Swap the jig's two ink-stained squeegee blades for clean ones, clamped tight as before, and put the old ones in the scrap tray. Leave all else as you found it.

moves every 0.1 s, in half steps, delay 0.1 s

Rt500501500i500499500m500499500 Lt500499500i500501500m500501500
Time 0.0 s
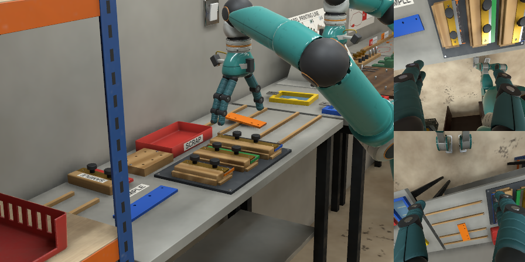C518 R594600671500600499428500431126t500425646i512574647m488574647e647561719 L524605604500600500572500569126t500575645i512426647m488426647e561562540

Rt500509500i500491500m500491500 Lt500491500i500509500m500509500
Rt500512500i500488500m500488500 Lt500488500i500512500m500512500
Rt500511500i500489500m500489500 Lt500489500i500511500m500511500
Rt500508499i500490499m500490499 Lt500492500i500511500m500511500
Rt500506500i500489500m500489500 Lt500493500i500511500m500511500
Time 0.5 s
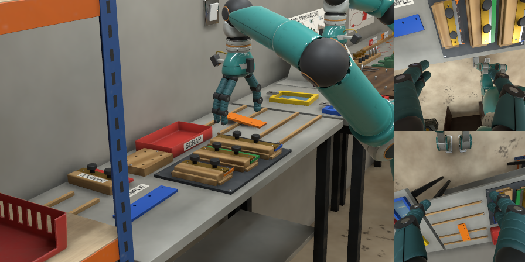C518 R594600671500600499428500431106t500438646i512561647m488561647e647561719 L524605604500600500572500569107t500563646i512439647m488439647e561562540

Rt500506500i500489500m500489500 Lt500494500i500511500m500511500
Rt500506500i500488500m500488500 Lt500494500i500511500m500511500
R500496500t500507500i500489500m500489500e494504502 L500496500t500494500i500511500m500511500
R502486499500498500500t500508500i500489500m500489500e486510505 L500486500t500493500i500511500m500511500e489500495
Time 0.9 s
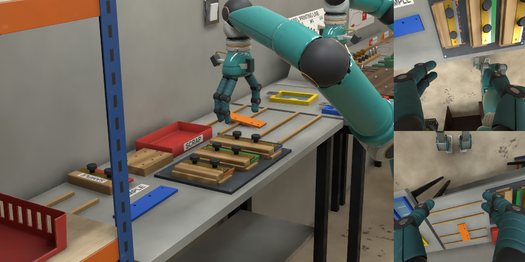C518 R594600671500600499428500431085t500445646i512547647m488547647e647562719 L524605604500600500572500569086t500555646i512452647m488452647e561562540

R502472499t500508500i500488500m500488500e483504504 L502472499t500492500i500511500m500511500e483496493
R500462497501500502500t500509500i500488500m500488500e483492500 L502462499t500491500i500512500m500512500e483486493
R500450497t500509500i500488500m500488500e485482496 L502450499501498502500t500491500i500512500m500512500e485476496
R502442499t500509500i500488500m500488500e487476492 L500442500t500491500i500512500m500512500e486470500
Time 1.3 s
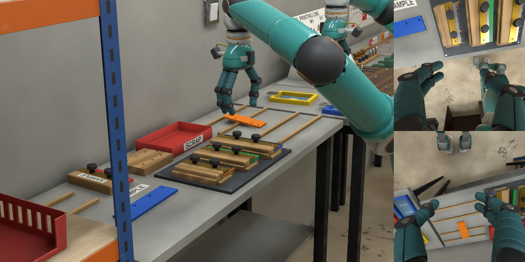C518 R594594671500600500428499431065t500453646i512535647m488535647e644561720 L524599603499600501572500569066t500547646i512464647m488464647e559561539

R500446500t500511500i500494500m500494500e491470491 L500446500t500490500i500506500m500506500e491466501
R500454500t500512500i500495500m500495500e497468492 L500454500t500489500i500506500m500506500e494464499
R500458497t500512500e498468494 L500458500t500488500e496462498
R500456497501500502500t500502499i500496499m500496499e500464493 L502456499t500498499i500503499m500503499e500458497
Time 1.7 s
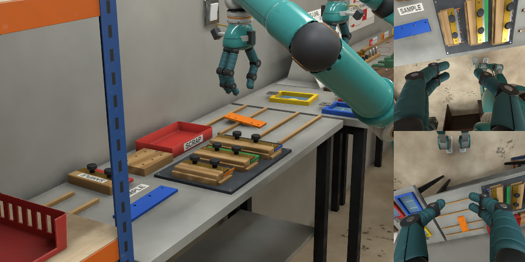C518 R595583671499600500428499431042t500466646i512525647m488525647e642555718 L525587603499600501571500570044t500535646i512474647m488474647e557554539

R502456499t500510497i500490497m500490497e501464492 L502456499501500502500t500489496i500510497m500510497e505454497
R502460499t500519493i500484495m500484495e504464492 L502460499t500478492i500517494m500517494e507452495
R502456499t500503501i500503501m500503501e505462489 L502456499t500497501i500498501m500498501e510444498
R500456500t500502501i500502501m500502501e506462488 L500454500t500499501i500498501m500498501e516438498
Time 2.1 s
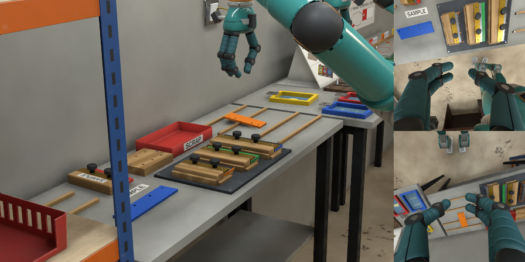C518 R595572670499600500428499431014t500483642i512513644m488513644e643546716 L525577603498600502571500570013t500517641i512487643m488487643e558541538

R500460500t500492504i500510503m500510503e508464487 L500458500t500509504i500490503m500490503e519434499
R500460500t500496501e510464486 L500460500e524428500
R500460500e510464483 L500458500e530422504
R498468501i500502500m500502500e512472482 L498468501e530422511
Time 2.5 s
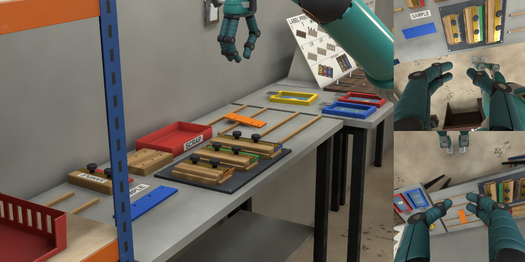C518 R595564670499600500428499431028t500477645i512522647m488522647e645540714 L525568603498600502571500570028t500523645i512479646m488479646e561529539

R495484503499500498500e513482484 L495484503499500498500e525432514
R495500506498500497500 L495498506e512462514
R495508506 L496506505499500498500
hold
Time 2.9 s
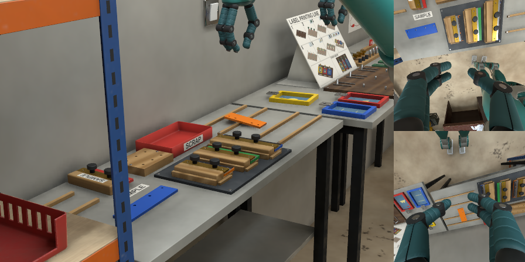C518 R595559671500600500428499431031t500476645i512523647m488523647e647535711 L525564603499600501572500570031t500525646i512477646m488477646e567515541

L499494498
hold
hold
B501502499
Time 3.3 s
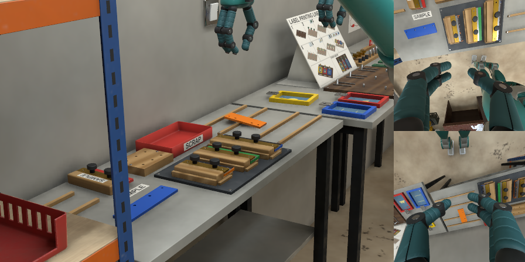C518 R594561671500600499428500431031t500476645i512523647m488523647e647536711 L524565604500600500571500570031t500525646i512477646m488477646e566516542

R500498500 B504507497
B509514494
B513521492
B516527490
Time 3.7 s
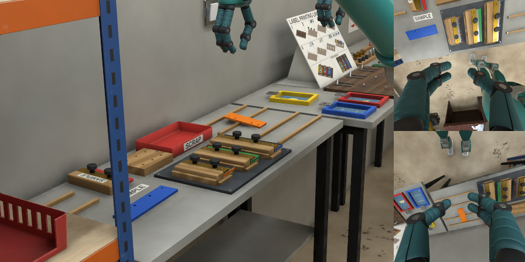C518 R591560671500600499427499432031t500476645i512523647m488523647e642536710 L520565604499600500572500569031t500525646i512477646m488477646e559516542

B518531488
B520533486
B520534486
B520534486
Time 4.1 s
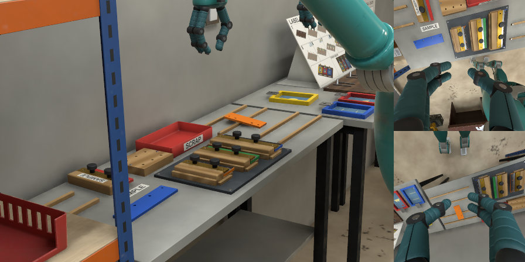C518 R579560670500600499425500434031t500476645i512523647m488523647e633536708 L506565606500600501574500567031t500525646i512477646m488477646e546516542

B520532486
B518529487
B516526490
B512521492
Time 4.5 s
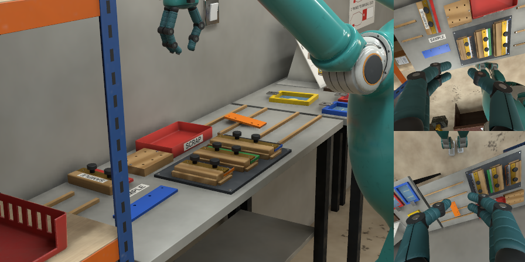C518 R564561670500600499422500437031t500476645i512523647m488523647e619536705 L489565609500600501577500563031t500525646i512477646m488477646e524516544

B509514494
B504507497
hold
hold
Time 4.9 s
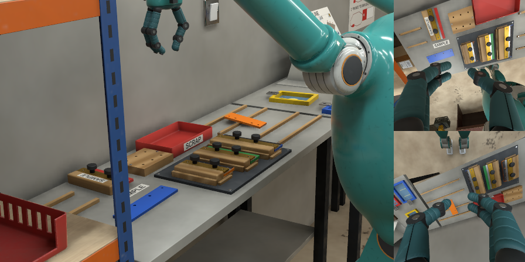C518 R559561670500600499421500439031t500476645i512523647m488523647e616536705 L482565610500600501578500562031t500525646i512477646m488477646e518516544

hold
hold
hold
L499502498
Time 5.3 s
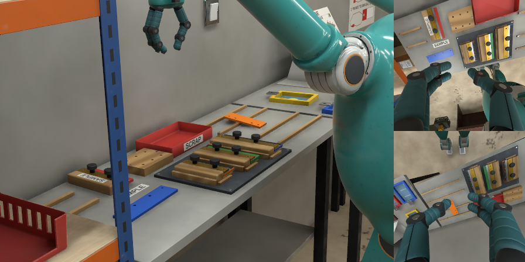C518 R560560670500600499421500439031t500476645i512523647m488523647e616536704 L483565610500600501578500562031t500525646i512477646m488477646e519516544

L498506494500504500500
L495516482499512498500
L488528469499520498500
L483542463498530497500e481538467
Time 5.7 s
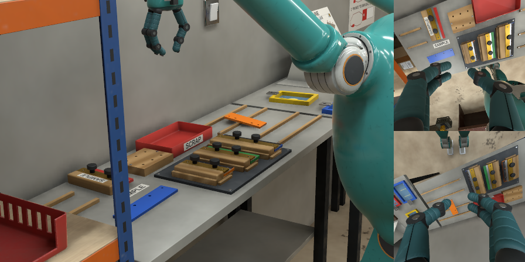C518 R560560670500600499421500439031t500476645i512523647m488523647e616536704 L482567608500600500582500558031t500525646i512477646m488477646e517520541

L484558460498540497500e477548465
L491572463497548495500e469562463
L496582471498556494500e464576467
L502590482498564494500
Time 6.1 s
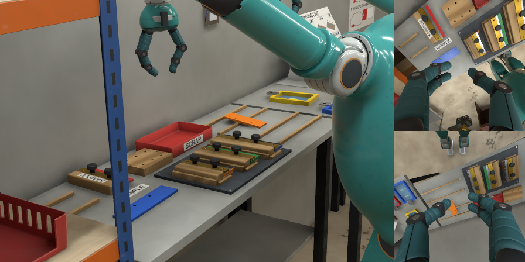C518 R560560670500600499421500439031t500476645i512523647m488523647e616536705 L480578600502600498594498535031t500525646i512477646m488477646e512529535

L510598498498572494500e459596487
L519594516501578494500e459598494
L527592528502582496500e461596510
L534582545503584498500e461592525
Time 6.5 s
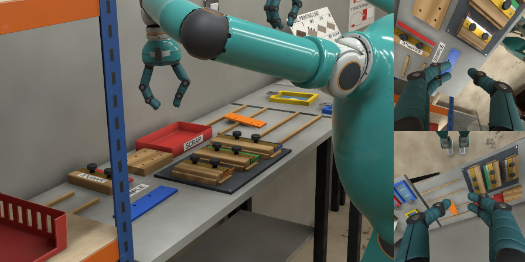C518 R560560670500600499421500439031t500476645i512523647m488523647e616536704 L482598599505600496598494484031t500525646i512477646m488477646e504548531

L540572553504580499500
L542558556506574501500
L541544554507568503500
L539534548505556504500
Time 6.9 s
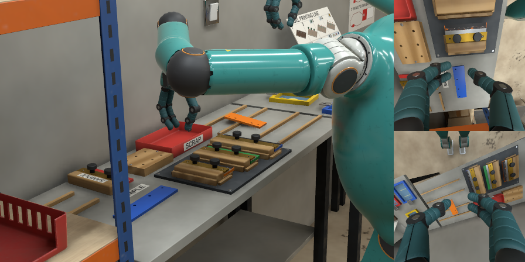C518 R560560670500600499421500439031t500476645i512523647m488523647e616536705 L491615611503600497568496427031t500525646i512477646m488477646e495570541

L530524540504544502500
L522514528504530502500
L512508514503516500500
L503502505
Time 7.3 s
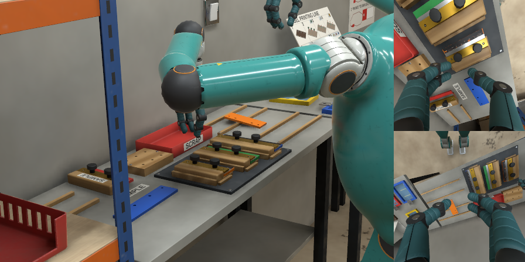C518 R560560670500600499421500439031t500476645i512523647m488523647e616536705 L497619619500600500544500410031t500525646i512477646m488477646e494576546

hold
hold
hold
R500502500500502500500
R496504498500506500500
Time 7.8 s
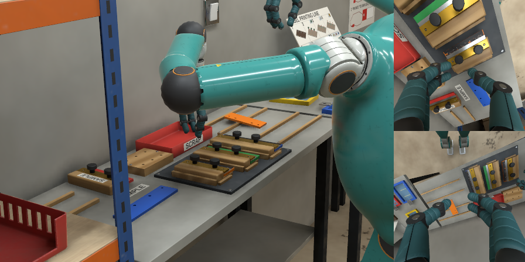C518 R560560670500600499421500439031t500476645i512523647m488523647e616536705 L497620619500600500543500410031t500525646i512477646m488477646e494576546

R492510499499512498500
R486516498499520498500
R482522495497530500500
R478526493497538500500
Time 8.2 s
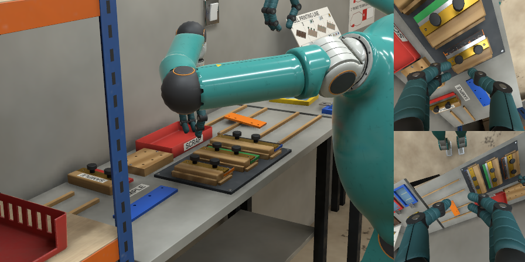C518 R558563669501600499414500448031t500476645i512523647m488523647e614537704 L497620619500600500543500410031t500525646i512477646m488477646e494576546

R474532494498544497500
R470538492498550497500
R467544491499556498500
R467548491499560498500e485510489
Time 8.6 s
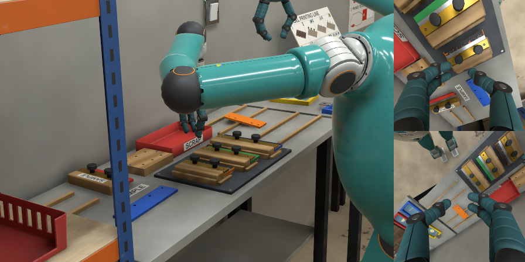C518 R552570668502600496402501480031t500476645i512523647m488523647e610540702 L497620619500600500543500410031t500525646i512477646m488477646e494576546

R465550493498566497500e485510489
R465554493499570496500e481516487
R464562494500572497500e479522488
R464558494502572499500e481516487
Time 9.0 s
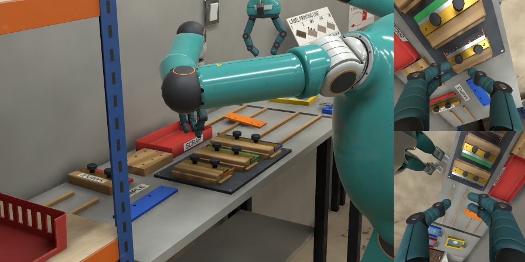C518 R545580666503600494403505523031t500476645i512523647m488523647e608542700 L497620619500600500543500410031t500525646i512477646m488477646e494576546

R465560495503574498500e481518487
R468562496503574498500e479520488
R469560497503574498500e484518487
R470558499504572499500e485518486
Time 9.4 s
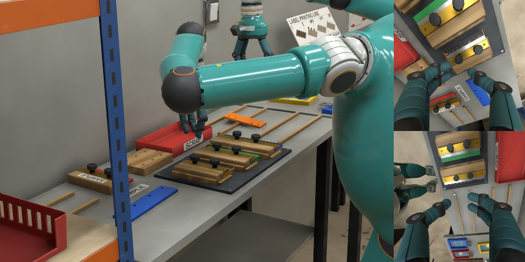C518 R538593665503600495429506570031t500476645i512523647m488523647e603546697 L497620619500600500543500410031t500525646i512477646m488477646e494576546

R473556500504568499500e485518486
R477556499503564500500e486518488
R478550501504558502500e488516489
R481544501504554502500e488514489
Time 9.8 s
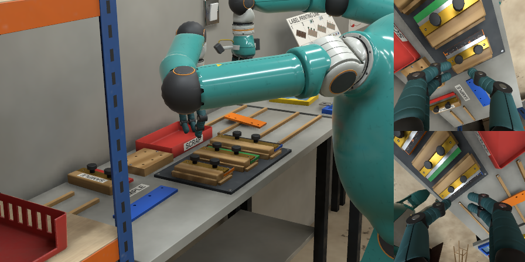C518 R532606665502600496473504596031t500476645i512523647m488523647e599550694 L497620619500600500543500410031t500525646i512477646m488477646e494576546

R484542502503548500500e489514491
R485532503504540502500
R490526502504534502500
R491522501501528502500
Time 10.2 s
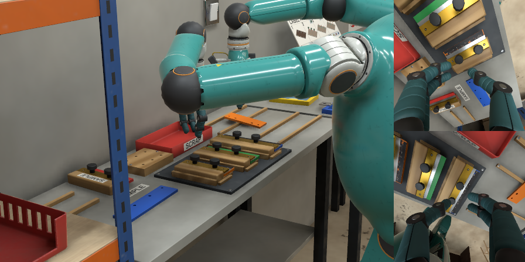C518 R528615665501600499508501600031t500476645i512523647m488523647e597553691 L497620619500600500543500410031t500525646i512477646m488477646e494576546

R494516502501518502500
R496510501501510502500
hold
R500502500500502500500
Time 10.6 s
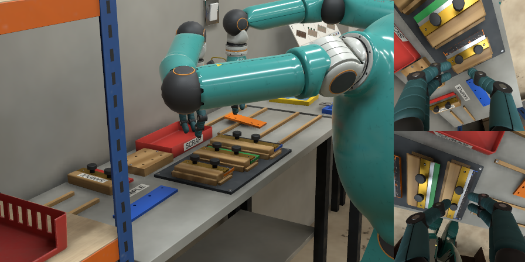C518 R526618666500600500524500597031t500476645i512523647m488523647e596555691 L497620619500600500543500410031t500525646i512477646m488477646e494576546

hold
hold
R502526499 L499526498e503490493
R500550497 L499552498e504494488
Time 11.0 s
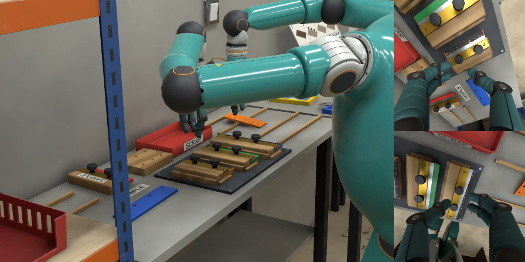C518 R526618666500600500524500597031t500476645i512523647m488523647e596555691 L497620619500600500543500410031t500525646i512477646m488477646e494576546

R499558496 L499558498
R500550497 L500548497
R500528500 L499528498
hold
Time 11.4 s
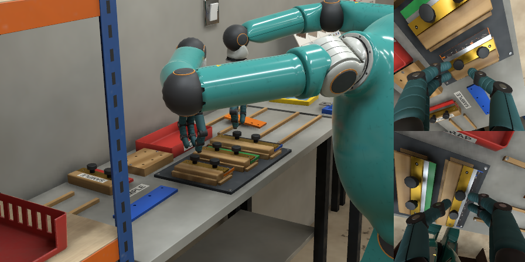C518 R527629665500600500524500597031t500476645i512523647m488523647e596561691 L497630619500600500543500410031t500525646i512477646m488477646e494577544

L500500500
hold
R500502500500506500500 L500502500500502500500
R500514500500534500500 L500512500500518500500
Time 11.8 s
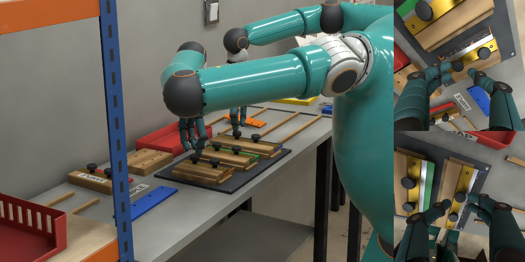C518 R527630665500600500525500597031t500476645i512523647m488523647e596562690 L497632618500600500543500410031t500525646i512477646m488477646e494577544

R498526501500566497500e494506492 L500526500500534500500
R498530501500580497500e493508490 L500530500501540502500
R498526501500574500500e497510495 L500526500501538502500
R500516503500546500500e499506498 L500516500500524500500
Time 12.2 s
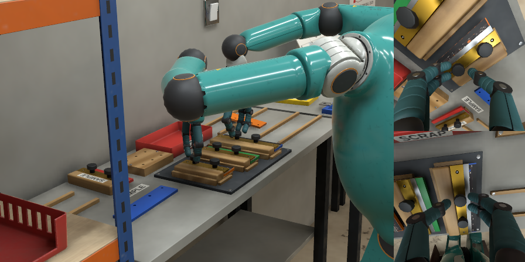C518 R526636665501600500565499576031t500476645i512523647m488523647e594563689 L497636618499600501520501402031t500525646i512477646m488477646e495579544

hold
hold
R500498500500500500500
R500500500t500504500i500496500m500496500 Lt500496500i500504500m500504500
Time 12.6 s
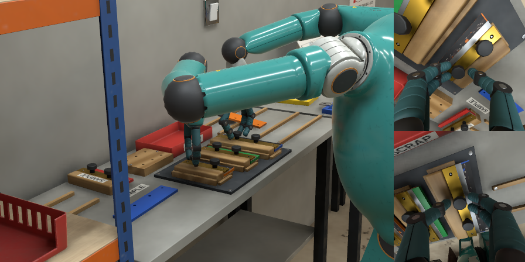C518 R526637665502600499575499566031t500476645i512523647m488523647e594564689 L497638618500600500513501401031t500525646i512477646m488477646e495580544

R500500500500498500500i500495500m500495500 L501498502500498500500t500495500i500505500m500505500
R499500498500496500500t500504500i500495500m500495500 L501498502500496500500t500495500
R499500498498496501500t500504500i500495500m500495500 L500500500500496500500t500495500i500505500m500505500
R500500500498488501500t500504500i500495500m500495500 L500500500500488500500t500495500i500505500m500505500
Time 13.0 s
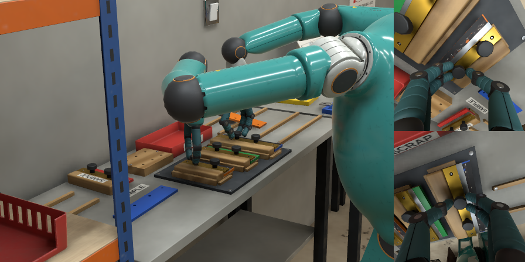C518 R526637665502600499574499567022t500480645i512519647m488519647e594564689 L497638619500600500515501401021t500520646i512481646m488481646e495580544

R502500499500448500500t500504500i500498500m500495500 L500500500500448500500t500499500i500505500m500505500
R502500499500406500500t500503499i500497499m500497499 L501500502503406500500t500493497i500505498m500505498
R502500499500386500500t500511495i500491496m500492496e501504502 L503502500501386502500t500484493i500510495m500511495
R502500499498380501500t500519491i500485494m500486494 L503500500500380500500t500478489i500515493m500515493
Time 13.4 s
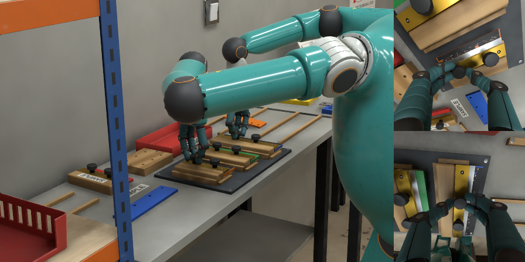C518 R526637665501600499536500593018t500482645i512517647m488516647e595565689 L497638619500600501558501419018t500518646i512484647m488484647e495580544

R502500499498380501500t500520491i500484494m500485494 L501500502500380500500t500479490
R503498500498380501500i500484494m500485494e502502503 L502500503501380502500i500515494m500515494
R503498500500380500500 L502498503501380502500t500480491
R501500502500380500500 L500500503501380502500
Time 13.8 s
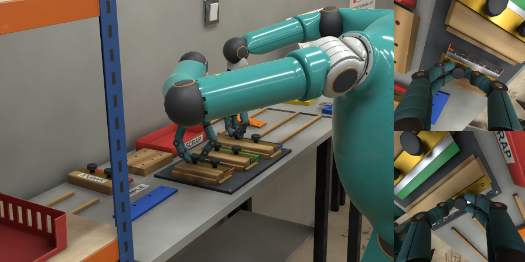C518 R527637665501600499450501587016t500483645i512516646m488516646e595566690 L498638619500600501600500494015t500517645i512484646m488484646e495582544

R501500502499382498500 L500500503501382502500
R501498502499382498500e501502502 L500498503501382502500
R501500502498380501500 L498498501500380500500e502518503
R501498502498380501500 L498498501500380500500
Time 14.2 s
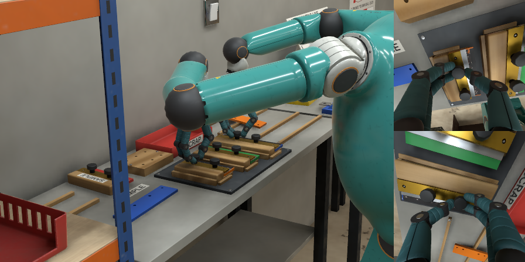C518 R527637666501600499402501517016t500483645i512516646m488516646e595567690 L497638620500600501569500573015t500517645i512484646m488484646e495584545

R500498503499380498500 L498500501501380502500
R500500503499380498500e497502500 L498500501501380502500
R498498501498380501500 L498500501501380502500
R498498501500380500500 L498500501501380502500
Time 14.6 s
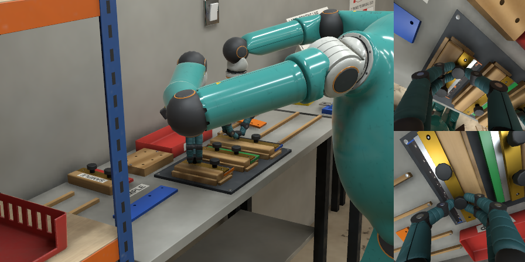C518 R527637666501600499424500435016t500483645i512516646m488516646e596568691 L497638620500600501487499599015t500517645i512484646m488484646e496588545

R498498501500380500500 L499498498501382502500e500490497
R498500501500380500500 L499498498500380500500
R498500501498380501500e499498498 L499500498500380500500
R497500500500382500500 L499502498501380502500
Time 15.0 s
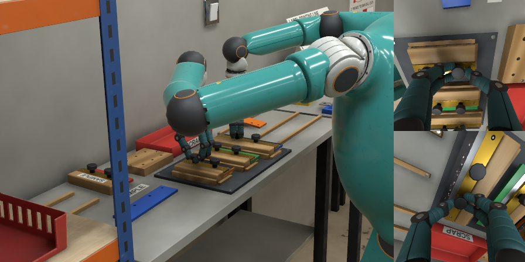C518 R527637666501600499502499400016t500483645i512516646m488516646e596569691 L496638619500600501415500553015t500517645i512484646m488484646e496587545

R497498500500382500500 L500498497501380502500
R499498498500380500500 L500500497500380500500e498488497
R499498498500380500500 L500500497500382500500
R499498498498380501500e498498497 L502500499501382502500
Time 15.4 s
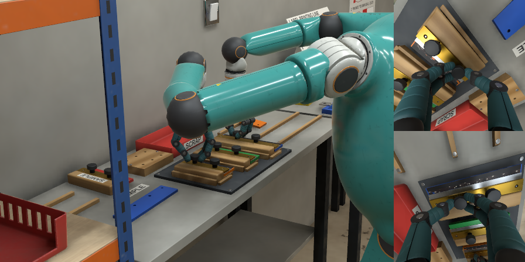C518 R526637666501600500585499447016t500483645i512516646m488516646e595570690 L496638619500600501409500459015t500517645i512484646m488484646e496588545

R499498498498380501500 L502500499501380502500
R499498498500388500500 L502500499500388500500
R500500497500430500500 L502500499500430500500
R499500498500474500500 L500500500500474500500
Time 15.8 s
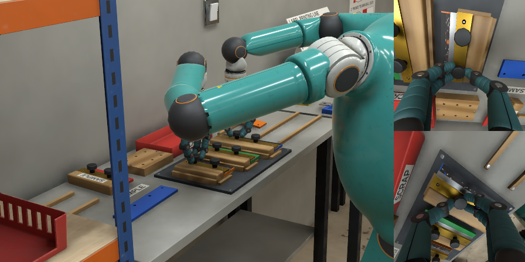C518 R526637666501600499599499515016t500483645i512516646m488516646e595570690 L497638619500600501457501409015t500517645i512484646m488484646e496590545

hold
hold
R500498500500502500500t500515494i500488496m500489496 Lt500485494i500512496m500512496
R500498500500504500500t500505498i500496499m500496499 L500500500500504500500t500495498i500504499m500504499
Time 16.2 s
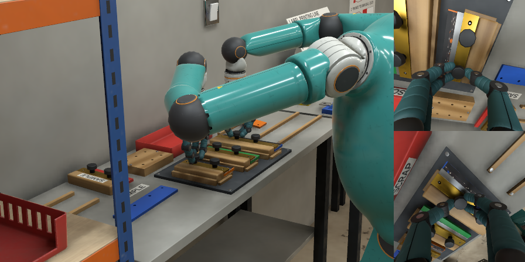C518 R526637666501600499598499519016t500483645i512516646m488516646e595570690 L497638619500600501462501408015t500517645i512484646m488484646e497590545

R500500500500504500500t500499500i500501500m500501500 Lt500501500i500499500m500499500
R500500500500512500500t500498500i500502500m500502500 L500500500500512500500t500502500i500498500m500498500
R501500502500552500500t500497500i500503500m500503500e500494503 L500500500500552500500t500502500i500497500m500497500
R501500502500594500500 L498500501500594500500
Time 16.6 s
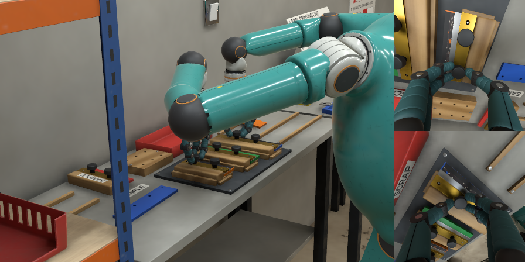C518 R526637666501600499600499510020t500481645i512518647m488518646e595570690 L497638619500600501454501411020t500519645i512482646m488482646e496590544

R501500502500614500500 L498500501497614500500
R501498502500618500500e500496500 L498498501497620500500
R501500502502620499500i500501500m500501500 L500500503500620500500t500501500i500499500m500499500
R501500502502620499500t500499500 L500500503502618499500
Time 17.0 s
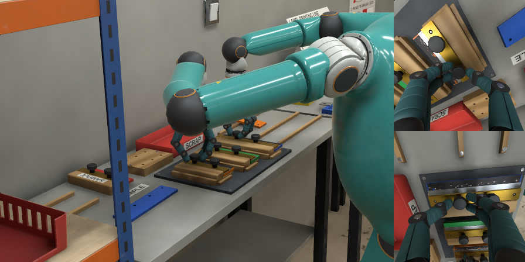C518 R526637666501600499574498433024t500479645i512520647m488520647e595570690 L496637619500600500403500475023t500520645i512480646m488480646e496587545

R503502500500620500500m500501500e501496504 L501502502499618498500t500502500i500499500m500499500
R501500502500620500500m500501500 L500498503499620498500i500499500m500499500
R501498502502620499500 L501498502500620500500
R503498500502618499500e501496502 L501498502500620500500
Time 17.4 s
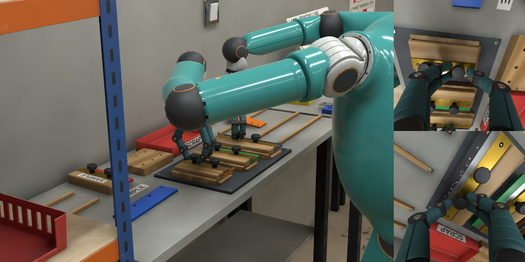C518 R527637666501600499484499401025t500478645i512521647m488521647e595569691 L497637620500600501426499567026t500522645i512479646m488479646e495584545

R503500498502618499500 L503500500500620500500
R502500499500620500500 L501500502499618498500
R502500499500620500500e501494502 L500500500499618498500
R502500499502620499500 L502500499500620500500
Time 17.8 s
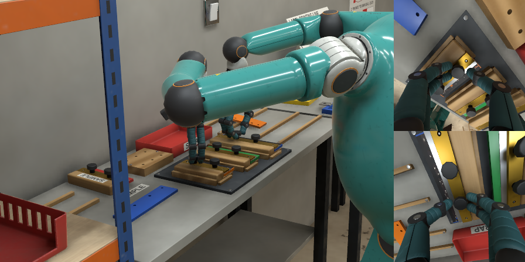C518 R527637666501600499420500440026t500478645i512521647m488521647e596569691 L497637620500600501494499600026t500522645i512479646m488479646e495582545

R500500497502618499500 L503500498500620500500
R500500497501618502500e500494500 L503500498499620498500
R500500500501620502500 L502500499499618498500
R499500498502620499500 L500500500500618500500
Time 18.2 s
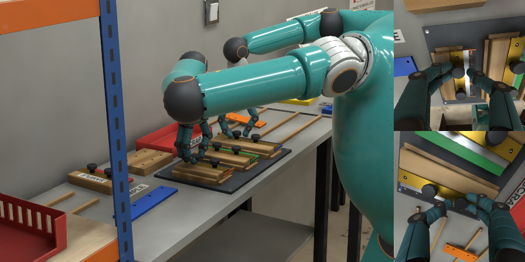C518 R527637666501600499403501523026t500478645i512521647m488521647e596567691 L497637619500600501573500568026t500522645i512479646m488479646e495580545

R499502498500620500500e495494496 L500502497500620500500
R498500497500618500500 L500500497500620500500
R499498498500620500500 L500498497499620498500
R499500498502620499500e498494497 L499498498499620498500
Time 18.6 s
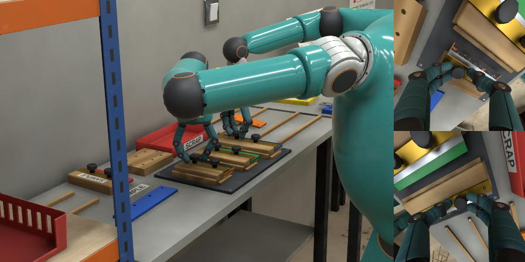C518 R527637665501600499456502590026t500478645i512521647m488521647e595566690 L498638619500600501599501487026t500522645i512479646m488479646e495578544

R498500501502620499500 L497500500499618498500
R497500500502620499500 L499500498499618498500
R497500502501620502500e498490497 L499500498500620500500
R498500501501610502500 L499500498500612500500
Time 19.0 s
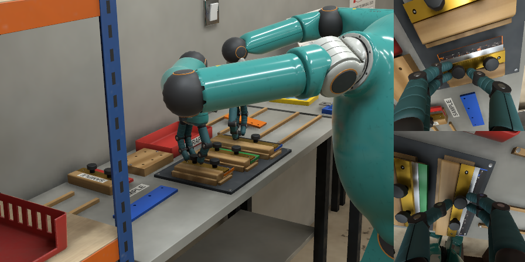C518 R526637665502600499542500591026t500478645i512521647m488521647e595566690 L497637619500600501553501415026t500522645i512479646m488479646e494577544

R498498501500570500500 L499500498500570500500
L500500500500526500500
R500500500500504500500 L500500500
hold
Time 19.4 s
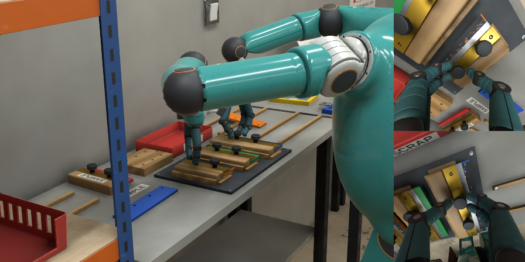C518 R526637665501600499575500566026t500478645i512521647m488521647e595564689 L497637619499600501513501401026t500522645i512479646m488479646e495576544

hold
R498500501500498500500t500503501i500495500m500496500 L500500500500498500500t500497500i500504500m500504500
R498500501500496500500t500504501m500495500 L500502500500496500500t500496500m500505500
R500502500500496500500t500504500i500495500m500495500 L500502500500494500500t500496500i500505500
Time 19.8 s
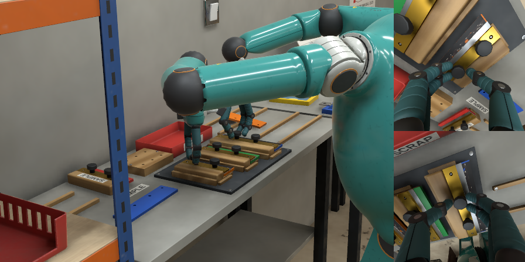C518 R526637665501600499574500567021t500480646i512518647m488518647e595564689 L497637619499600501515501401022t500520645i512481646m488481647e495576544

R500500500500488500500t500506500i500494500m500495500 L500500500500486500500t500496500i500505500m500505500
R500500500500448500500t500505498i500496499m500497499 L500500500500448500500i500502499m500503499
R502500499500406500500t500513495i500490496m500491497 L503500500500406500500t500490496i500508497m500509497
R502502499498386501500t500520490i500485493m500485494e502504503 L503500500500386500500t500482492i500513495m500514494
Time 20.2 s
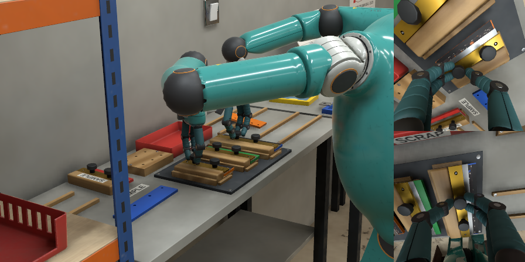C518 R526637665501600499545500589017t500482646i512516647m488517647e595565689 L497637619499600501550501413018t500518645i512483646m488483647e494576544

R502500499498380501500t500521490i500484493m500484494 L501500502501382502500t500480490i500515494m500516493
R503500500500380500500t500522490i500483493m500484493 L502500503501382502500t500480491i500516494m500517493
R503500500500380500500t500521490 L502500503501380502500
R503500500498380501500e502500506 L500498503503380500500
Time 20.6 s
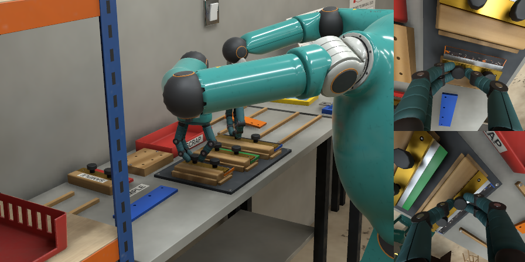C518 R526637665501600499471501596016t500483645i512515646m488516646e595566690 L498638619499600501596501471016t500517645i512484646m488484646e494578544

R503498500498380501500m500484494 L500498503503380500500
R504498502500380500500 L500500503500380500500
R501498502500380500500 L500500503500380500500
R500500503498382501500e500502500 L500498503501380502500
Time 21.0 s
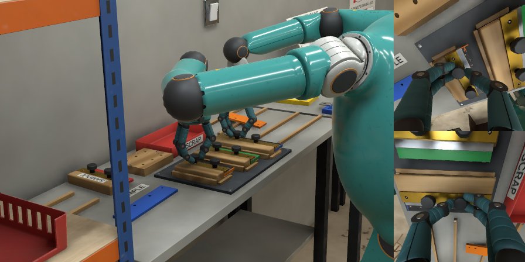C518 R527637666501600499404501527016t500483645i512515646m488516646e596568691 L497638620500600501576500565015t500517645i512484646m488484646e494580545

R500500503498382501500 L498500501501382502500
R500498503500380500500 L498500501501382502500
R500500503500380500500 L498500501501380502500
R498500501500380500500e499500498 L498500501501380502500
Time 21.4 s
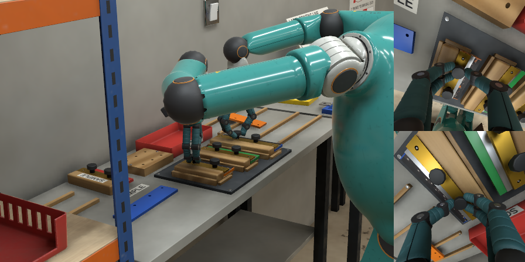C518 R527637666501600499417500444015t500483645i512515646m488516646e596569691 L497638620499600501499499600015t500516645i512484646m488484646e495581545

R498498501500380500500 L498500501502380499500e503516500
R498498501500380500500 L497498500502380499500
R498500501498380501500 L497498500501380502500
R497500500498380501500 L499500498501382502500
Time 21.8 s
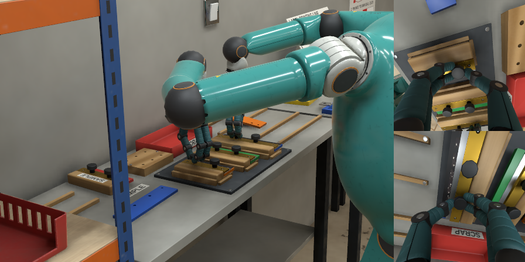C518 R527637666501600499491499400015t500483645i512515646m488516646e596569691 L496637620500600501422499562015t500516645i512484646m488484646e495584545

R497498500500380500500e495498496 L499500498501380502500
R497498500500382500500 L499500498500380500500
R496498498500382500500 L502500499500380500500
R496498498498380501500e498500497 L502500499501380502500
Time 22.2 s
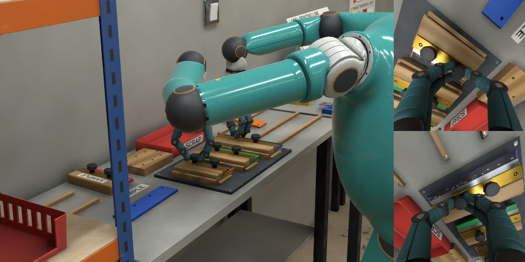C518 R526637666501600499571498430015t500483645i512516647m488516646e595570690 L496637619500600501402500479015t500517645i512484646m488484646e495586545

R498498497500380503500 L502500499501382502500
R499500498501380502500 L502500499500382500500e504518502
R499500498500388500500 L502500499500388500500
R500500500500430500500 L502500499500430500500
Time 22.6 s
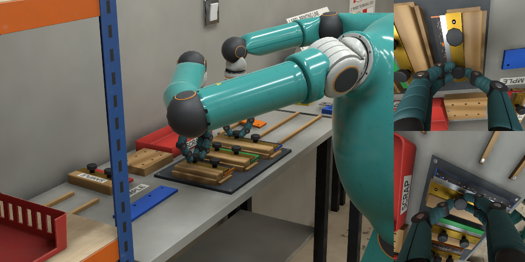C518 R526637666501600499600499499015t500483645i512516647m488516646e595570690 L497637619500600501443501418015t500517645i512484646m488484646e496588545

R500500500498474501500 L502500499500474500500
hold
R500500500500500500500
hold
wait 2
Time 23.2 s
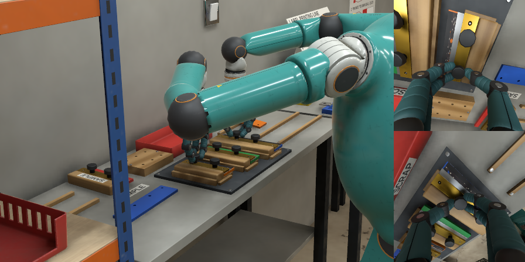C518 R526637666501600499598499519015t500483645i512516646m488516646e595570690 L497637619500600501462501408015t500517645i512484646m488484646e496589545

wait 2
R500498500500502500500t500511496i500491497m500491497 Lt500490496i500508497m500508497
R500498500500504500500t500501500i500499500m500499500 L502500499500504500500t500501500i500501500m500501500
R500500500500504500500t500499500i500501500m500501500 Lt500501500i500499500m500499500
R500500500500512500500t500497500i500503500m500503500 L500500500500512500500t500502500i500497500m500497500
R501500502500552500500t500497499i500503499m500503499 L498500501500552500500t500502500i500497500m500497500
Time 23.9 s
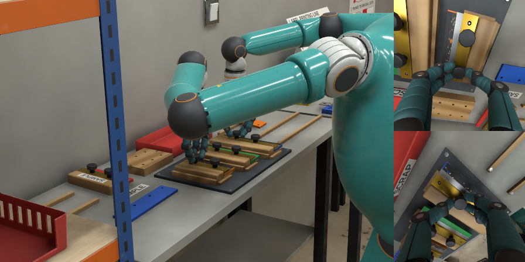C518 R526637666501600499598499517019t500482646i512517647m488517647e595570690 L497637619500600501460501408019t500519645i512483646m488483646e496589545

R501500502500594500500e500494503 L498500501500594500500
R500500503502614499500i500502500m500502500 L498500501500614500500
R500500503502618499500t500499500i500502500 L500500503500618500500i500499500m500499500
R501500502500620500500e501496502 L500498503498620501500t500501500i500499500m500499500
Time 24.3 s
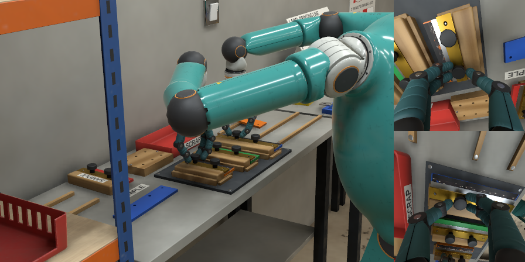C518 R526637666501600499587498451024t500479645i512520646m488520646e595570690 L497637619500600501411500454023t500521645i512480646m488480646e496586544

R503500500500620500500 L500500503497620500500i500499500m500499500
R501498502502620499500t500499501 L500500503499620498500i500499500m500499500
R503500500502620499500e500496503 L501500502499620498500
R502500499500620500500 L501498502500620500500
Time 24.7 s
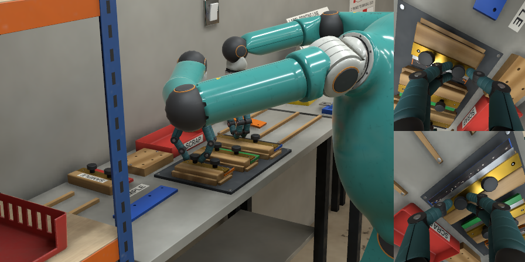C518 R526637666501600499528499404026t500478645i512521646m488521647e596569690 L497637619500600501404500530025t500522645i512480646m488479646e495584545

R503500500500620500500 L501500502500620500500
R503500500500618500500e501494502 L501500502499618498500
R502500499502620499500 L503500500499618498500
R502500499502620499500 L502500499500620500500
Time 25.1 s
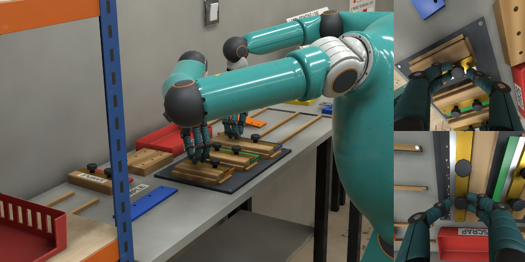C518 R527637666501600499444499417026t500478646i512521646m488521647e596568691 L497637620500600501462499592025t500522645i512479647m488479646e495582545

R500500497500618500500e500496500 L502500499500620500500
R502500499500618500500 L503498500499620498500
R502500499500620500500 L503500500499620498500
R500500497500620500500e499494498 L500502497500618500500
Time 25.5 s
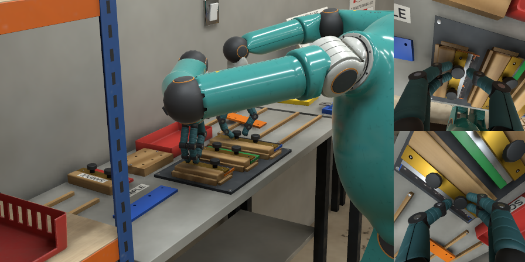C518 R527636666501600499401501490026t500478646i512521646m488521647e596567691 L498637620500600501547499588026t500522645i512479647m488479646e494580545

R498500497500620500500 L500500497500618500500
R497498500500620500500 L500498497497620500500
R499502498500620500500e498494497 L500500497499620498500
R497500500502620499500 L499500498499620498500
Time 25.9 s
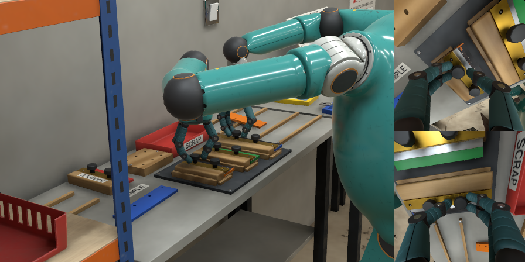C518 R527637665501600499429501571026t500478646i512521646m488521647e595567691 L498637619499600501598500520026t500522645i512479647m488479646e494578545

R499498498502620499500 L499500498500620500500
R499500498500618500500e497494500 L499500498500618500500
R498500501500618500500 L498500497499618498500
R497500502500620500500 L499500498499620498500
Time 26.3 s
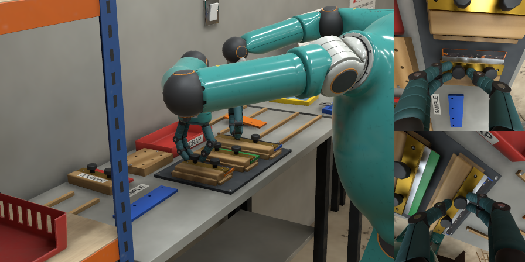C518 R526637665501600499520501598026t500478646i512521646m488521647e595565690 L498637619499600501571501429026t500522645i512479647m488479646e494576544

R497498502500612500500e498492497 L497500500499612498500
R498500501500570500500 L500500500500570500500
R500500500500526500500 L500500500500526500500
hold
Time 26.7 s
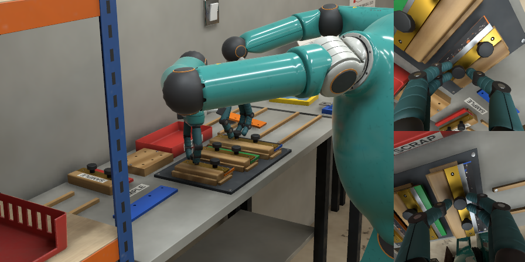C518 R526636666501600499575500566026t500478646i512521646m488521647e595564689 L497637619500600501514501401026t500522645i512479647m488479646e495575544

hold
R500500500500498500500t500505500i500496500m500496500 L500500500500498500500t500497500i500504500m500504500
R499500498500496500500t500506500m500495500 L502500499500496500500t500496500i500505500m500505500
R499500498500496500500t500506500i500496500m500495500 L502500499500494500500t500496500i500505500
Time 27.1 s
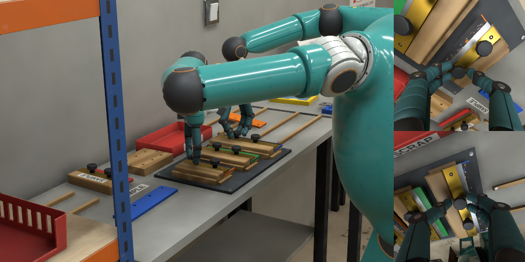C518 R526637665501600499575501566025t500479646i512520646m488520647e595564689 L497637619500600501514501401024t500521645i512480647m488480646e494576544

R500500500500488500500t500501500i500496500m500499500 L502500499500488500500t500496500i500505500m500501500
R502500499500448500500t500505498i500497499m500496499 L502500499500448500500t500497499i500503499m500504499
R502500499500406500500t500513494i500492497m500490496 L503500500500406500500t500489496i500509497m500510497
R502500499500384500500t500521491i500486495m500485494e501502502 L501500502501386502500t500486494i500511495m500513495
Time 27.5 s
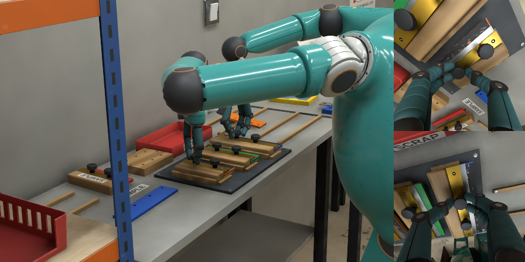C518 R526637665501600499555501584018t500482646i512517647m488518647e595565689 L498637619500600501540501408018t500518645i512483647m488481647e495576544

R503500500500380500500t500522490i500485494m500484494 L501500502501382502500t500486494m500514495
R503498500498380501500m500484494 L503500500500380500500t500484493i500512495m500514494
R503498500498380501500i500485494 L501500502500380500500t500482492i500514495m500516494
R501498502498380501500e502500503 L501500502501380502500i500515494m500517493
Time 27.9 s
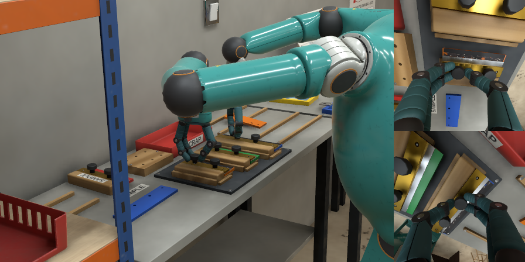C518 R526637665501600499481501598016t500484645i512516646m488517646e595566690 L498637619500600501592501461016t500516645i512484646m488483647e494577544

R501498502500380500500 L501498502501380502500
R501498502501382502500 L501500502500380500500
R500498503498382501500 L501500502500380500500
R500498503498380501500e501500502 L500500500501380502500e502514499
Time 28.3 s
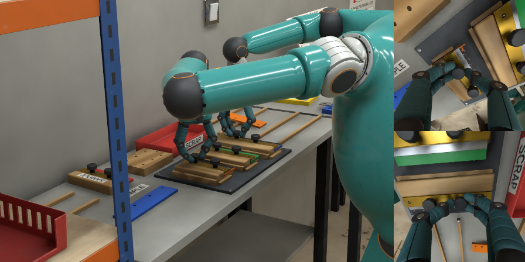C518 R527637665501600499412501548016t500484645i512516646m488516646e595567691 L498637620500600501588500547016t500516645i512484646m488483646e494579545

R500498503498380501500 L500500500501382502500
R500498503500380500500 L500500500501382502500
R497498502500380500500 L500500500502380499500
R497498502498380501500e499500498 L502498499502380499500
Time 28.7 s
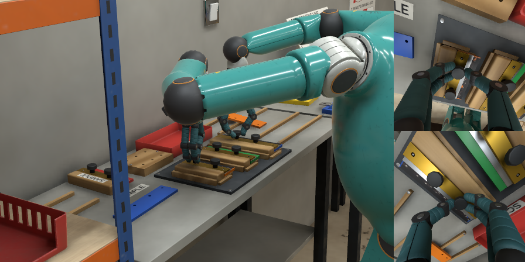C518 R527637666501600499412501453016t500484645i512516646m488516646e596569691 L497637620499600501510499600016t500516645i512485646m488483646e495581545

R498498501498382501500 L502500499501380502500
R498498501500382503500 L500500500501380502500
R497498500501380502500e498500497 L502500499500380500500
R497498500500380500500 L502500499500382500500
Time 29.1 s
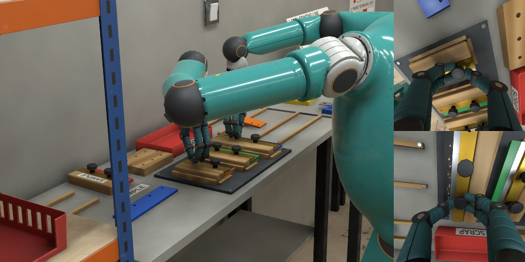C518 R526637666500600499480499402016t500484645i512516646m488517646e596569691 L497637619499600501429499570016t500517645i512485646m488483646e495583545

R497498500500380500500 L502500499501382502500
R497500500498380501500e498500497 L502500499501380502500
R497498500498380501500 L503500500503380500500
R499498498500380500500 L503500500502380499500
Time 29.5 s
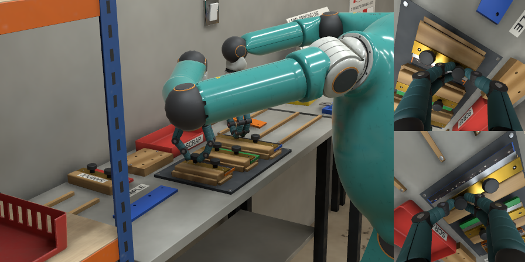C518 R526636666501600498563498422015t500484645i512516646m488517646e595569690 L497637619499600501400499490016t500517645i512485646m488483646e495585544

R499498498501380502500 L502500499500382500500e503520500
R500498497498382501500 L502500499500382500500
R500498497498390501500e499496498 L503500500501388502500
R499498498500430500500 L501500502501428502500
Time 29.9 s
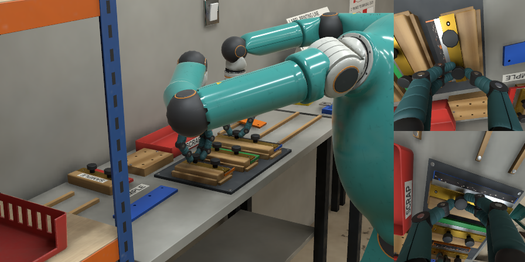C518 R526636666501600498600499498015t500484645i512516646m488517646e595570690 L497637618500600501443501418016t500517645i512485646m488483646e496588544

R499498498500472500500t500518492i500487495m500485494
R500500500t500514494i500490496m500488496 L500500500
Lt500484493i500512496m500514495
Rt500511496i500492497m500491497 Lt500487495i500509497m500511497
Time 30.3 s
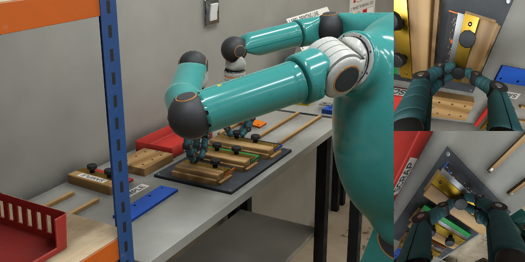C518 R526636666501600498598499520016t500484645i512517646m488517646e595570690 L497637618499600501462501407016t500517645i512485646m488483646e496589544

R500498500500502500500t500504499i500497499m500497499 L500500500500502500500t500496499i500503499m500504499
R500498500500504500500t500499500i500501500m500501500 L500500500500504500500t500501500i500499500m500499500
R500500500500506500500t500498500i500502500m500502500 L500500500500504500500t500502500i500498500m500498500
R500500500500512500500t500497500i500503500m500503500 L500500500500512500500t500502500i500497500m500497500
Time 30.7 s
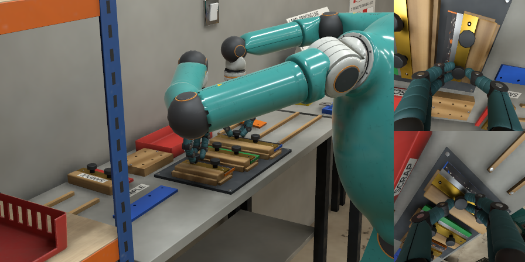C518 R526636666501600498599499517020t500482646i512518646m488519647e595570690 L497637619499600501460501408020t500519645i512483646m488482647e496588544

R501500502502552499500 L498500501499552498500
R501500502502594499500i500502500 L498500501499594498500
R501500502500614500500t500498500i500501500e500496503 L498500501500614500500
R501500502500618500500 L500500503500618500500
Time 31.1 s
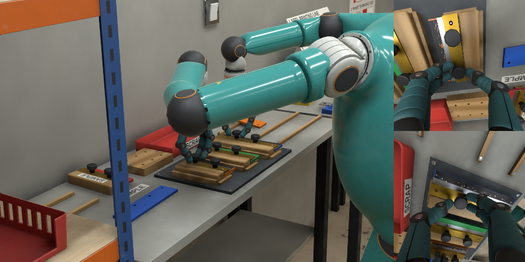C518 R526636666501600499596499471024t500480646i512521646m488521647e595570690 L497637619500600501423500436023t500520645i512481646m488480647e496587544

R501500502502620499500 L500500503499620498500
R501500502502620499500t500499500e501496502 L500500503499620498500
R501500502500620500500 L500500503500620500500t500500499
R501500502500620500500 L501500502500618500500
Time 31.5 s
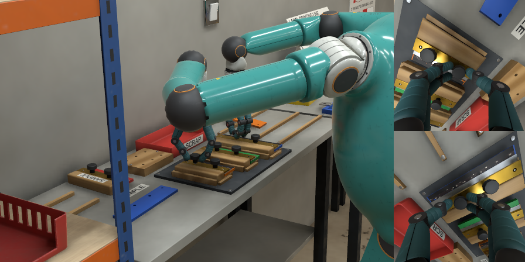C518 R526636666501600499528499404026t500478646i512521646m488521647e595569691 L497637619500600501404500529023t500520645i512481646m488479647e495584545

R503500500500620500500e501494502 L501498502500620500500
R503500500502618499500 L501498502500620500500
R503498500500620497500 L501500502500620500500
R503502498499620498500e501498502 L503502500499618498500
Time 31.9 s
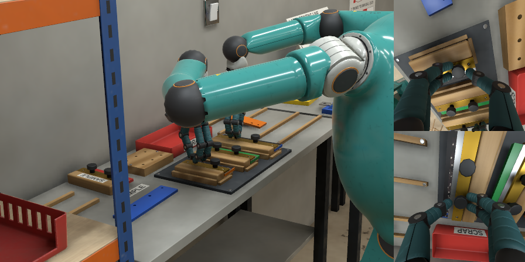C518 R526636666501600499454500411026t500478646i512521646m488521647e596568691 L497637620500600501452499588023t500520644i512481646m488479647e495582545

R502500499500620500500 L503500500497618500500
R502498499500620500500 L503498500500620500500
R500500497500618500500e500494500 L502498499500620500500
R500500497502618499500 L502500499499620498500i500501499
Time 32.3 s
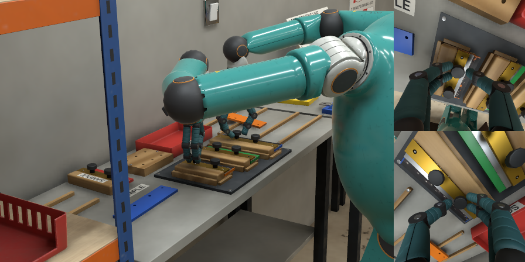C518 R527636666501600498402500480026t500478646i512521646m488521647e596568691 L498637620500600501537499593024t500520644i512480647m488479647e495581545

R499500498502620499500 L502500499499620498500
R499500498500620500500e499494498 L500500497499618498500i500502499
R499500498500620500500 L500500497500618500500
R499498498500620500500 L500500497500620500500
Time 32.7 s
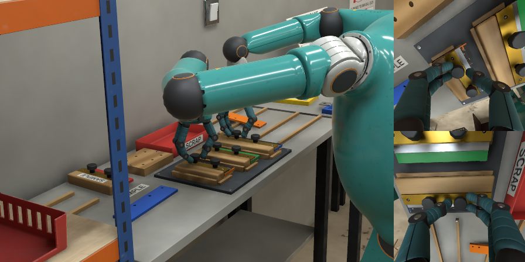C518 R527636665501600499429501571026t500478646i512521646m488521647e595566690 L498637619500600501598500520023t500520644i512481646m488479647e495578544

R499500498500618500500e498494497 L499500498499620498500
R497500500502620499500 L499500498499620498500i500502500
R497500500502620499500 L499500498499618498500
R500502500500620500500e497494500 L499500498500620500500i500499500
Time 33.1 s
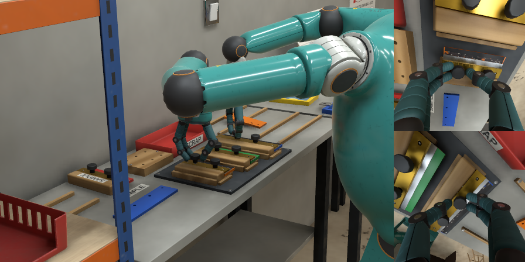C518 R526636665501600499510501600026t500478646i512521646m488521647e595566689 L498637619500600501578501437023t500520644i512481646m488479647e495577544

R498500501500618500500 L499500498500620500500i500499500
R497500502500612500500 L499500498499612498500
R498500501500570500500 L499500498499570498500t500501501
R500500500500526500500 L497500500500526500500i500499501
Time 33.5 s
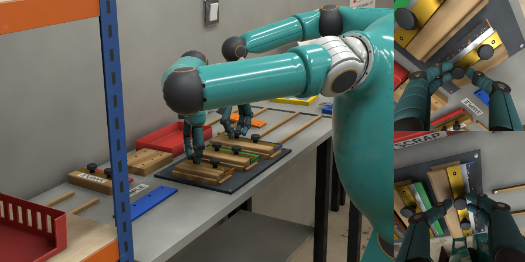C518 R526636665501600499574500567026t500478646i512521646m488521647e595565689 L498637618500600501515501401024t500521645i512481646m488479647e495575544

L500500500t500501501
Lt500501500i500499500
Rt500505500i500496500m500495500 Lt500496500i500504500m500504500
R500500500500498500500t500506500m500494500 L500500500500498500500t500495500i500505500m500505500
R500500500500496500500t500506500i500496500 L500500500500496500500m500505500
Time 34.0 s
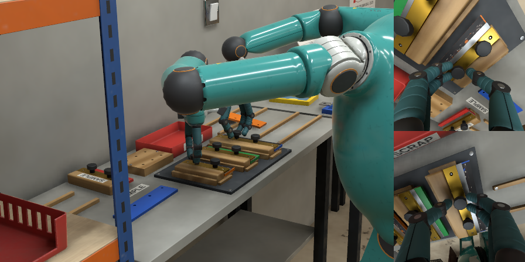C518 R526636665501600499575500566022t500480646i512519646m488519647e595565689 L498637619500600501514501401022t500520645i512481647m488481647e495575544

R500500500500496500500t500500499i500495500m500499499 L500500500500496500500t500498500i500501500m500500499
R500500500500488500500t500505498i500498499m500496498 L500500500500488500500t500493497i500506497m500507497
R500500500500448500500t500513495i500492497m500490496e499496498 L500500500500448500500t500485493i500512495m500513495
R502500499500406500500t500521492i500487495m500485495 L501500502501406502500t500479490i500516493m500518493
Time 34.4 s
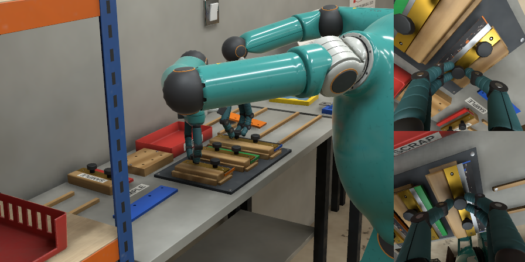C518 R526636665501600499572500570019t500481646i512517647m488517647e595565689 L498637619500600501518501402019t500518645i512483647m488482647e495575544

R502498499500384500500t500516493i500490496m500488496 L503500500501384502500t500486494i500511496m500512496
R503498500498380501500t500516493i500489496m500487496 L504500502501380502500t500486494
R503500500498380501500t500518492i500487495m500485494e502502503 L502500503500380500500t500484493i500512495m500513495
R503498500500382500500t500520491i500486495m500483494 L502500503502382499500t500482492i500514495m500515495
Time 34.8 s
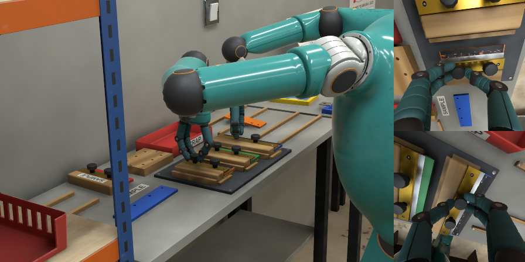C518 R526636665501600499503501600016t500484645i512517646m488517647e595566690 L498637619499600501582501443016t500516645i512484646m488483646e495577544

R501498502500380500500t500521490i500485494m500483493 L501500502503380500500t500481491i500515494m500516494
R501500502498380501500 L501500502501380502500
R501498502498380501500e502500506 L501500502500380500500
R501498502498380501500 L501500502500382500500
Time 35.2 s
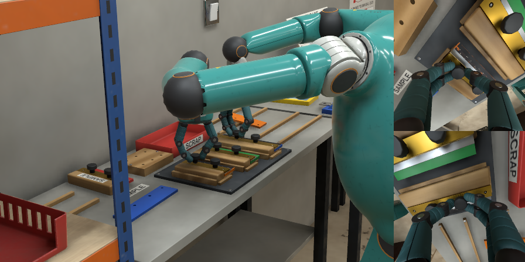C518 R527636665501600499418501557016t500484645i512516646m488516646e595567691 L498637619499600501593500537015t500516644i512484646m488483646e494579545

R500498503500382500500 L500498500501382502500
R500498503500382500500e502502499 L500498500501380502500
R500498503498380501500 L500500500503380500500e503514500
R498498501498380501500 L500500500503380500500
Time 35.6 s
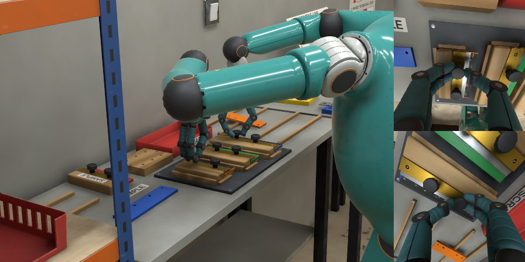C518 R527636666501600499404501473016t500484645i512516646m488516646e596568691 L497637620499600501531500595015t500516644i512484646m488483646e495581545

R498498501500380500500 L500500500502380499500
R498498501500380500500e498500497 L500500500500380500500
R498498501498380501500 L500500500500380500500
R497498500498380501500 L502500499501382502500
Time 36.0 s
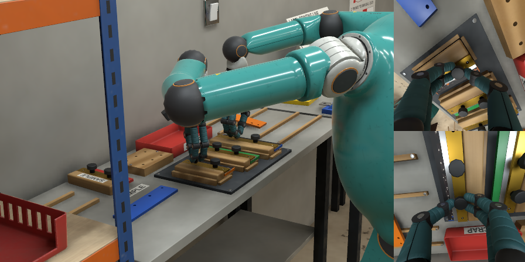C518 R527636666501600499450500414016t500484645i512516646m488516646e596569691 L497637620499600501456499590015t500516644i512484646m488483646e495582545

R497498500500380500500e498500497 L502500499501382502500
R497498500500382500500 L502500499503380500500
R497498500498382501500 L502500499503380500500
R497498500498380501500e500500497 L502500499501380502500
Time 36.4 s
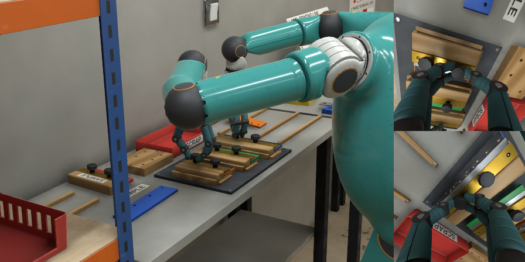C518 R526636666501600499544498410016t500484645i512516646m488516646e595570691 L497637619499600501401499512015t500516644i512484646m488483646e495584544

R499498498500380503500 L502500499500380500500
R499498498501380502500 L502500499500380500500
R499498498500380500500 L503500500501382502500e503520500
R499498498500388500500 L503500500501390502500
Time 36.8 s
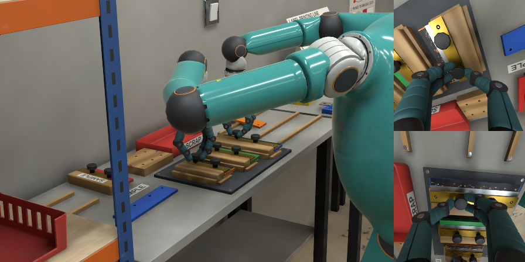C518 R526636666501600499597499477015t500484645i512516646m488516646e595570690 L497637619500600501427500431015t500516644i512484646m488483646e496587544

R499498498500428500500e500494500 L503500500502430499500
L500500500500472500500
R500498500500496500500t500518492i500486495m500485495
Rt500520491i500485494m500483494
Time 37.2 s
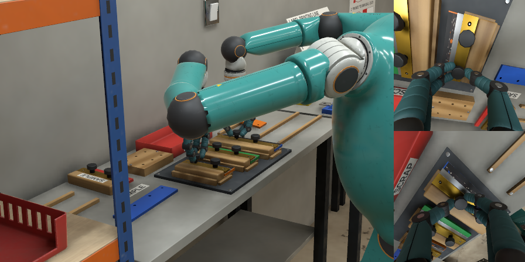C518 R526636666501600499598499520015t500484645i512516646m488516646e595570690 L497637618500600501462501407015t500516644i512484646m488483646e496588544

Rt500516493i500488495m500487495 Lt500486494i500511496m500512496
Rt500505498i500496498m500495498 L501500502500502500500t500495498i500504499m500504499
Rt500499500i500501500m500501500 L501500502500504500500t500501500i500499500m500499500
R500500500500498500500t500498500i500502500m500502500 L500500500500506500500t500502500i500498500m500498500
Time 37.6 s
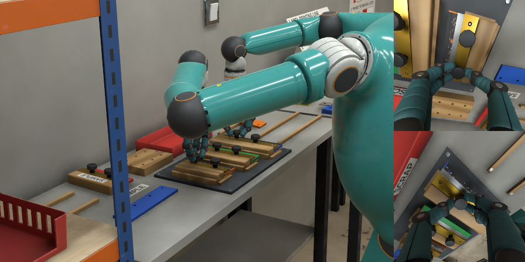C518 R526636666501600499598499520017t500483645i512517646m488517647e595570690 L497637619499600501462501408017t500518645i512484646m488483646e496588545

R500496500500500500500t500497500i500503500m500503500 L500500500500512500500i500497500m500497500
R502476499500516500500t500496500i500504500m500504500 L500500500500552500500t500501500
R503458500500536500500t500494500i500505500m500505500 L498500501499594498500
R507464500500568500500i500503500m500503500 L497500502499614498500
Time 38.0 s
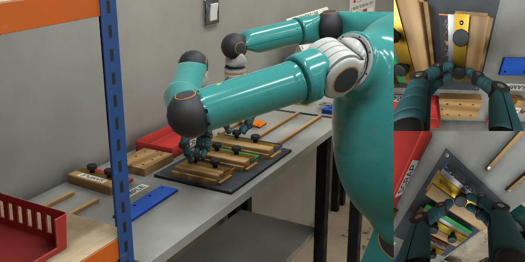C518 R526633665501600499599499512025t500479646i512521646m488521647e595568690 L497637619499600501438500421022t500520645i512481646m488480646e496588544

R509480496500596500500e506484505 L500500503499618498500
R511490495502610499500e505486504 L500500503500620500500
R511492495502614499500e505488507 L498500501500620500500
R512500496499614498500e504496509 L501502502500620500500t500499499
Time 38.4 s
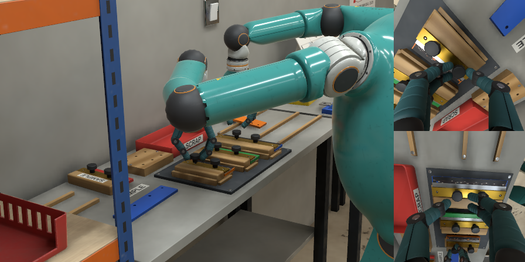C518 R528628665501600499577499437031t500475646i512523646m488523647e596564692 L497637619500600501400500508023t500520645i512481646m488480646e495585545

R510498498500614500500e506494508 L501498502500620500500
R511498495500612500500e506492505 L501498502498620501500
R514500492500612500500e505494507 L501500502497620500500
R513500494500612497500e505494507 L501500502499618498500
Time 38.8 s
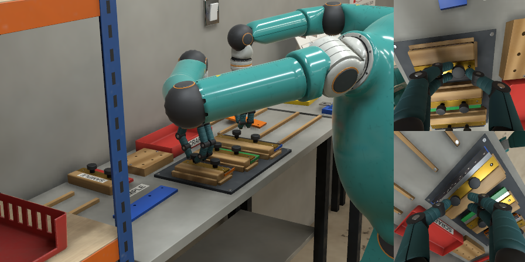C518 R531628663501600499506499400031t500475646i512523646m488523647e598563694 L497637620499600501443499582022t500520644i512481646m488480646e495583545

R513500494500614497500e503492505 L501500502499618498500
R511498492500614500500e505490507 L503498500500620500500
R511496492500614500500e506490505 L503498500500620500500
R511500492500612500500e505492504 L503500498499620498500
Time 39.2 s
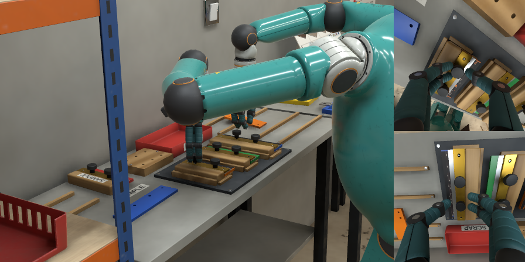C518 R533628662501600499430500429031t500475646i512523646m488523647e599561695 L498637620499600501526499596022t500520644i512480646m488480646e495581545

R511500492502612499500e504490502 L502500499499620498500
R511500492502612499500e502490503 L502502499499620498500
R511500492500614500500e502490503 L502500499500620500500
R510498493500614500500e504488502 L500498497500618500500i500502499
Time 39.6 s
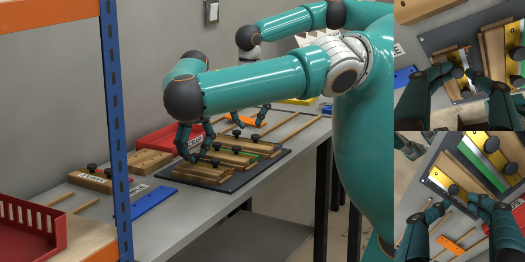C518 R535628660501600499400501504031t500475646i512523646m488523647e599559696 L498637619500600501591500541023t500520644i512480646m488480646e494579544

R509498491500614500500e502486499 L500498497500620500500
R509500491502612499500e500490500 L499502498497620500500i500501500
R509500491502612499500e500488500 L499502498497620500500
R510502493500612500500e502486499 L499500498499618498500
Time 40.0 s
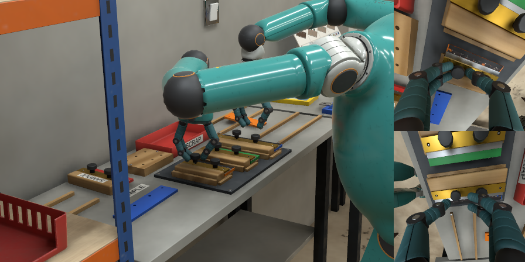C518 R537628658501600500435501576031t500475646i512523646m488523647e600556695 L498637619499600501590501455022t500520644i512481646m488480646e494578544

R508502494500610500500e502486499 L499498498499618498500
R507510493500598500500e499494498 L499500498499620498500t500501501i500499500
R505518494502580499500e499502498 L499502498499612498500t500502501m500499500
R503510498500546500500e499500498 L497498500500570500500i500498500
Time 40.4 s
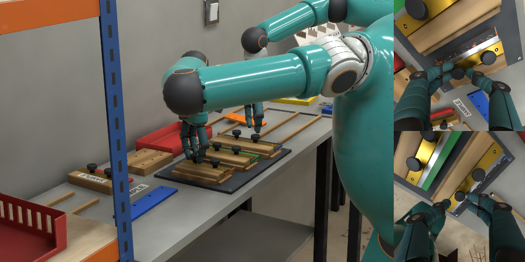C518 R539629657501600499495501600031t500475646i512523646m488523647e600555695 L498637619500600501534501406023t500520645i512481646m488480646e494576544

R500504500500516500500 L500498500500526500500
L500500500
hold
R500500500 Lt500497500i500503500m500504500
L500500500500498500500t500496500
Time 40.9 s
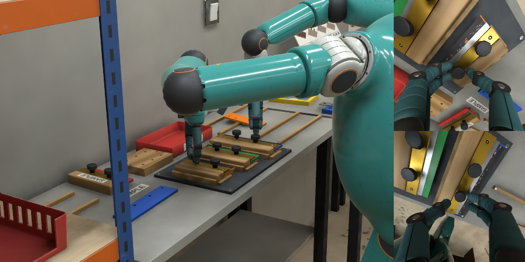C518 R539630657501600499509501600031t500475646i512523646m488523647e600555695 L498637619500600501513501401025t500521645i512479646m488479646e494576544

L500500500500496500500i500504500m500505500
L500500500500496500500t500496500i500504500m500499500
L500502500500488500500t500501501m500499500
L503502500501448502500t500496499i500502500m500504499
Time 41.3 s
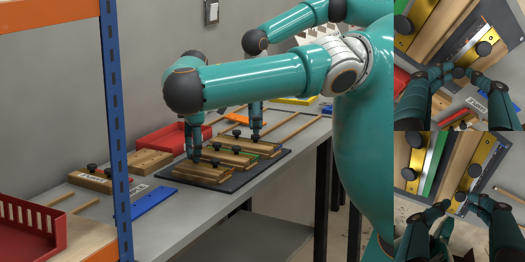C518 R539630657501600499508501600031t500475646i512523646m488523647e600555695 L498637619500600501515501401020t500518645i512482646m488481647e494576544

L503500500501406502500t500488495i500507497m500511497
L501500502500386500500i500507497
L501500502502380499500t500487494i500508497m500511496
L501500502503380500500t500486494i500509497m500513496
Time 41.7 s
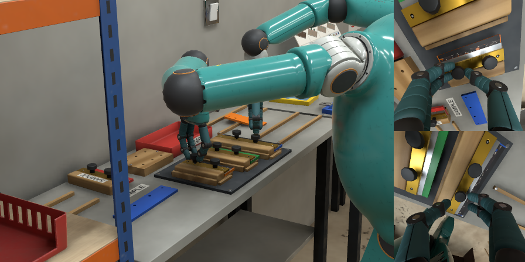C518 R539630657501600499508501600031t500475646i512523646m488523647e600555695 L498637619500600501567501426017t500517645i512484646m488482647e494577544

L501500502501380502500t500484493i500510496m500515495
L501498502500380500500t500482492i500512495m500516494
L501498502500380500500t500482491i500513495m500517493
L500500500500382500500
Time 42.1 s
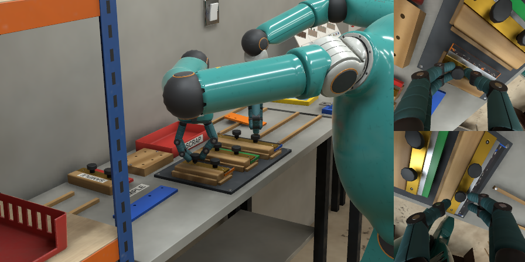C518 R539630657501600499508501600031t500475646i512523646m488523647e600555695 L498637619500600501599500515016t500516645i512484646m488482647e494578545

L500500500501380502500
L500500500501380502500
L500500500502380499500
L502500499502382499500
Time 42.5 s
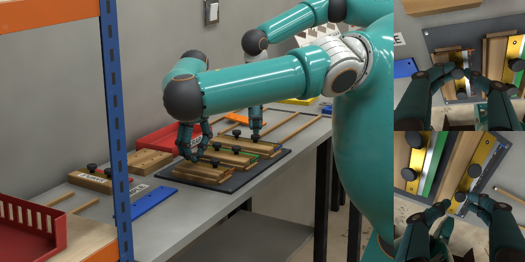C518 R539630657501600499508501600031t500475646i512523646m488523647e600555695 L497637620499600501551500586015t500516644i512484646m488482646e495580545

L502500499500380500500
L502500499500380500500
L502500499501380502500
L502500499501382502500
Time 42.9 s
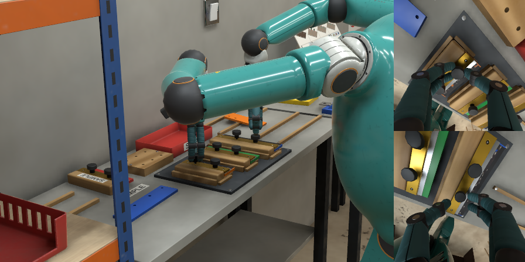C518 R539630657501600499508501600031t500475646i512523646m488523647e600555695 L497637620500600501466499594015t500516644i512484646m488482646e495581545

L502500499502382499500e503516500
L502500499502382499500
L502500499500380500500
L503498500501380502500
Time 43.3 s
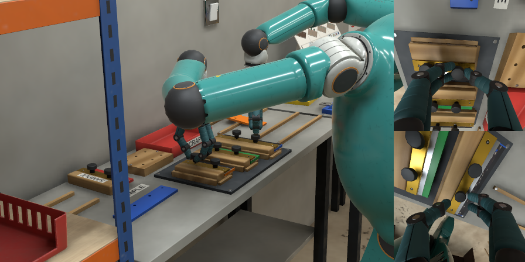C518 R539630657501600499508501600031t500475646i512523646m488523647e600555695 L497637619500600501410499544015t500516644i512485646m488482646e495583544

L503496500501380502500
L503494500503382500500
L503494500503382500500
L502494499500380500500
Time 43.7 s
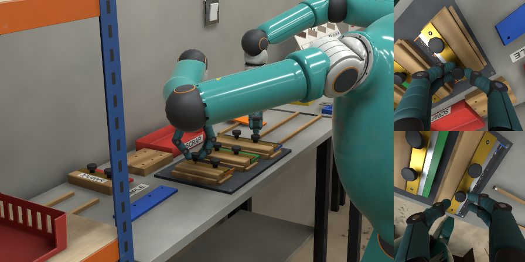C518 R539630657501600499508501600031t500475646i512523646m488523647e600555695 L497636619499600501414500449015t500516644i512485646m488482646e496585544

L502496499500388500500
L500496500500430500500
L502500499500474500500
L500500500
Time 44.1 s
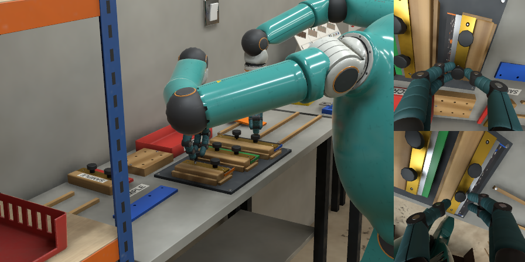C518 R539630657501600499508501600031t500475646i512523646m488523647e600555695 L497635619500600501460500408015t500516644i512485646m488482646e496586545

hold
hold
hold
L500480500
L500462500
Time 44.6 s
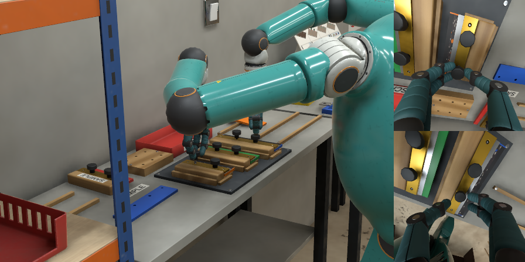C518 R539630657501600499508501600031t500475646i512523646m488523647e600555695 L497635619500600501462500407015t500516644i512485646m488482646e495586545

L496454501500506500500e494468502
L488460501500516500500e494460502
L471474508500538500500e495472506
L454490515500560500500
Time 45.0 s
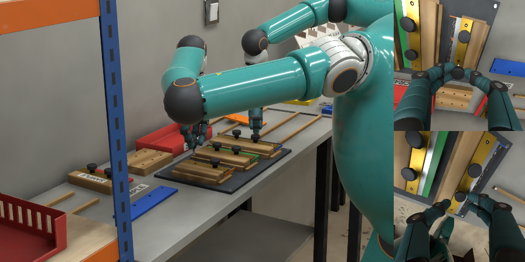C518 R539630657501600499508501600031t500475646i512523646m488523647e600555695 L495626619499600501454500411015t500516644i512485646m488482646e494579545

L439498521500582500500
L430502522499596498500
L424502524500604500500
L424502524500604500500
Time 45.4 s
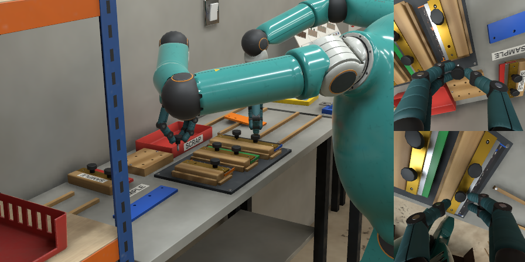C518 R539630657501600499508501600031t500475646i512523646m488523647e600555695 L482626623500600501411500455015t500516644i512485646m488482646e493580551

L425502526500604503500
L427502525500604503500
L427502525501606502500
L427502525500602500500
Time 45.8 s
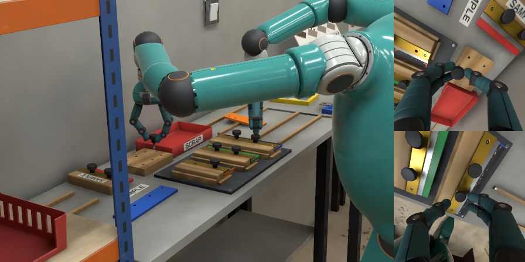C518 R539630657501600499508501600031t500475646i512523646m488523647e600555695 L466626629500600501404499529015t500516644i512485646m488482646e491580560

L435506522500592500500e493484542
L447514518501576502500e495486535
L464528511501552502500
L480536507500530503500
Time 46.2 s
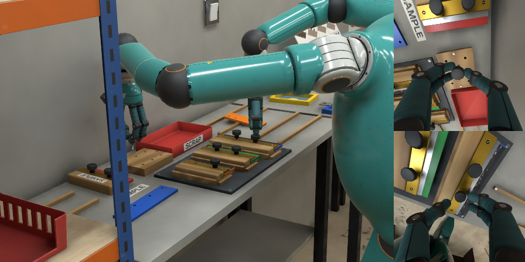C518 R539630657501600499508501600031t500475646i512523646m488523647e600555695 L454628633500600501435499576015t500516644i512485646m488482646e490579567

L492530503500512503500
hold
hold
hold
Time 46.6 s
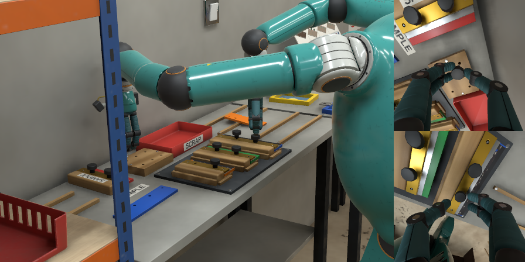C518 R539630657501600499508501600031t500475646i512523646m488523647e600555695 L451633634499600501446499584015t500516644i512485646m488482646e490580569

L498508501
L497516502
L497520502
L498516501
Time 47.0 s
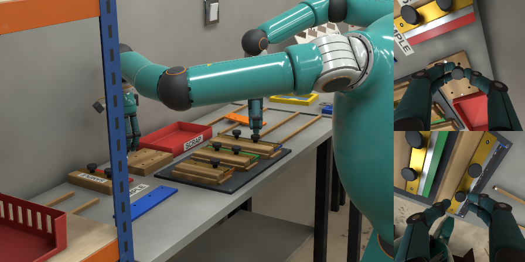C518 R539630657501600499508501600031t500475646i512523646m488523647e600555695 L451635634499600501446498584015t500516644i512485646m488482646e490581570

L500510500
hold
hold
hold
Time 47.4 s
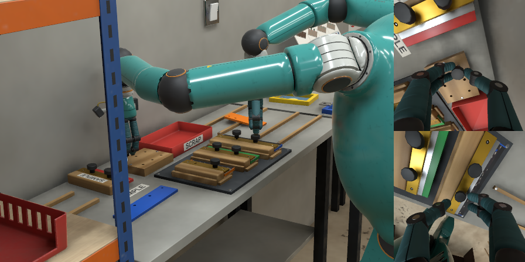C518 R539630657501600499508501600031t500475646i512523646m488523647e600555695 L451637634499600501446498584015t500516644i512485646m488482646e490582570

L501516502t500483493m500517493
L501528502
L500522500
hold
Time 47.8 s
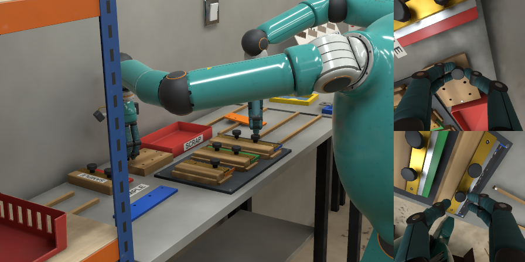C518 R539630657501600499508501600031t500475646i512523646m488523647e600555695 L451641634499600501446498584016t500516644i512485645m488483646e491584570

L500502500
hold
hold
hold
Lt500491497i500506498m500509497
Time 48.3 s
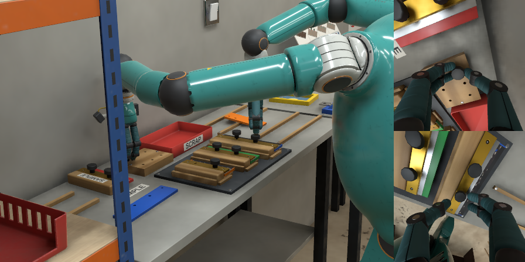C518 R539630657501600499508501600031t500475646i512523646m488523647e600555695 L451641634499600501446498584015t500516645i512485645m488483646e491584570

Lt500499500i500500501m500500501
Lt500501500i500498500m500498500
L500496500500498500500t500502500i500497500m500497500
L500470500500500500500t500503499i500496499m500496499
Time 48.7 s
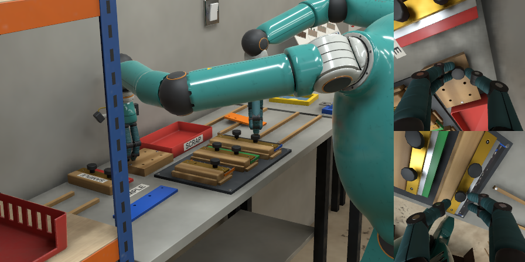C518 R539630657501600499508501600031t500475646i512523646m488523647e600555695 L451641634499600501446498584020t500519645i512483646m488480646e491584570

L502442499500504500500t500503500
L509440496500518500500t500503500i500497500m500498500
L520460491500536500500t500503501i500497501
L540480484500564500500t500503500i500497501
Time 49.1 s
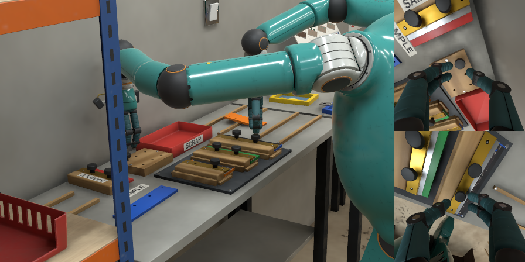C518 R539630657501600499508501600031t500475646i512523646m488523647e600555695 L453630633499600502458498591027t500522645i512479646m488477646e490579568

L555494478500590500500t500502500m500499500
L564500477500606500500
L566500476500610500500t500501500
L566500473498612501500
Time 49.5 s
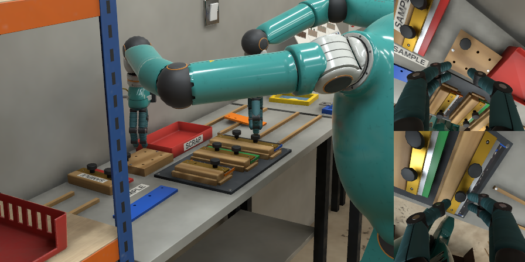C518 R539630657501600499508501600031t500475646i512523646m488523647e600555695 L464629629498600502519498598030t500524645i512477646m488477646e491577560

L566500473497612500500
L566500473499612498500
L566500473499612498500
L566500473499612498500
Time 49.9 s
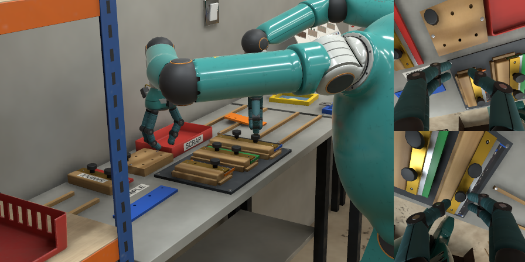C518 R539630657501600499508501600031t500475646i512523646m488523647e600555695 L479629623499600502586500552031t500525645i512477646m488477646e492572550

L565498474497610500500
L564498472497610500500
L564500472499612498500
L562500473499612498500
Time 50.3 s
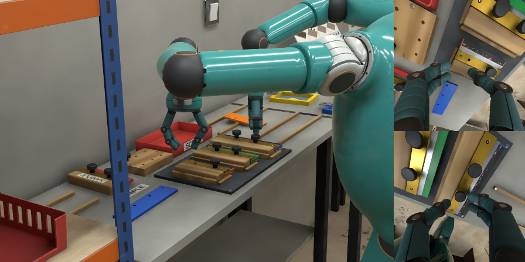C518 R539630657501600499508501600031t500475646i512523646m488523647e600555695 L495629617499600502593502462031t500525645i512477646m488477646e495566541

L562500473497610500500
L560500475497606500500
L554502479497596500500
L537512486499568498500
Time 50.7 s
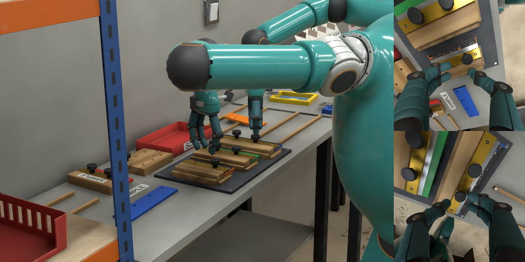C518 R539630657501600499508501600031t500475646i512523646m488523647e600555695 L506629612499600501547502412031t500525645i512477646m488477646e497562538

L520518493499538498500
L507514495
L502506499500504500500
hold
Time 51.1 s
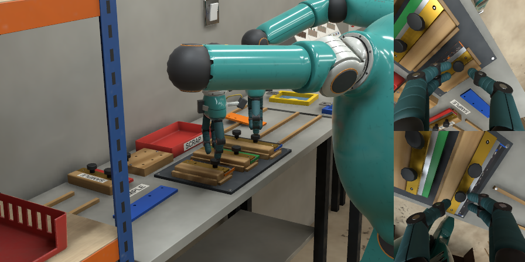C518 R539630657501600499508501600031t500475646i512523646m488523647e600555695 L510631610499600501523501403031t500525645i512477646m488477646e498562537

hold
R498514501500534500500 L500514500500514500500
R498528501500568500500 L500526500500528500500
R498532501500578500500 L500530500499532498500
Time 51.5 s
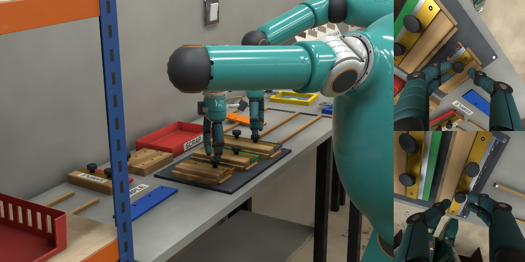C518 R539633657501600499532500595031t500475646i512523646m488523647e599556695 L510634610500600501513501401031t500525645i512477646m488477646e497564537

R497526500503570500500 L498526501499530498500
R498518501502542499500 L500518500500518500500
R500506500500516500500
hold
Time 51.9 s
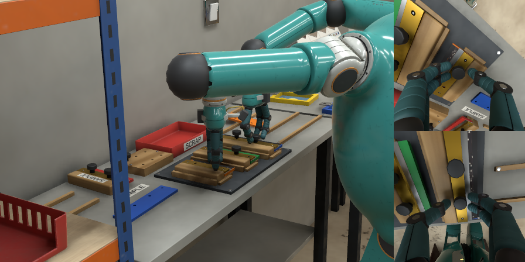C518 R538637657502600500561499579031t500475646i512523646m488523647e598557694 L510638610500600501499501400031t500525645i512477646m488477646e497567538

L500498500500500500500
hold
Rt500504500i500496500m500495500 Lt500497500i500503500m500503500
R500500500500498500500t500505500m500494500 L498500501500498500500t500496500i500504500m500504500
R500500500500496500500t500505500i500496500m500494500e499494498 L498500501500496500500
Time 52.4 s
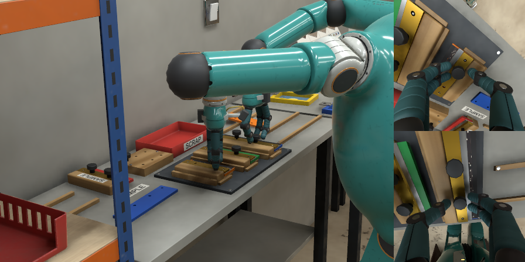C518 R538637657501600500562500579030t500476646i512523646m488523647e599557694 L510638610500600501499501400030t500524645i512478646m488477646e497566537

R500500500500494500500t500505500i500495500m500494500 L500500500500496500500t500496500i500504500m500504500
R500500500500486500500t500505500m500494500 L500500500500488500500t500496500i500504500m500504500
R500500500500448500500t500501500i500496500m500499499 L500500500500448500500t500496500i500504500m500504500
R502500499498406501500t500504498i500498499m500495498 L500500500500406500500t500501500i500499500m500504500
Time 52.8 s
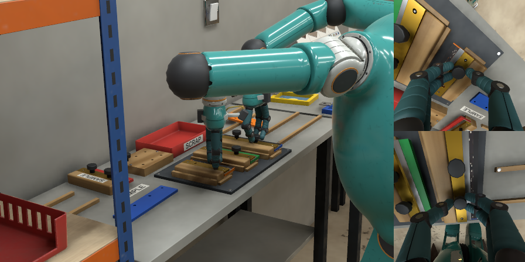C518 R538637657501600500557500582019t500481646i512518647m488517648e598557694 L510638610500600501504501400021t500519645i512482646m488482646e497566538

R502502499498386501500t500512495i500492497m500490496e502510503 L503500500501386502500t500496498i500502499m500502499
R502500499500382500500t500520491i500486494m500484494 L503500500501382502500t500488495i500508497m500508497
R502500499500380500500t500516494i500488496m500487496 L501500502500380500500t500480492i500515495m500514495
R502500499499380498500t500517493i500488496m500487495 L501502502500380500500t500483493i500513495m500514495
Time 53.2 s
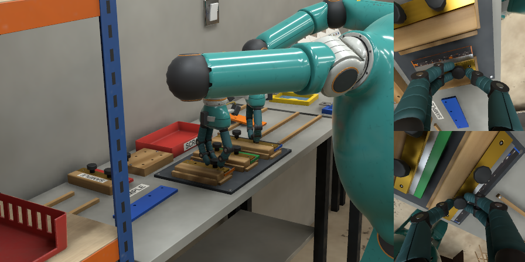C518 R539637657501600500484500599016t500483645i512517646m488515647e599559695 L511638611500600501572501431018t500518645i512483646m488483646e497567538

R501498502499380498500t500518492i500486495m500485494e501506504 L500500503501380502500t500487495i500511496m500511496
R501500502497380500500t500520491i500484494m500483493 L500500503501380502500t500485494i500512496m500512495
R501500502498380501500 L500500503503380500500t500483492i500513495m500514494
R501500502498380501500e502504503 L500500503503380500500t500482492i500514495m500515494
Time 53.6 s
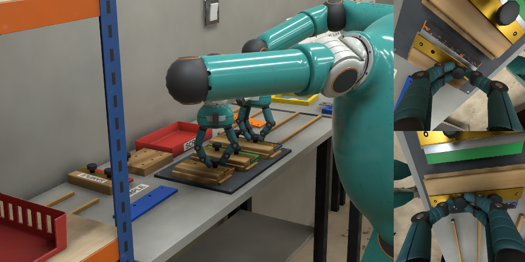C518 R539637657501600500414501551016t500483645i512517646m488515647e599561696 L511638611500600501599500512016t500517644i512484646m488483646e497569538

R500500500500380500500 L500500503501380502500
R500500500499380498500 L498500501500380500500
R498498501499382498500 L498500501500382500500
R498498501500382500500e500504500 L498500501501382502500
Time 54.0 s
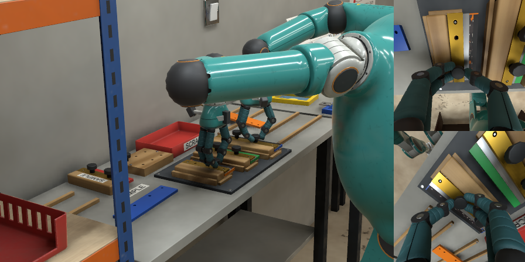C518 R539637658501600499410501456016t500483645i512516646m488515647e600564697 L510638611500600501544499590016t500516644i512484646m488483646e496570538

R498500501500380500500 L498500501501380502500
R498500501500380500500 L498500501503380500500
R498500501499380498500e500502500 L498500501502380499500
R498498501499380498500 L500500500500380500500
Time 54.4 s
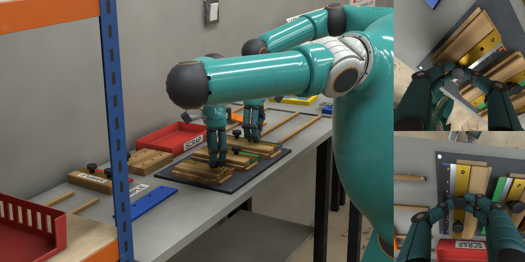C518 R539637658501600500466500406016t500483645i512516646m488515647e600565697 L510638611500600501470499595016t500516644i512484646m488483646e497571538

R498498501500380500500 L500500500501380502500
R497500500498380501500e500504500 L500500500501382502500
R499498498498380501500 L499500498501380502500e501494502
R499498498500380500500 L499500498500380500500
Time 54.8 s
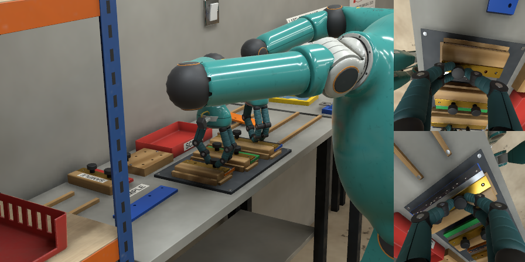C518 R538637658501600499561499421016t500483645i512516646m488515647e600566697 L510638611500600501404500527016t500516644i512484646m488484646e497571538

R499500498500380500500 L500500500503380500500
R499500498498382501500 L502500499501380502500
R499498498498382501500e499500498 L502500499501380502500
R499498498500388500500 L502502499500388500500
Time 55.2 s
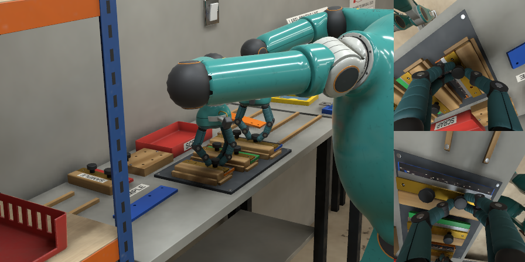C518 R538637657501600499600499496016t500483645i512516646m488515647e600567696 L510637611499600501418500442016t500517644i512484646m488484646e497571537

R499500498500428500500 L502502499502430499500
L500500500500474500500t500485494i500512495m500513495
R498498501500496500500t500517492i500486494m500485494 Lt500483493i500513495m500514495
Rt500515493i500487495m500487495 Lt500488495i500509496m500510496
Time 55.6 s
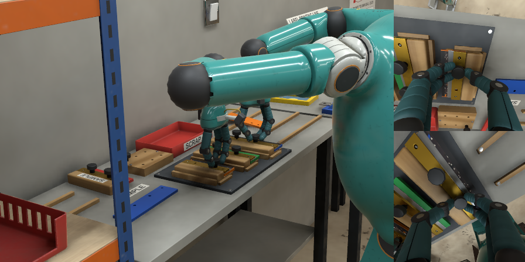C518 R538637657501600499593499538016t500483645i512516646m488515647e600567696 L510637611500600501449500414016t500517645i512484646m488484646e497572537

Rt500515494i500488496
Rt500512495i500490496m500490496 Lt500491497i500507498m500508498
R498500501500502500500t500504499i500497499m500496499 L500502500500502500500t500497499i500503499m500503499
R500500500500504500500t500499500i500501500m500501500 L500500500500504500500t500501500i500499500m500499500
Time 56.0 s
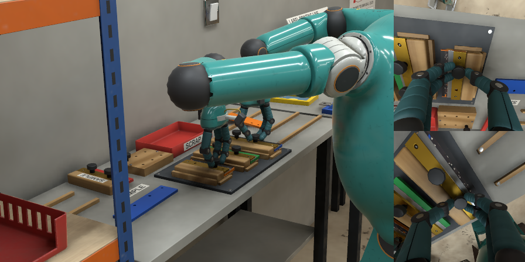C518 R538637657501600500593499538016t500483645i512517646m488516647e600567696 L510637611500600501449500414017t500517645i512484646m488483646e497572537

R500500500500506500500t500498500i500502500m500502500 L500502500500504500500t500502500i500498500m500498500
R498500501500512500500t500497500i500503500m500503500 L500502500500512500500t500502500i500498500m500498500
R498500501500552500500 L498500501500552500500m500498500
R501500502500594500500i500502500e500494503 L498500501499594498500i500499500
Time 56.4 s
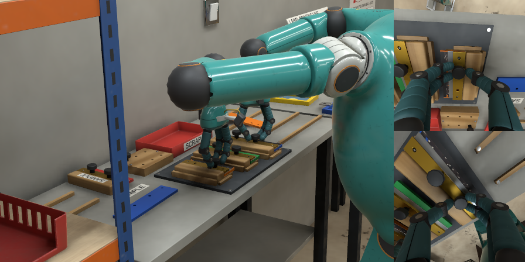C518 R538637657501600499596499529022t500480645i512520646m488519647e600567696 L510638611500600501441500419021t500520645i512482646m488481646e497572537

R501500502500614500500 L498500501499614498500
R500500503503618500500m500502500 L500500503500620500500i500499500
R501500502502620499500t500499500e500494500 L500498503500620500500
R503500500500620500500 L501500502499620498500
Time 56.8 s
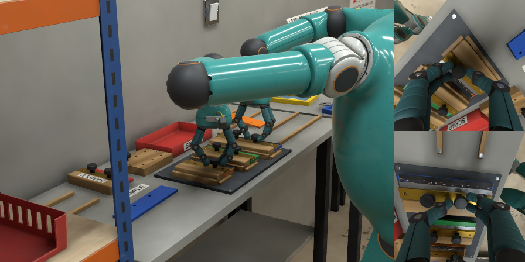C518 R538637658501600499580499439025t500479645i512521647m488521647e600566696 L510637611500600501400500500023t500520645i512481646m488480646e497571537

R502500503500620500500t500499500 L500500500499620498500t500501500i500499500
R502500503502618499500e500492500 L501500502500618500500
R503500500502618499500 L501500502500618500500m500499500
R502500499500620500500 L501500502500620500500t500501500
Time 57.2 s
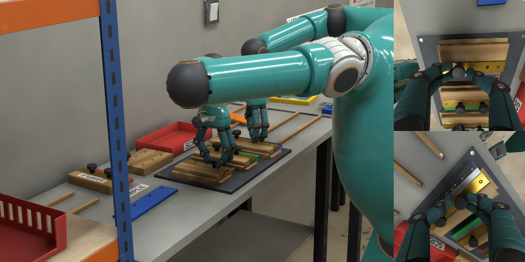C518 R539637658501600500504500400026t500478645i512521647m488521647e600565697 L510638611500600501436499577024t500521645i512480646m488480646e497571538

R502500499500620500500e502494499 L501500502500620500500i500499500
R502500499500620500500 L503500500498620501500
R502500499502620499500 L503500500498620501500
R503504498502620499500e497494500 L502502499499620498500
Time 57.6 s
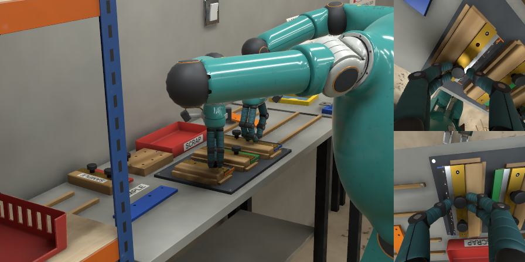C518 R539637658501600499433500426026t500478645i512521647m488521647e600564697 L510637612499600501509499600025t500522645i512479646m488479646e497571538

R502500499502620499500 L502500499499618498500
R502498499500620500500 L502500499500618500500
R499498498501620502500e500488497 L502498499500620500500
R499500498501618502500 L500500497499620498500
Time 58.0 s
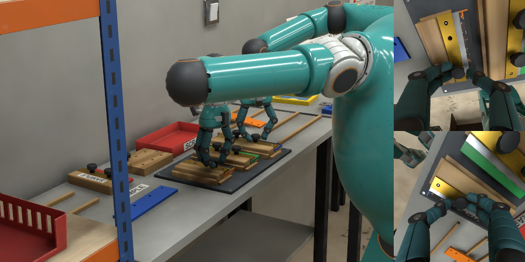C518 R539637658501600499400501505026t500478645i512521647m488521647e600563697 L511638611500600501582500557026t500522645i512479646m488479646e497570538

R499500498502618499500 L499500498499620498500
R500502497500620500500e497490495 L499500498499618498500
R499500498500620500500 L499500498500618500500
R497498500500618500500 L500500497500620500500
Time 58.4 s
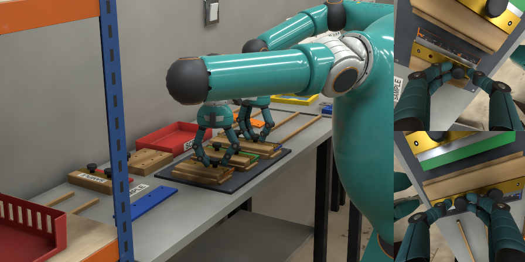C518 R539637657501600499440501580026t500478645i512521647m488521647e599561696 L510637611500600501596500473026t500522645i512479646m488479646e497569538

R497500500502620499500e495490493 L500500497498620501500e500488500
R497500500502620499500 L499500498500620500500
R497500500503620500500 L497500500499620498500
R498500501501610502500e499486496 L497500500497610500500
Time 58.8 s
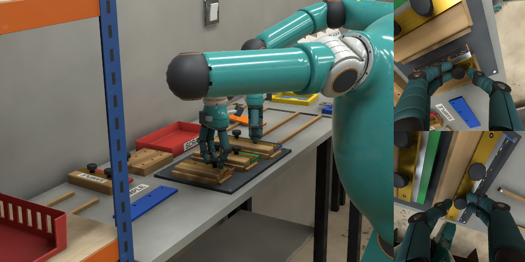C518 R538637657501600500534500594026t500478645i512521647m488521647e599558694 L510638611500600501530501405026t500522645i512479646m488479646e497567537

R498500501500570500500 L497500500500570500500
R501500502500526500500 L499500498500526500500
R502502499
R500500500500500500500 L501500502
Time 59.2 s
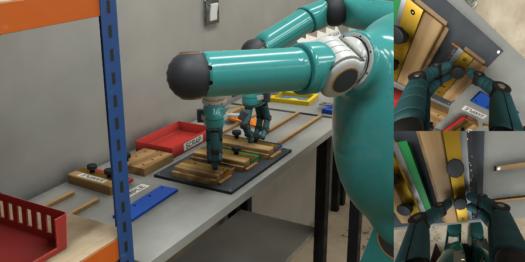C518 R538637657501600500561500579026t500478645i512521647m488521647e599557694 L510638610500600501499501400026t500522645i512479646m488479646e497566537

L501500502500500500500
R500500500t500504500i500496500m500494499 L500500500t500497500i500503500m500503500
R500500500500498500500t500505500i500495500 L500498500500498500500t500496500i500504500m500504500
R500498500498496501500t500505500i500495500m500494500 L500498500500496500500m500504500
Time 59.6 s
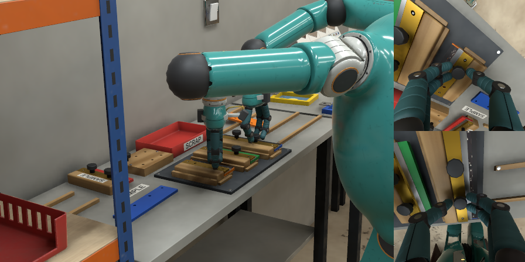C518 R538637657501600499561500579022t500480645i512519647m488519647e599557694 L510638610500600501499501400023t500520645i512480646m488480646e497567538

R500500500498494501500t500501500i500495500m500499500 L500498500500496500500t500496500i500504500m500499500
R500500500500488500500t500505498i500497499m500496499 L500500500500488500500t500501500i500504500m500499500
R499500498500448500500t500513494i500491496m500490496 L500500500500448500500t500499500i500499500m500501500
R500500497500406500500t500521491i500486494m500485494 L501500502501406502500t500492497i500505498m500508498
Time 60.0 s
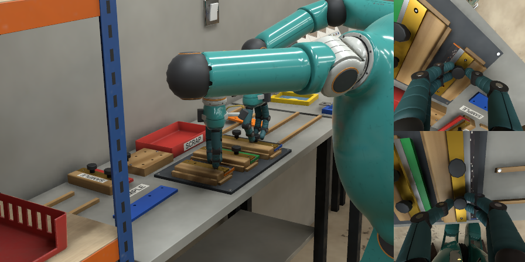C518 R538637657501600499546500589018t500482645i512517647m488516647e599558694 L510637610500600501517501401020t500519645i512483647m488481647e497567538

R502498499498386501500t500521490i500484493m500484493e501508504 L501500502501384502500t500485494i500509496m500513496
R502498499498382501500t500520491m500484493 L503500500503380500500t500483493i500512495m500513495
R503498500498380501500i500484494 L501500502503380500500t500483492i500513495m500514495
R501498502498380501500e502508503 L501500502500380500500t500481491i500515494m500515494
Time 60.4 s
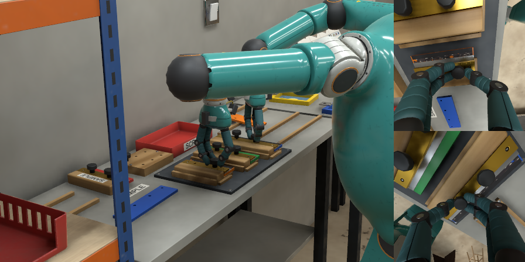C518 R539637657501600499463501593016t500484645i512516646m488516646e599560696 L510637611499600501586501449016t500516645i512484646m488483646e497568538

R501498502500380500500 L501500502500382500500
R501498502500380500500 L501500502503382500500t500482492
R501500502498380501500e502508506 L500500503503380500500
R501498502498380501500 L500498503500380500500
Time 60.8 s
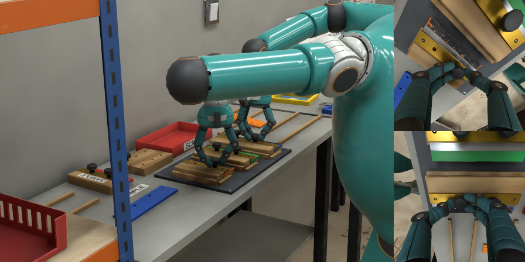C518 R539637657501600499405501530016t500484645i512516646m488516646e600562696 L510637611500600501594500533015t500516644i512484646m488483646e497569538

R501498502498380501500 L500498503500380500500
R498498501500382500500e500506500 L500500503501380502500
R498498501500382500500 L498500501501380502500
R498498501498380501500 L498498501503380500500
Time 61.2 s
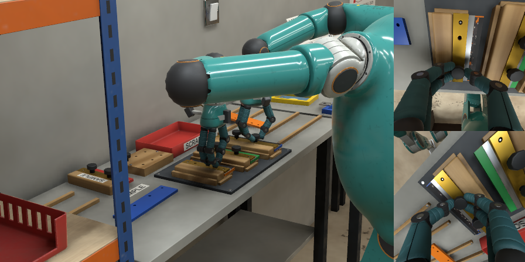C518 R539637658501600499416500446016t500484645i512516646m488516646e600564697 L510637612499600501534500594015t500516644i512484646m488483646e496571538

R498500501498380501500e500504500 L498500501503382500500
R498498501500380500500 L500500500500382500500
R497498500500380500500 L500500500500380500500
R497500500498380501500e499504498 L500500500503380500500e502494499
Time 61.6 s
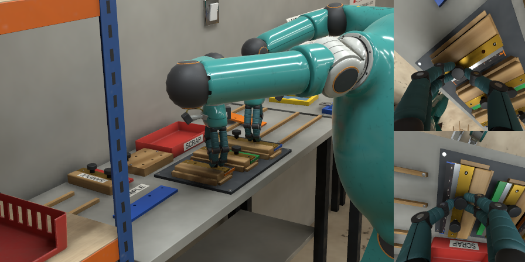C518 R539637658501600499488499401016t500484645i512516646m488516646e600565697 L510637611500600501449499586015t500516644i512484646m488483646e497571538

R497498500498380501500 L500500500503380500500
R497498500498380501500 L499500498501380502500
R499500498498380501500 L499500498500382500500
R499498498498380501500e499500498 L500500500501380502500
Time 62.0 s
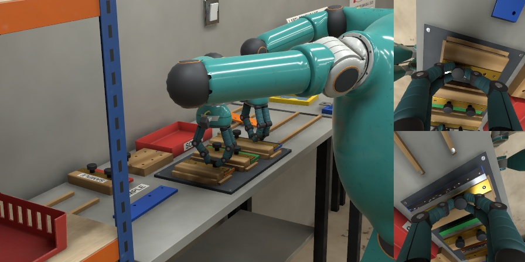C518 R538637658501600498561498420016t500484645i512516646m488516646e600566697 L509637611500600501404499527015t500516644i512484646m488483646e497570538

R498498497501380502500 L502500499501380502500
R498498497501382502500 L502500499503380500500
R500498497498382501500 L500500500503380500500
R500498497498388501500e498500501 L500500500502390499500
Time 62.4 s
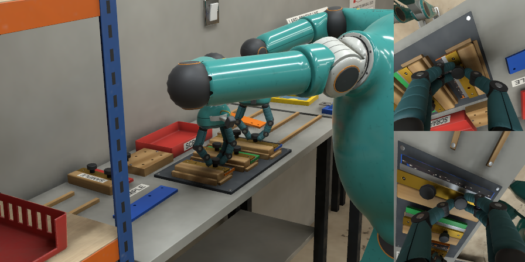C518 R538637657501600499600499496016t500484645i512516646m488516646e600567696 L510637611500600501418500442015t500516644i512484646m488483646e497571537

R499498498498428501500 L500500500500430500500
L500500500500472500500
R500498500500496500500
hold
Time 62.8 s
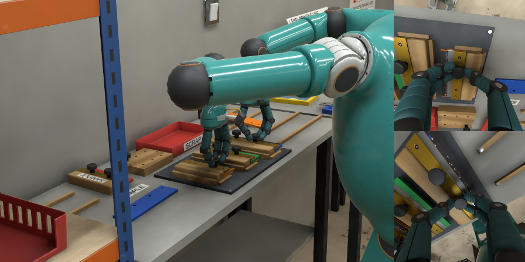C518 R538637657501600499593499538016t500484645i512516646m488516646e600567697 L510637611500600501450501414015t500516644i512484646m488483646e497571537

Rt500515494i500488496m500488496 L500500500500502500500t500486494i500511496m500512495
R499498498500502500500t500505498i500496499m500496499 Lt500495498i500504499m500504499
R499498498500504500500t500499500i500501500m500501500 L500500500500504500500t500501500i500499500m500499500
R500498500500506500500t500498500i500502500m500502500 L500500500500506500500t500502500i500498500m500498500
R500500500500512500500t500497500i500503500m500503500 L500500500500512500500t500502500i500497500m500497500
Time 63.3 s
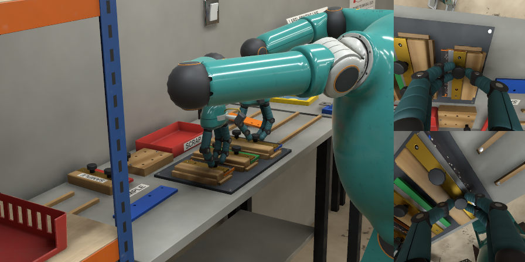C518 R538636657501600499593499537018t500483645i512518647m488517647e600567696 L510637611500600501448501414018t500518645i512484646m488483646e497571537

R498500501500552500500 L498500501500552500500
R500500503500594500500e500496500 L498500501500594500500
R501500502502614499500m500500499 L500500503497614500500
R501500502502618499500 L500500503497618500500
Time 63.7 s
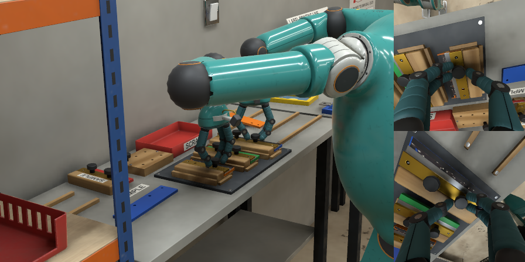C518 R538636657501600499599499490024t500480645i512521647m488520647e600566696 L510637611500600501415501448023t500520645i512481646m488480646e497571537

R502502503500620500500t500499500m500501500e501496502 L500500503500620500500
R502500503500620500500 L500500503500620500500
R502498503502620499500t500498500 L501500502500620500500
R503502500500618497500e498494501 L501500502497618500500
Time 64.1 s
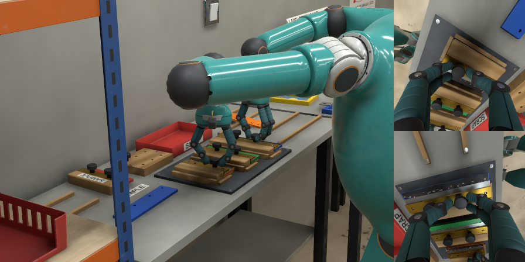C518 R538636658500600499564499423024t500479645i512521647m488520646e600566697 L509637611500600501403499522023t500520645i512481646m488480646e497571538

R501500502500618500500 L501500502497618500500
R503500500500620500500 L503500500500620500500t500501500
R502498499500620500500e500492497 L503498500500620500500
R503500498500620497500 L503500500500620500500
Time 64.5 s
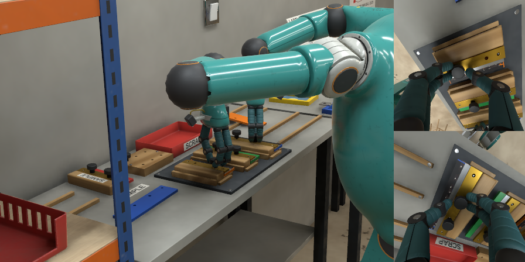C518 R539636658501600499482499402026t500478645i512521647m488521647e600565697 L510637612500600501455499589023t500520645i512480646m488480646e497571538

R502500499500620497500 L500500500499620498500
R502502499500620500500e497492500 L502502499497620500500
R500500497500618500500 L502500499498618501500
R502500499502618499500 L502498499500618500500i500499500
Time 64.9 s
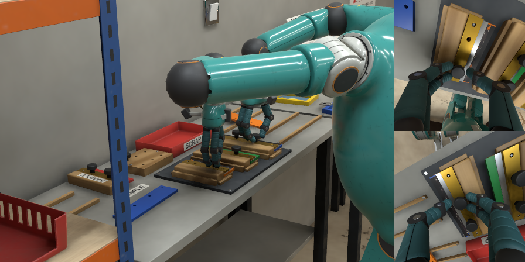C518 R539637658501600499412500452026t500478645i512521647m488521647e600564697 L510637612500600501541499591024t500521645i512480646m488480646e496570538

R500500497502620499500e498490497 L502498499499620498500
R499498498502620499500 L502500499499620498500
R499500498500620500500 L500500497499620498500
R499500498500620500500e499490496 L499500498500618500500
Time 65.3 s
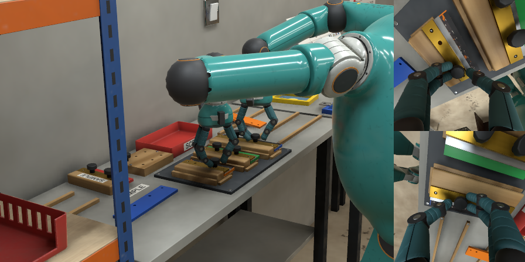C518 R539636657501600499407501537026t500478645i512521647m488521647e600562696 L511637611500600501596500527024t500521645i512479646m488480646e497569538

R499500498502620499500 L499500498500618500500e502486499
R497498500502620499500 L499500498500620500500t500501500m500499500
R497502500500618500500 L500502497497620500500
R498500501500618500500e498486497 L499500498497620500500
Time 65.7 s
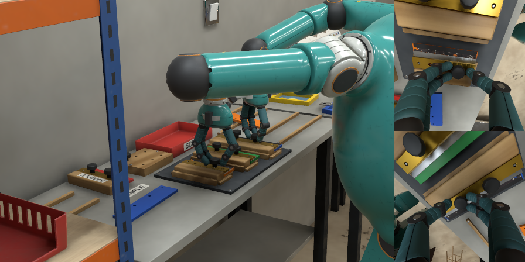C518 R539636657501600499469501595026t500478645i512521647m488521647e599560695 L511637611500600501582501443025t500521645i512479646m488480646e497567538

R498500501502618499500 L497500500499620498500
R498500501502612499500 L497498500500610500500
R500500500500572500500 L499498498500570500500
L500500500500528500500
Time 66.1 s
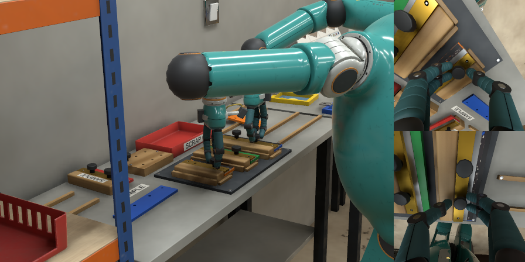C518 R538636657501600499558500582026t500478645i512521647m488521647e599558695 L510637611499600501504501400026t500522645i512479646m488479646e497566537

R500500500500504500500
hold
hold
R500500500500498500500t500503500i500495500m500496500 L500500500500496500500t500497500i500503500m500503500
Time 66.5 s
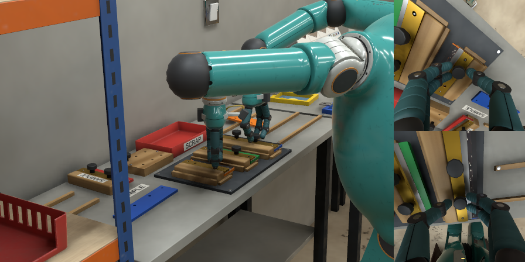C518 R538636657501600499562500579026t500478645i512521647m488521647e599558695 L510637611500600501498501400026t500522645i512479646m488479646e497566537

R500500500500496500500t500504500i500494500m500495500 Lt500496500m500504500
R500500500500494500500t500504500i500494500m500495500 L500500500500496500500i500503501
R500500500500486500500t500504500i500499499m500495500 L500500500500486500500t500496500i500504500m500504500
R500500500500448500500t500503499i500495498m500497499e500500500 L500500500500448500500t500501500i500504500m500499500
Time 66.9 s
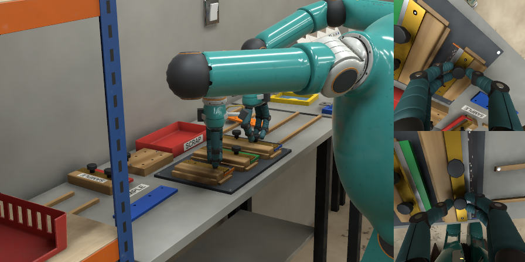C518 R538636657501600499559500581020t500481645i512517647m488517647e599558695 L510637611500600501502501400020t500519645i512482646m488481646e497566537

R502500499498406501500t500511496i500489496m500491497 L500500500500406500500i500502500m500499500
R502500499498386501500t500514494i500486495m500489495 L501500502500386500500t500493497i500505498m500506498
R502500499498382501500t500515494m500488495e502510503 L501500502501380502500t500485494i500510496m500512496
R502500499500380500500t500516493i500486495m500488495 L501500502501380502500t500479491i500515494m500517494
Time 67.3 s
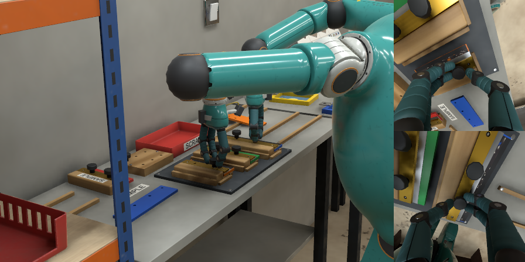C518 R539637657501600499495501600016t500482645i512515646m488515646e599560695 L510637611500600501564501423018t500518645i512485646m488482646e497568538

R502498499500380500500t500518492i500485494m500486495 L500500500503380500500m500517494
R503498500498380501500t500519491i500484493m500486494e503508505 L501500502502380499500
R503498500498380501500 L501500502500380500500
R501498502498380501500 L501500502500382500500
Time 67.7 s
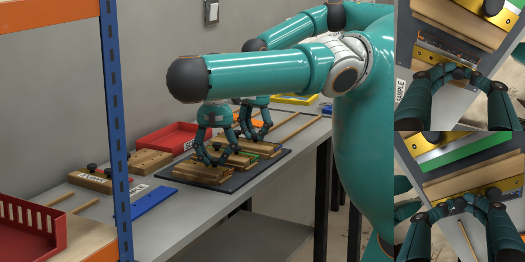C518 R539636657501600499420501560016t500483645i512515646m488515646e600561696 L510637611500600501600500501015t500516644i512486646m488482646e497569538

R500498500498380501500e500506503 L500500500501380502500
R500498503500380500500 L500500500501380502500
R500498503500380500500 L501500502503380500500
R498498501498382501500e501506502 L501500502502380499500
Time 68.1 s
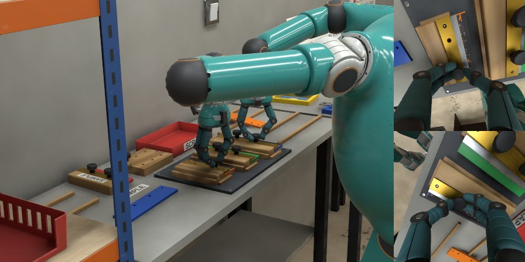C518 R539637658501600499403501476016t500483645i512515646m488515646e600564697 L510637612499600501563500578015t500516644i512486646m488482646e497570538

R498498501498382501500 L501500502502380499500
R500498503500380500500 L503500500500382500500
R498500501500380500500e499504498 L503500500501382502500e500496500
R497498500498380501500 L501500502503382500500
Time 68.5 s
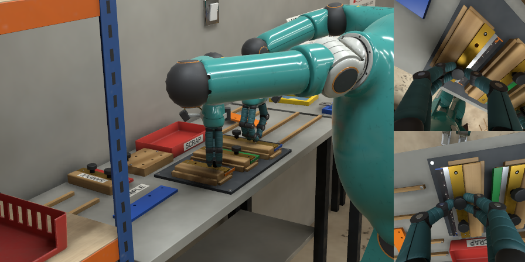C518 R539636658501600499447500415016t500483645i512515646m488515646e600565697 L509637611500600501491499600015t500516644i512486646m488482646e497571538

R497498500498380501500 L501500502503380500500t500482492m500518493
R498498501498380501500e499502498 L501500502502380499500
R497498500498380501500 L501500502502380499500
R497498500498380501500 L500500500501380502500
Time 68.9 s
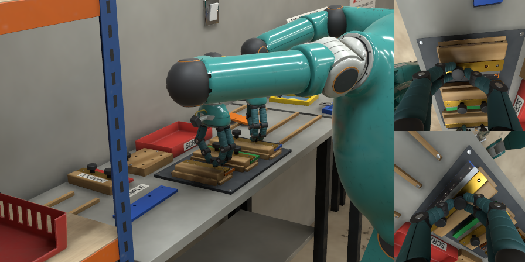C518 R538636658501600499542498409016t500483645i512515646m488515646e600566697 L509637611500600501412500547015t500516644i512486646m488482646e497570538

R497500500498382501500 L500502500501382502500
R497500500501382502500e499500498 L498500501503382500500
R498498497500380503500 L500500503503380500500
R498498497498380501500 L501502502501380502500
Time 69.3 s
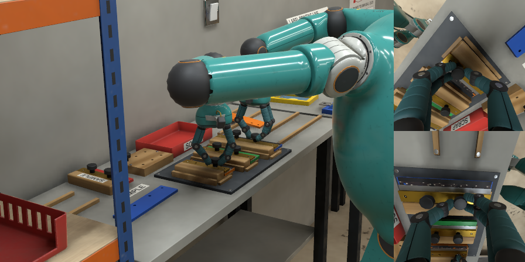C518 R538636658501600499593498464016t500483644i512515646m488515646e600567697 L510637611500600501404500473015t500516644i512486646m488482646e497570537

R499498498498388501500e499500498 L501500502501388502500
R499498498500430500500 L498500501502428499500
R499498498500474500500
L498500501500496500500
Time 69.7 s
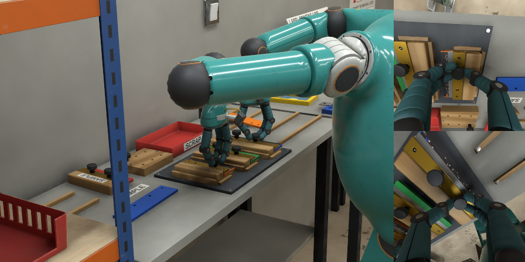C518 R538636657502600499593499537016t500483644i512516646m488515646e600567696 L510637610500600501449501414015t500516644i512486646m488482646e497571537

hold
hold
Rt500514494i500488496m500489496 L497500502501504502500t500486494i500510496m500514495
R497498500500504500500t500505499i500496499m500496499 Lt500495499i500503499m500505499
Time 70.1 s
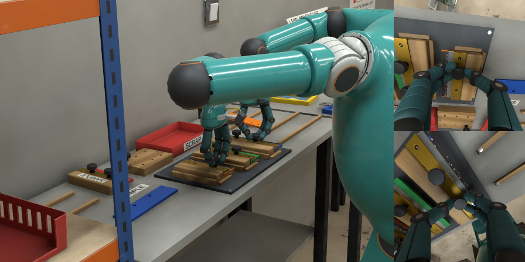C518 R538636657501600499593499538016t500483644i512516646m488515646e600567696 L510637610500600501450501414015t500516644i512486646m488482646e497571537

R497500500500506500500t500499500i500501500m500501500 L498500501500506500500t500501500i500499500m500499500
R499500498500514500500t500498500i500502500m500502500 L497500502500514500500t500502500i500498500m500498500
R498500501500552500500t500497499i500502499m500502499 L497502502500552500500t500502499i500497500m500497500
R500500503500594500500 L497500502500594500500
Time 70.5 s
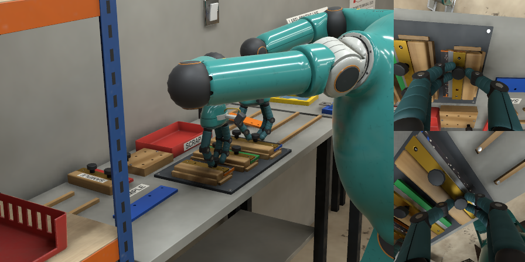C518 R538636657501600499595499533020t500482645i512518647m488518647e600567696 L510637610500600501445501417019t500519645i512485646m488481647e497571537

R501500502500614500500t500499500e501494502 L498500501500616500500m500499500
R501500502502618499500 L500500503500618500500
R501500502502620499500t500501500 L500500503498620501500
R501502502502620499500e500494503 L500500503497620500500
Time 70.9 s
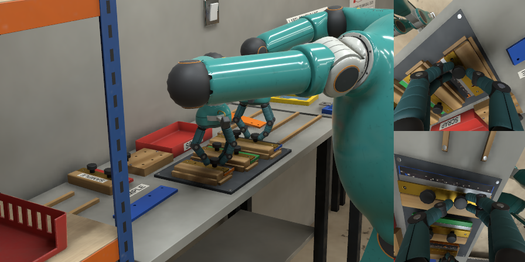C518 R538636658501600499591499458023t500480644i512519646m488519646e600566696 L509637611500600502402500478022t500520644i512482646m488479647e497570537

R502500503502620499500 L501500502499620498500
R502500503502620499500i500501500m500501500 L501500502500618500500
R503498500500618500500e503492500 L501498502500618500500i500502499
R503500500500618500500 L501500502498620501500
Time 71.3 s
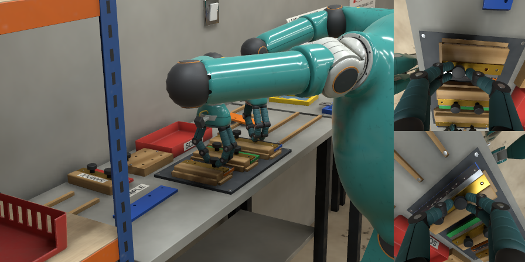C518 R538636658501600499525499403022t500480644i512520646m488519646e600566697 L510637611500600501421499562023t500520644i512482646m488479647e497570538

R502500499500618500500t500499501 L501500502500620500500
R502502499499620498500t500498501i500501501m500501501e499494498 L503502500499620498500
R502500499500620497500 L503500500499620498500
R502498499502620499500 L503500500500620500500
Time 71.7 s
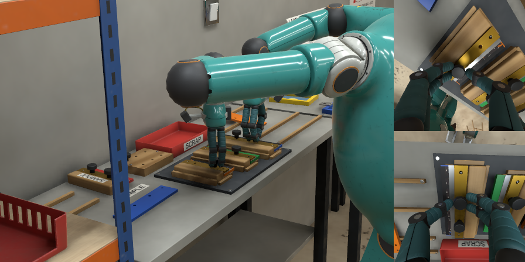C518 R539636658501600499433500426025t500479645i512521647m488521646e600564697 L510637612500600501508499600022t500520644i512482646m488479647e497570538

R502502496502620499500e500492500 L502500499500620500500i500503499
R502500499500620500500 L502500499498618501500
R500500500500620500500 L502500499500618500500i500504499
R499498498502618499500e498490497 L502500499499620498500
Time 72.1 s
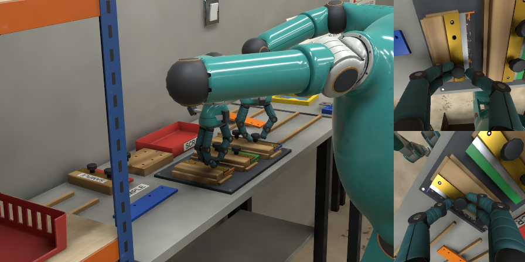C518 R539636657501600499400501494026t500479645i512521647m488521647e600563697 L510637611500600501575500566022t500520644i512482646m488479647e497570538

R498500497502620499500 L502500499499620498500
R499500498502620499500 L502500499500620500500
R499500498500620500500e499488496 L500500497500620500500
R499500498500620500500 L500500497498620501500e500488497
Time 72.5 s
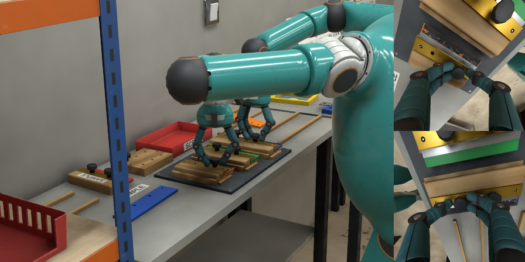C518 R539636657501600499431502573026t500479645i512521647m488521647e599561696 L510637611500600501599500484022t500520644i512483646m488479647e497569538

R497500500502618499500 L498500497497618500500
R498502501502618499500 L499500498497618500500i500503500
R498498501502620499500e498484494 L497498500499620498500
R498500501500612500500 L497500500500612500500
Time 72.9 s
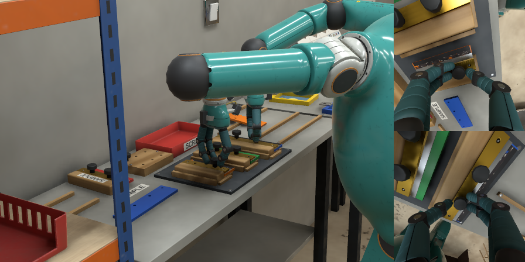C518 R538636657501600499523501597026t500479645i512521647m488521647e599558695 L510637611500600501541501409022t500520644i512484646m488479647e497567538

R498500501500570500500 L497500500500570500500
R500500500500526500500 L499500498500526500500t500499500i500502499
hold
Lt500498500i500501499
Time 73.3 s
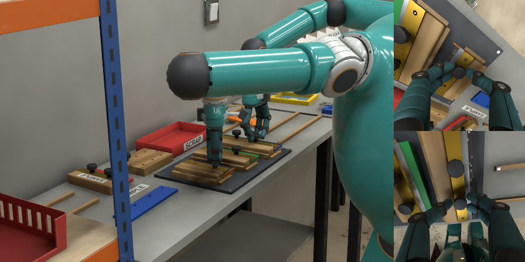C518 R538636657501600499562500579026t500479645i512521647m488521647e599557694 L510637611500600501499501400022t500520644i512484646m488479647e497566537

Rt500502501i500496500m500496500 Lt500502501i500500501m500503500
R500500500500498500500t500504501i500494500m500495500 L500500500500498500500t500503501i500499501m500505500
R500500500500496500500t500505500i500494500m500495500 L500500497500496500500
R500500500500496500500t500506500i500494500m500498500 L500500497500496500500i500499500m500505500
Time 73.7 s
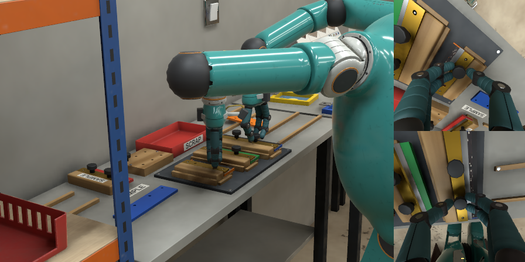C518 R538636657501600499560500580020t500481646i512517647m488518647e599557694 L510637610500600501500501400023t500522645i512483647m488483647e497566537

R500500500500490500500t500505498i500496498m500496498 L499500498500490500500t500499500i500501500m500501500
R502500499500452500500t500512495i500490496m500490496 L500500500500452500500t500492498i500507498m500506498
R502500499500408500500t500520491i500485493m500485494e501506502 L502500499500408500500t500484494i500513495m500512495
R502500499498386501500t500521490i500483493m500484494 L503500500500386500500t500480491i500517493m500517493
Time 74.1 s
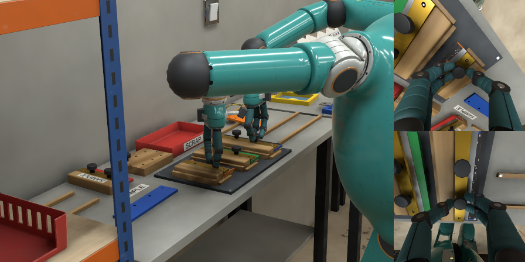C518 R538636657501600499529501596016t500483646i512516647m488517646e599558695 L510637610500600501535501406017t500518644i512485646m488483647e497566537

R502500499498382501500t500521490m500483494 L503500500500382500500t500483492i500515494
R502498499498382501500e503508505 L503500500501382502500t500483493i500516494m500517493
R503498500500380500500i500483493 L501500502501382502500
R503498500498380501500 L501500502502380499500i500515494
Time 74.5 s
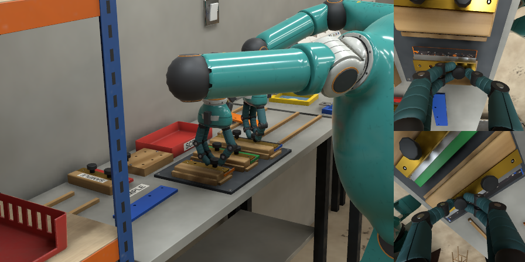C518 R539636657501600499455502589016t500483645i512516647m488516646e599560696 L510637611499600501590501456015t500517644i512486646m488484646e497567538

R501500502498380501500e503508505 L501500502502380499500
R501500502498380501500 L501500502501380502500
R501498502500380500500 L501500502501380502500
R500498503498380501500e501506502 L502500503502380499500e500498503
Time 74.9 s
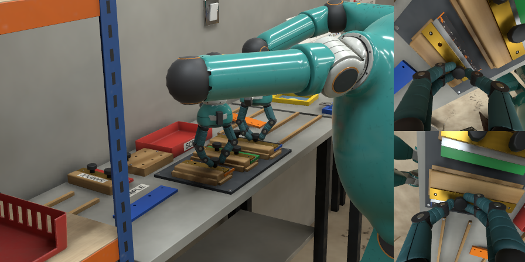C518 R539636657501600499402501522016t500483645i512516647m488516646e600562696 L510637611499600501591500542015t500517644i512486646m488484646e497569538

R498498501498380501500 L502500503502380499500
R500498503498382501500 L500500503503380500500
R498500501498382501500e500506503 L498500501501382502500
R498500501500380500500 L498500501500382500500
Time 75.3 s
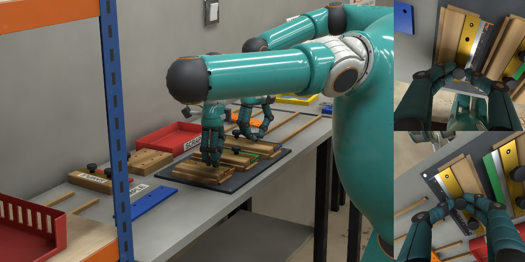C518 R539636658501600498421500439015t500483645i512516647m488516646e600564697 L510637611500600501526499597015t500518644i512486646m488484646e497569538

R498498501501380502500 L498500501500380500500
R496498501498380501500e499504498 L498500501503380500500
R496498501498380501500 L498500501501380502500
R497498500500380500500 L497500500501380502500
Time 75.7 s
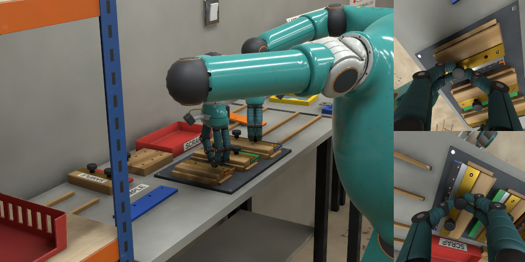C518 R539636658501600499508498400015t500483645i512516647m488516646e600565697 L510637611500600501433499574015t500518644i512486646m488484646e497569538

R496500498500380500500e498502497 L497500500501382502500
R496500498498380501500 L497500500501380502500
R498498497498382501500 L499500498503380500500
R498498497498382501500e499502498 L499500498503380500500
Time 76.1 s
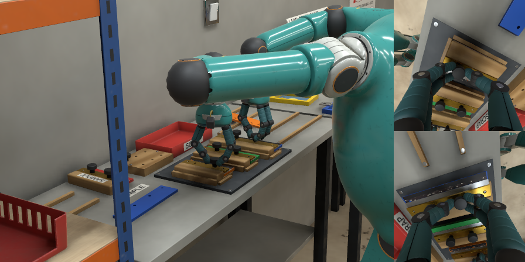C518 R538636658501600499575498434015t500484645i512516647m488516646e600566697 L510637611500600501400500507015t500518644i512486646m488485646e497570537

R498498497498380501500 L499500498500380500500
R498498497500380503500 L500500497500380500500
R500500497500386503500e499500498 L500500497500386500500
R500500497500424500500 L500500497500426500500
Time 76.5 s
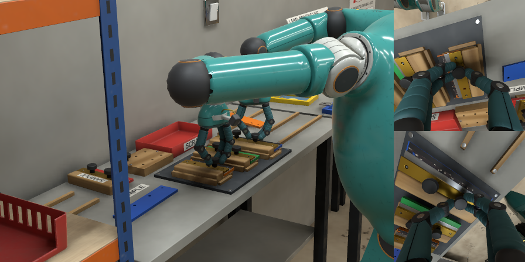C518 R538636657501600499597500525015t500484645i512516647m488516646e600567697 L510637611500600501438501421015t500518644i512486646m488485646e497570537

R499498498500470500500 L499500498500470500500
hold
hold
R499498498500500500500t500517493i500486495m500486495 L500500500500502500500t500486494i500512495m500513495
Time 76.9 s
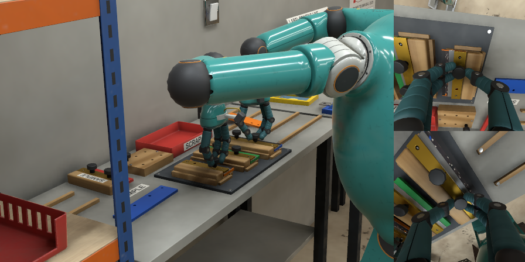C518 R538636657501600499593499538015t500484645i512516647m488516647e600567697 L510637610500600501449501414015t500518644i512486646m488485646e497570537

R499498498500498500500t500506497i500495498m500495498 L500500500500504500500t500494498i500505498m500505498
Rt500499500i500501500m500501500 L500500500500506500500t500501500i500499500m500499500
R499496498t500498500i500502500m500502500 L499500498500512500500t500502500i500498500m500498500
R500476500t500497500i500502500m500503500 L500500500500552500500t500502500i500498500m500498500
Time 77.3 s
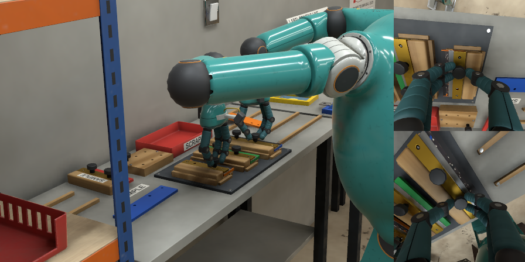C518 R538636657501600499592499538020t500482645i512518647m488519647e600567696 L510637610500600501445501417019t500520644i512484646m488483646e497570537

R505454504500504500500t500496500i500503500m500503500 L498500501500594500500
R519458516500514500500t500495500i500505499m500505500 L498500501500614500500
R535476529500522500500t500496500 L498500501498618501500
R560486551500536500500t500497500i500503500m500502500 L500500503498620501500t500498500
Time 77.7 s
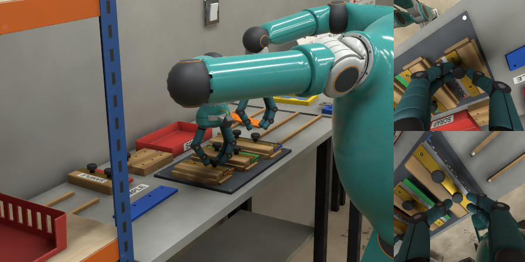C518 R542628660501600499595500530029t500477645i512522646m488523647e604563701 L509637611500600501402500478022t500521644i512482646m488482646e497570537

R580488568500548497500e576482569 L502500503499620498500
R593488579500556497500e592480572 L502500503499620498500
R596488581499558498500e603482567 L501500502498620501500
R599488582499558498500e613484560 L501500502498620501500
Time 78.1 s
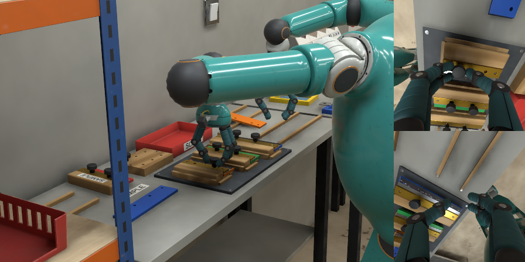C518 R560625676500600499600500491031t500475645i512524647m488523647e623559716 L509637611500600501421499562021t500520645i512482646m488482646e497570538

R600488583500558497500e616484550 L501500502500620500500t500499499i500502499
R599490582500560497500e618484539 L501500502499618498500
R599488582500560497500e623484528 L503500500500618500500
R599488582500558497500e626482519 L503500500500620500500
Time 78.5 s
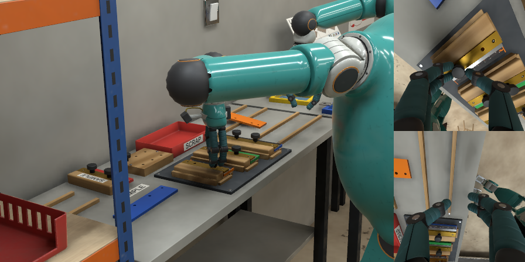C518 R579623691500600499589499454031t500475645i512524647m488523647e642556723 L510637611500600501486499599020t500519644i512482646m488482646e497570538

R599488582500558497500e623484508 L502500499498620501500i500503499
R598490580499558498500e621486498 L502500499497620500500
R593488576500556500500e613484487 L502498499499620498500t500499500
R575490562500546497500 L502500499499620498500
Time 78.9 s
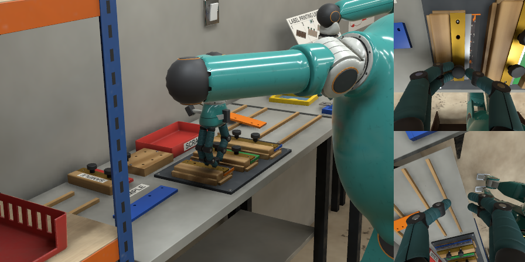C518 R601621709500600498561499421031t500475645i512524647m488523647e669553726 L510637611500600501568500573020t500519644i512482646m488482646e497569538

R554492545500532497500 L502500499500620500500i500503499
R527498525500516497500 L502502499500620500500
L500500497500618500500i500504499
R500500500500500500500 L500500497497618500500
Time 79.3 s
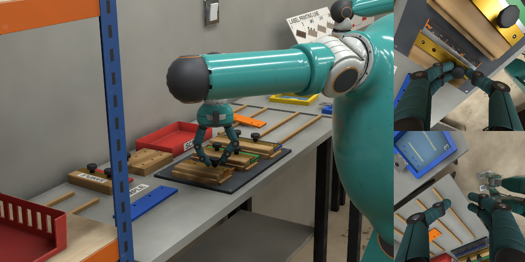C518 R611620717501600499544498410031t500475645i512524647m488523647e683551723 L510637611500600502599501484020t500519644i512482646m488482646e497568537

L500500497497620500500
L499500498499620498500
L498500497499620498500
L496500498500620500500e502486499
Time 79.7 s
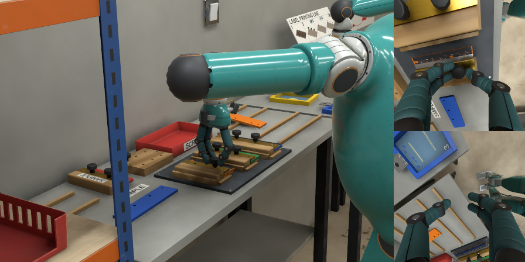C518 R611619717501600498544498410031t500475645i512524647m488523647e683551723 L510637610500600501550501413020t500519644i512483646m488481646e497567537

L497500500500612500500
L499500498500570500500
L499500498500526500500i500503500
hold
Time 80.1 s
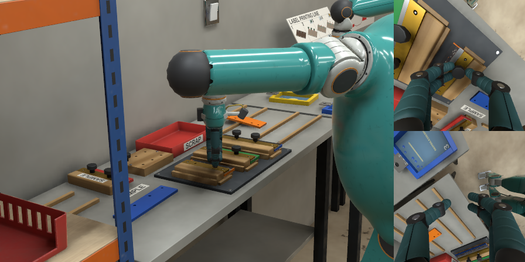C518 R611619717501600499545498410031t500475645i512524647m488523647e683551723 L510637610500600501499501400020t500519644i512483646m488481646e497565537

hold
L500500500498498501500t500503501i500501500m500504500
L500500500498496501500i500499500
L500500500500496500500m500499500
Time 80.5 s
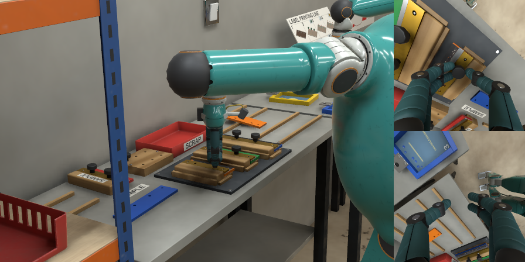C518 R611619717501600499544498410031t500475645i512524647m488523647e683551723 L510637610500600501500501400021t500520645i512483646m488482647e497566537

L499502498500488500500t500493498i500506498m500505498
L500502500500448500500t500485495i500512496m500511496
L502500499500406500500t500480492i500517494m500516494
L503500500501384502500
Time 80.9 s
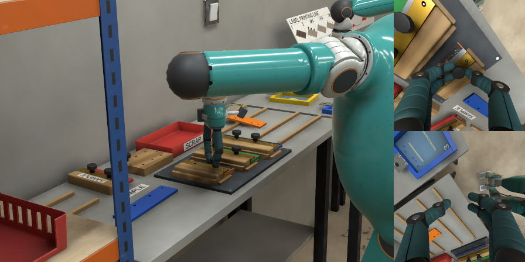C518 R611619717501600499544498410031t500475645i512524647m488523647e683551723 L510637610500600501526501403017t500518644i512484646m488484646e497566537

L503500500501380502500t500484494i500514495m500514495
L501500502503380500500t500483492i500515494m500515494
L501500502502380499500
L501500502502380499500
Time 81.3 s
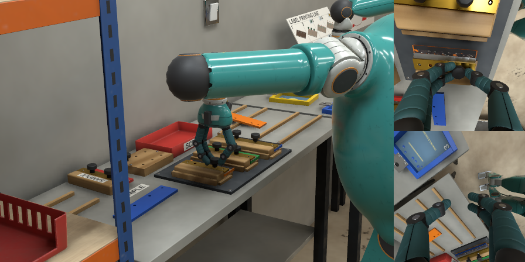C518 R611619717501600499545498410031t500475645i512524647m488523647e683551723 L510637611500600501591501458016t500517644i512485646m488484646e497567537

L501500502501382502500
L501500502501382502500
L500500503500380500500
L500500503502380499500
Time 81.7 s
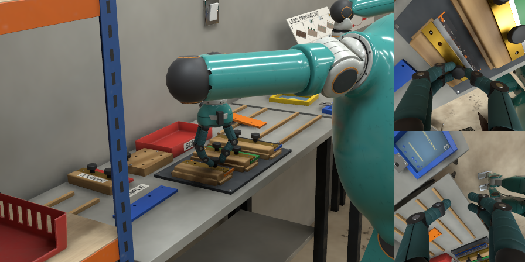C518 R610619717501600499545498410031t500475645i512524647m488523647e683551723 L510637611499600501590500543015t500517644i512485646m488484646e497568538

L500500503501380502500
L500500503501380502500
L498500501503380500500e502496499
L497500500502382499500
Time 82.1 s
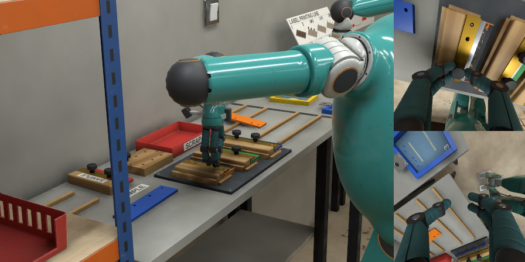C518 R611619717501600499544498410031t500475645i512524647m488523647e683551723 L510637611500600501513499599015t500517644i512485646m488484646e497569538

L497500500500382500500
L500500500500380500500
L499500498501380502500
L499500498501380502500
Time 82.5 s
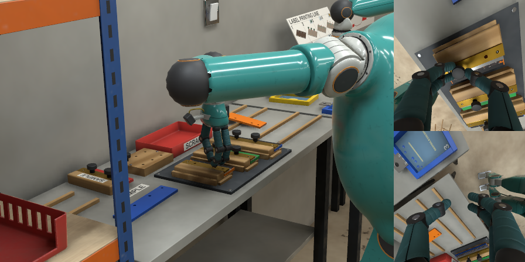C518 R610620717501600498544498410031t500475645i512524647m488523647e683551723 L510637611500600501440499580016t500517644i512485646m488484646e497570538

L499498498501380502500
L499498498500380500500
L499496498500380500500
L500496497501380502500
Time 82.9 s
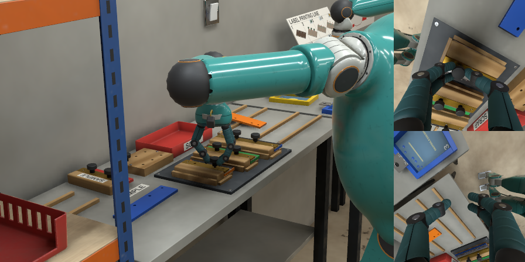C518 R611619717501600499544498410031t500475645i512524647m488523647e683551723 L509636611500600501400500494015t500517644i512485646m488484646e497570537

L500494497501380502500e501488494
L500494497503380500500
L502496499502388499500
L500498500500430500500
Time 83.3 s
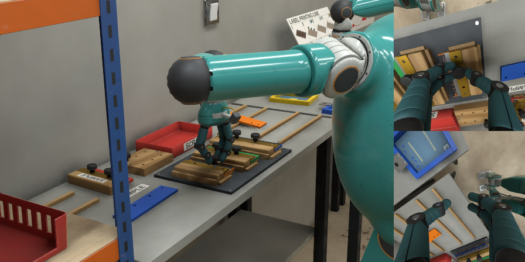C518 R611619717501600499545498410031t500475645i512524647m488523647e683551723 L510635610500600501440501420015t500517644i512485646m488484646e497568536

L500500500500474500500
Lt500485494i500514495m500513495
Lt500489496i500511496m500510496
L500496500
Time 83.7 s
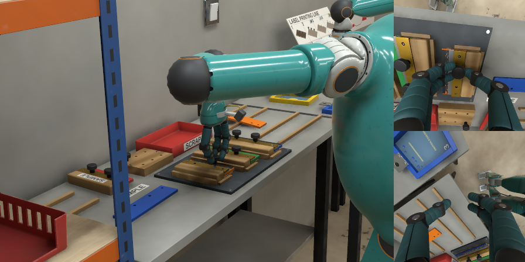C518 R611619717501600499544498410031t500475645i512524647m488523647e683551723 L510635610500600501449501414016t500517644i512485646m488484646e497568537

L500478500
L499458498500502500500
L494454502500508500500
L485462506500520500500
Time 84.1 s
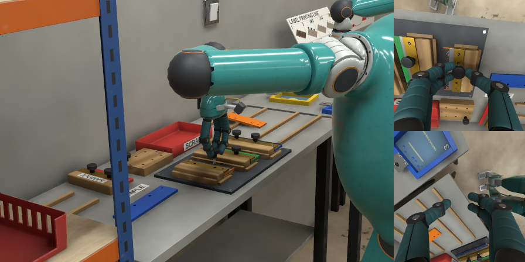C518 R611619717501600499544498410031t500475645i512524647m488523647e683551723 L509629610500600501448501415016t500518644i512485646m488484646e498565536

L460480513500548500500
L438494519499576498500
L425504526499592498500t500487495i500512496m500511496
L419504528500600500500t500484493i500514494m500513495
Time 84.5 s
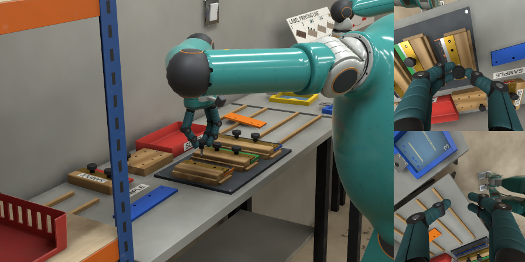C518 R611620717501600499544498410031t500475645i512524647m488523647e683551723 L497626614500600501413501450016t500518644i512485646m488484646e496567539

L418504529501604502500t500482492i500516494m500515494
L420504529501604502500
L420504529501604502500i500515494
L419504528501604502500
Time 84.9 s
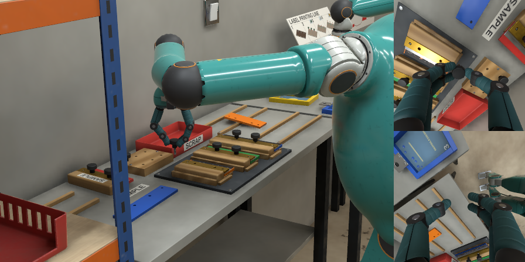C518 R611619717501600499545498410031t500475645i512524647m488523647e683551723 L482627620501600502401500514015t500517644i512485646m488485646e494573544

L422506528501600502500
L430512525500592503500
L443522520501574504500
L465536513501548502500
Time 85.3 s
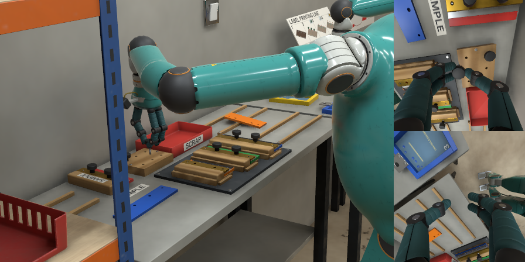C518 R611619717501600499544498410031t500475645i512524647m488523647e683551723 L465630626500600502437499578015t500517644i512485646m488485646e491579555

L483536507501524502500
L494520502501510502500t500487495i500511496m500510497
Lt500488495i500510496m500509497
L500500500
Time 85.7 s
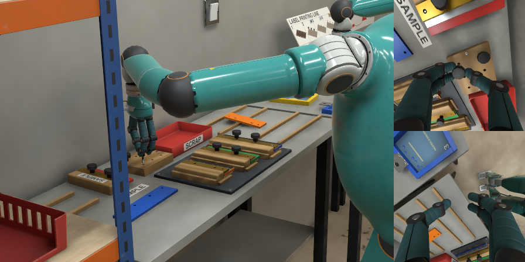C518 R610619717501600499545498410031t500475645i512524647m488523647e683551723 L462634626500600502447498585016t500518644i512485646m488484646e491581557

hold
L501502502
L501506502
L501510502
L500512500
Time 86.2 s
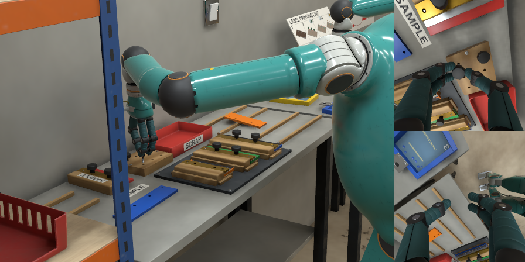C518 R611619717501600499544498410031t500475645i512524647m488523647e683551723 L462635627500600503446498584016t500518644i512485646m488484646e491581557

L500510500
L500506500
hold
hold
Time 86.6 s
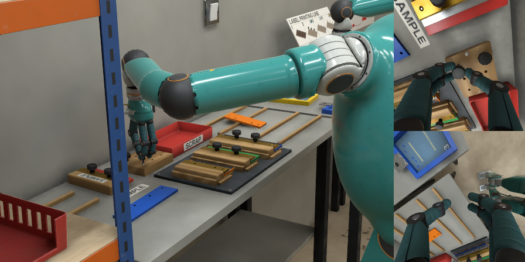C518 R611619717501600499544498410031t500475645i512524647m488523647e683551723 L462637627500600502446498584016t500518644i512485646m488484646e491582557

L500514500
L500528500
L500522500
hold
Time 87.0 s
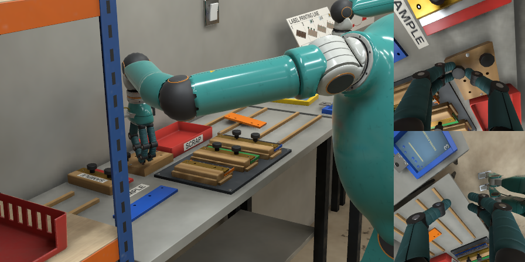C518 R611619717501600499544498410031t500475645i512524647m488523647e683551723 L462640627500600502446498584016t500518644i512485646m488484646e492583557

L500502500t500487495i500512496m500511496
Lt500488496i500511496m500510497
Lt500491497i500508497m500507498
Lt500497499i500503499m500503499
Lt500501500i500499500m500499500
L500502500500498500500t500502500i500498500m500498500
L500496500t500503500i500497500m500497500
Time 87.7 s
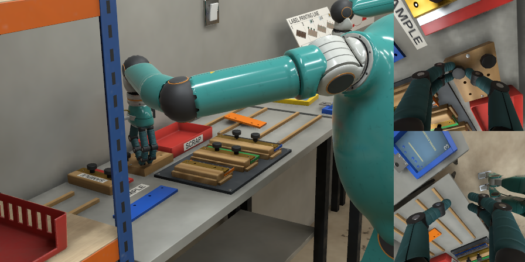C518 R611620717501600499544498410031t500475645i512524647m488523647e683551723 L462641627500600503446498584018t500519645i512484646m488483646e492583557

L500472500t500503500i500496500m500496500
L500444500500504500500t500503500
L508442504500514500500i500496500m500496500
L519460509500528500500i500497500
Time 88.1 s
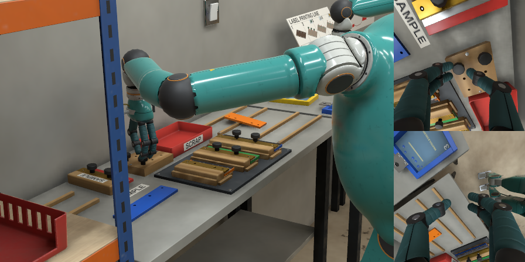C518 R610619717501600499545498410031t500475645i512524647m488523647e683551723 L462635627500600503447498584025t500522645i512480646m488480646e491581557

L534480520498552501500i500497500
L549492531498578501500t500501500
L561498538500596500500
L566498539500602500500
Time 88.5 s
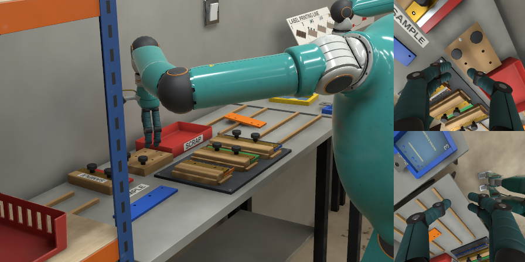C518 R611620717501600499544498410031t500475645i512524647m488523647e683551723 L471629632500600502490498600030t500524645i512477646m488477646e491579560

L568498540498604501500
L568498540498606501500
L568498540500606500500
L566500539500606500500
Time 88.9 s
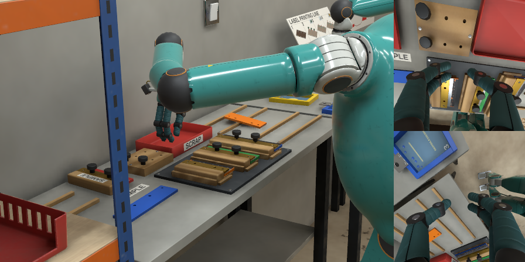C518 R611619717501600499544498410031t500475645i512524647m488523647e683551723 L486629640499600502563499578030t500524645i512477646m488477646e490581567

L566500539498604501500
L566498539497606500500
L565498540497606500500
L565500540499604498500
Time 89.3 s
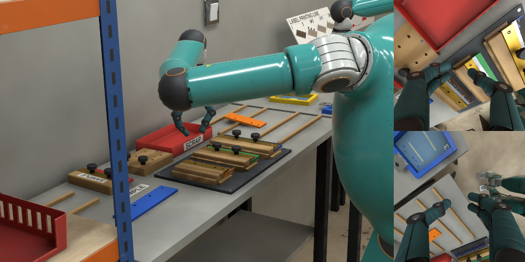C518 R611619717501600499544498410031t500475645i512524647m488523647e683551723 L498628648499600501598500520030t500524645i512477646m488477646e490582574

L565500540499604498500e503486549
L564498538500606500500e504482551
L564498538498606501500e508492553
L564502538497604500500
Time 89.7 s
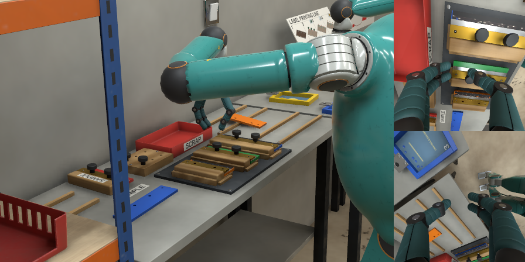C518 R611619717501600499545498410031t500475645i512524647m488523647e683551723 L514628657499600501578501437030t500524645i512477646m488477646e492581588

L557500536497594500500
L547502528499578498500
L530506518500552500500
L514512510500526500500
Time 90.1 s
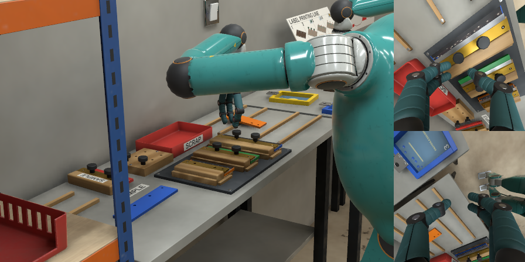C518 R611620717501600499544498410031t500475645i512524647m488523647e683551723 L525628664499600501530501405030t500524645i512477646m488477646e494581596

L505510504
hold
L500500500500500500500
hold
L500502500500506500500
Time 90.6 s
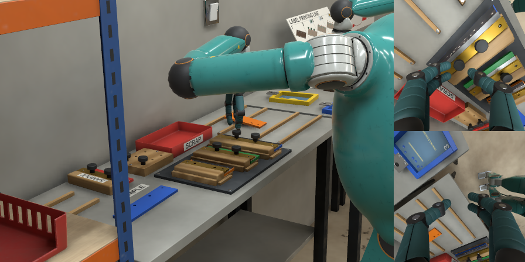C518 R611619717501600499545498410031t500475645i512524647m488523647e683551723 L527630665499600501518501402030t500524645i512477646m488477646e494582598

L500514500499528498500
L500528500499552498500
L500534500499562498500
L502530499499558498500
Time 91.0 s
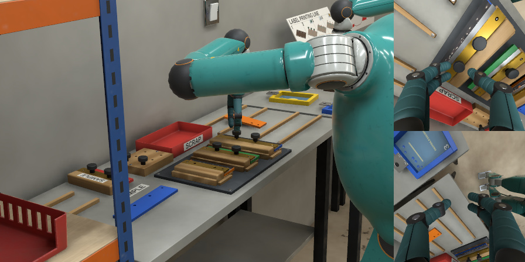C518 R611619717501600499544498410031t500475645i512524647m488523647e683551723 L527633665500600501498501400030t500524645i512477646m488477646e494583598

L502518499500536497500
L500506500
L500500500500502500500
hold
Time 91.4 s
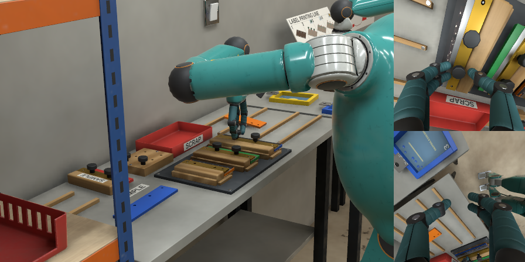C518 R611619717501600499544498410031t500475645i512524647m488523647e683551723 L527637665501600501471501404030t500524645i512477646m488477646e494584597

L500500500t500497500i500503500m500504500
L500500500501498502500i500504500
L500500500501496502500t500497500m500504500
L500500500500494500500t500497500i500504500m500505500
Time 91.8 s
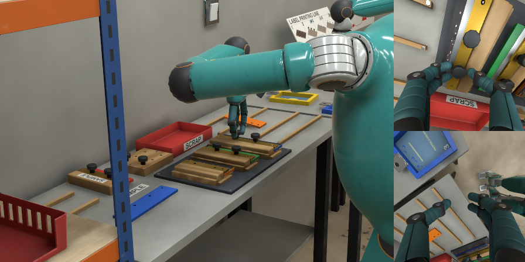C518 R611619717501600499544498410031t500475645i512524647m488523647e683551723 L527637665501600501471501404026t500522645i512478646m488479646e495584597

L500500500500486500500t500497500i500504500
L500500500500448500500t500497500i500504500m500504500
L502500499500408500500t500501501i500504500m500502500
L503500500500386500500t500497499i500502499m500503499
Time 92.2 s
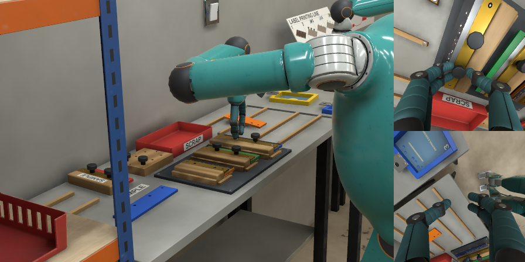C518 R611619717501600499544498410031t500475645i512524647m488523647e683551723 L527637665500600501489501401020t500520645i512482646m488483647e495584597

L503500500501382502500t500489495i500507497m500509496
L503500500501380502500t500481492i500512495m500515494
L501500502503380500500t500480491i500513495m500516493e506522501
L501498502503380500500t500481492i500513495m500517493e503504500
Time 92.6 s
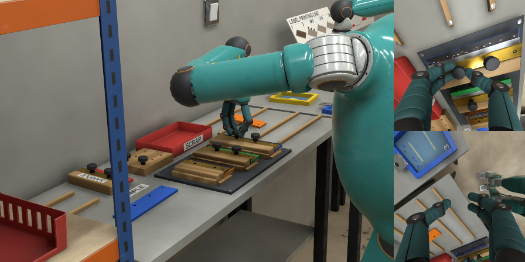C518 R610620717501600498545498410031t500475645i512524647m488523647e683551723 L527637665500600501576500434016t500518644i512485646m488484646e496588598

L501498502501380502500
L500498503501380502500e501498502
L500500503502380499500
L500498503503380500500e498492501
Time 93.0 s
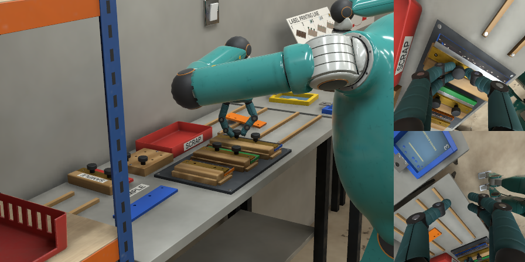C518 R611619717501600499544498410031t500475645i512524647m488523647e683551723 L527637665500600501600500506016t500517644i512485645m488484646e496588598

L500498503501382502500
L500498503501380502500e500498503
L498498501500380500500
L498498501500380500500e500500500
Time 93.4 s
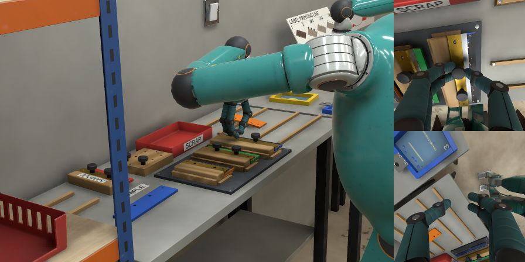C518 R611619717501600499545498410031t500475645i512524647m488523647e683551723 L527637666500600501559499581016t500517644i512485646m488484646e496588598

L497500500501380502500e497490500
L497500500501382502500
L497500500501382502500
L497500500501380502500
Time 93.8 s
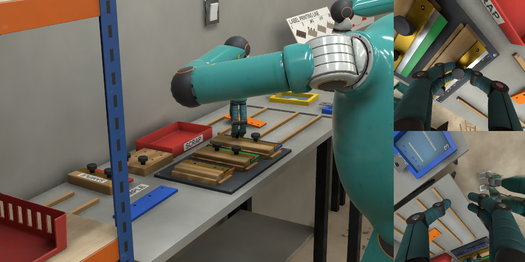C518 R611620717501600499544498410031t500475645i512524647m488523647e683551723 L527637666501600501476499597016t500517644i512485645m488484646e496587598

L497500500503380500500e498494497
L496500498503380500500
L499496498501380502500e499496498
L499496498500380500500
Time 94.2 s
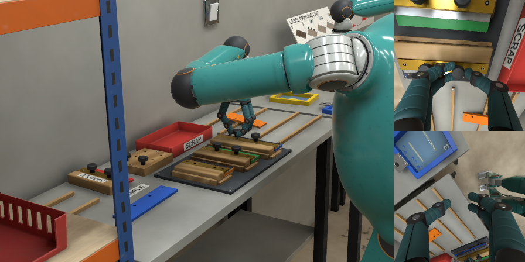C518 R611619717501600499544498410031t500475645i512524647m488523647e683551723 L527637665501600501405500533016t500517644i512485646m488484646e496588598

L499494498500380500500e496486498
L500496497500380500500
L500494497501388502500
L500498497501430502500
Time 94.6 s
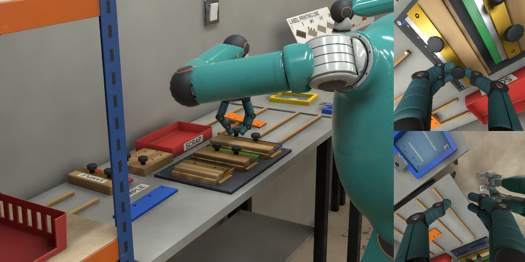C518 R611619717501600499544498410031t500475645i512524647m488523647e683551723 L527635665501600501415501448016t500517644i512485646m488484646e495587598

L500500500500474500500
L500500500
hold
L500496500
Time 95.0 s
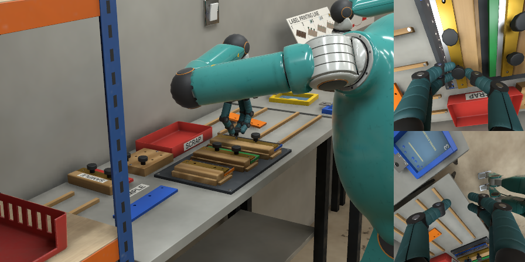C518 R611620717501600498544498410031t500475645i512524647m488523647e683551723 L527635665501600501427501431016t500517644i512485646m488484646e496588598

L500480500
L499462498
L495456496500504500500
L488460496500510500500e491458494
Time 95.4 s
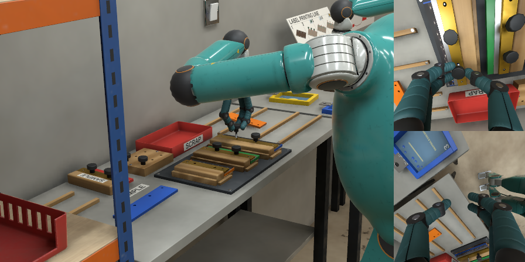C518 R611619717501600499545498410031t500475645i512524647m488523647e683551723 L526631665501600501427501431016t500517644i512485646m488484646e495586598

L468476493500524500500e486452480
L446490489500542500500e484466467
L419500482500564500500
L396502478500580500500
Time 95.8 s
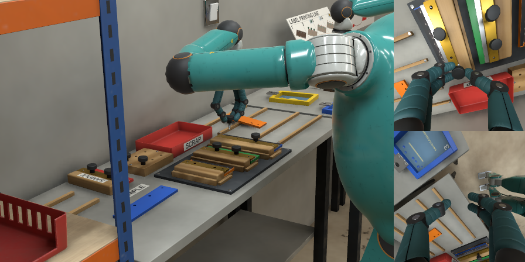C518 R611620717501600498545498410031t500475645i512524647m488523647e683551723 L518626663500600501413501451016t500517644i512485646m488484646e492577591

L387502475500586500500
L387502475500588500500
L387502475500590500500
L388502476501590502500
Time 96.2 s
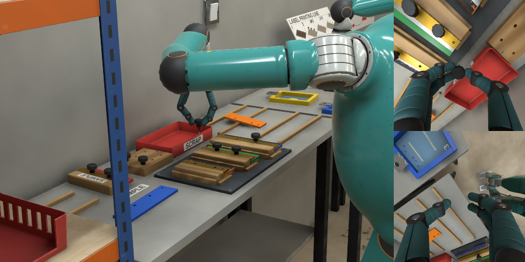C518 R611619717501600499545498410031t500475645i512524647m488523647e683551723 L494626657500600502401500512016t500517644i512485646m488484646e490574582

L389502478501590502500
L391502477501590502500
L409506481501576502500
L431512485500556503500
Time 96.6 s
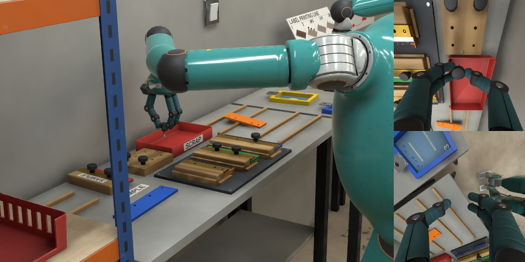C518 R611619717501600499544498410031t500475645i512524647m488523647e683551723 L470627652500600503428499569016t500517644i512485646m488484646e490573580

L457526491500536503500
L478538496501520502500
L492530499500510500500
L497512500
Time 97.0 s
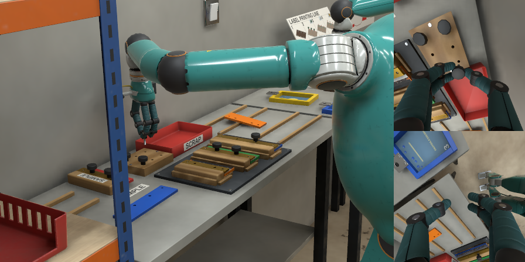C518 R611620717501600499544498410031t500475645i512524647m488523647e683551723 L462632651500600503445498584016t500517644i512485646m488484646e490575580

hold
hold
L503506500
L504514502
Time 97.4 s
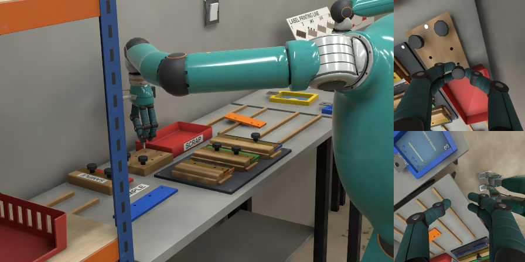C518 R611619717501600499545498410031t500475645i512524647m488523647e683551723 L461634651500600502447498584016t500517644i512485646m488484646e490575581

L503518500
L502516499
L500508500
hold
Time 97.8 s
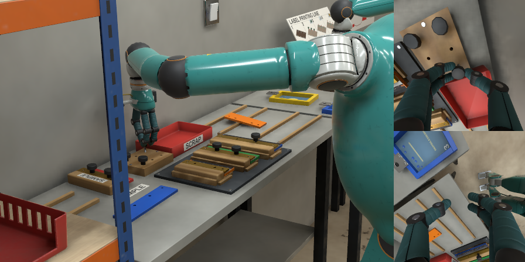C518 R611619717501600499544498410031t500475645i512524647m488523647e683551723 L462637651500600502446498584016t500517644i512485646m488484646e490577581

L500500500
hold
L500502500
L500514500
L500526500
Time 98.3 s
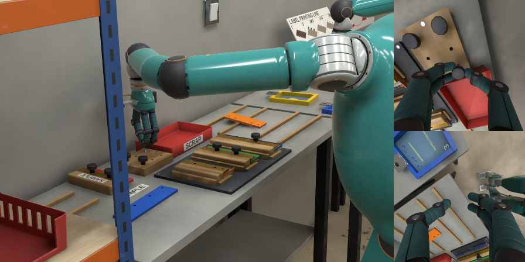C518 R611619717501600499544498410031t500475645i512524647m488523647e683551723 L462637651500600502446498584016t500517644i512485646m488484646e490577581

L500522500
hold
hold
hold
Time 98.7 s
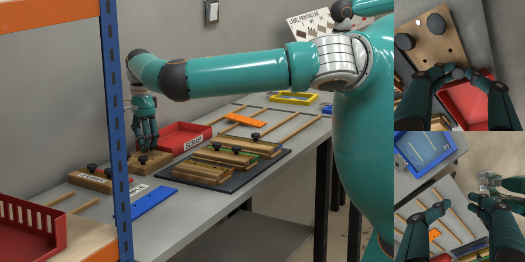C518 R611619717501600499544498410031t500475645i512524647m488523647e683551723 L462641651500600502446498584016t500517644i512485646m488484646e490579581

Lt500491497i500507498m500509497
Lt500499500i500501500m500501500
L500500500500498500500t500501500i500498500m500498500
L500496500t500502500i500497500m500497500
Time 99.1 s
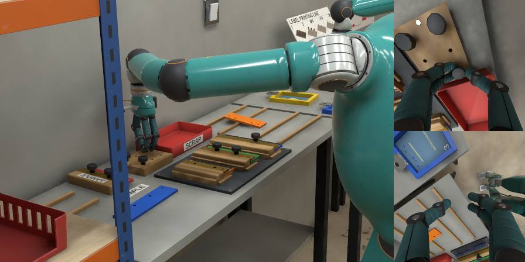C518 R611619717501600499544498410031t500475645i512524647m488523647e683551723 L462641651500600502446498584019t500519645i512484646m488483647e490579581

L500470500t500503500i500496500m500496500
L502444499500504500500
L510442500501516502500i500497500m500497500
L523460501500532500500t500502500i500497500
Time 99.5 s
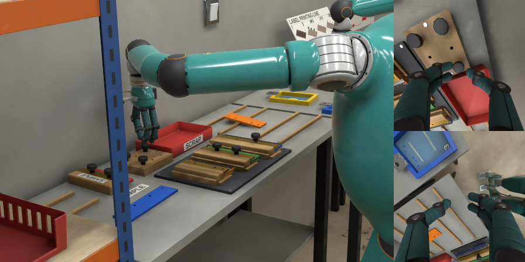C518 R610619717501600499545498410031t500475645i512524647m488523647e683551723 L462633651500600503448498585025t500521645i512480646m488479647e490576580

L544480503500560500500t500502500m500498500
L562494505498586501500t500502500
L575500506498602501500i500499500
L581500507498608501500
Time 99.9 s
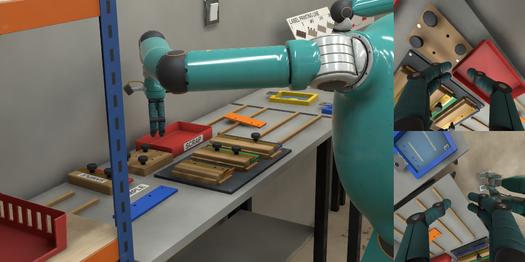C518 R610620717501600498544498410031t500475645i512524647m488523647e683551723 L473629652499600503495497600029t500523645i512478646m488477647e489573578

L579500505498610501500t500501501
L578500506497610500500
L578500506499608498500
L581498507499608498500
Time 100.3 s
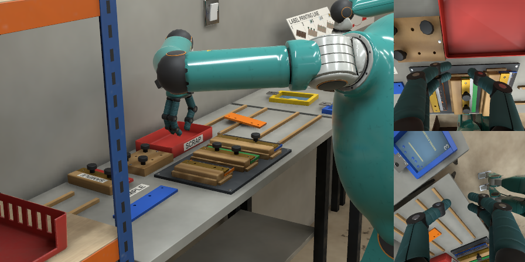C518 R611619717501600498544498410031t500475645i512524647m488523647e683551723 L492629653500600502576499565031t500525646i512477646m488477647e489574578

L579500505499610498500
L579500505500610500500i500499501
L577500505498610501500
L577498505497610500500
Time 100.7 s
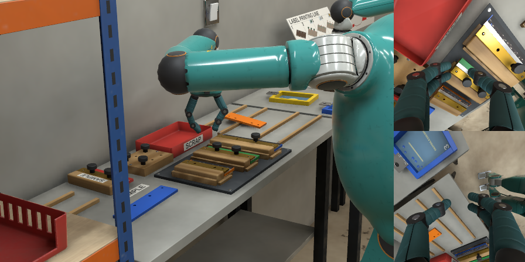C518 R611619717501600499545498410031t500475645i512524647m488523647e683551723 L507629654500600502600500499031t500525646i512477647m488477647e490574580

L578500506497610500500e506498533
L578500506497610500500
L576498507497610500500
L575500506499608498500
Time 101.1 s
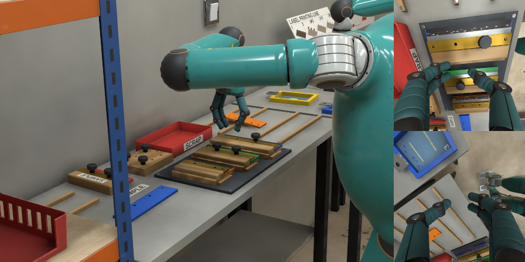C518 R611619717501600499544498410031t500475645i512524647m488523647e683551723 L526629655500600501559501420031t500525646i512476647m488477647e491575589

L568500506499600498500
L559502505497586500500
L540508504498558501500
L518512502500528500500
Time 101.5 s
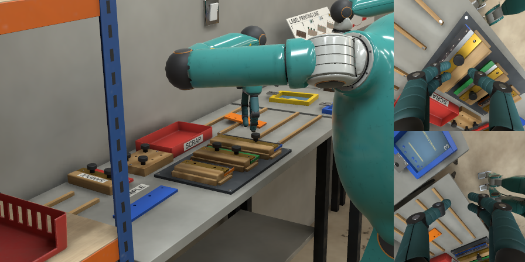C518 R611619717501600499544498410031t500475645i512524647m488523647e683551723 L538629656500600501505501400031t500525646i512476647m488477647e493576596

L506510501502510499500
hold
hold
hold
L500514500497528500500
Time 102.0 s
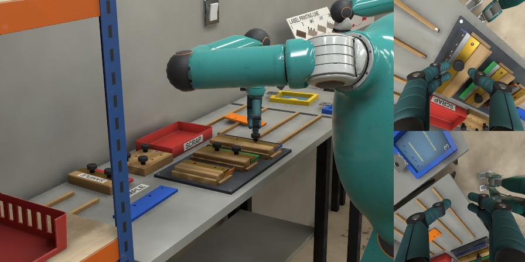C518 R611619717501600499545498410031t500475645i512524647m488523647e683551723 L540631657500600501497501400031t500525646i512476647m488477647e494577597

L500526500497556500500
L500530500499564498500
L500526503500556500500
L500516500500534500500
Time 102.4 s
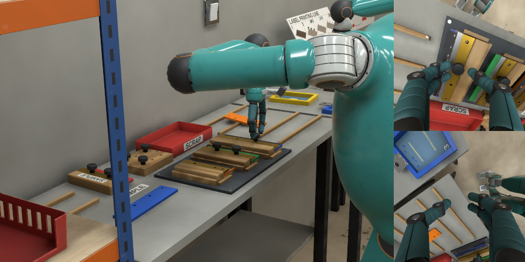C518 R611620717501600499544498410031t500475645i512524647m488523647e683551723 L540635657501600501466501406031t500525646i512476647m488477647e494579597

L500506500
L500500500500502500500
hold
Lt500495500i500505500m500504500
L500500500500498500500t500494500i500506500m500505500
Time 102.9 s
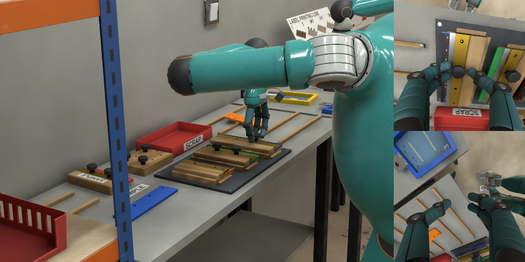C518 R611619717501600499544498410031t500475645i512524647m488523647e683551723 L540637657501600500452501412031t500525646i512476647m488477647e494580597

L500500500500496500500t500494500i500506500m500505500
L500500500500496500500t500494500i500506500m500505500
L500500500500488500500t500494499i500501499m500505500
L501500502502448499500t500499499i500501499m500502500
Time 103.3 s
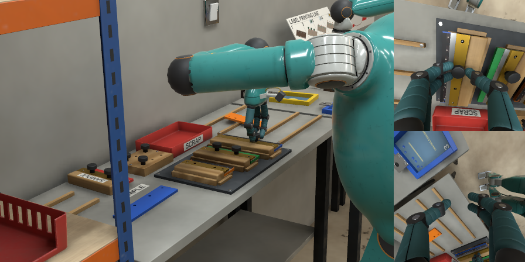C518 R611619717501600499544498410031t500475645i512524647m488523647e683551723 L540637657501600500455501411019t500518646i512482648m488482647e494580597

L503500500503406500500t500491496i500508497m500506498
L503500500501386502500t500484493i500514495m500511495
L503500500500380500500t500482492i500514495m500512495
L504500502502380499500t500481492i500515495m500512495
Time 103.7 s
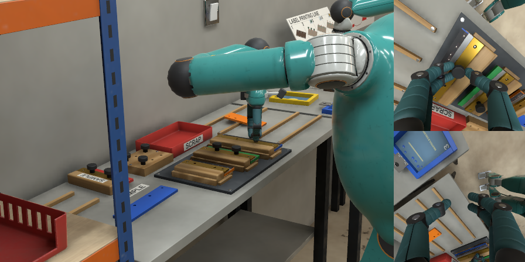C518 R610619717501600499544498410031t500475645i512524647m488523647e683551723 L540637657501600501510501400017t500517645i512483646m488484646e494581597

L504500502503380500500t500479491i500516494m500513495
L502500503501380502500t500478490i500517494m500514494
L502500503501382502500
L501500504501382502500
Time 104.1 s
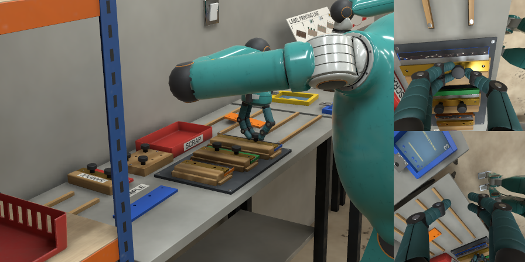C518 R610619717501600499545498410031t500475645i512524647m488523647e683551723 L540637657501600501583500445016t500516645i512483646m488484646e495584597

L501500504501380502500
L499500506503380500500
L498500504503380500500
L498500504500380500500
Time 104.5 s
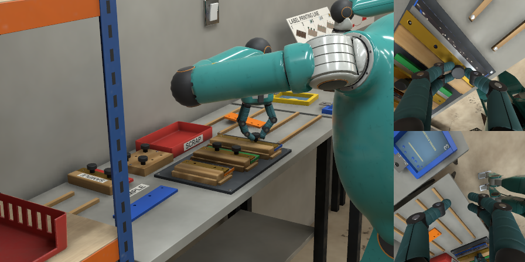C518 R611619717501600499544498410031t500475645i512524647m488523647e683551723 L541637657501600501592499539016t500516645i512483647m488484646e496588598

L498500504500380500500e498494504
L498498504501380502500e494482502
L497500502501380502500
L496500501501380502500
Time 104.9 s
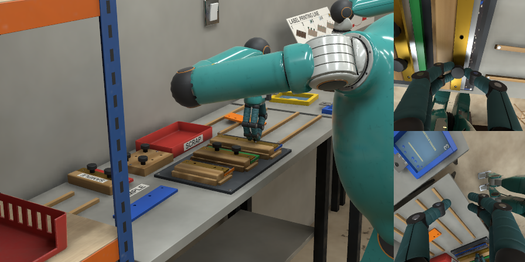C518 R611620717501600498545498410031t500475645i512524647m488523647e683551723 L540637658501600500539499592015t500516645i512483647m488484646e496587598

L497500500501382502500
L497500500501382502500e496490498
L497500500501380502500
L499498498501380502500
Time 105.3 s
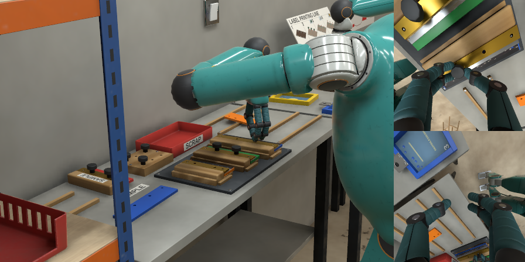C518 R611620717501600498544498410031t500475645i512524647m488523647e683551723 L540637658501600501444500583015t500516645i512483647m488484646e495587598

L499496498502380499500
L499496498502382499500e497488495
L500496497501380502500e494478499
L500494497501380502500
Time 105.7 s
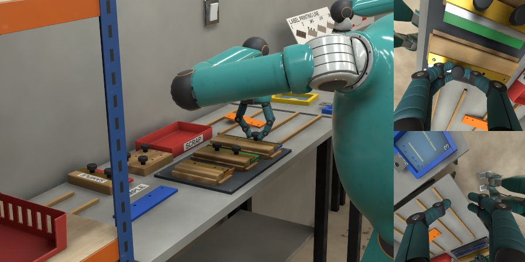C518 R610619717501600499544498410031t500475645i512524647m488523647e683551723 L539636657501600501400501510015t500516645i512483647m488484646e495586597

L500496497500388500500
L499496498500430500500
L500498500500474500500
L500500500t500483492i500517493m500513495
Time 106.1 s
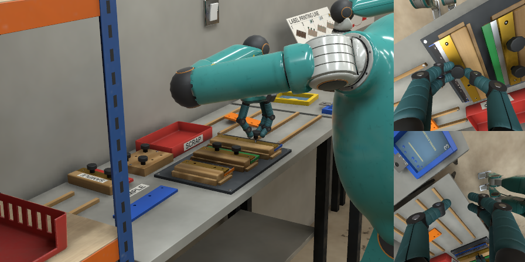C518 R611619717501600499544498410031t500475645i512524647m488523647e683551723 L539635657501600501415501448015t500516645i512483647m488484646e495587597

Lt500486494i500514495m500510496
L500498500
L500480500
L499462498
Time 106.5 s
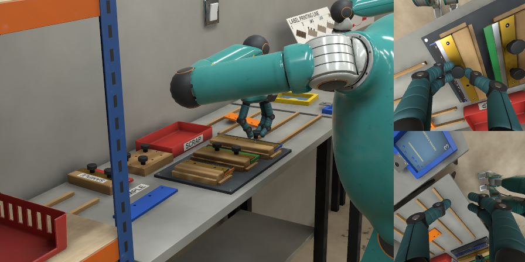C518 R610620717501600498544498410031t500475645i512524647m488523647e683551723 L540634657501600501415501448016t500516645i512483647m488484646e495587597

L493456497500504500500e492458499
L486462498500510500500e489448491
L467476494500522500500e487460478
L445492488500536500500
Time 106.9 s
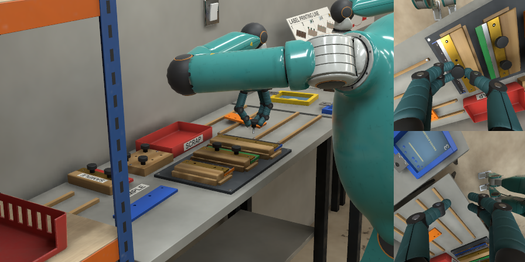C518 R611619717501600499544498410031t500475645i512524647m488523647e683551723 L536626656501600501411501455016t500516645i512483647m488484646e493578595

L416502481499556498500
L395502479500572500500t500485494m500511496
L385504476500578500500t500483493i500516494m500513496
L382504475500580500500t500481492i500518493m500514495
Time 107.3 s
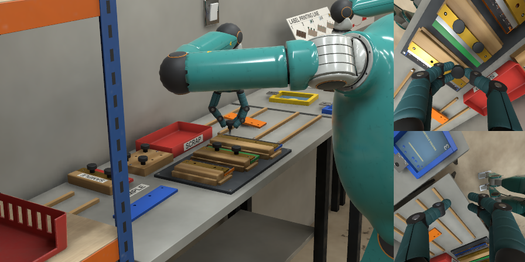C518 R610619717501600499545498410031t500475645i512524647m488523647e683551723 L515626652501600501400501502016t500516645i512483647m488484646e490575581

L381504476500582500500t500480490m500515494
L381504474501584502500t500480491
L385504476503582500500
L391504477501578502500
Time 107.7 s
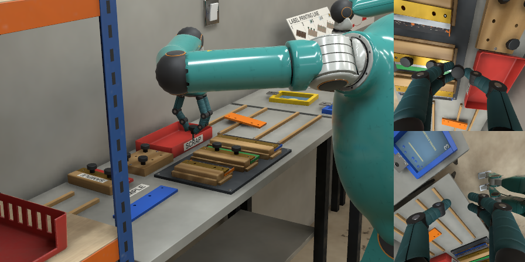C518 R611619717501600499544498410031t500475645i512524647m488523647e683551723 L489627647501600502418499558015t500516645i512483647m488484646e489572571

L411510482501564502500
L435516487500546500500
L461530493500528500500
L480538497501516502500t500483492i500517493m500513495
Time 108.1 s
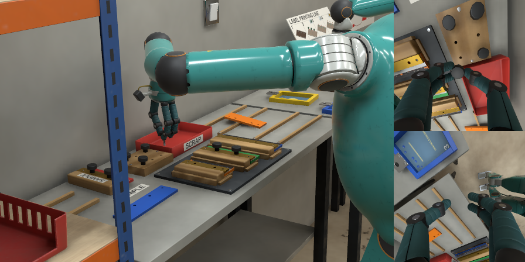C518 R611619717501600499544498410031t500475645i512524647m488523647e683551723 L474631644501600502444499583015t500516645i512483647m488484646e489573569

L493528500t500486495i500514495m500510497
hold
Lm500510496
hold
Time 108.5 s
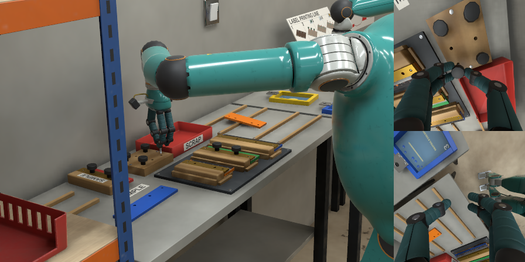C518 R611619717501600499545498410031t500475645i512524647m488523647e683551723 L473635644501600503446498584016t500517645i512483647m488484646e489575569

hold
L502502499
L502506499
L502510499
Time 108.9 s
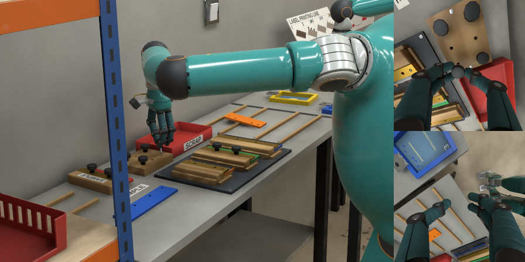C518 R611619717501600499544498410031t500475645i512524647m488523647e683551723 L474635643500600503446498584016t500517646i512483647m488484646e489575569

L501512502
hold
L500502500
hold
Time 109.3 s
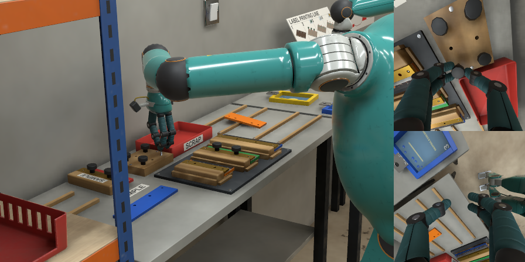C518 R611619717501600499545498410031t500475645i512524647m488523647e683551723 L474637644501600503446498584016t500517646i512483647m488484646e489575569

hold
L500516500
L500528500
L500524500
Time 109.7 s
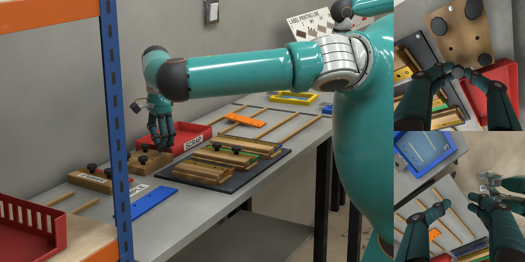C518 R611619717501600499544498410031t500475645i512524647m488523647e683551723 L474639644501600503446498584016t500517646i512483647m488484646e489576569

hold
hold
Lt500489495i500510496m500507497
Lt500496499i500504499m500503499
Lt500501500i500499500m500499500
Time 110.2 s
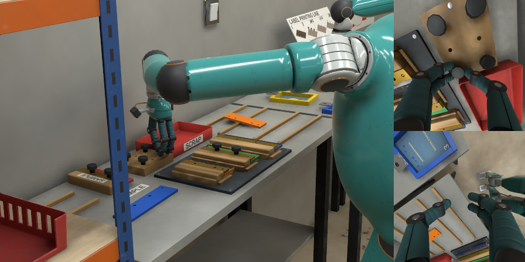C518 R611619717501600499544498410031t500475645i512524647m488523647e683551723 L474641644501600503446498584016t500517646i512483647m488484646e490577569

L500496500t500502500i500498500m500498500
L500472500t500503500i500497500m500497500
L500446497500504500500t500504500i500496500m500496500
L505442494500516500500t500506500i500495500m500494500
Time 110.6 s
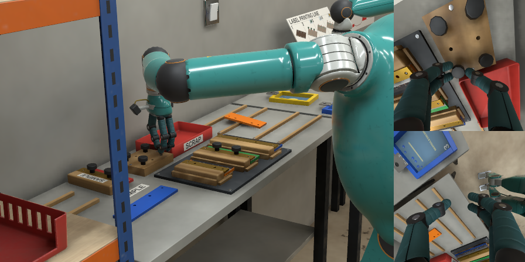C518 R610619717501600499545498410031t500475645i512524647m488523647e683551723 L474635643500600503447498585024t500521646i512479647m488481646e489575569

L515458487498534501500i500497499m500496500
L524476478498562501500t500502499
L533486470500586500500
L538490463500598500500
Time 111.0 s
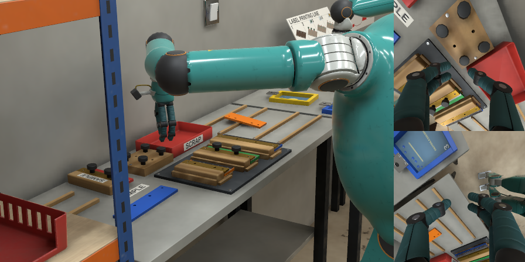C518 R611620717501600498544498410031t500475645i512524647m488523647e683551723 L477629640500600502478498598031t500525645i512477646m488477646e489571566

L540492462498600501500
L540494462498602501500
L539492465499602498500
L538492463499602498500e509474464
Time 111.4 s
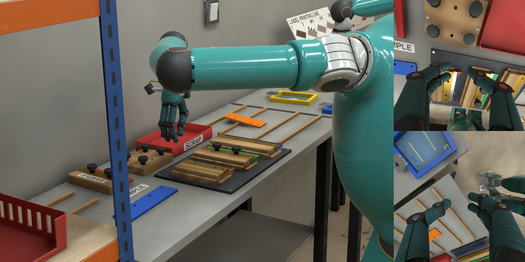C518 R611619717501600498545498410031t500475645i512524647m488523647e683551723 L487627631500600502558499581031t500524645i512476646m488477646e491567556

L538492463498600501500
L538492461498600501500
L538492461499602498500
L537492462499602498500
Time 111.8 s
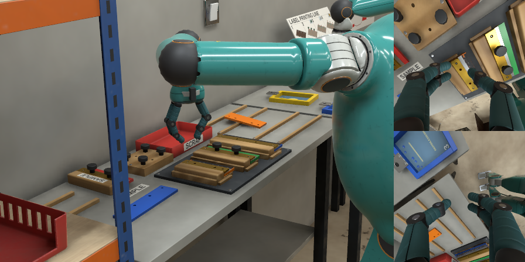C518 R611620717501600498544498410031t500475645i512524647m488523647e683551723 L494625624499600501596500529031t500524645i512476646m488477646e493563550

L538492463497600500500
L535492466497594500500
L530494469497584500500
L517496483499552498500
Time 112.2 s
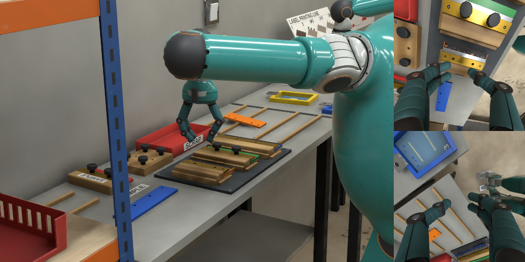C518 R611619717501600498545498410031t500475645i512524647m488523647e683551723 L503623616499600501588501453031t500524645i512476646m488477646e497556541

L505498494
hold
hold
hold
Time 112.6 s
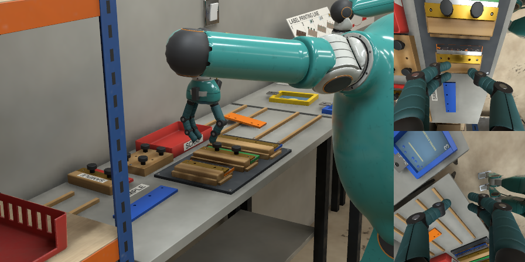C518 R611619717501600499544498410031t500475645i512524647m488523647e683551723 L504623615500600500584500446031t500524645i512476646m488477646e497556540

Rt500493503i500507502m500507502
Rt500476505i500523504m500524504
Rt500462503i500539502m500538502
Rt500459497i500540498m500538498
Ri500529495m500530495
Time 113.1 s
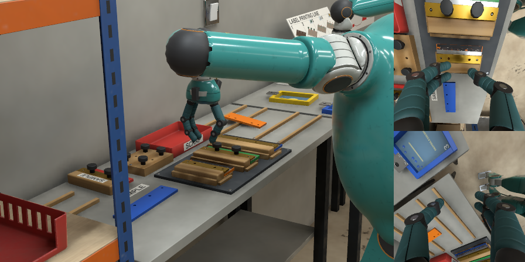C518 R611619717501600499544498410088t500447651i512552651m488552651e683551723 L504623615500600500584500446031t500524645i512476646m488477646e497556541

Rt500484496i500515496
Rm500508498
Rt500498499
R496500501500502500500t500504500i500496500m500495500
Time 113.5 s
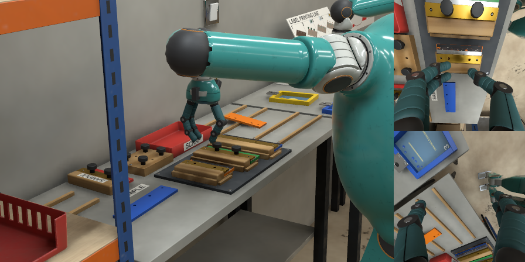C518 R611619717501600499544498410126t500425646i512573647m488574646e683551723 L504623615500600500584500446031t500524645i512476646m488477646e497556541

R480502502500508500500t500512500i500488500m500488500
R462506505500516500500t500512500i500488500m500488500
R444508508502522499500t500510499i500489499m500489499
R431508510502526499500t500507500i500489500m500489500
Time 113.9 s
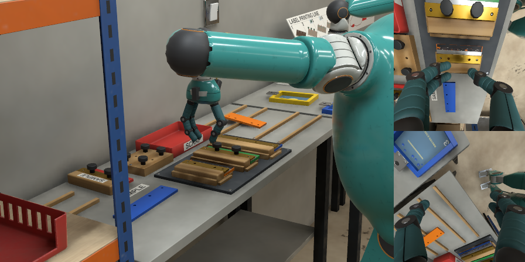C518 R606620717501600498539498408111t500435646i512563647m488563647e679552724 L504623615500600500584500446031t500524645i512476646m488477646e497556541

R424508510500530500500t500505500i500489500m500488500
R423510508500532500500t500505500i500488500m500488500
R423510508501532502500t500506500i500488497m500488497e425506501
R424510510503530500500t500508500i500488492m500488492e424504497
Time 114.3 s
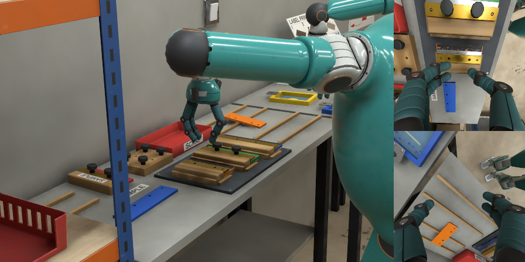C518 R591622719502600498518498402090t500443646i512550647m488550647e663555726 L504623615500600500584500446031t500524645i512476646m488477646e497556541

R422510511503530500500t500509500i500494495m500494495e425508494
R421510509501530502500t500509498i500496493m500495493e424512490
R423510508500530500500t500509494i500498495
R424508510500530500500t500509490i500498496
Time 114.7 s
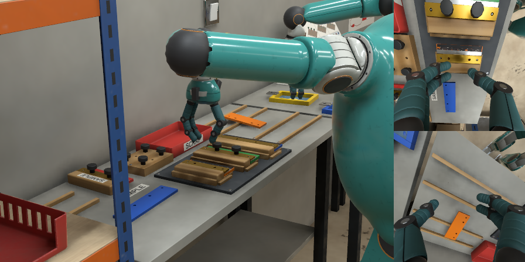C518 R572625722501600498493498400066t500454645i512538639m488537639e643557724 L504623615500600500584500446031t500524645i512476646m488477646e497556541

R424512510503532500500t500506497i500497498m500498498 L500502500
R422510511503532500500t500507503i500494498m500494498
R424510510501530502500t500499500i500501500m500501500
R425510509501530502500t500502497i500499500m500499500
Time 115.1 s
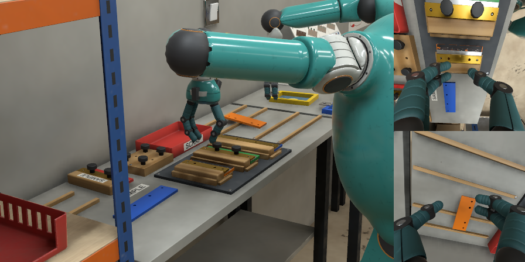C518 R557626724502600498472499404055t500462640i512534636m488534636e630560720 L504623615500600500584500446031t500524645i512476646m488477646e497556541

R433512508502526503500t500507495i500496499m500496499
R441514507502522503500t500500496i500502501m500502500
R456520507503518505500i500503501
R466528504506514508500
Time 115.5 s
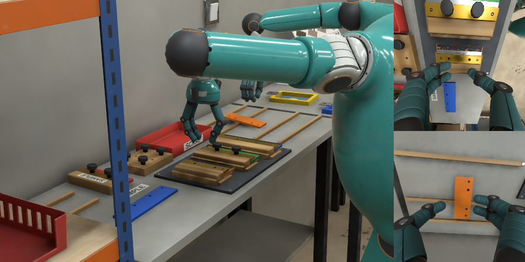C518 R542630725500600498453499412051t500466636i512533636m488533636e613565710 L504623615500600500584500446031t500524645i512476646m488477646e497556541

R477538502508510511500
R486542500508506511500e509512506
R493538500508502511500
R497528500505500511500
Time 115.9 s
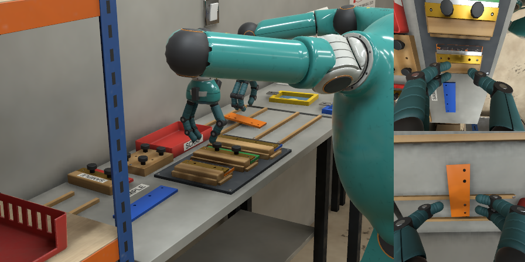C518 R537637726494600503447500415056t500463635i512536636m488536636e613568710 L504623615500600500584500446031t500524645i512476646m488477646e497556541

R502518499
hold
R500500500
hold
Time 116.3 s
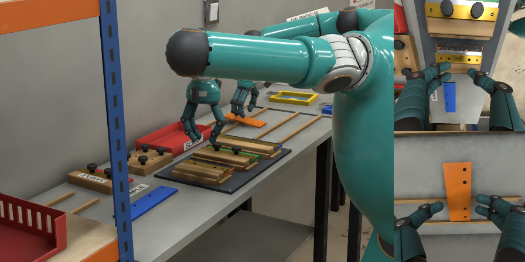C518 R537641726489599506447499415056t500463635i512536636m488536636e615569711 L504623615500600500584500446031t500524645i512476646m488477646e497556541

R500502500
R500518500501500502500
R499536498
R499536498501500502500
R500526500
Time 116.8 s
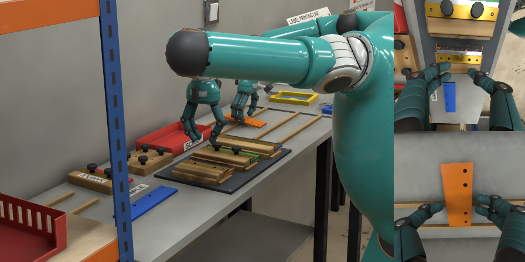C518 R537646726489599507447499415056t500463635i512536636m488536636e615572711 L504623615500600500584500446031t500524645i512476646m488477646e497556541

R500514500
hold
hold
hold
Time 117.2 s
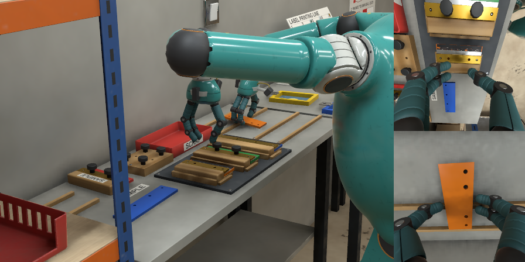C518 R537647726488599507447500415056t500463634i512536636m488536636e615573711 L504623615500600500584500446031t500524645i512476646m488477646e497556541

Rt500502498i500496494m500496495
Rt500506495i500495494m500495495
Rm500495496
Rt500504498i500496499m500496499
Rt500498503i500499500m500500499
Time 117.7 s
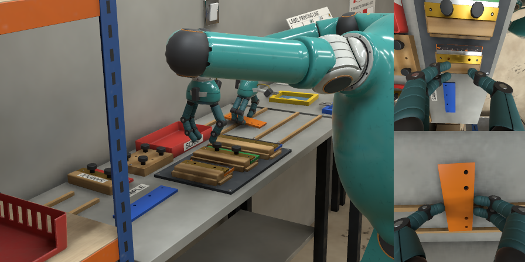C518 R537648726488599507447500415047t500467630i512531631m488531631e615573711 L504623615500600500584500446031t500524645i512476646m488477646e497556541

Rt500502503i500496499m500498499
Rt500507500i500494498m500495498
Rt500511498i500492498m500493498
Ri500493498
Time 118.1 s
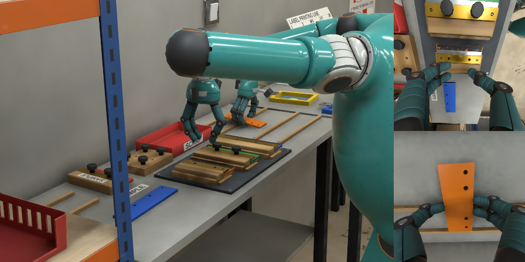C518 R537648726488599507447499415046t500467632i512530630m488530630e615573711 L504623615500600501584500446031t500524645i512476646m488477646e497556541

Rt500510495i500491498m500492498
R500500500
R500494500
R500486500
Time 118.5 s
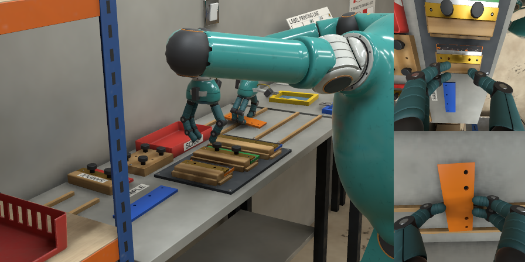C518 R537648726488599507447499415044t500468631i512529630m488529630e615573711 L504623615500600500584500446031t500524645i512476646m488477646e497556541

R500478500
R498470501
R500480500
hold
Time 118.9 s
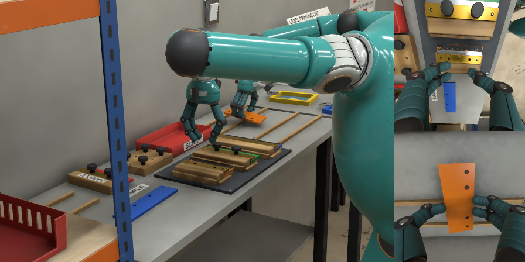C518 R537643726488599507447499415043t500469630i512529631m488529631e616571712 L504623615500600501584500446031t500524645i512476646m488477646e497556541

R500500500
hold
R500496500
R507484495
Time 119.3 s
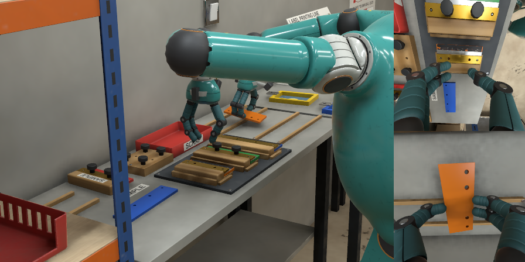C518 R537643726488599507447499415043t500469630i512529631m488529631e616571712 L504623615500600500584500446031t500524645i512476646m488477646e497556541

R513470491499502498500
R525472480498502497500e519472513
R538484463497500495500e530474518
R556496448495500493500e541480523
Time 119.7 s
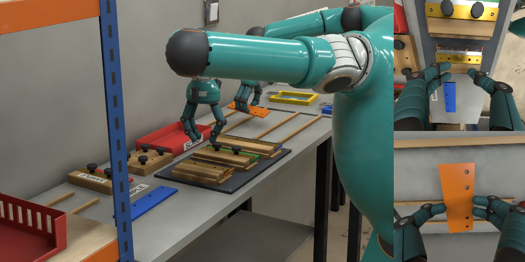C518 R541637723490599506446499416043t500470630i512529631m488529631e619567714 L504623615500600501584500446031t500524645i512476646m488477646e497556541

R570500436493502490500e546482527
R576500431493502490500i500491496e546484524
R575502433493502490500e541488520
R561500445494502492500
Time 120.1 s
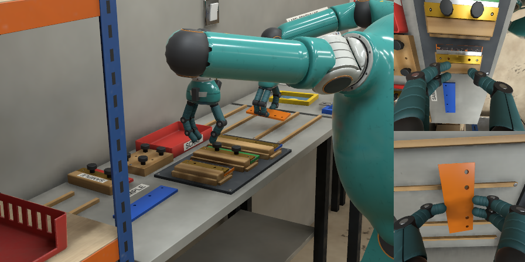C518 R557637707496600502445500416043t500470630i512529631m488529631e630562720 L504623615500600501584501446031t500524645i512476646m488477646e497556541

R548510457494502492500
R528518473
R515526487
R505520494499500498500
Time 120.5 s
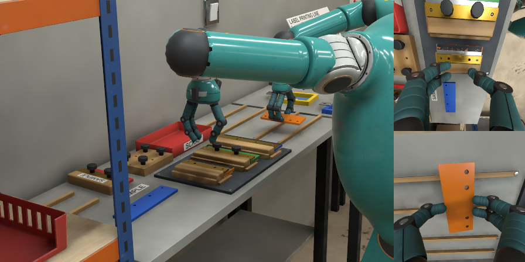C518 R564640701499600500444500417043t500469630i512529631m488529631e633562721 L504623615500600500584500446031t500524645i512476646m488477646e497556541

hold
hold
hold
R500508503494500502500
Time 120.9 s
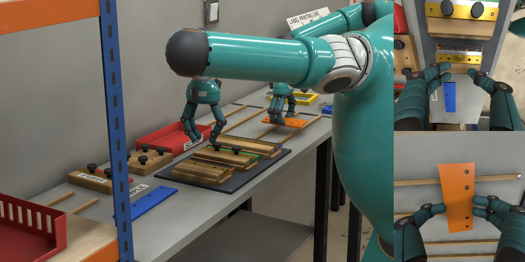C518 R565642701500600500444500417043t500469630i512529631m488529631e633564721 L504623615500600500584500446031t500524645i512476646m488477646e497556541

R500516503491500504500
R501520504490500507500
R498518504490500507500
R497518502490500507500
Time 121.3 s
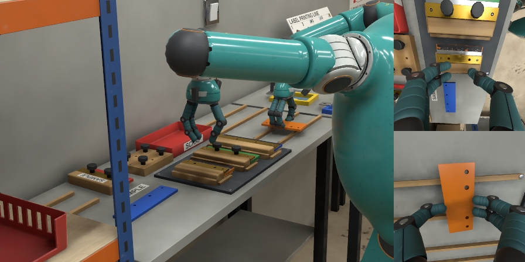C518 R564645701496600494445493417043t500469630i512529631m488529631e635566722 L504623615500600500584500446031t500524645i512476646m488477646e497556541

R498516501489500505500
R500510503
R501504502
hold
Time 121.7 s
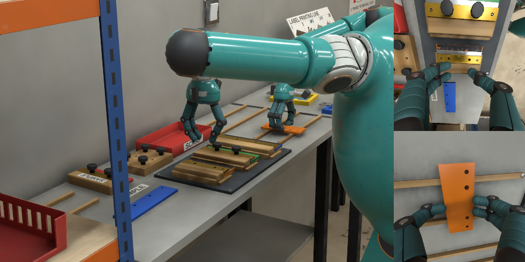C518 R564647701494599488445486418043t500470630i512529631m488529631e638570723 L504623615500600500584500446031t500524645i512476646m488477646e497556541

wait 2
Rt500506499i500493497m500494499
Rt500502499i500497499m500498499
Rt500499500i500501500m500501500
Rt500498500i500502500m500502500
Rt500497502i500504501m500504502
Rt500496504i500505503m500505504
Rt500494506i500508507m500506507
Rt500496505i500505506m500505506
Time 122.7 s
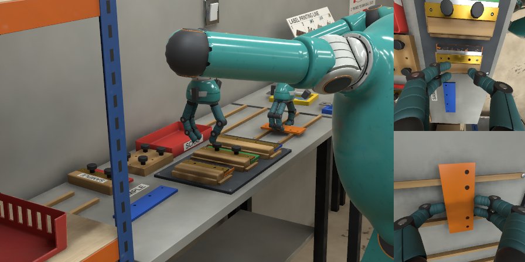C518 R564648701494599488445486418050t500466632i512533632m488533633e638570723 L504623615500600500584500446031t500524645i512476646m488477646e497556541

hold
Rt500500501
Rt500500499
Rt500499499
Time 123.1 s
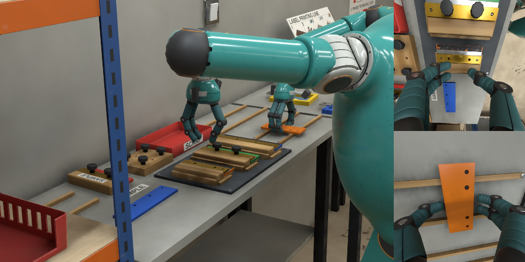C518 R564647701494599488445486418058t500463636i512538638m488538638e638570723 L504623615500600500584500446031t500524645i512476646m488477646e497556541

R500498500t500497500
R500472500t500496501
R500444500e506464501
R500434500t500499501
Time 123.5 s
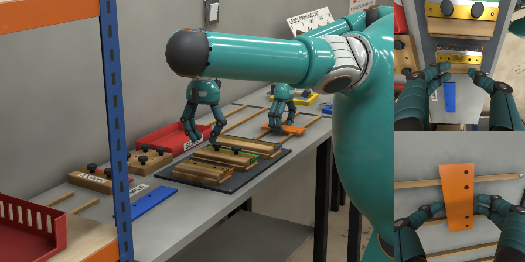C518 R564644701494599488445486418060t500461636i512538638m488538638e638566723 L504623615500600500584500446031t500524645i512476646m488477646e497556541

R500444500
R500468500t500501501
hold
hold
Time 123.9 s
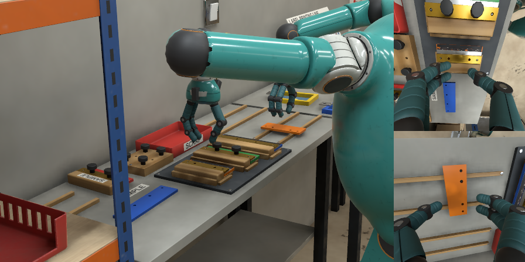C518 R564634701493599488445486418061t500461637i512538638m488538638e639562723 L504623615500600500584500446031t500524645i512476646m488477646e497556541

hold
Lt500504502i500496502m500495502
Lt500524504i500476504m500476504
Lt500552497i500453498m500452498
Lt500564484i500437487m500437487
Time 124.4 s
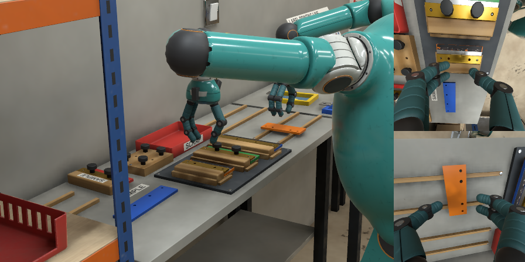C518 R564634701493599488445486418060t500461637i512538638m488538638e639562723 L504623615500600500584500446044t500531647i512470649m488470649e497556541

Lt500553478i500443479m500443479
Lt500531481m500464481
Lt500512492i500484489
Lt500508493
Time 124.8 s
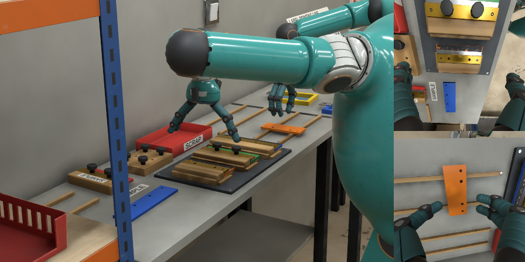C518 R564634701494599488445486418060t500461637i512538638m488538638e639562723 L504623615500600500584500446126t500595632i512400631m488401631e497556541

hold
R501486502 L500516503t500486511i500509505m500509506
R504460502 L496542505500502500500t500489509i500513508m500513508
R512448504502492499500 L496556505t500488510i500512507m500513508
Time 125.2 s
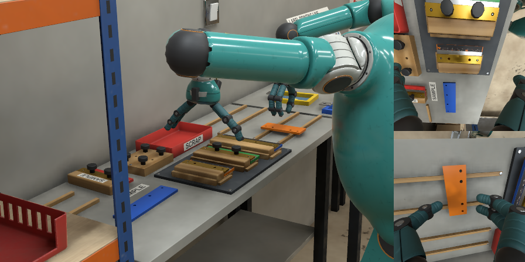C518 R564633701494599488445486418060t500461637i512538638m488538638e639562723 L504624615500600500584500446126t500599629i512400630m488399630e497557541

R527458508503482498500 L498552504t500492505i500511507m500511507
R552474518504466499500 L500536503t500494504i500507504m500506504
R581484528506448498500e567480512 L500516500t500494504i500505504m500505504
R602488533509436499500 Li500504503m500505503
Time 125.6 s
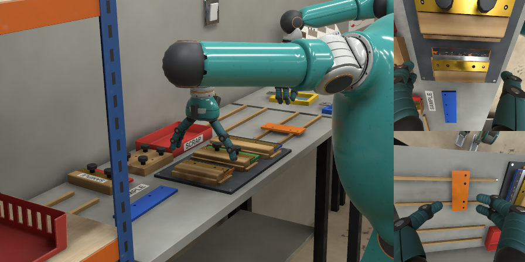C518 R572624704496599490461489409060t500461637i512538638m488538638e649556725 L503635616500600500584500445126t500585640i512415640m488414639e495562543

R611488536510428498500 Li500504503m500505503
R614490537510426500500 Lt500497501i500502501
R614490537510426500500 Lt500490504i500507503m500507503
R601490532508434501500 Lt500498501i500503502m500501501
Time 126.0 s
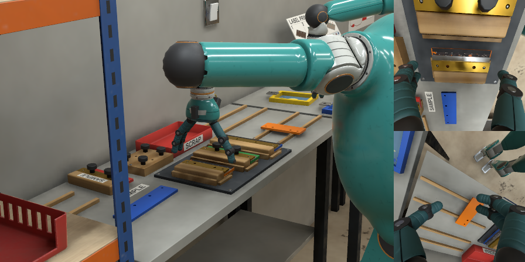C518 R596621712500600496512496401060t500461637i512538638m488538638e672553725 L503635616500600501584500445126t500580642i512419642m488419642e495562542

R578492523506448501500e579482481 Lt500494503i500507503m500505502
R548494515503468500500 Lt500505497i500498499m500498499
R517496507502486499500 Lt500505498
R503502500
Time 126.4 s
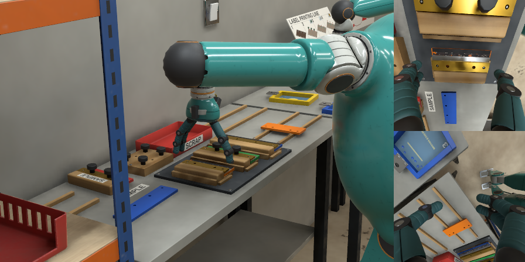C518 R611620716499600500543501410060t500461637i512538638m488538638e684551722 L503635616500600501584501445126t500576644i512424645m488423644e495562542

hold
Lm500499500
L500510500501500502500
L502528499e498506501
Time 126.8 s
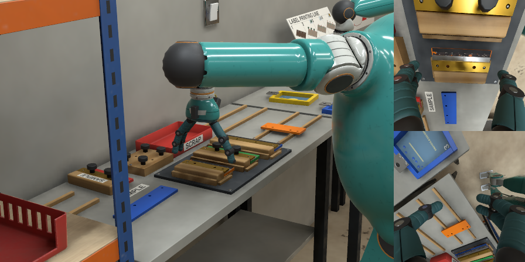C518 R611620716500600500544501410060t500461637i512538638m488538638e684551722 L503635616500600501584501445126t500582642i512420643m488420643e495562542

L502536499501498502500e497510507
L501528502
L501516502
L500506500
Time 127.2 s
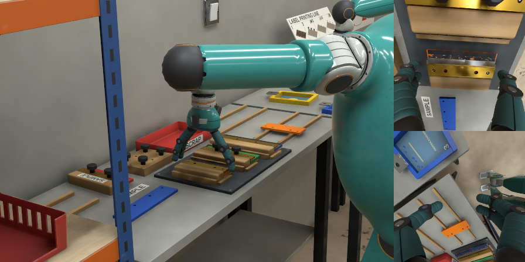C518 R611620716500600500544500410060t500461637i512538638m488538638e684551723 L503641616499600501584502446126t500582642i512420643m488419643e495564543

hold
hold
Lt500493503i500503502m500505503
hold
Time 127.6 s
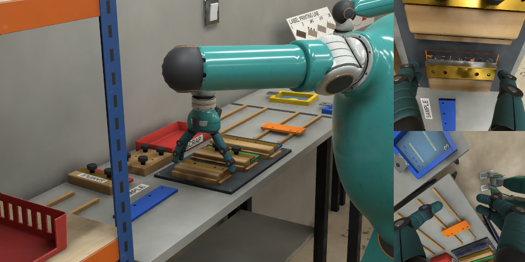C518 R611620716500600500544501410060t500461637i512538638m488538638e684551723 L503642616499600501584502446126t500581643i512420643m488420643e495564543

Lt500494503i500504502m500505503
Li500504503m500506502
Lt500504498i500504502m500506501
Li500504502
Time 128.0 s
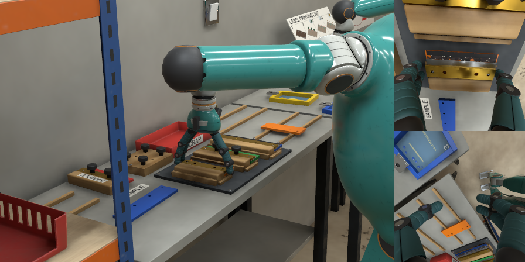C518 R611620716500600500544501410060t500461637i512538638m488538638e684551723 L503642616499600501584502446126t500576645i512424646m488427646e495564543

Li500506501m500505500
Li500505500m500505500
Li500504500m500505500
Li500504499m500499500
Li500504500m500499500
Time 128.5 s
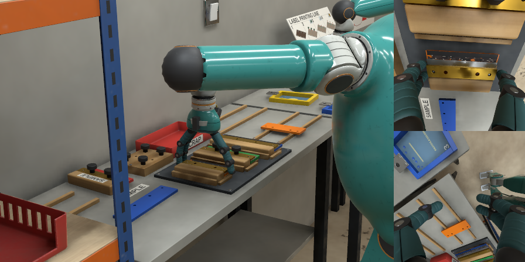C518 R611620716500600500544500410060t500461637i512538638m488538638e684551723 L503642616499600501584502446126t500580643i512432647m488433646e495564543

Li500501500
Lt500490504i500502501m500505501
Lt500487506i500505502m500508502
Lt500486505i500507502m500509502
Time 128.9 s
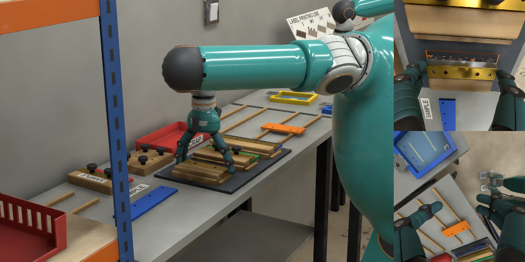C518 R611620716500600500544500410060t500461637i512538638m488538638e684551723 L503642616499600501584502446126t500578643i512432646m488432646e495564543

Li500508502m500510502
L500502500
Li500509502
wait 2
L500498500
L500492500
L500486500
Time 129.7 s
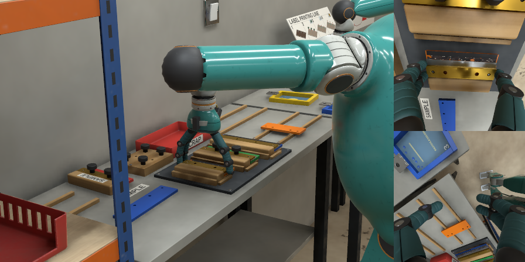C518 R611620716500600500544500410060t500461637i512538638m488538638e684551723 L503642616499600501584501446126t500575645i512433647m488433646e495564543

L500484500
L500488500
hold
hold
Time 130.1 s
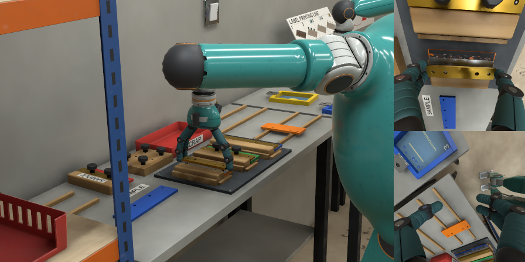C518 R611620716500600500544501410060t500461637i512538638m488538638e684551723 L503639616499600501584502446125t500575645i512433647m488433646e495563543

hold
L492498489
L484498477
L480498472
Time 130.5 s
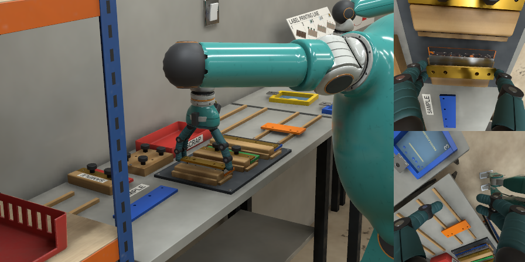C518 R611620716500600500544500410060t500461637i512538638m488538638e684551723 L502639614499600501584502446125t500575645i512433647m488433646e495562542

L483502473
L490504483t500490503
L495508489
L498506497
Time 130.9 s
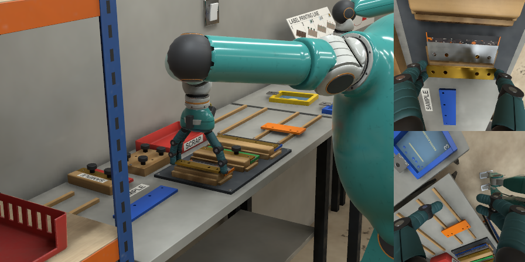C518 R611620716500600500544501410060t500461637i512538638m488538638e684551723 L499639609499600501584502446126t500576645i512433647m488433646e498558538

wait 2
Lt500493503i500506502m500507502
Lt500498501i500502501m500502501
Lt500501500i500499500m500499500
Lt500502500i500498500m500498500
Lt500503499i500497500m500497500
Lt500503498i500496500m500496500
Lt500506496i500489496m500489496
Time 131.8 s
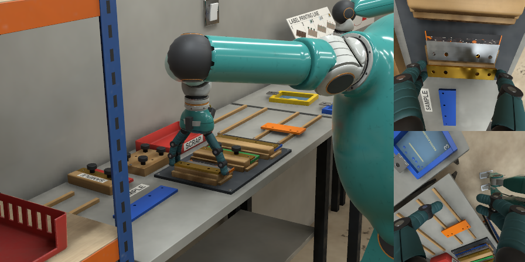C518 R611620716500600500544501410060t500461637i512538638m488538638e684551723 L499640609499600501584502446126t500579644i512430647m488430646e498558538

Lt500503498
Lm500493497
Lt500499501
hold
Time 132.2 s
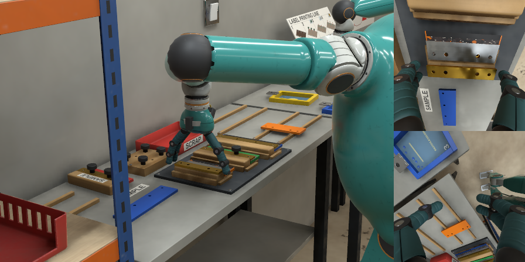C518 R611620716500600500544500410060t500461637i512538638m488538638e684551723 L499640609499600501584502446126t500583641i512421643m488421643e498558538

hold
L500498500
L502490503498500501500
L508484511497500502500
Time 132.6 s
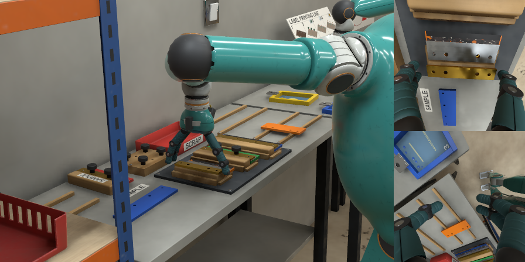C518 R611620716500600500544500410060t500461637i512538638m488538638e684551723 L499640609499600501584502446126t500582642i512420643m488420643e498558538

L518490529489500505500
L528500544483500507500
L531506551481500508500
L529504548483500510500
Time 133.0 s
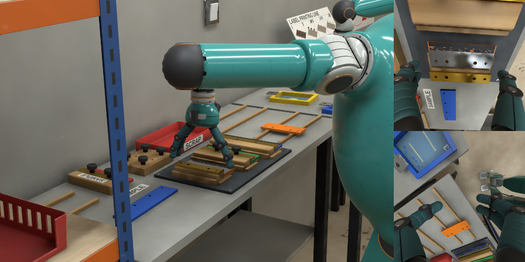C518 R611620716500600500544500410060t500461637i512538638m488538638e684551723 L504638616495600493584500446126t500582642i512420643m488420643e492569550

L518502529
L507500510
hold
hold
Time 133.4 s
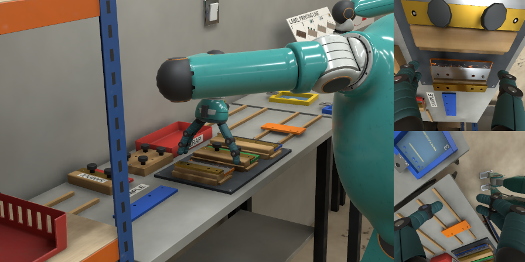C518 R611620716500600500544501410060t500461637i512538638m488538638e684551723 L506638621491599487584500446126t500582642i512420643m488420643e491573557

L500516500
L502530499
L502530499
L499520498
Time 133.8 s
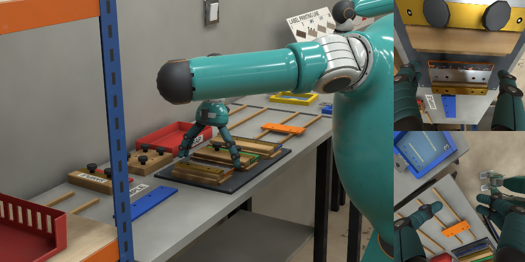C518 R611620716500600500544500410060t500461637i512538638m488538638e684551723 L507642621492599487584500446126t500582642i512420643m488420643e491575558

L500510500
hold
hold
hold
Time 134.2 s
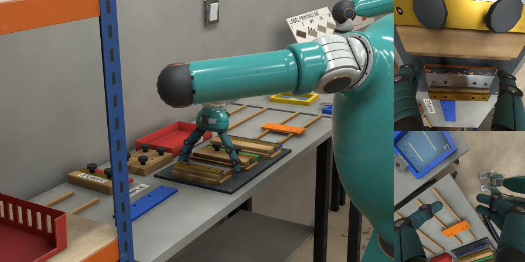C518 R611620716500600500544501410060t500461637i512538638m488538638e684551723 L507644621492599487584500446126t500582642i512420643m488420643e491576558

Lt500492504i500504503m500504503
hold
Li500505503m500505503
Lt500497501i500508502m500507502
Lt500503498i500508501m500507501
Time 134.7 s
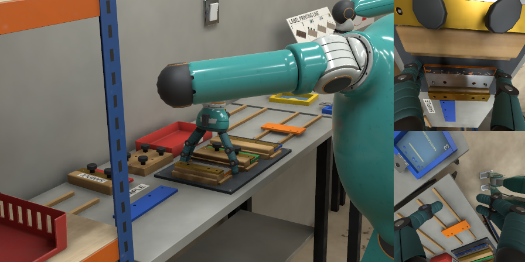C518 R611620716500600500544501410060t500461637i512538638m488538638e684551723 L507644621492599487584500446126t500575645i512424646m488424646e491576558

Li500505500
Li500499500m500506500
Li500498500m500506500
Li500499500m500506500
Lt500493503i500503501m500503501
Lt500486505i500509502m500507503
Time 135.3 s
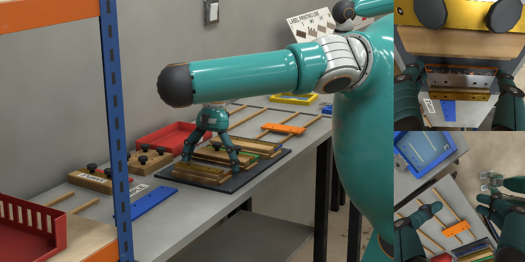C518 R611620716500600500544500410060t500461637i512538638m488538638e684551723 L507644621491599487584500446126t500578644i512428646m488432646e491576558

Lt500481506i500513503m500513504
Lt500481505i500513503m500517504
Li500513503
hold
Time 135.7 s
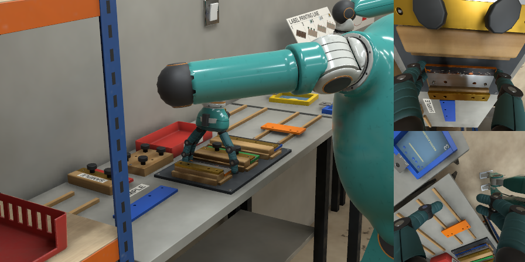C518 R611620716500600500544501410060t500461637i512538638m488538638e684551723 L507644621492599487584500446125t500574645i512431647m488432646e491576558

hold
L497498500
L497490500
L500484500
L500480500
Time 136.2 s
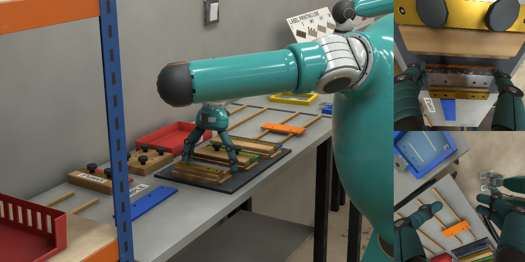C518 R611620716500600500544500410060t500461637i512538638m488538638e684551723 L507643621492599487584500446125t500574645i512431647m488432647e491575557

L500480500
L500480500
L500484500
hold
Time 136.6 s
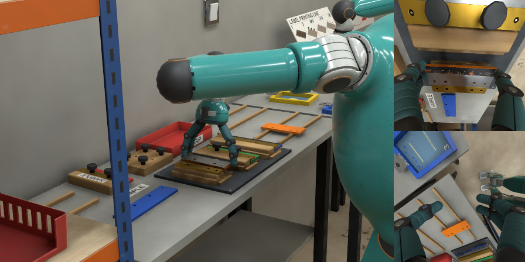C518 R611620716500600500544501410060t500461637i512538638m488538638e684551723 L507639621491599487584500446125t500574645i512431647m488432647e491573557

hold
hold
L502480503
L507462510
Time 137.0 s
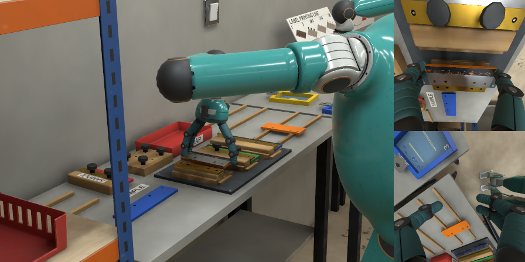C518 R611620716500600500544500410060t500461637i512538638m488538638e684551723 L507638621492599487584500446125t500574645i512431647m488432647e491573557

L519466523e496492530
L532484541
L543494560498500501500t500483504i500514503
L553500572e497522600
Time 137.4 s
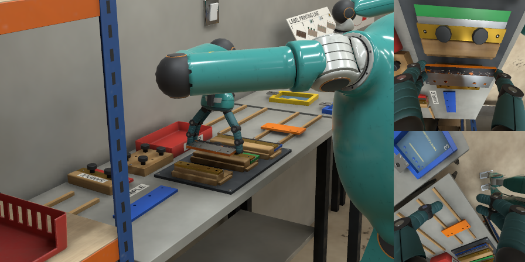C518 R611620716500600500544500410060t500461637i512538638m488538638e684551722 L513632629492599487584500446125t500574645i512432647m488432647e490574568

L558500579e503508605
L559498581501502502500e511494605
L559496581e517490603
L561498579e524484603
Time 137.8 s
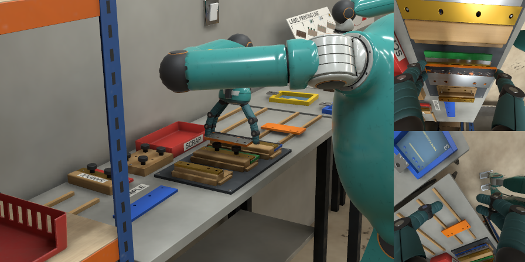C518 R611620716500600501544501410060t500461637i512538638m488538638e684551722 L524632644491599487584500446125t500574645i512432647m488432647e490575585

L560500578501500502500e530484599
L558498579e537490594
L558500579
L560498578500502500500
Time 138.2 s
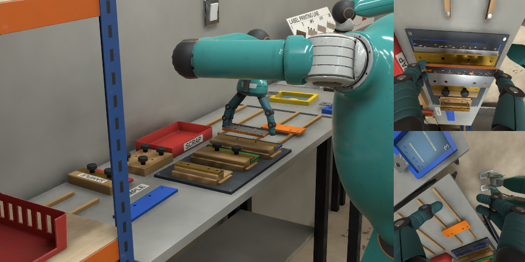C518 R611620716500600500544501410060t500461637i512538638m488538638e684551722 L537632661490599486584501446125t500574645i512432647m488432647e497572607

L560496578
L558498579501500502500e560480578
L552502571501500502500e558476569
L545506561e551490555
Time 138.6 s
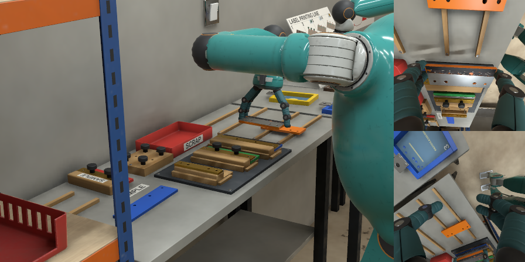C518 R611620716500600501544501410060t500461637i512538638m488538638e684551722 L549632678490598486584501445125t500574645i512432647m488432647e508571625

R500502500 L532524541
L518536526
L508546511
L502550503
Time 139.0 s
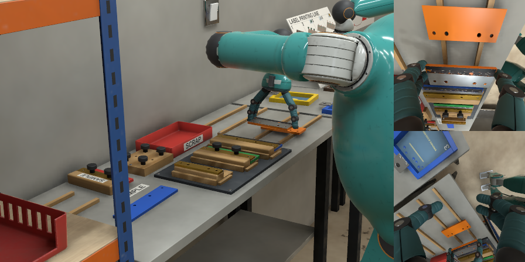C518 R611620717500600500544501410060t500461637i512538638m488538638e684551723 L556638686490598486583501445125t500574645i512432647m488432647e517572634

L500542500
L500528500
L500514500
hold
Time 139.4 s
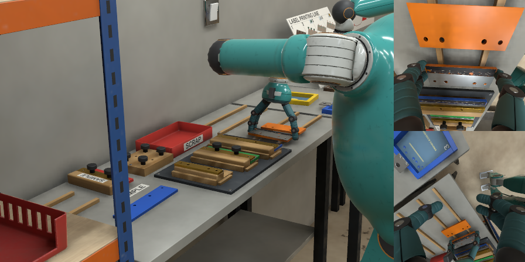C518 R611620716500600500544501410060t500461637i512538638m488538638e684551723 L556646686490599486583501445125t500574645i512432647m488432647e518577634

hold
Lt500487504i500511503m500511502
Lt500496502i500504501m500504501
Lt500501500i500499500m500499500
Lt500502500i500498500m500498500
Lt500502500i500496500m500496500
Lt500503499i500496500m500496500
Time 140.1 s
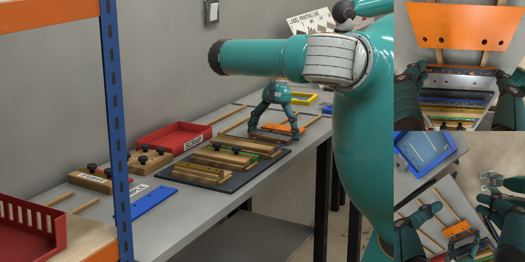C518 R611620716500600500544500410060t500461637i512538638m488538638e684551723 L556646686490599486583501445126t500577644i512430647m488430646e518577634

Lt500506496i500491496m500490496
Lt500504497
Lm500494497
Li500497498
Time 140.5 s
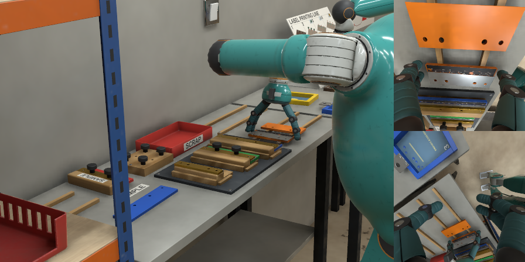C518 R611620716500600500544500410060t500461637i512538638m488538638e684551723 L556646686490599486583501445126t500582642i512423645m488422644e518577634

Lm500499500
Lt500499501
L500498500
L500488500501498502500
L499474498504490499500
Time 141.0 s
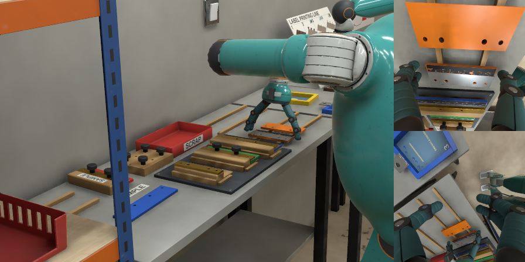C518 R611620716500600500544500410060t500461637i512538638m488538638e684551723 L556645686490599487584501445126t500582642i512420643m488420643e518577634

L498462497513464494500
L498456497519438489500
L497458495520432491500
L499466496519442492500
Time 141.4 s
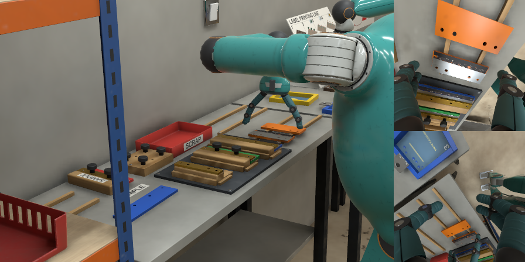C518 R611620716500600500544501410060t500461637i512538638m488538638e684551723 L555636685499600496598500480126t500581642i512420643m488420643e511574628

L500480497512464496500
hold
hold
hold
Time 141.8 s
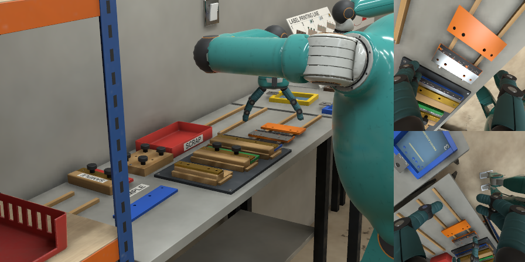C518 R611620716500600500544500410060t500461637i512538638m488538638e684551723 L555633685501600501600499496126t500581642i512420643m488420643e509573626

hold
hold
Li500501501m500501501
Lt500497502i500503502m500503502
Lt500495503i500505503m500505503
Lt500494503i500505503m500506503
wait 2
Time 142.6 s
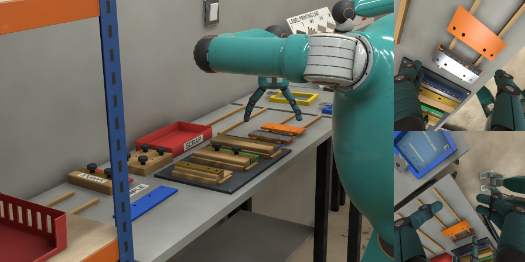C518 R611620716500600500544501410060t500461637i512538638m488538638e684551723 L555633685501600501600499495126t500576645i512424646m488425646e509573626

hold
hold
L499502498500490500500t500496500i500505500m500504500
L498502497500480500500t500488500i500513500m500512500
L497504495500476500500i500512500m500512500
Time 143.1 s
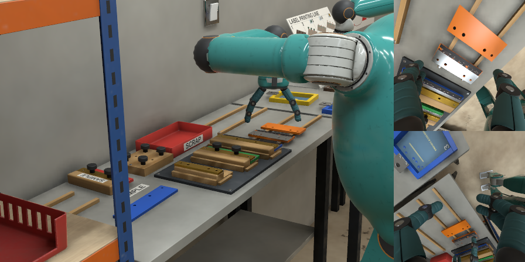C518 R611620716500600500544501410060t500461637i512538638m488538638e684551723 L555634685501600501600499500126t500572646i512429647m488429647e509574626

L498504497499476498500t500490500i500512500m500511500
L498504497499476498500t500493500i500512500m500511500
L498502497500476500500t500494500i500512500m500511500
L498502494500476500500t500495500i500512500m500511500
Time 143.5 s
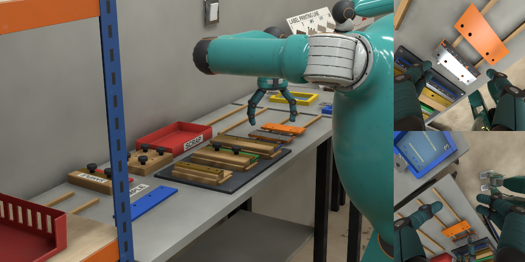C518 R611620716500600500544500410060t500461637i512538638m488538638e684551723 L555634684502600500599498516101t500560646i512443647m488442647e509574625

L499504496500476500500t500494499i500512496m500511498
L498504497500476500500t500493500i500512492m500511494
L498504497500476500500t500492499i500513485m500512488
L498504497500476500500t500491498i500510488m500512486
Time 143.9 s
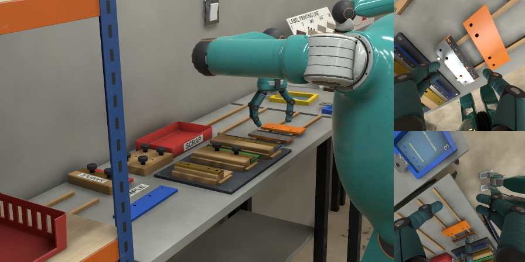C518 R611620716500600500544501410060t500461637i512538638m488538638e684551723 L554635683502600500594498533078t500553646i512459643m488457645e508575624

L499504496500476500500t500490494i500503493m500504493
L499504496500476500500t500490491i500502497m500504495
L498504494500476500500t500489488
L498504494500476500500t500491493i500501499m500501499
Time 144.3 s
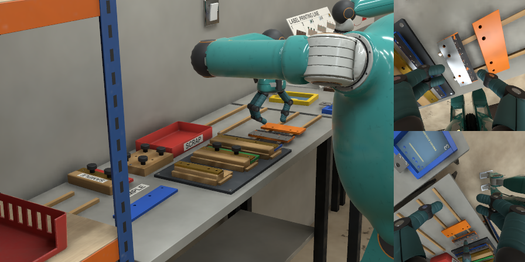C518 R611620716500600500544501410060t500461637i512538638m488538638e684551723 L554636683502600500587498550056t500540640i512468631m488467633e507576624

L498502497500476500500t500496501i500504499m500503498
L498504497500478500500t500502501i500500501m500500499
L498504497500478500500t500500496i500499500
L498506497500476500500t500498496i500502499m500502499
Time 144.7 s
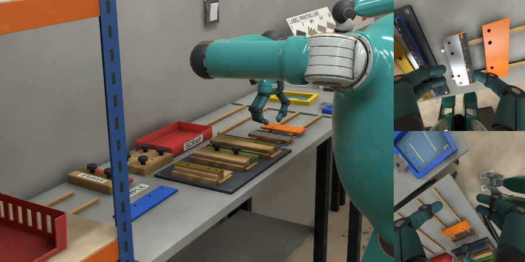C518 R611620716500600500544501410060t500461637i512538638m488538638e684551723 L554637681502600500575498566047t500534635i512470631m488470630e507577622

L498506497500476500500t500500497i500499500m500499500
L498508494500476500500t500499498
L499510496500478500500
L499510498500484500500
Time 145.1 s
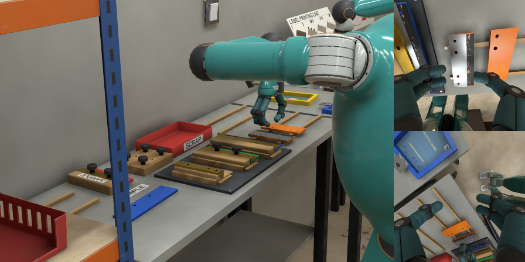C518 R611620716500600500544501410060t500461637i512538638m488538638e684551723 L553638680502600500562499578046t500532630i512469631m488469630e506578622

L499510498500490500500
L499510498
L500510500
L500510500
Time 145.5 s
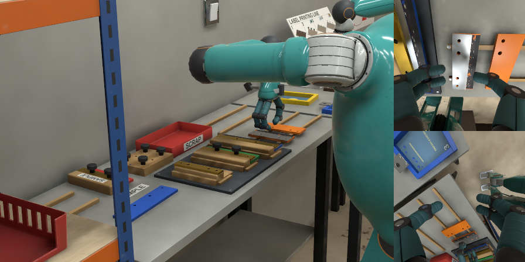C518 R611620716500600500544500410060t500461637i512538638m488538638e684551723 L553640680502600500557499582046t500532629i512469631m488469630e506579621

L500510500
L500508500
L500508500
hold
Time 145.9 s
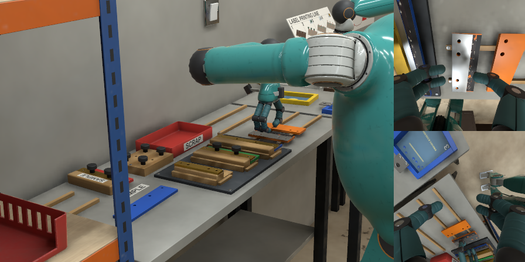C518 R611620716500600500544500410060t500461637i512538638m488538638e684551723 L553642680502600500557499582046t500532629i512469631m488469630e506580621

hold
hold
L500512500502498499500
L500524500
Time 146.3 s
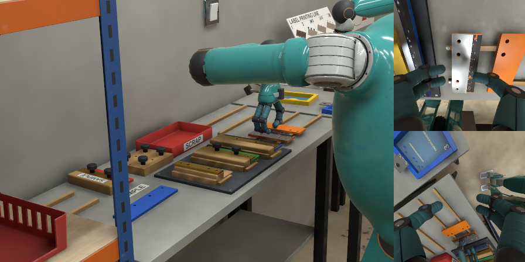C518 R611620716500600500544501410060t500461637i512538638m488538638e684551722 L553643680503600501557498582046t500532629i512469631m488469630e506581621

L499524498
L500516500
hold
hold
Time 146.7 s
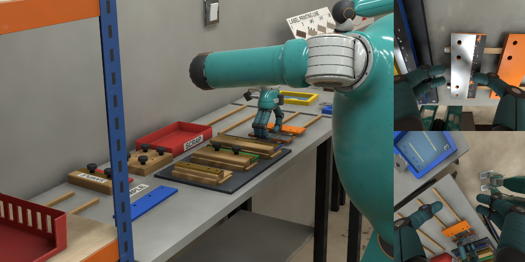C518 R611620716500600500544501410060t500461637i512538638m488538638e684551723 L553647680503600501557498582045t500531629i512469631m488469630e506583620

Lt500501501
hold
Lt500495501i500504500m500504501
Lt500494500i500505500m500505500
Li500505500m500505500
Lt500497500i500505500m500505500
Lt500498500i500505500m500505500
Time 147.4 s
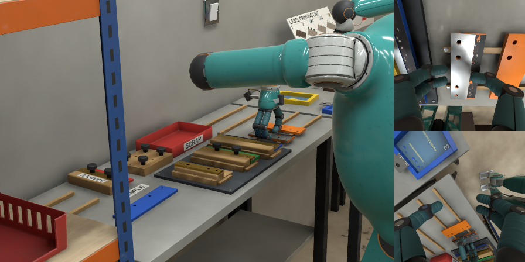C518 R611620716500600500544500410060t500461637i512538638m488538638e684551723 L553647680503600501557497582037t500527629i512473631m488473631e506583620

L500502500i500505500m500505500
Lt500498501i500505500m500505500
Lt500498501i500505500m500505500
Lt500501501i500501500m500501500
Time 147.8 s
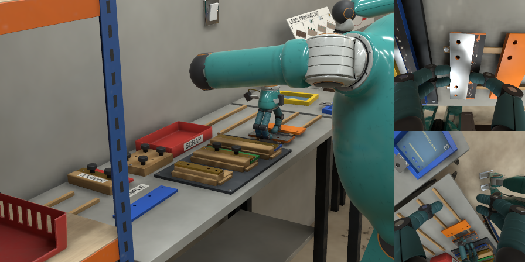C518 R611620716500600500544501410060t500461637i512538638m488538638e684551723 L553647680503600501557498582030t500525629i512478631m488478631e506583620

Lt500499499i500502499m500501499
Lt500498499m500501499
Lt500496499i500503499m500503499
L500500500
L501490502
L502480503
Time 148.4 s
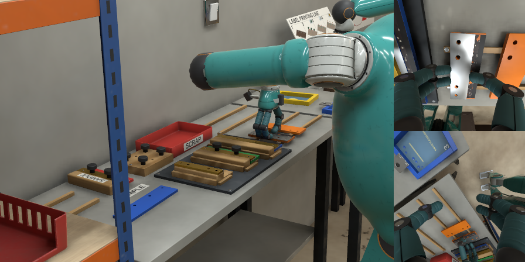C518 R611620716500600500544500410060t500461637i512538638m488538638e684551723 L553647680503600501557498582029t500525629i512479631m488479631e506583621

L509478516t500495498i500504499m500504499
L519486531500498500500
L529492545500496500500t500494497i500505498m500505498
L534496555
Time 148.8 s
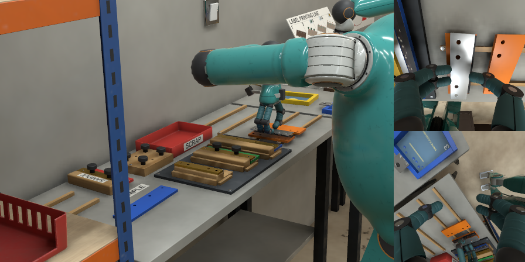C518 R611620716500600501544501410060t500461637i512538638m488538638e684551722 L555643683503600501556498583029t500525630i512479631m488479631e508581624

L536496558501496502500
L534498555
L525504539
L513510522502498499500
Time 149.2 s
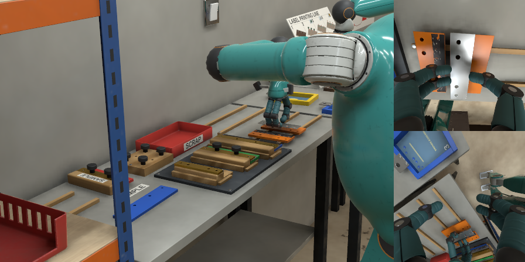C518 R611620717500600500544501410060t500461637i512538638m488538638e684551723 L562643695502600501554498584029t500525630i512479631m488479631e518581634

L504508509
hold
hold
hold
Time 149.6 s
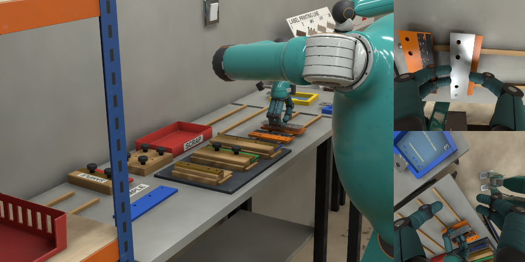C518 R611620716500600500544501410060t500461637i512538638m488538638e684551723 L564644698503600501553497585029t500525630i512479631m488479631e521581636

L502506499502500499500
L502512499503500498500
L502514499
L500510500
hold
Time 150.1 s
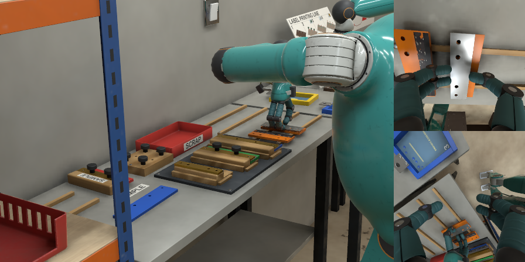C518 R611620716500600500544500410060t500461637i512538638m488538638e684551723 L564646698504600503553496585028t500525630i512479631m488479631e520583635

L500502500
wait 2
Lt500497498i500503499m500503499
Lt500500499i500500501m500500501
Lt500502500i500498500m500498500
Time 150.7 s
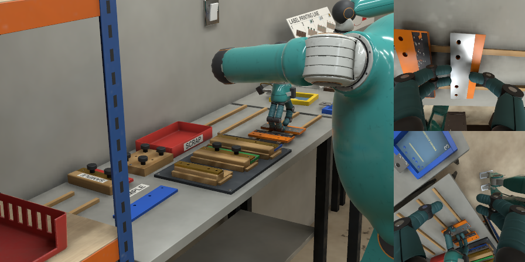C518 R611620716500600500544501410060t500461637i512538638m488538638e684551723 L564647698504600503553496585029t500525629i512479631m488479631e520583635

Lt500503500i500497500m500497500
Lt500504500i500495500m500495500
Lt500509502i500489501m500489501
Li500490502m500490502
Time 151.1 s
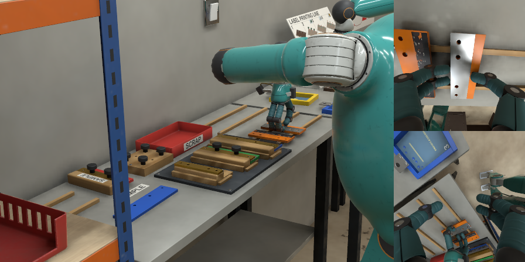C518 R611620716500600500544500410060t500461637i512538638m488538638e684551723 L564647698504600503553496585039t500530630i512474631m488474631e520583635

hold
Lt500503502
hold
L500492500t500502502
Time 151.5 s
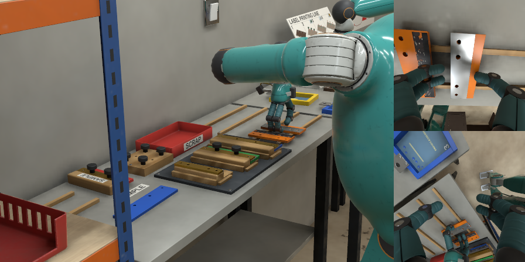C518 R611620716500600500544501410060t500461637i512538638m488538638e684551722 L564647698504600503553495585050t500534631i512467633m488467633e520583635

L499474498
L494460492t500501500
L486460480498502501500t500500499
L479472471t500499499
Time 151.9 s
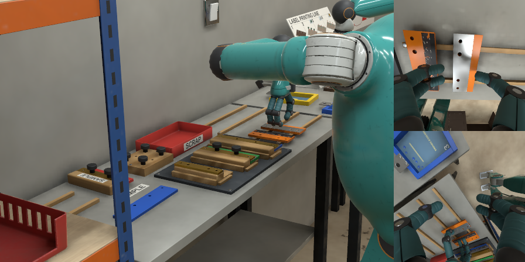C518 R611620717500600500544501410060t500461637i512538638m488538638e684551723 L563640696504600503554496584052t500536632i512467633m488467633e518579634

L475480464498502501500
L480488468497502500500
L490496483
hold
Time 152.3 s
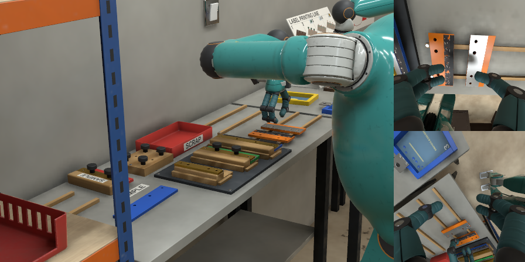C518 R611620716500600500544501410060t500461637i512538638m488538638e684551723 L559637690504600502555497584051t500535632i512467633m488467633e513578630

hold
L500500500
Lt500503502i500496502m500497502
Lt500519507i500480508m500480508
Lt500543505i500455506m500455506
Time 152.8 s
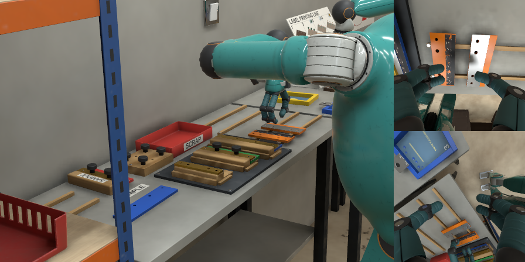C518 R611620716500600500544501410060t500461637i512538638m488538638e684551723 L559637690504600501555497584052t500535632i512466633m488466633e513578629

Lt500553496i500441495m500441495
Lt500546489i500451488m500451488
hold
Lt500514492i500490493m500490493
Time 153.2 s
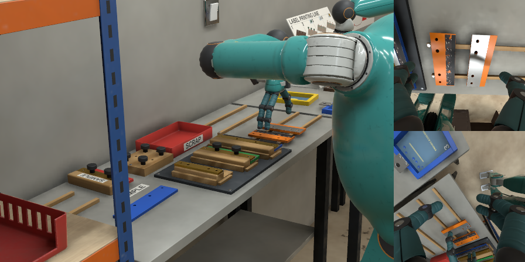C518 R611620716500600500544501410060t500461637i512538638m488538638e684551723 L559637690504600501555497584126t500588633i512408635m488408635e513578629

hold
Lm500499499
Lt500492507i500509505m500508505
L499500498t500488510i500513509m500513509
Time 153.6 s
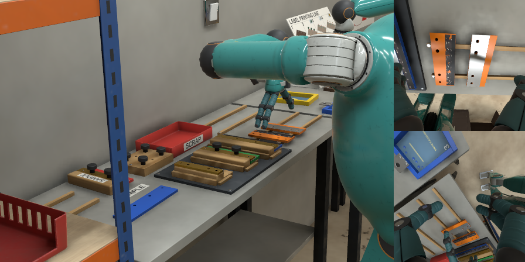C518 R611620716500600500544501410060t500461637i512538638m488538638e684551723 L559637690504600501555497584126t500601627i512401631m488400630e513578629

L498500497t500488509i500513508m500513508
L498502497t500487510i500511508m500511507
L498502497t500488508i500512507m500510506
L497500495t500489508i500513508m500513508
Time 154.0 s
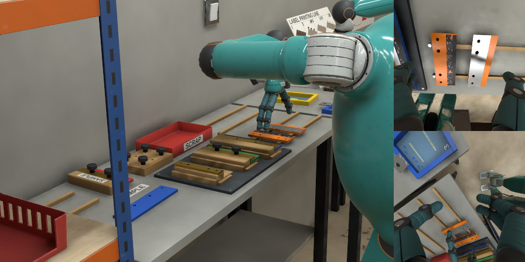C518 R611620716500600500544500410060t500461637i512538638m488538638e684551723 L559637689504600501555497584126t500585640i512416641m488415640e512578629

L497500495t500488506i500513506m500512507
L498500497t500489503i500511503m500511504
L498500497t500490501i500511501m500511502
L497500495t500495500i500513500m500512501
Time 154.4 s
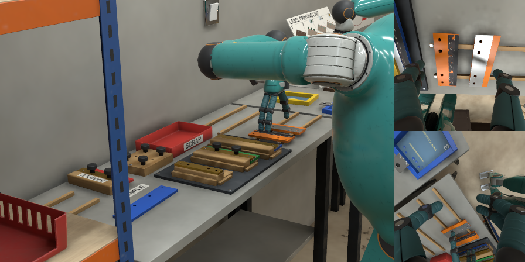C518 R611620716500600500544500410060t500461637i512538638m488538638e684551723 L558637688504600501555497584123t500571645i512432647m488430646e511578628

L497500495t500499500i500512500m500512500
L497500495t500497500i500512500m500512500
L497502495t500490500i500512500m500511500
L497502495t500489500i500512500m500512500
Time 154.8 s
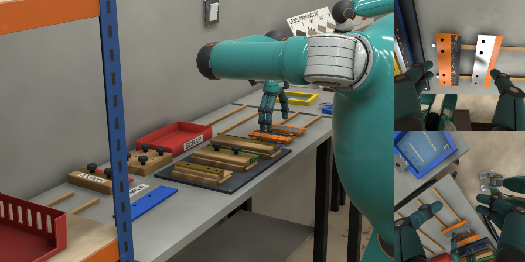C518 R611620716500600500544501410060t500461637i512538638m488538638e684551723 L557637687504600501555497584106t500567646i512445647m488443647e511578627

L497500495t500490500i500512500m500512500
L497500495t500491500i500505500m500512500
L497500495t500491500i500505500m500505500
L497500495t500491500i500503500m500504500
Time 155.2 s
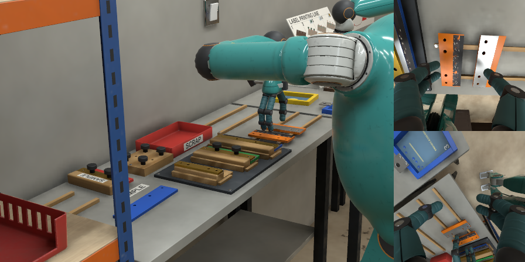C518 R611620716500600500544501410060t500461637i512538638m488538638e684551723 L557637686504600501555497584081t500554646i512456647m488457647e510578626

L497500495t500490500i500503500
L497502495t500501500
L498502497t500498500i500505500m500505500
L498500497t500497500i500501500m500501500
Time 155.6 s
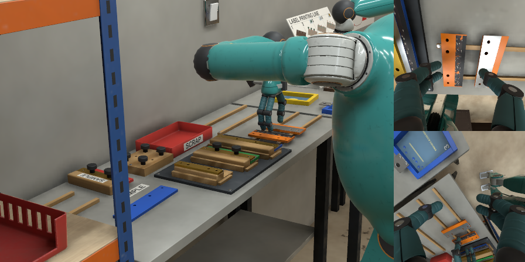C518 R611620716500600500544501410060t500461637i512538638m488538638e684551723 L556638685504600501555497584071t500547646i512459647m488459647e509578625

L498500497
L498500494t500496500
Li500501500m500501500
L498500497i500499500m500499500
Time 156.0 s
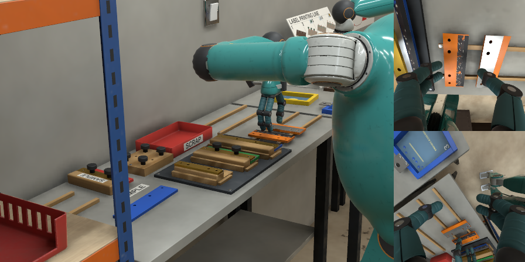C518 R611620716500600500544501410060t500461637i512538638m488538638e684551723 L556638684504600501555497584065t500543646i512460647m488460647e508578624

L498500497
L497502495t500499500m500499500
hold
L498500497
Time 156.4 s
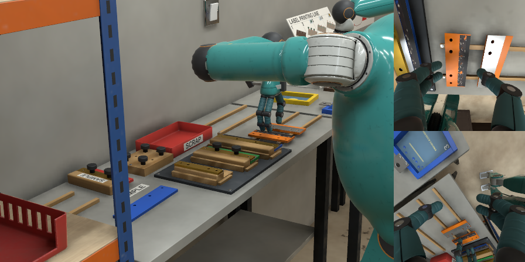C518 R611620716500600500544500410060t500461637i512538638m488538638e684551723 L555638684504600501555497584065t500542646i512460647m488460647e508578624

L498500497
hold
L499500498
L499500498
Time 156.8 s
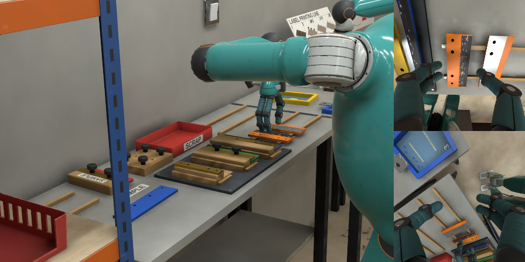C518 R611620716500600500544500410060t500461637i512538638m488538638e684551723 L555638683504600501555497584065t500542646i512460647m488460647e507578623

L498500497
hold
hold
L499500498
hold
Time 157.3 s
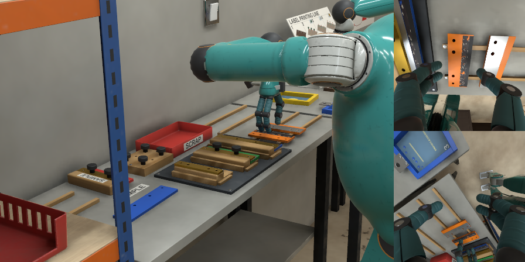C518 R611620716500600500544501410060t500461637i512538638m488538638e684551723 L554638683504600501555497584065t500542646i512460647m488460647e507578623

L499500498
hold
hold
hold
L500524500
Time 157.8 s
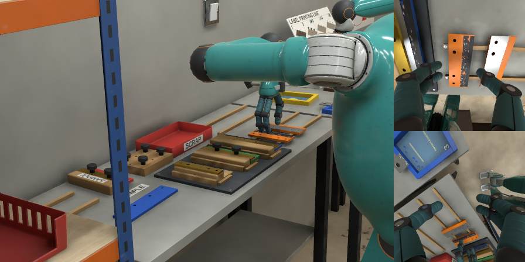C518 R611620716500600500544500410060t500461637i512538638m488538638e684551723 L554638682504600501555497584065t500542646i512460647m488460647e507578622

L502544499
L502544499498500501500
L501528502
L500514500
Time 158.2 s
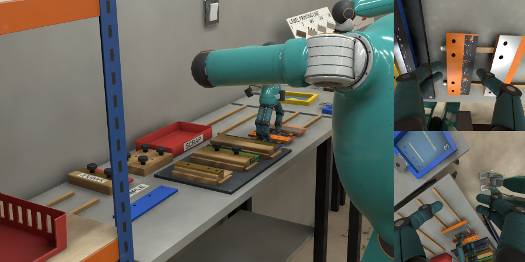C518 R611620716500600500544500410060t500461637i512538638m488538638e684551723 L554645682503600500555498584065t500542646i512460647m488460647e507582622

hold
hold
hold
Lt500495500i500505500m500505500
hold
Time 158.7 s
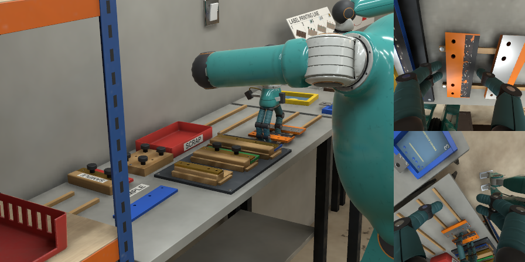C518 R611620716500600500544501410060t500461637i512538638m488538638e684551722 L554646682503600500555498584065t500542646i512460647m488460647e508583622

Lt500495500i500505500m500505500
Lt500495500i500505500m500505500
Lt500495500i500505500m500505500
Lt500495500i500505500m500505500
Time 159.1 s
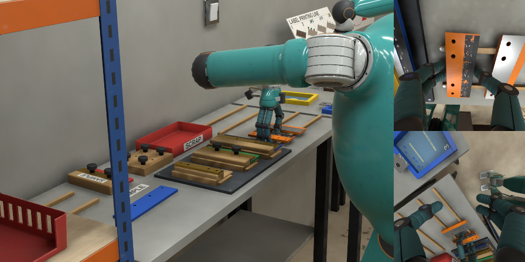C518 R611620716500600500544500410060t500461637i512538638m488538638e684551723 L554646682503600501555498584052t500535646i512466647m488466647e508583622

Lt500494500i500505500m500505500
Lt500499500i500501500m500501500
Lt500493498i500505499m500505499
Lt500486496i500510498m500510498
Lt500481494i500514496m500514496
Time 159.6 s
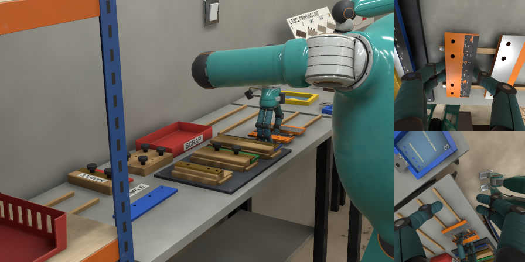C518 R611620716500600500544500410060t500461637i512538638m488538638e684551723 L554646682503600501555498584047t500532646i512469647m488468647e508583622

Li500514497
Lt500482495i500515497m500515497
Lm500515497
L500492500
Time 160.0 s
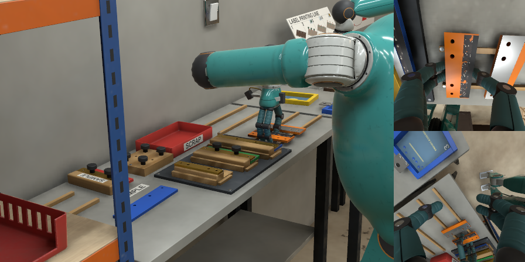C518 R611620716500600500544501410060t500461637i512538638m488538638e684551723 L554646682503600501555498584045t500531645i512469646m488469646e508583622

L500478500
L495460496
L489442488500502500500
L477442485500508500500
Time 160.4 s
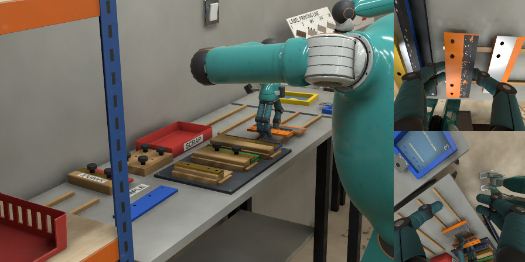C518 R611620717500600500544500410060t500461637i512538638m488538638e684551723 L553640682503600501555498584045t500531645i512469646m488469647e507580622

L465456488500518500500
L444476493500534500500
L420490498500550500500
L401498499500562500500
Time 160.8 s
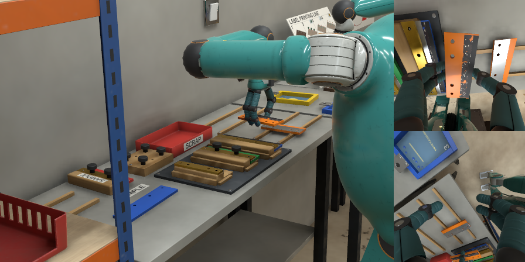C518 R611620716500600500544500410060t500461637i512538638m488538638e684551723 L544632680502600501570497572045t500531645i512469646m488469647e503574617

L393500497500570500500
L390500500500572500500
L390500500500572500500
L390498500501572502500
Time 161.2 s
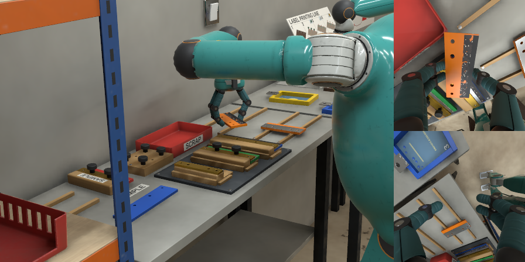C518 R611620716500600500544501410060t500461637i512538638m488538638e684551723 L521632679502600501596497529045t500531645i512469646m488469647e498573608

L390498500501574502500
L391498498498574501500
L391498498498572501500
L407498500501562502500
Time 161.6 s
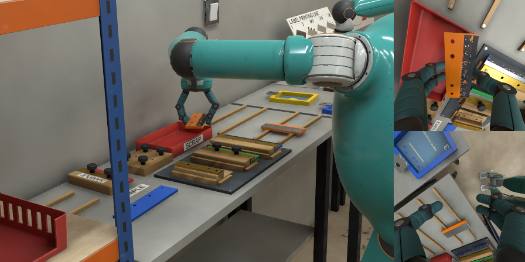C518 R611620716500600500544501410060t500461637i512538638m488538638e684551723 L497632679502600500597499476045t500531645i512469646m488469647e496571604

L428502499501548502500
L454514501501532502500
L477528502501518502500
L491528501
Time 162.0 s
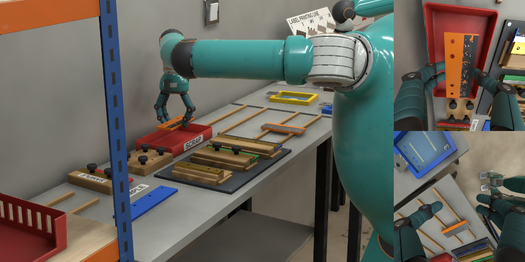C518 R611620716500600500544501410060t500461637i512538638m488538638e684551722 L483634679501600501585500448045t500531645i512469646m488469647e496572605

L497514500500502500500
hold
L500500500
hold
L500510500
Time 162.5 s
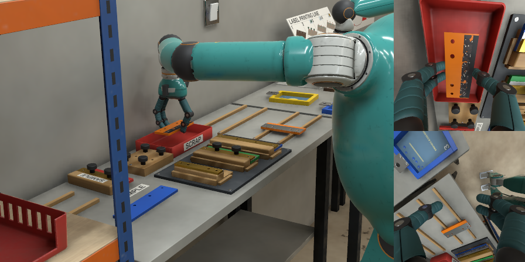C518 R611620716500600500544501410060t500461637i512538638m488538638e684551722 L482637679501600501584500446045t500531645i512469646m488469647e496573606

L501524502
L501534502
L500536500
L500530500
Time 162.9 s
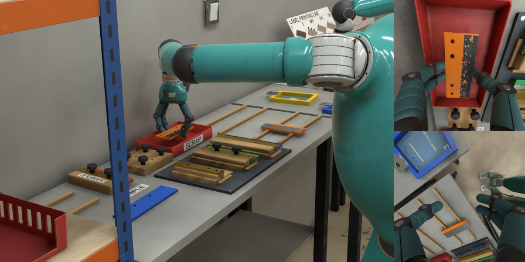C518 R611620716500600500544500410060t500461637i512538638m488538638e684551723 L482642679501600501584500446045t500531645i512469646m488469647e497576606

L500522500
L500514500
hold
hold
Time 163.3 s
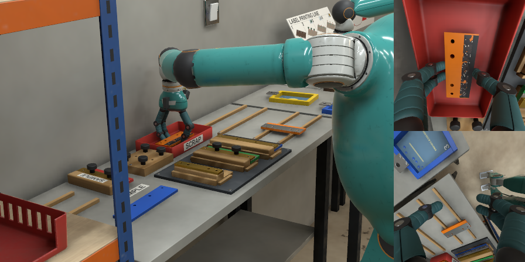C518 R611620716500600500544501410060t500461637i512538638m488538638e684551722 L482646679501600501584500446045t500531645i512469646m488469647e497578606

hold
Lt500491498i500507498m500508498
Lt500499500i500500501m500500501
Lt500501500i500498500m500498500
Lt500502500i500497500m500497500
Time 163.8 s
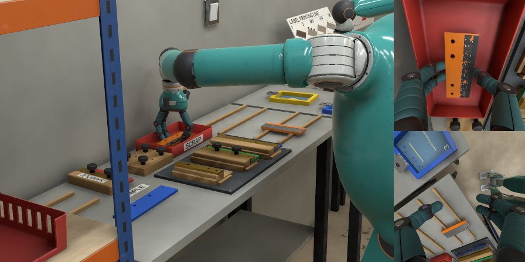C518 R611620716500600500544500410060t500461637i512538638m488538638e684551723 L482646679501600501584500446046t500532645i512469646m488469646e497578606

Lt500503500i500496500m500496500
Lt500507500i500492500m500492500
Lt500507500i500491500m500491500
Lt500504500i500491500m500491500
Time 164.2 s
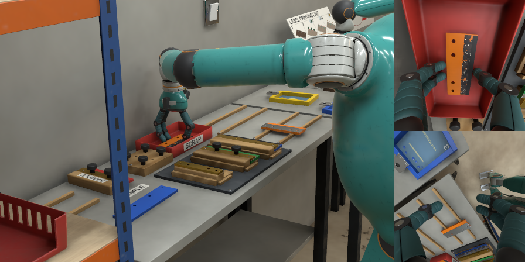C518 R611620716500600500544500410060t500461637i512538638m488538638e684551723 L482647679501600501584500446053t500536646i512466646m488466646e497578606

hold
Li500496501
L500484500
L500452500
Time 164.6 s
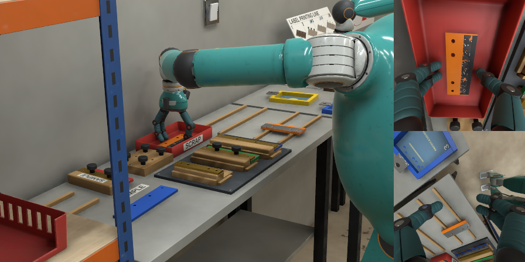C518 R611620716500600500544501410060t500461637i512538638m488538638e684551723 L482647679501600501584500446064t500540646i512459646m488459646e497578606

L500430500i500502500m500502500
L500430500i500504500m500503500
L502452499
hold
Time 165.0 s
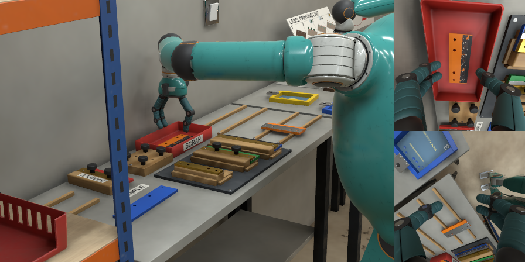C518 R611620716500600500544501410060t500461637i512538638m488538638e684551723 L482635679501600501584500446064t500540646i512459647m488459646e496572606

hold
L498500501
hold
hold
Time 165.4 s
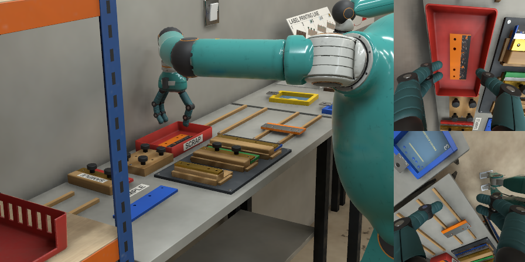C518 R611620716500600500544500410060t500461637i512538638m488538638e684551723 L482632679501600501584500446063t500540646i512461647m488460646e496571606

L502494499t500509500i500492500m500492500
L504486499t500517500i500483499m500484500
L511484502t500523500i500476499m500476500
L518490505t500527500i500475500m500474500
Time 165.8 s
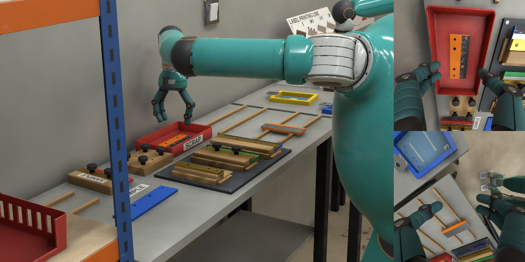C518 R611620716500600500544500410060t500461637i512538638m488538638e684551723 L482630679501600501584500446077t500548646i512454647m488454647e496570605

L530496508t500526496i500475496m500475496
L542500512t500516496i500482496m500483496
L556502514t500510496
L568502516
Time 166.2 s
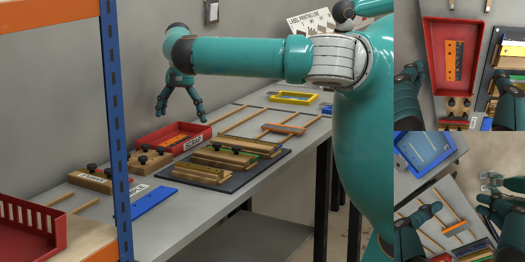C518 R611620716500600500544500410060t500461637i512538638m488538638e684551723 L490629681501600501584500446126t500579643i512422644m488422644e497570607

L574500519t500502499
L577500519
L577502519
L577502519
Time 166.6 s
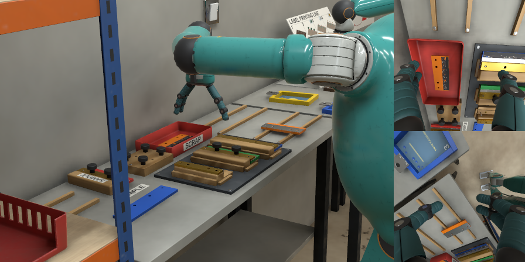C518 R611620716500600500544500410060t500461637i512538638m488538638e684551722 L504629685501600501584500446126t500582642i512419643m488420643e498570610

L576500517
L577500519
L577500519
L577500519
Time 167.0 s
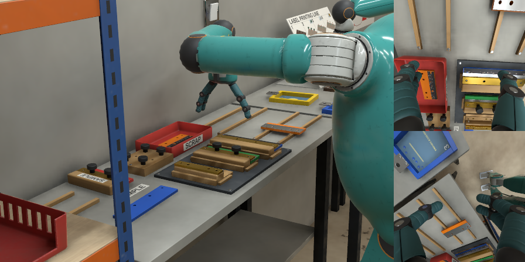C518 R611620716500600500544500410060t500461637i512538638m488538638e684551723 L523629689501600501584499446126t500582642i512419643m488420643e503571618

L577500519
L575500520
L577500519
L577498519502500499500
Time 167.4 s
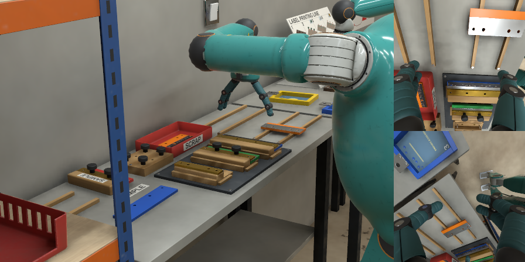C518 R611620716500600500544500410060t500461637i512538638m488538638e684551723 L538629693502600501584499446126t500582642i512419643m488420643e507571624

L575498520
L571500518
L562502515
L551504513
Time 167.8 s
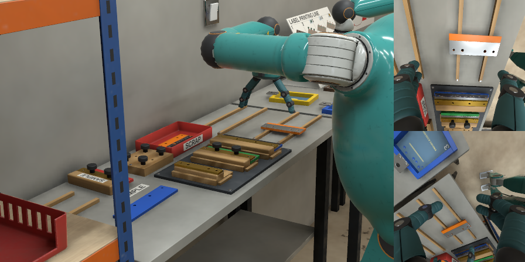C518 R611620716500600500544500410060t500461637i512538638m488538638e684551723 L556629697502600501584499446126t500582642i512419643m488420643e516572633

L539512510
L529520506
L518530505
L512538504
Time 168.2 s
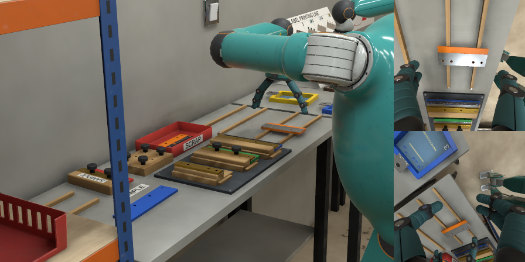C518 R611620716500600500544501410060t500461637i512538638m488538638e684551723 L563632699502600501584498446126t500582642i512419643m488420643e521574637

L505536504
L503530500
L500516500
L500506500
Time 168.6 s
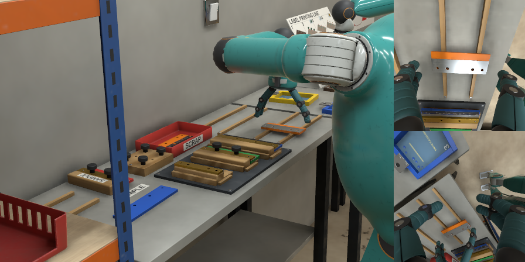C518 R611620716500600500544500410060t500461637i512538638m488538638e684551723 L565639699503600501584498446126t500582642i512419643m488420643e521577637

hold
hold
L500520500
L501536502501500504500
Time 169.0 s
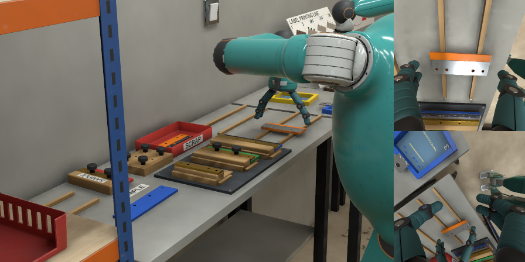C518 R611620716500600500544501410060t500461637i512538638m488538638e684551722 L565640700503600501584498446126t500582642i512419643m488420643e522578637

L501536502
L501524502
hold
L500504500
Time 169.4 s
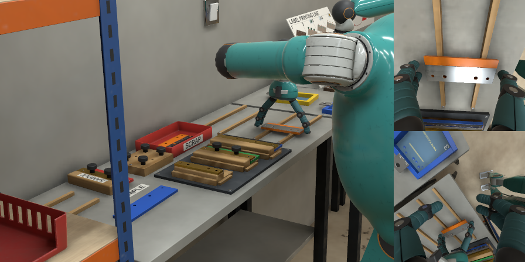C518 R611620716500600500544500410060t500461637i512538638m488538638e684551723 L565646700501600501584500446126t500582642i512419643m488420643e523581637

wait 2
Lt500494504i500506503m500504503
Lt500493504m500505503
Lt500493503i500506503m500506503
Lt500495501i500505501m500508501
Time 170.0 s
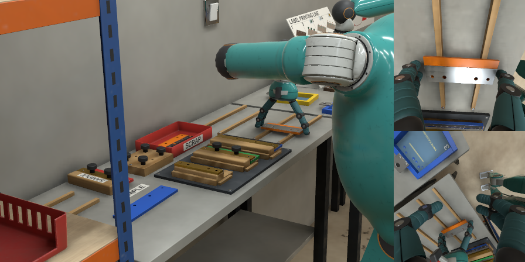C518 R611620716500600500544501410060t500461637i512538638m488538638e684551723 L565646700501600501584500446126t500578644i512423645m488422645e523581637

Lt500498501i500505501
Lt500499500i500506500m500503500
Lt500504498i500506500m500499500
Lt500498501i500502501m500504501
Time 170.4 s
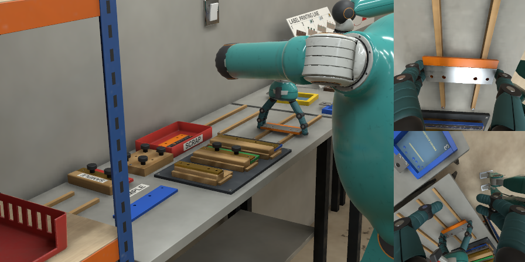C518 R611620716500600500544500410060t500461637i512538638m488538638e684551723 L565646700501600501584500446126t500575645i512429646m488429646e523581637

Lt500491504i500504503m500509503
Lt500483506i500507503m500513503
Li500510503
Lm500512503
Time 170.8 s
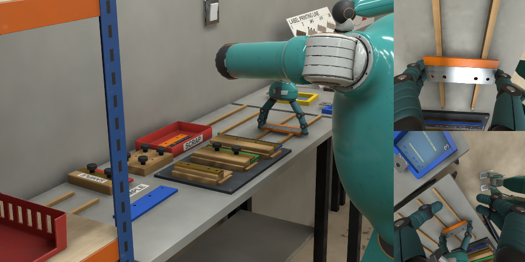C518 R611620716500600500544501410060t500461637i512538638m488538638e684551722 L565646700501600501584500446126t500574646i512431647m488431647e523580637

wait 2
L500500500
L500490500
L500478500
L500456500
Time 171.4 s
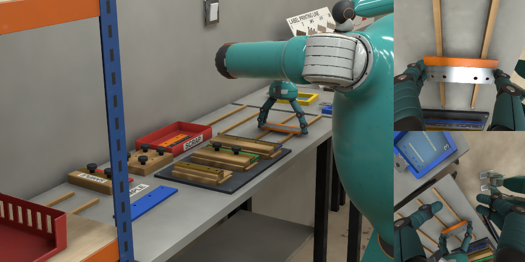C518 R611620717500600500544500410060t500461637i512538638m488538638e684551723 L565644700501600501584500446126t500574646i512431647m488431647e522579637

L499442498
L493444490
L485460479
L471476462
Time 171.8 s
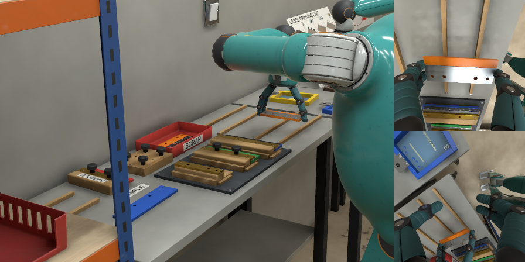C518 R611620717500600500544501410060t500461637i512538638m488538638e684551722 L564634698501600502584500446126t500574646i512431647m488431647e521574637

L458490444
L450500433
L448500429
L448500426
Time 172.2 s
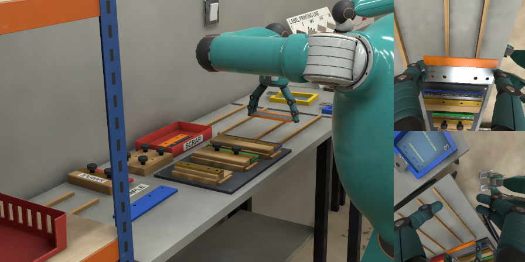C518 R611620716500600500544500410060t500461637i512538638m488538638e684551723 L553632684500600502584501446126t500574646i512431647m488431647e507573624

L448500426
L447500428
L447500428
L448500426
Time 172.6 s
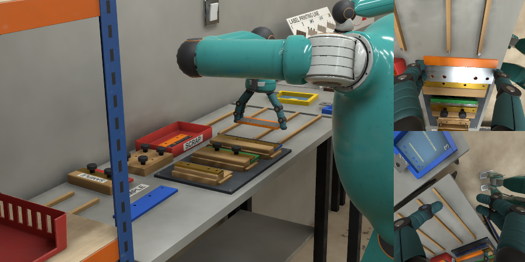C518 R611620716500600500544500410060t500461637i512538638m488538638e684551722 L542632668500600502584501446126t500574646i512431647m488431647e497572607

L448500426
L445500426
L447500428497500500500
L448500426
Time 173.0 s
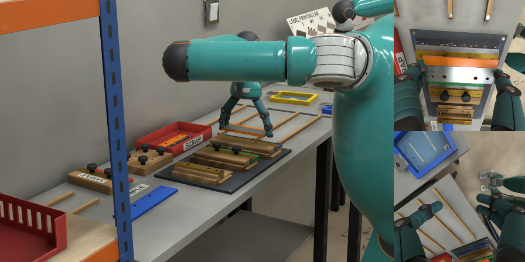C518 R611620716500600500544500410060t500461637i512538638m488538638e684551722 L532632655500600502584501446126t500574646i512431647m488431647e492571593

L448498426
L447498428
L447500428
L447500425
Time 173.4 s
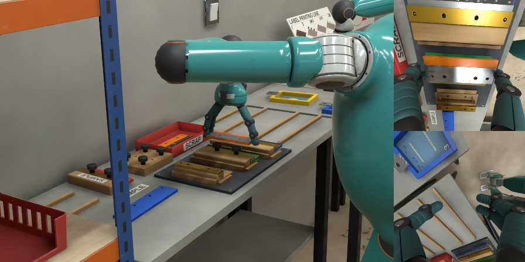C518 R611620716500600500544500410060t500461637i512538638m488538638e684551722 L520632639500600501584501446126t500574646i512431647m488431647e489567573

L448498426
L449498428
L453500433
L464508449
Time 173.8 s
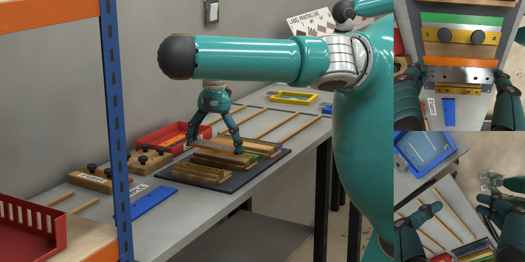C518 R611620716500600500544500410060t500461637i512538638m488538638e684551722 L508632622499600501584501446126t500574646i512431647m488431647e493558549

L475520468
L487532485
L495534493
L499522498
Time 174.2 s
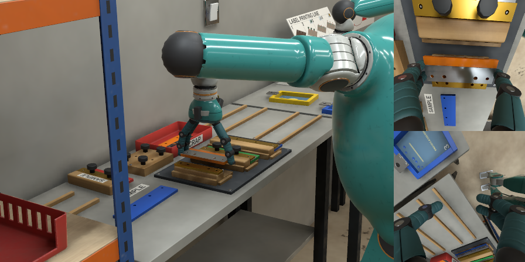C518 R611620717500600500544500410060t500461637i512538638m488538638e684551723 L505638617499600501584501446126t500574646i512431647m488431647e495558545

L500508500
hold
Lt500485504i500508502m500513503
L500500500
L500504500
L501508502
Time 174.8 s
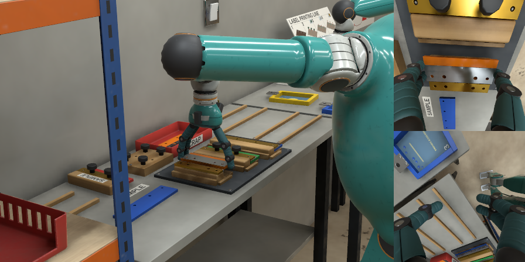C518 R611620716500600500544501410060t500461637i512538638m488538638e684551723 L505639617499600501584501446126t500574646i512430647m488431647e494559546

L501510502
L500510500
hold
L500502500
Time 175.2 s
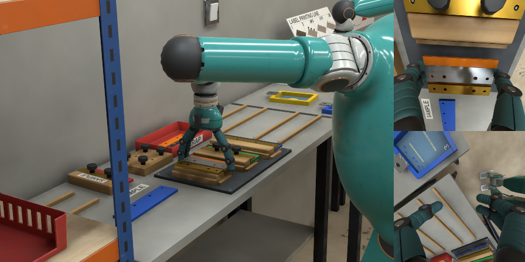C518 R611620716500600500544500410060t500461637i512538638m488538638e684551723 L505641617499600501584501446126t500573646i512430647m488431647e494560546

hold
hold
L500504500
L500508500
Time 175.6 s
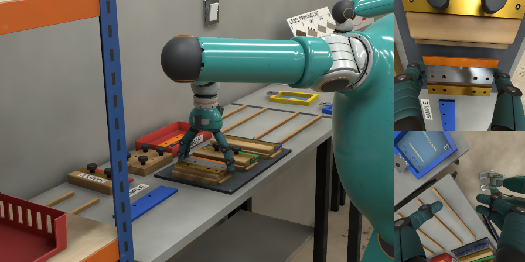C518 R611620716500600500544500410060t500461637i512538638m488538638e684551723 L505641617499600501584501446126t500573646i512430647m488431647e494560546

L500510500
L500508500
L500504500
hold
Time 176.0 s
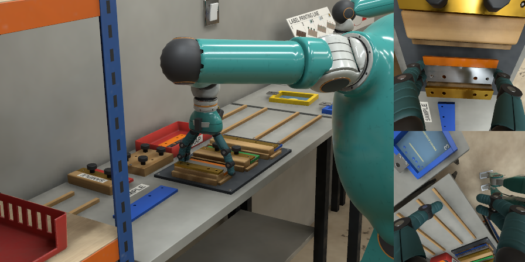C518 R611620716500600500544501410060t500461637i512538638m488538638e684551722 L505643617500600501584501446126t500574646i512430647m488431647e494561546

hold
L500502500500500500500t500493502i500504501m500507502
Lt500501500i500500501m500500501
Lt500501500i500498500m500498500
Lt500502499i500497500m500497500
L500500500t500503499i500497499m500497500
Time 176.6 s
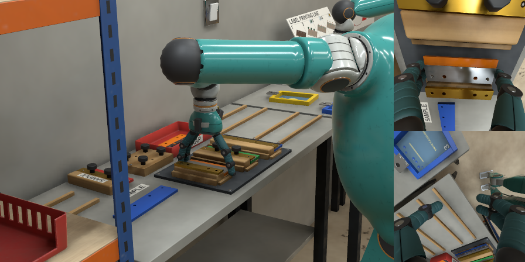C518 R611620716500600500544500410060t500461637i512538638m488538638e684551722 L505643617500600501584501446126t500576645i512428647m488429647e494561547

Lt500508496i500493496m500491496
Lt500508495i500493496m500490495
Lt500503498m500493497
Lm500498499
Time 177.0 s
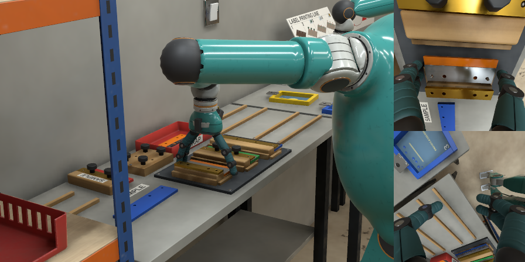C518 R611620716500600500544500410060t500461637i512538638m488538638e684551723 L505643617500600501584501446126t500582642i512423644m488421644e494561547

hold
hold
hold
L500490500
L499472498
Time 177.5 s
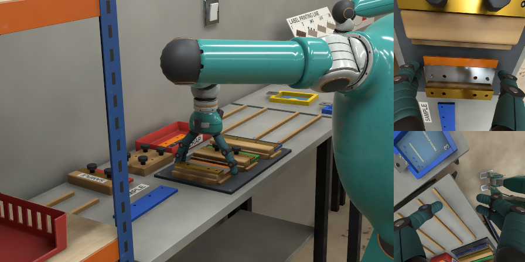C518 R611620716500600500544500410060t500461637i512538638m488538638e684551723 L505643617500600501584501446126t500582642i512420643m488420643e494561547

L494464492
L488472479499500498500
L480482468
L474490460499500498500
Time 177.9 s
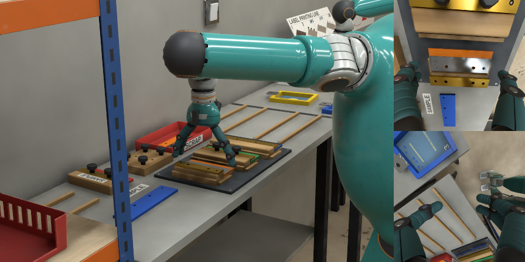C518 R611620716500600500544500410060t500461637i512538638m488538638e684551723 L502637613500600501584500446126t500582642i512420643m488420643e496556542

L479496466
L488498484
hold
hold
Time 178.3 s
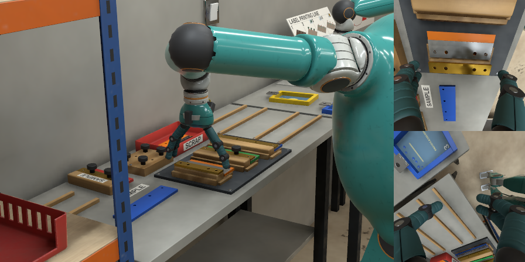C518 R611620716500600500544501410060t500461637i512538638m488538638e684551723 L499636609500600500584500446126t500582642i512420643m488420643e499553538

L501510502
L500520500501500502500
L500522500
L500516500501500502500
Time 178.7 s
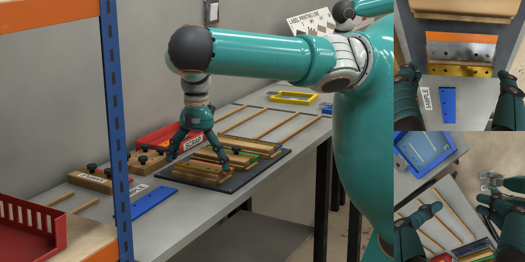C518 R611620716500600500544500410060t500461637i512538638m488538638e684551723 L499639609500600501584501446126t500582642i512420643m488420643e498554538

hold
L500502500
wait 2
Lt500492504i500503502m500506503
hold
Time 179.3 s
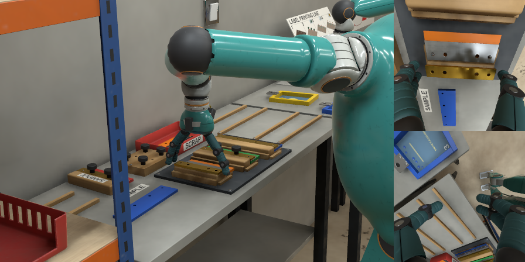C518 R611620716500600500544501410060t500461637i512538638m488538638e684551723 L499640609499600501584501446126t500582642i512420643m488420643e498555539

Lt500494503i500504502
Li500504503m500504502
Lt500503499i500504502m500504501
Lt500504498i500504501m500504501
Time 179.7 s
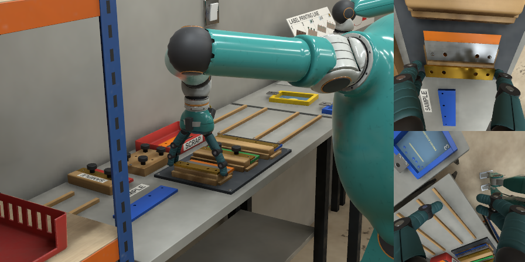C518 R611620716500600500544501410060t500461637i512538638m488538638e684551723 L499640609499600501584501446126t500576645i512425646m488427646e498555539

Li500506500m500505500
Li500505500m500505500
Li500505500m500504500
Li500505500m500499500
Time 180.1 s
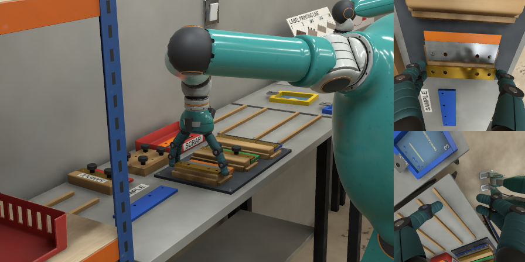C518 R611620716500600500544500410060t500461637i512538638m488538638e684551723 L499640609499600501584501446126t500579643i512432646m488431646e498555539

Li500502500m500499500
Lt500492503i500502501m500504501
Lt500488505i500505502m500507502
Lt500486505i500508503m500509502
Lt500489504i500509503m500509502
Li500510502m500510502
Li500510502
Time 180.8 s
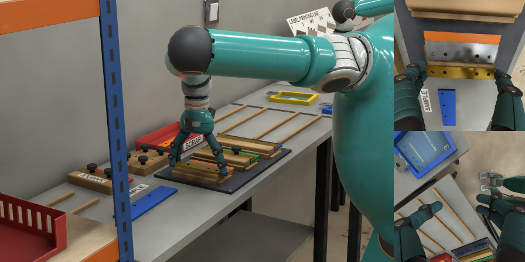C518 R611620716500600500544500410060t500461637i512538638m488538638e684551722 L499640609499600501584501446126t500575645i512432647m488432647e498555539

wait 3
L501498502
L502494503
L507492510
L512494521
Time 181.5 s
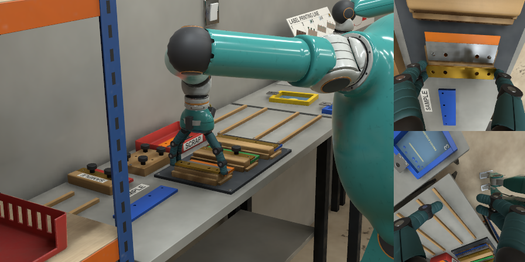C518 R611620716500600500544500410060t500461637i512538638m488538638e684551723 L499639610499600501584501446126t500575645i512433647m488433647e498555539

L517498527e488508528
L516500530e487510526
L511500522
L507504507
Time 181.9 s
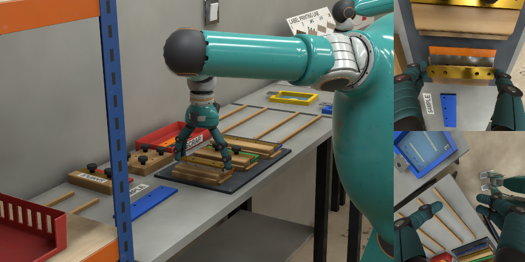C518 R611620717500600500544501410060t500461637i512538638m488538638e684550722 L503639615499600501584501446126t500575645i512433647m488433647e496556543

hold
hold
hold
L500506500500500497500
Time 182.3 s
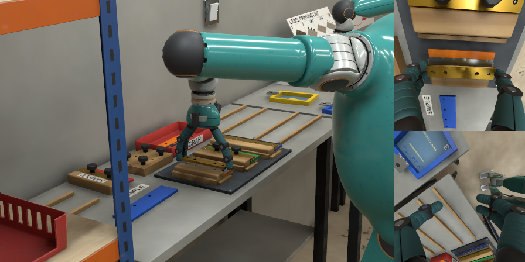C518 R611620716500600500544501410060t500461637i512538638m488538638e684551722 L503639615499600501584501446126t500575645i512433647m488433647e495557544

L498512501502502496500
L500514500
L500512500
L500508500t500490503i500508502
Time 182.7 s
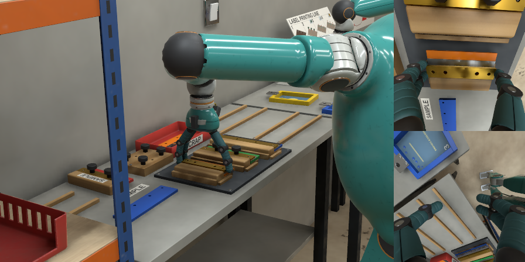C518 R611620716500600500544500410060t500461637i512538638m488538638e684551722 L503641616501600502584500445126t500575645i512433647m488433647e495558544

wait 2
Lt500493503i500506502m500507502
Lt500498501i500502501m500502501
Lt500501500i500499500m500499500
Lt500502499i500498500m500498500
Lt500503499i500497500m500497500
Lt500504498i500496500m500496500
Lt500506496i500490496m500490496
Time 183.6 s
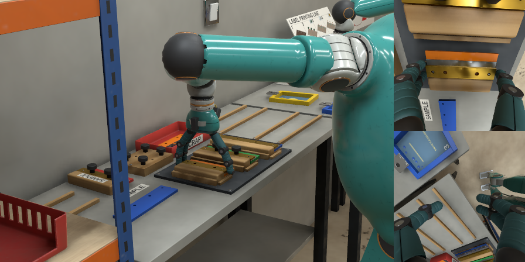C518 R611620716500600500544500410060t500461637i512538638m488538638e684551722 L503642616501600502584500445126t500579643i512428647m488428646e495558544

Lt500503498
Lt500501499
Lm500497499
hold
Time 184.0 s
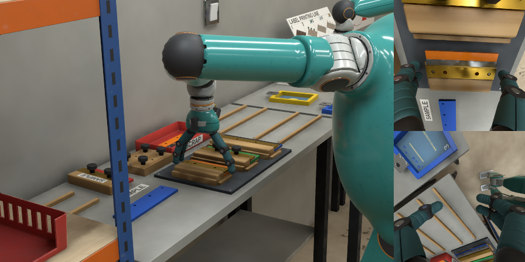C518 R611620716500600500544501410060t500461637i512538638m488538638e684551722 L503642616501600502584500445126t500582641i512420643m488420643e495558544

hold
L500498500
L500484500
L500470500
L500464500
L500468500
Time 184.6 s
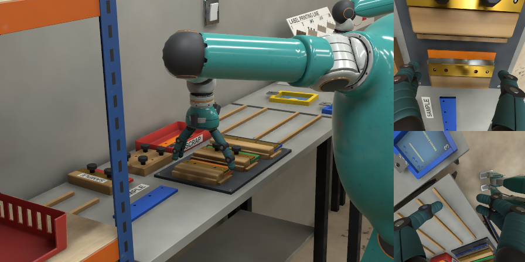C518 R611620716500600500544501410060t500461637i512538638m488538638e684551722 L503638616501600502584500445126t500582641i512420643m488419643e496556543

L500482500
hold
hold
hold
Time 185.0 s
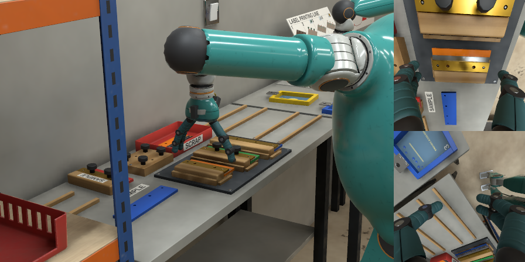C518 R611620716500600500544500410060t500461637i512538638m488538638e684551722 L503634616501600502584500445126t500582641i512420643m488419643e496555543

Lt500499501i500501501m500501501
Lt500496502i500503502m500503502
Lt500494503i500505503m500505503
Lt500494503i500505503m500506503
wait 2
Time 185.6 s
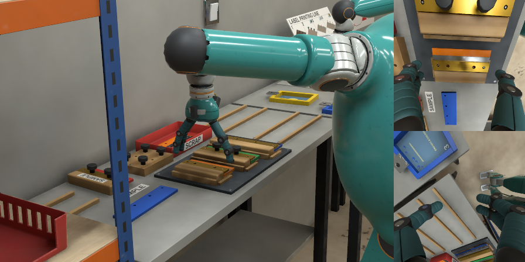C518 R611620716500600500544500410060t500461637i512538638m488538638e684551722 L503634616501600502584500445126t500577644i512424645m488424646e496555543

hold
hold
L499488498t500496500i500505500m500505500
L498478497t500488500i500513500m500512500
L493476493i500512500m500512500
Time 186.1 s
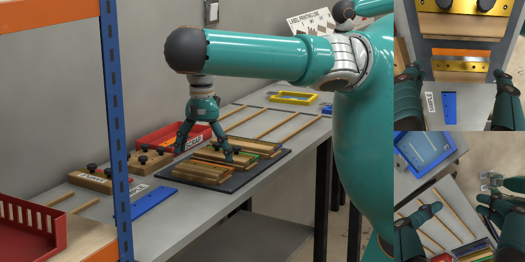C518 R611620716500600500544500410060t500461637i512538638m488538638e684551722 L503633615501600502584500445126t500573645i512429647m488429647e497554542

L488482486t500490500i500511500m500511500
L481490479500498497500t500493500i500512500m500511500
L475496471t500494500i500512500m500511500
L467498460500498500500t500494500i500512500m500511500
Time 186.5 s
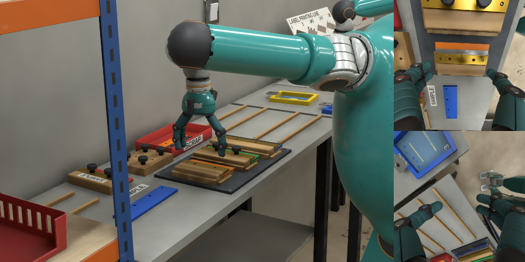C518 R611620717500600500544500410060t500461637i512538638m488538638e684551722 L500630613501600502584500446101t500561646i512443647m488442647e498552539

L461498452t500494500i500512496m500511498
L456500445t500492500i500512492m500511494
L452502443497498500500t500492500i500506495m500511490
L451502441t500491498i500505493m500505493
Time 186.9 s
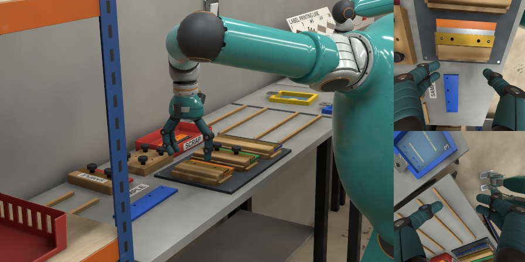C518 R611620716500600500544501410060t500461637i512538638m488538638e684551722 L491629601501600502584500446075t500552646i512461641m488459643e505545531

L450500442500498500500t500491495m500503495
L451500441t500490491
L452500443498498501500t500494497i500501499m500502499
L455502446498498501500t500498504i500503499m500503499
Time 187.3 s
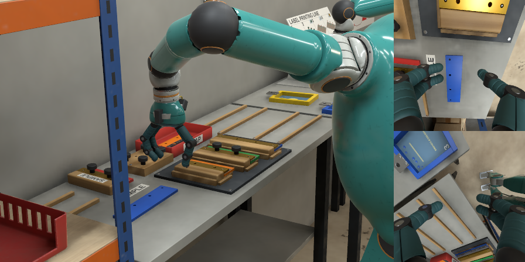C518 R611620716500600500544501410060t500461637i512538638m488538638e684551722 L480630589501600501585500448058t500540639i512464636m488464637e510541526

L461504452t500501500i500499500m500500499
L468510461t500499497i500500499
L474514470t500496496i500502500m500501500
L481524477498498501500t500499495i500499500m500499500
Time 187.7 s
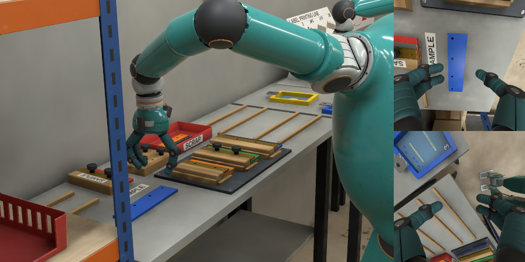C518 R611620716500600500544501410060t500461637i512538638m488538638e684551722 L473631580501600501586500448057t500539640i512465636m488465636e512539525

L486532483t500500497
L490540490
L495542493
L498538497
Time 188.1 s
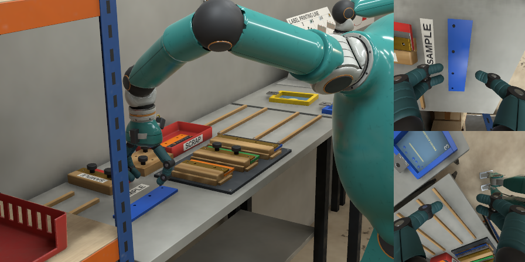C518 R611620716500600500544500410060t500461637i512538638m488538638e684551722 L469638576501600500586500449056t500537636i512464636m488464636e509542526

L500528500
L500516500
hold
L500500500
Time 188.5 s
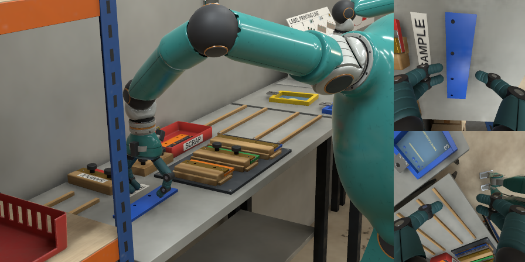C518 R611620716500600500544500410060t500461637i512538638m488538638e684551722 L469643576501600500586500449056t500537636i512464636m488464636e508544527

hold
L500502500
L497520502
L495536503
L497536502
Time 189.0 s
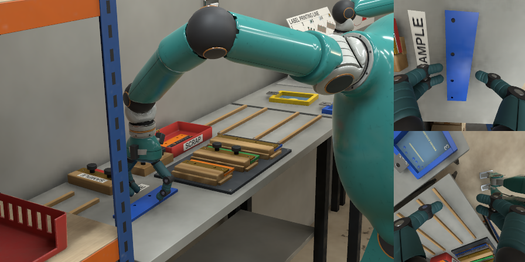C518 R611620716500600500544501410060t500461637i512538638m488538638e684551722 L469646576501600500586500449056t500537636i512464636m488464636e507544528

L498526501
L500514500
hold
Lm500500501
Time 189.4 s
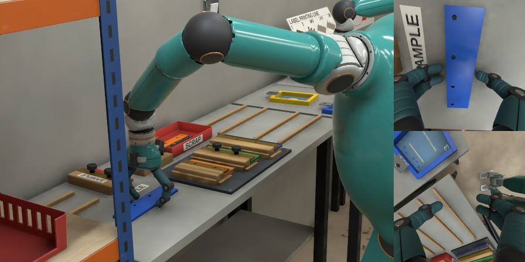C518 R611620716500600500544500410060t500461637i512538638m488538638e684551722 L469650576500600500586500449056t500537635i512464635m488464635e506547529

Li500500501
Lt500497498i500504495m500504495
Lt500494495i500505495m500505495
Li500505496m500505496
Li500504499m500504499
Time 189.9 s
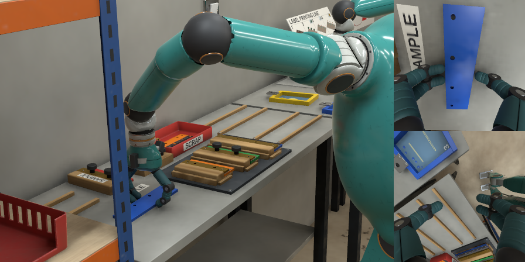C518 R611620716500600500544500410060t500461637i512538638m488538638e684551722 L469651576501600500586499449048t500533631i512469631m488469631e505547529

L500502500t500501502i500505500m500501500
Lt500499503i500503499m500503499
Lt500494501i500505498m500505498
Lt500489499i500507497m500508497
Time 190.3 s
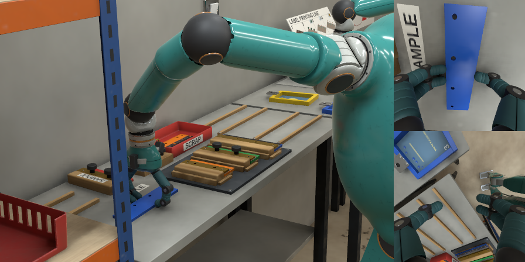C518 R611620716500600500544501410060t500461637i512538638m488538638e684551722 L469651576501600500586500449046t500533632i512471631m488470631e505547529

hold
Lt500490496i500508498m500508498
L498502501t500493497i500506499m500506499
L500496500t500496498i500503500m500504500
L500486500t500497499i500502500m500502500
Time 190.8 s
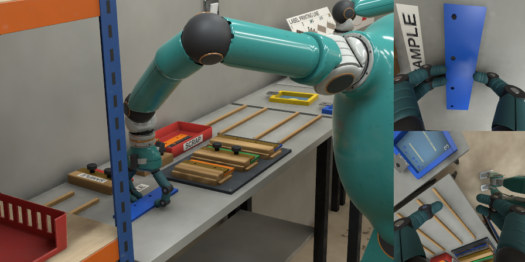C518 R611620716500600500544500410060t500461637i512538638m488538638e684551722 L469651576501600500586500449044t500532631i512471630m488471630e505547529

L500476500
L501472502t500497498i500503499m500503499
L500480500
Lt500496497i500504499m500504499
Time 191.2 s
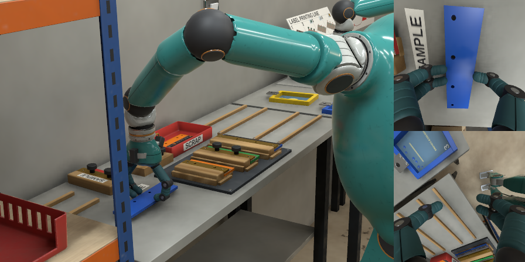C518 R611620716500600500544501410060t500461637i512538638m488538638e684551722 L469646576500600500586500449043t500532631i512472631m488472631e507545528

L498498501
Lt500495498
L500496500t500494498i500505499m500505499
L500474500i500505498
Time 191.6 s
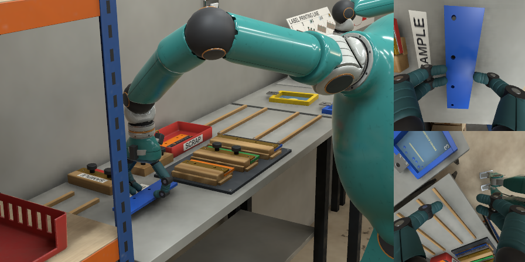C518 R611620716500600500544501410060t500461637i512538638m488538638e684551722 L469645576500600500586500449043t500532630i512472631m488472631e507545528

L500448500t500493497i500506498m500506498
L502436503
L507438507500498500500t500492497i500507498m500507498e517486486
L515454518499494498500
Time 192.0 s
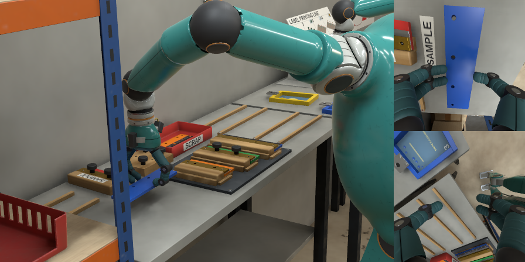C518 R611620716500600500544501410060t500461637i512538638m488538638e684551722 L469636577500600500586500449043t500532630i512472631m488472631e510541526

L526470533499488498500t500491496i500508497m500508497
L544490555499480498500
L557498575500472500500
L566502586500470500500
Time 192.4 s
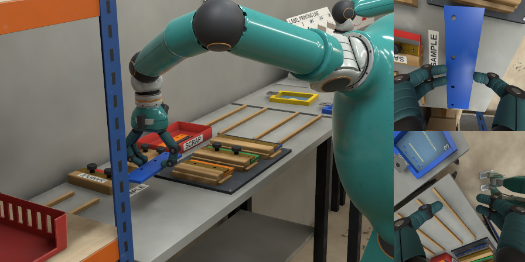C518 R611620716500600500544500410060t500461637i512538638m488538638e684551722 L476629586501600500591499459043t500532630i512472631m488472631e509542527

L569502591500468500500
L570502593500468500500
L569502591500468500500
L571500590502466499500
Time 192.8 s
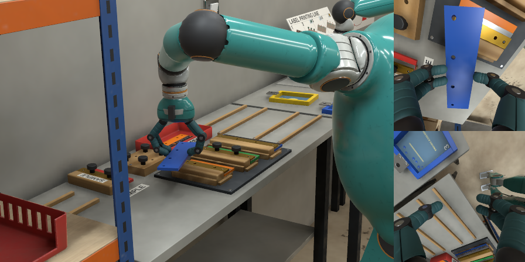C518 R611620716500600500544501410060t500461637i512538638m488538638e684551722 L489630603501600500598499479043t500532630i512472631m488472631e503547533

L572500591502466499500
L570500593500466500500e460544589
L570502593500468500500e465542600
L571500590500468500500e473540604
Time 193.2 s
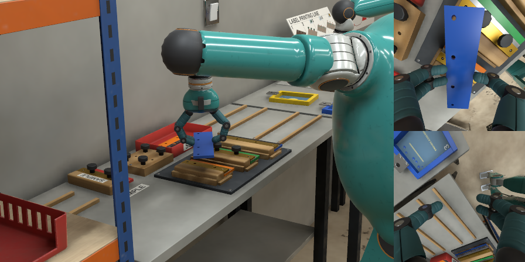C518 R611620716500600501544501410060t500461637i512538638m488538638e684551722 L506630625502600501600498506043t500532630i512472631m488472631e492560554

L571500590500466500500e481538609
L569498591500466500500e491532616
L571500590500468500500
L572500591500468500500
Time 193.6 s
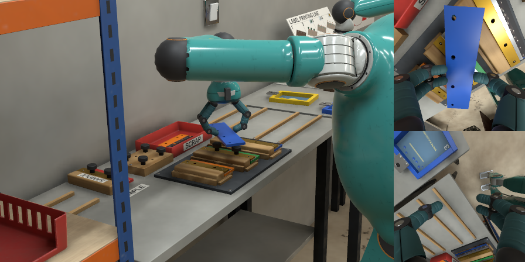C518 R611620716500600501544501410060t500461637i512538638m488538638e684551723 L522630644502600500595498530043t500532630i512472631m488472631e489567579

L570498593503466500500
L572498591503466500500
L571500590500468500500
L571500590500468500500
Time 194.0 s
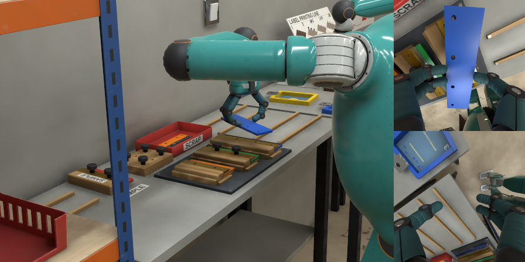C518 R611620716500600500544501410060t500461637i512538638m488538638e684551723 L535630661502600501587497550043t500532630i512472631m488472631e493571598

L569498591502468499500
L571496590502468499500
L571496590502468499500
L567498585501468502500
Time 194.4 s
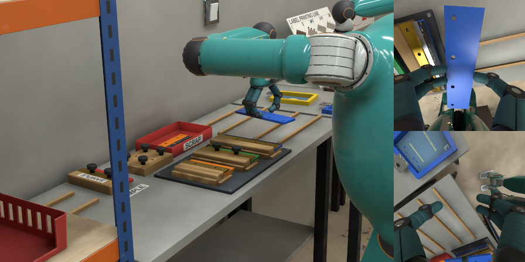C518 R611620716500600500544501410060t500461637i512538638m488538638e684551723 L552629683504600501570497571043t500532630i512472631m488472631e508573625

L560500578501472502500
L547506560502480499500
L530518540502486499500
L514534520
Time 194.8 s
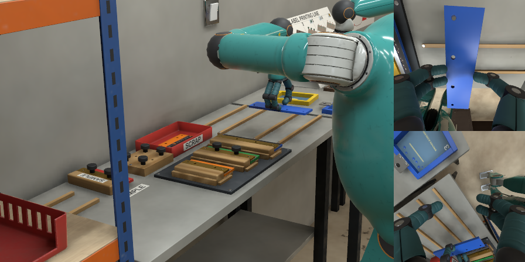C518 R611620717500600500544501410060t500461637i512538638m488538638e684551723 L563630697503600501557498582043t500532630i512472631m488472631e519573635

L506546508503498500500
L502550503
L503544500
L502528499500500500500
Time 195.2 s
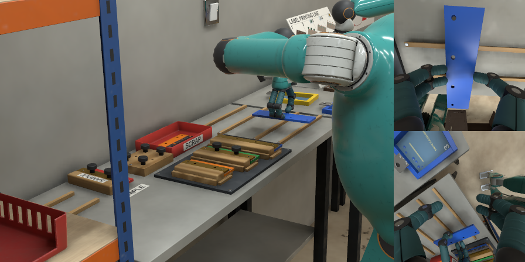C518 R611620716500600500544500410060t500461637i512538638m488538638e684551722 L565640700503600502554497584043t500532630i512472631m488472631e522579637

hold
hold
hold
L500510500
L500520500
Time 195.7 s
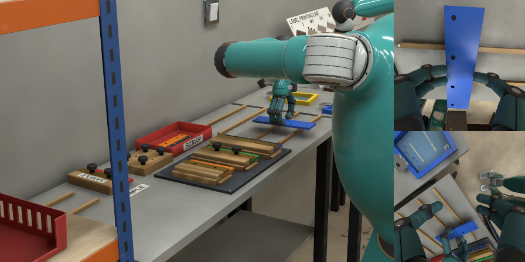C518 R611620716500600500544501410060t500461637i512538638m488538638e684551722 L565642700503600501554497584043t500532630i512472631m488472631e522580637

L500524500
L500522500
L500514500
hold
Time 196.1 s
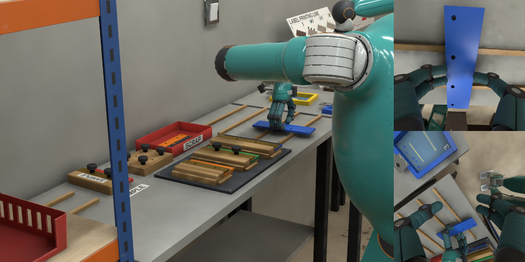C518 R611620716500600500544500410060t500461637i512538638m488538638e684551722 L566647700503600501554497584043t500532630i512472631m488472631e523582637

hold
Lt500492498i500506498m500506498
Lt500497499i500502499m500502499
Lt500501501i500499500m500499500
Lt500502502i500498500m500498500
Lt500504505i500496500m500496500
Lt500504506i500495502m500495502
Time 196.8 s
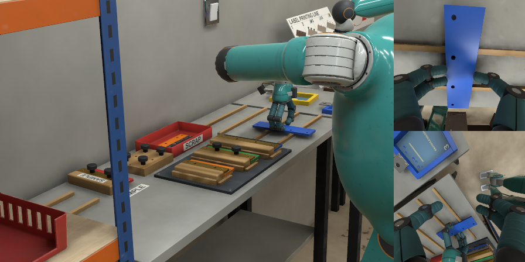C518 R611620716500600500544500410060t500461637i512538638m488538638e684551723 L566647700503600501554497584045t500534631i512471630m488471630e523582637

Lt500506508i500491508m500491508
Lt500502504
L500500500t500501500i500496505m500496505
hold
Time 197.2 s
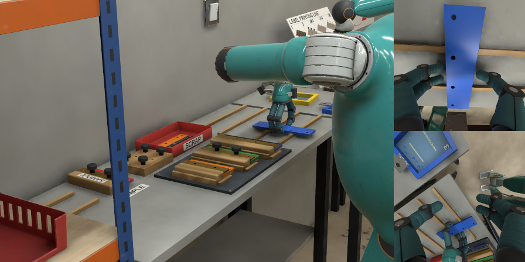C518 R611620716500600500544501410060t500461637i512538638m488538638e684551722 L566648700503600501554497584060t500539639i512462637m488462638e523582637

hold
hold
L500496500
L500470500
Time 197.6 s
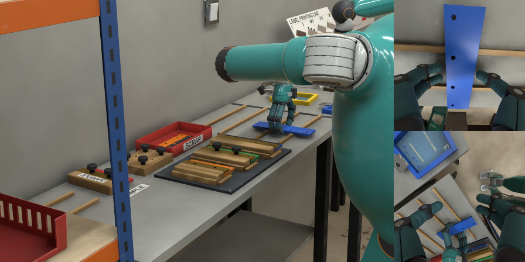C518 R611620716500600500544501410060t500461637i512538638m488538638e684551722 L566648700503600501554497584059t500539637i512462638m488462638e523582637

L497442500
L497434500
L499444498
L500468500
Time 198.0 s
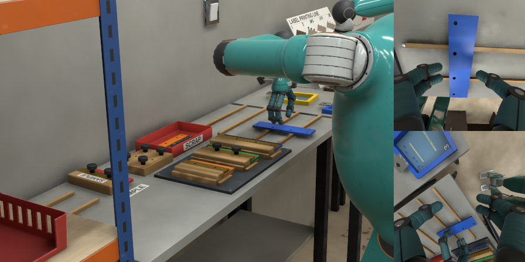C518 R611620716500600500544501410060t500461637i512538638m488538638e684551722 L565638700503600502554497584059t500539637i512462638m488462638e521577637

L500490500
hold
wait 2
Rt500495503i500505503m500504503
Rt500483508i500516508m500516508
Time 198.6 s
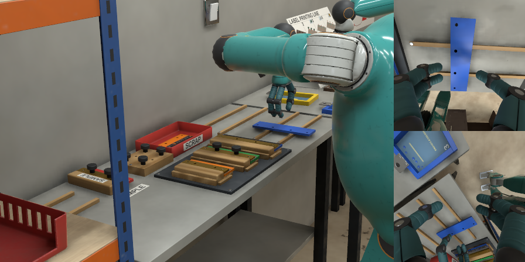C518 R611620716500600500544500410060t500461637i512538638m488538638e684551722 L565634699503600501554497584059t500539637i512462638m488462638e521575637

Rt500474509i500525509m500525509
Rt500473505i500525505m500525505
Ri500520501m500520501
Rt500489499m500511499
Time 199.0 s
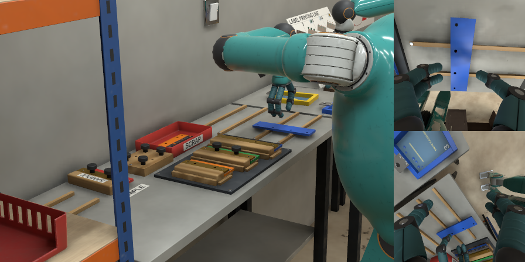C518 R611620716500600500544501410117t500432647i512566647m488566648e684551722 L565634700503600501554497584059t500539637i512462638m488462638e521575637

Rt500495499
hold
hold
Lt500505504i500495504m500495504
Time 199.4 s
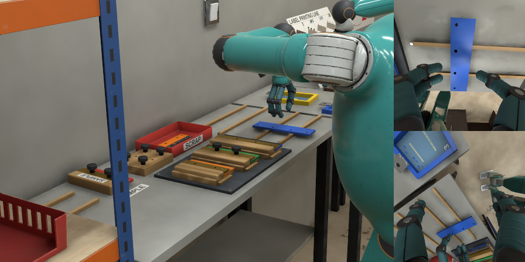C518 R611620716500600500544501410126t500425646i512574647m488573647e684551722 L565634700503600501554497584059t500539637i512462638m488462638e521575637

Lt500517509i500484508m500484508
Lt500527509i500475509m500475509
Lt500527505i500475505m500475505
Li500480501m500480501
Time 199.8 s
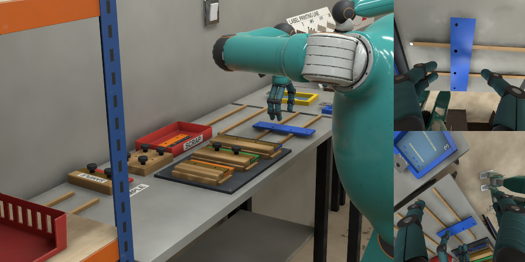C518 R611620716500600500544501410126t500425645i512574647m488574647e684551722 L565634700503600501554497584091t500555645i512446646m488446646e521575637

Lt500510499
Lt500505499i500495499m500495499
hold
R498500497t500505500i500496500m500496500 L499500498500502500500t500496500i500504500m500504500
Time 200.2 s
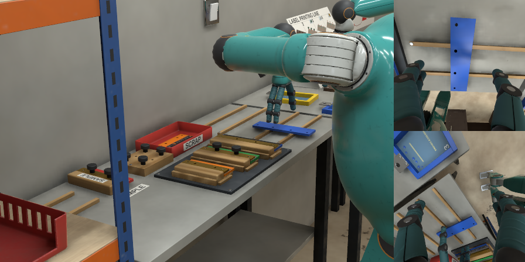C518 R611620716500600500544501410126t500425645i512574647m488574647e684551722 L565634700503600501554497584126t500574646i512427647m488427647e521575637

R483502483501496502500t500513500i500488500m500488500 L491498494500512500500t500488500i500512500m500512500
R464504467503492500500t500512500 L479498488502526499500i500512500m500512500
R447506449503488500500t500510500i500490500m500489500 L468496479503538498500t500490499i500511499m500511499
R437508439503486500500t500507500i500490500m500489500 L460496474503546498500t500493499i500511499m500510499
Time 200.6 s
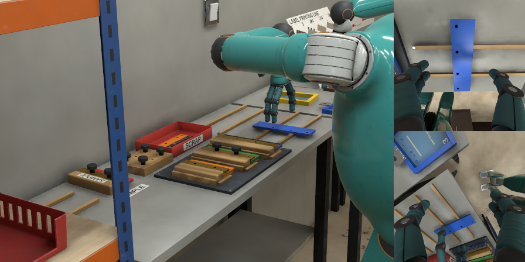C518 R606620712499600502548502412108t500437646i512562647m488562647e676552724 L562634698504600502565496576108t500564646i512439647m488439647e517575634

R433508432504484502500t500506500i500489500m500489500e414504509 L455496471503550498500t500494500i500512500m500511500
R433508432502484503500t500505500i500490500m500489500 L454496469502552496500t500494500i500513500m500512500
R434508431502484503500t500506500i500490500m500490500 L451494466502554496500t500494500i500506500m500506500
R434510431502484503500t500507500i500496500m500496500 L449496465500556497500t500492500i500505500m500505500
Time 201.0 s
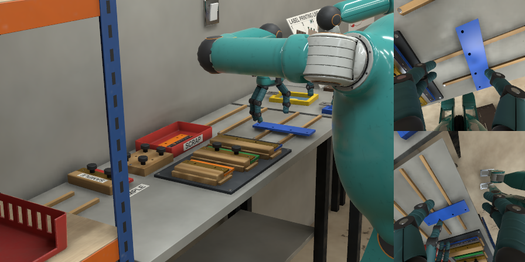C518 R593622699498600504556504417091t500444646i512552647m488551647e662553726 L554632692506600504585493552089t500557646i512451646m488450647e511574627

R433508432504484502500t500508500i500496500m500496500 L447494466500556497500t500491500m500503500
R433508432504484502500t500501500i500500499m500499500e406504481 L444494466499554496500t500499500i500505500m500504500
R434510431502484503500t500507500i500490499m500490499e408502474 L443494464499554496500t500485500i500515499m500516499
R433508432502484503500t500501500i500498500m500499500 L441492465499554496500t500497500i500500501m500501500
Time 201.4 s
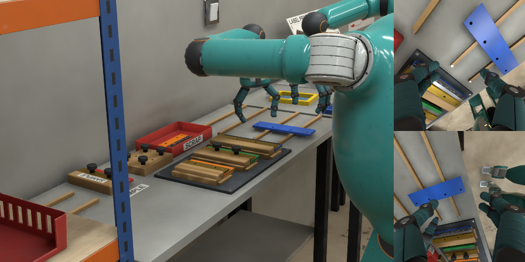C518 R577624683496600506567507426078t500450646i512546647m488545647e636555721 L541631684510600502599490508075t500549646i512457646m488456646e501573615

R434508431502484503500t500502500i500499500m500499500 L441494465498554494500t500492499i500504500m500505500
R436508433502484503500t500501499i500503500m500504500 L441494468498552494500t500504499i500493500m500493500
R436510433502484503500 L446494472498546497500t500503500m500495500
R436510433501484504500i500501500 L452496477499538498500
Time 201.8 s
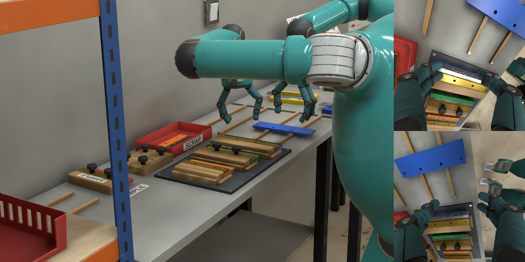C518 R563626668493600507575510434073t500454646i512544646m488543647e618557713 L528630677513599497595487470066t500543645i512459647m488459646e497572607

R443508440501484504500t500501500 L463500482499530498500
R453508450502488503500 L472506485499524498500
R463512462502492503500 L480512489499518498500
R474520474500494503500e474506477 L485516493499512498500
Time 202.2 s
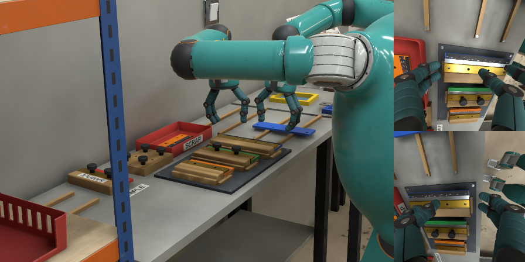C518 R551628656491599508581512442072t500455645i512544646m488544647e607560704 L521630673513599494586486451072t500545646i512456646m488456646e496573604

R484526484498496501500 L492520496500508500500
R491528494 L496520498
R496520498501498502500 L499512498
hold
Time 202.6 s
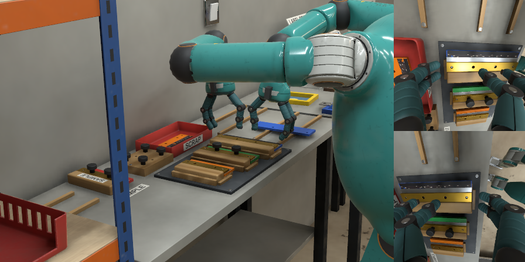C518 R548633653490599507582512444072t500455645i512544646m488544647e604562701 L519634672513599494583486447072t500545646i512456646m488456646e495574603

R500500500500500500500
hold
hold
Rt500510500
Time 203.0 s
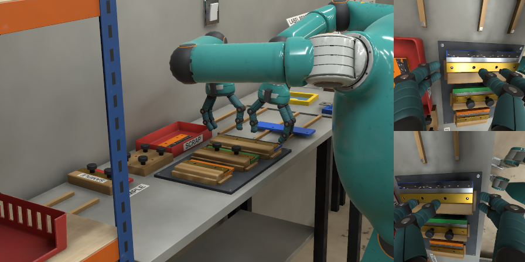C518 R547634653490599507582513445072t500455645i512544646m488544647e604562701 L519635672513599494583486447072t500545646i512456646m488456646e495574603

Rt500527501
Rt500531497
Rt500538485
Rt500539475
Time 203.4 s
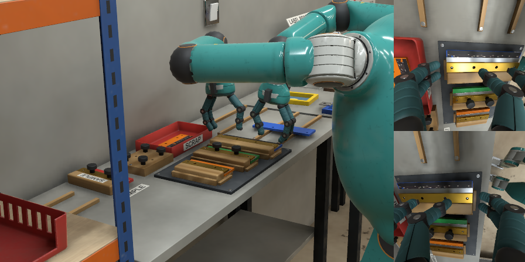C518 R547634653490599507582513445040t500488642i512544646m488544647e604562701 L519635672513599494583486447072t500545646i512456646m488456646e495574603

Rt500533474
Rt500524478
Rt500516483
Rt500509490
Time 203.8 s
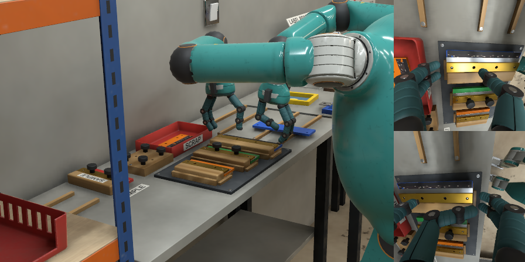C518 R547634653490599507582513445003t500524613i512544646m488544647e604562701 L519634672513599494583486447072t500545646i512456646m488456646e495574603

Rt500504493
hold
Rt500500495
Rt500499496 Lt500490500
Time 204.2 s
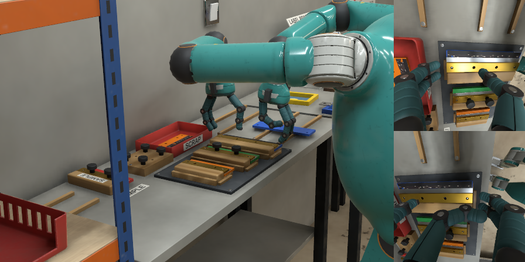C518 R547634653490599507582513445000t500528605i512544646m488544647e604562701 L519634672513599494583486447072t500545646i512456646m488456646e495574603

Rt500499497 Lt500472500
Lt500468496
Lt500461485
Lt500462475
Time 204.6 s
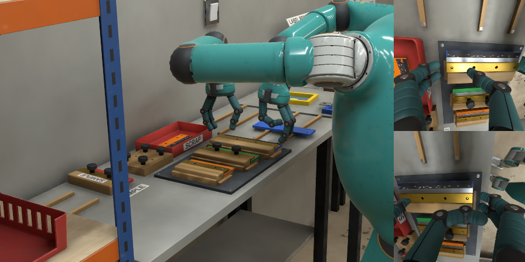C518 R547634653490599507582513445000t500527602i512544646m488544647e604562701 L519634672513599494583486447044t500518644i512456646m488456646e495574603

Rt500500501 Lt500468474
Lt500476477
Rt500500501 Lt500484483
Rt500501502 Lt500490490
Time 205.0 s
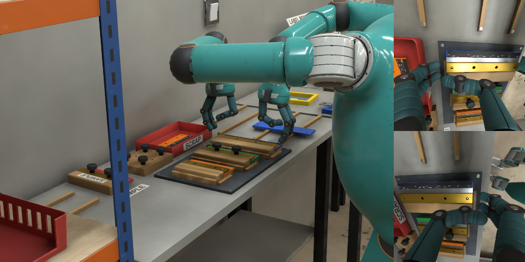C518 R547634653490599507582513445000t500527603i512544646m488544647e604562701 L519634672513599494583486447005t500478615i512456646m488456646e495574603

Rt500501501 Lt500496493
Rt500500498 Lt500499497
Rt500499497 Lt500501495
hold
R500502500 L500504500
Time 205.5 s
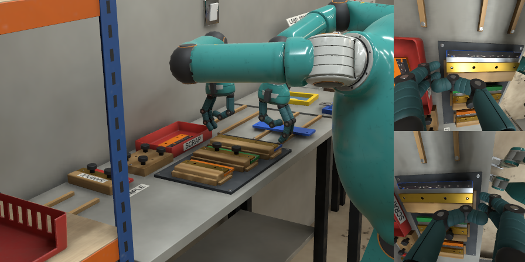C518 R547634653490599507582513445000t500527602i512544646m488544647e604562701 L519634672513599494583486447000t500472604i512456646m488456646e495574603

R497516500 L502516496
R493528500500500503500 L503528490
R491528501t500500501 L504528492
R491518501500500503500 L505520494499500498500t500500501
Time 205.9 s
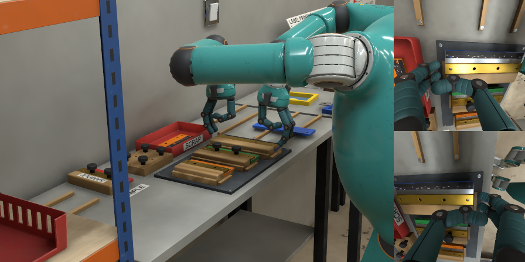C518 R546637654489599507582513445000t500527602i512544646m488544647e604565701 L520638671513599494584486447000t500473602i512456646m488456646e495577602

R491510504t500501502 L508510494
R490504507 L510504493t500499501
R490500507t500501502 L510500493t500499502
R490500507t500500501 L510500493t500500501
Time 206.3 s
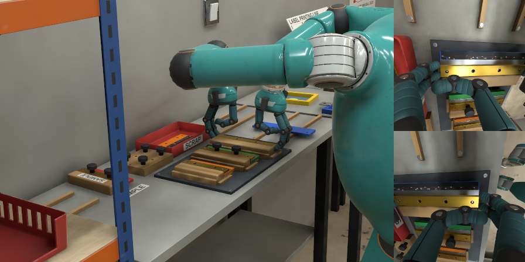C518 R545639654488599507582514445001t500528604i512545646m488545647e603566701 L521640670513599493583485447001t500473603i512455646m488455646e495577601

Rt500499498m500498500 Lt500501498
R495498503
R497492502 L503494498
R497486502 L503486498
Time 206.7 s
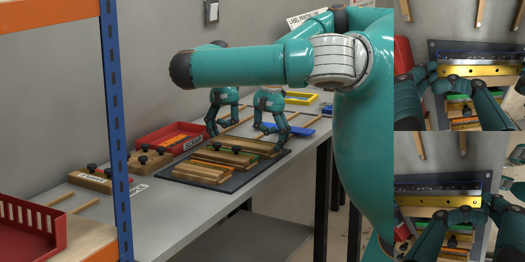C518 R544639655488599507582513445004t500527602i512548646m488548646e603566701 L522640669513599493583485447004t500473602i512452646m488452646e495577601

R496480505 L502482499
R498480504 L502482499
hold
R497496502
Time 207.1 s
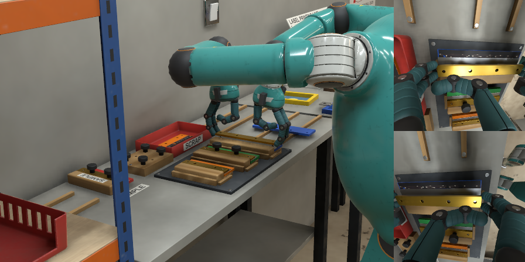C518 R544636655488599507582514445005t500527602i512548646m488548646e604564701 L522637669513599493583485447005t500473602i512452646m488452646e495576601

L502500499
hold
R494498499 L502500496
R487498485 L493500483
R479498473 L484502470500502500500
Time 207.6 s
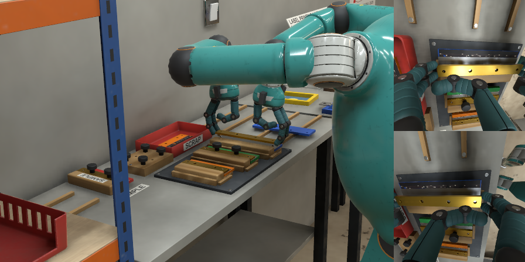C518 R544636654488599507582513445005t500527602i512548646m488549646e603564700 L522637669513599493583485447005t500474602i512452646m488451646e494575600

R476500470 L483504465
R480502475 L485506472
R488506486 L491508484
R496508498 L497510495
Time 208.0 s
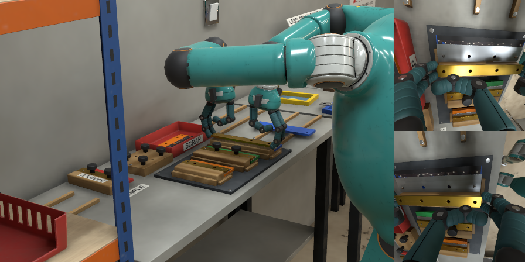C518 R540636648488599507582513445005t500527602i512548646m488548646e599565695 L518637663513599494583486446005t500473602i512452646m488451646e492575594

R503506498 L495508503
R508500494 L492502506
R511500492t500500501 L489500508t500499501
R511500492t500501501 L489500508
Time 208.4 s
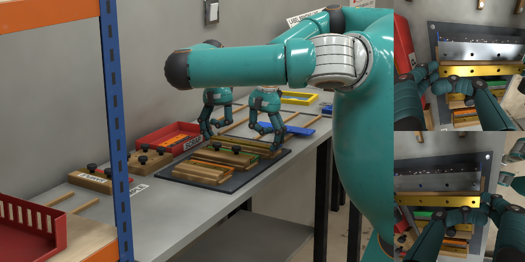C518 R541637648488599507582514444001t500527602i512545646m488545646e599565695 L517638663513599493583485446001t500473602i512455646m488455646e493576595

R512498496t500501502 L491498509t500499502
R511496502 L497494510t500500502
R514492512 L505492518t500500501
R519492523t500499498 L514492527t500500498
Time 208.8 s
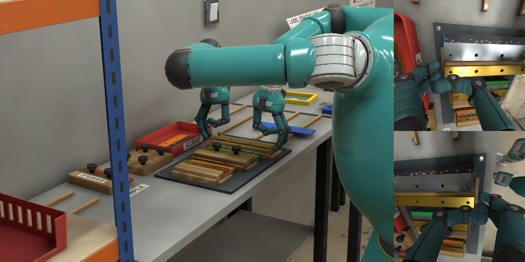C518 R543637647488599507582514444000t500528604i512545647m488544647e599565696 L515638665513599493583485446000t500472604i512456646m488455646e493576596

R523500535 L523498535t500501497
R527508542e531496534 L527506542
R527510542e533496533 L527510542
R524508537 L524508537500498500500
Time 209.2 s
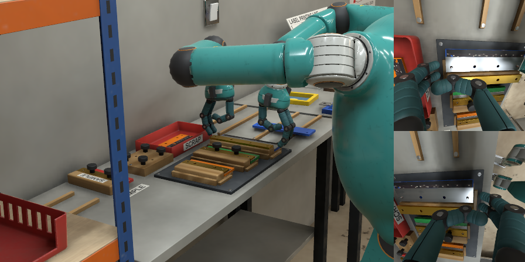C518 R548637655488599507582514445001t500527602i512545647m488544647e607564704 L520638673513599493583485446001t500473601i512456646m488455646e497577606

R516506523 L515504521
Rt500500501 Lt500499501
Rt500501501 L500500500
Rt500501501 Lt500499502
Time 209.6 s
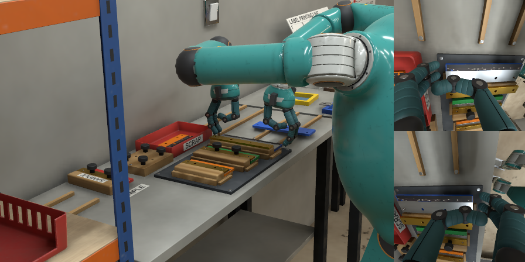C518 R551638659488599507582514445001t500527602i512545647m488544647e609564706 L523639677513599493583485447001t500473601i512456646m488455646e498577609

R498502501t500501502 Lt500500502
R495512503500502500500 L504512499500498500500t500500502
R492522506500506500500t500500501 L509524496500496500500t500500501
R490520507500506500500t500499498 L510522493500494500500t500500498
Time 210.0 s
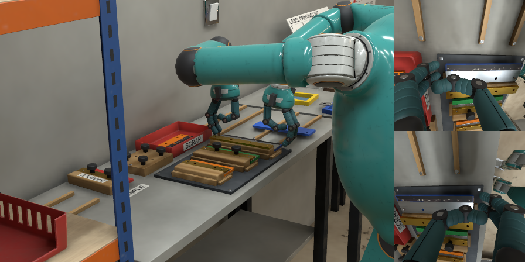C518 R551640659488599507581514444000t500528604i512545647m488544647e609566706 L524641677513599493584485448000t500473604i512456646m488455646e498579609

R490510507500506500500t500499497 L510510493500492500500
R490504507 L511504495
R489502508500502500500 L513502494
R487502509 L511502492
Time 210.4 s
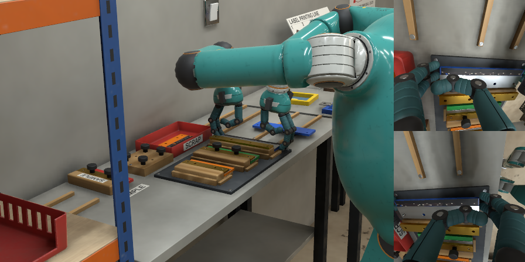C518 R549642661489599507580513441002t500527601i512545647m488547646e608567705 L526643676513599494586485451001t500473602i512455646m488454646e498579608

R487500509m500495500 L511502492
R487500506t500500501i501496500 Lt500500501i501503500m500505500
Ri501495500 Li501505500
R493494505t500501502i501493501m500490501 L505494497t500500501i501505500
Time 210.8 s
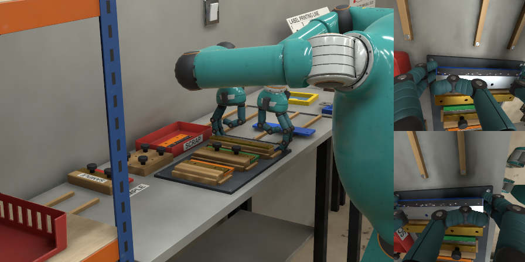C518 R548642662490599507580512441007t500527602i512550646m488552646e608567705 L527642675513599494586486451005t500473602i512451646m488449646e498579607

R493486505i502493501 L505488497t500500501i502506500
R495480506t500501502i502493500 L503482498t500500502i502506500
R495476506t500500501i502493500 L505478497
R496476505t500499498i502493500 L506478498
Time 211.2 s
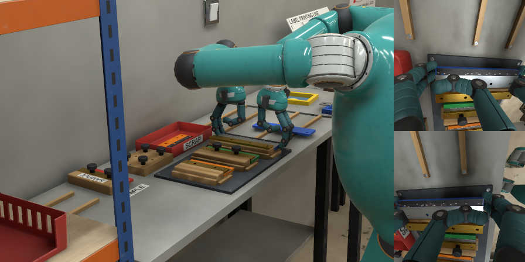C518 R547639662489599507580513441006t500528604i512550646m488552646e608565705 L527640675513599494586486451006t500473604i512451646m488448646e498578607

R496476505i502494500 L506480498
Ri502494500m499490500 L505486497
R493492505i502494500m499491500
hold
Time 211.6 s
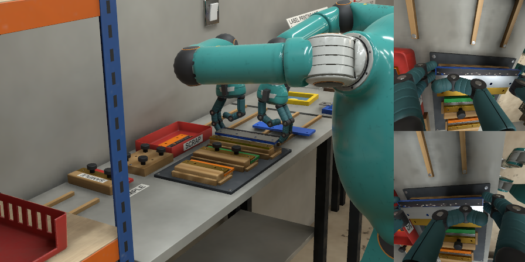C518 R548636662489599507580513441007t500527602i512550646m488552646e608564706 L527636675513599494586486451006t500472605i512451646m488448646e497576607

L506500498
R496496505 L507500500
R500494510 L510496503
R506492515 L516494508
R521494529 L531496523
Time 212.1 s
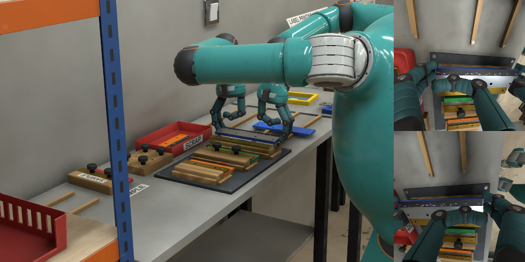C518 R548635662489599507580513441007t500527602i512550646m488552646e609563707 L528636676513599494586486451006t500472605i512451646m488448646e498576608

R534496542 L544498538e525494546
R543498550 L552498546
R545498554501502502500 L555498550500502500500
R544500552 L555500547
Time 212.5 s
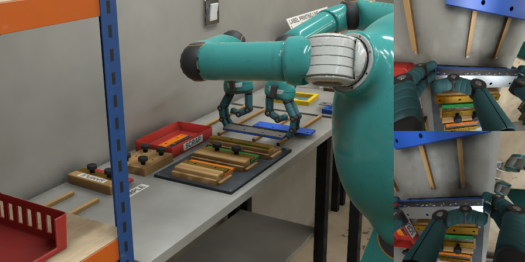C518 R555635669489599507579513441007t500527602i512550646m488552646e617562712 L534635683513599494586485451006t500473605i512451646m488448646e502575616

R542500549e556490531 L551500545
R534506542e546494524 L543506536500500500500
R524514530e532502517 L533514526
R512526516 L519528513
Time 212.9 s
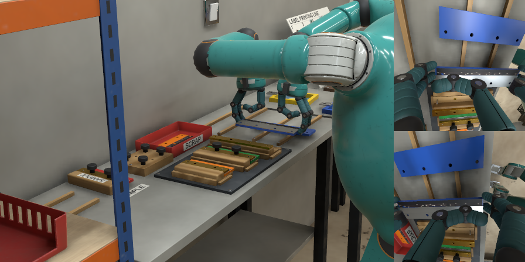C518 R564636679489599508579514440007t500527602i512550646m488552646e628561719 L544636692513599494586486451006t500472605i512451646m488448646e510576626

R500534507 L510538503
R495532503 L506534498
R495524503 L506524498
R496510505 L506512498
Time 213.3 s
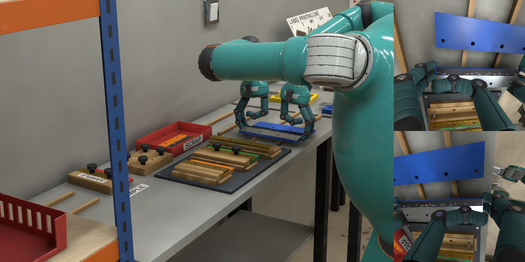C518 R566642680489599508579513440007t500527602i512549646m488551646e629565720 L546643694513599494586486451006t500472605i512451646m488448646e512580628

R498502504 L504506499
R501500502 L500502500
R506500498 L497502502
R509500496 L493500505
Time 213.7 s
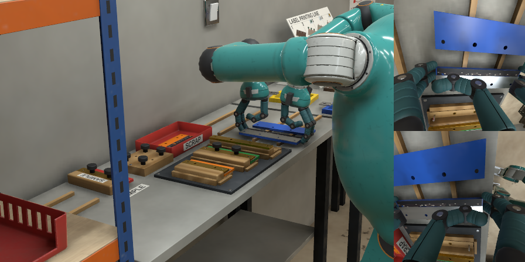C518 R566644680489599508579514440006t500527602i512548646m488550646e629566720 L546644694513599494586486451005t500473605i512452646m488449646e512580628

R511500495t500500499 L493500507t500501497
R511500492 L490498507i499502500
R511500492 L489498508t500500498i500501500
R510494493t500500501 L489494508
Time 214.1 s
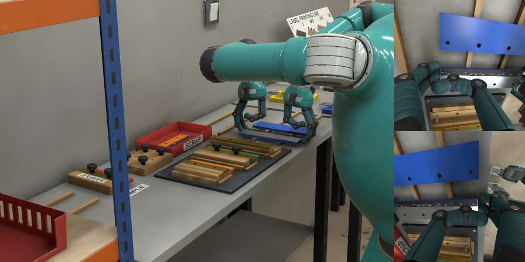C518 R568644679488599508579514440000t500527601i512544646m488544646e630566720 L544644695513599493586485451000t500473603i512456646m488455646e513580629

R510486493 L490486507
R508472494t500500502 L489472505t500500501
R508466497t500501502 L491464504
R506476498 L495474503t500500502
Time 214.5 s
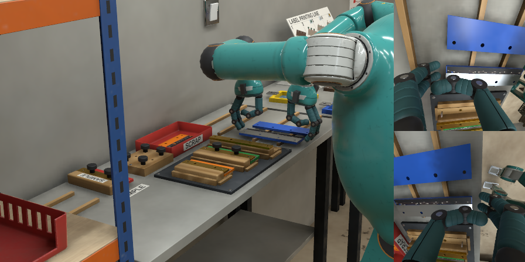C518 R570641677488599508579514440000t500527602i512544646m488543646e631564720 L542641697513599493586485451000t500473602i512456646m488456646e513578629

R502492499t500501502
Rt500500501
Rt500499498 Lt500500498
Lt500501499
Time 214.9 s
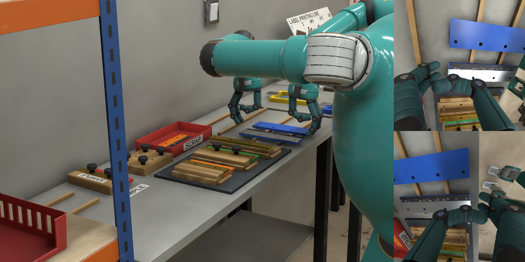C518 R571638677488599508579514440000t500528604i512544646m488543646e631562720 L541638697513599493586485451000t500473604i512456646m488456646e513577629

Lt500507512i500496501m500496501
Rt500500499 Lt500531538i500486503m500486503
Lt500570546i500480502m500481502
Lt500584530i500475499m500476499
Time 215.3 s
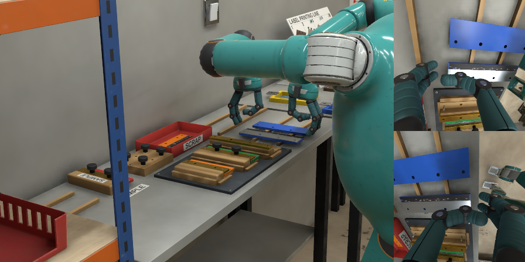C518 R571638677488599508579514440000t500527602i512544646m488543646e631562720 L541638697513599493586485451024t500488629i512447648m488447648e513577629

Rt500500501 Lt500571508m500483498
Lt500543494
Rt500500502 Lt500520495
hold
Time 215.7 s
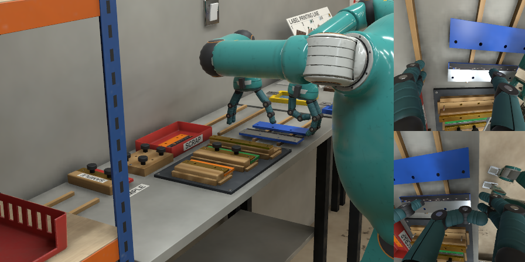C518 R571638677488599508579514440000t500527602i512544646m488543646e631562720 L541638697513599493586485451126t500571647i512427647m488427647e513577629

R504496499t500501502 L502500499500498500500t500497499i500504500m500504500
R521478502 L505500494501486502500t500488500i500512500m500512500
R540460508t500500498 L506500488501472502500
R553456519 L508500487501464502500t500490499i500511499m500510499
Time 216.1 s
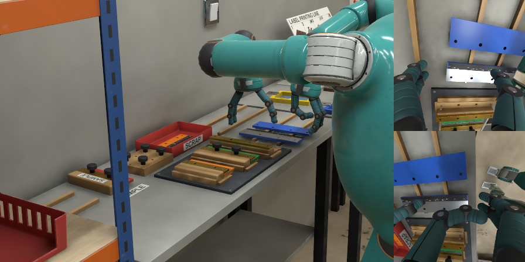C518 R574635678488599508579514440000t500528605i512544646m488543646e633561721 L542638696513599495589486457115t500566646i512435647m488435647e512577629

R558464530 L510500486502464503500t500493499i500511499m500510499
R559476546499498498500 L510500486501464504500t500494500i500511500m500511500
R564484563499496498500 L508500484500464503500t500495500i500512500m500512500
R569490574500496500500e615482507 L510500486500466503500t500494500i500513496m500512498
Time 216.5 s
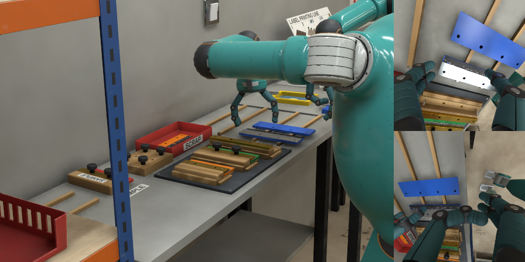C518 R586628685488599508580514441000t500527602i512544646m488543646e648556725 L543638693512599499598488482093t500558646i512448646m488447647e509577625

R571492577500496500500t500500501e619482499 L511500488500466503500t500492500i500512492m500512494
R571494577500496500500e615486490 L509498489500464503500t500492500i500513485m500513487
R566496573500496500500t500500502e606490484 L510502486500464503500t500491498i500510488m500512486
R551494559 L510498486501464504500t500491494i500504493m500504493
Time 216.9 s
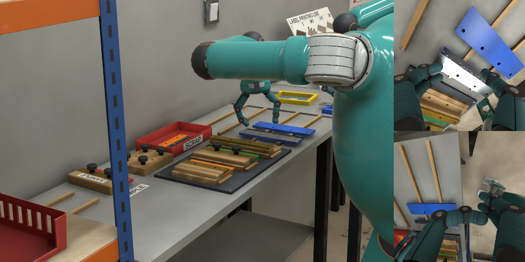C518 R602626702488599507581514444000t500527603i512544646m488543646e673552725 L546638691510599501599490508067t500549646i512466635m488464638e507577623

R536496541500498500500t500500502 L510500486500464503500t500491491i500502498m500502496
R518498522t500500501 L507500485500464503500t500490488i500500499m500501498
Rt500500498 L508500487500466503500t500489492i500502499m500502499
R500500500t500500497 L510500486498466504500t500486498i500509496m500509496
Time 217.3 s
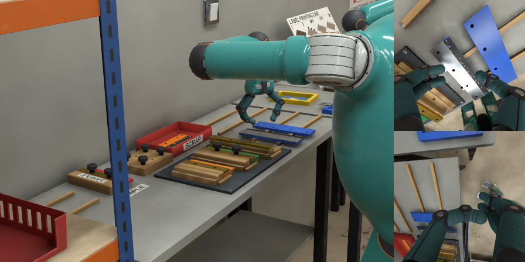C518 R608625709487599507582515445000t500527604i512544646m488543646e686551722 L548637687507600503593492537048t500534633i512469631m488469631e506577621

L510500486497464502500t500502501i500500499m500500499
L511498488498464501500t500501497i500499501m500499500
L511500488498464501500t500505498i500495502m500496502
L510500486498466504500t500501496m500498501
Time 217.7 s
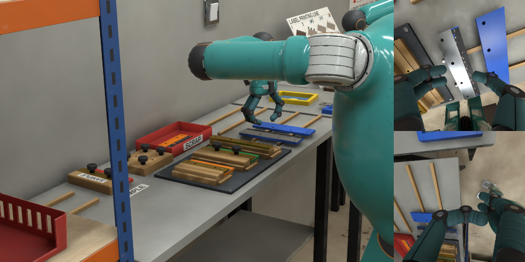C518 R609625709487599507582514445000t500527602i512544646m488543646e686551722 L550637685505600503582494558044t500532632i512471630m488471630e506577621

Rt500500501 L508500487498466504500t500500498i500499500
L509500489498468501500
Rt500500502 L508502490498472501500
Rt500500502 L506504491498478501500
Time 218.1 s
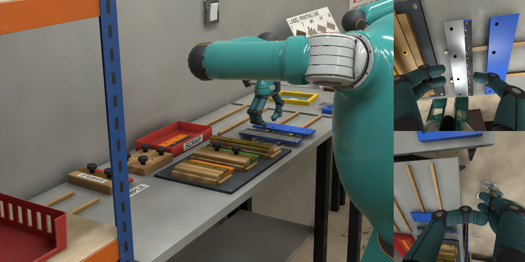C518 R608625709487599507582514445000t500528602i512544646m488543646e686551722 L552638682503600502565496576046t500532630i512469631m488469631e506577621

Rt500500502 L505506494498482501500
Rt500500501 L504508495498488501500
Rt500500498 L503510498500492500500
Rt500500497 L502512499
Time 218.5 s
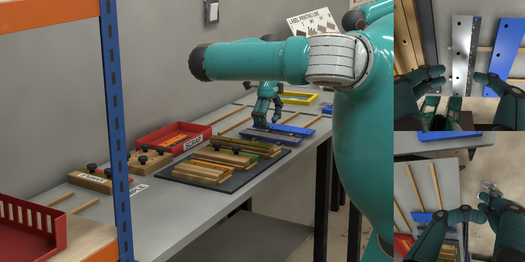C518 R608625709487599507582514445000t500527604i512544646m488543646e686551722 L553639681502600501555498583046t500532630i512469631m488469631e506578621

L500514500
L500514500
L500512500
hold
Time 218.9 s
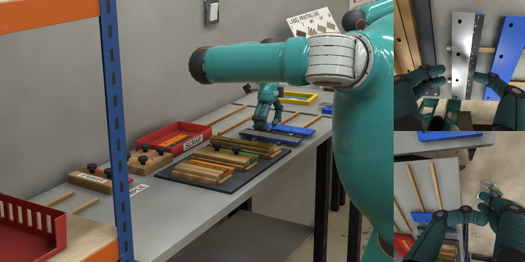C518 R608625709487599507582514445000t500528602i512544646m488543646e686551722 L553642681503600501555497584046t500532630i512469631m488469631e506579621

Rt500500501
L500500500
Rt500500502
Rt500500502 L500502500
Rt500500502 L500514500
Rt500500501 L500526500499500498500
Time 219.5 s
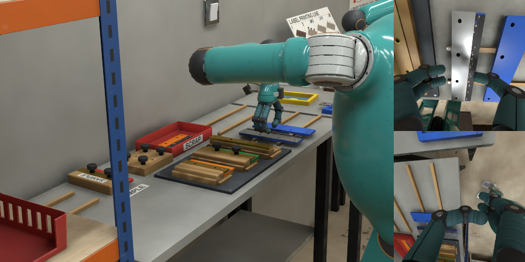C518 R608625709487599507582514445000t500527604i512544646m488543646e686551722 L553643681503600501555497584046t500532630i512469631m488469631e506580621

Rt500500498 L500524500
Rt500499497 L500516500
hold
hold
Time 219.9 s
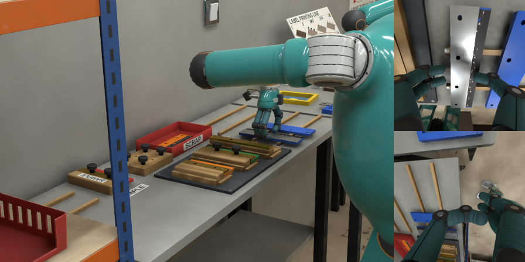C518 R608625709487599507582514445000t500527602i512544646m488543646e686551722 L553647681503600501555497584046t500532629i512469631m488469631e506582620

hold
L500502500
Rt500501501 Lt500494500i500504500m500504500
Li500505500m500505500
Rt500501502 Li500505500m500505500
Lt500497500i500505500m500505500
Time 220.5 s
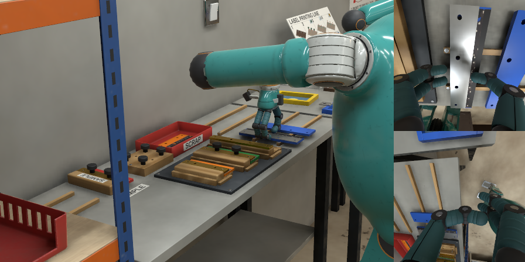C518 R609625709487599507582514445000t500528603i512544646m488543646e686551722 L553647681503600501555497584036t500527629i512473631m488473631e506582620

Li500505500m500505500
Rt500499498 Lt500498501i500505500m500505500
Lt500498501i500505500m500505500
Lt500502500i500505500m500505500
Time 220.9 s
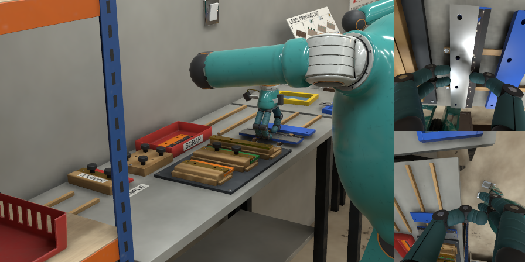C518 R609625709487599507582514445000t500527603i512544646m488543646e686551722 L553647681503600501555497584030t500525629i512478630m488478631e506582620

Lt500501500i500501500m500501500
Lt500498499i500501499m500501499
Lt500496499
Rt500500501 L500502500t500495499i500502499m500502499
Rt500501501 L500500500m500503499
Rt500501502 L500490500t500495499i500504499m500504499
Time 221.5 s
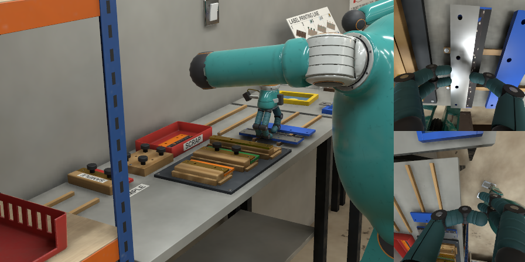C518 R609625709487599507582514445000t500527602i512544646m488543646e686551722 L553647681503600501555497584029t500525629i512479630m488479630e506582620

L502480503t500494498m500505499
Rt500500502 L509478516i500505498
Rt500500501 L519486531500498500500
Rt500500498 L531494544
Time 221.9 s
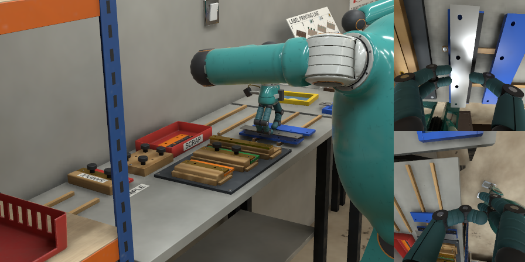C518 R608625709487599507582515445000t500527604i512544646m488543646e686551722 L554644683503600501555497584029t500525630i512479631m488480631e507581622

L537498552
L538500557
L535500553
L527504538
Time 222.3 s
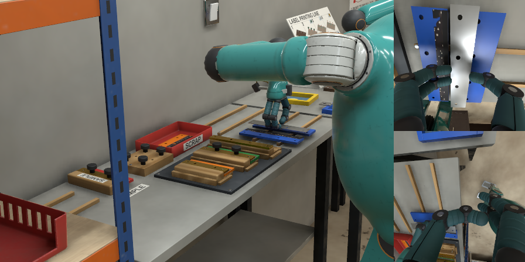C518 R608625709487599507582514445000t500528602i512544646m488543646e686551722 L563644695503600500554498584029t500525630i512480631m488480631e518581634

L515508521
Rt500500501 L506508508
L501504502503498500500
Rt500500502
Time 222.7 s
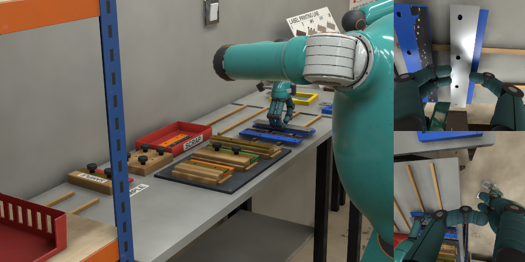C518 R608625709487599507582514445000t500528602i512544646m488543646e686551722 L565645698503600501554498584029t500525630i512480631m488480631e521581636

L499500498500500500500
Rt500500502
Rt500500501
Rt500500498
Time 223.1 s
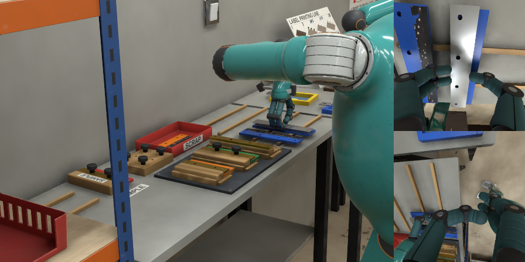C518 R608625709487599507582514445000t500528605i512544646m488543646e686551722 L564645698503600501554497584029t500525630i512480631m488480631e521581636

L500504503499500498500
L500510503497500495500
L501512502
L500508500
hold
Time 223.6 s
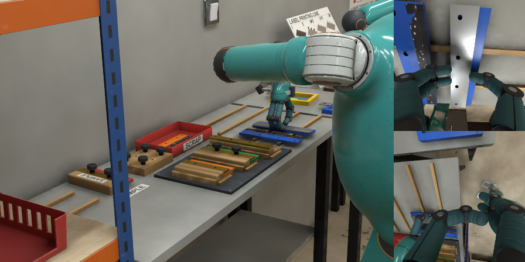C518 R608625709487599507582514445000t500528602i512544646m488543646e686551722 L565647698505600499554498584029t500525630i512479631m488480631e521582636

Rt500500501
L500502500498500501500
Rt500500501
Rt500500502
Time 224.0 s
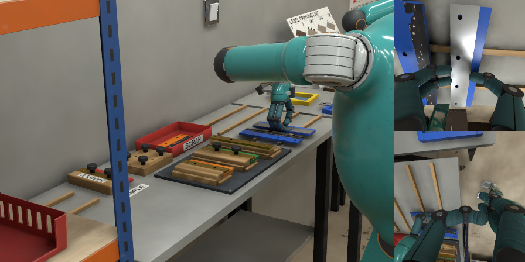C518 R608625709487599507582514445000t500528603i512544646m488543646e686551722 L565647698505600499554498584029t500525630i512480630m488480631e522582636

Lt500495498i500504499
Rt500500501 Lt500498500i500501500m500502500
Rt500500498 Lt500501500i500499500m500499500
Rt500499497 Lt500502500i500498500m500498500
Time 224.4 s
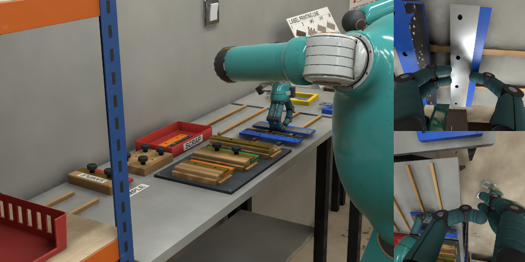C518 R608625709487599507582514445000t500528605i512544646m488543646e686551722 L565647698505600499554498584029t500525630i512479631m488480631e522582636

Lt500504500i500496500m500496500
Lt500505500i500495500m500494500
Lt500512503i500489502m500488502
Lt500512504i500490502
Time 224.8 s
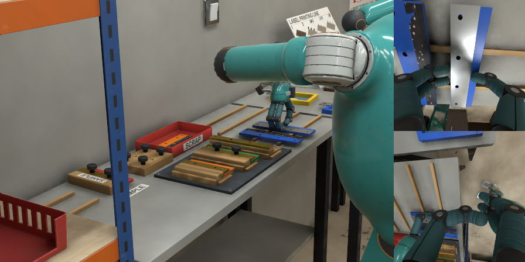C518 R608625709487599507582514445000t500527602i512544646m488543646e686551722 L564647698505600499554498584036t500529629i512475631m488475631e522582636

Rt500501501 Lt500511504
Lt500509504m500497500
Rt500501502 L500502500
L500486500
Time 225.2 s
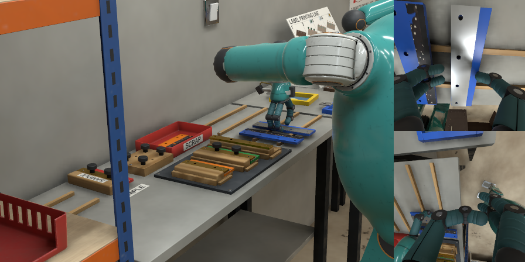C518 R608625709487599507582514445000t500528603i512544646m488543646e686551722 L564646698505600500554498584053t500537632i512467633m488466633e521582636

Rt500500502 L496470498
Rt500500501 L489460488t500499500
Rt500499498 L483464475501500502500t500494498
L476474466501502502500
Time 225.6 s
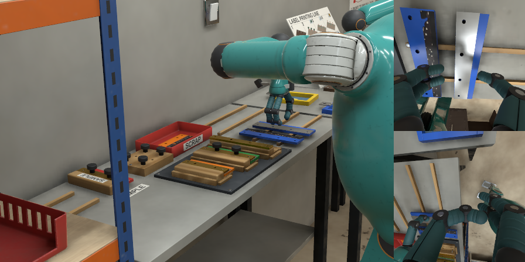C518 R609625709487599507582515445000t500528605i512544646m488543646e686551722 L563640696505600499554498584057t500540634i512467633m488466633e520579635

L473484462501502502500t500496498
Rt500500499 L483492475t500498499
hold
L500500500
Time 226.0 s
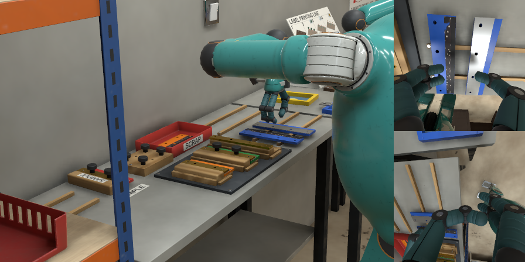C518 R608625709487599507582514445000t500527602i512544646m488543646e686551722 L559637690504600500554498584052t500535632i512467633m488466633e513577629

Rt500500501
hold
Rt500500502 Lt500505505i500495505m500495505
Lt500513511i500482512m500483512
Rt500501502 Lt500531514i500474514m500474514
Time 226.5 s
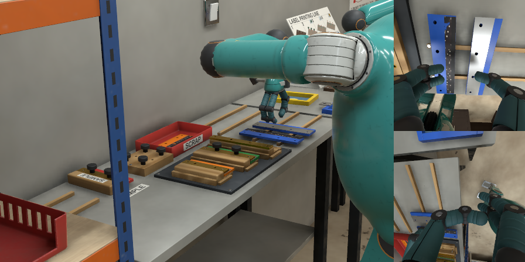C518 R608625709487599507582514445000t500527603i512544646m488543646e686551722 L559637690504600500554498584054t500536633i512465634m488465634e513577629

Rt500501501 Lt500530510i500471509m500471509
Rt500500498 Lt500523503
Rt500499497 Lt500512499i500486500m500487500
Li500493499m500493499
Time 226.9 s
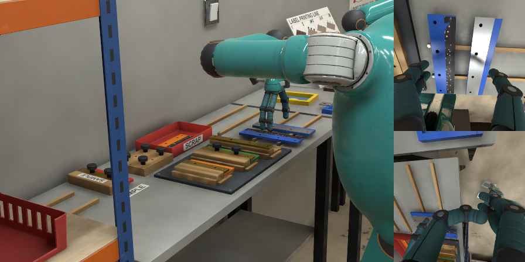C518 R608625709487599507582514445000t500528603i512544646m488543646e686551722 L559637690504600500555498584123t500571647i512431647m488431647e513577630

Lt500503499
Lt500496500i500504500m500504500
L498500497t500488500i500512500m500512500
Rt500500501 L495500493t500488500i500512500
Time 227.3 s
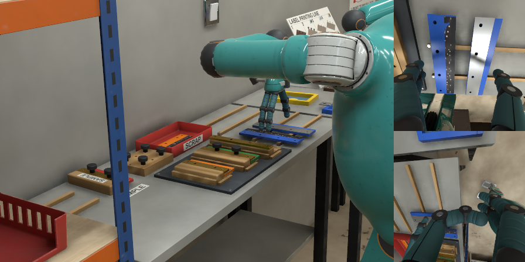C518 R608625709487599507582514445000t500527602i512544646m488543646e686551722 L559637690504600500555498584126t500574646i512427647m488427647e513577630

L494502492t500490499i500511499m500510499
Rt500501502 L497502492t500493499i500511499m500510499
L496502491t500495500i500511500m500511500
Rt500501502 L494500492t500495500i500513500m500512500
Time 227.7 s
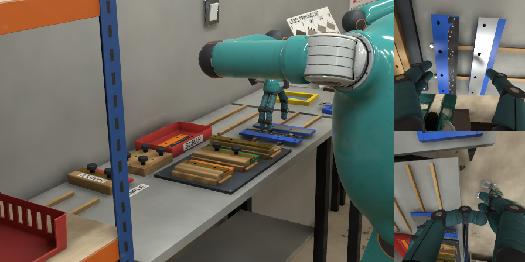C518 R608625709487599507582514445000t500527603i512544646m488543646e686551722 L558637689504600500555498584097t500559645i512445646m488444646e512577628

Rt500500501 L493500490t500494500i500513500m500512500
Rt500499498 L495500489t500492500i500505500m500511500
Rt500499497 L495502489t500491500i500505500m500505500
L494502492t500491500m500503500
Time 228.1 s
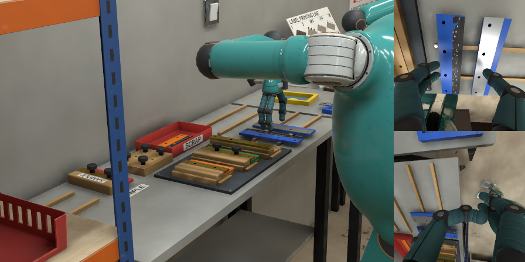C518 R608625709487599507582514445000t500527603i512544646m488543646e686551722 L557637686504600500555498584077t500551646i512456646m488457647e510577626

L494502492t500495500i500501500m500501500
L494500492t500501500i500504500m500505500
L494500492t500499500i500501500m500501500
Rt500500501 L497500492i500501500m500501500
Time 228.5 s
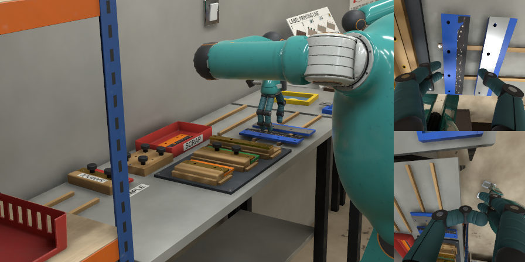C518 R608625709487599507582514445000t500527601i512544646m488543646e686551722 L555638685504600500555498584069t500545646i512459646m488459647e509577625

L497502492t500494500i500503500m500503500
Rt500501502 L497500495t500499500i500501500m500499500
L497500495t500496500i500503500m500502500
Rt500501502 L497500495t500499500i500499500m500498500
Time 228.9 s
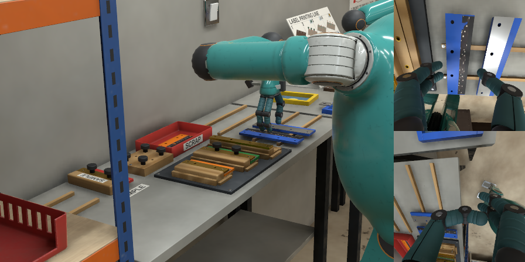C518 R608625709487599507582514445000t500528603i512544646m488543646e686551722 L555638683504600500555498584064t500543646i512461646m488461647e508577623

Rt500500501
Rt500499498 L499502498i500498500
L499500498501500502500
L499500498
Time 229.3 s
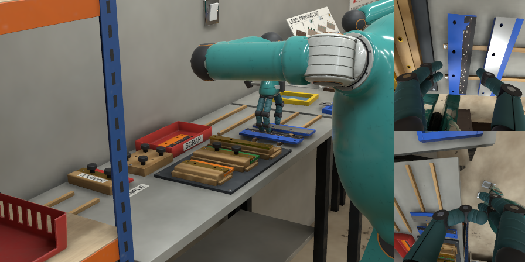C518 R608625709487599507582514445000t500527603i512544646m488543646e686551722 L554638683503600500554498584064t500541646i512460646m488460647e507577623

hold
hold
L500524500
Rt500500501 L500544500
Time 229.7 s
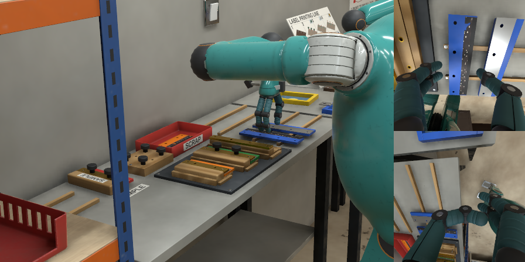C518 R608625709487599507582514445000t500527602i512544646m488543646e686551722 L554638682503600501554498584064t500541646i512460646m488460647e507578622

L502544499
Rt500501501 L500528500502500499500
Rt500501502 L500514500
hold
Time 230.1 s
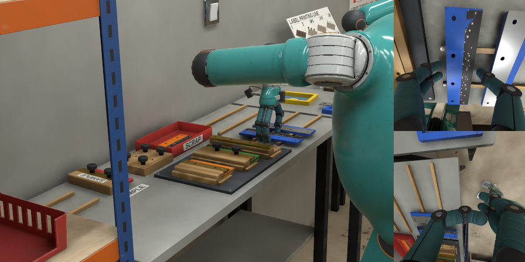C518 R608625709487599507582514445000t500527603i512544646m488543646e686551722 L554646682503600501555497584064t500541646i512460646m488460647e508582622

hold
Rt500499498
Rt500499497 Lt500496500i500504500m500504500
Lt500495500i500505500m500505500
Lt500495500i500505500m500505500
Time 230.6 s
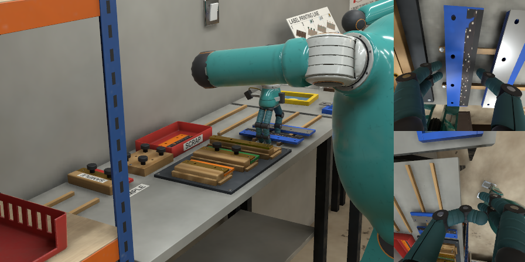C518 R608625709487599507582514445000t500527602i512544646m488543646e686551722 L554646682504600501554497584061t500540646i512461646m488461647e508582622

Lt500495500i500505500m500505500
Lt500495500i500505500m500505500
Rt500500501 Lt500495500i500505500m500505500
Lt500495500i500505500m500505500
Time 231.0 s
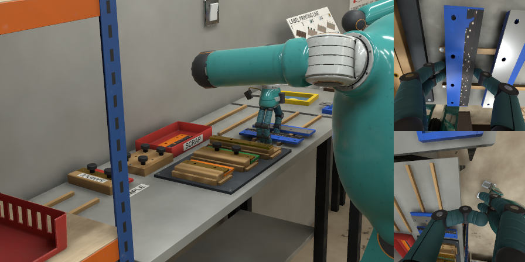C518 R608625709487599507582514445000t500527601i512544646m488543646e686551722 L554646682504600501554497584050t500534646i512467647m488467647e508582622

Rt500501502 Lt500499500i500501500m500501500
Lt500493498i500505499m500505499
Rt500501502 Lt500486497i500510498m500510498
Rt500500501 Lt500481495i500514497m500514497
Rt500499498
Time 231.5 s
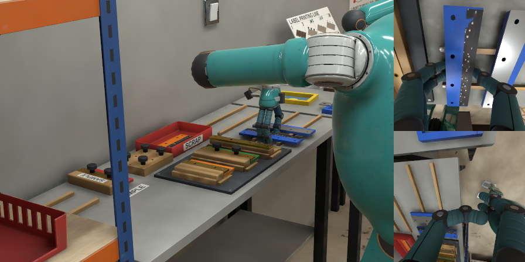C518 R608625709487599507582514445000t500528604i512544646m488543646e686551722 L554646682504600501554497584046t500532645i512469647m488469647e508582622

L500498500t500482495i500515497m500515497
L500486500
L499470498
L493450493500502500500
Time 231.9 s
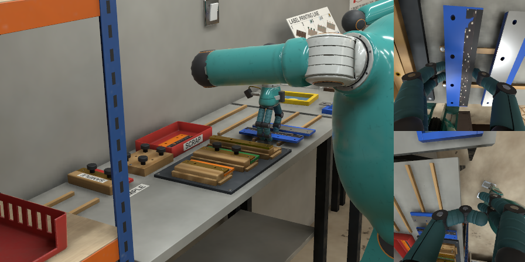C518 R608625709487599507582514445000t500527602i512544646m488543646e686551722 L554643682503600501554497584045t500531645i512469647m488469647e507581622

L485440486500504500500
Rt500500501 L472448485500512500500
L459464490500522500500
Rt500501501 L435484494498540501500
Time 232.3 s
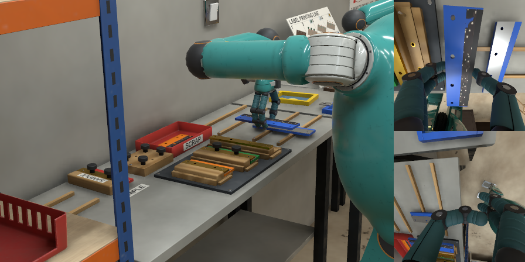C518 R609625709487599507582515445000t500527602i512544646m488543646e686551722 L548633680503600502562497578045t500531645i512469647m488469647e503574618

Rt500501502 L414494499498554501500
L400500500499564498500
L394502499500568500500
Rt500499498 L391502498501570502500
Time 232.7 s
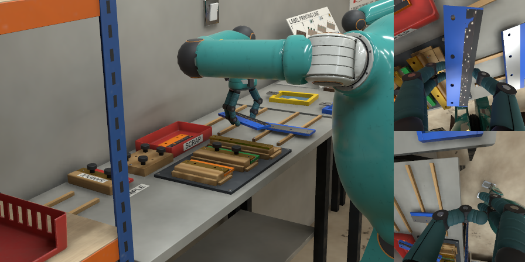C518 R608625709487599507582514445000t500528604i512544646m488543646e686551722 L530632680503600501587497550045t500531645i512469647m488469647e500573612

Rt500499497 L392500500500572500500
L392500500500572500500
L392500500500572500500
L392498500501572502500
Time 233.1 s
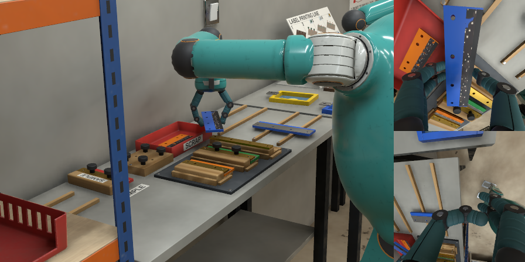C518 R608625709487599507582515445000t500527602i512544646m488543646e686551722 L507633680502600500600498500045t500531645i512469647m488469647e496572606

L397498499501570502500
Rt500500501 L411500499501560502500
L432504501500546500500
Rt500501502 L460512502500528500500
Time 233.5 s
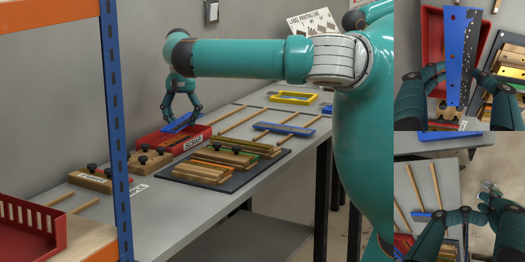C518 R608625709487599507582514445000t500527602i512544646m488543646e686551722 L485633679502600500588499452045t500531645i512469647m488469647e497571606

L478520501500516503500
Rt500501502 L493516500
Rt500500501
Rt500499498
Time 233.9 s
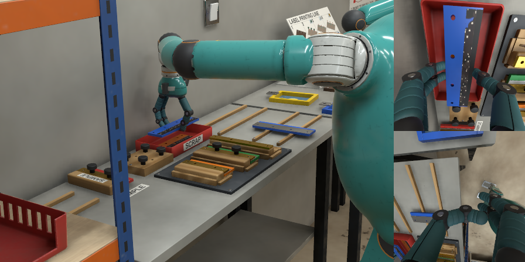C518 R608625709487599507582514445000t500528604i512544646m488543646e686551722 L482636680501600500584499446045t500531645i512469647m488469647e497573607

hold
L499504498
L499518498
L499534498
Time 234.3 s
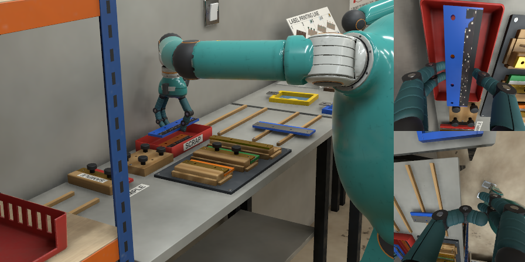C518 R608625709487599507582514445000t500527602i512544646m488543646e686551722 L482637679500600500584500446045t500531645i512469647m488469647e497573607

L500540500
Rt500500501 L499538498
L502530499
Rt500501502 L502520499
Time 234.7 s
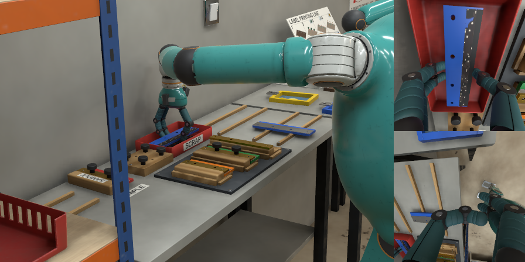C518 R608625709487599507582514445000t500527602i512544646m488543646e686551722 L482645679501600500584499446045t500531645i512469647m488469647e497576607

L500510500
Rt500501502
Rt500500501
Rt500499498
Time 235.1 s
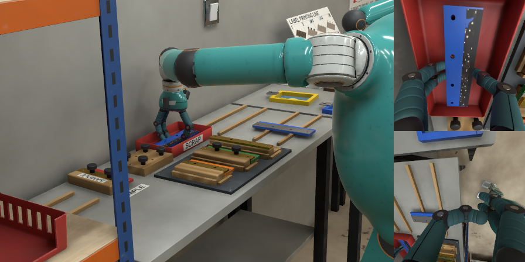C518 R609625709487599507582514445000t500528604i512544646m488543646e686551722 L482646679500600500584500446045t500531645i512470646m488469647e498578607

Rt500499497 Lt500486497i500511498m500511498
Lt500495499i500504499m500504499
Lt500501500i500499500m500499500
Lt500502500i500498500m500498500
Lt500503500i500496500m500496500
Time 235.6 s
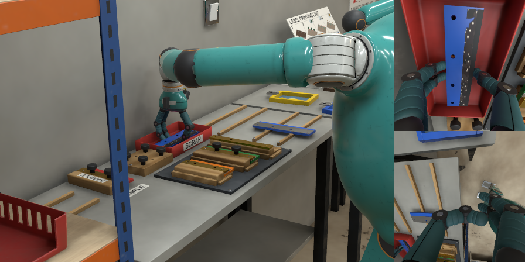C518 R609625709487599507582514445000t500527602i512544646m488543646e686551722 L482647679500600500584500446048t500534646i512469646m488469646e497578607

Rt500500501 Lt500503499i500495500m500495500
Lt500507499i500491500m500491500
Rt500500502 Lt500506500i500490501m500491501
Rt500501502 Lt500504500i500491500m500491500
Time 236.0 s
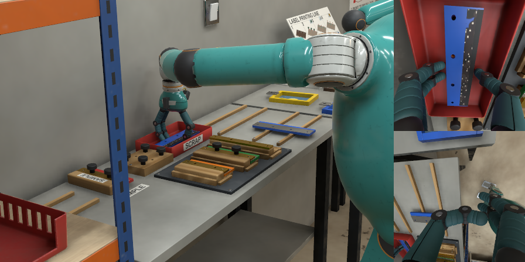C518 R609625709487599507582514445000t500527602i512544646m488543646e686551722 L482647679500600500584500446057t500538645i512464646m488464646e497578607

Lt500501500i500493500
L500498500i500495500m500495500
Rt500500498 L500470500i500497501
Rt500499497 L499438498m500500501
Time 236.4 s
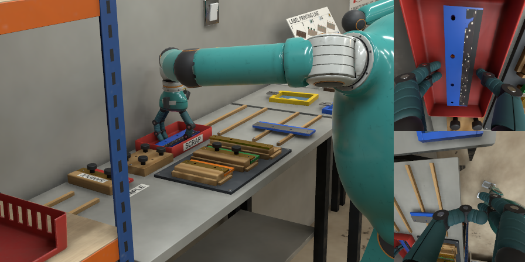C518 R608625709487599507582514445000t500528604i512544646m488543646e686551722 L482646679500600500584500446066t500541645i512457646m488457646e497578607

L500428500i500502500m500503500
L500442500i500504500m500504500
L500466500i500504500
Rt500500501 L500488500i500503500m500502500
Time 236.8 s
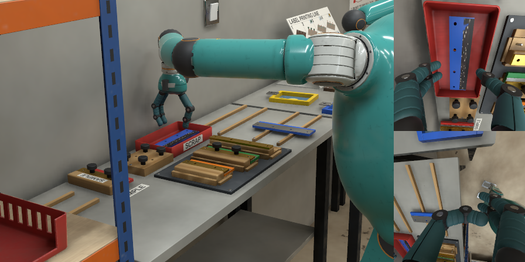C518 R609625709487599507582515445000t500527601i512544646m488543646e686551722 L482632679500600500584500446064t500540645i512459647m488460647e496571606

hold
Rt500500501
R497500500t500500501 L506500501t500505501i500496500m500496500
R484502492t500501502 L532498514500500497500
R469504480 L561498528499500496500t500504500i500496500m500496500
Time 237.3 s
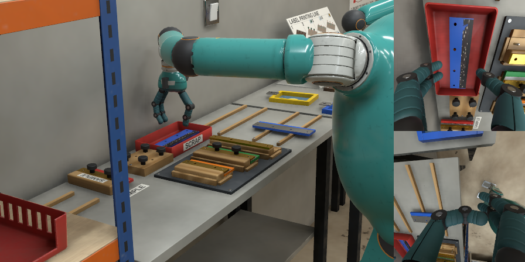C518 R608625709487599507582514445000t500527603i512544646m488543646e686551722 L482632679500600500584500446064t500541645i512460647m488460647e497570606

R455506471 L588498541497500495500
R446506465t500499498 L601498546497500495500
R440506459t500499497 L609496548497500495500
R438506458e415504508 L609496548495500493500
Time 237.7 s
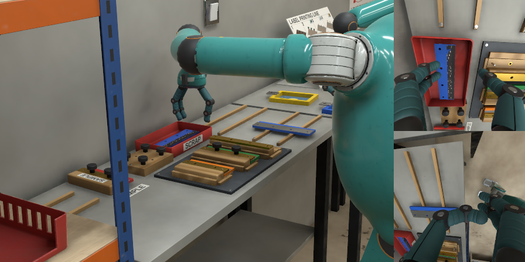C518 R599626703487599507582514445000t500528604i512544646m488543646e674553725 L500631687504600499584496446072t500545645i512456647m488456647e500571613

R440506459 L609496548495500493500
R442508463 L608496549495500493500
R451506469t500500501 L606494550498500494500
R462508473 L608496549498500494500
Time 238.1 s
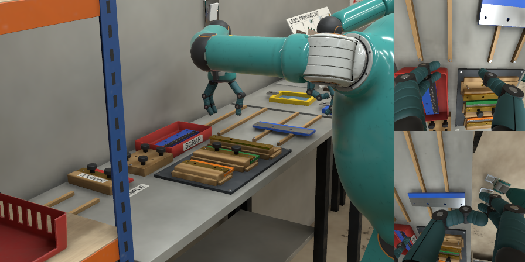C518 R585628694488599507582514445000t500527601i512544646m488543646e654555726 L526630699509599495584489446072t500545645i512456647m488456647e512572629

R472514481t500500501 L596498542498500494500
R478522486t500500501 L581500536498500497500
R485530493t500500502 L557516526498500497500
R490534497t500501502 L538530515
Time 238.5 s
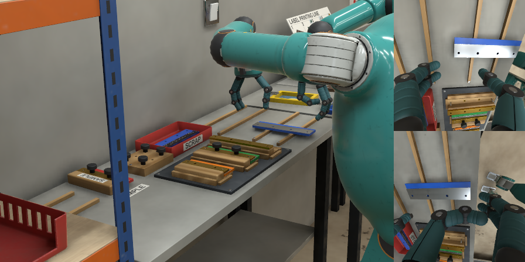C518 R579631690488599507582514444000t500527603i512544646m488543646e648557725 L544630706513599493583486446072t500545645i512456647m488456647e521572637

R496534498 L519542506
R497528500t500500498 L508542501
R500516500t500499497 L502528499
L500512500
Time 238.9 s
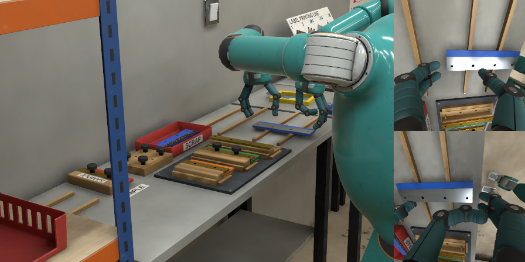C518 R578638690487599507582514445000t500528604i512544646m488543646e646562725 L549637708514599492583484446072t500545645i512456647m488456647e525576640

R500500500
hold
Lt500490500
Rt500500501 Lt500473501
Lt500468497
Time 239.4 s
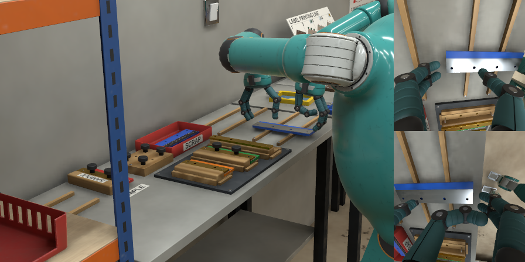C518 R578638690487599507582514445000t500527601i512544646m488543646e646562725 L549639708514599493583485446067t500540646i512456647m488456647e525577640

Rt500501502 Lt500462486
Lt500461475
Rt500501502 Lt500467474
Rt500500501 Lt500475477
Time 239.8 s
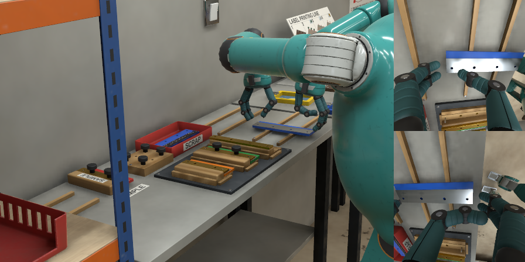C518 R578638690487599507582515445000t500528603i512544646m488543646e646562725 L549639708514599493583485446026t500499634i512456647m488456647e525577640

Rt500499498 Lt500484483
Lt500491490
Lt500497493
hold
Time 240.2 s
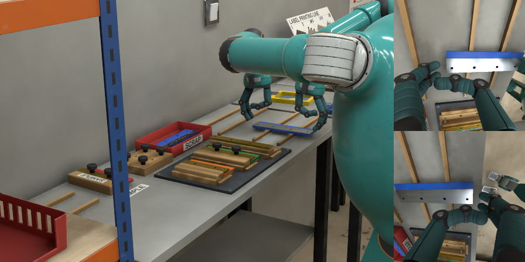C518 R578638690487599507582515445000t500527602i512544646m488543646e646562725 L549639708514599493583485446000t500473608i512456647m488456647e525577640

Lt500500495
Lt500501496
R500502500t500500501 L500502500
R498514501 L503516498
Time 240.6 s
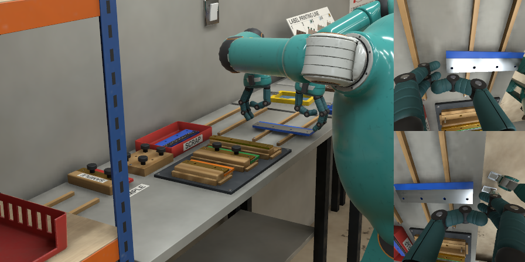C518 R578638690487599507582515445000t500527602i512544646m488543646e646562725 L549639708514599493583485446000t500473603i512456647m488456647e525577640

R494526502t500501501 L507530495
R492528503t500501502 L507530493
R492520503500498500500 L507518495
R492508503 L507508495t500499501
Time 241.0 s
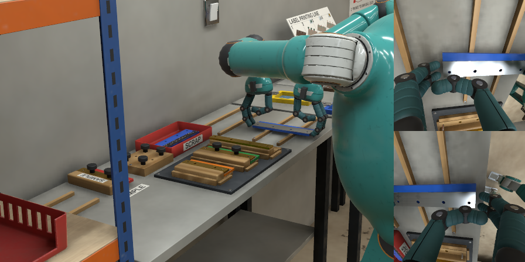C518 R577643690488599507582514445000t500528604i512544646m488543646e644565725 L551644707514599493583484446000t500473602i512456647m488456647e525579639

R490502507t500499498 L510504493
R489500508t500499497 L510502493t500499502
R490500507 L510500493t500500501
Lt500501498
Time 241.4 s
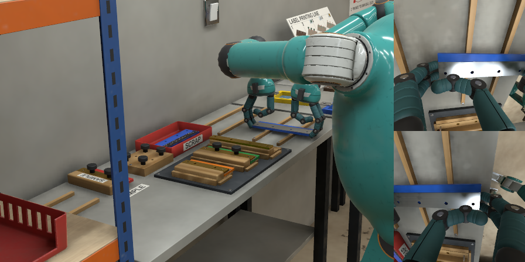C518 R575644692488599507583514445002t500527602i512546646m488546646e643566725 L552644706513599493583485447002t500472604i512453647m488453647e524580639

R495498503 L505500497
R497490502 L504492499
R497480502t500500501 L504482499
R497468502 L503468498
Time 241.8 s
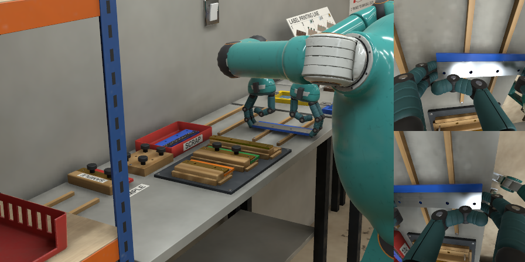C518 R575643692488599507583514445003t500527601i512547646m488547646e643566725 L553643706513599493583485447004t500473602i512452647m488452647e524580639

R494462499t500501502e497470495 L501462494
R486468488 L491468484
R477478477 L482480474
R467492464 L472494461
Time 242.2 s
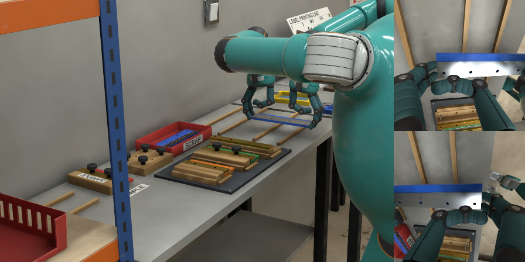C518 R573636689488599507583514445003t500528604i512547646m488547646e641561723 L550637703513599493583485447004t500473602i512452647m488452647e520576636

R459496456502502499500 L465498454
R454498452 L461500449
R455498451500500500500 L461500449
R457496452 L461498449
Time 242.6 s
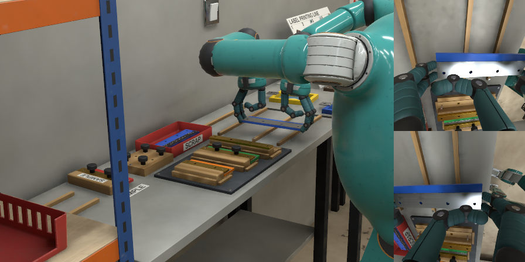C518 R565636680489599507582513445002t500528604i512547646m488547646e631562720 L543637694513599493583485447005t500474602i512452647m488452647e513576629

R457498452 L463500448
R455498451 L463500448
R455498451 L461500449
R455498451 L461498449
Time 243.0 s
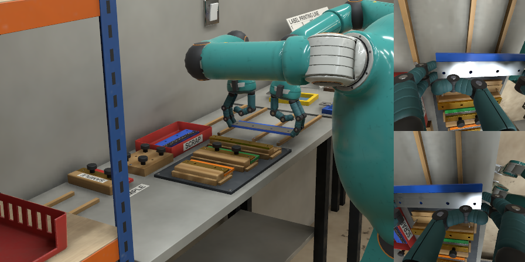C518 R556636670489599507582513445002t500528604i512548646m488547646e619563714 L534636684513599493583485446004t500473602i512452647m488452647e504576618

R457498452 L461498449
R457498452e451496459 L461500449
R459498456 L465500451
R469500466 L475502464
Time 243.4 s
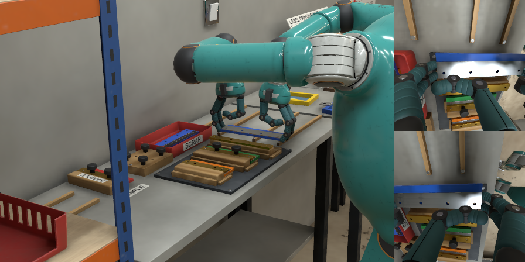C518 R547635658489599507583513445003t500528604i512548646m488548646e606563704 L525636672513599493583486446005t500473602i512452647m488452647e496575605

R480504482 L487504478
R491502494 L496502491
R496500501
hold
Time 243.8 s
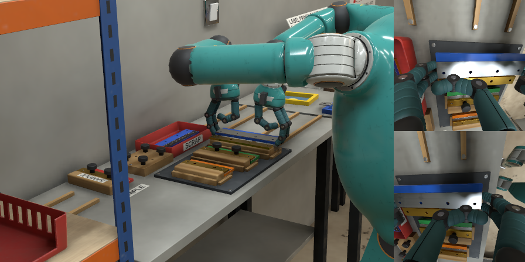C518 R545636655489599507582513445003t500528604i512548646m488548646e604564701 L523637669513599493583485446005t500474602i512452647m488452647e495575602

hold
R496504501 L503504498
R496506501 L503506498
R498504501 L503506498
hold
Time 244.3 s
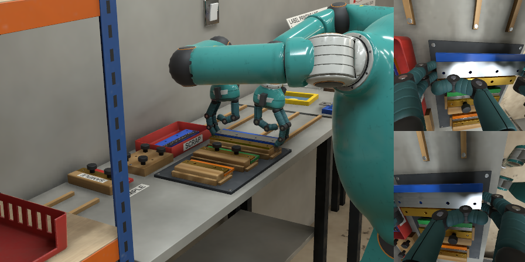C518 R544637655488599507583513445003t500528604i512548646m488548646e604565701 L523638669513599493583485446005t500473602i512452647m488451647e495576602

hold
hold
R498500504
L503500500
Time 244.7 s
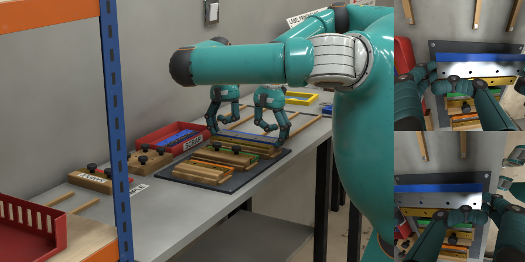C518 R544637655488599507582513445003t500528604i512548646m488548646e604565701 L523638669513599493583485446005t500473602i512451647m488451647e495576602

R498500504
hold
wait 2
R498506504 L504506499
R500510503 L504510499
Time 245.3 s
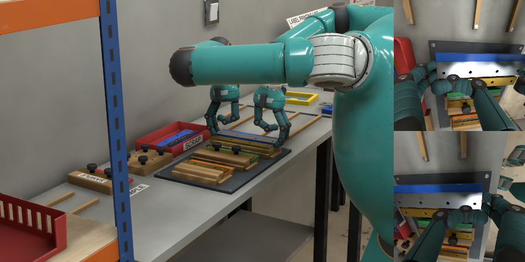C518 R544637655488599507582513445003t500528604i512548646m488548646e604565701 L523638669513599493583485446005t500473602i512451647m488451647e495576602

R498508501 L503510498
hold
hold
hold
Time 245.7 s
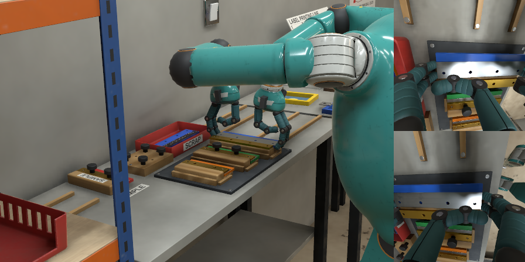C518 R544639655488599507582513445003t500528604i512548646m488548646e604566701 L523639669513599493583485446005t500473602i512452647m488452647e495576602

R498506504 L503506500
R498512504 L503512500
R498512501 L501512502
R502506499 L498508501
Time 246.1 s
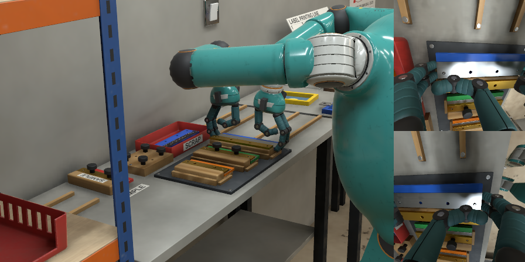C518 R544641655489599507582513445003t500528604i512548646m488547646e604567701 L523641670513599493583485446005t500474602i512452647m488452647e495577602

R505504497t500499498 L495504503
R509504496500502500500i500498500m500497500 L492502506
R513502494t500499499m500499500 L489500508t500500499
R511502492i500503500m500501500 L489500508
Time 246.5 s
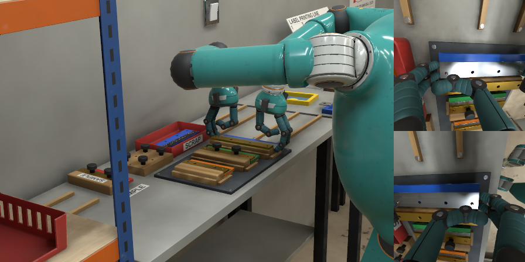C518 R546641654489599507582513444000t500527602i512544646m488543646e604567701 L521642670513599493583485446001t500473602i512455647m488455647e496578602

R510498493t500500501i500500501m500499500 L490496507
R507492495i500499500m500499500 L493490505t500500501
R503478498t500501502 L497478502
R499468496 L496468498t500499502
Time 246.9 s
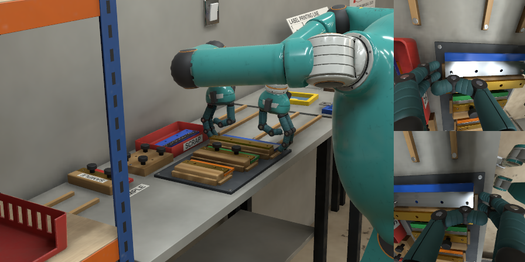C518 R548639653489599507582513444000t500527603i512544646m488543646e604566702 L519640672513599493583485446001t500473602i512456647m488456647e496577603

R492470489t500500501 L491470487
R484480477t500499498 L483480475t500499502
R480488468t500499497 L478490469
R477492467 L479494466
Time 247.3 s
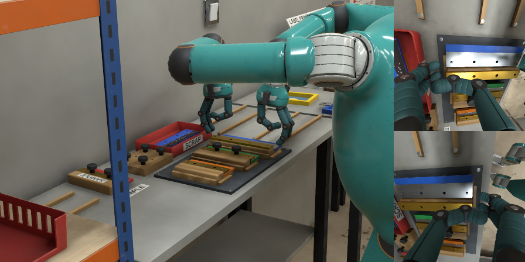C518 R545634649489599507582513444000t500527602i512544646m488543646e601563698 L516635667513599493583485446000t500472604i512456647m488456647e494574598

R485496479 L487498478t500501498
hold
Lt500501498
Rt500500501
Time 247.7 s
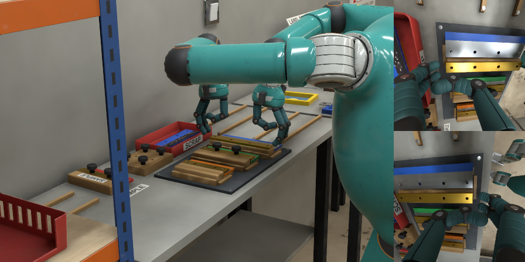C518 R543633646489599507582513444000t500527601i512544646m488543646e599563696 L515635664513599493583485446000t500473602i512456647m488456647e493573595

hold
Rt500501502 L499500498
R498508501t500501502 L502508499t500500501
R495520503t500501502 L505520497
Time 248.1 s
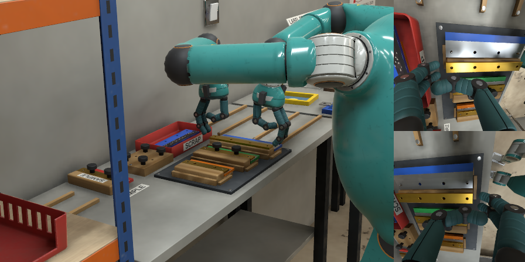C518 R543634646489599507582513444000t500528603i512544646m488543646e599564696 L515635664513599493583485446000t500473602i512456647m488456647e493574595

R492524506500498500500t500500501 L510524493t500499502
R489516508t500499498 L511516492
R489506508 L511506492t500499502
R487502506 L511500492t500500501
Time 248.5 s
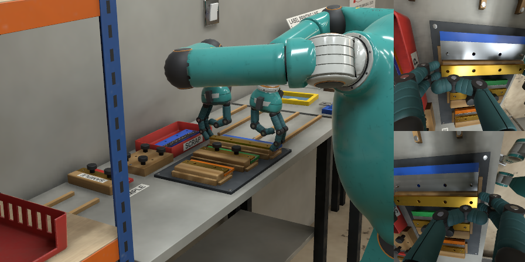C518 R541637648489599507583513445000t500527602i512544646m488544646e599566695 L517638663513599493583485446000t500472604i512455647m488455647e493575595

R490500507 L510500493t500501498
Lt500501497
R496496505 L504496499
R499488506 L506490501
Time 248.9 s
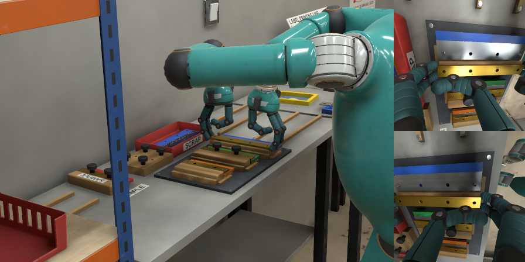C518 R540637648489599506583513445003t500527602i512547646m488547646e599566695 L518638662513599493583486446004t500473602i512452647m488452647e492575594

R504486512t500501501 L509488509
R511492522 L515492518
R516498530e519490523 L521498527
R517500535 L522500528
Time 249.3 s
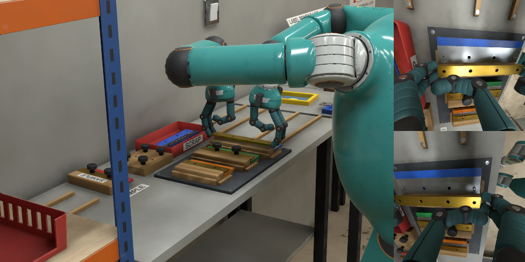C518 R542636652489599506583513445003t500528603i512547646m488547646e601564698 L520636666513599493583485446004t500473601i512452647m488452647e494575598

R513500525 L518500522
L510500510
R499498506
hold
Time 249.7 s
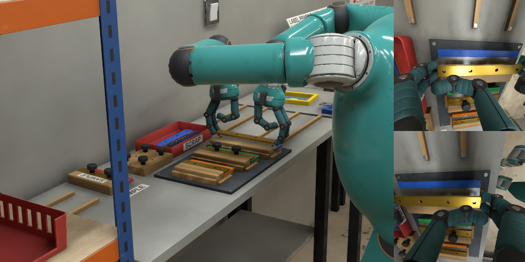C518 R544636655489599506583513445002t500528603i512547646m488547646e603564701 L522637669513599493583485446004t500473601i512452647m488452647e495575601

hold
R497504502 L503506500
R498506504 L503510500
hold
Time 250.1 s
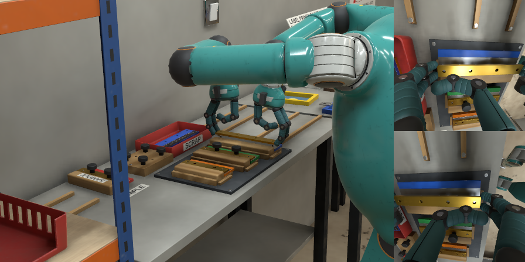C518 R544636655489599506583513445002t500528603i512547646m488547646e604564701 L522637669513599493583485446004t500473601i512452647m488452647e495576601

L503502498500498500500
hold
hold
R497506502 L503508500
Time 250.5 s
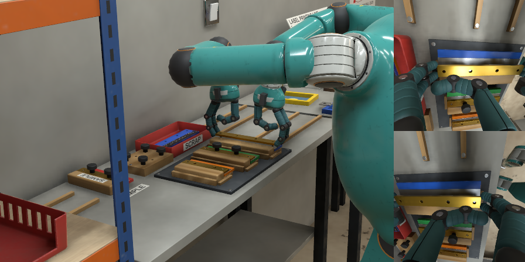C518 R544637655489599506583513445003t500528603i512547646m488547646e604565701 L522638669513599494584486447004t500473601i512452647m488452647e495576601

R497512502 L503512500499502498500
R498510501 L503510498
hold
hold
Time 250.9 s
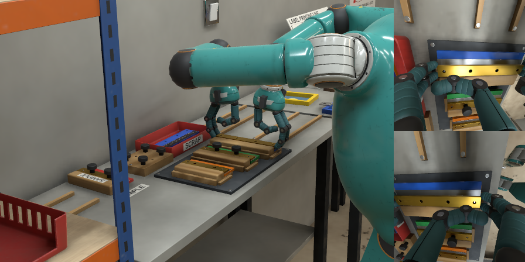C518 R544639655489599506583513445002t500528603i512547646m488547646e603566701 L522640669513599493583485447004t500473601i512452647m488452647e495577601

R497500502
hold
R498502501 L501504502
R503504500 L500506503
R506504498 L495504503
R508502497t500500501 L492502506
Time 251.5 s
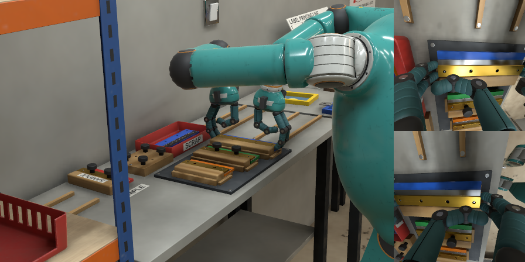C518 R545639654489599507583513445001t500528603i512546646m488546646e604566701 L522640669513599493583485447003t500473601i512453647m488453647e495577602

R510500493t500500502 L490500507t500500501
R511500492t500500501 L490500507
R508498494t500499498 L492498506t500499502
R507496495 L493494505
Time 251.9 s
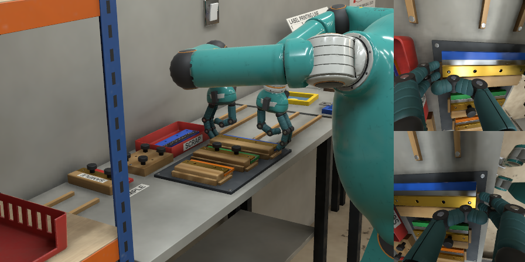C518 R546639653488599507582513445000t500528604i512544646m488543646e604566701 L520641671513599493583485447000t500473602i512455647m488455647e495577602

R505484497 L495484503t500499502
R502474499 L497474500t500500501
R500468500 L497468500t500501498
R502468499 L499468498t500501497
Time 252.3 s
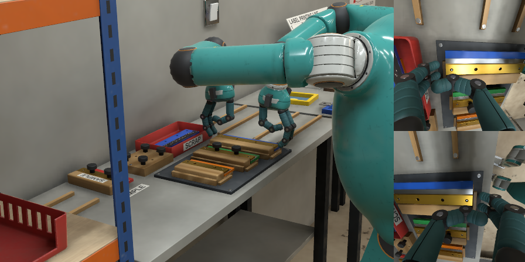C518 R547635653488599507582514445000t500527602i512544646m488543646e604563702 L519636671513599493583485446000t500472604i512456647m488456647e495575602

R500480500t500500501 L500480500
L500492500
Rt500501501
Rt500501502
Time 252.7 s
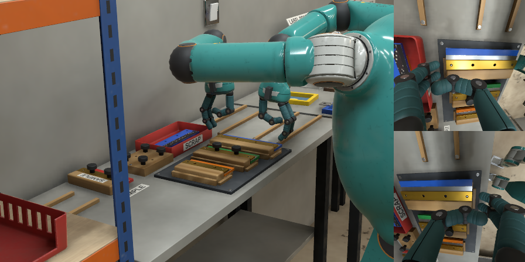C518 R547632653488599507582513445000t500527602i512544646m488543646e604562702 L519633671513599493583485446000t500473601i512456647m488456647e495574602

R500496500t500488520i500480500m500480500 L500496500t500511520i500521500m500521500
R503480500t500454541 L496478498501494502500t500545543
R505464504500502500500t500452537i500483500m500484500 L491460494501484502500t500545539
R511464509t500462522 L478464486501462502500t500538523
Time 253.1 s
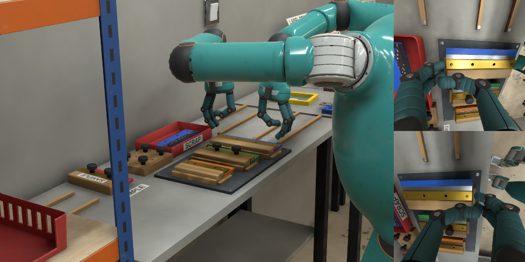C518 R548629653488599507582513445007t500504633i512528646m488527646e605560702 L518630671513599494585486449006t500495633i512472647m488472647e494571601

R520474515499504498500t500481506 L464482477501438502500t500519506
R531484527498506497500 L451496469501416504500
R544490538498506497500e541488534 L445502463501400504500
R559494549498508497500e557488543 L441504461499394506500t500502500
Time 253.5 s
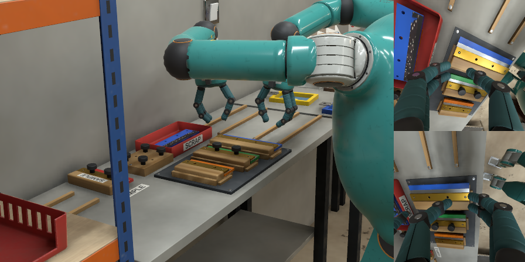C518 R553624657490599506581512442031t500476646i512524646m488524646e612557708 L510626666512599500599488497030t500523645i512476647m488476647e491569590

R570494554497510495500e569492549 L441504461499394506500
R573494559495512493500e578494548 L440504464498392504500
R574494560495512493500 L439506462497392502500
R573492561497512495500 L437502463495394503500
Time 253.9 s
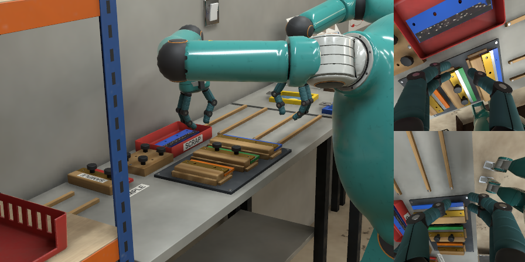C518 R566623667493600504577509437031t500476645i512524646m488524646e623556716 L499627659508600506579490561031t500524645i512476647m488476647e490568580

R574496560497510495500 L439506462494394502500
R574492560497510495500 L439504462494394502500e499486471
R571492560497512495500 L439504462496394501500
R566494556497512495500 L443506464494402499500
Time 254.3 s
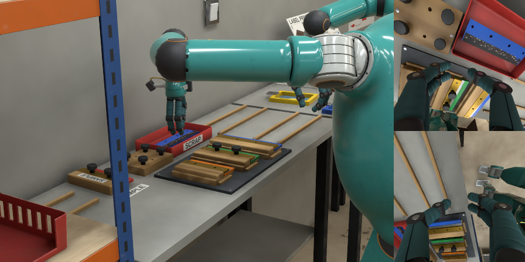C518 R584621682496600502571504430031t500476645i512524646m488524646e648554725 L483628650501600505502494600031t500524645i512476647m488476647e489565571

R562494549497510495500 L451514469496414498500
R549496541497506495500 L465526478496438498500
R534498527498504497500e544490501 L480534489497466500500
R518498515 L492526496498486501500
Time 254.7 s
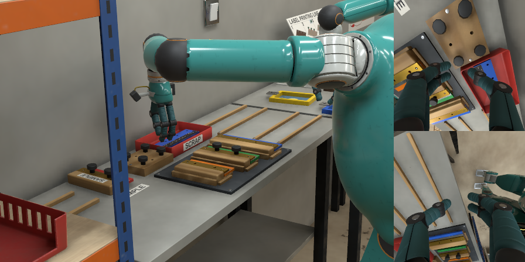C518 R595620691499600500567501426031t500476645i512524646m488524646e661554726 L475631644501600503452498588031t500524645i512476647m488476647e489565569

hold
hold
hold
L500514503
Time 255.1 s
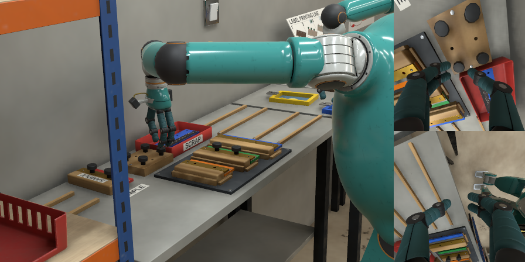C518 R597620693499600499566500425031t500476645i512524646m488524646e664553726 L474634643501600503446498584031t500524645i512476647m488476647e489567569

L500526503
L501532502
L501528502
L501516502
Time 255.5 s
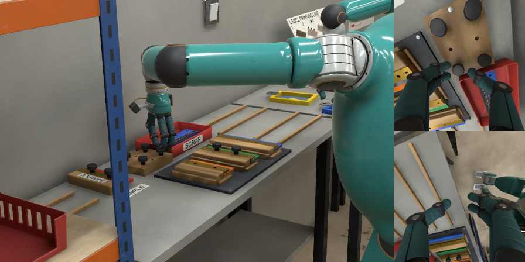C518 R597620693499600499566500425031t500476645i512524646m488524646e664553726 L474639644501600503447498585031t500524645i512476647m488476647e489569570

L500504500
L500500500
hold
Lt500496500i500505500m500505500
Lt500495500
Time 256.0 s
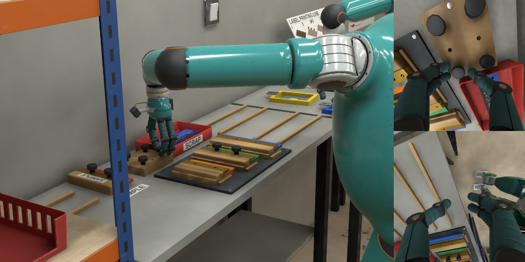C518 R597620693499600499566500425031t500476645i512524646m488524646e664553726 L474641644501600503447498585030t500524645i512477647m488477647e489570570

Lt500495500i500505500m500506500
Lt500495500i500506500m500506500
Lt500495500i500505500m500506500
Lt500499500i500501500m500501500
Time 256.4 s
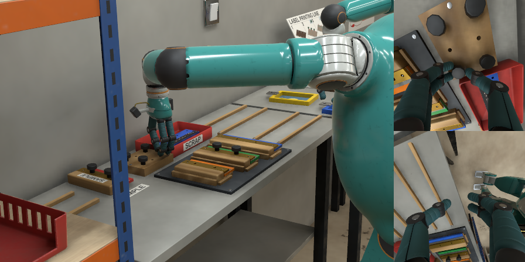C518 R597620693499600499566500425031t500476645i512524646m488524646e664553726 L474641644501600503447498585020t500519646i512482647m488483647e489570570

Lt500492497i500506498m500506498
Lt500484493i500512495m500512495
L500498500t500479490i500517493m500517493
L500486500
L500470500t500480491i500517493m500517493
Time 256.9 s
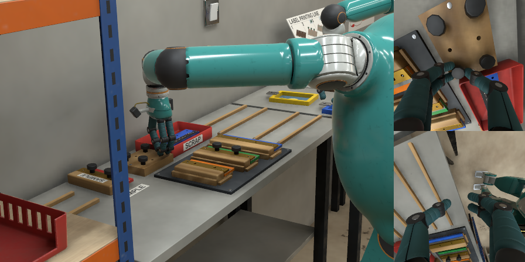C518 R597620693499600499566500425031t500476645i512524646m488524646e664553726 L474641644501600503447498585016t500517645i512483647m488484647e489570570

L500462500
L500460500
L504456499499498498500
L510452500500494500500
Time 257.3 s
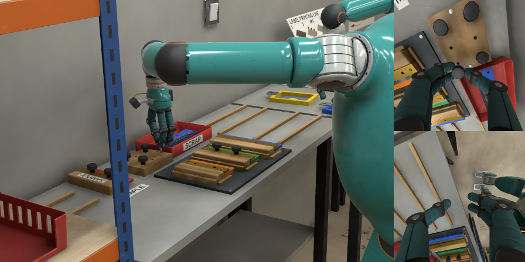C518 R597620693499600499566500425031t500476645i512524646m488524646e664553726 L474632644501600503447498584016t500516645i512484646m488484647e489566570

L527464503500484500500
L547482508499474498500
L576494515499460498500e500490507
L601500522500446500500e500492514
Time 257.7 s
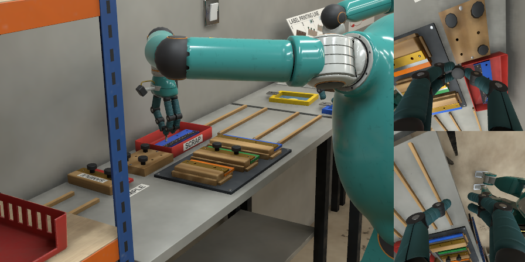C518 R597620693499600499566500425031t500476645i512524646m488524646e664553726 L479626645501600503438499578016t500516645i512484646m488484647e489564569

L615502524500436500500
L618502525499434498500
L619502524499432498500
L621502525500432500500
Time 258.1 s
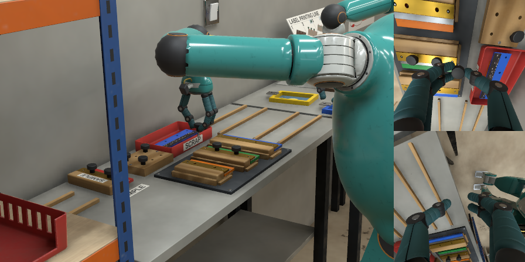C518 R598620693499600499566500425031t500476645i512524646m488524646e664553726 L506626650501600502408500539016t500516645i512484646m488484647e489564577

L619502526500434500500
L613502525500436497500
L594504519500446497500e513506564
L571508514499460498500
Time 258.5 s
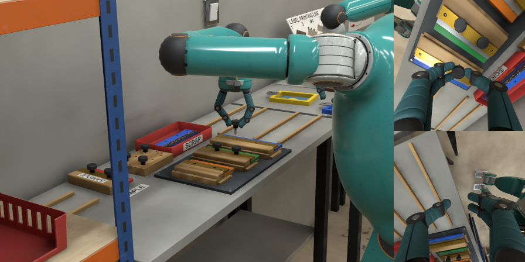C518 R597620693499600499566500425031t500476645i512524646m488524646e664553726 L528626655501600502400501498016t500516645i512484646m488484647e491566589

L543520509500476500500
L522530504502486499500
L508522501
hold
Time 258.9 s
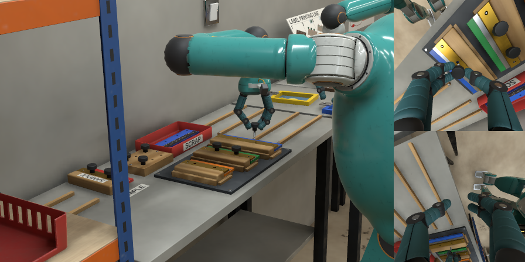C518 R597620693499600499566500425031t500476645i512524646m488524646e664553726 L539631657501600502403502476016t500516645i512484646m488484647e493569597

hold
hold
L498506501500468500500
L500512500499440498500
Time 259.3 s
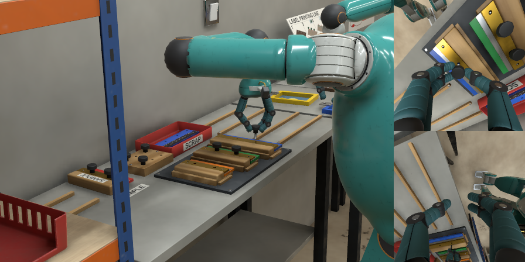C518 R597620693499600499566500425031t500476645i512524646m488524646e664553726 L540631657501600502403502474016t500516645i512484646m488484647e493569597

L501516502499454498500
L501514502500480500500
hold
hold
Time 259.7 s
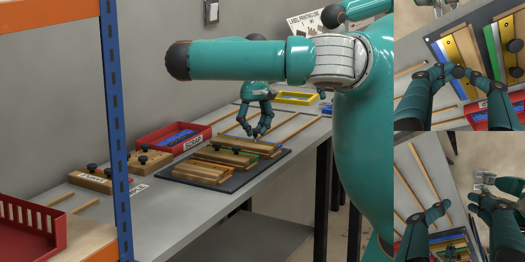C518 R597620693499600499566500425031t500476645i512524646m488524646e664553726 L540634657501600502415502448016t500516645i512484646m488484647e493571597

L500502500
hold
hold
L500504500
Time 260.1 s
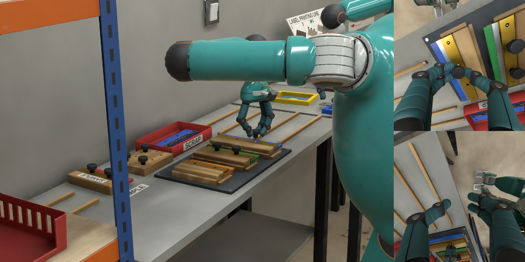C518 R597620693499600499566500425031t500476645i512524646m488524646e664553726 L540634657501600502415502448016t500516645i512484646m488484647e493571597

L500510500
L500512500
L500512500
L500508500500502500500
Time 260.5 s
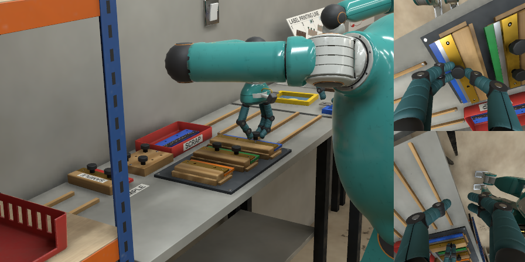C518 R597620693499600499566500425031t500476645i512524646m488524646e664553726 L540637657501600502414502448015t500516645i512484646m488484646e493573597

L500502500500504500500
L500500500500504500500
L500500500500512500500
L501500502498552501500
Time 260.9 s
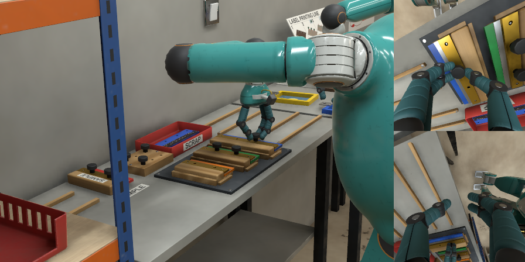C518 R597620693499600499566500425031t500476645i512524646m488524646e664553726 L540637657502600502413502451015t500517645i512484646m488485646e493573597

L500500503500594503500e501490504
L500500503500616500500
L500500503500618500500
L500500503498620501500
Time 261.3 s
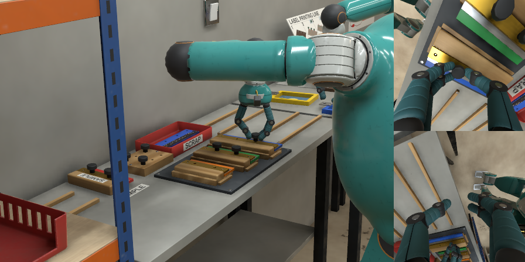C518 R598620693499600499566500425031t500476645i512524646m488524646e664553726 L540637657502600502401501517015t500517645i512484646m488485646e493571597

L501500502500620503500e502490506
L501500502500620503500
L501500502501618502500
L501500502500620500500
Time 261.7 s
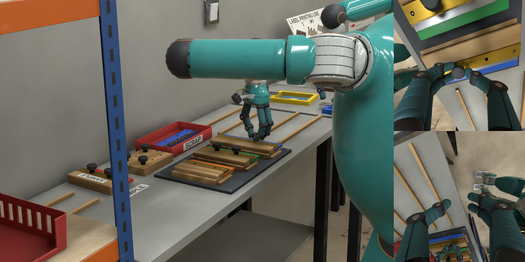C518 R597620693499600499566500425031t500476645i512524646m488524646e664553726 L540637657501600502450499587015t500517645i512484646m488485646e493570598

L501500502498620501500
L501500502500620503500e501490504
L501500502501620502500
L501500502500620500500
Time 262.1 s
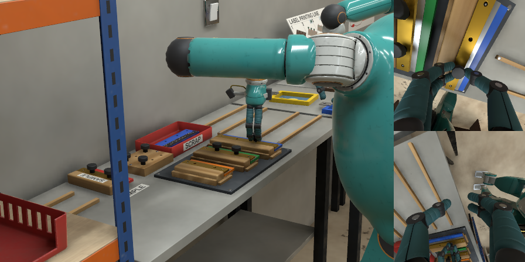C518 R598620693499600499566500425031t500476645i512524646m488524646e664553726 L541637657501600502545498589015t500517645i512484646m488484646e493569599

L501500502500618500500
L500500500500618500500e500490500
L500500500501620502500
L500500500501620502500
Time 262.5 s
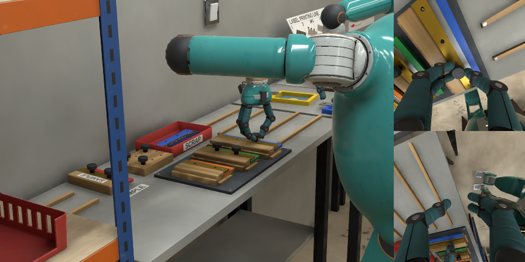C518 R597620693499600499566500425031t500476645i512524646m488524646e664553726 L541637657501600502597499522015t500517645i512484646m488484646e493567599

L500500500500620500500
L500500500498620501500
L500500500498620501500e500490500
L500500500500620500500
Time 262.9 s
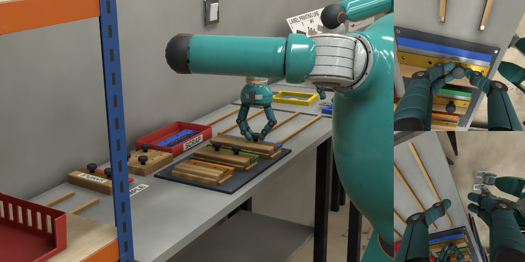C518 R597620693499600500566500425031t500476645i512524646m488524646e664553726 L541637657501600501579500439015t500517645i512484646m488485646e493567599

L498500501500620500500
L498502501500620500500
L498500501498620501500
L498500501498620501500e500492500
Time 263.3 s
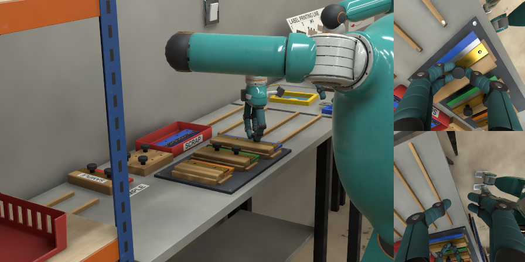C518 R597620693499600500566500425031t500476645i512524646m488524646e664553726 L540637656501600502514502401015t500517645i512484646m488485646e493566598

L498500501498612501500
L498500501500572500500
hold
L500500500500504500500
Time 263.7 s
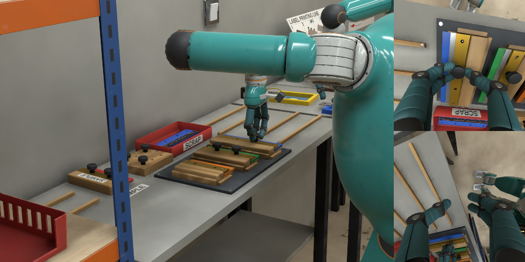C518 R597620693499600499566500425031t500476645i512524646m488524646e664553726 L540637657501600502452502412015t500517645i512484646m488485646e493565598

hold
Lt500485494i500513495m500512495
Lt500495499i500504499m500504499
Lt500501500i500499500m500499500
L500502500500498500500t500502500i500498500m500498500
L500498500t500503500i500497500m500497500
L499476498500498500500t500504500i500496500m500496500
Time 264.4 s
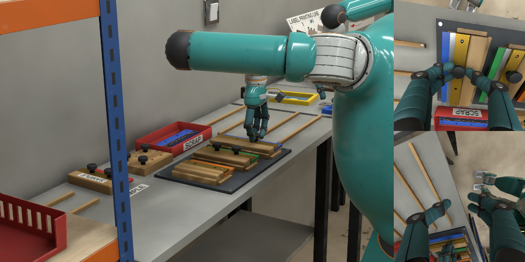C518 R597620693499600499566500425031t500476645i512524646m488524646e664553726 L540637657501600502452502412020t500519645i512482647m488483646e493565598

L494456499500494500500t500505500i500494500m500494500
L482460498500474500500i500496500
L468476496499448498500t500502500m500497500
L452488495500422497500e491486467
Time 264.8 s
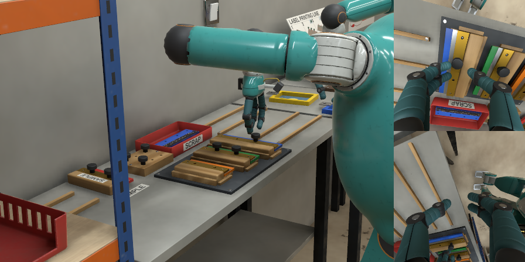C518 R598620693499600499566500425031t500476645i512524646m488524646e664553726 L537630656501600502465502406030t500524645i512477647m488477647e493562596

L439496494502404499500e492488461
L435500494500396500500e493492463
L435500494500394500500e495494465
L434502493499394498500e494498467
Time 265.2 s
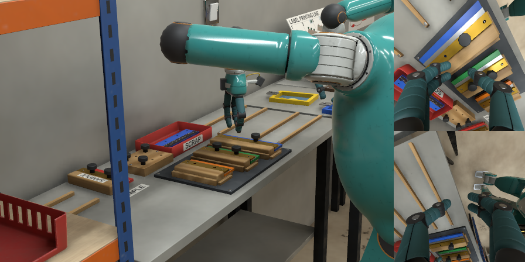C518 R598620693499600499566500425031t500476645i512524646m488524646e664552725 L523629655501600502543501410031t500524645i512476647m488477647e491559587

L433500496502394499500e494496467
L433498496502394499500
L433498496500392500500
L433498496500394500500
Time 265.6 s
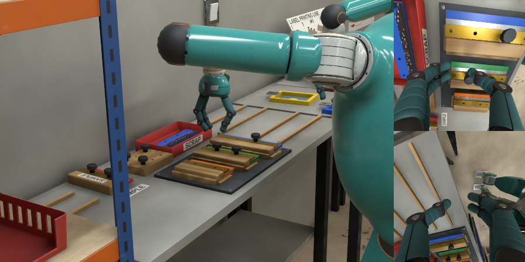C518 R597620693499600499566500425031t500476645i512524646m488524646e664553726 L508629654501600502595500467031t500524645i512476647m488477647e490559581

L432500497500394500500
L432500497500394500500
L433500496500394500500e500494490
L433498496502394499500e500492493
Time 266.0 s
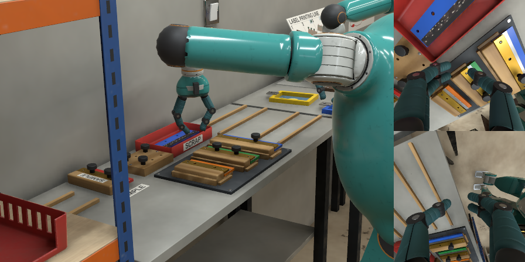C518 R597620693499600499566500425031t500476645i512524646m488524646e664553726 L494629653501600502590498544031t500524645i512476647m488477647e490559578

L432498497502394499500e499496496
L431502495499394498500e500502500
L431498495500394500500e501500504
L432498494500394500500
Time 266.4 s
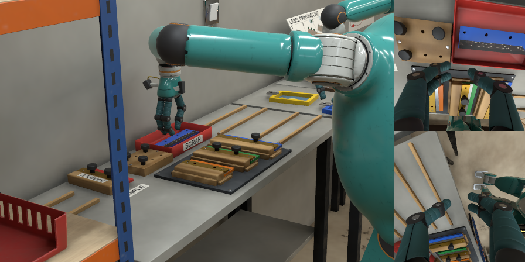C518 R597620693499600500566500425031t500476645i512524646m488524646e664552726 L478629652501600503532497595031t500524645i512476647m488477647e490558578

L432502494500394500500
L435504494499402498500
L443510496499412498500
L462522498500438500500
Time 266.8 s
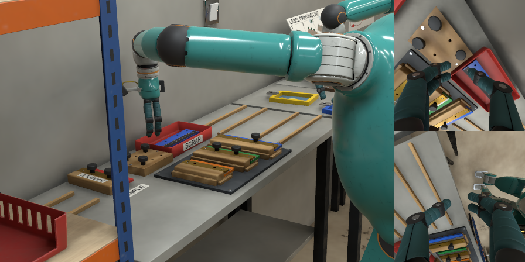C518 R597620693499600499566500425031t500476645i512524646m488524646e664553726 L466630651501600502468498595031t500524645i512476647m488477647e490559580

L477530499501466502500
L490522500501486502500
hold
hold
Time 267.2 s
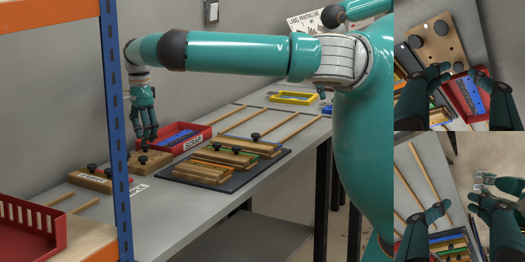C518 R597620693499600499566500425031t500476645i512524646m488524646e664553726 L462634651501600503446498584031t500524645i512476647m488477647e490562582

hold
L501514502
L501528502
L503532500
L503526500
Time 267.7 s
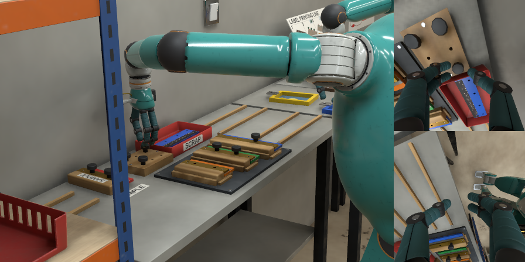C518 R597620693499600499566500425031t500476645i512524646m488524646e664553726 L462637651501600503447498585031t500524645i512476647m488477647e490563582

L501518502
hold
L500500500
hold
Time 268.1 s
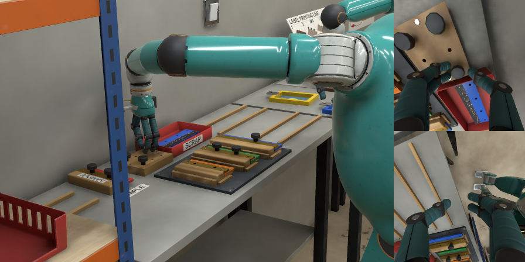C518 R597620693499600499566500425031t500476645i512524646m488524646e664553726 L462641651501600503447498585031t500524645i512476647m488477647e490565582

Lt500496500i500504500m500504500
Lt500495500i500505500m500505500
Lt500495500i500505500m500505500
Lt500495500i500505500m500505500
Lt500495500i500505500m500505500
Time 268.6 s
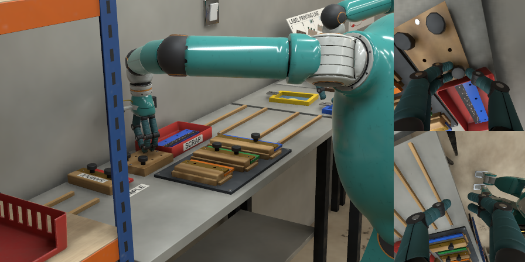C518 R597620693499600499566500425031t500476645i512524646m488524646e664553726 L462641651501600503447498585021t500519646i512481647m488482647e490565582

Lt500499500i500501500m500505500
Lt500493497i500506498m500505498
Lt500485493i500512495m500511495
L500498500t500478490i500517493m500515493
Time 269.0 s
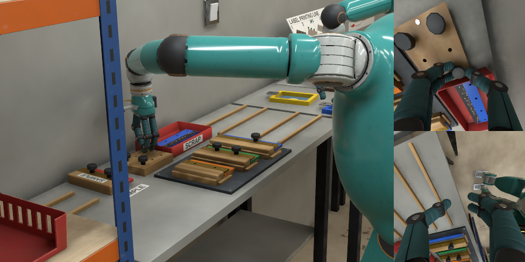C518 R597620693499600499566500425031t500476645i512524646m488524646e664553726 L462641651501600503447498585017t500517645i512483647m488484646e490565582

L500486500
L500470500m500515494
L500462500
L502460499
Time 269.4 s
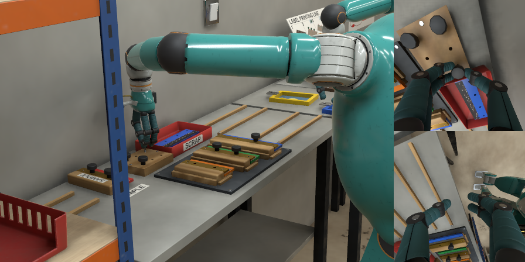C518 R597620693499600499566500425031t500476645i512524646m488524646e664553726 L462637651501600503447498585016t500516645i512483646m488484646e490564582

L504456499500498500500
L508452501500492500500
L525464504499482498500
L546482509497470500500e504476495
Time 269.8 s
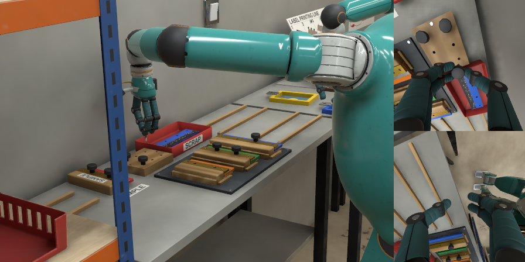C518 R597620693499600499566500425031t500476645i512524646m488524646e664553726 L465627652501600503441498581016t500516645i512483646m488484646e490559580

L574496514497452500500e502480499
L597498522500436500500
L611500525500426500500
L616500526500422500500
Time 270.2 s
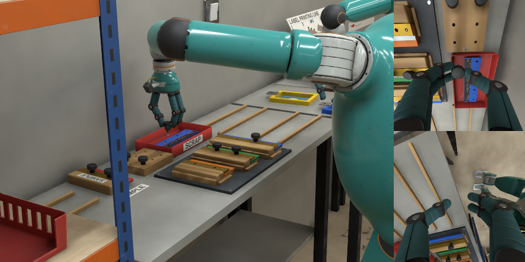C518 R597620693499600499566500425031t500476645i512524646m488524646e664553726 L484626656500600502413499549016t500516645i512483646m488484646e491555581

L619502526499422498500
L619504526499422498500
L617502527499422498500
L613502525500424497500e514490551
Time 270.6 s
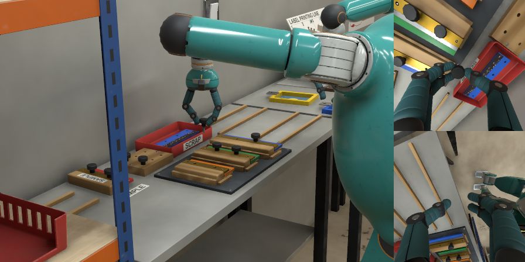C518 R597620693499600499566500425031t500476645i512524646m488524646e664553726 L510626661500600501400500494016t500516645i512483646m488484646e492554589

L593504520502436499500
L568508516502452499500
L541524510499470498500
L521530505500484500500
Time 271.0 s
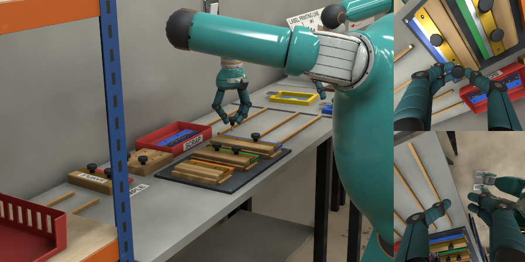C518 R598620693499600499566500425031t500476645i512524646m488524646e664553726 L526629665501600501409501459016t500516645i512483646m488484646e495554598

L508522501
hold
hold
hold
L501504502500468497500
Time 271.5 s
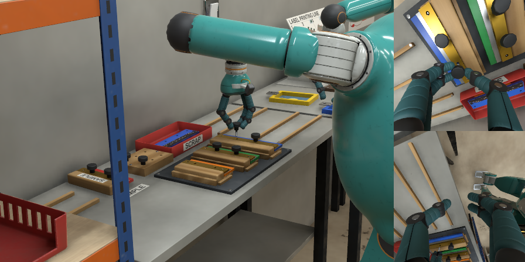C518 R597620693499600499566500425031t500476645i512524646m488524646e664552726 L527631665500600502410501457016t500516645i512483646m488484646e495555599

L501510502502442499500
L501514502500454500500
L500514500500482500500
L500508500500496500500
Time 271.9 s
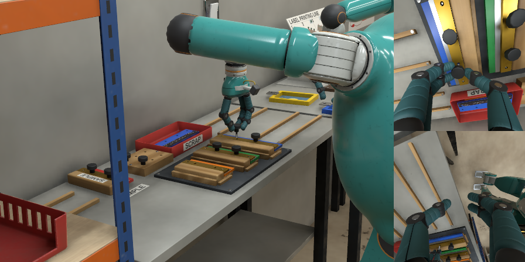C518 R597620693499600499566500425031t500476645i512524646m488524646e664553726 L527634665501600502426502433016t500516645i512483646m488484646e495557599

hold
hold
L500506500
L500512500
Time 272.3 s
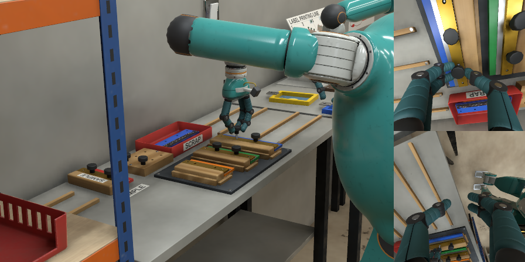C518 R597620693499600499566500425031t500476645i512524646m488524646e664552726 L527635665501600502427502432016t500516645i512483646m488484646e495557599

L500516500
L500514500
L500508500500502500500
L500502500
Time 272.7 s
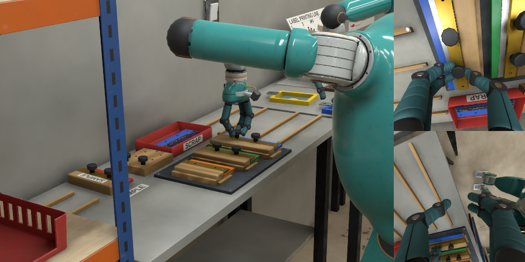C518 R597620693499600499566500425031t500476645i512524646m488524646e664553726 L527637665501600502426502432015t500516645i512483646m488485646e494558600

L501502502500504500500
L501502502500512500500
L501502502500552500500
L500502503498594501500e500498503
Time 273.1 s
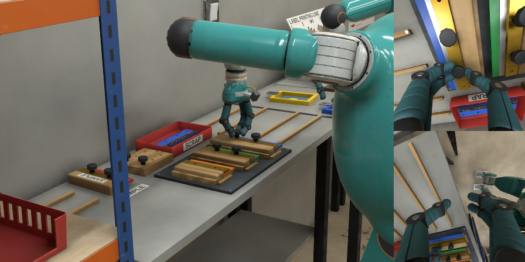C518 R597620693499600499566500425031t500476645i512524646m488524646e664552726 L527637665501600502421502439015t500516645i512483646m488485646e495559600

L500502503498616501500
L500500503498620501500
L501502502498622501500
L502502503498622501500e502500503
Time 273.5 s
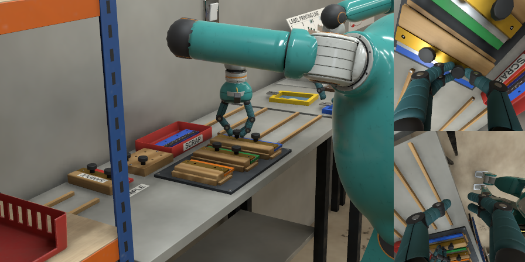C518 R597620693499600499566500425031t500476645i512524646m488524646e664553726 L527637666501600501404500529015t500516645i512483646m488485646e494559600

L501502502500620500500
L501502502500620500500
L501502502498620501500
L501502502498620501500e501498504
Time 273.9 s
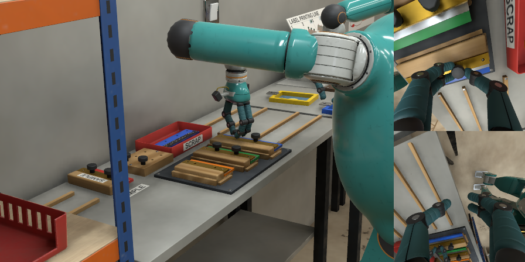C518 R598620693499600499566500425031t500476645i512524646m488524646e664553726 L528637666501600501461499592015t500516645i512483646m488485646e495560600

L501502502500618500500
L501500502501618502500
L501500502501620502500
L501502502498620501500
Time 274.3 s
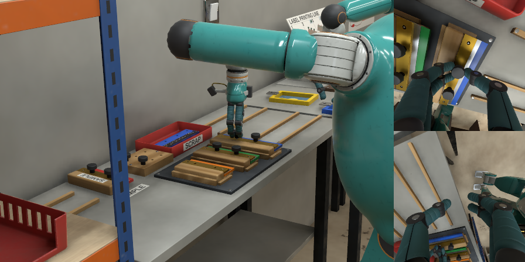C518 R597620693499600499566500425031t500476645i512524646m488524646e664553726 L528637666501600502546498589015t500516645i512483646m488484646e494560600

L501502502498620501500e501496502
L500502500500620500500
L500502500500620500500
L500502500500620500500
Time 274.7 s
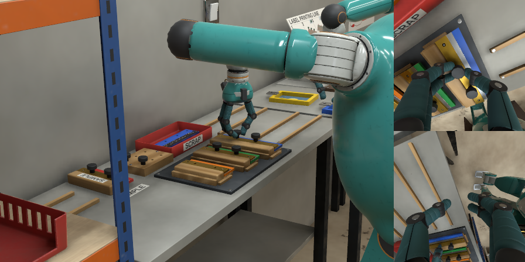C518 R598620693499600500566500425031t500476645i512524646m488524646e664553726 L528637665501600501598499521015t500516645i512483646m488484646e494560600

L498502501500620500500
L498502501500620500500e500498500
L498502501500620500500
L498502501500620500500
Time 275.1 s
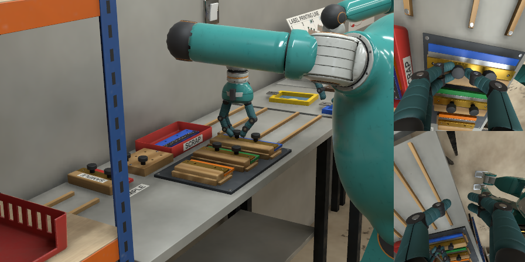C518 R597620693499600499566500425031t500476645i512524646m488524646e664553726 L528637665501600501578500438015t500516645i512483646m488485646e494560600

L498502501500620500500
L498502501500620500500e501498502
L500502503498620501500t500481491i500517493
L500502503498612501500
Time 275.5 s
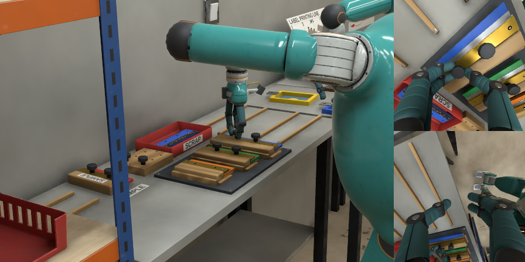C518 R597620693499600499566500425031t500476645i512524646m488524646e664553726 L528637665501600502501502400015t500516645i512483646m488485646e494560599

L500502503500570500500
L501502502500526500500
hold
hold
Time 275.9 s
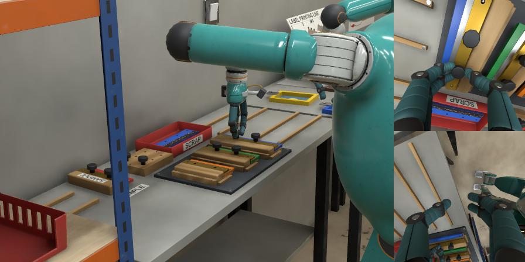C518 R597620693499600500566500425031t500476645i512524646m488524646e664553726 L527637665501600502470502405015t500516645i512483646m488485646e494561599

Lt500490496i500509497m500507498
Lt500499500i500501500m500501500
Lt500501500i500498500m500498500
L500498500500496500500t500502500i500497500m500497500
L500476500t500503500i500496500m500496500
L496454498500492500500t500505500i500495500m500495500
L481458491502472499500m500495500
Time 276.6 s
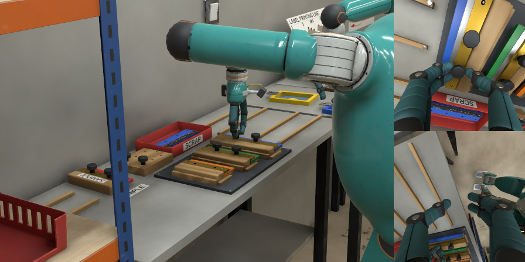C518 R597620693499600499566500425031t500476645i512524646m488524646e664553726 L527634665500600502472502404023t500520645i512480646m488481646e494558598

L466476483500446497500
L447490476499418498500e491486460
L434498473500398500500t500501500e491486455
L428500470500390500500e490490451
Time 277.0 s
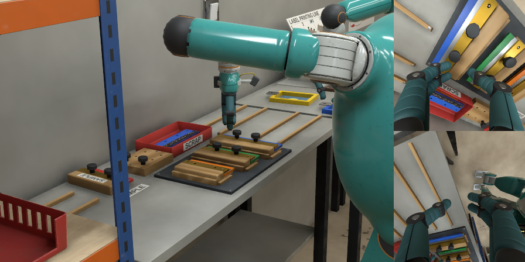C518 R597620693499600499566500425031t500476645i512524646m488524646e664553726 L520629662501600502509501400030t500524645i512477646m488477646e493556593

L428502467499388498500e491496453
L428498470502388499500e495494455
L428500470500388500500
L428500470500388500500
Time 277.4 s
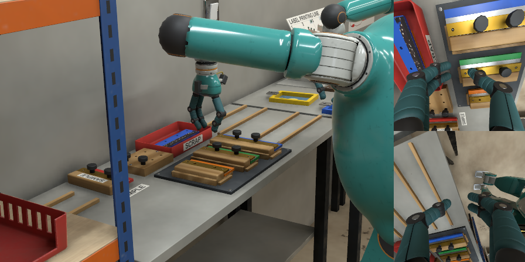C518 R597620693499600500566500425031t500476645i512524646m488524646e664553726 L505629655501600502579500439031t500525645i512477646m488477646e491554583

L428500470500388500500
L426498471500388500500
L426498471500388500500e500492476
L426500471500388500500e501492477
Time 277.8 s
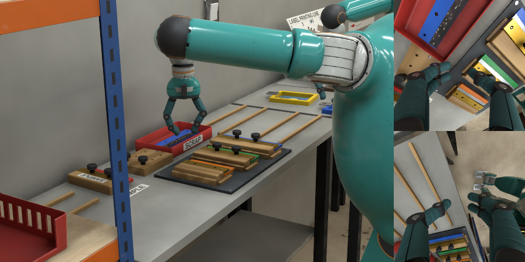C518 R597620693499600499566500425031t500476645i512524646m488524646e664553726 L489629649501600502599499517031t500525645i512477646m488477646e490554575

L426498471500388500500e501498480
L426498471500388500500e501498484
L425500470500388500500
L425498470500388500500
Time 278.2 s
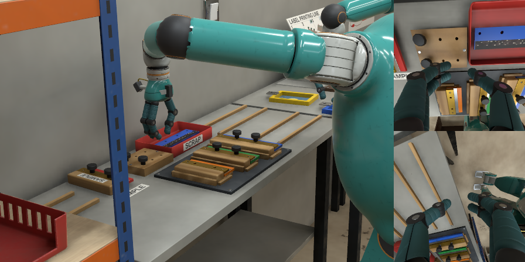C518 R597620693499600500566500425031t500476645i512524646m488524646e664553726 L473629643501600502554498584031t500525645i512477646m488477646e491553571

L428500470500390500500
L432502472500398500500
L440508474500410500500
L458522483500436500500
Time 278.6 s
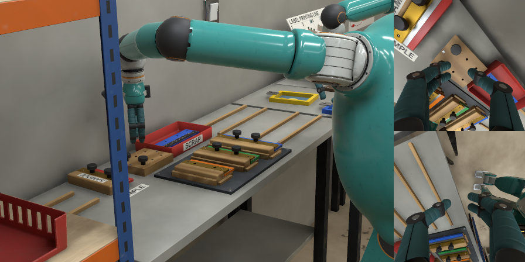C518 R597620693499600499566500425031t500476645i512524646m488524646e664553726 L455629636501600502468498595031t500525645i512477646m488477646e490555571

L475532493501464502500
L490526497500486500500
L496508498500496500500
L500500500
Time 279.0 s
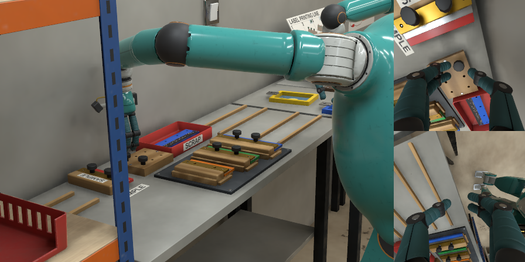C518 R597620693499600499566500425031t500476645i512524646m488524646e664553726 L451634634501600502446498584031t500525645i512477646m488477646e490557572

hold
L500502500
L500514500
L501528502
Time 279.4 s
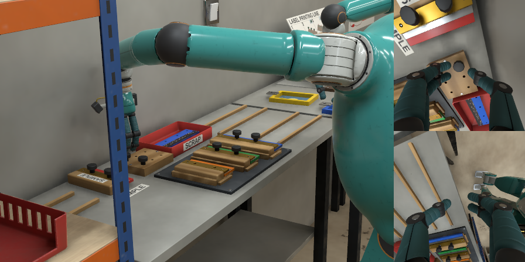C518 R597620693499600499566500425031t500476645i512524646m488524646e664553726 L451634634500600502446498584031t500525645i512477646m488477646e490557572

L501532502e500506510
L500528503
L500516503
hold
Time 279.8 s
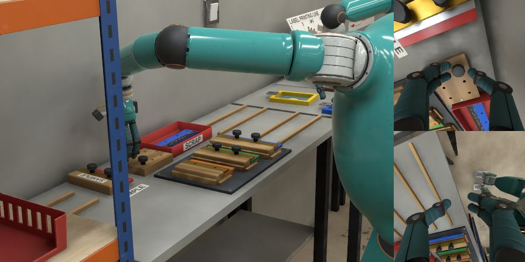C518 R597620693499600500566500425031t500476645i512524646m488524646e664552725 L451640634500600502446498584031t500525645i512477646m488477646e490559573

hold
hold
Lt500495500i500505500m500504500
hold
Lt500495500
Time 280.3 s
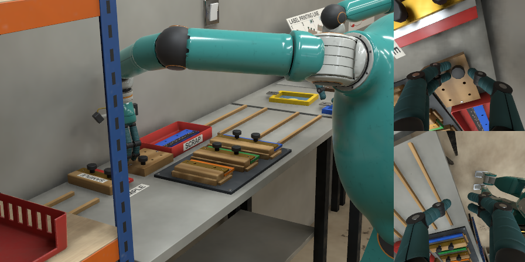C518 R597620693499600499566500425031t500476645i512524646m488524646e664553726 L451641634500600502446498584029t500524645i512477646m488477646e490559574

Lt500495500i500505500m500504500
Lt500495500i500505500
Lt500500501i500499500m500504501
Lt500499499i500501499m500499500
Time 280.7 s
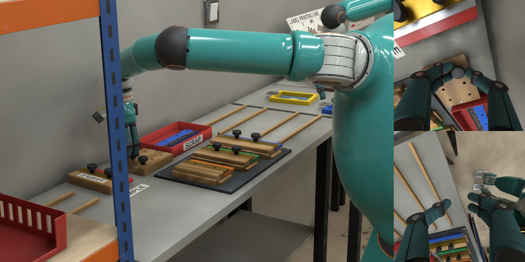C518 R597620693499600499566500425031t500476645i512524646m488524646e664553726 L451641634500600502446498584019t500518646i512482647m488482646e490559574

Lt500491496i500507497m500505498
Lt500483493i500514496m500510496
Lt500485494i500513496m500511496
L500492500
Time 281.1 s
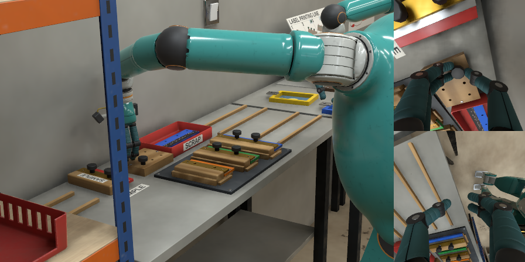C518 R597620693499600499566500425031t500476645i512524646m488524646e664553726 L451641634500600502446498584017t500516645i512482646m488482646e490559574

L500478500
L500466500
L500462497
L502458496500498500500
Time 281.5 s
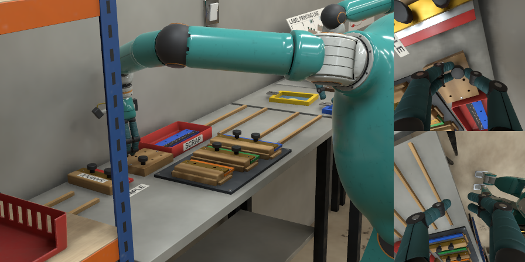C518 R597620693499600499566500425031t500476645i512524646m488524646e664553726 L451636634500600502446498584016t500516645i512483646m488483646e490557572

L505450497500494500500
L517456493500482500500
L534472489500464500500
L552490480499442498500
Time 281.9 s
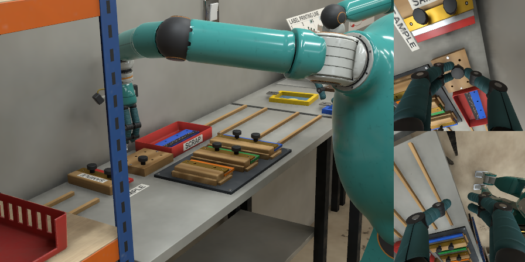C518 R597620693499600499566500425031t500476645i512524646m488524646e664553726 L453627633500600503439498579016t500516645i512483646m488483646e491552567

L570498475499422498500
L582500471499408498500t500485494i500514495m500512496
R500500500 L589502469500402500500t500483492i500515494m500514495
L590502468500402500500t500481491i500517493m500515494
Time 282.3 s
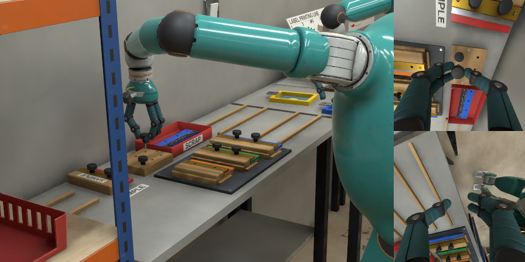C518 R597620693499600499566500425031t500476645i512524646m488524646e664553726 L469626628499600502405499531016t500516645i512483646m488483646e493549556

L590502468499402498500
L589502469500402497500e513484464
L579506474502412499500
L565508478502428499500
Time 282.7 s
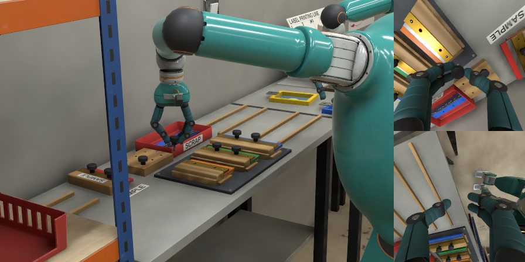C518 R597620693499600499566500425031t500476645i512524646m488524646e664553726 L486626622499600501405499470016t500516645i512483646m488483646e496546550

L543522484499452498500
L523530494499472498500
L509524499t500483492i500515494m500513495
Lt500487495i500512496m500510497
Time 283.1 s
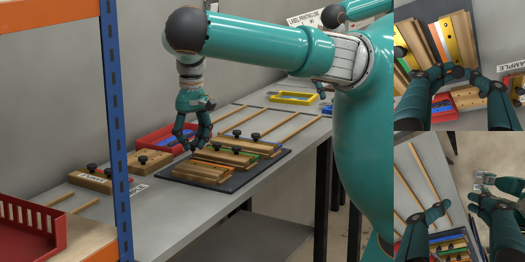C518 R597620693499600499566500425031t500476645i512524646m488524646e664552725 L496630618499600501423500436016t500516645i512483646m488483646e497546547

hold
hold
L500504500502456499500m500510496
L503508500502420499500
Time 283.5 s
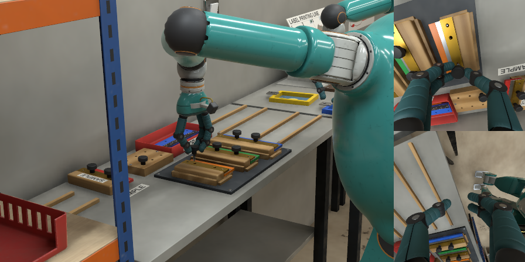C518 R597620693499600499566500425031t500476645i512524646m488524646e664552725 L497631618499600501426500433016t500516645i512483646m488483646e496547547

L503512500502430499500t500486494m500511495
L501516502500460500500t500484493i500514495m500512495
L500512500500482500500t500485494i500513495m500511496
L500504500500494500500t500487495i500512496m500510497
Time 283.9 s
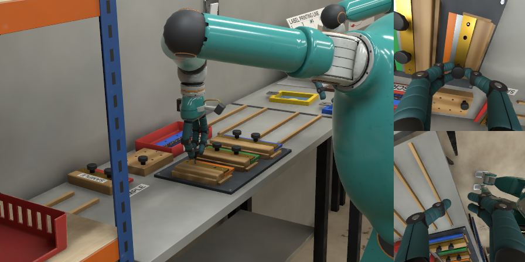C518 R597620693499600499566500425031t500476645i512524646m488524646e664552725 L497634618500600501462501407016t500516645i512483646m488483646e496548548

hold
hold
L500506500
L500512500
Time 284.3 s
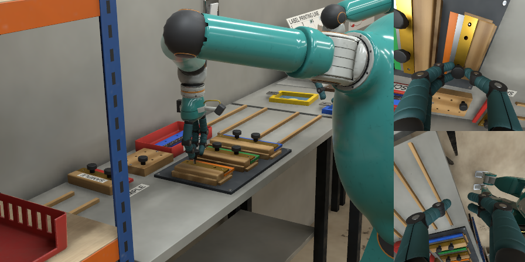C518 R597620693499600499566500425031t500476645i512524646m488524646e664552725 L497634618500600502463501407016t500516645i512483646m488483646e496548548

L500514500
L500512500
L500508500500502500500
L500504500500504500500
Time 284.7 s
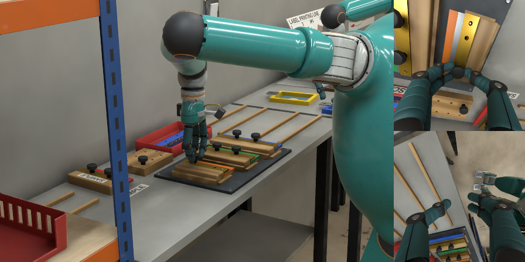C518 R597620693499600499566500425031t500476645i512524646m488524646e664552725 L497637618500600502463501407016t500516645i512483646m488483646e495549549

L500502500500504500500t500486494m500511496
L500502500500512500500t500484493i500514495m500512495
L500502500500552500500t500482492i500516494m500514495e500494503
L500502503498594501500t500481491m500515494
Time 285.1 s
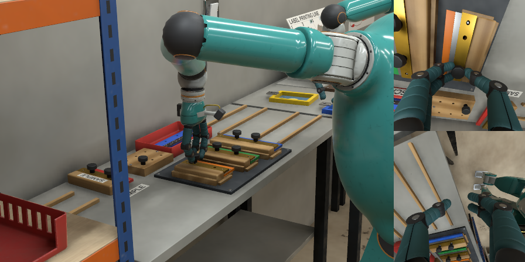C518 R597620693499600499566500425031t500476645i512524646m488524646e664552725 L497637619500600502454502411016t500516645i512483646m488483646e495549549

L500502503498616501500
L500502503498620501500
L498502501498620501500
L500502503498620501500e499498506
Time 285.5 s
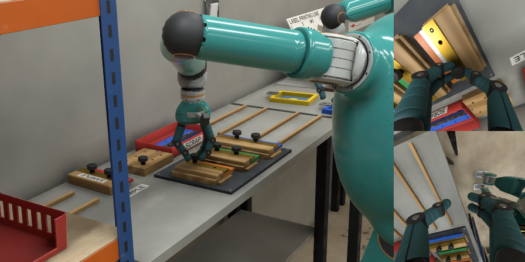C518 R597620693499600500566500425031t500476645i512524646m488524646e664553726 L497637619499600502401500485016t500516645i512483646m488484646e495549549

L501502502498620501500
L501502502498620501500
L501502502498620501500
L501502502498620501500
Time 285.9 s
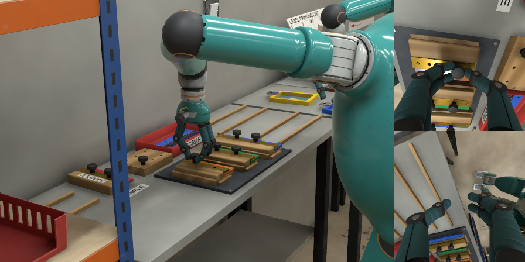C518 R597620693499600499566500425031t500476645i512524646m488524646e664553726 L497637620499600502425498567016t500516645i512483646m488484646e495549550

L500502500498620501500e500496503
L502502499498620501500
L502502499498620501500
L502502499498618501500
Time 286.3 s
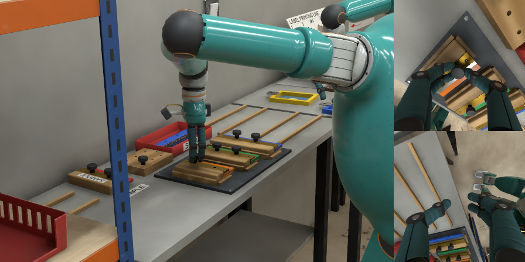C518 R597620693499600499566500425031t500476645i512524646m488524646e664553726 L498637620499600502504498600016t500516645i512483646m488484646e495549550

L502502499498618501500
L500502497497620500500
L500502497497620500500e500496497
L500502497500620500500
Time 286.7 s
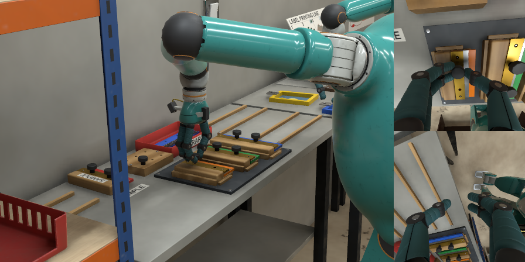C518 R597620693499600499566500425031t500476645i512524646m488524646e664553726 L498637620499600501573500569016t500516645i512483646m488484646e495549550

L500502497500620500500
L499502498498620501500
L499502498498618501500e500498500
L499502498498618501500
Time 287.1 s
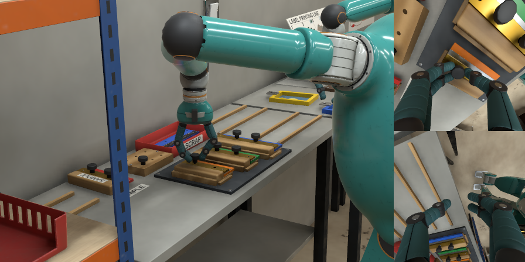C518 R597620693499600499566500425031t500476645i512524646m488524646e664553726 L498637619499600502597501477016t500516645i512483646m488484646e495549549

L499502498498620501500
L497502500498620501500
L497502500497620500500e500494503
L497502500497612500500
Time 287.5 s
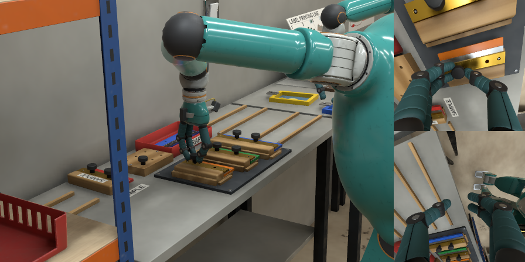C518 R597620693499600499566500425031t500476645i512524646m488524646e664553726 L498637619499600502554502416016t500516645i512483646m488484646e495549549

L497502500498570501500
L500502500500526500500
hold
hold
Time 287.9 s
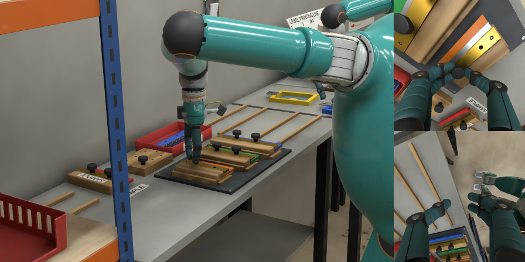C518 R597620693499600499566500425031t500476645i512524646m488524646e664553726 L497637619499600502514502401016t500516645i512483646m488484646e495549549

Lt500486494i500513495m500511496
Lt500495499i500504499m500504499
L500502500500498500500t500501500i500499500m500499500
L500498500500496500500t500502500i500498500m500498500
L499478498t500503500i500497500m500497500
L497458500500490500500t500504500i500496500m500496500
L487458502500460500500t500505500i500496500m500496500
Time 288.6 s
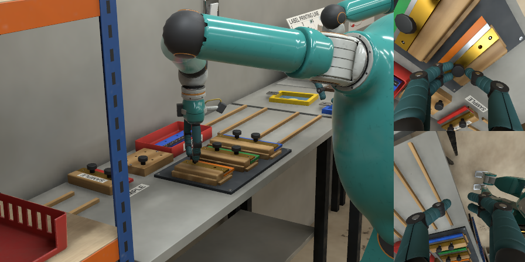C518 R597620693499600499566500425031t500476645i512524646m488524646e664553726 L497634618499600502516502401022t500520645i512480647m488481646e496548548

L477472506502428499500
L471488508502408499500
L469496507500400500500t500501500m500499501
L467500509500398500500t500501500
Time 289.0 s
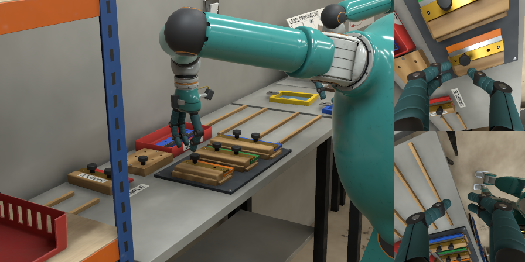C518 R597620693499600499566500425031t500476645i512524646m488524646e664553726 L491629620499600502572502430030t500524645i512477647m488477646e496547548

L467498509502396499500e496496512
L467498509502396499500
L465498510502396499500
L464502508502396499500
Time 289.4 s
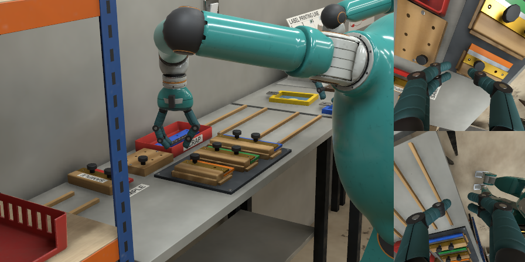C518 R597620693499600500566500425031t500476645i512524646m488524646e664552726 L485629622500600502599500490031t500525645i512477647m488477647e496547550

L464500508500396500500
L464498508500398500500e496498515
L465498510502398499500e497494517
L465498510502396499500
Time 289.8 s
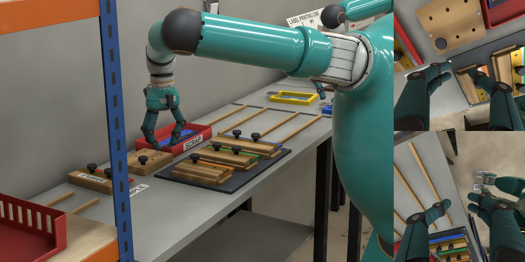C518 R597620693499600499566500425031t500476645i512524646m488524646e664553726 L476629624500600502573498569031t500525645i512477647m488477647e494547554

L464500508500396500500
L463500507500396500500
L463500507500398500500
L463504507502398499500
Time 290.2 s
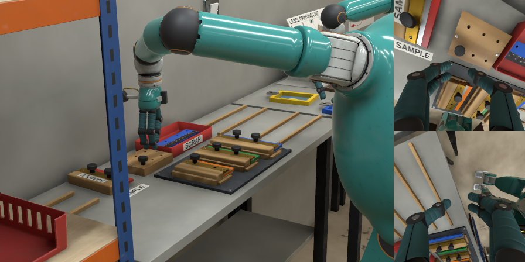C518 R597620693499600499566500425031t500476645i512524646m488524646e664553726 L468629625500600502504498600031t500525645i512477647m488477647e493548557

L466510507502402499500e495502521
L473522504500422500500
L482530503500448500500
L491522501500474500500
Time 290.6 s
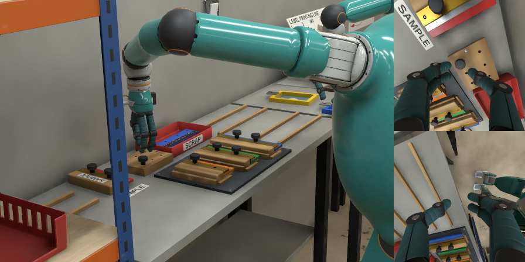C518 R597620693499600499566500425031t500476645i512524646m488524646e664553726 L463632626500600502452498588031t500525645i512477647m488477647e493549560

hold
hold
hold
L501514502
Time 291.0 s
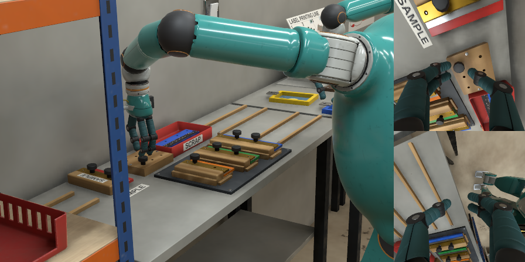C518 R597620693499600499566500425031t500476645i512524646m488524646e664553726 L462634626500600502446498584031t500525645i512477647m488477647e492550561

L501528504
L501532504
L501526502
L502516499
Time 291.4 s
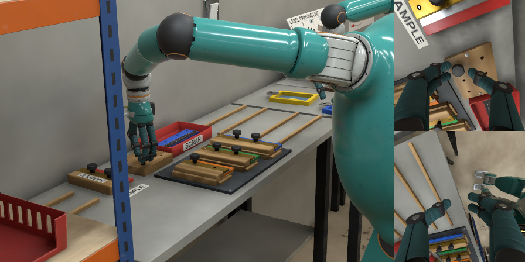C518 R597620693499600499566500425031t500476645i512524646m488524646e664553726 L463640627500600502446498584031t500525645i512477647m488477647e491552563

L500506500
hold
hold
Lt500496500i500504500m500505500
Li500505500m500506500
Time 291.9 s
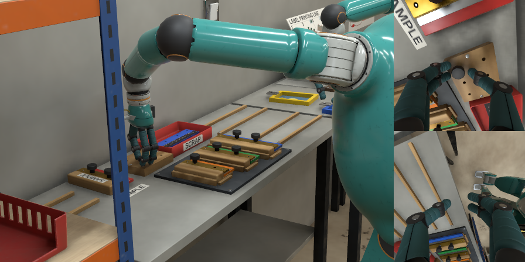C518 R597620693499600499566500425031t500476645i512524646m488524646e664553726 L463641627500600502446498584031t500525645i512477647m488477647e491552563

Lt500495500i500505500m500506500
Lt500496500i500505500m500506500
Lt500496500i500505500m500506500
Lt500501500i500505500m500501499
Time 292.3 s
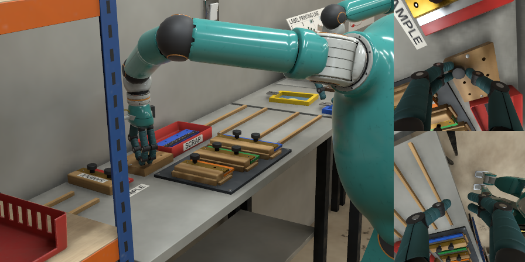C518 R597620693499600499566500425031t500476645i512524646m488524646e664553726 L463641627500600502446498584020t500520645i512483647m488483647e491552563

Lt500497499i500503499m500505498
Lt500488496i500508497m500510496
Lt500483493i500510495m500513495
Li500510496
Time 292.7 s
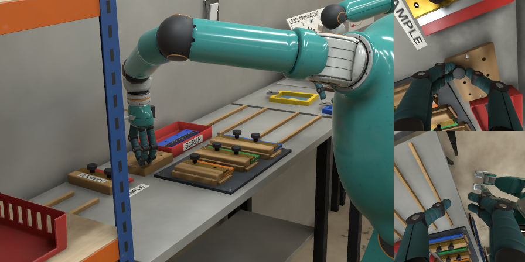C518 R597620693499600499566500425031t500476645i512524646m488524646e664553726 L463641627500600502446498584017t500519645i512485646m488484647e491552563

R495500496 L501498502t500485494i500510496m500513495
R470504482500490500500 L500486500
R440508467500478500500 L500472500
R414512451500468500500 L500464500
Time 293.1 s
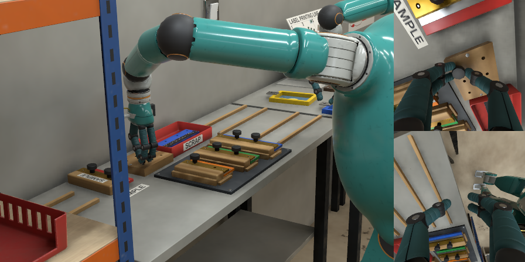C518 R591621689499600499572500430031t500476645i512524646m488524646e655554726 L463638627500600502446498584016t500518645i512485646m488484647e492551562

R401514443500464500500 L500462500
R397514441500462500500e378512466 L503456498500498500500
R396514439501460502500e384508457 L509452496500494500500
R396512439501460502500 L520464491500480500500
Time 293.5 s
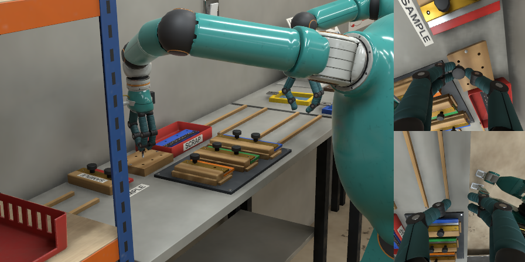C518 R572623678500600499586499449031t500476645i512524646m488524646e636557722 L463630627500600503446498584016t500518645i512485646m488484647e492549561

R397516438501462502500 L538484485499464498500
R397514441501464502500 L564492477499440498500
R402512442500464503500 L586498469499418498500
R422510452500470503500 L598502465500408500500t500485494i500511496m500514495
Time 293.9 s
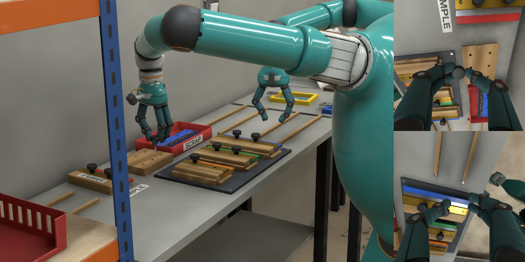C518 R547627664501600499598499479031t500476645i512524646m488524646e608562705 L476626622500600502416499554016t500518645i512485646m488484647e495546552

R441508465500478503500e452504453 L602504465500404500500t500482492i500514495m500517494
R463510482501486502500 L602502465499404498500t500480491i500515494m500518493
R481516491501492502500 L602502465500404497500
R492514496 L589504469502416499500
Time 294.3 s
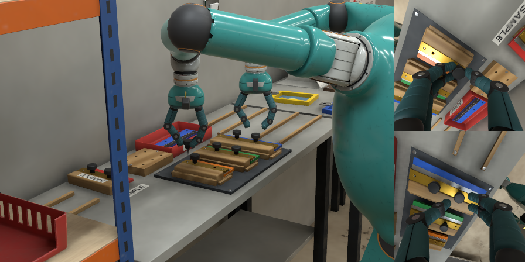C518 R539629659501600499600499490031t500476645i512524646m488524646e601562698 L495626615499600502400499496016t500518645i512485646m488484647e498545544

R497506500 L569508476499434498500
L544518486499456498500
L524530493499476498500
L512526496500490497500t500483493i500512495m500515494
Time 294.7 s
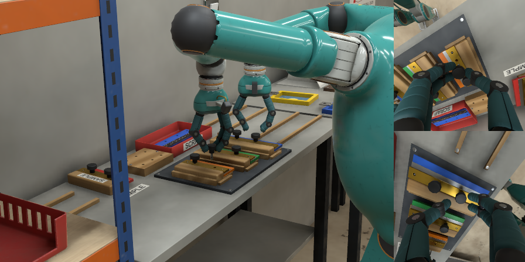C518 R538630658500600499600500491031t500476645i512524646m488524646e601564698 L509629611499600501411500455016t500517645i512485646m488484647e500545540

R500500500 Lt500486494i500510496m500513495
L500502500
hold
hold
hold
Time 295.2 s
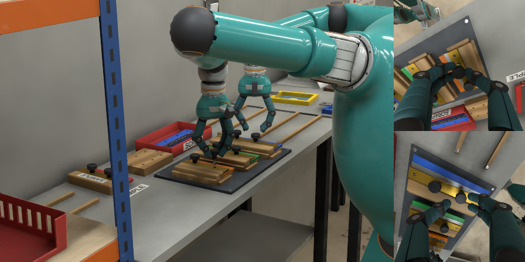C518 R538630658500600499600500491031t500476645i512524646m488524646e601564698 L510631610500600501412501452016t500518645i512485646m488484647e499546540

hold
L498500501e502492506
hold
L498500501501500502500
hold
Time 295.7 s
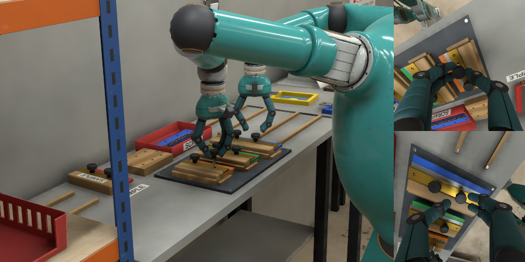C518 R538630658500600499600500491031t500476645i512524646m488524646e601564698 L509631611500600501412501453016t500518645i512485646m488484647e500545541

hold
L502502499500454500500
L504504499500412500500
L504512499502418499500t500484494i500511496
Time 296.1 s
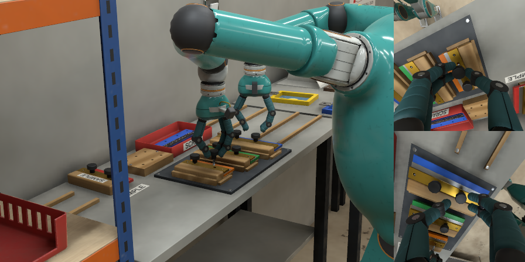C518 R538630658500600499600500491031t500476645i512524646m488524646e601564698 L509632610499600502419501442016t500518645i512485646m488484647e500545541

L500516500502448499500t500482493i500512495m500515494
L500512500500476500500t500484494i500511496m500514495
L500504500500492500500t500486494i500510496m500513495
hold
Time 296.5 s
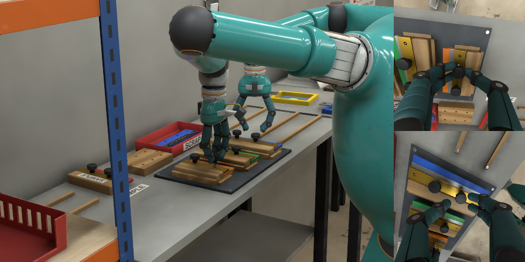C518 R538630658500600499600500491031t500476645i512524646m488524646e601564698 L510634610500600502451501413016t500518645i512485646m488484647e499546542

hold
L500504500
L500510500
L500514500
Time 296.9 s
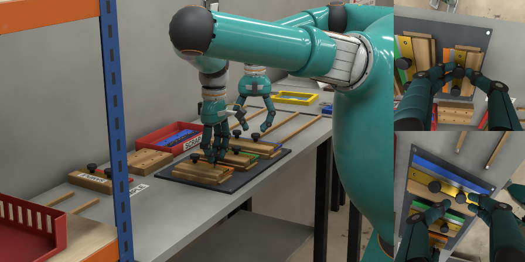C518 R538630658500600499600500491031t500476645i512524646m488524646e601564698 L510635610500600502451501413016t500518645i512485646m488484647e499546542

L500514500
L498508501500502500500
L497504500500504500500
L497502500500504500500t500484494i500512496m500514495
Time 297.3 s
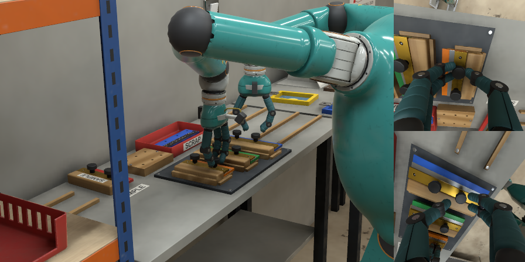C518 R538630658500600499600500491031t500476645i512524646m488524646e601564698 L510637610500600502450502413016t500518645i512485646m488484647e498546543

L497502500498512501500t500482492i500514495m500516494
L497502502498552501500t500480491i500515494m500518493
L497502502498594501500
L497502502498616501500
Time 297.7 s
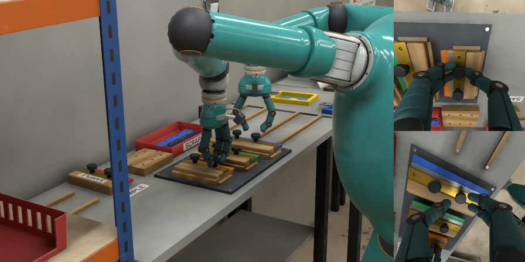C518 R538630658500600499600500491031t500476645i512524646m488524646e601564698 L510637611500600501429501429016t500517645i512485646m488484647e498546543

L497502502498620501500e500496503
L497502502500622500500
L498502504500620500500
L500502503498620501500
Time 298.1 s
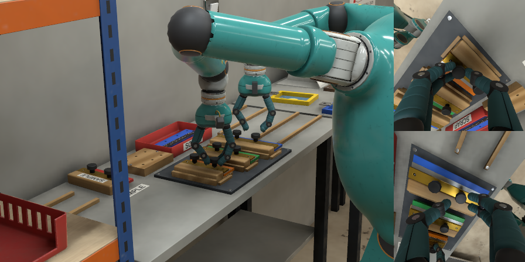C518 R538630658500600499600500491031t500476645i512524646m488524646e601563697 L510637611500600502400500509015t500517645i512485646m488484647e498546543

L500502503498620501500
L500502503498622501500e501496504
L501502502500620503500
L502502503500620503500
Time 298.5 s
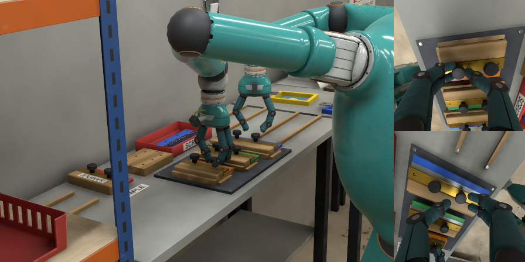C518 R538630658500600499600500491031t500476645i512524646m488524646e601563697 L510637611500600502435499576015t500517645i512485646m488484647e498546544

L501502502498620501500
L503502500498622501500
L503502500498622501500e501498502
L503502500498622501500
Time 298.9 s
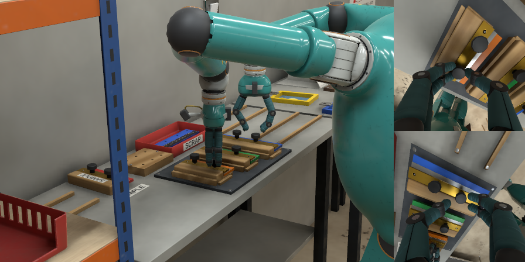C518 R538630658500600499600500491031t500476645i512524646m488524646e601563698 L510637611499600502517498599015t500517645i512485646m488484647e498546544

L503502498497620500500
L503502498497620500500
L503502498498620501500e502496499
L502502496500620500500
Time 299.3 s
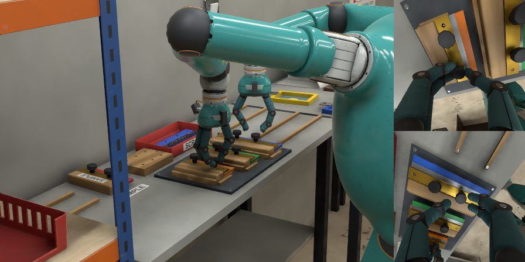C518 R538630658500600499600500491031t500476645i512524646m488524646e601564698 L510637611499600501592500540015t500517645i512485646m488484647e498546544

L500502497497620500500
L499502496497620500500
L499502496498620501500
L499502496498620501500e503496498
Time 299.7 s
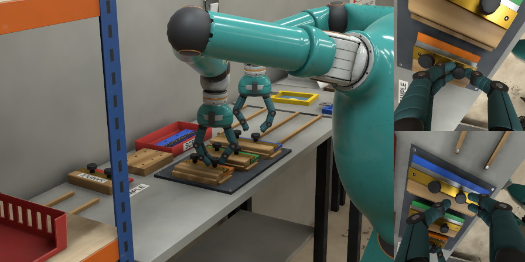C518 R538630658500600499600500491031t500476645i512524646m488524646e601563697 L510637611500600502593501464015t500517645i512485646m488484647e498546544

L498502497498620501500
L496502498497620500500
L496502498497610500500
L497502500500570500500
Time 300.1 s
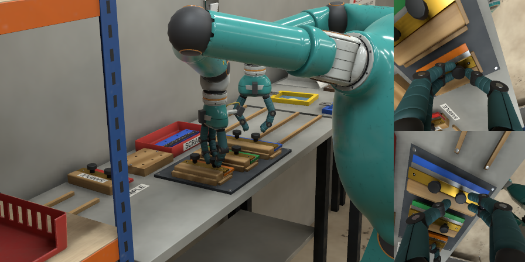C518 R538630658500600499600500491031t500476645i512524646m488524646e601564698 L510637611499600502532502405015t500517645i512485646m488484647e498546543

L497502500500526500500
hold
hold
Lt500490496i500508497m500509497
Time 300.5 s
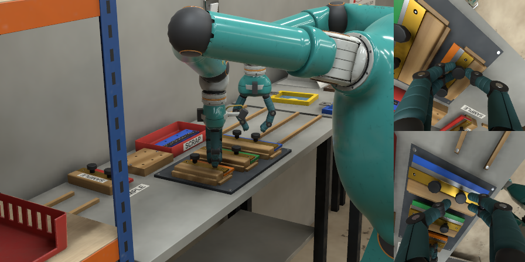C518 R538630658500600499600500491031t500476645i512524646m488524646e601563698 L510637611500600502501502400015t500517645i512485646m488484647e498546543

L499502498500496500500t500499500i500501500m500501500
R500500500500498500500 L499502498500494500500t500501500i500499500m500499500
R500502500500494500500 L499502498500486500500t500502500i500497500m500497500
R499514498500472500500 L500502500500446500500t500503500i500497500
R499526496500446500500 L500502500500404500500m500498500
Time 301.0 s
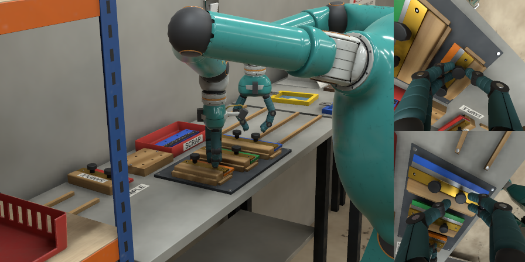C518 R538630658500600499600500495031t500476645i512524646m488524646e601564698 L510637610500600502510502401021t500520645i512482646m488481647e498546543

R500530497500436500500 L501500502500384500500e501492504
R500526497500442500500 L501498502503382500500t500499500
R502516499500464500500 L502498503503380500500
L501500502502380499500t500499500i500499500m500498500
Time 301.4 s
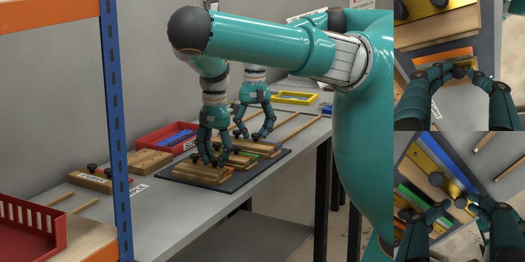C518 R538636658500600499593500536031t500476645i512524646m488524646e600568697 L510637611499600502581502441023t500521645i512481647m488480647e498546543

L501500502502382499500t500501500i500498500
L500500503502380499500
L500500503502380499500
L500500503502382499500t500501500m500500499e501496504
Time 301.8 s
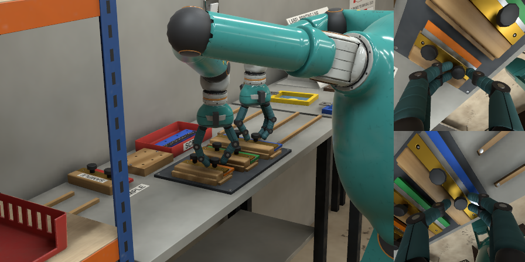C518 R538636658500600499592500538031t500476645i512524646m488524646e600568697 L510637611500600502597500525025t500521645i512479647m488478647e498546544

L498502501500380500500
L498500501500380500500
L498500501502380499500
L497500500503380500500
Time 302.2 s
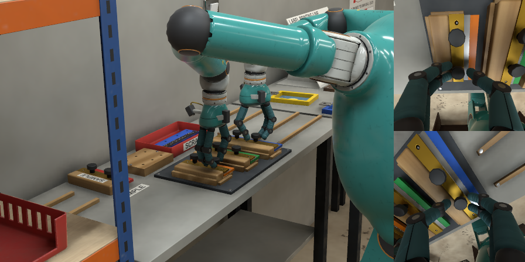C518 R538636658500600499592500538031t500476645i512524646m488524646e600568697 L510637611500600501542499591026t500522645i512479647m488479646e498546544

L497500500503382500500e503498500
L499500498502382499500
L498500501502380499500
L497500500502380499500
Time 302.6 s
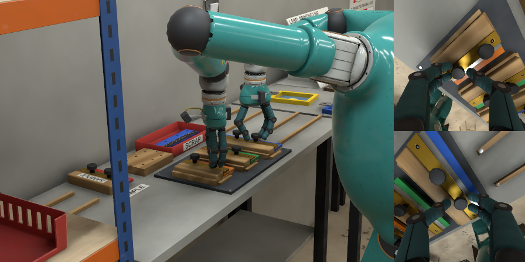C518 R538637658500600499592500538031t500476645i512524646m488524646e600568697 L510637611499600502458498590026t500522645i512479647m488479646e498546544

L499500498502380499500
L498500497502380499500e503496500
L500500497502380499500
L499500498502380499500
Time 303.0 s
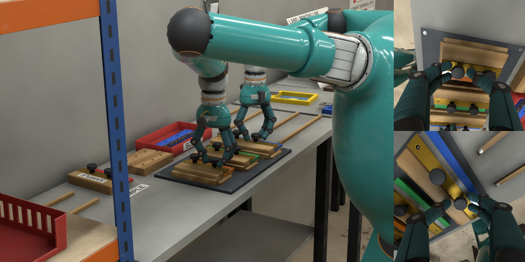C518 R538636658500600499592500538031t500476645i512524646m488524646e601568697 L509637611499600502403499524026t500522645i512479647m488479646e498546543

L500502497500382497500
L500500497502380499500
L502500499500380500500
L502500499500390500500
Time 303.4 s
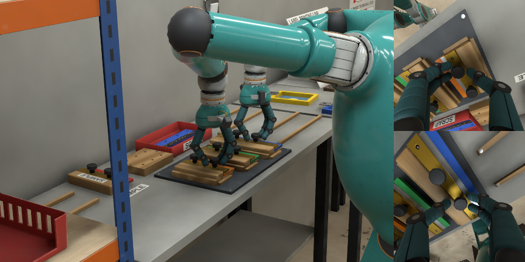C518 R538637658500600499592500538031t500476645i512524646m488524646e600568697 L509637611500600502413501450026t500522645i512479647m488479646e498546543

L502500499500430500500e501496502
L500500500502474499500
L500500500
L500500500500500500500
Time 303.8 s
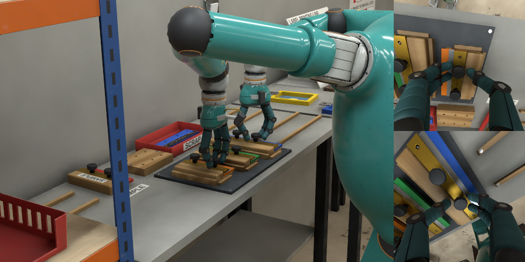C518 R538637658500600499592500538031t500476645i512524646m488524646e600568697 L510637611500600502451501413026t500522645i512479647m488479646e498546543

hold
hold
R500500500500502500500t500504500i500496500m500496500 L500500500500502500500t500497500i500504500m500503500
R500500500500504500500 L500500500500504500500t500496500i500505500m500504500
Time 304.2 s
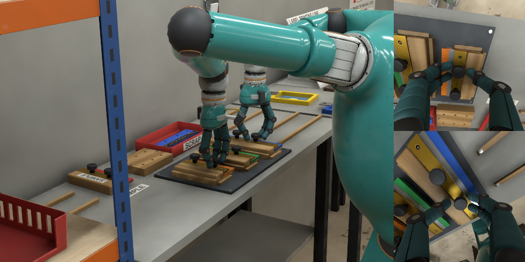C518 R538636658500600499592500538031t500476645i512523646m488524646e600568697 L510637611500600502451501413026t500522645i512479647m488479646e498546543

R500500500500504500500t500504500i500496500m500496500 L500500500500504500500i500505500m500504500
R500500500500512500500t500504500i500496500m500496500 L500500500498512501500t500496500i500505500m500504500
R500500500500552500500t500504500i500496500m500496500 L498500501497552500500t500501500i500500499m500504500
R498502501499594498500t500504500i500496500m500495500e500494500 L498500501497594500500t500501500i500502499m500499500
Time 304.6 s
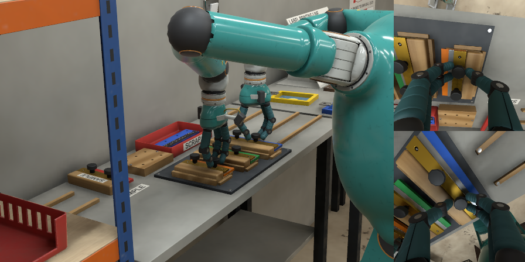C518 R538636658500600499596500529021t500481645i512519646m488519646e600568697 L510637611499600501443501418019t500519645i512482647m488483646e498546544

R500502503499614498500t500502499i500498499m500498499 L498500501500614500500t500492497i500508497m500505498
R500500503500618500500t500510496i500493497m500492497 L500502500500620500500t500484494i500514495m500511496
R501500502500618500500t500517492i500487495m500486494 L498502501498620501500t500479491i500518493m500515494e501498504
R501500502499620498500t500520491i500485494m500484494 L498500501497620500500i500518493
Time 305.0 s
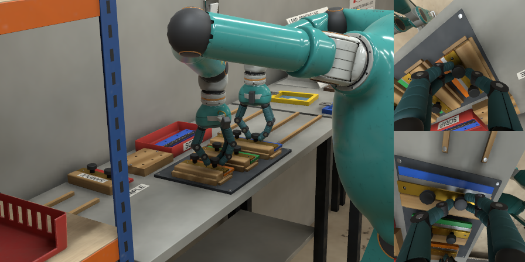C518 R538637658500600499586499449017t500483645i512517646m488518646e601568698 L509637611500600502401500488016t500517645i512483646m488485646e498546544

R501500502499620498500m500484494e500492500 L498500501497618500500
R500500500500620500500 L500500500498618501500
R502500499500620500500 L501500502500620500500
R502500499499620498500e501496502 L501500502500620500500e500496503
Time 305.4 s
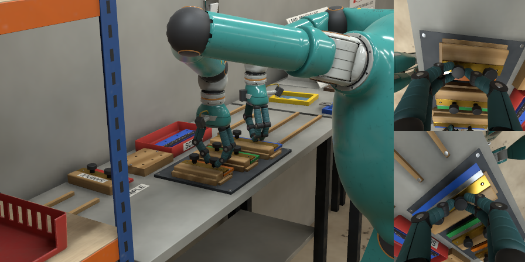C518 R539637658500600499516499401016t500484644i512516646m488517646e601567698 L510637611500600501427499568016t500517645i512483646m488485646e498547544

R502500499499620498500 L501500502500620500500
R502500499499618498500 L501500502498620501500
R500500500499618498500e500496500 L500500500498620501500
R500500500499620498500 L500500500500620500500
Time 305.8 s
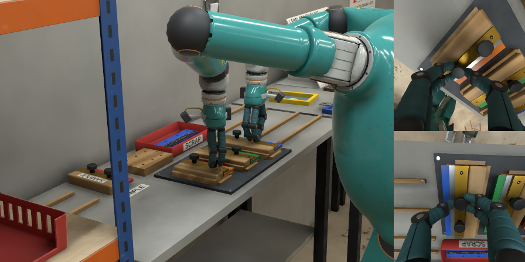C518 R539637658500600498434499425016t500484644i512516646m488517646e601566698 L510637611500600501506499600016t500517645i512483646m488485646e498546545

R500500500502620499500 L500500500500620500500
R499500498500620500500e499494498 L500500500498620501500e500496503
R499500498499620498500 L500500500497620500500
R499500498499620498500 L500500500499620498500
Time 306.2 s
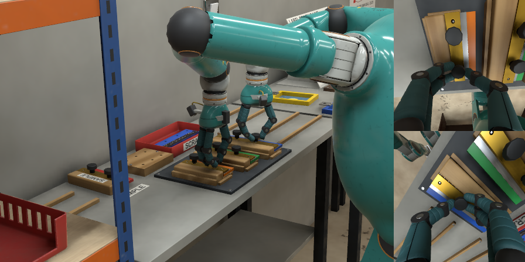C518 R539637658500600499400500504016t500484644i512516646m488517646e601565698 L510637611499600501581500558016t500517645i512483646m488485646e498546545

R499500498499620498500e498492497 L500500500500618500500
R497500500500620500500 L499500498500618500500
R497500500500620500500 L499500498498620501500
R497500500499620498500 L499500498498620501500
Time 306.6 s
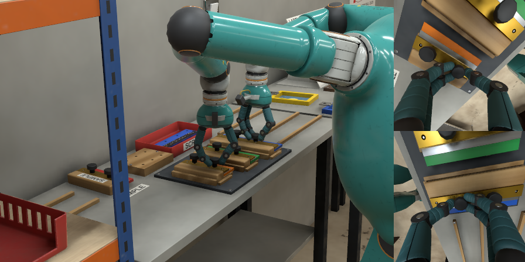C518 R539637657500600499439501579016t500484644i512516646m488517646e600564697 L510637611500600501597501475016t500517645i512483646m488485646e498546544

R498500501499620498500e498492497 L499500498497620500500e501496502
R498500501499620498500 L499500498497620500500
R498500501499618498500 L499500498499620498500
R498500501499612498500e498492497 L499500498500612500500
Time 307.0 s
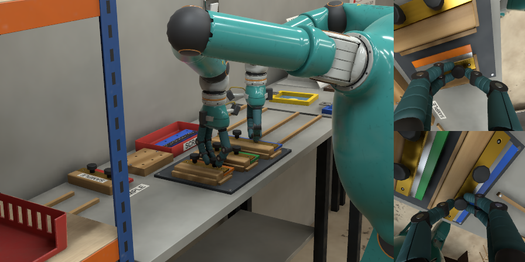C518 R539637657500600498523502597016t500484644i512516646m488517646e600563697 L510637610500600501542501409016t500517645i512483646m488485646e498546543

R498500501500570500500 L500500500500570500500
R500500500500526500500 L500500500498526501500t500484493i500517494m500512496
Rt500516493i500487496m500486495 Lt500486494i500515494m500510496
Rt500512495i500490497m500489496 L500500500500500500500t500488495i500514495m500509497
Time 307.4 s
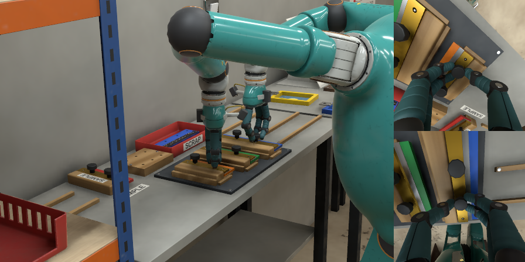C518 R538637657500600498561501579016t500484644i512516646m488517646e600562696 L510637610500600501501501400016t500517645i512483646m488485646e498546543

hold
Rt500513495
Rt500510497i500493498m500492498 Lt500490497i500511497m500507498
R500500500500498500500t500503499i500498499m500497499 L500500500500498500500t500497499i500504499m500502499
R500500500500496500500t500499500i500501500m500501500 L500500500500496500500t500501500i500499500m500499500
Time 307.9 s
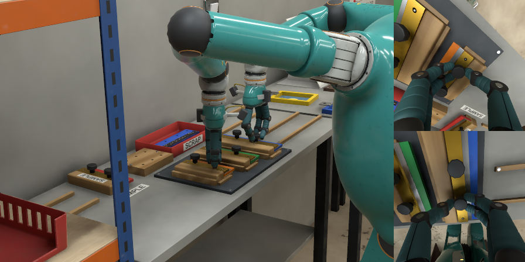C518 R538637657500600498560501580017t500483645i512516646m488517646e600562696 L510637610500600501501501400017t500517645i512483647m488485646e498546543

R500500500500496500500t500498500i500502500m500502500 L500500500500496500500t500502500i500498500m500498500
R500500500500488500500i500502500m500502500 L502500499500488500500t500502500i500497500m500497500
R502500499500448500500 L503500500500448500500m500498500
R502500499501406502500i500501500m500501500 L503500500500406500500
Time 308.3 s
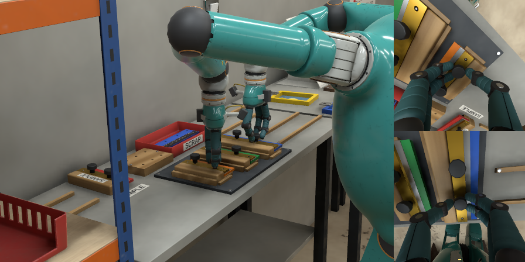C518 R539637657500600498553501585021t500481645i512519646m488519646e600563697 L510637610500600501511501401022t500520645i512480647m488482646e498546543

R503500500501386502500e501504502 L501500502500386500500e501496504
R503500500501382502500 L501500502503382500500m500499500
R503500500500380500500 L501500502503380500500
R503500500500380500500e502506503 L501502502500380500500
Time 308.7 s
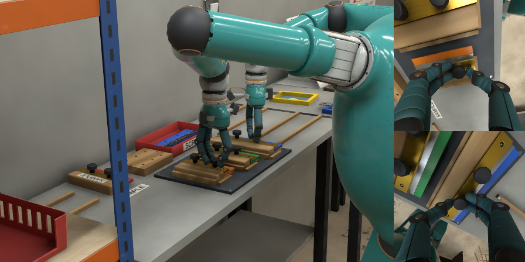C518 R539637657500600499473501596022t500480645i512519646m488520646e600564697 L510637611500600501581501441023t500520645i512479647m488481646e498546544

R501500502501380502500 L500500503500380500500t500501500m500499500
R501500502501380502500 L500500503503380500500m500499500
R501500502500380500500e501502502 L500500503503380500500t500501500e501496502
R500500503500382500500 L500500503500382500500
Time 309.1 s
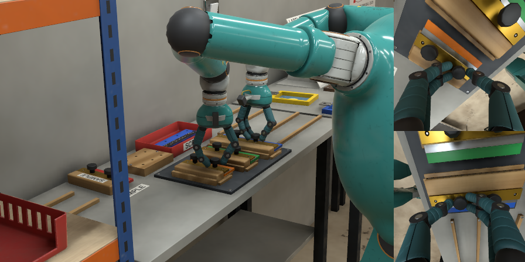C518 R539637658500600499408500540022t500480645i512520646m488520646e601565698 L510638611500600501597500525025t500521645i512479647m488480646e498546544

R500500503500382500500t500499500 L500500503500382500500t500501500m500499500
R500500503500380500500 L498500501502380499500
R498500501500380503500e501500502 L498498501503380500500
R498500501500380503500 L497500500501380502500
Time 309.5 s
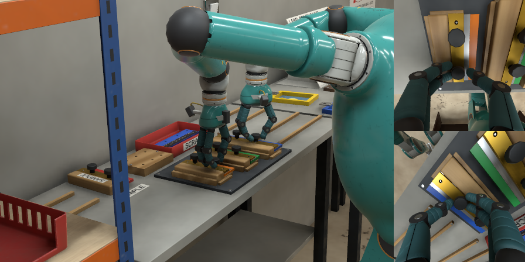C518 R539637658500600499406500465023t500480645i512520646m488520646e601566698 L510637612500600501552499585026t500522645i512479647m488479646e498546544

R498500501501380502500i500501500 L497500500500382500500e501494502
R498502501500380500500t500499500m500501500 L497500500502380499500
R498500501501382502500 L498500501501380502500
R497500500501382502500t500499500e499500498 L499502498500382500500
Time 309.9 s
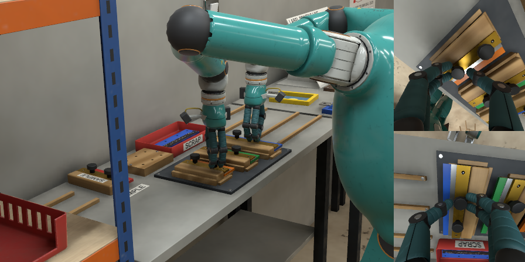C518 R539637658500600498478498402024t500479645i512520646m488520646e601567698 L510637612500600501457499590026t500522645i512479647m488479646e498546544

R497500500501380502500t500499500i500501500 L499500498502382499500
R497500500501380502500 L499500498503380500500
R499500498500380500500e498500497 L500500497500380500500
R499500498500382500500 L500500497500380500500
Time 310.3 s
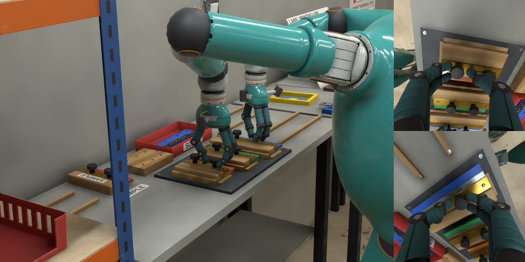C518 R539637658500600499552499415026t500478645i512521646m488521646e601568698 L509637611500600501406499535026t500522645i512479647m488479646e498547544

R499500498501382502500 L499500498503380500500e503496498
R500500497501380502500 L500500497503380500500
R500498497501380502500 L502498499502382499500
R499498498501388502500e499496498 L502500499502390499500
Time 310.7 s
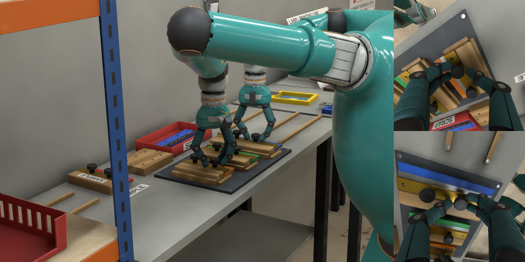C518 R538637658500600499600500497026t500478645i512521646m488521646e601568698 L509637611499600502419500441026t500522645i512479647m488479646e498546543

R499502498500430500500 L500500500500430500500
R500500500500474500500 L502500499500472500500
hold
hold
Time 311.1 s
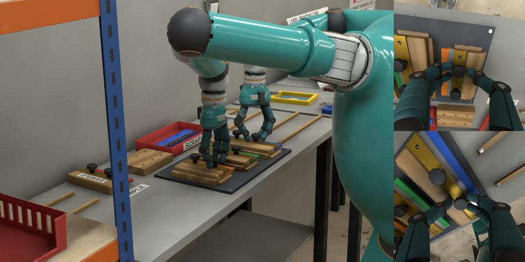C518 R538637658500600499592500539026t500478645i512521646m488521646e600568697 L510637611500600501451501413026t500522645i512479647m488479646e498546543

R500500500500502500500t500504500i500497500m500496500 L500500500500504500500t500497500i500505499m500504500
R498500501499504498500i500496500 Lt500496500
R498500501499506498500t500505500i500496500m500496500 L500500500500504500500t500496500i500505500m500504500
R500500500500512500500t500505500i500496500m500501500 L500500500500514500500t500496500i500499500m500504500
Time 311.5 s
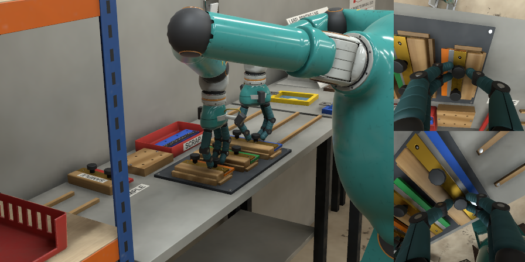C518 R538637658501600499593500537022t500481645i512519646m488519647e600568697 L510637611500600502450501413022t500520645i512482646m488481646e498546543

R501500502500552500500t500499500i500499500 L500500500500552500500t500501500i500499500m500505500
R500500503502594499500t500507497i500495498m500493498 L498502501497594500500t500497499i500504499m500502499
R500502503502614499500t500513494i500490496m500488496e500494500 L498502501497616500500t500489496i500511497m500507497e499496506
R501500502500618500500t500517493i500489496m500485495 L500500500498620501500t500482492i500516494m500511495
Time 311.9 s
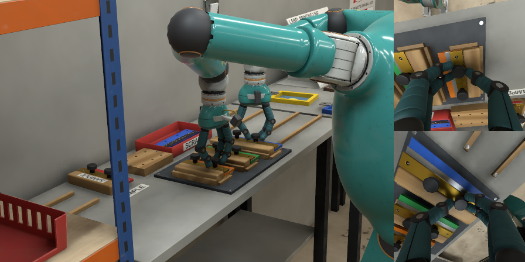C518 R538637658501600499600499501019t500482645i512517646m488520647e600568697 L510637611500600501422501437020t500519645i512481647m488484647e498547543

R501500502500620500500t500517492i500488495m500484494 L500500500500620500500t500479491i500517494m500514495
R501500502499620498500t500519491i500487495m500482493e500496500 L500500500498620501500m500513495
R500500500499620498500 L501500502498620501500i500517493m500513495
R500500500502620499500t500518492 L501500502498620501500i500518493
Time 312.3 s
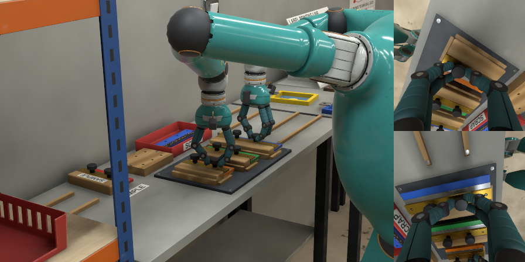C518 R539637659501600498556498417016t500485644i512516645m488519646e601567698 L510637611499600501405499531016t500516645i512482647m488485646e498546544

R500500500502620499500e500494500 L500500500497620500500
R500500500502620499500 L500500500497620500500e502494503
R498500501500620500500 L500500500500618500500
R498500501500620500500 L500500500500620500500
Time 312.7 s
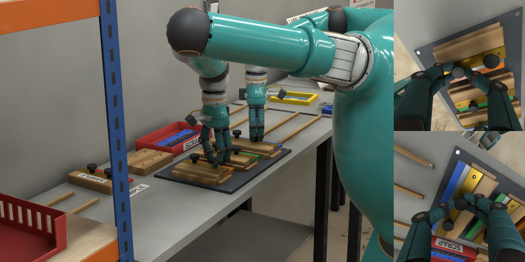C518 R539637658501600499483499401016t500485644i512516645m488518646e601566698 L510638611500600501453499588015t500516645i512482646m488485646e497546545

R498500501500620500500e500496500 L500500500498620501500
R498500501500620497500 L501500502498620501500
R498500501500620497500 L500500500500620500500
R497500502502620499500e499492498 L500500500499620498500
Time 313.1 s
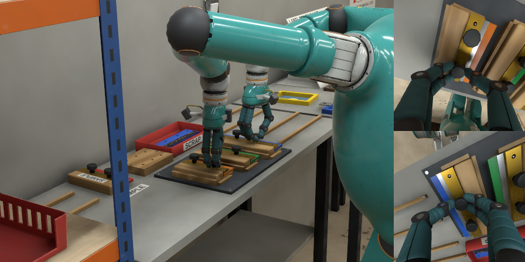C518 R540637658501600498408500460016t500484644i512515645m488518646e601566698 L511638611499600501548499587015t500516645i512482646m488485646e498547544

R497500502502620499500 L500500500498618501500e503496500
R497500502502620499500 L500500500500618500500
R498500504502620499500 L500500500499620498500
R500500503502620499500e500492500 L500500500497620500500
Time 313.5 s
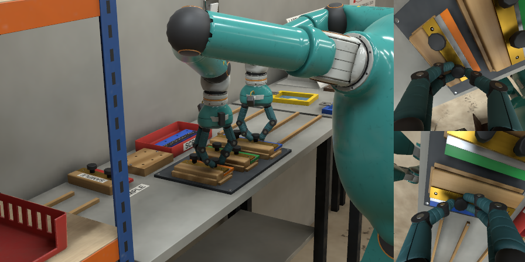C518 R539637657501600498407501536016t500484645i512515645m488518646e600565697 L511638611500600501596500529015t500516645i512482646m488485646e498546544

R500500503500620500500 L500500500498620501500
R500500503500620500500 L500500500500620500500e503496498
R500500503500620497500 L500500500499620498500
R500500503500620497500e497488495 L500500500497620500500
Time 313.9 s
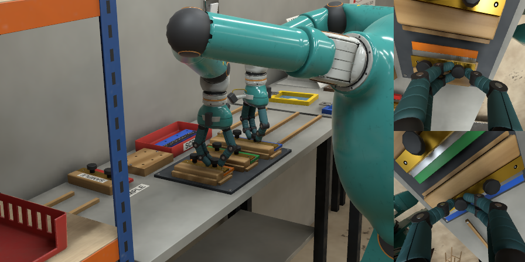C518 R539637657500600498479502598016t500484645i512515645m488518646e600563697 L510638611500600501577501436015t500516645i512482646m488485646e498546544

R500500503502620499500 L502500499498620501500
R500500503502612499500 L502500499500612500500
R501500502500570500500 L502500499499570498500
R501500502500526500500 L500500500500526500500
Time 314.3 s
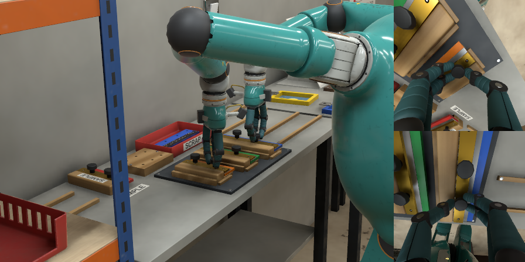C518 R538637657500600499551501586015t500484645i512515645m488518646e600562696 L510638610499600502512502401015t500516645i512482646m488485646e498546543

hold
L502500499500500500500t500484493i500516494m500511496
Lt500487495i500514495m500508497
Rt500514494i500491497m500487496 Lt500490496i500510496m500506498
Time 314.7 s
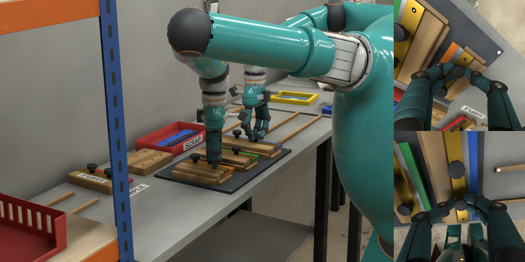C518 R538637658500600499561501580015t500484645i512515645m488518646e600562696 L510638610500600502501502400016t500516645i512482646m488485646e498546543

Rt500505498i500497499m500496499 L503500500500498500500t500497499i500504499m500502499
R503500500500496500500t500499500i500501500m500501500 L503500500500496500500t500501500i500499500m500499500
R503500500500494500500t500498500i500502500m500502500 L503500500500496500500t500502500i500498500m500498500
R503500500500488500500t500498500i500503500m500503500 L502500499500488500500t500502500i500497500m500497500
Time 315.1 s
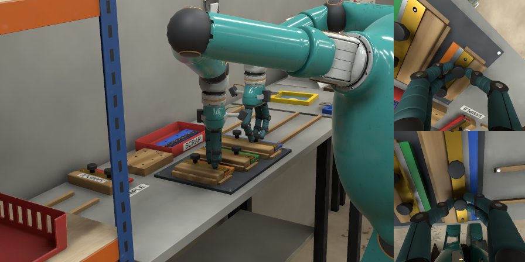C518 R538637658500600499559501581019t500481645i512516646m488519646e600562696 L510638610500600502503502400020t500519645i512481647m488483646e498546543

R502500499500448500500e499498498 L503500500500448500500e501494504
R502500499500406500500m500501500 L503500500500406500500
R502500499500386500500m500499500 L501500502500386500500
R503500500498382501500t500501499 L501500502502380499500
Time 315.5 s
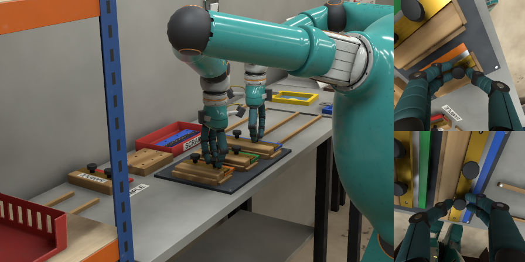C518 R539637658501600499516501599023t500480645i512518646m488521646e600562696 L511638610500600501548501412023t500520645i512479647m488481646e498546544

R501500502498380501500e502504503 L501500502503380500500
R501500502500380503500 L501500502501380502500
R501500502501380502500 L500500503500380500500t500501500
R501500502500380500500t500501500e501504502 L500500503502382499500m500499500e501496504
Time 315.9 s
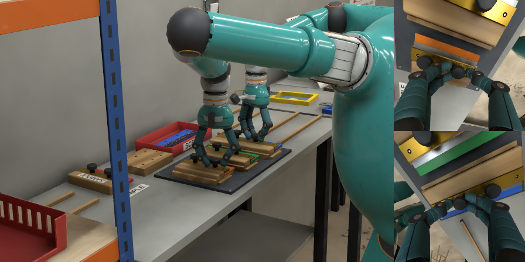C518 R539637658500600499434501575022t500480645i512519646m488520646e600564697 L511638611500600501598501481023t500520645i512479647m488481646e498546544

R501500502500380500500t500501500 L500500503503382500500t500501500
R501500502498380501500 L500498503501380502500t500501500
R500500503498382501500e504504502 L498500501500380500500t500501500m500499500
R500500503498382501500 L498500501502380499500
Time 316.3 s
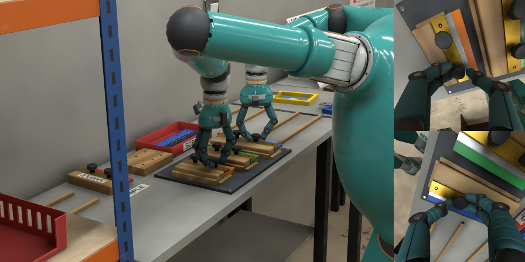C518 R539637658501600498401500486022t500481645i512519646m488520646e601565698 L510638611500600501570500572025t500521645i512479647m488480646e497546545

R500500503501380502500 L498500501503380500500t500501500
R498502501501380502500i500499500 L497502500500382500500
R498500501500380500500e499500498 L498500501500382500500
R498500501500380500500i500498499 L498500501502380499500m500499500
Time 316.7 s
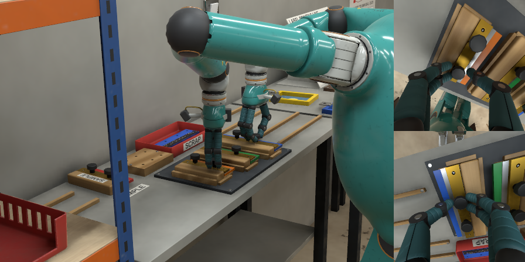C518 R539637658501600499439499421022t500481645i512520646m488520646e601567698 L510638611500600501500499600026t500522645i512479647m488480646e497547545

R498500501500382503500 L497498500503380500500e503496498
R498500501498382501500i500497499 L498500497501380502500
R498498501500380500500 L499500498500382500500
R497500500501380502500e498498497 L499500498502380499500
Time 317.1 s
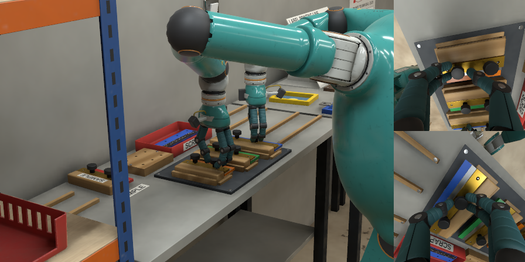C518 R539637659501600498532498405022t500481645i512519645m488520646e601568698 L510638611500600501416499555027t500522645i512479647m488479646e498546544

R497500500500380503500 L499500498502380499500
R497500500498380501500 L500500497500380500500
R499500498500382500500 L500500497500382500500e502496503
R499500498501382502500e497498500 L502500499501382502500
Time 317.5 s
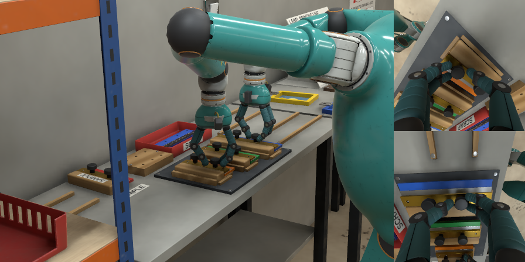C518 R538637658501600498589498455022t500481645i512519645m488520646e601568697 L510638611500600501402500481027t500522645i512479647m488479646e498547544

R499500498500380503500 L502500499503380500500
R500500497498388501500 L500500497502388499500
R500500497500430500500 L499500498500430500500
R500500500500474500500 L500500500500474500500
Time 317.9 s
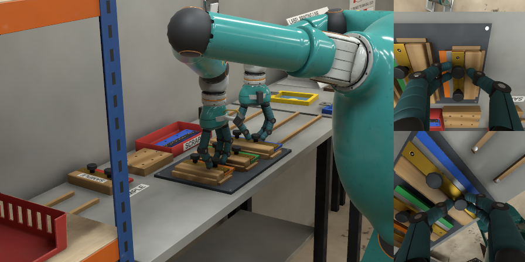C518 R538637658501600498594500534021t500481645i512518645m488520646e600569698 L510638610500600501447501415027t500522645i512479647m488479646e498546543

hold
R500500500500500500500
Rt500502501i500498501m500496500 Lt500496500i500504500m500503500
R500502500500502500500t500503501m500495500 L500500500500502500500i500505500m500504500
R500502500500504500500t500500501i500503501 L501500502500504500500t500496500i500505500
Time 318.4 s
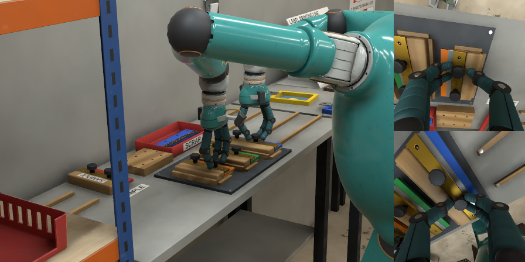C518 R538637658501600499592500538020t500481645i512517646m488519647e600569697 L510638610500600501451501413023t500520645i512480647m488480646e498546543

R500502500500504500500t500506498i500497499m500495498 L501500502500504500500t500496500i500501499m500504500
R500502500500512500500t500514494i500490496m500489496 L498500501500512500500t500501500m500504500
R500502500500552500500t500517492i500487495m500487494e499492498 L498500501500552500500t500499500i500502500m500499500
R501500502502594499500t500513494i500492497m500489496 L498500501498594501500t500491497i500508498m500505498
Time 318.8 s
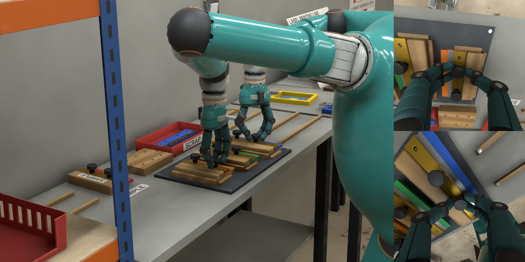C518 R538637658501600499594500534017t500483645i512516646m488518647e600569697 L510638611500600501447501415020t500519646i512482646m488483647e498546543

R501500502502614499500t500514495i500491498m500488496 L498500501497614500500t500484494i500513496m500509496
R501500502500620500500t500515494i500491497m500487496 L500502503497620500500t500483493i500515495m500512496
R501500502500620500500t500517493i500489496m500485495e501496502 L500500503500620500500t500482492i500516494m500513495e501494504
R501500502499620498500t500518492i500487495m500483494 L501500502500620500500t500481491i500518493m500514495
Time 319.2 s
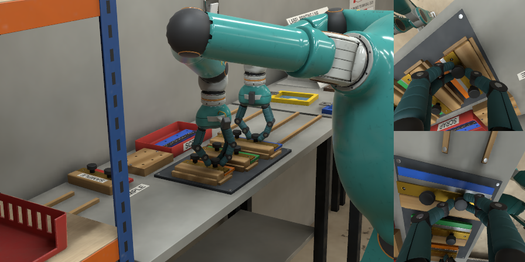C518 R539637658501600499591499459016t500484645i512516646m488518646e601568698 L510638611500600501403500477016t500517645i512483647m488484646e498547544

R500500500499620498500t500519491i500486495 L501500502500620500500i500517493
R500500500502620499500e500494500 L501500502498620501500
R500500500502620499500 L501500502498620501500
R500500500500620500500e500492500 L501500502498618501500
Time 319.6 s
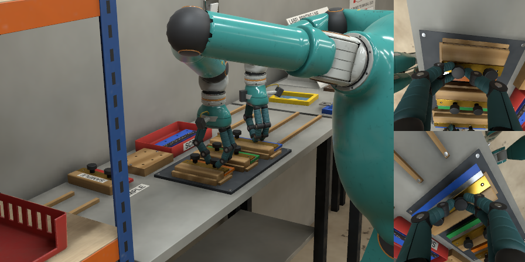C518 R539637659501600499515499401016t500484645i512515646m488518646e601567698 L510638611500600501427499569016t500516645i512483646m488484646e497546545

R500500500500618500500 L501500502499618498500
R500500500502618499500 L501500502499620498500
R498500501502620499500e499494498 L501500502500620500500e500496503
R498500501502620499500 L503500500498620501500
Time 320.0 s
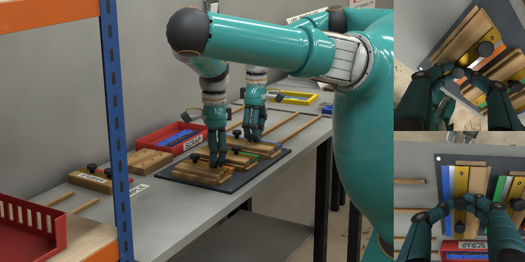C518 R540637658501600499434500425016t500484645i512515646m488518646e601566698 L510638612500600501506499600016t500516645i512483646m488484646e497546545

R498500501500620500500 L502500499498620501500
R498500501500620500500e500494500 L502500499500620500500
R500500503502620499500 L502500499499618498500
R500500503500620497500 L502500499497620500500
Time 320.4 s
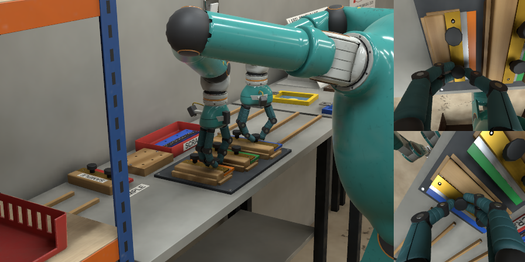C518 R539637658500600499400500503016t500484645i512515646m488518646e601565698 L511638611500600501581499559016t500516645i512483646m488484646e497546545

R500500503499620498500e499492498 L500500500498620501500e501496502
R500500503502620499500 L500500500500620500500
R500500503502620499500 L500500500499618498500
R498502501502620499500 L499500498499618498500
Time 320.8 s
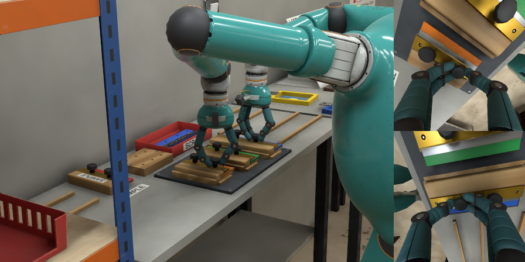C518 R539637657500600499431501572016t500484645i512515646m488518646e600564697 L511638611499600501599501485016t500516645i512483646m488484646e498546544

R500502503500620497500e498492497 L499500498498620501500
R500502503500620497500 L500500500498620501500
R500502503502620499500 L500500500499620498500e503496500
R500502503502610499500 L500500500499612498500
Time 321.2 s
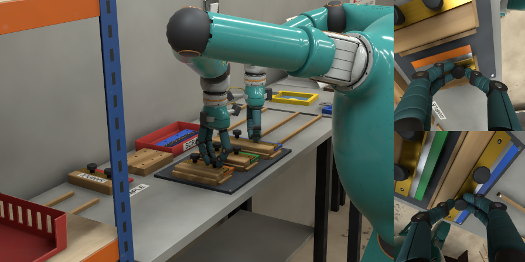C518 R539637657501600499512501599016t500484645i512515646m488518646e600563696 L510638611499600501552501415016t500516645i512483646m488484646e498546544

R501500502500570500500 L500500500500570500500
R501500502500528500500 L502500499500526500500
L503500500
hold
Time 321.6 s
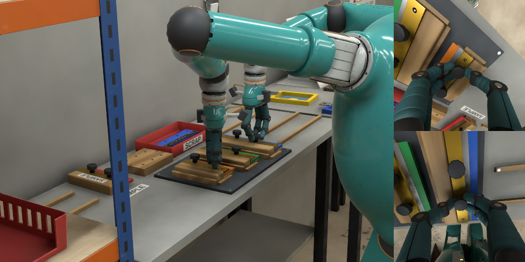C518 R538637658501600499561501579016t500484645i512515646m488518646e600563696 L510638611500600501501501400016t500516645i512483646m488484646e498546544

R503500500500498500500t500515494i500490497m500487496 Lt500486494i500513495m500510496
Rt500505498i500497499m500495499 L501500502500498500500t500495498i500505499m500504499
R503502500500496500500t500499500i500501500m500501500 L501500502500496500500t500501500i500499500m500499500
R503502500500494500500t500498500i500502500m500502500e499494498 L502500499500496500500t500502500i500498500m500498500
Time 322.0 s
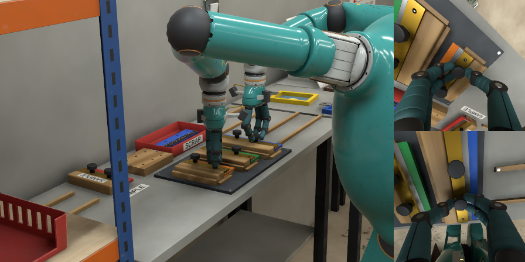C518 R538637658501600499560501580017t500483645i512516646m488518647e600563696 L510638611500600501502501400017t500518645i512483647m488484646e498546544

R502500499500486500500t500498500i500503500m500503500 L502500499500488500500t500502500i500497500m500497500
R502500499500448500500 L503500500500448500500
R502500499498406501500 L501500502500406500500i500498500m500498500
R503500500498386501500t500500499 L501500502500386500500
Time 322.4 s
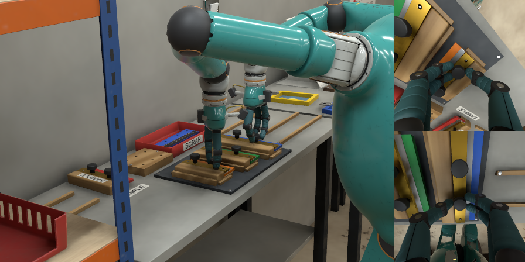C518 R539637658501600499545500589022t500480645i512518646m488520647e600562696 L510638611500600501519501402022t500520645i512480647m488481646e498546544

R501500502498382501500e501502502 L501500502501380502500e500496503
R500500500498380501500 L501500502501380502500t500501500
R501498502500380503500 L501500502503380500500
R503500500501380502500 L501502502502380499500t500502500m500499500
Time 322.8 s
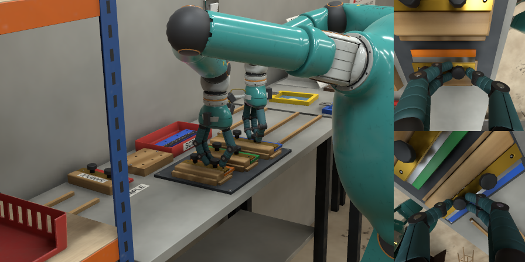C518 R539637658501600498452502588023t500479644i512519646m488521647e600564697 L511638611499600501592501460024t500521645i512479647m488480646e498546544

R501500502501382502500e500502500 L500500503502380499500
R501502502500382500500 L500500503500382500500
R501500502500380500500 L498500501501382502500e501496504
R501500502498380501500 L498500501501380502500
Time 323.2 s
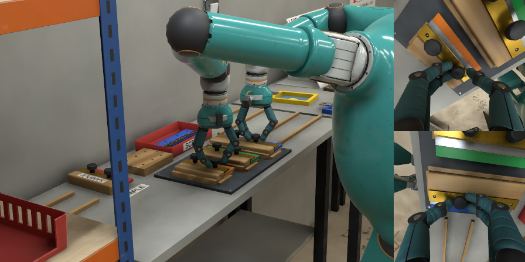C518 R539637658500600499405501530023t500480644i512519646m488521647e601565698 L511638611500600501594500535026t500522645i512479647m488479646e497547545

R500500503498380501500e501502502 L500498503503380500500
R500500503500380500500 L498500501502380499500
R498500501500380500500 L497500500502380499500
R498502501498380501500 L497502500500380500500
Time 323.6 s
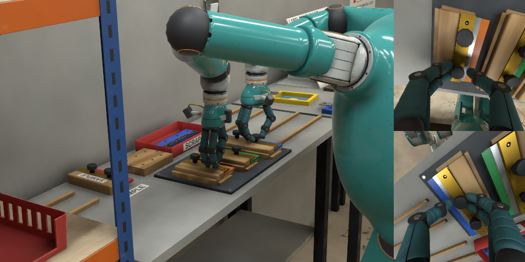C518 R539637658501600499416500445024t500480644i512520646m488521647e601566698 L510638612500600501532499595026t500522645i512479647m488479646e497546545

R498500501500382503500e500500500 L498500501501382502500
R498500501501382502500 L500500500500382500500
R497498500501380502500 L499500498502380499500e503496500
R497500500500380500500 L498500497503380500500
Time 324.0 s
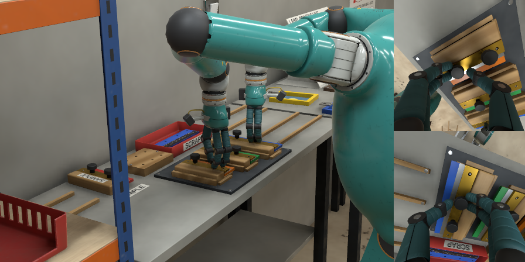C518 R539637659501600499488499401024t500480644i512520646m488521647e601567698 L510638612500600501448499585026t500522645i512479647m488479646e497547545

R497500500500380500500e499500498 L497500500501380502500
R497500500498380501500 L500500497500380500500
R499500498498380501500 L500500497502382499500
R499500498500382503500e499502498 L500500497502382499500
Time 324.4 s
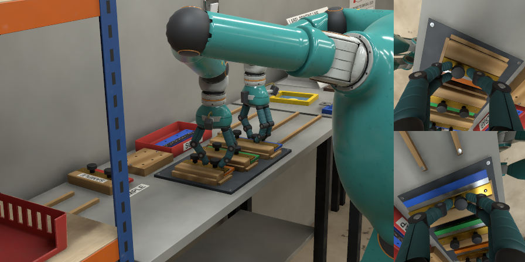C518 R538637659501600498577498437024t500480644i512520646m488521647e600568698 L510638611500600501400500503026t500522645i512479647m488479646e498547544

R498500497500382503500 L500500497502380499500
R500500497500380500500t500500501i500501500 L502500499500380500500
R500502497500388500500e499500498 L502500499500390500500e500496503
R500500500500430500500 L500500500500430500500
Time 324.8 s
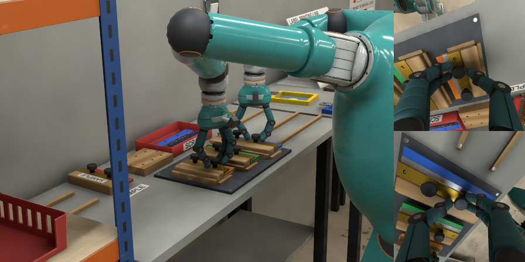C518 R538637658501600499600499508024t500480644i512519646m488521647e600569697 L510638611500600501426501432026t500522645i512479647m488479646e498547544

R500500500500474500500t500499500 L500500500501472502500
Ri500501500
R500500500t500498500
Rt500504501i500497501m500495500 Lt500497500i500504500m500503500
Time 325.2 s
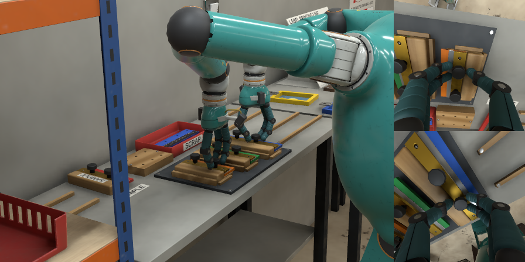C518 R538637658501600499592499538025t500479645i512520646m488521647e600568697 L510638611499600501451501413026t500522645i512479647m488479646e498546544

L500500500500502500500t500496500i500505500m500504500
R500500500500504500500t500505500i500495500m500495500 L500500500500504500500t500496500i500505500
R500500500500506500500t500501500i500494500m500500499 L500500500500506500500t500496501i500505500m500504501
R500500500500512500500t500502499i500499499m500498499 L500500500500514500500t500501500i500500499m500504500
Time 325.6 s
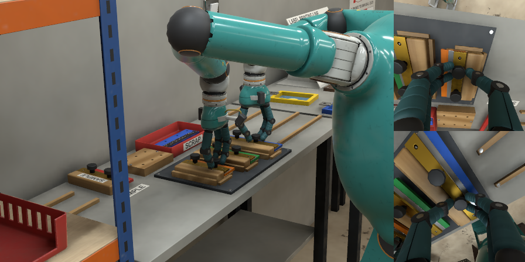C518 R538637658501600499593499537020t500481646i512518647m488518647e600568697 L510638611499600501450501413020t500519645i512482647m488482646e498546544

R500500500500552500500t500510496i500494497m500492497 L498500501499552498500t500496498i500504498m500502499
R498500501500594500500t500517493i500490496m500487496 L497502500499594498500t500487495i500510496m500508497
R500500503500614500500t500517493i500488496m500486496e501496502 L498500501498614501500t500484493i500513495m500509496
R500500503502620499500i500488496m500486495 L498500501498618501500i500513495m500510496
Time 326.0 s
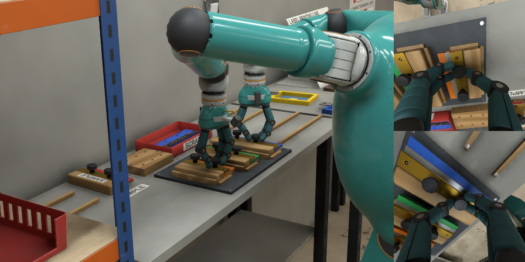C518 R538637658501600498600499491017t500483645i512516646m488518647e601568697 L510638611500600501416501446017t500518645i512483646m488484646e498547544

R501500502502620499500t500518492i500486495m500484494 L500500503498620501500t500484493i500515495m500512496
R501500502500620500500t500520491i500485494m500482493e501496502 L500500503499620498500t500482492i500516494m500513495e501496504
R501500502500620500500t500521490i500484494 L501500504499620498500t500481492i500517494
R501500502500620497500 L501500504500620500500
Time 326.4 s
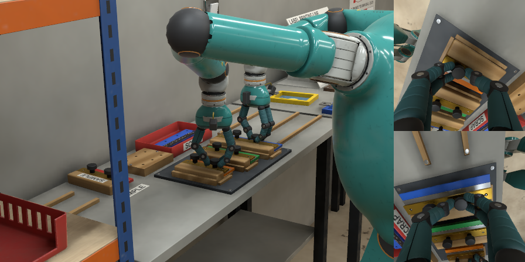C518 R539637658500600499565499424016t500484645i512516646m488518647e601568698 L510638611500600501402500520016t500517645i512484646m488484646e498546544

R501500502500618497500e500494500 L501500502498620501500m500513495
R501500502500620500500 L501500502498620501500
R500500500500620500500 L501500502500620500500
R500500500502620499500e499494498 L501500502500618500500e501494502
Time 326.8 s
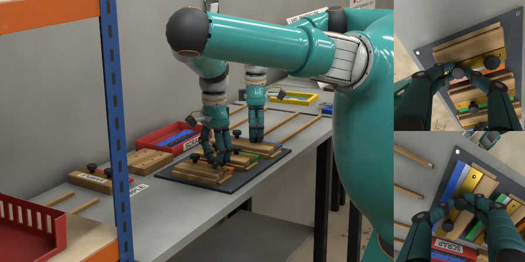C518 R539637658501600498482499402016t500484645i512516646m488518647e601567698 L510638612500600501453499589016t500517645i512484646m488484646e497547545

R500500500502620499500 L503500500500620500500
R500500500502620499500 L503500500498620501500
R500500500500620500500e499494498 L502500499498620501500
R498500501500618500500 L502500499499620498500
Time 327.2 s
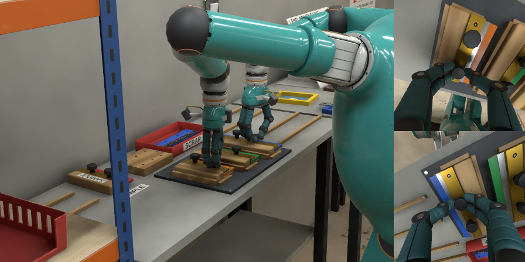C518 R540637658501600499408500461016t500484645i512516646m488517646e601566698 L510638612499600501548499588016t500517645i512483647m488484646e497546545

R498500501500620497500 L502500499499620498500
R498500501500620497500e496494498 L502500499497618500500
R498500501502620499500 L502500499498618501500e502498499
R498500501502620499500 L502500499500620500500
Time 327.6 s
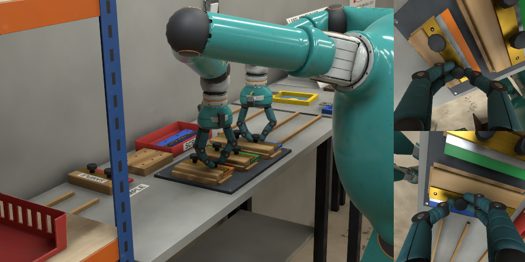C518 R539637657501600499411501545016t500484645i512515646m488517646e600565697 L511638611500600501598500519016t500517645i512483647m488484646e497546545

R498500501502620499500 L500500497499620498500
R500500503500620500500 L499500498497620500500
R500500503500622500500e498492501 L500500500498620501500e501496502
R500500503499622498500 L500500500500620500500
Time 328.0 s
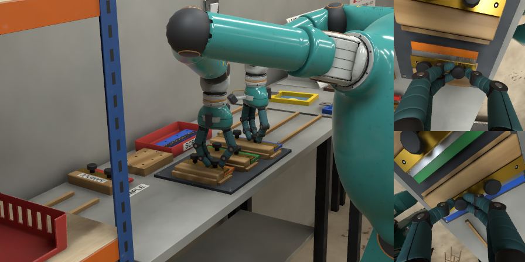C518 R539637657500600499467501595016t500484645i512515646m488517646e600564697 L511638611500600501584501445016t500517645i512483647m488484646e498547544

R500500503500620497500 L498500501499620498500
R501500502500614497500e498490497 L497500500497612500500
R503502500502572499500i500490495m500480492 L500500500498572501500
R504500499500528500500t500520491i500493497m500478492 L503500500500530500500
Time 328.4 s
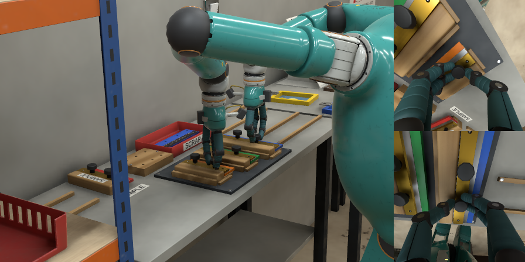C518 R538637658500600499556501583013t500484645i512509645m488519647e599562696 L510638611500600501507501400015t500517645i512483647m488486646e498546544

hold
hold
Rt500515494i500497499m500482494 L503500500500500500500t500486494i500514495m500509496
Rt500505498i500499499m500494498 Lt500495498i500505499m500503499
Rt500499500i500501500m500501500 L503500500500500500500t500501500i500499500m500499500
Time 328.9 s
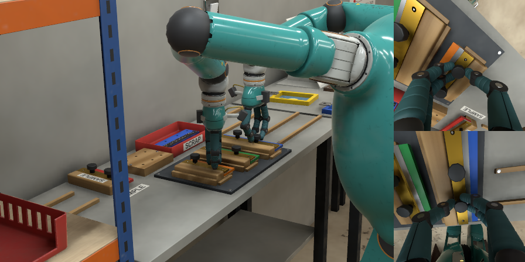C518 R538637658500600499561501579013t500484645i512509645m488520647e600562696 L510638611500600501502501400016t500517645i512483647m488486646e498546544

R505496497499496498500t500498500i500502500m500502500 L503496500500498500500t500502500i500498500m500498500
R505476497499490498500t500497500i500504500m500503500 L504474499500492500500t500502500i500497500m500497500
R503454498500478500500t500497500i500505500m500504500 L502452499500480500500t500503500i500496500m500496500
R500456500501446502500t500494500i500511501 L497456502500446500500t500505500i500495500m500494500
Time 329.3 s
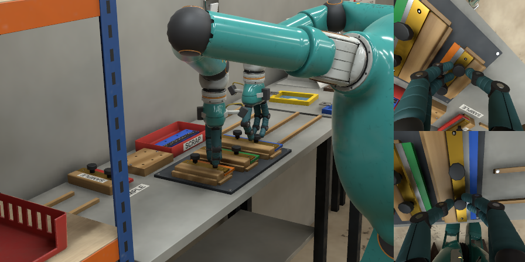C518 R538632658501600498554501584021t500480645i512513645m488523647e600560697 L510633611500600501509501400022t500521645i512480647m488482646e499545542

R495474503500412500500t500495500m500501499 L493476505500410500500t500504500
R491490509500396500500i500508501e499500498 L491490509500394500500
R490494507500392500500 L491496509502392499500
R492496506500392500500 L493496507503392500500e502492506
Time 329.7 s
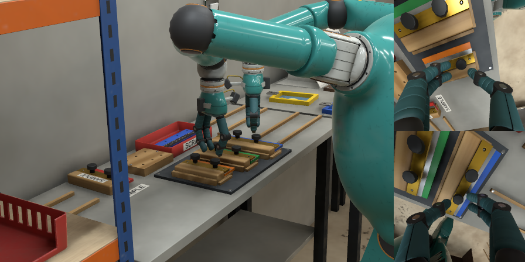C518 R537629659501600499487501599031t500476645i512522646m488524646e600559696 L509629612500600501572501431031t500524645i512476647m488477646e499545542

R493498505498392501500 L492498506501390502500
R495498506500392503500 L490498510500390500500
R493498507500392503500e500504500 L491500509502392499500
R491500509500392500500e498502497 L491500509502392499500
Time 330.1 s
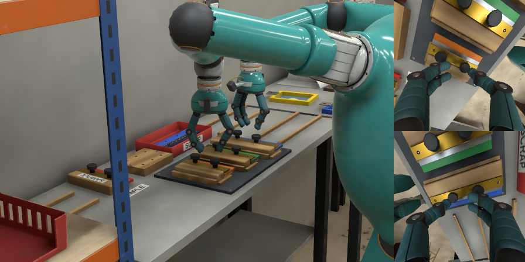C518 R536628660500600498420501560031t500476645i512523646m488524646e600562697 L507629614500600501600500504031t500524645i512476647m488477646e499544543

R490500507500390500500e497504495 L490500507500390500500
R490502507500390500500e498508497 L490500507500390500500
R491500509501392502500e498506497 L489498508501392502500
R491500509500392503500e499506498 L489500508501392502500
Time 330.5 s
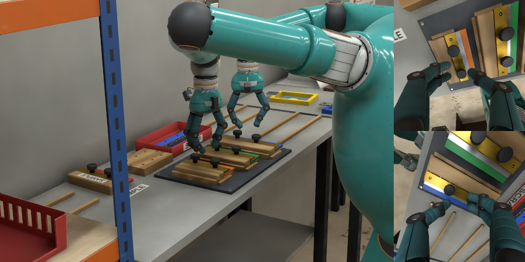C518 R534628662501600499400501494031t500476645i512523646m488524646e599562696 L505629615500600501573499568031t500524645i512476647m488477646e498544545

R490498507498392501500e498504497 L490500507503392500500
R490500507500392500500 L490500507502392499500
R490500507501392502500 L487500506502392499500
R489500508501392502500 L487498506500390500500
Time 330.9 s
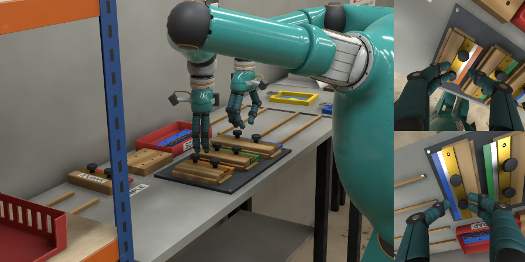C518 R532628663501600498435499424031t500476645i512523646m488524646e599564695 L503629617500600502503498600031t500524645i512476647m488477646e498544546

R487500506501392502500 L489500505500390500500
R489498505501392502500e494498492 L491500504502392499500
R489498505500392500500e495496493 L490500502503392500500
R489498505500392500500e494500492 L490498502500390500500e501494504
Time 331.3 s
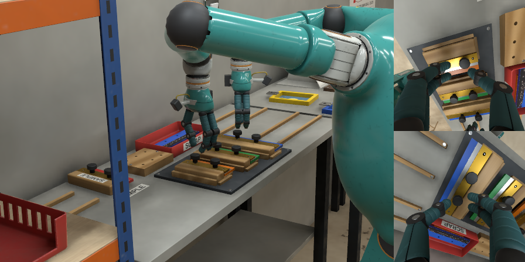C518 R529628665500600499508499400031t500476645i512523646m488524646e598565694 L500629618500600502430499571031t500524645i512476647m488477646e497544547

R489502505500392500500e495506493 L489500505500390500500e499494508
R487500506501392502500e495502493 L490500507503392500500e499496506
R491504504501394502500e495506493 L491506504502394499500e499500506
R492510503501406502500e497508495 L492510503500408500500
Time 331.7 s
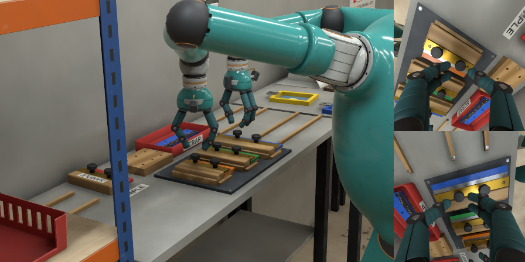C518 R527628666500600499577499436031t500476645i512523646m488524646e596565692 L498629619499600502400499499031t500524645i512476647m488477646e497543548

R492512503501426502500e498508494 L495512503500430500500
R496512501500458500500e498508497 L497512500500460500500
Re499502498 L497502500
hold
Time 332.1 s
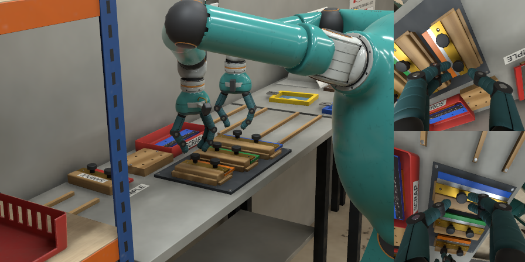C518 R526630666500600499597499475031t500476645i512523646m488524646e596567691 L497631619499600501410500457031t500524645i512476647m488477646e497543549

hold
hold
hold
R502514499500474500500 L500514500502458499500
R503526498500450500500 L502526499502416499500
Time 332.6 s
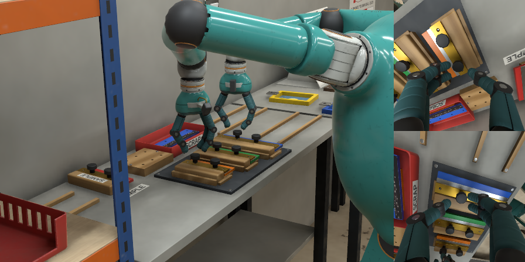C518 R526630666500600499597500475031t500476645i512523646m488524646e596567691 L497631619499600501410500457031t500524645i512476647m488477646e497543549

R502530496498442501500 L502530499502400499500
R500524497500448503500 L503526500500406500500
R502516499501470502500 L503516500500440500500
R502506499500490500500 L500506500
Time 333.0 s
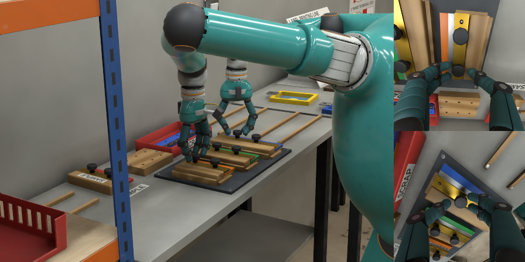C518 R526636666500600498599501513031t500476645i512523646m488524646e596571691 L497637619500600501454501411031t500524645i512476647m488477646e496545551

R500500500
hold
Rt500504500i500497500m500496500 Lt500497500i500505499m500503500
R500500500500502500500i500496500 L500500500500502500500t500496500i500506499m500504500
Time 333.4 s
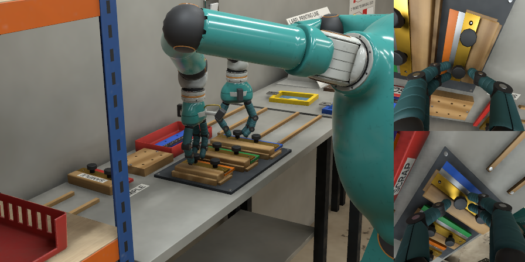C518 R526637666500600498598501517031t500476645i512523646m488524646e596571691 L497637619500600502463501407031t500524645i512476647m488477646e496546551

R500500500502504499500t500504500i500496500m500496500 L500500500500504500500i500506500m500504501
R500500500502504499500t500504500i500496500m500496500 L502500499500504500500t500496500i500505500m500504500
R500498500500512500500t500504500i500496500m500496500 L500500500500512500500t500496500i500505500m500504500
R500500503500552500500t500504500i500496500m500496500e501494502 L500500500500552500500t500496500i500501500m500505500e501494502
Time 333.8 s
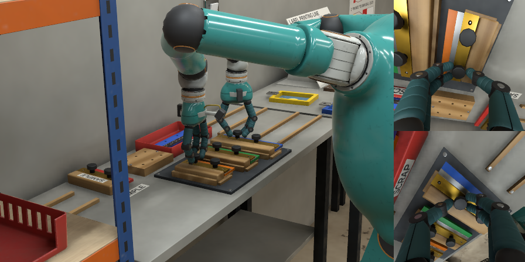C518 R526637666500600499599500514021t500481645i512519646m488519646e596571691 L497637619500600502460502408021t500520645i512482647m488482646e496546551

R500500503500594500500t500499500i500501500m500496500 L498500501498594501500t500501500
R501500502499614498500t500504498i500498499m500497499 L498500501498614501500t500496498i500505498m500502499
R501500502497618500500t500512495i500492497m500491496e501498502 L498500501498618501500t500488495i500512496m500508497
R501500502500620500500t500520491i500485494m500486494 L498500501498620501500t500480491i500518493m500512494
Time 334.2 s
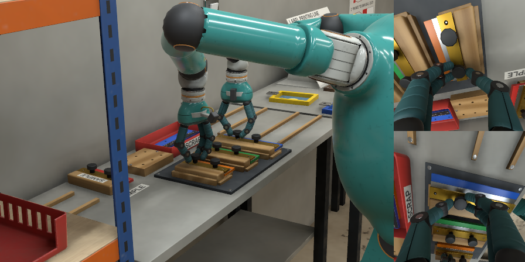C518 R527636666500600499591499459020t500481645i512518646m488518647e596571691 L497637619500600502417501444019t500519645i512482647m488484647e496545551

R501500502500620500500t500521491i500484494m500485494 L500500503500620500500t500480491i500518493m500513494
R503500500499620498500t500519491m500485494e501498502 L501500502500620500500i500518493m500513495e500496503
R503498500499620498500m500485494 L501498502498620501500
R502500499499620498500 L501498502498620501500
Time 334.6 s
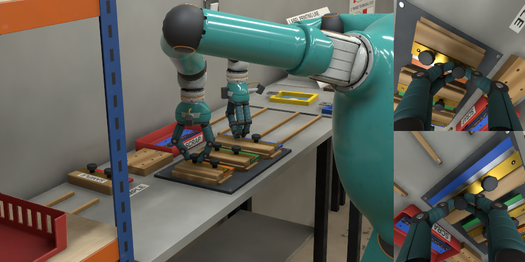C518 R527637666500600499526499404016t500484644i512516646m488517646e596571692 L497638620500600502404499528016t500517644i512483647m488486645e495545551

R502500499500620500500 L501500502498618501500
R502498499500620500500e501494502 L501500502498618501500
R502500499499620498500 L501500502500620500500
R502500499499618498500 L501498502500620500500e500496500
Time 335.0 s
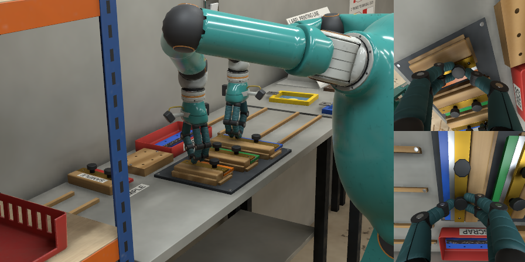C518 R527637666500600499433499425016t500484644i512516646m488517646e597570692 L497638620500600501471499596016t500517644i512483647m488486646e495546552

R500500497499618498500 L503498500500620500500
R500500497500620500500e500494500 L503500500501620502500
R500500497500620500500 L503500500501620502500
R500500497500620500500 L501500502498620501500
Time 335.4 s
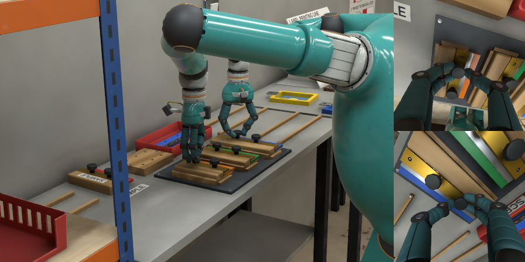C518 R527637666500600499400500504016t500484644i512516646m488517646e597570692 L498638620500600502556498583016t500517644i512483647m488486646e495546551

R499500498499620498500e499498498 L501500502498620501500e500498503
R499500498499618498500 L503500500500620500500
R499500498499620498500 L502498499500620500500
R499500498500620500500e500496500 L502500499498618501500
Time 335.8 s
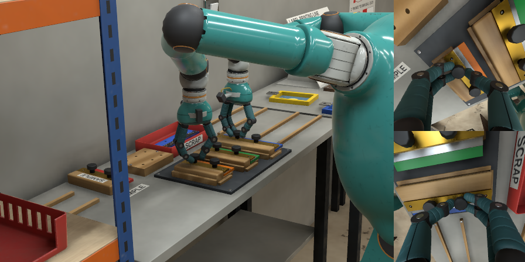C518 R527637665500600499439501579016t500484644i512516646m488517646e596570692 L498638619500600502600500510016t500517644i512483647m488485646e495546551

R500500500500620500500 L502500499498620501500
R498498501500620500500 L502500499499620498500e500496503
R498500501499620498500 L502500499499620498500
R498500501499620498500 L501500502498620501500
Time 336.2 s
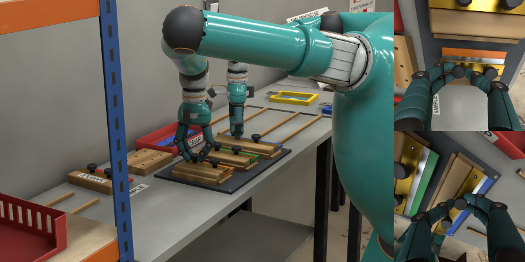C518 R527637665500600499523501597016t500484644i512516646m488517646e596570691 L498638619500600502571501430016t500517644i512483647m488485646e496546551

R498498501500612500500e500494500 L502500499498612501500
R500500500500570500500 L503500500500570500500
R501498502500526500500 L503500500500526500500
hold
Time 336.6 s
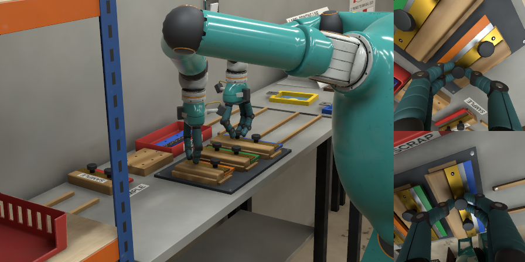C518 R526637665500600499576501565016t500484644i512516646m488517646e596569691 L497638619499600502515502401016t500517644i512483647m488486646e496546550

Lt500482492i500519492
hold
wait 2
R503498500
hold
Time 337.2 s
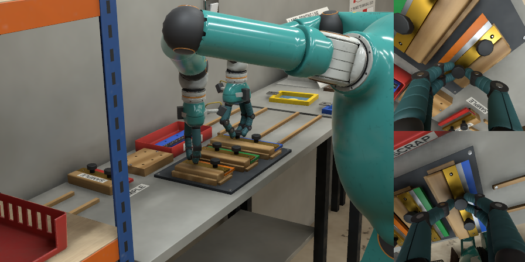C518 R526637666500600499577500564016t500484644i512516646m488517646e596569691 L497638619499600502514502401016t500517644i512483647m488486646e496546550

hold
R503498500500498500500t500514494i500489496m500488496 L503500500499498498500t500486494i500515494m500510496
R503498500500496500500t500505499i500496499m500496499 L503500500499496498500t500495499i500505499m500503499
R503498500500496500500t500499500i500501500m500501500 L503500500500494500500t500501500i500499500m500499500
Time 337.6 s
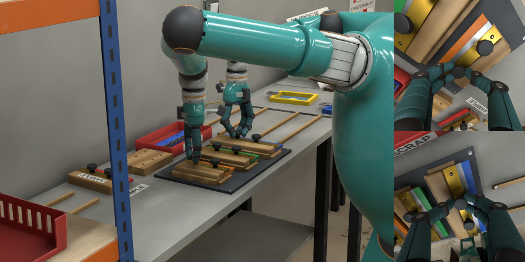C518 R527637666500600499576501565017t500483645i512517646m488517646e596569691 L497638619500600501515501401016t500518645i512483647m488485646e495546551

R502498499500488500500t500498500i500502500m500502500 L502500499500486500500t500502500i500498500m500498500
R502500499500448500500t500499499i500503500m500503500 L503500500502448499500t500502500i500497500m500497500
R502500499500406500500i500502500 L503500500502406499500e501496502
R502500499500386500500m500501500 L503500500502384499500
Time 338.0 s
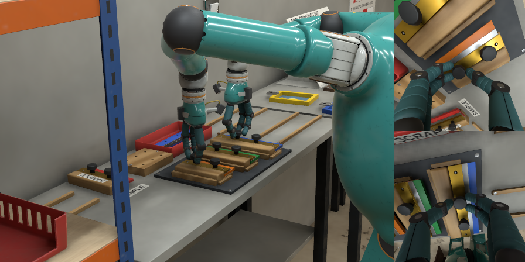C518 R527637665500600499547501588022t500480645i512519646m488519646e596569691 L498638619500600502550502413022t500520645i512480647m488482646e495546551

R503498500500380503500e502498503 L501500502500380500500
R503502500498380501500 L501502502500380500500
R503500500501382502500 L501500502502380499500t500499500
R503500500501382502500 L501500502502380499500e500496503
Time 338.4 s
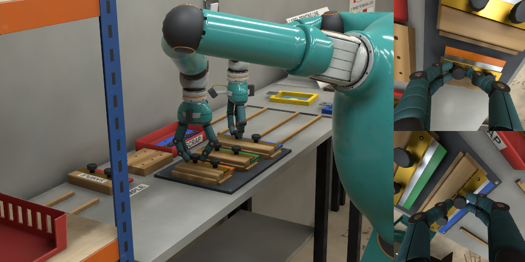C518 R527637666500600499462501593022t500480644i512520646m488519646e597570692 L498638619500600502599500484023t500520645i512480647m488481646e495546551

R501500502501380502500e500496503 L500500503502380499500m500501499
R501500502500380500500 L500498503500382500500m500502499
R501498502500380500500 L498498501500382500500
R501500502500380500500 L498500501502380499500
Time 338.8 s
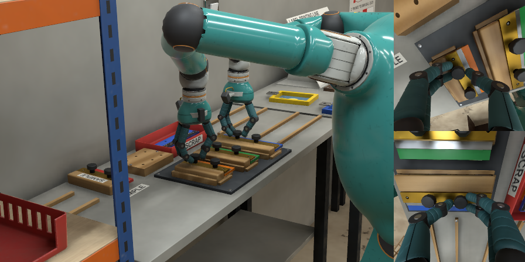C518 R528636666500600499409501540022t500480644i512520646m488519646e597569692 L498637620500600502583499556022t500519645i512480647m488481646e495545552

R501500502501380502500e501498502 L498500501502380499500
R498500501501380502500 L498500501500380500500m500503500
R498500501501380502500i500499499 L498500501500380500500e500494503
R500502503500380500500 L498500501502380499500
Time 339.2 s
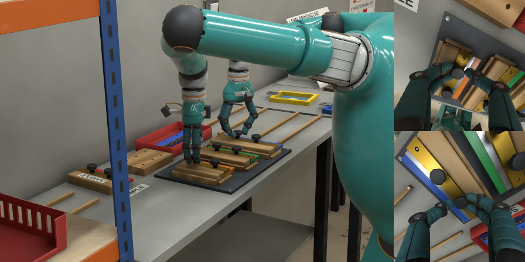C518 R528636666500600499411499455022t500481644i512520646m488520646e597570692 L498638620500600501509499600022t500519645i512480647m488481646e495546552

R500500503500380500500 L498500501503380500500
R498500501501380502500e499496498 L497500500500380500500m500503499
R497500500501382502500 L499500498500382500500
R497498500501382502500 L499500498502382499500e502496499
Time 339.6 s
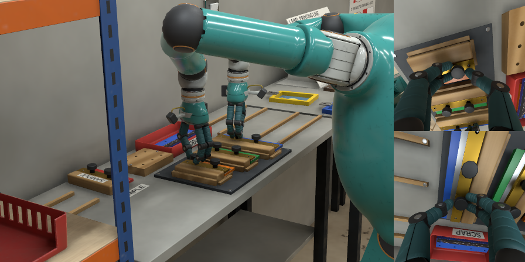C518 R527637667500600499478499402022t500481644i512520645m488520646e597571692 L497638620500600502429499570022t500519645i512480647m488482646e495546552

R499500498500380500500 L498500497502380499500
R497500500501380502500 L498500497502380499500t500500499
R497500500501382502500e499498498 L500500497500380500500
R499500498501380502500 L500500497500380500500
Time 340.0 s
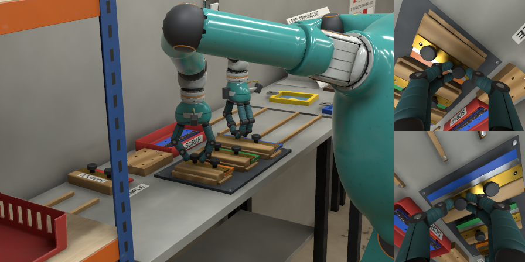C518 R527637666500600498569499428022t500480644i512520645m488520646e596571692 L497638619500600502402500479022t500520644i512480647m488483646e495546551

R499498498501380502500 L500500497502380499500e501494502
R500500497500382500500 L500502497502382499500t500499500m500501499
R500500497500390500500 L502500499502390499500
R499502498500430500500 L502500499502430499500
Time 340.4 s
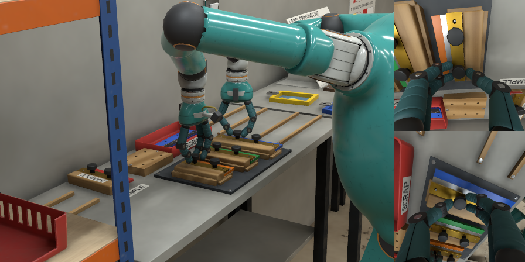C518 R527636666500600498600500505022t500480644i512520645m488520646e596571691 L497638619500600502452501412022t500520644i512480647m488483645e496545551

R500500500501472502500 L502500499500472500500
Lm500501500
hold
hold
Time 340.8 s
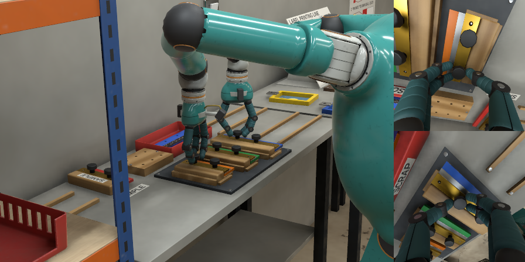C518 R527637666500600499598501518022t500480644i512520645m488520646e596571692 L497638619500600502463501407022t500520644i512480647m488482646e496545551

Lm500501500
R500500500 Lt500499500
R500502500
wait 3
R500500500499502498500t500498501i500498501m500496500 L500500500500502500500t500502501i500506500m500498501
R500500503500504497500 L499500498499504498500
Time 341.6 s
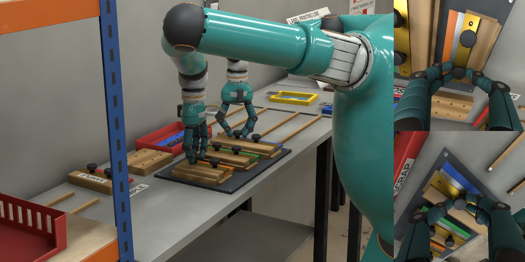C518 R527637666500600499598501517022t500480644i512520645m488520646e596572691 L497638619500600502463501407022t500520645i512480647m488482646e496545551

R501500502502504499500t500498501i500497501m500496500 L497500500499506498500i500506500
R500498500500512500500i500496500m500501500e498492501 L498500501498512501500t500499500i500502499m500501500
R498500501500552500500i500495500 L498500501498552501500t500492497i500508497m500506498
R498500501500594500500i500495500 L498500501500594500500t500484494i500514494m500512496e500498503
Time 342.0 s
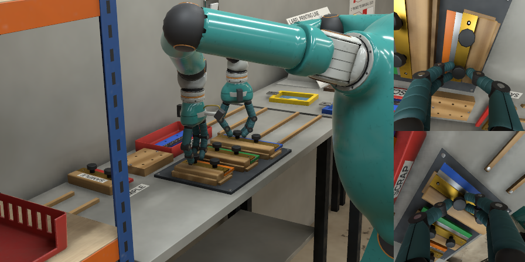C518 R527637666501600499599500513022t500478645i512517646m488517646e596571691 L497638619500600501458501409022t500521645i512483648m488481646e496545551

R501500502500614500500t500501500i500500499m500499500 L498500501500614500500t500482492i500516493m500514495
R501500502500618500500t500509497i500496498m500492498e501496502 L498500501500618500500t500486494i500514494m500510496
R500502500499620498500t500517494i500490496m500486496 L498500501498620501500t500484493i500515494m500511496
R498500501500620500500t500520491i500486494m500482493 L500498503498620501500t500482492i500516493m500513495
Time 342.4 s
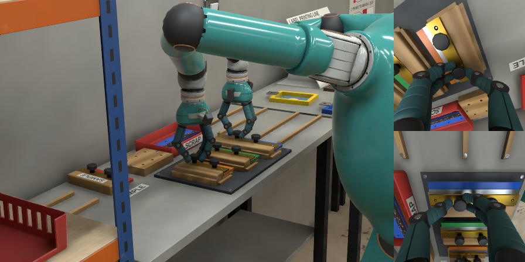C518 R527637667500600499573499432017t500482645i512513645m488519647e596571691 L497638619500600501403500474016t500518644i512485646m488484645e495546551

R501500502500620500500t500518492e501496502 L500498503500620500500e501496504
R501498502500620500500t500518492i500487495m500481493 L500500503499620498500
R501498502500620500500 L500500503498620501500
R501500502500620500500 L502500503498618501500
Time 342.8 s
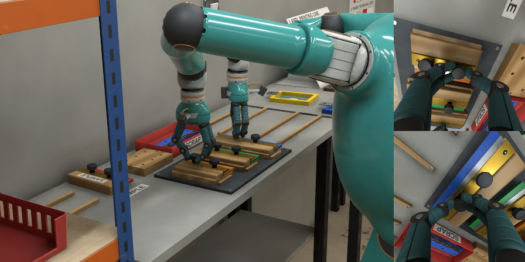C518 R527637666500600499504499400015t500483644i512512645m488518646e597570692 L497638619500600501413499549016t500518644i512485646m488484645e495545552

R501498504500620497500e498494501 L502498503500618500500
R501498504500620497500 L501500502499620498500e500498503
R500500503502620499500 L503500500498620501500
R501500504502620499500 L503498500498620501500
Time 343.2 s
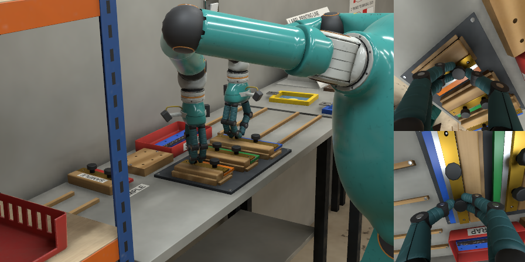C518 R528637666501600498426499433014t500484644i512512645m488518647e596570692 L497638620500600501482499598016t500518644i512485646m488484645e495546552

R502500506500620500500 L503500500498620501500
R503500505502620499500e501496504 L503500500500620500500e500498500
R503500505500622497500 L502500499499620498500
R503500505500622497500 L503498498497620500500
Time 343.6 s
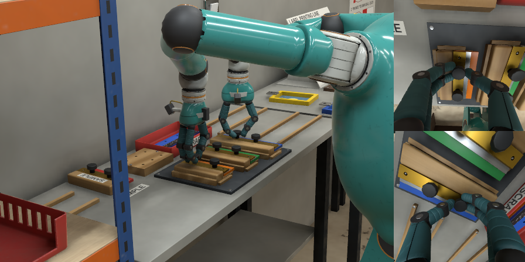C518 R527637665500600498401500514014t500484644i512512645m488518647e597570692 L498638620500600501564499577016t500517644i512485646m488484645e495546552

R505500504500620497500e500496500 L503498498498620501500
R504502502500620497500 L502498499500620500500
R504502502500620497500 L500498497500620500500
R504502502500620497500e500496500 L500500497500620500500e502496499
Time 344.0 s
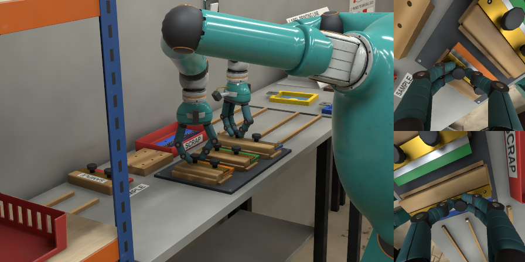C518 R527637665500600499458501591014t500484644i512512645m488518647e596570691 L498638619500600501599500488016t500517644i512485646m488484645e495547551

R504502502500620497500 L499500498498618501500
R506502501499620498500 L499498498498618501500
R504502499499620498500e500496500 L499498498497620500500
R504502499500612497500 L499498498499612498500
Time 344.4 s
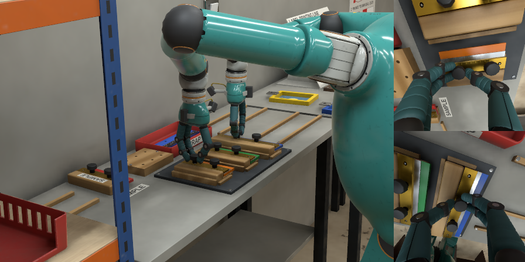C518 R526637666500600499533501594014t500484644i512512645m488518647e596570691 L498638619499600501563501423016t500517644i512485646m488484645e495546551

R505502497500570497500 L500498500500572500500
hold
R505500497499504498500 Lt500485494i500514495m500511496
L502498499500500500500t500489496i500511496m500508497
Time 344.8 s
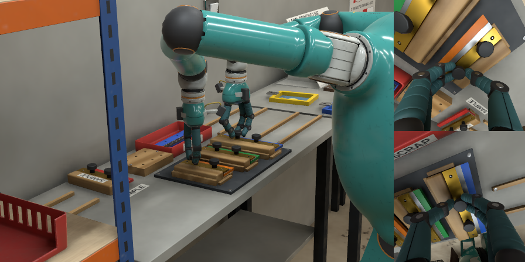C518 R526637666500600499577501564014t500483644i512511645m488518647e596569691 L497638619500600501514501401016t500517644i512485646m488484645e495546551

hold
R504500495500498500500t500513495i500491496m500486495 Lt500491497i500509497m500506498
R504500495500496500500t500505499i500497499m500495499 L502500499500498500500t500497499i500503499m500502499
R504500495500494500500t500499500i500501500m500501500 L502500499500496500500t500501500i500499500m500499500
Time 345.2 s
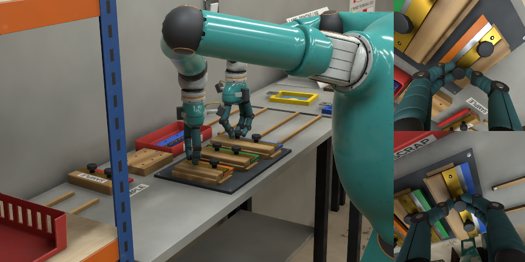C518 R526637666500600499577501564015t500482645i512511645m488518647e596569691 L497638619500600501515501401017t500518645i512484647m488484646e495546551

R505500497500494500500t500498500i500502500m500502500 L502500499500496500500t500502500i500498500m500498500
R505500497500486500500t500497499i500503500m500503500 L502500499500488500500
R505500497500446500500 L503500500500448500500
R505500497500404500500i500502500 L503500500500406500500e500496503
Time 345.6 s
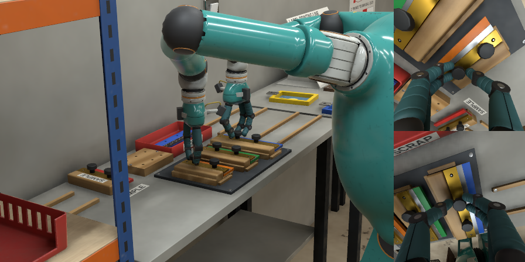C518 R527637666500600499564501577022t500479645i512514646m488521647e596569691 L498638619500600501532501405021t500520645i512482647m488481646e495547551

R503500498500384500500 L501500502501386502500t500499500
R503500498500382500500e500498500 L501498502503380500500
R502500499500382500500t500501500 L501500502503380500500
R502500499500380500500 L500500500502380499500
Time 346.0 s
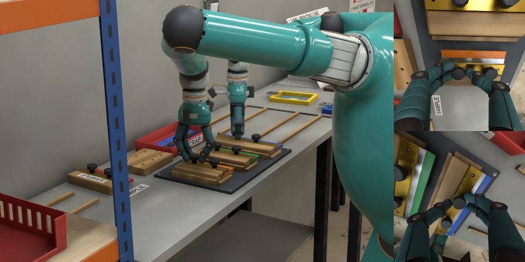C518 R527637666500600499495501600024t500478644i512517646m488521647e596570692 L498638619500600501588501453021t500519645i512482647m488480646e495546551

R502502499500380500500t500502500i500498499 L500500500500382500500e499496506
R502500499498380501500i500497499e502498503 L501500502500382500500m500502499
R503500500498380501500i500496498 L501500502502380499500
R503498500501380502500i500495498 L498500501503380500500
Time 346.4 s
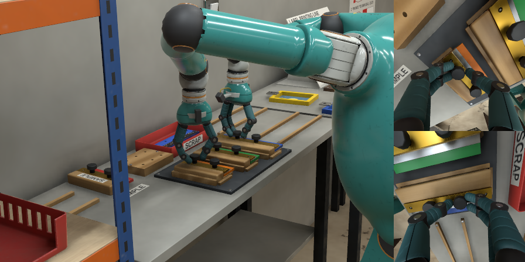C518 R527637666500600498413501550023t500480644i512518646m488521647e596570692 L498638620500600501588499547021t500519645i512482647m488481646e495546552

R503500500500382500500 L498500501501380502500
R502500503500382500500i500494498e501498502 L500498503500380500500m500501500e499496506
R501502504500380500500i500493498 L500498503502382499500
R501500504501380502500 L498500501501382502500
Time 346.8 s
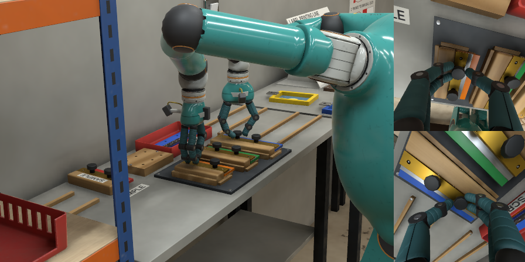C518 R527637666500600499406500465022t500480644i512518646m488521647e597570692 L497638620500600501519499598021t500519645i512482647m488481646e495546552

R501500502500380500500i500492498 L499500498500380500500
R501500504500380500500e500496500 L498500501502380499500e501496502
R498500504501382502500i500493498 L497500500503380500500
R496500505501382502500 L497500500500380500500
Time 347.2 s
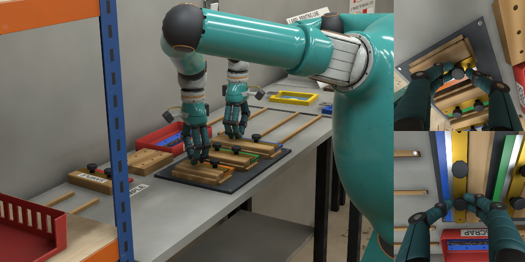C518 R527637666500600498468499405021t500480644i512515645m488521647e596570692 L497638620500600502437499577021t500519645i512482647m488481646e495545552

R498502504500380500500 L499500498500382500500
R498500504500380500500e499498498 L500500500500382500500
R497500502501382502500 L499500498500380500500e501496502
R496500501500382503500 L499500498502380499500
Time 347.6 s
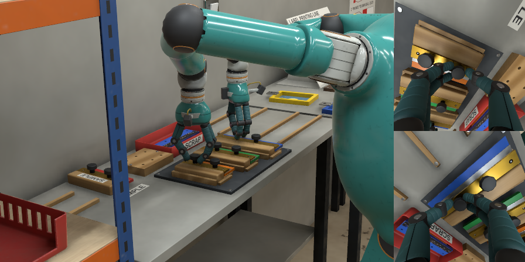C518 R527637667501600499552499415020t500480644i512514645m488521647e596570692 L497638619500600501400500501021t500519645i512482647m488481646e495546552

R497500500498380501500 L500500500503380500500
R499500498500380500500i500496499 L500502497500380500500
R498500497501380502500i500497499e499496498 L500500497500382500500e501496502
R499500496500388503500 L500500497500388500500t500499499i500500499
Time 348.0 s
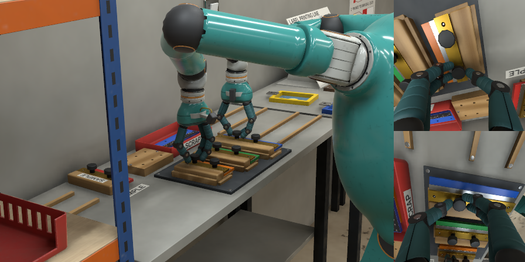C518 R527637667501600499599499486021t500479645i512513645m488521647e596571691 L497638619500600501436501423021t500520645i512482647m488481646e495545551

R499500496500428500500i500498500 L502500499500428500500
Rt500502500i500499500
R500500497500496500500 L500500500500496500500
hold
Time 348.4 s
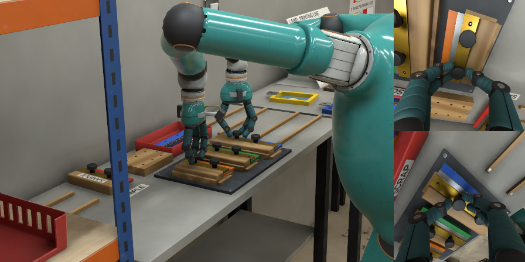C518 R527637666501600499599499517021t500479645i512513645m488521647e596571691 L497638619500600501463501407021t500519644i512482646m488481646e495545552

Rt500503499i500499499
Rt500500501i500502501m500495499 Lt500501501m500500501
R499502498500502500500t500499500i500503501m500494499 L500500500500502500500t500495499i500504499m500504499
R497502500500504500500 L500500500500504500500t500490497i500509498m500508498
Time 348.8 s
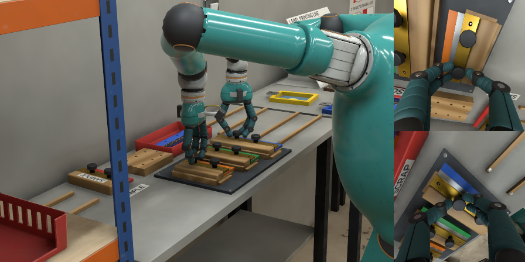C518 R526637666500600499599500517021t500479646i512515646m488518646e596571691 L497638619500600501463501407020t500519644i512482646m488481646e495545552

R497500500500504500500i500502501m500495500 L498500501500506500500m500508497
R498500501500512500500t500504499i500498500m500498499 L498498501500512500500t500489496i500509497m500509497
R498500501500552500500t500512496i500492497m500492497 L498500501500552500500
R498500501499594498500t500519492i500486494m500486494e500496500 L498500501500594500500t500488495i500510496m500510497
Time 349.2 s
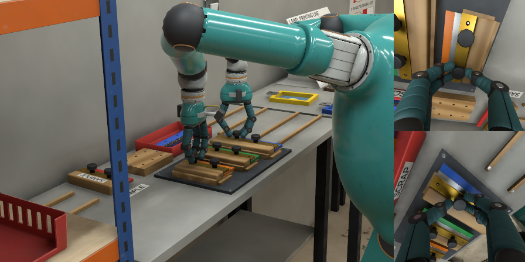C518 R526637666501600499600500508020t500480645i512516646m488517647e596571691 L497638619500600501454501411017t500517644i512484646m488483646e495545552

R498500501499614498500t500517493i500487495m500485494 L498500501500614500500
R500500503500620500500t500513495i500490496m500487495 L497500502500618500500t500487495i500511497m500510497e500496503
R501500502502620499500t500514495i500489496m500486495 L500500503498620501500t500485494i500512496m500512496
R501500502502620499500t500516493i500487495m500484494 L500500503498620501500t500483493i500514495m500514495
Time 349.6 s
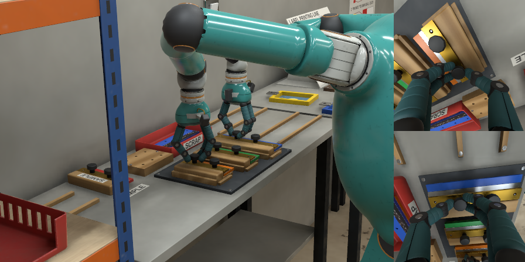C518 R526637666500600498573499431016t500482644i512514645m488517646e596571691 L497638619500600501403500474017t500517644i512484646m488483646e495545551

R501500502500620500500t500517493e501496504 L500500503497620500500t500482492i500515494
R502500503500620500500 L500500503499620498500m500515495
R502500503499620498500 L501500502500620500500e500496503
R502500503500620497500 L501500502500618500500
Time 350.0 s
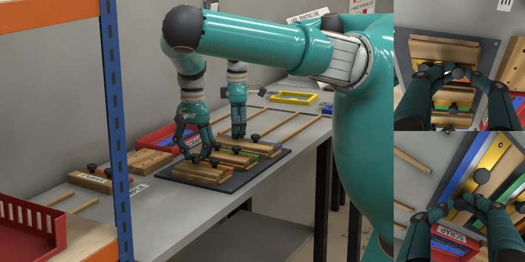C518 R527637666500600498494498400016t500483644i512514645m488517646e596571692 L497638620500600501419500558016t500517644i512484646m488483646e495546552

R502500503500620497500e500494500 L502500503498620501500
R501500502502620499500 L501500502498620501500
R501500502502620499500 L503500500500620500500
R501500502500620500500 L503500500500620500500
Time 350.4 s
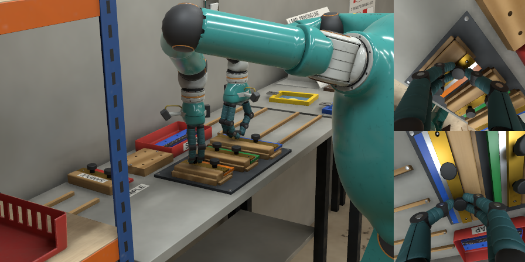C518 R527637666501600499413500451016t500483644i512514646m488517646e596571692 L497638620500600501504499600016t500517644i512484646m488484646e495546552

R501500502500620500500i500486495m500483493e501496502 L503500500498620501500e501498502
R501500502499620498500 L503500500498620501500
R501500502500620497500 L503500498497618500500
R503500500500620497500e499496498 L503500498499618498500
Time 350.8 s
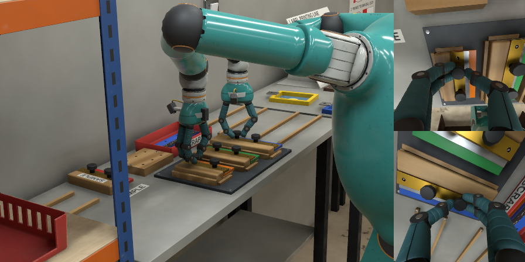C518 R527637666500600498403501525016t500483644i512514646m488517646e596570692 L498638620499600501573500569016t500517644i512484646m488484646e495546552

R503500500500620497500 L502500499499620498500
R503500500499620498500 L500500497500620500500e500496497
R500500500500620500500 L500500497498620501500
R500500500502620499500e499494498 L499500498498620501500
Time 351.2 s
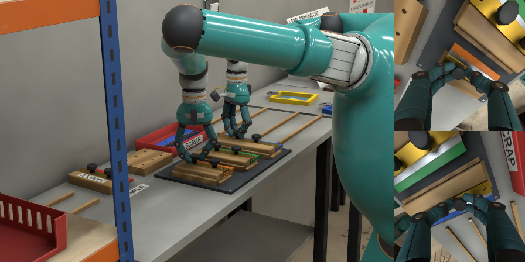C518 R527637666500600498468502595016t500483644i512514646m488517646e596570691 L498638619499600501597501477016t500517644i512484646m488484646e495546552

R500500500500618497500 L499500498499620498500
R500500500499618498500 L499500498499620498500
R500500500499620498500e499496498 L499500498500620500500
R500500500500612500500 L497500500500610500500
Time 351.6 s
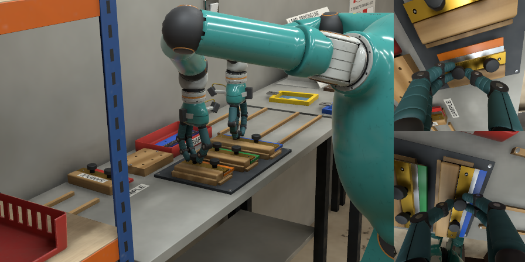C518 R526637666501600498543501590016t500483644i512514646m488517646e596570691 L498638619500600501554501416016t500517644i512484646m488484646e495546551

R500500500500570500500 L497500500500570500500
R500500500500526500500t500515494i500489496m500485495
Rt500516493i500488495m500484494 Lt500484493i500513495m500512495
Rt500511496i500492497m500488496 Lt500487495i500511496m500510496
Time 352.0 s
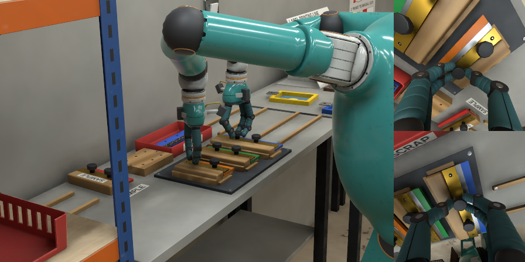C518 R526637666500600499576501564016t500482644i512514646m488517646e596569691 L498638619500600501515501401016t500517644i512484646m488484646e495547551

Lt500485494i500513495m500512495
Lt500483493i500514495m500514495
R499500498 Lt500481492i500515494
R499500496
hold
Rt500514494i500490496m500487495
Rt500516493i500488495m500485494
Rt500518492i500487494m500484493
Rt500509496i500493497m500492497 Lt500491496i500508497m500507497
R500500497499498498500t500499500i500500501m500500501 L500500500500498500500t500501500i500501500m500501500
R500500497499496498500t500498500i500502500m500502500 L500500500500496500500t500501500i500499500m500499500
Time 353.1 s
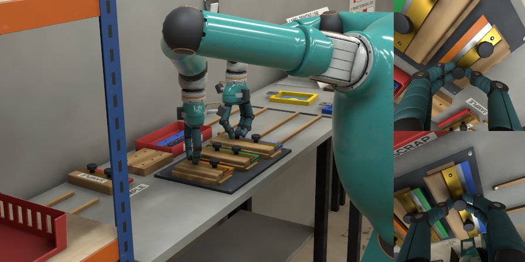C518 R526637666500600499576501565017t500482645i512514646m488517646e595569691 L497638619500600501515501401017t500517644i512484646m488483646e495547551

R500500497500496500500t500497500i500503500m500503500 L499500498500496500500t500502500i500497500m500497500
R500502497500470500500 L499500498500470500500e501494504
R502500499500424500500 L500500500500424500500
R502500499498392501500t500501500 L503500500500394500500
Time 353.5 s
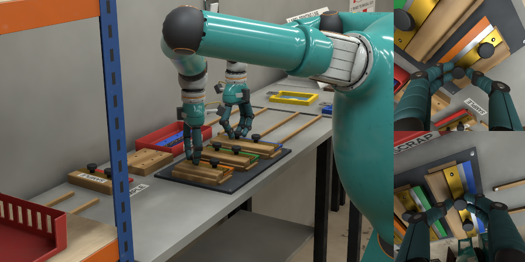C518 R526637666501600499570500572022t500479645i512517646m488520646e595569690 L497638619500600501525501403022t500520645i512482646m488481646e495546551

R502500499500382503500e502500503 L503502500500384500500
R502500499500382503500 L502500503501380502500
R503500500500382500500 L501500502503380500500t500499500
R503502500500380500500e500500503 L501502502502380499500i500499500e500496503
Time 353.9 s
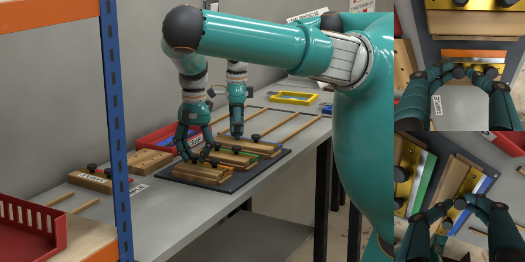C518 R527637665500600498483502599022t500480645i512518646m488520646e596570691 L498638619499600501593501463022t500520644i512481646m488480646e495546551

R501500502498380501500 L500500503502380499500t500501500
R501500502498380501500i500498499 L500498503501380502500t500501500
R502498503501382502500 L500498500501382502500
R501500502501380502500e501498502 L498500501500382500500e501496504
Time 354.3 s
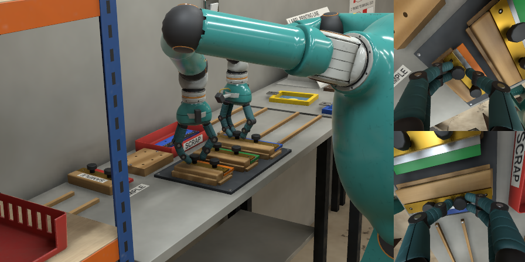C518 R527637666501600498419502559022t500480645i512518646m488520646e596570691 L498638620500600501593500538023t500520645i512480646m488480646e495546552

R501500502500380500500 L498500501502380499500m500499500
R500500503500382500500 L500500503503380500500t500501500i500499500
R500500503498382501500e501500502 L498500501501380502500t500501500
R500500503498380501500i500497500 L497500500500380500500t500501501
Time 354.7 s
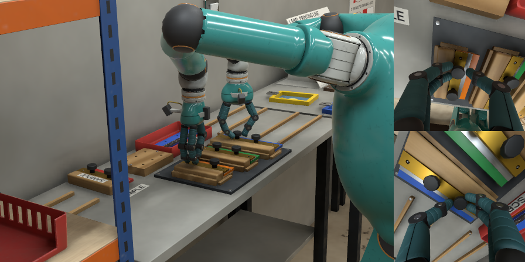C518 R527637666501600499403500476022t500480645i512518646m488520646e596571692 L497638620500600502530499595024t500521645i512480646m488480646e495546552

R500500503501380502500 L497500500502380499500t500501501e501496502
R498502501501380502500 L499500498502382499500
R498500501501380502500i500497499 L500500500500382500500
R498502501500380500500e497500500 L499502498500380500500
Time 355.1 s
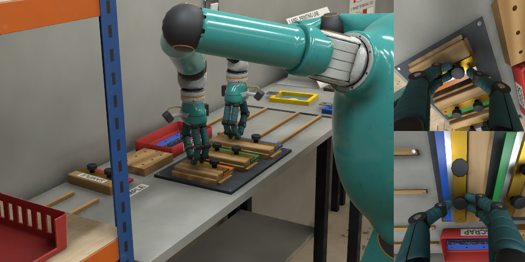C518 R527637666500600499467499405022t500480645i512518646m488520646e596571691 L497638620500600501437499578026t500522645i512479646m488479646e495546552

R498500501500380500500 L497500500501380502500e501496502
R497498502498380501500i500497499 L499498498501380502500
R497498500500382503500 L500498497503380500500
R499502498501382502500 L500502497502380499500
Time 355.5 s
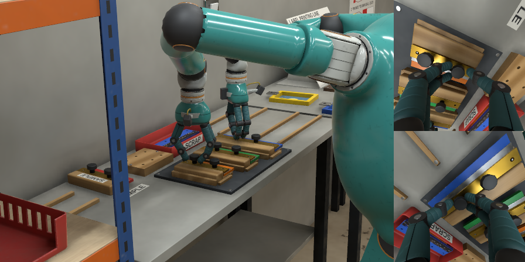C518 R526637666501600498543498410022t500480645i512518646m488520646e596571691 L497638620499600501401499511026t500522645i512479646m488479646e495545552

R498500497501380502500e496498498 L499500498502382499500
R498500497500380500500 L500500497502382499500e501494502
R499500498498380501500 L503500498500380500500
R499500498498406501500 L503500500500406500500
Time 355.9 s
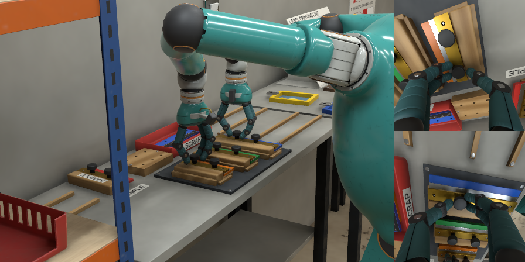C518 R526637666501600499597499475022t500480645i512517646m488520646e596571691 L497638619500600501428501431026t500522645i512479646m488479646e495545551

R500500500500454500500 L500502500500454500500
R499500498
hold
hold
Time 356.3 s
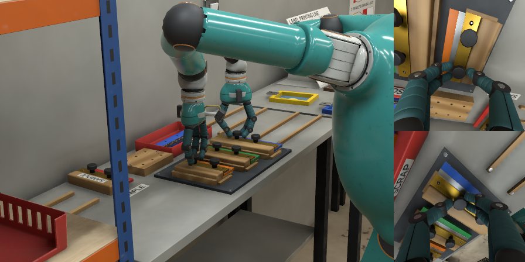C518 R526637666501600498599499517022t500480645i512517646m488520646e595572690 L497638619500600501463501407026t500522645i512479646m488479646e495545552

Rt500503501i500501501m500495500 L500500500500502500500t500495500i500504500m500504500
R500500500500502500500 L499500498500504500500
R500500500500504500500t500499500 L499500498500504500500t500495500i500504500m500504500
R500500500500514500500t500503499i500497499m500498499 L500500500500512500500t500501500i500499500m500504500
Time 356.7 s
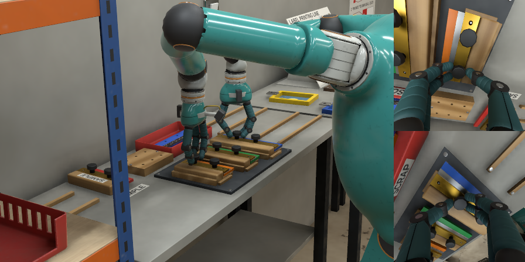C518 R526637666501600499599499516020t500481646i512518647m488518647e595572690 L497638619500600501461501408020t500519646i512481647m488482646e495545552

R500500503500552500500t500511496i500491497m500492497 L500500500500552500500t500495498i500503499m500503499
R500500503500594500500t500516494i500488496m500489496e501494502 L498502501500594500500t500487495i500510497m500508497
R500500503500616500500m500489496 L498502501499614498500t500484493i500512496m500510496
R502500503502620499500t500515494i500488496m500488496 L500500503497620500500t500485494i500512496m500510496
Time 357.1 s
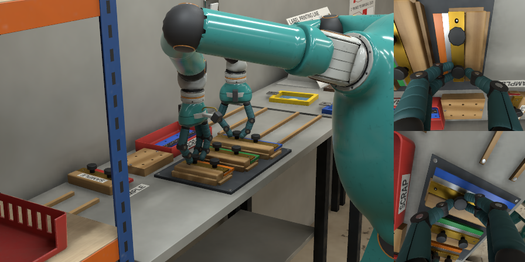C518 R526637666501600498595499469017t500483645i512517646m488517646e596571691 L497638619500600501424501435017t500517645i512482646m488484646e495546551

R502500503500620497500t500517493i500486495m500486495e501498502 L500500503498620501500t500483493i500513495m500512496e501496504
R501500502499620498500t500519492i500485494m500485494 L501500502500620500500t500482492i500515495m500513495
R503500500500620500500t500520491i500484494m500484494 L501500502500620500500t500481491i500516494m500514494
R503500500502618499500e502496503 L501500502498620501500
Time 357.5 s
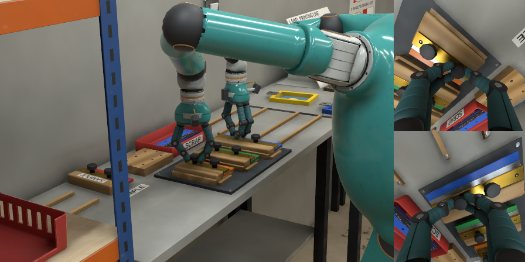C518 R526637667501600498536498407016t500483645i512516646m488516646e596571691 L497638620500600501402500518016t500516645i512483646m488484646e495546552

R503500500500620497500 L501500502498620501500
R503500500499620498500 L501500502500620500500e500496503
R503500500500620500500 L501500502500618500500
R502500499502620499500e500496500 L501500502498618501500
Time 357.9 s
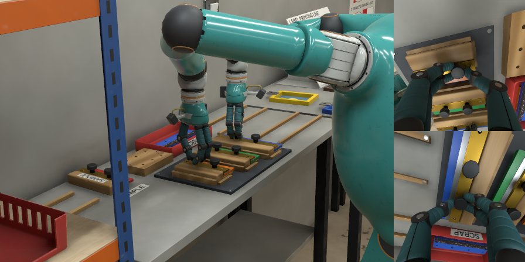C518 R527637667501600498452499413016t500483645i512516646m488516646e596571692 L497638620500600501451499587016t500516645i512483646m488484646e495545552

R502500499500620497500 L502500499498620501500
R502500499499620498500 L502500499500620500500
R502500499500618500500e501496502 L502500499500620500500e500498500
R500500497502618499500 L502500499498620501500
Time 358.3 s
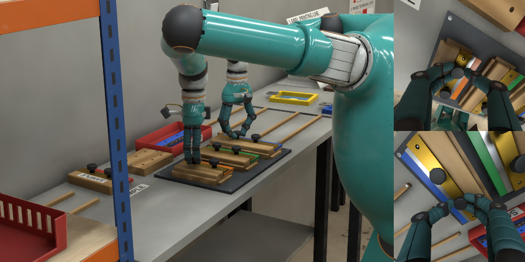C518 R527637666501600498402500482016t500483645i512516646m488516646e596571692 L498638620500600501536499593016t500516645i512483646m488484646e495546552

R500500497500620497500 L500500500498620501500
R500500497499620498500e499496498 L500500500499620498500
R499500498500620500500 L500500500499620498500
R499500498500620500500 L500500500500620500500
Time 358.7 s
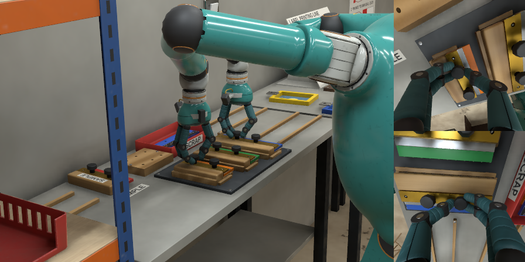C518 R527637666501600498417502555016t500483645i512516646m488516646e596570691 L498638619500600501591500542016t500516645i512483646m488484646e495546552

R499500498500620500500 L500500500500618500500e500498500
R497500500499620498500 L500500500500620500500
R497500500499620498500e497494495 L498500501500620500500
R498500501499620498500 L497500500498620501500
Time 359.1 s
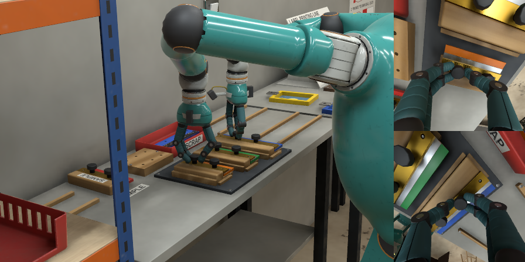C518 R527637665500600499490501599016t500483645i512516646m488516646e596570691 L498638619500600501590501457016t500516645i512482646m488484645e495546551

R498500501502618499500 L498500501498620501500
R498500501502610499500e498496497 L498500501499612498500e501498502
R498500501500570500500 L501500502499572498500i500517493m500511496
R500500500500528500500 L504500502500530500500
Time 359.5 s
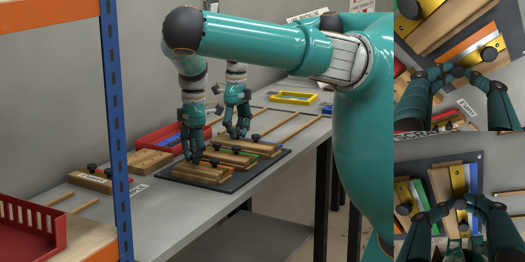C518 R526637666501600499568500573016t500483645i512516646m488516646e595569690 L497638619500600501527501404015t500516644i512481646m488487645e495546551

R500500500 Lt500482492i500519492m500508497
hold
Rt500515494i500488496m500488496 Lt500486495i500515495m500506498
Rt500505499i500496499m500496499 Lt500495498i500505498m500502499
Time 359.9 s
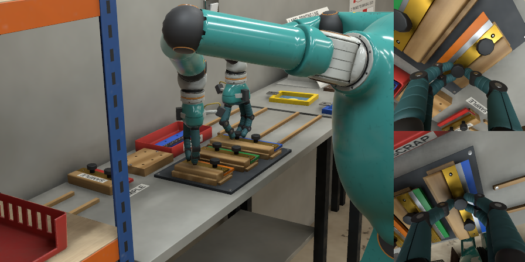C518 R526637666501600499577500564016t500483645i512516646m488516646e595569690 L497638619499600501514501401014t500516644i512481646m488487645e495546551

R500500500498498501500t500499500i500501500m500501500 Lt500501500i500499500m500499500
Rt500498500i500502500m500502500 L506500501500498500500t500502500i500498500m500498500
R500496500500498500500t500497500i500503500m500503500 L506496501t500503500i500497500m500496500
R503470500500492500500t500496500i500504500m500504500 L504470499500498497500t500503500i500496500m500496500
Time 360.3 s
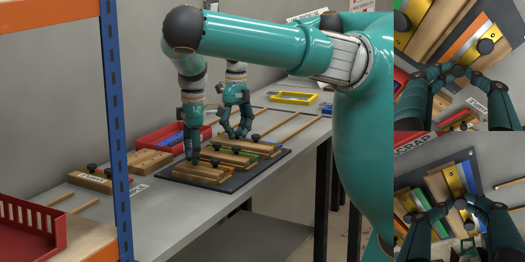C518 R526637666500600498576501565020t500481645i512518647m488518647e595569690 L497638619499600501515501401018t500518645i512479646m488486645e495546551

R504444499500480500500t500488500i500512500m500512500 L508442497500490497500t500513500i500489500m500484501
R509442496500446500500t500485500i500515500m500515500 L521430488500464500500t500517500i500487500m500480501
R515458490500412500500 L534432479500434500500t500513500i500490500m500484501
R516470488500396500500t500493500e508482511 L544432472500410500500t500507500m500492500
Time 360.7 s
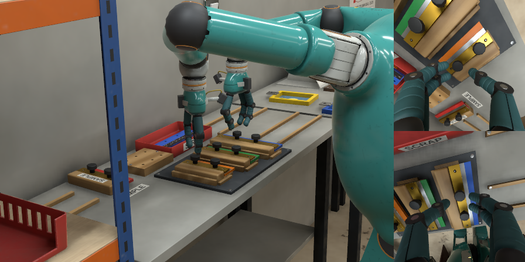C518 R527628665501600499562501578040t500471646i512528647m488528647e596565692 L499628618500600501526502403041t500529645i512470647m488473646e498544547

R517476490500392500500e508482511 L549430468500396500500
R517478490498392501500e508488511 L553430468499392498500
R517478490498392501500e510492510 L551432469500394497500
R517478490500392500500e509492509 L543442474499408498500
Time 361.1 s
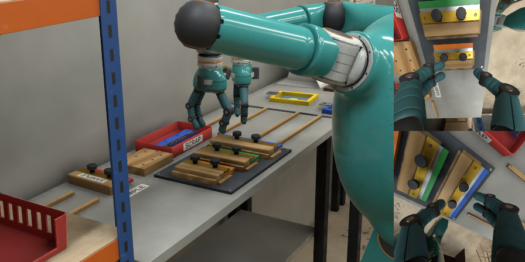C518 R531622663500600498479502598054t500464646i512535647m488535647e599561695 L511611610499600501588501453054t500536645i512465646m488465646e504542535

R517480490500392500500e509492509 L532456480499428498500
R517480493500392500500e508492511 L519476489499458498500
R516478491501392502500e509492509
R516478491500392500500e507494507 L500500500
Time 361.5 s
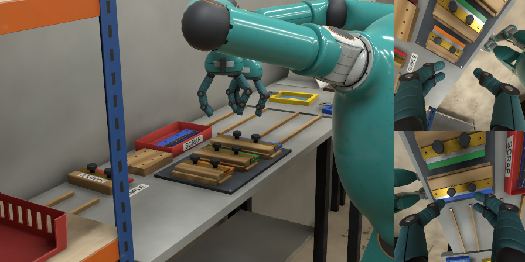C518 R535617661500600499415501553054t500464646i512535647m488535647e600559697 L517603607500600501600500495054t500536645i512465646m488465646e505542532

R516476491500392500500e507492507 L498498501500500500500
R516480491500392500500e507496507
R514478492500392500500e506494505
R514478492500392500500e505492504 L500500500
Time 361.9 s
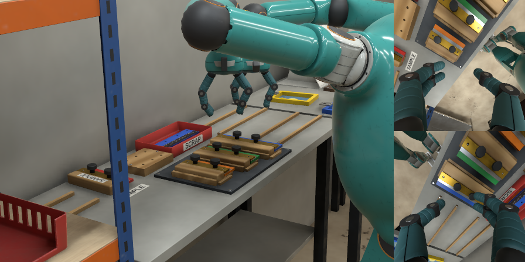C518 R538613659500600499401500485054t500464646i512535647m488535647e601558698 L516603607500600501600500496054t500536645i512465646m488465646e505542532

R516480491500392500500
R514478492501392502500
R513478491500392500500
R513480491500392500500
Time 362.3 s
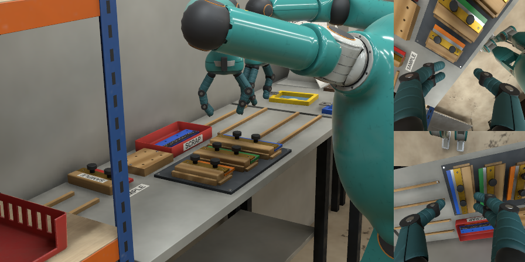C518 R541608657499600499442499419054t500464646i512535647m488535647e603557699 L516603607500600501600500495054t500536645i512465646m488465646e505542532

R514480488500392500500e503492500
R515478490501394502500e503490500
R513478491501400502500e500492500
R508488494500436500500
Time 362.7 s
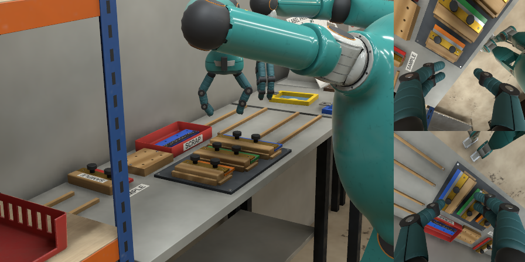C518 R545603655499600499526499404054t500464646i512535647m488535647e603556700 L516603607500600501600500495054t500536645i512465646m488465646e505541532

hold
hold
hold
hold
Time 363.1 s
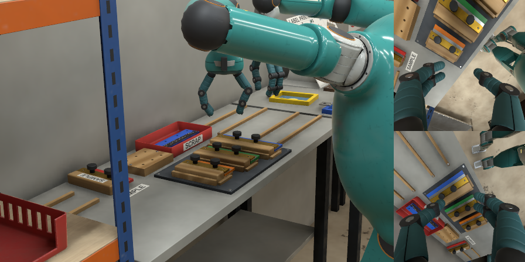C518 R545602654500600499544499410054t500464646i512535647m488535647e603556700 L516603607500600501600500495054t500536645i512465646m488465646e505542532

hold
hold
hold
hold
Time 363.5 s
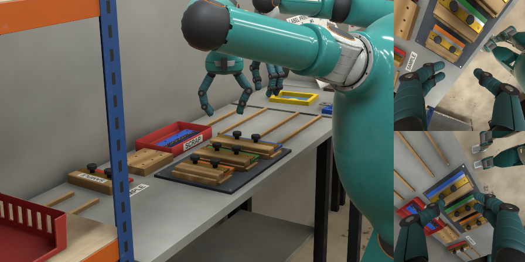C518 R545602654500600499544499410054t500464646i512535647m488535647e603556700 L516603607500600501600500495054t500536645i512465646m488465646e505542532

hold
hold
hold
hold
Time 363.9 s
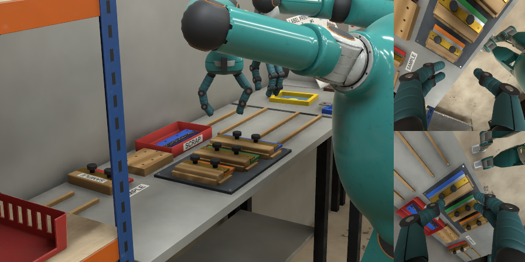C518 R545602654500600499544499410054t500464646i512535647m488535647e603556700 L516603607500600501600500495054t500536645i512465646m488465646e505542532

done
